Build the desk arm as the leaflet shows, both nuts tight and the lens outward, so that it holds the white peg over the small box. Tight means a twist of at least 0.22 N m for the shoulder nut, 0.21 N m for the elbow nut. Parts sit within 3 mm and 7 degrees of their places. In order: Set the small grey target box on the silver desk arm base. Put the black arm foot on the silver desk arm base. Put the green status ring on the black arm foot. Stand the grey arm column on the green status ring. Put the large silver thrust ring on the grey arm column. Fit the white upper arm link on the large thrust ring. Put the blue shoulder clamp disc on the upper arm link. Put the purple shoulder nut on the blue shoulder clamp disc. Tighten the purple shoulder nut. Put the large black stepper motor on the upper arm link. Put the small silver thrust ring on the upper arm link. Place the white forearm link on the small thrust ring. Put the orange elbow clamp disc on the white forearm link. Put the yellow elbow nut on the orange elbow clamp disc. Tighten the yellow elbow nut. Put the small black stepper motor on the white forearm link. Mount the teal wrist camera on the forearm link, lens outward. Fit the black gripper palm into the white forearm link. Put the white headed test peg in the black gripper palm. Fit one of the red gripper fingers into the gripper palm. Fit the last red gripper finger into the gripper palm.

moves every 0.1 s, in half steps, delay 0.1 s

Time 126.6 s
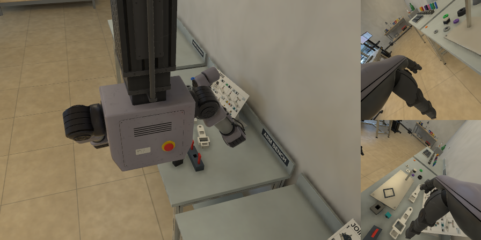C540 R534745605500600500471500596096t515488623i526605624m505606625r484606622l460602603e570736517 L420803612499600500530500405096t515512623i526395624m505394625r484394622l460398603e421735509

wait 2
L493502499502496499500
L484504500504492500500
L473506497507488501500
L463506495510484501500
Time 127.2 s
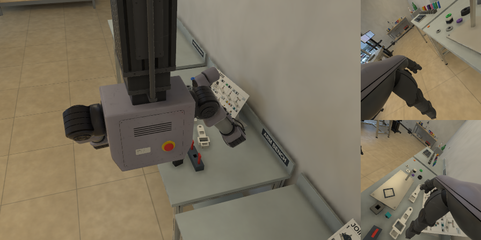C540 R534745605500600500471500596096t515488623i526605624m505606625r484606622l460602603e570736517 L417803612499600503534503406096t515512623i526395624m505394625r484394622l460398603e420736507

L453508494514480501500
L443508492518476504500
L432508489522472502500
L427504488526472502500
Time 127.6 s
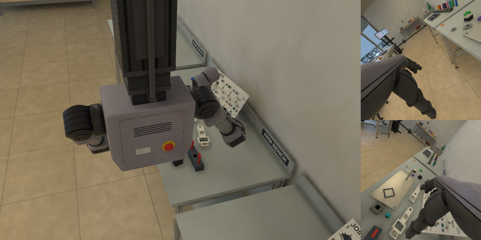C540 R534745605500600500471500596096t515488623i526605624m505606625r484606622l460602603e570736517 L407805611497599513547513413096t515512623i526395624m505394625r484394622l460398603e418738504

L422502483530470502500
L418496479535470501500
L418490475537474500500
L418482472541478500500
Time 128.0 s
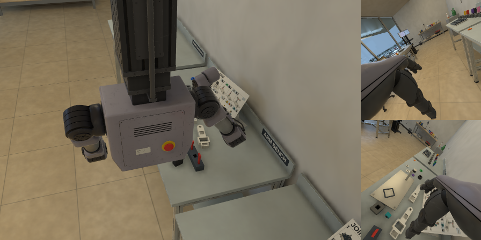C540 R534745605500600500471500596096t515488623i526605624m505606625r484606622l460602603e570736517 L388804607491593536565533432096t515512623i526395624m505394625r484394622l460398603e413745493

L422472470546482500500
L430458472551490502500
L449436482555502504500
L478412494554520511500
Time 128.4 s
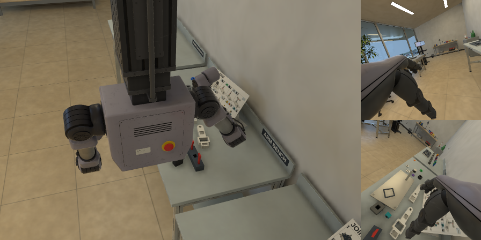C540 R534745605500600500471500596096t515488623i526605624m505606625r484606622l460602603e570736517 L375796603487577562570551450096t515512623i526395624m505394625r484394622l460398603e410748484

L510394506551536518500
L540392510542546523500
L561402508531554524500e508506482
L572420497518556524500
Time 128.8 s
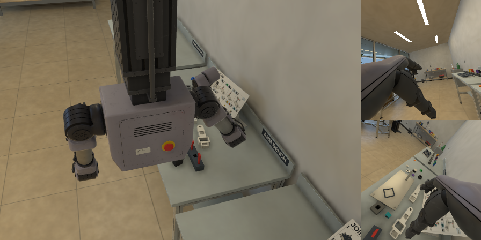C540 R534745605500600500471500596096t515488623i526605624m505606625r484606622l460602603e570736517 L381772605503550587544577454096t515512623i526395624m505394625r484394622l460398603e408751475

L575440486505556525500
L566462475492552523500
L553484464480546522500
L541500455470540521500
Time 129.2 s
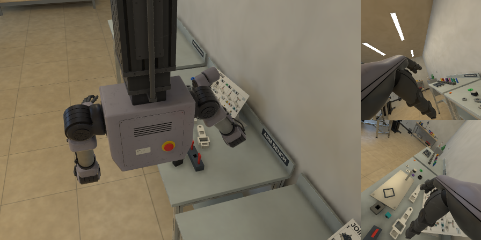C540 R534745605500600500471500596096t515488623i526605624m505606625r484606622l460602603e570736517 L395764600526556579511579440096t515512623i526395624m505394625r484394622l460398603e411752471

L523512451463530520500
L504518445456520520500
L489522438451510518500
L476520436451498518500
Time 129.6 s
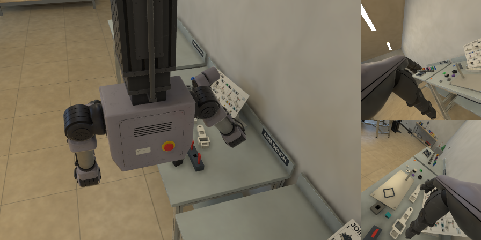C540 R534745605500600500471500596096t515488623i526605624m505606625r484606622l460602603e570736517 L398767589529577557492562422096t515512623i526395624m505394625r484394622l460398603e411753469

L463516433452490517500
L458510432453482514500
L453504435458476514500
L454500436461472512500
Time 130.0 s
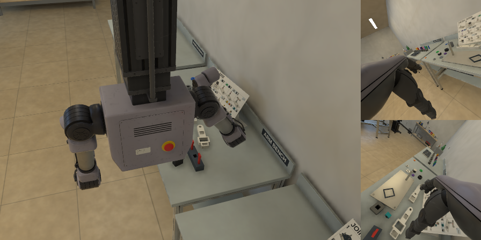C540 R534745605500600500471500596096t515488623i526605624m505606625r484606622l460602603e570736517 L389771572514595527497528404096t515512623i526395624m505394625r484394622l460398603e412753466

L456496437467470511500
L458492441471470509500
L466490450477474508500
L471488459482476508500
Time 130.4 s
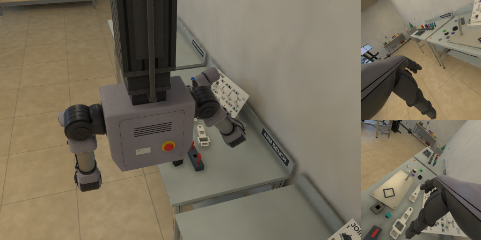C540 R534745605500600500471500596096t515488623i526605624m505606625r484606622l460602603e570736517 L381770560505599510515509401096t515512623i526395624m505394625r484394622l460398603e413754464

L478490464485480506500
L486492474490484503500
L489494483493490504500
L493498492496496502500
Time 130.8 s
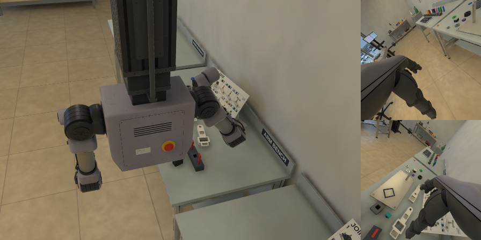C540 R534745605500600500471500596096t515488623i526605624m505606625r484606622l460602603e570736517 L376768552500600501529500404096t515512623i526395624m505394625r484394622l460398603e414754463

hold
L500500500
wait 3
Lr501507501l500501500
Lr503533498l504518506
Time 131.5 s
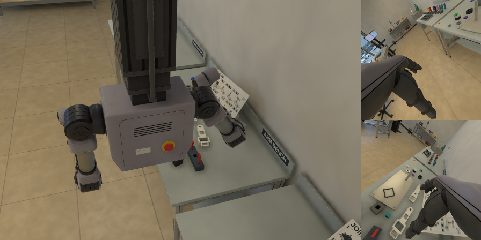C540 R534745605500600500471500596096t515488623i526605624m505606625r484606622l460602603e570736517 L375768552500600500529500404096t515512623i526395624m505394625r484394622l460398603e413754463

Lr505561474l510548499
Lr504556453l512562474
Lr502532449l508544455
Lr500509471l503518458
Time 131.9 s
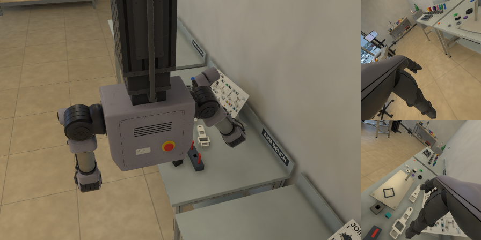C540 R534745605500600500471500596096t515488623i526605624m505606625r484606622l460602603e570736517 L375768552500600500529500404096t515512623i526395624m505394625r489452599l470445603e413754463

hold
Lr500500495
Ll500500497 B500501499
B500503495
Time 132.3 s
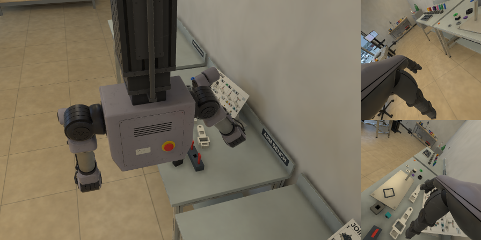C540 R534745605500600500471500596096t515488623i526605624m505606625r484606622l460602603e570736517 L375768552500600500529500404096t515512623i526395624m505394625r489460568l473463561e413754463

Ll500500499 B500506488
B501509480
B501513473
B501516466
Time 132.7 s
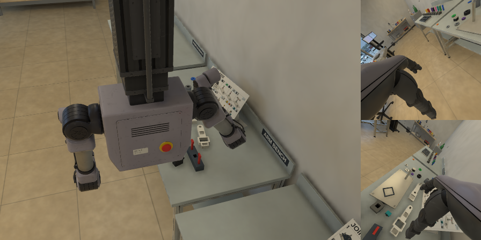C540 R537745602500600500475500597096t515488623i526605624m505606625r484606622l460602603e569736511 L377768556500600500525500403096t515512623i526395624m505394625r489460566l473463559e410754466

B501519460
B502523454
B502526447
B503528443
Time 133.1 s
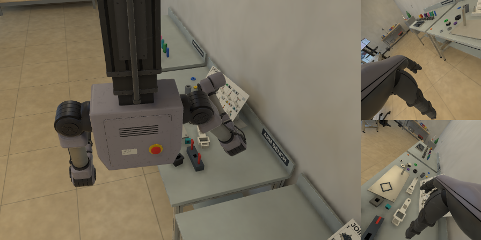C540 R544744593500600500485500599096t515488623i526605624m505606625r484606622l460602603e568736501 L380768564500600500515500401096t515512623i526395624m505394625r489460566l473463559e405754470

B503531436
B504533432
B504535427
B504537424
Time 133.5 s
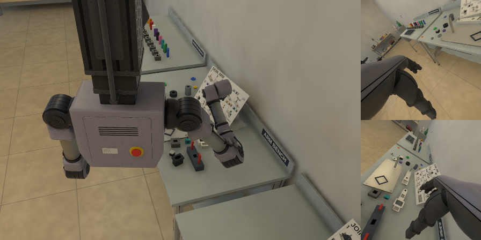C540 R554745577500600500503500600096t515488623i526605624m505606625r484606622l460602603e561736482 L388768578500600500497500400096t515512623i526395624m505394625r489460566l473463559e395754481

B504538421
B504539418
B505541415
B505542413
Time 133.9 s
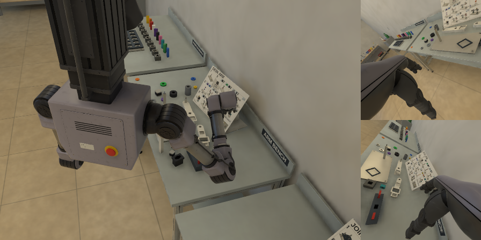C540 R564744551500600500529500596096t515488623i526605624m505606625r484606622l460602603e544736454 L403768594500600500471500404096t515512623i526395624m505394625r489460566l473463559e385754502

B505542413
B505543412
B505543411
B505543412
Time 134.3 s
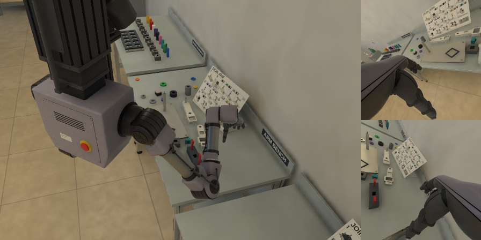C540 R566745524500600500552500586096t515488623i526605624m505606625r484606622l460602603e523736435 L421768606500600500448500415096t515512623i526395624m505394625r489460566l473463559e381754521

B505542412
B505541415
B505540417
B505539420
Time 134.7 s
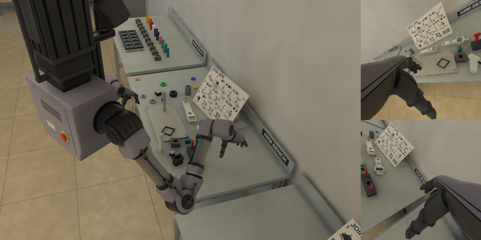C540 R562745497500600500571500570096t515488623i526605624m505606625r484606622l460602603e498736423 L442768613500600500428500430096t515512623i526395624m505394625r489460566l473463559e381754541

B504537424
B504535428
B503532434
B503530438
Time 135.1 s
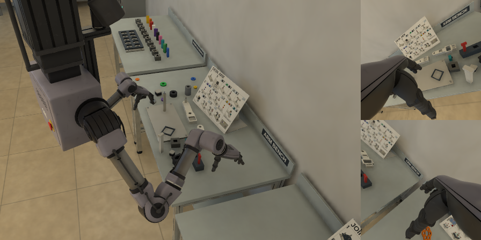C540 R553745476500600500585500553096t515488623i526605624m505606625r484606622l460602603e475736417 L461768615500600500415500447096t515512623i526395624m505394625r489460566l473463559e386754557

B503527443
B502525448
B502521455
B501519461
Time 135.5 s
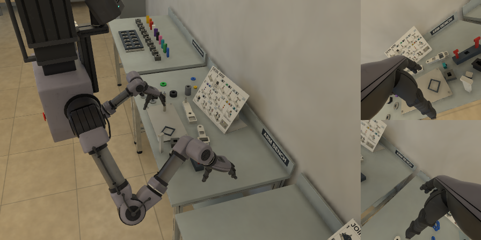C540 R544745461500600500592500539096t515488623i526605624m505606625r484606622l460602603e458736416 L475768613500600500408500462096t515512623i526395624m505394625r489460566l473463559e391754568

B501516467
B501513475
B501509482
B500505489
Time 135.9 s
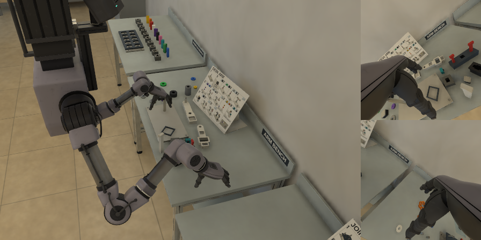C540 R537745454500600500595500530096t515488623i526605624m505606625r484606622l460602603e449736417 L483768612500600500405500470096t515512623i526395624m505394625r489460566l473463559e395754573

hold
hold
hold
hold
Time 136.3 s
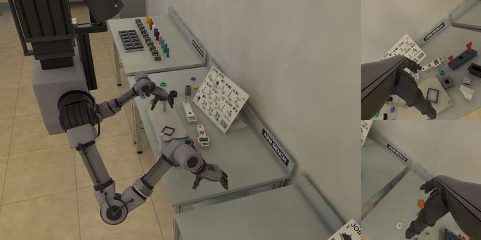C540 R536745453500600500596500529096t515488623i526605624m505606625r484606622l460602603e448736417 L484768611500600500404500471096t515512623i526395624m505394625r489460566l473463559e395754573

hold
L517512493t500498501i500502501m500502500
L534526488497502499500t500495501i499505501m500506500
L548550483490506499500t500492501i499508501m500509500
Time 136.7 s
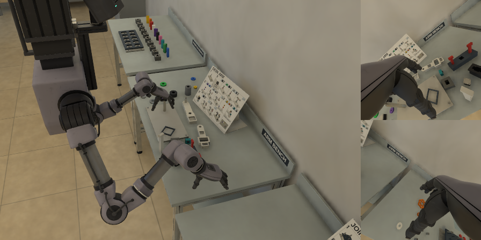C540 R536745453500600500596500529096t515488623i526605624m505606625r484606622l460602603e448736417 L486770610500600500404500471096t515511623i526396625m505395625r489460566l473463559e396754572

L551574486486508496500t500490501i499510500m500510500
L553596485480512493500t500489500i499510500m500511500
L553608485474514494500t500494501i500501500m500502500
L543612490474514494500t500481501i500507501m500509500r500500498l500500498
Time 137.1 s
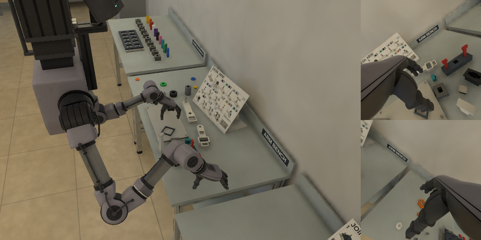C540 R536745453500600500596500529096t515488623i526605624m505606625r484606622l460602603e448737417 L498789606502599485402499480075t515498625i525408626m505408625r489460566l473463559e401753575

L535608492476512493500t500499500i500502500m500502500r500500501l500500501
L521598493481510494500t500494500m500504500r500500499l500499500
L514584497486506496500t501482498i499510500m500510499r500500498l500499499
L507568501492504498500t500504499i500500499m500499500r500500501l500500501
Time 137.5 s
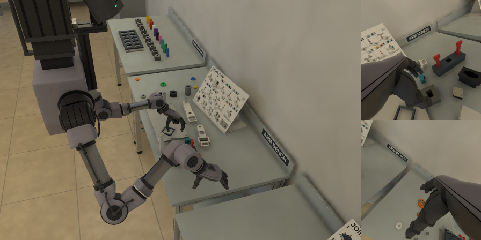C540 R536745453500600500596500529096t515488623i526605624m505606625r484606622l460602603e448737417 L504809604503596471401500487061t515488625i524412626m505413625r489460565l473462559e407751581

L503552501m500498500r500500501l500501501
L500528500
Li500498500
hold
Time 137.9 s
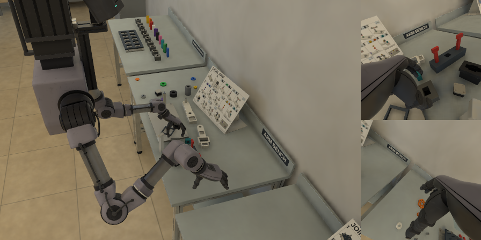C540 R536745453500600500596500529096t515488623i526605624m505606625r484606622l460602603e448736417 L504816604504595469401500488070t515496624i524411625m505411625r489460566l473463560e409750582

hold
hold
L504518498
L506536499
L506548499498500501500
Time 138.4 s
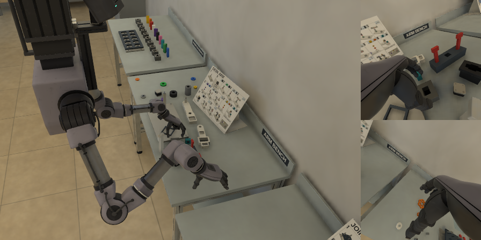C540 R536745453500600500596500529096t515488623i526605624m505606625r484606622l460602603e448736417 L504817604504595470401500488070t515496624i524411625m505411625r489460566l473463560e409750581

L503550501
L500544500
L497536499
L500520500
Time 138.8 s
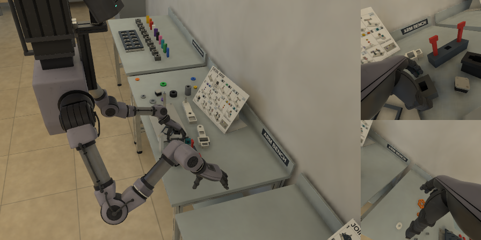C540 R536745453500600500596500529096t515488623i526605624m505606625r484606622l460602603e448737417 L505827604503595469401499488070t515496624i524411625m505411625r489460566l473463560e415748583

hold
hold
hold
hold
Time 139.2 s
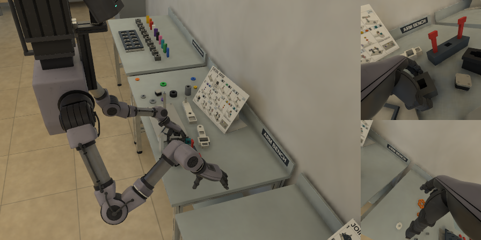C540 R536745453500600500596500529096t515488623i526605624m505606625r484606622l460602603e448736417 L505830604503595469401499488070t515496624i524411625m505411625r489460566l473463560e416747583

Lt500495500i500504500m500504500
Lt500494500i499506500m500505500
Lt500494500m500505500
Lt500495500i499505500m500505500
Lt500495500i500505500m500505500
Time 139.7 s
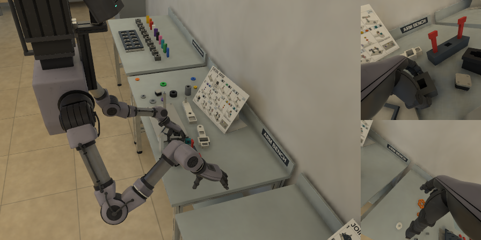C540 R536745453500600500596500529096t515488623i526605624m505606625r484606622l460602603e448736417 L505830604503595469401499488059t515490624i524416625m505416625r489460566l473463560e416747583

Li500505500m500505500
Lt500496500i500505500m500505500
Lt500497500i500501500m500501500
Lt501488499i500504500m500504499r500500498l500500498
Lt501479497i499508499m500508498r500500497l500500497
Lt501477497i499510499m500510498
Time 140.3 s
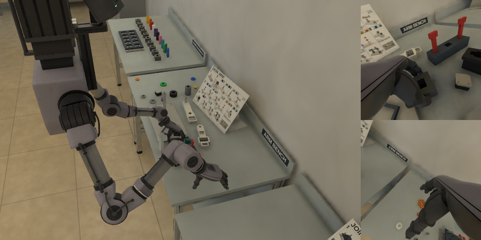C540 R536745453500600500596500529096t515488623i526605624m505606625r484606622l460602603e448736417 L505830604503595469401499488052t515487624i523420625m505420625r489460565l473463559e416747583

Lt501477496i499512498m500512497r500500497l500500497
Li499513498r500500497
Ll500500498
Lt502478496r500500497l500500498
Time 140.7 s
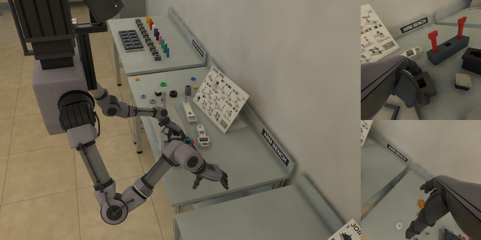C540 R536745453500600500596500529096t515488623i526605624m505606625r484606622l460602603e448736417 L505830604503595469401499488051t515486624i523421625m505420625r489460561l473463556e416747583

L498488501
L497468504500498500500r500499497l500499498
L490456519500484500500
L482454542500458500500
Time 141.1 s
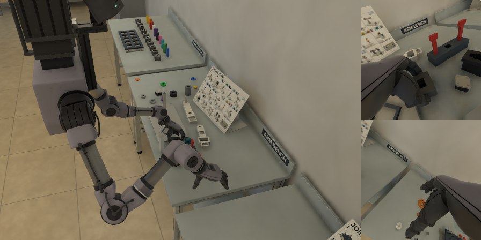C540 R536745453500600500596500529096t515488623i526605624m505606625r484606622l460602603e448736417 L504826604504595469401500487051t515486624i523421625m505420625r488459558l473462553e412749582

L470462558500434500500r500499499l500499498
L467474561498420501500
L469484560499418498500
L473490558499420498500t503478496r500499499l500499499
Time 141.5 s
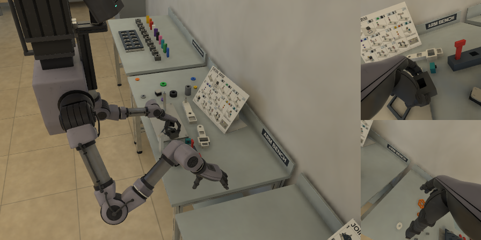C540 R536745453500600500596500529096t515488623i526605624m505606625r484606622l460602603e448736416 L499819616517595473418498442051t515486624i523421625m505420625r488458557l473461551e400752578

L473498556500428500500
L473506556500436500500
L478516547502454499500
L485528531503476501500
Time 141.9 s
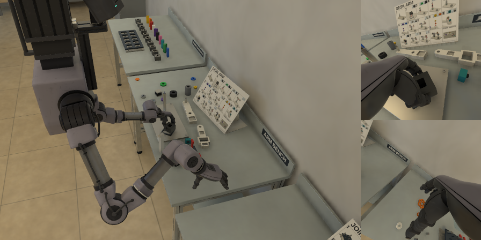C540 R536745453500600500596500529096t515488623i526605624m505606625r484606622l460602603e448736417 L494818629528595484455498411051t515486624i523421625m505420625r488457556l472460551e399753577

L493526516501492502500
L498514505
hold
hold
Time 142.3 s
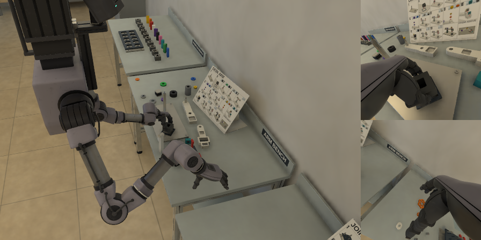C540 R536745453500600500596500529096t515488623i526605624m505606625r484606622l460602603e448736417 L492822632529595486461499408051t515486624i523421625m505420625r488457556l472460551e400752578

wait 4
L498502501
L498506501501500497500
L498510501501502497500
L498512501
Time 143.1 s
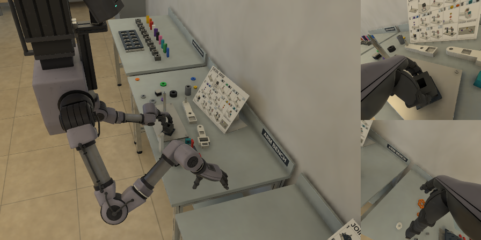C540 R536745453500600500596500529096t515488623i526605624m505606625r484606622l460602603e448736417 L492823632530595487460499408051t515486624i523421625m505420625r488457556l472460551e400753578

L501510502
L501510502
L500512500
L500512500
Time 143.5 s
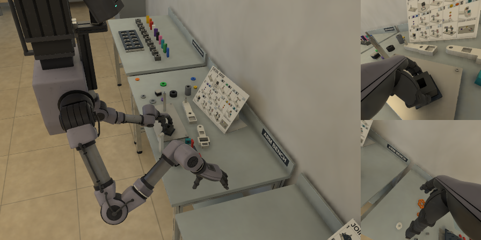C540 R536745453500600500596500529096t515488623i526605624m505606625r484606622l460602603e448736417 L492826632530594486460500408051t515486624i523421625m505421625r488457556l472460551e401752579

L499512498
L500508500
L500500500
Lt501477496i499511499m500509499
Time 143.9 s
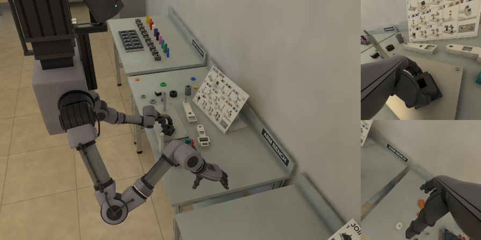C540 R536745453500600500596500529096t515488623i526605624m505606625r484606622l460602603e448736417 L492827632530594487460500408051t516487624i523421625m505421624r488457556l472460551e402752579

L499500498
hold
hold
hold
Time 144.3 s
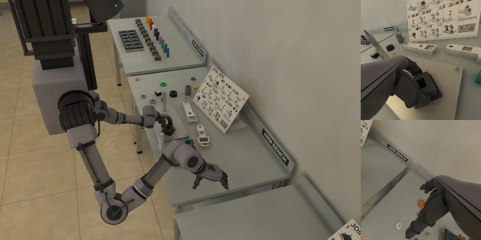C540 R536745453500600500596500529096t515488623i526605624m505606625r484606622l460602603e448736417 L492827632530594487460500408051t515486624i523421625m505421625r488457556l472460551e401752579

L500500500t501480497i499510499m500509498
Lt501492500i500504500m500504500
Lt500501500i500499500m500499500
hold
L500500500i500499500
Lt500500499i500499500m500499500
Lt500502500i500498500m500497500
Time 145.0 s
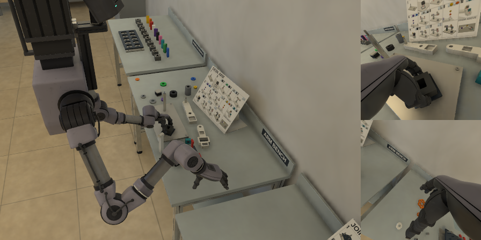C540 R536745453500600500596500529096t515488623i526605624m505606625r484606622l460602603e448736417 L492827632530594487460500408054t515489624i524419625m505420625r488457556l472460551e401752579

Lt500506500i501494500m500493500r500501502l500501502
Lm500492500r500501505l500501504
Lt500503500m500495500r500503506l500501504
L500496500m500499500r500502506l500501505
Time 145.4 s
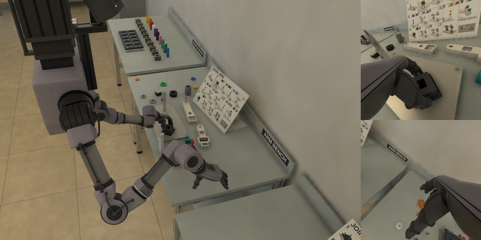C540 R536745453500600500596500529096t515488623i526605624m505606625r484606622l460602603e448736417 L492827632530594486460500408066t515494624i524414626m505412625r488459559l473461553e401752579

L500476500t500499500m500501500r500501505l500501504
L500452500r500500504l500501504
L500434500
L500428500
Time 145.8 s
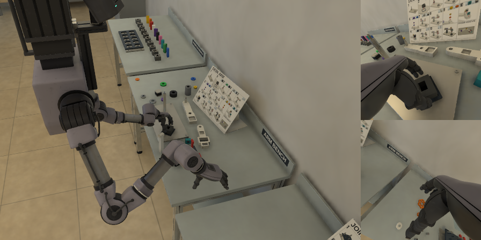C540 R536745453500600500596500529096t515488623i526605624m505606625r484606622l460602603e448736417 L492820632530594487460500408065t515493624i524413626m505413625r489460565l473462558e398753578

L499436498
L500450500
L500474500500500500500
hold
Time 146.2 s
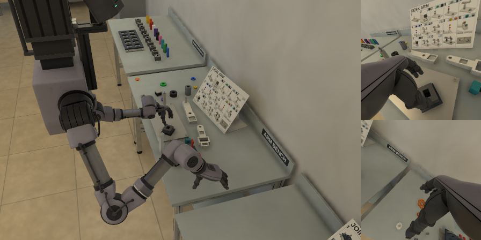C540 R536745453500600500596500529096t515488623i526605624m505606625r484606622l460602603e448736417 L492807632530594487460500408065t515493624i524413626m505413625r489460566l473462559e395753578

hold
hold
hold
B501502499
B502509496
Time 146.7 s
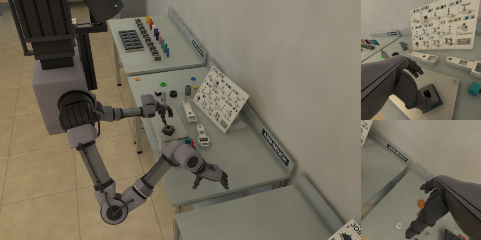C540 R536745453500600500596500529096t515488623i526605624m505606625r484606622l460602603e448736417 L492807632530594487460500408065t515493624i524413626m505413625r489460566l473462559e395753578

B505519492
B508529488
B511538485
B514547481
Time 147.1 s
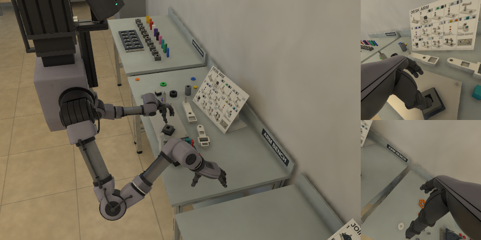C540 R535745458500600500596500527096t515488623i526605624m505606625r484606622l460602603e445736426 L495807638530594486458500409065t515493624i524413626m505413625r489460566l473462559e397753589

B516554478
L501498502 B518560475
B519563474
B520566472
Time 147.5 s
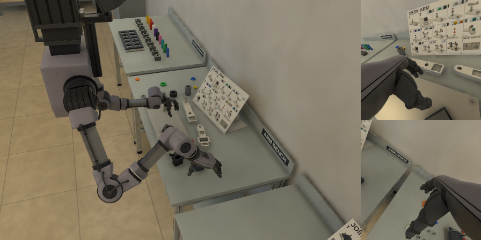C540 R531745473500600500598500520096t515488623i526605624m505606625r484606622l460602603e439736448 L503807655529594484452500412065t515493624i524413626m505413625r489460566l473462559e403753614

B520568472
B520568472
B519566473
B518561475
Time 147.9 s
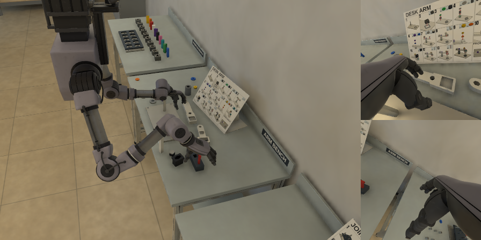C540 R528745492500600500599500512096t515488623i526605624m505606625r484606622l460602603e434736474 L515807676527594482445500417065t515493624i524413626m505413625r489460566l473462559e412753642

B517556477
B515550479
B513542482
B510534485
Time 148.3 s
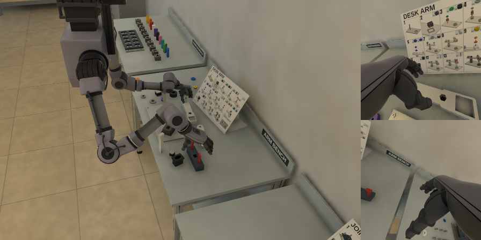C540 R526745507500600500600500505096t515488623i526605624m505606625r484606622l460602603e432736494 L526807691526594480439500421065t515493624i524413626m505413625r489460566l473462559e420753663

B507525490
B504515494
hold
hold
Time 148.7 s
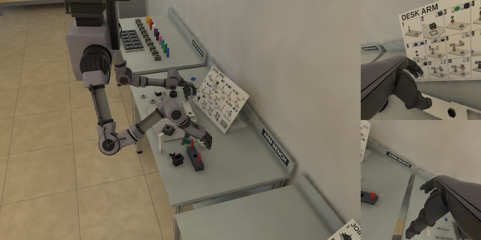C540 R526745513500600500600500503096t515488623i526605624m505606625r484606622l460602603e432737501 L531807697525594479437500422065t515493624i524413626m505413625r489460566l473462559e423753670

hold
hold
hold
hold
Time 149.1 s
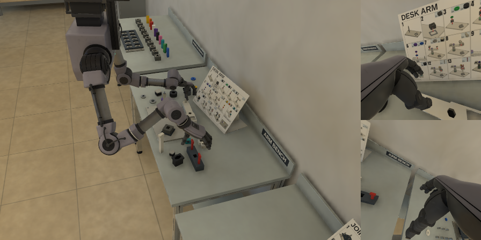C540 R526745512500600500600500503096t515488623i526605624m505606625r484606622l460602603e432736500 L531807696525594479437500422065t515493624i524413626m505413625r489460566l473462559e423753670

L488488516t500501500
L475478537499504498500t500503500i500497500m500498500
L456482565498510496500
L441492585495516496500m500498500
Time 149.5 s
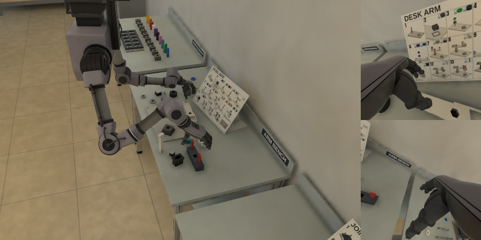C540 R526744512500600500600500503096t515488623i526605624m505606625r484606622l460602603e432736500 L528805700526594479437500423066t515494624i524413626m505412625r489460566l473462559e420753673

L432502597492524493500
L427510604491528491500
L429518603491528491500
L432526597489526492500
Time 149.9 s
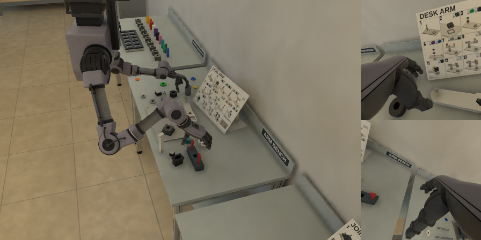C540 R526745512500600500600500503096t515488623i526605624m505606625r484606622l460602603e432736500 L513806721526591469423500436070t515496624i524411626m505411625r489460566l473462559e402743704

L443532584492520493500
L453536569495514496500
L469538544496506497500
L482536526497502499500
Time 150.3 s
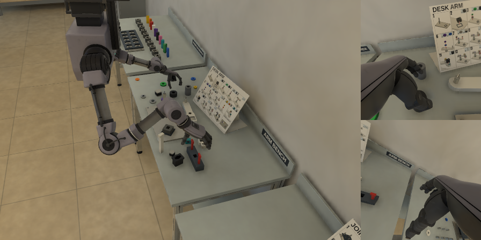C540 R526745512500600500600500503096t515488623i526605624m505606625r484606622l460602603e432736500 L502812737525589461415500447070t515496624i524411626m505411625r489460566l473462559e401735716

L494524510
hold
hold
hold
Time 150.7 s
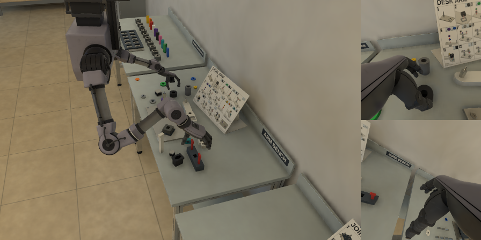C540 R526745512500600500600500503096t515488623i526605624m505606625r484606622l460602603e432736500 L500816739525588460415500447070t515496624i524411626m505411625r489460566l473462559e402735715

hold
L497518499
L497538499
L500550500
L500552500
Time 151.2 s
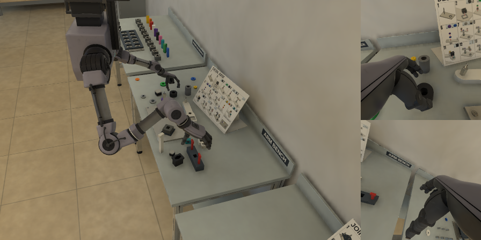C540 R526745512500600500600500503096t515488623i526605624m505606625r484606622l460602603e432737501 L500820739525588460415500447070t515496624i524411626m505411625r489460566l473462559e404737714

L500544500
L500536500
L501520502
hold
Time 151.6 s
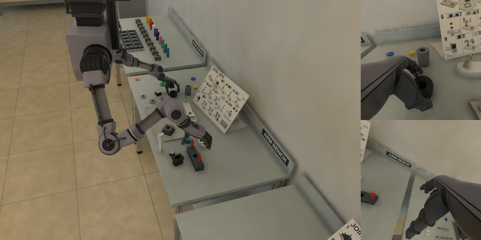C540 R526745512500600500600500503096t515488623i526605624m505606625r484606622l460602603e432737501 L500829739525588460415500447070t515496624i524411626m505411625r489460566l473462559e412740710

hold
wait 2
Lt500496500i500503500m500504500
Lt500494500i500504500m500505500
Li500504500m500505500
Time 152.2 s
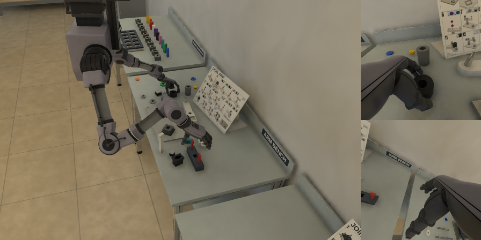C540 R526745512500600500600500503096t515488623i526605624m505606625r484606622l460602603e432736500 L500830739525588460415500447067t515494624i524412626m505412625r489460566l473462559e413740710

Lt500495500i500504500m500505500
Lt500495500i500504500m500505500
Li500505500m500505500
Lt500496500i500505500m500505500
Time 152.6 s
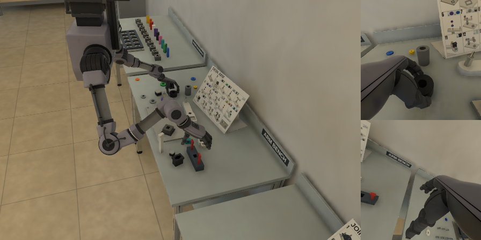C540 R526745512500600500600500503096t515488623i526605624m505606625r484606622l460602603e432736500 L500830739525588460415500447056t515488624i524417626m505418625r489460566l473462559e413740710

Lt500501500i500505500m500499500
Li500505500m500499500
Lt501495500i500501500m500502500
Lt501485499i500504499m500507499r500499498l500500498
Lt502477497i499508499m500511498r500500497
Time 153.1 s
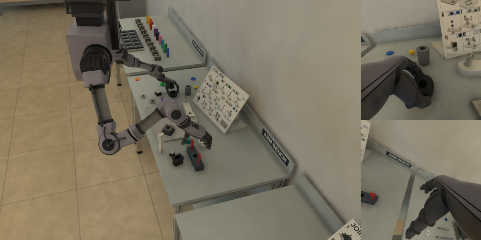C540 R526745512500600500600500503096t515488623i526605624m505606625r484606622l460602603e432736500 L500830739525588460415500447053t515489624i523421626m505420625r489460566l473462559e413740710

Lt501477497i499510499m500511498l500500497
L500488500t501478496i499512498m500512497r500500497
L500464500r500500497l500500498
L498434496500504500500t502478496l500500498
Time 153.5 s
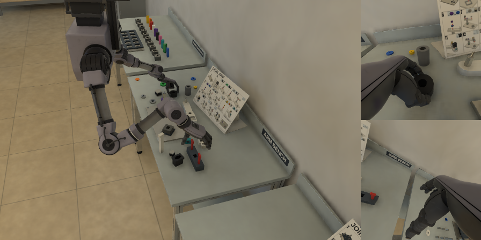C540 R526745512500600500600500503096t515488623i526605624m505606625r484606622l460602603e432736500 L500829739525588460415500447050t514486624i523421625m505421625r489460562l473462556e410739711

L495408487500508500500i499511499r500500497l500500498
L492394473499514498500
L487388452499520498500r500499497l500499498
L482392434497524499500
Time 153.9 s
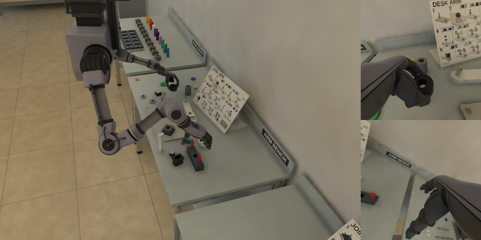C540 R526745512500600500600500503096t515488623i526605624m505606625r484606622l460602603e432736500 L499809735522589459412501453050t514486624i523421625m505421625r489460559l473462554e395729721

L478402418497526499500
L475412404497530499500r500499498l500499498
L471426397498530501500
L471438393498526501500
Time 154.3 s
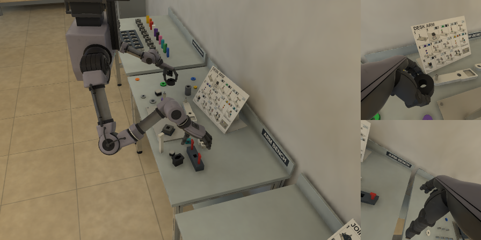C540 R526745512500600500600500503096t515488623i526605624m505606625r484606622l460602603e432736500 L494790718514588456404501470050t514486624i523421625m505422625r488458556l473461552e387714731

L469448389497524499500
L470464396496520500500
L473478405497514499500
L479498429498508501500
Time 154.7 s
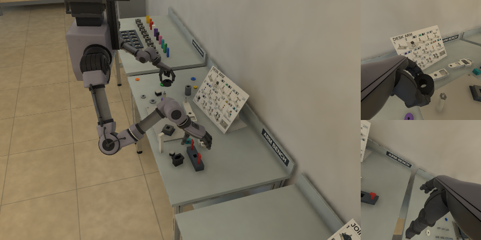C540 R526745512500600500600500503096t515488623i526605624m505606625r484606622l460602603e432736500 L488780698508588454401500484050t514486624i523421626m505422625r488458556l472461551e384712731

L487518455
L494522476
hold
L499502498500502500500
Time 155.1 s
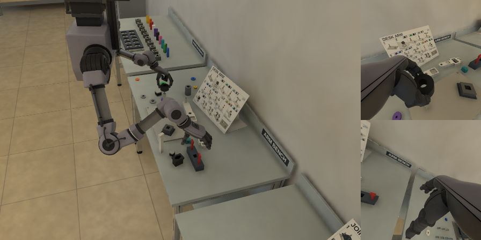C540 R526745512500600500600500503096t515488623i526605624m505606625r484606622l460602603e432737501 L485782687506588453401500487050t514486624i523421626m505422625r488458556l472461551e378723720

L501500502
hold
hold
hold
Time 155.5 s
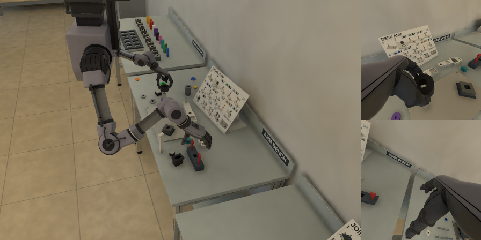C540 R526745512500600500600500503096t515488623i526605624m505606625r484606622l460602603e432736500 L485783687506588453401500488050t514486624i523421626m505422625r488458556l472461551e378724720

hold
L500502500
L500506500502500499500
L500510500
L500512500503500501500
L500512500503498501500
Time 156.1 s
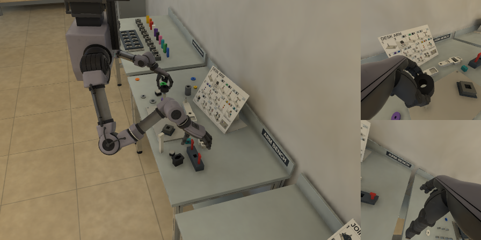C540 R526745512500600500600500503096t515488623i526605624m505606625r484606622l460602603e432736500 L485785687506589454401500488050t514486624i523421626m505422625r488458556l472461551e378726718

L500512500504498500500
L500512500
L500512500
L500512500503500501500
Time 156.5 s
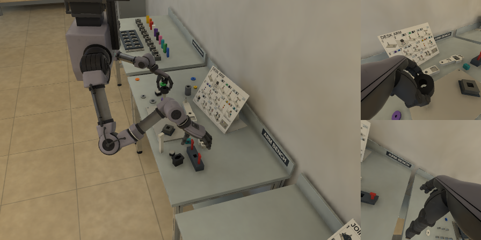C540 R526745512500600500600500503096t515488623i526605624m505606625r484606622l460602603e432736500 L485787687506589456401500487050t514486624i523421626m505422625r488458556l472461551e378728715

L500512500504500500500
L502510499
L500510500
L500512500t503478496i499512498m500510498r500499500l500499500
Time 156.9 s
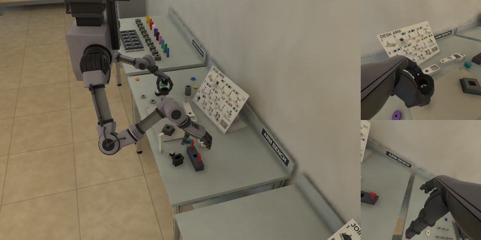C540 R526745512500600500600500503096t515488623i526605624m505606625r484606622l460602603e432737501 L485790687506590457401501488050t514486624i523421626m505422625r488458556l472461551e377731711

L500512500
L502512499
hold
hold
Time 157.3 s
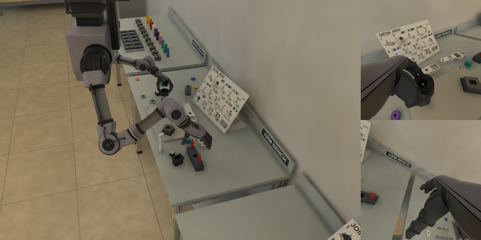C540 R526745512500600500600500503096t515488623i526605624m505606625r484606622l460602603e432736501 L485792687506590457401501488050t515486624i523421625m505422625r488457556l472460551e378733709

L500500500
hold
L500502500
L500518500
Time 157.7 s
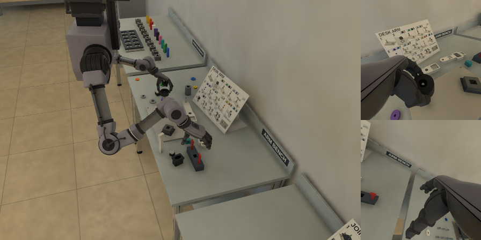C540 R526745512500600500600500503096t515488623i526605624m505606625r484606622l460602603e432736501 L485792687506590457401501488050t515486624i523421625m505422625r488457556l472460551e378733709

L500540500
L499562498
L500578500
L500588500
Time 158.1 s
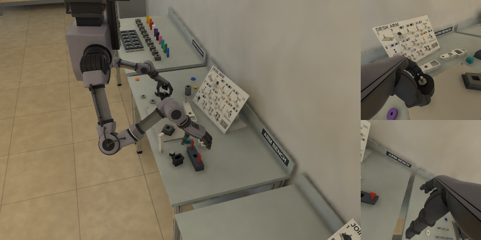C540 R526745512500600500600500503096t515488623i526605624m505606625r484606622l460602603e432737501 L485804687506590457401501488050t515486624i523421625m505422625r488457556l472460551e379739701

L502590499
L500586500
L499576498
L500556500
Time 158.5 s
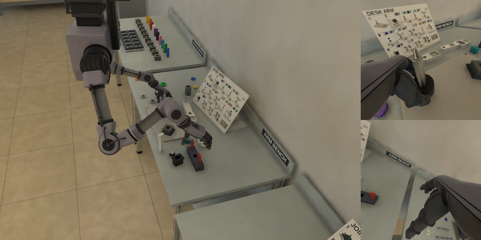C540 R526745512500600500600500503096t515488623i526605624m505606625r484606622l460602603e432737501 L485820687506590457401501488050t515486624i523421625m505422625r488457556l472460551e384744695

L500542500
L500524500
hold
hold
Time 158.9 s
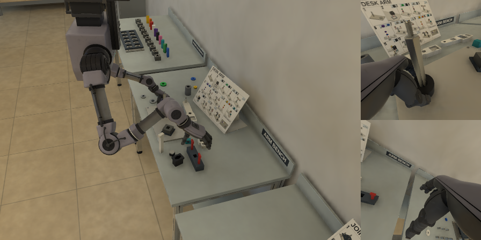C540 R526745512500600500600500503096t515488623i526605624m505606625r484606622l460602603e432737501 L485827687506590457401501488050t515486624i523421625m505422625r488457556l472460551e388746691

Lt501481497i499510499m500508499
Lt500492500i500504500m500503500
Lt500501500i500499500m500499500
hold
L499500498i500499500m500499500
Lt500501500i500499500m500499500
Lt500502500i500498500m500498500
L500500500t500506500i501494500m500494500r500501502l500501502
Lt500506500i501494500m500492500r500501505l500501504
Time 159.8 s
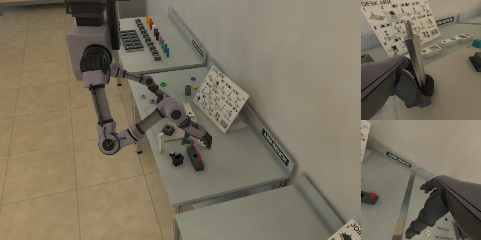C540 R526745512500600500600500503096t515488623i526605624m505606625r484606622l460602603e432736500 L485827687506590457401501488055t515489624i524418625m505419625r488457556l472460551e388746691

Lm500494500r500501505l501502506
Lt500502500r500501505l500502505
L500496500r500501505l500501504
L500478500r500501505
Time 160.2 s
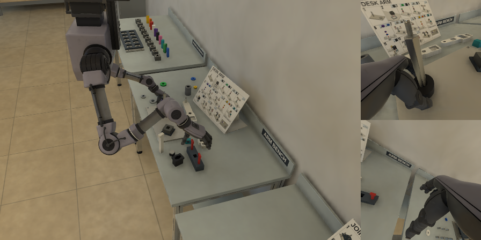C540 R526745512500600500600500503096t515488623i526605624m505606625r484606622l460602603e432736500 L485827687506590457401501488067t515494624i524413625m505412625r488458561l473462557e388746691

L500456500l500500502
L498430501
L500408500
L500390500
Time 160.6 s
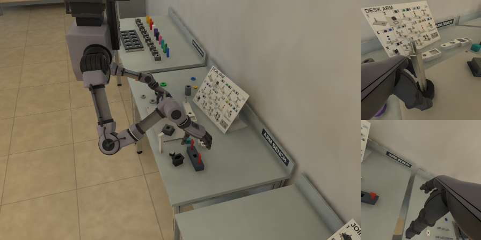C540 R526745512500600500600500503096t515488623i526605624m505606625r484606622l460602603e432736500 L485816687506590457401501487067t515495624i524413625m505412625r489459566l473462559e382742696

L500386500
L500398500
L500412500
L502432499
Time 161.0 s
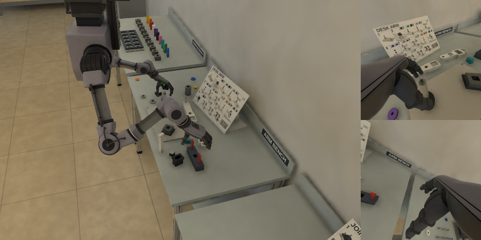C540 R526745512500600500600500503096t515488623i526605624m505606625r484606622l460602603e432736500 L485794687506590458401501487067t515495624i524413625m505412625r489459566l473462560e377733709

L500448500
L499472498
hold
hold
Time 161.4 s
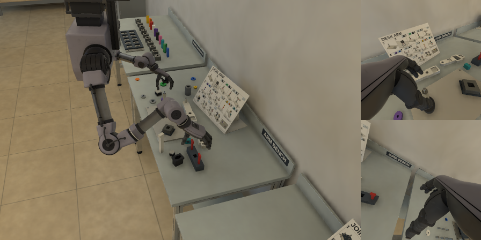C540 R526745512500600500600500503096t515488623i526605624m505606625r484606622l460602603e432736500 L485785687506590458401501487067t515495624i524413625m505412625r489459566l473462560e377728715

hold
L501500502
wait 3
Li500499500m500501500
Lt500504501i500495501m500512498
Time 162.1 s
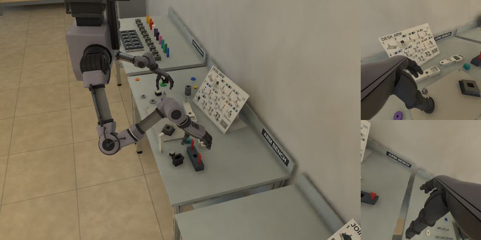C540 R526745512500600500600500503096t515488623i526605624m505606625r484606622l460602603e432736500 L485785687506590457401501488067t515495624i524412625m505412625r489459566l473462560e377728715

Lt500510500i501489500m500533481
Lt500515499i501487500m500540463
Lt500513498i501488499m500531457
hold
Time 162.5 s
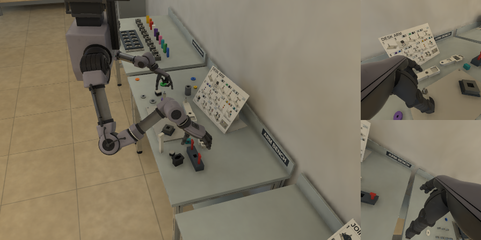C540 R526745512500600500600500503096t515488623i526605624m505606625r484606622l460602603e432736500 L485785687506590457401501488068t515509624i526398625m505453591r489459566l473462560e377728715

hold
Lm500501494
Lm500500496
hold
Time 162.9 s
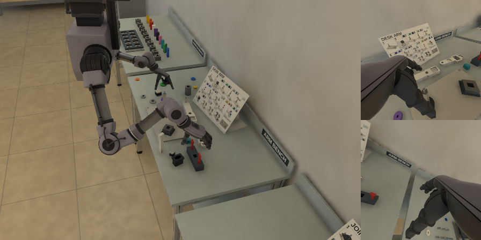C540 R526745512500600500600500503096t515488623i526605624m505606625r484606622l460602603e432736500 L485785687506590457401501488070t515512623i526397625m505457576r489459566l473462560e377728715

Lt500495501i500501500
L500496516t500492501i499504500
L497490540500498500500t500489501i499507500
L494492576500484500500t500489500i499507499
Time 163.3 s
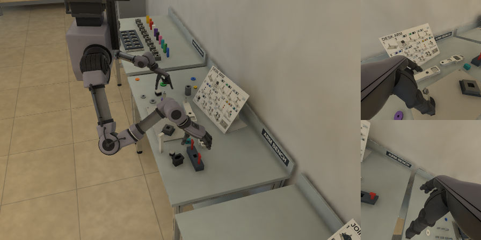C540 R526744512500600500600500503096t515488623i526605624m505606625r484606622l460602603e432736500 L485784691506590457401501487059t515504624i525403627m505457575r489459566l473462560e378722721

L490502599499466503500t500489500
L489514609499450503500t500495500i499506499
L489520613498436501500t500495500
L487528617496424502500i499505500
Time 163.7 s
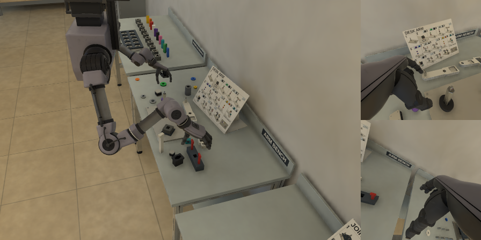C540 R526745512500600500600500503096t515488623i526605624m505606625r484606622l460602603e432736500 L483786713518590461410499456046t515495624i524411626m505457575r489459566l473462560e379708731

L486532620496414502500t500496500m500500499
L486536624496406502500t500490500i499509500m500500498r500500498l500500499
L487540621497404499500t500501500i500501500m500500499r500501500l500501500
L488546620497402499500t500502500i500501500l500500501
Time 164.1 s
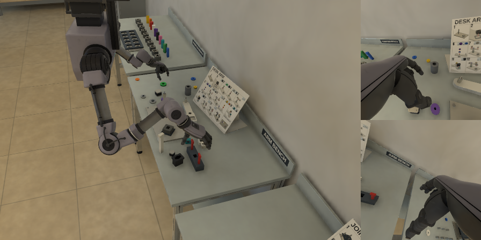C540 R526745512500600500600500503096t515488623i526605624m505606625r484606622l460602603e432736500 L481791735535590473447495416036t515488624i524417626m505457574r489459565l473462559e378710730

L488552616497406499500i500497500m500500501l500500501
L490558610497412499500
L491566603498422501500
L492570589498436501500
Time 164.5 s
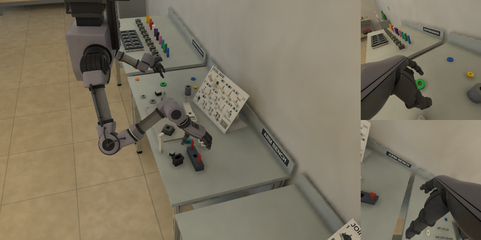C540 R526745512500600500600500503096t515488623i526605624m505606625r484606622l460602603e432737501 L480804763546589500513493401041t515492624i524415626m505457574r489460566l473463560e387730717

L495572569498452501500
L495568546500470500500
L497560524
L498542508501494502500
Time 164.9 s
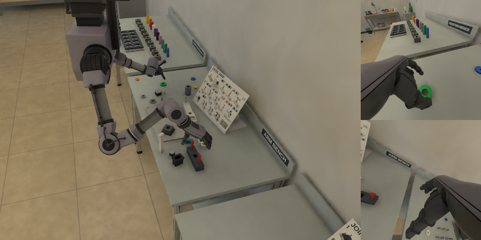C540 R526745512500600500600500503096t515488623i526605624m505606625r484606622l460602603e432737501 L479816774546589509535491407041t515492624i524415626m505457574r489460566l473463560e399738712

L498522501
hold
hold
L500500500
hold
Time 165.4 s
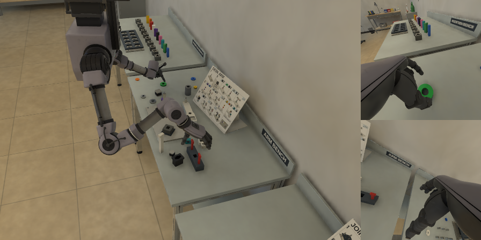C540 R526745512500600500600500503096t515488623i526605624m505606625r484606622l460602603e432736500 L479820775545589510537492407041t515492624i524415626m505457574r489460566l473463560e403740709

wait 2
L500518500
L500536500
L500548500
L500550500501500497500
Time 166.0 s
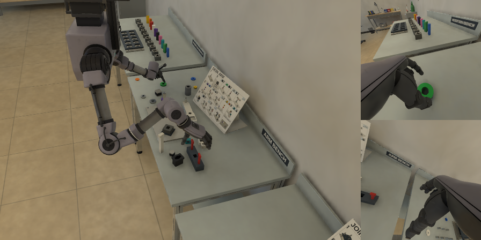C540 R526745512500600500600500503096t515488623i526605624m505606625r484606622l460602603e432737501 L479824775545589510537492407041t515492624i524415626m505457574r489460566l473463560e406742707

L500544500
L499534498
L500518500
hold
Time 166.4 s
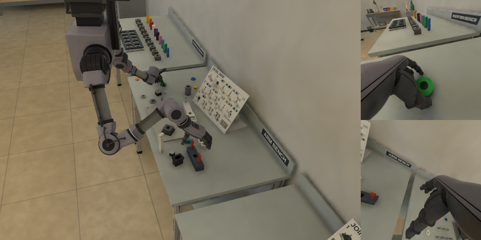C540 R526745512500600500600500503096t515488623i526605624m505606625r484606622l460602603e432736501 L479833775546588510536492407041t515492624i524415626m505457574r489460566l473463560e414744703

hold
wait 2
L498504496t500496500i500504500
Lt500495500i499505500
Lt500495500
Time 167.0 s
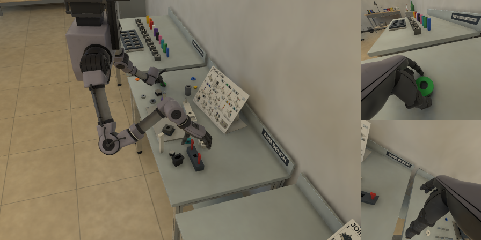C540 R526745512500600500600500503096t515488623i526605624m505606625r484606622l460602603e432737500 L479833775546588511537493407038t515489624i524416626m505457574r489460566l473463560e414744703

Lt500497500
Lt500498500i499505500
Lt500498500
Lt500498500
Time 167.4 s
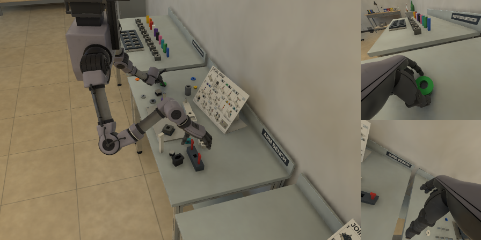C540 R526745512500600500600500503096t515488623i526605624m505606625r484606622l460602603e432736500 L479833775546588511537493407034t515486624i524418626m505457574r489460566l473463560e414744703

Lt500497500i500505500
Lt500497500
Lt500497500
Lt500497500i500505500
Lt500501500i500501500
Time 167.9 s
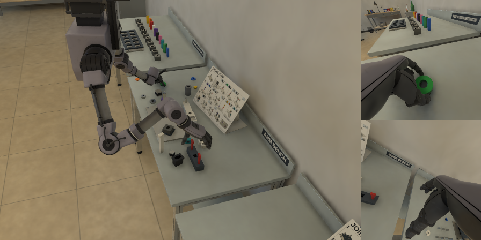C540 R526745512500600500600500503096t515488623i526605624m505606625r484606622l460602603e432736500 L479833775546588511537493407030t515483624i524419626m505457574r489460566l473463560e414744703

Lt500496500i499506500m500500499l500500499
Lt501490499i499511499m500500497r500500497l500500497
Lt501486498i499515498
Li499515498m500500497r500500497
Lt501487498i499516498m500500497r500500497l500500498
Lm500500497r500500497l500500498
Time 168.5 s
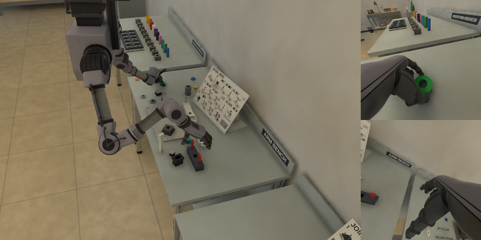C540 R526745512500600500600500503096t515488623i526605624m505606625r484606622l460602603e432736500 L479833775546588511537493407027t514481624i523420626m505457571r489460563l473463557e414744703

Lm500500497l500500498
L498504496498502501500m500500497r500499497l500500498
hold
Li499516497m500500497r500499497l500499498
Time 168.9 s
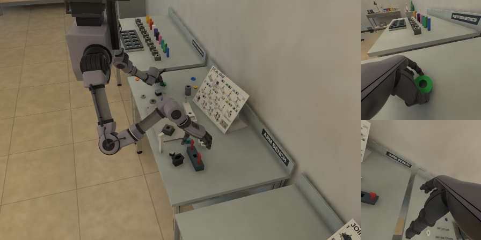C540 R526745512500600500600500503096t515488623i526605624m505606625r484606622l460602603e432736500 L479833775546588511536493407027t514481624i523421626m505457567r489460559l473463555e414744703

hold
hold
L499476498t503486498m500499498r500499499l500499498
L499446494
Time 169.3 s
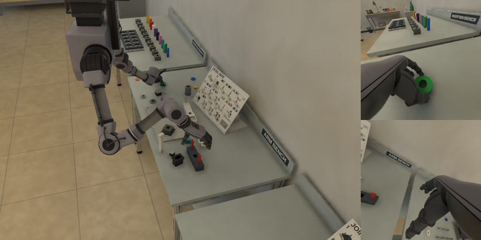C540 R526745512500600500600500503096t515488623i526605624m505606625r484606622l460602603e432736500 L479833775546588510536492407027t514481624i523422625m505457565r488459557l473462553e414744703

L499416482500506500500
L501402465500514500500m500499499r500498499l500499499
L504396436498526501500
L505402417498534501500
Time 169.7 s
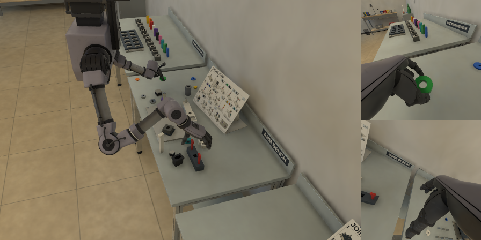C540 R526745512500600500600500503096t515488623i526605624m505606625r484606622l460602603e432736500 L479815770546588508530493405028t515482625i523422625m505455563r488457556l472460551e398740709

L506410399499540498500
L508424390499544498500
L509436383497548499500
L509442379498550501500
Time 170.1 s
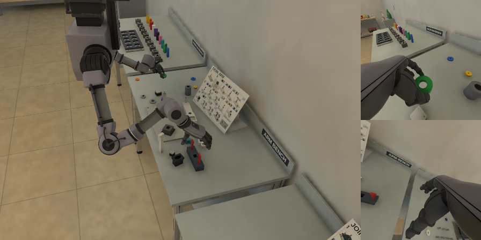C540 R526745512500600500600500503096t515488623i526605624m505606625r484606622l460602603e432736500 L480797748546588494502493400028t515482625i523422625m505455563r488457555l472460551e382729716

L509450374500550500500
L509458372499548498500
L509464367497546499500
L509470367497544499500
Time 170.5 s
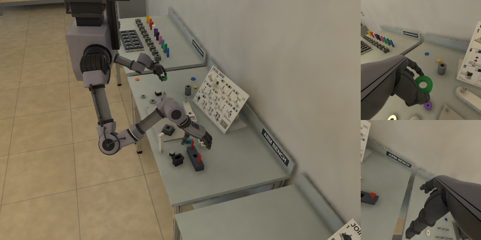C540 R526745512500600500600500503096t515488623i526605624m505606625r484606622l460602603e432736500 L482787718541589478465493407028t515482625i523422625m505455563r488457555l472460551e372729710

L510476369497538499500
L510486376499530498500
L508500390499520498500
L506514412
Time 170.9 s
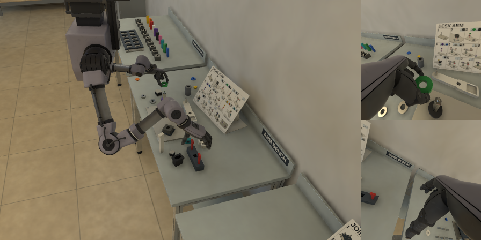C540 R526745512500600500600500503096t515488623i526605624m505606625r484606622l460602603e432737501 L483784693536588469446493416028t515482625i523422625m505455563r488457555l472460551e371743680

L504530450498504501500
L502540483
L500530500
hold
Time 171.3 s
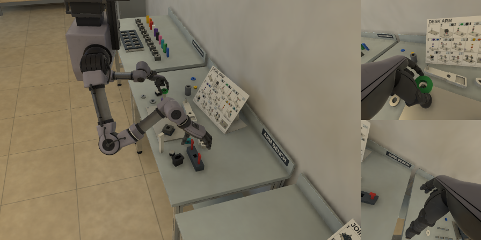C540 R526745512500600500600500503096t515488623i526605624m505606625r484606622l460602603e432737501 L484790686535588468444492417028t515482625i523422625m505455563r488457555l472460551e372746668

hold
hold
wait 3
L501502502
L502506504502500499500
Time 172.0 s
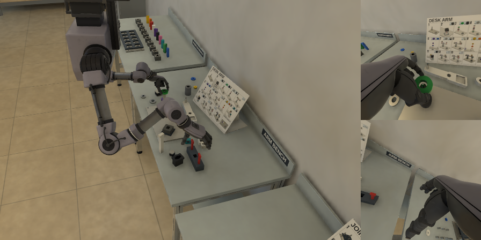C540 R526745512500600500600500503096t515488623i526605624m505606625r484606622l460602603e432736500 L484791686535588468444492417028t515482625i523422625m505455563r488457555l472460551e372746668

L502510504
L500510500
L500510500
L500512500
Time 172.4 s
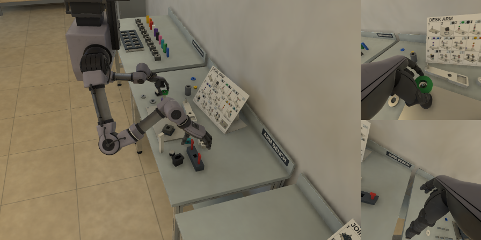C540 R526745512500600500600500503096t515488623i526605624m505606625r484606622l460602603e432736500 L484793687535588469444493417028t515482625i523422625m505455563r488457555l472460551e372746668

L500512500
L500510500
hold
hold
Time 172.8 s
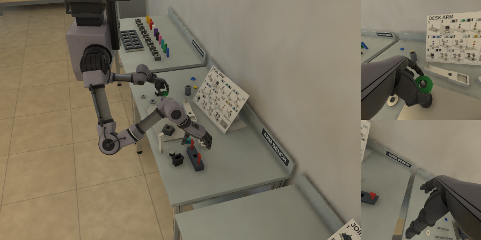C540 R526745512500600500600500503096t515488623i526605624m505606625r484606622l460602603e432736500 L484795687535588469444493417029t515482625i523422625m505455563r488457555l472460551e372746668

hold
L500524500
L500550500
L500576500
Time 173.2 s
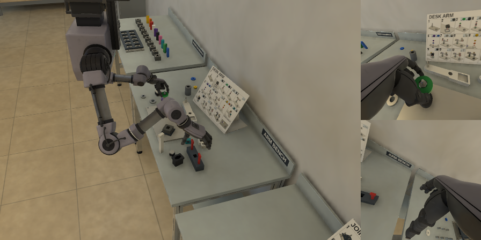C540 R526745512500600500600500503096t515488623i526605624m505606625r484606622l460602603e432737501 L484800687535588469444493417029t515482625i523422625m505455563r488457555l472460551e373746667

L500586500
L500588500
L500578500
L500560500
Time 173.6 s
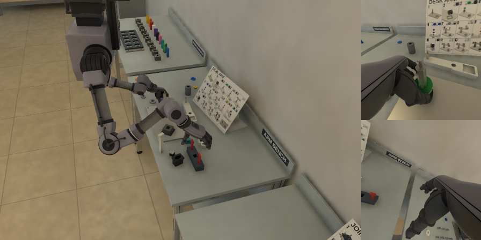C540 R526745512500600500600500503096t515488623i526605624m505606625r484606622l460602603e432737501 L484815687535588468444493417029t515482625i523422625m505455563r488457555l472460551e376748666

L500542500
L500522500
hold
hold
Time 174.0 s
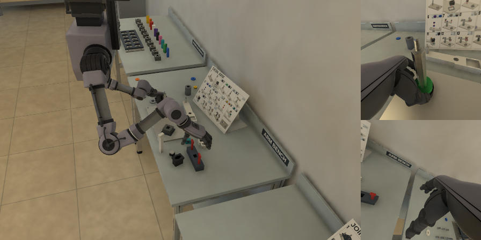C540 R526745512500600500600500503096t515488623i526605624m505606625r484606622l460602603e432737501 L484822687535588468444493417029t515483625i523422625m505455563r488457555l472460551e379749666

Lt501489498i499510499
L500500500t500496500i500504500
Lt500501500i500499500
hold
Lt500501500i500499500
hold
Lt500503500i500497500
Lt500508500i500494500m500501503r500501503l500501502
Lt500507500m500502507r500501505l501502505
Li500497500m500502507r500501505l501502506
L500496500i500501500m500501507r500501505l500501505
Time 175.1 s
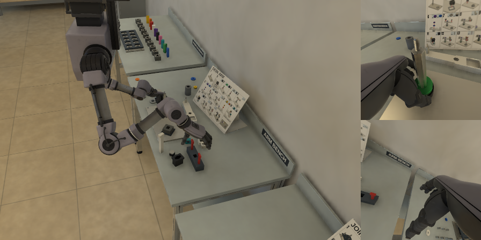C540 R526745512500600500600500503096t515488623i526605624m505606625r484606622l460602603e432736500 L484823687535588469444493417040t515491625i524415625m505457567r488458559l473462554e379749666

L500480500m500500505r500501505l500500504
L500460500r500501504
L498438501m500499502r500501503
L498418501r500501502
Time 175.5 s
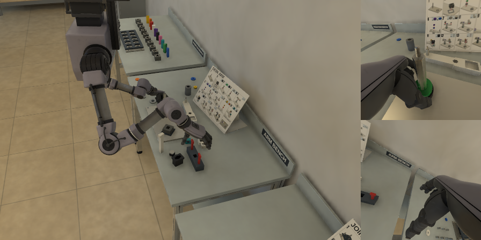C540 R526745512500600500600500503096t515488623i526605624m505606625r484606622l460602603e432736500 L484817687535588469444493417040t515492625i524416625m505457573r489459564l473462559e377748666

L500404500
L502402499
L502408499
L500422500
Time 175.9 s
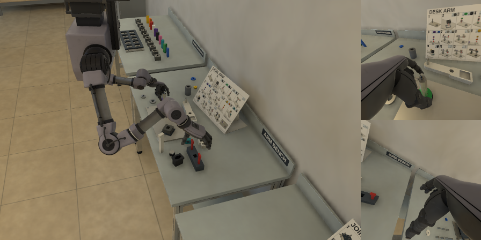C540 R526745512500600500600500503096t515488623i526605624m505606625r484606622l460602603e432736500 L484800687535588469444493417041t515492625i524416625m505456574r489460566l473462559e373746667

L500438500
L500454500
L500474500
L500490500
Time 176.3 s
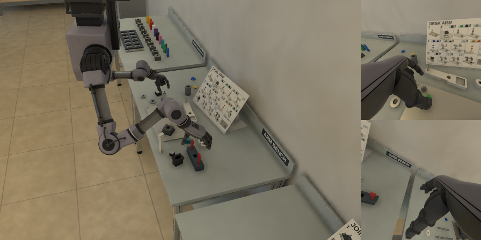C540 R526745512500600500600500503096t515488623i526605624m505606625r484606622l460602603e432736500 L484785687535588469444493417041t515492625i524416625m505456574r489460566l473462559e372745669

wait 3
Li500499500m500500501
Lt500505500i501493501m500499512
Lt500512500i501489501m500486535
Lt500518499i502482499m500463547
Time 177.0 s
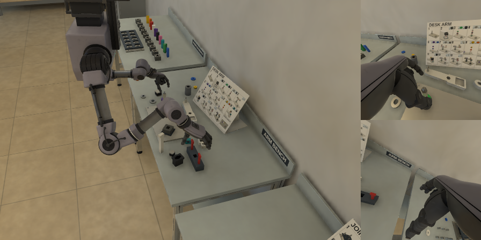C540 R526745512500600500600500503096t515488623i526605624m505606625r484606622l460602603e432736500 L484785687535588469444493417045t515494625i524412626m505457581r489460566l473462559e372745669

Lt500516498i501485498m500443538
Lm500455518
Lm500473502
Lm500488500
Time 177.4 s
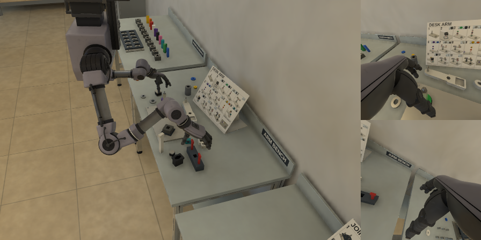C540 R526745512500600500600500503096t515488623i526605624m505606625r484606622l460602603e432736500 L484785687535588469444493417095t515511623i526395625m505406626r489460566l473462559e372745669

Lm500493500
hold
L501498502t500494501i500504501m500501499
L512492514t500491501i499507501m500506499
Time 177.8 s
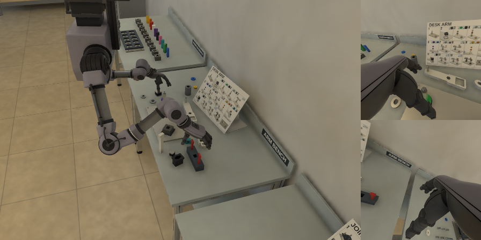C540 R526745512500600500600500503096t515488623i526605624m505606625r484606622l460602603e432736500 L484785687535588469444493417096t515511623i526395625m505394625r489460566l473462559e372745669

L526484531502502499500t500488501i499510501m500509500
L545486557505506504500t500489500i499510500m500510500
L557496576509510509500t500489500i499510499m500511500
L570504587514516513500t500494500i499510500m500511500
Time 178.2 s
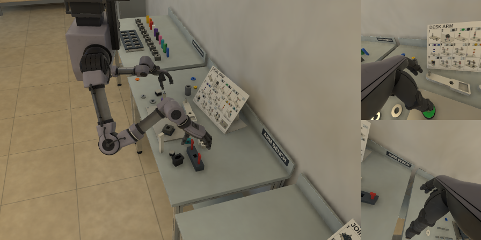C540 R526745512500600500600500503096t515488623i526605624m505606625r484606622l460602603e432736500 L492783697531590470441494419074t515497624i525409625m505406625r489460566l473462559e380745687

L575512591519522517500t500494500i500504500m500506500
L581516597521524518500t500496500i500504500m500505500
L578520596523524517500i500501500m500501500
L577528595526526518500t500493500i500504500m500503500r500500499l500500499
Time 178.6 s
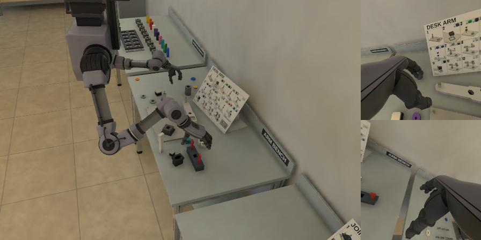C540 R526745512500600500600500503096t515488623i526605624m505606625r484606622l460602603e432737501 L508787718515597479429496430062t515491624i524415625m505414625r489460566l473462559e401743703

L574534589527526515500t500499500i500501500r500501500l500500501
L572542586526524513500t500496500i500502500r500501500l500501500
L565546576522520511500t500503500i500499500m500501500r500500501l500500501
L553552564518516508500i500499500
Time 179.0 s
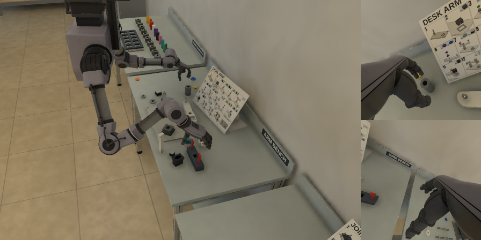C540 R526745512500600500600500503096t515488623i526605624m505606625r484606622l460602603e432737501 L522795736503600494418499442057t515488624i524416625m505415625r489460566l473463559e422743703

L542554548514512504500i500499500
L524552528t500501500
L514546513504502500500i500501500
L505532504
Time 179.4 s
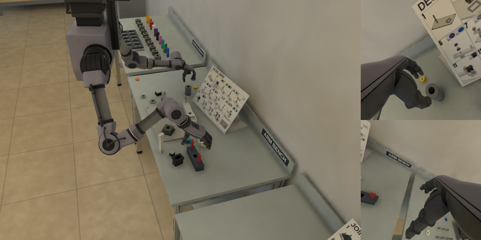C540 R526745512500600500600500503096t515488623i526605624m505606625r484606622l460602603e432737501 L528804744500600499415500447060t515490624i524416625m505416625r489460566l473462560e432742701

hold
hold
hold
hold
hold
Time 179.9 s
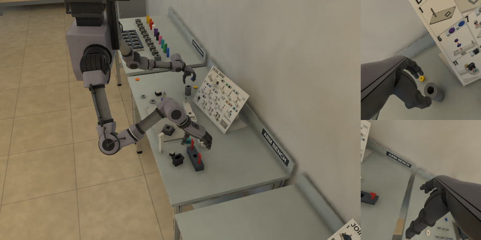C540 R526745512500600500600500503096t515488623i526605624m505606625r484606622l460602603e432736500 L529806745500600500415500447059t515490624i524416625m505416625r489460567l473462560e434742700

L502518499
L502538499
L501550497
L499552498
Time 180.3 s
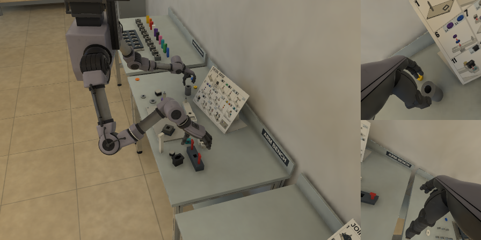C540 R526745512500600500600500503096t515488623i526605624m505606625r484606622l460602603e432737501 L529811744500600500415500447059t515490624i524416625m505416625r489460566l473462560e436742698

L500546500
L499536498
L500518500500500500500
hold
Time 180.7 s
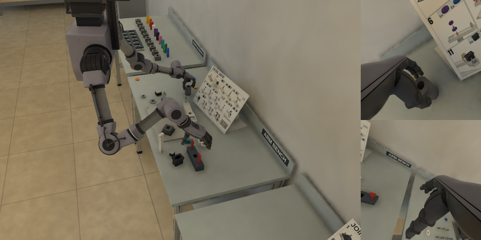C540 R526745512500600500600500503096t515488623i526605624m505606625r484606622l460602603e432737501 L529820744500600500415500447059t515490624i524416625m505416625r489460566l473462560e442741695

hold
L500500500
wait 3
Lt500496500i500504500m500503500
Lt500495500i500505500m500505500
Lt500495500i500505500
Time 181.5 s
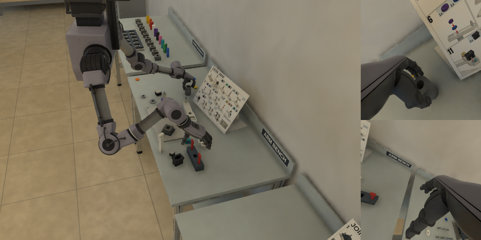C540 R526745512500600500600500503096t515488623i526605624m505606625r484606622l460602603e432736500 L529820744500600500415500447056t515489624i524418625m505417625r489460566l473462560e442741695

Lt500496500i500505500m500505500
Lt500496500i500505500m500505500
Lt500496500i500505500m500505500
Lt500496500i500505500m500505500
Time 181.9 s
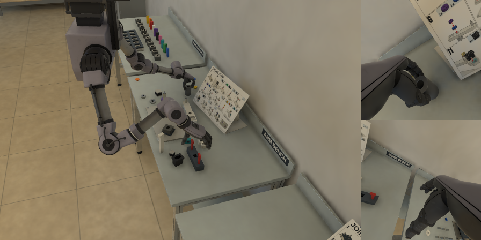C540 R526745512500600500600500503096t515488623i526605624m505606625r484606622l460602603e432736500 L529820744500600500415500447044t515483624i523425625m505424625r489460566l473462560e442741695

Lt500501500i500502500m500505500
Lt500494499i500502499m500502499r500500499l500500499
Lt501486498i500505499m500504499r500500497l500500497
Lt502479496i499508499m500506498
Lm500508498r500500497
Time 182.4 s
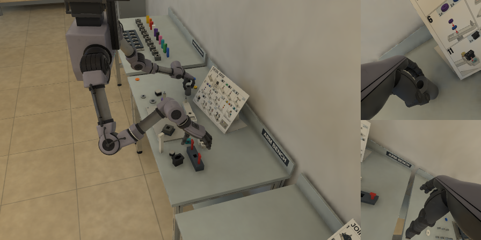C540 R526745512500600500600500503096t515488623i526605624m505606625r484606622l460602603e432736500 L529820744500600500415500447041t515481624i523426625m505425625r489460564l473462557e442741695

Li499510498m500510497r500500497l500500498
L500486500i499511498r500500497l500500498
L499460498r500500497l500500498
L494430494i499510498r500500497l500500498
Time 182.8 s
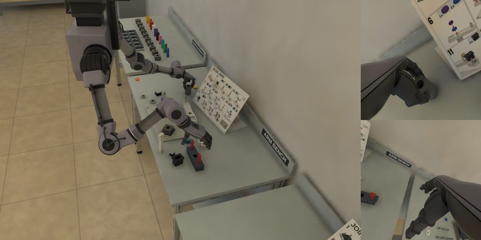C540 R526745512500600500600500503096t515488623i526605624m505606625r484606622l460602603e432736500 L529818744500600500415500447040t515481624i523427625m505425625r489460561l473462555e442741695

L487408484500502500500
L475394466498504501500t501481496r500499497l500499498
L462392448498506501500
L448400430498508501500
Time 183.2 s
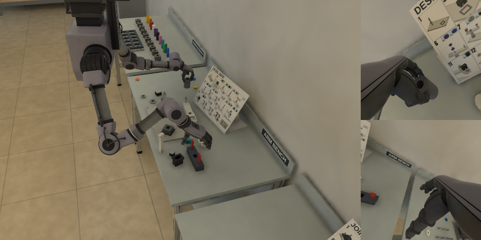C540 R526745512500600500600500503096t515488623i526605624m505606625r484606622l460602603e432736500 L524796738500600500414500449040t515481624i523427625m505425625r488459557l473461553e424743702

L441412418498510501500r500499499l500499498
L435422410498512501500
L429434404498512501500
L426444399498510501500
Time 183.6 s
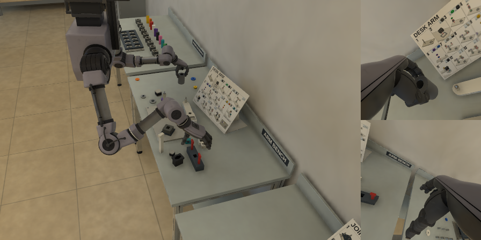C540 R526745512500600500600500503096t515488623i526605624m505606625r484606622l460602603e432736500 L510779720501600500410501455040t515481624i523427625m505425625r488458556l472460551e407744704

L424452395498510501500
L423462394498508501500
L425472397498508501500
L431486403
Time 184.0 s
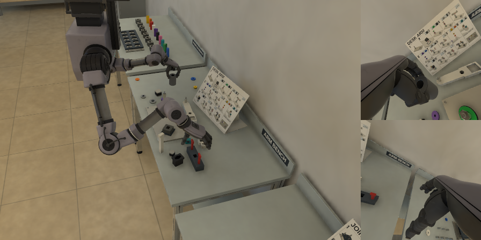C540 R526745512500600500600500503096t515488623i526605624m505606625r484606622l460602603e432736500 L497771701501600500408501460040t515481624i523427625m505425625r488458556l472460551e397747694

L442504420498504501500
L459522445
L478538473
L496536493
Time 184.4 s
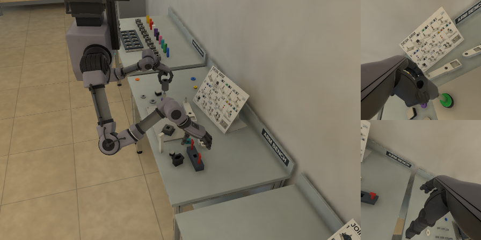C540 R526745512500600500600500503096t515488623i526605624m505606625r484606622l460602603e432736500 L486774686501600500407501462040t515481624i523427625m505425625r488458556l472460551e386751665

L502520499
hold
hold
hold
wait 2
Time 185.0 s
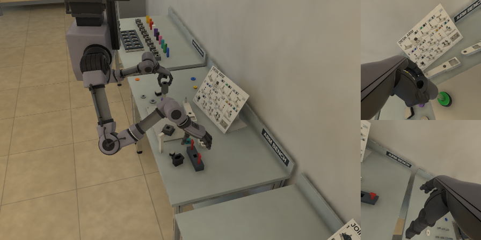C540 R526745512500600500600500503096t515488623i526605624m505606625r484606622l460602603e432736500 L486777686501600499407500462040t515481624i523427625m505425625r488458556l472460551e386751664

hold
L498502501
L498506501498500501500
L498510501
L498512501
L500512500
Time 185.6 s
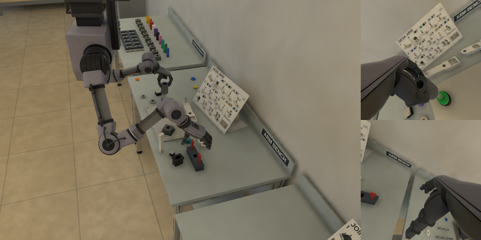C540 R526745512500600500600500503096t515488623i526605624m505606625r484606622l460602603e432736500 L485778686500600499407500462040t515481624i523427625m505425625r488458556l472460551e385751665

L500512500
L500510500499500498500
L500512500
L500510500
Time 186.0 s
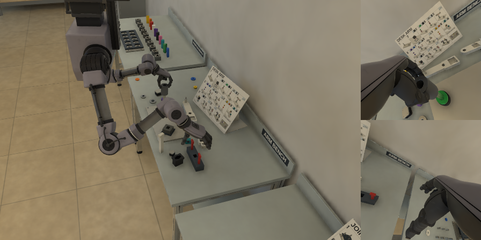C540 R526745512500600500600500503096t515488623i526605624m505606625r484606622l460602603e432736500 L485781686501600498407500462040t515481624i523427625m505425625r488458556l472460551e384751665

hold
hold
hold
L500520500
L500544500
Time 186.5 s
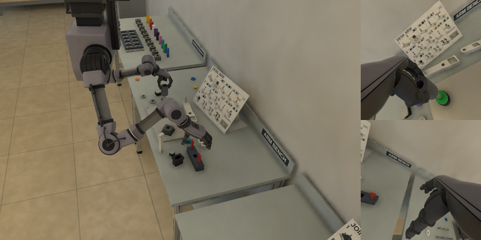C540 R526745512500600500600500503096t515488623i526605624m505606625r484606622l460602603e432736500 L485782686501600498407500462040t515481624i523427625m505425625r488458556l472460551e384750665

L500566500
L500578500
L499580498
L499568498
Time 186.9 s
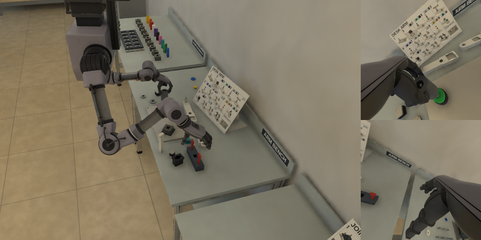C540 R526745512500600500600500503096t515488623i526605624m505606625r484606622l460602603e432737501 L485795686501600498407500463040t515481624i523427625m505425625r488458556l472460551e382750665

L500552500
L500538500
L500518500
L500506500
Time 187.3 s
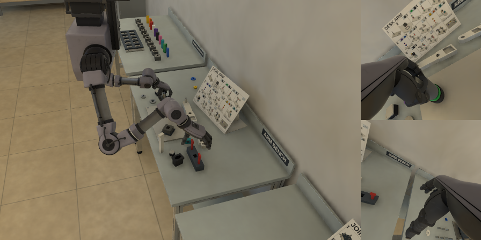C540 R526745512500600500600500503096t515488623i526605624m505606625r484606622l460602603e432737501 L485806686501600498407500463040t515481624i523427625m505425625r488458556l472460551e383750664

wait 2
Lt501491499i500505499m500505499
L500500500t500501500i500501500m500501500
Li500499500m500499500
hold
Lt500499500i500499500m500499500
Lt500501500i500498500m500498500
Lt500504500i501494500m500495500
Lt500507500i501492500m500493500r500501505l500501504
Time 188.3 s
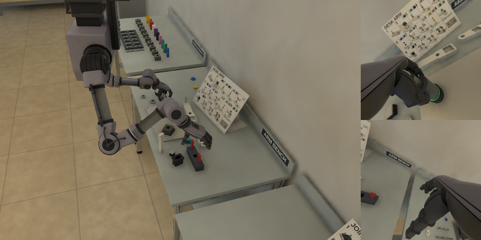C540 R526745512500600500600500503096t515488623i526605624m505606625r484606622l460602603e432736500 L485807686501600498407500462044t515484624i523425625m505424625r488458556l472460551e383750664

L500498500t500505500m500495500
Lr500501505l500501506
Lr500501505l500501505
Lr500501505
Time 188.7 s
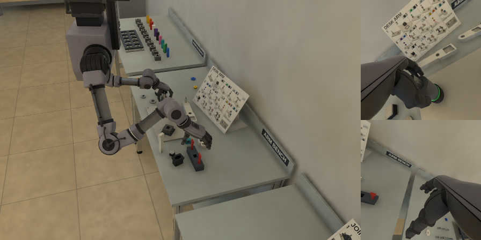C540 R526745512500600500600500503096t515488623i526605624m505606625r484606622l460602603e432736500 L485807686501600498407500462057t514489624i524418625m505418625r489459561l473462555e383750664

hold
Ll500500501
hold
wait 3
L500476500t501502500i500498500m500497500
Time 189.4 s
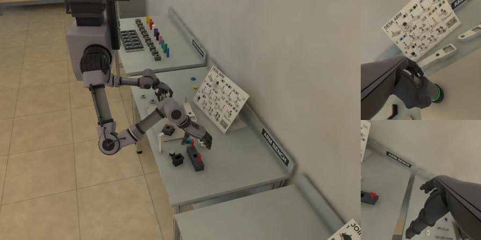C540 R526745512500600500600500503096t515488623i526605624m505606625r484606622l460602603e432736500 L485807686501600498407500462057t514490624i524417625m505418625r489460566l473462559e383750664

L500450500
L500424500m500498500
L497410504
L485416522
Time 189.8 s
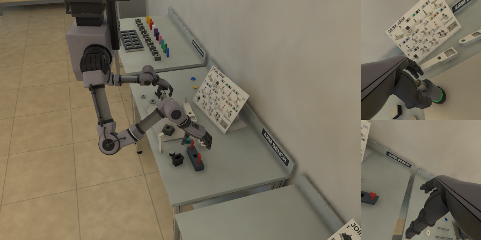C540 R526745512500600500600500503096t515488623i526605624m505606625r484606622l460602603e432736500 L485798686501600498407500462061t515491624i524416625m505415625r489460566l473462559e382750664

L469438544501498502500
L452486567501494502500
L443530579501490502500
L439562584501488502500
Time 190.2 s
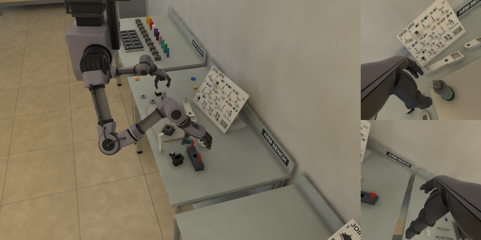C540 R526745512500600500600500503096t515488623i526605624m505606625r484606622l460602603e432736500 L478786696501600499408500460061t515491624i524415625m505415625r489460566l473462559e372742687

L441576580500486500500
L450582566500486500500
L457588555501488502500
L472582536503490501500
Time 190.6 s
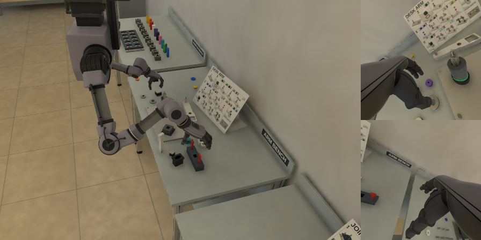C540 R526745512500600500600500503096t515488623i526605624m505606625r484606622l460602603e432736500 L467802712500600499413499451061t515491624i524415625m505415625r489460566l473462559e366732699

L481574524502492499500
L491560512
L497546506
L498526501
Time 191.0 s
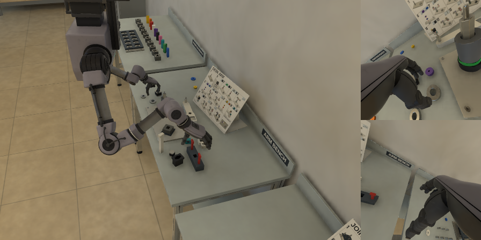C540 R526745512500600500600500503096t515488623i526605624m505606625r484606622l460602603e432737501 L463817716500600499415500447061t515491624i524415625m505415625r489460566l473462559e368736694

hold
hold
hold
hold
L500518500
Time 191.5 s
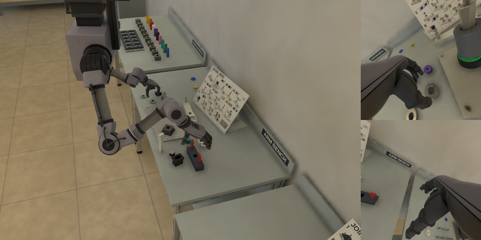C540 R526745512500600500600500503096t515488623i526605624m505606625r484606622l460602603e432737501 L463819716500600500415500448061t515491624i524415625m505415625r489460566l473462559e369737694

L501536502
L500548500
L500550500500498500500
L500546500
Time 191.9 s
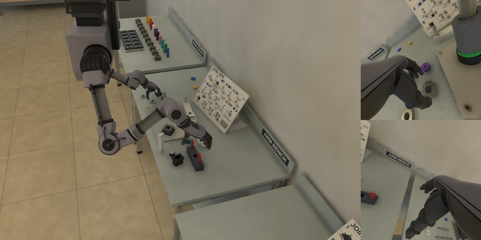C540 R526745512500600500600500503096t515488623i526605624m505606625r484606622l460602603e432737501 L463825716500600500415500448061t515491624i524415625m505415625r489460566l473462559e371740691

L502534499
L500520500
hold
hold
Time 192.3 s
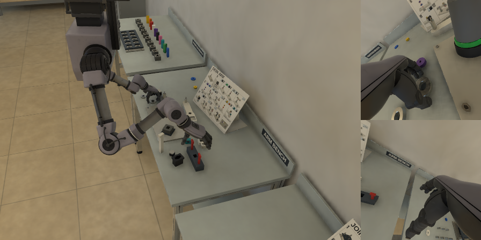C540 R526745512500600500600500503096t515488623i526605624m505606625r484606622l460602603e432737501 L463833716500600500415500447061t515491624i524415625m505415625r489460566l473462559e375743688

hold
hold
hold
L498502501m500500501
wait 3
Lm500499500
hold
hold
Lt500496500i500503500m500504500
Lt500494500i500505500m500505500
hold
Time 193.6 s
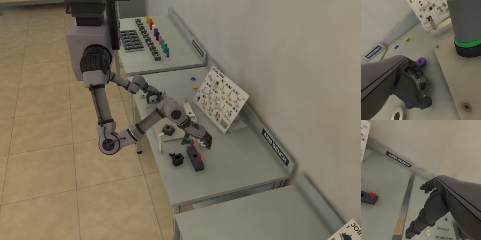C540 R526745512500600500600500503096t515488623i526605624m505606625r484606622l460602603e432736500 L463833716500600500415500447061t515491624i524416625m505415625r489460566l473462559e375743687

Lt500495500i500505500m500505500
Lt500496500i500505500m500505500
L499504498t500501500i500505500
Li500505500m500505500
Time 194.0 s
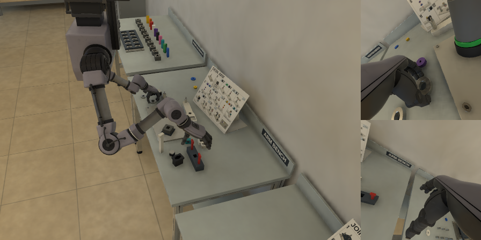C540 R526745512500600500600500503096t515488623i526605624m505606625r484606622l460602603e432736500 L463833717500600500415500447048t515485624i523422625m505422625r489460566l473462559e375743688

L499502498i500505500m500505500
Li500505500
Li500505500m500499500
L497504499i499505500
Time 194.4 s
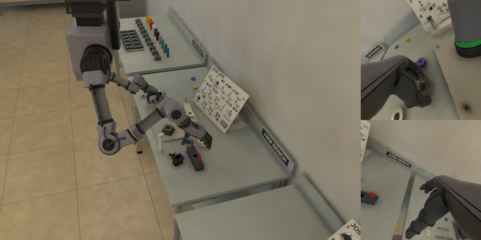C540 R526745512500600500600500503096t515488623i526605624m505606625r484606622l460602603e432736500 L463833716500600500415500447047t515488624i523426626m505426625r489460566l473462559e375743687

Li499506500
L497504499t500496500i500502500m500502500
Lt500489499i500505499m500506499r500500498l500500499
Lt501482498i499508498m500509498r500500497l500500497
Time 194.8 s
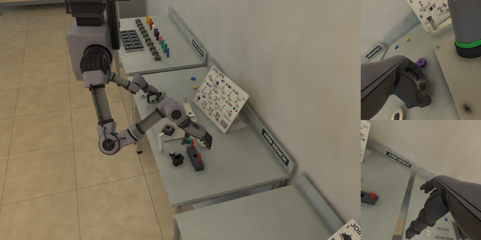C540 R526745512500600500600500503096t515488623i526605624m505606625r484606622l460602603e432736500 L464832717500600500415500447046t515488624i523427626m505425625r489460566l473462559e375743687

Lt501482498i499510498m500508498
Lt501482498i499512498m500509498r500500497
L499488498r500500497l500500498
L499468498t501482497l500500498
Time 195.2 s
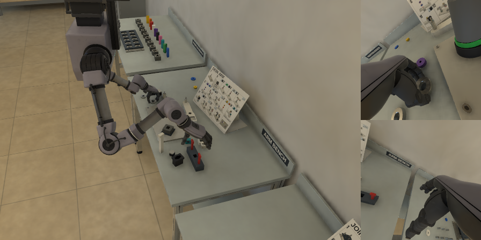C540 R526745512500600500600500503096t515488623i526605624m505606625r484606622l460602603e432737500 L463832716500600500415500447043t515485625i523428626m505428625r489460562l473462556e374742688

L503442496500502500500t502484498i499509498m500507498r500500497l500500498
L510416492500504500500t502487498i499508498m500505498l500499498
L517402481500506500500t502485498m500506498r500499497l500499498
L525394470501508502500t501483497i499509498m500507498l500499498
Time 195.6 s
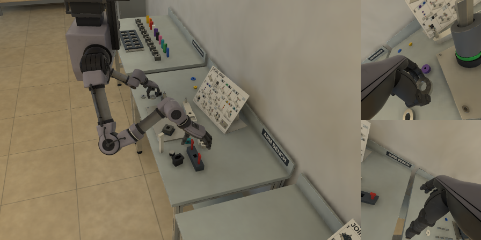C540 R526745512500600500600500503096t515488623i526605624m505606625r484606622l460602603e432736500 L464819715500600500415500448043t515486625i523428626m505428625r489460559l473462554e370739691

L531392458501510502500t501481497i499510498r500499498l500499498
L538394449500512500500r500499498
L545398441500512500500r500499499
L549406436500512500500t502481497m500508498r500499499l500499499
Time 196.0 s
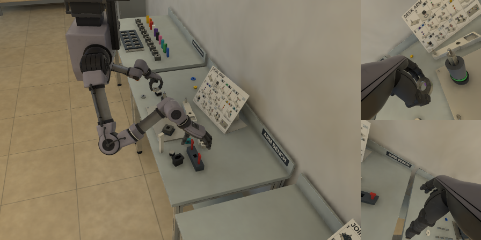C540 R526745512500600500600500503096t515488623i526605624m505606625r484606622l460602603e432736500 L471797706500600500411500455042t515485624i523428626m505428625r488459556l472461552e368736694

L555420429500512500500
L559436424500510500500
L552472433501506502500
L538514452
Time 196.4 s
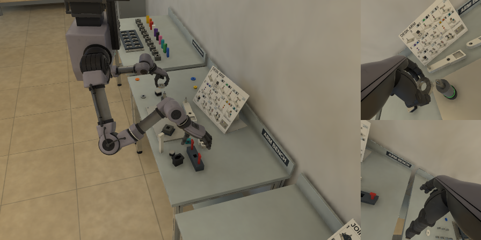C540 R526745512500600500600500503096t515488623i526605624m505606625r484606622l460602603e432737501 L482782691500600501408500461042t515485624i523428626m505428625r488458556l472460551e378747677

L518542474500502500500
L506546490
L501536497
hold
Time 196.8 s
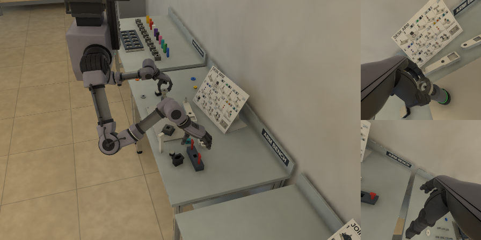C540 R526745512500600500600500503096t515488623i526605624m505606625r484606622l460602603e432737501 L486790686499600501407500462042t515485624i523428626m505428625r488458556l472460551e384751663

hold
hold
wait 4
L501502502501500502500
L503506501502500504500
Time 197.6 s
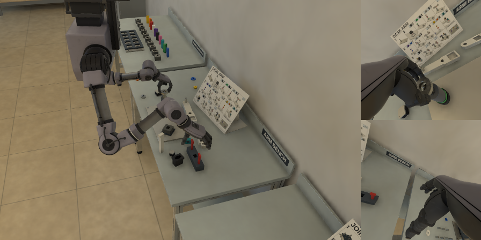C540 R526745512500600500600500503096t515488623i526605624m505606625r484606622l460602603e432736500 L486791686500600501407500462042t515485624i523428626m505428625r488458556l472460551e384750663

L504508500
L504510500503500501500
L501510502
L500510500
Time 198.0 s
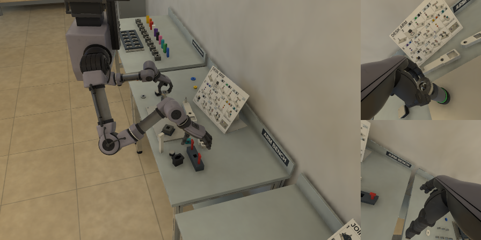C540 R526745512500600500600500503096t515488623i526605624m505606625r484606622l460602603e432736500 L486792687498600503407499462042t515485624i523428626m505428625r488458556l472460551e385751662

L500498500
hold
hold
hold
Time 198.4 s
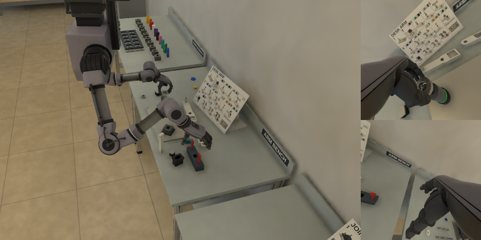C540 R526745512500600500600500503096t515488623i526605624m505606625r484606622l460602603e432737501 L486793687498600503407499462042t515485624i523428626m505428625r488458556l472460551e385751662

hold
L500500500
hold
L500502500
L500504500
L500504500
L500506500
L500508500
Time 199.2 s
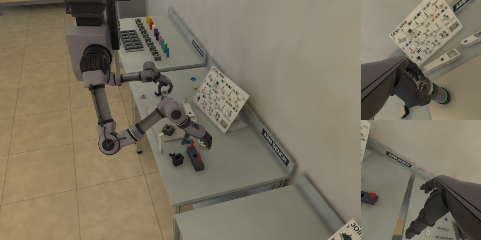C540 R526745512500600500600500503096t515488623i526605624m505606625r484606622l460602603e432736500 L486793687498600503407499462042t515486624i523428626m505429625r488458556l472460551e385751662

L500498500
hold
hold
hold
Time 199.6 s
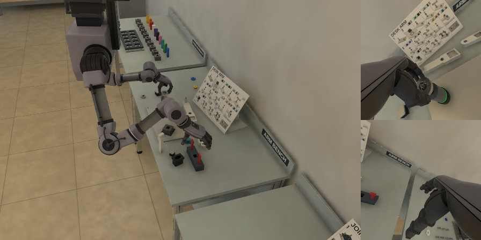C540 R526745512500600500600500503096t515488623i526605624m505606625r484606622l460602603e432737500 L486793687498600503407499462042t515486624i523428626m505429625r488458556l472460551e385751662

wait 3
L500500500
L500502500
L500504500t503481497r500499500
L500504500
L500504500
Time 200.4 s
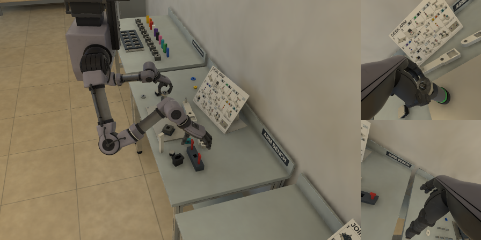C540 R526745512500600500600500503096t515488623i526605624m505606625r484606622l460602603e432736500 L486794687498600503407499462042t516486624i523428626m505429625r488457556l472460551e385751662

L500504500
hold
hold
hold
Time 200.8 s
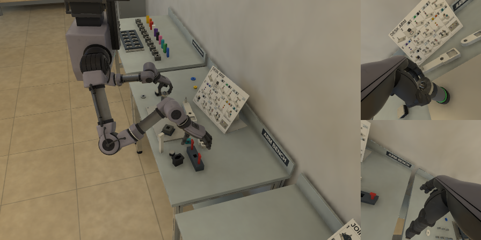C540 R526745512500600500600500503096t515488623i526605624m505606625r484606622l460602603e432736500 L486794687498600503407499462042t516486625i523428626m505429625r488457556l472460551e385751662

L500518500
L500534500
L500536500
L500528500
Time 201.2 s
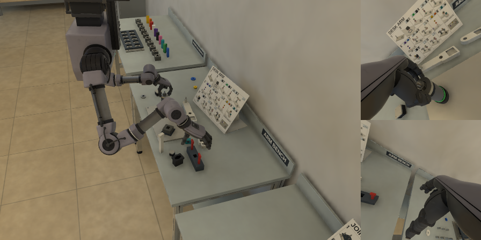C540 R526745512500600500600500503096t515488623i526605624m505606625r484606622l460602603e432736500 L486800687498600503407499462042t516486625i523428626m505429625r488457556l472460551e384751662

L500516500
Lt501481497
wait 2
Lt500490499i500505499m500503499
Lt501500500i500501500m500501500
Lt500501500i500499500m500499500
hold
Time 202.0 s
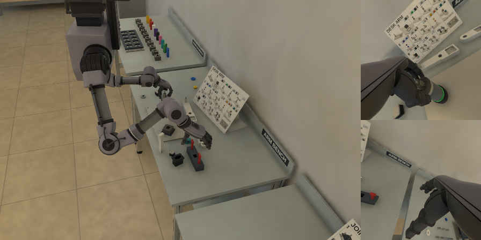C540 R526745512500600500600500503096t515488623i526605624m505606625r484606622l460602603e432736501 L486802687498600503407499462044t516487625i523427626m505428625r488457556l472460551e384751662

Lt500501500i500499500m500499500
Li500499500m500499500
Lt500505500i501495500m500494500
Lt500506500i501489500m500488500r500502504l500501504
Lt499504500i501491500m500490500r500503506l501503505
Lt499501500r500502507l501502506
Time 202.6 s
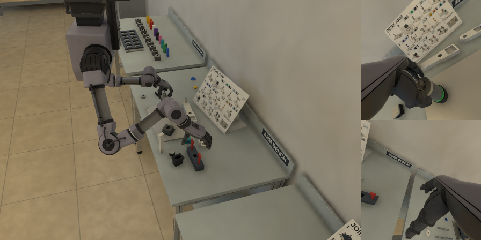C540 R526745512500600500600500503096t515488623i526605624m505606625r484606622l460602603e432736500 L486802687498600503407499462055t516491625i523422626m505422625r488457556l472460551e384751662

L502496499t499498500r500501506l500501504
L500478500t500497500r500500504l500500504
L500456500r500500503
L500440500t500499500
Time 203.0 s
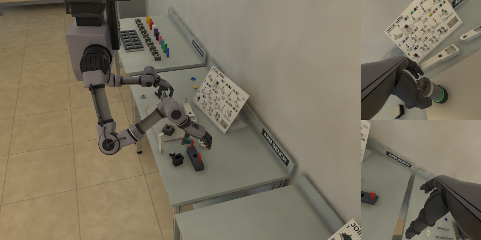C540 R526745512500600500600500503096t515488623i526605624m505606625r484606622l460602603e432736500 L486800686498600503407499462060t515492625i524416626m505416625r489460565l473462558e384751662

L500436500
L501442502
L501456502
L500476500
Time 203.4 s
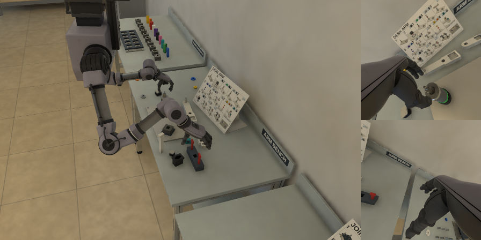C540 R526745512500600500600500503096t515488623i526605624m505606625r484606622l460602603e432736500 L486788687498600503407500462059t515491625i524416626m505416625r489460566l473462559e385751662

hold
hold
hold
hold
B500496495
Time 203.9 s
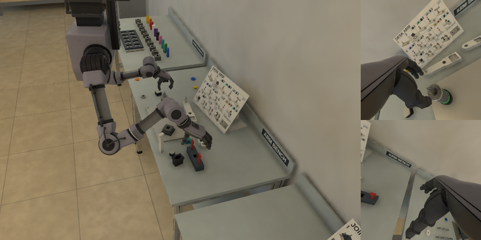C540 R526745512500600500600500503096t515488623i526605624m505606625r484606622l460602603e432736500 L486785687498600503407499462059t515491625i524416626m505416625r489460566l473462559e386751662

B498486482
B496473464
B494461448
B493454439
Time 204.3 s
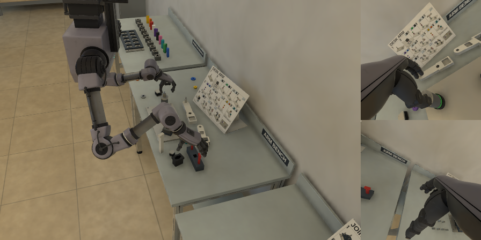C540 R519745497500600500600500496096t515488623i526605624m505606625r484606622l460602603e426737494 L490785674498600503405499469059t515491625i524416626m505416625r489460566l473462559e388751658

B493453438
B494460448
B496471462
B498486481
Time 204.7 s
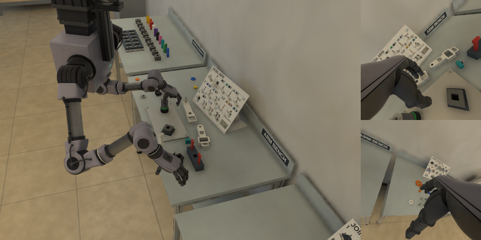C540 R496744460500600500598500480096t515488623i526605624m505606625r484606622l460602603e404736472 L497785639499600503401499485059t515491625i524416626m505416625r489460566l473462559e394751640

hold
hold
hold
hold
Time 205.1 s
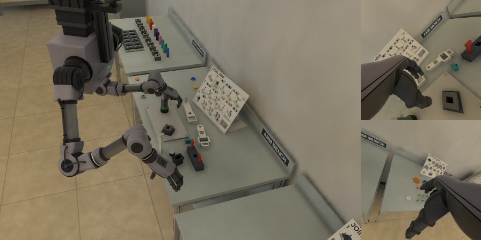C540 R493745457500600500597500478096t515488623i526605624m505606625r484606622l460602603e399736469 L498785636499600503401499487059t515491625i524416626m505416625r489460566l473462559e395751637

hold
hold
L512492518
L525488541t500495500i500502500m500503500r500500499
L541498571500498500500t500499500i500501500m500501500r500501500
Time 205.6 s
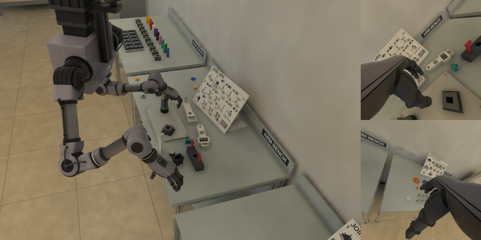C540 R493745457500600500597500478096t515488623i526605624m505606625r484606622l460602603e399736469 L500784638499600503401499487059t515491625i524416626m505416625r489460566l473462559e398751645

L553516587t500496500i500502500m500502500
L561530599497496499500t500501500i500500499m500499500r500500501
L564540604496494497500
L562550605i500499500
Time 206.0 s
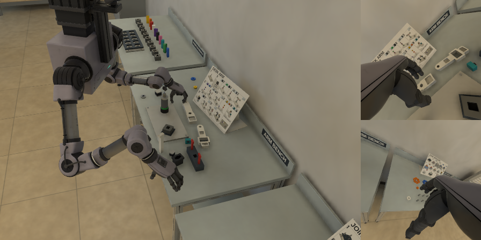C540 R493745457500600500597500478096t515488623i526605624m505606625r484606622l460602603e399736469 L511788656499600502401499485055t515488625i524418625m505417625r489460566l473462559e409743673

L563560602499494498500
L556568590498494496500
L548576579498494496500
L536578562
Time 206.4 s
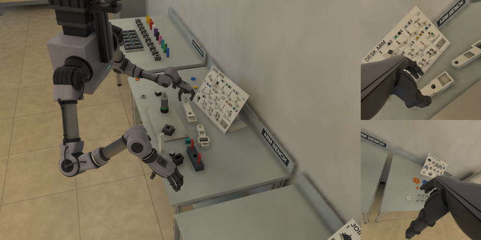C540 R493745457500600500597500478096t515488623i526605624m505606625r484606622l460602603e399736469 L523801677499600500402499481057t515489625i524417625m505417625r489460567l473462559e420740679

L527576545
L515568524
L507554508
L502532499
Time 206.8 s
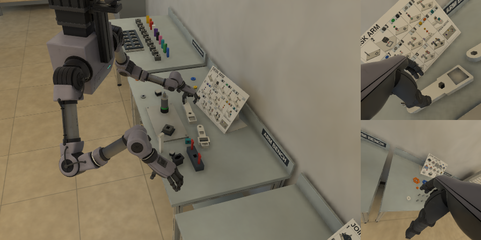C540 R493745457500600500597500478096t515488623i526605624m505606625r484606622l460602603e399737469 L528814685500600500402500480057t515489625i524417625m505417625r489460567l473462559e426742675

hold
hold
hold
hold
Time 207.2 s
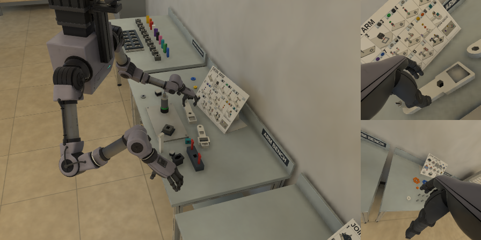C540 R493745457500600500597500478096t515488623i526605624m505606625r484606622l460602603e399737469 L528818685500600500402500480057t515489625i524417625m505417625r489460567l473462559e427743672

L500518500500498500500
L500538500
L500550500
L498552501
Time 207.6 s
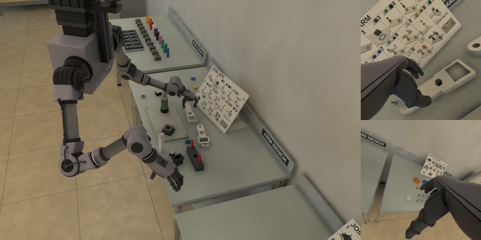C540 R493745457500600500597500478096t515488623i526605624m505606625r484606622l460602603e399737469 L528824685500600500402500479057t515489625i524417625m505417625r489460567l473462559e430745669

L500544500
L499536498
L500520500
hold
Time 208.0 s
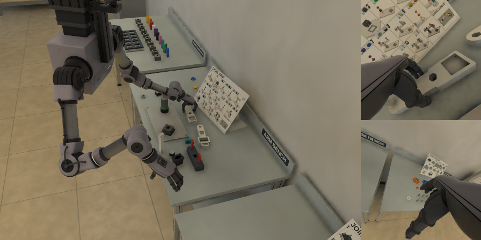C540 R493745457500600500597500478096t515488623i526605624m505606625r484606622l460602603e399737469 L528831685500600500402500479057t515489625i524417625m505417625r489460567l473462559e433746665

hold
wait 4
L498502501
hold
hold
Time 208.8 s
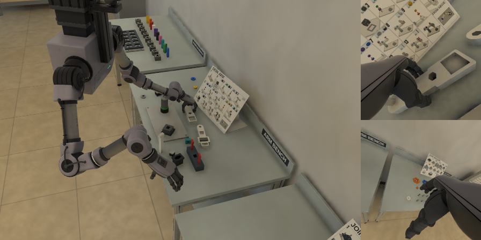C540 R493745457500600500597500478096t515488623i526605624m505606625r484606622l460602603e399736469 L528832686500600500402500479057t515489625i524417625m505417625r489460567l473462559e434746664

hold
Lt500497500i500503500m500504500
Lt500495500i500505500m500505500
Lm500505500
Lt500496500i500505500m500505500
Lt500496500i500505500m500505500
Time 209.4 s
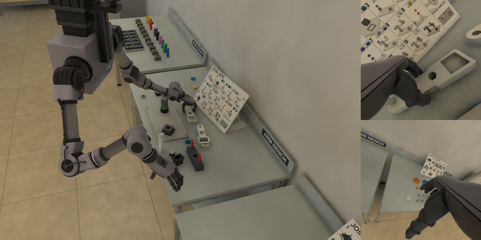C540 R493745457500600500597500478096t515488623i526605624m505606625r484606622l460602603e399736469 L528832686500600500402500479049t515485625i523421625m505421625r489460567l473462559e434746664

Lt500496500i500505500m500505500
Lt500501500i499505500m500505500
L501500502t500493499i500503499m500503499r500500499
Lt501478495i499510498m500509497r500500497l500500498
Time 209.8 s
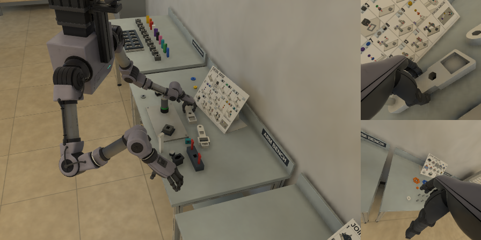C540 R493745457500600500597500478096t515488623i526605624m505606625r484606622l460602603e399736469 L528832686500600500402500479044t515485625i523426626m505426626r489460567l473462559e434746664

Lt503463489i499515496m500515494
Lt504461487i499518496m500517494r500500497l500500497
Lt504461487i498520495m500519493r500500497
Lr500500497l500500498
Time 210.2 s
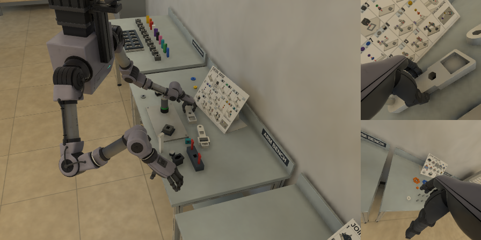C540 R493745457500600500597500478096t515488623i526605624m505606625r484606622l460602603e399736469 L528832686500600500402500479040t515481624i523426625m505426625r489460563l473462557e434746664

Lr500500497l500500498
Lr500500497l500500498
L501484497
L501460493r500499497l500499498
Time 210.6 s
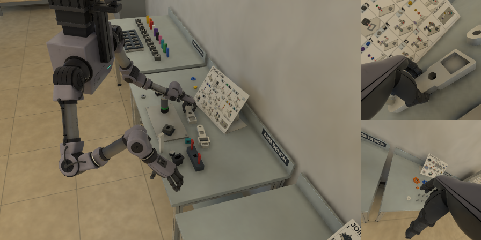C540 R493745457500600500597500478096t515488623i526605624m505606625r484606622l460602603e399736469 L528832686500600500402500479040t514481624i523427625m505426625r489460559l473462555e433746665

L500434488500516500500
L500414479500542500500
L497408474500566500500t506462486r500499499l500499498
L493410470498584501500
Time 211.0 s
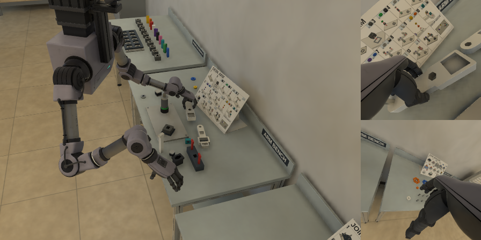C540 R493745457500600500597500478096t515488623i526605624m505606625r484606622l460602603e399736469 L528820683500600500400500491040t514481624i523427625m505426625r488459557l473461553e428743672

L488416470498594501500
L486422474497598499500
L481428474497598499500
L476436477496594502500
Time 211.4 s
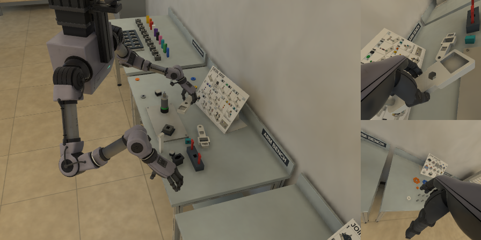C540 R493745457500600500597500478096t515488623i526605624m505606625r484606622l460602603e399736469 L525801677501600501419500559040t515481624i523426625m505426625r488458556l472461551e430727693

L471438477496594502500
L468440479498596501500
L463448482498594501500
L454452482498594501500
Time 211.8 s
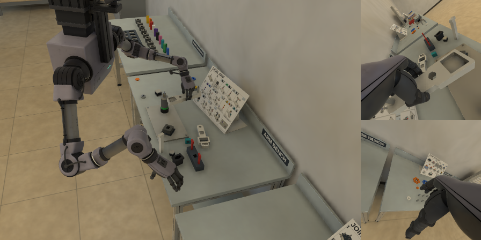C540 R493745457500600500597500478096t515488623i526605624m505606625r484606622l460602603e399737469 L519789672501600500474500597040t515481624i523426625m505426625r488458556l472461551e438721696

L445458487498596501500
L436466492499594503500
L428478501499592503500
L418490513499590503500
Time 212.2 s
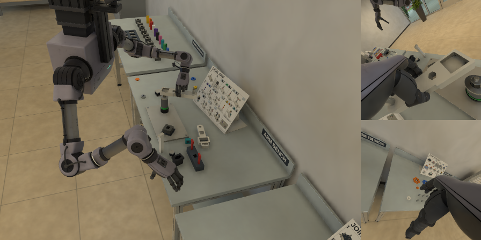C540 R493745457500600500597500478096t515488623i526605624m505606625r484606622l460602603e399737469 L506781669501600500540500592040t515481624i523426625m505426625r488458556l472461551e440721696

L422506532499576503500
L438520550499552503500
L462530548501528502500
L481538528501512502500
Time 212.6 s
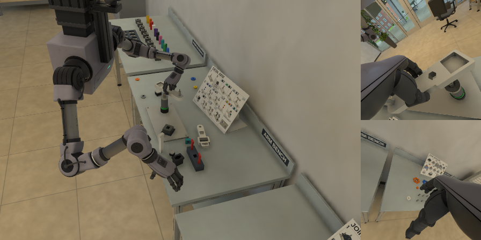C540 R493745457500600500597500478096t515488623i526605624m505606625r484606622l460602603e399736469 L492784677500600500578500563040t515481624i523426625m505426625r488458556l472461551e435720698

L495532507t503462487r500499499l500499499
L500518500
hold
hold
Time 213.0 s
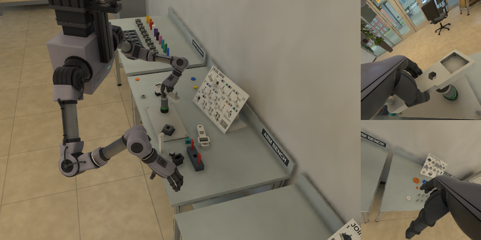C540 R493745457500600500597500478096t515488623i526605624m505606625r484606622l460602603e399736469 L491789679499600500580501561040t514481624i523426625m505426625r488457556l472460550e435724695

hold
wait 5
L500502500
L503506501501498502500
L504508500504496503500
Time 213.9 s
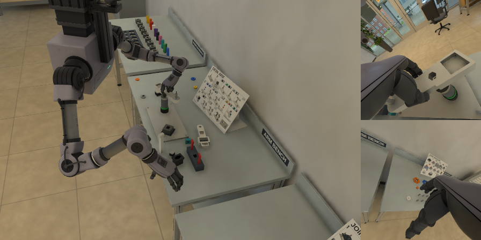C540 R493745457500600500597500478096t515488623i526605624m505606625r484606622l460602603e399736469 L491789679499600500579501561040t514481624i523426625m505426625r488457555l472460550e435724695

L504510498
L500512500501498502500t505462487m500520493
L500512500
L501510502
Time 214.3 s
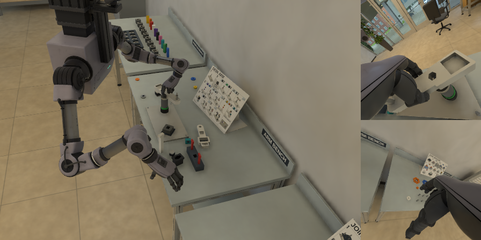C540 R493745457500600500597500478096t515488623i526605624m505606625r484606622l460602603e399737469 L491792679497600501578501562040t514481624i523426625m505426625r488457555l472460550e436727691

L500510500
L500508500
hold
hold
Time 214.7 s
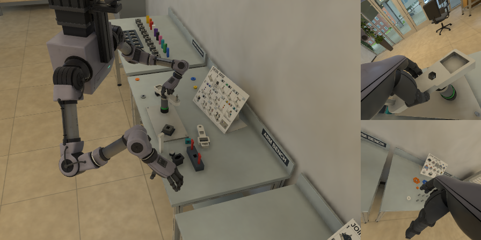C540 R493745457500600500597500478096t515488623i526605624m505606625r484606622l460602603e399737469 L491794679497600501578501562040t515481624i523426625m505426625r488457555l472460550e436728690

hold
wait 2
L501504497
L501510497
L501512497
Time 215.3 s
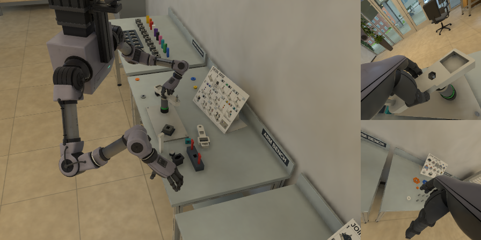C540 R493745457500600500597500478096t515488623i526605624m505606625r484606622l460602603e399736469 L491794679497600501578501562040t515481624i523426625m505426625r488457555l472460550e436728690

L501512497
L500498500
hold
hold
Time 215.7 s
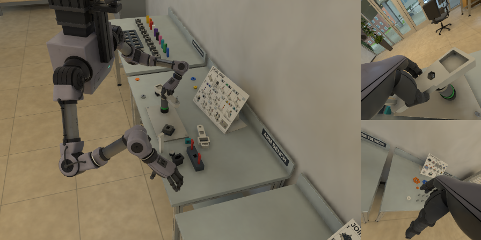C540 R493745457500600500597500478096t515488623i526605624m505606625r484606622l460602603e399736469 L491794679497600502578501562040t515481624i523426625m505426625r488457555l472460550e436729689

hold
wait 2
L502500499
L502504499
L502508499
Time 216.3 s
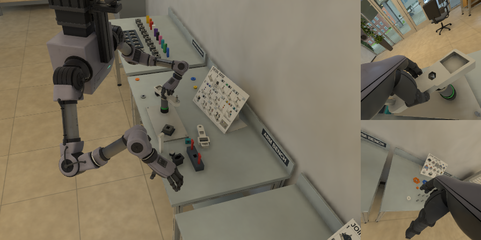C540 R493745457500600500597500478096t515488623i526605624m505606625r484606622l460602603e399736469 L491795679497600501578501562040t515481624i523426625m505426625r488457555l472460550e436729689

L502510499
L502514499
L502498499
hold
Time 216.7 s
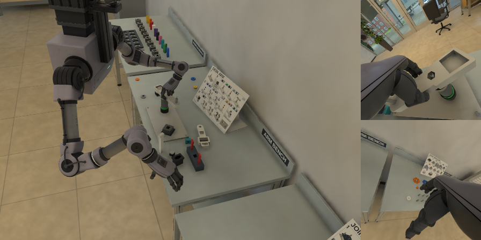C540 R493745457500600500597500478096t515488623i526605624m505606625r484606622l460602603e399736469 L491796679497600501578501562040t514480624i523426625m505425625r488457555l472460550e436729689

hold
hold
hold
hold
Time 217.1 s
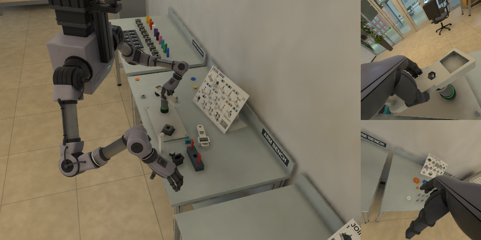C540 R493745457500600500597500478096t515488623i526605624m505606625r484606622l460602603e399737469 L491795679497600501578501562040t515481624i523426625m505426625r488457555l472460550e436729689

L502486499
L502474499
L500468500
L500472500t503462487m500519493
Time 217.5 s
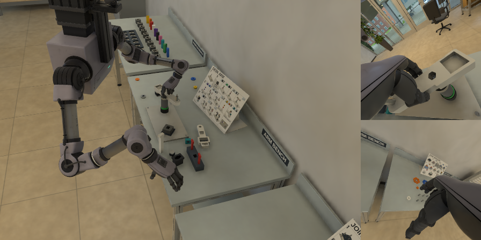C540 R493745457500600500597500478096t515488623i526605624m505606625r484606622l460602603e399736469 L491791679498600501578501562040t515481624i523426625m505426625r488457555l472460550e436726692

L500482500
hold
hold
hold
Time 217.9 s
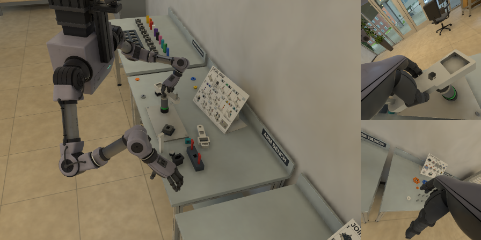C540 R493745457500600500597500478096t515488623i526605624m505606625r484606622l460602603e399736469 L491789679498600501578501562040t514481624i523426625m505426625r488457555l472460550e436725694

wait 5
L500502500499500498500
L500506500496500497500
L500508500496498497500
L501510502
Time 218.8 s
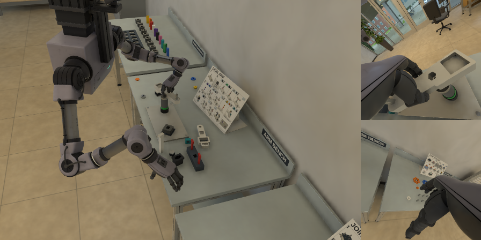C540 R493745457500600500597500478096t515488623i526605624m505606625r484606622l460602603e399736469 L491790678499600500578501563040t514481624i523426625m505426625r488457555l472460550e436725694

L500510500
L500512500
L500512500
L500510500
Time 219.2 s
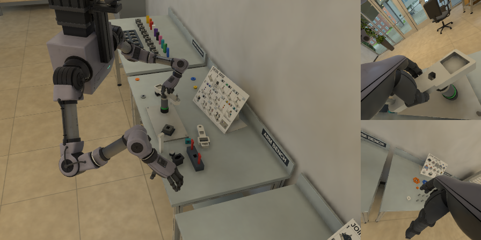C540 R493745457500600500597500478096t515488623i526605624m505606625r484606622l460602603e399736469 L491792679499600499578501563040t514481624i523426625m505426625r488457555l472460550e436726693

hold
hold
hold
hold
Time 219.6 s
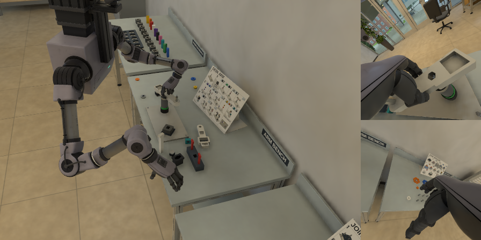C540 R493745457500600500597500478096t515488623i526605624m505606625r484606622l460602603e399736469 L491794679499600499578501563040t514481624i523426625m505426625r488457555l472460550e436727692

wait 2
L503504496
L503510496
L503512496
L503512496
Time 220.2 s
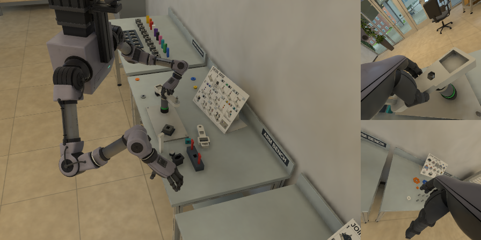C540 R493745457500600500597500478096t515488623i526605624m505606625r484606622l460602603e399736469 L491795679499600500578501563040t514480624i523426625m505426625r488457555l472460550e436728690

L503512496
L502498499
hold
L503500496t506462487m500520493
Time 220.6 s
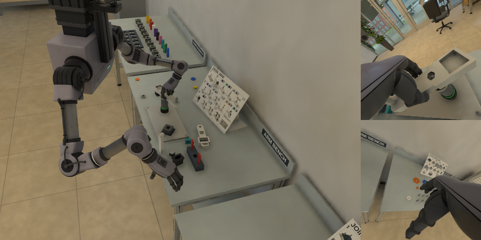C540 R493745457500600500597500478096t515488623i526605624m505606625r484606622l460602603e399736469 L491795679499600500578501563040t514480624i523426625m505426625r488457555l472460550e436728690

L503500496
hold
hold
L503500496
L503504496
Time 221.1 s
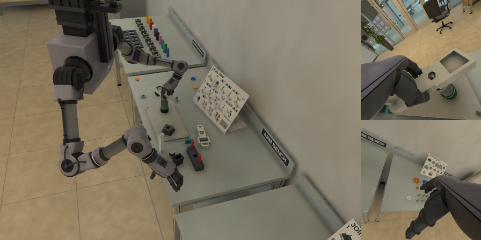C540 R493745457500600500597500478096t515488623i526605624m505606625r484606622l460602603e399736469 L491795679499600500578501563040t515481624i523426625m505426625r488457555l472460550e436728690

L503510496
L503512496
L502498499500500500500
L503498496
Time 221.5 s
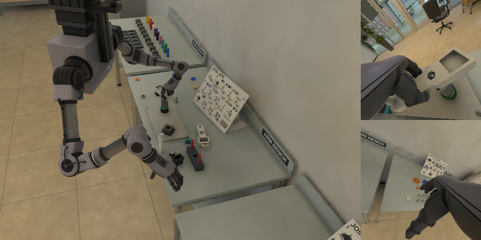C540 R493745457500600500597500478096t515488623i526605624m505606625r484606622l460602603e399736469 L491795679499600500578501562040t514481624i523426625m505426625r488457555l472460550e436729690

hold
hold
hold
hold
L503486496497498499500
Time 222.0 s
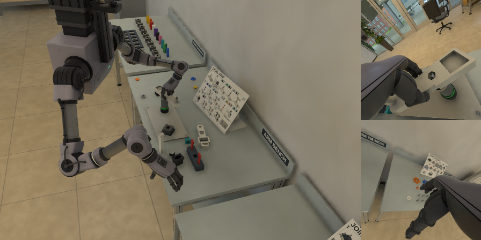C540 R493745457500600500597500478096t515488623i526605624m505606625r484606622l460602603e399737469 L491795679498600500578501562040t515481624i523426625m505426625r488457555l472460550e436729690

L503472496
L504468498
L503472496
L500482500
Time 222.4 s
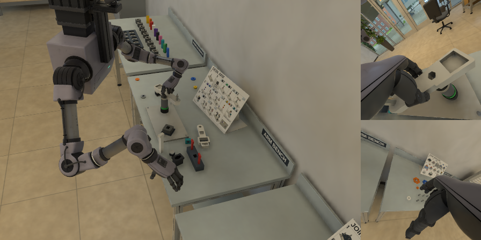C540 R493745457500600500597500478096t515488623i526605624m505606625r484606622l460602603e399736469 L491791678499600499578502563040t515481624i523426625m505426625r488457555l472460550e436725694

hold
Lt503462486
hold
hold
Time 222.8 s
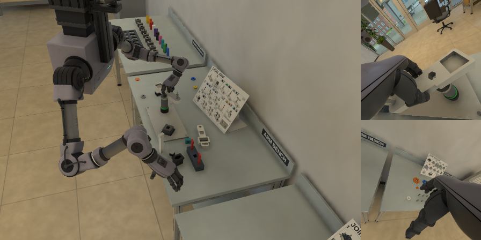C540 R493745457500600500597500478096t515488623i526605624m505606625r484606622l460602603e399736469 L491789678499600499578502563040t514481624i523426625m505426625r488457555l472460550e436724694

L500498500
hold
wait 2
L501502502
L500506504499498498500
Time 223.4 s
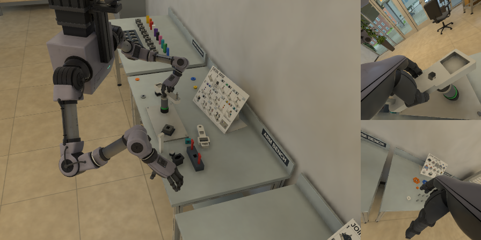C540 R493745457500600500597500478096t515488623i526605624m505606625r484606622l460602603e399736469 L491789678499600499578502563040t514481624i523426625m505426625r488457555l472460550e436724694

L499508503
L499510503
L500512500
L502512499
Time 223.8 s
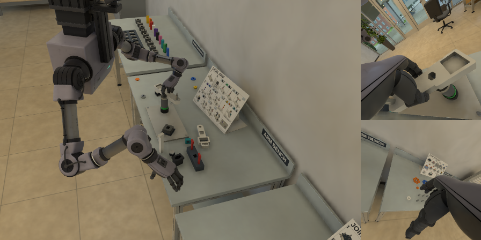C540 R493745457500600500597500478096t515488623i526605624m505606625r484606622l460602603e399736469 L491791679500600498577502564040t514481624i523426625m505426625r488457555l472460550e435724694

L500510500
L500510500
hold
hold
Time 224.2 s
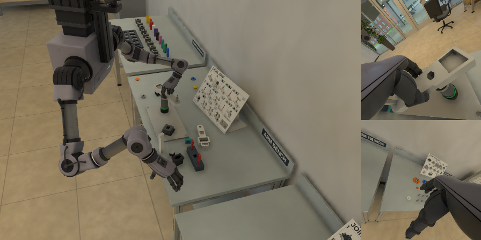C540 R493745457500600500597500478096t515488623i526605624m505606625r484606622l460602603e399736469 L491794679499600498577502564040t514480624i523426625m505426626r488457555l472460550e436726692

hold
hold
hold
L504500498
L504504498499502498500
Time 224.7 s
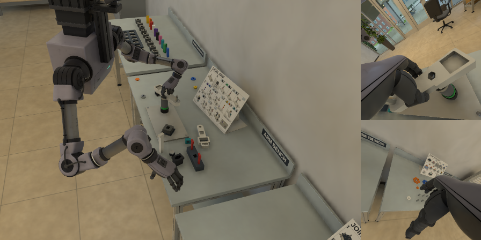C540 R493745457500600500597500478096t515488623i526605624m505606625r484606622l460602603e399736469 L491794679499600498577502564040t514480624i523426625m505426626r488457555l472460550e435726692

L504508498
L505510497
L505512497
L502498499
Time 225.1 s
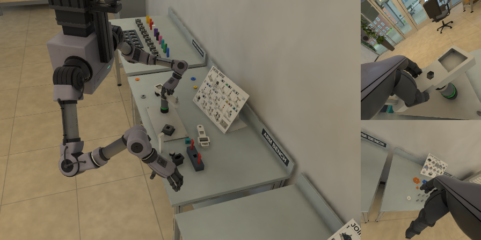C540 R493745457500600500597500478096t515488623i526605624m505606625r484606622l460602603e399736469 L491795679499600498578502563039t514480624i523426625m505425626r488457555l472460550e436727691

Lt505463487m500521492
hold
L504500498
hold
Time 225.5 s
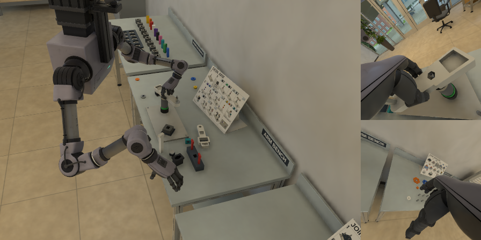C540 R493745457500600500597500478096t515488623i526605624m505606625r484606622l460602603e399737469 L491795679500600498578501563040t515480624i523426625m505425626r488457555l472460550e436727691

hold
L504500498
L505504497499500498500
L504510495
L504512498
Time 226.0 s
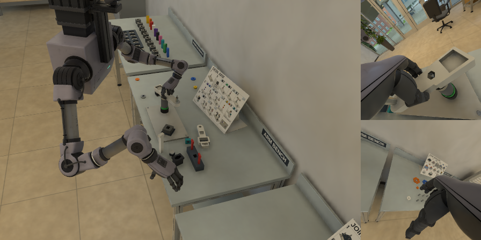C540 R493745457500600500597500478096t515488623i526605624m505606625r484606622l460602603e399736469 L491795679500600498578501563040t515480624i523425625m505425626r488457555l472460550e436727691

L502498499500500500500
L504496498
hold
hold
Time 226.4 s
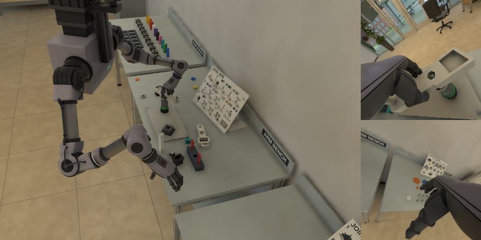C540 R493745457500600500597500478096t515488623i526605624m505606625r484606622l460602603e399737469 L491795679500600498578501563040t515480624i523425625m505425626r488457555l472460550e436728691

hold
hold
L504488498499498498500
L504476498
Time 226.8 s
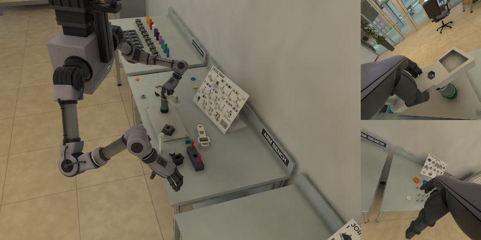C540 R493745457500600500597500478096t515488623i526605624m505606625r484606622l460602603e399736469 L491794679500600498578501563040t515480624i523425625m505425625r488457555l472460550e436727692

L503470496
L503472496
L500484500
hold
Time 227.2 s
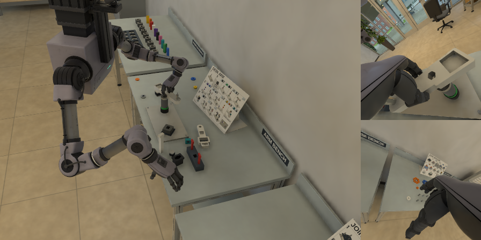C540 R493745457500600500597500478096t515488623i526605624m505606625r484606622l460602603e399736469 L492790678500600498577501563040t515480624i523426625m505425625r488457555l472460550e435724695

hold
L500498500
hold
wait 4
L500502500498502501500
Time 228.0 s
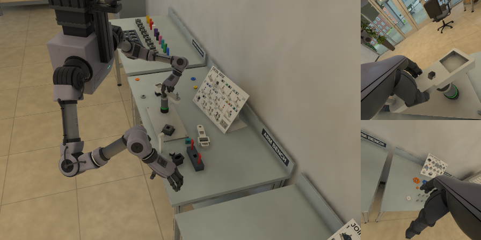C540 R493745457500600500597500478096t515488623i526605624m505606625r484606622l460602603e399736469 L491789679500600498577501563040t515480624i523426625m505425625r488457555l472460550e435723695

L500504500497504499500
L497508499
L497510499499502498500
L500512500
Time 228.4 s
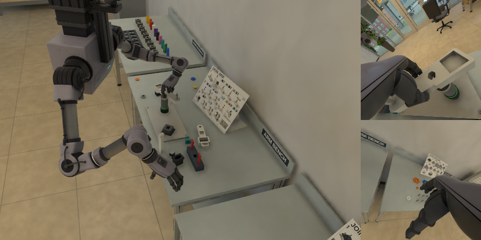C540 R493745457500600500597500478096t515488623i526605624m505606625r484606622l460602603e399736469 L491791678501600496579502562040t515480624i523426625m505425625r488457555l472460550e435724694

L503510501
L500510500
L500510500
hold
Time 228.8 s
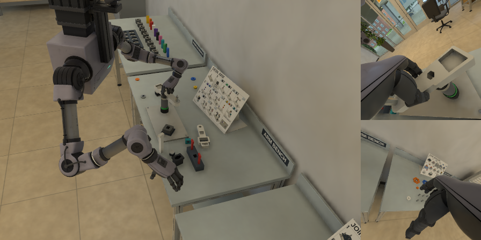C540 R493745457500600500597500478096t515488623i526605624m505606625r484606622l460602603e399736469 L491793679501600496579502562040t515480624i523426625m505425625r488457555l472460550e435726693

hold
hold
Lt503463487
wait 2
L500502500
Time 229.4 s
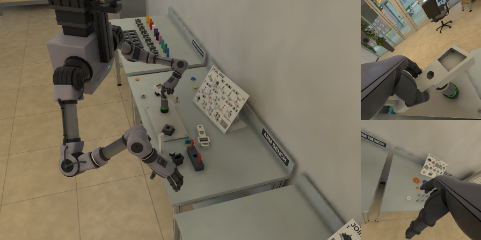C540 R493745457500600500597500478096t515488623i526605624m505606625r484606622l460602603e399736469 L491793679501600497579502562040t515480624i523426625m505425625r488457555l472460550e435726693

L500504500
L500506500
L501506497
L503504496
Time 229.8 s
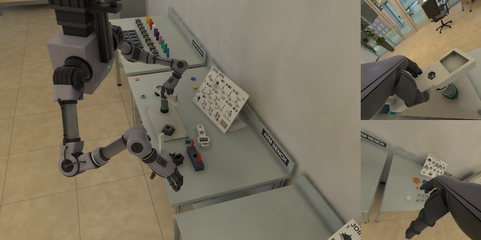C540 R493745457500600500597500478096t515488623i526605624m505606625r484606622l460602603e399737469 L491794679501600496579502562040t514480624i523426625m505425625r488457555l472460550e435726692

L501504497
L501504497
hold
hold
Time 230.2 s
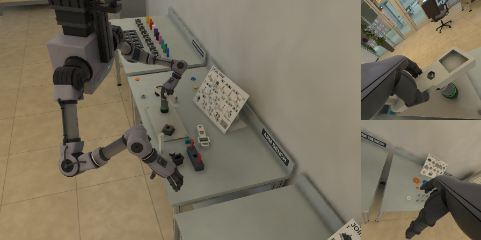C540 R493745457500600500597500478096t515488623i526605624m505606625r484606622l460602603e399736469 L491795679501600496579501561040t514480624i523426625m505425625r488457555l472460550e435727692

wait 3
L502502499
L502504499494498497500
L501506502492496493500
L501508502
L500510500
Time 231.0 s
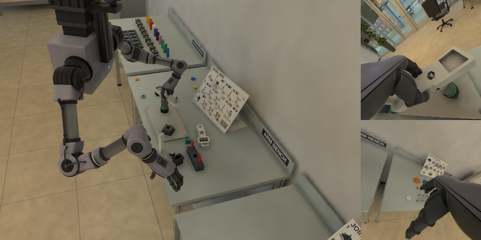C540 R493745457500600500597500478096t515488623i526605624m505606625r484606622l460602603e399736469 L491796679504600493578502563040t514480624i523426625m505425625r488457555l472460550e434726693

L502512499
L502510499
L502508499
L500500500
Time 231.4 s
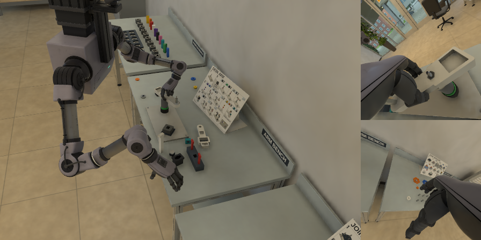C540 R493745457500600500597500478096t515488623i526605624m505606625r484606622l460602603e399736469 L491798679504600493578502563040t514480624i523426625m505425625r488457555l472460550e435727692

hold
hold
hold
hold
hold
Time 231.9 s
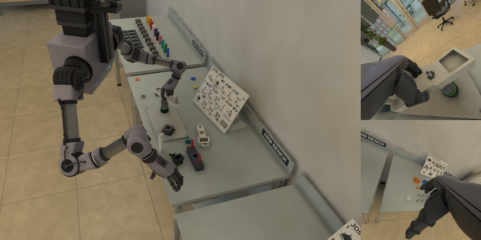C540 R493745457500600500597500478096t515488623i526605624m505606625r484606622l460602603e399737469 L491798679504600493578502563040t514480624i523425625m505425625r488457555l472460550e434727692

L502500499t502477494i499513497m500513496
Lt500496500i500502500m500502500
Lt500501500i500499500m500499500
hold
L500500500t500500499i500499500m500499500
hold
Lt500503500i500496500m500496500
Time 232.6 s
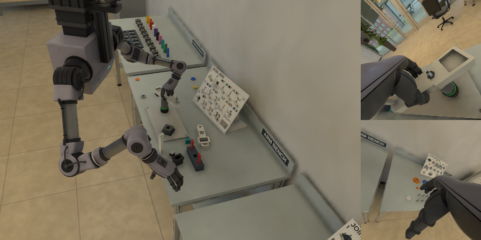C540 R493745457500600500597500478096t515488623i526605624m505606625r484606622l460602603e399736469 L491798679504600493578501563045t514483624i523423625m505423626r488457555l472460550e434727692

Lt500508500i501492500m500492499r500502504l500502504
Lm500493500r500503506l500501504
Lt501504501i500497500m500497500r500502508l500501505
Li500501500m500501500l500501505
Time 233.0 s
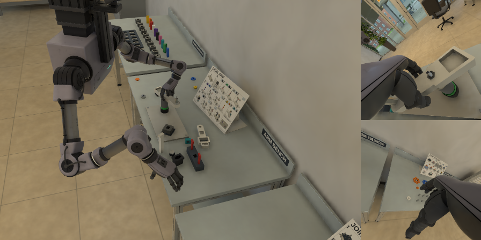C540 R493745457500600500597500478096t515488623i526605624m505606625r484606622l460602603e399736469 L491798679504600493578501563059t514490624i524416626m505416626r489460561l473461554e434727692

Lt501499501i500502500m500502500r500500504
L499500498t500499500r500500503l500501503
L501500497l500501502
hold
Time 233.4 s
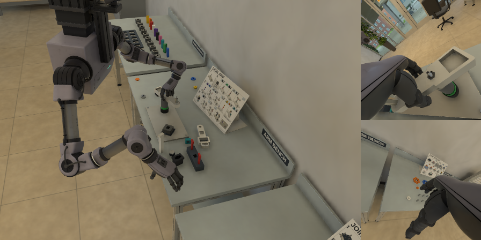C540 R493745457500600500597500478096t515488623i526605624m505606625r484606622l460602603e399736469 L491798679504600493578501563056t515489625i524418626m505418626r489460566l473462559e434727692

Ll500500501
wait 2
L500478500
L500454500
L499436503
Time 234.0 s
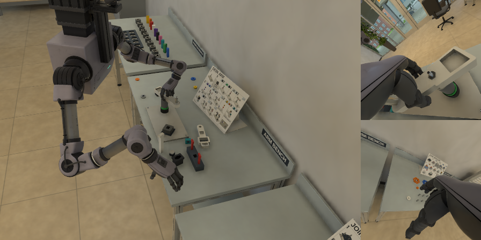C540 R493745457500600500597500478096t515488623i526605624m505606625r484606622l460602603e399736469 L491795679504600493578501563056t515489624i524418626m505418626r489460566l473462560e434723695

L498434501498500501500
L500442500
L500454500
L500474500
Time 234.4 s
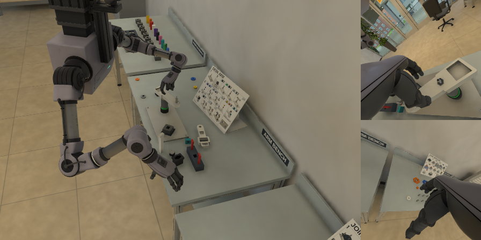C540 R493745457500600500597500478096t515488623i526605624m505606625r484606622l460602603e399736469 L491783679504600493578501563056t515489624i524418626m505418626r489460566l473462560e434714702

hold
hold
hold
L500500500
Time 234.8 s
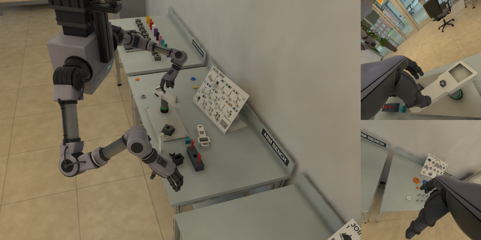C540 R493745457500600500597500478096t515488623i526605624m505606625r484606622l460602603e399736469 L491780679504600492578502563056t515489624i524418626m505418626r489460566l473462560e435710705

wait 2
Li500499500m500501499
Lt500505501i500493501m500512495
Lt500514501i501485501m500530479
Lt500520499i501484500m500535462
Lt501518498i502485498m500526459
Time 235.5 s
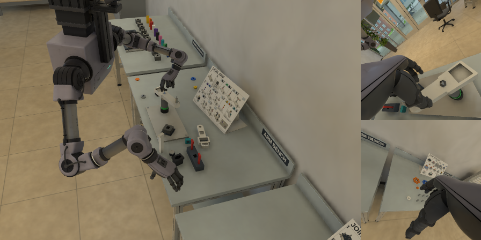C540 R493745457500600500597500478096t515488623i526605624m505606625r484606622l460602603e399736469 L491780679504600492578502563061t515501625i525404627m505446605r489460566l473462560e435710705

Li501491498
hold
Lm500501494
Lt500501500m500499496
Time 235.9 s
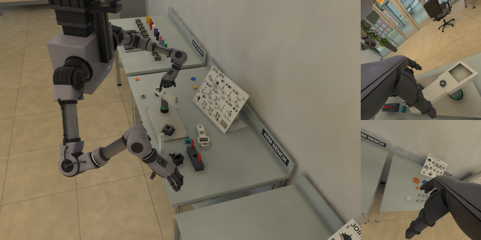C540 R493745457500600500597500478096t515488623i526605624m505606625r484606622l460602603e399736469 L491780679504600492578502563071t515512623i526395625m505457578r489460566l473462560e435710705

hold
hold
B501502501
B504509504
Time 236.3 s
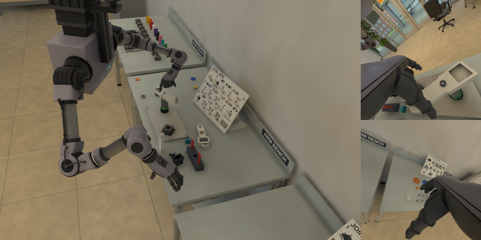C540 R493745457500600500597500478096t515488623i526605624m505606625r484606622l460602603e399736469 L491780679504600492578502563072t515512623i526395625m505456575r489460566l473462560e435710705

B508519509
B512530514
B516540519
B519548523
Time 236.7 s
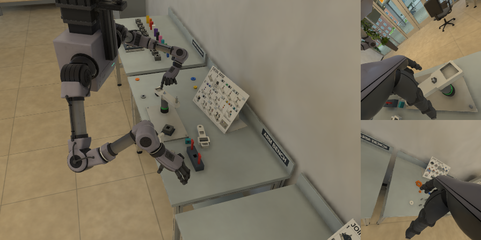C540 R502745468500600500598500481096t515488623i526605624m505606625r484606622l460602603e406736475 L493780689504600492576502565072t515512623i526395625m505456575r489460566l473462560e436710712

B522554526
B524559528
B525564530
B526566531
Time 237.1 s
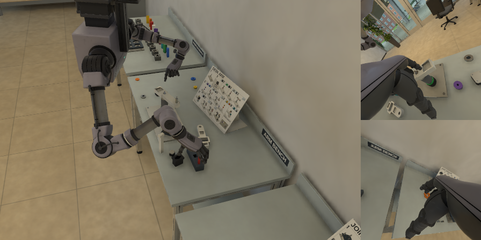C540 R525744497500600500599500488096t515488623i526605624m505606625r484606622l460602603e426737496 L498780717505600493571502571072t515512623i526395625m505456575r489460566l473462560e439710734

B525564531
B525563530
B524560528
B522554526
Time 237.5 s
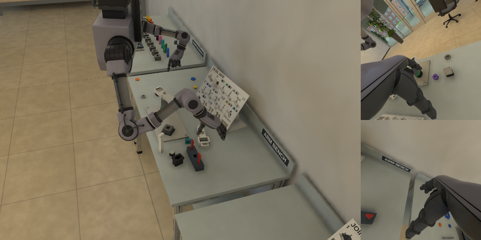C540 R550745538500600500600500498096t515488623i526605624m505606625r484606622l460602603e455737530 L502780754505600493563502577072t515512623i526395625m505456575r489460566l473462560e442710768

B519546523
B516539519
B512531515
B508521510
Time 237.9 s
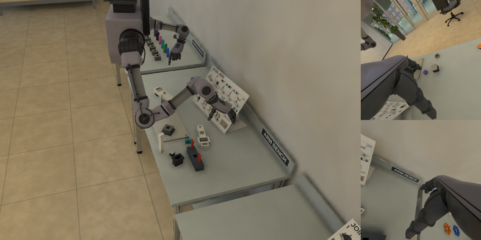C540 R563745562500600500600500504096t515488623i526605624m505606625r484606622l460602603e468737549 L502780775506600494559502581072t515512623i526395625m505456575r489460566l473462560e441710785

B504510505
hold
hold
hold
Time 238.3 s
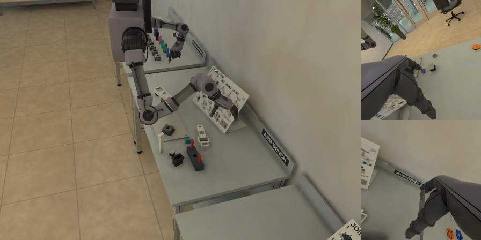C540 R564745565500600500600500505096t515488623i526605624m505606625r484606622l460602603e470737551 L502780778506600493558502581072t515512623i526395625m505456575r489460566l473462560e441710788

hold
hold
hold
L520496512500494500500t500496501i500505501
L543496524500482500500t500492501i499509501
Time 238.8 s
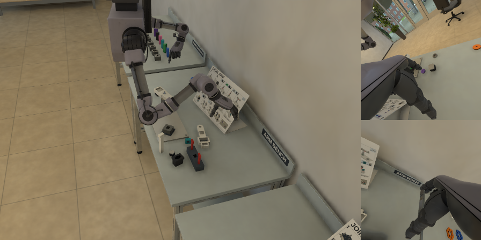C540 R564745565500600500600500505096t515488623i526605624m505606625r484606622l460602603e470736551 L502780778506600494558502581072t515512623i526395625m505456575r489460566l473462560e441710788

L561510533501456502500t500489501i499511501
L566528537502430504500t500488501i499511500
L565540535502414504500t500490501i499510495
L559542534503406501500i499511490
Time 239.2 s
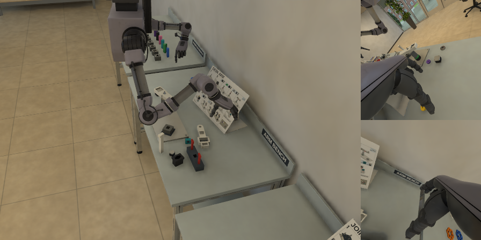C540 R564745565500600500600500505096t515488623i526605624m505606625r484606622l460602603e470737552 L513782784506600495531502595055t515502625i525407626m505456575r489460566l473462560e448716784

L556544531503402501500t499498496i499510486
L549544530502404504500t500496492i500504493
L549546528501402502500t500493488i500504493
L544548526501402502500t500491486
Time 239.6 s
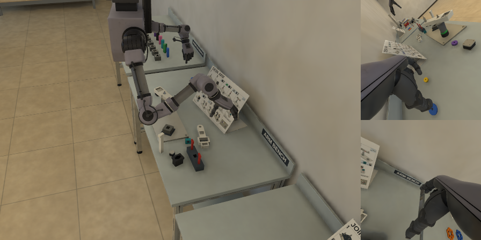C540 R564745565500600500600500505096t515488623i526605624m505606625r484606622l460602603e470736551 L526792792503600500456501590040t515493621i524420613m505456575r489460566l473462560e448719782

L540552524500402500500t500492496i500504498m500500499
L540556524500402500500t500489501i499510496m500500497r500500498l500500498
L539562522500404500500t500499498i500500499m500501500r500501500l500500499
L536566519500408500500t500501495i500498500l500501500
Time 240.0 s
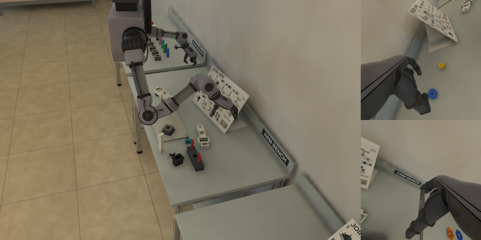C540 R564745565500600500600500505096t515488623i526605624m505606625r484606622l460602603e470737552 L535804797500600501409500541025t515482614i523428609m505456573r489460565l473462559e445728775

L531570515499418498500t500503495r500500501l500500501
L525572512501434497500
L516564507502458499500m500499500
L508554502502478499500
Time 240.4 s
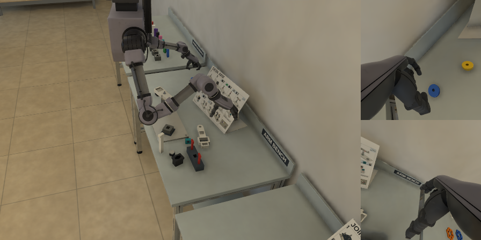C540 R564745565500600500600500505096t515488623i526605624m505606625r484606622l460602603e470737552 L541818800500600499401500488028t515484609i524424610m505457574r489460566l473462559e452739761

L502532504
hold
hold
hold
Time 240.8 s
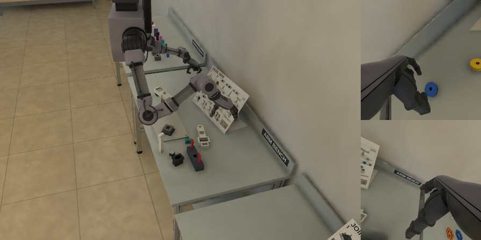C540 R564745565500600500600500505096t515488623i526605624m505606625r484606622l460602603e470737552 L541824800500600499402500483029t515484609i524424610m505456574r489460566l473462559e455740759

hold
L500518500
L500536500
L499548498
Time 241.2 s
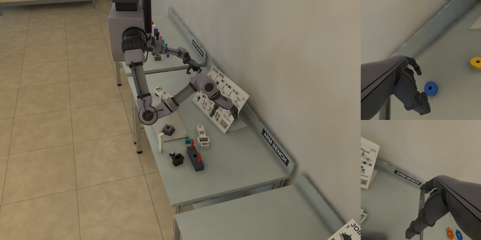C540 R564745565500600500600500505096t515488623i526605624m505606625r484606622l460602603e470736551 L541826800500600500401500483029t515484609i524424610m505456574r489460566l473462559e456740758

L500550500503500501500
L500546500
L500536500
L499520503
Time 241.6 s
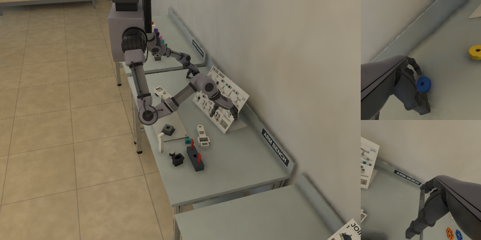C540 R564745565500600500600500505096t515488623i526605624m505606625r484606622l460602603e470737552 L541837800500600500401500483029t515484609i524424610m505456574r489460566l473462559e468740755

hold
hold
L496504497i500498501
hold
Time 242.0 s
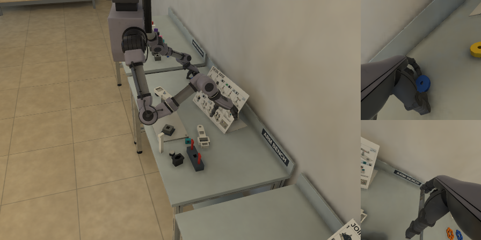C540 R564745565500600500600500505096t515488623i526605624m505606625r484606622l460602603e470736552 L541837801500600501401500483028t516484608i524424609m505456574r489460566l473462559e469739755

Lt499501501
Li500498501
hold
Lt499497501i500500501
Lt500494501i500504501
L496502497
Lt500495500i500505500
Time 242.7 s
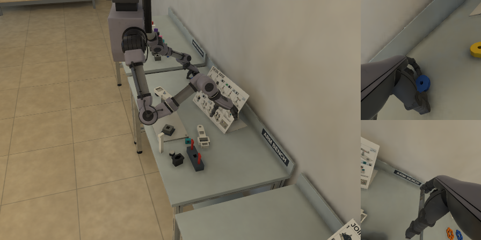C540 R564745565500600500600500505096t515488623i526605624m505606625r484606622l460602603e470736551 L541837801500600501401500483027t515482608i524425609m505456574r489460566l473462559e469739755

Lt500501500i500501500
Lt500499499i500503499m500500499r500500499l500500499
Lt501497499i500505499m500500497r500500497l500500497
hold
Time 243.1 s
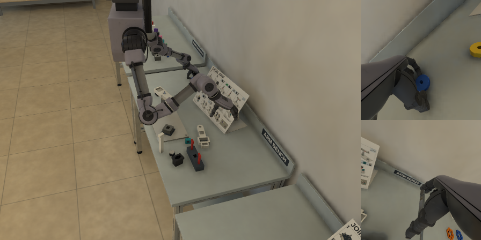C540 R564745565500600500600500505096t515488623i526605624m505606625r484606622l460602603e470737551 L541837801500600501401500483023t515480608i523427609m505456574r489460566l473462559e469740755

Lt501495499i500505499m500500497r500500497
Lm500500497r500500497l500500498
Lm500500497l500500498
Lm500500497r500500497l500500498
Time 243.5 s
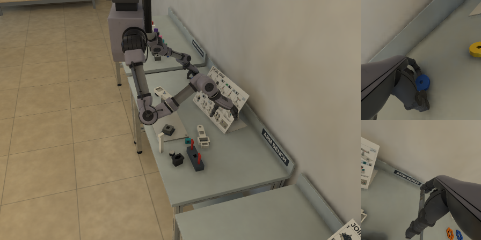C540 R564745565500600500600500505096t515488623i526605624m505606625r484606622l460602603e470736551 L541837800500600501401500483022t516479608i523428609m505456570r489460562l473462556e469740755

Lm500500497r500499497l500500498
L500496500
L500478500m500500497r500499497l500499498
L500456500
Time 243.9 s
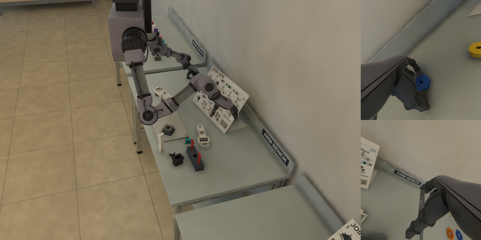C540 R564745565500600500600500505096t515488623i526605624m505606625r484606622l460602603e470736551 L541836800500600500402500483022t516479608i523428609m505456567r488459558l473462554e468740755

L498438501m500500497r500499498l500499498
L500432500
L502440499
L502454499m500499499r500499500l500499499
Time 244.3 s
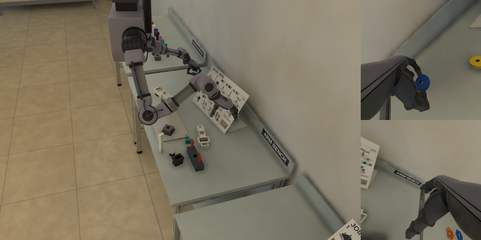C540 R564745565500600500600500505096t515488623i526605624m505606625r484606622l460602603e470736551 L541822800500600501402500483022t516479608i523428609m505456563r488458556l473461551e454740759

L500476500
L500490500
hold
hold
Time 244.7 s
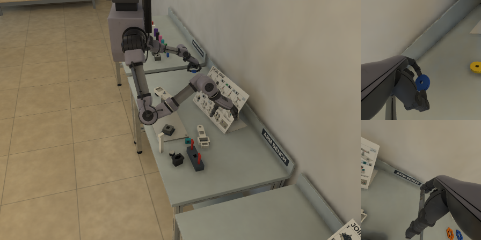C540 R564745565500600500600500505096t515488623i526605624m505606625r484606622l460602603e470736551 L541819800500600501401500483022t516479608i523428609m505455563r488457556l472460551e451740760

hold
B498499500
B493494500
B484488500
B476481500
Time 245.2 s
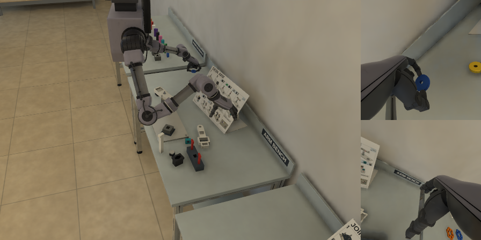C540 R562744563500600500600500505096t515488623i526605624m505606625r484606622l460602603e467737549 L539819798500600501401500483022t516479608i523428609m505455563r488457556l472460551e449740758

B468475499
B461469499
B455464499
B450461500
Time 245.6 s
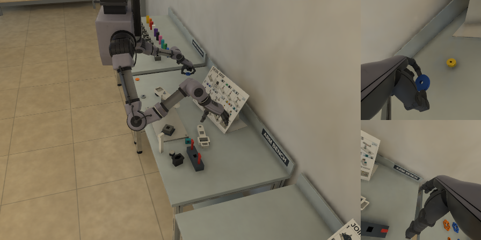C540 R549745552500600500600500505096t515488623i526605624m505606625r484606622l460602603e457737540 L526819787500600501401500483022t516479608i523428609m505455563r488457556l472460551e439740749

B448459499
B446458499
B445457499
B444457499
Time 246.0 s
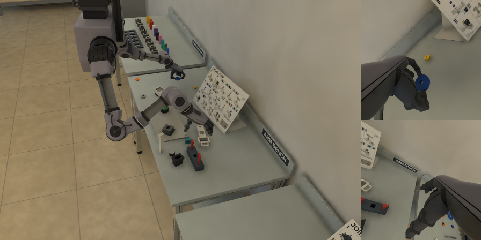C540 R524744531500600500600500504096t515488623i526605624m505606625r484606622l460602603e430736517 L502819766500600501401500483022t516479608i523428609m505455563r488457556l472460551e412740726

B447459499
B451462500
B455464500
B461469499
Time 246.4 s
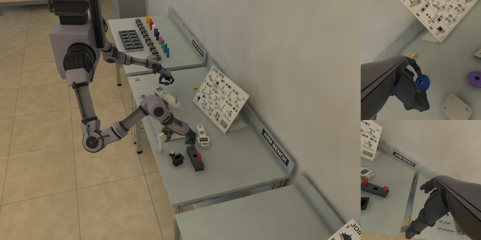C540 R503745513500600500600500504096t515488623i526605624m505606625r484606622l460602603e409736500 L481819748500600501401500483022t516479608i523428609m505455563r488457556l472460551e392740709

B468475499
B475481500
B484487500
B492493500
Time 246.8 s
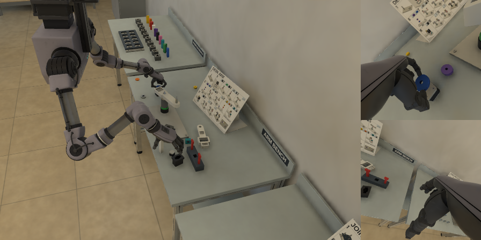C540 R492745503500600500600500504096t515488623i526605624m505606625r484606622l460602603e398736491 L471819739500600501401500483022t516479608i523428609m505455563r488457556l472460551e381740700

hold
hold
hold
hold
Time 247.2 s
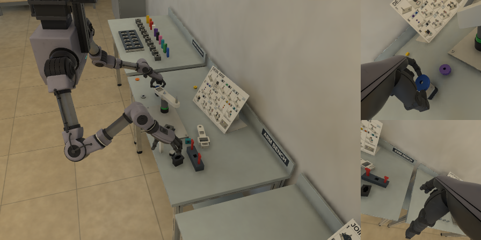C540 R492745503500600500600500504096t515488623i526605624m505606625r484606622l460602603e398736490 L471819738500600501401500484022t516479608i523428609m505455563r488457556l472460551e381740699

hold
hold
L501474497500498500500
L502446492500496500500
L505422477500488500500
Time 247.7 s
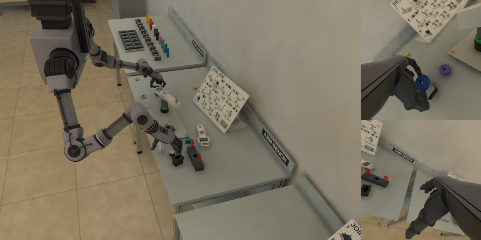C540 R492745503500600500600500504096t515488623i526605624m505606625r484606622l460602603e398736490 L471815738500600501402500483022t516479608i523428609m505455563r488457556l472460551e378739701

L511410458500478500500
L519410430500466500500
L524416411500460500500
L527430396497456499500
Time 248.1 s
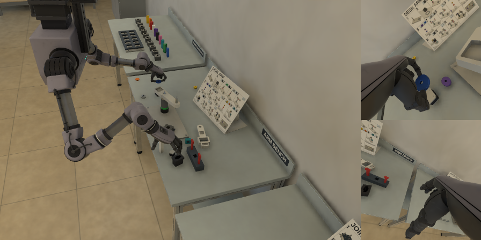C540 R492745503500600500600500504096t515488623i526605624m505606625r484606622l460602603e398736490 L474797727500600501406500465022t516479608i523428609m505455563r488457556l472460551e372741698

L530442383499454498500
L531462382500458500500
L532476384499464503500
L529490395499472503500
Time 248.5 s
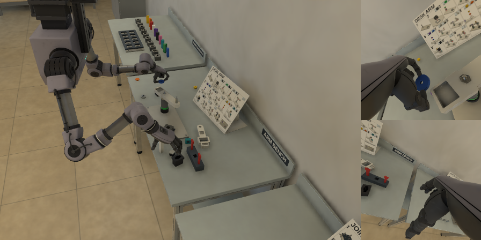C540 R492745503500600500600500504096t515488623i526605624m505606625r484606622l460602603e398737490 L479787707501600501420501440022t516479608i523428609m505455563r488457556l472460551e378750679

L524504411500482500500
L516520439500490500500
L509528466t500496500l500499500
L504520486
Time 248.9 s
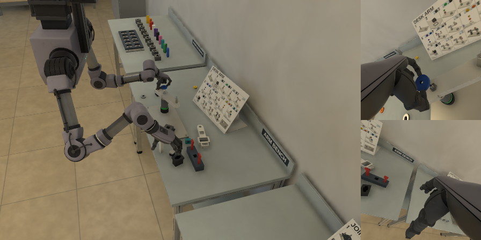C540 R492744503500600500600500504096t515488623i526605624m505606625r484606622l460602603e398737490 L484787689501600500429501429022t516479608i523428609m505455563r488457556l472460551e387754656

L502510495
hold
hold
hold
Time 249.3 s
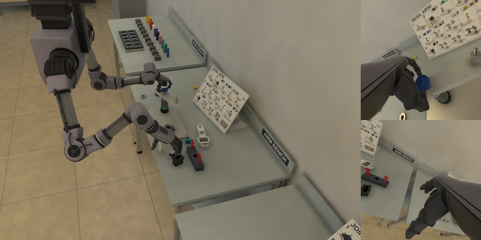C540 R492745503500600500600500504096t515488623i526605624m505606625r484606622l460602603e398736490 L484790687500600500430501429023t515479609i523428609m505455563r488457556l472459551e387754654

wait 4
L498504501
L499508503498500501500
L501510502
L503510501
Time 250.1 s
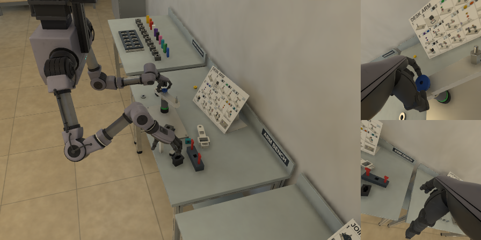C540 R492745503500600500600500504096t515488623i526605624m505606625r484606622l460602603e398736490 L484791688500600500430500429023t515479609i523428609m505455563r488457556l472459551e387754654

L499512498
L497512499
L500512500
L500512500
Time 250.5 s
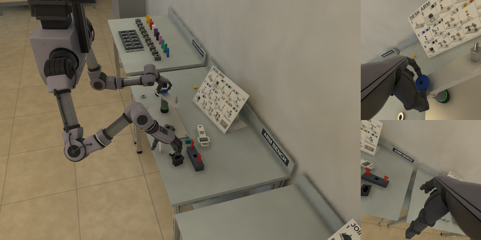C540 R492745503500600500600500504096t515488623i526605624m505606625r484606622l460602603e398736490 L484794687500600500430500429023t515479609i523428609m505455563r488457556l472459551e387754654

L500512500
L500512500
L500512500
L500508500
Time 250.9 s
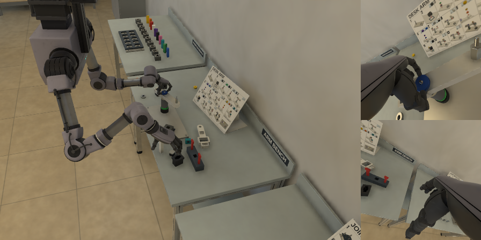C540 R492745503500600500600500504096t515488623i526605624m505606625r484606622l460602603e398736490 L484796687500600500430500429023t515479609i523428609m505455563r488457556l472459551e387754654

L500500500
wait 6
Lt501498500i500502500
Lt500501500i500500501
L500498500i500499500
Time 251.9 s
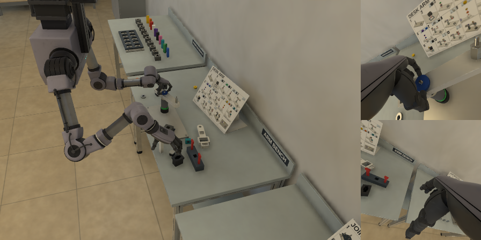C540 R492745503500600500600500504096t515488623i526605624m505606625r484606622l460602603e398736490 L484796687500600500430500429023t515479609i523428609m505455563r488457556l472459551e387754654

Lt500501500
Lt500501500i500499499
Lt500502500i500498500
Lt500504500i500496500
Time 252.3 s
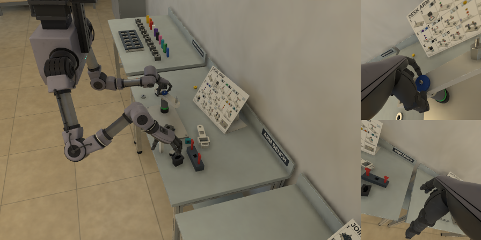C540 R492745503500600500600500504096t515488623i526605624m505606625r484606622l460602603e398736490 L484796687500600500430500429025t515481609i523427609m505455563r488457556l472459551e387754654

Lm500500501r500500501l500500501
Lm500501505r500502505l500501504
Lt501500500m500501506r500503507l501503505
Lm500500506r500502507l501502506
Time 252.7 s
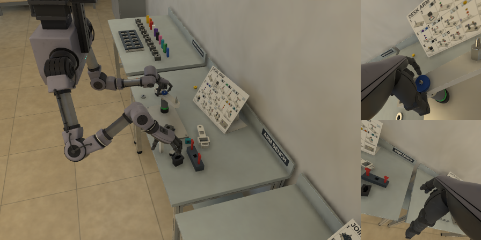C540 R492745503500600500600500504096t515488623i526605624m505606625r484606622l460602603e398736490 L484796687500600500430500429030t515485609i524423609m505456565r488458559l472460553e387754654

Lm500500506r500501505l500502505
Lm500500505r500500503
Lm500501504
Lr500500501l500500501
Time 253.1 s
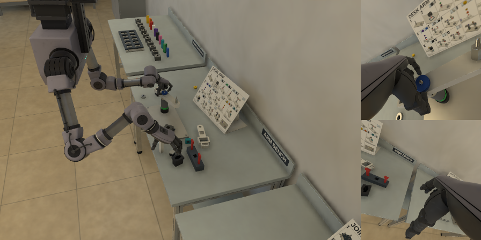C540 R492745503500600500600500504096t515488623i526605624m505606625r484606622l460602603e398736490 L484796687500600500430500429030t515484609i524423609m505456572r489460565l473462559e387754654

hold
hold
L500482500
L500466500
L501458502
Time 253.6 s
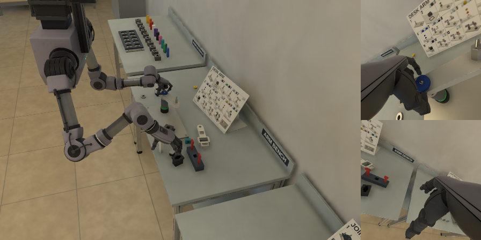C540 R492745503500600500600500504096t515488623i526605624m505606625r484606622l460602603e398736490 L484795687500600500430500429029t515484609i524423609m505457574r489460566l473462559e387754654

L500462500
L500476500
hold
hold
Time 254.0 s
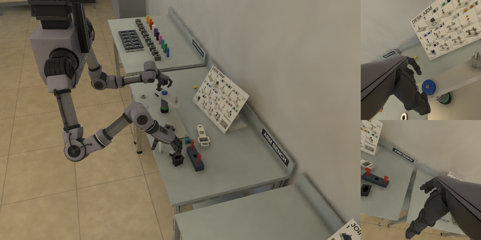C540 R492745503500600500600500504096t515488623i526605624m505606625r484606622l460602603e398736490 L484787688500600500430500429029t515484609i524423609m505457574r489460566l473462559e388754655

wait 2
Lt500500501i500499502m500500501
Lt500504507i500493510m500499512
Lt500513514i501483515m500487534
Lt500524513i502478512m500456547
Lt500523507i502482505m500442538
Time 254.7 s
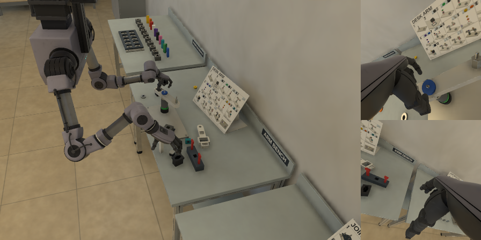C540 R492745503500600500600500504096t515488623i526605624m505606625r484606622l460602603e398736490 L484787688500600500430500429046t515492619i525410623m505453597r489460566l473462559e388753655

Li501491501m500450518
hold
Lt500503500i500498500m500490500
hold
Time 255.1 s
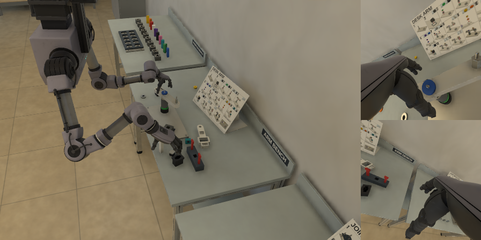C540 R492745503500600500600500504096t515488623i526605624m505606625r484606622l460602603e398736490 L484787688500600500430500429096t515511623i526396625m505397626r489460566l473462559e388753655

hold
hold
L498488522500504500500t500491502i500503501m500503500
L496478548500512500500t500488502i499507501m500507500
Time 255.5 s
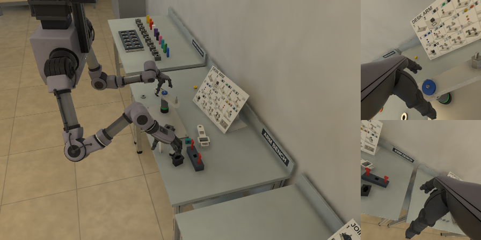C540 R492744503500600500600500504096t515488623i526605624m505606625r484606622l460602603e398736490 L484787689500600499429500430096t515511623i526395625m505394626r489460566l473462559e388753656

L495486583500530500500t500485501i499510500m500510499
L494504606500550500500t500488500i499510500m500511499
L494526617500568500500t500490500i499509500m500511500
L495546615499580498500t500491500i499510500m500511500
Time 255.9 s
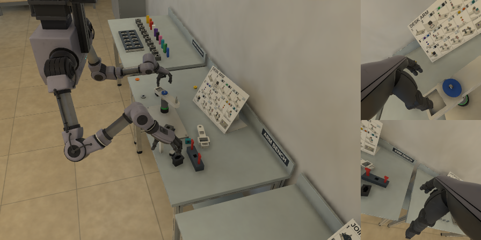C540 R492745503500600500600500504096t515488623i526605624m505606625r484606622l460602603e398736490 L483787709499600500410499457072t515495625i525408625m505407625r489460566l473462560e381748684

L496572584499580498500t500493500i499511500m500511500
L496596550498576496500t500494500i499510500m500511500
L499606519498564496500i500504500m500505500
L499598507501548497500t500501500m500500501
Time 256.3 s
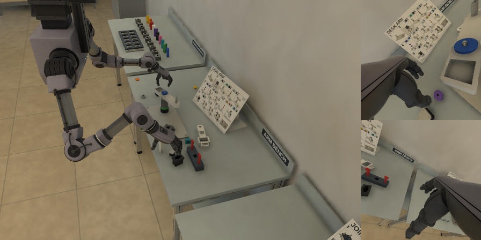C540 R492745503500600500600500504096t515488623i526605624m505606625r484606622l460602603e398736490 L482805721500600499400500509052t515487625i524419626m505420625r489460566l473462560e384740698

L502580499501530497500t500496500i500502500m500501500r500500499l500500499
L501562497499514498500t500501500i500501500r500500501l500500501
L500534500500504500500t500499500m500501500r500500501l500500501
L500514500t500495499i500503499m500504499r500500499l500500499
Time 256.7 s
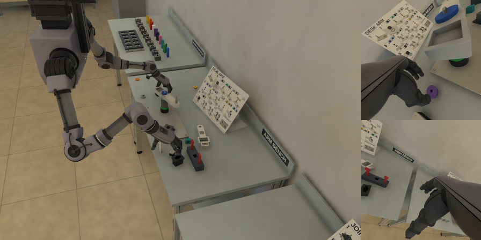C540 R492745503500600500600500504096t515488623i526605624m505606625r484606622l460602603e398737490 L483818721500600499403501523051t515486625i523420625m505420625r489460566l473463560e392741695

Lt500499500i500501500m500501500r500500499l500500499
hold
Lr500500501l500500501
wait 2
L500518500
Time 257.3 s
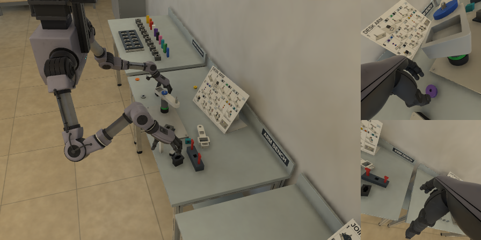C540 R492745503500600500600500504096t515488623i526605624m505606625r484606622l460602603e398736490 L483818721500600500403500523049t515485625i523421625m505421625r489460566l473462560e392741695

L500536500
L500548500
L500550500
L500544500
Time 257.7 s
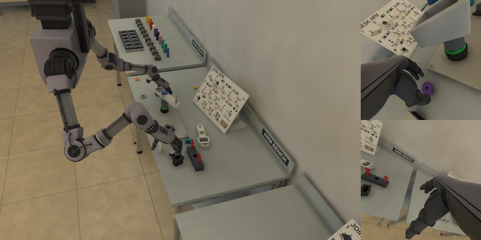C540 R492745503500600500600500504096t515488623i526605624m505606625r484606622l460602603e398737490 L482826721500600499403500523049t515485625i523421625m505421625r489460566l473462560e397741693

L500534500501500502500
L502518499
hold
hold
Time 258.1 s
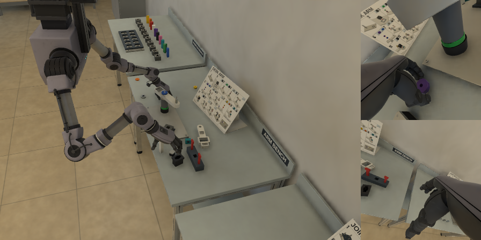C540 R492745503500600500600500504096t515488623i526605624m505606625r484606622l460602603e398737490 L483832721500600500403500523049t515485625i523421625m505421625r489460566l473462560e404739690

L498500501
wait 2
Lt500496500i500504500m500504500
Lt500495500i500505500m500505500
Lt500495500i500505500m500505500
Lt500495500i499505500m500505500
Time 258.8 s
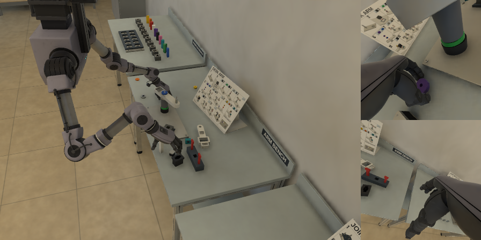C540 R492745503500600500600500504096t515488623i526605624m505606625r484606622l460602603e398736490 L482832721500600500403500523042t515482625i523425625m505425625r489460566l473462560e404739690

Lt500495500i499505500m500505500
Lt500495500i499505500m500505500
Lt500495500i499506500m500505500
Lt500500499i500503500m500500499
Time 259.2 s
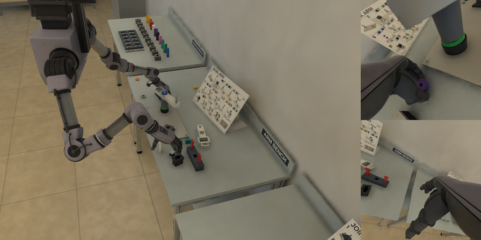C540 R492745503500600500600500504096t515488623i526605624m505606625r484606622l460602603e398736490 L482832721500600500403500523033t515478625i522430626m505430626r489460566l473462560e404739690

Lt500490498i500505499m500504499r500500499l500500499
Lt501479495i499508498m500508497r500500497l500500497
Lt502472492i499512497m500512496
Li499512496m500512495r500500497
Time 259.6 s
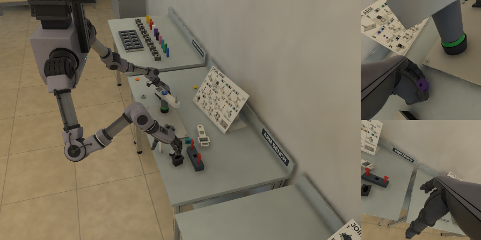C540 R492745503500600500600500504096t515488623i526605624m505606625r484606622l460602603e398736490 L482832721500600500403500523030t514476624i522432626m505430625r489460564l473462557e404739690

Lt503473492i499514496m500514495r500500497l500500498
L501488502l500500498
L501464502r500500497l500500498
L499436503500488500500r500500497l500500498
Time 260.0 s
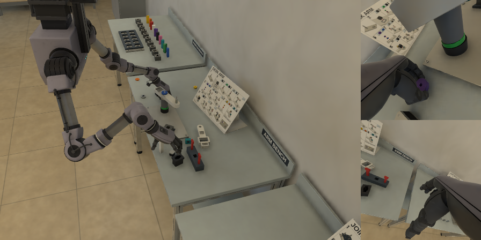C540 R492745503500600500600500504096t515488623i526605624m505606625r484606622l460602603e398736490 L483829721500600500403500523029t514476624i522432625m505431625r489460561l473462555e401740691

L498412501500470500500
L498400496500450500500t504473491r500499497l500499498
L501398497500434500500
L502402495499424498500
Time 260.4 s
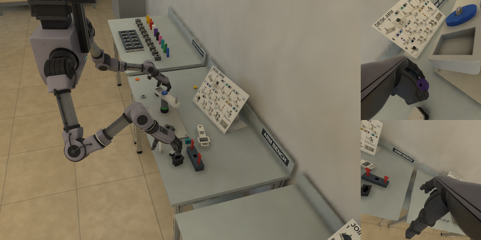C540 R492745503500600500600500504096t515488623i526605624m505606625r484606622l460602603e398736490 L482809721499600500400499490029t515476624i522432625m505431625r488459557l473462553e384743693

L504406491499418498500r500499499l500499498
L503406485500412500500
L504408475500406500500
L506416460500406500500
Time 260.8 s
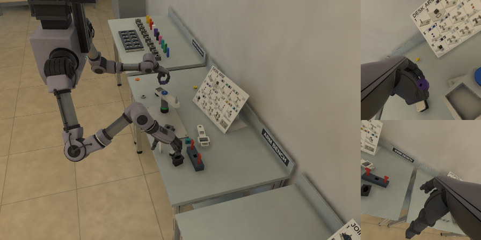C540 R492745503500600500600500504096t515488623i526605624m505606625r484606622l460602603e398736490 L482790718500600499424500435029t515476624i522432625m505431625r488458556l472461551e383747685

L508426441500406500500
L510442426501410502500
L511466407501414502500
L511488396499420503500
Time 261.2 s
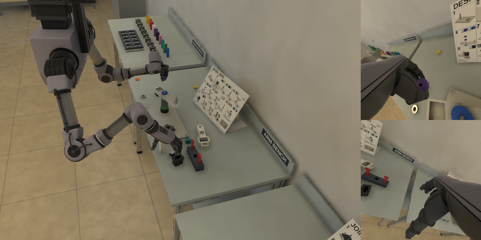C540 R492745503500600500600500504096t515488623i526605624m505606625r484606622l460602603e398737490 L484777704502600499480500402029t515476624i522432625m505431625r488458556l472461551e400750663

L511512403499440503500
L509528424502460504500
L506538449501480502500
L503536473498494501500
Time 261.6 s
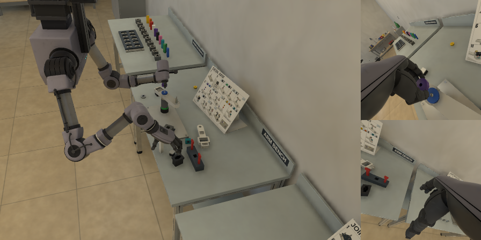C540 R492744503500600500600500504096t515488623i526605624m505606625r484606622l460602603e398737490 L486782688501600500512500401029t515475624i522432625m505431625r488458556l472461551e409747647

L500524491
hold
hold
hold
hold
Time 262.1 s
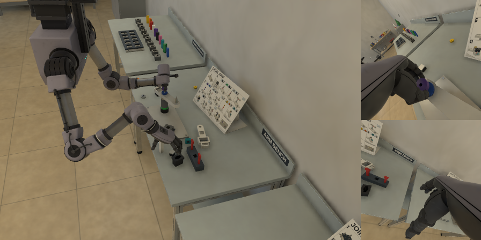C540 R492745503500600500600500504096t515488623i526605624m505606625r484606622l460602603e398736490 L486785687501600499512499401029t515475624i522432625m505431625r488458556l472461551e409747646

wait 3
L499504498
L499508498502500499500
L499512498
L499512498
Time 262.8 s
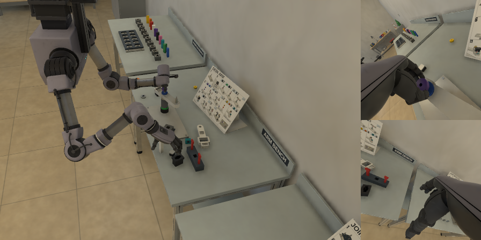C540 R492745503500600500600500504096t515488623i526605624m505606625r484606622l460602603e398736490 L485787686501600500512500401029t515475624i522432625m505431625r488458556l472461551e408748646

L502510499
L500510500
L500512500
hold
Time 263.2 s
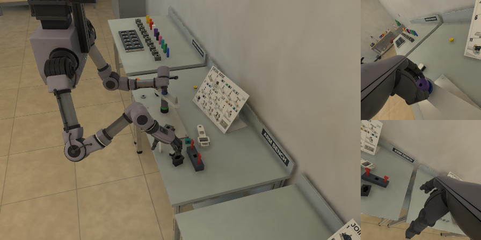C540 R492745503500600500600500504096t515488623i526605624m505606625r484606622l460602603e398736490 L486788686502600500512500401029t515476624i522432625m505431625r488458556l472461551e408748646

L500500500
hold
hold
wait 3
L500500500500542500500
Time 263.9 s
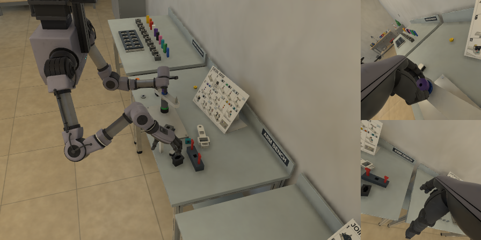C540 R492745503500600500600500504096t515488623i526605624m505606625r484606622l460602603e398736490 L486788686501600500512500401029t515476624i522432625m505431625r488458556l472461551e408748646

L499502498501586502500
L499502498502608499500
L499502498502610499500
L499502498502610499500
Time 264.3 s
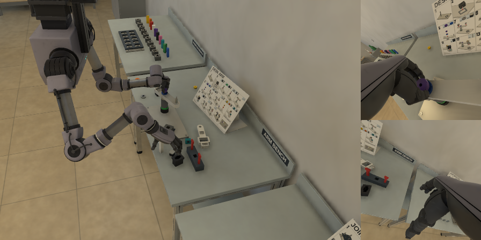C540 R492745503500600500600500504096t515488623i526605624m505606625r484606622l460602603e398736490 L486788686501600500455501411029t516476624i522432625m505431625r488458556l472461551e397752647

L499502498500608500500
L499502498500610500500
L499502498500608500500
L499502498499610498500
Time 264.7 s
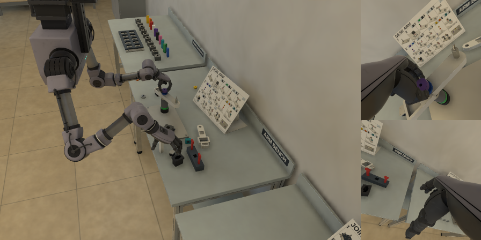C540 R492745503500600500600500504096t515488623i526605624m505606625r484606622l460602603e398736490 L485789686500600501405501468029t516476624i522432625m505431625r488458556l472461551e384754661

L500502500499612498500t501473492m500513496r500499499l500499500
L500502500500610500500
L500502500498608501500
L498502501498610501500
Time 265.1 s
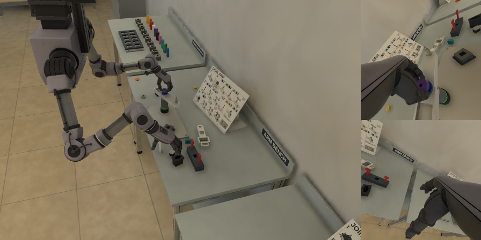C540 R492745503500600500600500504096t515488623i526605624m505606625r484606622l460602603e398736490 L485789686501600502410500544029t515477625i522433625m505432625r488457555l472460551e384748682

L498502501498610501500
L500502500500612500500
L501502502500610500500
L501502502501610502500
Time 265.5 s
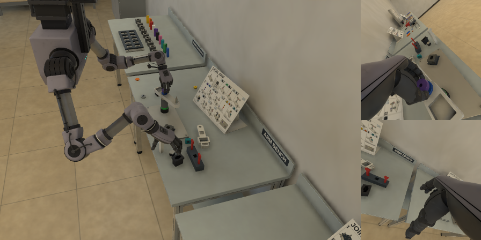C540 R492745503500600500600500504096t515488623i526605624m505606625r484606622l460602603e398737490 L485789686502600501468499595029t515477625i522433625m505432625r488457555l472460551e399741690

L501502502499602503500
L502500499499566503500
hold
L501502497501506502500
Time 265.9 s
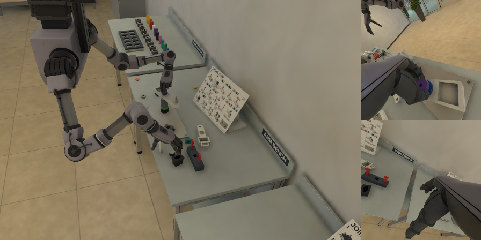C540 R492745503500600500600500504096t515488623i526605624m505606625r484606622l460602603e398737490 L484788686502600500525500597029t516476625i522433625m505432625r488457555l472460551e419735683

hold
hold
L500500500500500500500
hold
hold
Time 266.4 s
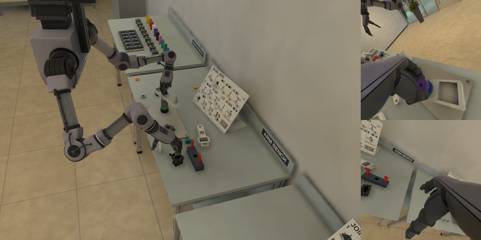C540 R492745503500600500600500504096t515488623i526605624m505606625r484606622l460602603e398736490 L484788686501600500526500597029t515476625i522433625m505432625r488457555l472460551e419735682

hold
L502502499501496502500t501477493i499511497m500510496
L503502496501492502500t500490498i500504499m500504499
L503502496501488502500t500501500i500499500m500500501
L502502499500484500500m500499500
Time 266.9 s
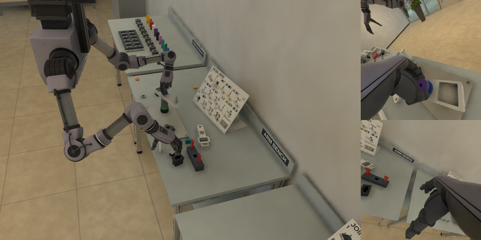C540 R492745503500600500600500504096t515488623i526605624m505606625r484606622l460602603e398736490 L484788686500600500523500597030t515477625i522432625m505431625r488457555l472460551e419735682

L502502499500476500500i500499500
L500502500500466500500t500500499i500499500m500499499
L500502500500434500500t500501500i500498500m500498500
L500502500500402500500t500505500i501494500m500494500r500501502l500501502
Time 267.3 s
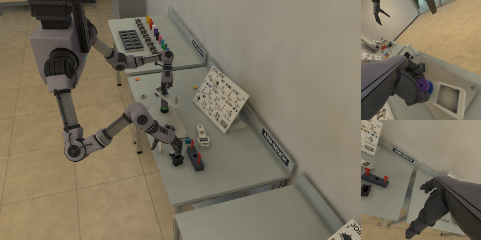C540 R492744503500600500600500504096t515488623i526605624m505606625r484606622l460602603e398736490 L485789686500600501493499600035t515480624i523430625m505429625r488457555l472460551e411738686

L498502501499386498500t500507500i501491500m500493500r500501505l500501504
L499500498499386498500t500505500i501494500r500501506l501502506
L501498497499384498500t500501500r500501505l500502505
L502500499501384497500r500501505l500501504
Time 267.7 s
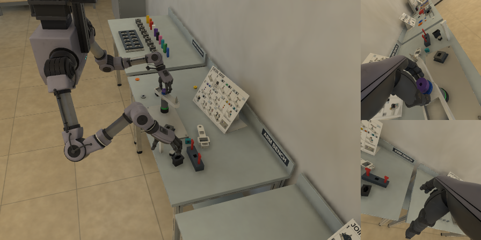C540 R492745503500600500600500504096t515488623i526605624m505606625r484606622l460602603e398736490 L485789686498600500422498562048t515485624i523422625m505423625r488458561l473462557e389745688

L502500499501384497500r500501504
L502500499501384497500r500501504l500500502
L503500501503384496500
L501500502504382498500
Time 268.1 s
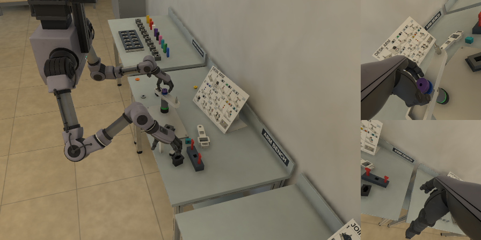C540 R492745503500600500600500504096t515488623i526605624m505606625r484606622l460602603e398736490 L485789686500600499401499484047t515484625i523422625m505423625r489460566l473462559e382752670

L500500500503382501500
L502498499503382501500
L503498501503382501500
L501500502504380503500
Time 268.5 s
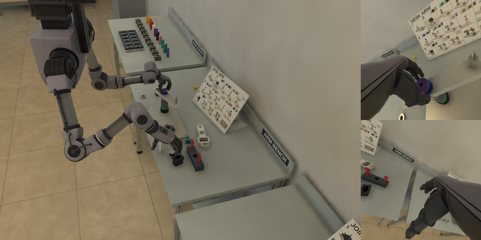C540 R492745503500600500600500504096t515488623i526605624m505606625r484606622l460602603e398737490 L485789686500600499438499422047t515484625i523422625m505423625r489460566l473462560e388753654

L501500502504384503500
L500498500503392501500
L500496500503430501500
hold
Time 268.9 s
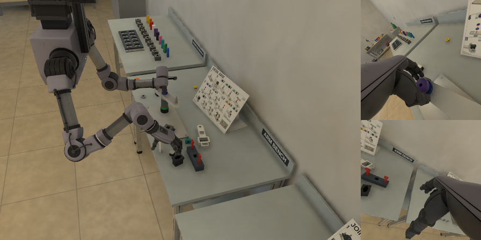C540 R492745503500600500600500504096t515488623i526605624m505606625r484606622l460602603e398737490 L485789687501600500512500401047t515484625i523422625m505423625r489460566l473462560e406749647

hold
L499500498499500503500
L500500500
hold
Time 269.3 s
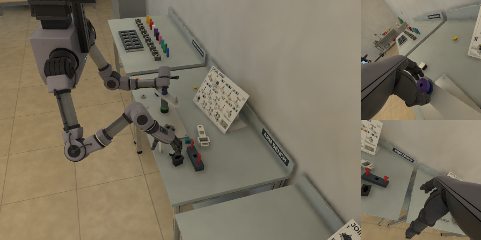C540 R492745503500600500600500504096t515488623i526605624m505606625r484606622l460602603e398736490 L485789687500600500517500401047t515484625i523422625m505423625r489460566l473462560e409747646

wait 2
Lt500498500i500502500m500502500
L500500500500502500500t500495500i500505500m500505500
Lt500495500
L500500500500504500500t500495500i499505500m500505500
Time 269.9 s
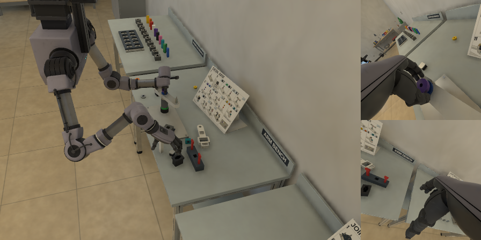C540 R492745503500600500600500504096t515488623i526605624m505606625r484606622l460602603e398736490 L485789687500600500516500401039t515481625i523426625m505426625r489460566l473462560e409747647

L500500500500506500500t500500499i499505500m500505500
L500500500500510500500t500501500i499505500m500505500
L500500500500518500500i499506500m500505500
L500500500500534500500i499506500m500505500
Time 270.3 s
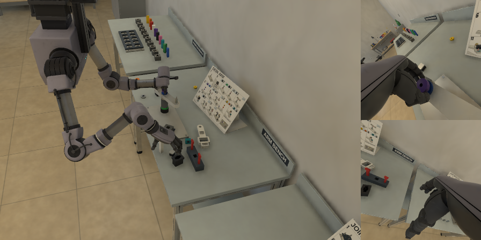C540 R492745503500600500600500504096t515488623i526605624m505606625r484606622l460602603e398736490 L485789687500600500508500400035t515481624i522431626m505432625r489460566l473462560e407748646

L501502497500566500500t500495499i500503499m500502499
L501502497500598500500t501485498i499507498m500505498r500500498l500500498
L500502496499616498500t502476494i499511496m500509496r500500497
L499500498499618498500t502475493i499514496m500512495l500500497
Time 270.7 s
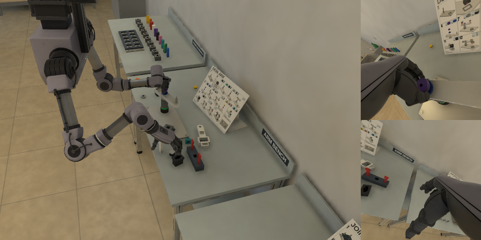C540 R492745503500600500600500504096t515488623i526605624m505606625r484606622l460602603e398736490 L485789687499600500458500409031t515478624i522432626m505433625r489460565l473462559e398751648

L499500498499618498500t502475493i499516496m500514495r500500497
L499500498500618500500r500500497l500500498
L498500496499618498500l500500498
L496500497497620499500r500500497l500500498
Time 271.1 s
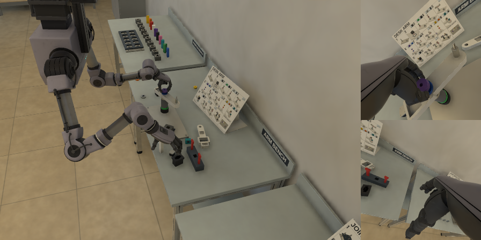C540 R492745503500600500600500504096t515488623i526605624m505606625r484606622l460602603e398736490 L486789686499600501404500471029t515478624i522433626m505434625r489460561l473462556e385753662

L496500497498620501500
L495502498498618501500i499515495r500499497l500499498
L496502500496620502500
L496502500496618502500
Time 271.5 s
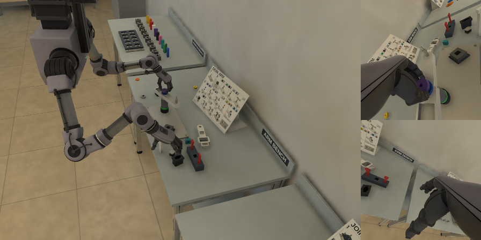C540 R492745503500600500600500504096t515488623i526605624m505606625r484606622l460602603e398736490 L485789686500600502415499553029t515478624i522433626m505433625r488459558l473462554e385747684

L495500503497620504500r500499498l500499498
L495500503499616503500
L495502503499618503500
L496500505499612503500
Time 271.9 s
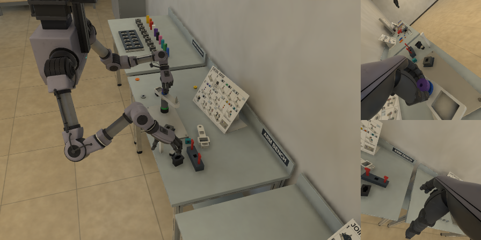C540 R492745503500600500600500504096t515488623i526605624m505606625r484606622l460602603e398737490 L485789686501600501483499599029t515478624i522433625m505434625r488458556l472461552e404740689

L496500502499572503500
L496500502499528503500
hold
hold
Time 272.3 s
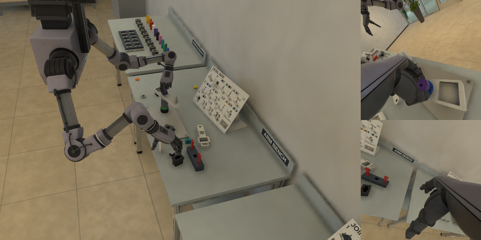C540 R492745503500600500600500504096t515488623i526605624m505606625r484606622l460602603e398737490 L485789686501600499526500597029t515478624i522433625m505434625r488458556l472461552e419735682

L496500502501496502500t501481495i499511497m500510496r500499500l500499499
L499500503501492502500t500493499i500504499m500503499l500499500
L499500503501488502500t500501500i500499500m500499500r500501500l500501500
L499500503501484502500r500501500l500501501
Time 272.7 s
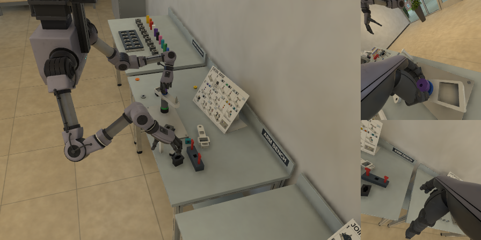C540 R492745503500600500600500504096t515488623i526605624m505606625r484606622l460602603e398736490 L485789686500600500521500598032t514479624i522432626m505432625r488458556l472460551e419735683

L498500501500478500500t501501500i500499500
L498500501500466500500t501501500m500500499
L501502502500434500500t501503500i500498500m500498500
L501502502500402500500t501506500i501492500m500492500r500501503l500501502
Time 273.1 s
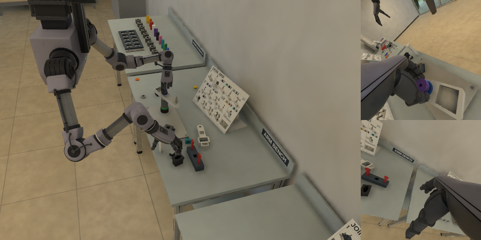C540 R492745503500600500600500504096t515488623i526605624m505606625r484606622l460602603e398736490 L485789686500600500502500600035t515480624i522430626m505431625r488458556l472461552e414737685

L498500501500386500500i501490500m500490500r500501505l500501504
L501498497499384498500t500502500i501492499m500491499r500501507l500501505
L503498496498380496500i500498500m500497500r500501506l500501505
L501500497498382496500i500501500m500501500r500500505
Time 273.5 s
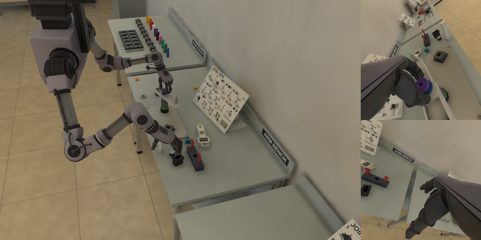C540 R492745503500600500600500504096t515488623i526605624m505606625r484606622l460602603e398736490 L485789686499600500422499563049t515485624i523421625m505420625r489460563l473462557e389745689

L502500499501382497500r500500503l500500502
L504500498502382499500t500499500l500500501
L502500499502382499500l500500501
L503500501502384499500
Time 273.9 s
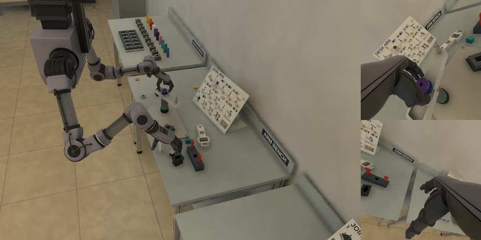C540 R492745503500600500600500504096t515488623i526605624m505606625r484606622l460602603e398736490 L485789686499600499401499483047t515484624i523422626m505422625r489460566l473463559e382752670

L503500501502384499500
L502500499503384501500
L499500498503382501500
L502498499503382501500
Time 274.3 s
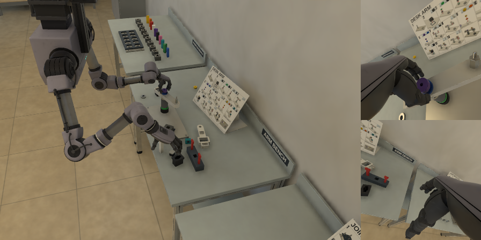C540 R492745503500600500600500504096t515488623i526605624m505606625r484606622l460602603e398737490 L485789687500600498446499416047t515484624i523422626m505422625r489460566l473463559e392753651

L503498501504380503500
L502498499504390503500
L500498500503430501500
L499498498501470502500
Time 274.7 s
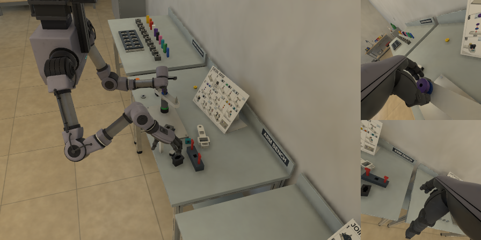C540 R492744503500600500600500504096t515488623i526605624m505606625r484606622l460602603e398737490 L485789687501600500515500401047t515484624i523422626m505422625r489460566l473463559e408748647

L497500499
hold
Lt500498500i500502500m500502500
L500500500500502500500t500495500i500505500m500505500
Li499505500
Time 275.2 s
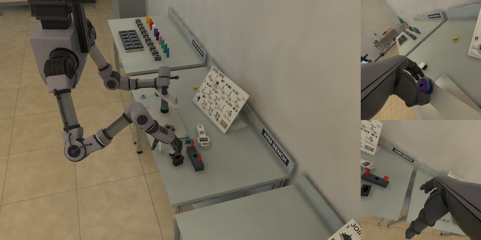C540 R492745503500600500600500504096t515488623i526605624m505606625r484606622l460602603e398736490 L485789687500600500517500401045t515483624i523423626m505423625r489460566l473463559e409747647

L500500500500502500500t500496500i499506500m500505500
L500500500500504500500t500496500i499506500m500505500
L500500500500506500500t500501500i499506500m500505500
L500500500500510500500i499506500m500505500
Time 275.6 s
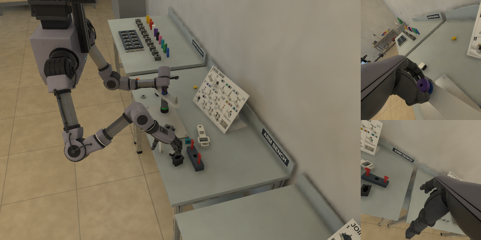C540 R492745503500600500600500504096t515488623i526605624m505606625r484606622l460602603e398736490 L485789687500600500515500401035t515480625i523430626m505429625r489460566l473463559e409747646

L500500500500518500500i500501500m500505500
L500500500500534500500t500492499i500503499m500502499
L501502497500568500500t501481497i499507498m500505498r500500498l500500498
L501502497500598500500t501475493i499512496m500508496r500500497
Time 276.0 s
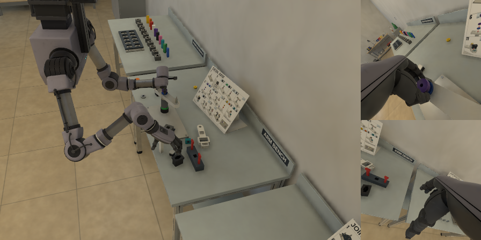C540 R492745503500600500600500504096t515488623i526605624m505606625r484606622l460602603e398736490 L485789687500600500496500400033t516480625i522432626m505432625r489460566l473463559e402750647

L499500498500616500500t501480495i499511497m500508497l500500497
L500500500500618500500t501479494i499512496m500509496r500500497
L498500501499620498500t502477493i499514496m500511496r500500497l500500498
L498500501499620498500t502475493l500500498
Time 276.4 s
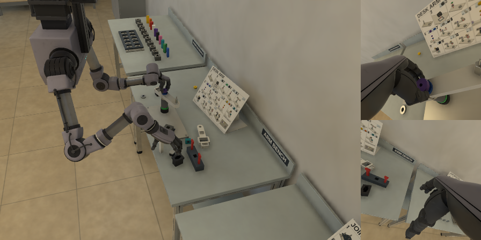C540 R492745503500600500600500504096t515488623i526605624m505606625r484606622l460602603e398736490 L485789686499600500425499434030t515477624i522432625m505432625r489460562l473463556e387754657

L498500501499620498500r500500497l500500498
L497500499499618498500l500500498
L498500501498618501500
L498500501498618501500r500499498l500499498
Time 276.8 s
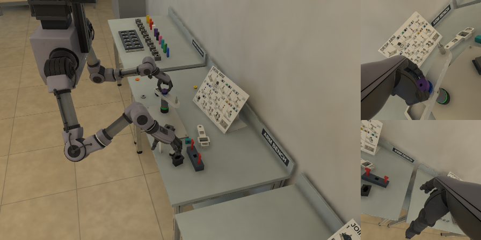C540 R492745503500600500600500504096t515488623i526605624m505606625r484606622l460602603e398736490 L485789686500600501400500504030t516477624i522432625m505432625r489460559l473463554e382751674

L498500501498620501500
L496500502496618502500
L496500502496618502500r500499499l500499499
L499500503498618501500
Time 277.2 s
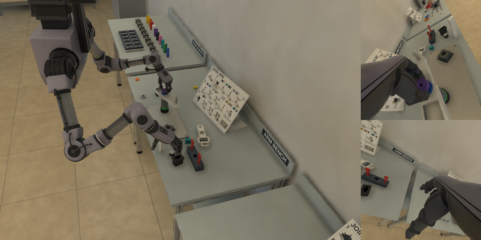C540 R492745503500600500600500504096t515488623i526605624m505606625r484606622l460602603e398737490 L485789686500600501445499583030t515477624i522432625m505432625r488459557l473462552e398742690

L499502503499620503500
L498500501499612503500r500499499l500499499
L498498501499572503500
hold
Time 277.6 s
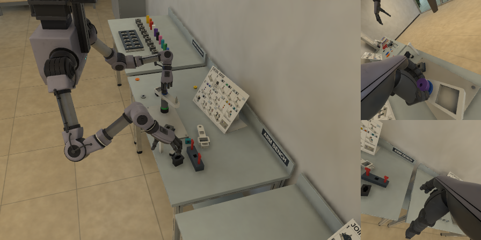C540 R492745503500600500600500504096t515488623i526605624m505606625r484606622l460602603e398737490 L485789686501600500521500598030t516477624i522432625m505432625r488458556l472460551e419735683

hold
hold
L500500500499498503500t501481495i499510497m500508497
L500500500499494503500t500494499i500503499m500503499
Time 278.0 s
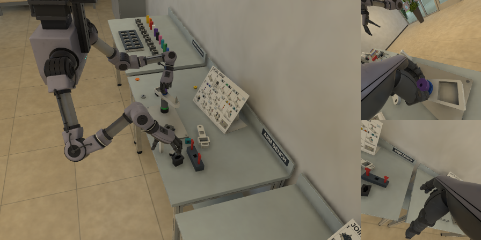C540 R492745503500600500600500504096t515488623i526605624m505606625r484606622l460602603e398736490 L485789686500600500526500597030t516477624i522433625m505432625r488457556l472460551e420735682

L500500500500488500500t500501500i500499500m500499500
L500500500500484500500
L500500500500478500500i500499500m500499500
L500500500500466500500t501500500i500499500
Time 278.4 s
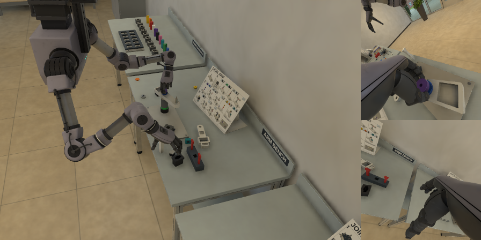C540 R492745503500600500600500504096t515488623i526605624m505606625r484606622l460602603e398736490 L485789686500600500517500599034t515479624i522431625m505430625r488457556l472460551e417736684

L500502500500434500500t501502500i500497500m500497500
L500502500500402500500t501506500i501492500m500493500r500501503l500501502
L498500501500386500500t500507500i501491500m500493500r500501505l500502505
L499500498499384498500t499503500i501495500r500501505l501502506
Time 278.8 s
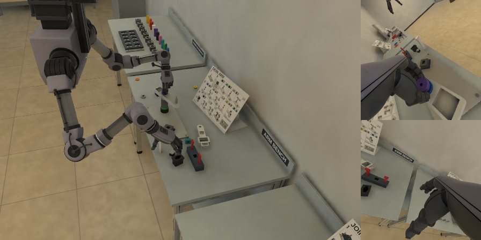C540 R492745503500600500600500504096t515488623i526605624m505606625r484606622l460602603e398736490 L485789686499600501464499593042t516482624i523426625m505426625r488458557l472461552e399741690

L502500499499384498500r500501506l500501505
L502500499501382497500r500501505l500500504
L502500499501384497500r500501504
L502500499502384499500
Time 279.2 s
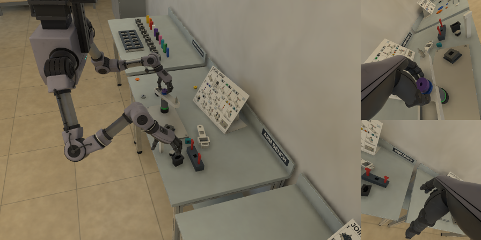C540 R492745503500600500600500504096t515488623i526605624m505606625r484606622l460602603e398736490 L485789686498600500411499546047t515484624i523422625m505423625r489459563l473462558e386746686

L503500501502382499500r500501501
L503500501504382498500
L502500499503384501500r500500501
L502500499504382503500
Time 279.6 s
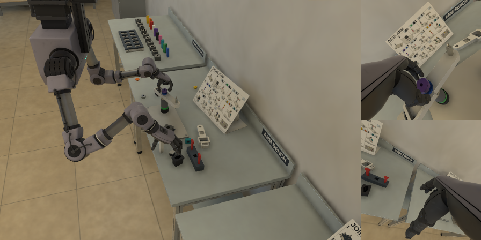C540 R492745503500600500600500504096t515488623i526605624m505606625r484606622l460602603e398737490 L485789687500600498411499454047t515484624i523422625m505423625r489460566l473462559e386754659

L503498501504384503500
L500500500504382503500
L500500500504382503500
L500498500504390503500
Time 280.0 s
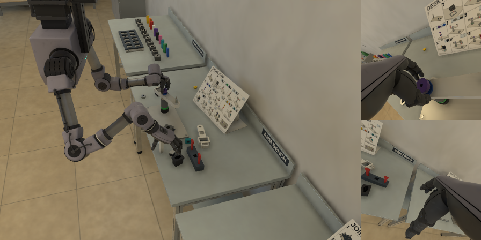C540 R492745503500600500600500504096t515488623i526605624m505606625r484606622l460602603e398737490 L485789687500600498464498407047t515484624i523422625m505423625r489460566l473462559e397752649

L500496500504430503500
hold
hold
hold
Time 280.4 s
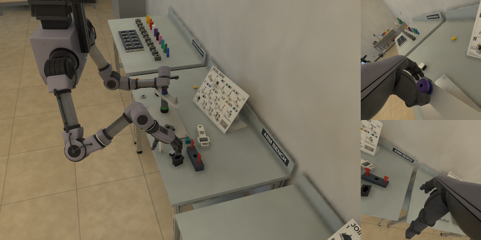C540 R492745503500600500600500504096t515488623i526605624m505606625r484606622l460602603e398737490 L485789687500600500516500401047t515484624i523422625m505423625r489460566l473462559e409747647

Lt500498500i500502500m500501500
Lt500495500i500505500m500505500
L500502500500502500500t500495500
Lt500495500i500505500m500505500
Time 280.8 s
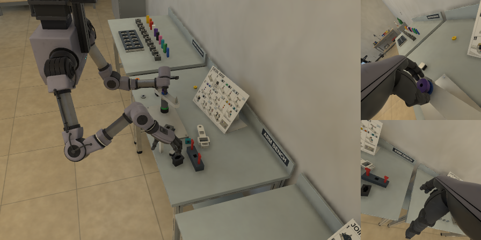C540 R492745503500600500600500504096t515488623i526605624m505606625r484606622l460602603e398736490 L485789687499600500515500401041t515482624i523425625m505425625r489460566l473462559e409747647

L500500500500506500500t500496500i500505500m500505500
L500500500500510500500t500501500i500505500m500505500
L498500501500520500500i500505500m500505500
L498500501500534500500i500501500m500505500
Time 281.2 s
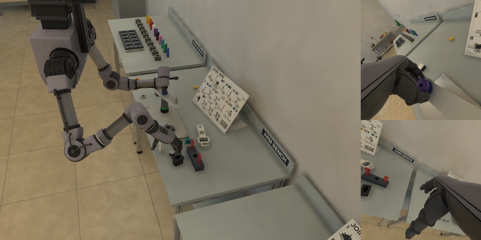C540 R492745503500600500600500504096t515488623i526605624m505606625r484606622l460602603e398736490 L485789687499600500510500400034t515480625i522431625m505431625r489460566l473462559e408748646

L502500499499566498500t500494499i500502499m500501499
L501502497497598499500t501484497i499507498m500505498r500500498l500500498
L501500497500614500500t502475494i499511497m500509496r500500497
L499500498500618500500t502475493i499513497m500512496l500500497
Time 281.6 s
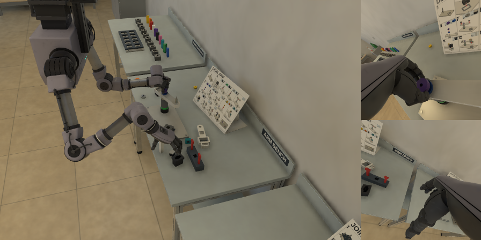C540 R492745503500600500600500504096t515488623i526605624m505606625r484606622l460602603e398736490 L485789687499600499457499410031t515478624i522432625m505432625r489460565l473462558e398751648

L499500498499616498500t502475493i499514496m500513495r500500497
L499500498499616498500r500500497l500500498
L499500498497620499500l500500498
L499500498497620499500r500500497l500500498
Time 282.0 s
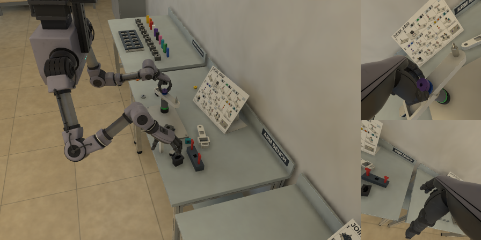C540 R492745503500600500600500504096t515488623i526605624m505606625r484606622l460602603e398736490 L485789686499600501402499482030t515477624i522432625m505433625r489460561l473462555e383753668

L497500499497618499500
L497500499496616500500r500499497l500499498
L496500500496616502500
L496500500496618502500
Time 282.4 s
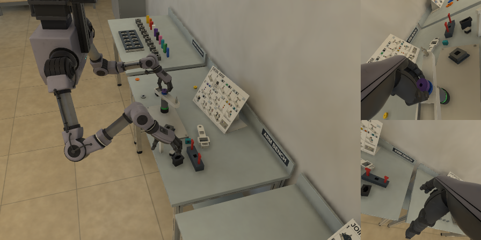C540 R492745503500600500600500504096t515488623i526605624m505606625r484606622l460602603e398736490 L485789686500600501416499554030t515477624i522432625m505433625r488459558l473461553e385747685

L496500500496616502500r500499498l500499498
L496500502498620501500
L496500502498620501500
L496500502499610503500
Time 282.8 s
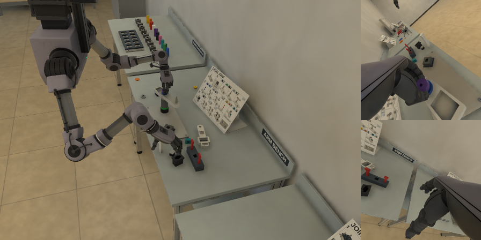C540 R492745503500600500600500504096t515488623i526605624m505606625r484606622l460602603e398737490 L485789686501600500494500600029t514477624i522432625m505433625r488458556l472460551e410738687

L496500502499572503500
hold
L496500502501504502500t503479494i499511497m500511496r500499499l500499500
L498500501t503476494i499512497m500512496
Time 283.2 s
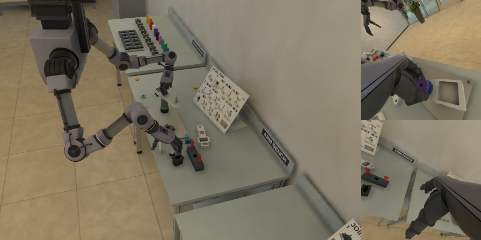C540 R492744503500600500600500504096t515488623i526605624m505606625r484606622l460602603e398737490 L485789686500600499526501597030t514477624i522433625m505433625r488458556l472460551e420735682

Lt504475493i499513497
Lt503481496i499510498m500510497
L498500501501496502500t501494499i500503499m500503499
L498500501500492500500t500501500i500500499m500500499
L496500502502488499500i500499500m500499500
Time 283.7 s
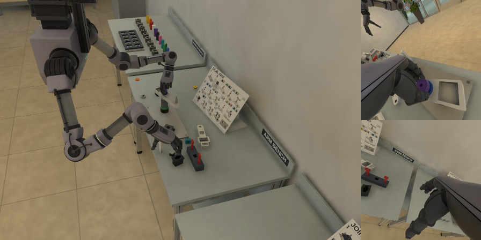C540 R492745503500600500600500504096t515488623i526605624m505606625r484606622l460602603e398736490 L485789686499600499525501597031t514478624i522432625m505432625r488457555l472459551e420735682

L498500501502484499500i500499500m500499500
L500502500500476500500t501500500i500499500m500499500
L500502500500464500500t501502500i500497500m500497500
L500502500500432500500t501506500i501492500m500492500r500502503l500501502
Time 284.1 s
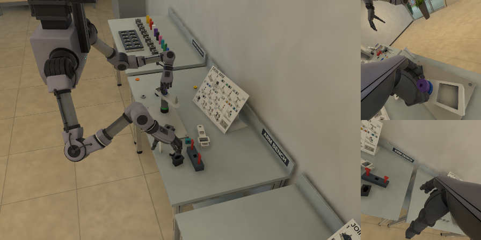C540 R492745503500600500600500504096t515488623i526605624m505606625r484606622l460602603e398736490 L485789686500600500511500599034t514480624i523430625m505430625r488457555l472459551e415737685

L500500500500402500500t501507500i501492500r500501505l500501504
L498500501500388500500t500503500i501495500r500500506l500501504
L502500499500382500500r500501506l500501505
L504500498499384498500t500498500r500501505
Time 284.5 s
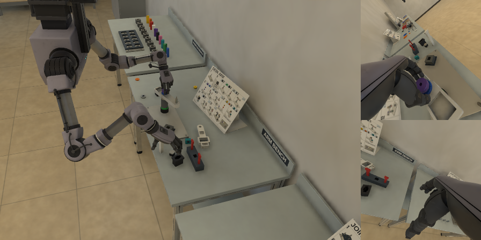C540 R492745503500600500600500504096t515488623i526605624m505606625r484606622l460602603e398736490 L484789686499600501454499589048t515486624i523423625m505423625r488458560l472460554e399741690

L504500498501382497500r500502504l500501503
L502500499501382497500r500501503l500501502
L502500499501384497500l500501502
L503498501504384498500
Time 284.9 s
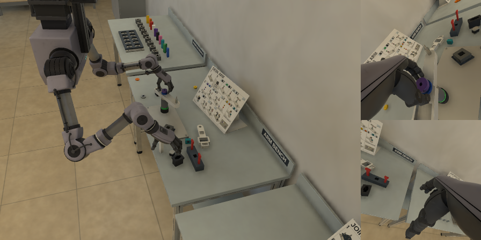C540 R492745503500600500600500504096t515488623i526605624m505606625r484606622l460602603e398736490 L485789686499600499401499515046t515484624i523423625m505422625r489460566l473462559e382751676

L502498499504382498500
L502500499503382501500
L500500500503382501500
L503498501503382501500
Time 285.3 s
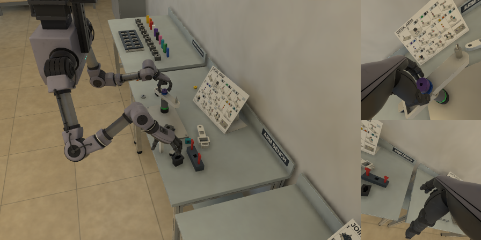C540 R492745503500600500600500504096t515488623i526605624m505606625r484606622l460602603e398737490 L485790686499600498423498436046t515484624i523423625m505422625r489460566l473462560e389753654

L503498501503382501500
L503498501504384503500
L500498500504390503500
L500496500504430503500
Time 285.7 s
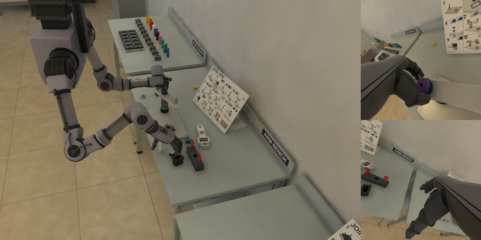C540 R492745503500600500600500504096t515488623i526605624m505606625r484606622l460602603e398737490 L485790687500600499495499400046t515484624i523423625m505422625r489460566l473462560e406749647

hold
L499500498501494502500
hold
hold
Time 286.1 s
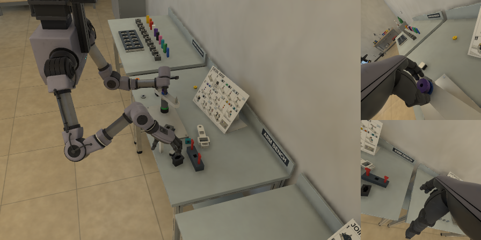C540 R492745503500600500600500504096t515488623i526605624m505606625r484606622l460602603e398737490 L485789687500600500517500402046t515484624i523423625m505422625r489460566l473462560e409747647

Lt500498500i500501500m500502500
L500500500500502500500t500495500i500505500m500505500
L500500500500504500500m500505500
Lt500495500i500505500m500505500
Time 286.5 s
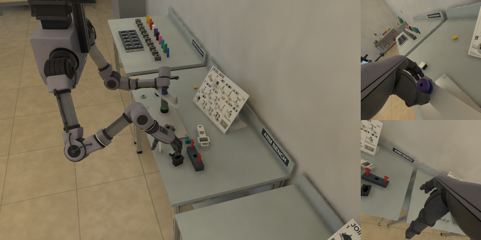C540 R492745503500600500600500504096t515488623i526605624m505606625r484606622l460602603e398736490 L485789687500600500516500401041t515481624i523425625m505425625r489460566l473462560e409747647

L500500500500506500500t500499500i500504500m500505500
L500500500500510500500t500501500i500504500m500505500
L498500501500518500500i500504500m500505500
L500500500500534500500i500504500m500505500
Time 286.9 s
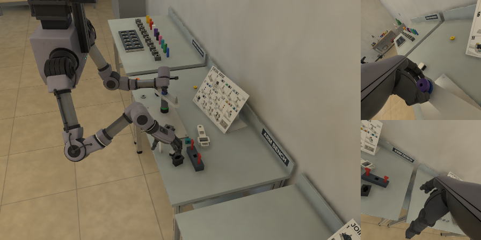C540 R492745503500600500600500504096t515488623i526605624m505606625r484606622l460602603e398736490 L485789687500600500511500401035t515480625i522430625m505431626r489460566l473462560e407748646

L500502500500566500500i500505500m500500499
L500502500499598498500t501490498i500504499m500504498r500500499l500500499
L499500498499614498500t501480496i499508498m500508497r500500497l500500497
L501500497499620498500t502473493i499512496m500512496
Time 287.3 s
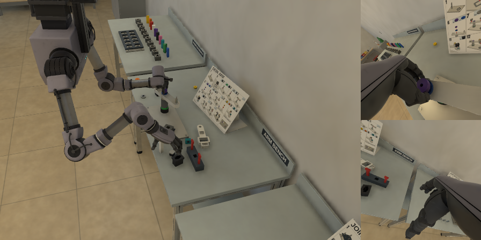C540 R492745503500600500600500504096t515488623i526605624m505606625r484606622l460602603e398736490 L485790687499600500458499409032t515479624i522432626m505433625r489460566l473462559e393753650

L502500499499618498500i499513496r500500497
L500500500499620498500t502475493i499515496m500514495r500500497l500500498
L499500498499618498500i499514496m500513495l500500498
L499500498497616499500r500500497l500500498
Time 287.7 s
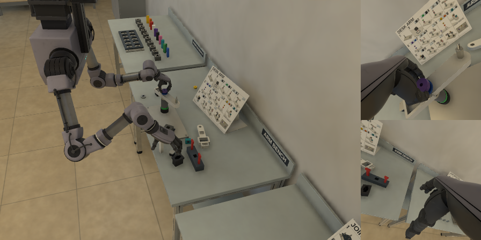C540 R492745503500600500600500504096t515488623i526605624m505606625r484606622l460602603e398736490 L485790687499600500408499462030t515478624i522432625m505434625r489460562l473462556e384753663

L497500499497620499500r500500497l500500498
L497500499497620499500
L497500499498618501500r500499497l500499498
L496500500496618502500
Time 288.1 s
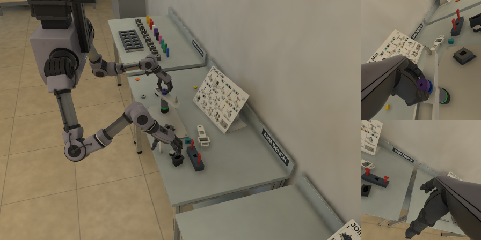C540 R492745503500600500600500504096t515488623i526605624m505606625r484606622l460602603e398736490 L485790686500600501415499553029t515477624i522432625m505434625r489460558l473462554e389745688

L496500502496618502500
L496500502498618501500r500499499l500499498
L496500502498620501500
L496500502499612503500
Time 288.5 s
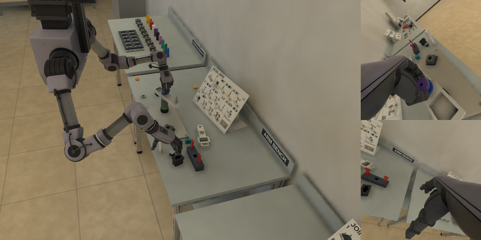C540 R492745503500600500600500504096t515488623i526605624m505606625r484606622l460602603e398737490 L485790686501600501484500599029t515477624i522432625m505434625r488459556l472461552e411738686

L496498502499570503500r500499499l500499499
L496498502500528504500
hold
hold
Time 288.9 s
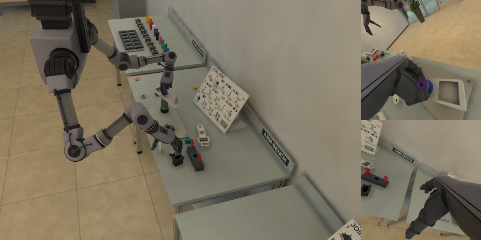C540 R492745503500600500600500504096t515488623i526605624m505606625r484606622l460602603e398737490 L485790686500600499526501597029t515477624i522432625m505434625r488458555l472460550e421734682

L496500502500496500500t502481495i499510497m500510496
L499500503500492500500t501493499i500504499m500504499
L499500503501490502500t500501500i500499500m500499500
L498498501501486502500
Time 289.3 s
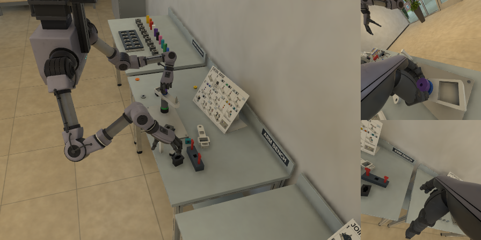C540 R492745503500600500600500504096t515488623i526605624m505606625r484606622l460602603e398736490 L485790686501600499523500597031t514478624i522432625m505433625r488457555l472460550e419735682

L498498501500476500500t501501500i500499500
L498500501500464500500t501501500m500500499
L499500503500434500500t501503500i500497500m500498500
L501500502500402500500t500506500i501493500m500492500r500501503l500501503
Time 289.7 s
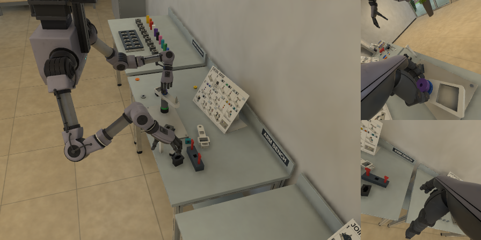C540 R492745503500600500600500504096t515488623i526605624m505606625r484606622l460602603e398736490 L485789686500600500502500600035t515480624i523430625m505431625r488457555l472460550e411738686

L498500501500386500500i501492500m500490500r500501505l501502505
L499500498499384498500t500502500i500495500m500491500r500500507l501503506
L501500497499382498500m500497500r500501506l500502505
L501500497499382498500m500501500r500501505l500500504
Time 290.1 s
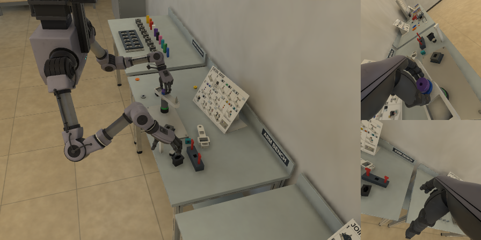C540 R492745503500600500600500504096t515488623i526605624m505606625r484606622l460602603e398736490 L485789686499600501429499571048t515485624i523422625m505420625r488458561l473462556e389745689

L504500498499384498500r500502504l500500503
L502500499501382497500
L502500499502382499500
L502500499502382499500
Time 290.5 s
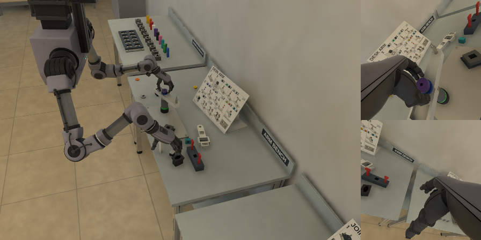C540 R492745503500600500600500504096t515488623i526605624m505606625r484606622l460602603e398736490 L485789686499600499400499505047t515484624i523422625m505422625r489460566l473463559e382751676

L503500501503382501500
L503500501503382501500
L502500499503384501500
L500500500504384503500
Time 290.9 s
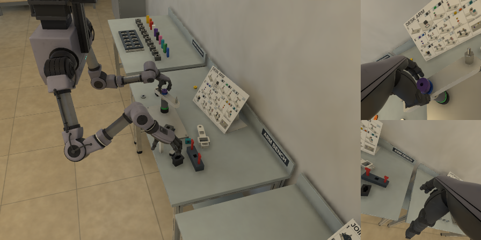C540 R492745503500600500600500504096t515488623i526605624m505606625r484606622l460602603e398737490 L485790687500600498430499429047t515484624i523422625m505422625r489460566l473463559e389753654

L500498500504382503500
L502496499503390501500
L500498500501430502500
L500498500502472504500
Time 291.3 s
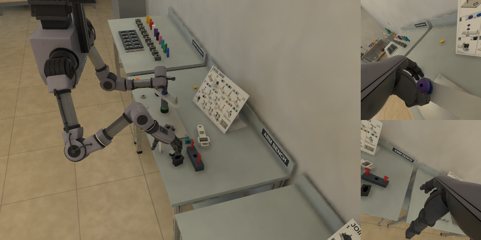C540 R492745503500600500600500504096t515488623i526605624m505606625r484606622l460602603e398737490 L485789687501600499511499401047t515484624i523422625m505422625r489460566l473463559e408748647

hold
hold
Lt500498500i500502500m500502500
Lt500495500i500505500m500505500
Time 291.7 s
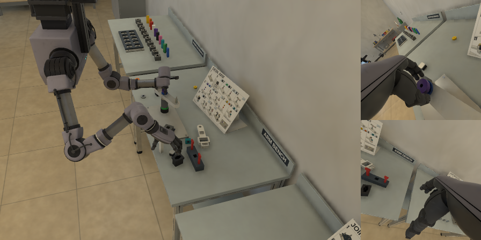C540 R492745503500600500600500504096t515488623i526605624m505606625r484606622l460602603e398736490 L485789687500600500516500401047t515484624i523422625m505422625r489460566l473463559e409747647

L500502500500502500500m500505500
L500502500500504500500t500496500i499505500m500505500
L500500500500506500500t500501500i499505500m500505500
L500500500500510500500i499505500m500505500
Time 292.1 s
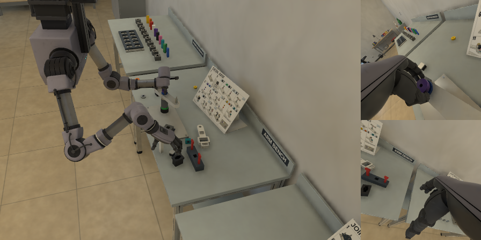C540 R492745503500600500600500504096t515488623i526605624m505606625r484606622l460602603e398736490 L485789687500600500514500401037t515480624i523428625m505428625r489460566l473463559e409747647

L500500500500518500500i499506500m500505500
L500500500500534500500i499506500m500505500
L502500499499566498500i500501500m500505500
L501502497499596498500t501490499i500505499m500504499r500500499l500500499
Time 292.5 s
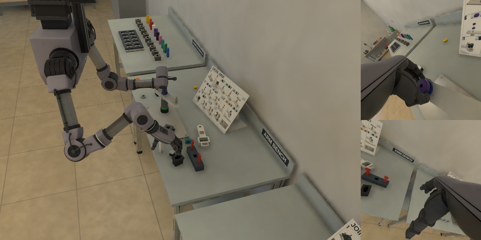C540 R492745503500600500600500504096t515488623i526605624m505606625r484606622l460602603e398736490 L485789687500600500495500400034t515482624i522433626m505433626r489460566l473463559e405749647

L500502496500614500500t501480496i499509497m500507497r500500497l500500498
L500500496500618500500t502473493i499514496m500511495l500500497
L500500496499618498500r500500497
L500500496499618498500t502475493i499516495m500514494r500500497l500500498
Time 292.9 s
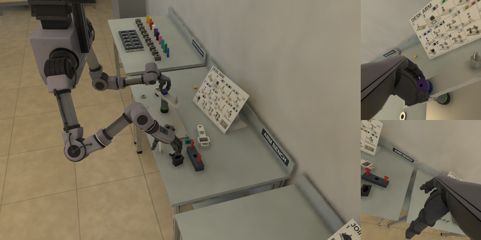C540 R492745503500600500600500504096t515488623i526605624m505606625r484606622l460602603e398736490 L486789686499600500425500434030t515478624i522433626m505434625r489460563l473463557e390753653

L498500496497620499500l500500498
L498500496497620499500r500500497l500500498
L498500496497618499500r500499497l500500498
L496500497497618499500
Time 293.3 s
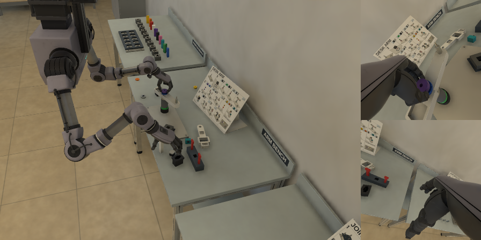C540 R492745503500600500600500504096t515488623i526605624m505606625r484606622l460602603e398736490 L486790686500600501401500514029t514478624i522434625m505434625r489460560l473463555e383751674

L496500497496616502500m500513495r500499498l500499498
L495500498496616502500
L496500500496618502500r500499498l500499498
L496500500498618501500
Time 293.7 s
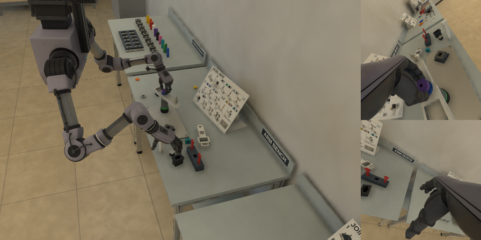C540 R492745503500600500600500504096t515488623i526605624m505606625r484606622l460602603e398737490 L485790686500600501444500583029t514478624i522434625m505434625r488459558l473462553e393743689

L496500502498618501500
L496500502499610503500t503474493r500499499l500499499
L496498500499572503500
L497498499501528502500
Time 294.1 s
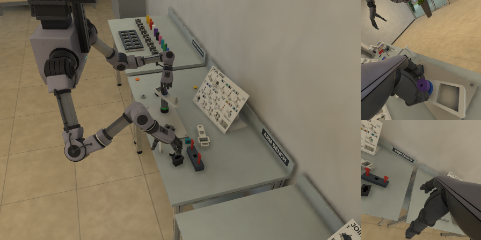C540 R492744503500600500600500504096t515488623i526605624m505606625r484606622l460602603e398737490 L485789686501600499520500598029t515479624i522434625m505434625r488458556l473461551e416736684

hold
L498500501
Lt503480495i499511497m500510496l500499500
L498500501501496502500t501493499i500504499m500503499
L498500501499492503500t500501500i500499500m500499500l500501500
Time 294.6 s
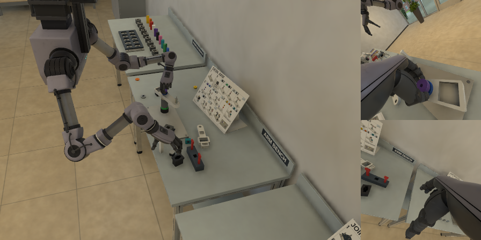C540 R492744503500600500600500504096t515488623i526605624m505606625r484606622l460602603e398736490 L485789686501600500526500597030t514479624i522434625m505434625r488457556l472461551e420735682

L498500501498488501500l500501500
L498500501500484500500i500499500m500499500
L500500500500476500500t501500500i500499500
L501500502500466500500t501503500i500497500m500497500
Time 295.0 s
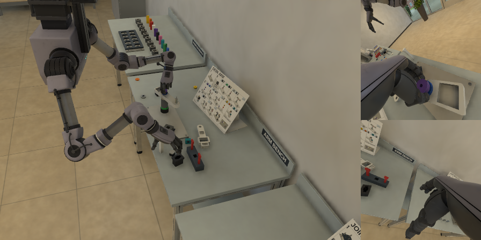C540 R492745503500600500600500504096t515488623i526605624m505606625r484606622l460602603e398736490 L484789686500600499518501598034t514481624i522432626m505432625r488457556l472461551e418736683

L501502502500434500500t501506500i501491500m500491500r500501503l500501502
L500502500500402500500t501506500i501491500m500488500r500502506l500501505
L498502501500384500500t500502500m500492500r500502508l500501506
L502500499499382498500t500499500m500498500l500501505
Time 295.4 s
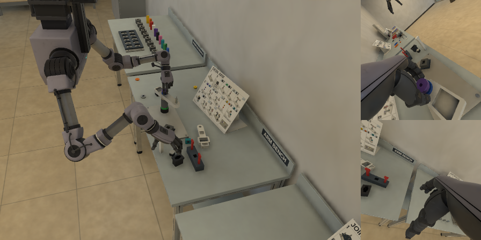C540 R492745503500600500600500504096t515488623i526605624m505606625r484606622l460602603e398736490 L485790686499600500463499593048t515486624i523424626m505422626r488459560l473462554e399742690

L504500498499386498500t500497500r500500504l500500504
L502500499499384498500t500498500r500500503
L502500499501382497500
L502500499502382499500
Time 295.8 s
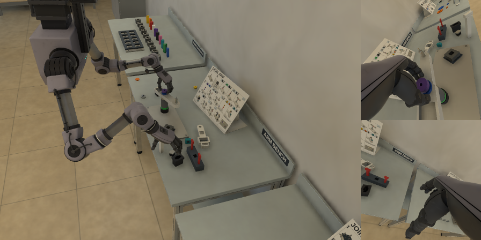C540 R492745503500600500600500504096t515488623i526605624m505606625r484606622l460602603e398736490 L485790686499600499407499536047t515484624i523422626m505422626r489460565l473462559e383749681

L502500499502382499500
L503500501504384500500
L503500501503382501500
L502498499503384501500
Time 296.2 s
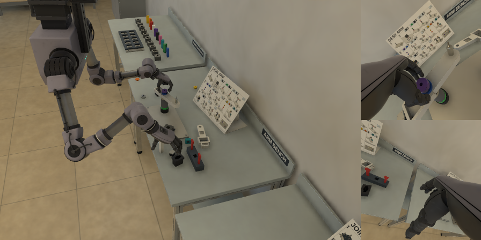C540 R492745503500600500600500504096t515488623i526605624m505606625r484606622l460602603e398737490 L485790686500600498412499453047t515484624i523422626m505422626r489460566l473462559e386754658

L500498500504384503500
L500500500504382503500
L502500499504384503500
L500498500504390503500
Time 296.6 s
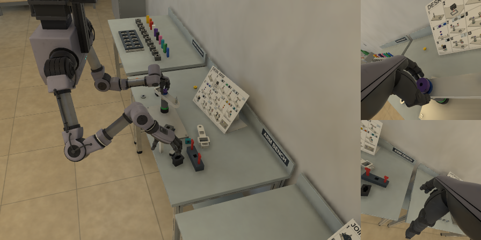C540 R492745503500600500600500504096t515488623i526605624m505606625r484606622l460602603e398737490 L485790686500600498465498406047t515484624i523422626m505422626r489460566l473462559e396752649

L502496499504430503500
hold
hold
hold
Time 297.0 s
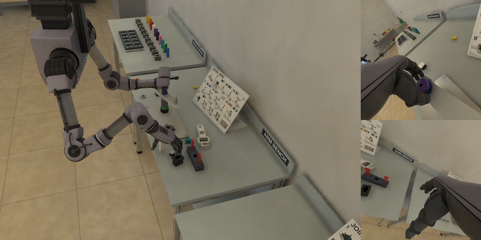C540 R492745503500600500600500504096t515488623i526605624m505606625r484606622l460602603e398737490 L485790687500600500517500401047t515484624i523422626m505422626r489460566l473462559e409747646

Lt500498500i500502500m500502500
Lt500495500i499506500m500506500
L500500500500502500500
Lt500495500i499506500m500506500
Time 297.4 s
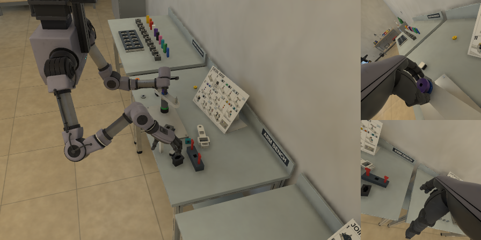C540 R492745503500600500600500504096t515488623i526605624m505606625r484606622l460602603e398736490 L485790687500600500516500401038t515480624i523427626m505427626r489460566l473462559e409747646

L500500500500506500500t500496500i499506500m500506500
L500500500500510500500t500496500i499506500m500506500
L498500501500520500500t500501500i499506500m500501500
L500500500498534501500t500494499i500504499m500503499
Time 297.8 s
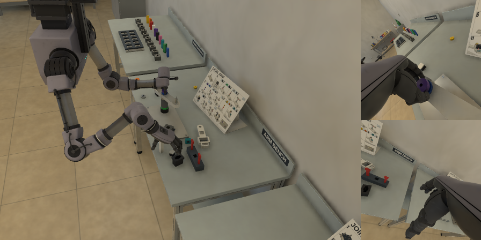C540 R492745503500600500600500504096t515488623i526605624m505606625r484606622l460602603e398736490 L485789687500600500511500401033t515479625i522431626m505431626r489460566l473462559e408748646

L499502498498566501500t501484496i499507498m500507497r500500498l500500498
L499502498499596498500t501474493i499511496m500511495r500500497
L497502499499614498500t502473492i499513496m500512495l500500497
L497500499499618498500i499514496m500513495r500500497
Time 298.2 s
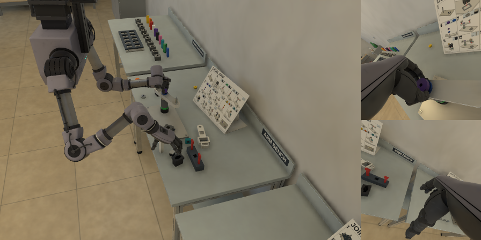C540 R492745503500600500600500504096t515488623i526605624m505606625r484606622l460602603e398736490 L485790686499600499449499414030t516477624i522432625m505432625r489460563l473462557e393753650

L497500499499618498500r500500497l500500498
L497500499499616498500l500500498
L497500499499618498500t501474492r500500497l500500498
L496500502499620498500
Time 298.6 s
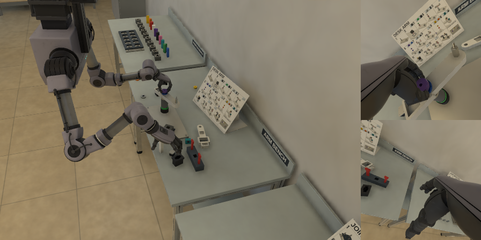C540 R492745503500600500600500504096t515488623i526605624m505606625r484606622l460602603e398736490 L485790686499600500402499481030t516477624i522432625m505432625r489460560l473462555e383753668

L496500502497620499500r500499497l500499498
L496500502498618501500
L496500502498618501500
L497502504497618499500r500499498l500499498
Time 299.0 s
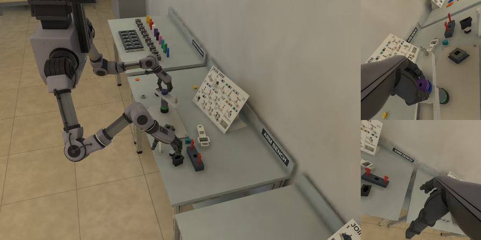C540 R492745503500600500600500504096t515488623i526605624m505606625r484606622l460602603e398736490 L485790686500600501421499561030t515476624i522432625m505432625r488459557l473461553e388745688

L497500504497618499500
L497500504498620501500
L499502503499618503500
L499500503499610503500
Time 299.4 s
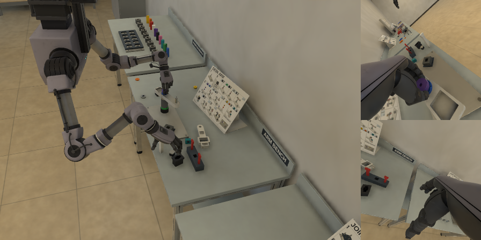C540 R492745503500600500600500504096t515488623i526605624m505606625r484606622l460602603e398737490 L485790686501600500484500599029t515476624i522432625m505431625r488458556l472460551e404740689

L499500503499572503500
L500500500499530503500
hold
hold
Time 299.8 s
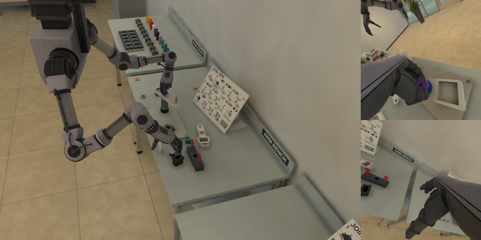C540 R492745503500600500600500504096t515488623i526605624m505606625r484606622l460602603e398737490 L485790686500600499526501597029t515476624i522432625m505432625r488458556l472460551e420735682

L500500500501496502500t501481495i499511497m500510497r500499500
L500500500501492502500t500493499i500504499m500504499r500499500
L500500500500488500500t500501500i500499500m500499500r500501500
L500500500500484500500r500501500
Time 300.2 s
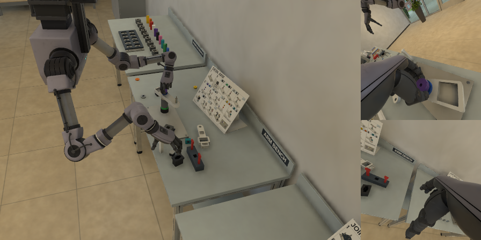C540 R492745503500600500600500504096t515488623i526605624m505606625r484606622l460602603e398736490 L485790686500600500522501597031t514477624i522432625m505431625r488457556l472460551e420735682

L500500500500478500500t501500500i500499500m500499500
L500500500500466500500t501500500i500499500
L500500500500434500500t501502500i500497500m500497500
L500500500500402500500t501506500i501492500m500494500r500501503l500501502
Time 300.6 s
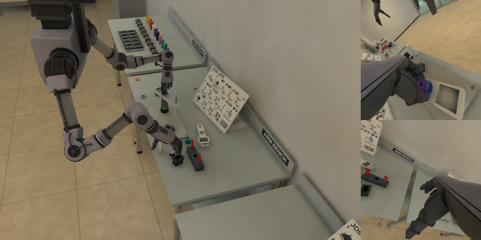C540 R492745503500600500600500504096t515488623i526605624m505606625r484606622l460602603e398736490 L485790686500600500501500600034t515479624i523430626m505429626r488458556l472460551e415737685

L498500501500386500500t500507500i501491500m500493500r500501505l500501504
L499500498500384500500t500504500i501495500m500496500r500502506l501502505
L501500497499382498500t500501500r500501506l500501505
L502500499499384498500t500499500r500500505l500501505
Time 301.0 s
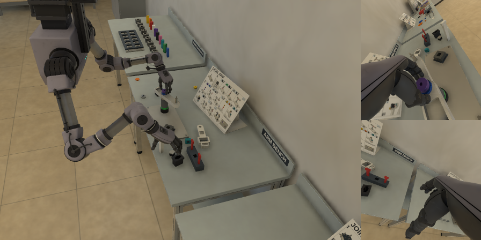C540 R492745503500600500600500504096t515488623i526605624m505606625r484606622l460602603e398736490 L485790686498600500429499570048t515485624i523422626m505423626r489460561l473462555e394743690

L502500499501384497500r500500504
L504500498502384499500
L502500499502384499500
L503500501503384501500
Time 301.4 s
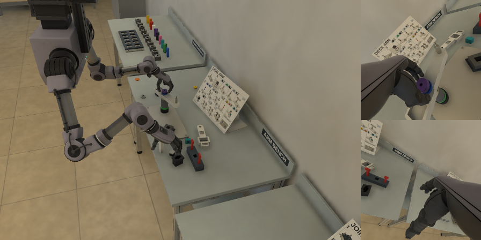C540 R492745503500600500600500504096t515488623i526605624m505606625r484606622l460602603e398736490 L485790686499600498400499494047t515484624i523422626m505423626r489460566l473463559e382751676

L501500502503384501500
L500500500504384503500
L500500500504382503500
L502500499504382503500
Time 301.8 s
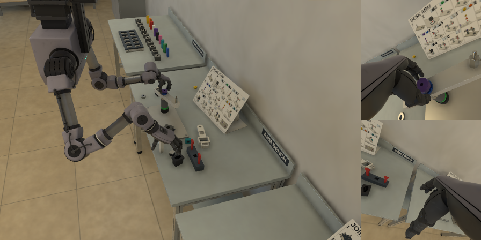C540 R492745503500600500600500504096t515488623i526605624m505606625r484606622l460602603e398737490 L485790687500600498447498415047t515484624i523422626m505423626r489460566l473463559e392753651

L503500501504384503500
L500498500504390503500
L500496500504430503500
L499498498502470504500
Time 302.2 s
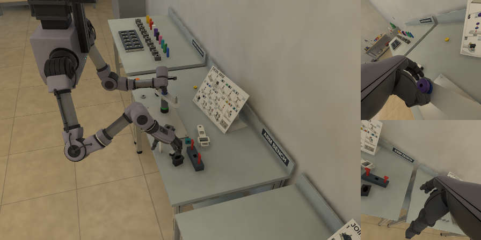C540 R492744503500600500600500504096t515488623i526605624m505606625r484606622l460602603e398737490 L486789687501600499515499401047t515484624i523422626m505423626r489460566l473463559e408748647

hold
hold
hold
L500500500500502500500t500498500i500502500m500502500
Lt500495500i499506500m500506500
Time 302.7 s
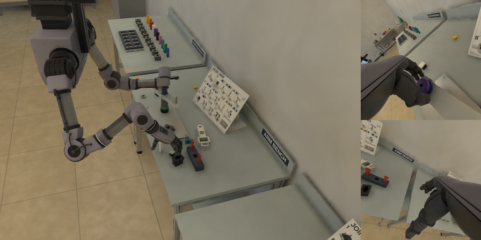C540 R492745503500600500600500504096t515488623i526605624m505606625r484606622l460602603e398736490 L485790687500600500517500401047t515484624i523422626m505423626r489460566l473463559e409747647

L500500500500502500500
L500500500500504500500t500495500i499506500m500506500
L500500500500506500500t500499500i499506500m500506500
L500500500500510500500t500501500i499506500m500506500
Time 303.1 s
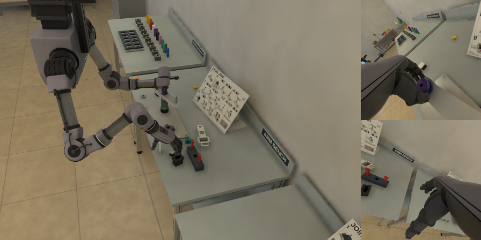C540 R492745503500600500600500504096t515488623i526605624m505606625r484606622l460602603e398736490 L485790687500600500515500401037t515480624i523428626m505429626r489460566l473463559e409747647

L500500500500518500500i499506500m500506500
L500500500500532500500t500494499i500503499m500502499
L502502499500558500500t501484497i499508498m500506497r500499498l500500498
L501502497500582500500t502475494i499512496m500510495r500500497
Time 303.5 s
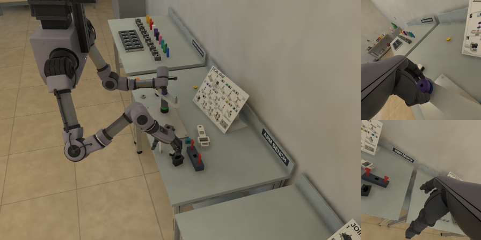C540 R492745503500600500600500504096t515488623i526605624m505606625r484606622l460602603e398736490 L485790687500600500496500400033t515480624i522432626m505433626r489460566l473463559e403750647

L501500497499592498500t502474493i499514496m500512495l500500497
L501500497499596498500t502474493i499515495m500513495r500500497
L501500497499596498500r500500497l500500498
L500500496499598498500l500500498
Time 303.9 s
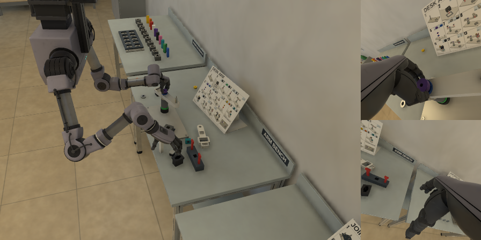C540 R492745503500600500600500504096t515488623i526605624m505606625r484606622l460602603e398736490 L485790687499600500436499423030t515478624i522432625m505434625r489460562l473463556e389753653

L498500496499598498500r500500497l500500498
L498500496497590499500
L498500496497560499500r500499497l500499498
hold
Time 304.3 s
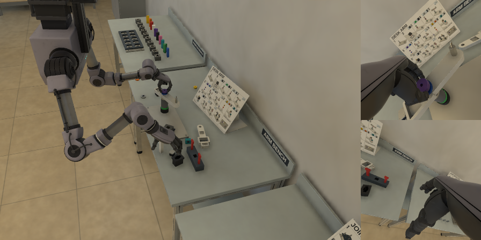C540 R492745503500600500600500504096t515488623i526605624m505606625r484606622l460602603e398736490 L485790686500600500404500473030t514478624i522432625m505434625r489460559l473463554e383753665

L498500496
Lt504475493r500499498l500499498
L499500498498504501500t505470491i499518495m500515494
L499500498498528501500t506462485i498522492m500519491r500499499
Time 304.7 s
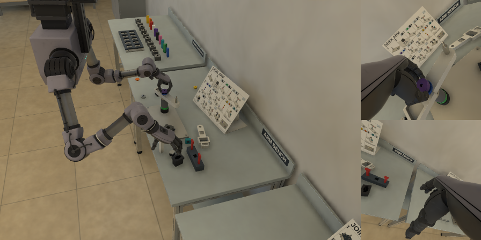C540 R492745503500600500600500504096t515488623i526605624m505606625r484606622l460602603e398736490 L485790686500600500401500483030t514478624i522432625m505433625r488458557l473461552e382752669

L499500498500554500500t505461484m500520491r500499500l500499499
L497500499500568500500i498523492r500499500
L496500497498574501500
L497500499498572501500
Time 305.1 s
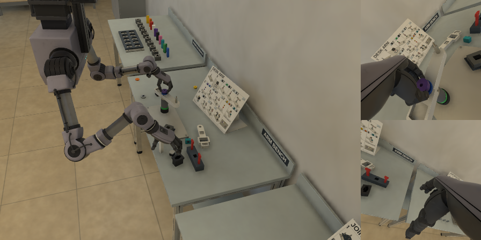C540 R492745503500600500600500504096t515488623i526605624m505606625r484606622l460602603e398736490 L485790686500600500401500515029t515477624i522432626m505434625r488457556l472460551e382750678

L497500499498574501500
L496500497498572501500
L496500497498566501500
L497500499498544501500
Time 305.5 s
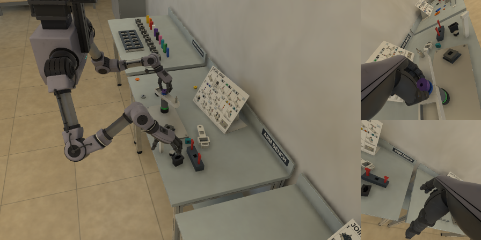C540 R492745503500600500600500504096t515488623i526605624m505606625r484606622l460602603e398736490 L485790686500600500422500563029t515477624i522432626m505434625r488457556l472460551e389745688

hold
hold
hold
L497500499500522500500
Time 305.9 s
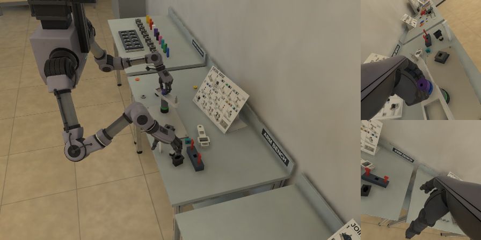C540 R492745503500600500600500504096t515488623i526605624m505606625r484606622l460602603e398737490 L485790686500600499436501577029t515477624i522432626m505434625r488457556l472460551e393743690

L496500500500546500500
L496500502500556500500
L496500500501558502500
L496500500501556502500
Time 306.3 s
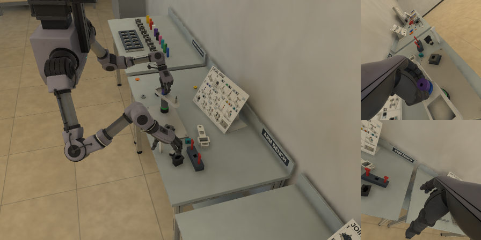C540 R492744503500600500600500504096t515488623i526605624m505606625r484606622l460602603e398737490 L485790686501600499458501591029t516477624i522432626m505434625r488457556l472460551e400741690

L496502500501558502500
L496500502501558502500
L495500503501556502500
L494500501501536502500
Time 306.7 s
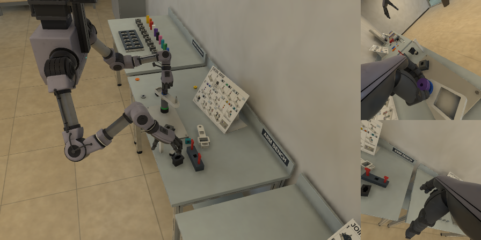C540 R492744503500600500600500504096t515488623i526605624m505606625r484606622l460602603e398737490 L485790686500600499502501600028t517477624i522432626m505434625r488457556l472460551e415737685

hold
hold
hold
L498500501500500500500
hold
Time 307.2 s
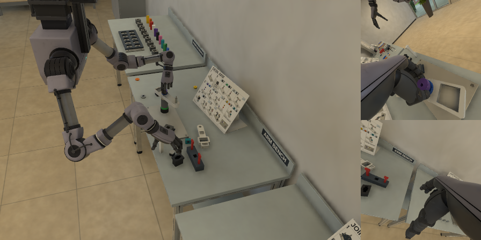C540 R492744503500600500600500504096t515488623i526605624m505606625r484606622l460602603e398736490 L485790686500600499512501599028t518477624i522432626m505434625r488457556l472460551e416736684

hold
hold
L500500500500500500500t500462485m500518492
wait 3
L496500502501498502500t499472491i499517495m500513495
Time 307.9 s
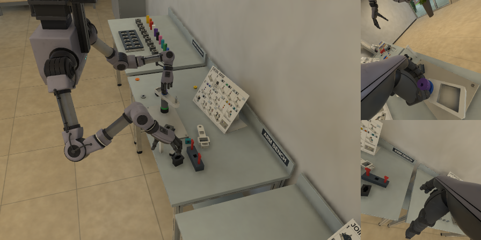C540 R492745503500600500600500504096t515488623i526605624m505606625r484606622l460602603e398736490 L485790686501600499512501599028t517477624i522432626m505434625r488457556l472460551e416736684

L495500503502494504500t500492499i500505499m500504499
L495502503502490504500t500501500i500499500m500500499
L496502502501486502500m500499500
L496502500500478500500t501500500i500499500
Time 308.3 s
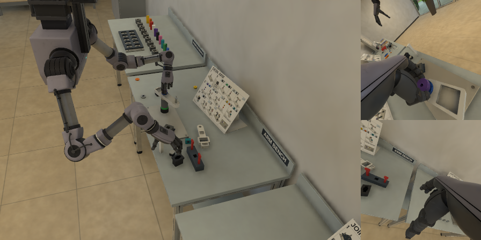C540 R492744503500600500600500504096t515488623i526605624m505606625r484606622l460602603e398736490 L485790686500600500505500600033t517479624i523430626m505432625r488457556l472460551e415737685

L496502500500466500500t501500500m500499500
L496502502501440502500t501502500i500497500m500498500
L500502500501414502500t500504499i501494499m500494499r500501503l500501503
L500502500500400500500t499506499i501492499m500490499r500502506l500501504
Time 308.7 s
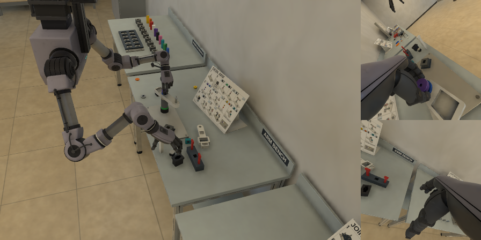C540 R492745503500600500600500504096t515488623i526605624m505606625r484606622l460602603e398736490 L485790686499600500474500597036t518480624i523429626m505430626r488457556l472460551e407739688

L500500500501394497500t498504500i501495500m500490499r500503507l500501504
L502500499501394497500t498501500m500496500r500502506l500501505
L501498497499396498500r500501504l500501504
L504498498499396498500m500502501r500500503l500501504
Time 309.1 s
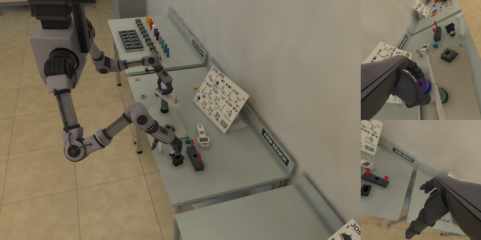C540 R492745503500600500600500504096t515488623i526605624m505606625r484606622l460602603e398736490 L485790686498600499411499545048t515484624i523422626m505421625r489460564l473462557e386747685

L502500499502396499500
L502500499502394499500m500501500
L502498499504394498500
L501498502504396500500
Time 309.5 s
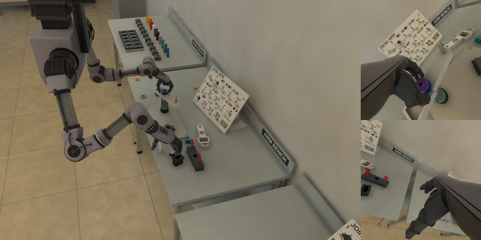C540 R492745503500600500600500504096t515488623i526605624m505606625r484606622l460602603e398737490 L485790686499600499404499472047t515484624i523423626m505422625r489460566l473462559e383753666

L503498501503404501500
L503498501502436499500
hold
hold
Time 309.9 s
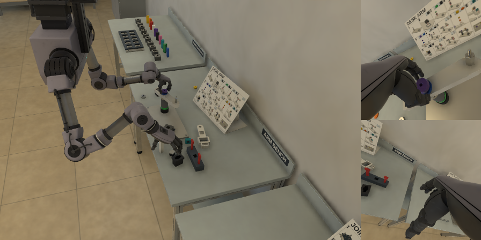C540 R492745503500600500600500504096t515488623i526605624m505606625r484606622l460602603e398737490 L485790686500600499426499433047t515484624i523423626m505423625r489460566l473462559e388754655

hold
hold
Lt500497500i500504499m500503500
Lt500496500i499506499m500505500
hold
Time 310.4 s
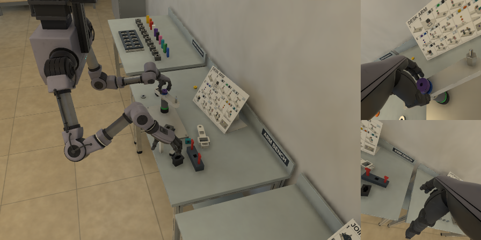C540 R492745503500600500600500504096t515488623i526605624m505606625r484606622l460602603e398736490 L485790686500600499426499433044t515483624i523425625m505424625r489460566l473462559e388754655

Lt500496500i500504500m500505500
Li500503500m500505500
Lt500497500i500503500m500505500
Lt500497500i500503500m500505500
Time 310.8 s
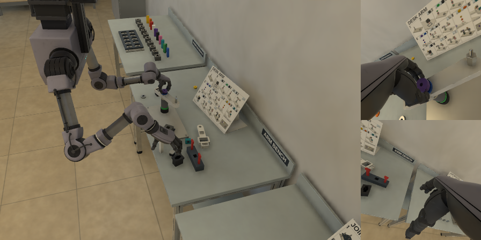C540 R492745503500600500600500504096t515488623i526605624m505606625r484606622l460602603e398736490 L485790686500600499426499433034t515479624i523430625m505430625r489460566l473462559e388754655

Lt500494499i500502500m500503499
Lt501479495i499509498m500509496r500500498l500500498
Lt503465488i499516495m500516493r500500497
Lt504462485i499518494m500518492l500500497
L500500500t503465487m500519493r500500497
Lt502473492i499514497m500515495r500500497l500500498
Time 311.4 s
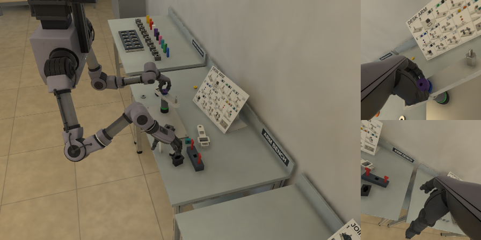C540 R492745503500600500600500504096t515488623i526605624m505606625r484606622l460602603e398736490 L485790686500600499426499433029t515476624i522431625m505432625r489460563l473462557e388754654

Ll500500498
Lr500500497l500500498
L500500500501510502500l500500498
L500502500500528500500r500499497l500499498
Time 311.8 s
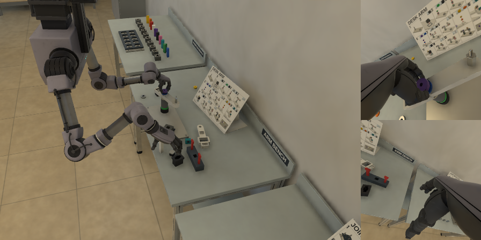C540 R492745503500600500600500504096t515488623i526605624m505606625r484606622l460602603e398736490 L485790686500600499426499433030t515477624i522432625m505432625r489460560l473462554e388754655

L500502500500542500500t502470490i499514496m500515494l500499498
L499500498500548500500t502466487i499516494m500516493r500499498l500499498
L501500497500538500500t501463485i498519493m500517492r500499499
L500500496497520499500t501462484i498521493m500517492r500499499l500499499
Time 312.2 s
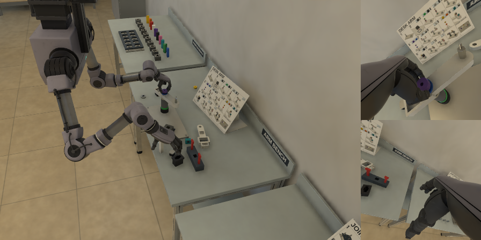C540 R492745503500600500600500504096t515488623i526605624m505606625r484606622l460602603e398736490 L485790687499600501410499457029t517476624i522431625m505433625r488459557l473461552e384753661

Lr500499499
Lr500499499l500499499
hold
Lt500480494i499511497m500509496
Lt500501500i500501500m500501500r500501501l500500501
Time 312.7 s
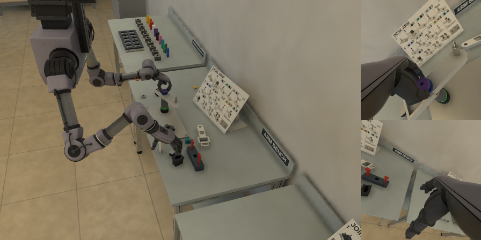C540 R492745503500600500600500504096t515488623i526605624m505606625r484606622l460602603e398736490 L485790687499600500408499461029t517476624i523430625m505433625r488457556l472460551e384753663

L502498495i500499500m500499500
hold
Lt500500499i500499500
L501500497500500500500m500500499
Lt500505500i500496500m500496500l500501500
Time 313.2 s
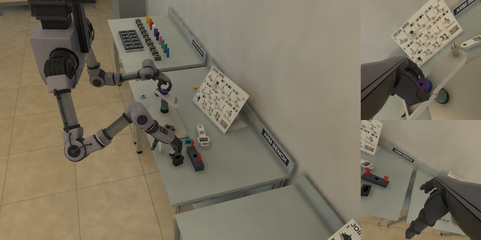C540 R492745503500600500600500504096t515488623i526605624m505606625r484606622l460602603e398736490 L485790686499600500408499462034t517478624i523428625m505430625r488458557l472460552e384753662

Lt499508501i501492500m500491500r500501504l500502503
Lt498507501i501493500m500490500r500501505l500501505
Lt498503501i500497500m500494500r500500506l500501505
Lt499500500i500501500m500499500r500501506l500501505
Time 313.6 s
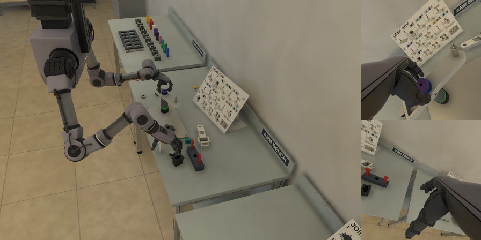C540 R492745503500600500600500504096t515488623i526605624m505606625r484606622l460602603e398736490 L485790686499600500408499462049t516485624i523421625m505421625r489459561l473462555e384753662

L501488502t500502500i500498500m500499500
L501466502t500502500
L496454518m500498500r500500501
L488462545
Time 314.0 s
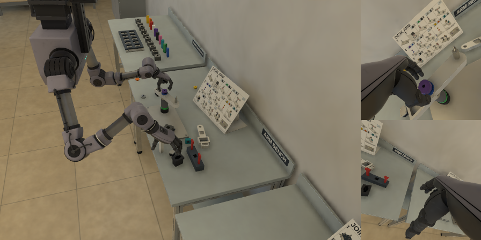C540 R492744503500600500600500504096t515488623i526605624m505606625r484606622l460602603e398736490 L485784687500600500408500461052t515487625i524419625m505420625r489460566l473463559e384753664

L479482578500498500500
L472506600500494500500
L470526612500492500500
L472538611500492500500
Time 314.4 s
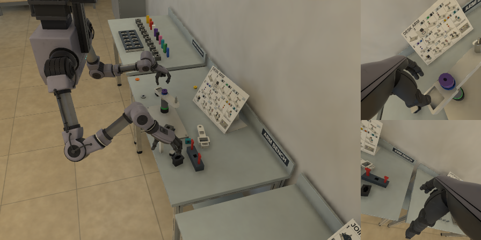C540 R492745503500600500600500504096t515488623i526605624m505606625r484606622l460602603e398736490 L480784706499600500409499458053t515487625i524419625m505419625r489460566l473463559e378748685

L473548608500490500500
L471556605502490499500
L474562594501490497500
L476568586502492499500
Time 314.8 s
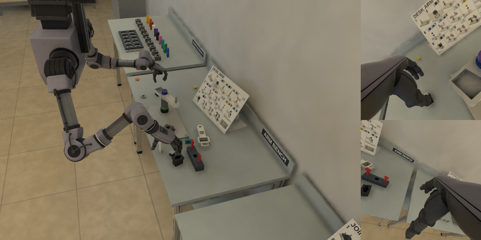C540 R492745503500600500600500504096t515488623i526605624m505606625r484606622l460602603e398736490 L475794726500600500412499453053t515487625i524419625m505419625r489460566l473463559e374742697

L483568569502494499500
L487568551502494499500
L491564530
L496554514
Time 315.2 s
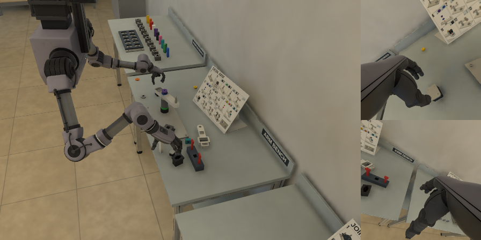C540 R492745503500600500600500504096t515488623i526605624m505606625r484606622l460602603e398736490 L471808739500600500414500449053t515487625i524419625m505419625r489460566l473463559e375740699

L500538504
hold
L500504500
L500500500500500500500
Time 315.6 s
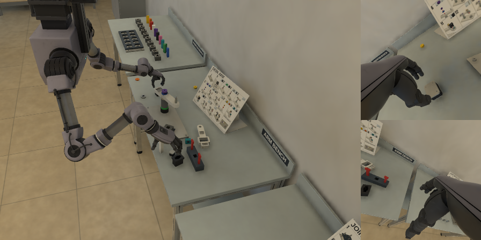C540 R492745503500600500600500504096t515488623i526605624m505606625r484606622l460602603e398737490 L471814741500600500414500449053t515487625i524419625m505419625r489460566l473463559e379742696

hold
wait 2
L500518500
L502536499
L503550496500502500500
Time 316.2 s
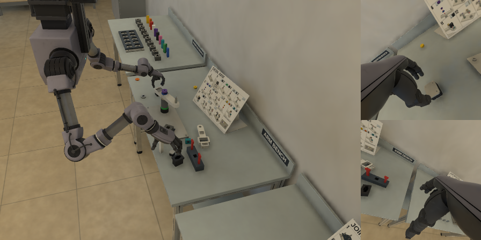C540 R492745503500600500600500504096t515488623i526605624m505606625r484606622l460602603e398736490 L471815741500600500414500449053t515487625i524419625m505419625r489460566l473463559e380742696

L503552496
L502544499
L502536499
L500520500
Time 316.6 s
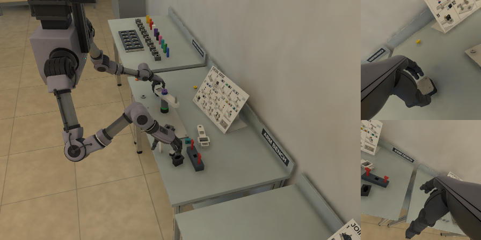C540 R492745503500600500600500504096t515488623i526605624m505606625r484606622l460602603e398737490 L472826740500600500414500450053t515487625i524419625m505419625r489460566l473463559e387744691

hold
hold
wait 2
Lt500496500i500503500m500503500
Lt500494500i500505500m500505500
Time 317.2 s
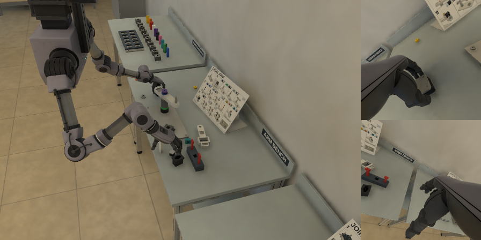C540 R492745503500600500600500504096t515488623i526605624m505606625r484606622l460602603e398736490 L472828740500600500414500450053t515487625i524419625m505419625r489460566l473463559e388744690

Lm500505500
Lt500495500i500505500m500505500
Lt500496500i500505500m500505500
Lt500496500i500505500m500505500
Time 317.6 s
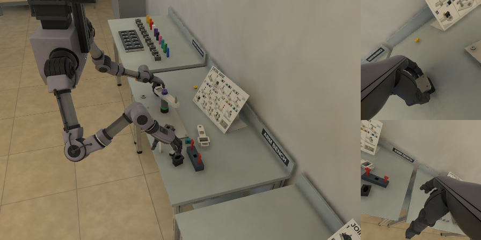C540 R492745503500600500600500504096t515488623i526605624m505606625r484606622l460602603e398736490 L472828740500600500414500450040t515481625i523426625m505426625r489460566l473463559e388744690

Lt500501500i500505500m500501500
Lt500495499i500502500m500502500
Lt501485497i500506499m500506498r500499498l500499498
Lt502476494i499509498m500510497r500500497l500500497
Lt502476493i499511497m500511496
Lt502475493i499512497m500512496r500500497l500500498
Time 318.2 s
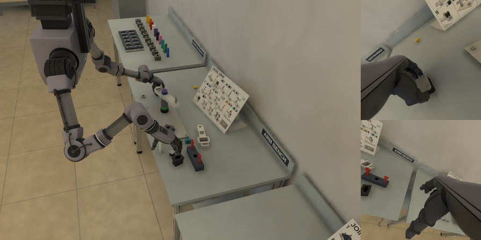C540 R492745503500600500600500504096t515488623i526605624m505606625r484606622l460602603e398736490 L472828740500600500414500450036t515479624i523428626m505427625r489460563l473463557e388744690

Lt502476494r500500497l500500498
Ll500500498
Lr500500497l500500498
L500484500
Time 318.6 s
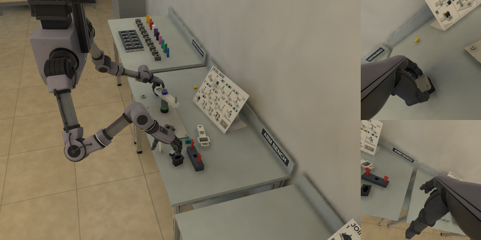C540 R492745503500600500600500504096t515488623i526605624m505606625r484606622l460602603e398736490 L472828740500600500414500450036t515479624i523428625m505428625r489460560l473463554e388744690

L500458500r500499497l500499498
L501426502
L502396499500498500500
L504378486500496500500r500499498l500499499
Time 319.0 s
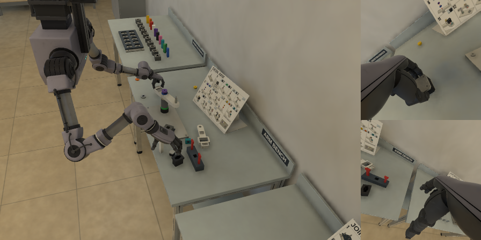C540 R492745503500600500600500504096t515488623i526605624m505606625r484606622l460602603e398736490 L471815740500600500414500449036t515479624i523428625m505428625r488459557l473462553e379742695

L506372465498492501500
L509380438497492499500
L512394414497492499500r500499500l500499499
L512416397498490501500
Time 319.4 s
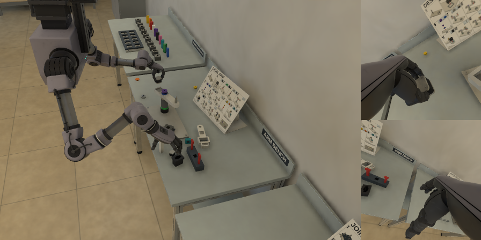C540 R492745503500600500600500504096t515488623i526605624m505606625r484606622l460602603e398736490 L473793731501600500416501445036t515479624i523428625m505428625r488458556l472461552e372739701

L514436385500490500500
L514458385500494500500
L514478392498496501500
L511502421
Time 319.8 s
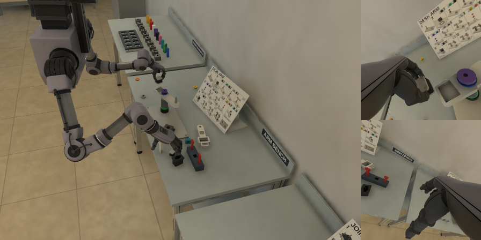C540 R492745503500600500600500504096t515488623i526605624m505606625r484606622l460602603e398737490 L475781705501600500420501440036t515479624i523428625m505428625r488457556l472460551e375749681

L508522448
L503526476500500500500
L501514490
hold
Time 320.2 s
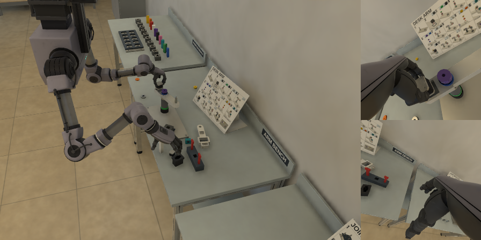C540 R492745503500600500600500504096t515488623i526605624m505606625r484606622l460602603e398737490 L476785698501600500420501440036t515479624i523428625m505428625r488457556l472460551e377752671

hold
hold
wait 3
L502500499503500501500
L503502494508504502500
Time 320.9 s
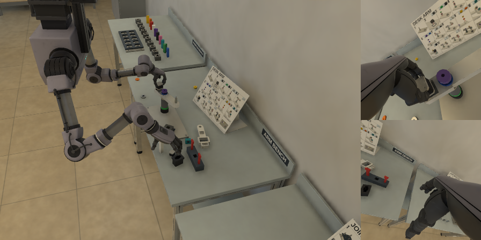C540 R492745503500600500600500504096t515488623i526605624m505606625r484606622l460602603e398736490 L476785698501600500420501440036t515479624i523428625m505428625r488457556l472460551e377752671

L506504490514506504500
L506506490511504503500
L504508495
L503510501502500499500
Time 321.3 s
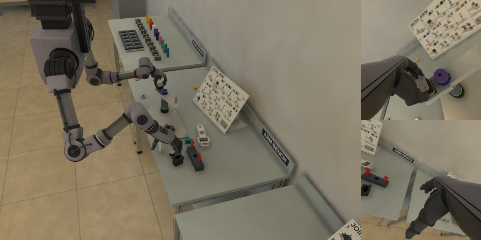C540 R492745503500600500600500504096t515488623i526605624m505606625r484606622l460602603e398737490 L477786697499600507419503442036t515479624i523428625m505428625r488457556l472460551e379753666

L501510502t504476494
L500510500
L500510500
L500510500
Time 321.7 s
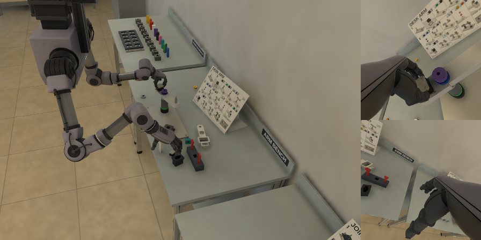C540 R492745503500600500600500504096t515488623i526605624m505606625r484606622l460602603e398736490 L477789697499600507419504442036t516479624i523428625m505428625r488457556l472460551e378753665

L500510500
L500510500
hold
L500498500
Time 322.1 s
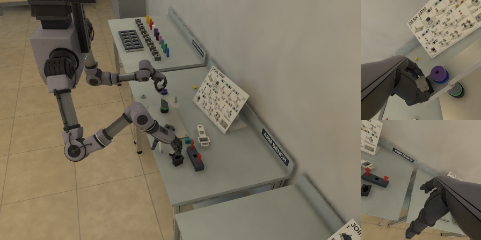C540 R492745503500600500600500504096t515488623i526605624m505606625r484606622l460602603e398736490 L477790697499600507419504442036t516479624i523428625m505428625r488457556l472460551e378753665

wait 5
Lt501485497i499508499m500507498
L500498500t500498500i500501500m500501500
Lt500501500i500499500m500499500
hold
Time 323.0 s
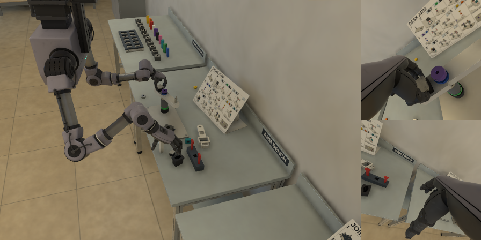C540 R492745503500600500600500504096t515488623i526605624m505606625r484606622l460602603e398736490 L477790697499600507419504442039t516480625i523427626m505427626r488457556l472460551e378753665

Lt500500499i500499500m500499500
Lt500501500i500499500
Lt500504500i500496500m500496500
Lt500507500i501494500m500493500r500501504l500501503
Lt500505500i500495500m500494500r500501505l500501504
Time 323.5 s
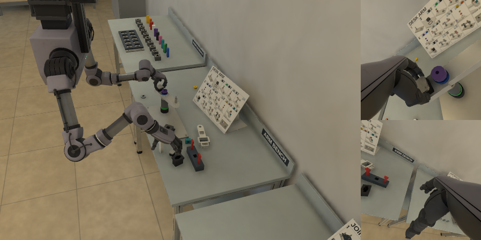C540 R492745503500600500600500504096t515488623i526605624m505606625r484606622l460602603e398736490 L477790697499600507419504442047t516484624i523423626m505423626r488458557l472460551e378753665

Lt499502500m500497500r500501505l500501504
L500496500r500501505l500501505
L500478500r500501505
L500456500r500501504l500501504
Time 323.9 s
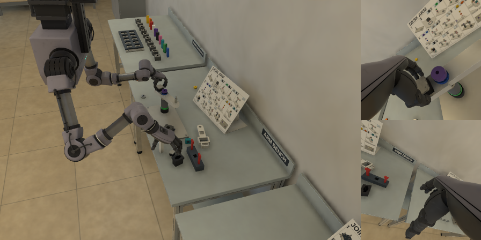C540 R492745503500600500600500504096t515488623i526605624m505606625r484606622l460602603e398736490 L477788697499600507419504442052t515486624i523420626m505420626r489459564l473462557e378753665

L500438500
L500432500
L501440502
L500454500
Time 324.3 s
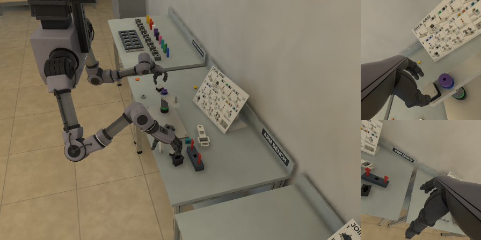C540 R492745503500600500600500504096t515488623i526605624m505606625r484606622l460602603e398736490 L477777697500600508419504442051t515486624i523420626m505420626r489460566l473462560e380753667

L500474500
hold
hold
L500500500
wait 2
B503498500
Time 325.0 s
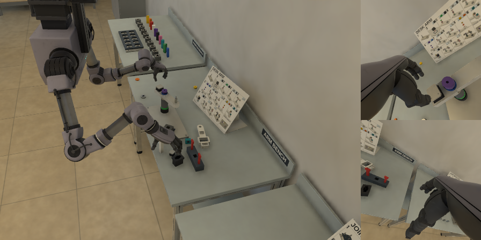C540 R492745503500600500600500504096t515488623i526605624m505606625r484606622l460602603e398736490 L477772697499600507419504442051t515486624i523420626m505420626r489460566l473462560e382753668

B510490500
B521480499
B532470499
B540463499
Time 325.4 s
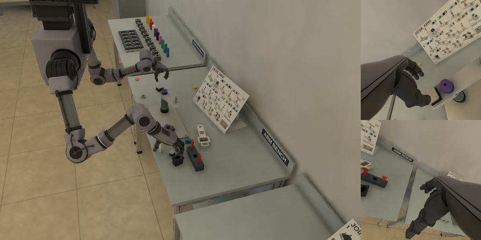C540 R497745498500600500600500504096t515488623i526605624m505606625r484606622l460602603e406737483 L483772692499600507419504442051t515486624i523420626m505420626r489460566l473462560e390753662

B544459499
B544458499
B540463499
B534468500
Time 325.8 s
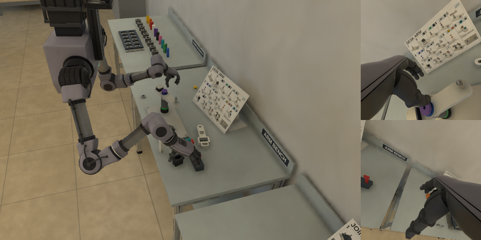C540 R516744481500600500600500504096t515488623i526605624m505606625r484606622l460602603e424736467 L502772675499600507418504442051t515486624i523420626m505420626r489460566l473462560e409753645

B524478500
B513488500
hold
hold
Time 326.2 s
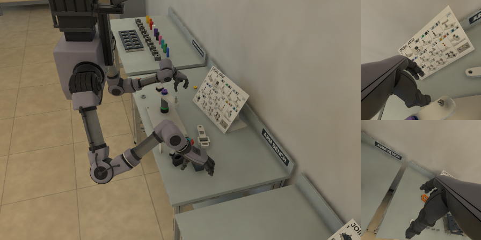C540 R526744473500600500600500504096t515488623i526605624m505606625r484606622l460602603e431736461 L512772667499600507418504442051t515486624i523420626m505420626r489460566l473462560e416753639

hold
hold
hold
hold
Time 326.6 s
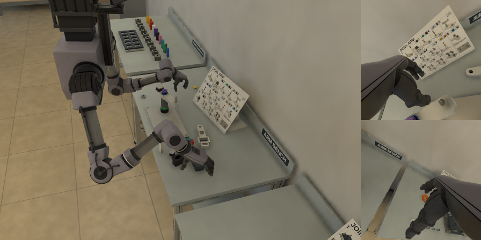C540 R525745474500600500600500504096t515488623i526605624m505606625r484606622l460602603e431736461 L511772668499600507418504442051t515486624i523420626m505420626r489460566l473462560e416753639

L488484511
L473470526
L448476551500494500500
L428492572498486501500
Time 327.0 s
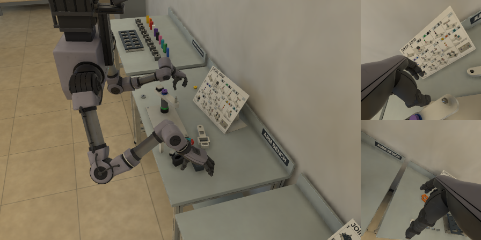C540 R525745474500600500600500504096t515488623i526605624m505606625r484606622l460602603e431736461 L508768671500600507419504442051t515486624i523420626m505420626r489460566l473462560e410750649

L414512584497480499500
L411524588497478499500
L408536589497474499500
L409542588497470499500
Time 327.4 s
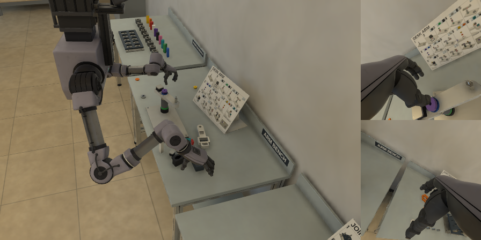C540 R525745474500600500600500504096t515488623i526605624m505606625r484606622l460602603e431736461 L490771688499600506428503431051t515486624i523420626m505420626r489460566l473462560e388729680

L412548585495466498500
L414552584495466498500
L417558582497466499500
L420562578497466499500
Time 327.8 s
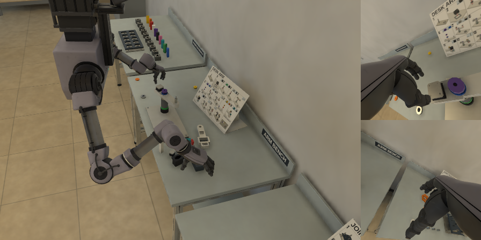C540 R525745474500600500600500504096t515488623i526605624m505606625r484606622l460602603e431736461 L473780704498600503444502417051t515486624i523420626m505420626r489460566l473462560e384702698

L420570574496468497500
L422574577497470499500
L427582570497472499500
L437586560499476498500
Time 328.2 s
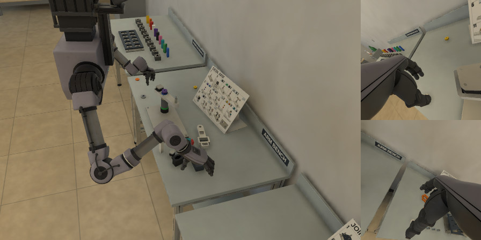C540 R525745474500600500600500504096t515488623i526605624m505606625r484606622l460602603e431736461 L455797722499600500466500406051t515486624i523420626m505420626r489460566l473462560e378704695

L450584546501482497500
L464578531502490499500
L482566517500496500500
L491554509500498500500
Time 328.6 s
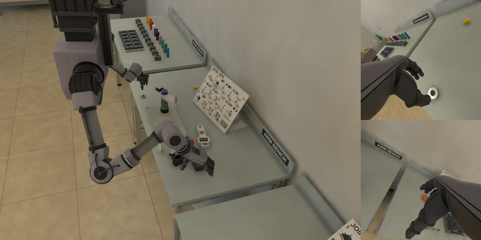C540 R525745474500600500600500504096t515488623i526605624m505606625r484606622l460602603e431737461 L446812730500600500476500403051t515486624i523420626m505420626r489460566l473462560e375717685

L499530503
L500510500
hold
hold
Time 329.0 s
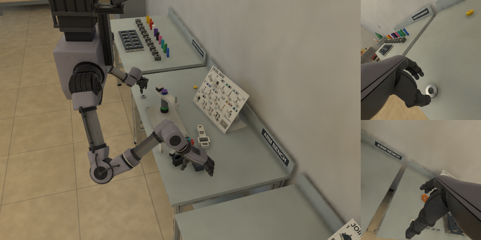C540 R525745474500600500600500504096t515488623i526605624m505606625r484606622l460602603e431737461 L444819732500600499477499403051t515486624i523420626m505420626r489460566l473462560e377724680

hold
L500518500
L500536500
L499550498
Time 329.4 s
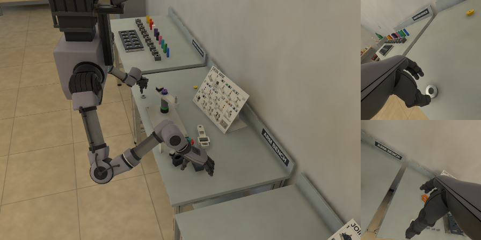C540 R525745474500600500600500504096t515488623i526605624m505606625r484606622l460602603e431736461 L444820732500600500477500403051t515486624i523420626m505420626r489460566l473462560e377725679

L500550500
L500546500
L500534500502500499500
L498520501
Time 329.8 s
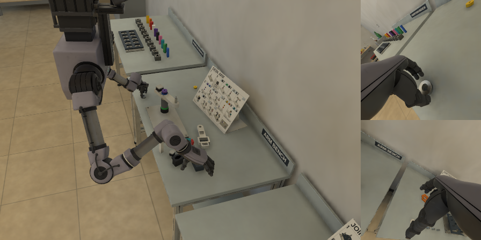C540 R525745474500600500600500504096t515488623i526605624m505606625r484606622l460602603e431737461 L444831732500600499477499403051t515486624i523420626m505420626r489460566l473462560e384735671

hold
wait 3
L499502498t500496500i500504500m500504500
Lt500495500i500505500m500505500
hold
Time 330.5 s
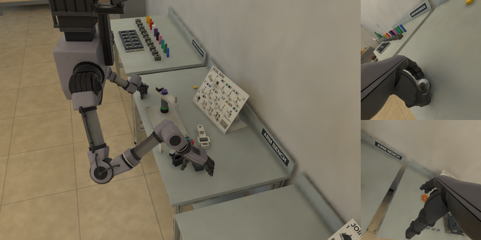C540 R525745474500600500600500504096t515488623i526605624m505606625r484606622l460602603e431736461 L444832732500600500477500403049t515486625i523421626m505421625r489460566l473462560e384736671

Lt500495500i499506500m500505500
Lt500495500i499506500m500505500
Li499506500m500505500
Lt500495500i499506500m500505500
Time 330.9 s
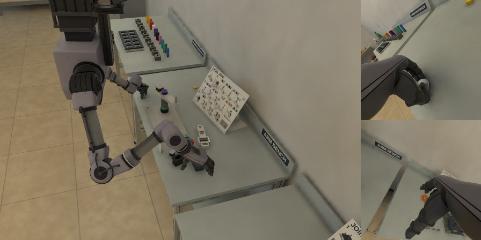C540 R525745474500600500600500504096t515488623i526605624m505606625r484606622l460602603e431736461 L444832732500600500477500403039t515482625i523427626m505428625r489460566l473462560e384736671

Lt501495500i499507500m500505500
Lt501494500i499507500m500505500
Lt501498499i500503499m500501499
L499502498t501491498i500505498m500503498l500500499
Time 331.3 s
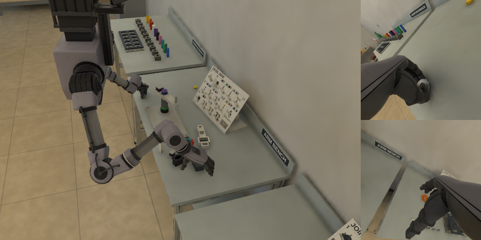C540 R525745474500600500600500504096t515488623i526605624m505606625r484606622l460602603e431736461 L445832732500600500477500403034t515481625i522432626m505432626r489460566l473462560e384736671

Lt501484497i499507498m500506498r500500497l500500497
Lt501480496i499509498m500508498
Li499509498r500500497
Li499510498m500509497r500500497l500500498
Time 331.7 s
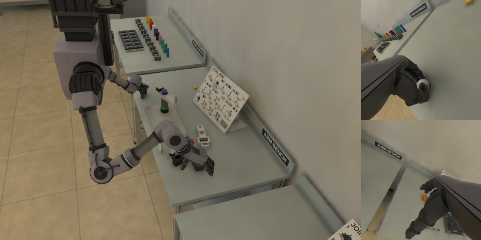C540 R525745474500600500600500504096t515488623i526605624m505606625r484606622l460602603e431736461 L444832732500600500477500403032t514480624i522433626m505432625r489460563l473462557e384736671

L497488499t502484497i499509498m500508497l500500498
L494464497t502482496r500500497l500500498
L492438489t501486498i499507498m500506498r500499497l500500498
L490418474500502500500t501485497l500499498
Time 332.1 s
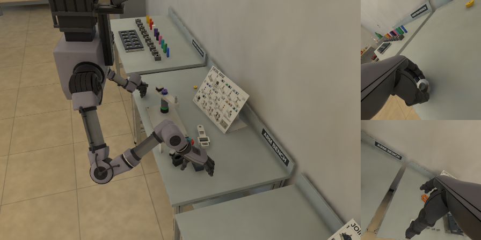C540 R525745474500600500600500504096t515488623i526605624m505606625r484606622l460602603e431736461 L444828731500600500477500403032t514480624i522433626m505432625r489460560l473462555e381733672

L496406455500506500500t502483497i499508498m500507498r500499497l500499498
L506398440498510501500t502481496i499509497m500508497l500499498
L521402429498512501500m500509497r500499498l500499498
L532406421497514499500
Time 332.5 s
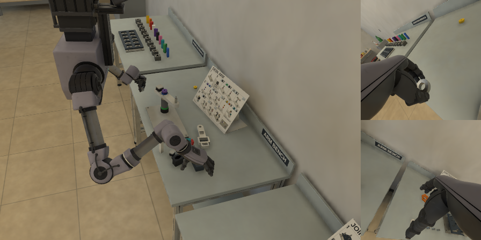C540 R525745474500600500600500504096t515488623i526605624m505606625r484606622l460602603e431736461 L443808721500600501473501404032t514480625i522433625m505432625r488458557l473461552e370715684

L541414416497516499500r500499499l500499499
L551420415498518501500
L560428410498518501500
L563436411498518501500
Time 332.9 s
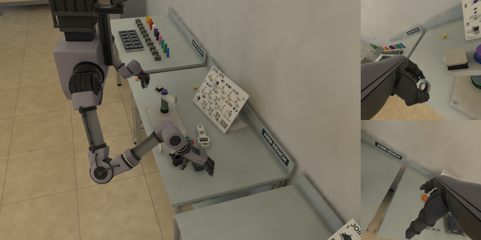C540 R525745474500600500600500504096t515488623i526605624m505606625r484606622l460602603e431736461 L454788701501600500460501408032t514480625i522433625m505432625r488457556l472460551e375698696

L567442411498518501500
L574446409499518498500
L580454408499518498500
L583458411500518500500
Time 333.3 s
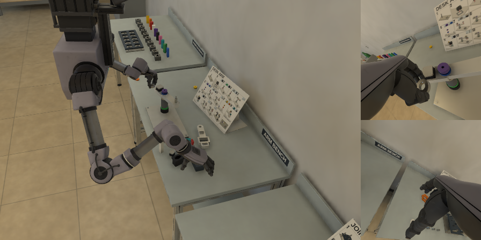C540 R525745474500600500600500504096t515488623i526605624m505606625r484606622l460602603e431737461 L467778685501600500451500413032t514480625i522433625m505432625r488457556l472460551e373718683

L590464414500516500500
L592472418500516500500
L594486426500514500500
L599498434500512500500
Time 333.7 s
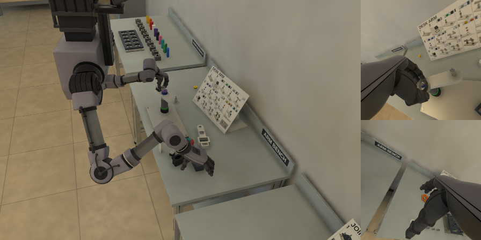C540 R525745474500600500600500503096t515488623i526605624m505606625r484606622l460602603e431737461 L488771666501600499440500420032t514480625i522433625m505432625r488457556l472460551e397752639

L591514457
L576528485
L549540503
L523544505499502498500
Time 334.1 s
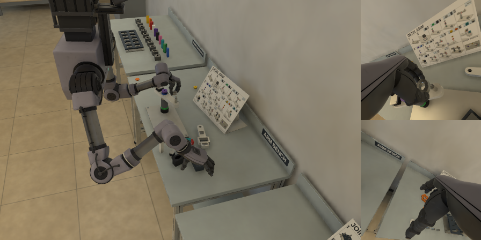C540 R525745474500600500600500503096t515488623i526605624m505606625r484606622l460602603e431737461 L503775660500600499438499422032t514480625i522433625m505432625r488457556l472460551e411754628

L503536501
L496518502
hold
hold
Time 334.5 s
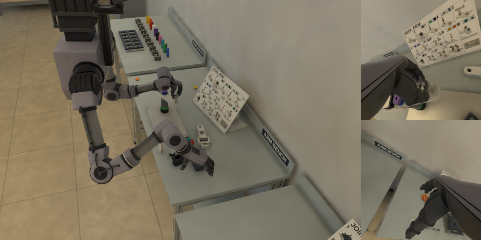C540 R525745474500600500600500504096t515488623i526605624m505606625r484606622l460602603e431736461 L505781661501600499437500422032t514480625i522433625m505432625r488457556l472460551e411754628

hold
L500500500
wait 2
L502502499503500501500
L503506496505500504500
L504508495504500507500
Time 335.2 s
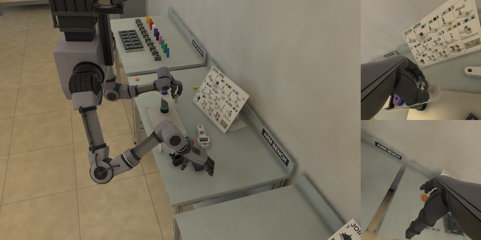C540 R525745474500600500600500504096t515488623i526605624m505606625r484606622l460602603e431736461 L505782661500600500437500422032t514480625i522433625m505432625r488457556l472460551e412754627

L504510498
L501512502
L498512501
L500510500
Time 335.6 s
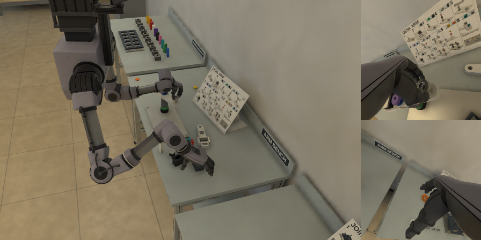C540 R525745474500600500600500504096t515488623i526605624m505606625r484606622l460602603e431736461 L505784660497600501437499422032t514480625i522433625m505432625r488457556l472460551e413754626

L500510500
hold
L500502500
hold
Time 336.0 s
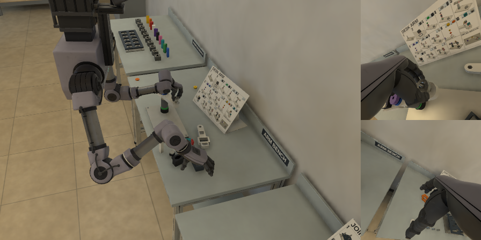C540 R525745474500600500600500504096t515488623i526605624m505606625r484606622l460602603e431736461 L505786660498600501437499422032t514480625i522433625m505432625r488457556l472460551e412754626

hold
L500516500
L500532500
L500536500
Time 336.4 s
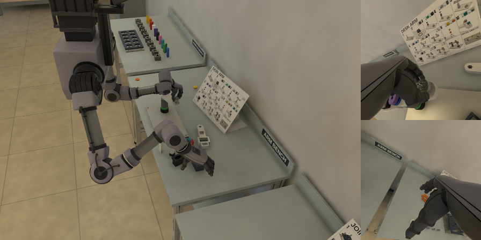C540 R525745474500600500600500504096t515488623i526605624m505606625r484606622l460602603e431736461 L505789660498600501437499422032t514480625i522433625m505432625r488457556l472460551e412755626

L500528500
hold
hold
hold
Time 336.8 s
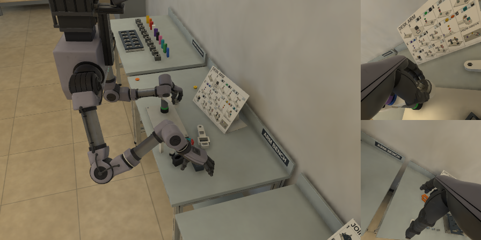C540 R525745474500600500600500504096t515488623i526605624m505606625r484606622l460602603e431736461 L505792660498600501437500422032t514480625i522433625m505432625r488457556l472460551e411755626

L500504500t502485497i500506499m500507498
Lt501495499i500502499m500502499
L499502498t500501500i500499500m500499500
hold
Lt500501500i500499500m500499500
Li500499500m500499500
Lt500503500i500497500m500496500
L500500500t500506499i501492500m500491500r500501503l500501502
Lt500506500i501491500m500488501r500501505l500501504
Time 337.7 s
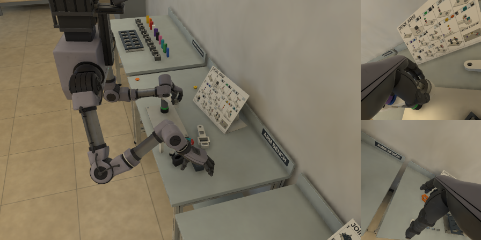C540 R525745474500600500600500504096t515488623i526605624m505606625r484606622l460602603e431737461 L505792660498600501437499422041t514484624i523428625m505428624r488458556l472460551e411755626

Lt501502500m500488501r500501506l500501504
Lt501499500m500496500r500501506l500501505
Lm500501500r500501505l500501504
Lm500503500r500501504l500501504
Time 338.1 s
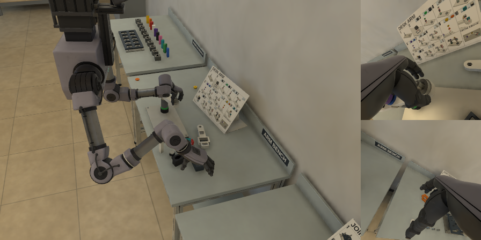C540 R525745474500600500600500504096t515488623i526605624m505606625r484606622l460602603e431736461 L505792660498600501437499422051t515486624i523422625m505419625r489459564l473462557e411755626

Lt500499500
hold
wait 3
L500474500t500502500i500497500m500498500
L500446500
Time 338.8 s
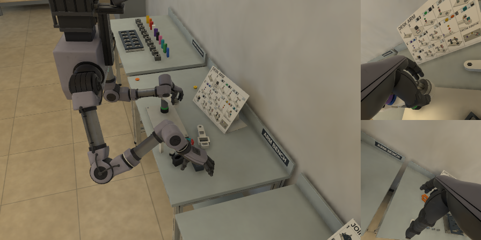C540 R525745474500600500600500504096t515488623i526605624m505606625r484606622l460602603e431736461 L505792660498600501437499422049t515485624i523422625m505421625r489460566l473462559e411755626

L507420496i500498500
L518412488
L553450464500512500500
L586504441500526500500
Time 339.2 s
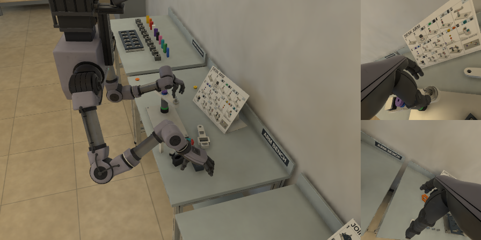C540 R525745474500600500600500504096t515488623i526605624m505606625r484606622l460602603e431737461 L510776657498600501435500424053t515487624i524419625m505419625r489460566l473462559e419754622

L598544430499538498500
L598560430499548498500
L592572436499554498500
L589582438498558496500
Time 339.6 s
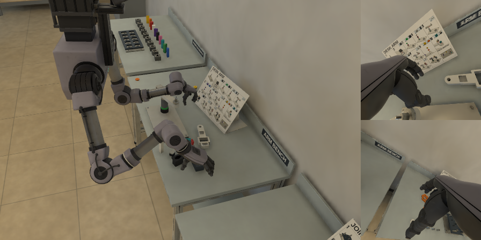C540 R525745474500600500600500504096t515488623i526605624m505606625r484606622l460602603e431737461 L528785645498600501417499444053t515487624i524419625m505419625r489460566l473462559e428752616

L578592443498554496500
L565596453498548496500
L548592467498538496500
L531584478498526496500
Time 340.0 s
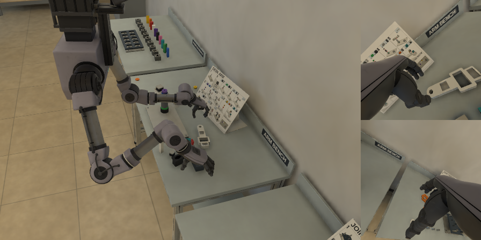C540 R525745474500600500600500503096t515488623i526605624m505606625r484606622l460602603e431737461 L545806633500600501402500481053t515487624i524419625m505419625r489460566l473462559e442748616

L517572489499514498500
L508558493499506498500
L502530499499502498500
hold
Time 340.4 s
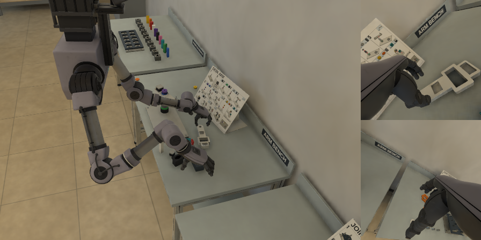C540 R525745474500600500600500504096t515488623i526605624m505606625r484606622l460602603e431737461 L547817631500600500401500487053t515487624i524419625m505419625r489460566l473462559e446745617

hold
hold
hold
L500520500
L500538500
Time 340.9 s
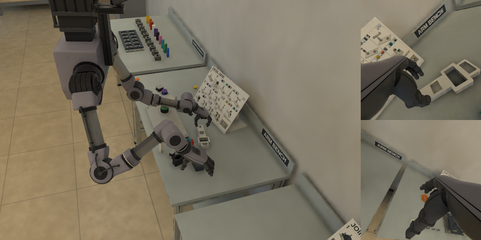C540 R525745474500600500600500504096t515488623i526605624m505606625r484606622l460602603e431736461 L547819631501600500401501487053t515487624i524419625m505419625r489460566l473462559e447745617

L500550500
L502552499
L502546499498500501500
L500536500
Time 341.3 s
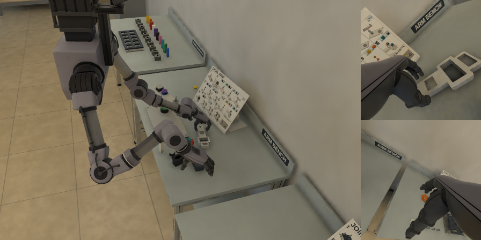C540 R525745474500600500600500504096t515488623i526605624m505606625r484606622l460602603e431737461 L547829631500600500401500488053t515487624i524419625m505419625r489460566l473462559e454742618

L500520500
hold
hold
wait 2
Lt500496500i500504500m500504500
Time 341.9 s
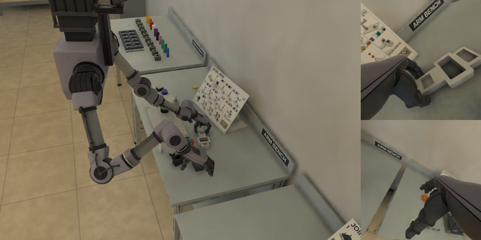C540 R525745474500600500600500504096t515488623i526605624m505606625r484606622l460602603e431736461 L547832631500600499401500487053t515487624i524419625m505419625r489460566l473462559e456740619

Lt500495500i500505500m500505500
Lt500495500m500505500
Lt500496500i500505500m500505500
Lt500496500i500505500m500505500
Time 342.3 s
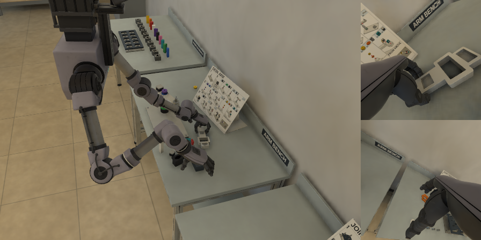C540 R525745474500600500600500504096t515488623i526605624m505606625r484606622l460602603e431736461 L547832631500600499401500487043t515482624i523424625m505424625r489460566l473462559e456740619

Lm500505500
Lt500501500i500504500m500501500
Lt501486498i500506499m500506498r500500499l500500499
Lt502471492i499513497m500513495r500500497l500500497
Lt504459485i499518495m500519493
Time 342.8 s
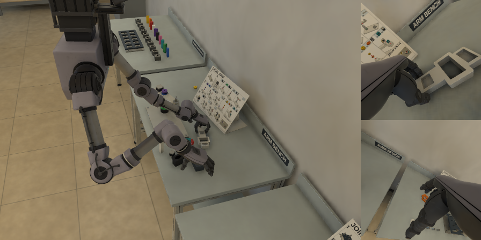C540 R525745474500600500600500504096t515488623i526605624m505606625r484606622l460602603e431736461 L547832631500600499401500487039t515482624i523428625m505427625r489460566l473462559e456740619

Lr500500497
L500500500t505460485i498521494m500521492r500500497l500500498
Lt505461485l500500498
Lr500500497l500500498
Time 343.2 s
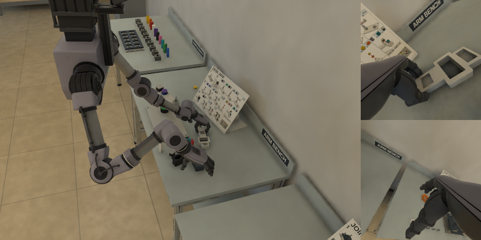C540 R525745474500600500600500504096t515488623i526605624m505606625r484606622l460602603e431736461 L547832631500600499401500487036t514479624i523428625m505428625r489460561l473462556e456740619

Lr500499497l500500498
L500486500
L498462501r500499498l500499498
L495430503500504500500
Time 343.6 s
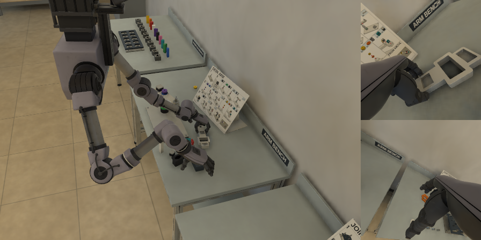C540 R525745474500600500600500504096t515488623i526605624m505606625r484606622l460602603e431736461 L547830631500600499401500487036t514479624i523428625m505428625r488459558l473462554e453742618

L489406506500510500500r500499498l500499498
L478390510500516500500
L463380516500522500500
L446382523500528500500r500499499l500499499
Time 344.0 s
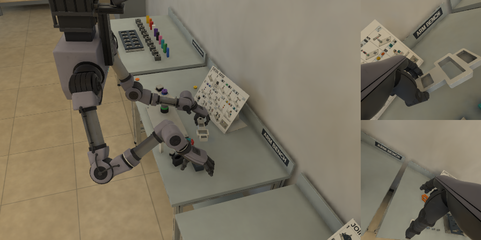C540 R525745474500600500600500504096t515488623i526605624m505606625r484606622l460602603e431736461 L545813632500600500400500494036t514479624i523428625m505428625r488458556l473461552e443747619

L434390529498532501500
L421396534498536501500
L412408539499534503500
L403420544499532503500
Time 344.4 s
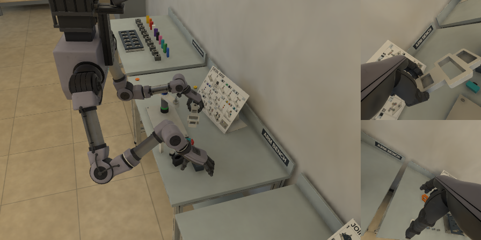C540 R525745474500600500600500504096t515488623i526605624m505606625r484606622l460602603e431736461 L531790638501600500401501515036t514479624i523428625m505428625r488457555l472460551e429752627

L400432546498528501500
L401448543498524501500
L411468537497516504500
L430490530497510504500
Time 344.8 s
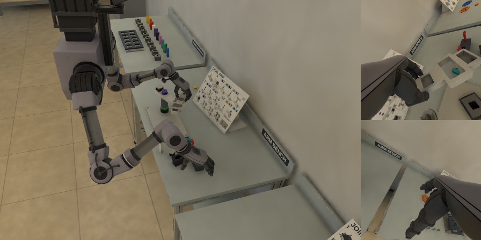C540 R525745474500600500600500504096t515488623i526605624m505606625r484606622l460602603e431736461 L509774647501600500407501536036t514479624i523428625m505428625r488457555l472460551e407747657

L456512520
L478518510
L491512505
hold
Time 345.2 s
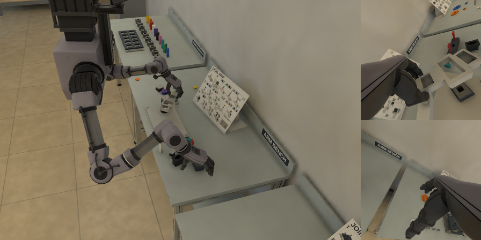C540 R525745474500600500600500504096t515488623i526605624m505606625r484606622l460602603e431736461 L500776650500600499408500539036t514479624i523428625m505428625r488457555l472460551e399743665

hold
hold
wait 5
L502502499t506460485m500520493l500499500
L502506499496500502500
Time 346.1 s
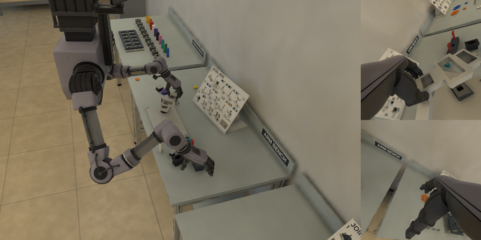C540 R525745474500600500600500504096t515488623i526605624m505606625r484606622l460602603e431736461 L500776651500600499408500539036t514479624i523428625m505428625r488457555l472460551e399743665

L502510499494500501500
L501510502494498501500
L500512500495498503500
L502512499495498503500
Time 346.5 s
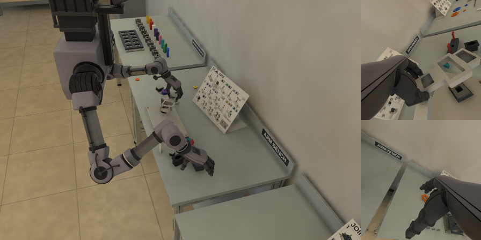C540 R525745474500600500600500504096t515488623i526605624m505606625r484606622l460602603e431736461 L500778651499600496407500538036t515479624i523428625m505428625r488457555l472459551e399742666

L502512499494498501500
L500510500
L500512500498500501500
L501512497
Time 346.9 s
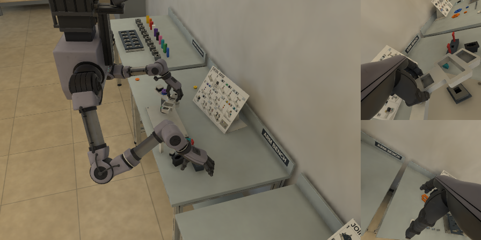C540 R525745474500600500600500504096t515488623i526605624m505606625r484606622l460602603e431736461 L500781650498600492407501537036t515479624i523428625m505428625r488457555l472459551e399742666

L502512499
L500510500
L500510500
L500506500
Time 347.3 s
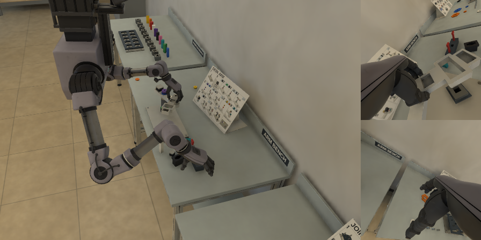C540 R525745474500600500600500504096t515488623i526605624m505606625r484606622l460602603e431736461 L501783650497600492407501537036t515479624i523428625m505428625r488457555l472459551e399744664

hold
hold
hold
L499500498
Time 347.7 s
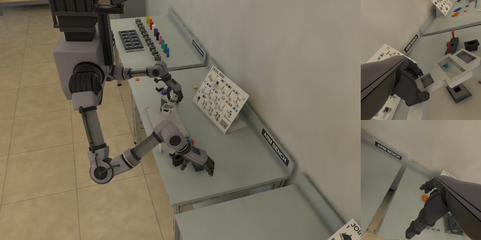C540 R525745474500600500600500504096t515488623i526605624m505606625r484606622l460602603e431736461 L501784650497600492407500537036t515479624i523428625m505428625r488457555l472459551e399744664

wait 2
L500502500
L499508498
L497510499
L497512499
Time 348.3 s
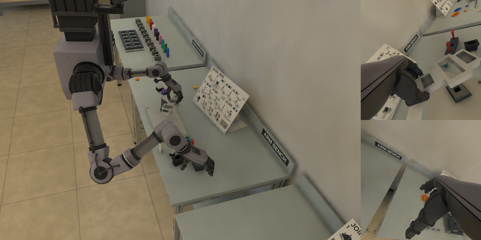C540 R525745474500600500600500504096t515488623i526605624m505606625r484606622l460602603e431736461 L501785650498600492407501537036t515479624i523428625m505428625r488457555l472459551e399744663

L500512500
L499514498
L500512500
L499512498
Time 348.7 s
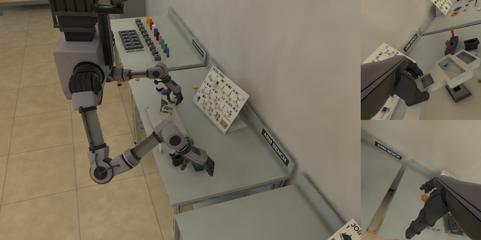C540 R525745474500600500600500504096t515488623i526605624m505606625r484606622l460602603e431736461 L500787650498600492407501537036t515479624i523428625m505428625r488457555l472459551e399744662

L500508500
hold
hold
Lt504464487i498519494m500518494
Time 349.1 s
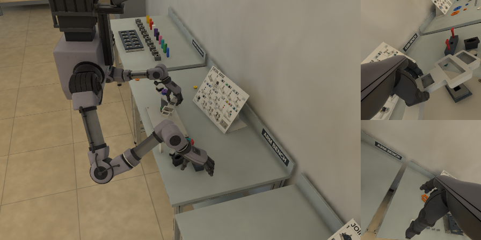C540 R525745474500600500600500504096t515488623i526605624m505606625r484606622l460602603e431736461 L501788650498600493407501537036t515479624i523428625m505428625r488457555l472459551e399745661

L499502498t502483496i499509498m500508498
Lt500501500i500499500m500501500
Lm500499500
Li500499500
Lt500499500i500499500m500499500
Lt501501500i500498500m500498500
Lt501505500i501494500m500494500r500501502l500501501
Lt501508500i501492500m500491500r500501505l500501504
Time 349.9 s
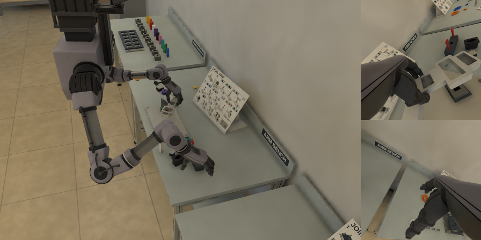C540 R525745474500600500600500504096t515488623i526605624m505606625r484606622l460602603e431737461 L500789650497600492407500537042t515482624i523426625m505425625r488457555l472459551e399745661

Lt500505500i501495500m500494500r500501506
L500496500t500501500i500499500m500499500r500501505l500501504
L500478500r500501505l500501504
L500458500r500501504l500501504
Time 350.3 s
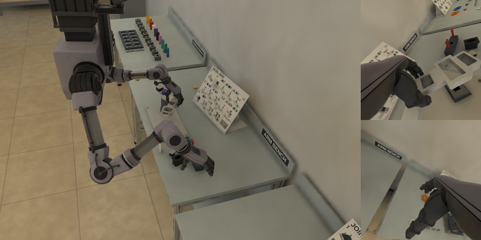C540 R525745474500600500600500504096t515488623i526605624m505606625r484606622l460602603e431736461 L500788650497600492407501537053t515487624i524420625m505419625r488458562l473461555e399744662

L501440502r500501504l500501504
L500436500r500501502
L500442500
L500458500
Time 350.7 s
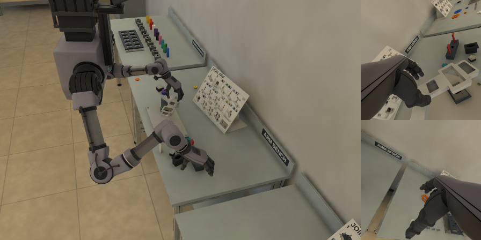C540 R525745474500600500600500504096t515488623i526605624m505606625r484606622l460602603e431736461 L500777650498600492407501537052t516487624i523420625m505420625r489460566l473462559e399741667

L500474500
hold
hold
hold
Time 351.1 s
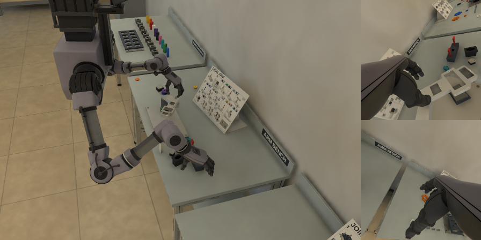C540 R525745474500600500600500504096t515488623i526605624m505606625r484606622l460602603e431736461 L500772650497600492407501537052t516487624i523420625m505420625r489460566l473462560e400739671

hold
Li500499500m500501500
Lt500506501i501492501m500510497
Lt499515501i501483501m500529479
Lt500522499i502479500m500534459
Lt500520497i502483498m500523459
Lt500512498m500509473
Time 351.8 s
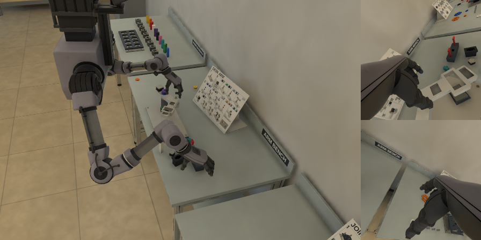C540 R525745474500600500600500504096t515488623i526605624m505606625r484606622l460602603e431736461 L500772650497600492407501537059t515500625i525404627m505448605r489460566l473462560e400739671

Lm500502487
Lm500501494
Lm500500496
B500504500
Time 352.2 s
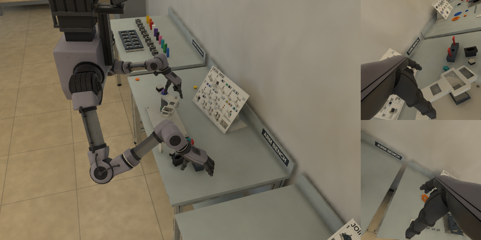C540 R525745474500600500600500504096t515488623i526605624m505606625r484606622l460602603e431736461 L500772650497600492407501537071t515512623i526395625m505456576r489460566l473462560e400739671

B501515500
B502530500
B503545500
B503554500
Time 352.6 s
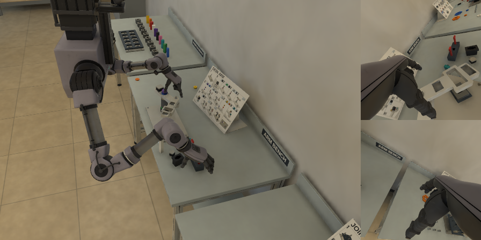C540 R525744479500600500600500504096t515488623i526605624m505606625r484606622l460602603e431736467 L501772655497600492407501537071t515512623i526395625m505456574r489460566l473462560e400739677

B503557500
B503556499
B503549499
B503538500
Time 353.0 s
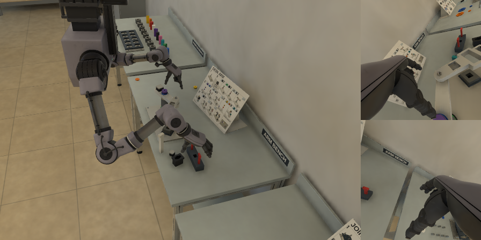C540 R526745502500600500600500503096t515488623i526605624m505606625r484606622l460602603e431736490 L501772679497600492407501537071t515512623i526395625m505456574r489460566l473462560e401739700

B502521500
hold
hold
hold
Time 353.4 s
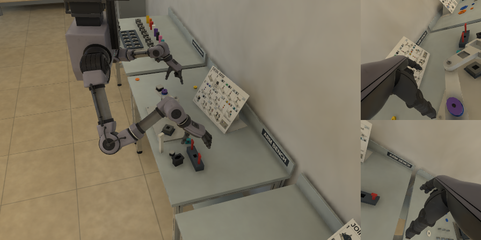C540 R526745513500600500600500503096t515488623i526605624m505606625r484606622l460602603e432737501 L502772690497600492407501537071t515512623i526395625m505456574r489460566l473462560e401739711

hold
hold
hold
hold
hold
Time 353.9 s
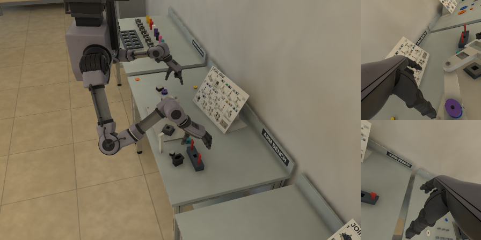C540 R526745513500600500600500503096t515488623i526605624m505606625r484606622l460602603e432736500 L502772689497600492407501537071t515512623i526395625m505456574r489460566l473462560e401739711

hold
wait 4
L486496519500488500500t500494501i499505501
L469492542502472499500t500491501i499508501
L447498570503448501500t500488501i499511501
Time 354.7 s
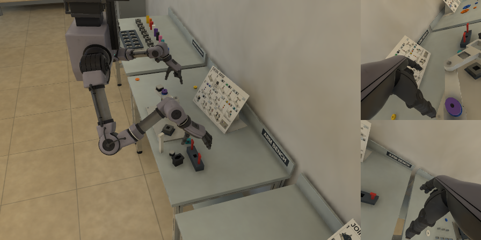C540 R526744513500600500600500503096t515488623i526605624m505606625r484606622l460602603e432736500 L499771693498600493404500529064t515507624i525400626m505456574r489460566l473462560e397733717

L438508582503430501500t500489499i499510500
L435514586503418501500t500489494i499510496
L438516582504412498500t500489489i499510491
L439520579504408500500t500489486i499510487
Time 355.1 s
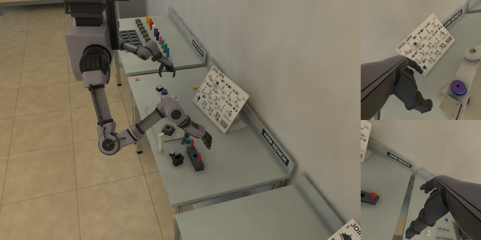C540 R526745513500600500600500503096t515488623i526605624m505606625r484606622l460602603e432736500 L486773711501600494404500474042t515492619i524414622m505456574r489460566l473462560e383713731

L439522579504404503500t500491489i499510487
L443522579504404503500t500496494i500504493
L441524583504402503500t500499499i500502498
L440526581505404504500t501494499i500505498m500500499r500500499l500500499
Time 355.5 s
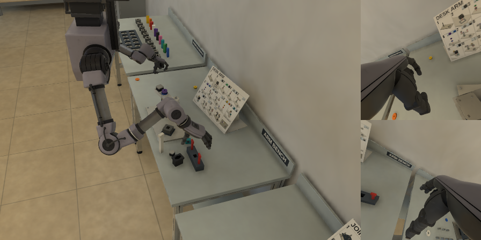C540 R526745513500600500600500503096t515488623i526605624m505606625r484606622l460602603e432736500 L476777725503600497435500424029t515484609i524423610m505456574r489460566l473462560e379714728

L436528587503404505500t500499500i500502500m500501500r500500501l500501500
L431534590501408506500i500501499r500500501
L426538602501414506500r500500501
L424542603501440506500i500499500
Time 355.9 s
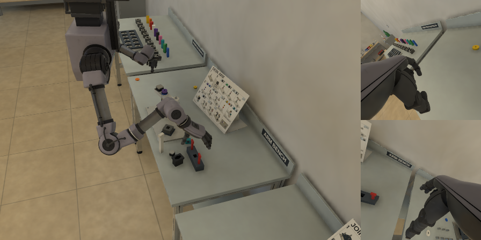C540 R526745513500600500600500503096t515488623i526605624m505606625r484606622l460602603e432736500 L460784746502600499503499400027t515483609i523425609m505457574r489460567l473463560e381713730

L423544604502464504500m500499500
L423546604501484502500
L425552600
L429556596
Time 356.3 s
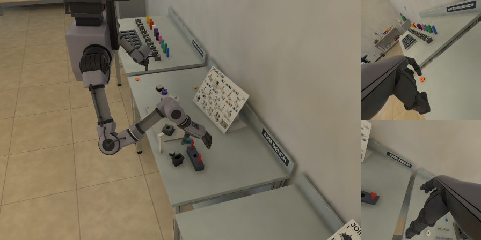C540 R526745513500600500600500503096t515488623i526605624m505606625r484606622l460602603e432736500 L445794767500600500519500402028t515483609i524425610m505456574r489460567l473463560e385694740

L430562593
L434570591
L441576580
L453578560
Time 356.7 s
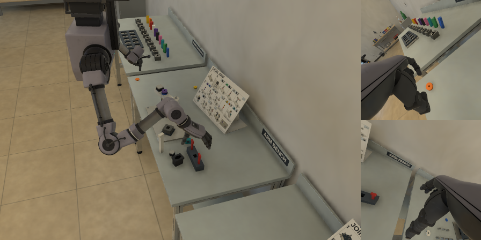C540 R526745513500600500600500503096t515488623i526605624m505606625r484606622l460602603e432736500 L433806784500600499519499402028t515483609i524425610m505456574r489460567l473463560e380702735

L464576543
L479568525
L491554509
L498532501
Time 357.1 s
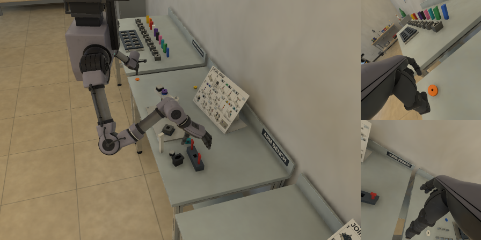C540 R526745513500600500600500503096t515488623i526605624m505606625r484606622l460602603e432737500 L426821793500600499519499402028t515483609i524425610m505456574r489460567l473463560e382721724

hold
hold
hold
hold
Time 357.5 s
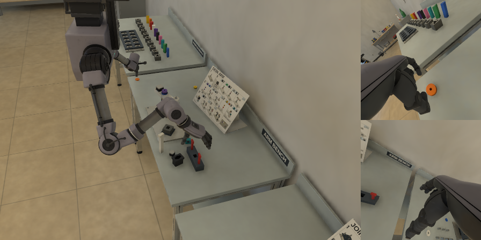C540 R526745513500600500600500503096t515488623i526605624m505606625r484606622l460602603e432737500 L426823793500600500519500402028t515483609i524425610m505456574r489460567l473463560e384725721

hold
hold
L502502499
hold
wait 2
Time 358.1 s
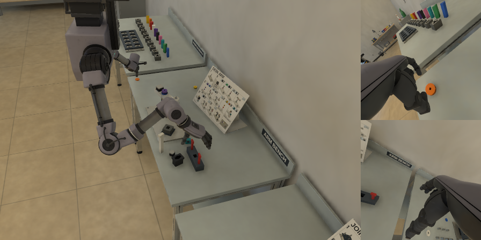C540 R526745513500600500600500503096t515488623i526605624m505606625r484606622l460602603e432736500 L426824792500600500519500402028t515483609i524425610m505456574r489460567l473463560e384726721

L500516500
L499536498500498500500
L501550497
L501550497
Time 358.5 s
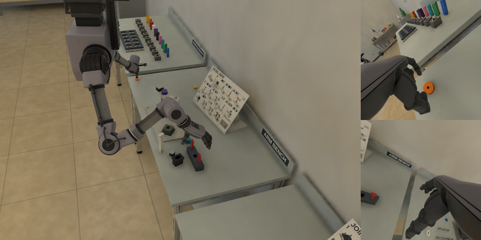C540 R526745513500600500600500503096t515488623i526605624m505606625r484606622l460602603e432737500 L426828792500600500520500402028t515483609i524425610m505456574r489460567l473463560e387729719

L500544500
L499536498
L500520500
hold
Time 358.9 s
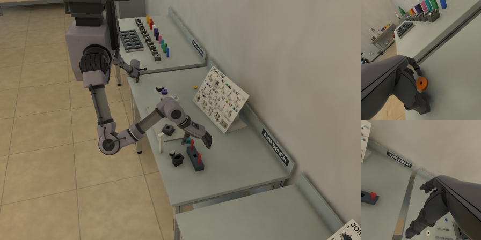C540 R526745513500600500600500503096t515488623i526605624m505606625r484606622l460602603e432737500 L426837792500600500520500402028t515483608i523425609m505456574r489460567l473463560e398736713

hold
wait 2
Lt500495500i500503501
L501502497t500493500i499504500
hold
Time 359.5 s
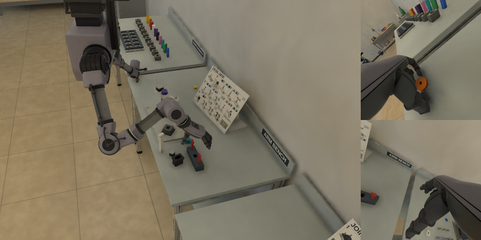C540 R526745513500600500600500503096t515488623i526605624m505606625r484606622l460602603e432737500 L426837793500600500520500402023t515480608i523427609m505456574r489460567l473463560e399737713

L500500496i499504500
L499500498i499504501
hold
L500502500t500502500i500500501r500500499
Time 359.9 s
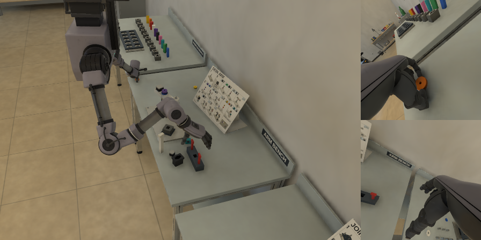C540 R526745513500600500600500503096t515488623i526605624m505606625r484606622l460602603e432736500 L426837792500600500520500402018t515477608i523431609m505456574r489460567l473463560e399737713

Lt501499499i500502499m500500498r500500498l500499498
Lt501497499i500502499m500500497r500500497l500500497
Lm500500497r500500497
Lt500495499i499504499m500500497r500500497l500500498
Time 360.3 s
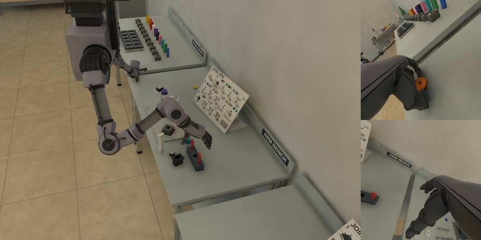C540 R526745513500600500600500503096t515488623i526605624m505606625r484606622l460602603e432736500 L426837792500600500520500402018t516477608i523432609m505456572r489460564l473463558e399737713

Lm500500497r500500497l500500498
Lm500500497r500500497l500500498
L503488501t501498500i500502500m500500497r500500497l500500498
L508466502i500503500m500500497r500499498l500499498
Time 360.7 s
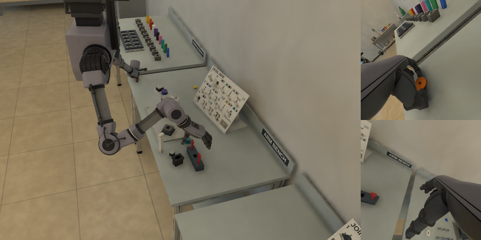C540 R526745513500600500600500503096t515488623i526605624m505606625r484606622l460602603e432737500 L426836792500600500520500402017t515476608i523432609m505456568r489460560l473463555e398736713

L522440499500502500500t501499500i500502500
L542422486500506500500t500499500r500499500l500499500
L561416466500516500500t500498500i500503499m500500501
L570418445498528501500l500499500
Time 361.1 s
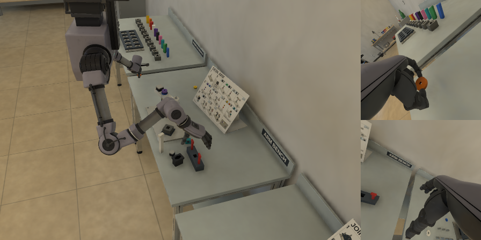C540 R526745513500600500600500503096t515488623i526605624m505606625r484606622l460602603e432736500 L434821789500600501515501401017t515476608i523432610m505456566r488459559l473462554e386726721

L572424428498538501500t500497499i500504498m500500499r500499499l500499499
L574430418498546501500t501496499
L574436414497552499500t501495498i500504498m500500497r500499498l500499498
L575440409497556499500m500499498r500499498
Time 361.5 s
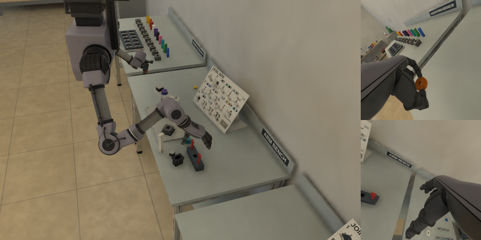C540 R526745513500600500600500503096t515488623i526605624m505606625r484606622l460602603e432736500 L449806773500600501484501401017t515476608i523433609m505456565r488458558l472461553e379713729

L571446404497558499500t500495499i499505499m500499498l500499498
L572448399497564499500
L571450397500568500500
L569454398500568500500
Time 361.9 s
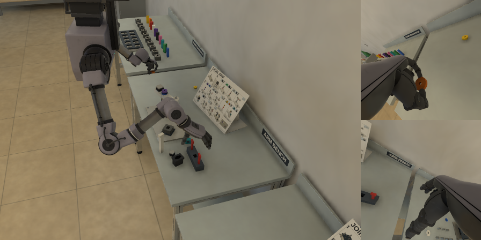C540 R526745513500600500600500503096t515488623i526605624m505606625r484606622l460602603e432736500 L462797755500600500448500414017t515476608i523433609m505455564r488457557l472460551e379706733

L569458394497570499500
L568460394497570499500
L568462392499570498500
L566464388499570498500
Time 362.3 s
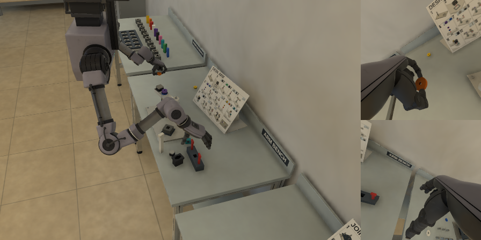C540 R526745513500600500600500503096t515488623i526605624m505606625r484606622l460602603e432737500 L478787731500600501411500455017t515476608i523433609m505455563r488457557l472460551e380709732

L566466388499568498500
L563468390500564500500
L562470388498560501500
L558474386498560501500i500504498r500500499
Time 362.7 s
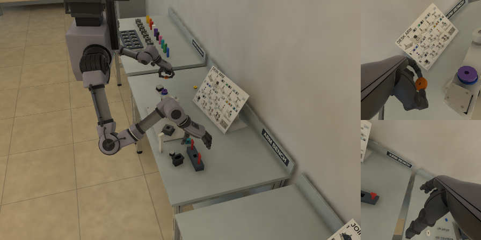C540 R526745513500600500600500503096t515488623i526605624m505606625r484606622l460602603e432737500 L489781711500600501400500494017t515476608i523433609m505455563r488457557l472460551e383723723

L558476381499558498500
L554480382500552500500
L549484382500546500500m500500499
L543492383500538500500
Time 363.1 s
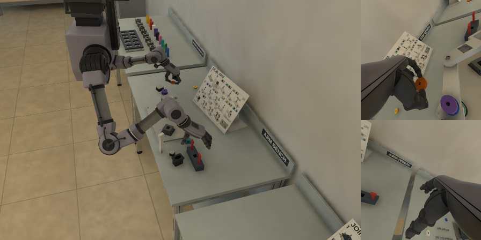C540 R526745513500600500600500503096t515488623i526605624m505606625r484606622l460602603e432737501 L502776683501600500407500536017t514476608i523433609m505455563r488457556l472460551e402749692

L531502390498528501500i500504499
L516512405498516501500t502496499i500503499m500500501r500500501
L502522433t502497499l500501501
L491530459t501498499i500502499m500501503r500501502l500501502
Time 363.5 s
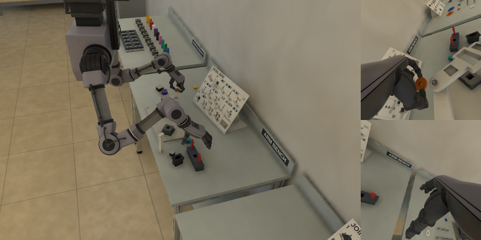C540 R526744513500600500600500503096t515488623i526605624m505606625r484606622l460602603e432737500 L506778663501600500413501549017t515476608i523433609m505455563r488457556l472460551e411755663

L490526478m500501503r500501503l500501503
L493514492m500501503r500501503
Lm500500502
hold
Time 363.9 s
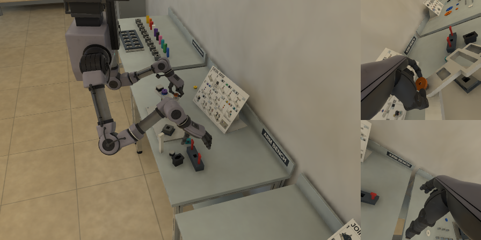C540 R526745513500600500600500503096t515488623i526605624m505606625r484606622l460602603e432736500 L505782660500600500413501549017t515476608i523432609m505456567r488458560l473461554e409755658

hold
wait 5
L499500503
hold
hold
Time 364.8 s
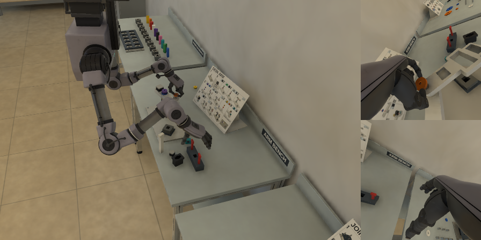C540 R526745513500600500600500503096t515488623i526605624m505606625r484606622l460602603e432736500 L504782661500600500413501548017t515476608i523432609m505456567r488458560l473461554e409755658

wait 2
L502502499
L502506499499502503500
L502510499
L500512500
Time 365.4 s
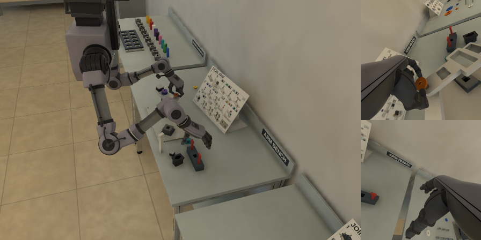C540 R526745513500600500600500503096t515488623i526605624m505606625r484606622l460602603e432736500 L505783661499600499413500549017t515476608i523432609m505456567r488458560l473461554e410755659

L500512500
L500512500
L500512500
L500512500
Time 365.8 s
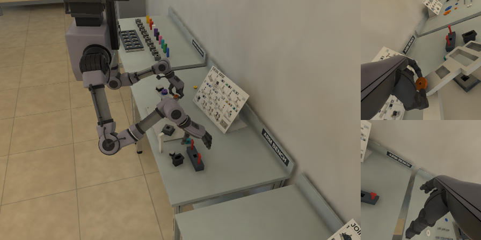C540 R526745513500600500600500503096t515488623i526605624m505606625r484606622l460602603e432736500 L505785661499600499413500549017t515476608i523432609m505456567r488458560l473461554e409755659

L500512500
L500512500
L500508500
L500504500
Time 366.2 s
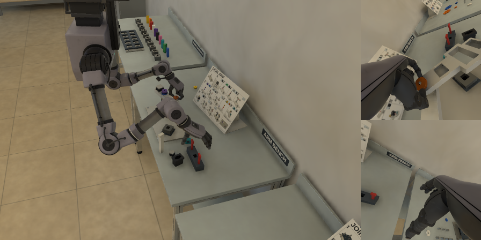C540 R526745513500600500600500503096t515488623i526605624m505606625r484606622l460602603e432736500 L505787660499600499413500549017t515476608i523432609m505456567r488458560l473461554e408755659

hold
Lt500498500i500503499
Li500504499
Lt500499500i500502500
Lt500500499i500500501
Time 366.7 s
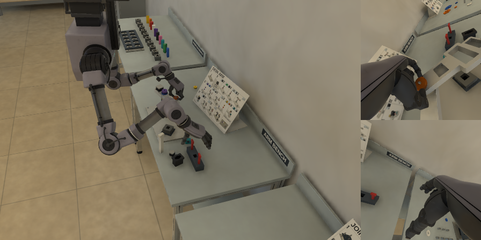C540 R526745513500600500600500503096t515488623i526605624m505606625r484606622l460602603e432736500 L505788660499600499413500549017t515476608i523432609m505456567r488458560l473461554e408755659

L500500500t500501500i500499500
Li500499500
Lt500502500i500498499
Lt500502500i500498500
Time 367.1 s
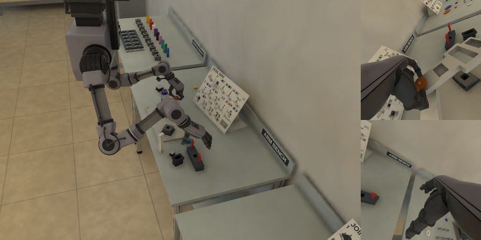C540 R526745513500600500600500503096t515488623i526605624m505606625r484606622l460602603e432737500 L505787660499600499413500549018t515477608i523431609m505456567r488458560l473461554e408755659

Lt500506501i500494500m500500501r500500501
Lt500505501m500501504r500501503l500501503
Li500494501m500501505r500501504l500501504
Li500498501m500500505r500501504l500501504
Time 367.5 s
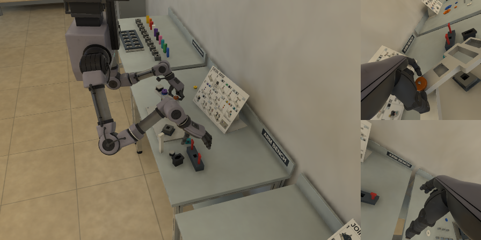C540 R526745513500600500600500503096t515488623i526605624m505606625r484606622l460602603e432736500 L505788660499600499413500549026t515482609i523426609m505457569r489459562l473461555e408755659

Lr500501503l500501503
L500484500t500499500i500501500m500500502
L500456500r500500501
L500440500m500500501r500500501
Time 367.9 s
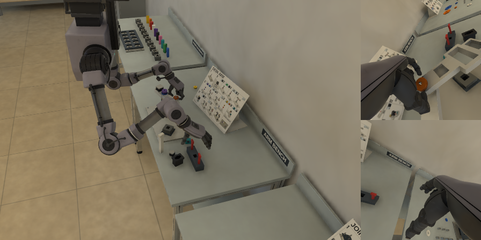C540 R526745513500600500600500503096t515488623i526605624m505606625r484606622l460602603e432736500 L505785660499600499413500549027t515483609i523425610m505457574r489460565l473462559e409755659

L500444500
L498460501
hold
L500496500
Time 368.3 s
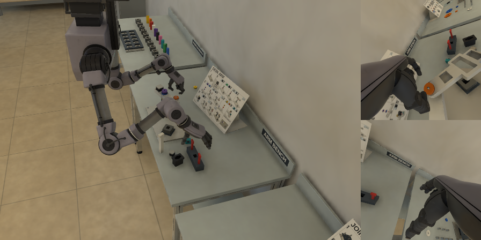C540 R526745513500600500600500503096t515488623i526605624m505606625r484606622l460602603e432736500 L505775661500600499413500549026t515482609i523425610m505456574r489460566l473463559e412755658

hold
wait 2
Lt500501501i500499502m500500501
Lt500505508i500492510m500499513
Lt500516514i501480515m500488534
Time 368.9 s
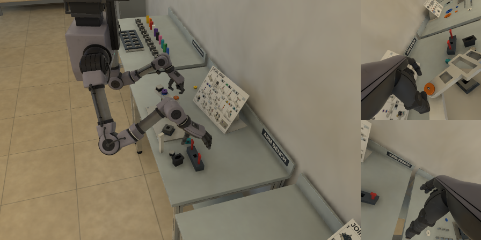C540 R526745513500600500600500503096t515488623i526605624m505606625r484606622l460602603e432736500 L505775661499600499413500549027t515482609i524424611m505456575r489460566l473463559e412755658

Lt500524513i502474512m500458547
Lt500524507i502479505m500445537
Lm500450517
Li500497499m500474502
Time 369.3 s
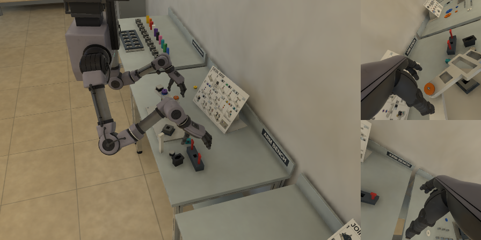C540 R526745513500600500600500503096t515488623i526605624m505606625r484606622l460602603e432736500 L505775661499600499413500549089t515508624i526396625m505413625r489460566l473463559e412755658

Lt500502500m500488500
hold
hold
R500494500 L500494500
R500482500e500482500 L500482500e497482504
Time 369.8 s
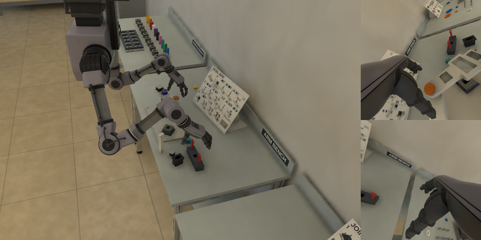C540 R526745513500600500600500503096t515488623i526605624m505606625r484606622l460602603e432736500 L505775661499600499413500549096t515512623i526397625m505394626r489460566l473463559e412755658

R500464500e500464500 L500464500e497464504
R500450500e502452499 L500452500e499454503
R500448500e503452496 L500448500e503456501
R500448500e504454498 L500450500e503456501
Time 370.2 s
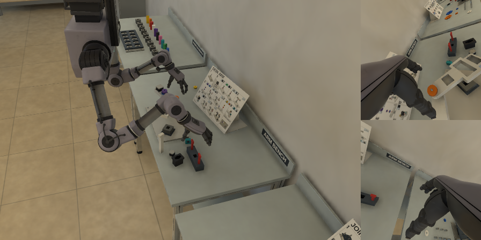C540 R526738513500600500600500503096t515488623i526605624m505606625r484606622l460602603e432730500 L505768661499600499413500549096t515512623i526397625m505394626r489460566l473463559e412749659

R500456500e500456500 L500456500e501458502
R500460500e498458501 L500460500e498458501
R500472500e496464505 L500470500e494458501
R500484500e496478505 L500484500e494472501
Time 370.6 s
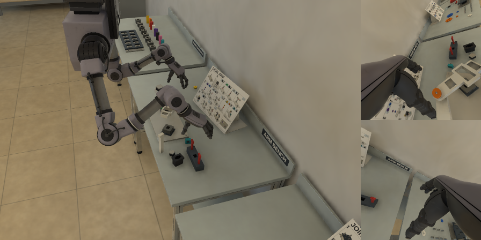C540 R526728513500600500600500503096t515488623i526605624m505606625r484606622l460602603e432721500 L505759661499600499413500549096t515512623i526397625m505394626r489460566l473463559e413740659

hold
hold
hold
hold
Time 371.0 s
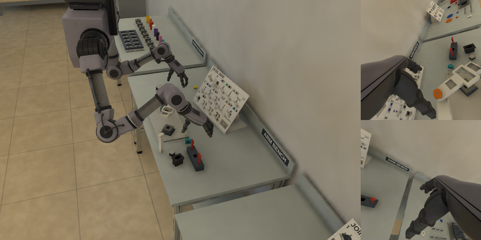C540 R526726513500600500600500503096t515488623i526605624m505606625r484606622l460602603e432718500 L505757661499600499413500549096t515512623i526397625m505394626r489460566l473463559e412736659

hold
B506502503
B516505508
B528509514
B538512519
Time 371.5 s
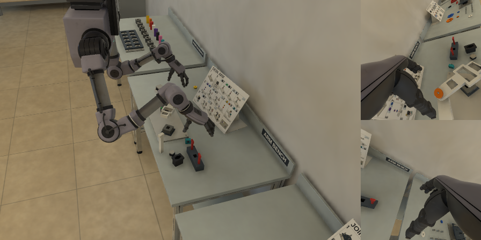C540 R529726515500600500600500504096t515488623i526605624m505606625r484606622l460602603e435718501 L506757662499600499413500548096t515512623i526397625m505394626r489460566l473463559e414736660

B547515523
B554517526
B561520530
B563521532
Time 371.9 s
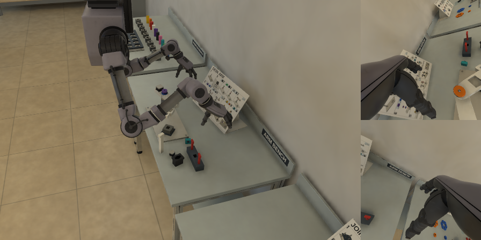C540 R557726533500600500599500512096t515488623i526605624m505606625r484606622l460602603e469718514 L523757678500600499409500542096t515512623i526397625m505394626r489460566l473463559e434736670

B565522533
B564522532
B561521530
B555518527
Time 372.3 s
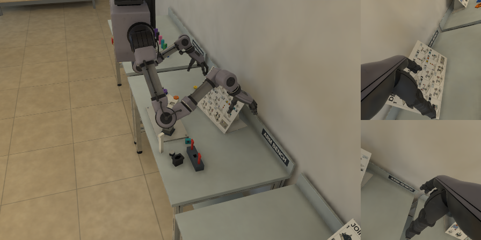C540 R586726555500600500598500520096t515488623i526605624m505606625r484606622l460602603e495718527 L541757697500600499406500534096t515512623i526397625m505394626r489460566l473463559e449736680

B549516525
B541513521
B530510515
B519506509
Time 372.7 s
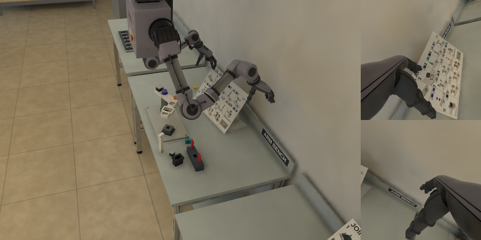C540 R610726577500600500596500527096t515488623i526605624m505606625r484606622l460602603e521718542 L554757715500600499404500527096t515512623i526397625m505394626r489460566l473463559e464736691

hold
hold
hold
hold
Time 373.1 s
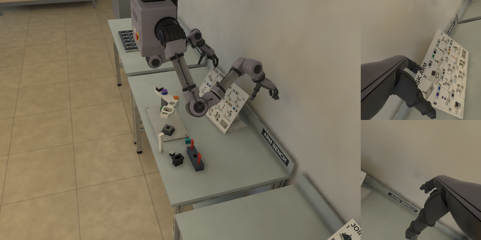C540 R615726581500600500596500529096t515488623i526605624m505606625r484606622l460602603e527718546 L557757719499600499403500526096t515512623i526397625m505394626r489460566l473463559e468736694

hold
hold
L474496503t500494501i500501500m500502500
L448496510500498500500t500491501i500504500m500505499
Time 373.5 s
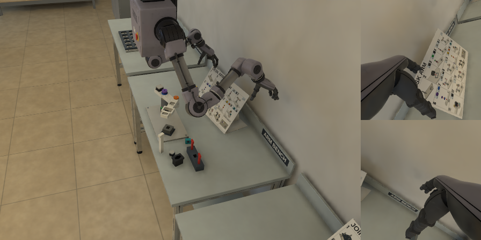C540 R615726581500600500596500529096t515488623i526605624m505606625r484606622l460602603e527718546 L556757719500600499403500526096t515512623i526397625m505394626r489460566l473463559e466736694

L430514534500496500500t500488501i499507500m500508500
L429538562500492500500t500489500i499507499m500510500
L438562582500488500500t500489500m500511500
L450580591500486500500t500489500i500505499m500512500
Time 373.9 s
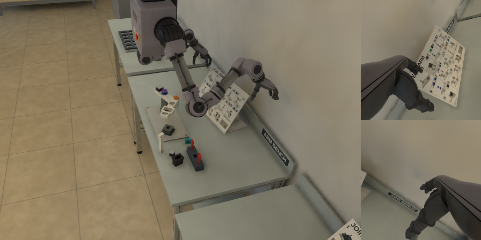C540 R615726581500600500596500529096t515488623i526605624m505606625r484606622l460602603e527718545 L544760726499600500403500523081t515500624i525406627m505401625r489460566l473463559e450734707

L465592594500484500500t500489500i499507500m500511500
L479598591501482497500t500488500i499509500m500511500
L493608586501482497500t500495500i499511500m500511500
L500612580502482499500t500497500i499511500m500505500
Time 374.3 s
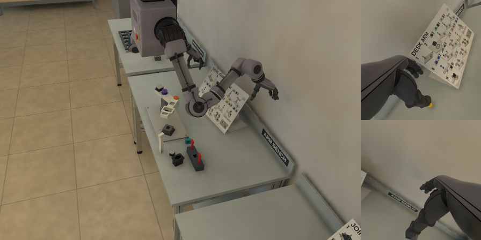C540 R615726582500600500596500529096t515488623i526605624m505606625r484606622l460602603e527718546 L537778745499600499401500512057t515486624i524414626m505415625r489460566l473463559e436726726

L512614568502484499500t500498500i500504500m500505500
L519612556502486499500i500504500m500504500
L526606543502490499500t500498500m500503500
L530590529503492501500t500501500m500501500
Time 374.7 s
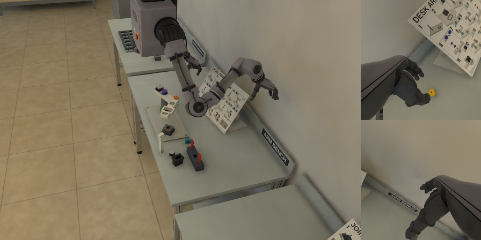C540 R615726581500600500596500529096t515488623i526605624m505606625r484606622l460602603e527718546 L538801760500600499400500500045t515483624i523423626m505423625r489460566l473463559e445728726

L527572517t500499500m500501500
L524554507
L515530503502500499500
hold
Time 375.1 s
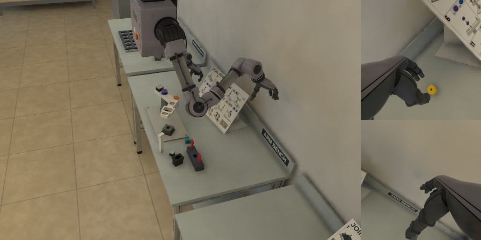C540 R615726581500600500596500529096t515488623i526605624m505606625r484606622l460602603e527718546 L543817765500600500400499497042t515482624i523425626m505425625r489460566l473463559e460731725

hold
hold
hold
L499518498
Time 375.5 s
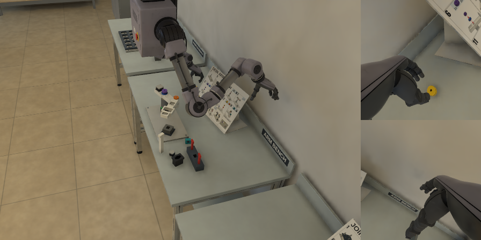C540 R615726581500600500596500529096t515488623i526605624m505606625r484606622l460602603e527718546 L544818764500600500400500497041t515481624i523425626m505425625r489460566l473463559e462731724

L499538498
L502550499
L502550499
L502546499
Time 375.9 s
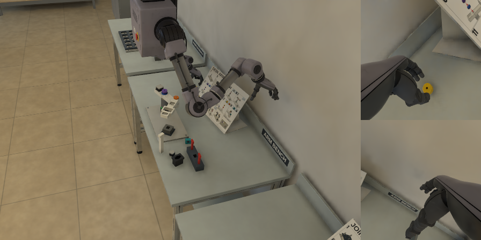C540 R615726581500600500596500529096t515488623i526605624m505606625r484606622l460602603e527718546 L544827764500600500400500497041t515481624i523425626m505425625r489460566l473463559e469731724

L501536497
L500520500
hold
hold
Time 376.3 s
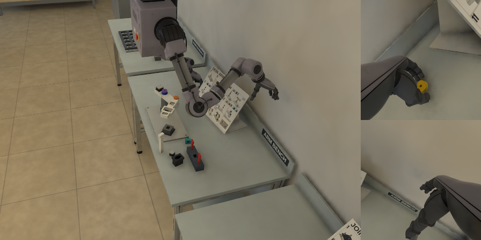C540 R615726581500600500596500529096t515488623i526605624m505606625r484606622l460602603e527718546 L544832764500600500400500497041t515481624i523425626m505425625r489460566l473463559e474731725

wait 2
Lt500497500i500504500m500503500
L499500503t500495500i499506500m500505500
Lm500505500
Lt500496500i499506500m500505500
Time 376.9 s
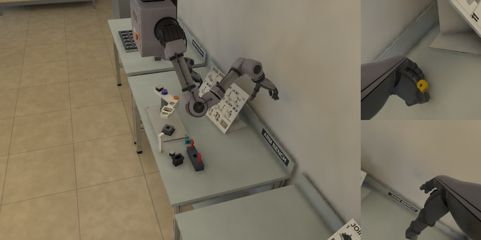C540 R615726581500600500596500529096t515488623i526605624m505606625r484606622l460602603e527718546 L544832764500600500400500497034t515478624i523429626m505429625r489460566l473463559e474731725

Lt500496500i499506500m500505500
Lt500496500i499506500m500505500
Lt500496500i499506500m500505500
Lt500501500i500501500m500505500
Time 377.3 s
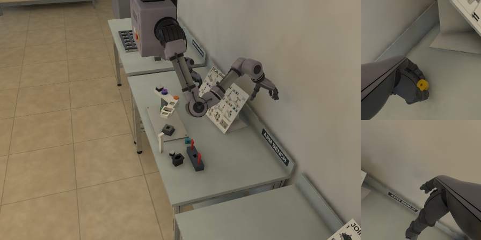C540 R615726581500600500596500529096t515488623i526605624m505606625r484606622l460602603e527718546 L544832764500600500400500497026t515475625i522434626m505434625r489460566l473463559e474731725

Lt500498499i500503499m500501499
Lt501487497i499507498m500504498r500500499l500500499
Lt502477494i499511497m500507497r500500497l500500497
Lt502479494i499510497
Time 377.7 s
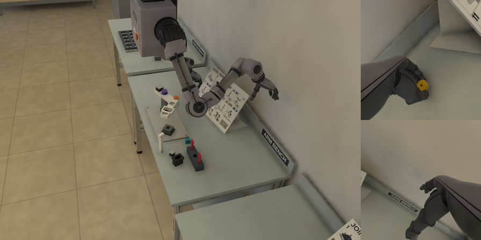C540 R615726581500600500596500529096t515488623i526605624m505606625r484606622l460602603e527718546 L544832764500600500400500497023t515474624i522436626m505436625r489460565l473462558e474731725

L500496500i499511497m500508497r500500497
L500476500t502481494i499512496m500509496r500500497l500500498
L500452500t502480494l500500498
L500428500i499513496r500500497l500500498
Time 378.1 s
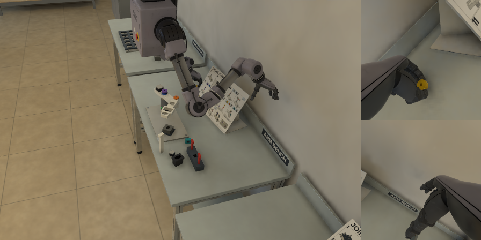C540 R615726581500600500596500529096t515488623i526605624m505606625r484606622l460602603e527718546 L544827764500600500400500497022t515473624i522436626m505436625r489460561l473462555e469731724

L500408500t503477493i499513496m500510496r500499497l500499498
L500392500t503475491i499515495m500511495l500499498
L501384502t503474491r500499497l500499498
L503384501r500499498l500499498
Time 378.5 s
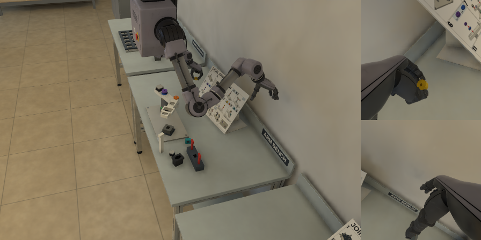C540 R615726581500600500596500529096t515488623i526605624m505606625r484606622l460602603e527718545 L544809764500600500400500497021t514473624i522436626m505436625r488459558l473462553e458731725

L500392500
L500404500
L500420500t504475492r500499499l500499499
L502436499
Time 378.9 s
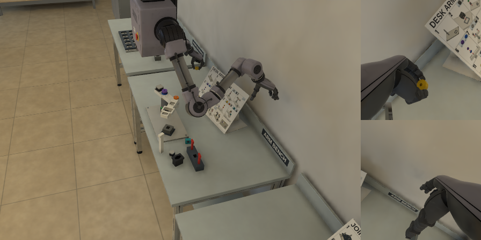C540 R615726581500600500596500529096t515488623i526605624m505606625r484606622l460602603e527718545 L544786764500600500400500497021t514473624i522436626m505436625r488458556l472461551e446726733

L500452500
L500474500
hold
hold
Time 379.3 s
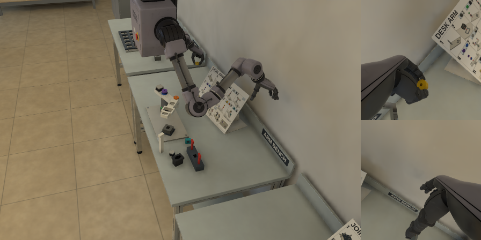C540 R615726582500600500596500529096t515488623i526605624m505606625r484606622l460602603e527718546 L544779764500600500400500497021t515473624i522436626m505437625r488457556l472460551e444724736

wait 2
B498498499
B495494498
B490487495
B484480492
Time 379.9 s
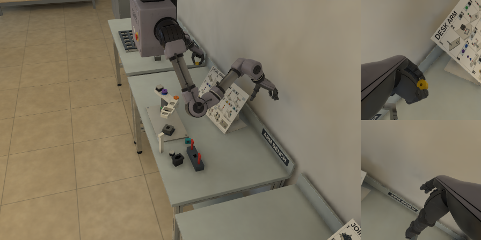C540 R614726579500600500596500528096t515488623i526605624m505606625r484606622l460602603e525718542 L543779762500600500400500497021t515473624i522436626m505437625r488457556l472460551e444724733

B479473490
B474467488
B470462485
B465456483
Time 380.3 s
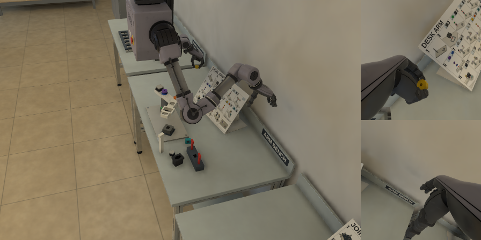C540 R607726561500600500597500525096t515488623i526605624m505606625r484606622l460602603e515718525 L542779746500600500400500500021t515473624i522436626m505437625r488457556l472460551e441724719

B462453482
B459449480
B457447479
B455443478
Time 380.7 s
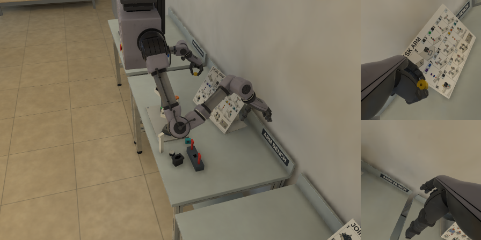C540 R592726530500600500598500520096t515488623i526605624m505606625r484606622l460602603e499718498 L538779718500600500400500506021t515473624i522436626m505437625r488457556l472460551e435724696

B454442478
B454443478
B454443478
B456446479
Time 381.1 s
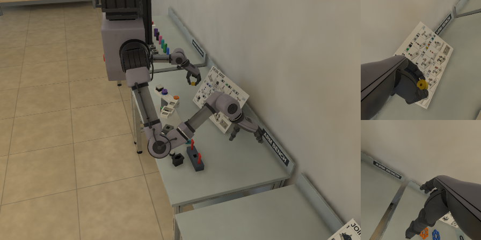C540 R573726493500600500599500513096t515488623i526605624m505606625r484606622l460602603e478718468 L530779685500600500401500512021t515473624i522436626m505437625r488457556l472460551e427724669

B457447479
B460450481
B464455483
B467459484
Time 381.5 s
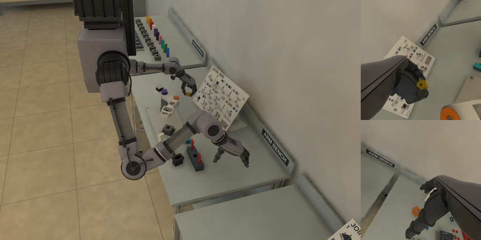C540 R553726462500600500600500508096t515488623i526605624m505606625r484606622l460602603e457718443 L522779656500600500402500518021t515473624i522436626m505437625r488457556l472460551e418724647

B472465486
B476470488
B481475491
B487482493
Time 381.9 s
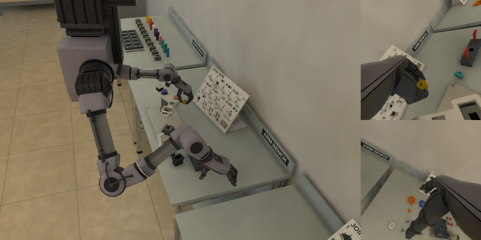C540 R539726442500600500600500504096t515488623i526605624m505606625r484606622l460602603e444718428 L516779637500600500402500522021t515473624i522436626m505437625r488457556l472460551e412724633

B492489496
hold
hold
hold
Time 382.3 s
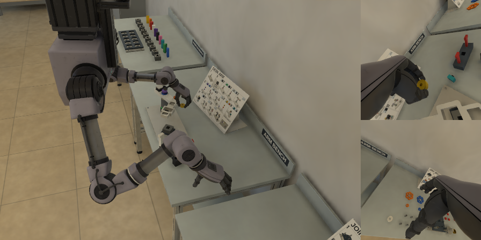C540 R535726437500600500600500503096t515488623i526605624m505606625r484606622l460602603e441718425 L514779632500600500403500523021t515473624i522436626m505437625r488457556l472460551e411724630

hold
hold
hold
L496486509500488500500
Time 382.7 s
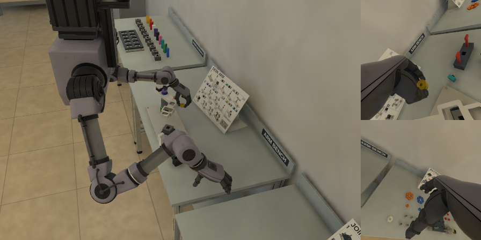C540 R536726437500600500600500503096t515488623i526605624m505606625r484606622l460602603e441718425 L514779632500600500403500523021t515473624i522436626m505437625r488457556l472460551e411724631

L493472520500474500500
L490472531500452500500
L490478535500434500500
L486486537500418500500
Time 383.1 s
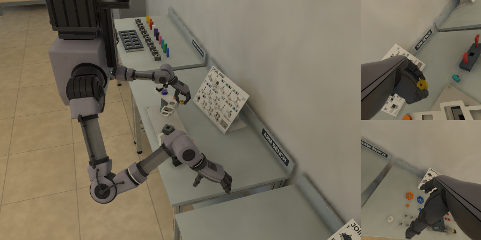C540 R536726437500600500600500503096t515488623i526605624m505606625r484606622l460602603e441718425 L513775636500600500400500505021t515473624i522436626m505437625r488457556l472460551e408722632

L487488539501412502500
L488492536501410502500m500510496
L489494538503408501500
L486498537503408501500
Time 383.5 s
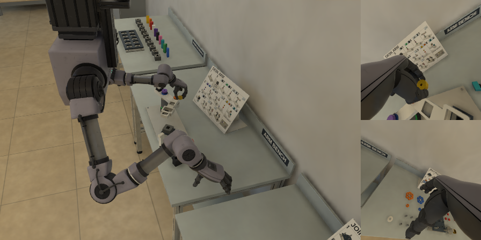C540 R536726437500600500600500503096t515488623i526605624m505606625r484606622l460602603e441718425 L510772645500600499420499440021t515473624i522436626m505437625r488457556l472460551e409728622

L487500539503408501500
L487500539501412502500
L487502539501416502500
L487506539501426502500
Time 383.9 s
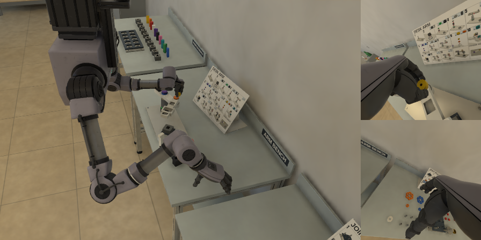C540 R536726437500600500600500503096t515488623i526605624m505606625r484606622l460602603e441718425 L508772652500600499464499407021t515473624i522436626m505437625r488457556l472460551e417731617

L488510536501440502500
L489520529501460502500
L493528520501480502500
L496522509501494502500
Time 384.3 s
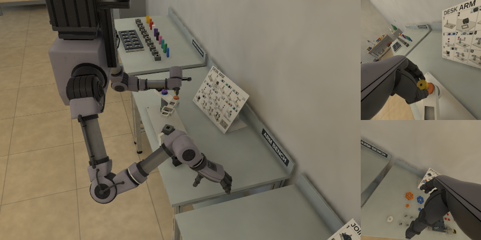C540 R536726437500600500600500503096t515488623i526605624m505606625r484606622l460602603e441718425 L505775660500600500509499400021t515473624i522436626m505437625r488457556l472460551e427730617

hold
hold
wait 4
L499502498
L499506498
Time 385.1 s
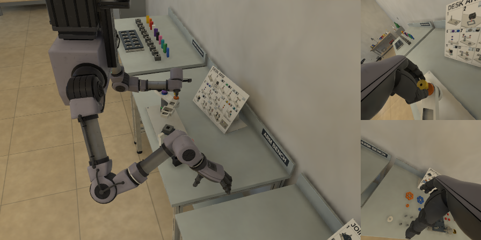C540 R536726437500600500600500503096t515488623i526605624m505606625r484606622l460602603e441718425 L505777661500600500510500401021t515473624i522436626m505437625r488457556l472460551e427730617

L499510498501498502500
L500512500
L500510500
L500510500
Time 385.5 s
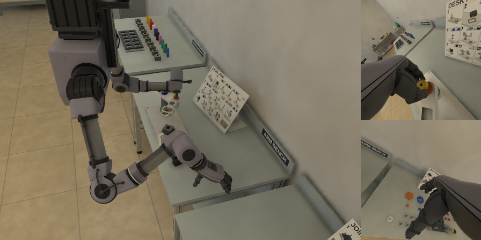C540 R536726437500600500600500503096t515488623i526605624m505606625r484606622l460602603e441718425 L504778660499600500511500401021t515473624i522436626m505437625r488457556l472460551e428731616

L500512500
L499512498
L499498498
hold
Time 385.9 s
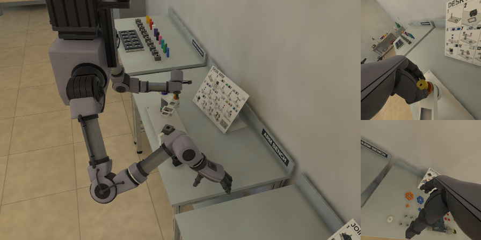C540 R536726437500600500600500503096t515488623i526605624m505606625r484606622l460602603e441718425 L505779661499600501511501401021t515473624i522437626m505437625r488457556l472460551e428731616

hold
hold
hold
hold
L500502500
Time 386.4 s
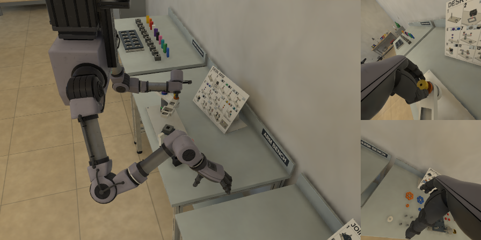C540 R536726437500600500600500503096t515488623i526605624m505606625r484606622l460602603e441718425 L504779660499600500511500401021t515473624i522437626m505437625r488457556l472460551e428731616

hold
L498504501
L498506501
L498506501
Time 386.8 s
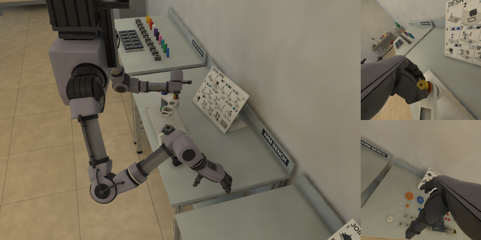C540 R536726437500600500600500503096t515488623i526605624m505606625r484606622l460602603e441718425 L505780660499600500511500401021t515473624i522437626m505437625r488457556l472460551e428731616

L498506501
hold
L500500500t503474491i499515495m500509497
L498500501500500500500
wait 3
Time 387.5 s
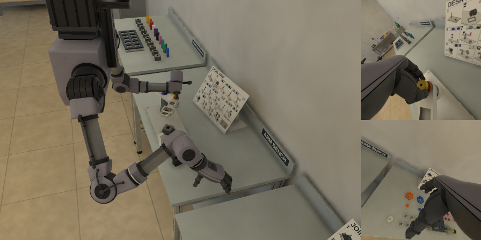C540 R536726437500600500600500503096t515488623i526605624m505606625r484606622l460602603e441718425 L505780660499600500511500401021t515473624i522437626m505437625r488457556l472460551e428731615

hold
L498502501500546500500
L498502501500592500500
L497502499500616500500
L499502498498616501500
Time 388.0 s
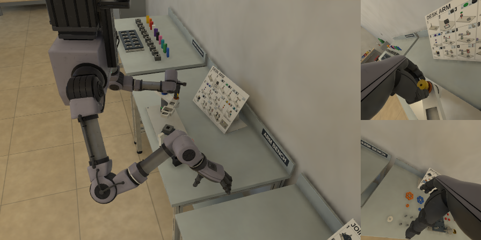C540 R536726437500600500600500503096t515488623i526605624m505606625r484606622l460602603e441718425 L505780660499600501461500408021t516473624i522437626m505437625r488457556l472460551e414728623

L497502499498618501500
L497502499497616499500
L496502497497612499500
L496502497497604499500
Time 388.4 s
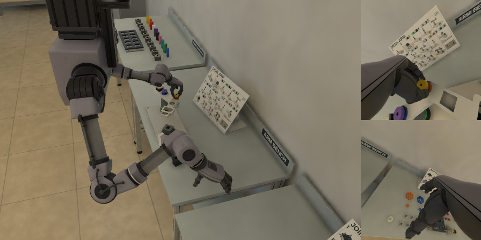C540 R536726437500600500600500503096t515488623i526605624m505606625r484606622l460602603e441718425 L505780660499600501410499457021t516473624i522436626m505437625r488457556l472460551e404718637

L496502500497598499500
L496502500498592501500
L496502500498588501500
L496502500498590501500
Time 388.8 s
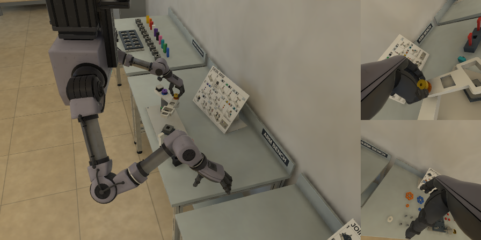C540 R536726437500600500600500503096t515488623i526605624m505606625r484606622l460602603e441718425 L504780660499600501405499532021t516472624i522436626m505437625r488457556l472460551e408703654

L496502502498590501500
L496502502499600503500
L496502502499606503500
L496502502499614503500
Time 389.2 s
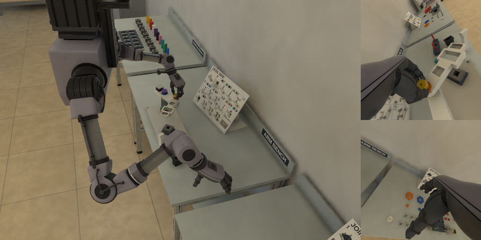C540 R536726437500600500600500503096t515488623i526605624m505606625r484606622l460602603e441718425 L504780660500600502447499585021t516472624i522436626m505436625r488457556l472460551e424706652

L496504502499618503500
L496504502499618503500t502476492i499517494m500511496
L496502502500616504500
L497500499500590504500
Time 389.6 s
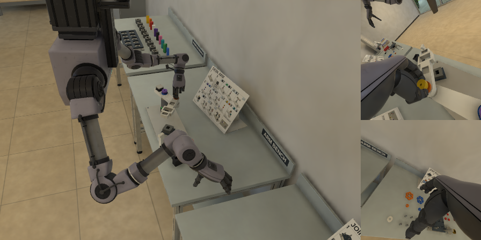C540 R536726437500600500600500503096t515488623i526605624m505606625r484606622l460602603e441718425 L504780660501600500528499596021t515472624i522436626m505436625r488457556l472460551e450710640

L497500499500548504500
hold
hold
hold
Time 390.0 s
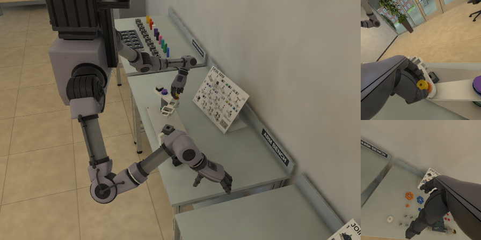C540 R536726437500600500600500503096t515488623i526605624m505606625r484606622l460602603e441718425 L504780660500600500548500588021t515473624i522437625m505436625r488457556l472460551e457710636

L498502501500496500500t501487497i499508498m500505498
L498502501499492498500t501500500i500501500m500501500
L498502501499488498500t500501500i500499500m500499500
L498502501500486500500
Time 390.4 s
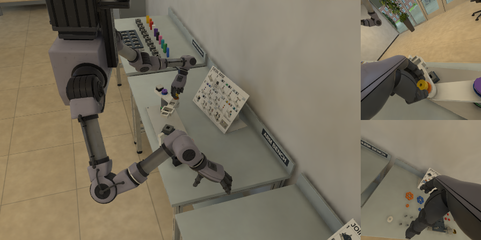C540 R536726437500600500600500503096t515488623i526605624m505606625r484606622l460602603e441718425 L504780660500600499544500590023t514474624i522436626m505435626r488457556l472460551e456710637

L498500501500478500500t501500500i500499500m500499500
L500500500500466500500t501500500i500499500m500499500
L500500500500436500500t501504500i501494500m500495500
L502500499500406500500t500507499i501491499m500491499r500502505l500501504
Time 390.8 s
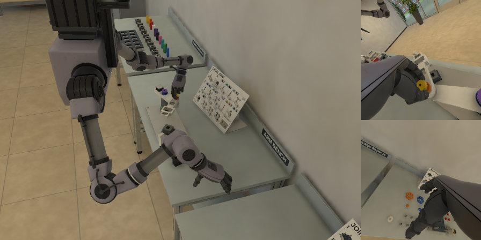C540 R536726437500600500600500503096t515488623i526605624m505606625r484606622l460602603e441718425 L504780660500600500526500597027t515475625i522434626m505433626r488457556l472460551e451710639

L498500501499390498500t500506500m500493500r500501505
L501498497499388498500t500502500i500496500r500500506l500501504
L501498497498388496500r500501506l500501504
L502500499498390496500m500501500l500501504
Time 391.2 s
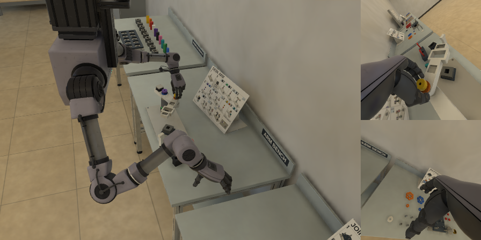C540 R536726437500600500600500503096t515488623i526605624m505606625r484606622l460602603e441718425 L504780660499600501450498587040t515481624i523426625m505426626r488458561l473461555e429707650

L502500499498400496500t500499500l500501504
L503498496498406496500r500500502
L503498496500414496500r500500501
L503498496501414497500
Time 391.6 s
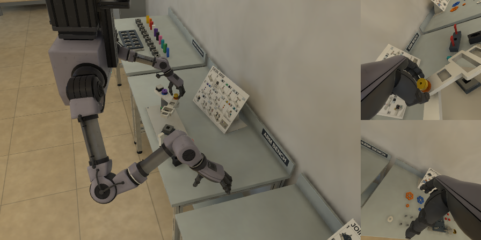C540 R536726437500600500600500503096t515488623i526605624m505606625r484606622l460602603e441718425 L504780661499600500404499526039t515480624i523426625m505427626r489460566l473462559e407702654

L503498496501416497500
L504500498501408497500
L503500501501396497500
L504500500501388497500
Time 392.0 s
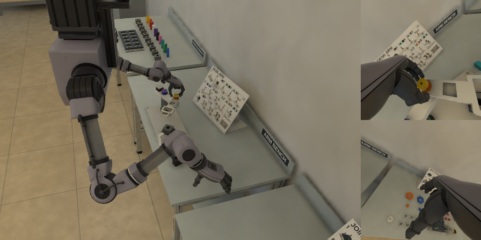C540 R536726437500600500600500503096t515488623i526605624m505606625r484606622l460602603e441718425 L504780660499600499408499461039t515480624i523426625m505427626r489460566l473462559e402714642

L503498501502388499500
L503500501503386501500
L503500501503390501500
L502500499503390501500
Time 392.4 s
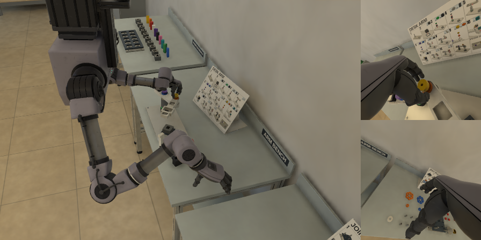C540 R536726437500600500600500503096t515488623i526605624m505606625r484606622l460602603e441718425 L504780661501600499455499411038t515480624i523426625m505427626r489460566l473462559e409725627

L500498500501388502500
L500498500501386502500
L500498500501392502500
L501498497501424502500
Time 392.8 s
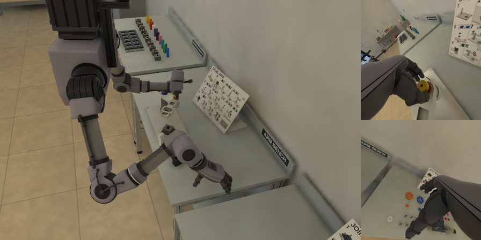C540 R536726437500600500600500503096t515488623i526605624m505606625r484606622l460602603e441718425 L504780661502600499541499409038t515480624i523426625m505427626r489460566l473462559e435730615

L502498499501466502500
hold
hold
hold
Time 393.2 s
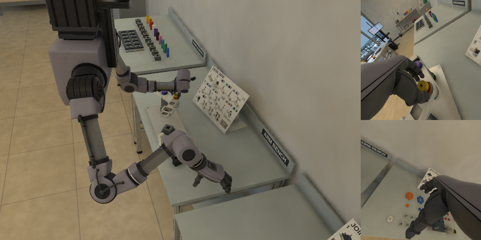C540 R536726437500600500600500503096t515488623i526605624m505606625r484606622l460602603e441718425 L504780661501600500554500416038t515480624i523426625m505427626r489460566l473462559e439729614

Lt500497500i500503500m500503500
L500500500499502503500t500495500i499505500m500505500
Li499505500m500505500
L500500500500504500500t500496500i499506500m500506500
L498500501500506500500t500501500i499506500m500506500
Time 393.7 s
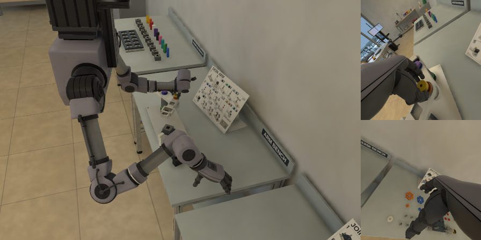C540 R536726437500600500600500503096t515488623i526605624m505606625r484606622l460602603e441718425 L504780661500600500553500415031t515477624i522430626m505431626r489460566l473462559e440729614

L498500501500510500500i499506500m500506500
L500500500500518500500i499506500m500506500
L500500500500532500500i499506500m500506500
L502500499499564498500t500498499i500502499m500501499
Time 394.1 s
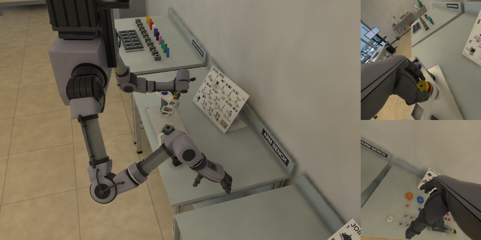C540 R536726437500600500600500503096t515488623i526605624m505606625r484606622l460602603e441718425 L504780661500600500544500410026t515478625i522437626m505438626r489460566l473462559e435730614

L504502498499594498500t501488498i500505498m500504498r500500499l500500499
L503502496501608497500t502478494i499509496m500508495r500500497l500500497
L503500496501610497500t502473492i499513495m500512494
L501500497499614498500i499514495r500500497
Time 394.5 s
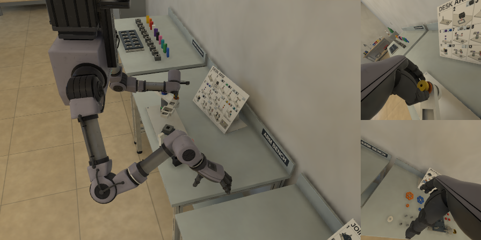C540 R536726437500600500600500503096t515488623i526605624m505606625r484606622l460602603e441718425 L505780661500600500480500402023t515476624i522438625m505438625r489460564l473462558e416729621

L501500497500614500500i499515495m500513495r500500497l500500498
L501498497499612498500l500500498
L500500496499610498500r500500497l500500498
L498500496499604498500m500513494r500499497l500500498
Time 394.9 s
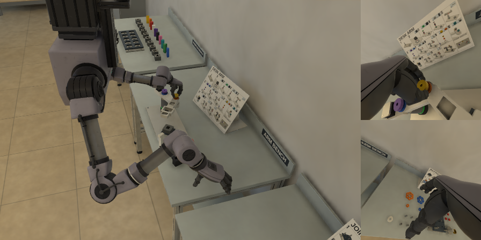C540 R536726437500600500600500503096t515488623i526605624m505606625r484606622l460602603e441718425 L505780660499600501421500439022t515475624i522438625m505438625r489460561l473462555e405720634

L498500496497598499500
L496500497497592499500r500499497l500499498
L497500499498590501500
L497502499498586501500
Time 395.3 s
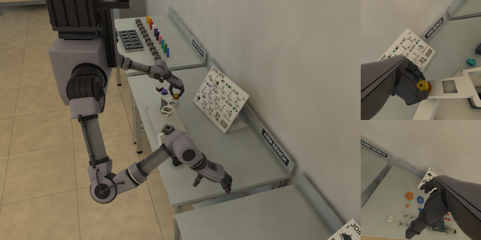C540 R536726437500600500600500503096t515488623i526605624m505606625r484606622l460602603e441718425 L505780660501600501401500514022t514475624i522438625m505438625r488459557l473462553e406704652

L496500500498590501500r500499499l500499498
L496500500498594501500
L496500500498602501500
L496500500499606503500
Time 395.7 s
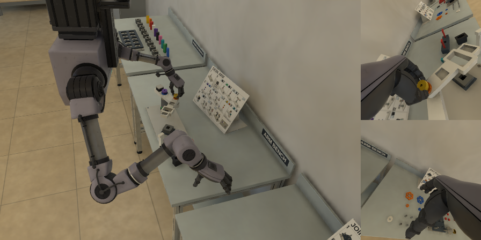C540 R536726437500600500600500503096t515488623i526605624m505606625r484606622l460602603e441718425 L505780659501600501425500566021t515475624i522438625m505439625r488458556l472461551e416703655

L496500500499612503500
L496500502499612503500
L495500503500612504500
L496500502502612504500
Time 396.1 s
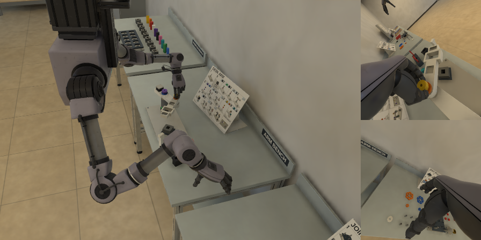C540 R536726437500600500600500503096t515488623i526605624m505606625r484606622l460602603e441718425 L504780659502600500503500600021t515475624i522438625m505439625r488458556l472461551e445710643

L496500502500580504500
L498498501500536504500
hold
L498500501
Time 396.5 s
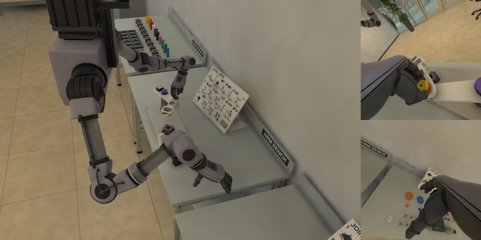C540 R536726437500600500600500503096t515488623i526605624m505606625r484606622l460602603e441718425 L504780660501600499547500588021t515475624i522438625m505439625r488458556l472461551e455711637

L498500501501500502500t503478494i499513496m500511495r500499500l500499500
L498500501501498502500t501490498i500506498m500505498
L498500501501494502500t500501500i500499500m500500501r500501500l500501500
L499500503501490502500m500499500r500501500l500501500
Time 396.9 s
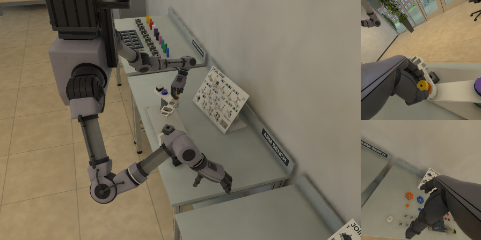C540 R536726437500600500600500503096t515488623i526605624m505606625r484606622l460602603e441718425 L504780659500600500546500589022t515476624i522438625m505438625r488457556l472460551e455711637

L499500503501486502500i500499500
L501500502500480500500t501500500i500499500m500499499
L500500500500472500500t500502500i500498500m500499500
L500500500500446500500t500505500i501494500m500494500r500500502l500500501
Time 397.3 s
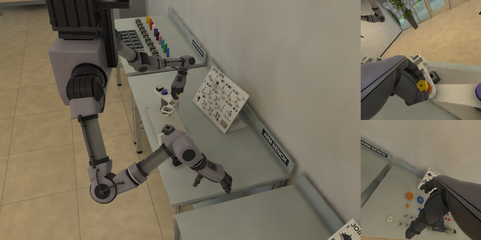C540 R536726437500600500600500503096t515488623i526605624m505606625r484606622l460602603e441718425 L504780660499600500537500593026t514477624i522436626m505436626r488458556l472461551e454710638

L501500502502414499500t500506500i501489499m500489499r500501505l500501504
L499500503501396497500t500504500i501492499m500491499r500502506l501502505
L500498500499390498500t501500500i500496500m500496500r500502506l500502505
L501498497498386496500r500501505l500500505
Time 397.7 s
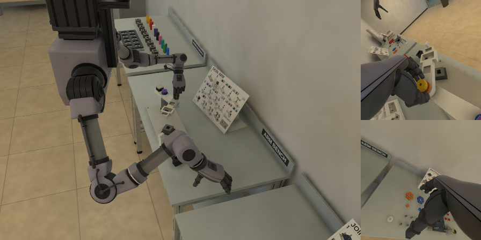C540 R536726437500600500600500503096t515488623i526605624m505606625r484606622l460602603e441718425 L504780660499600502475498597041t515482624i523426625m505426625r489459561l473462555e431708649

L504500498498388496500t500498500
L501500497498396496500r500500502
L501500497501408497500r500500501l500500501
L501498497501412497500r500500501
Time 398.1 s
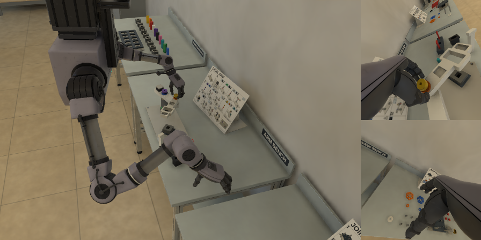C540 R536726437500600500600500503096t515488623i526605624m505606625r484606622l460602603e441718425 L504780660498600501414498552039t515480624i523427625m505427625r489460565l473462559e411702655

L503498496500416496500
L504498498500414496500
L504500498501410497500
L502502499502398499500
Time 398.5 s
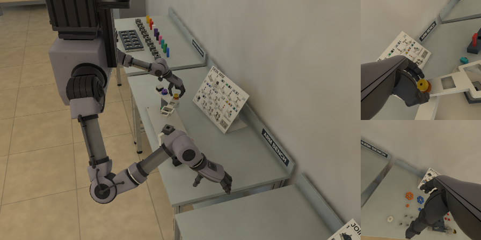C540 R536726437500600500600500503096t515488623i526605624m505606625r484606622l460602603e441718425 L504780660499600499400499494038t515480624i523427625m505427625r489460566l473462559e403709647

L502502499504390498500
L503500501504386500500
L503500501504386500500
L503498501503386501500
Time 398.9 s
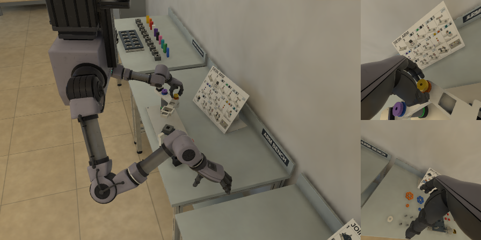C540 R536726437500600500600500503096t515488623i526605624m505606625r484606622l460602603e441718425 L504780660499600499433499426038t515480624i523427625m505427625r489460566l473462559e409725628

L500500500503388501500
L501500502503390501500
L500500500501386502500
L500498500502388504500
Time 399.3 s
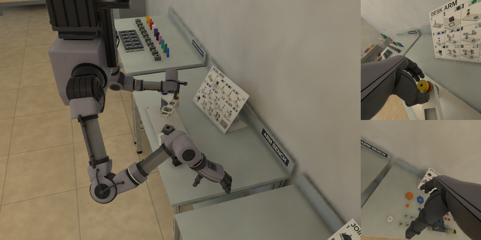C540 R536726437500600500600500503096t515488623i526605624m505606625r484606622l460602603e441718425 L504780661501600499497499400038t515480624i523427625m505427625r489460566l473462559e423730618

L500498500502412504500
L501498497502454504500
hold
hold
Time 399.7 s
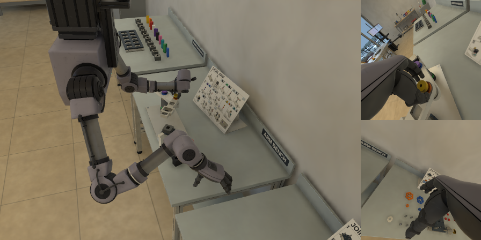C540 R536726437500600500600500503096t515488623i526605624m505606625r484606622l460602603e441718425 L504780661500600500554500416038t515480624i523427625m505427625r489460566l473462559e440729614

L500500500
Lt500497500i500504500m500504500
L500500500500502500500t500496500i500505500m500505500
Li499505500m500505500
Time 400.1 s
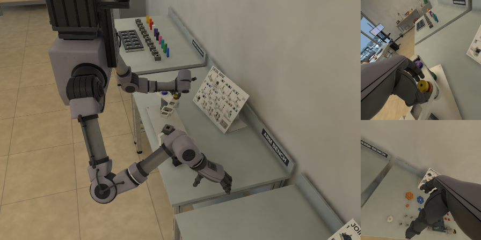C540 R536726437500600500600500503096t515488623i526605624m505606625r484606622l460602603e441718425 L504780661499600500554501416035t515479624i523429625m505429625r489460566l473462559e440729614

L500500500500502500500t500496500i499505500m500505500
L500500500500504500500i499505500m500505500
L500500500500508500500t500497500i499506500m500505500
L498500501500514500500t500502500i499506500m500505500
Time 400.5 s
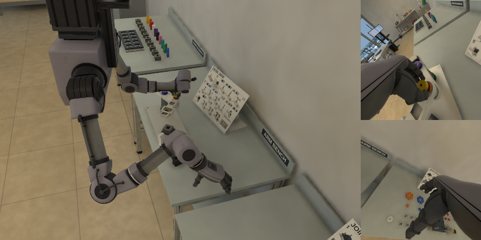C540 R536726437500600500600500503096t515488623i526605624m505606625r484606622l460602603e441718425 L504780661499600500551501414026t515476624i522435626m505435626r489460566l473462559e439730614

L500500500500524500500t501497499i500503499m500502499
L500502500500548500500t501486497i500506498m500506497r500500498l500500498
L502502499499580498500t502475493i499510496m500509495r500500497
L499500498499602498500t501477494l500500497
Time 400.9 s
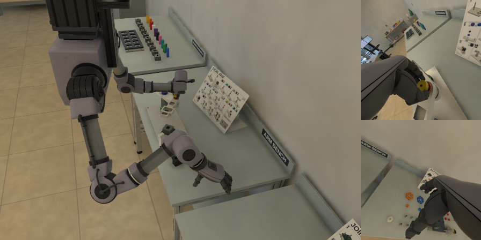C540 R536726437500600500600500503096t515488623i526605624m505606625r484606622l460602603e441718425 L504780661499600500528501404023t516475624i522437625m505437625r489460565l473462558e434730614

L499500498500612500500t501476493i499511496m500510496r500500497
L499500498500614500500t501476492i499512496r500500497l500500498
L498500501497612499500m500511496l500500498
L496500502497610499500m500511495r500500497l500500498
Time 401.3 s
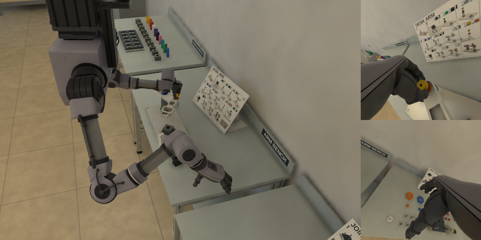C540 R536726437500600500600500503096t515488623i526605624m505606625r484606622l460602603e441718425 L505780660499600500443500418022t515473624i522437625m505437625r489460561l473462555e410726627

L496500500497614499500
L496500500499610498500r500499497l500499498
L496500502497598499500
L496500502497592499500
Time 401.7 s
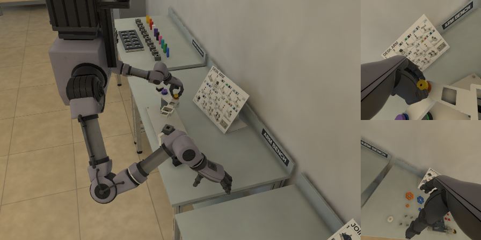C540 R536726437500600500600500503096t515488623i526605624m505606625r484606622l460602603e441718425 L504780660499600501402499482022t515473624i522436625m505436625r488459558l473462553e402711645

L497502504498590501500r500499498l500499498
L497502504498586501500
L496500505498590501500
L496500505498592501500r500499499l500499499
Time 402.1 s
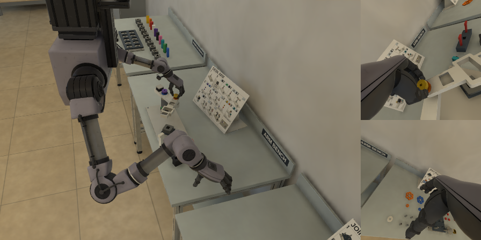C540 R536726437500600500600500503096t515488623i526605624m505606625r484606622l460602603e441718425 L504780660499600501407499536022t515473624i522436625m505436625r488458556l472461551e407703653

L497500504498598501500
L497500504498606501500
L497500504499612503500
L499500503499614503500t500479493i499514495
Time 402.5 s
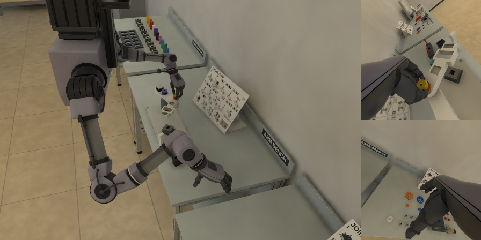C540 R536726437500600500600500503096t515488623i526605624m505606625r484606622l460602603e441718425 L504780660501600501463500593022t515472623i522436625m505435625r488457555l472460551e429707650

L500500504499614503500
L499500503499614503500
L499500503500600504500
L500498500502558504500
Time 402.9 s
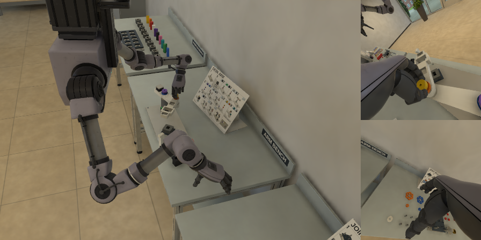C540 R536726437500600500600500503096t515488623i526605624m505606625r484606622l460602603e441718425 L504780660501600499539500592022t514472623i522436625m505435625r488457555l472460551e454710638

L500498500502520504500
L500500500
Lt504478493i499512496m500513495
hold
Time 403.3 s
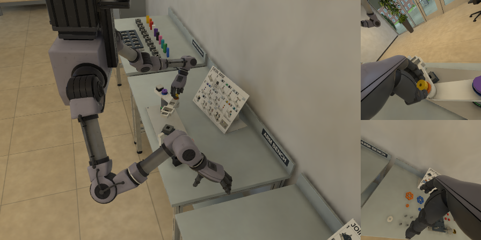C540 R536726437500600500600500503096t515488623i526605624m505606625r484606622l460602603e441718425 L504780660499600500547500588022t513473623i522437625m505435625r488457555l472460551e457710636

Lt502485496i499508498m500509497
L500500500500496500500t500496499i500502499m500502499
L500500500499492498500t499500500i500499500m500499500
L500500500501488497500t500501500
L500500500500484500500i500499500m500499500
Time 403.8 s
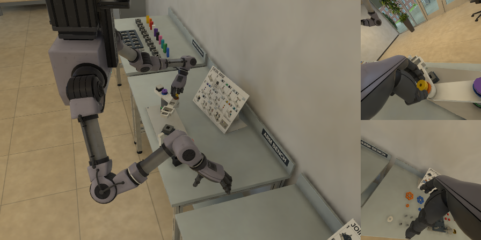C540 R536726437500600500600500503096t515488623i526605624m505606625r484606622l460602603e441718425 L504780660500600500544500590025t513474624i522435625m505434625r488457555l472460551e455710637

L500500500500476500500t500501500i500499500m500499500
L500500500500460500500t500503500i500496500m500496500
L498502501500430500500t501506500i501492500m500494500r500501504l500501503
L500502500500404500500t501505500r500501505l500501504
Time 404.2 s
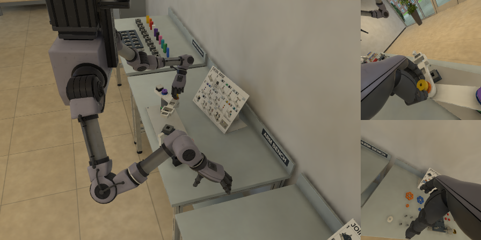C540 R536726437500600500600500503096t515488623i526605624m505606625r484606622l460602603e441718425 L504780660500600500522500598029t513476624i522433625m505431625r488457555l472460551e447710642

L498500501499390498500t502502500r500500507l500501504
L499500498499388498500i500499500m500498500r500501506l500501505
L499500498499388498500m500499500r500501505l500501504
L502500499498392496500l500501504
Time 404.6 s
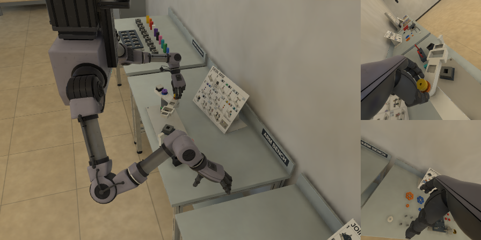C540 R536726437500600500600500503096t515488623i526605624m505606625r484606622l460602603e441718425 L504781660498600501447498585038t515480624i523426625m505427625r489459563l473461556e422705653

L500500500500402496500r500501502
L502500499500410496500t500500501
L503500496501416497500
L503498496501416497500
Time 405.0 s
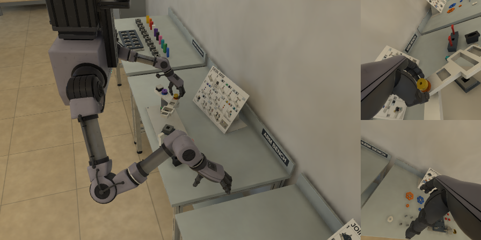C540 R536726437500600500600500503096t515488623i526605624m505606625r484606622l460602603e441718425 L504781660499600500405499531038t515480624i523427625m505427625r489460566l473462559e407703653

L502498499501412497500
L503500501501404497500
L501502502502394499500
L503500501504390498500
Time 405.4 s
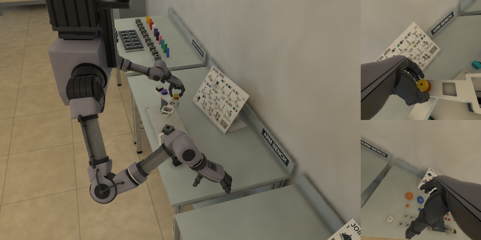C540 R536726437500600500600500503096t515488623i526605624m505606625r484606622l460602603e441718425 L504780660499600498406499467038t515480625i523427625m505427625r489460566l473462559e403715640

L501500502504388500500
L501500502503388501500
L501500502503388501500
L501500502503388501500
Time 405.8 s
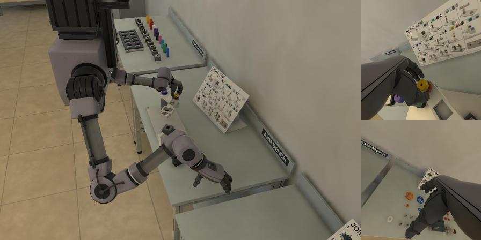C540 R536726437500600500600500503096t515488623i526605624m505606625r484606622l460602603e441718425 L504780661501600499458499409038t515480625i523427625m505427625r489460566l473462559e415728623

L500500500502388504500
L500498500502388504500
L500498500502396504500
L499498498502432504500
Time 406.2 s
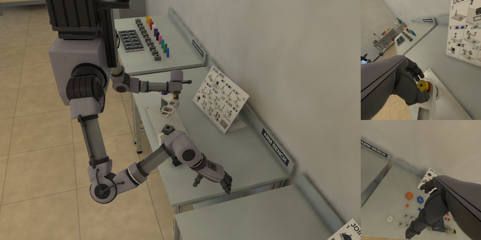C540 R536726437500600500600500503096t515488623i526605624m505606625r484606622l460602603e441718425 L504781661501600499526499404038t515480625i523427625m505427625r489460566l473462559e431731615

hold
hold
hold
Lt500497500i500501500m500502500
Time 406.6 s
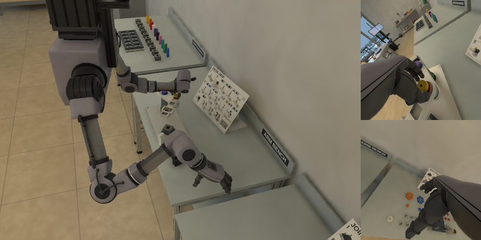C540 R536726437500600500600500503096t515488623i526605624m505606625r484606622l460602603e441718425 L504780661500600500554500416038t515480625i523427625m505427625r489460566l473462559e440729614

Lt500494500i500504500m500505500
L498502501500502500500
L500500500500504500500t500494500i500504500m500505500
L498500501500506500500t500500499i500504500m500505500
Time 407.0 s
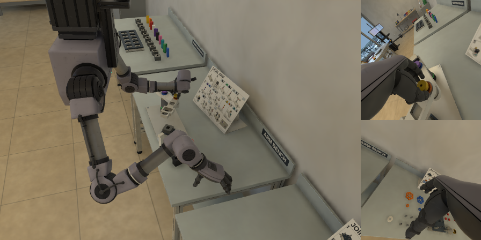C540 R536726437500600500600500503096t515488623i526605624m505606625r484606622l460602603e441718425 L504780661500600500553500415031t515476625i523430625m505431625r489460566l473462559e440729614

L498500501500510500500i500504500m500505500
L499500503500518500500i500504500m500505500
L501500502500532500500t500499500i500504500m500505500
L500500500500564500500t500499500i500504500m500501500
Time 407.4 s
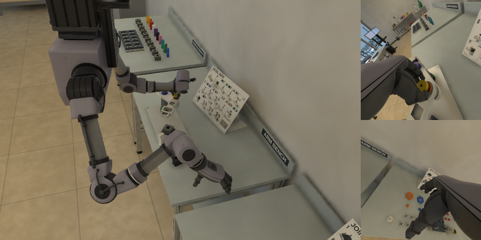C540 R536726437500600500600500503096t515488623i526605624m505606625r484606622l460602603e441718425 L504780661500600500544500410027t515477624i522435625m505436625r489460566l473462559e436730614

L500500500500594500500i500504500m500499500
L499502498500608500500t500498500i500501500m500502499
L501500497499614498500t500489498i500504499m500506498r500500499l500500499
L501500497499612498500t501479495i499509497m500511496r500500497l500500497
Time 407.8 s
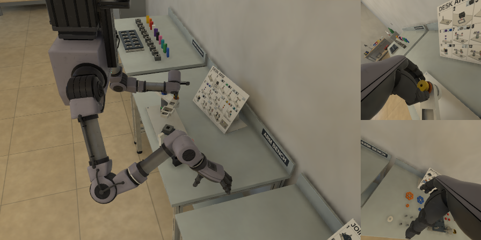C540 R536726437500600500600500503096t515488623i526605624m505606625r484606622l460602603e441718425 L504781661499600500480500402026t515477625i522436626m505437625r489460566l473462559e416729621

L501498497499614498500t502473492i499514495m500512495
L501498497499612498500t502475492r500500497
L500498496497610499500t502475492i499515495m500513495r500500497l500500498
L498498496497606499500l500500498
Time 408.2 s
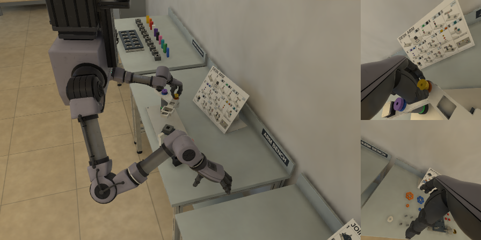C540 R536726437500600500600500503096t515488623i526605624m505606625r484606622l460602603e441718425 L504781660499600501415500448021t515474624i522436626m505438625r489460562l473462556e403717639

L498500496496596497500i499516495r500500497l500500498
L497500499497592499500m500514494r500499497l500499498
L497500499498586501500
L496500500498588501500r500499498l500499498
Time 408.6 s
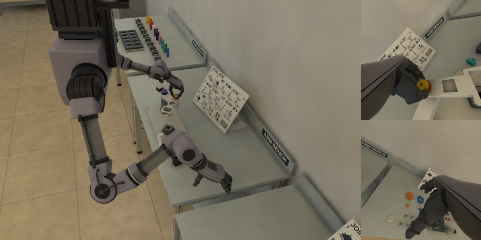C540 R536726437500600500600500503096t515488623i526605624m505606625r484606622l460602603e441718425 L505781660500600501400500506021t515474624i522436626m505438626r489460559l473462554e404707650

L496500500496590502500
L496500500496596502500r500499498l500499498
L496500500498600501500
L494500501499608503500
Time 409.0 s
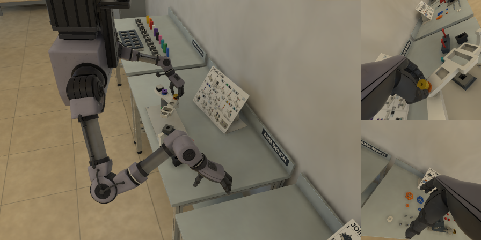C540 R536726437500600500600500503096t515488623i526605624m505606625r484606622l460602603e441718425 L504781660501600501430500572021t515473624i522436626m505438626r488458557l472460552e420705653

L495500503499612503500
L495500503499612503500
L495500503502612504500
L496500505502612504500
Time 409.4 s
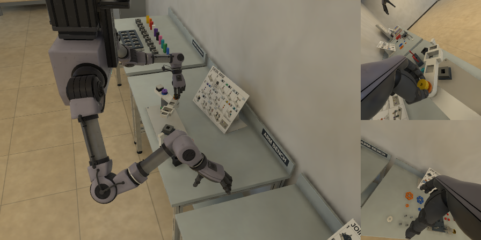C540 R536726437500600500600500503096t515488623i526605624m505606625r484606622l460602603e441718425 L504781660502600500492500600021t515473624i522436626m505438626r488458556l472460551e439710646

L496500505500582504500
L496498505500536504500
hold
hold
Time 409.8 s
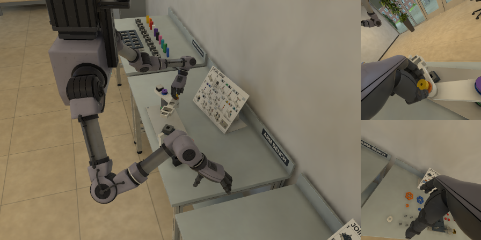C540 R536726437500600500600500503096t515488623i526605624m505606625r484606622l460602603e441718425 L504781660501600499547501588021t515473624i522436626m505438626r488458556l472460551e456710636

L498500501500500500500
hold
hold
hold
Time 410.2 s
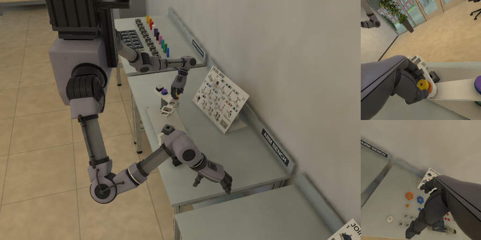C540 R536726437500600500600500503096t515488623i526605624m505606625r484606622l460602603e441718425 L504781660502600499547500588021t515474624i522436626m505439626r488458556l472460551e456710636

hold
L500500500500500500500
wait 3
L497500504501496502500t502485496i499510497m500508496r500499500
L497500504504490503500t500497500i500502500m500501500r500499500
L497500504504488503500t500501500i500499500m500499500r500501500
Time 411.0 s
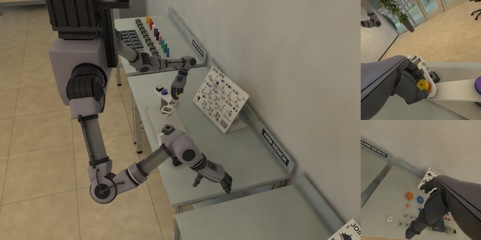C540 R536726437500600500600500503096t515488623i526605624m505606625r484606622l460602603e441718425 L504781660501600499546501589022t515474624i522436626m505438626r488458556l472460551e456710636

L497500504501486502500r500501500
L497500504501478502500t501500500i500499500
L497500504500464500500t501501500i500499500m500500499
L499502503500434500500t501504500i500496500m500497500
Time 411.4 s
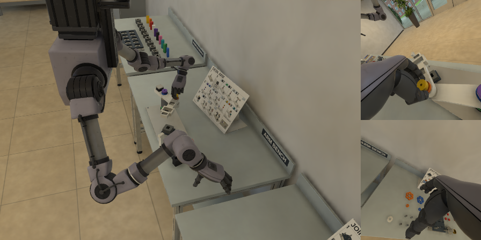C540 R536726437500600500600500503096t515488623i526605624m505606625r484606622l460602603e441718425 L504781660500600500530500596026t515476625i522434626m505435626r488458556l472460551e452710639

L499500503500406500500t501507499i501492499m500490499r500501504l500501503
L498498501500394500500t500505500m500489499r500501505l501502505
L500498500499390498500t500502500m500492499r500501505l501502506
L501500497498388496500t500499500i500499500m500498500r500501506l500501505
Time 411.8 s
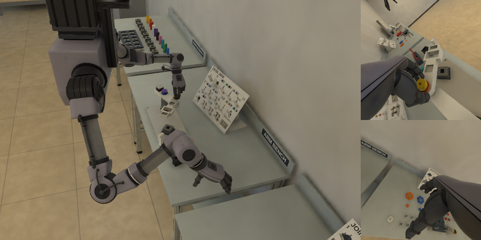C540 R536726437500600500600500503096t515488623i526605624m505606625r484606622l460602603e441718425 L504781661498600501459498591041t515482624i523426625m505424625r489459561l473462556e429708650

L501500497500390496500t500498500m500502500
L501500497501398497500r500500504l500500502
L503498496498406496500
L503498496498414496500
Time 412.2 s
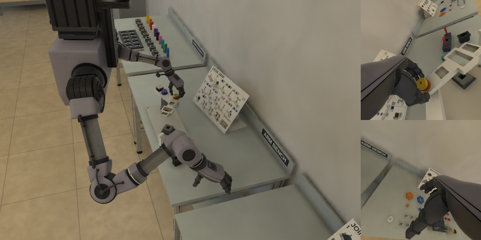C540 R536726437500600500600500503096t515488623i526605624m505606625r484606622l460602603e441718425 L504781660498600501409498541039t515480624i523427625m505426625r489460566l473462559e410702654

L503498496500414496500
L503500496500414496500
L504500498501408497500
L503500501502396499500
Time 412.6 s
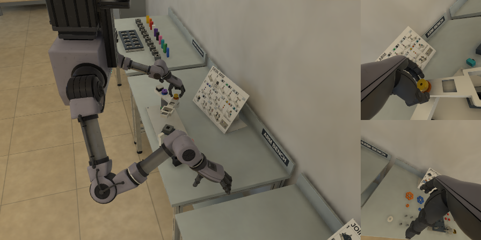C540 R536726437500600500600500503096t515488623i526605624m505606625r484606622l460602603e441718425 L504781660499600499401499488038t515480624i523427625m505426625r489460566l473462559e403708648

L503500501504390498500
L503500501504386498500
L502500499502386499500
L501498502503388501500
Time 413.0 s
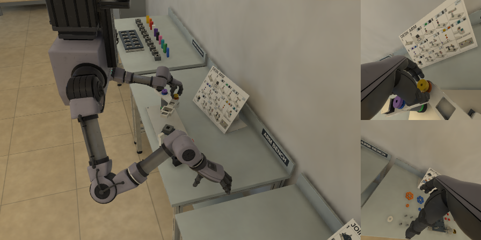C540 R536726437500600500600500503096t515488623i526605624m505606625r484606622l460602603e441718425 L504781661500600499446499416038t515480624i523427625m505426625r489460566l473462559e410726627

L501498502503388501500
L500498500501390502500
L499500498501388502500
L500500500501392502500
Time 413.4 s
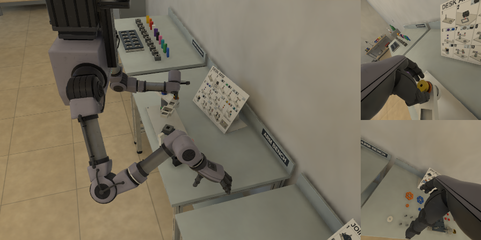C540 R536726437500600500600500503096t515488623i526605624m505606625r484606622l460602603e441718425 L504781661501600499514499401038t515480624i523427625m505426625r489460566l473462559e424731617

L502498499501424502500
L502496499502466504500
hold
hold
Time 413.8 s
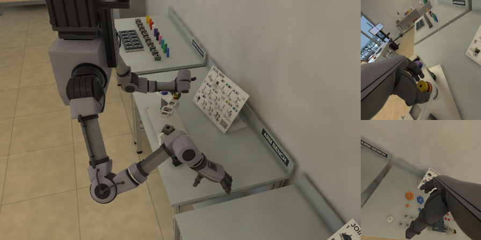C540 R536726437500600500600500503096t515488623i526605624m505606625r484606622l460602603e441718425 L504781661500600500554500416038t515480624i523427625m505426625r489460566l473462559e440729614

Li500501500m500501500
L500500500500502500500t500496500i500504500m500504500
Li500505500m500505500
L498502501500504500500t500496500i500505500m500505500
L500500500500506500500t500496500i500505500m500505500
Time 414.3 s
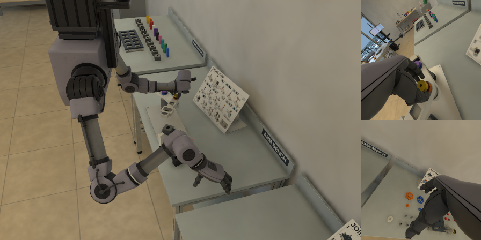C540 R536726437500600500600500503096t515488623i526605624m505606625r484606622l460602603e441718425 L504781661500600500554500416032t515477624i522431625m505430625r489460566l473462559e440729614

L500500500500510500500t500501500i500505500m500505500
L500500500500518500500i500505500m500505500
L500500500500534500500i500505500m500505500
L500500500500564500500i500505500m500505500
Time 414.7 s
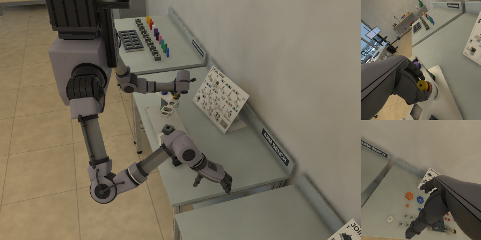C540 R536726437500600500600500503096t515488623i526605624m505606625r484606622l460602603e441718425 L504781661499600500544501410027t515478624i522436625m505436625r489460566l473462559e436730614

L502502499499594498500t500499500i500501500m500501500
L501502497499608498500t500489498i500504498m500504498r500500499l500500499
L501500497499610498500t501479495i499509496m500507496r500500497l500500498
L501498497499614498500t502474492i499513495m500511495
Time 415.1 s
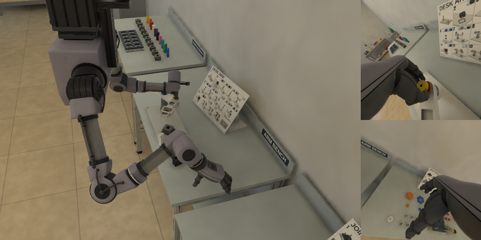C540 R536726437500600500600500503096t515488623i526605624m505606625r484606622l460602603e441718425 L504781661499600500490500400025t515477624i522437626m505438625r489460566l473462559e422730618

L501498497499614498500i499514496m500511495r500500497l500500497
L501498497499614498500m500512495r500500497
L499498498497610499500l500500498
L499498498497602499500i499515495r500500497l500500498
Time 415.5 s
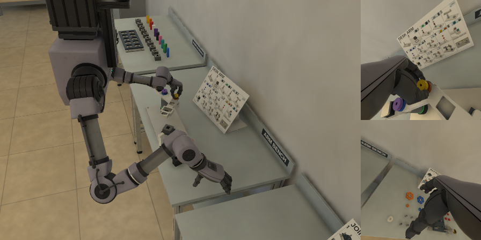C540 R536726437500600500600500503096t515488623i526605624m505606625r484606622l460602603e441718425 L504781660499600501415500448021t515474624i522437625m505438625r489460561l473462556e403717638

L500498500497594499500
L498500501497592499500t501476492i499514495r500499497l500499498
L497500504498588501500
L497500504498586501500
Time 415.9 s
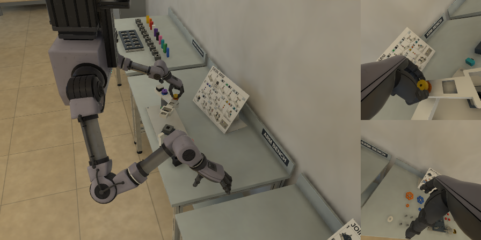C540 R536726437500600500600500503096t515488623i526605624m505606625r484606622l460602603e441718425 L504781659499600501400499506021t516475624i522438625m505439625r489460559l473462554e404707649

L497500504498590501500r500499498l500499498
L497500504498596501500
L497498504498604501500
L497498504498608501500
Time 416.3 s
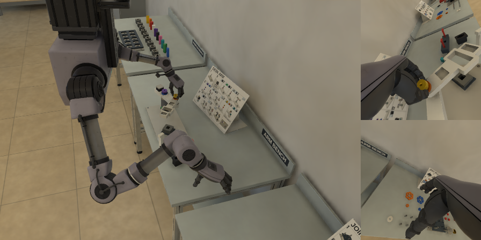C540 R536726437500600500600500503096t515488623i526605624m505606625r484606622l460602603e441718425 L504781659500600501424499565021t516474624i522437626m505438625r488458556l472461552e416703654

L496500505499612503500
L496500505499612503500
L496500505500610504500
L498500505502610504500
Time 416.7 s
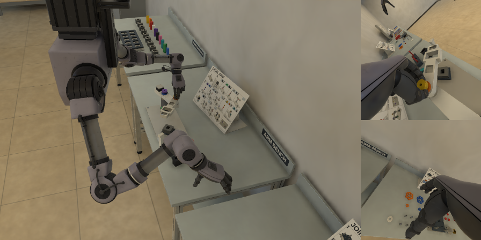C540 R536726437500600500600500503096t515488623i526605624m505606625r484606622l460602603e441718425 L504781660502600500503500600021t515473624i522437626m505437625r488458556l472461551e445710643

L497498504502580504500
L499498503502538504500
L499498503502510504500
hold
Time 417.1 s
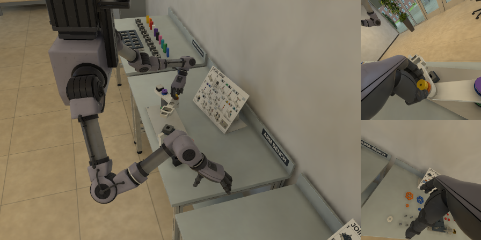C540 R536726437500600500600500503096t515488623i526605624m505606625r484606622l460602603e441718425 L504781660501600499546500589021t514473624i522437626m505437625r488458556l472461551e456710636

Lt502480494i499514495m500512495r500499500l500499499
L499498503501496502500t501491498i499506498m500505498l500499500
L499500503501492502500t500501500i500499500m500500501r500501500l500501500
L499500503500490500500m500499500r500501500l500501501
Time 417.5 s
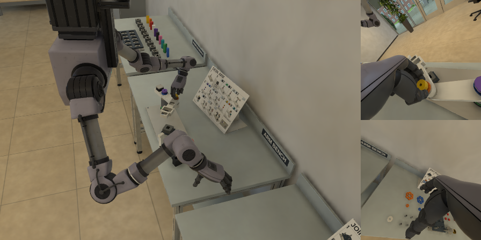C540 R536726437500600500600500503096t515488623i526605624m505606625r484606622l460602603e441718425 L504781660500600500546500589022t514474624i522437625m505437625r488457556l472460551e456710636

L499498503500488500500i500499500
L498500501501480502500t501500500m500499499
L498500501500470500500t500501500i500498500m500499500
L498500501500444500500t500505500i501494500m500494500r500500502l500500501
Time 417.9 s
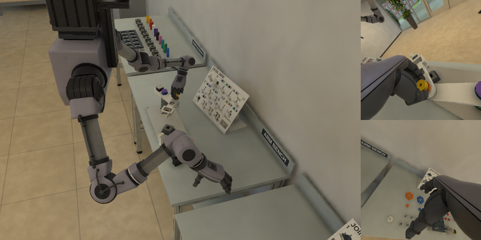C540 R536726437500600500600500503096t515488623i526605624m505606625r484606622l460602603e441718425 L504781660500600500535500594026t514476624i522435626m505435625r488458556l472461552e452710639

L500500500500414500500t501508500i501490499m500490499r500501505l500501504
L500498500500394500500t501505500i501493499m500492499r500502506l500501505
L502498499499388498500t501501501i500497500m500496500r500502506l500501505
L501498497498388496500r500501505l500501504
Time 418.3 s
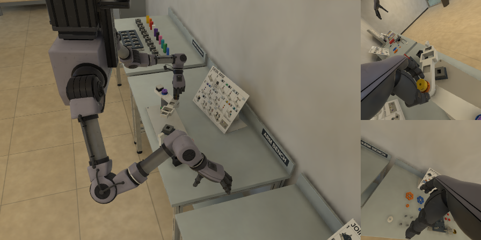C540 R536726437500600500600500503096t515488623i526605624m505606625r484606622l460602603e441718425 L504781660499600502475498597041t515482624i523426625m505426625r489460561l473462556e431708649

L501500497498388496500t500498500m500501500r500500504
L501500497498396496500m500501500l500500502
L504500498498404496500
L502500499498412496500
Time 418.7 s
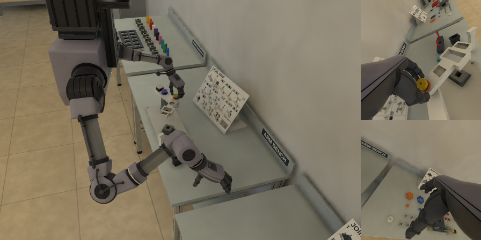C540 R536726437500600500600500503096t515488623i526605624m505606625r484606622l460602603e441718425 L504781660498600501419498559039t515480624i523427625m505426625r489460566l473463559e414703654

L501500497498416496500
L503498496501414497500
L504498498501408497500
L502500499501398497500
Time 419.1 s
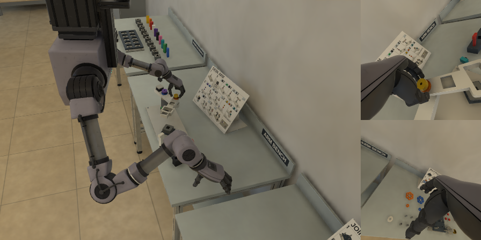C540 R536726437500600500600500503096t515488623i526605624m505606625r484606622l460602603e441718425 L504781660499600500400499494038t515480624i523427626m505426625r489460566l473462560e403710646

L500502500502390499500
L503500501502386499500
L503500501502386499500
L501500502503386501500
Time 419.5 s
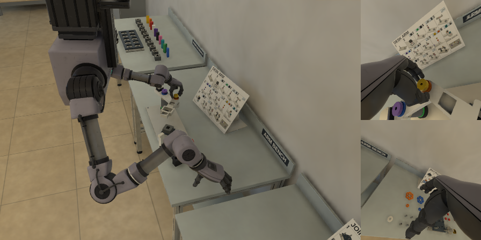C540 R536726437500600500600500503096t515488623i526605624m505606625r484606622l460602603e441718425 L504781660500600499433499426038t515480624i523427626m505426625r489460566l473462560e408724629

L500500500503386501500
L503500501501388502500
L500500500501388502500
L500498500502388504500
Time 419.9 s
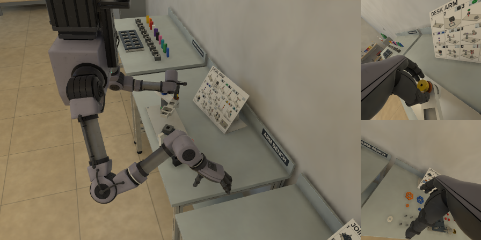C540 R536726437500600500600500503096t515488623i526605624m505606625r484606622l460602603e441718425 L504781661501600499497499400038t515480624i523427626m505426625r489460566l473462560e422730618

L499498498502412504500
L502498499501454502500
hold
hold
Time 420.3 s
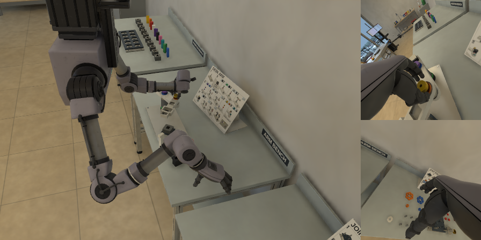C540 R536726437500600500600500503096t515488623i526605624m505606625r484606622l460602603e441718425 L504781661501600500554500416038t515480624i523427626m505426625r489460566l473462560e439729614

hold
Lt500498500i500504500m500503500
L500500500500502500500t500496500i499505500m500505500
Li499506500m500505500
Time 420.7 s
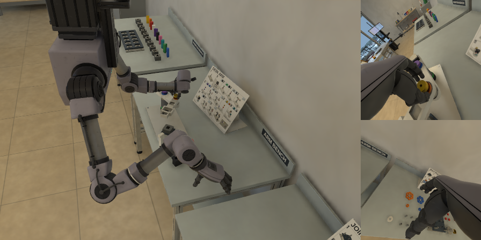C540 R536726437500600500600500503096t515488623i526605624m505606625r484606622l460602603e441718425 L504781661501600500554500416036t515479624i523428626m505428625r489460566l473462560e440729614

L500500500500504500500t500496500i499506500m500505500
L500500500500506500500t500501500i499506500m500505500
L500500500500510500500i499506500m500505500
L500500500500518500500i499506500m500505500
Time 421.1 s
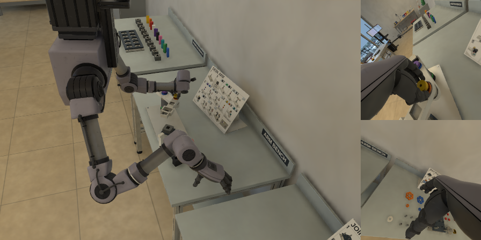C540 R536726437500600500600500503096t515488623i526605624m505606625r484606622l460602603e441718425 L504781661501600500550500413027t515477624i522436626m505435625r489460566l473462560e438730614

L500500500500532500500i500501500m500505500
L500502500500564500500t500496500i500504499m500502499
L502500499500594500500t501486497i499508497m500505497r500499498l500500498
L501500497500608500500t502477494i499513495m500509495r500500497
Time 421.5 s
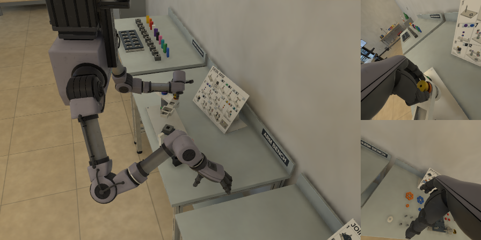C540 R536726437500600500600500503096t515488623i526605624m505606625r484606622l460602603e441718425 L504781661500600500519500402025t515478624i522437626m505438625r489460566l473462560e432731615

L502500499500612500500t502475492i499515494m500510495l500500497
L502500499499612498500t501475493i499516495m500511496r500500497
L501498497499612498500r500500497l500500498
L499498498499612498500l500500498
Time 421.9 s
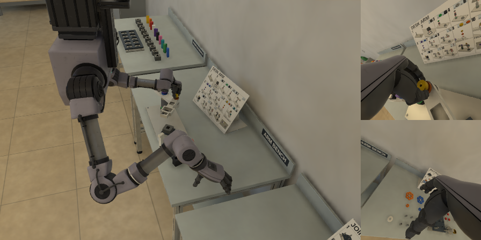C540 R536726437500600500600500503096t515488623i526605624m505606625r484606622l460602603e441718425 L505781660499600500435500424021t516475624i522438626m505439625r489460562l473462556e408724629

L499500498499612498500r500500497l500500498
L497500499499606498500
L497500499497598499500i499516494r500499497l500499498
L497500499498592501500
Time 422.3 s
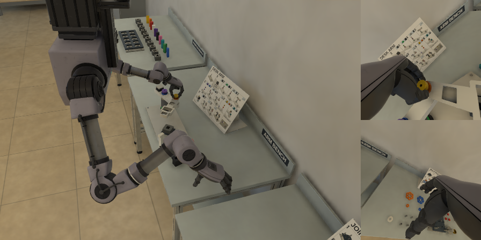C540 R536726437500600500600500503096t515488623i526605624m505606625r484606622l460602603e441718425 L505781660500600501400500490021t515475624i522438626m505439625r489460558l473462554e403710646

L496502502498588501500
L496502502498586501500r500499499l500499498
L495500503498592501500
L496500502498594501500
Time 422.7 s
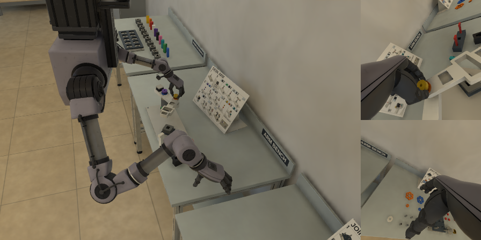C540 R536726437500600500600500503096t515488623i526605624m505606625r484606622l460602603e441718425 L505781659500600501414500552021t516474624i522438626m505439625r488458557l472461552e412703654

L496500502498600501500r500499499l500499499
L496500502498608501500
L497500504499614503500
L497500504501614502500
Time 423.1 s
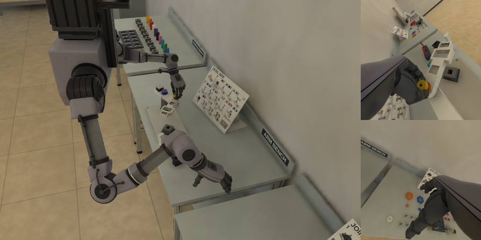C540 R536726437500600500600500503096t515488623i526605624m505606625r484606622l460602603e441718425 L504781659501600500473500596021t516474624i522438626m505438625r488457556l472460551e432709648

L497500504502612504500
L497500504502612504500
L498500501500580504500
L498500501500538504500
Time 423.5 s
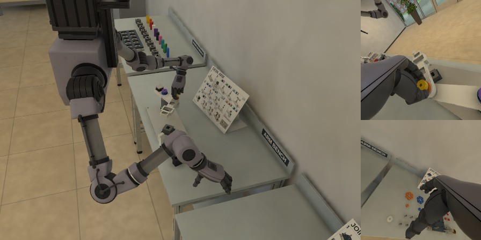C540 R536726437500600500600500503096t515488623i526605624m505606625r484606622l460602603e441718425 L504781660501600499543500590021t515474624i522438626m505438625r488457556l472460551e455711637

hold
hold
L498500501501496502500t501479493i499515495m500510496
L498500501501492502500t501490498i499507498m500505498
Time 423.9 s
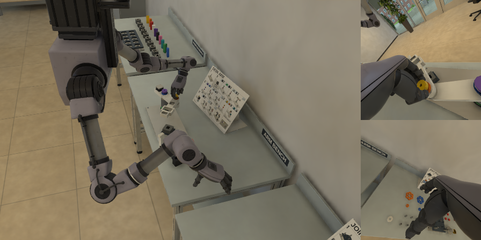C540 R536726437500600500600500503096t515488623i526605624m505606625r484606622l460602603e441718425 L504781660500600500547500588021t515474624i522438626m505438625r488457556l472460551e456710636

L499500503501490502500t501500500i500499500m500500501
L501500502500486500500t501500500m500499500
L501500502500478500500t501500500i500499500
L498500501500466500500t500501500m500499499
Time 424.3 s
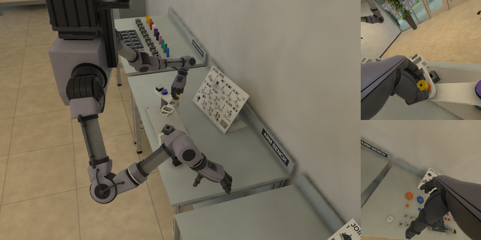C540 R536726437500600500600500503096t515488623i526605624m505606625r484606622l460602603e441718425 L504781660500600500537500593025t515476624i522436626m505436626r488457556l472460551e454710638

L500500500502436499500t500502500i500499500m500499500
L500500500502408499500t500505499i501494499m500494499r500501502l500501501
L498498501500392500500t500506500i501488499m500490500r500501505l500501504
L501498502499388498500t500504500i501491499m500490499r500501505l501503506
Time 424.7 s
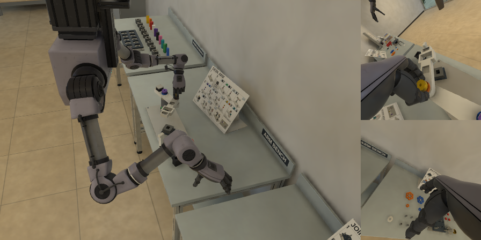C540 R536726437500600500600500503096t515488623i526605624m505606625r484606622l460602603e441718425 L504781660499600502489498599032t515479624i522433626m505432625r488458557l472460551e442710644

L502498499498390496500t500500501i500496500m500495500r500501505l501502506
L501500497498392496500t500498500m500500501r500501505l500501504
L501500497498400496500m500502500r500501505l500500503
L501500497500406496500
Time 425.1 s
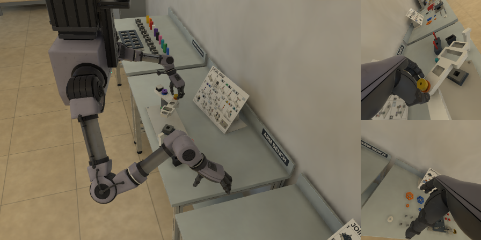C540 R536726437500600500600500503096t515488623i526605624m505606625r484606622l460602603e441718425 L504781660498600501417498556039t515480624i523426625m505426626r489460564l473462558e414703654

L504500498501412497500
L503500496501414497500
L503498496501414497500
L502500499501408497500
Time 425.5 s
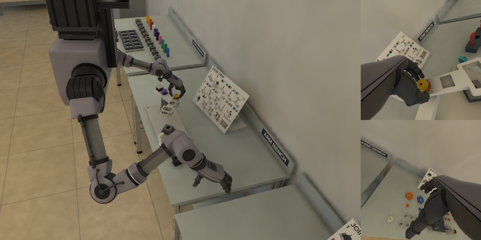C540 R536726437500600500600500503096t515488623i526605624m505606625r484606622l460602603e441718425 L504781660498600500400498505038t515480624i523426625m505427625r489460566l473463559e406706651

L503500501504394498500
L503500501504388498500
L503498501504388498500
L501500502502388499500
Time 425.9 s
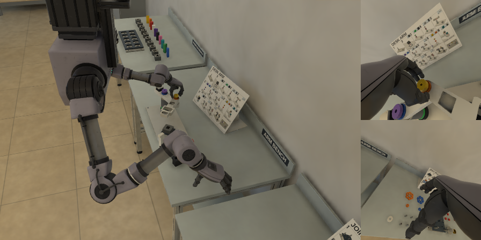C540 R536726437500600500600500503096t515488623i526605624m505606625r484606622l460602603e441718425 L504781660500600499429499429038t515480624i523426625m505427625r489460566l473463559e406722632

L500500500503388501500
L500500500504386503500
L500500500504386503500
L500500500501390502500
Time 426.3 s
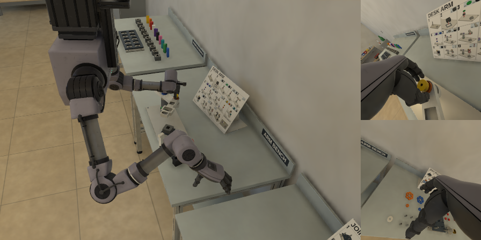C540 R536726437500600500600500503096t515488623i526605624m505606625r484606622l460602603e441718425 L504781661500600499492499400038t515480624i523426625m505427625r489460566l473463559e419730619

L500500500501392502500
L500498500502424504500
L500498500502466504500
L497500499
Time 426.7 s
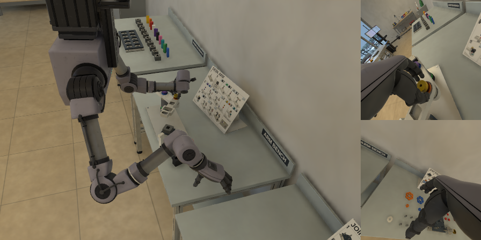C540 R536726437500600500600500503096t515488623i526605624m505606625r484606622l460602603e441718425 L504781661500600500553500415038t515480624i523426625m505427625r489460566l473463559e439729614

hold
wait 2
Li500501500
L500500500500502500500t500496500i500505500m500504500
hold
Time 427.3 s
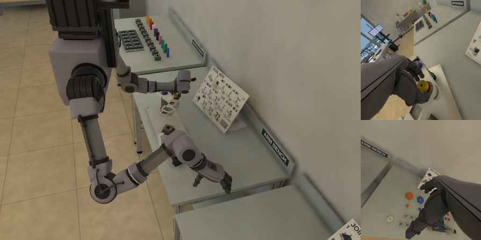C540 R536726437500600500600500503096t515488623i526605624m505606625r484606622l460602603e441718425 L504781661500600500553501415038t515480624i523427625m505427625r489460566l473463559e440729614

L500500500500502500500t500496500i500505500m500504500
L500500500500506500500t500496500i500505500m500504500
L500500500500510500500t500501500i500505500m500504500
L500500500500520500500i500505500m500504500
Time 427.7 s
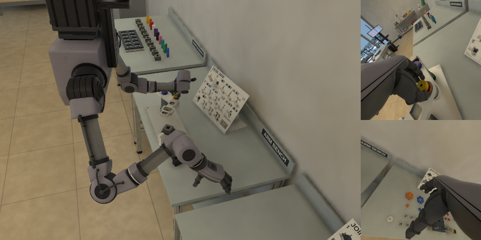C540 R536726437500600500600500503096t515488623i526605624m505606625r484606622l460602603e441718425 L504781661500600500550501413028t515476624i522433625m505432625r489460566l473463559e438730614

L500500500500532500500i499505500m500504500
L500502500500564500500i499506500m500504500
L502502499499592498500i500500499m500504500
L502500499497608499500t500495500i500504499m500501500
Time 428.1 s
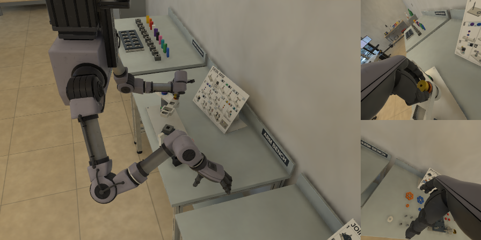C540 R536726437500600500600500503096t515488623i526605624m505606625r484606622l460602603e441718425 L504781661499600500517501402026t515478624i522437626m505437625r489460566l473463559e427731616

L504500498497612499500t501485497i499509497m500504498r500500498l500500498
L504498498499612498500t502476494i499514496m500508496r500500497
L501500497499612498500t502474492i499514495m500511495l500500497
L501500497499614498500t502474492i499515495m500512495r500500497
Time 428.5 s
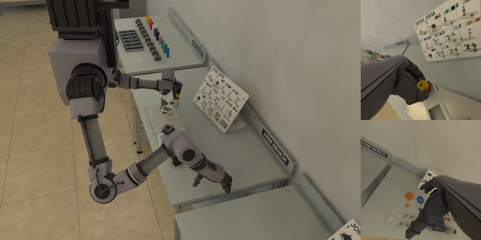C540 R536726437500600500600500503096t515488623i526605624m505606625r484606622l460602603e441718425 L505781660499600500442499419022t515475624i522438626m505438625r489460564l473462558e408724629

L501498497499612498500i499516495r500500497l500500498
L498498496497604499500t503475492l500500498
L499498498497596499500r500500497l500500498
L499498498496570497500
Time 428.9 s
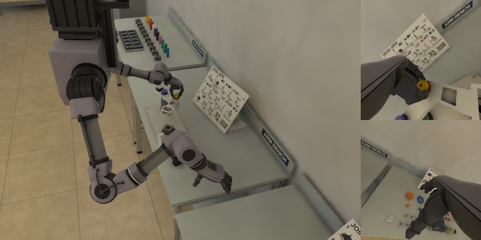C540 R536726437500600500600500503096t515488623i526605624m505606625r484606622l460602603e441718425 L505781660499600501402499482022t514474624i522438626m505438625r489460561l473462555e403710646

L500498500r500499497l500499498
L500498500497508499500
Lt502482495i499512496m500508497r500499498l500499498
Lr500499498l500499498
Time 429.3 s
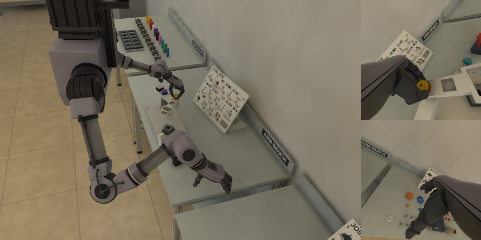C540 R536726437500600500600500503096t515488623i526605624m505606625r484606622l460602603e441718425 L505781660500600500400500505022t515475624i522438626m505438625r488459558l473462553e404707649

hold
L500500500501518502500t503474491i499516494m500512495r500499499l500499499
L500500500501548502500t504472491i499517494l500499499
L500500500501566502500t504472490m500513494
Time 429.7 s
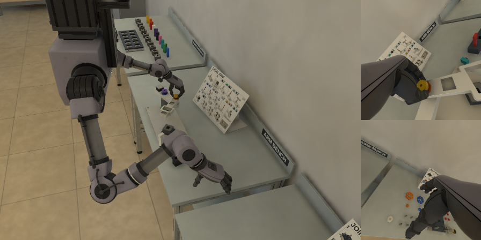C540 R536726437500600500600500503096t515488623i526605624m505606625r484606622l460602603e441718425 L505781660499600500402499521021t515475624i522438626m505439625r488458556l472460551e407705652

L497500499500570500500t504470489i499518493m500513494
L497500499498574501500t504466487i498520492m500515493
L498500501498572501500t504463484i498522491m500516492
L499500498498572501500t504461483i498523490m500517491
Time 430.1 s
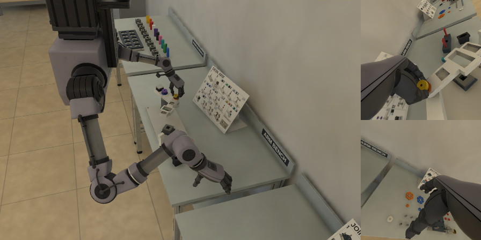C540 R536726437500600500600500503096t515488623i526605624m505606625r484606622l460602603e441718425 L505781660500600501425499566021t515474624i522438626m505439625r488457556l472460551e417704654

L497498499498574501500
L499498498498558501500
hold
hold
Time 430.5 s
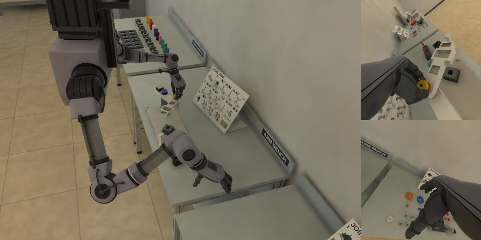C540 R536726437500600500600500503096t515488623i526605624m505606625r484606622l460602603e441718425 L504781659500600500454500589021t515474624i522438626m505439625r488457556l472460551e426707651

L500500500501506502500
L500500500501528502500
L498500501500552500500
L498500501500564500500t504464485i498521491m500516493
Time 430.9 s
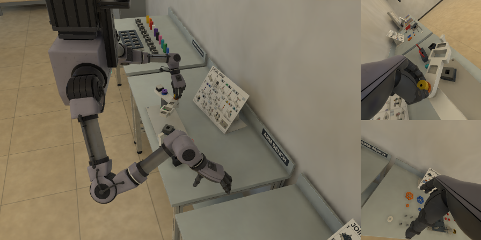C540 R536726437500600500600500503096t515488623i526605624m505606625r484606622l460602603e441718425 L504781659500600500472500596021t515474624i522438626m505439625r488457556l472460551e433709648

L498500501500568500500t504463484i498522491m500516492
L498500501501566502500t504461483i498523490m500517492
L498500501501568502500
L499500503501568502500
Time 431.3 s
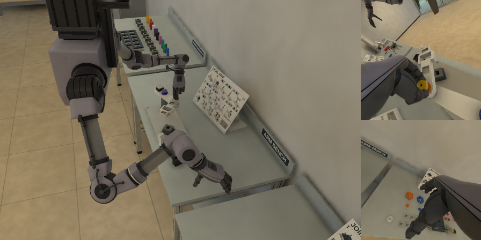C540 R536726437500600500600500503096t515488623i526605624m505606625r484606622l460602603e441718425 L504781660500600500513500599021t515474624i522438626m505439625r488457556l472460551e445710643

L499498503501564502500
L500498500501542502500
hold
hold
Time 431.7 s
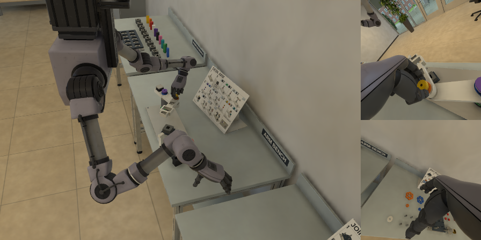C540 R536726437500600500600500503096t515488623i526605624m505606625r484606622l460602603e441718425 L504781660500600499547501588021t515474624i522438626m505439625r488457556l472460551e457710636

hold
L501500502500496500500t501479494i499512496m500509496
L501500502500492500500t500499500i500501500m500501500
L500500500500488500500t500501500i500499500m500499500
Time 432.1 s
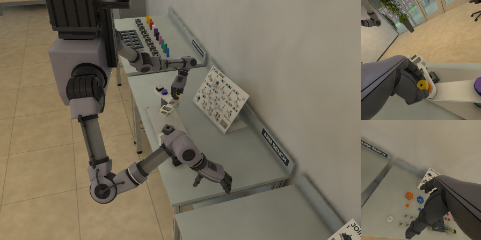C540 R536726437500600500600500503096t515488623i526605624m505606625r484606622l460602603e441718425 L504781660500600499545501589022t515475624i522437626m505438625r488457556l472460551e457710636

L498500501502486499500
L498500501500478500500t500500499i500500499m500499500
L500500500500466500500t500501500i500499500
L501500502500434500500t501504500i500495500m500495500
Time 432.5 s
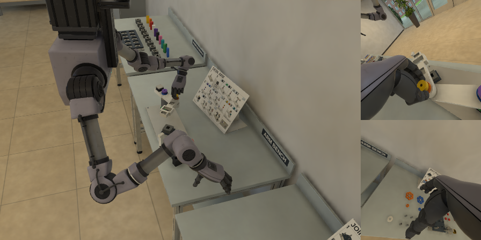C540 R536726437500600500600500503096t515488623i526605624m505606625r484606622l460602603e441718425 L504781660500600500529500596026t515477624i522436626m505436625r488457556l472460551e452710639

L501502502502402499500t500506500i501490499m500491499r500502505l500501504
L499500503499384498500t500504500i501489499m500491500r500501505l501502506
L499500498498380496500t499501500i501494499r500500506l501502507
L501500497498384496500t500499500i500499500r500501506
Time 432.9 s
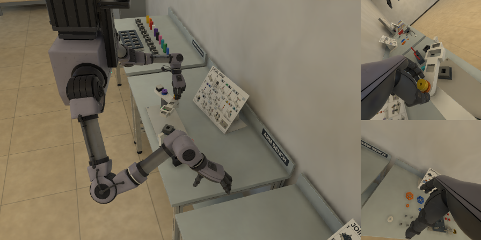C540 R536726437500600500600500503096t515488623i526605624m505606625r484606622l460602603e441718425 L504781660499600501464499593040t515482624i523426625m505428625r488459560l473462555e434709648

L501500497499390498500t500498500l500500503
L500500500499398498500l500500502
L502500499500406496500
L503500496500414496500r500500501
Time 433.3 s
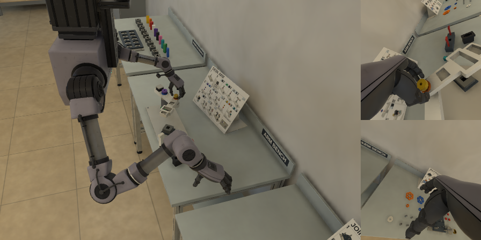C540 R536726437500600500600500503096t515488623i526605624m505606625r484606622l460602603e441718425 L504781660498600500409498542038t515480624i523426625m505427625r489460565l473462559e412703654

L503498496500414496500
L502500499501414497500
L500500500502408499500
L501502502502396499500
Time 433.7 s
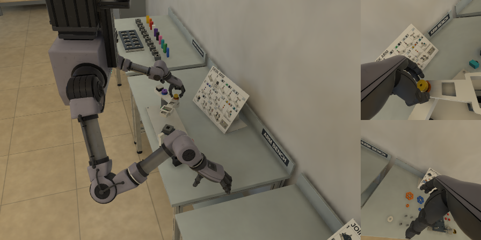C540 R536726437500600500600500503096t515488623i526605624m505606625r484606622l460602603e441718425 L504781660499600499402499481038t515480624i523426625m505427625r489460566l473462559e403709647

L503500501504402498500
L502500499504440498500
hold
hold
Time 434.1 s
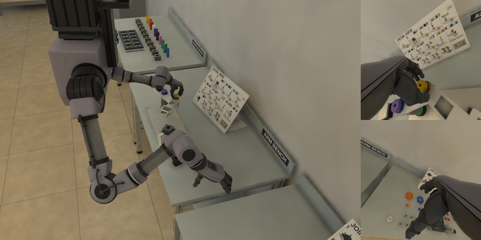C540 R536726437500600500600500503096t515488623i526605624m505606625r484606622l460602603e441718425 L505781660501600499425500433038t515480624i523426625m505427625r489460566l473462559e405721633

L500500500501500502500
hold
hold
hold
Lt500498500i500502500m500503500
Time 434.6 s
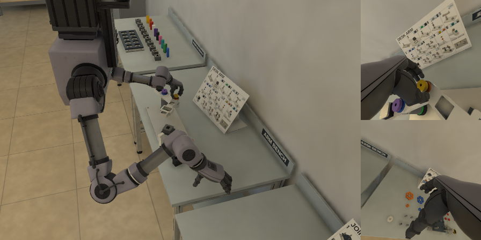C540 R536726437500600500600500503096t515488623i526605624m505606625r484606622l460602603e441718425 L505781660500600500426500433038t515480624i523426625m505427625r489460566l473462559e405722632

Lt500495500i500504500m500505500
Lm500505500
Lt500496500i500504500m500505500
Lt500496500i500504500m500505500
Lt500496500i500504500m500505500
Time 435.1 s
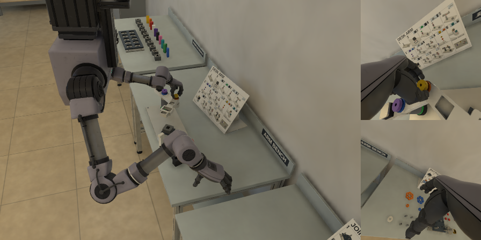C540 R536726437500600500600500503096t515488623i526605624m505606625r484606622l460602603e441718425 L505781660500600500426500433028t515475624i522431625m505433625r489460566l473462559e405722632

Lt500501500i500504500m500505500
Li500504500m500500499
Li500504500m500500499
Li500504500
Lt501487497i500505498m500507498r500500499l500500499
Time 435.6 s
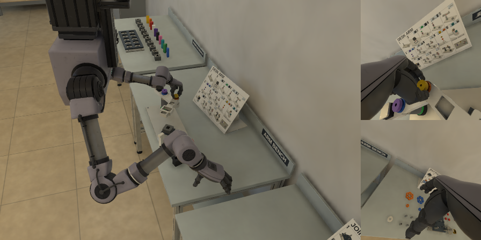C540 R536726437500600500600500503096t515488623i526605624m505606625r484606622l460602603e441718425 L505781660500600500426500433026t515476624i522436625m505434625r489460566l473462559e405722632

Lt502474492i499511496m500513495r500500497l500500497
Lm500513495
L500500500500510500500t503472490i499513495m500514494r500500497
L500500500500532500500r500500497l500500498
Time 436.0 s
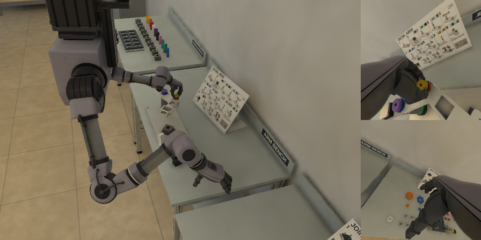C540 R536726437500600500600500503096t515488623i526605624m505606625r484606622l460602603e441718425 L505781660500600500425500434022t515473624i522437625m505436625r489460563l473462557e405722632

L500500500500550500500l500500498
L500500500500558500500t502470489i499515495m500515494r500500497l500500498
L502500499499560498500t501466486i499517494m500516493r500499497l500500498
L501500497499560498500t500463484i498519493m500518492l500499498
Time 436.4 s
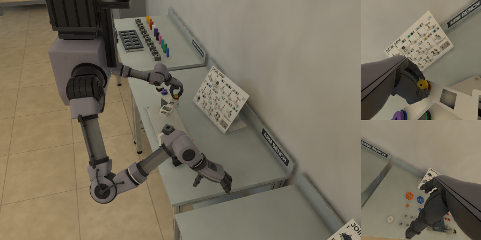C540 R536726437500600500600500503096t515488623i526605624m505606625r484606622l460602603e441718425 L505781660500600500405500469021t518473624i522437625m505438625r489460559l473462554e402714642

L501500497500558500500t500462483r500499497l500499498
L501500497498560501500t500463483r500499498l500499498
L499498498497552499500r500499498
L499498498499530498500
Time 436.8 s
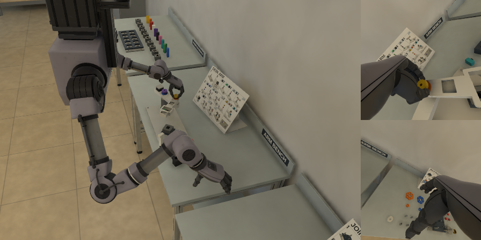C540 R536726437500600500600500503096t515488623i526605624m505606625r484606622l460602603e441718425 L504781660500600500400500508020t520472624i522436625m505438625r488458557l473461552e404706650

L501500497t498463483r500499499l500499499
hold
Lt496463483l500499499
L501500497498512501500
L499500498499536503500
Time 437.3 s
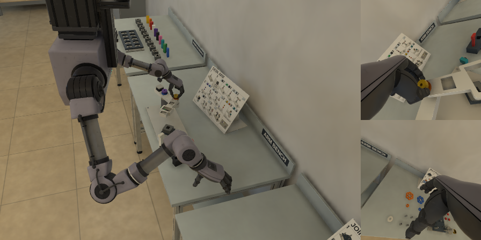C540 R536726437500600500600500503096t515488623i526605624m505606625r484606622l460602603e441718425 L504781660501600500401501512020t520472624i522436625m505438625r488457556l472460551e405706651

L498500501501548502500
L500500504502534499500
Lt495464484i499517494m500519491
hold
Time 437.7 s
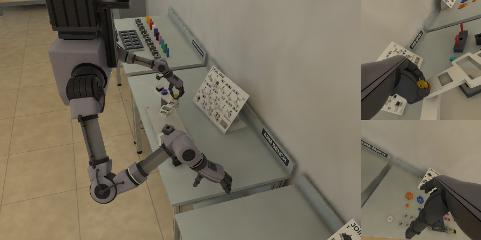C540 R536726437500600500600500503096t515488623i526605624m505606625r484606622l460602603e441718425 L504781659500600500406500535019t520471624i522438625m505437625r488457556l472460551e408703654

hold
L501500502500500500500
hold
Lt493464484i499516493m500519490
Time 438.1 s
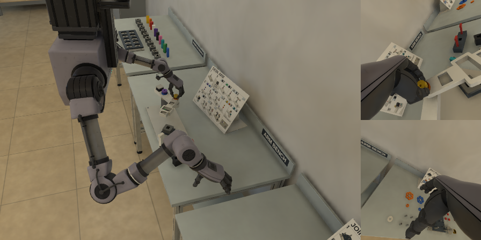C540 R536726437500600500600500503096t515488623i526605624m505606625r484606622l460602603e441718425 L504781659501600500406501535019t519472624i522438625m505437625r488457556l472460551e408703654

hold
L500500500500500500500
hold
hold
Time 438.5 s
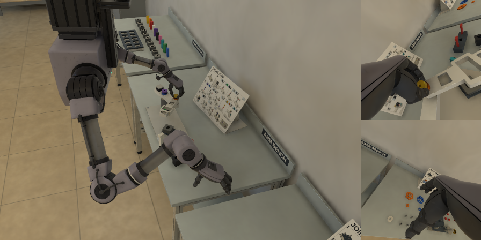C540 R536726437500600500600500503096t515488623i526605624m505606625r484606622l460602603e441718425 L504781659501600499406501534019t517472624i522439624m505436625r488457556l472460551e408703654

hold
Lt498471489i499512496m500517492
L503498505501504502500t497488497i500504499m500507498
L501498506t500501500i500499500m500500501
L501498506m500499500
hold
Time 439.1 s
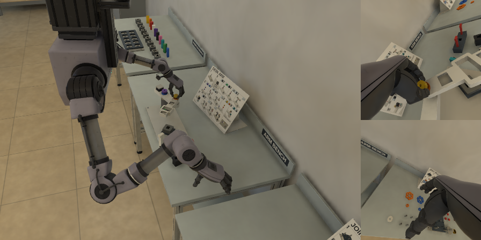C540 R536726437500600500600500503096t515488623i526605624m505606625r484606622l460602603e441718425 L504781659500600499406500535023t519474624i522437625m505435626r488457556l472460551e408702654

L500500504500502500500t498500499i500500499m500499499
Lt498502500i500498500m500497500
Lt497505500i501493500m500493499r500501502l500501502
Lt497507500i501489500m500491499r500502506l500501504
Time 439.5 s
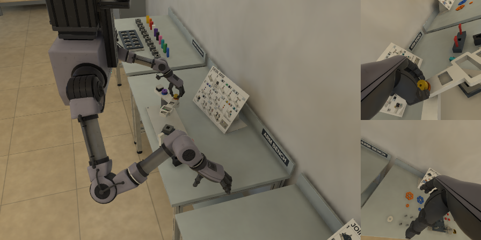C540 R536726437500600500600500503096t515488623i526605624m505606625r484606622l460602603e441718425 L504781660500600499407501536028t517476624i522434624m505432626r488457556l472460551e409702654

L500500500i501490501m500494500r500503507l500501504
Lt499502501i500496501r500502506l500501505
Lr500501505l500501504
Ll500501504
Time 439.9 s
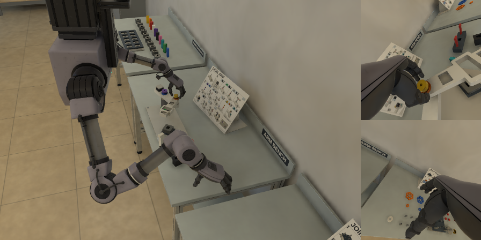C540 R536726437500600500600500503096t515488623i526605624m505606625r484606622l460602603e441718425 L504781660500600499407500536041t515481624i523425625m505426625r489460563l473462556e409702654

Lt500499500
hold
Ll500500501
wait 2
L500482500
L500464500
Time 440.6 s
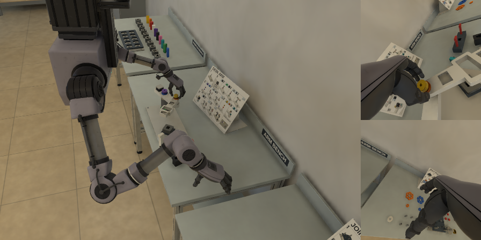C540 R536726437500600500600500503096t515488623i526605624m505606625r484606622l460602603e441718425 L504781660500600499407500536039t515480625i523426625m505426625r489460566l473462560e409702654

L501456502
L500462500
L500476500
hold
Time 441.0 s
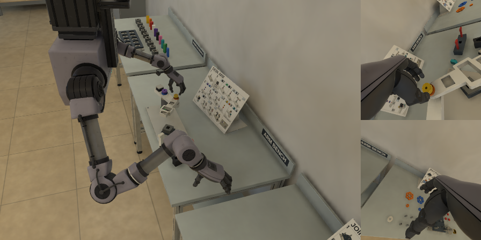C540 R536726437500600500600500503096t515488623i526605624m505606625r484606622l460602603e441718425 L504772660500600500407500536039t515480625i523426625m505426625r489460566l473462560e408692661

L499500498
hold
hold
L499492478
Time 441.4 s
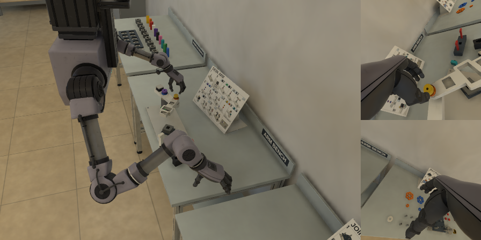C540 R536726437500600500600500503096t515488623i526605624m505606625r484606622l460602603e441718425 L504772660500600499407500536039t515480625i523426625m505426625r489460566l473462560e408692661

L496486452500504500500
L495492421500520500500
L494502398500538500500
L492514381500556500500
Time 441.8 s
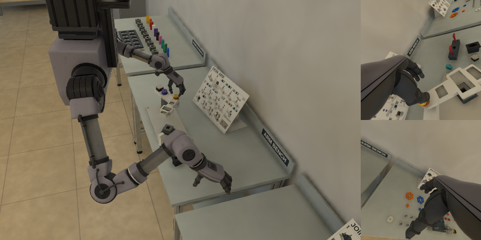C540 R536726437500600500600500503096t515488623i526605624m505606625r484606622l460602603e441718425 L503771645500600500412500548039t515480625i523426625m505426625r489460566l473462560e406697658

L492524372500572500500
L492532370498582501500
L493538371498588501500
L493546379498592501500
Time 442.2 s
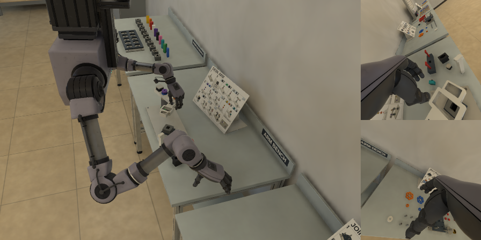C540 R536726437500600500600500503096t515488623i526605624m505606625r484606622l460602603e441718425 L501777619500600500451500587039t515480625i523426625m505426625r489460566l473462560e412719638

L493554379501596502500
L495562382501592502500
L494572389499588503500
L494582403499578503500
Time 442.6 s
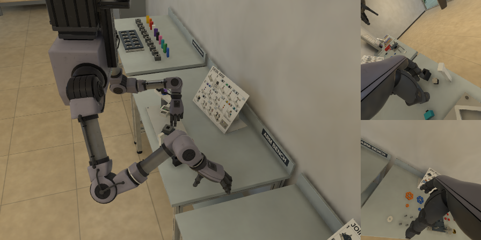C540 R536726437500600500600500503096t515488623i526605624m505606625r484606622l460602603e441718425 L500790595500600500515500599039t515480625i523426625m505426625r489460566l473462560e429734605

L495588416499568503500
L493586438501552502500
L496580459500536500500
L497570479502520499500
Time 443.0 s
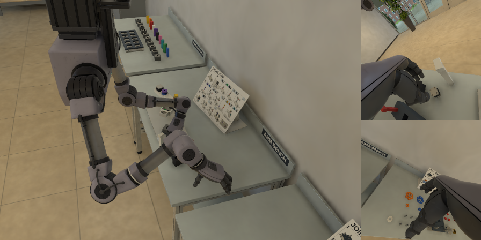C540 R536726437500600500600500503096t515488623i526605624m505606625r484606622l460602603e441718425 L499808581499600499551501586039t515480625i523426625m505426625r489460566l473462560e442733587

L499554489
L498530496
L499510498500500500500
hold
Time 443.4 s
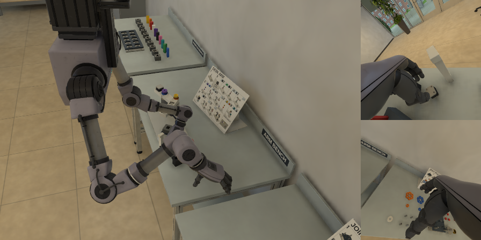C540 R536726437500600500600500503096t515488623i526605624m505606625r484606622l460602603e441718425 L499815580499600500554500584039t515480625i523426625m505426625r489460566l473462560e446732585

L500500500
hold
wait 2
L501518502
L501536502
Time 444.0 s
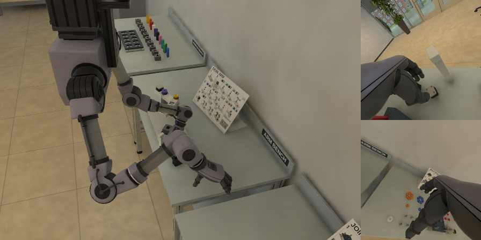C540 R536726437500600500600500503096t515488623i526605624m505606625r484606622l460602603e441718425 L499815580499600500555500584039t515480625i523426625m505426625r489460566l473462560e447732585

L503548501
L502550499501500497500
L500544500
L500534500
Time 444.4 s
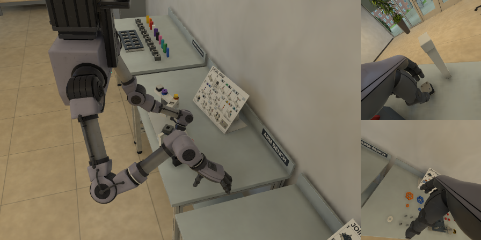C540 R536726437500600500600500503096t515488623i526605624m505606625r484606622l460602603e441718425 L499826580500600500554500584039t515480625i523426625m505426625r489460566l473462560e455729586

L503518501
hold
L498502501
hold
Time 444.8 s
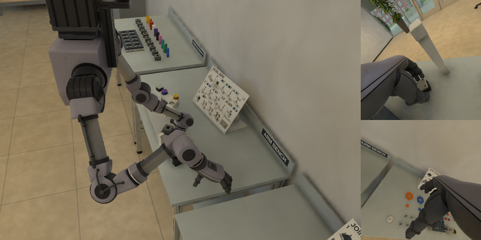C540 R536726437500600500600500503096t515488623i526605624m505606625r484606622l460602603e441718425 L499829580500600500554500584039t515480625i523426625m505426625r489460566l473462560e458727586

L500500500
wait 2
Lt500496500i500504500m500504500
Lt500495500i500505500m500505500
Lt500495500i500505500m500505500
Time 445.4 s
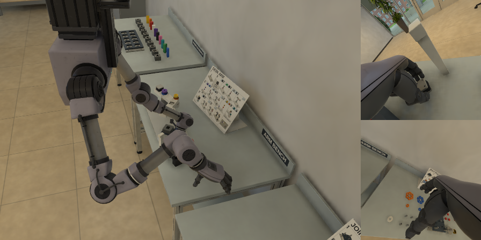C540 R536726437500600500600500503096t515488623i526605624m505606625r484606622l460602603e441718425 L499829580500600500554500584034t515477625i523429625m505429626r489460566l473462560e458727586

Lt500495500i499505500m500505500
Lt500495500i500505500m500505500
Lt500495500i499505500m500505500
Lt500500499i500501500m500506500
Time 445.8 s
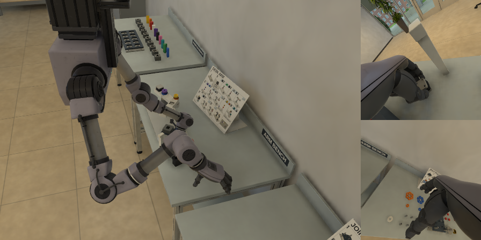C540 R536726437500600500600500503096t515488623i526605624m505606625r484606622l460602603e441718425 L499829580500600500554500584025t515474625i522434626m505434626r489460566l473462560e458727586

Lt500493498i500504499m500503498l500500499
Lt501484496i499507498m500506497r500499498l500500497
Lt502477493i499510497m500507496r500500497
Lm500509497
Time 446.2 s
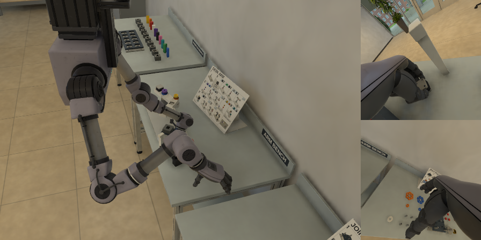C540 R536726437500600500600500503096t515488623i526605624m505606625r484606622l460602603e441718425 L499829580500600500554500584023t515472624i522435625m505435625r489460565l473462558e458727586

Li499511497r500500497l500500498
Lt502480494m500510496r500500497l500500498
Ll500500498
Lr500500497l500500498
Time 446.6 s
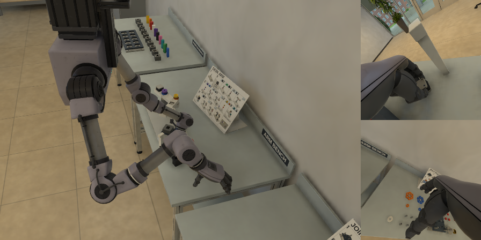C540 R536726437500600500600500503096t515488623i526605624m505606625r484606622l460602603e441718425 L499829580500600500554500584022t515471624i522434626m505435625r489460560l473462555e458727586

L500486500
L501460502r500499497l500499498
L500432504500492500500
L499408510500478500500
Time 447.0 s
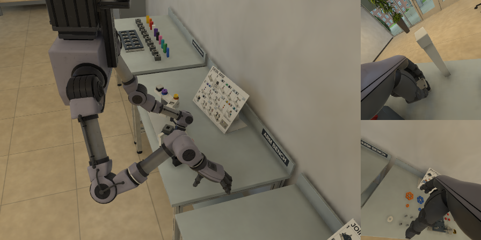C540 R536726437500600500600500503096t515488623i526605624m505606625r484606622l460602603e441718425 L499821580501600500553499585022t515472624i522434626m505435625r488459557l473461553e449731586

L498394522500462500500r500499499l500499498
L499384539499444503500
L498382558498428501500
L496386575498418501500r500498499l500499499
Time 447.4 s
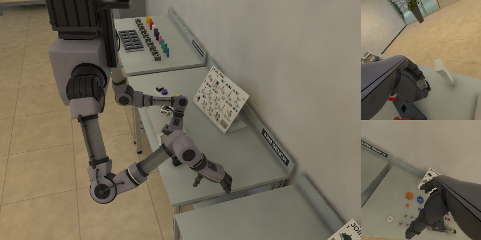C540 R536726437500600500600500503096t515488623i526605624m505606625r484606622l460602603e441718425 L499798588501600501518499598022t515472624i522435626m505435625r488458556l472461551e430735597

L494400588496412502500
L496412600496408500500
L497426611497410499500
L496440621497410499500
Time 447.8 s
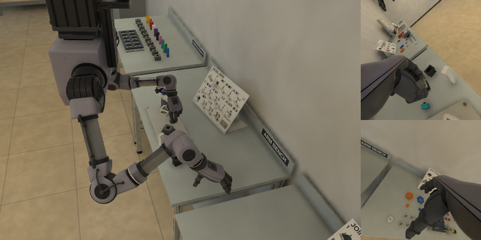C540 R536726437500600500600500503096t515488623i526605624m505606625r484606622l460602603e441718425 L498781605500600500463500593022t515472624i522435626m505435625r488457556l472460550e415730619

L497456623496418497500
L497470623496428497500
L497484620499442498500
L500498607501458497500
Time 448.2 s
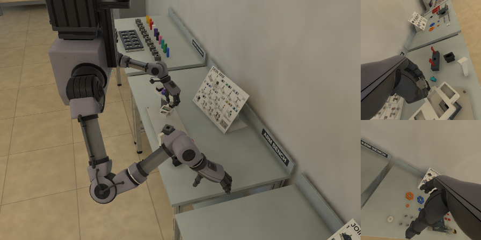C540 R536726437500600500600500503096t515488623i526605624m505606625r484606622l460602603e441718425 L497773630500600499420501560022t515472624i522435626m505435625r488457556l472460550e401706649

L498512583501476497500
L499526556
L500526530500496500500
L501514511
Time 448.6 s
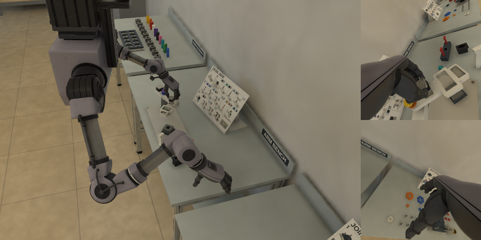C540 R536726437500600500600500503096t515488623i526605624m505606625r484606622l460602603e441718425 L497776645501600499412502547022t515472624i522435626m505435625r488457556l472460550e401695658

hold
hold
hold
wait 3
L500502500
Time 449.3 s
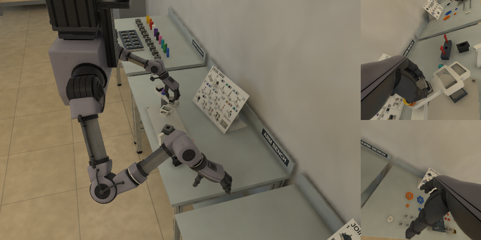C540 R536726437500600500600500503096t515488623i526605624m505606625r484606622l460602603e441718425 L497777646501600499411501546022t515472624i522435626m505435625r488457556l472460550e402696657

L501506502499502498500
L503510505495504496500
L503510505
L502510504
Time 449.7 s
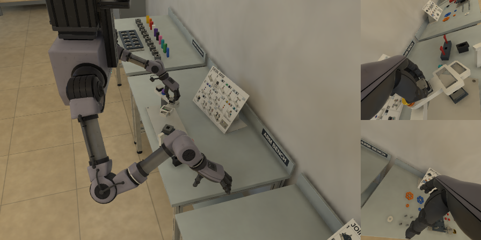C540 R536726437500600500600500503096t515488623i526605624m505606625r484606622l460602603e441718425 L497779646503600497412504548022t515472624i522435626m505435625r488457556l472460550e402697656

L500512500t503480494
L500512500
L500510500
L500510500
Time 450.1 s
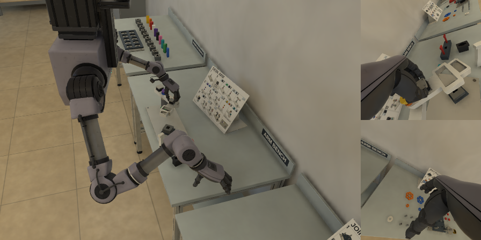C540 R536726437500600500600500503096t515488623i526605624m505606625r484606622l460602603e441718425 L497781646503600497412504548022t515472624i522434626m505435625r488457556l472460550e402700655

L500512500
L500510500
L500506500
L500500500
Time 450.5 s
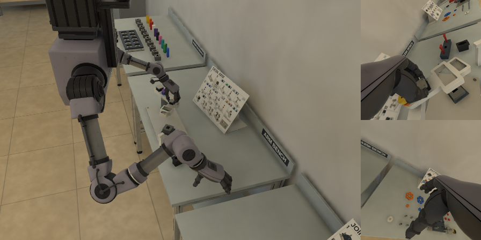C540 R536726437500600500600500503096t515488623i526605624m505606625r484606622l460602603e441718425 L498782646503600497412504548022t516472624i522434626m505435625r488457556l472460550e402702653

hold
hold
L499500498
hold
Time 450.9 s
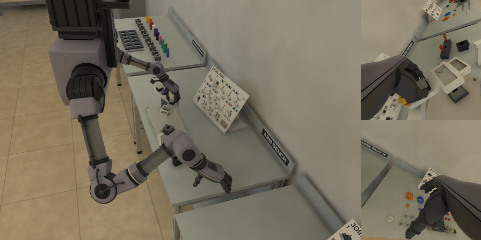C540 R536726437500600500600500503096t515488623i526605624m505606625r484606622l460602603e441718425 L498782646503600497412504548022t516472624i522434626m505435625r488457556l472460550e402702653

hold
Lt501490498i500506499m500505499
L498500501t500499500i500501500m500501500
Lt500501500i500499500m500499500
hold
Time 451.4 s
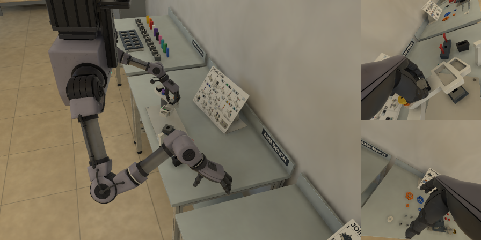C540 R536726437500600500600500503096t515488623i526605624m505606625r484606622l460602603e441718425 L498782646503600497412504548024t515473625i522434626m505434626r488457556l472460550e402701654

L500500500t500500499i500499500m500499500
Lt500501500i500499500m500499500
Lt500505500i501495500m500495500
Lt500507500i501494499m500494499r500502504l500501504
Lt500505500m500495500r500503506l500501505
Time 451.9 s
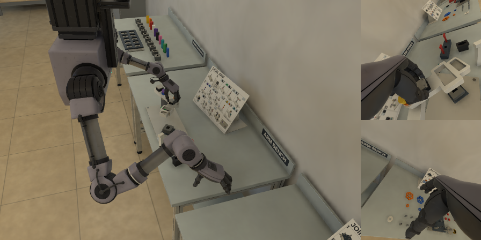C540 R536726437500600500600500503096t515488623i526605624m505606625r484606622l460602603e441718425 L497782646503600497412504548033t515478624i523429626m505429625r488457556l472460551e402701654

Lt500502500i500498500m500498500r500501506l500501505
Lr500501506l500501505
Lr500501505
Ll500501503
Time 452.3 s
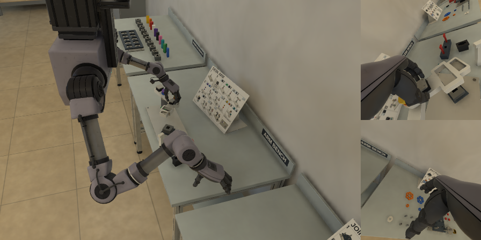C540 R536726437500600500600500503096t515488623i526605624m505606625r484606622l460602603e441718425 L497782646503600497412504548038t515480624i523427626m505427625r489459564l473462558e402701654

hold
hold
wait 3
L500472500
L500446500
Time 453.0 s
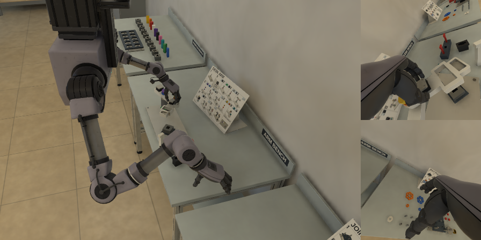C540 R536726437500600500600500503096t515488623i526605624m505606625r484606622l460602603e441718425 L497782646503600497412504548038t515480624i523427626m505427625r489460566l473462559e402701654

L499436503
L500446500
L501468497
hold
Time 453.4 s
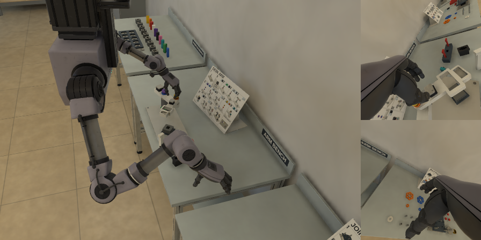C540 R536726437500600500600500503096t515488623i526605624m505606625r484606622l460602603e441718425 L498769646503600497412504548038t515480624i523427626m505427625r489460566l473462559e404683665

hold
L500500500
hold
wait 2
B500501497
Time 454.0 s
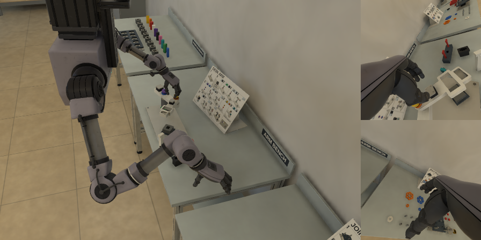C540 R536726437500600500600500503096t515488623i526605624m505606625r484606622l460602603e441718425 L498769646503600497412504548038t515480624i523427626m505427625r489460566l473462559e404683665

B501503486
B502506471
B503510457
B504513445
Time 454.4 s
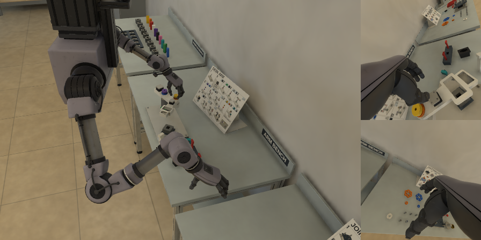C540 R531726432500600500600500497096t515488623i526605624m505606625r484606622l460602603e438718425 L504769643503600497415504552038t515480624i523427626m505427625r489460566l473462559e410683666

B504515435
B505516429
B505517424
B506517425
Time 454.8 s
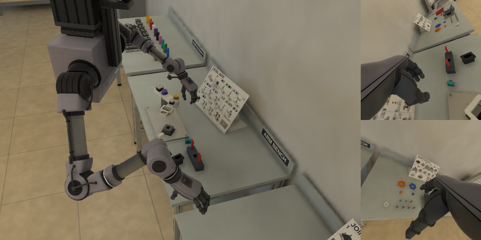C540 R512726417500600500598500478096t515488623i526605624m505606625r484606622l460602603e420718428 L526770629502600496427504568038t515480624i523427626m505427625r489460566l473462559e436683670

B505515431
B505514437
B504512445
B503509459
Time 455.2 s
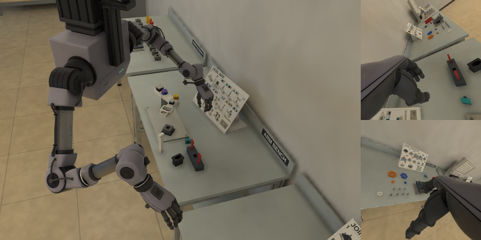C540 R488726405500600500591500458096t515488623i526605624m505606625r484606622l460602603e398718437 L547769609501600496443504582038t515480624i523427626m505427625r489460566l473462559e472683667

B501506474
B500503488
hold
hold
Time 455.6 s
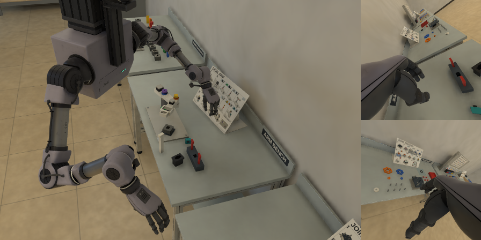C540 R482726403500600500588500453096t515488623i526605624m505606625r484606622l460602603e394718439 L551769604501600496447504585038t515480624i523427626m505427625r489460566l473462559e479683666

hold
hold
L479508503500508500500t500501500i500498500m500498500
L458516507500520500500t500503500i500496500m500496500
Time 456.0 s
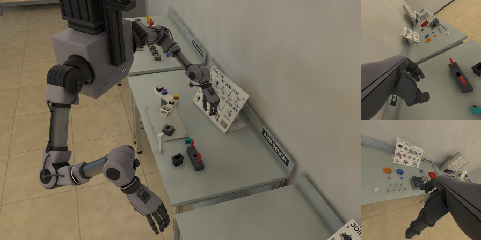C540 R482726403500600500589500454096t515488623i526605624m505606625r484606622l460602603e394718439 L550770605501600496448504586038t515480624i523427626m505427625r489460566l473462559e479682666

L450528509503538501500
L456536508503554501500t500503500
L459544504500566500500
L459550504500582500500
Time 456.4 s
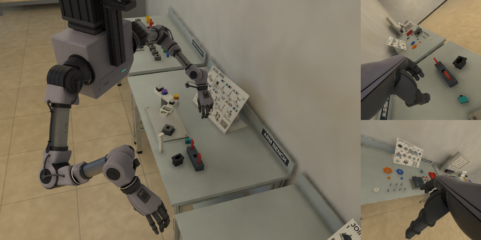C540 R482726403500600500589500454096t515488623i526605624m505606625r484606622l460602603e394718439 L541776606500600497475503597044t515483624i523423626m505423625r489460566l473462559e479683666

L458554503501592502500
L460554502501596502500
L465556503503598501500
L470558503502598499500
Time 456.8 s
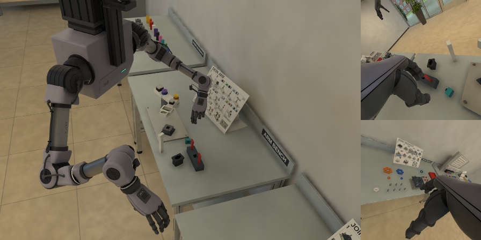C540 R482726403500600500589500454096t515488623i526605624m505606625r484606622l460602603e394718439 L532787608499600498539502592045t515483624i523423626m505423625r489460566l473462559e476703655

L470562500502598499500
L473566501504596500500
L478566501504588500500
L481568499504580498500
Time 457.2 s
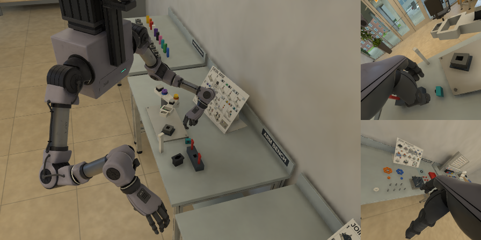C540 R482726403500600500589500453096t515488623i526605624m505606625r484606622l460602603e394718439 L526802608500600499592501539045t515483624i523423626m505423625r489460566l473462559e478725627

L486564499504562500500
L493560499503540501500
L497546499502520499500
L500524500504508498500
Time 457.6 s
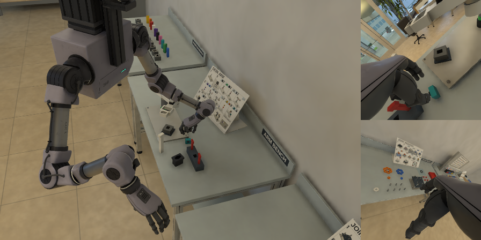C540 R482726403500600500589500454096t515488623i526605624m505606625r484606622l460602603e394718439 L524814609500600499600500509045t515483624i523423626m505423625r489460566l473462559e479729612

hold
hold
L500500500500500500500
hold
hold
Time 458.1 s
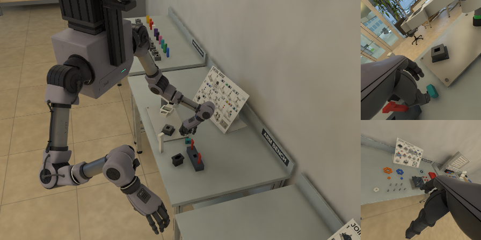C540 R482726403500600500589500454096t515488623i526605624m505606625r484606622l460602603e394718439 L524815608500600500600500508045t515483624i523423626m505423625r489460566l473462559e479730611

L500518500
L498536501
L500548500
L500550500
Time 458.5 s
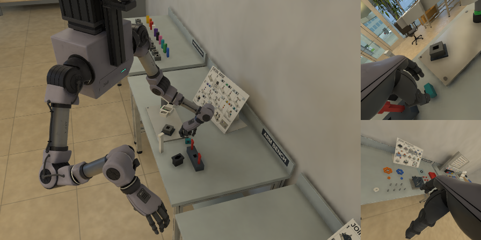C540 R482726403500600500589500454096t515488623i526605624m505606625r484606622l460602603e394718439 L524820608500600500600500508045t515483624i523423626m505423625r489460566l473462559e481730609

L500546500
L499534498
L500518500
L500506500
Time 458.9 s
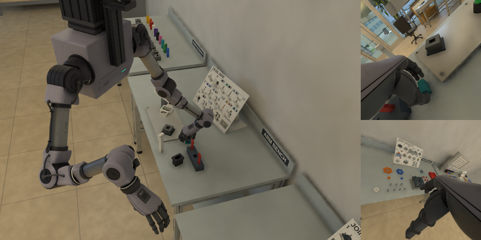C540 R482726403500600500589500454096t515488623i526605624m505606625r484606622l460602603e394718439 L524829608500600500600500508045t515483624i523423626m505423625r489460566l473462559e491728600

hold
hold
hold
Lt500498500i500503500m500502500
Lt500494500i499506500m500505500
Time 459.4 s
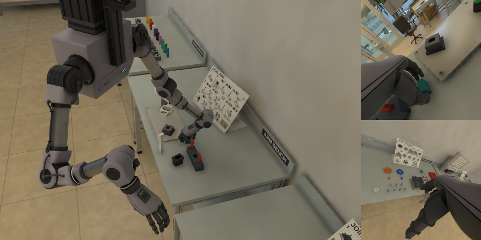C540 R482726403500600500589500454096t515488623i526605624m505606625r484606622l460602603e394718439 L524829608500600500600500508045t515483624i523423626m505423625r489460566l473462559e490728600

hold
Lt500495500i499506500m500505500
Lt500496500i499506500m500505500
Lt500496500i499506500m500505500
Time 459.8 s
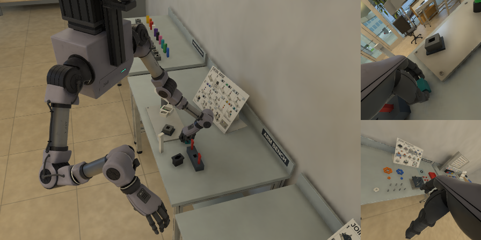C540 R482726403500600500589500454096t515488623i526605624m505606625r484606622l460602603e394718439 L524829608500600500600500508032t515477624i522430626m505430625r489460566l473462559e490728600

Lt500501500i500501500m500505500
Lt500496499i500504499m500501499
Lt501487497i499507498m500504498r500500498l500500499
Lt502479495i499510497m500506497r500500497l500500497
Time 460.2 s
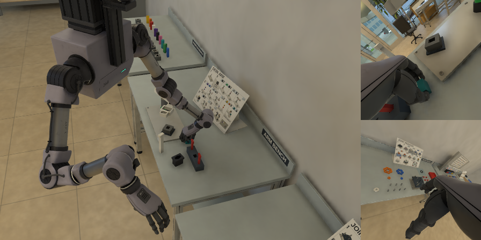C540 R482726403500600500589500454096t515488623i526605624m505606625r484606622l460602603e394718439 L524829608500600500600500508031t515478624i522432626m505432625r489460566l473462559e490728600

Lt502478494i499511497m500508497
L502496499i499512497m500509497r500500497
L503474501500498500500r500500497l500500498
L503448501500492500500l500500498
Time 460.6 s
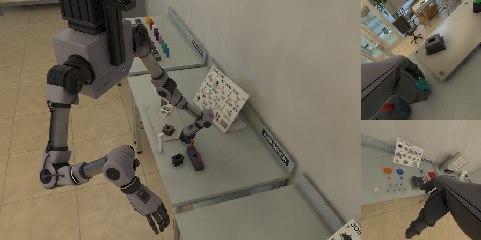C540 R482726403500600500589500454096t515488623i526605624m505606625r484606622l460602603e394718439 L524828608500600500600500508029t515476624i522432626m505432625r489460562l473462556e490728600

L506432503500466500500r500500497l500500498
L513428499500440500500l500499498
L522430502500420500500
L522438499498408501500r500499498l500499498
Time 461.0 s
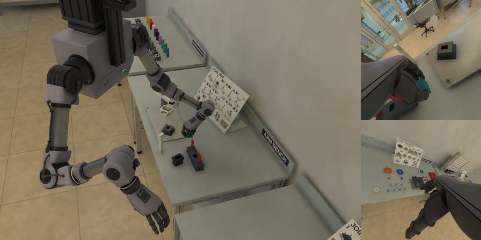C540 R482726403500600500589500454096t515488623i526605624m505606625r484606622l460602603e394718439 L527813609501600502590498544029t515476624i522432626m505432625r489460559l473461553e480727619

L525446500496402502500
L525452500496404502500
L527454499497400499500t503480495r500499499l500499499
L525460500497402499500
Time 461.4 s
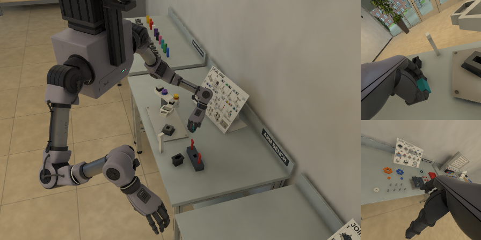C540 R482726403500600500589500454096t515488623i526605624m505606625r484606622l460602603e394718439 L532803609500600502541498591029t515476624i522432626m505432625r488459557l472461552e475717640

L527462499497400499500
L528464501497402499500r500499499
L528466501499404498500
L528470501499406498500
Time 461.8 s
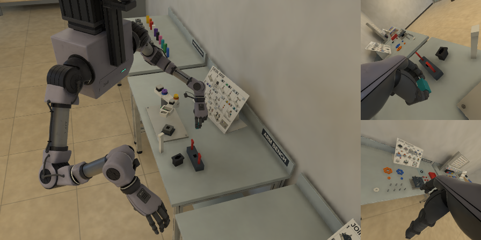C540 R482726403500600500589500454096t515488623i526605624m505606625r484606622l460602603e394718439 L537795609499600502474498596029t515476624i522432626m505432625r488458556l472460551e468706655

L528472496498408496500
L526472497498414496500
L526472497498414496500
L529472498500414496500
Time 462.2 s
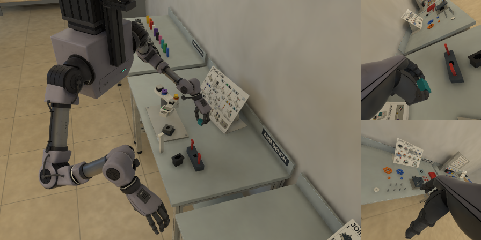C540 R482726403500600500589500454096t515488623i526605624m505606625r484606622l460602603e394718439 L543789609498600500422498562029t515476624i522432626m505432625r488457556l472460551e458707655

L530474497500408496500
L533474498501406497500
L537472500501402497500
L538472499503400496500
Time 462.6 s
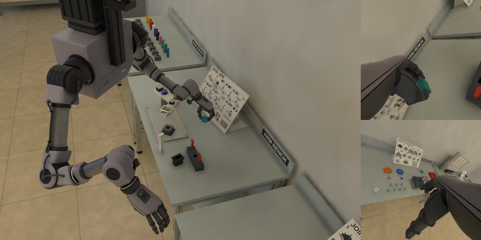C540 R482726403500600500589500454096t515488623i526605624m505606625r484606622l460602603e394718439 L548784609499600500400499510029t515476624i522432626m505432625r488457556l472460551e453715647

L538474499503402496500
L540474498502402499500
L543472499502402499500
L545472498502402499500
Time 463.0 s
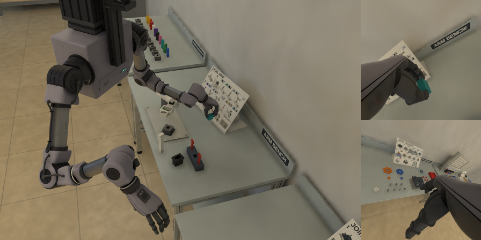C540 R482726403500600500589500453096t515488623i526605624m505606625r484606622l460602603e394718439 L556779609500600500417500444029t515476624i522432626m505432625r488457556l472460551e457728628

L546472497503402501500
L552472499503406501500
L555472500503414501500
L555476500503426501500
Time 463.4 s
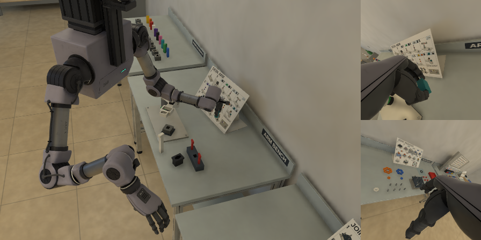C540 R482726403500600500589500454096t515488623i526605624m505606625r484606622l460602603e394718439 L567773609501600500478501402029t515476624i522432626m505432625r488457556l472460551e482730605

L554482498503442501500
L547494499503470501500
L536502499500488500500
hold
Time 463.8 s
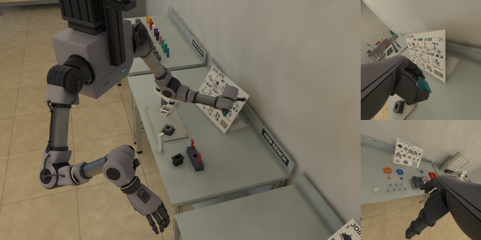C540 R482726403500600500589500454096t515488623i526605624m505606625r484606622l460602603e394718439 L577771609500600501505501400029t515476624i522432626m505432625r488457556l472460551e497724596

L505500502
hold
hold
hold
B500499502
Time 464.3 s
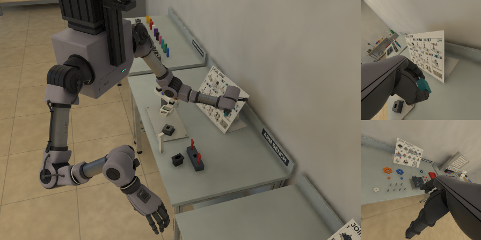C540 R482726403500600500589500454096t515488623i526605624m505606625r484606622l460602603e394718439 L578771609500600501506501400029t515476624i522432626m505432625r488457556l472460551e498724596

B502495508
B505489517
L501500497 B508482527
B511476537
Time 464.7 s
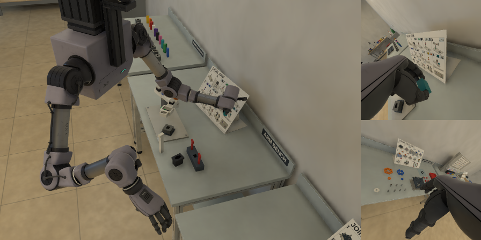C540 R485726403500600500590500456096t515488623i526605624m505606625r484606622l460602603e396718437 L576771610500600501508501400029t515476624i522432626m505432625r488457556l472460551e497724596

B513470546
B515466553
B518462560
B521457567
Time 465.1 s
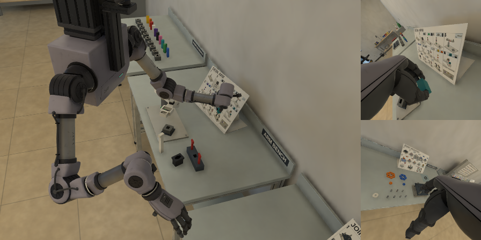C540 R505726399500600500595500469096t515488623i526605624m505606625r484606622l460602603e415718417 L564771618500600501522501403029t515476624i522432626m505432625r488457556l472460551e487724591

B523454572
B524451578
B525449581
B526447585
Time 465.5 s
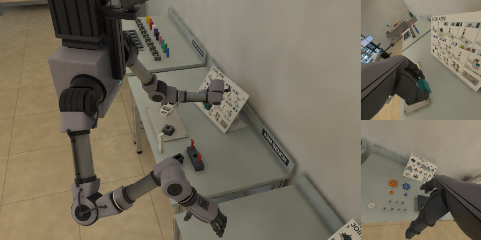C540 R530726398500600500599500487096t515488623i526605624m505606625r484606622l460602603e435718402 L549771624500600501540501408029t515476624i522432626m505432625r488457556l472460551e478724585

B526447584
B527447584
L502500499501500502500 B526448582
B525450580
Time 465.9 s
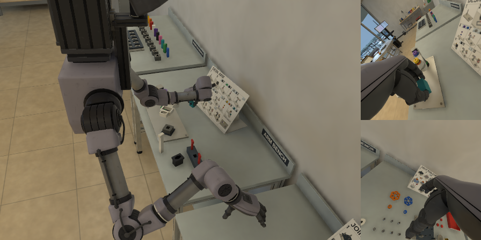C540 R564726405500600500599500512096t515488623i526605624m505606625r484606622l460602603e471718385 L526771629500600501561501421029t515476624i522432626m505432625r488457556l472460551e467724573

B524452577
B522455571
B520458567
B518462560
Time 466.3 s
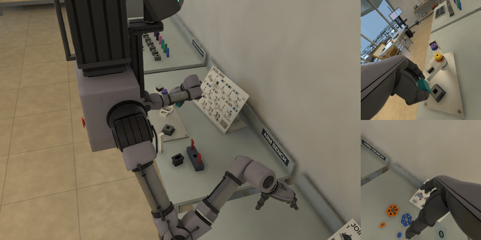C540 R592726419500600500594500534096t515488623i526605624m505606625r484606622l460602603e506718378 L505771628499600501577501437029t515476624i522432626m505432625r488457556l472460551e461724561

B516466553
B513471544
B510478535
B507484526
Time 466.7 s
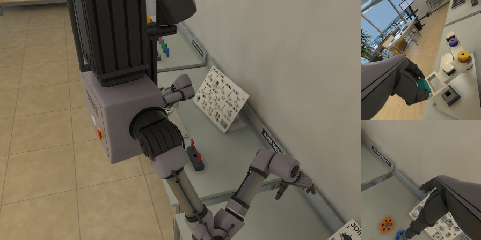C540 R610726432500600500587500548096t515488623i526605624m505606625r484606622l460602603e531718378 L491771624499600501586501450029t515476624i522432626m505432625r488457556l472460551e458724551

B504490516
B502495507
hold
hold
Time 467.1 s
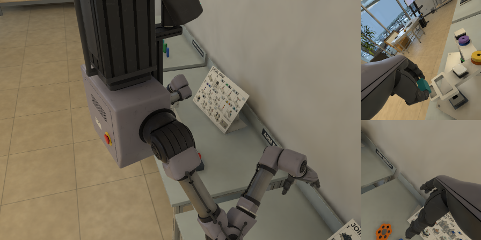C540 R615726437500600500585500553096t515488623i526605624m505606625r484606622l460602603e540718379 L486771623499600501589501455029t515476624i522432626m505432625r488457556l472460551e457724548

hold
hold
hold
L500512500
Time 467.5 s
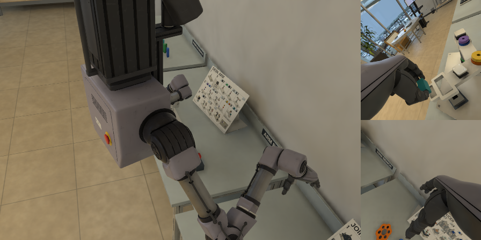C540 R615726437500600500585500553096t515488623i526605624m505606625r484606622l460602603e540718379 L486771623499600501589502454029t515476624i522432626m505432625r488457556l472460551e457724548

L498526501
L497530499499502498500
L500526500501502497500t501480495m500508498
L500516500
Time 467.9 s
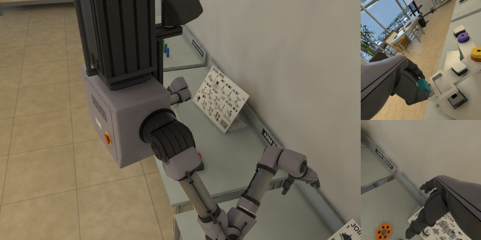C540 R615726437500600500585500553096t515488623i526605624m505606625r484606622l460602603e540718379 L486776623499600500589501454029t515476624i522432626m505432625r488457556l472460551e457724547

hold
hold
hold
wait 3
L500502500499498503500
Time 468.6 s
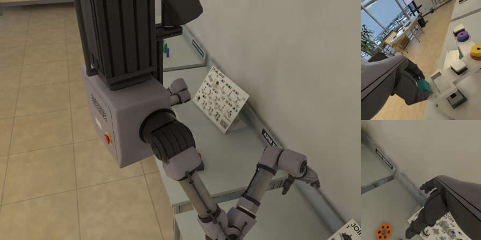C540 R615726437500600500585500553096t515488623i526605624m505606625r484606622l460602603e540718379 L486777623500600501589501454029t514476624i522433626m505432625r488457556l472460551e457724547

L500506500499496503500
L502508499499494503500
L499510498t503480494
L499512498
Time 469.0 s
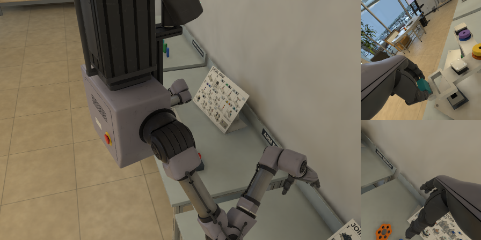C540 R615726437500600500585500553096t515488623i526605624m505606625r484606622l460602603e540718379 L486779623498600500590502457029t514476624i522433626m505432625r488457556l472460551e459723547

L500514500
L500512500
L500510500
L500510500
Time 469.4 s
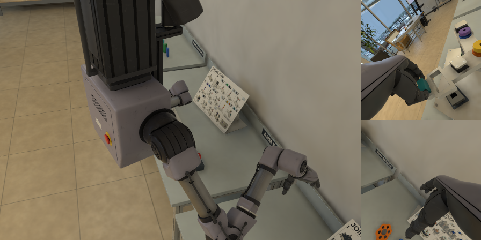C540 R615726437500600500585500553096t515488623i526605624m505606625r484606622l460602603e540718379 L486781623498600500590502457029t515476624i522432626m505432625r488457556l472460551e460723547

L500512500
hold
L500500500
hold
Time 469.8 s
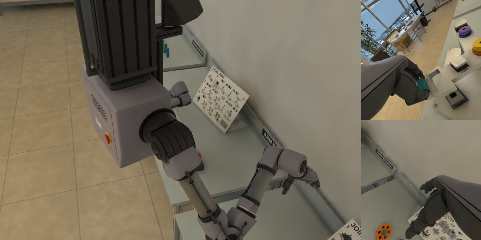C540 R615726437500600500585500553096t515488623i526605624m505606625r484606622l460602603e540718379 L486782623498600501590502457029t515476624i522432626m505432625r488457556l472460551e460723547

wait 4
Lt503482496i499511497
L500500500t501492499i500505499m500504499
Lt499500500i500499500m500499500
Lt499500500
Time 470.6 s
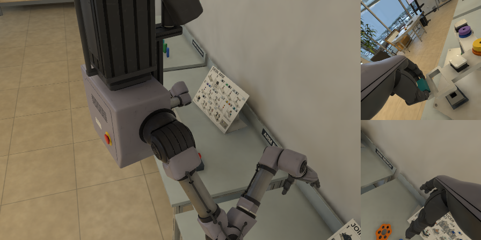C540 R615726437500600500585500553096t515488623i526605624m505606625r484606622l460602603e540718379 L486782623498600501590502457030t515477624i522432626m505432625r488457556l472460551e460723547

L500500500t500500499i500499500m500499500
Lt500501500i500499500m500499500
Lt500502500i500498500m500498500
Lt500505500i501494500m500494500r500501502l500501501
Lt501505500i501493500r500501505l500501504
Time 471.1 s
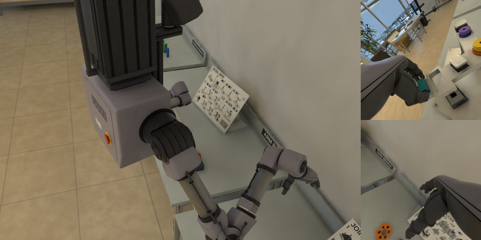C540 R615726437500600500585500553096t515488623i526605624m505606625r484606622l460602603e540718379 L486782623498600500590502457036t514480624i523428626m505428626r488458556l472460551e460723547

Lt501503500i500495500r500501505l501502505
Lr500501505l500502505
Li500500499r500501505l500501504
Lr500501505l500500503
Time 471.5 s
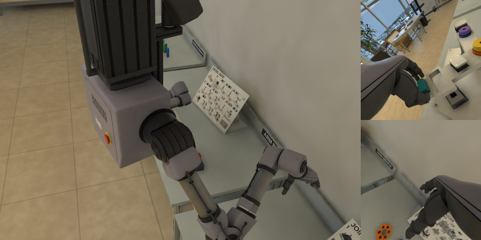C540 R615726437500600500585500553096t515488623i526605624m505606625r484606622l460602603e540718379 L486782623498600500590502457044t515483624i523424626m505424626r489459562l473463557e460723547

hold
hold
hold
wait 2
L500476500t500502500i500497500m500497499
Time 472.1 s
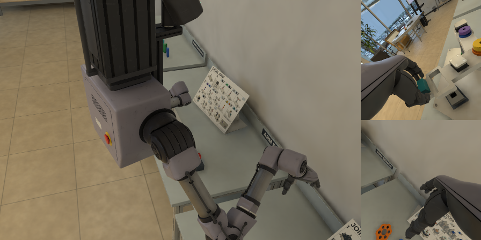C540 R615726437500600500585500553096t515488623i526605624m505606625r484606622l460602603e540718379 L486782623498600500590502457044t515483624i523424625m505424626r489460566l473462559e460723547

L502454495500502500500t500506500i501494500m500494499
L510448472500508500500t500509500i501491500m500491500
L522460440500520500500t500511500i501490500m500489500
L533484411500546500500t500510500i501491500m500490500
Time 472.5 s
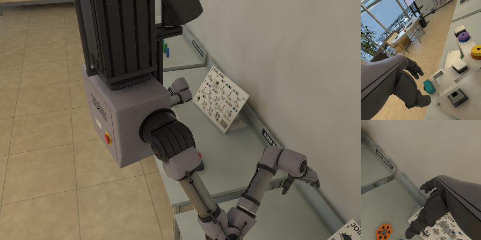C540 R615726437500600500585500553096t515488623i526605624m505606625r484606622l460602603e540718379 L488773617498600501587502450060t515491624i524415625m505415625r489460566l473462559e457727543

L537504397498570501500m500494500
L535518398498584501500
L532524409499586498500
L530528417499588498500
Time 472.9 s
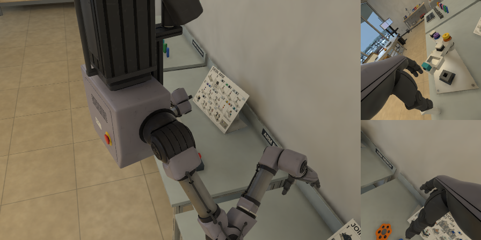C540 R615726437500600500585500553096t515488623i526605624m505606625r484606622l460602603e540718379 L495775598499600501549502413073t515497624i524410625m505409625r489460566l473462559e447735521

L528532418499590498500
L529534425499590498500
L528540426499590498500
L527548428499592498500
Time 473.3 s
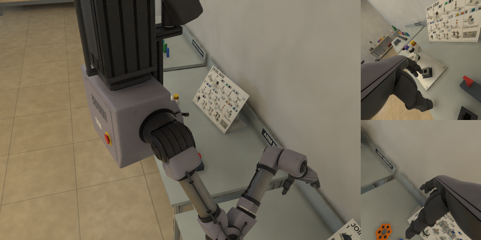C540 R615726437500600500585500553096t515488623i526605624m505606625r484606622l460602603e540718379 L501781582499600501487501401073t515497624i524410625m505409625r489460566l473462559e436736504

L525556429499590498500
L524566436499586498500
L523576442499580498500
L515576457499564498500
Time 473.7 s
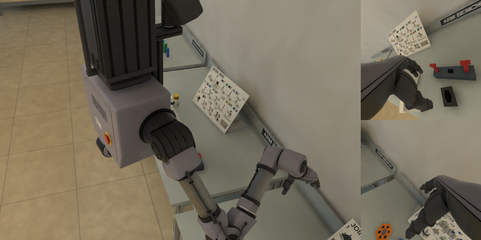C540 R615726437500600500585500553096t515488623i526605624m505606625r484606622l460602603e540718379 L506795569499600501432500427073t515497624i524410625m505409625r489460566l473462559e430735498

L510574469499548498500
L507564483497528499500
L504552491497512499500
L501530497
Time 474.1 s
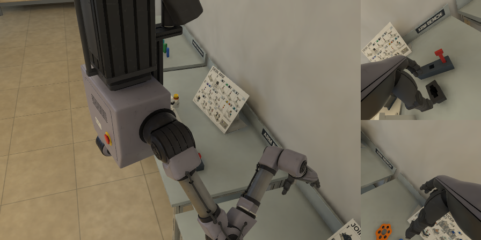C540 R615726437500600500585500553096t515488623i526605624m505606625r484606622l460602603e540718379 L508808564499600500417500445073t515497624i524410625m505409625r489460566l473462559e430736500

hold
hold
hold
hold
L502518499
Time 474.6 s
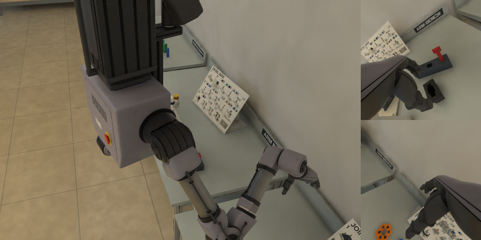C540 R615726437500600500585500553096t515488623i526605624m505606625r484606622l460602603e540718379 L508809564500600500417500445073t515497624i524410625m505409625r489460566l473462559e430736500

L502538499
L502548499
L500552500
L501546502
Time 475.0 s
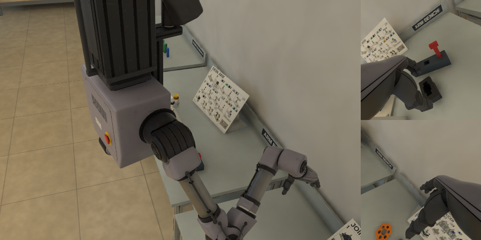C540 R615726437500600500585500553096t515488623i526605624m505606625r484606622l460602603e540718379 L508818564500600500417500445073t515497624i524410625m505409625r489460566l473462559e433736502

L500536500
L500518500
L499506498499500498500
L500500500
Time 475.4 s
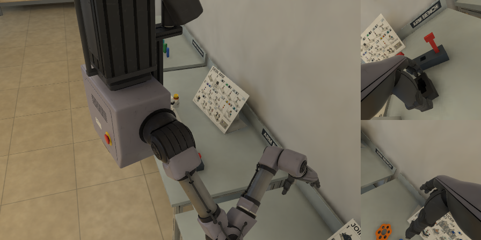C540 R615726437500600500585500553096t515488623i526605624m505606625r484606622l460602603e540718379 L508823564500600500417500445073t515497624i524410625m505409625r489460566l473462559e435736504

hold
hold
hold
Lt500495500i500505500m500504500
Lt500494500i499506500m500505500
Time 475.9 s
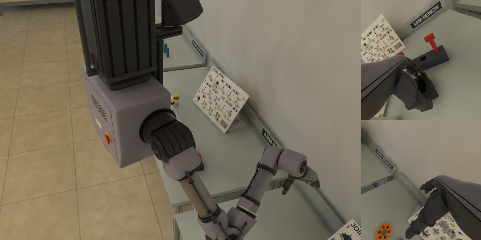C540 R615726437500600500585500553096t515488623i526605624m505606625r484606622l460602603e540718379 L508823564501600500417500445073t515497624i524410625m505409625r489460566l473462559e435736504

Lt500494500i499506500m500505500
Lt500494500i499506500m500505500
Lt500495500i499506500m500505500
Lt500500501i500501500m500505500
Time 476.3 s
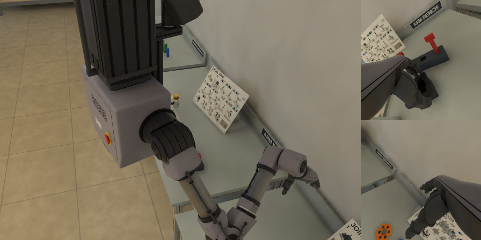C540 R615726437500600500585500553096t515488623i526605624m505606625r484606622l460602603e540718379 L508823564501600500417500445060t515491624i524417625m505416625r489460566l473462559e435736504

Lt500498500i500501500m500501500
Lt501488499i500505500m500503499r500500499l500500499
Lt501478498i499509500m500507499r500500497l500500497
Lt502473496i499513499m500511498
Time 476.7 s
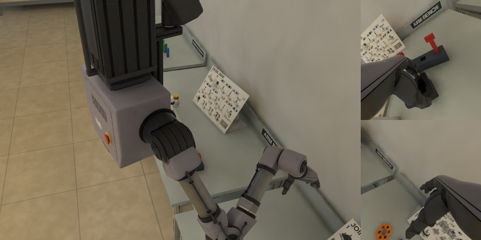C540 R615726437500600500585500553096t515488623i526605624m505606625r484606622l460602603e540718379 L508823564501600500417500445058t515490624i524417625m505417625r489460565l473462559e435736504

Lt502475496m500512498r500500497
L504488503t502475496i499515498m500513497r500500497l500500498
L509464504l500500498
L518438513500492500500r500500497l500500498
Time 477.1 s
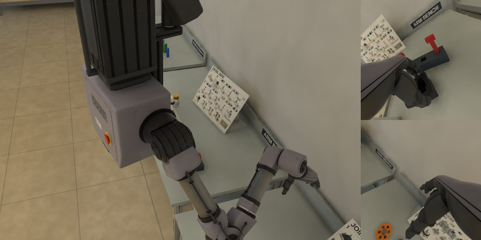C540 R615726437500600500585500553096t515488623i526605624m505606625r484606622l460602603e540718379 L509820564501600500417500445056t514489624i524418625m505417625r489460561l473462555e435736503

L526416527500478500500r500499497l500499498
L530404547500458500500
L525398566501438502500r500499497l500499498
L516398580501420502500
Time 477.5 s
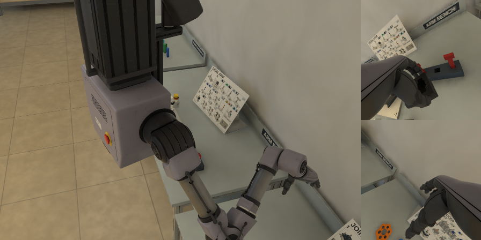C540 R615726437500600500585500553096t515488623i526605624m505606625r484606622l460602603e540718379 L514804571501600500430500428056t514489624i524418625m505417625r488459558l473461553e436736503

L509404586502412499500
L500414591502408499500t503474496r500499499l500499499
L493426591501408502500
L486428595501404502500
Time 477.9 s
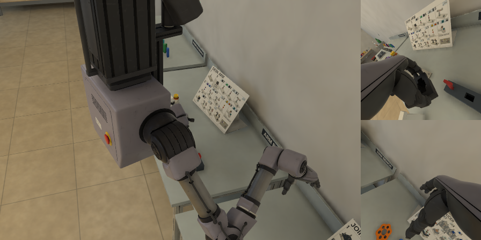C540 R615726437500600500585500553096t515488623i526605624m505606625r484606622l460602603e540718379 L514783591501600500494500400056t515489624i524418625m505417625r488458556l472460552e450735513

L481434595501406502500
L473438601501404502500
L467442610500406504500
L456452606499414503500
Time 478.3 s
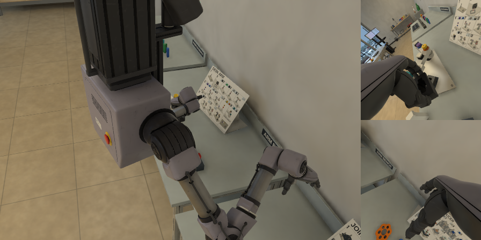C540 R615726437500600500585500553096t515488623i526605624m505606625r484606622l460602603e540718379 L509771612501600501558500418056t515489624i524418625m505417625r488457556l472460551e464728534

L445460608501422502500
L438480591501440502500
L435502565499460503500
L442520536499476503500
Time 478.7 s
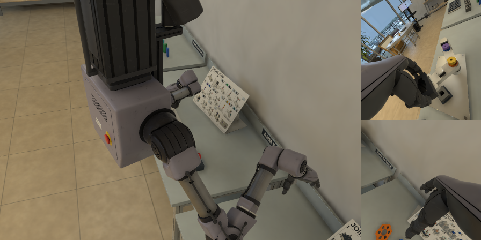C540 R615726437500600500585500553096t515488623i526605624m505606625r484606622l460602603e540718379 L497766630500600501588501452056t515489624i524418625m505417625r488457556l472460551e469717553

L457530517
L479526503
L490516499
hold
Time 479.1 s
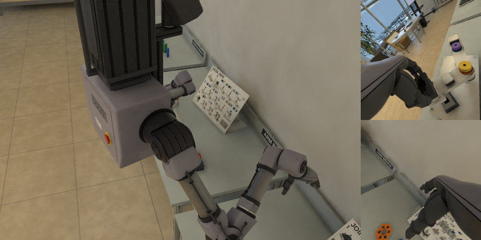C540 R615726437500600500585500553096t515488623i526605624m505606625r484606622l460602603e540718379 L491771632499600501590501456056t515489625i524418625m505417625r488457556l472460551e466717554

hold
hold
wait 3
L500502500501500497500
L497506499503500496500
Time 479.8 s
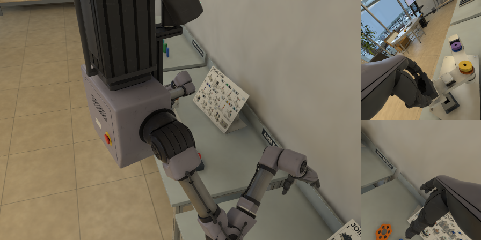C540 R615726437500600500585500553096t515488623i526605624m505606625r484606622l460602603e540718379 L491771632499600501590501456056t515489624i524418625m505417625r488457556l472460551e466717554

L496510497503500496500
L499512498
L500512500
L500512500
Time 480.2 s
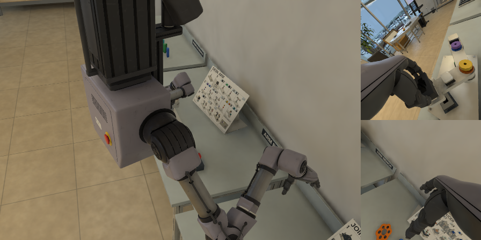C540 R615726437500600500585500553096t515488623i526605624m505606625r484606622l460602603e540718379 L491773632501600503590500456056t515489625i524418625m505417625r488457556l472460551e465718553

L500512500
L500510500
hold
hold
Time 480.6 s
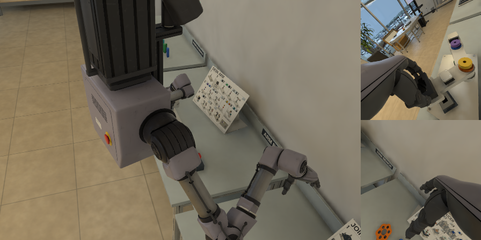C540 R615726437500600500585500553096t515488623i526605624m505606625r484606622l460602603e540718379 L490775632501600502590500456056t515489625i524418625m505417625r488457556l472460551e466718553

L500500500
hold
L500506500
L500524500
L500540500
L502540499
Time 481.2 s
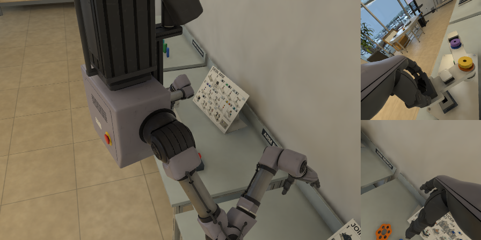C540 R615726437500600500585500553096t515488623i526605624m505606625r484606622l460602603e540718379 L490779632501600502590500456056t515489625i524418625m505417625r488457556l472460551e467717553

L502528499
L500516500
hold
Lm500511499
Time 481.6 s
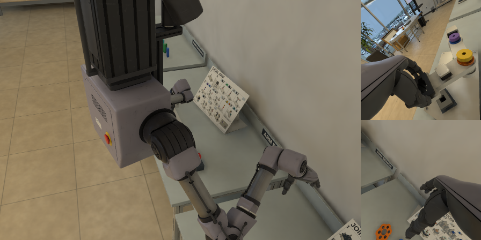C540 R615726437500600500585500553096t515488623i526605624m505606625r484606622l460602603e540718379 L490784632501600503590500456056t515489625i524418625m505418624r488457556l472460551e469716553

hold
hold
L506504494499498498500
L512504489499496498500
L515504485499496498500
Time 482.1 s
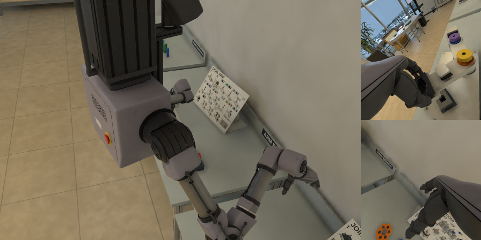C540 R615726437500600500585500553096t515488623i526605624m505606625r484606622l460602603e540718379 L491783632501600503590501457056t515489625i524418625m505417625r488457556l472460551e469716553

L515504485499496498500
hold
Lt501477496i499517499m500515498
hold
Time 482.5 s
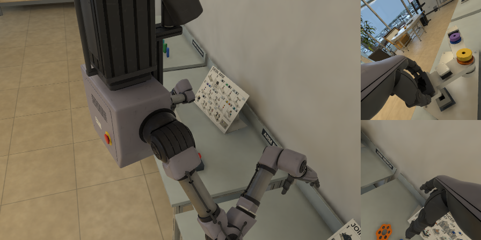C540 R615726437500600500585500553096t515488623i526605624m505606625r484606622l460602603e540718379 L492783631500600503591501459056t516487625i524415625m505415625r488457556l472460551e471716553

hold
hold
hold
hold
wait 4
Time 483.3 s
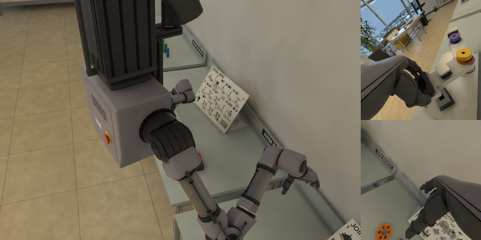C540 R615726437500600500585500553096t515488623i526605624m505606625r484606622l460602603e540718379 L493783631500600503591501459056t516487625i524415625m505415626r488457556l472460551e471716553

hold
hold
hold
hold
hold
hold
Lt499477496
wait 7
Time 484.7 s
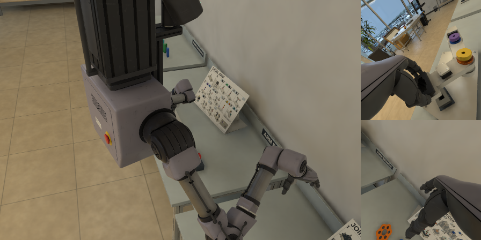C540 R615726437500600500585500553096t515488623i526605624m505606625r484606622l460602603e540718379 L493783631501600504591501459056t515487624i524416625m505416626r488457556l472460551e471716553

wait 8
Lt498477495i499517498
hold
hold
hold
hold
hold
L503506489
hold
hold
hold
hold
hold
L501506490
L499506498
L497506506
L498506505
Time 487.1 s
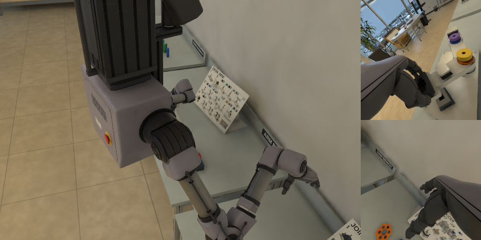C540 R615726437500600500585500553096t515488623i526605624m505606625r484606622l460602603e540718379 L493783632500600503591501459056t515488624i524417625m505417625r488457556l472460551e471715553

hold
Li499514499m500512498
L500504500
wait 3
L502504495t502474496
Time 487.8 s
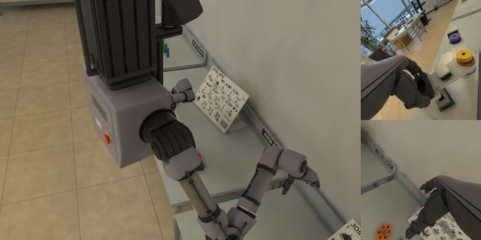C540 R615726437500600500585500553096t515488623i526605624m505606625r484606622l460602603e540718379 L492783632500600503591501459056t513489624i524418625m505417625r488457556l472460551e472714554

L503504489499500498500
L504506486
L505506484
hold
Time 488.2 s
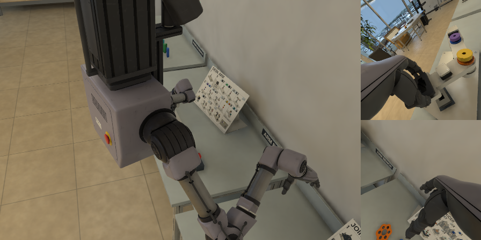C540 R615726437500600500585500553096t515488623i526605624m505606625r484606622l460602603e540718379 L493783631501600503592501460056t515488624i524417626m505417625r488457556l472460551e471715553

hold
hold
hold
hold
hold
hold
hold
hold
hold
Lt499477496i499516498m500514498
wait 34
L501506490t498477496i499516498
L499506498
L498506505
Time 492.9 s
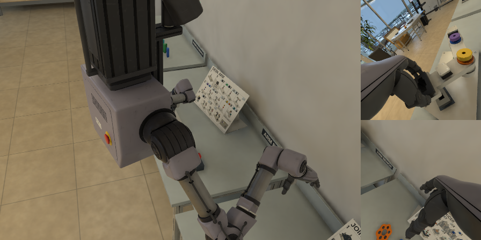C540 R615726437500600500585500553096t515488623i526605624m505606625r484606622l460602603e540718379 L493783631501600503591501460056t515488624i524416625m505416626r488457556l472460551e471715553

L498506505
hold
L500504500
Lt501474496i499514499m500512498
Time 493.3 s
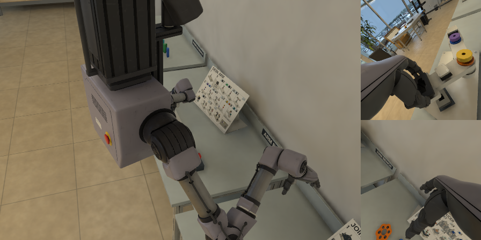C540 R615726437500600500585500553096t515488623i526605624m505606625r484606622l460602603e540718379 L493783632501600502592500460056t513489624i524418625m505417625r488457556l472460551e472714554

hold
hold
hold
L500500500500500500500t502474496
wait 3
Lt502484498i500508499m500507499
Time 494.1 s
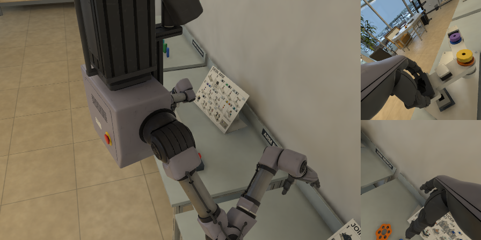C540 R615726437500600500585500553096t515488623i526605624m505606625r484606622l460602603e540718379 L493783632500600502592501460056t513489624i524418625m505417625r488457556l472460551e473714554

L500502500499502498500t500497500i500501500m500501500
L501504502t500501500i500499500m500499500
hold
Lt500501500i500499500m500499500
Li500499500m500499500
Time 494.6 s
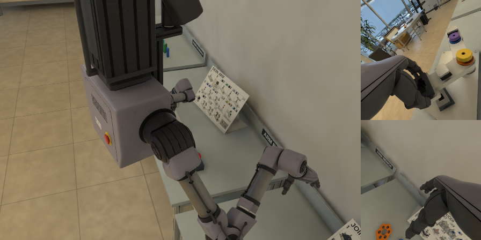C540 R615726437500600500585500553096t515488623i526605624m505606625r484606622l460602603e540718379 L493784632501600502592500460060t513491624i524416625m505416625r488457556l472460551e473714555

Lt500503500i500496500m500496500
Lt501507500i501492500m500492500r500501504l500501503
Lt501505500i501494500r500501505l501502505
Lt502503500i500498500m500497500r500501505l501502506
Lt501500500m500501500r500501505l500501505
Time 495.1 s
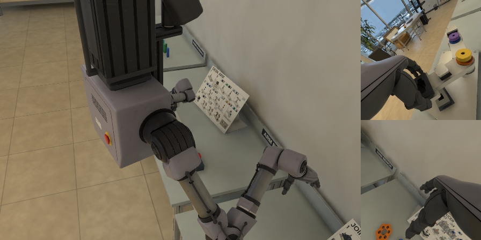C540 R615726437500600500585500553096t515488623i526605624m505606625r484606622l460602603e540718379 L493784632501600502591500459073t514497624i525409625m505408625r488459560l473462555e473714555

Lm500502500r500501505
Lr500501504l500500502
hold
hold
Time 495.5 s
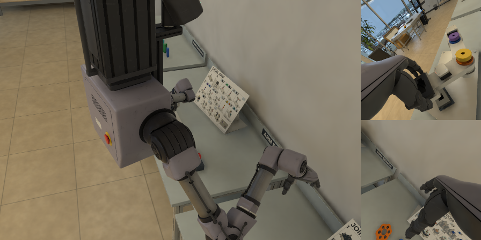C540 R615726437500600500585500553096t515488623i526605624m505606625r484606622l460602603e540718379 L493784632501600502591500459072t515497624i524410625m505410625r489460565l473462559e473714555

Lr500500501
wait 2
L499482498
L499464498
L500458500
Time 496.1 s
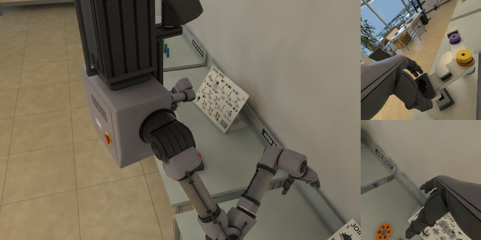C540 R615726437500600500585500553096t515488623i526605624m505606625r484606622l460602603e540718379 L493781632501600502591500459072t515497624i524410625m505410625r489460566l473462559e472714554

L501464502
L500478500
hold
hold
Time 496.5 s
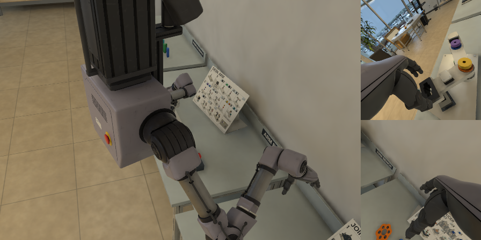C540 R615726437500600500585500553096t515488623i526605624m505606625r484606622l460602603e540718379 L492775632501600502591500459072t515497624i524410625m505410625r489460566l473462559e469716554

hold
hold
L498488483500502500500t500496500i500503500m500504500
L493478463500504500500t500492500i499507500m500507500
L485484435500510500500t500489500i499509500m500510500
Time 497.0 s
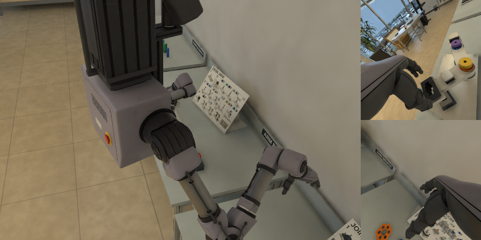C540 R615726437500600500585500553096t515488623i526605624m505606625r484606622l460602603e540718379 L492773630501600502591500459068t515495624i524412625m505412625r489460566l473462559e468717553

L481496415499516503500t500488500i499511500m500511500
L476508394499522503500t500489500i499511500m500511500
L477518387499526503500t500490500i499510500m500510500
L475528388500528504500t501496500i500503500m500503500r500500499
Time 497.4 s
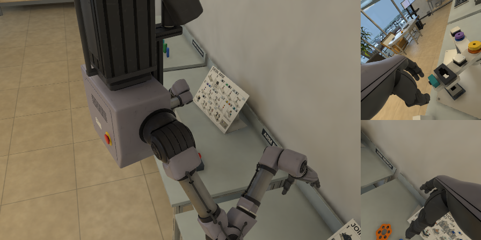C540 R615726437500600500585500553096t515488623i526605624m505606625r484606622l460602603e540718379 L488773609500600502584501445039t515480624i523426626m505426625r489460566l473462559e452731535

L478534398498526505500t500502500i500501500r500500499
L482540417499520503500t500501500i500502500m500502500r500501500
L486542437499514503500i500502500m500501500r500500501
L490542457t501489498i500506499m500505499r500500499l500500499
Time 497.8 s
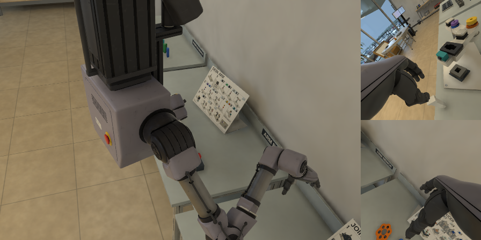C540 R615726437500600500585500553096t515488623i526605624m505606625r484606622l460602603e540718379 L484780592498600503575503434037t515480624i523428626m505428625r489460566l473462559e444735521

L496538477500502500500t500499500i500501500m500501500r500499500l500500501
L499524489t500498500i500501500m500501500l500500501
Li500498500r500500501l500500501
Li500499500
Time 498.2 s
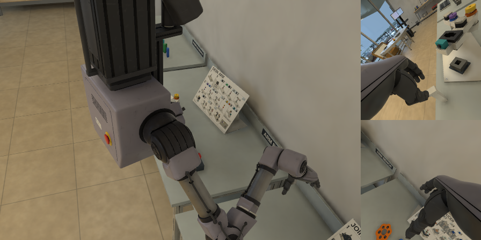C540 R615726437500600500585500553096t515488623i526605624m505606625r484606622l460602603e540718379 L483786587498600503574503432031t515477624i523430625m505430625r489460566l473462560e443736514

hold
hold
L499518503
L499536503500502500500
L498546501
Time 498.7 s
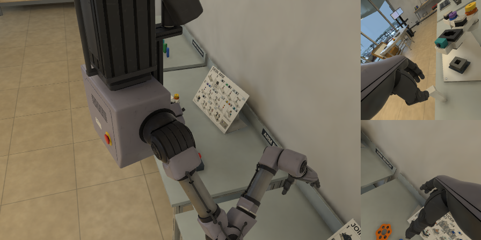C540 R615726437500600500585500553096t515488623i526605624m505606625r484606622l460602603e540718379 L483789588498600502574503433032t515476624i523430625m505430625r489460566l473462560e443736514

L499550498
L500544500
L500536500
L500518500
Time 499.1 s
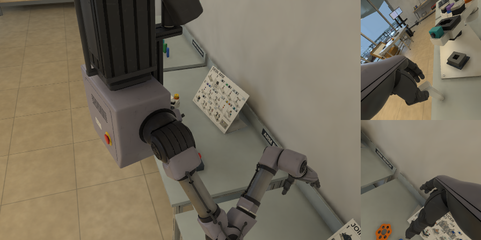C540 R615726437500600500585500553096t515488623i526605624m505606625r484606622l460602603e540718379 L483799588498600502573503432032t515476624i523430625m505430625r489460566l473462560e444736514

hold
L500500500
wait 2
Lt500497500i500503500m500503500
Lt500496500i500505500m500505500
Lt500496500
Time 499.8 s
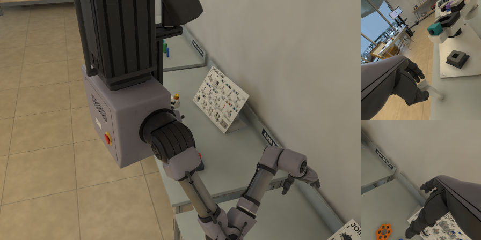C540 R615726437500600500585500553096t515488623i526605624m505606625r484606622l460602603e540718379 L483800588498600502573503432031t515476624i523430625m505430625r489460566l473462560e444736514

Lt500496500i500505500m500505500
Lt500497500i500505500m500505500
Lt500497500i500505500
Lt500497500i500505500m500505500
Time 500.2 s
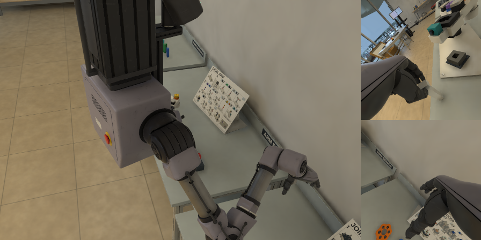C540 R615726437500600500585500553096t515488623i526605624m505606625r484606622l460602603e540718379 L483800588498600503573503432018t515471624i522437625m505438625r489460566l473462560e444736514

Lt500496500i500505500m500505500
L500500500498500501500t500501500m500501500
Lt501492498i500504499m500503499r500500499l500500499
Lt502483494i499507497m500506496r500500497l500500497
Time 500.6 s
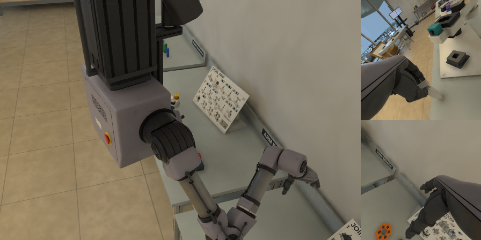C540 R615726437500600500585500553096t515488623i526605624m505606625r484606622l460602603e540718379 L483800588497600502573503432016t515471625i521441626m505440626r489460566l473462560e444736515

Lt503475491i499509496m500509495
Lt502477492i499510496r500500497
L503486501i499512496m500510496r500500497l500500498
L509462500l500500498
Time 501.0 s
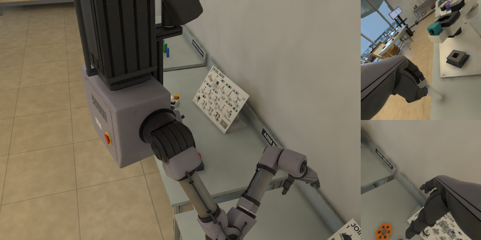C540 R615726437500600500585500553096t515488623i526605624m505606625r484606622l460602603e540718379 L483800588497600502573503432013t515468624i522440625m505441625r489460563l473462557e444736515

L518434499500516500500r500500497l500500498
L529416502500542500500r500500497l500500498
L533410507500566500500
L535410515500584500500r500499497l500499498
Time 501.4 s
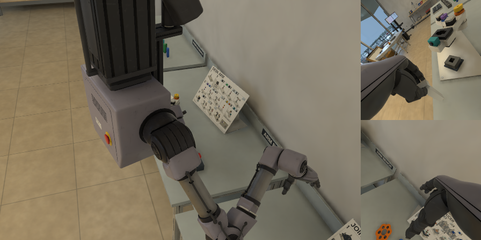C540 R615726437500600500585500553096t515488623i526605624m505606625r484606622l460602603e540718379 L486788588498600502564503423013t515468624i522441626m505441625r489460560l473462555e443736513

L532416521500594500500
L528426526500596500500
L525434529501594497500r500499499l500499498
L524438535501594497500
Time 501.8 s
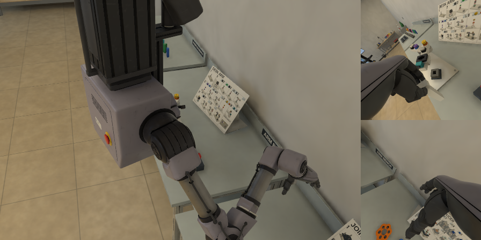C540 R615726437500600500585500553096t515488623i526605624m505606625r484606622l460602603e540718379 L493770592499600503505503400013t515468624i522441626m505441625r488459557l473461553e433736514

L521442539499596498500
L521442543499598498500
L518446545499594498500
L515450549497594499500
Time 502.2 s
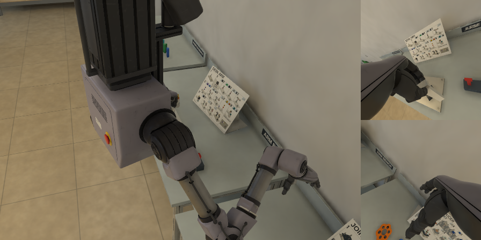C540 R615726437500600500585500553096t515488623i526605624m505606625r484606622l460602603e540718379 L499757601501600503434503425013t515468624i522441626m505441625r488458556l472461551e411723543

L513452557497596499500
L509452566497594499500
L503454576497592499500
L496458584497588499500
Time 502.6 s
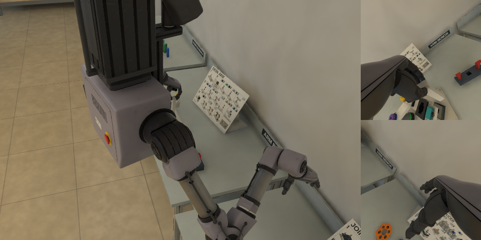C540 R615726437500600500585500553096t515488623i526605624m505606625r484606622l460602603e540718379 L501747612501600501401502485013t515468624i522441626m505441625r488458556l472461551e409702569

L486468583497580499500
L471482575499566498500
L461498558499544498500
L462514535
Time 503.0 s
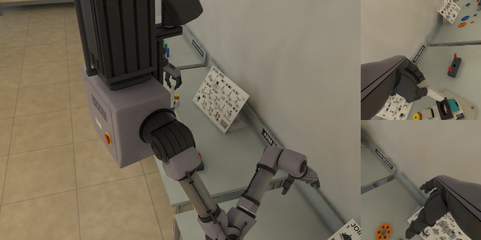C540 R615726437500600500585500553096t515488623i526605624m505606625r484606622l460602603e540718379 L497742628503600500407503536013t515468624i522441626m505441625r488458556l472461551e425698577

L474518514
hold
L496502502501500502500
hold
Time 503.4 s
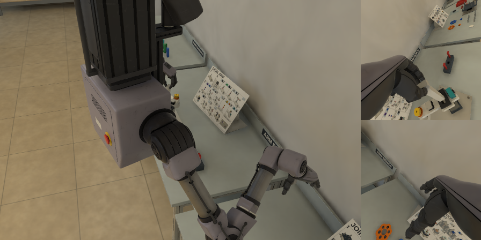C540 R615726437500600500585500553096t515488623i526605624m505606625r484606622l460602603e540718379 L493744631503600499408503540013t515468624i522441626m505441625r488458556l472461551e426697578

hold
hold
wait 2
L500502500499500498500
L501508502497502495500
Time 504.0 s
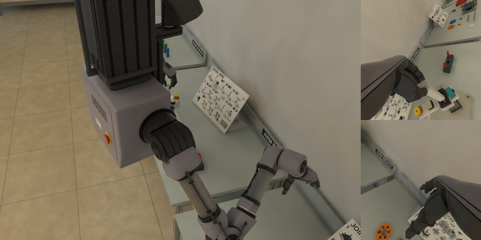C540 R615726437500600500585500553096t515488623i526605624m505606625r484606622l460602603e540718379 L492744631502600499409502540013t515468624i522441626m505441625r488458556l472461551e426697578

L499512503497502495500
L500512500498502496500
L500510500
L500512500
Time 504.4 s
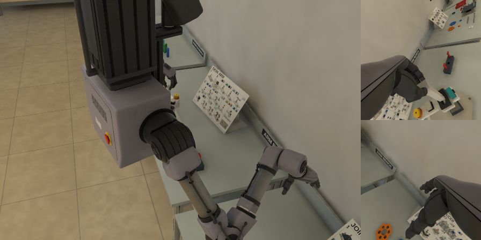C540 R615726437500600500585500553096t515488623i526605624m505606625r484606622l460602603e540718379 L493747631505600498409506541013t515468624i522441626m505441625r488458556l472461551e427698577

L500512500
L500512500
L500508500
hold
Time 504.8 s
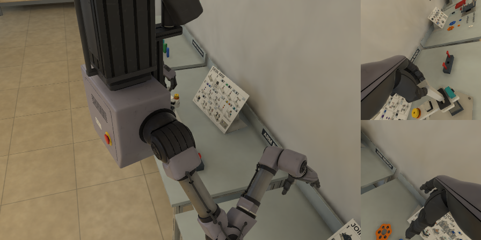C540 R615726437500600500585500553096t515488623i526605624m505606625r484606622l460602603e540718379 L493749631505600497409506542013t515468624i522441626m505441625r488458556l472461551e428698577

hold
hold
L500518500t504479493i499512495m500511495r500499499l500499499
L500538500
L500560500
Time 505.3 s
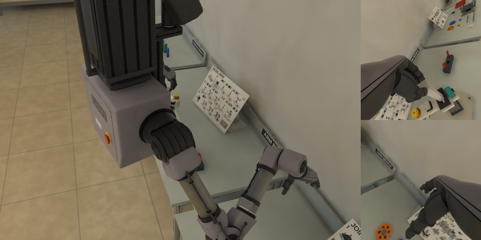C540 R615726437500600500585500553096t515488623i526605624m505606625r484606622l460602603e540718379 L492750632505600498409506541013t515468624i522441625m505441625r488458556l472461551e428699577

L500572500
L500578500
L500578500
L500572500
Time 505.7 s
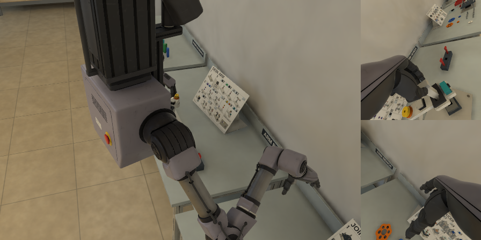C540 R615726437500600500585500553096t515488623i526605624m505606625r484606622l460602603e540718379 L492765631505600497409506542012t516468624i522441625m505441625r488457555l472460550e435703575

L500560500
L500546500
L500532500
L500518500
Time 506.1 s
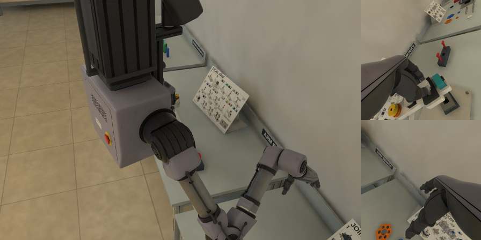C540 R615726437500600500585500553096t515488623i526605624m505606625r484606622l460602603e540718379 L492778631506600497409506542012t516468624i522441625m505441625r488457555l472460550e446703575

hold
Lt502478493m500510496
hold
hold
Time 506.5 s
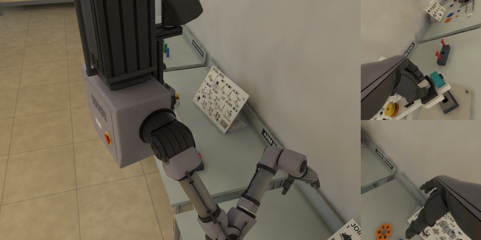C540 R615726437500600500585500553096t515488623i526605624m505606625r484606622l460602603e540718379 L492780631505600498409506542012t516468624i522441625m505441625r488457555l472460550e448702575

Lt501489497i500506498m500505498
L499500498t500501500i500501500m500501500
Li500499500m500500499
Lt500501500m500499500
L500500500i500499500
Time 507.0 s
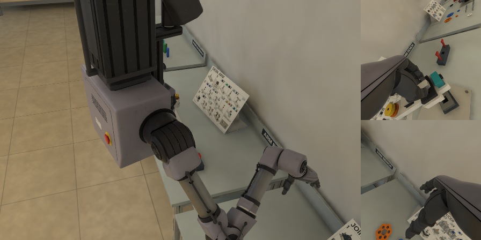C540 R615726437500600500585500553096t515488623i526605624m505606625r484606622l460602603e540718379 L492780631505600498409506542016t515470624i522439626m505440625r488457555l472460550e448702575

Lt500501500i500499500m500499500
Lt500505500i501495500m500495500r500500501
Lt500506500i501494500m500491500r500502505l500501504
Lt500504500m500494500r500501505l500501505
Lt500502500r500501505l500501505
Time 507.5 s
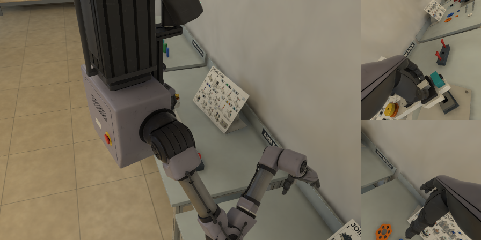C540 R615726437500600500585500553096t515488623i526605624m505606625r484606622l460602603e540718379 L492780631505600498409506541026t515475624i522434625m505433625r488458558l472460552e448702575

L500496500r500501505l500501504
L498474501r500501505l500501504
L498450501t500499500r500501504l500501503
L498440501l500501502
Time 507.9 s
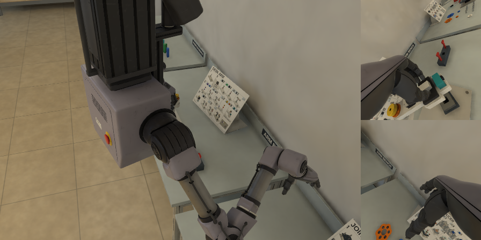C540 R615726437500600500585500553096t515488623i526605624m505606625r484606622l460602603e540718379 L492776631505600498409506541028t515476624i522432626m505432625r489459564l473462558e445703575

L502450499
L502468499
hold
hold
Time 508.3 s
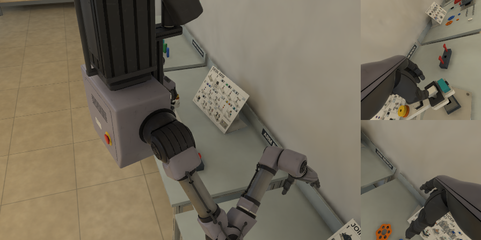C540 R615726437500600500585500553096t515488623i526605624m505606625r484606622l460602603e540718379 L492767631505600498409506541027t515475624i522432626m505432625r489460566l473462559e437703574

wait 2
Lt499501500i500498500
Lt499509502i501489502m500509494
Lt499522502i502476502m500519478
Lt500531499i503471500m500524459
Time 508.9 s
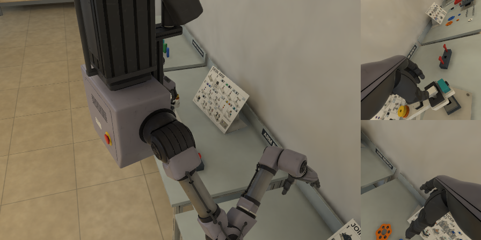C540 R615726437500600500585500553096t515488623i526605624m505606625r484606622l460602603e540718379 L492768631505600498409506541033t515479626i523426627m505437622r489460566l473462559e437703574

Lt501529497i503474497m500514458
Lm500504474
Lm500501490
Lm500501496
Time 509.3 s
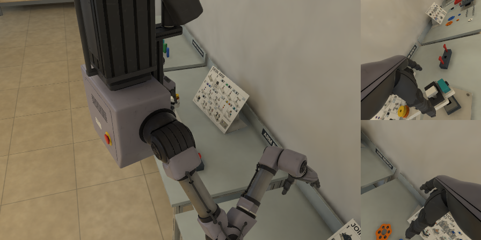C540 R615726437500600500585500553096t515488623i526605624m505606625r484606622l460602603e540718379 L492768631505600498409506541071t515511623i526396625m505456577r489460566l473462559e437703574

hold
B499502497
B494509489
B488520476
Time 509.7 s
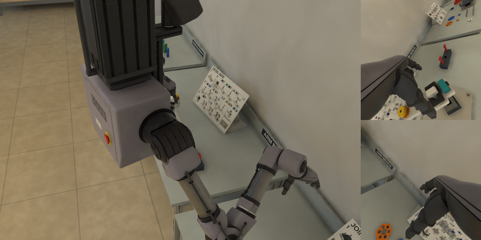C540 R614726436500600500585500552096t515488623i526605624m505606625r484606622l460602603e538718378 L494768631505600497410506543071t515512623i526395625m505457575r489460566l473462559e437703575

B482532464
B477541453
B473549444
B470554437
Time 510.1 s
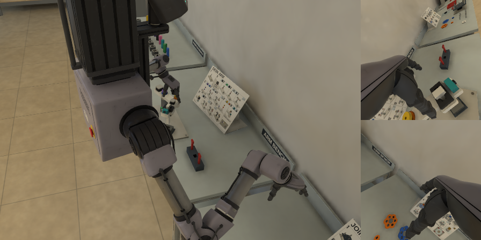C540 R594726425500600500591500541096t515488623i526605624m505606625r484606622l460602603e511718378 L500768635505600497416506554071t515512623i526395625m505457575r489460566l473462559e437703586

B469557434
B468561430
B469559433
B470555437
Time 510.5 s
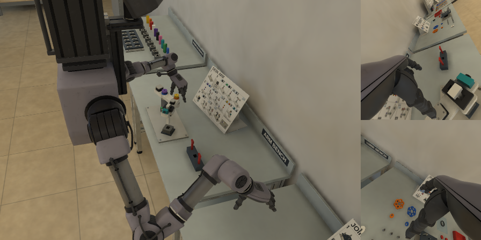C540 R562726415500600500598500522096t515488623i526605624m505606625r484606622l460602603e472718384 L511768639504600496428506569071t515512623i526395625m505457575r489460566l473462559e440703603

B472550441
B476544448
B481534460
B486524472
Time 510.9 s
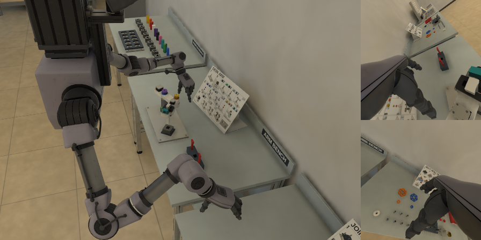C540 R536726411500600500600500507096t515488623i526605624m505606625r484606622l460602603e442718394 L520767640503600495439506579071t515512623i526395625m505457575r489460566l473462559e444703615

B492514483
hold
hold
hold
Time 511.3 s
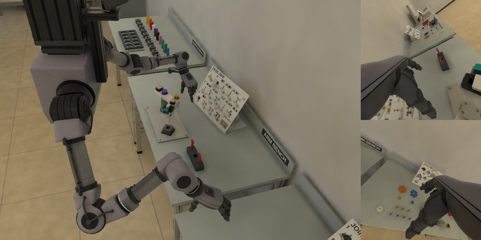C540 R532726410500600500600500504096t515488623i526605624m505606625r484606622l460602603e437718397 L522768640503600495442506581071t515512623i526395625m505457575r489460566l473462559e445703618

L498500501
hold
hold
hold
L503492480t500498501i500506501
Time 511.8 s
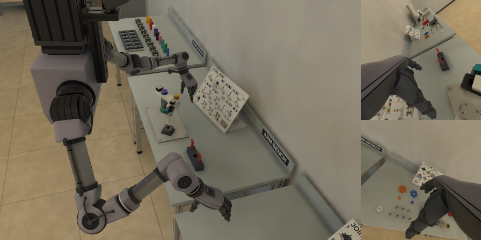C540 R532726410500600500600500504096t515488623i526605624m505606625r484606622l460602603e437718397 L522768640503600495442506581071t515512623i526395625m505457575r489460566l473462559e445703618

L506486458t500494501i499509501
L511494428500502500500t500491501i499512500
L515508407501506502500t500489501i499511500
L517524390501508502500t500489501i499510500
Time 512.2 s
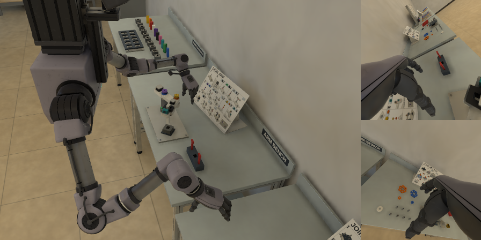C540 R532726410500600500600500504096t515488623i526605624m505606625r484606622l460602603e437718397 L523766629503600496443505582059t515506624i525407626m505457575r489460566l473462559e440707617

L517534386503508501500t500492500i499510500
L518544383503510501500i499511500
L519548389503510501500t499499498i499511500
L518556399503510501500t499496499i499505500
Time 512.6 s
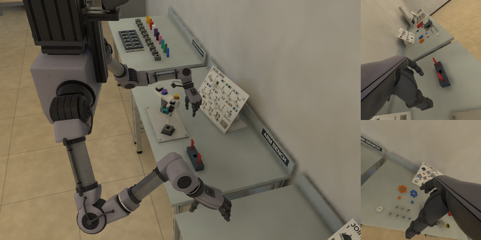C540 R531726410500600500600500504096t515488623i526605624m505606625r484606622l460602603e437718397 L527774605502600498448503585042t516496625i524420626m505457575r489460566l473462559e440717605

L514564405503508501500t500492500i500505500
L511566428500506500500t500490500i500503500
L508564448500504500500t500489500
L503556473t500499500i500503500
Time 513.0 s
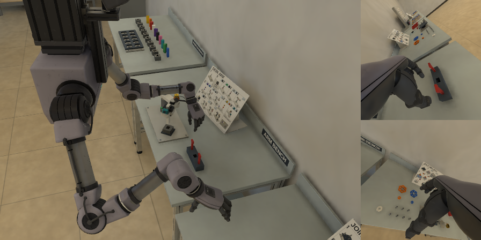C540 R532726410500600500600500504096t515488623i526605624m505606625r484606622l460602603e437718397 L530789587501600498453502588029t515486624i523426626m505457575r489460566l473462559e446725586

L501544486t500493499i499510498m500500498r500500499l500500499
L502526495t500501500i500501500m500500499r500500501l500500501
Lt500496500i500498500
Lt500498500m500500501r500500501l500500501
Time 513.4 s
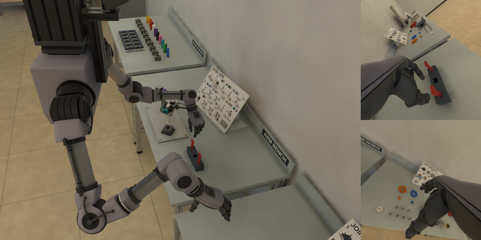C540 R532726410500600500600500504096t515488623i526605624m505606625r484606622l460602603e437718397 L530795585501600499453502588025t515483624i523430625m505457574r489460566l473463560e448725584

Lt500497500
hold
hold
L500518500
L500536500
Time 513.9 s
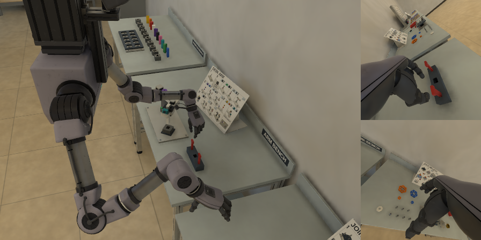C540 R532726410500600500600500504096t515488623i526605624m505606625r484606622l460602603e437718397 L530795585501600499453502588023t515480624i523427625m505457574r489460566l473462560e449725584

L500548500
L503548501
L501544502503502501500
L500534500
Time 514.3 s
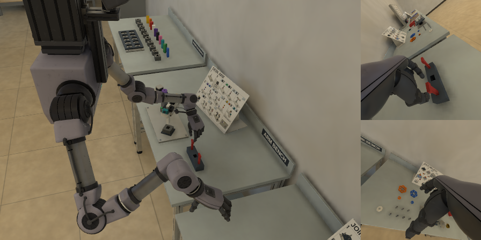C540 R532726410500600500600500504096t515488623i526605624m505606625r484606622l460602603e437718397 L530805585501600498453502588023t515480624i523427625m505457574r489460566l473462560e455722582

L500518500
hold
hold
hold
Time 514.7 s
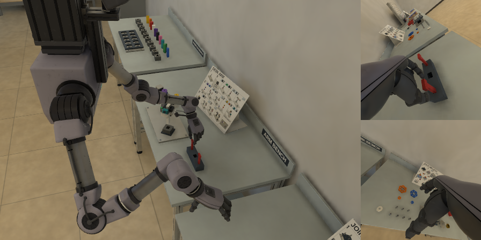C540 R532726410500600500600500504096t515488623i526605624m505606625r484606622l460602603e437718397 L530808585501600499454501589023t515480624i523427625m505457574r489460566l473462560e458720581

hold
Lt500497500i500503500
Lt500496500i500504500
Lt500496500
Lt500496500i500504500
Lt500497500i500504500
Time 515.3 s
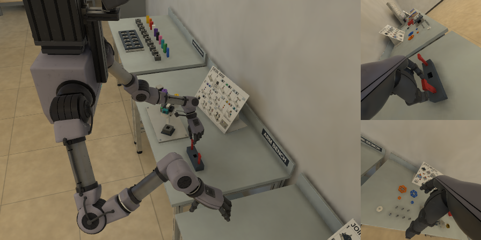C540 R532726410500600500600500504096t515488623i526605624m505606625r484606622l460602603e437718397 L530808585501600500454501589018t515477624i522431625m505457574r489460566l473462560e457721581

Lt500497500i500504500
Lt500496500i500504500
Lt500501500i500499500
Lt501496499i500505499m500500499r500500499l500500499
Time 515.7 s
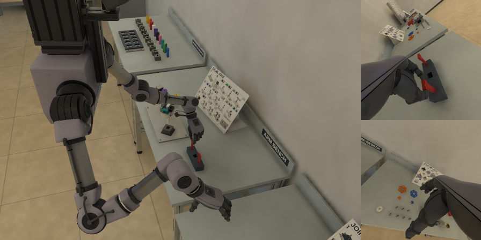C540 R532726410500600500600500504096t515488623i526605624m505606625r484606622l460602603e437718397 L530808585501600500454501589014t515474624i522434626m505457574r489460566l473462560e457721581

Lt501490498i499510497m500500497r500500497l500500497
Lt501486497i499514496
Lm500500497r500500497
Lt502486497i499514496m500500497r500500497l500500498
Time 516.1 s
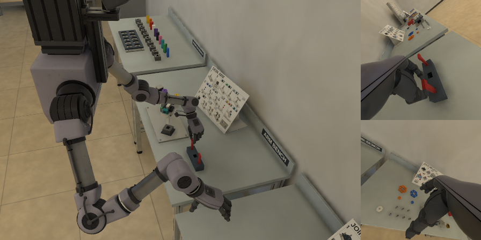C540 R532726410500600500600500504096t515488623i526605624m505606625r484606622l460602603e437718397 L530808585501600500454501589012t514473624i522435625m505457572r489460564l473462557e457721581

Lm500500497l500500498
Lm500500497r500500497l500500498
Lt503486496m500500497r500500497l500500498
hold
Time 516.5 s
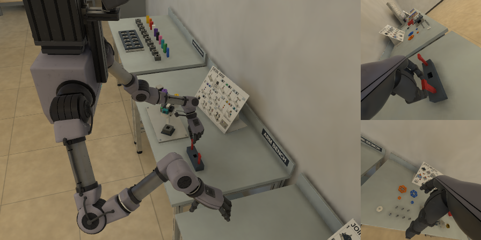C540 R532726410500600500600500504096t515488623i526605624m505606625r484606622l460602603e437718397 L530808585501600500454501589011t514473624i522436626m505457568r489460560l473462555e457721581

L500488500m500500497r500499497l500499498
L500466500
L499438503
L497416504i499514495m500499498r500499499l500499498
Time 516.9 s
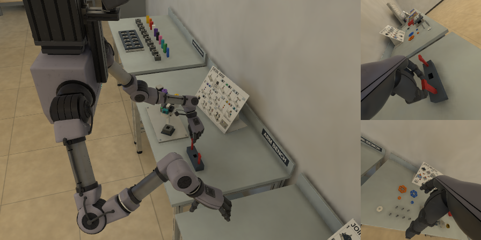C540 R532726410500600500600500504096t515488623i526605624m505606625r484606622l460602603e437718397 L530805585501600500454501589011t514472624i522435626m505457565r488459557l473462553e455722582

L492400514498506501500
L482390526498516501500
L470392541500526500500
L459400554498534501500
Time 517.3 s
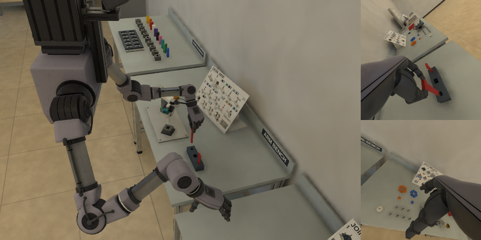C540 R532726410500600500600500504096t515488623i526605624m505606625r484606622l460602603e437718397 L528783589501600500460501592012t514473624i522436625m505456563r488458556l472461551e444724591

L451406568498538501500
L447416575498542501500
L441424580498544501500
L439432584498542501500
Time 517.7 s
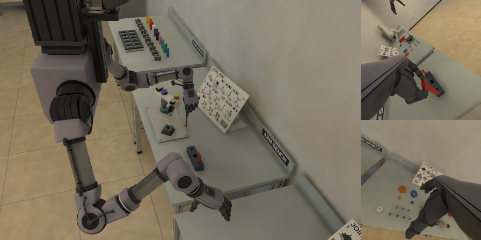C540 R532726410500600500600500504096t515488623i526605624m505606625r484606622l460602603e437718397 L517764603501600500488500599012t514473624i522436625m505456563r488458556l472461551e439715608

L437438585498538501500
L437448585499534503500
L441460580499528503500
L450472571498518501500
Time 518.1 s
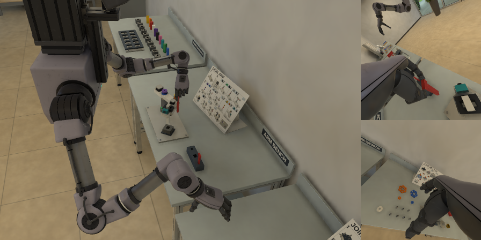C540 R532726410500600500600500504096t515488623i526605624m505606625r484606622l460602603e437718397 L506753618501600499511500599012t514473624i522436625m505456563r488458556l472461551e435707619

L459490554498510501500
L474510535
L486518517
L495512507
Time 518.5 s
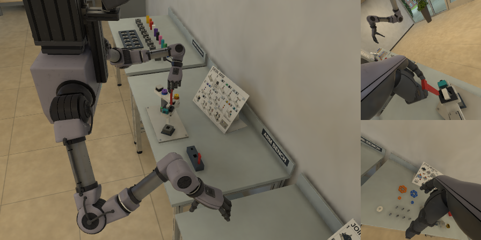C540 R532726410500600500600500504096t515488623i526605624m505606625r484606622l460602603e437718397 L497750629501600498520501598012t514473624i522436625m505456563r488458556l472461551e430700626

hold
Lt504486497m500499499r500499499l500499499
hold
hold
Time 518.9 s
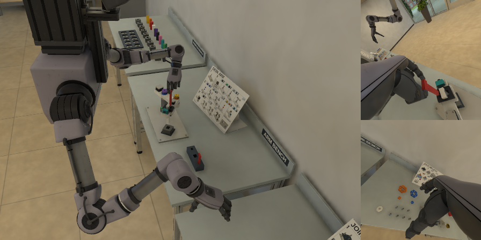C540 R532726410500600500600500504096t515488623i526605624m505606625r484606622l460602603e437718397 L496752630500600498520502598012t514473624i522436625m505455563r488458556l472461551e430700626

hold
hold
L502502499
L503506496
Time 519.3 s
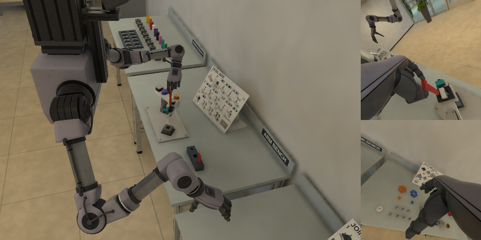C540 R532726410500600500600500504096t515488623i526605624m505606625r484606622l460602603e437718397 L497752630500600498520501598013t515473624i522436625m505455562r488457555l472460550e431700626

L503510496
L500512500
L500512500
L500512500
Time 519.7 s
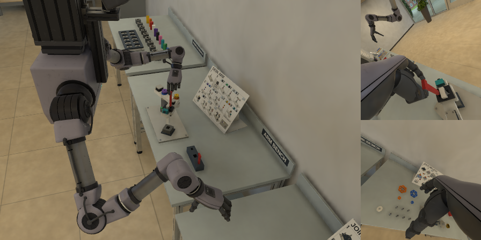C540 R532726410500600500600500504096t515488623i526605624m505606625r484606622l460602603e437718397 L497754630500600498520501598013t515473624i522436625m505455562r488457555l472460550e431702625

L498512501
L498512501
L498512501
L500512500
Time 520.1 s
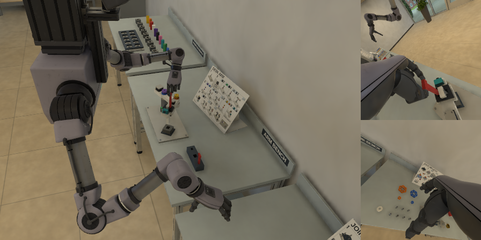C540 R532726410500600500600500504096t515488623i526605624m505606625r484606622l460602603e437718397 L496757630500600498520501598013t515473624i522436625m505455562r488457555l472460550e431703624

L500510500
L502510499
L500512500
L499500498
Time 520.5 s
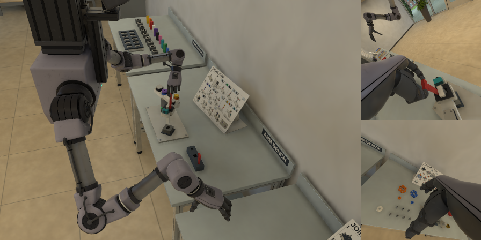C540 R532726410500600500600500504096t515488623i526605624m505606625r484606622l460602603e437718397 L497758630501600499520501598013t515473624i522437625m505455562r488457555l472460550e432704623

hold
hold
hold
hold
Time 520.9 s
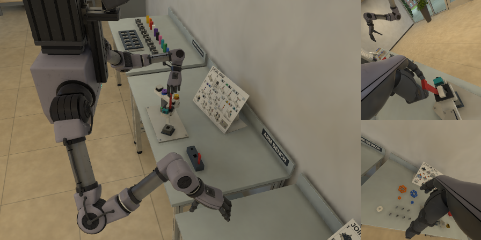C540 R532726410500600500600500504096t515488623i526605624m505606625r484606622l460602603e437718397 L497758630500600499520501598013t515473625i522436625m505455562r488457555l472460550e432704623

hold
L500494500
L500490500
L500492500
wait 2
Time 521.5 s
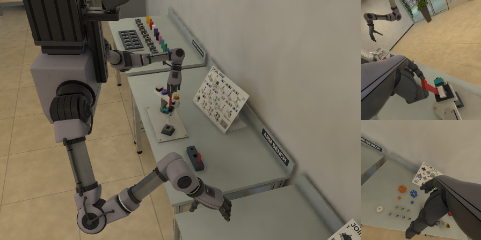C540 R532726410500600500600500504096t515488623i526605624m505606625r484606622l460602603e437718397 L497757630500600499520501598013t515473625i522436625m505455562r488457555l472460550e431703624

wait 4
L500500500502500499500t502485496i499512497
L499502498505502497500
L497506499
L498510501502502499500
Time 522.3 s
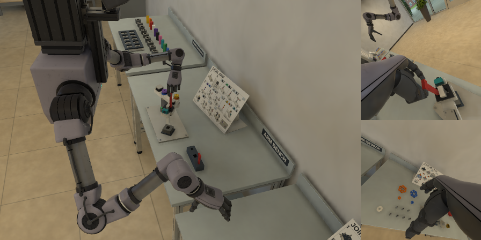C540 R532726410500600500600500504096t515488623i526605624m505606625r484606622l460602603e437718397 L497757630502600501521499598012t514472624i522435626m505455562r488457555l472460550e430703624

L501510502i499514495
L500510500
L500510500
hold
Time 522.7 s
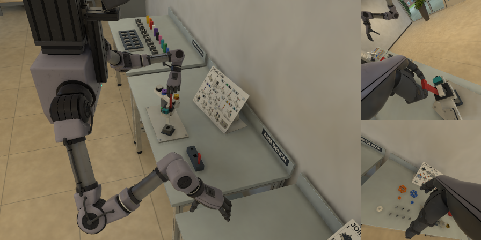C540 R532726410500600500600500504096t515488623i526605624m505606625r484606622l460602603e437718397 L497759630502600501522499598012t514473624i522436626m505455562r488457555l472460550e431704623

hold
L500500500502500499500
hold
hold
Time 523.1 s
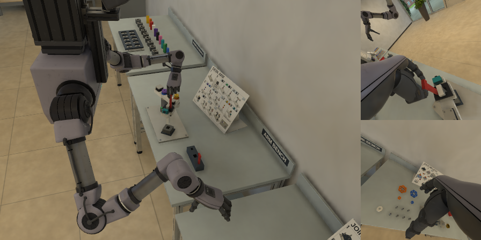C540 R532726410500600500600500504096t515488623i526605624m505606625r484606622l460602603e437718397 L497760630502600501522498598012t514473624i522436625m505455562r488457555l472460550e431704623

L500516500
L500536500
L499556498
L500566500
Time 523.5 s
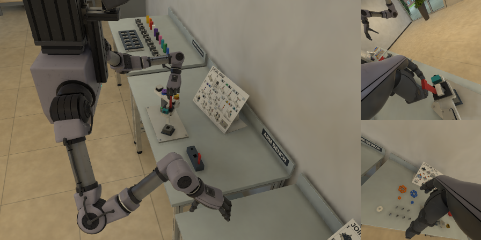C540 R532726410500600500600500504096t515488623i526605624m505606625r484606622l460602603e437718397 L496763630502600501522498598012t514473624i522436625m505455562r488457555l472460550e432706621

L500564500
L502556499
L500542500
L500530500
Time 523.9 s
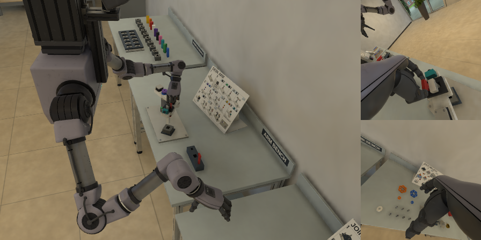C540 R532726410500600500600500504096t515488623i526605624m505606625r484606622l460602603e437718397 L496776630502600501522499598012t514473624i522436625m505455562r488457555l472460550e436711615

L500516500
hold
hold
Lt503489497i499510497
L500500500t501496499i500503499
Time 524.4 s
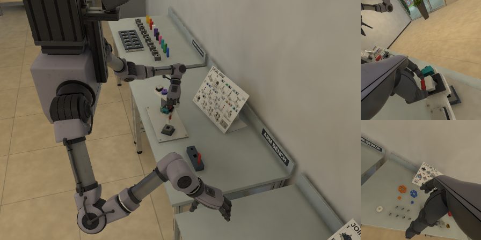C540 R532726410500600500600500504096t515488623i526605624m505606625r484606622l460602603e437718397 L497780630502600501522498598013t514473624i522435625m505455562r488457555l472460550e438712613

Lt500501500i500499500
hold
Lt500501500i500499500
Lt500501500
Lt500503500i500497500
Lt500504500i500496500
Lt500503500i500497500m500500501r500501501l500500501
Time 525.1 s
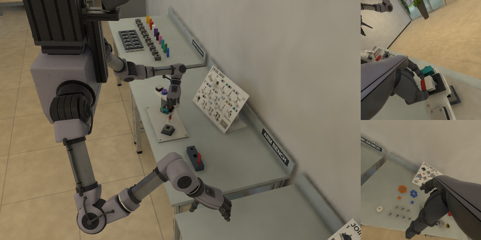C540 R532726410500600500600500504096t515488623i526605624m505606625r484606622l460602603e437718397 L497780630502600501522498598019t514477624i522432625m505455562r488457555l472460550e438712613

Lm500501505r500501505l500501504
Lt501500500m500502507r500502506
Lm500501505l500501504
Lm500500503l500501502
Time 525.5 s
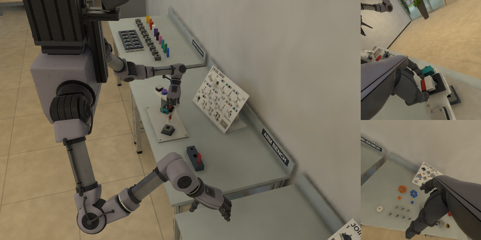C540 R532726410500600500600500504096t515488623i526605624m505606625r484606622l460602603e437718397 L497780630502600501522498598020t514478624i522431625m505456568r488459560l473461554e438712613

Lm500500501
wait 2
L500482500
L500464500
L499456503m500500501r500500501l500500501
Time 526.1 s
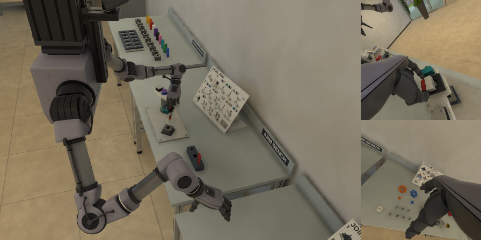C540 R532726410500600500600500504096t515488623i526605624m505606625r484606622l460602603e437718397 L497777630502600502522498598020t515478624i522430625m505456570r489459561l473462555e436711615

L500462500i500499500m500500503r500501503l500501503
L499476498m500500504r500501504
Ll500501503
L500500500m500500502
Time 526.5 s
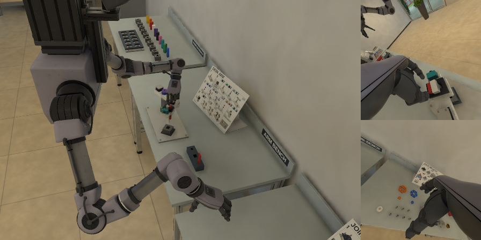C540 R532726410500600500600500504096t515488623i526605624m505606625r484606622l460602603e437718397 L496771630502600502522498598020t515478624i523430625m505457572r489460564l473462558e434709617

Lr500500501l500500501
hold
hold
L511492483t500502500i500497500
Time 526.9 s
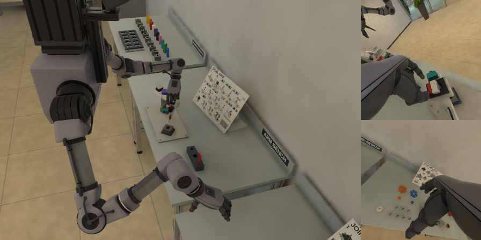C540 R532726410500600500600500504096t515488623i526605624m505606625r484606622l460602603e437718397 L496771630502600501522498598020t515478624i523429625m505457574r489460566l473463559e434709617

L523484462500498500500
L536488437500492500500i500498500
L547498419498486501500
L555506401497478499500
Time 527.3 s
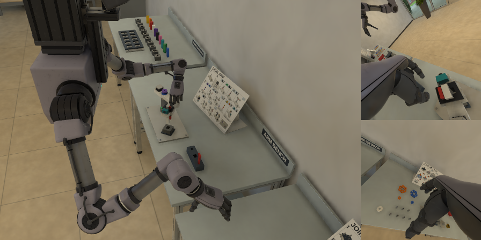C540 R531726410500600500600500504096t515488623i526605624m505606625r484606622l460602603e437718397 L503769618502600501516498599023t515480624i523427625m505457574r489460566l473463559e436713612

L561510396498470501500
L562516393498466501500
L562520393497464499500
L562524393497462499500
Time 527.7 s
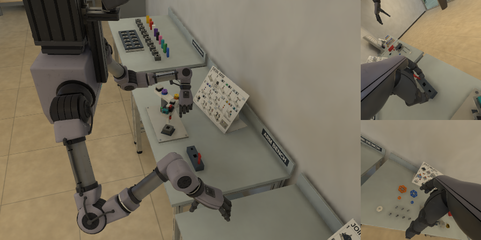C540 R532726410500600500600500504096t515488623i526605624m505606625r484606622l460602603e437718397 L515771599501600501497499600023t515480624i523427625m505457574r489460566l473463559e440719603

L560528394497462499500
L560532397497464499500
L557538400500466500500
L554542407500468500500
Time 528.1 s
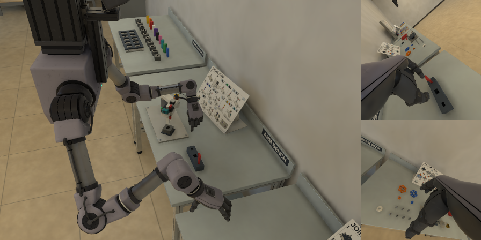C540 R531726410500600500600500504096t515488623i526605624m505606625r484606622l460602603e437718397 L529779574500600499467501594023t515480624i523427625m505457574r489460566l473463559e446727580

L550546413499474498500
L539550430499480498500
L533552443501486497500
L518548467
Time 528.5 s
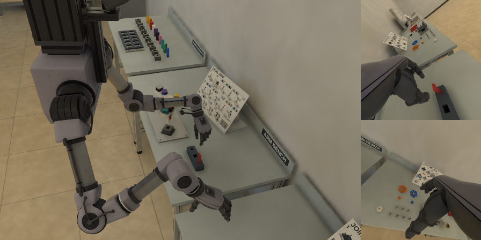C540 R532726410500600500600500504096t515488623i526605624m505606625r484606622l460602603e437718397 L538789559500600498453502588023t515480624i523427625m505457574r489460566l473463559e452727566

L510542481
L503526494
L500510500500500500500
hold
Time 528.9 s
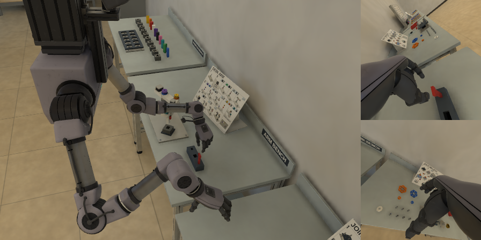C540 R532726410500600500600500504096t515488623i526605624m505606625r484606622l460602603e437718397 L539794556501600499452502588023t515480624i523427625m505457574r489460566l473463559e454726564

hold
L500500500
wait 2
L500518500
L500536500
L498550501
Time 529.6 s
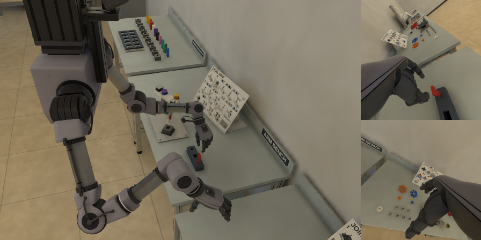C540 R532726410500600500600500504096t515488623i526605624m505606625r484606622l460602603e437718397 L539797556501600498452502588023t515480624i523427625m505457574r489460566l473463559e456725564

L498552501
L500546500
L500534500502500499500
L500520500
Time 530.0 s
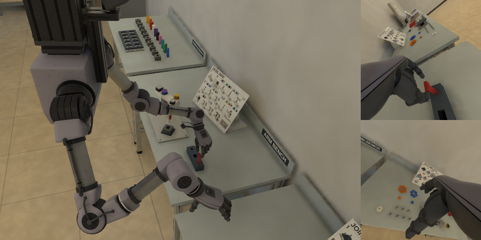C540 R532726410500600500600500504096t515488623i526605624m505606625r484606622l460602603e437718397 L539806556501600498452502588023t515480624i523427625m505457574r489460566l473463559e460723564

hold
hold
hold
hold
Lt500496500i500503500
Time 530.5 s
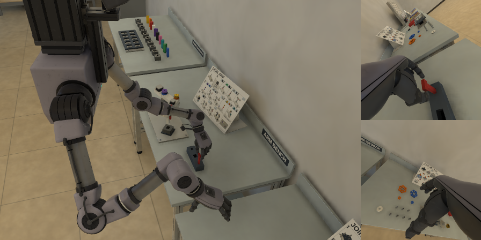C540 R532726410500600500600500504096t515488623i526605624m505606625r484606622l460602603e437718397 L539809556501600499452501588023t515480624i523427625m505457574r489460566l473463559e461722564

Lt500495500i499505500
Lt500495500
Lt500496500i499505500
Lt500496500i500505500
Lt500496500i500505500
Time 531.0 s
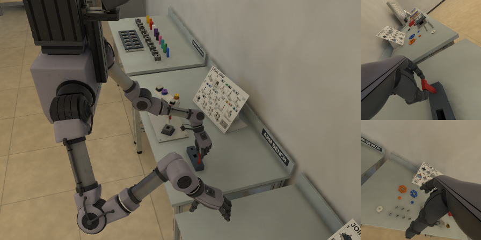C540 R532726410500600500600500504096t515488623i526605624m505606625r484606622l460602603e437718397 L539809556501600499452501588015t515474624i522433626m505457574r489460566l473463559e461722564

Lt500499500i500501500
Lt501494498i500506498m500500499r500500499l500500499
Lt501489497i499511496m500500497r500500497l500500497
Lt502486496i499514495
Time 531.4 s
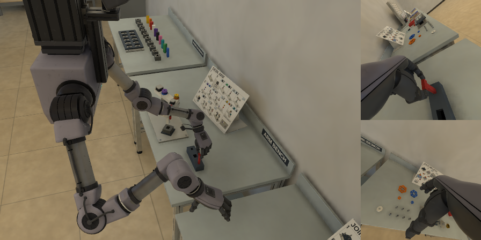C540 R532726410500600500600500504096t515488623i526605624m505606625r484606622l460602603e437718397 L539809556501600499452501588013t515474624i522434626m505456574r489460566l473463559e461722564

Lm500500497r500500497
Lt502486496m500500497r500500497l500500498
Lm500500497l500500498
Lm500500497r500500497l500500498
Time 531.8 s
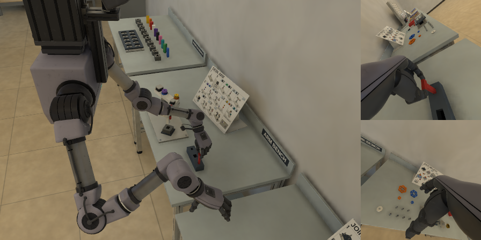C540 R532726410500600500600500504096t515488623i526605624m505606625r484606622l460602603e437718397 L539809556501600499452501588011t514472624i522435625m505456570r489460562l473463556e461722564

Lt503487497i499513496m500500497r500499497l500500498
L501488502
L501464502m500500497r500499497l500499498
L499436503
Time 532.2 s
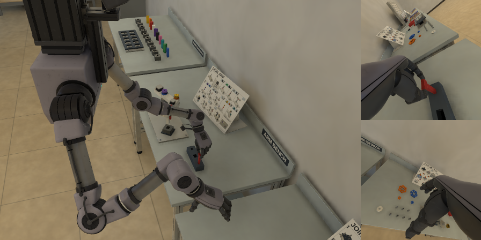C540 R532726410500600500600500504096t515488623i526605624m505606625r484606622l460602603e437718397 L539808556501600499452501588011t514472624i522435625m505456566r488459559l473463554e461722564

L496412505
L488400520500504500500m500499498r500499499l500499499
L475396541501510502500
L461402562499516503500
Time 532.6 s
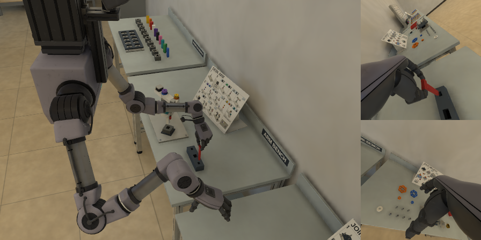C540 R532726410500600500600500504096t515488623i526605624m505606625r484606622l460602603e437718397 L538791558502600499453501588012t514472624i522435625m505456564r488459556l473462552e452727565

L451412577498522501500
L447424586498526501500t504486496r500499500l500499499
L441432592499530503500
L442440594499532503500
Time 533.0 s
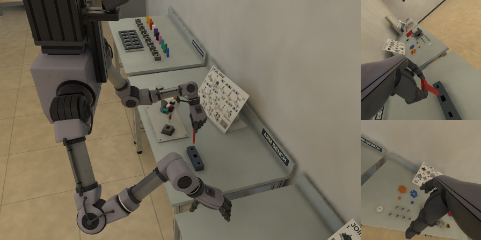C540 R532726410500600500600500504096t515488623i526605624m505606625r484606622l460602603e437718397 L527770575502600499468501595012t514472624i522435625m505455563r488457556l472460551e443726585

L438444600498534501500
L437448601498532501500
L435452602498532501500
L435458602499532503500
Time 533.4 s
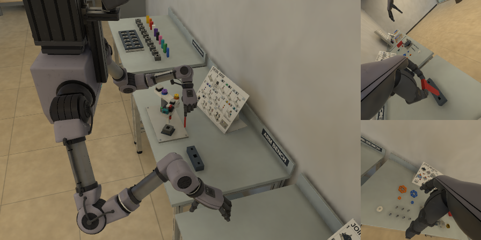C540 R532726410500600500600500504096t515488623i526605624m505606625r484606622l460602603e437718397 L514759595501600499491501600012t515472624i522435625m505455563r488457556l472460551e436717608

L435460606499530503500
L436466604498526501500
L437472601498522501500
L441478592498518501500
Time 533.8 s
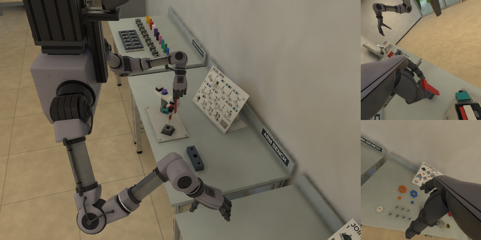C540 R532726410500600500600500504096t515488623i526605624m505606625r484606622l460602603e437718397 L503752614501600499510501600012t515472624i522435625m505455563r488457556l472460551e430706621

L450486580499512503500
L461500562
L476514539500502500500t502487497
L486518519
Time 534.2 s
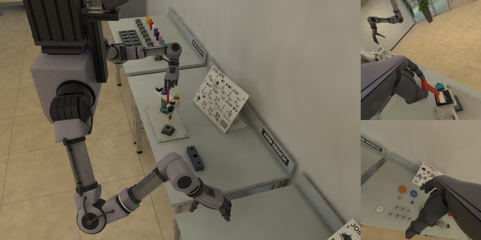C540 R532726410500600500600500504096t515488623i526605624m505606625r484606622l460602603e437718397 L492749631500600498519502598012t515472624i522435625m505455563r488457556l472460551e424695630

L495512507
hold
L500500500
hold
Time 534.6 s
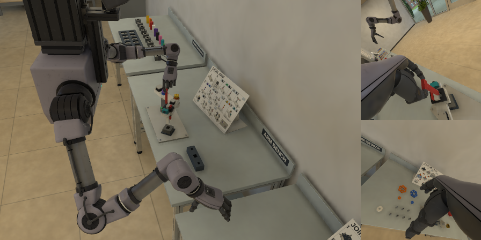C540 R532726410500600500600500504096t515488623i526605624m505606625r484606622l460602603e437718397 L490752633500600498519502598012t515472624i522435625m505455563r488457556l472460551e424695631

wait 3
L500502500
L498506501
L496510500
L496512500502502499500
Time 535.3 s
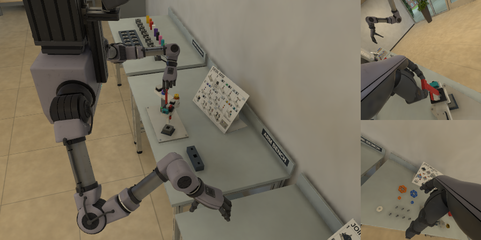C540 R532726410500600500600500504096t515488623i526605624m505606625r484606622l460602603e437718397 L490753633500600498519502598012t515472624i522435625m505455563r488457556l472460551e423695631

L500512500
L502512499500500500500
L502512499
L502510499
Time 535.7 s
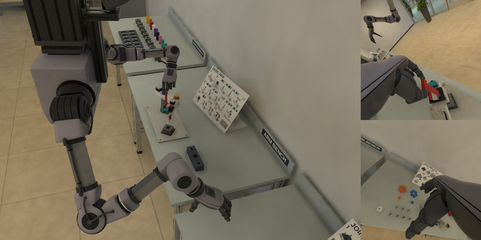C540 R532726410500600500600500504096t515488623i526605624m505606625r484606622l460602603e437718397 L490755633500600498520501598012t515472624i522435625m505455563r488457556l472460551e424697629

L502510499
L500512500
L498512501
L500512500
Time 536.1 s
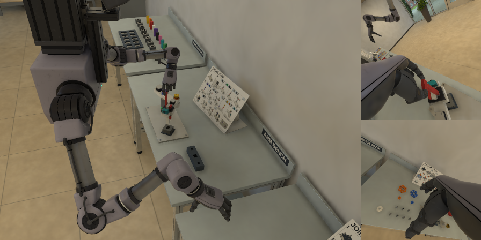C540 R532726410500600500600500504096t515488623i526605624m505606625r484606622l460602603e437718397 L490758633500600498520501598012t515472624i522435625m505455563r488457556l472460551e424699628

L500512500
L500508500
L500504500
hold
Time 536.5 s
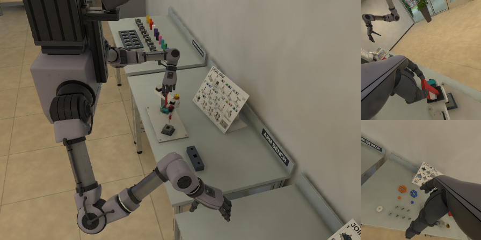C540 R532726410500600500600500504096t515488623i526605624m505606625r484606622l460602603e437718397 L490759633501600498520501598012t515472624i522435625m505455563r488457556l472460551e425700627

L500500500
hold
L500512500
L500530500
L500550500
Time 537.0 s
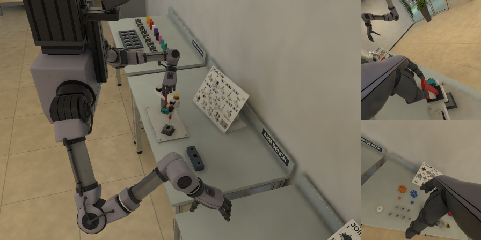C540 R532726410500600500600500504096t515488623i526605624m505606625r484606622l460602603e437718397 L490762633500600498520502598012t515472624i522435625m505455563r488457556l472460551e426702626

L500562500
L500564500
L500558500
L502548499
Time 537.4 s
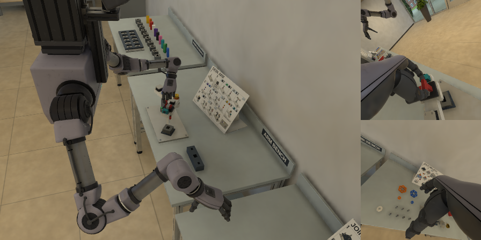C540 R532726410500600500600500504096t515488623i526605624m505606625r484606622l460602603e437718397 L490774633500600498520502598012t515472624i522435625m505455563r488457556l472460551e429707621

L500534500
L500518500
hold
hold
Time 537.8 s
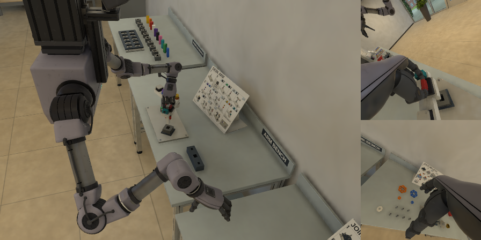C540 R532726410500600500600500504096t515488623i526605624m505606625r484606622l460602603e437718397 L490780633500600498520502598012t515472624i522435625m505455563r488457556l472460551e433710617

Lt503488497i499512497
Lt501494499i499505499
Lt500501500i500500499
Li500499500
Lt500501500
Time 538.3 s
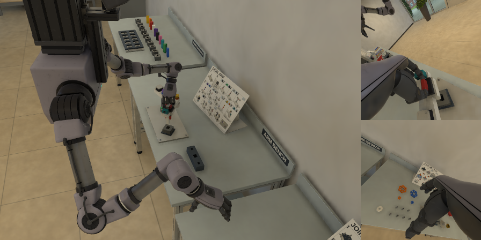C540 R532726410500600500600500504096t515488623i526605624m505606625r484606622l460602603e437718397 L490780633500600498520501598014t514474624i522434625m505455563r488457556l472460551e433710617

Li500499500
Lt500502500i500499500
Lt500503500i500497500
hold
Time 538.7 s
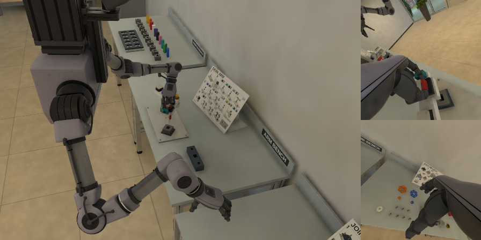C540 R532726410500600500600500504096t515488623i526605624m505606625r484606622l460602603e437718397 L490780633500600499520501598016t514475624i522433625m505455563r488457556l472460551e433710617

Lm500501503r500501503l500501502
Lm500501507r500501505l501502505
Lt501501500m500502507r500501505l501502506
Lm500500506r500501505l500501505
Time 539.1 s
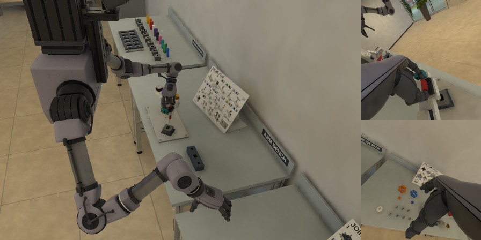C540 R532726410500600500600500504096t515488623i526605624m505606625r484606622l460602603e437718397 L490780633500600499520501598019t514477624i523430626m505456566r488458559l473461553e433710617

Lm500500505r500501505l500500504
Lr500501504
Lr500501503
Li500499500
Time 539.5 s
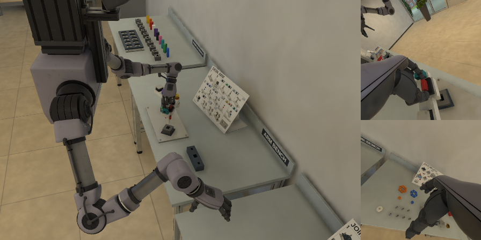C540 R532726410500600500600500504096t515488623i526605624m505606625r484606622l460602603e437718397 L490780633500600499520501598019t515478624i523430626m505457573r489459565l473462559e433710617

Lm500500501
hold
hold
L501476502
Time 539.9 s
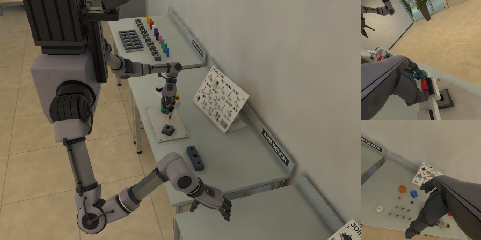C540 R532726410500600500600500504096t515488623i526605624m505606625r484606622l460602603e437718397 L490780633500600498520501598019t515478624i523429626m505457574r489460566l473462559e433710617

L499452503
L498430513500492500500
L496418525500484500500
L493414554500468500500
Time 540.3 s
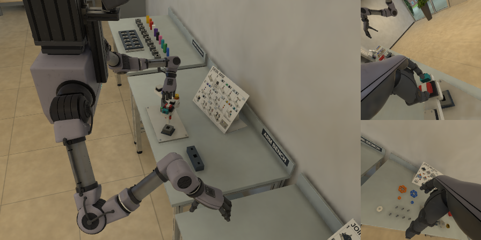C540 R532726410500600500600500504096t515488623i526605624m505606625r484606622l460602603e437718397 L490769635501600499516501599020t515478624i523429626m505457574r489460566l473462559e428706622

L491418576500454500500
L488432591500448500500
L489450593500450500500
L491468587500460500500
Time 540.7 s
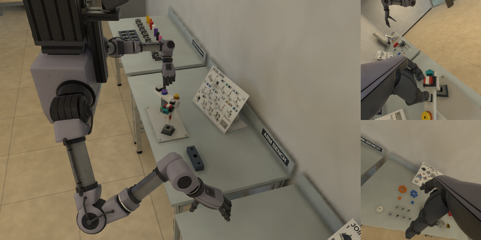C540 R532726410500600500600500504096t515488623i526605624m505606625r484606622l460602603e437718397 L487752653500600500481500598020t515478624i523429626m505457574r489460566l473462559e420686636

L492482577500470500500
L495500557500482500500
L494512540
L499514519
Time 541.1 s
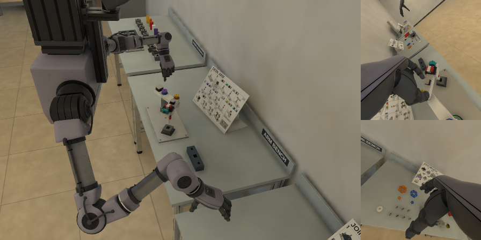C540 R532726410500600500600500504096t515488623i526605624m505606625r484606622l460602603e437718397 L486751665500600500466500594020t515478624i523429626m505457574r489460566l473462559e423684636

hold
hold
hold
hold
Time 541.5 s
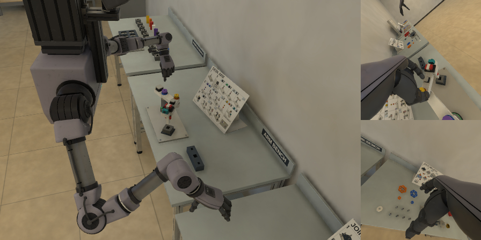C540 R532726410500600500600500504096t515488623i526605624m505606625r484606622l460602603e437718397 L486752666500600500467500594020t515478624i523429626m505457574r489460566l473462559e427686635

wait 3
L498500501500498500500
hold
L500500500500500500500
hold
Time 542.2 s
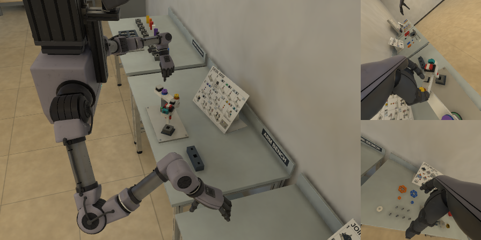C540 R532726410500600500600500504096t515488623i526605624m505606625r484606622l460602603e437718397 L486752666500600500466500594020t515478624i523429626m505457574r489460566l473462559e426686635

hold
hold
hold
hold
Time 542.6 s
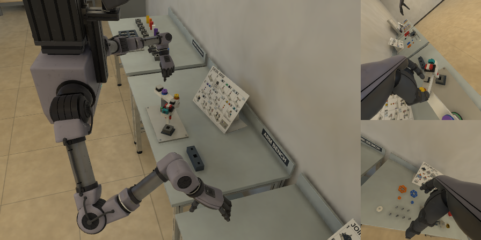C540 R532726410500600500600500504096t515488623i526605624m505606625r484606622l460602603e437718397 L486752666500600500466500594020t515478624i523429626m505457574r489460566l473462559e426686635

hold
hold
hold
hold
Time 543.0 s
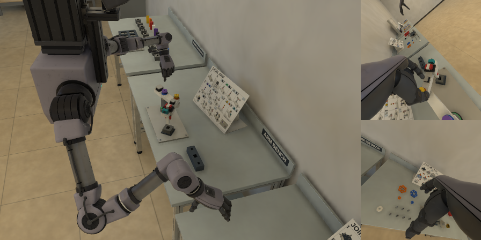C540 R532726410500600500600500504096t515488623i526605624m505606625r484606622l460602603e437718397 L486752666500600500466500594020t515478624i523429626m505457574r489460566l473462559e426686635

done
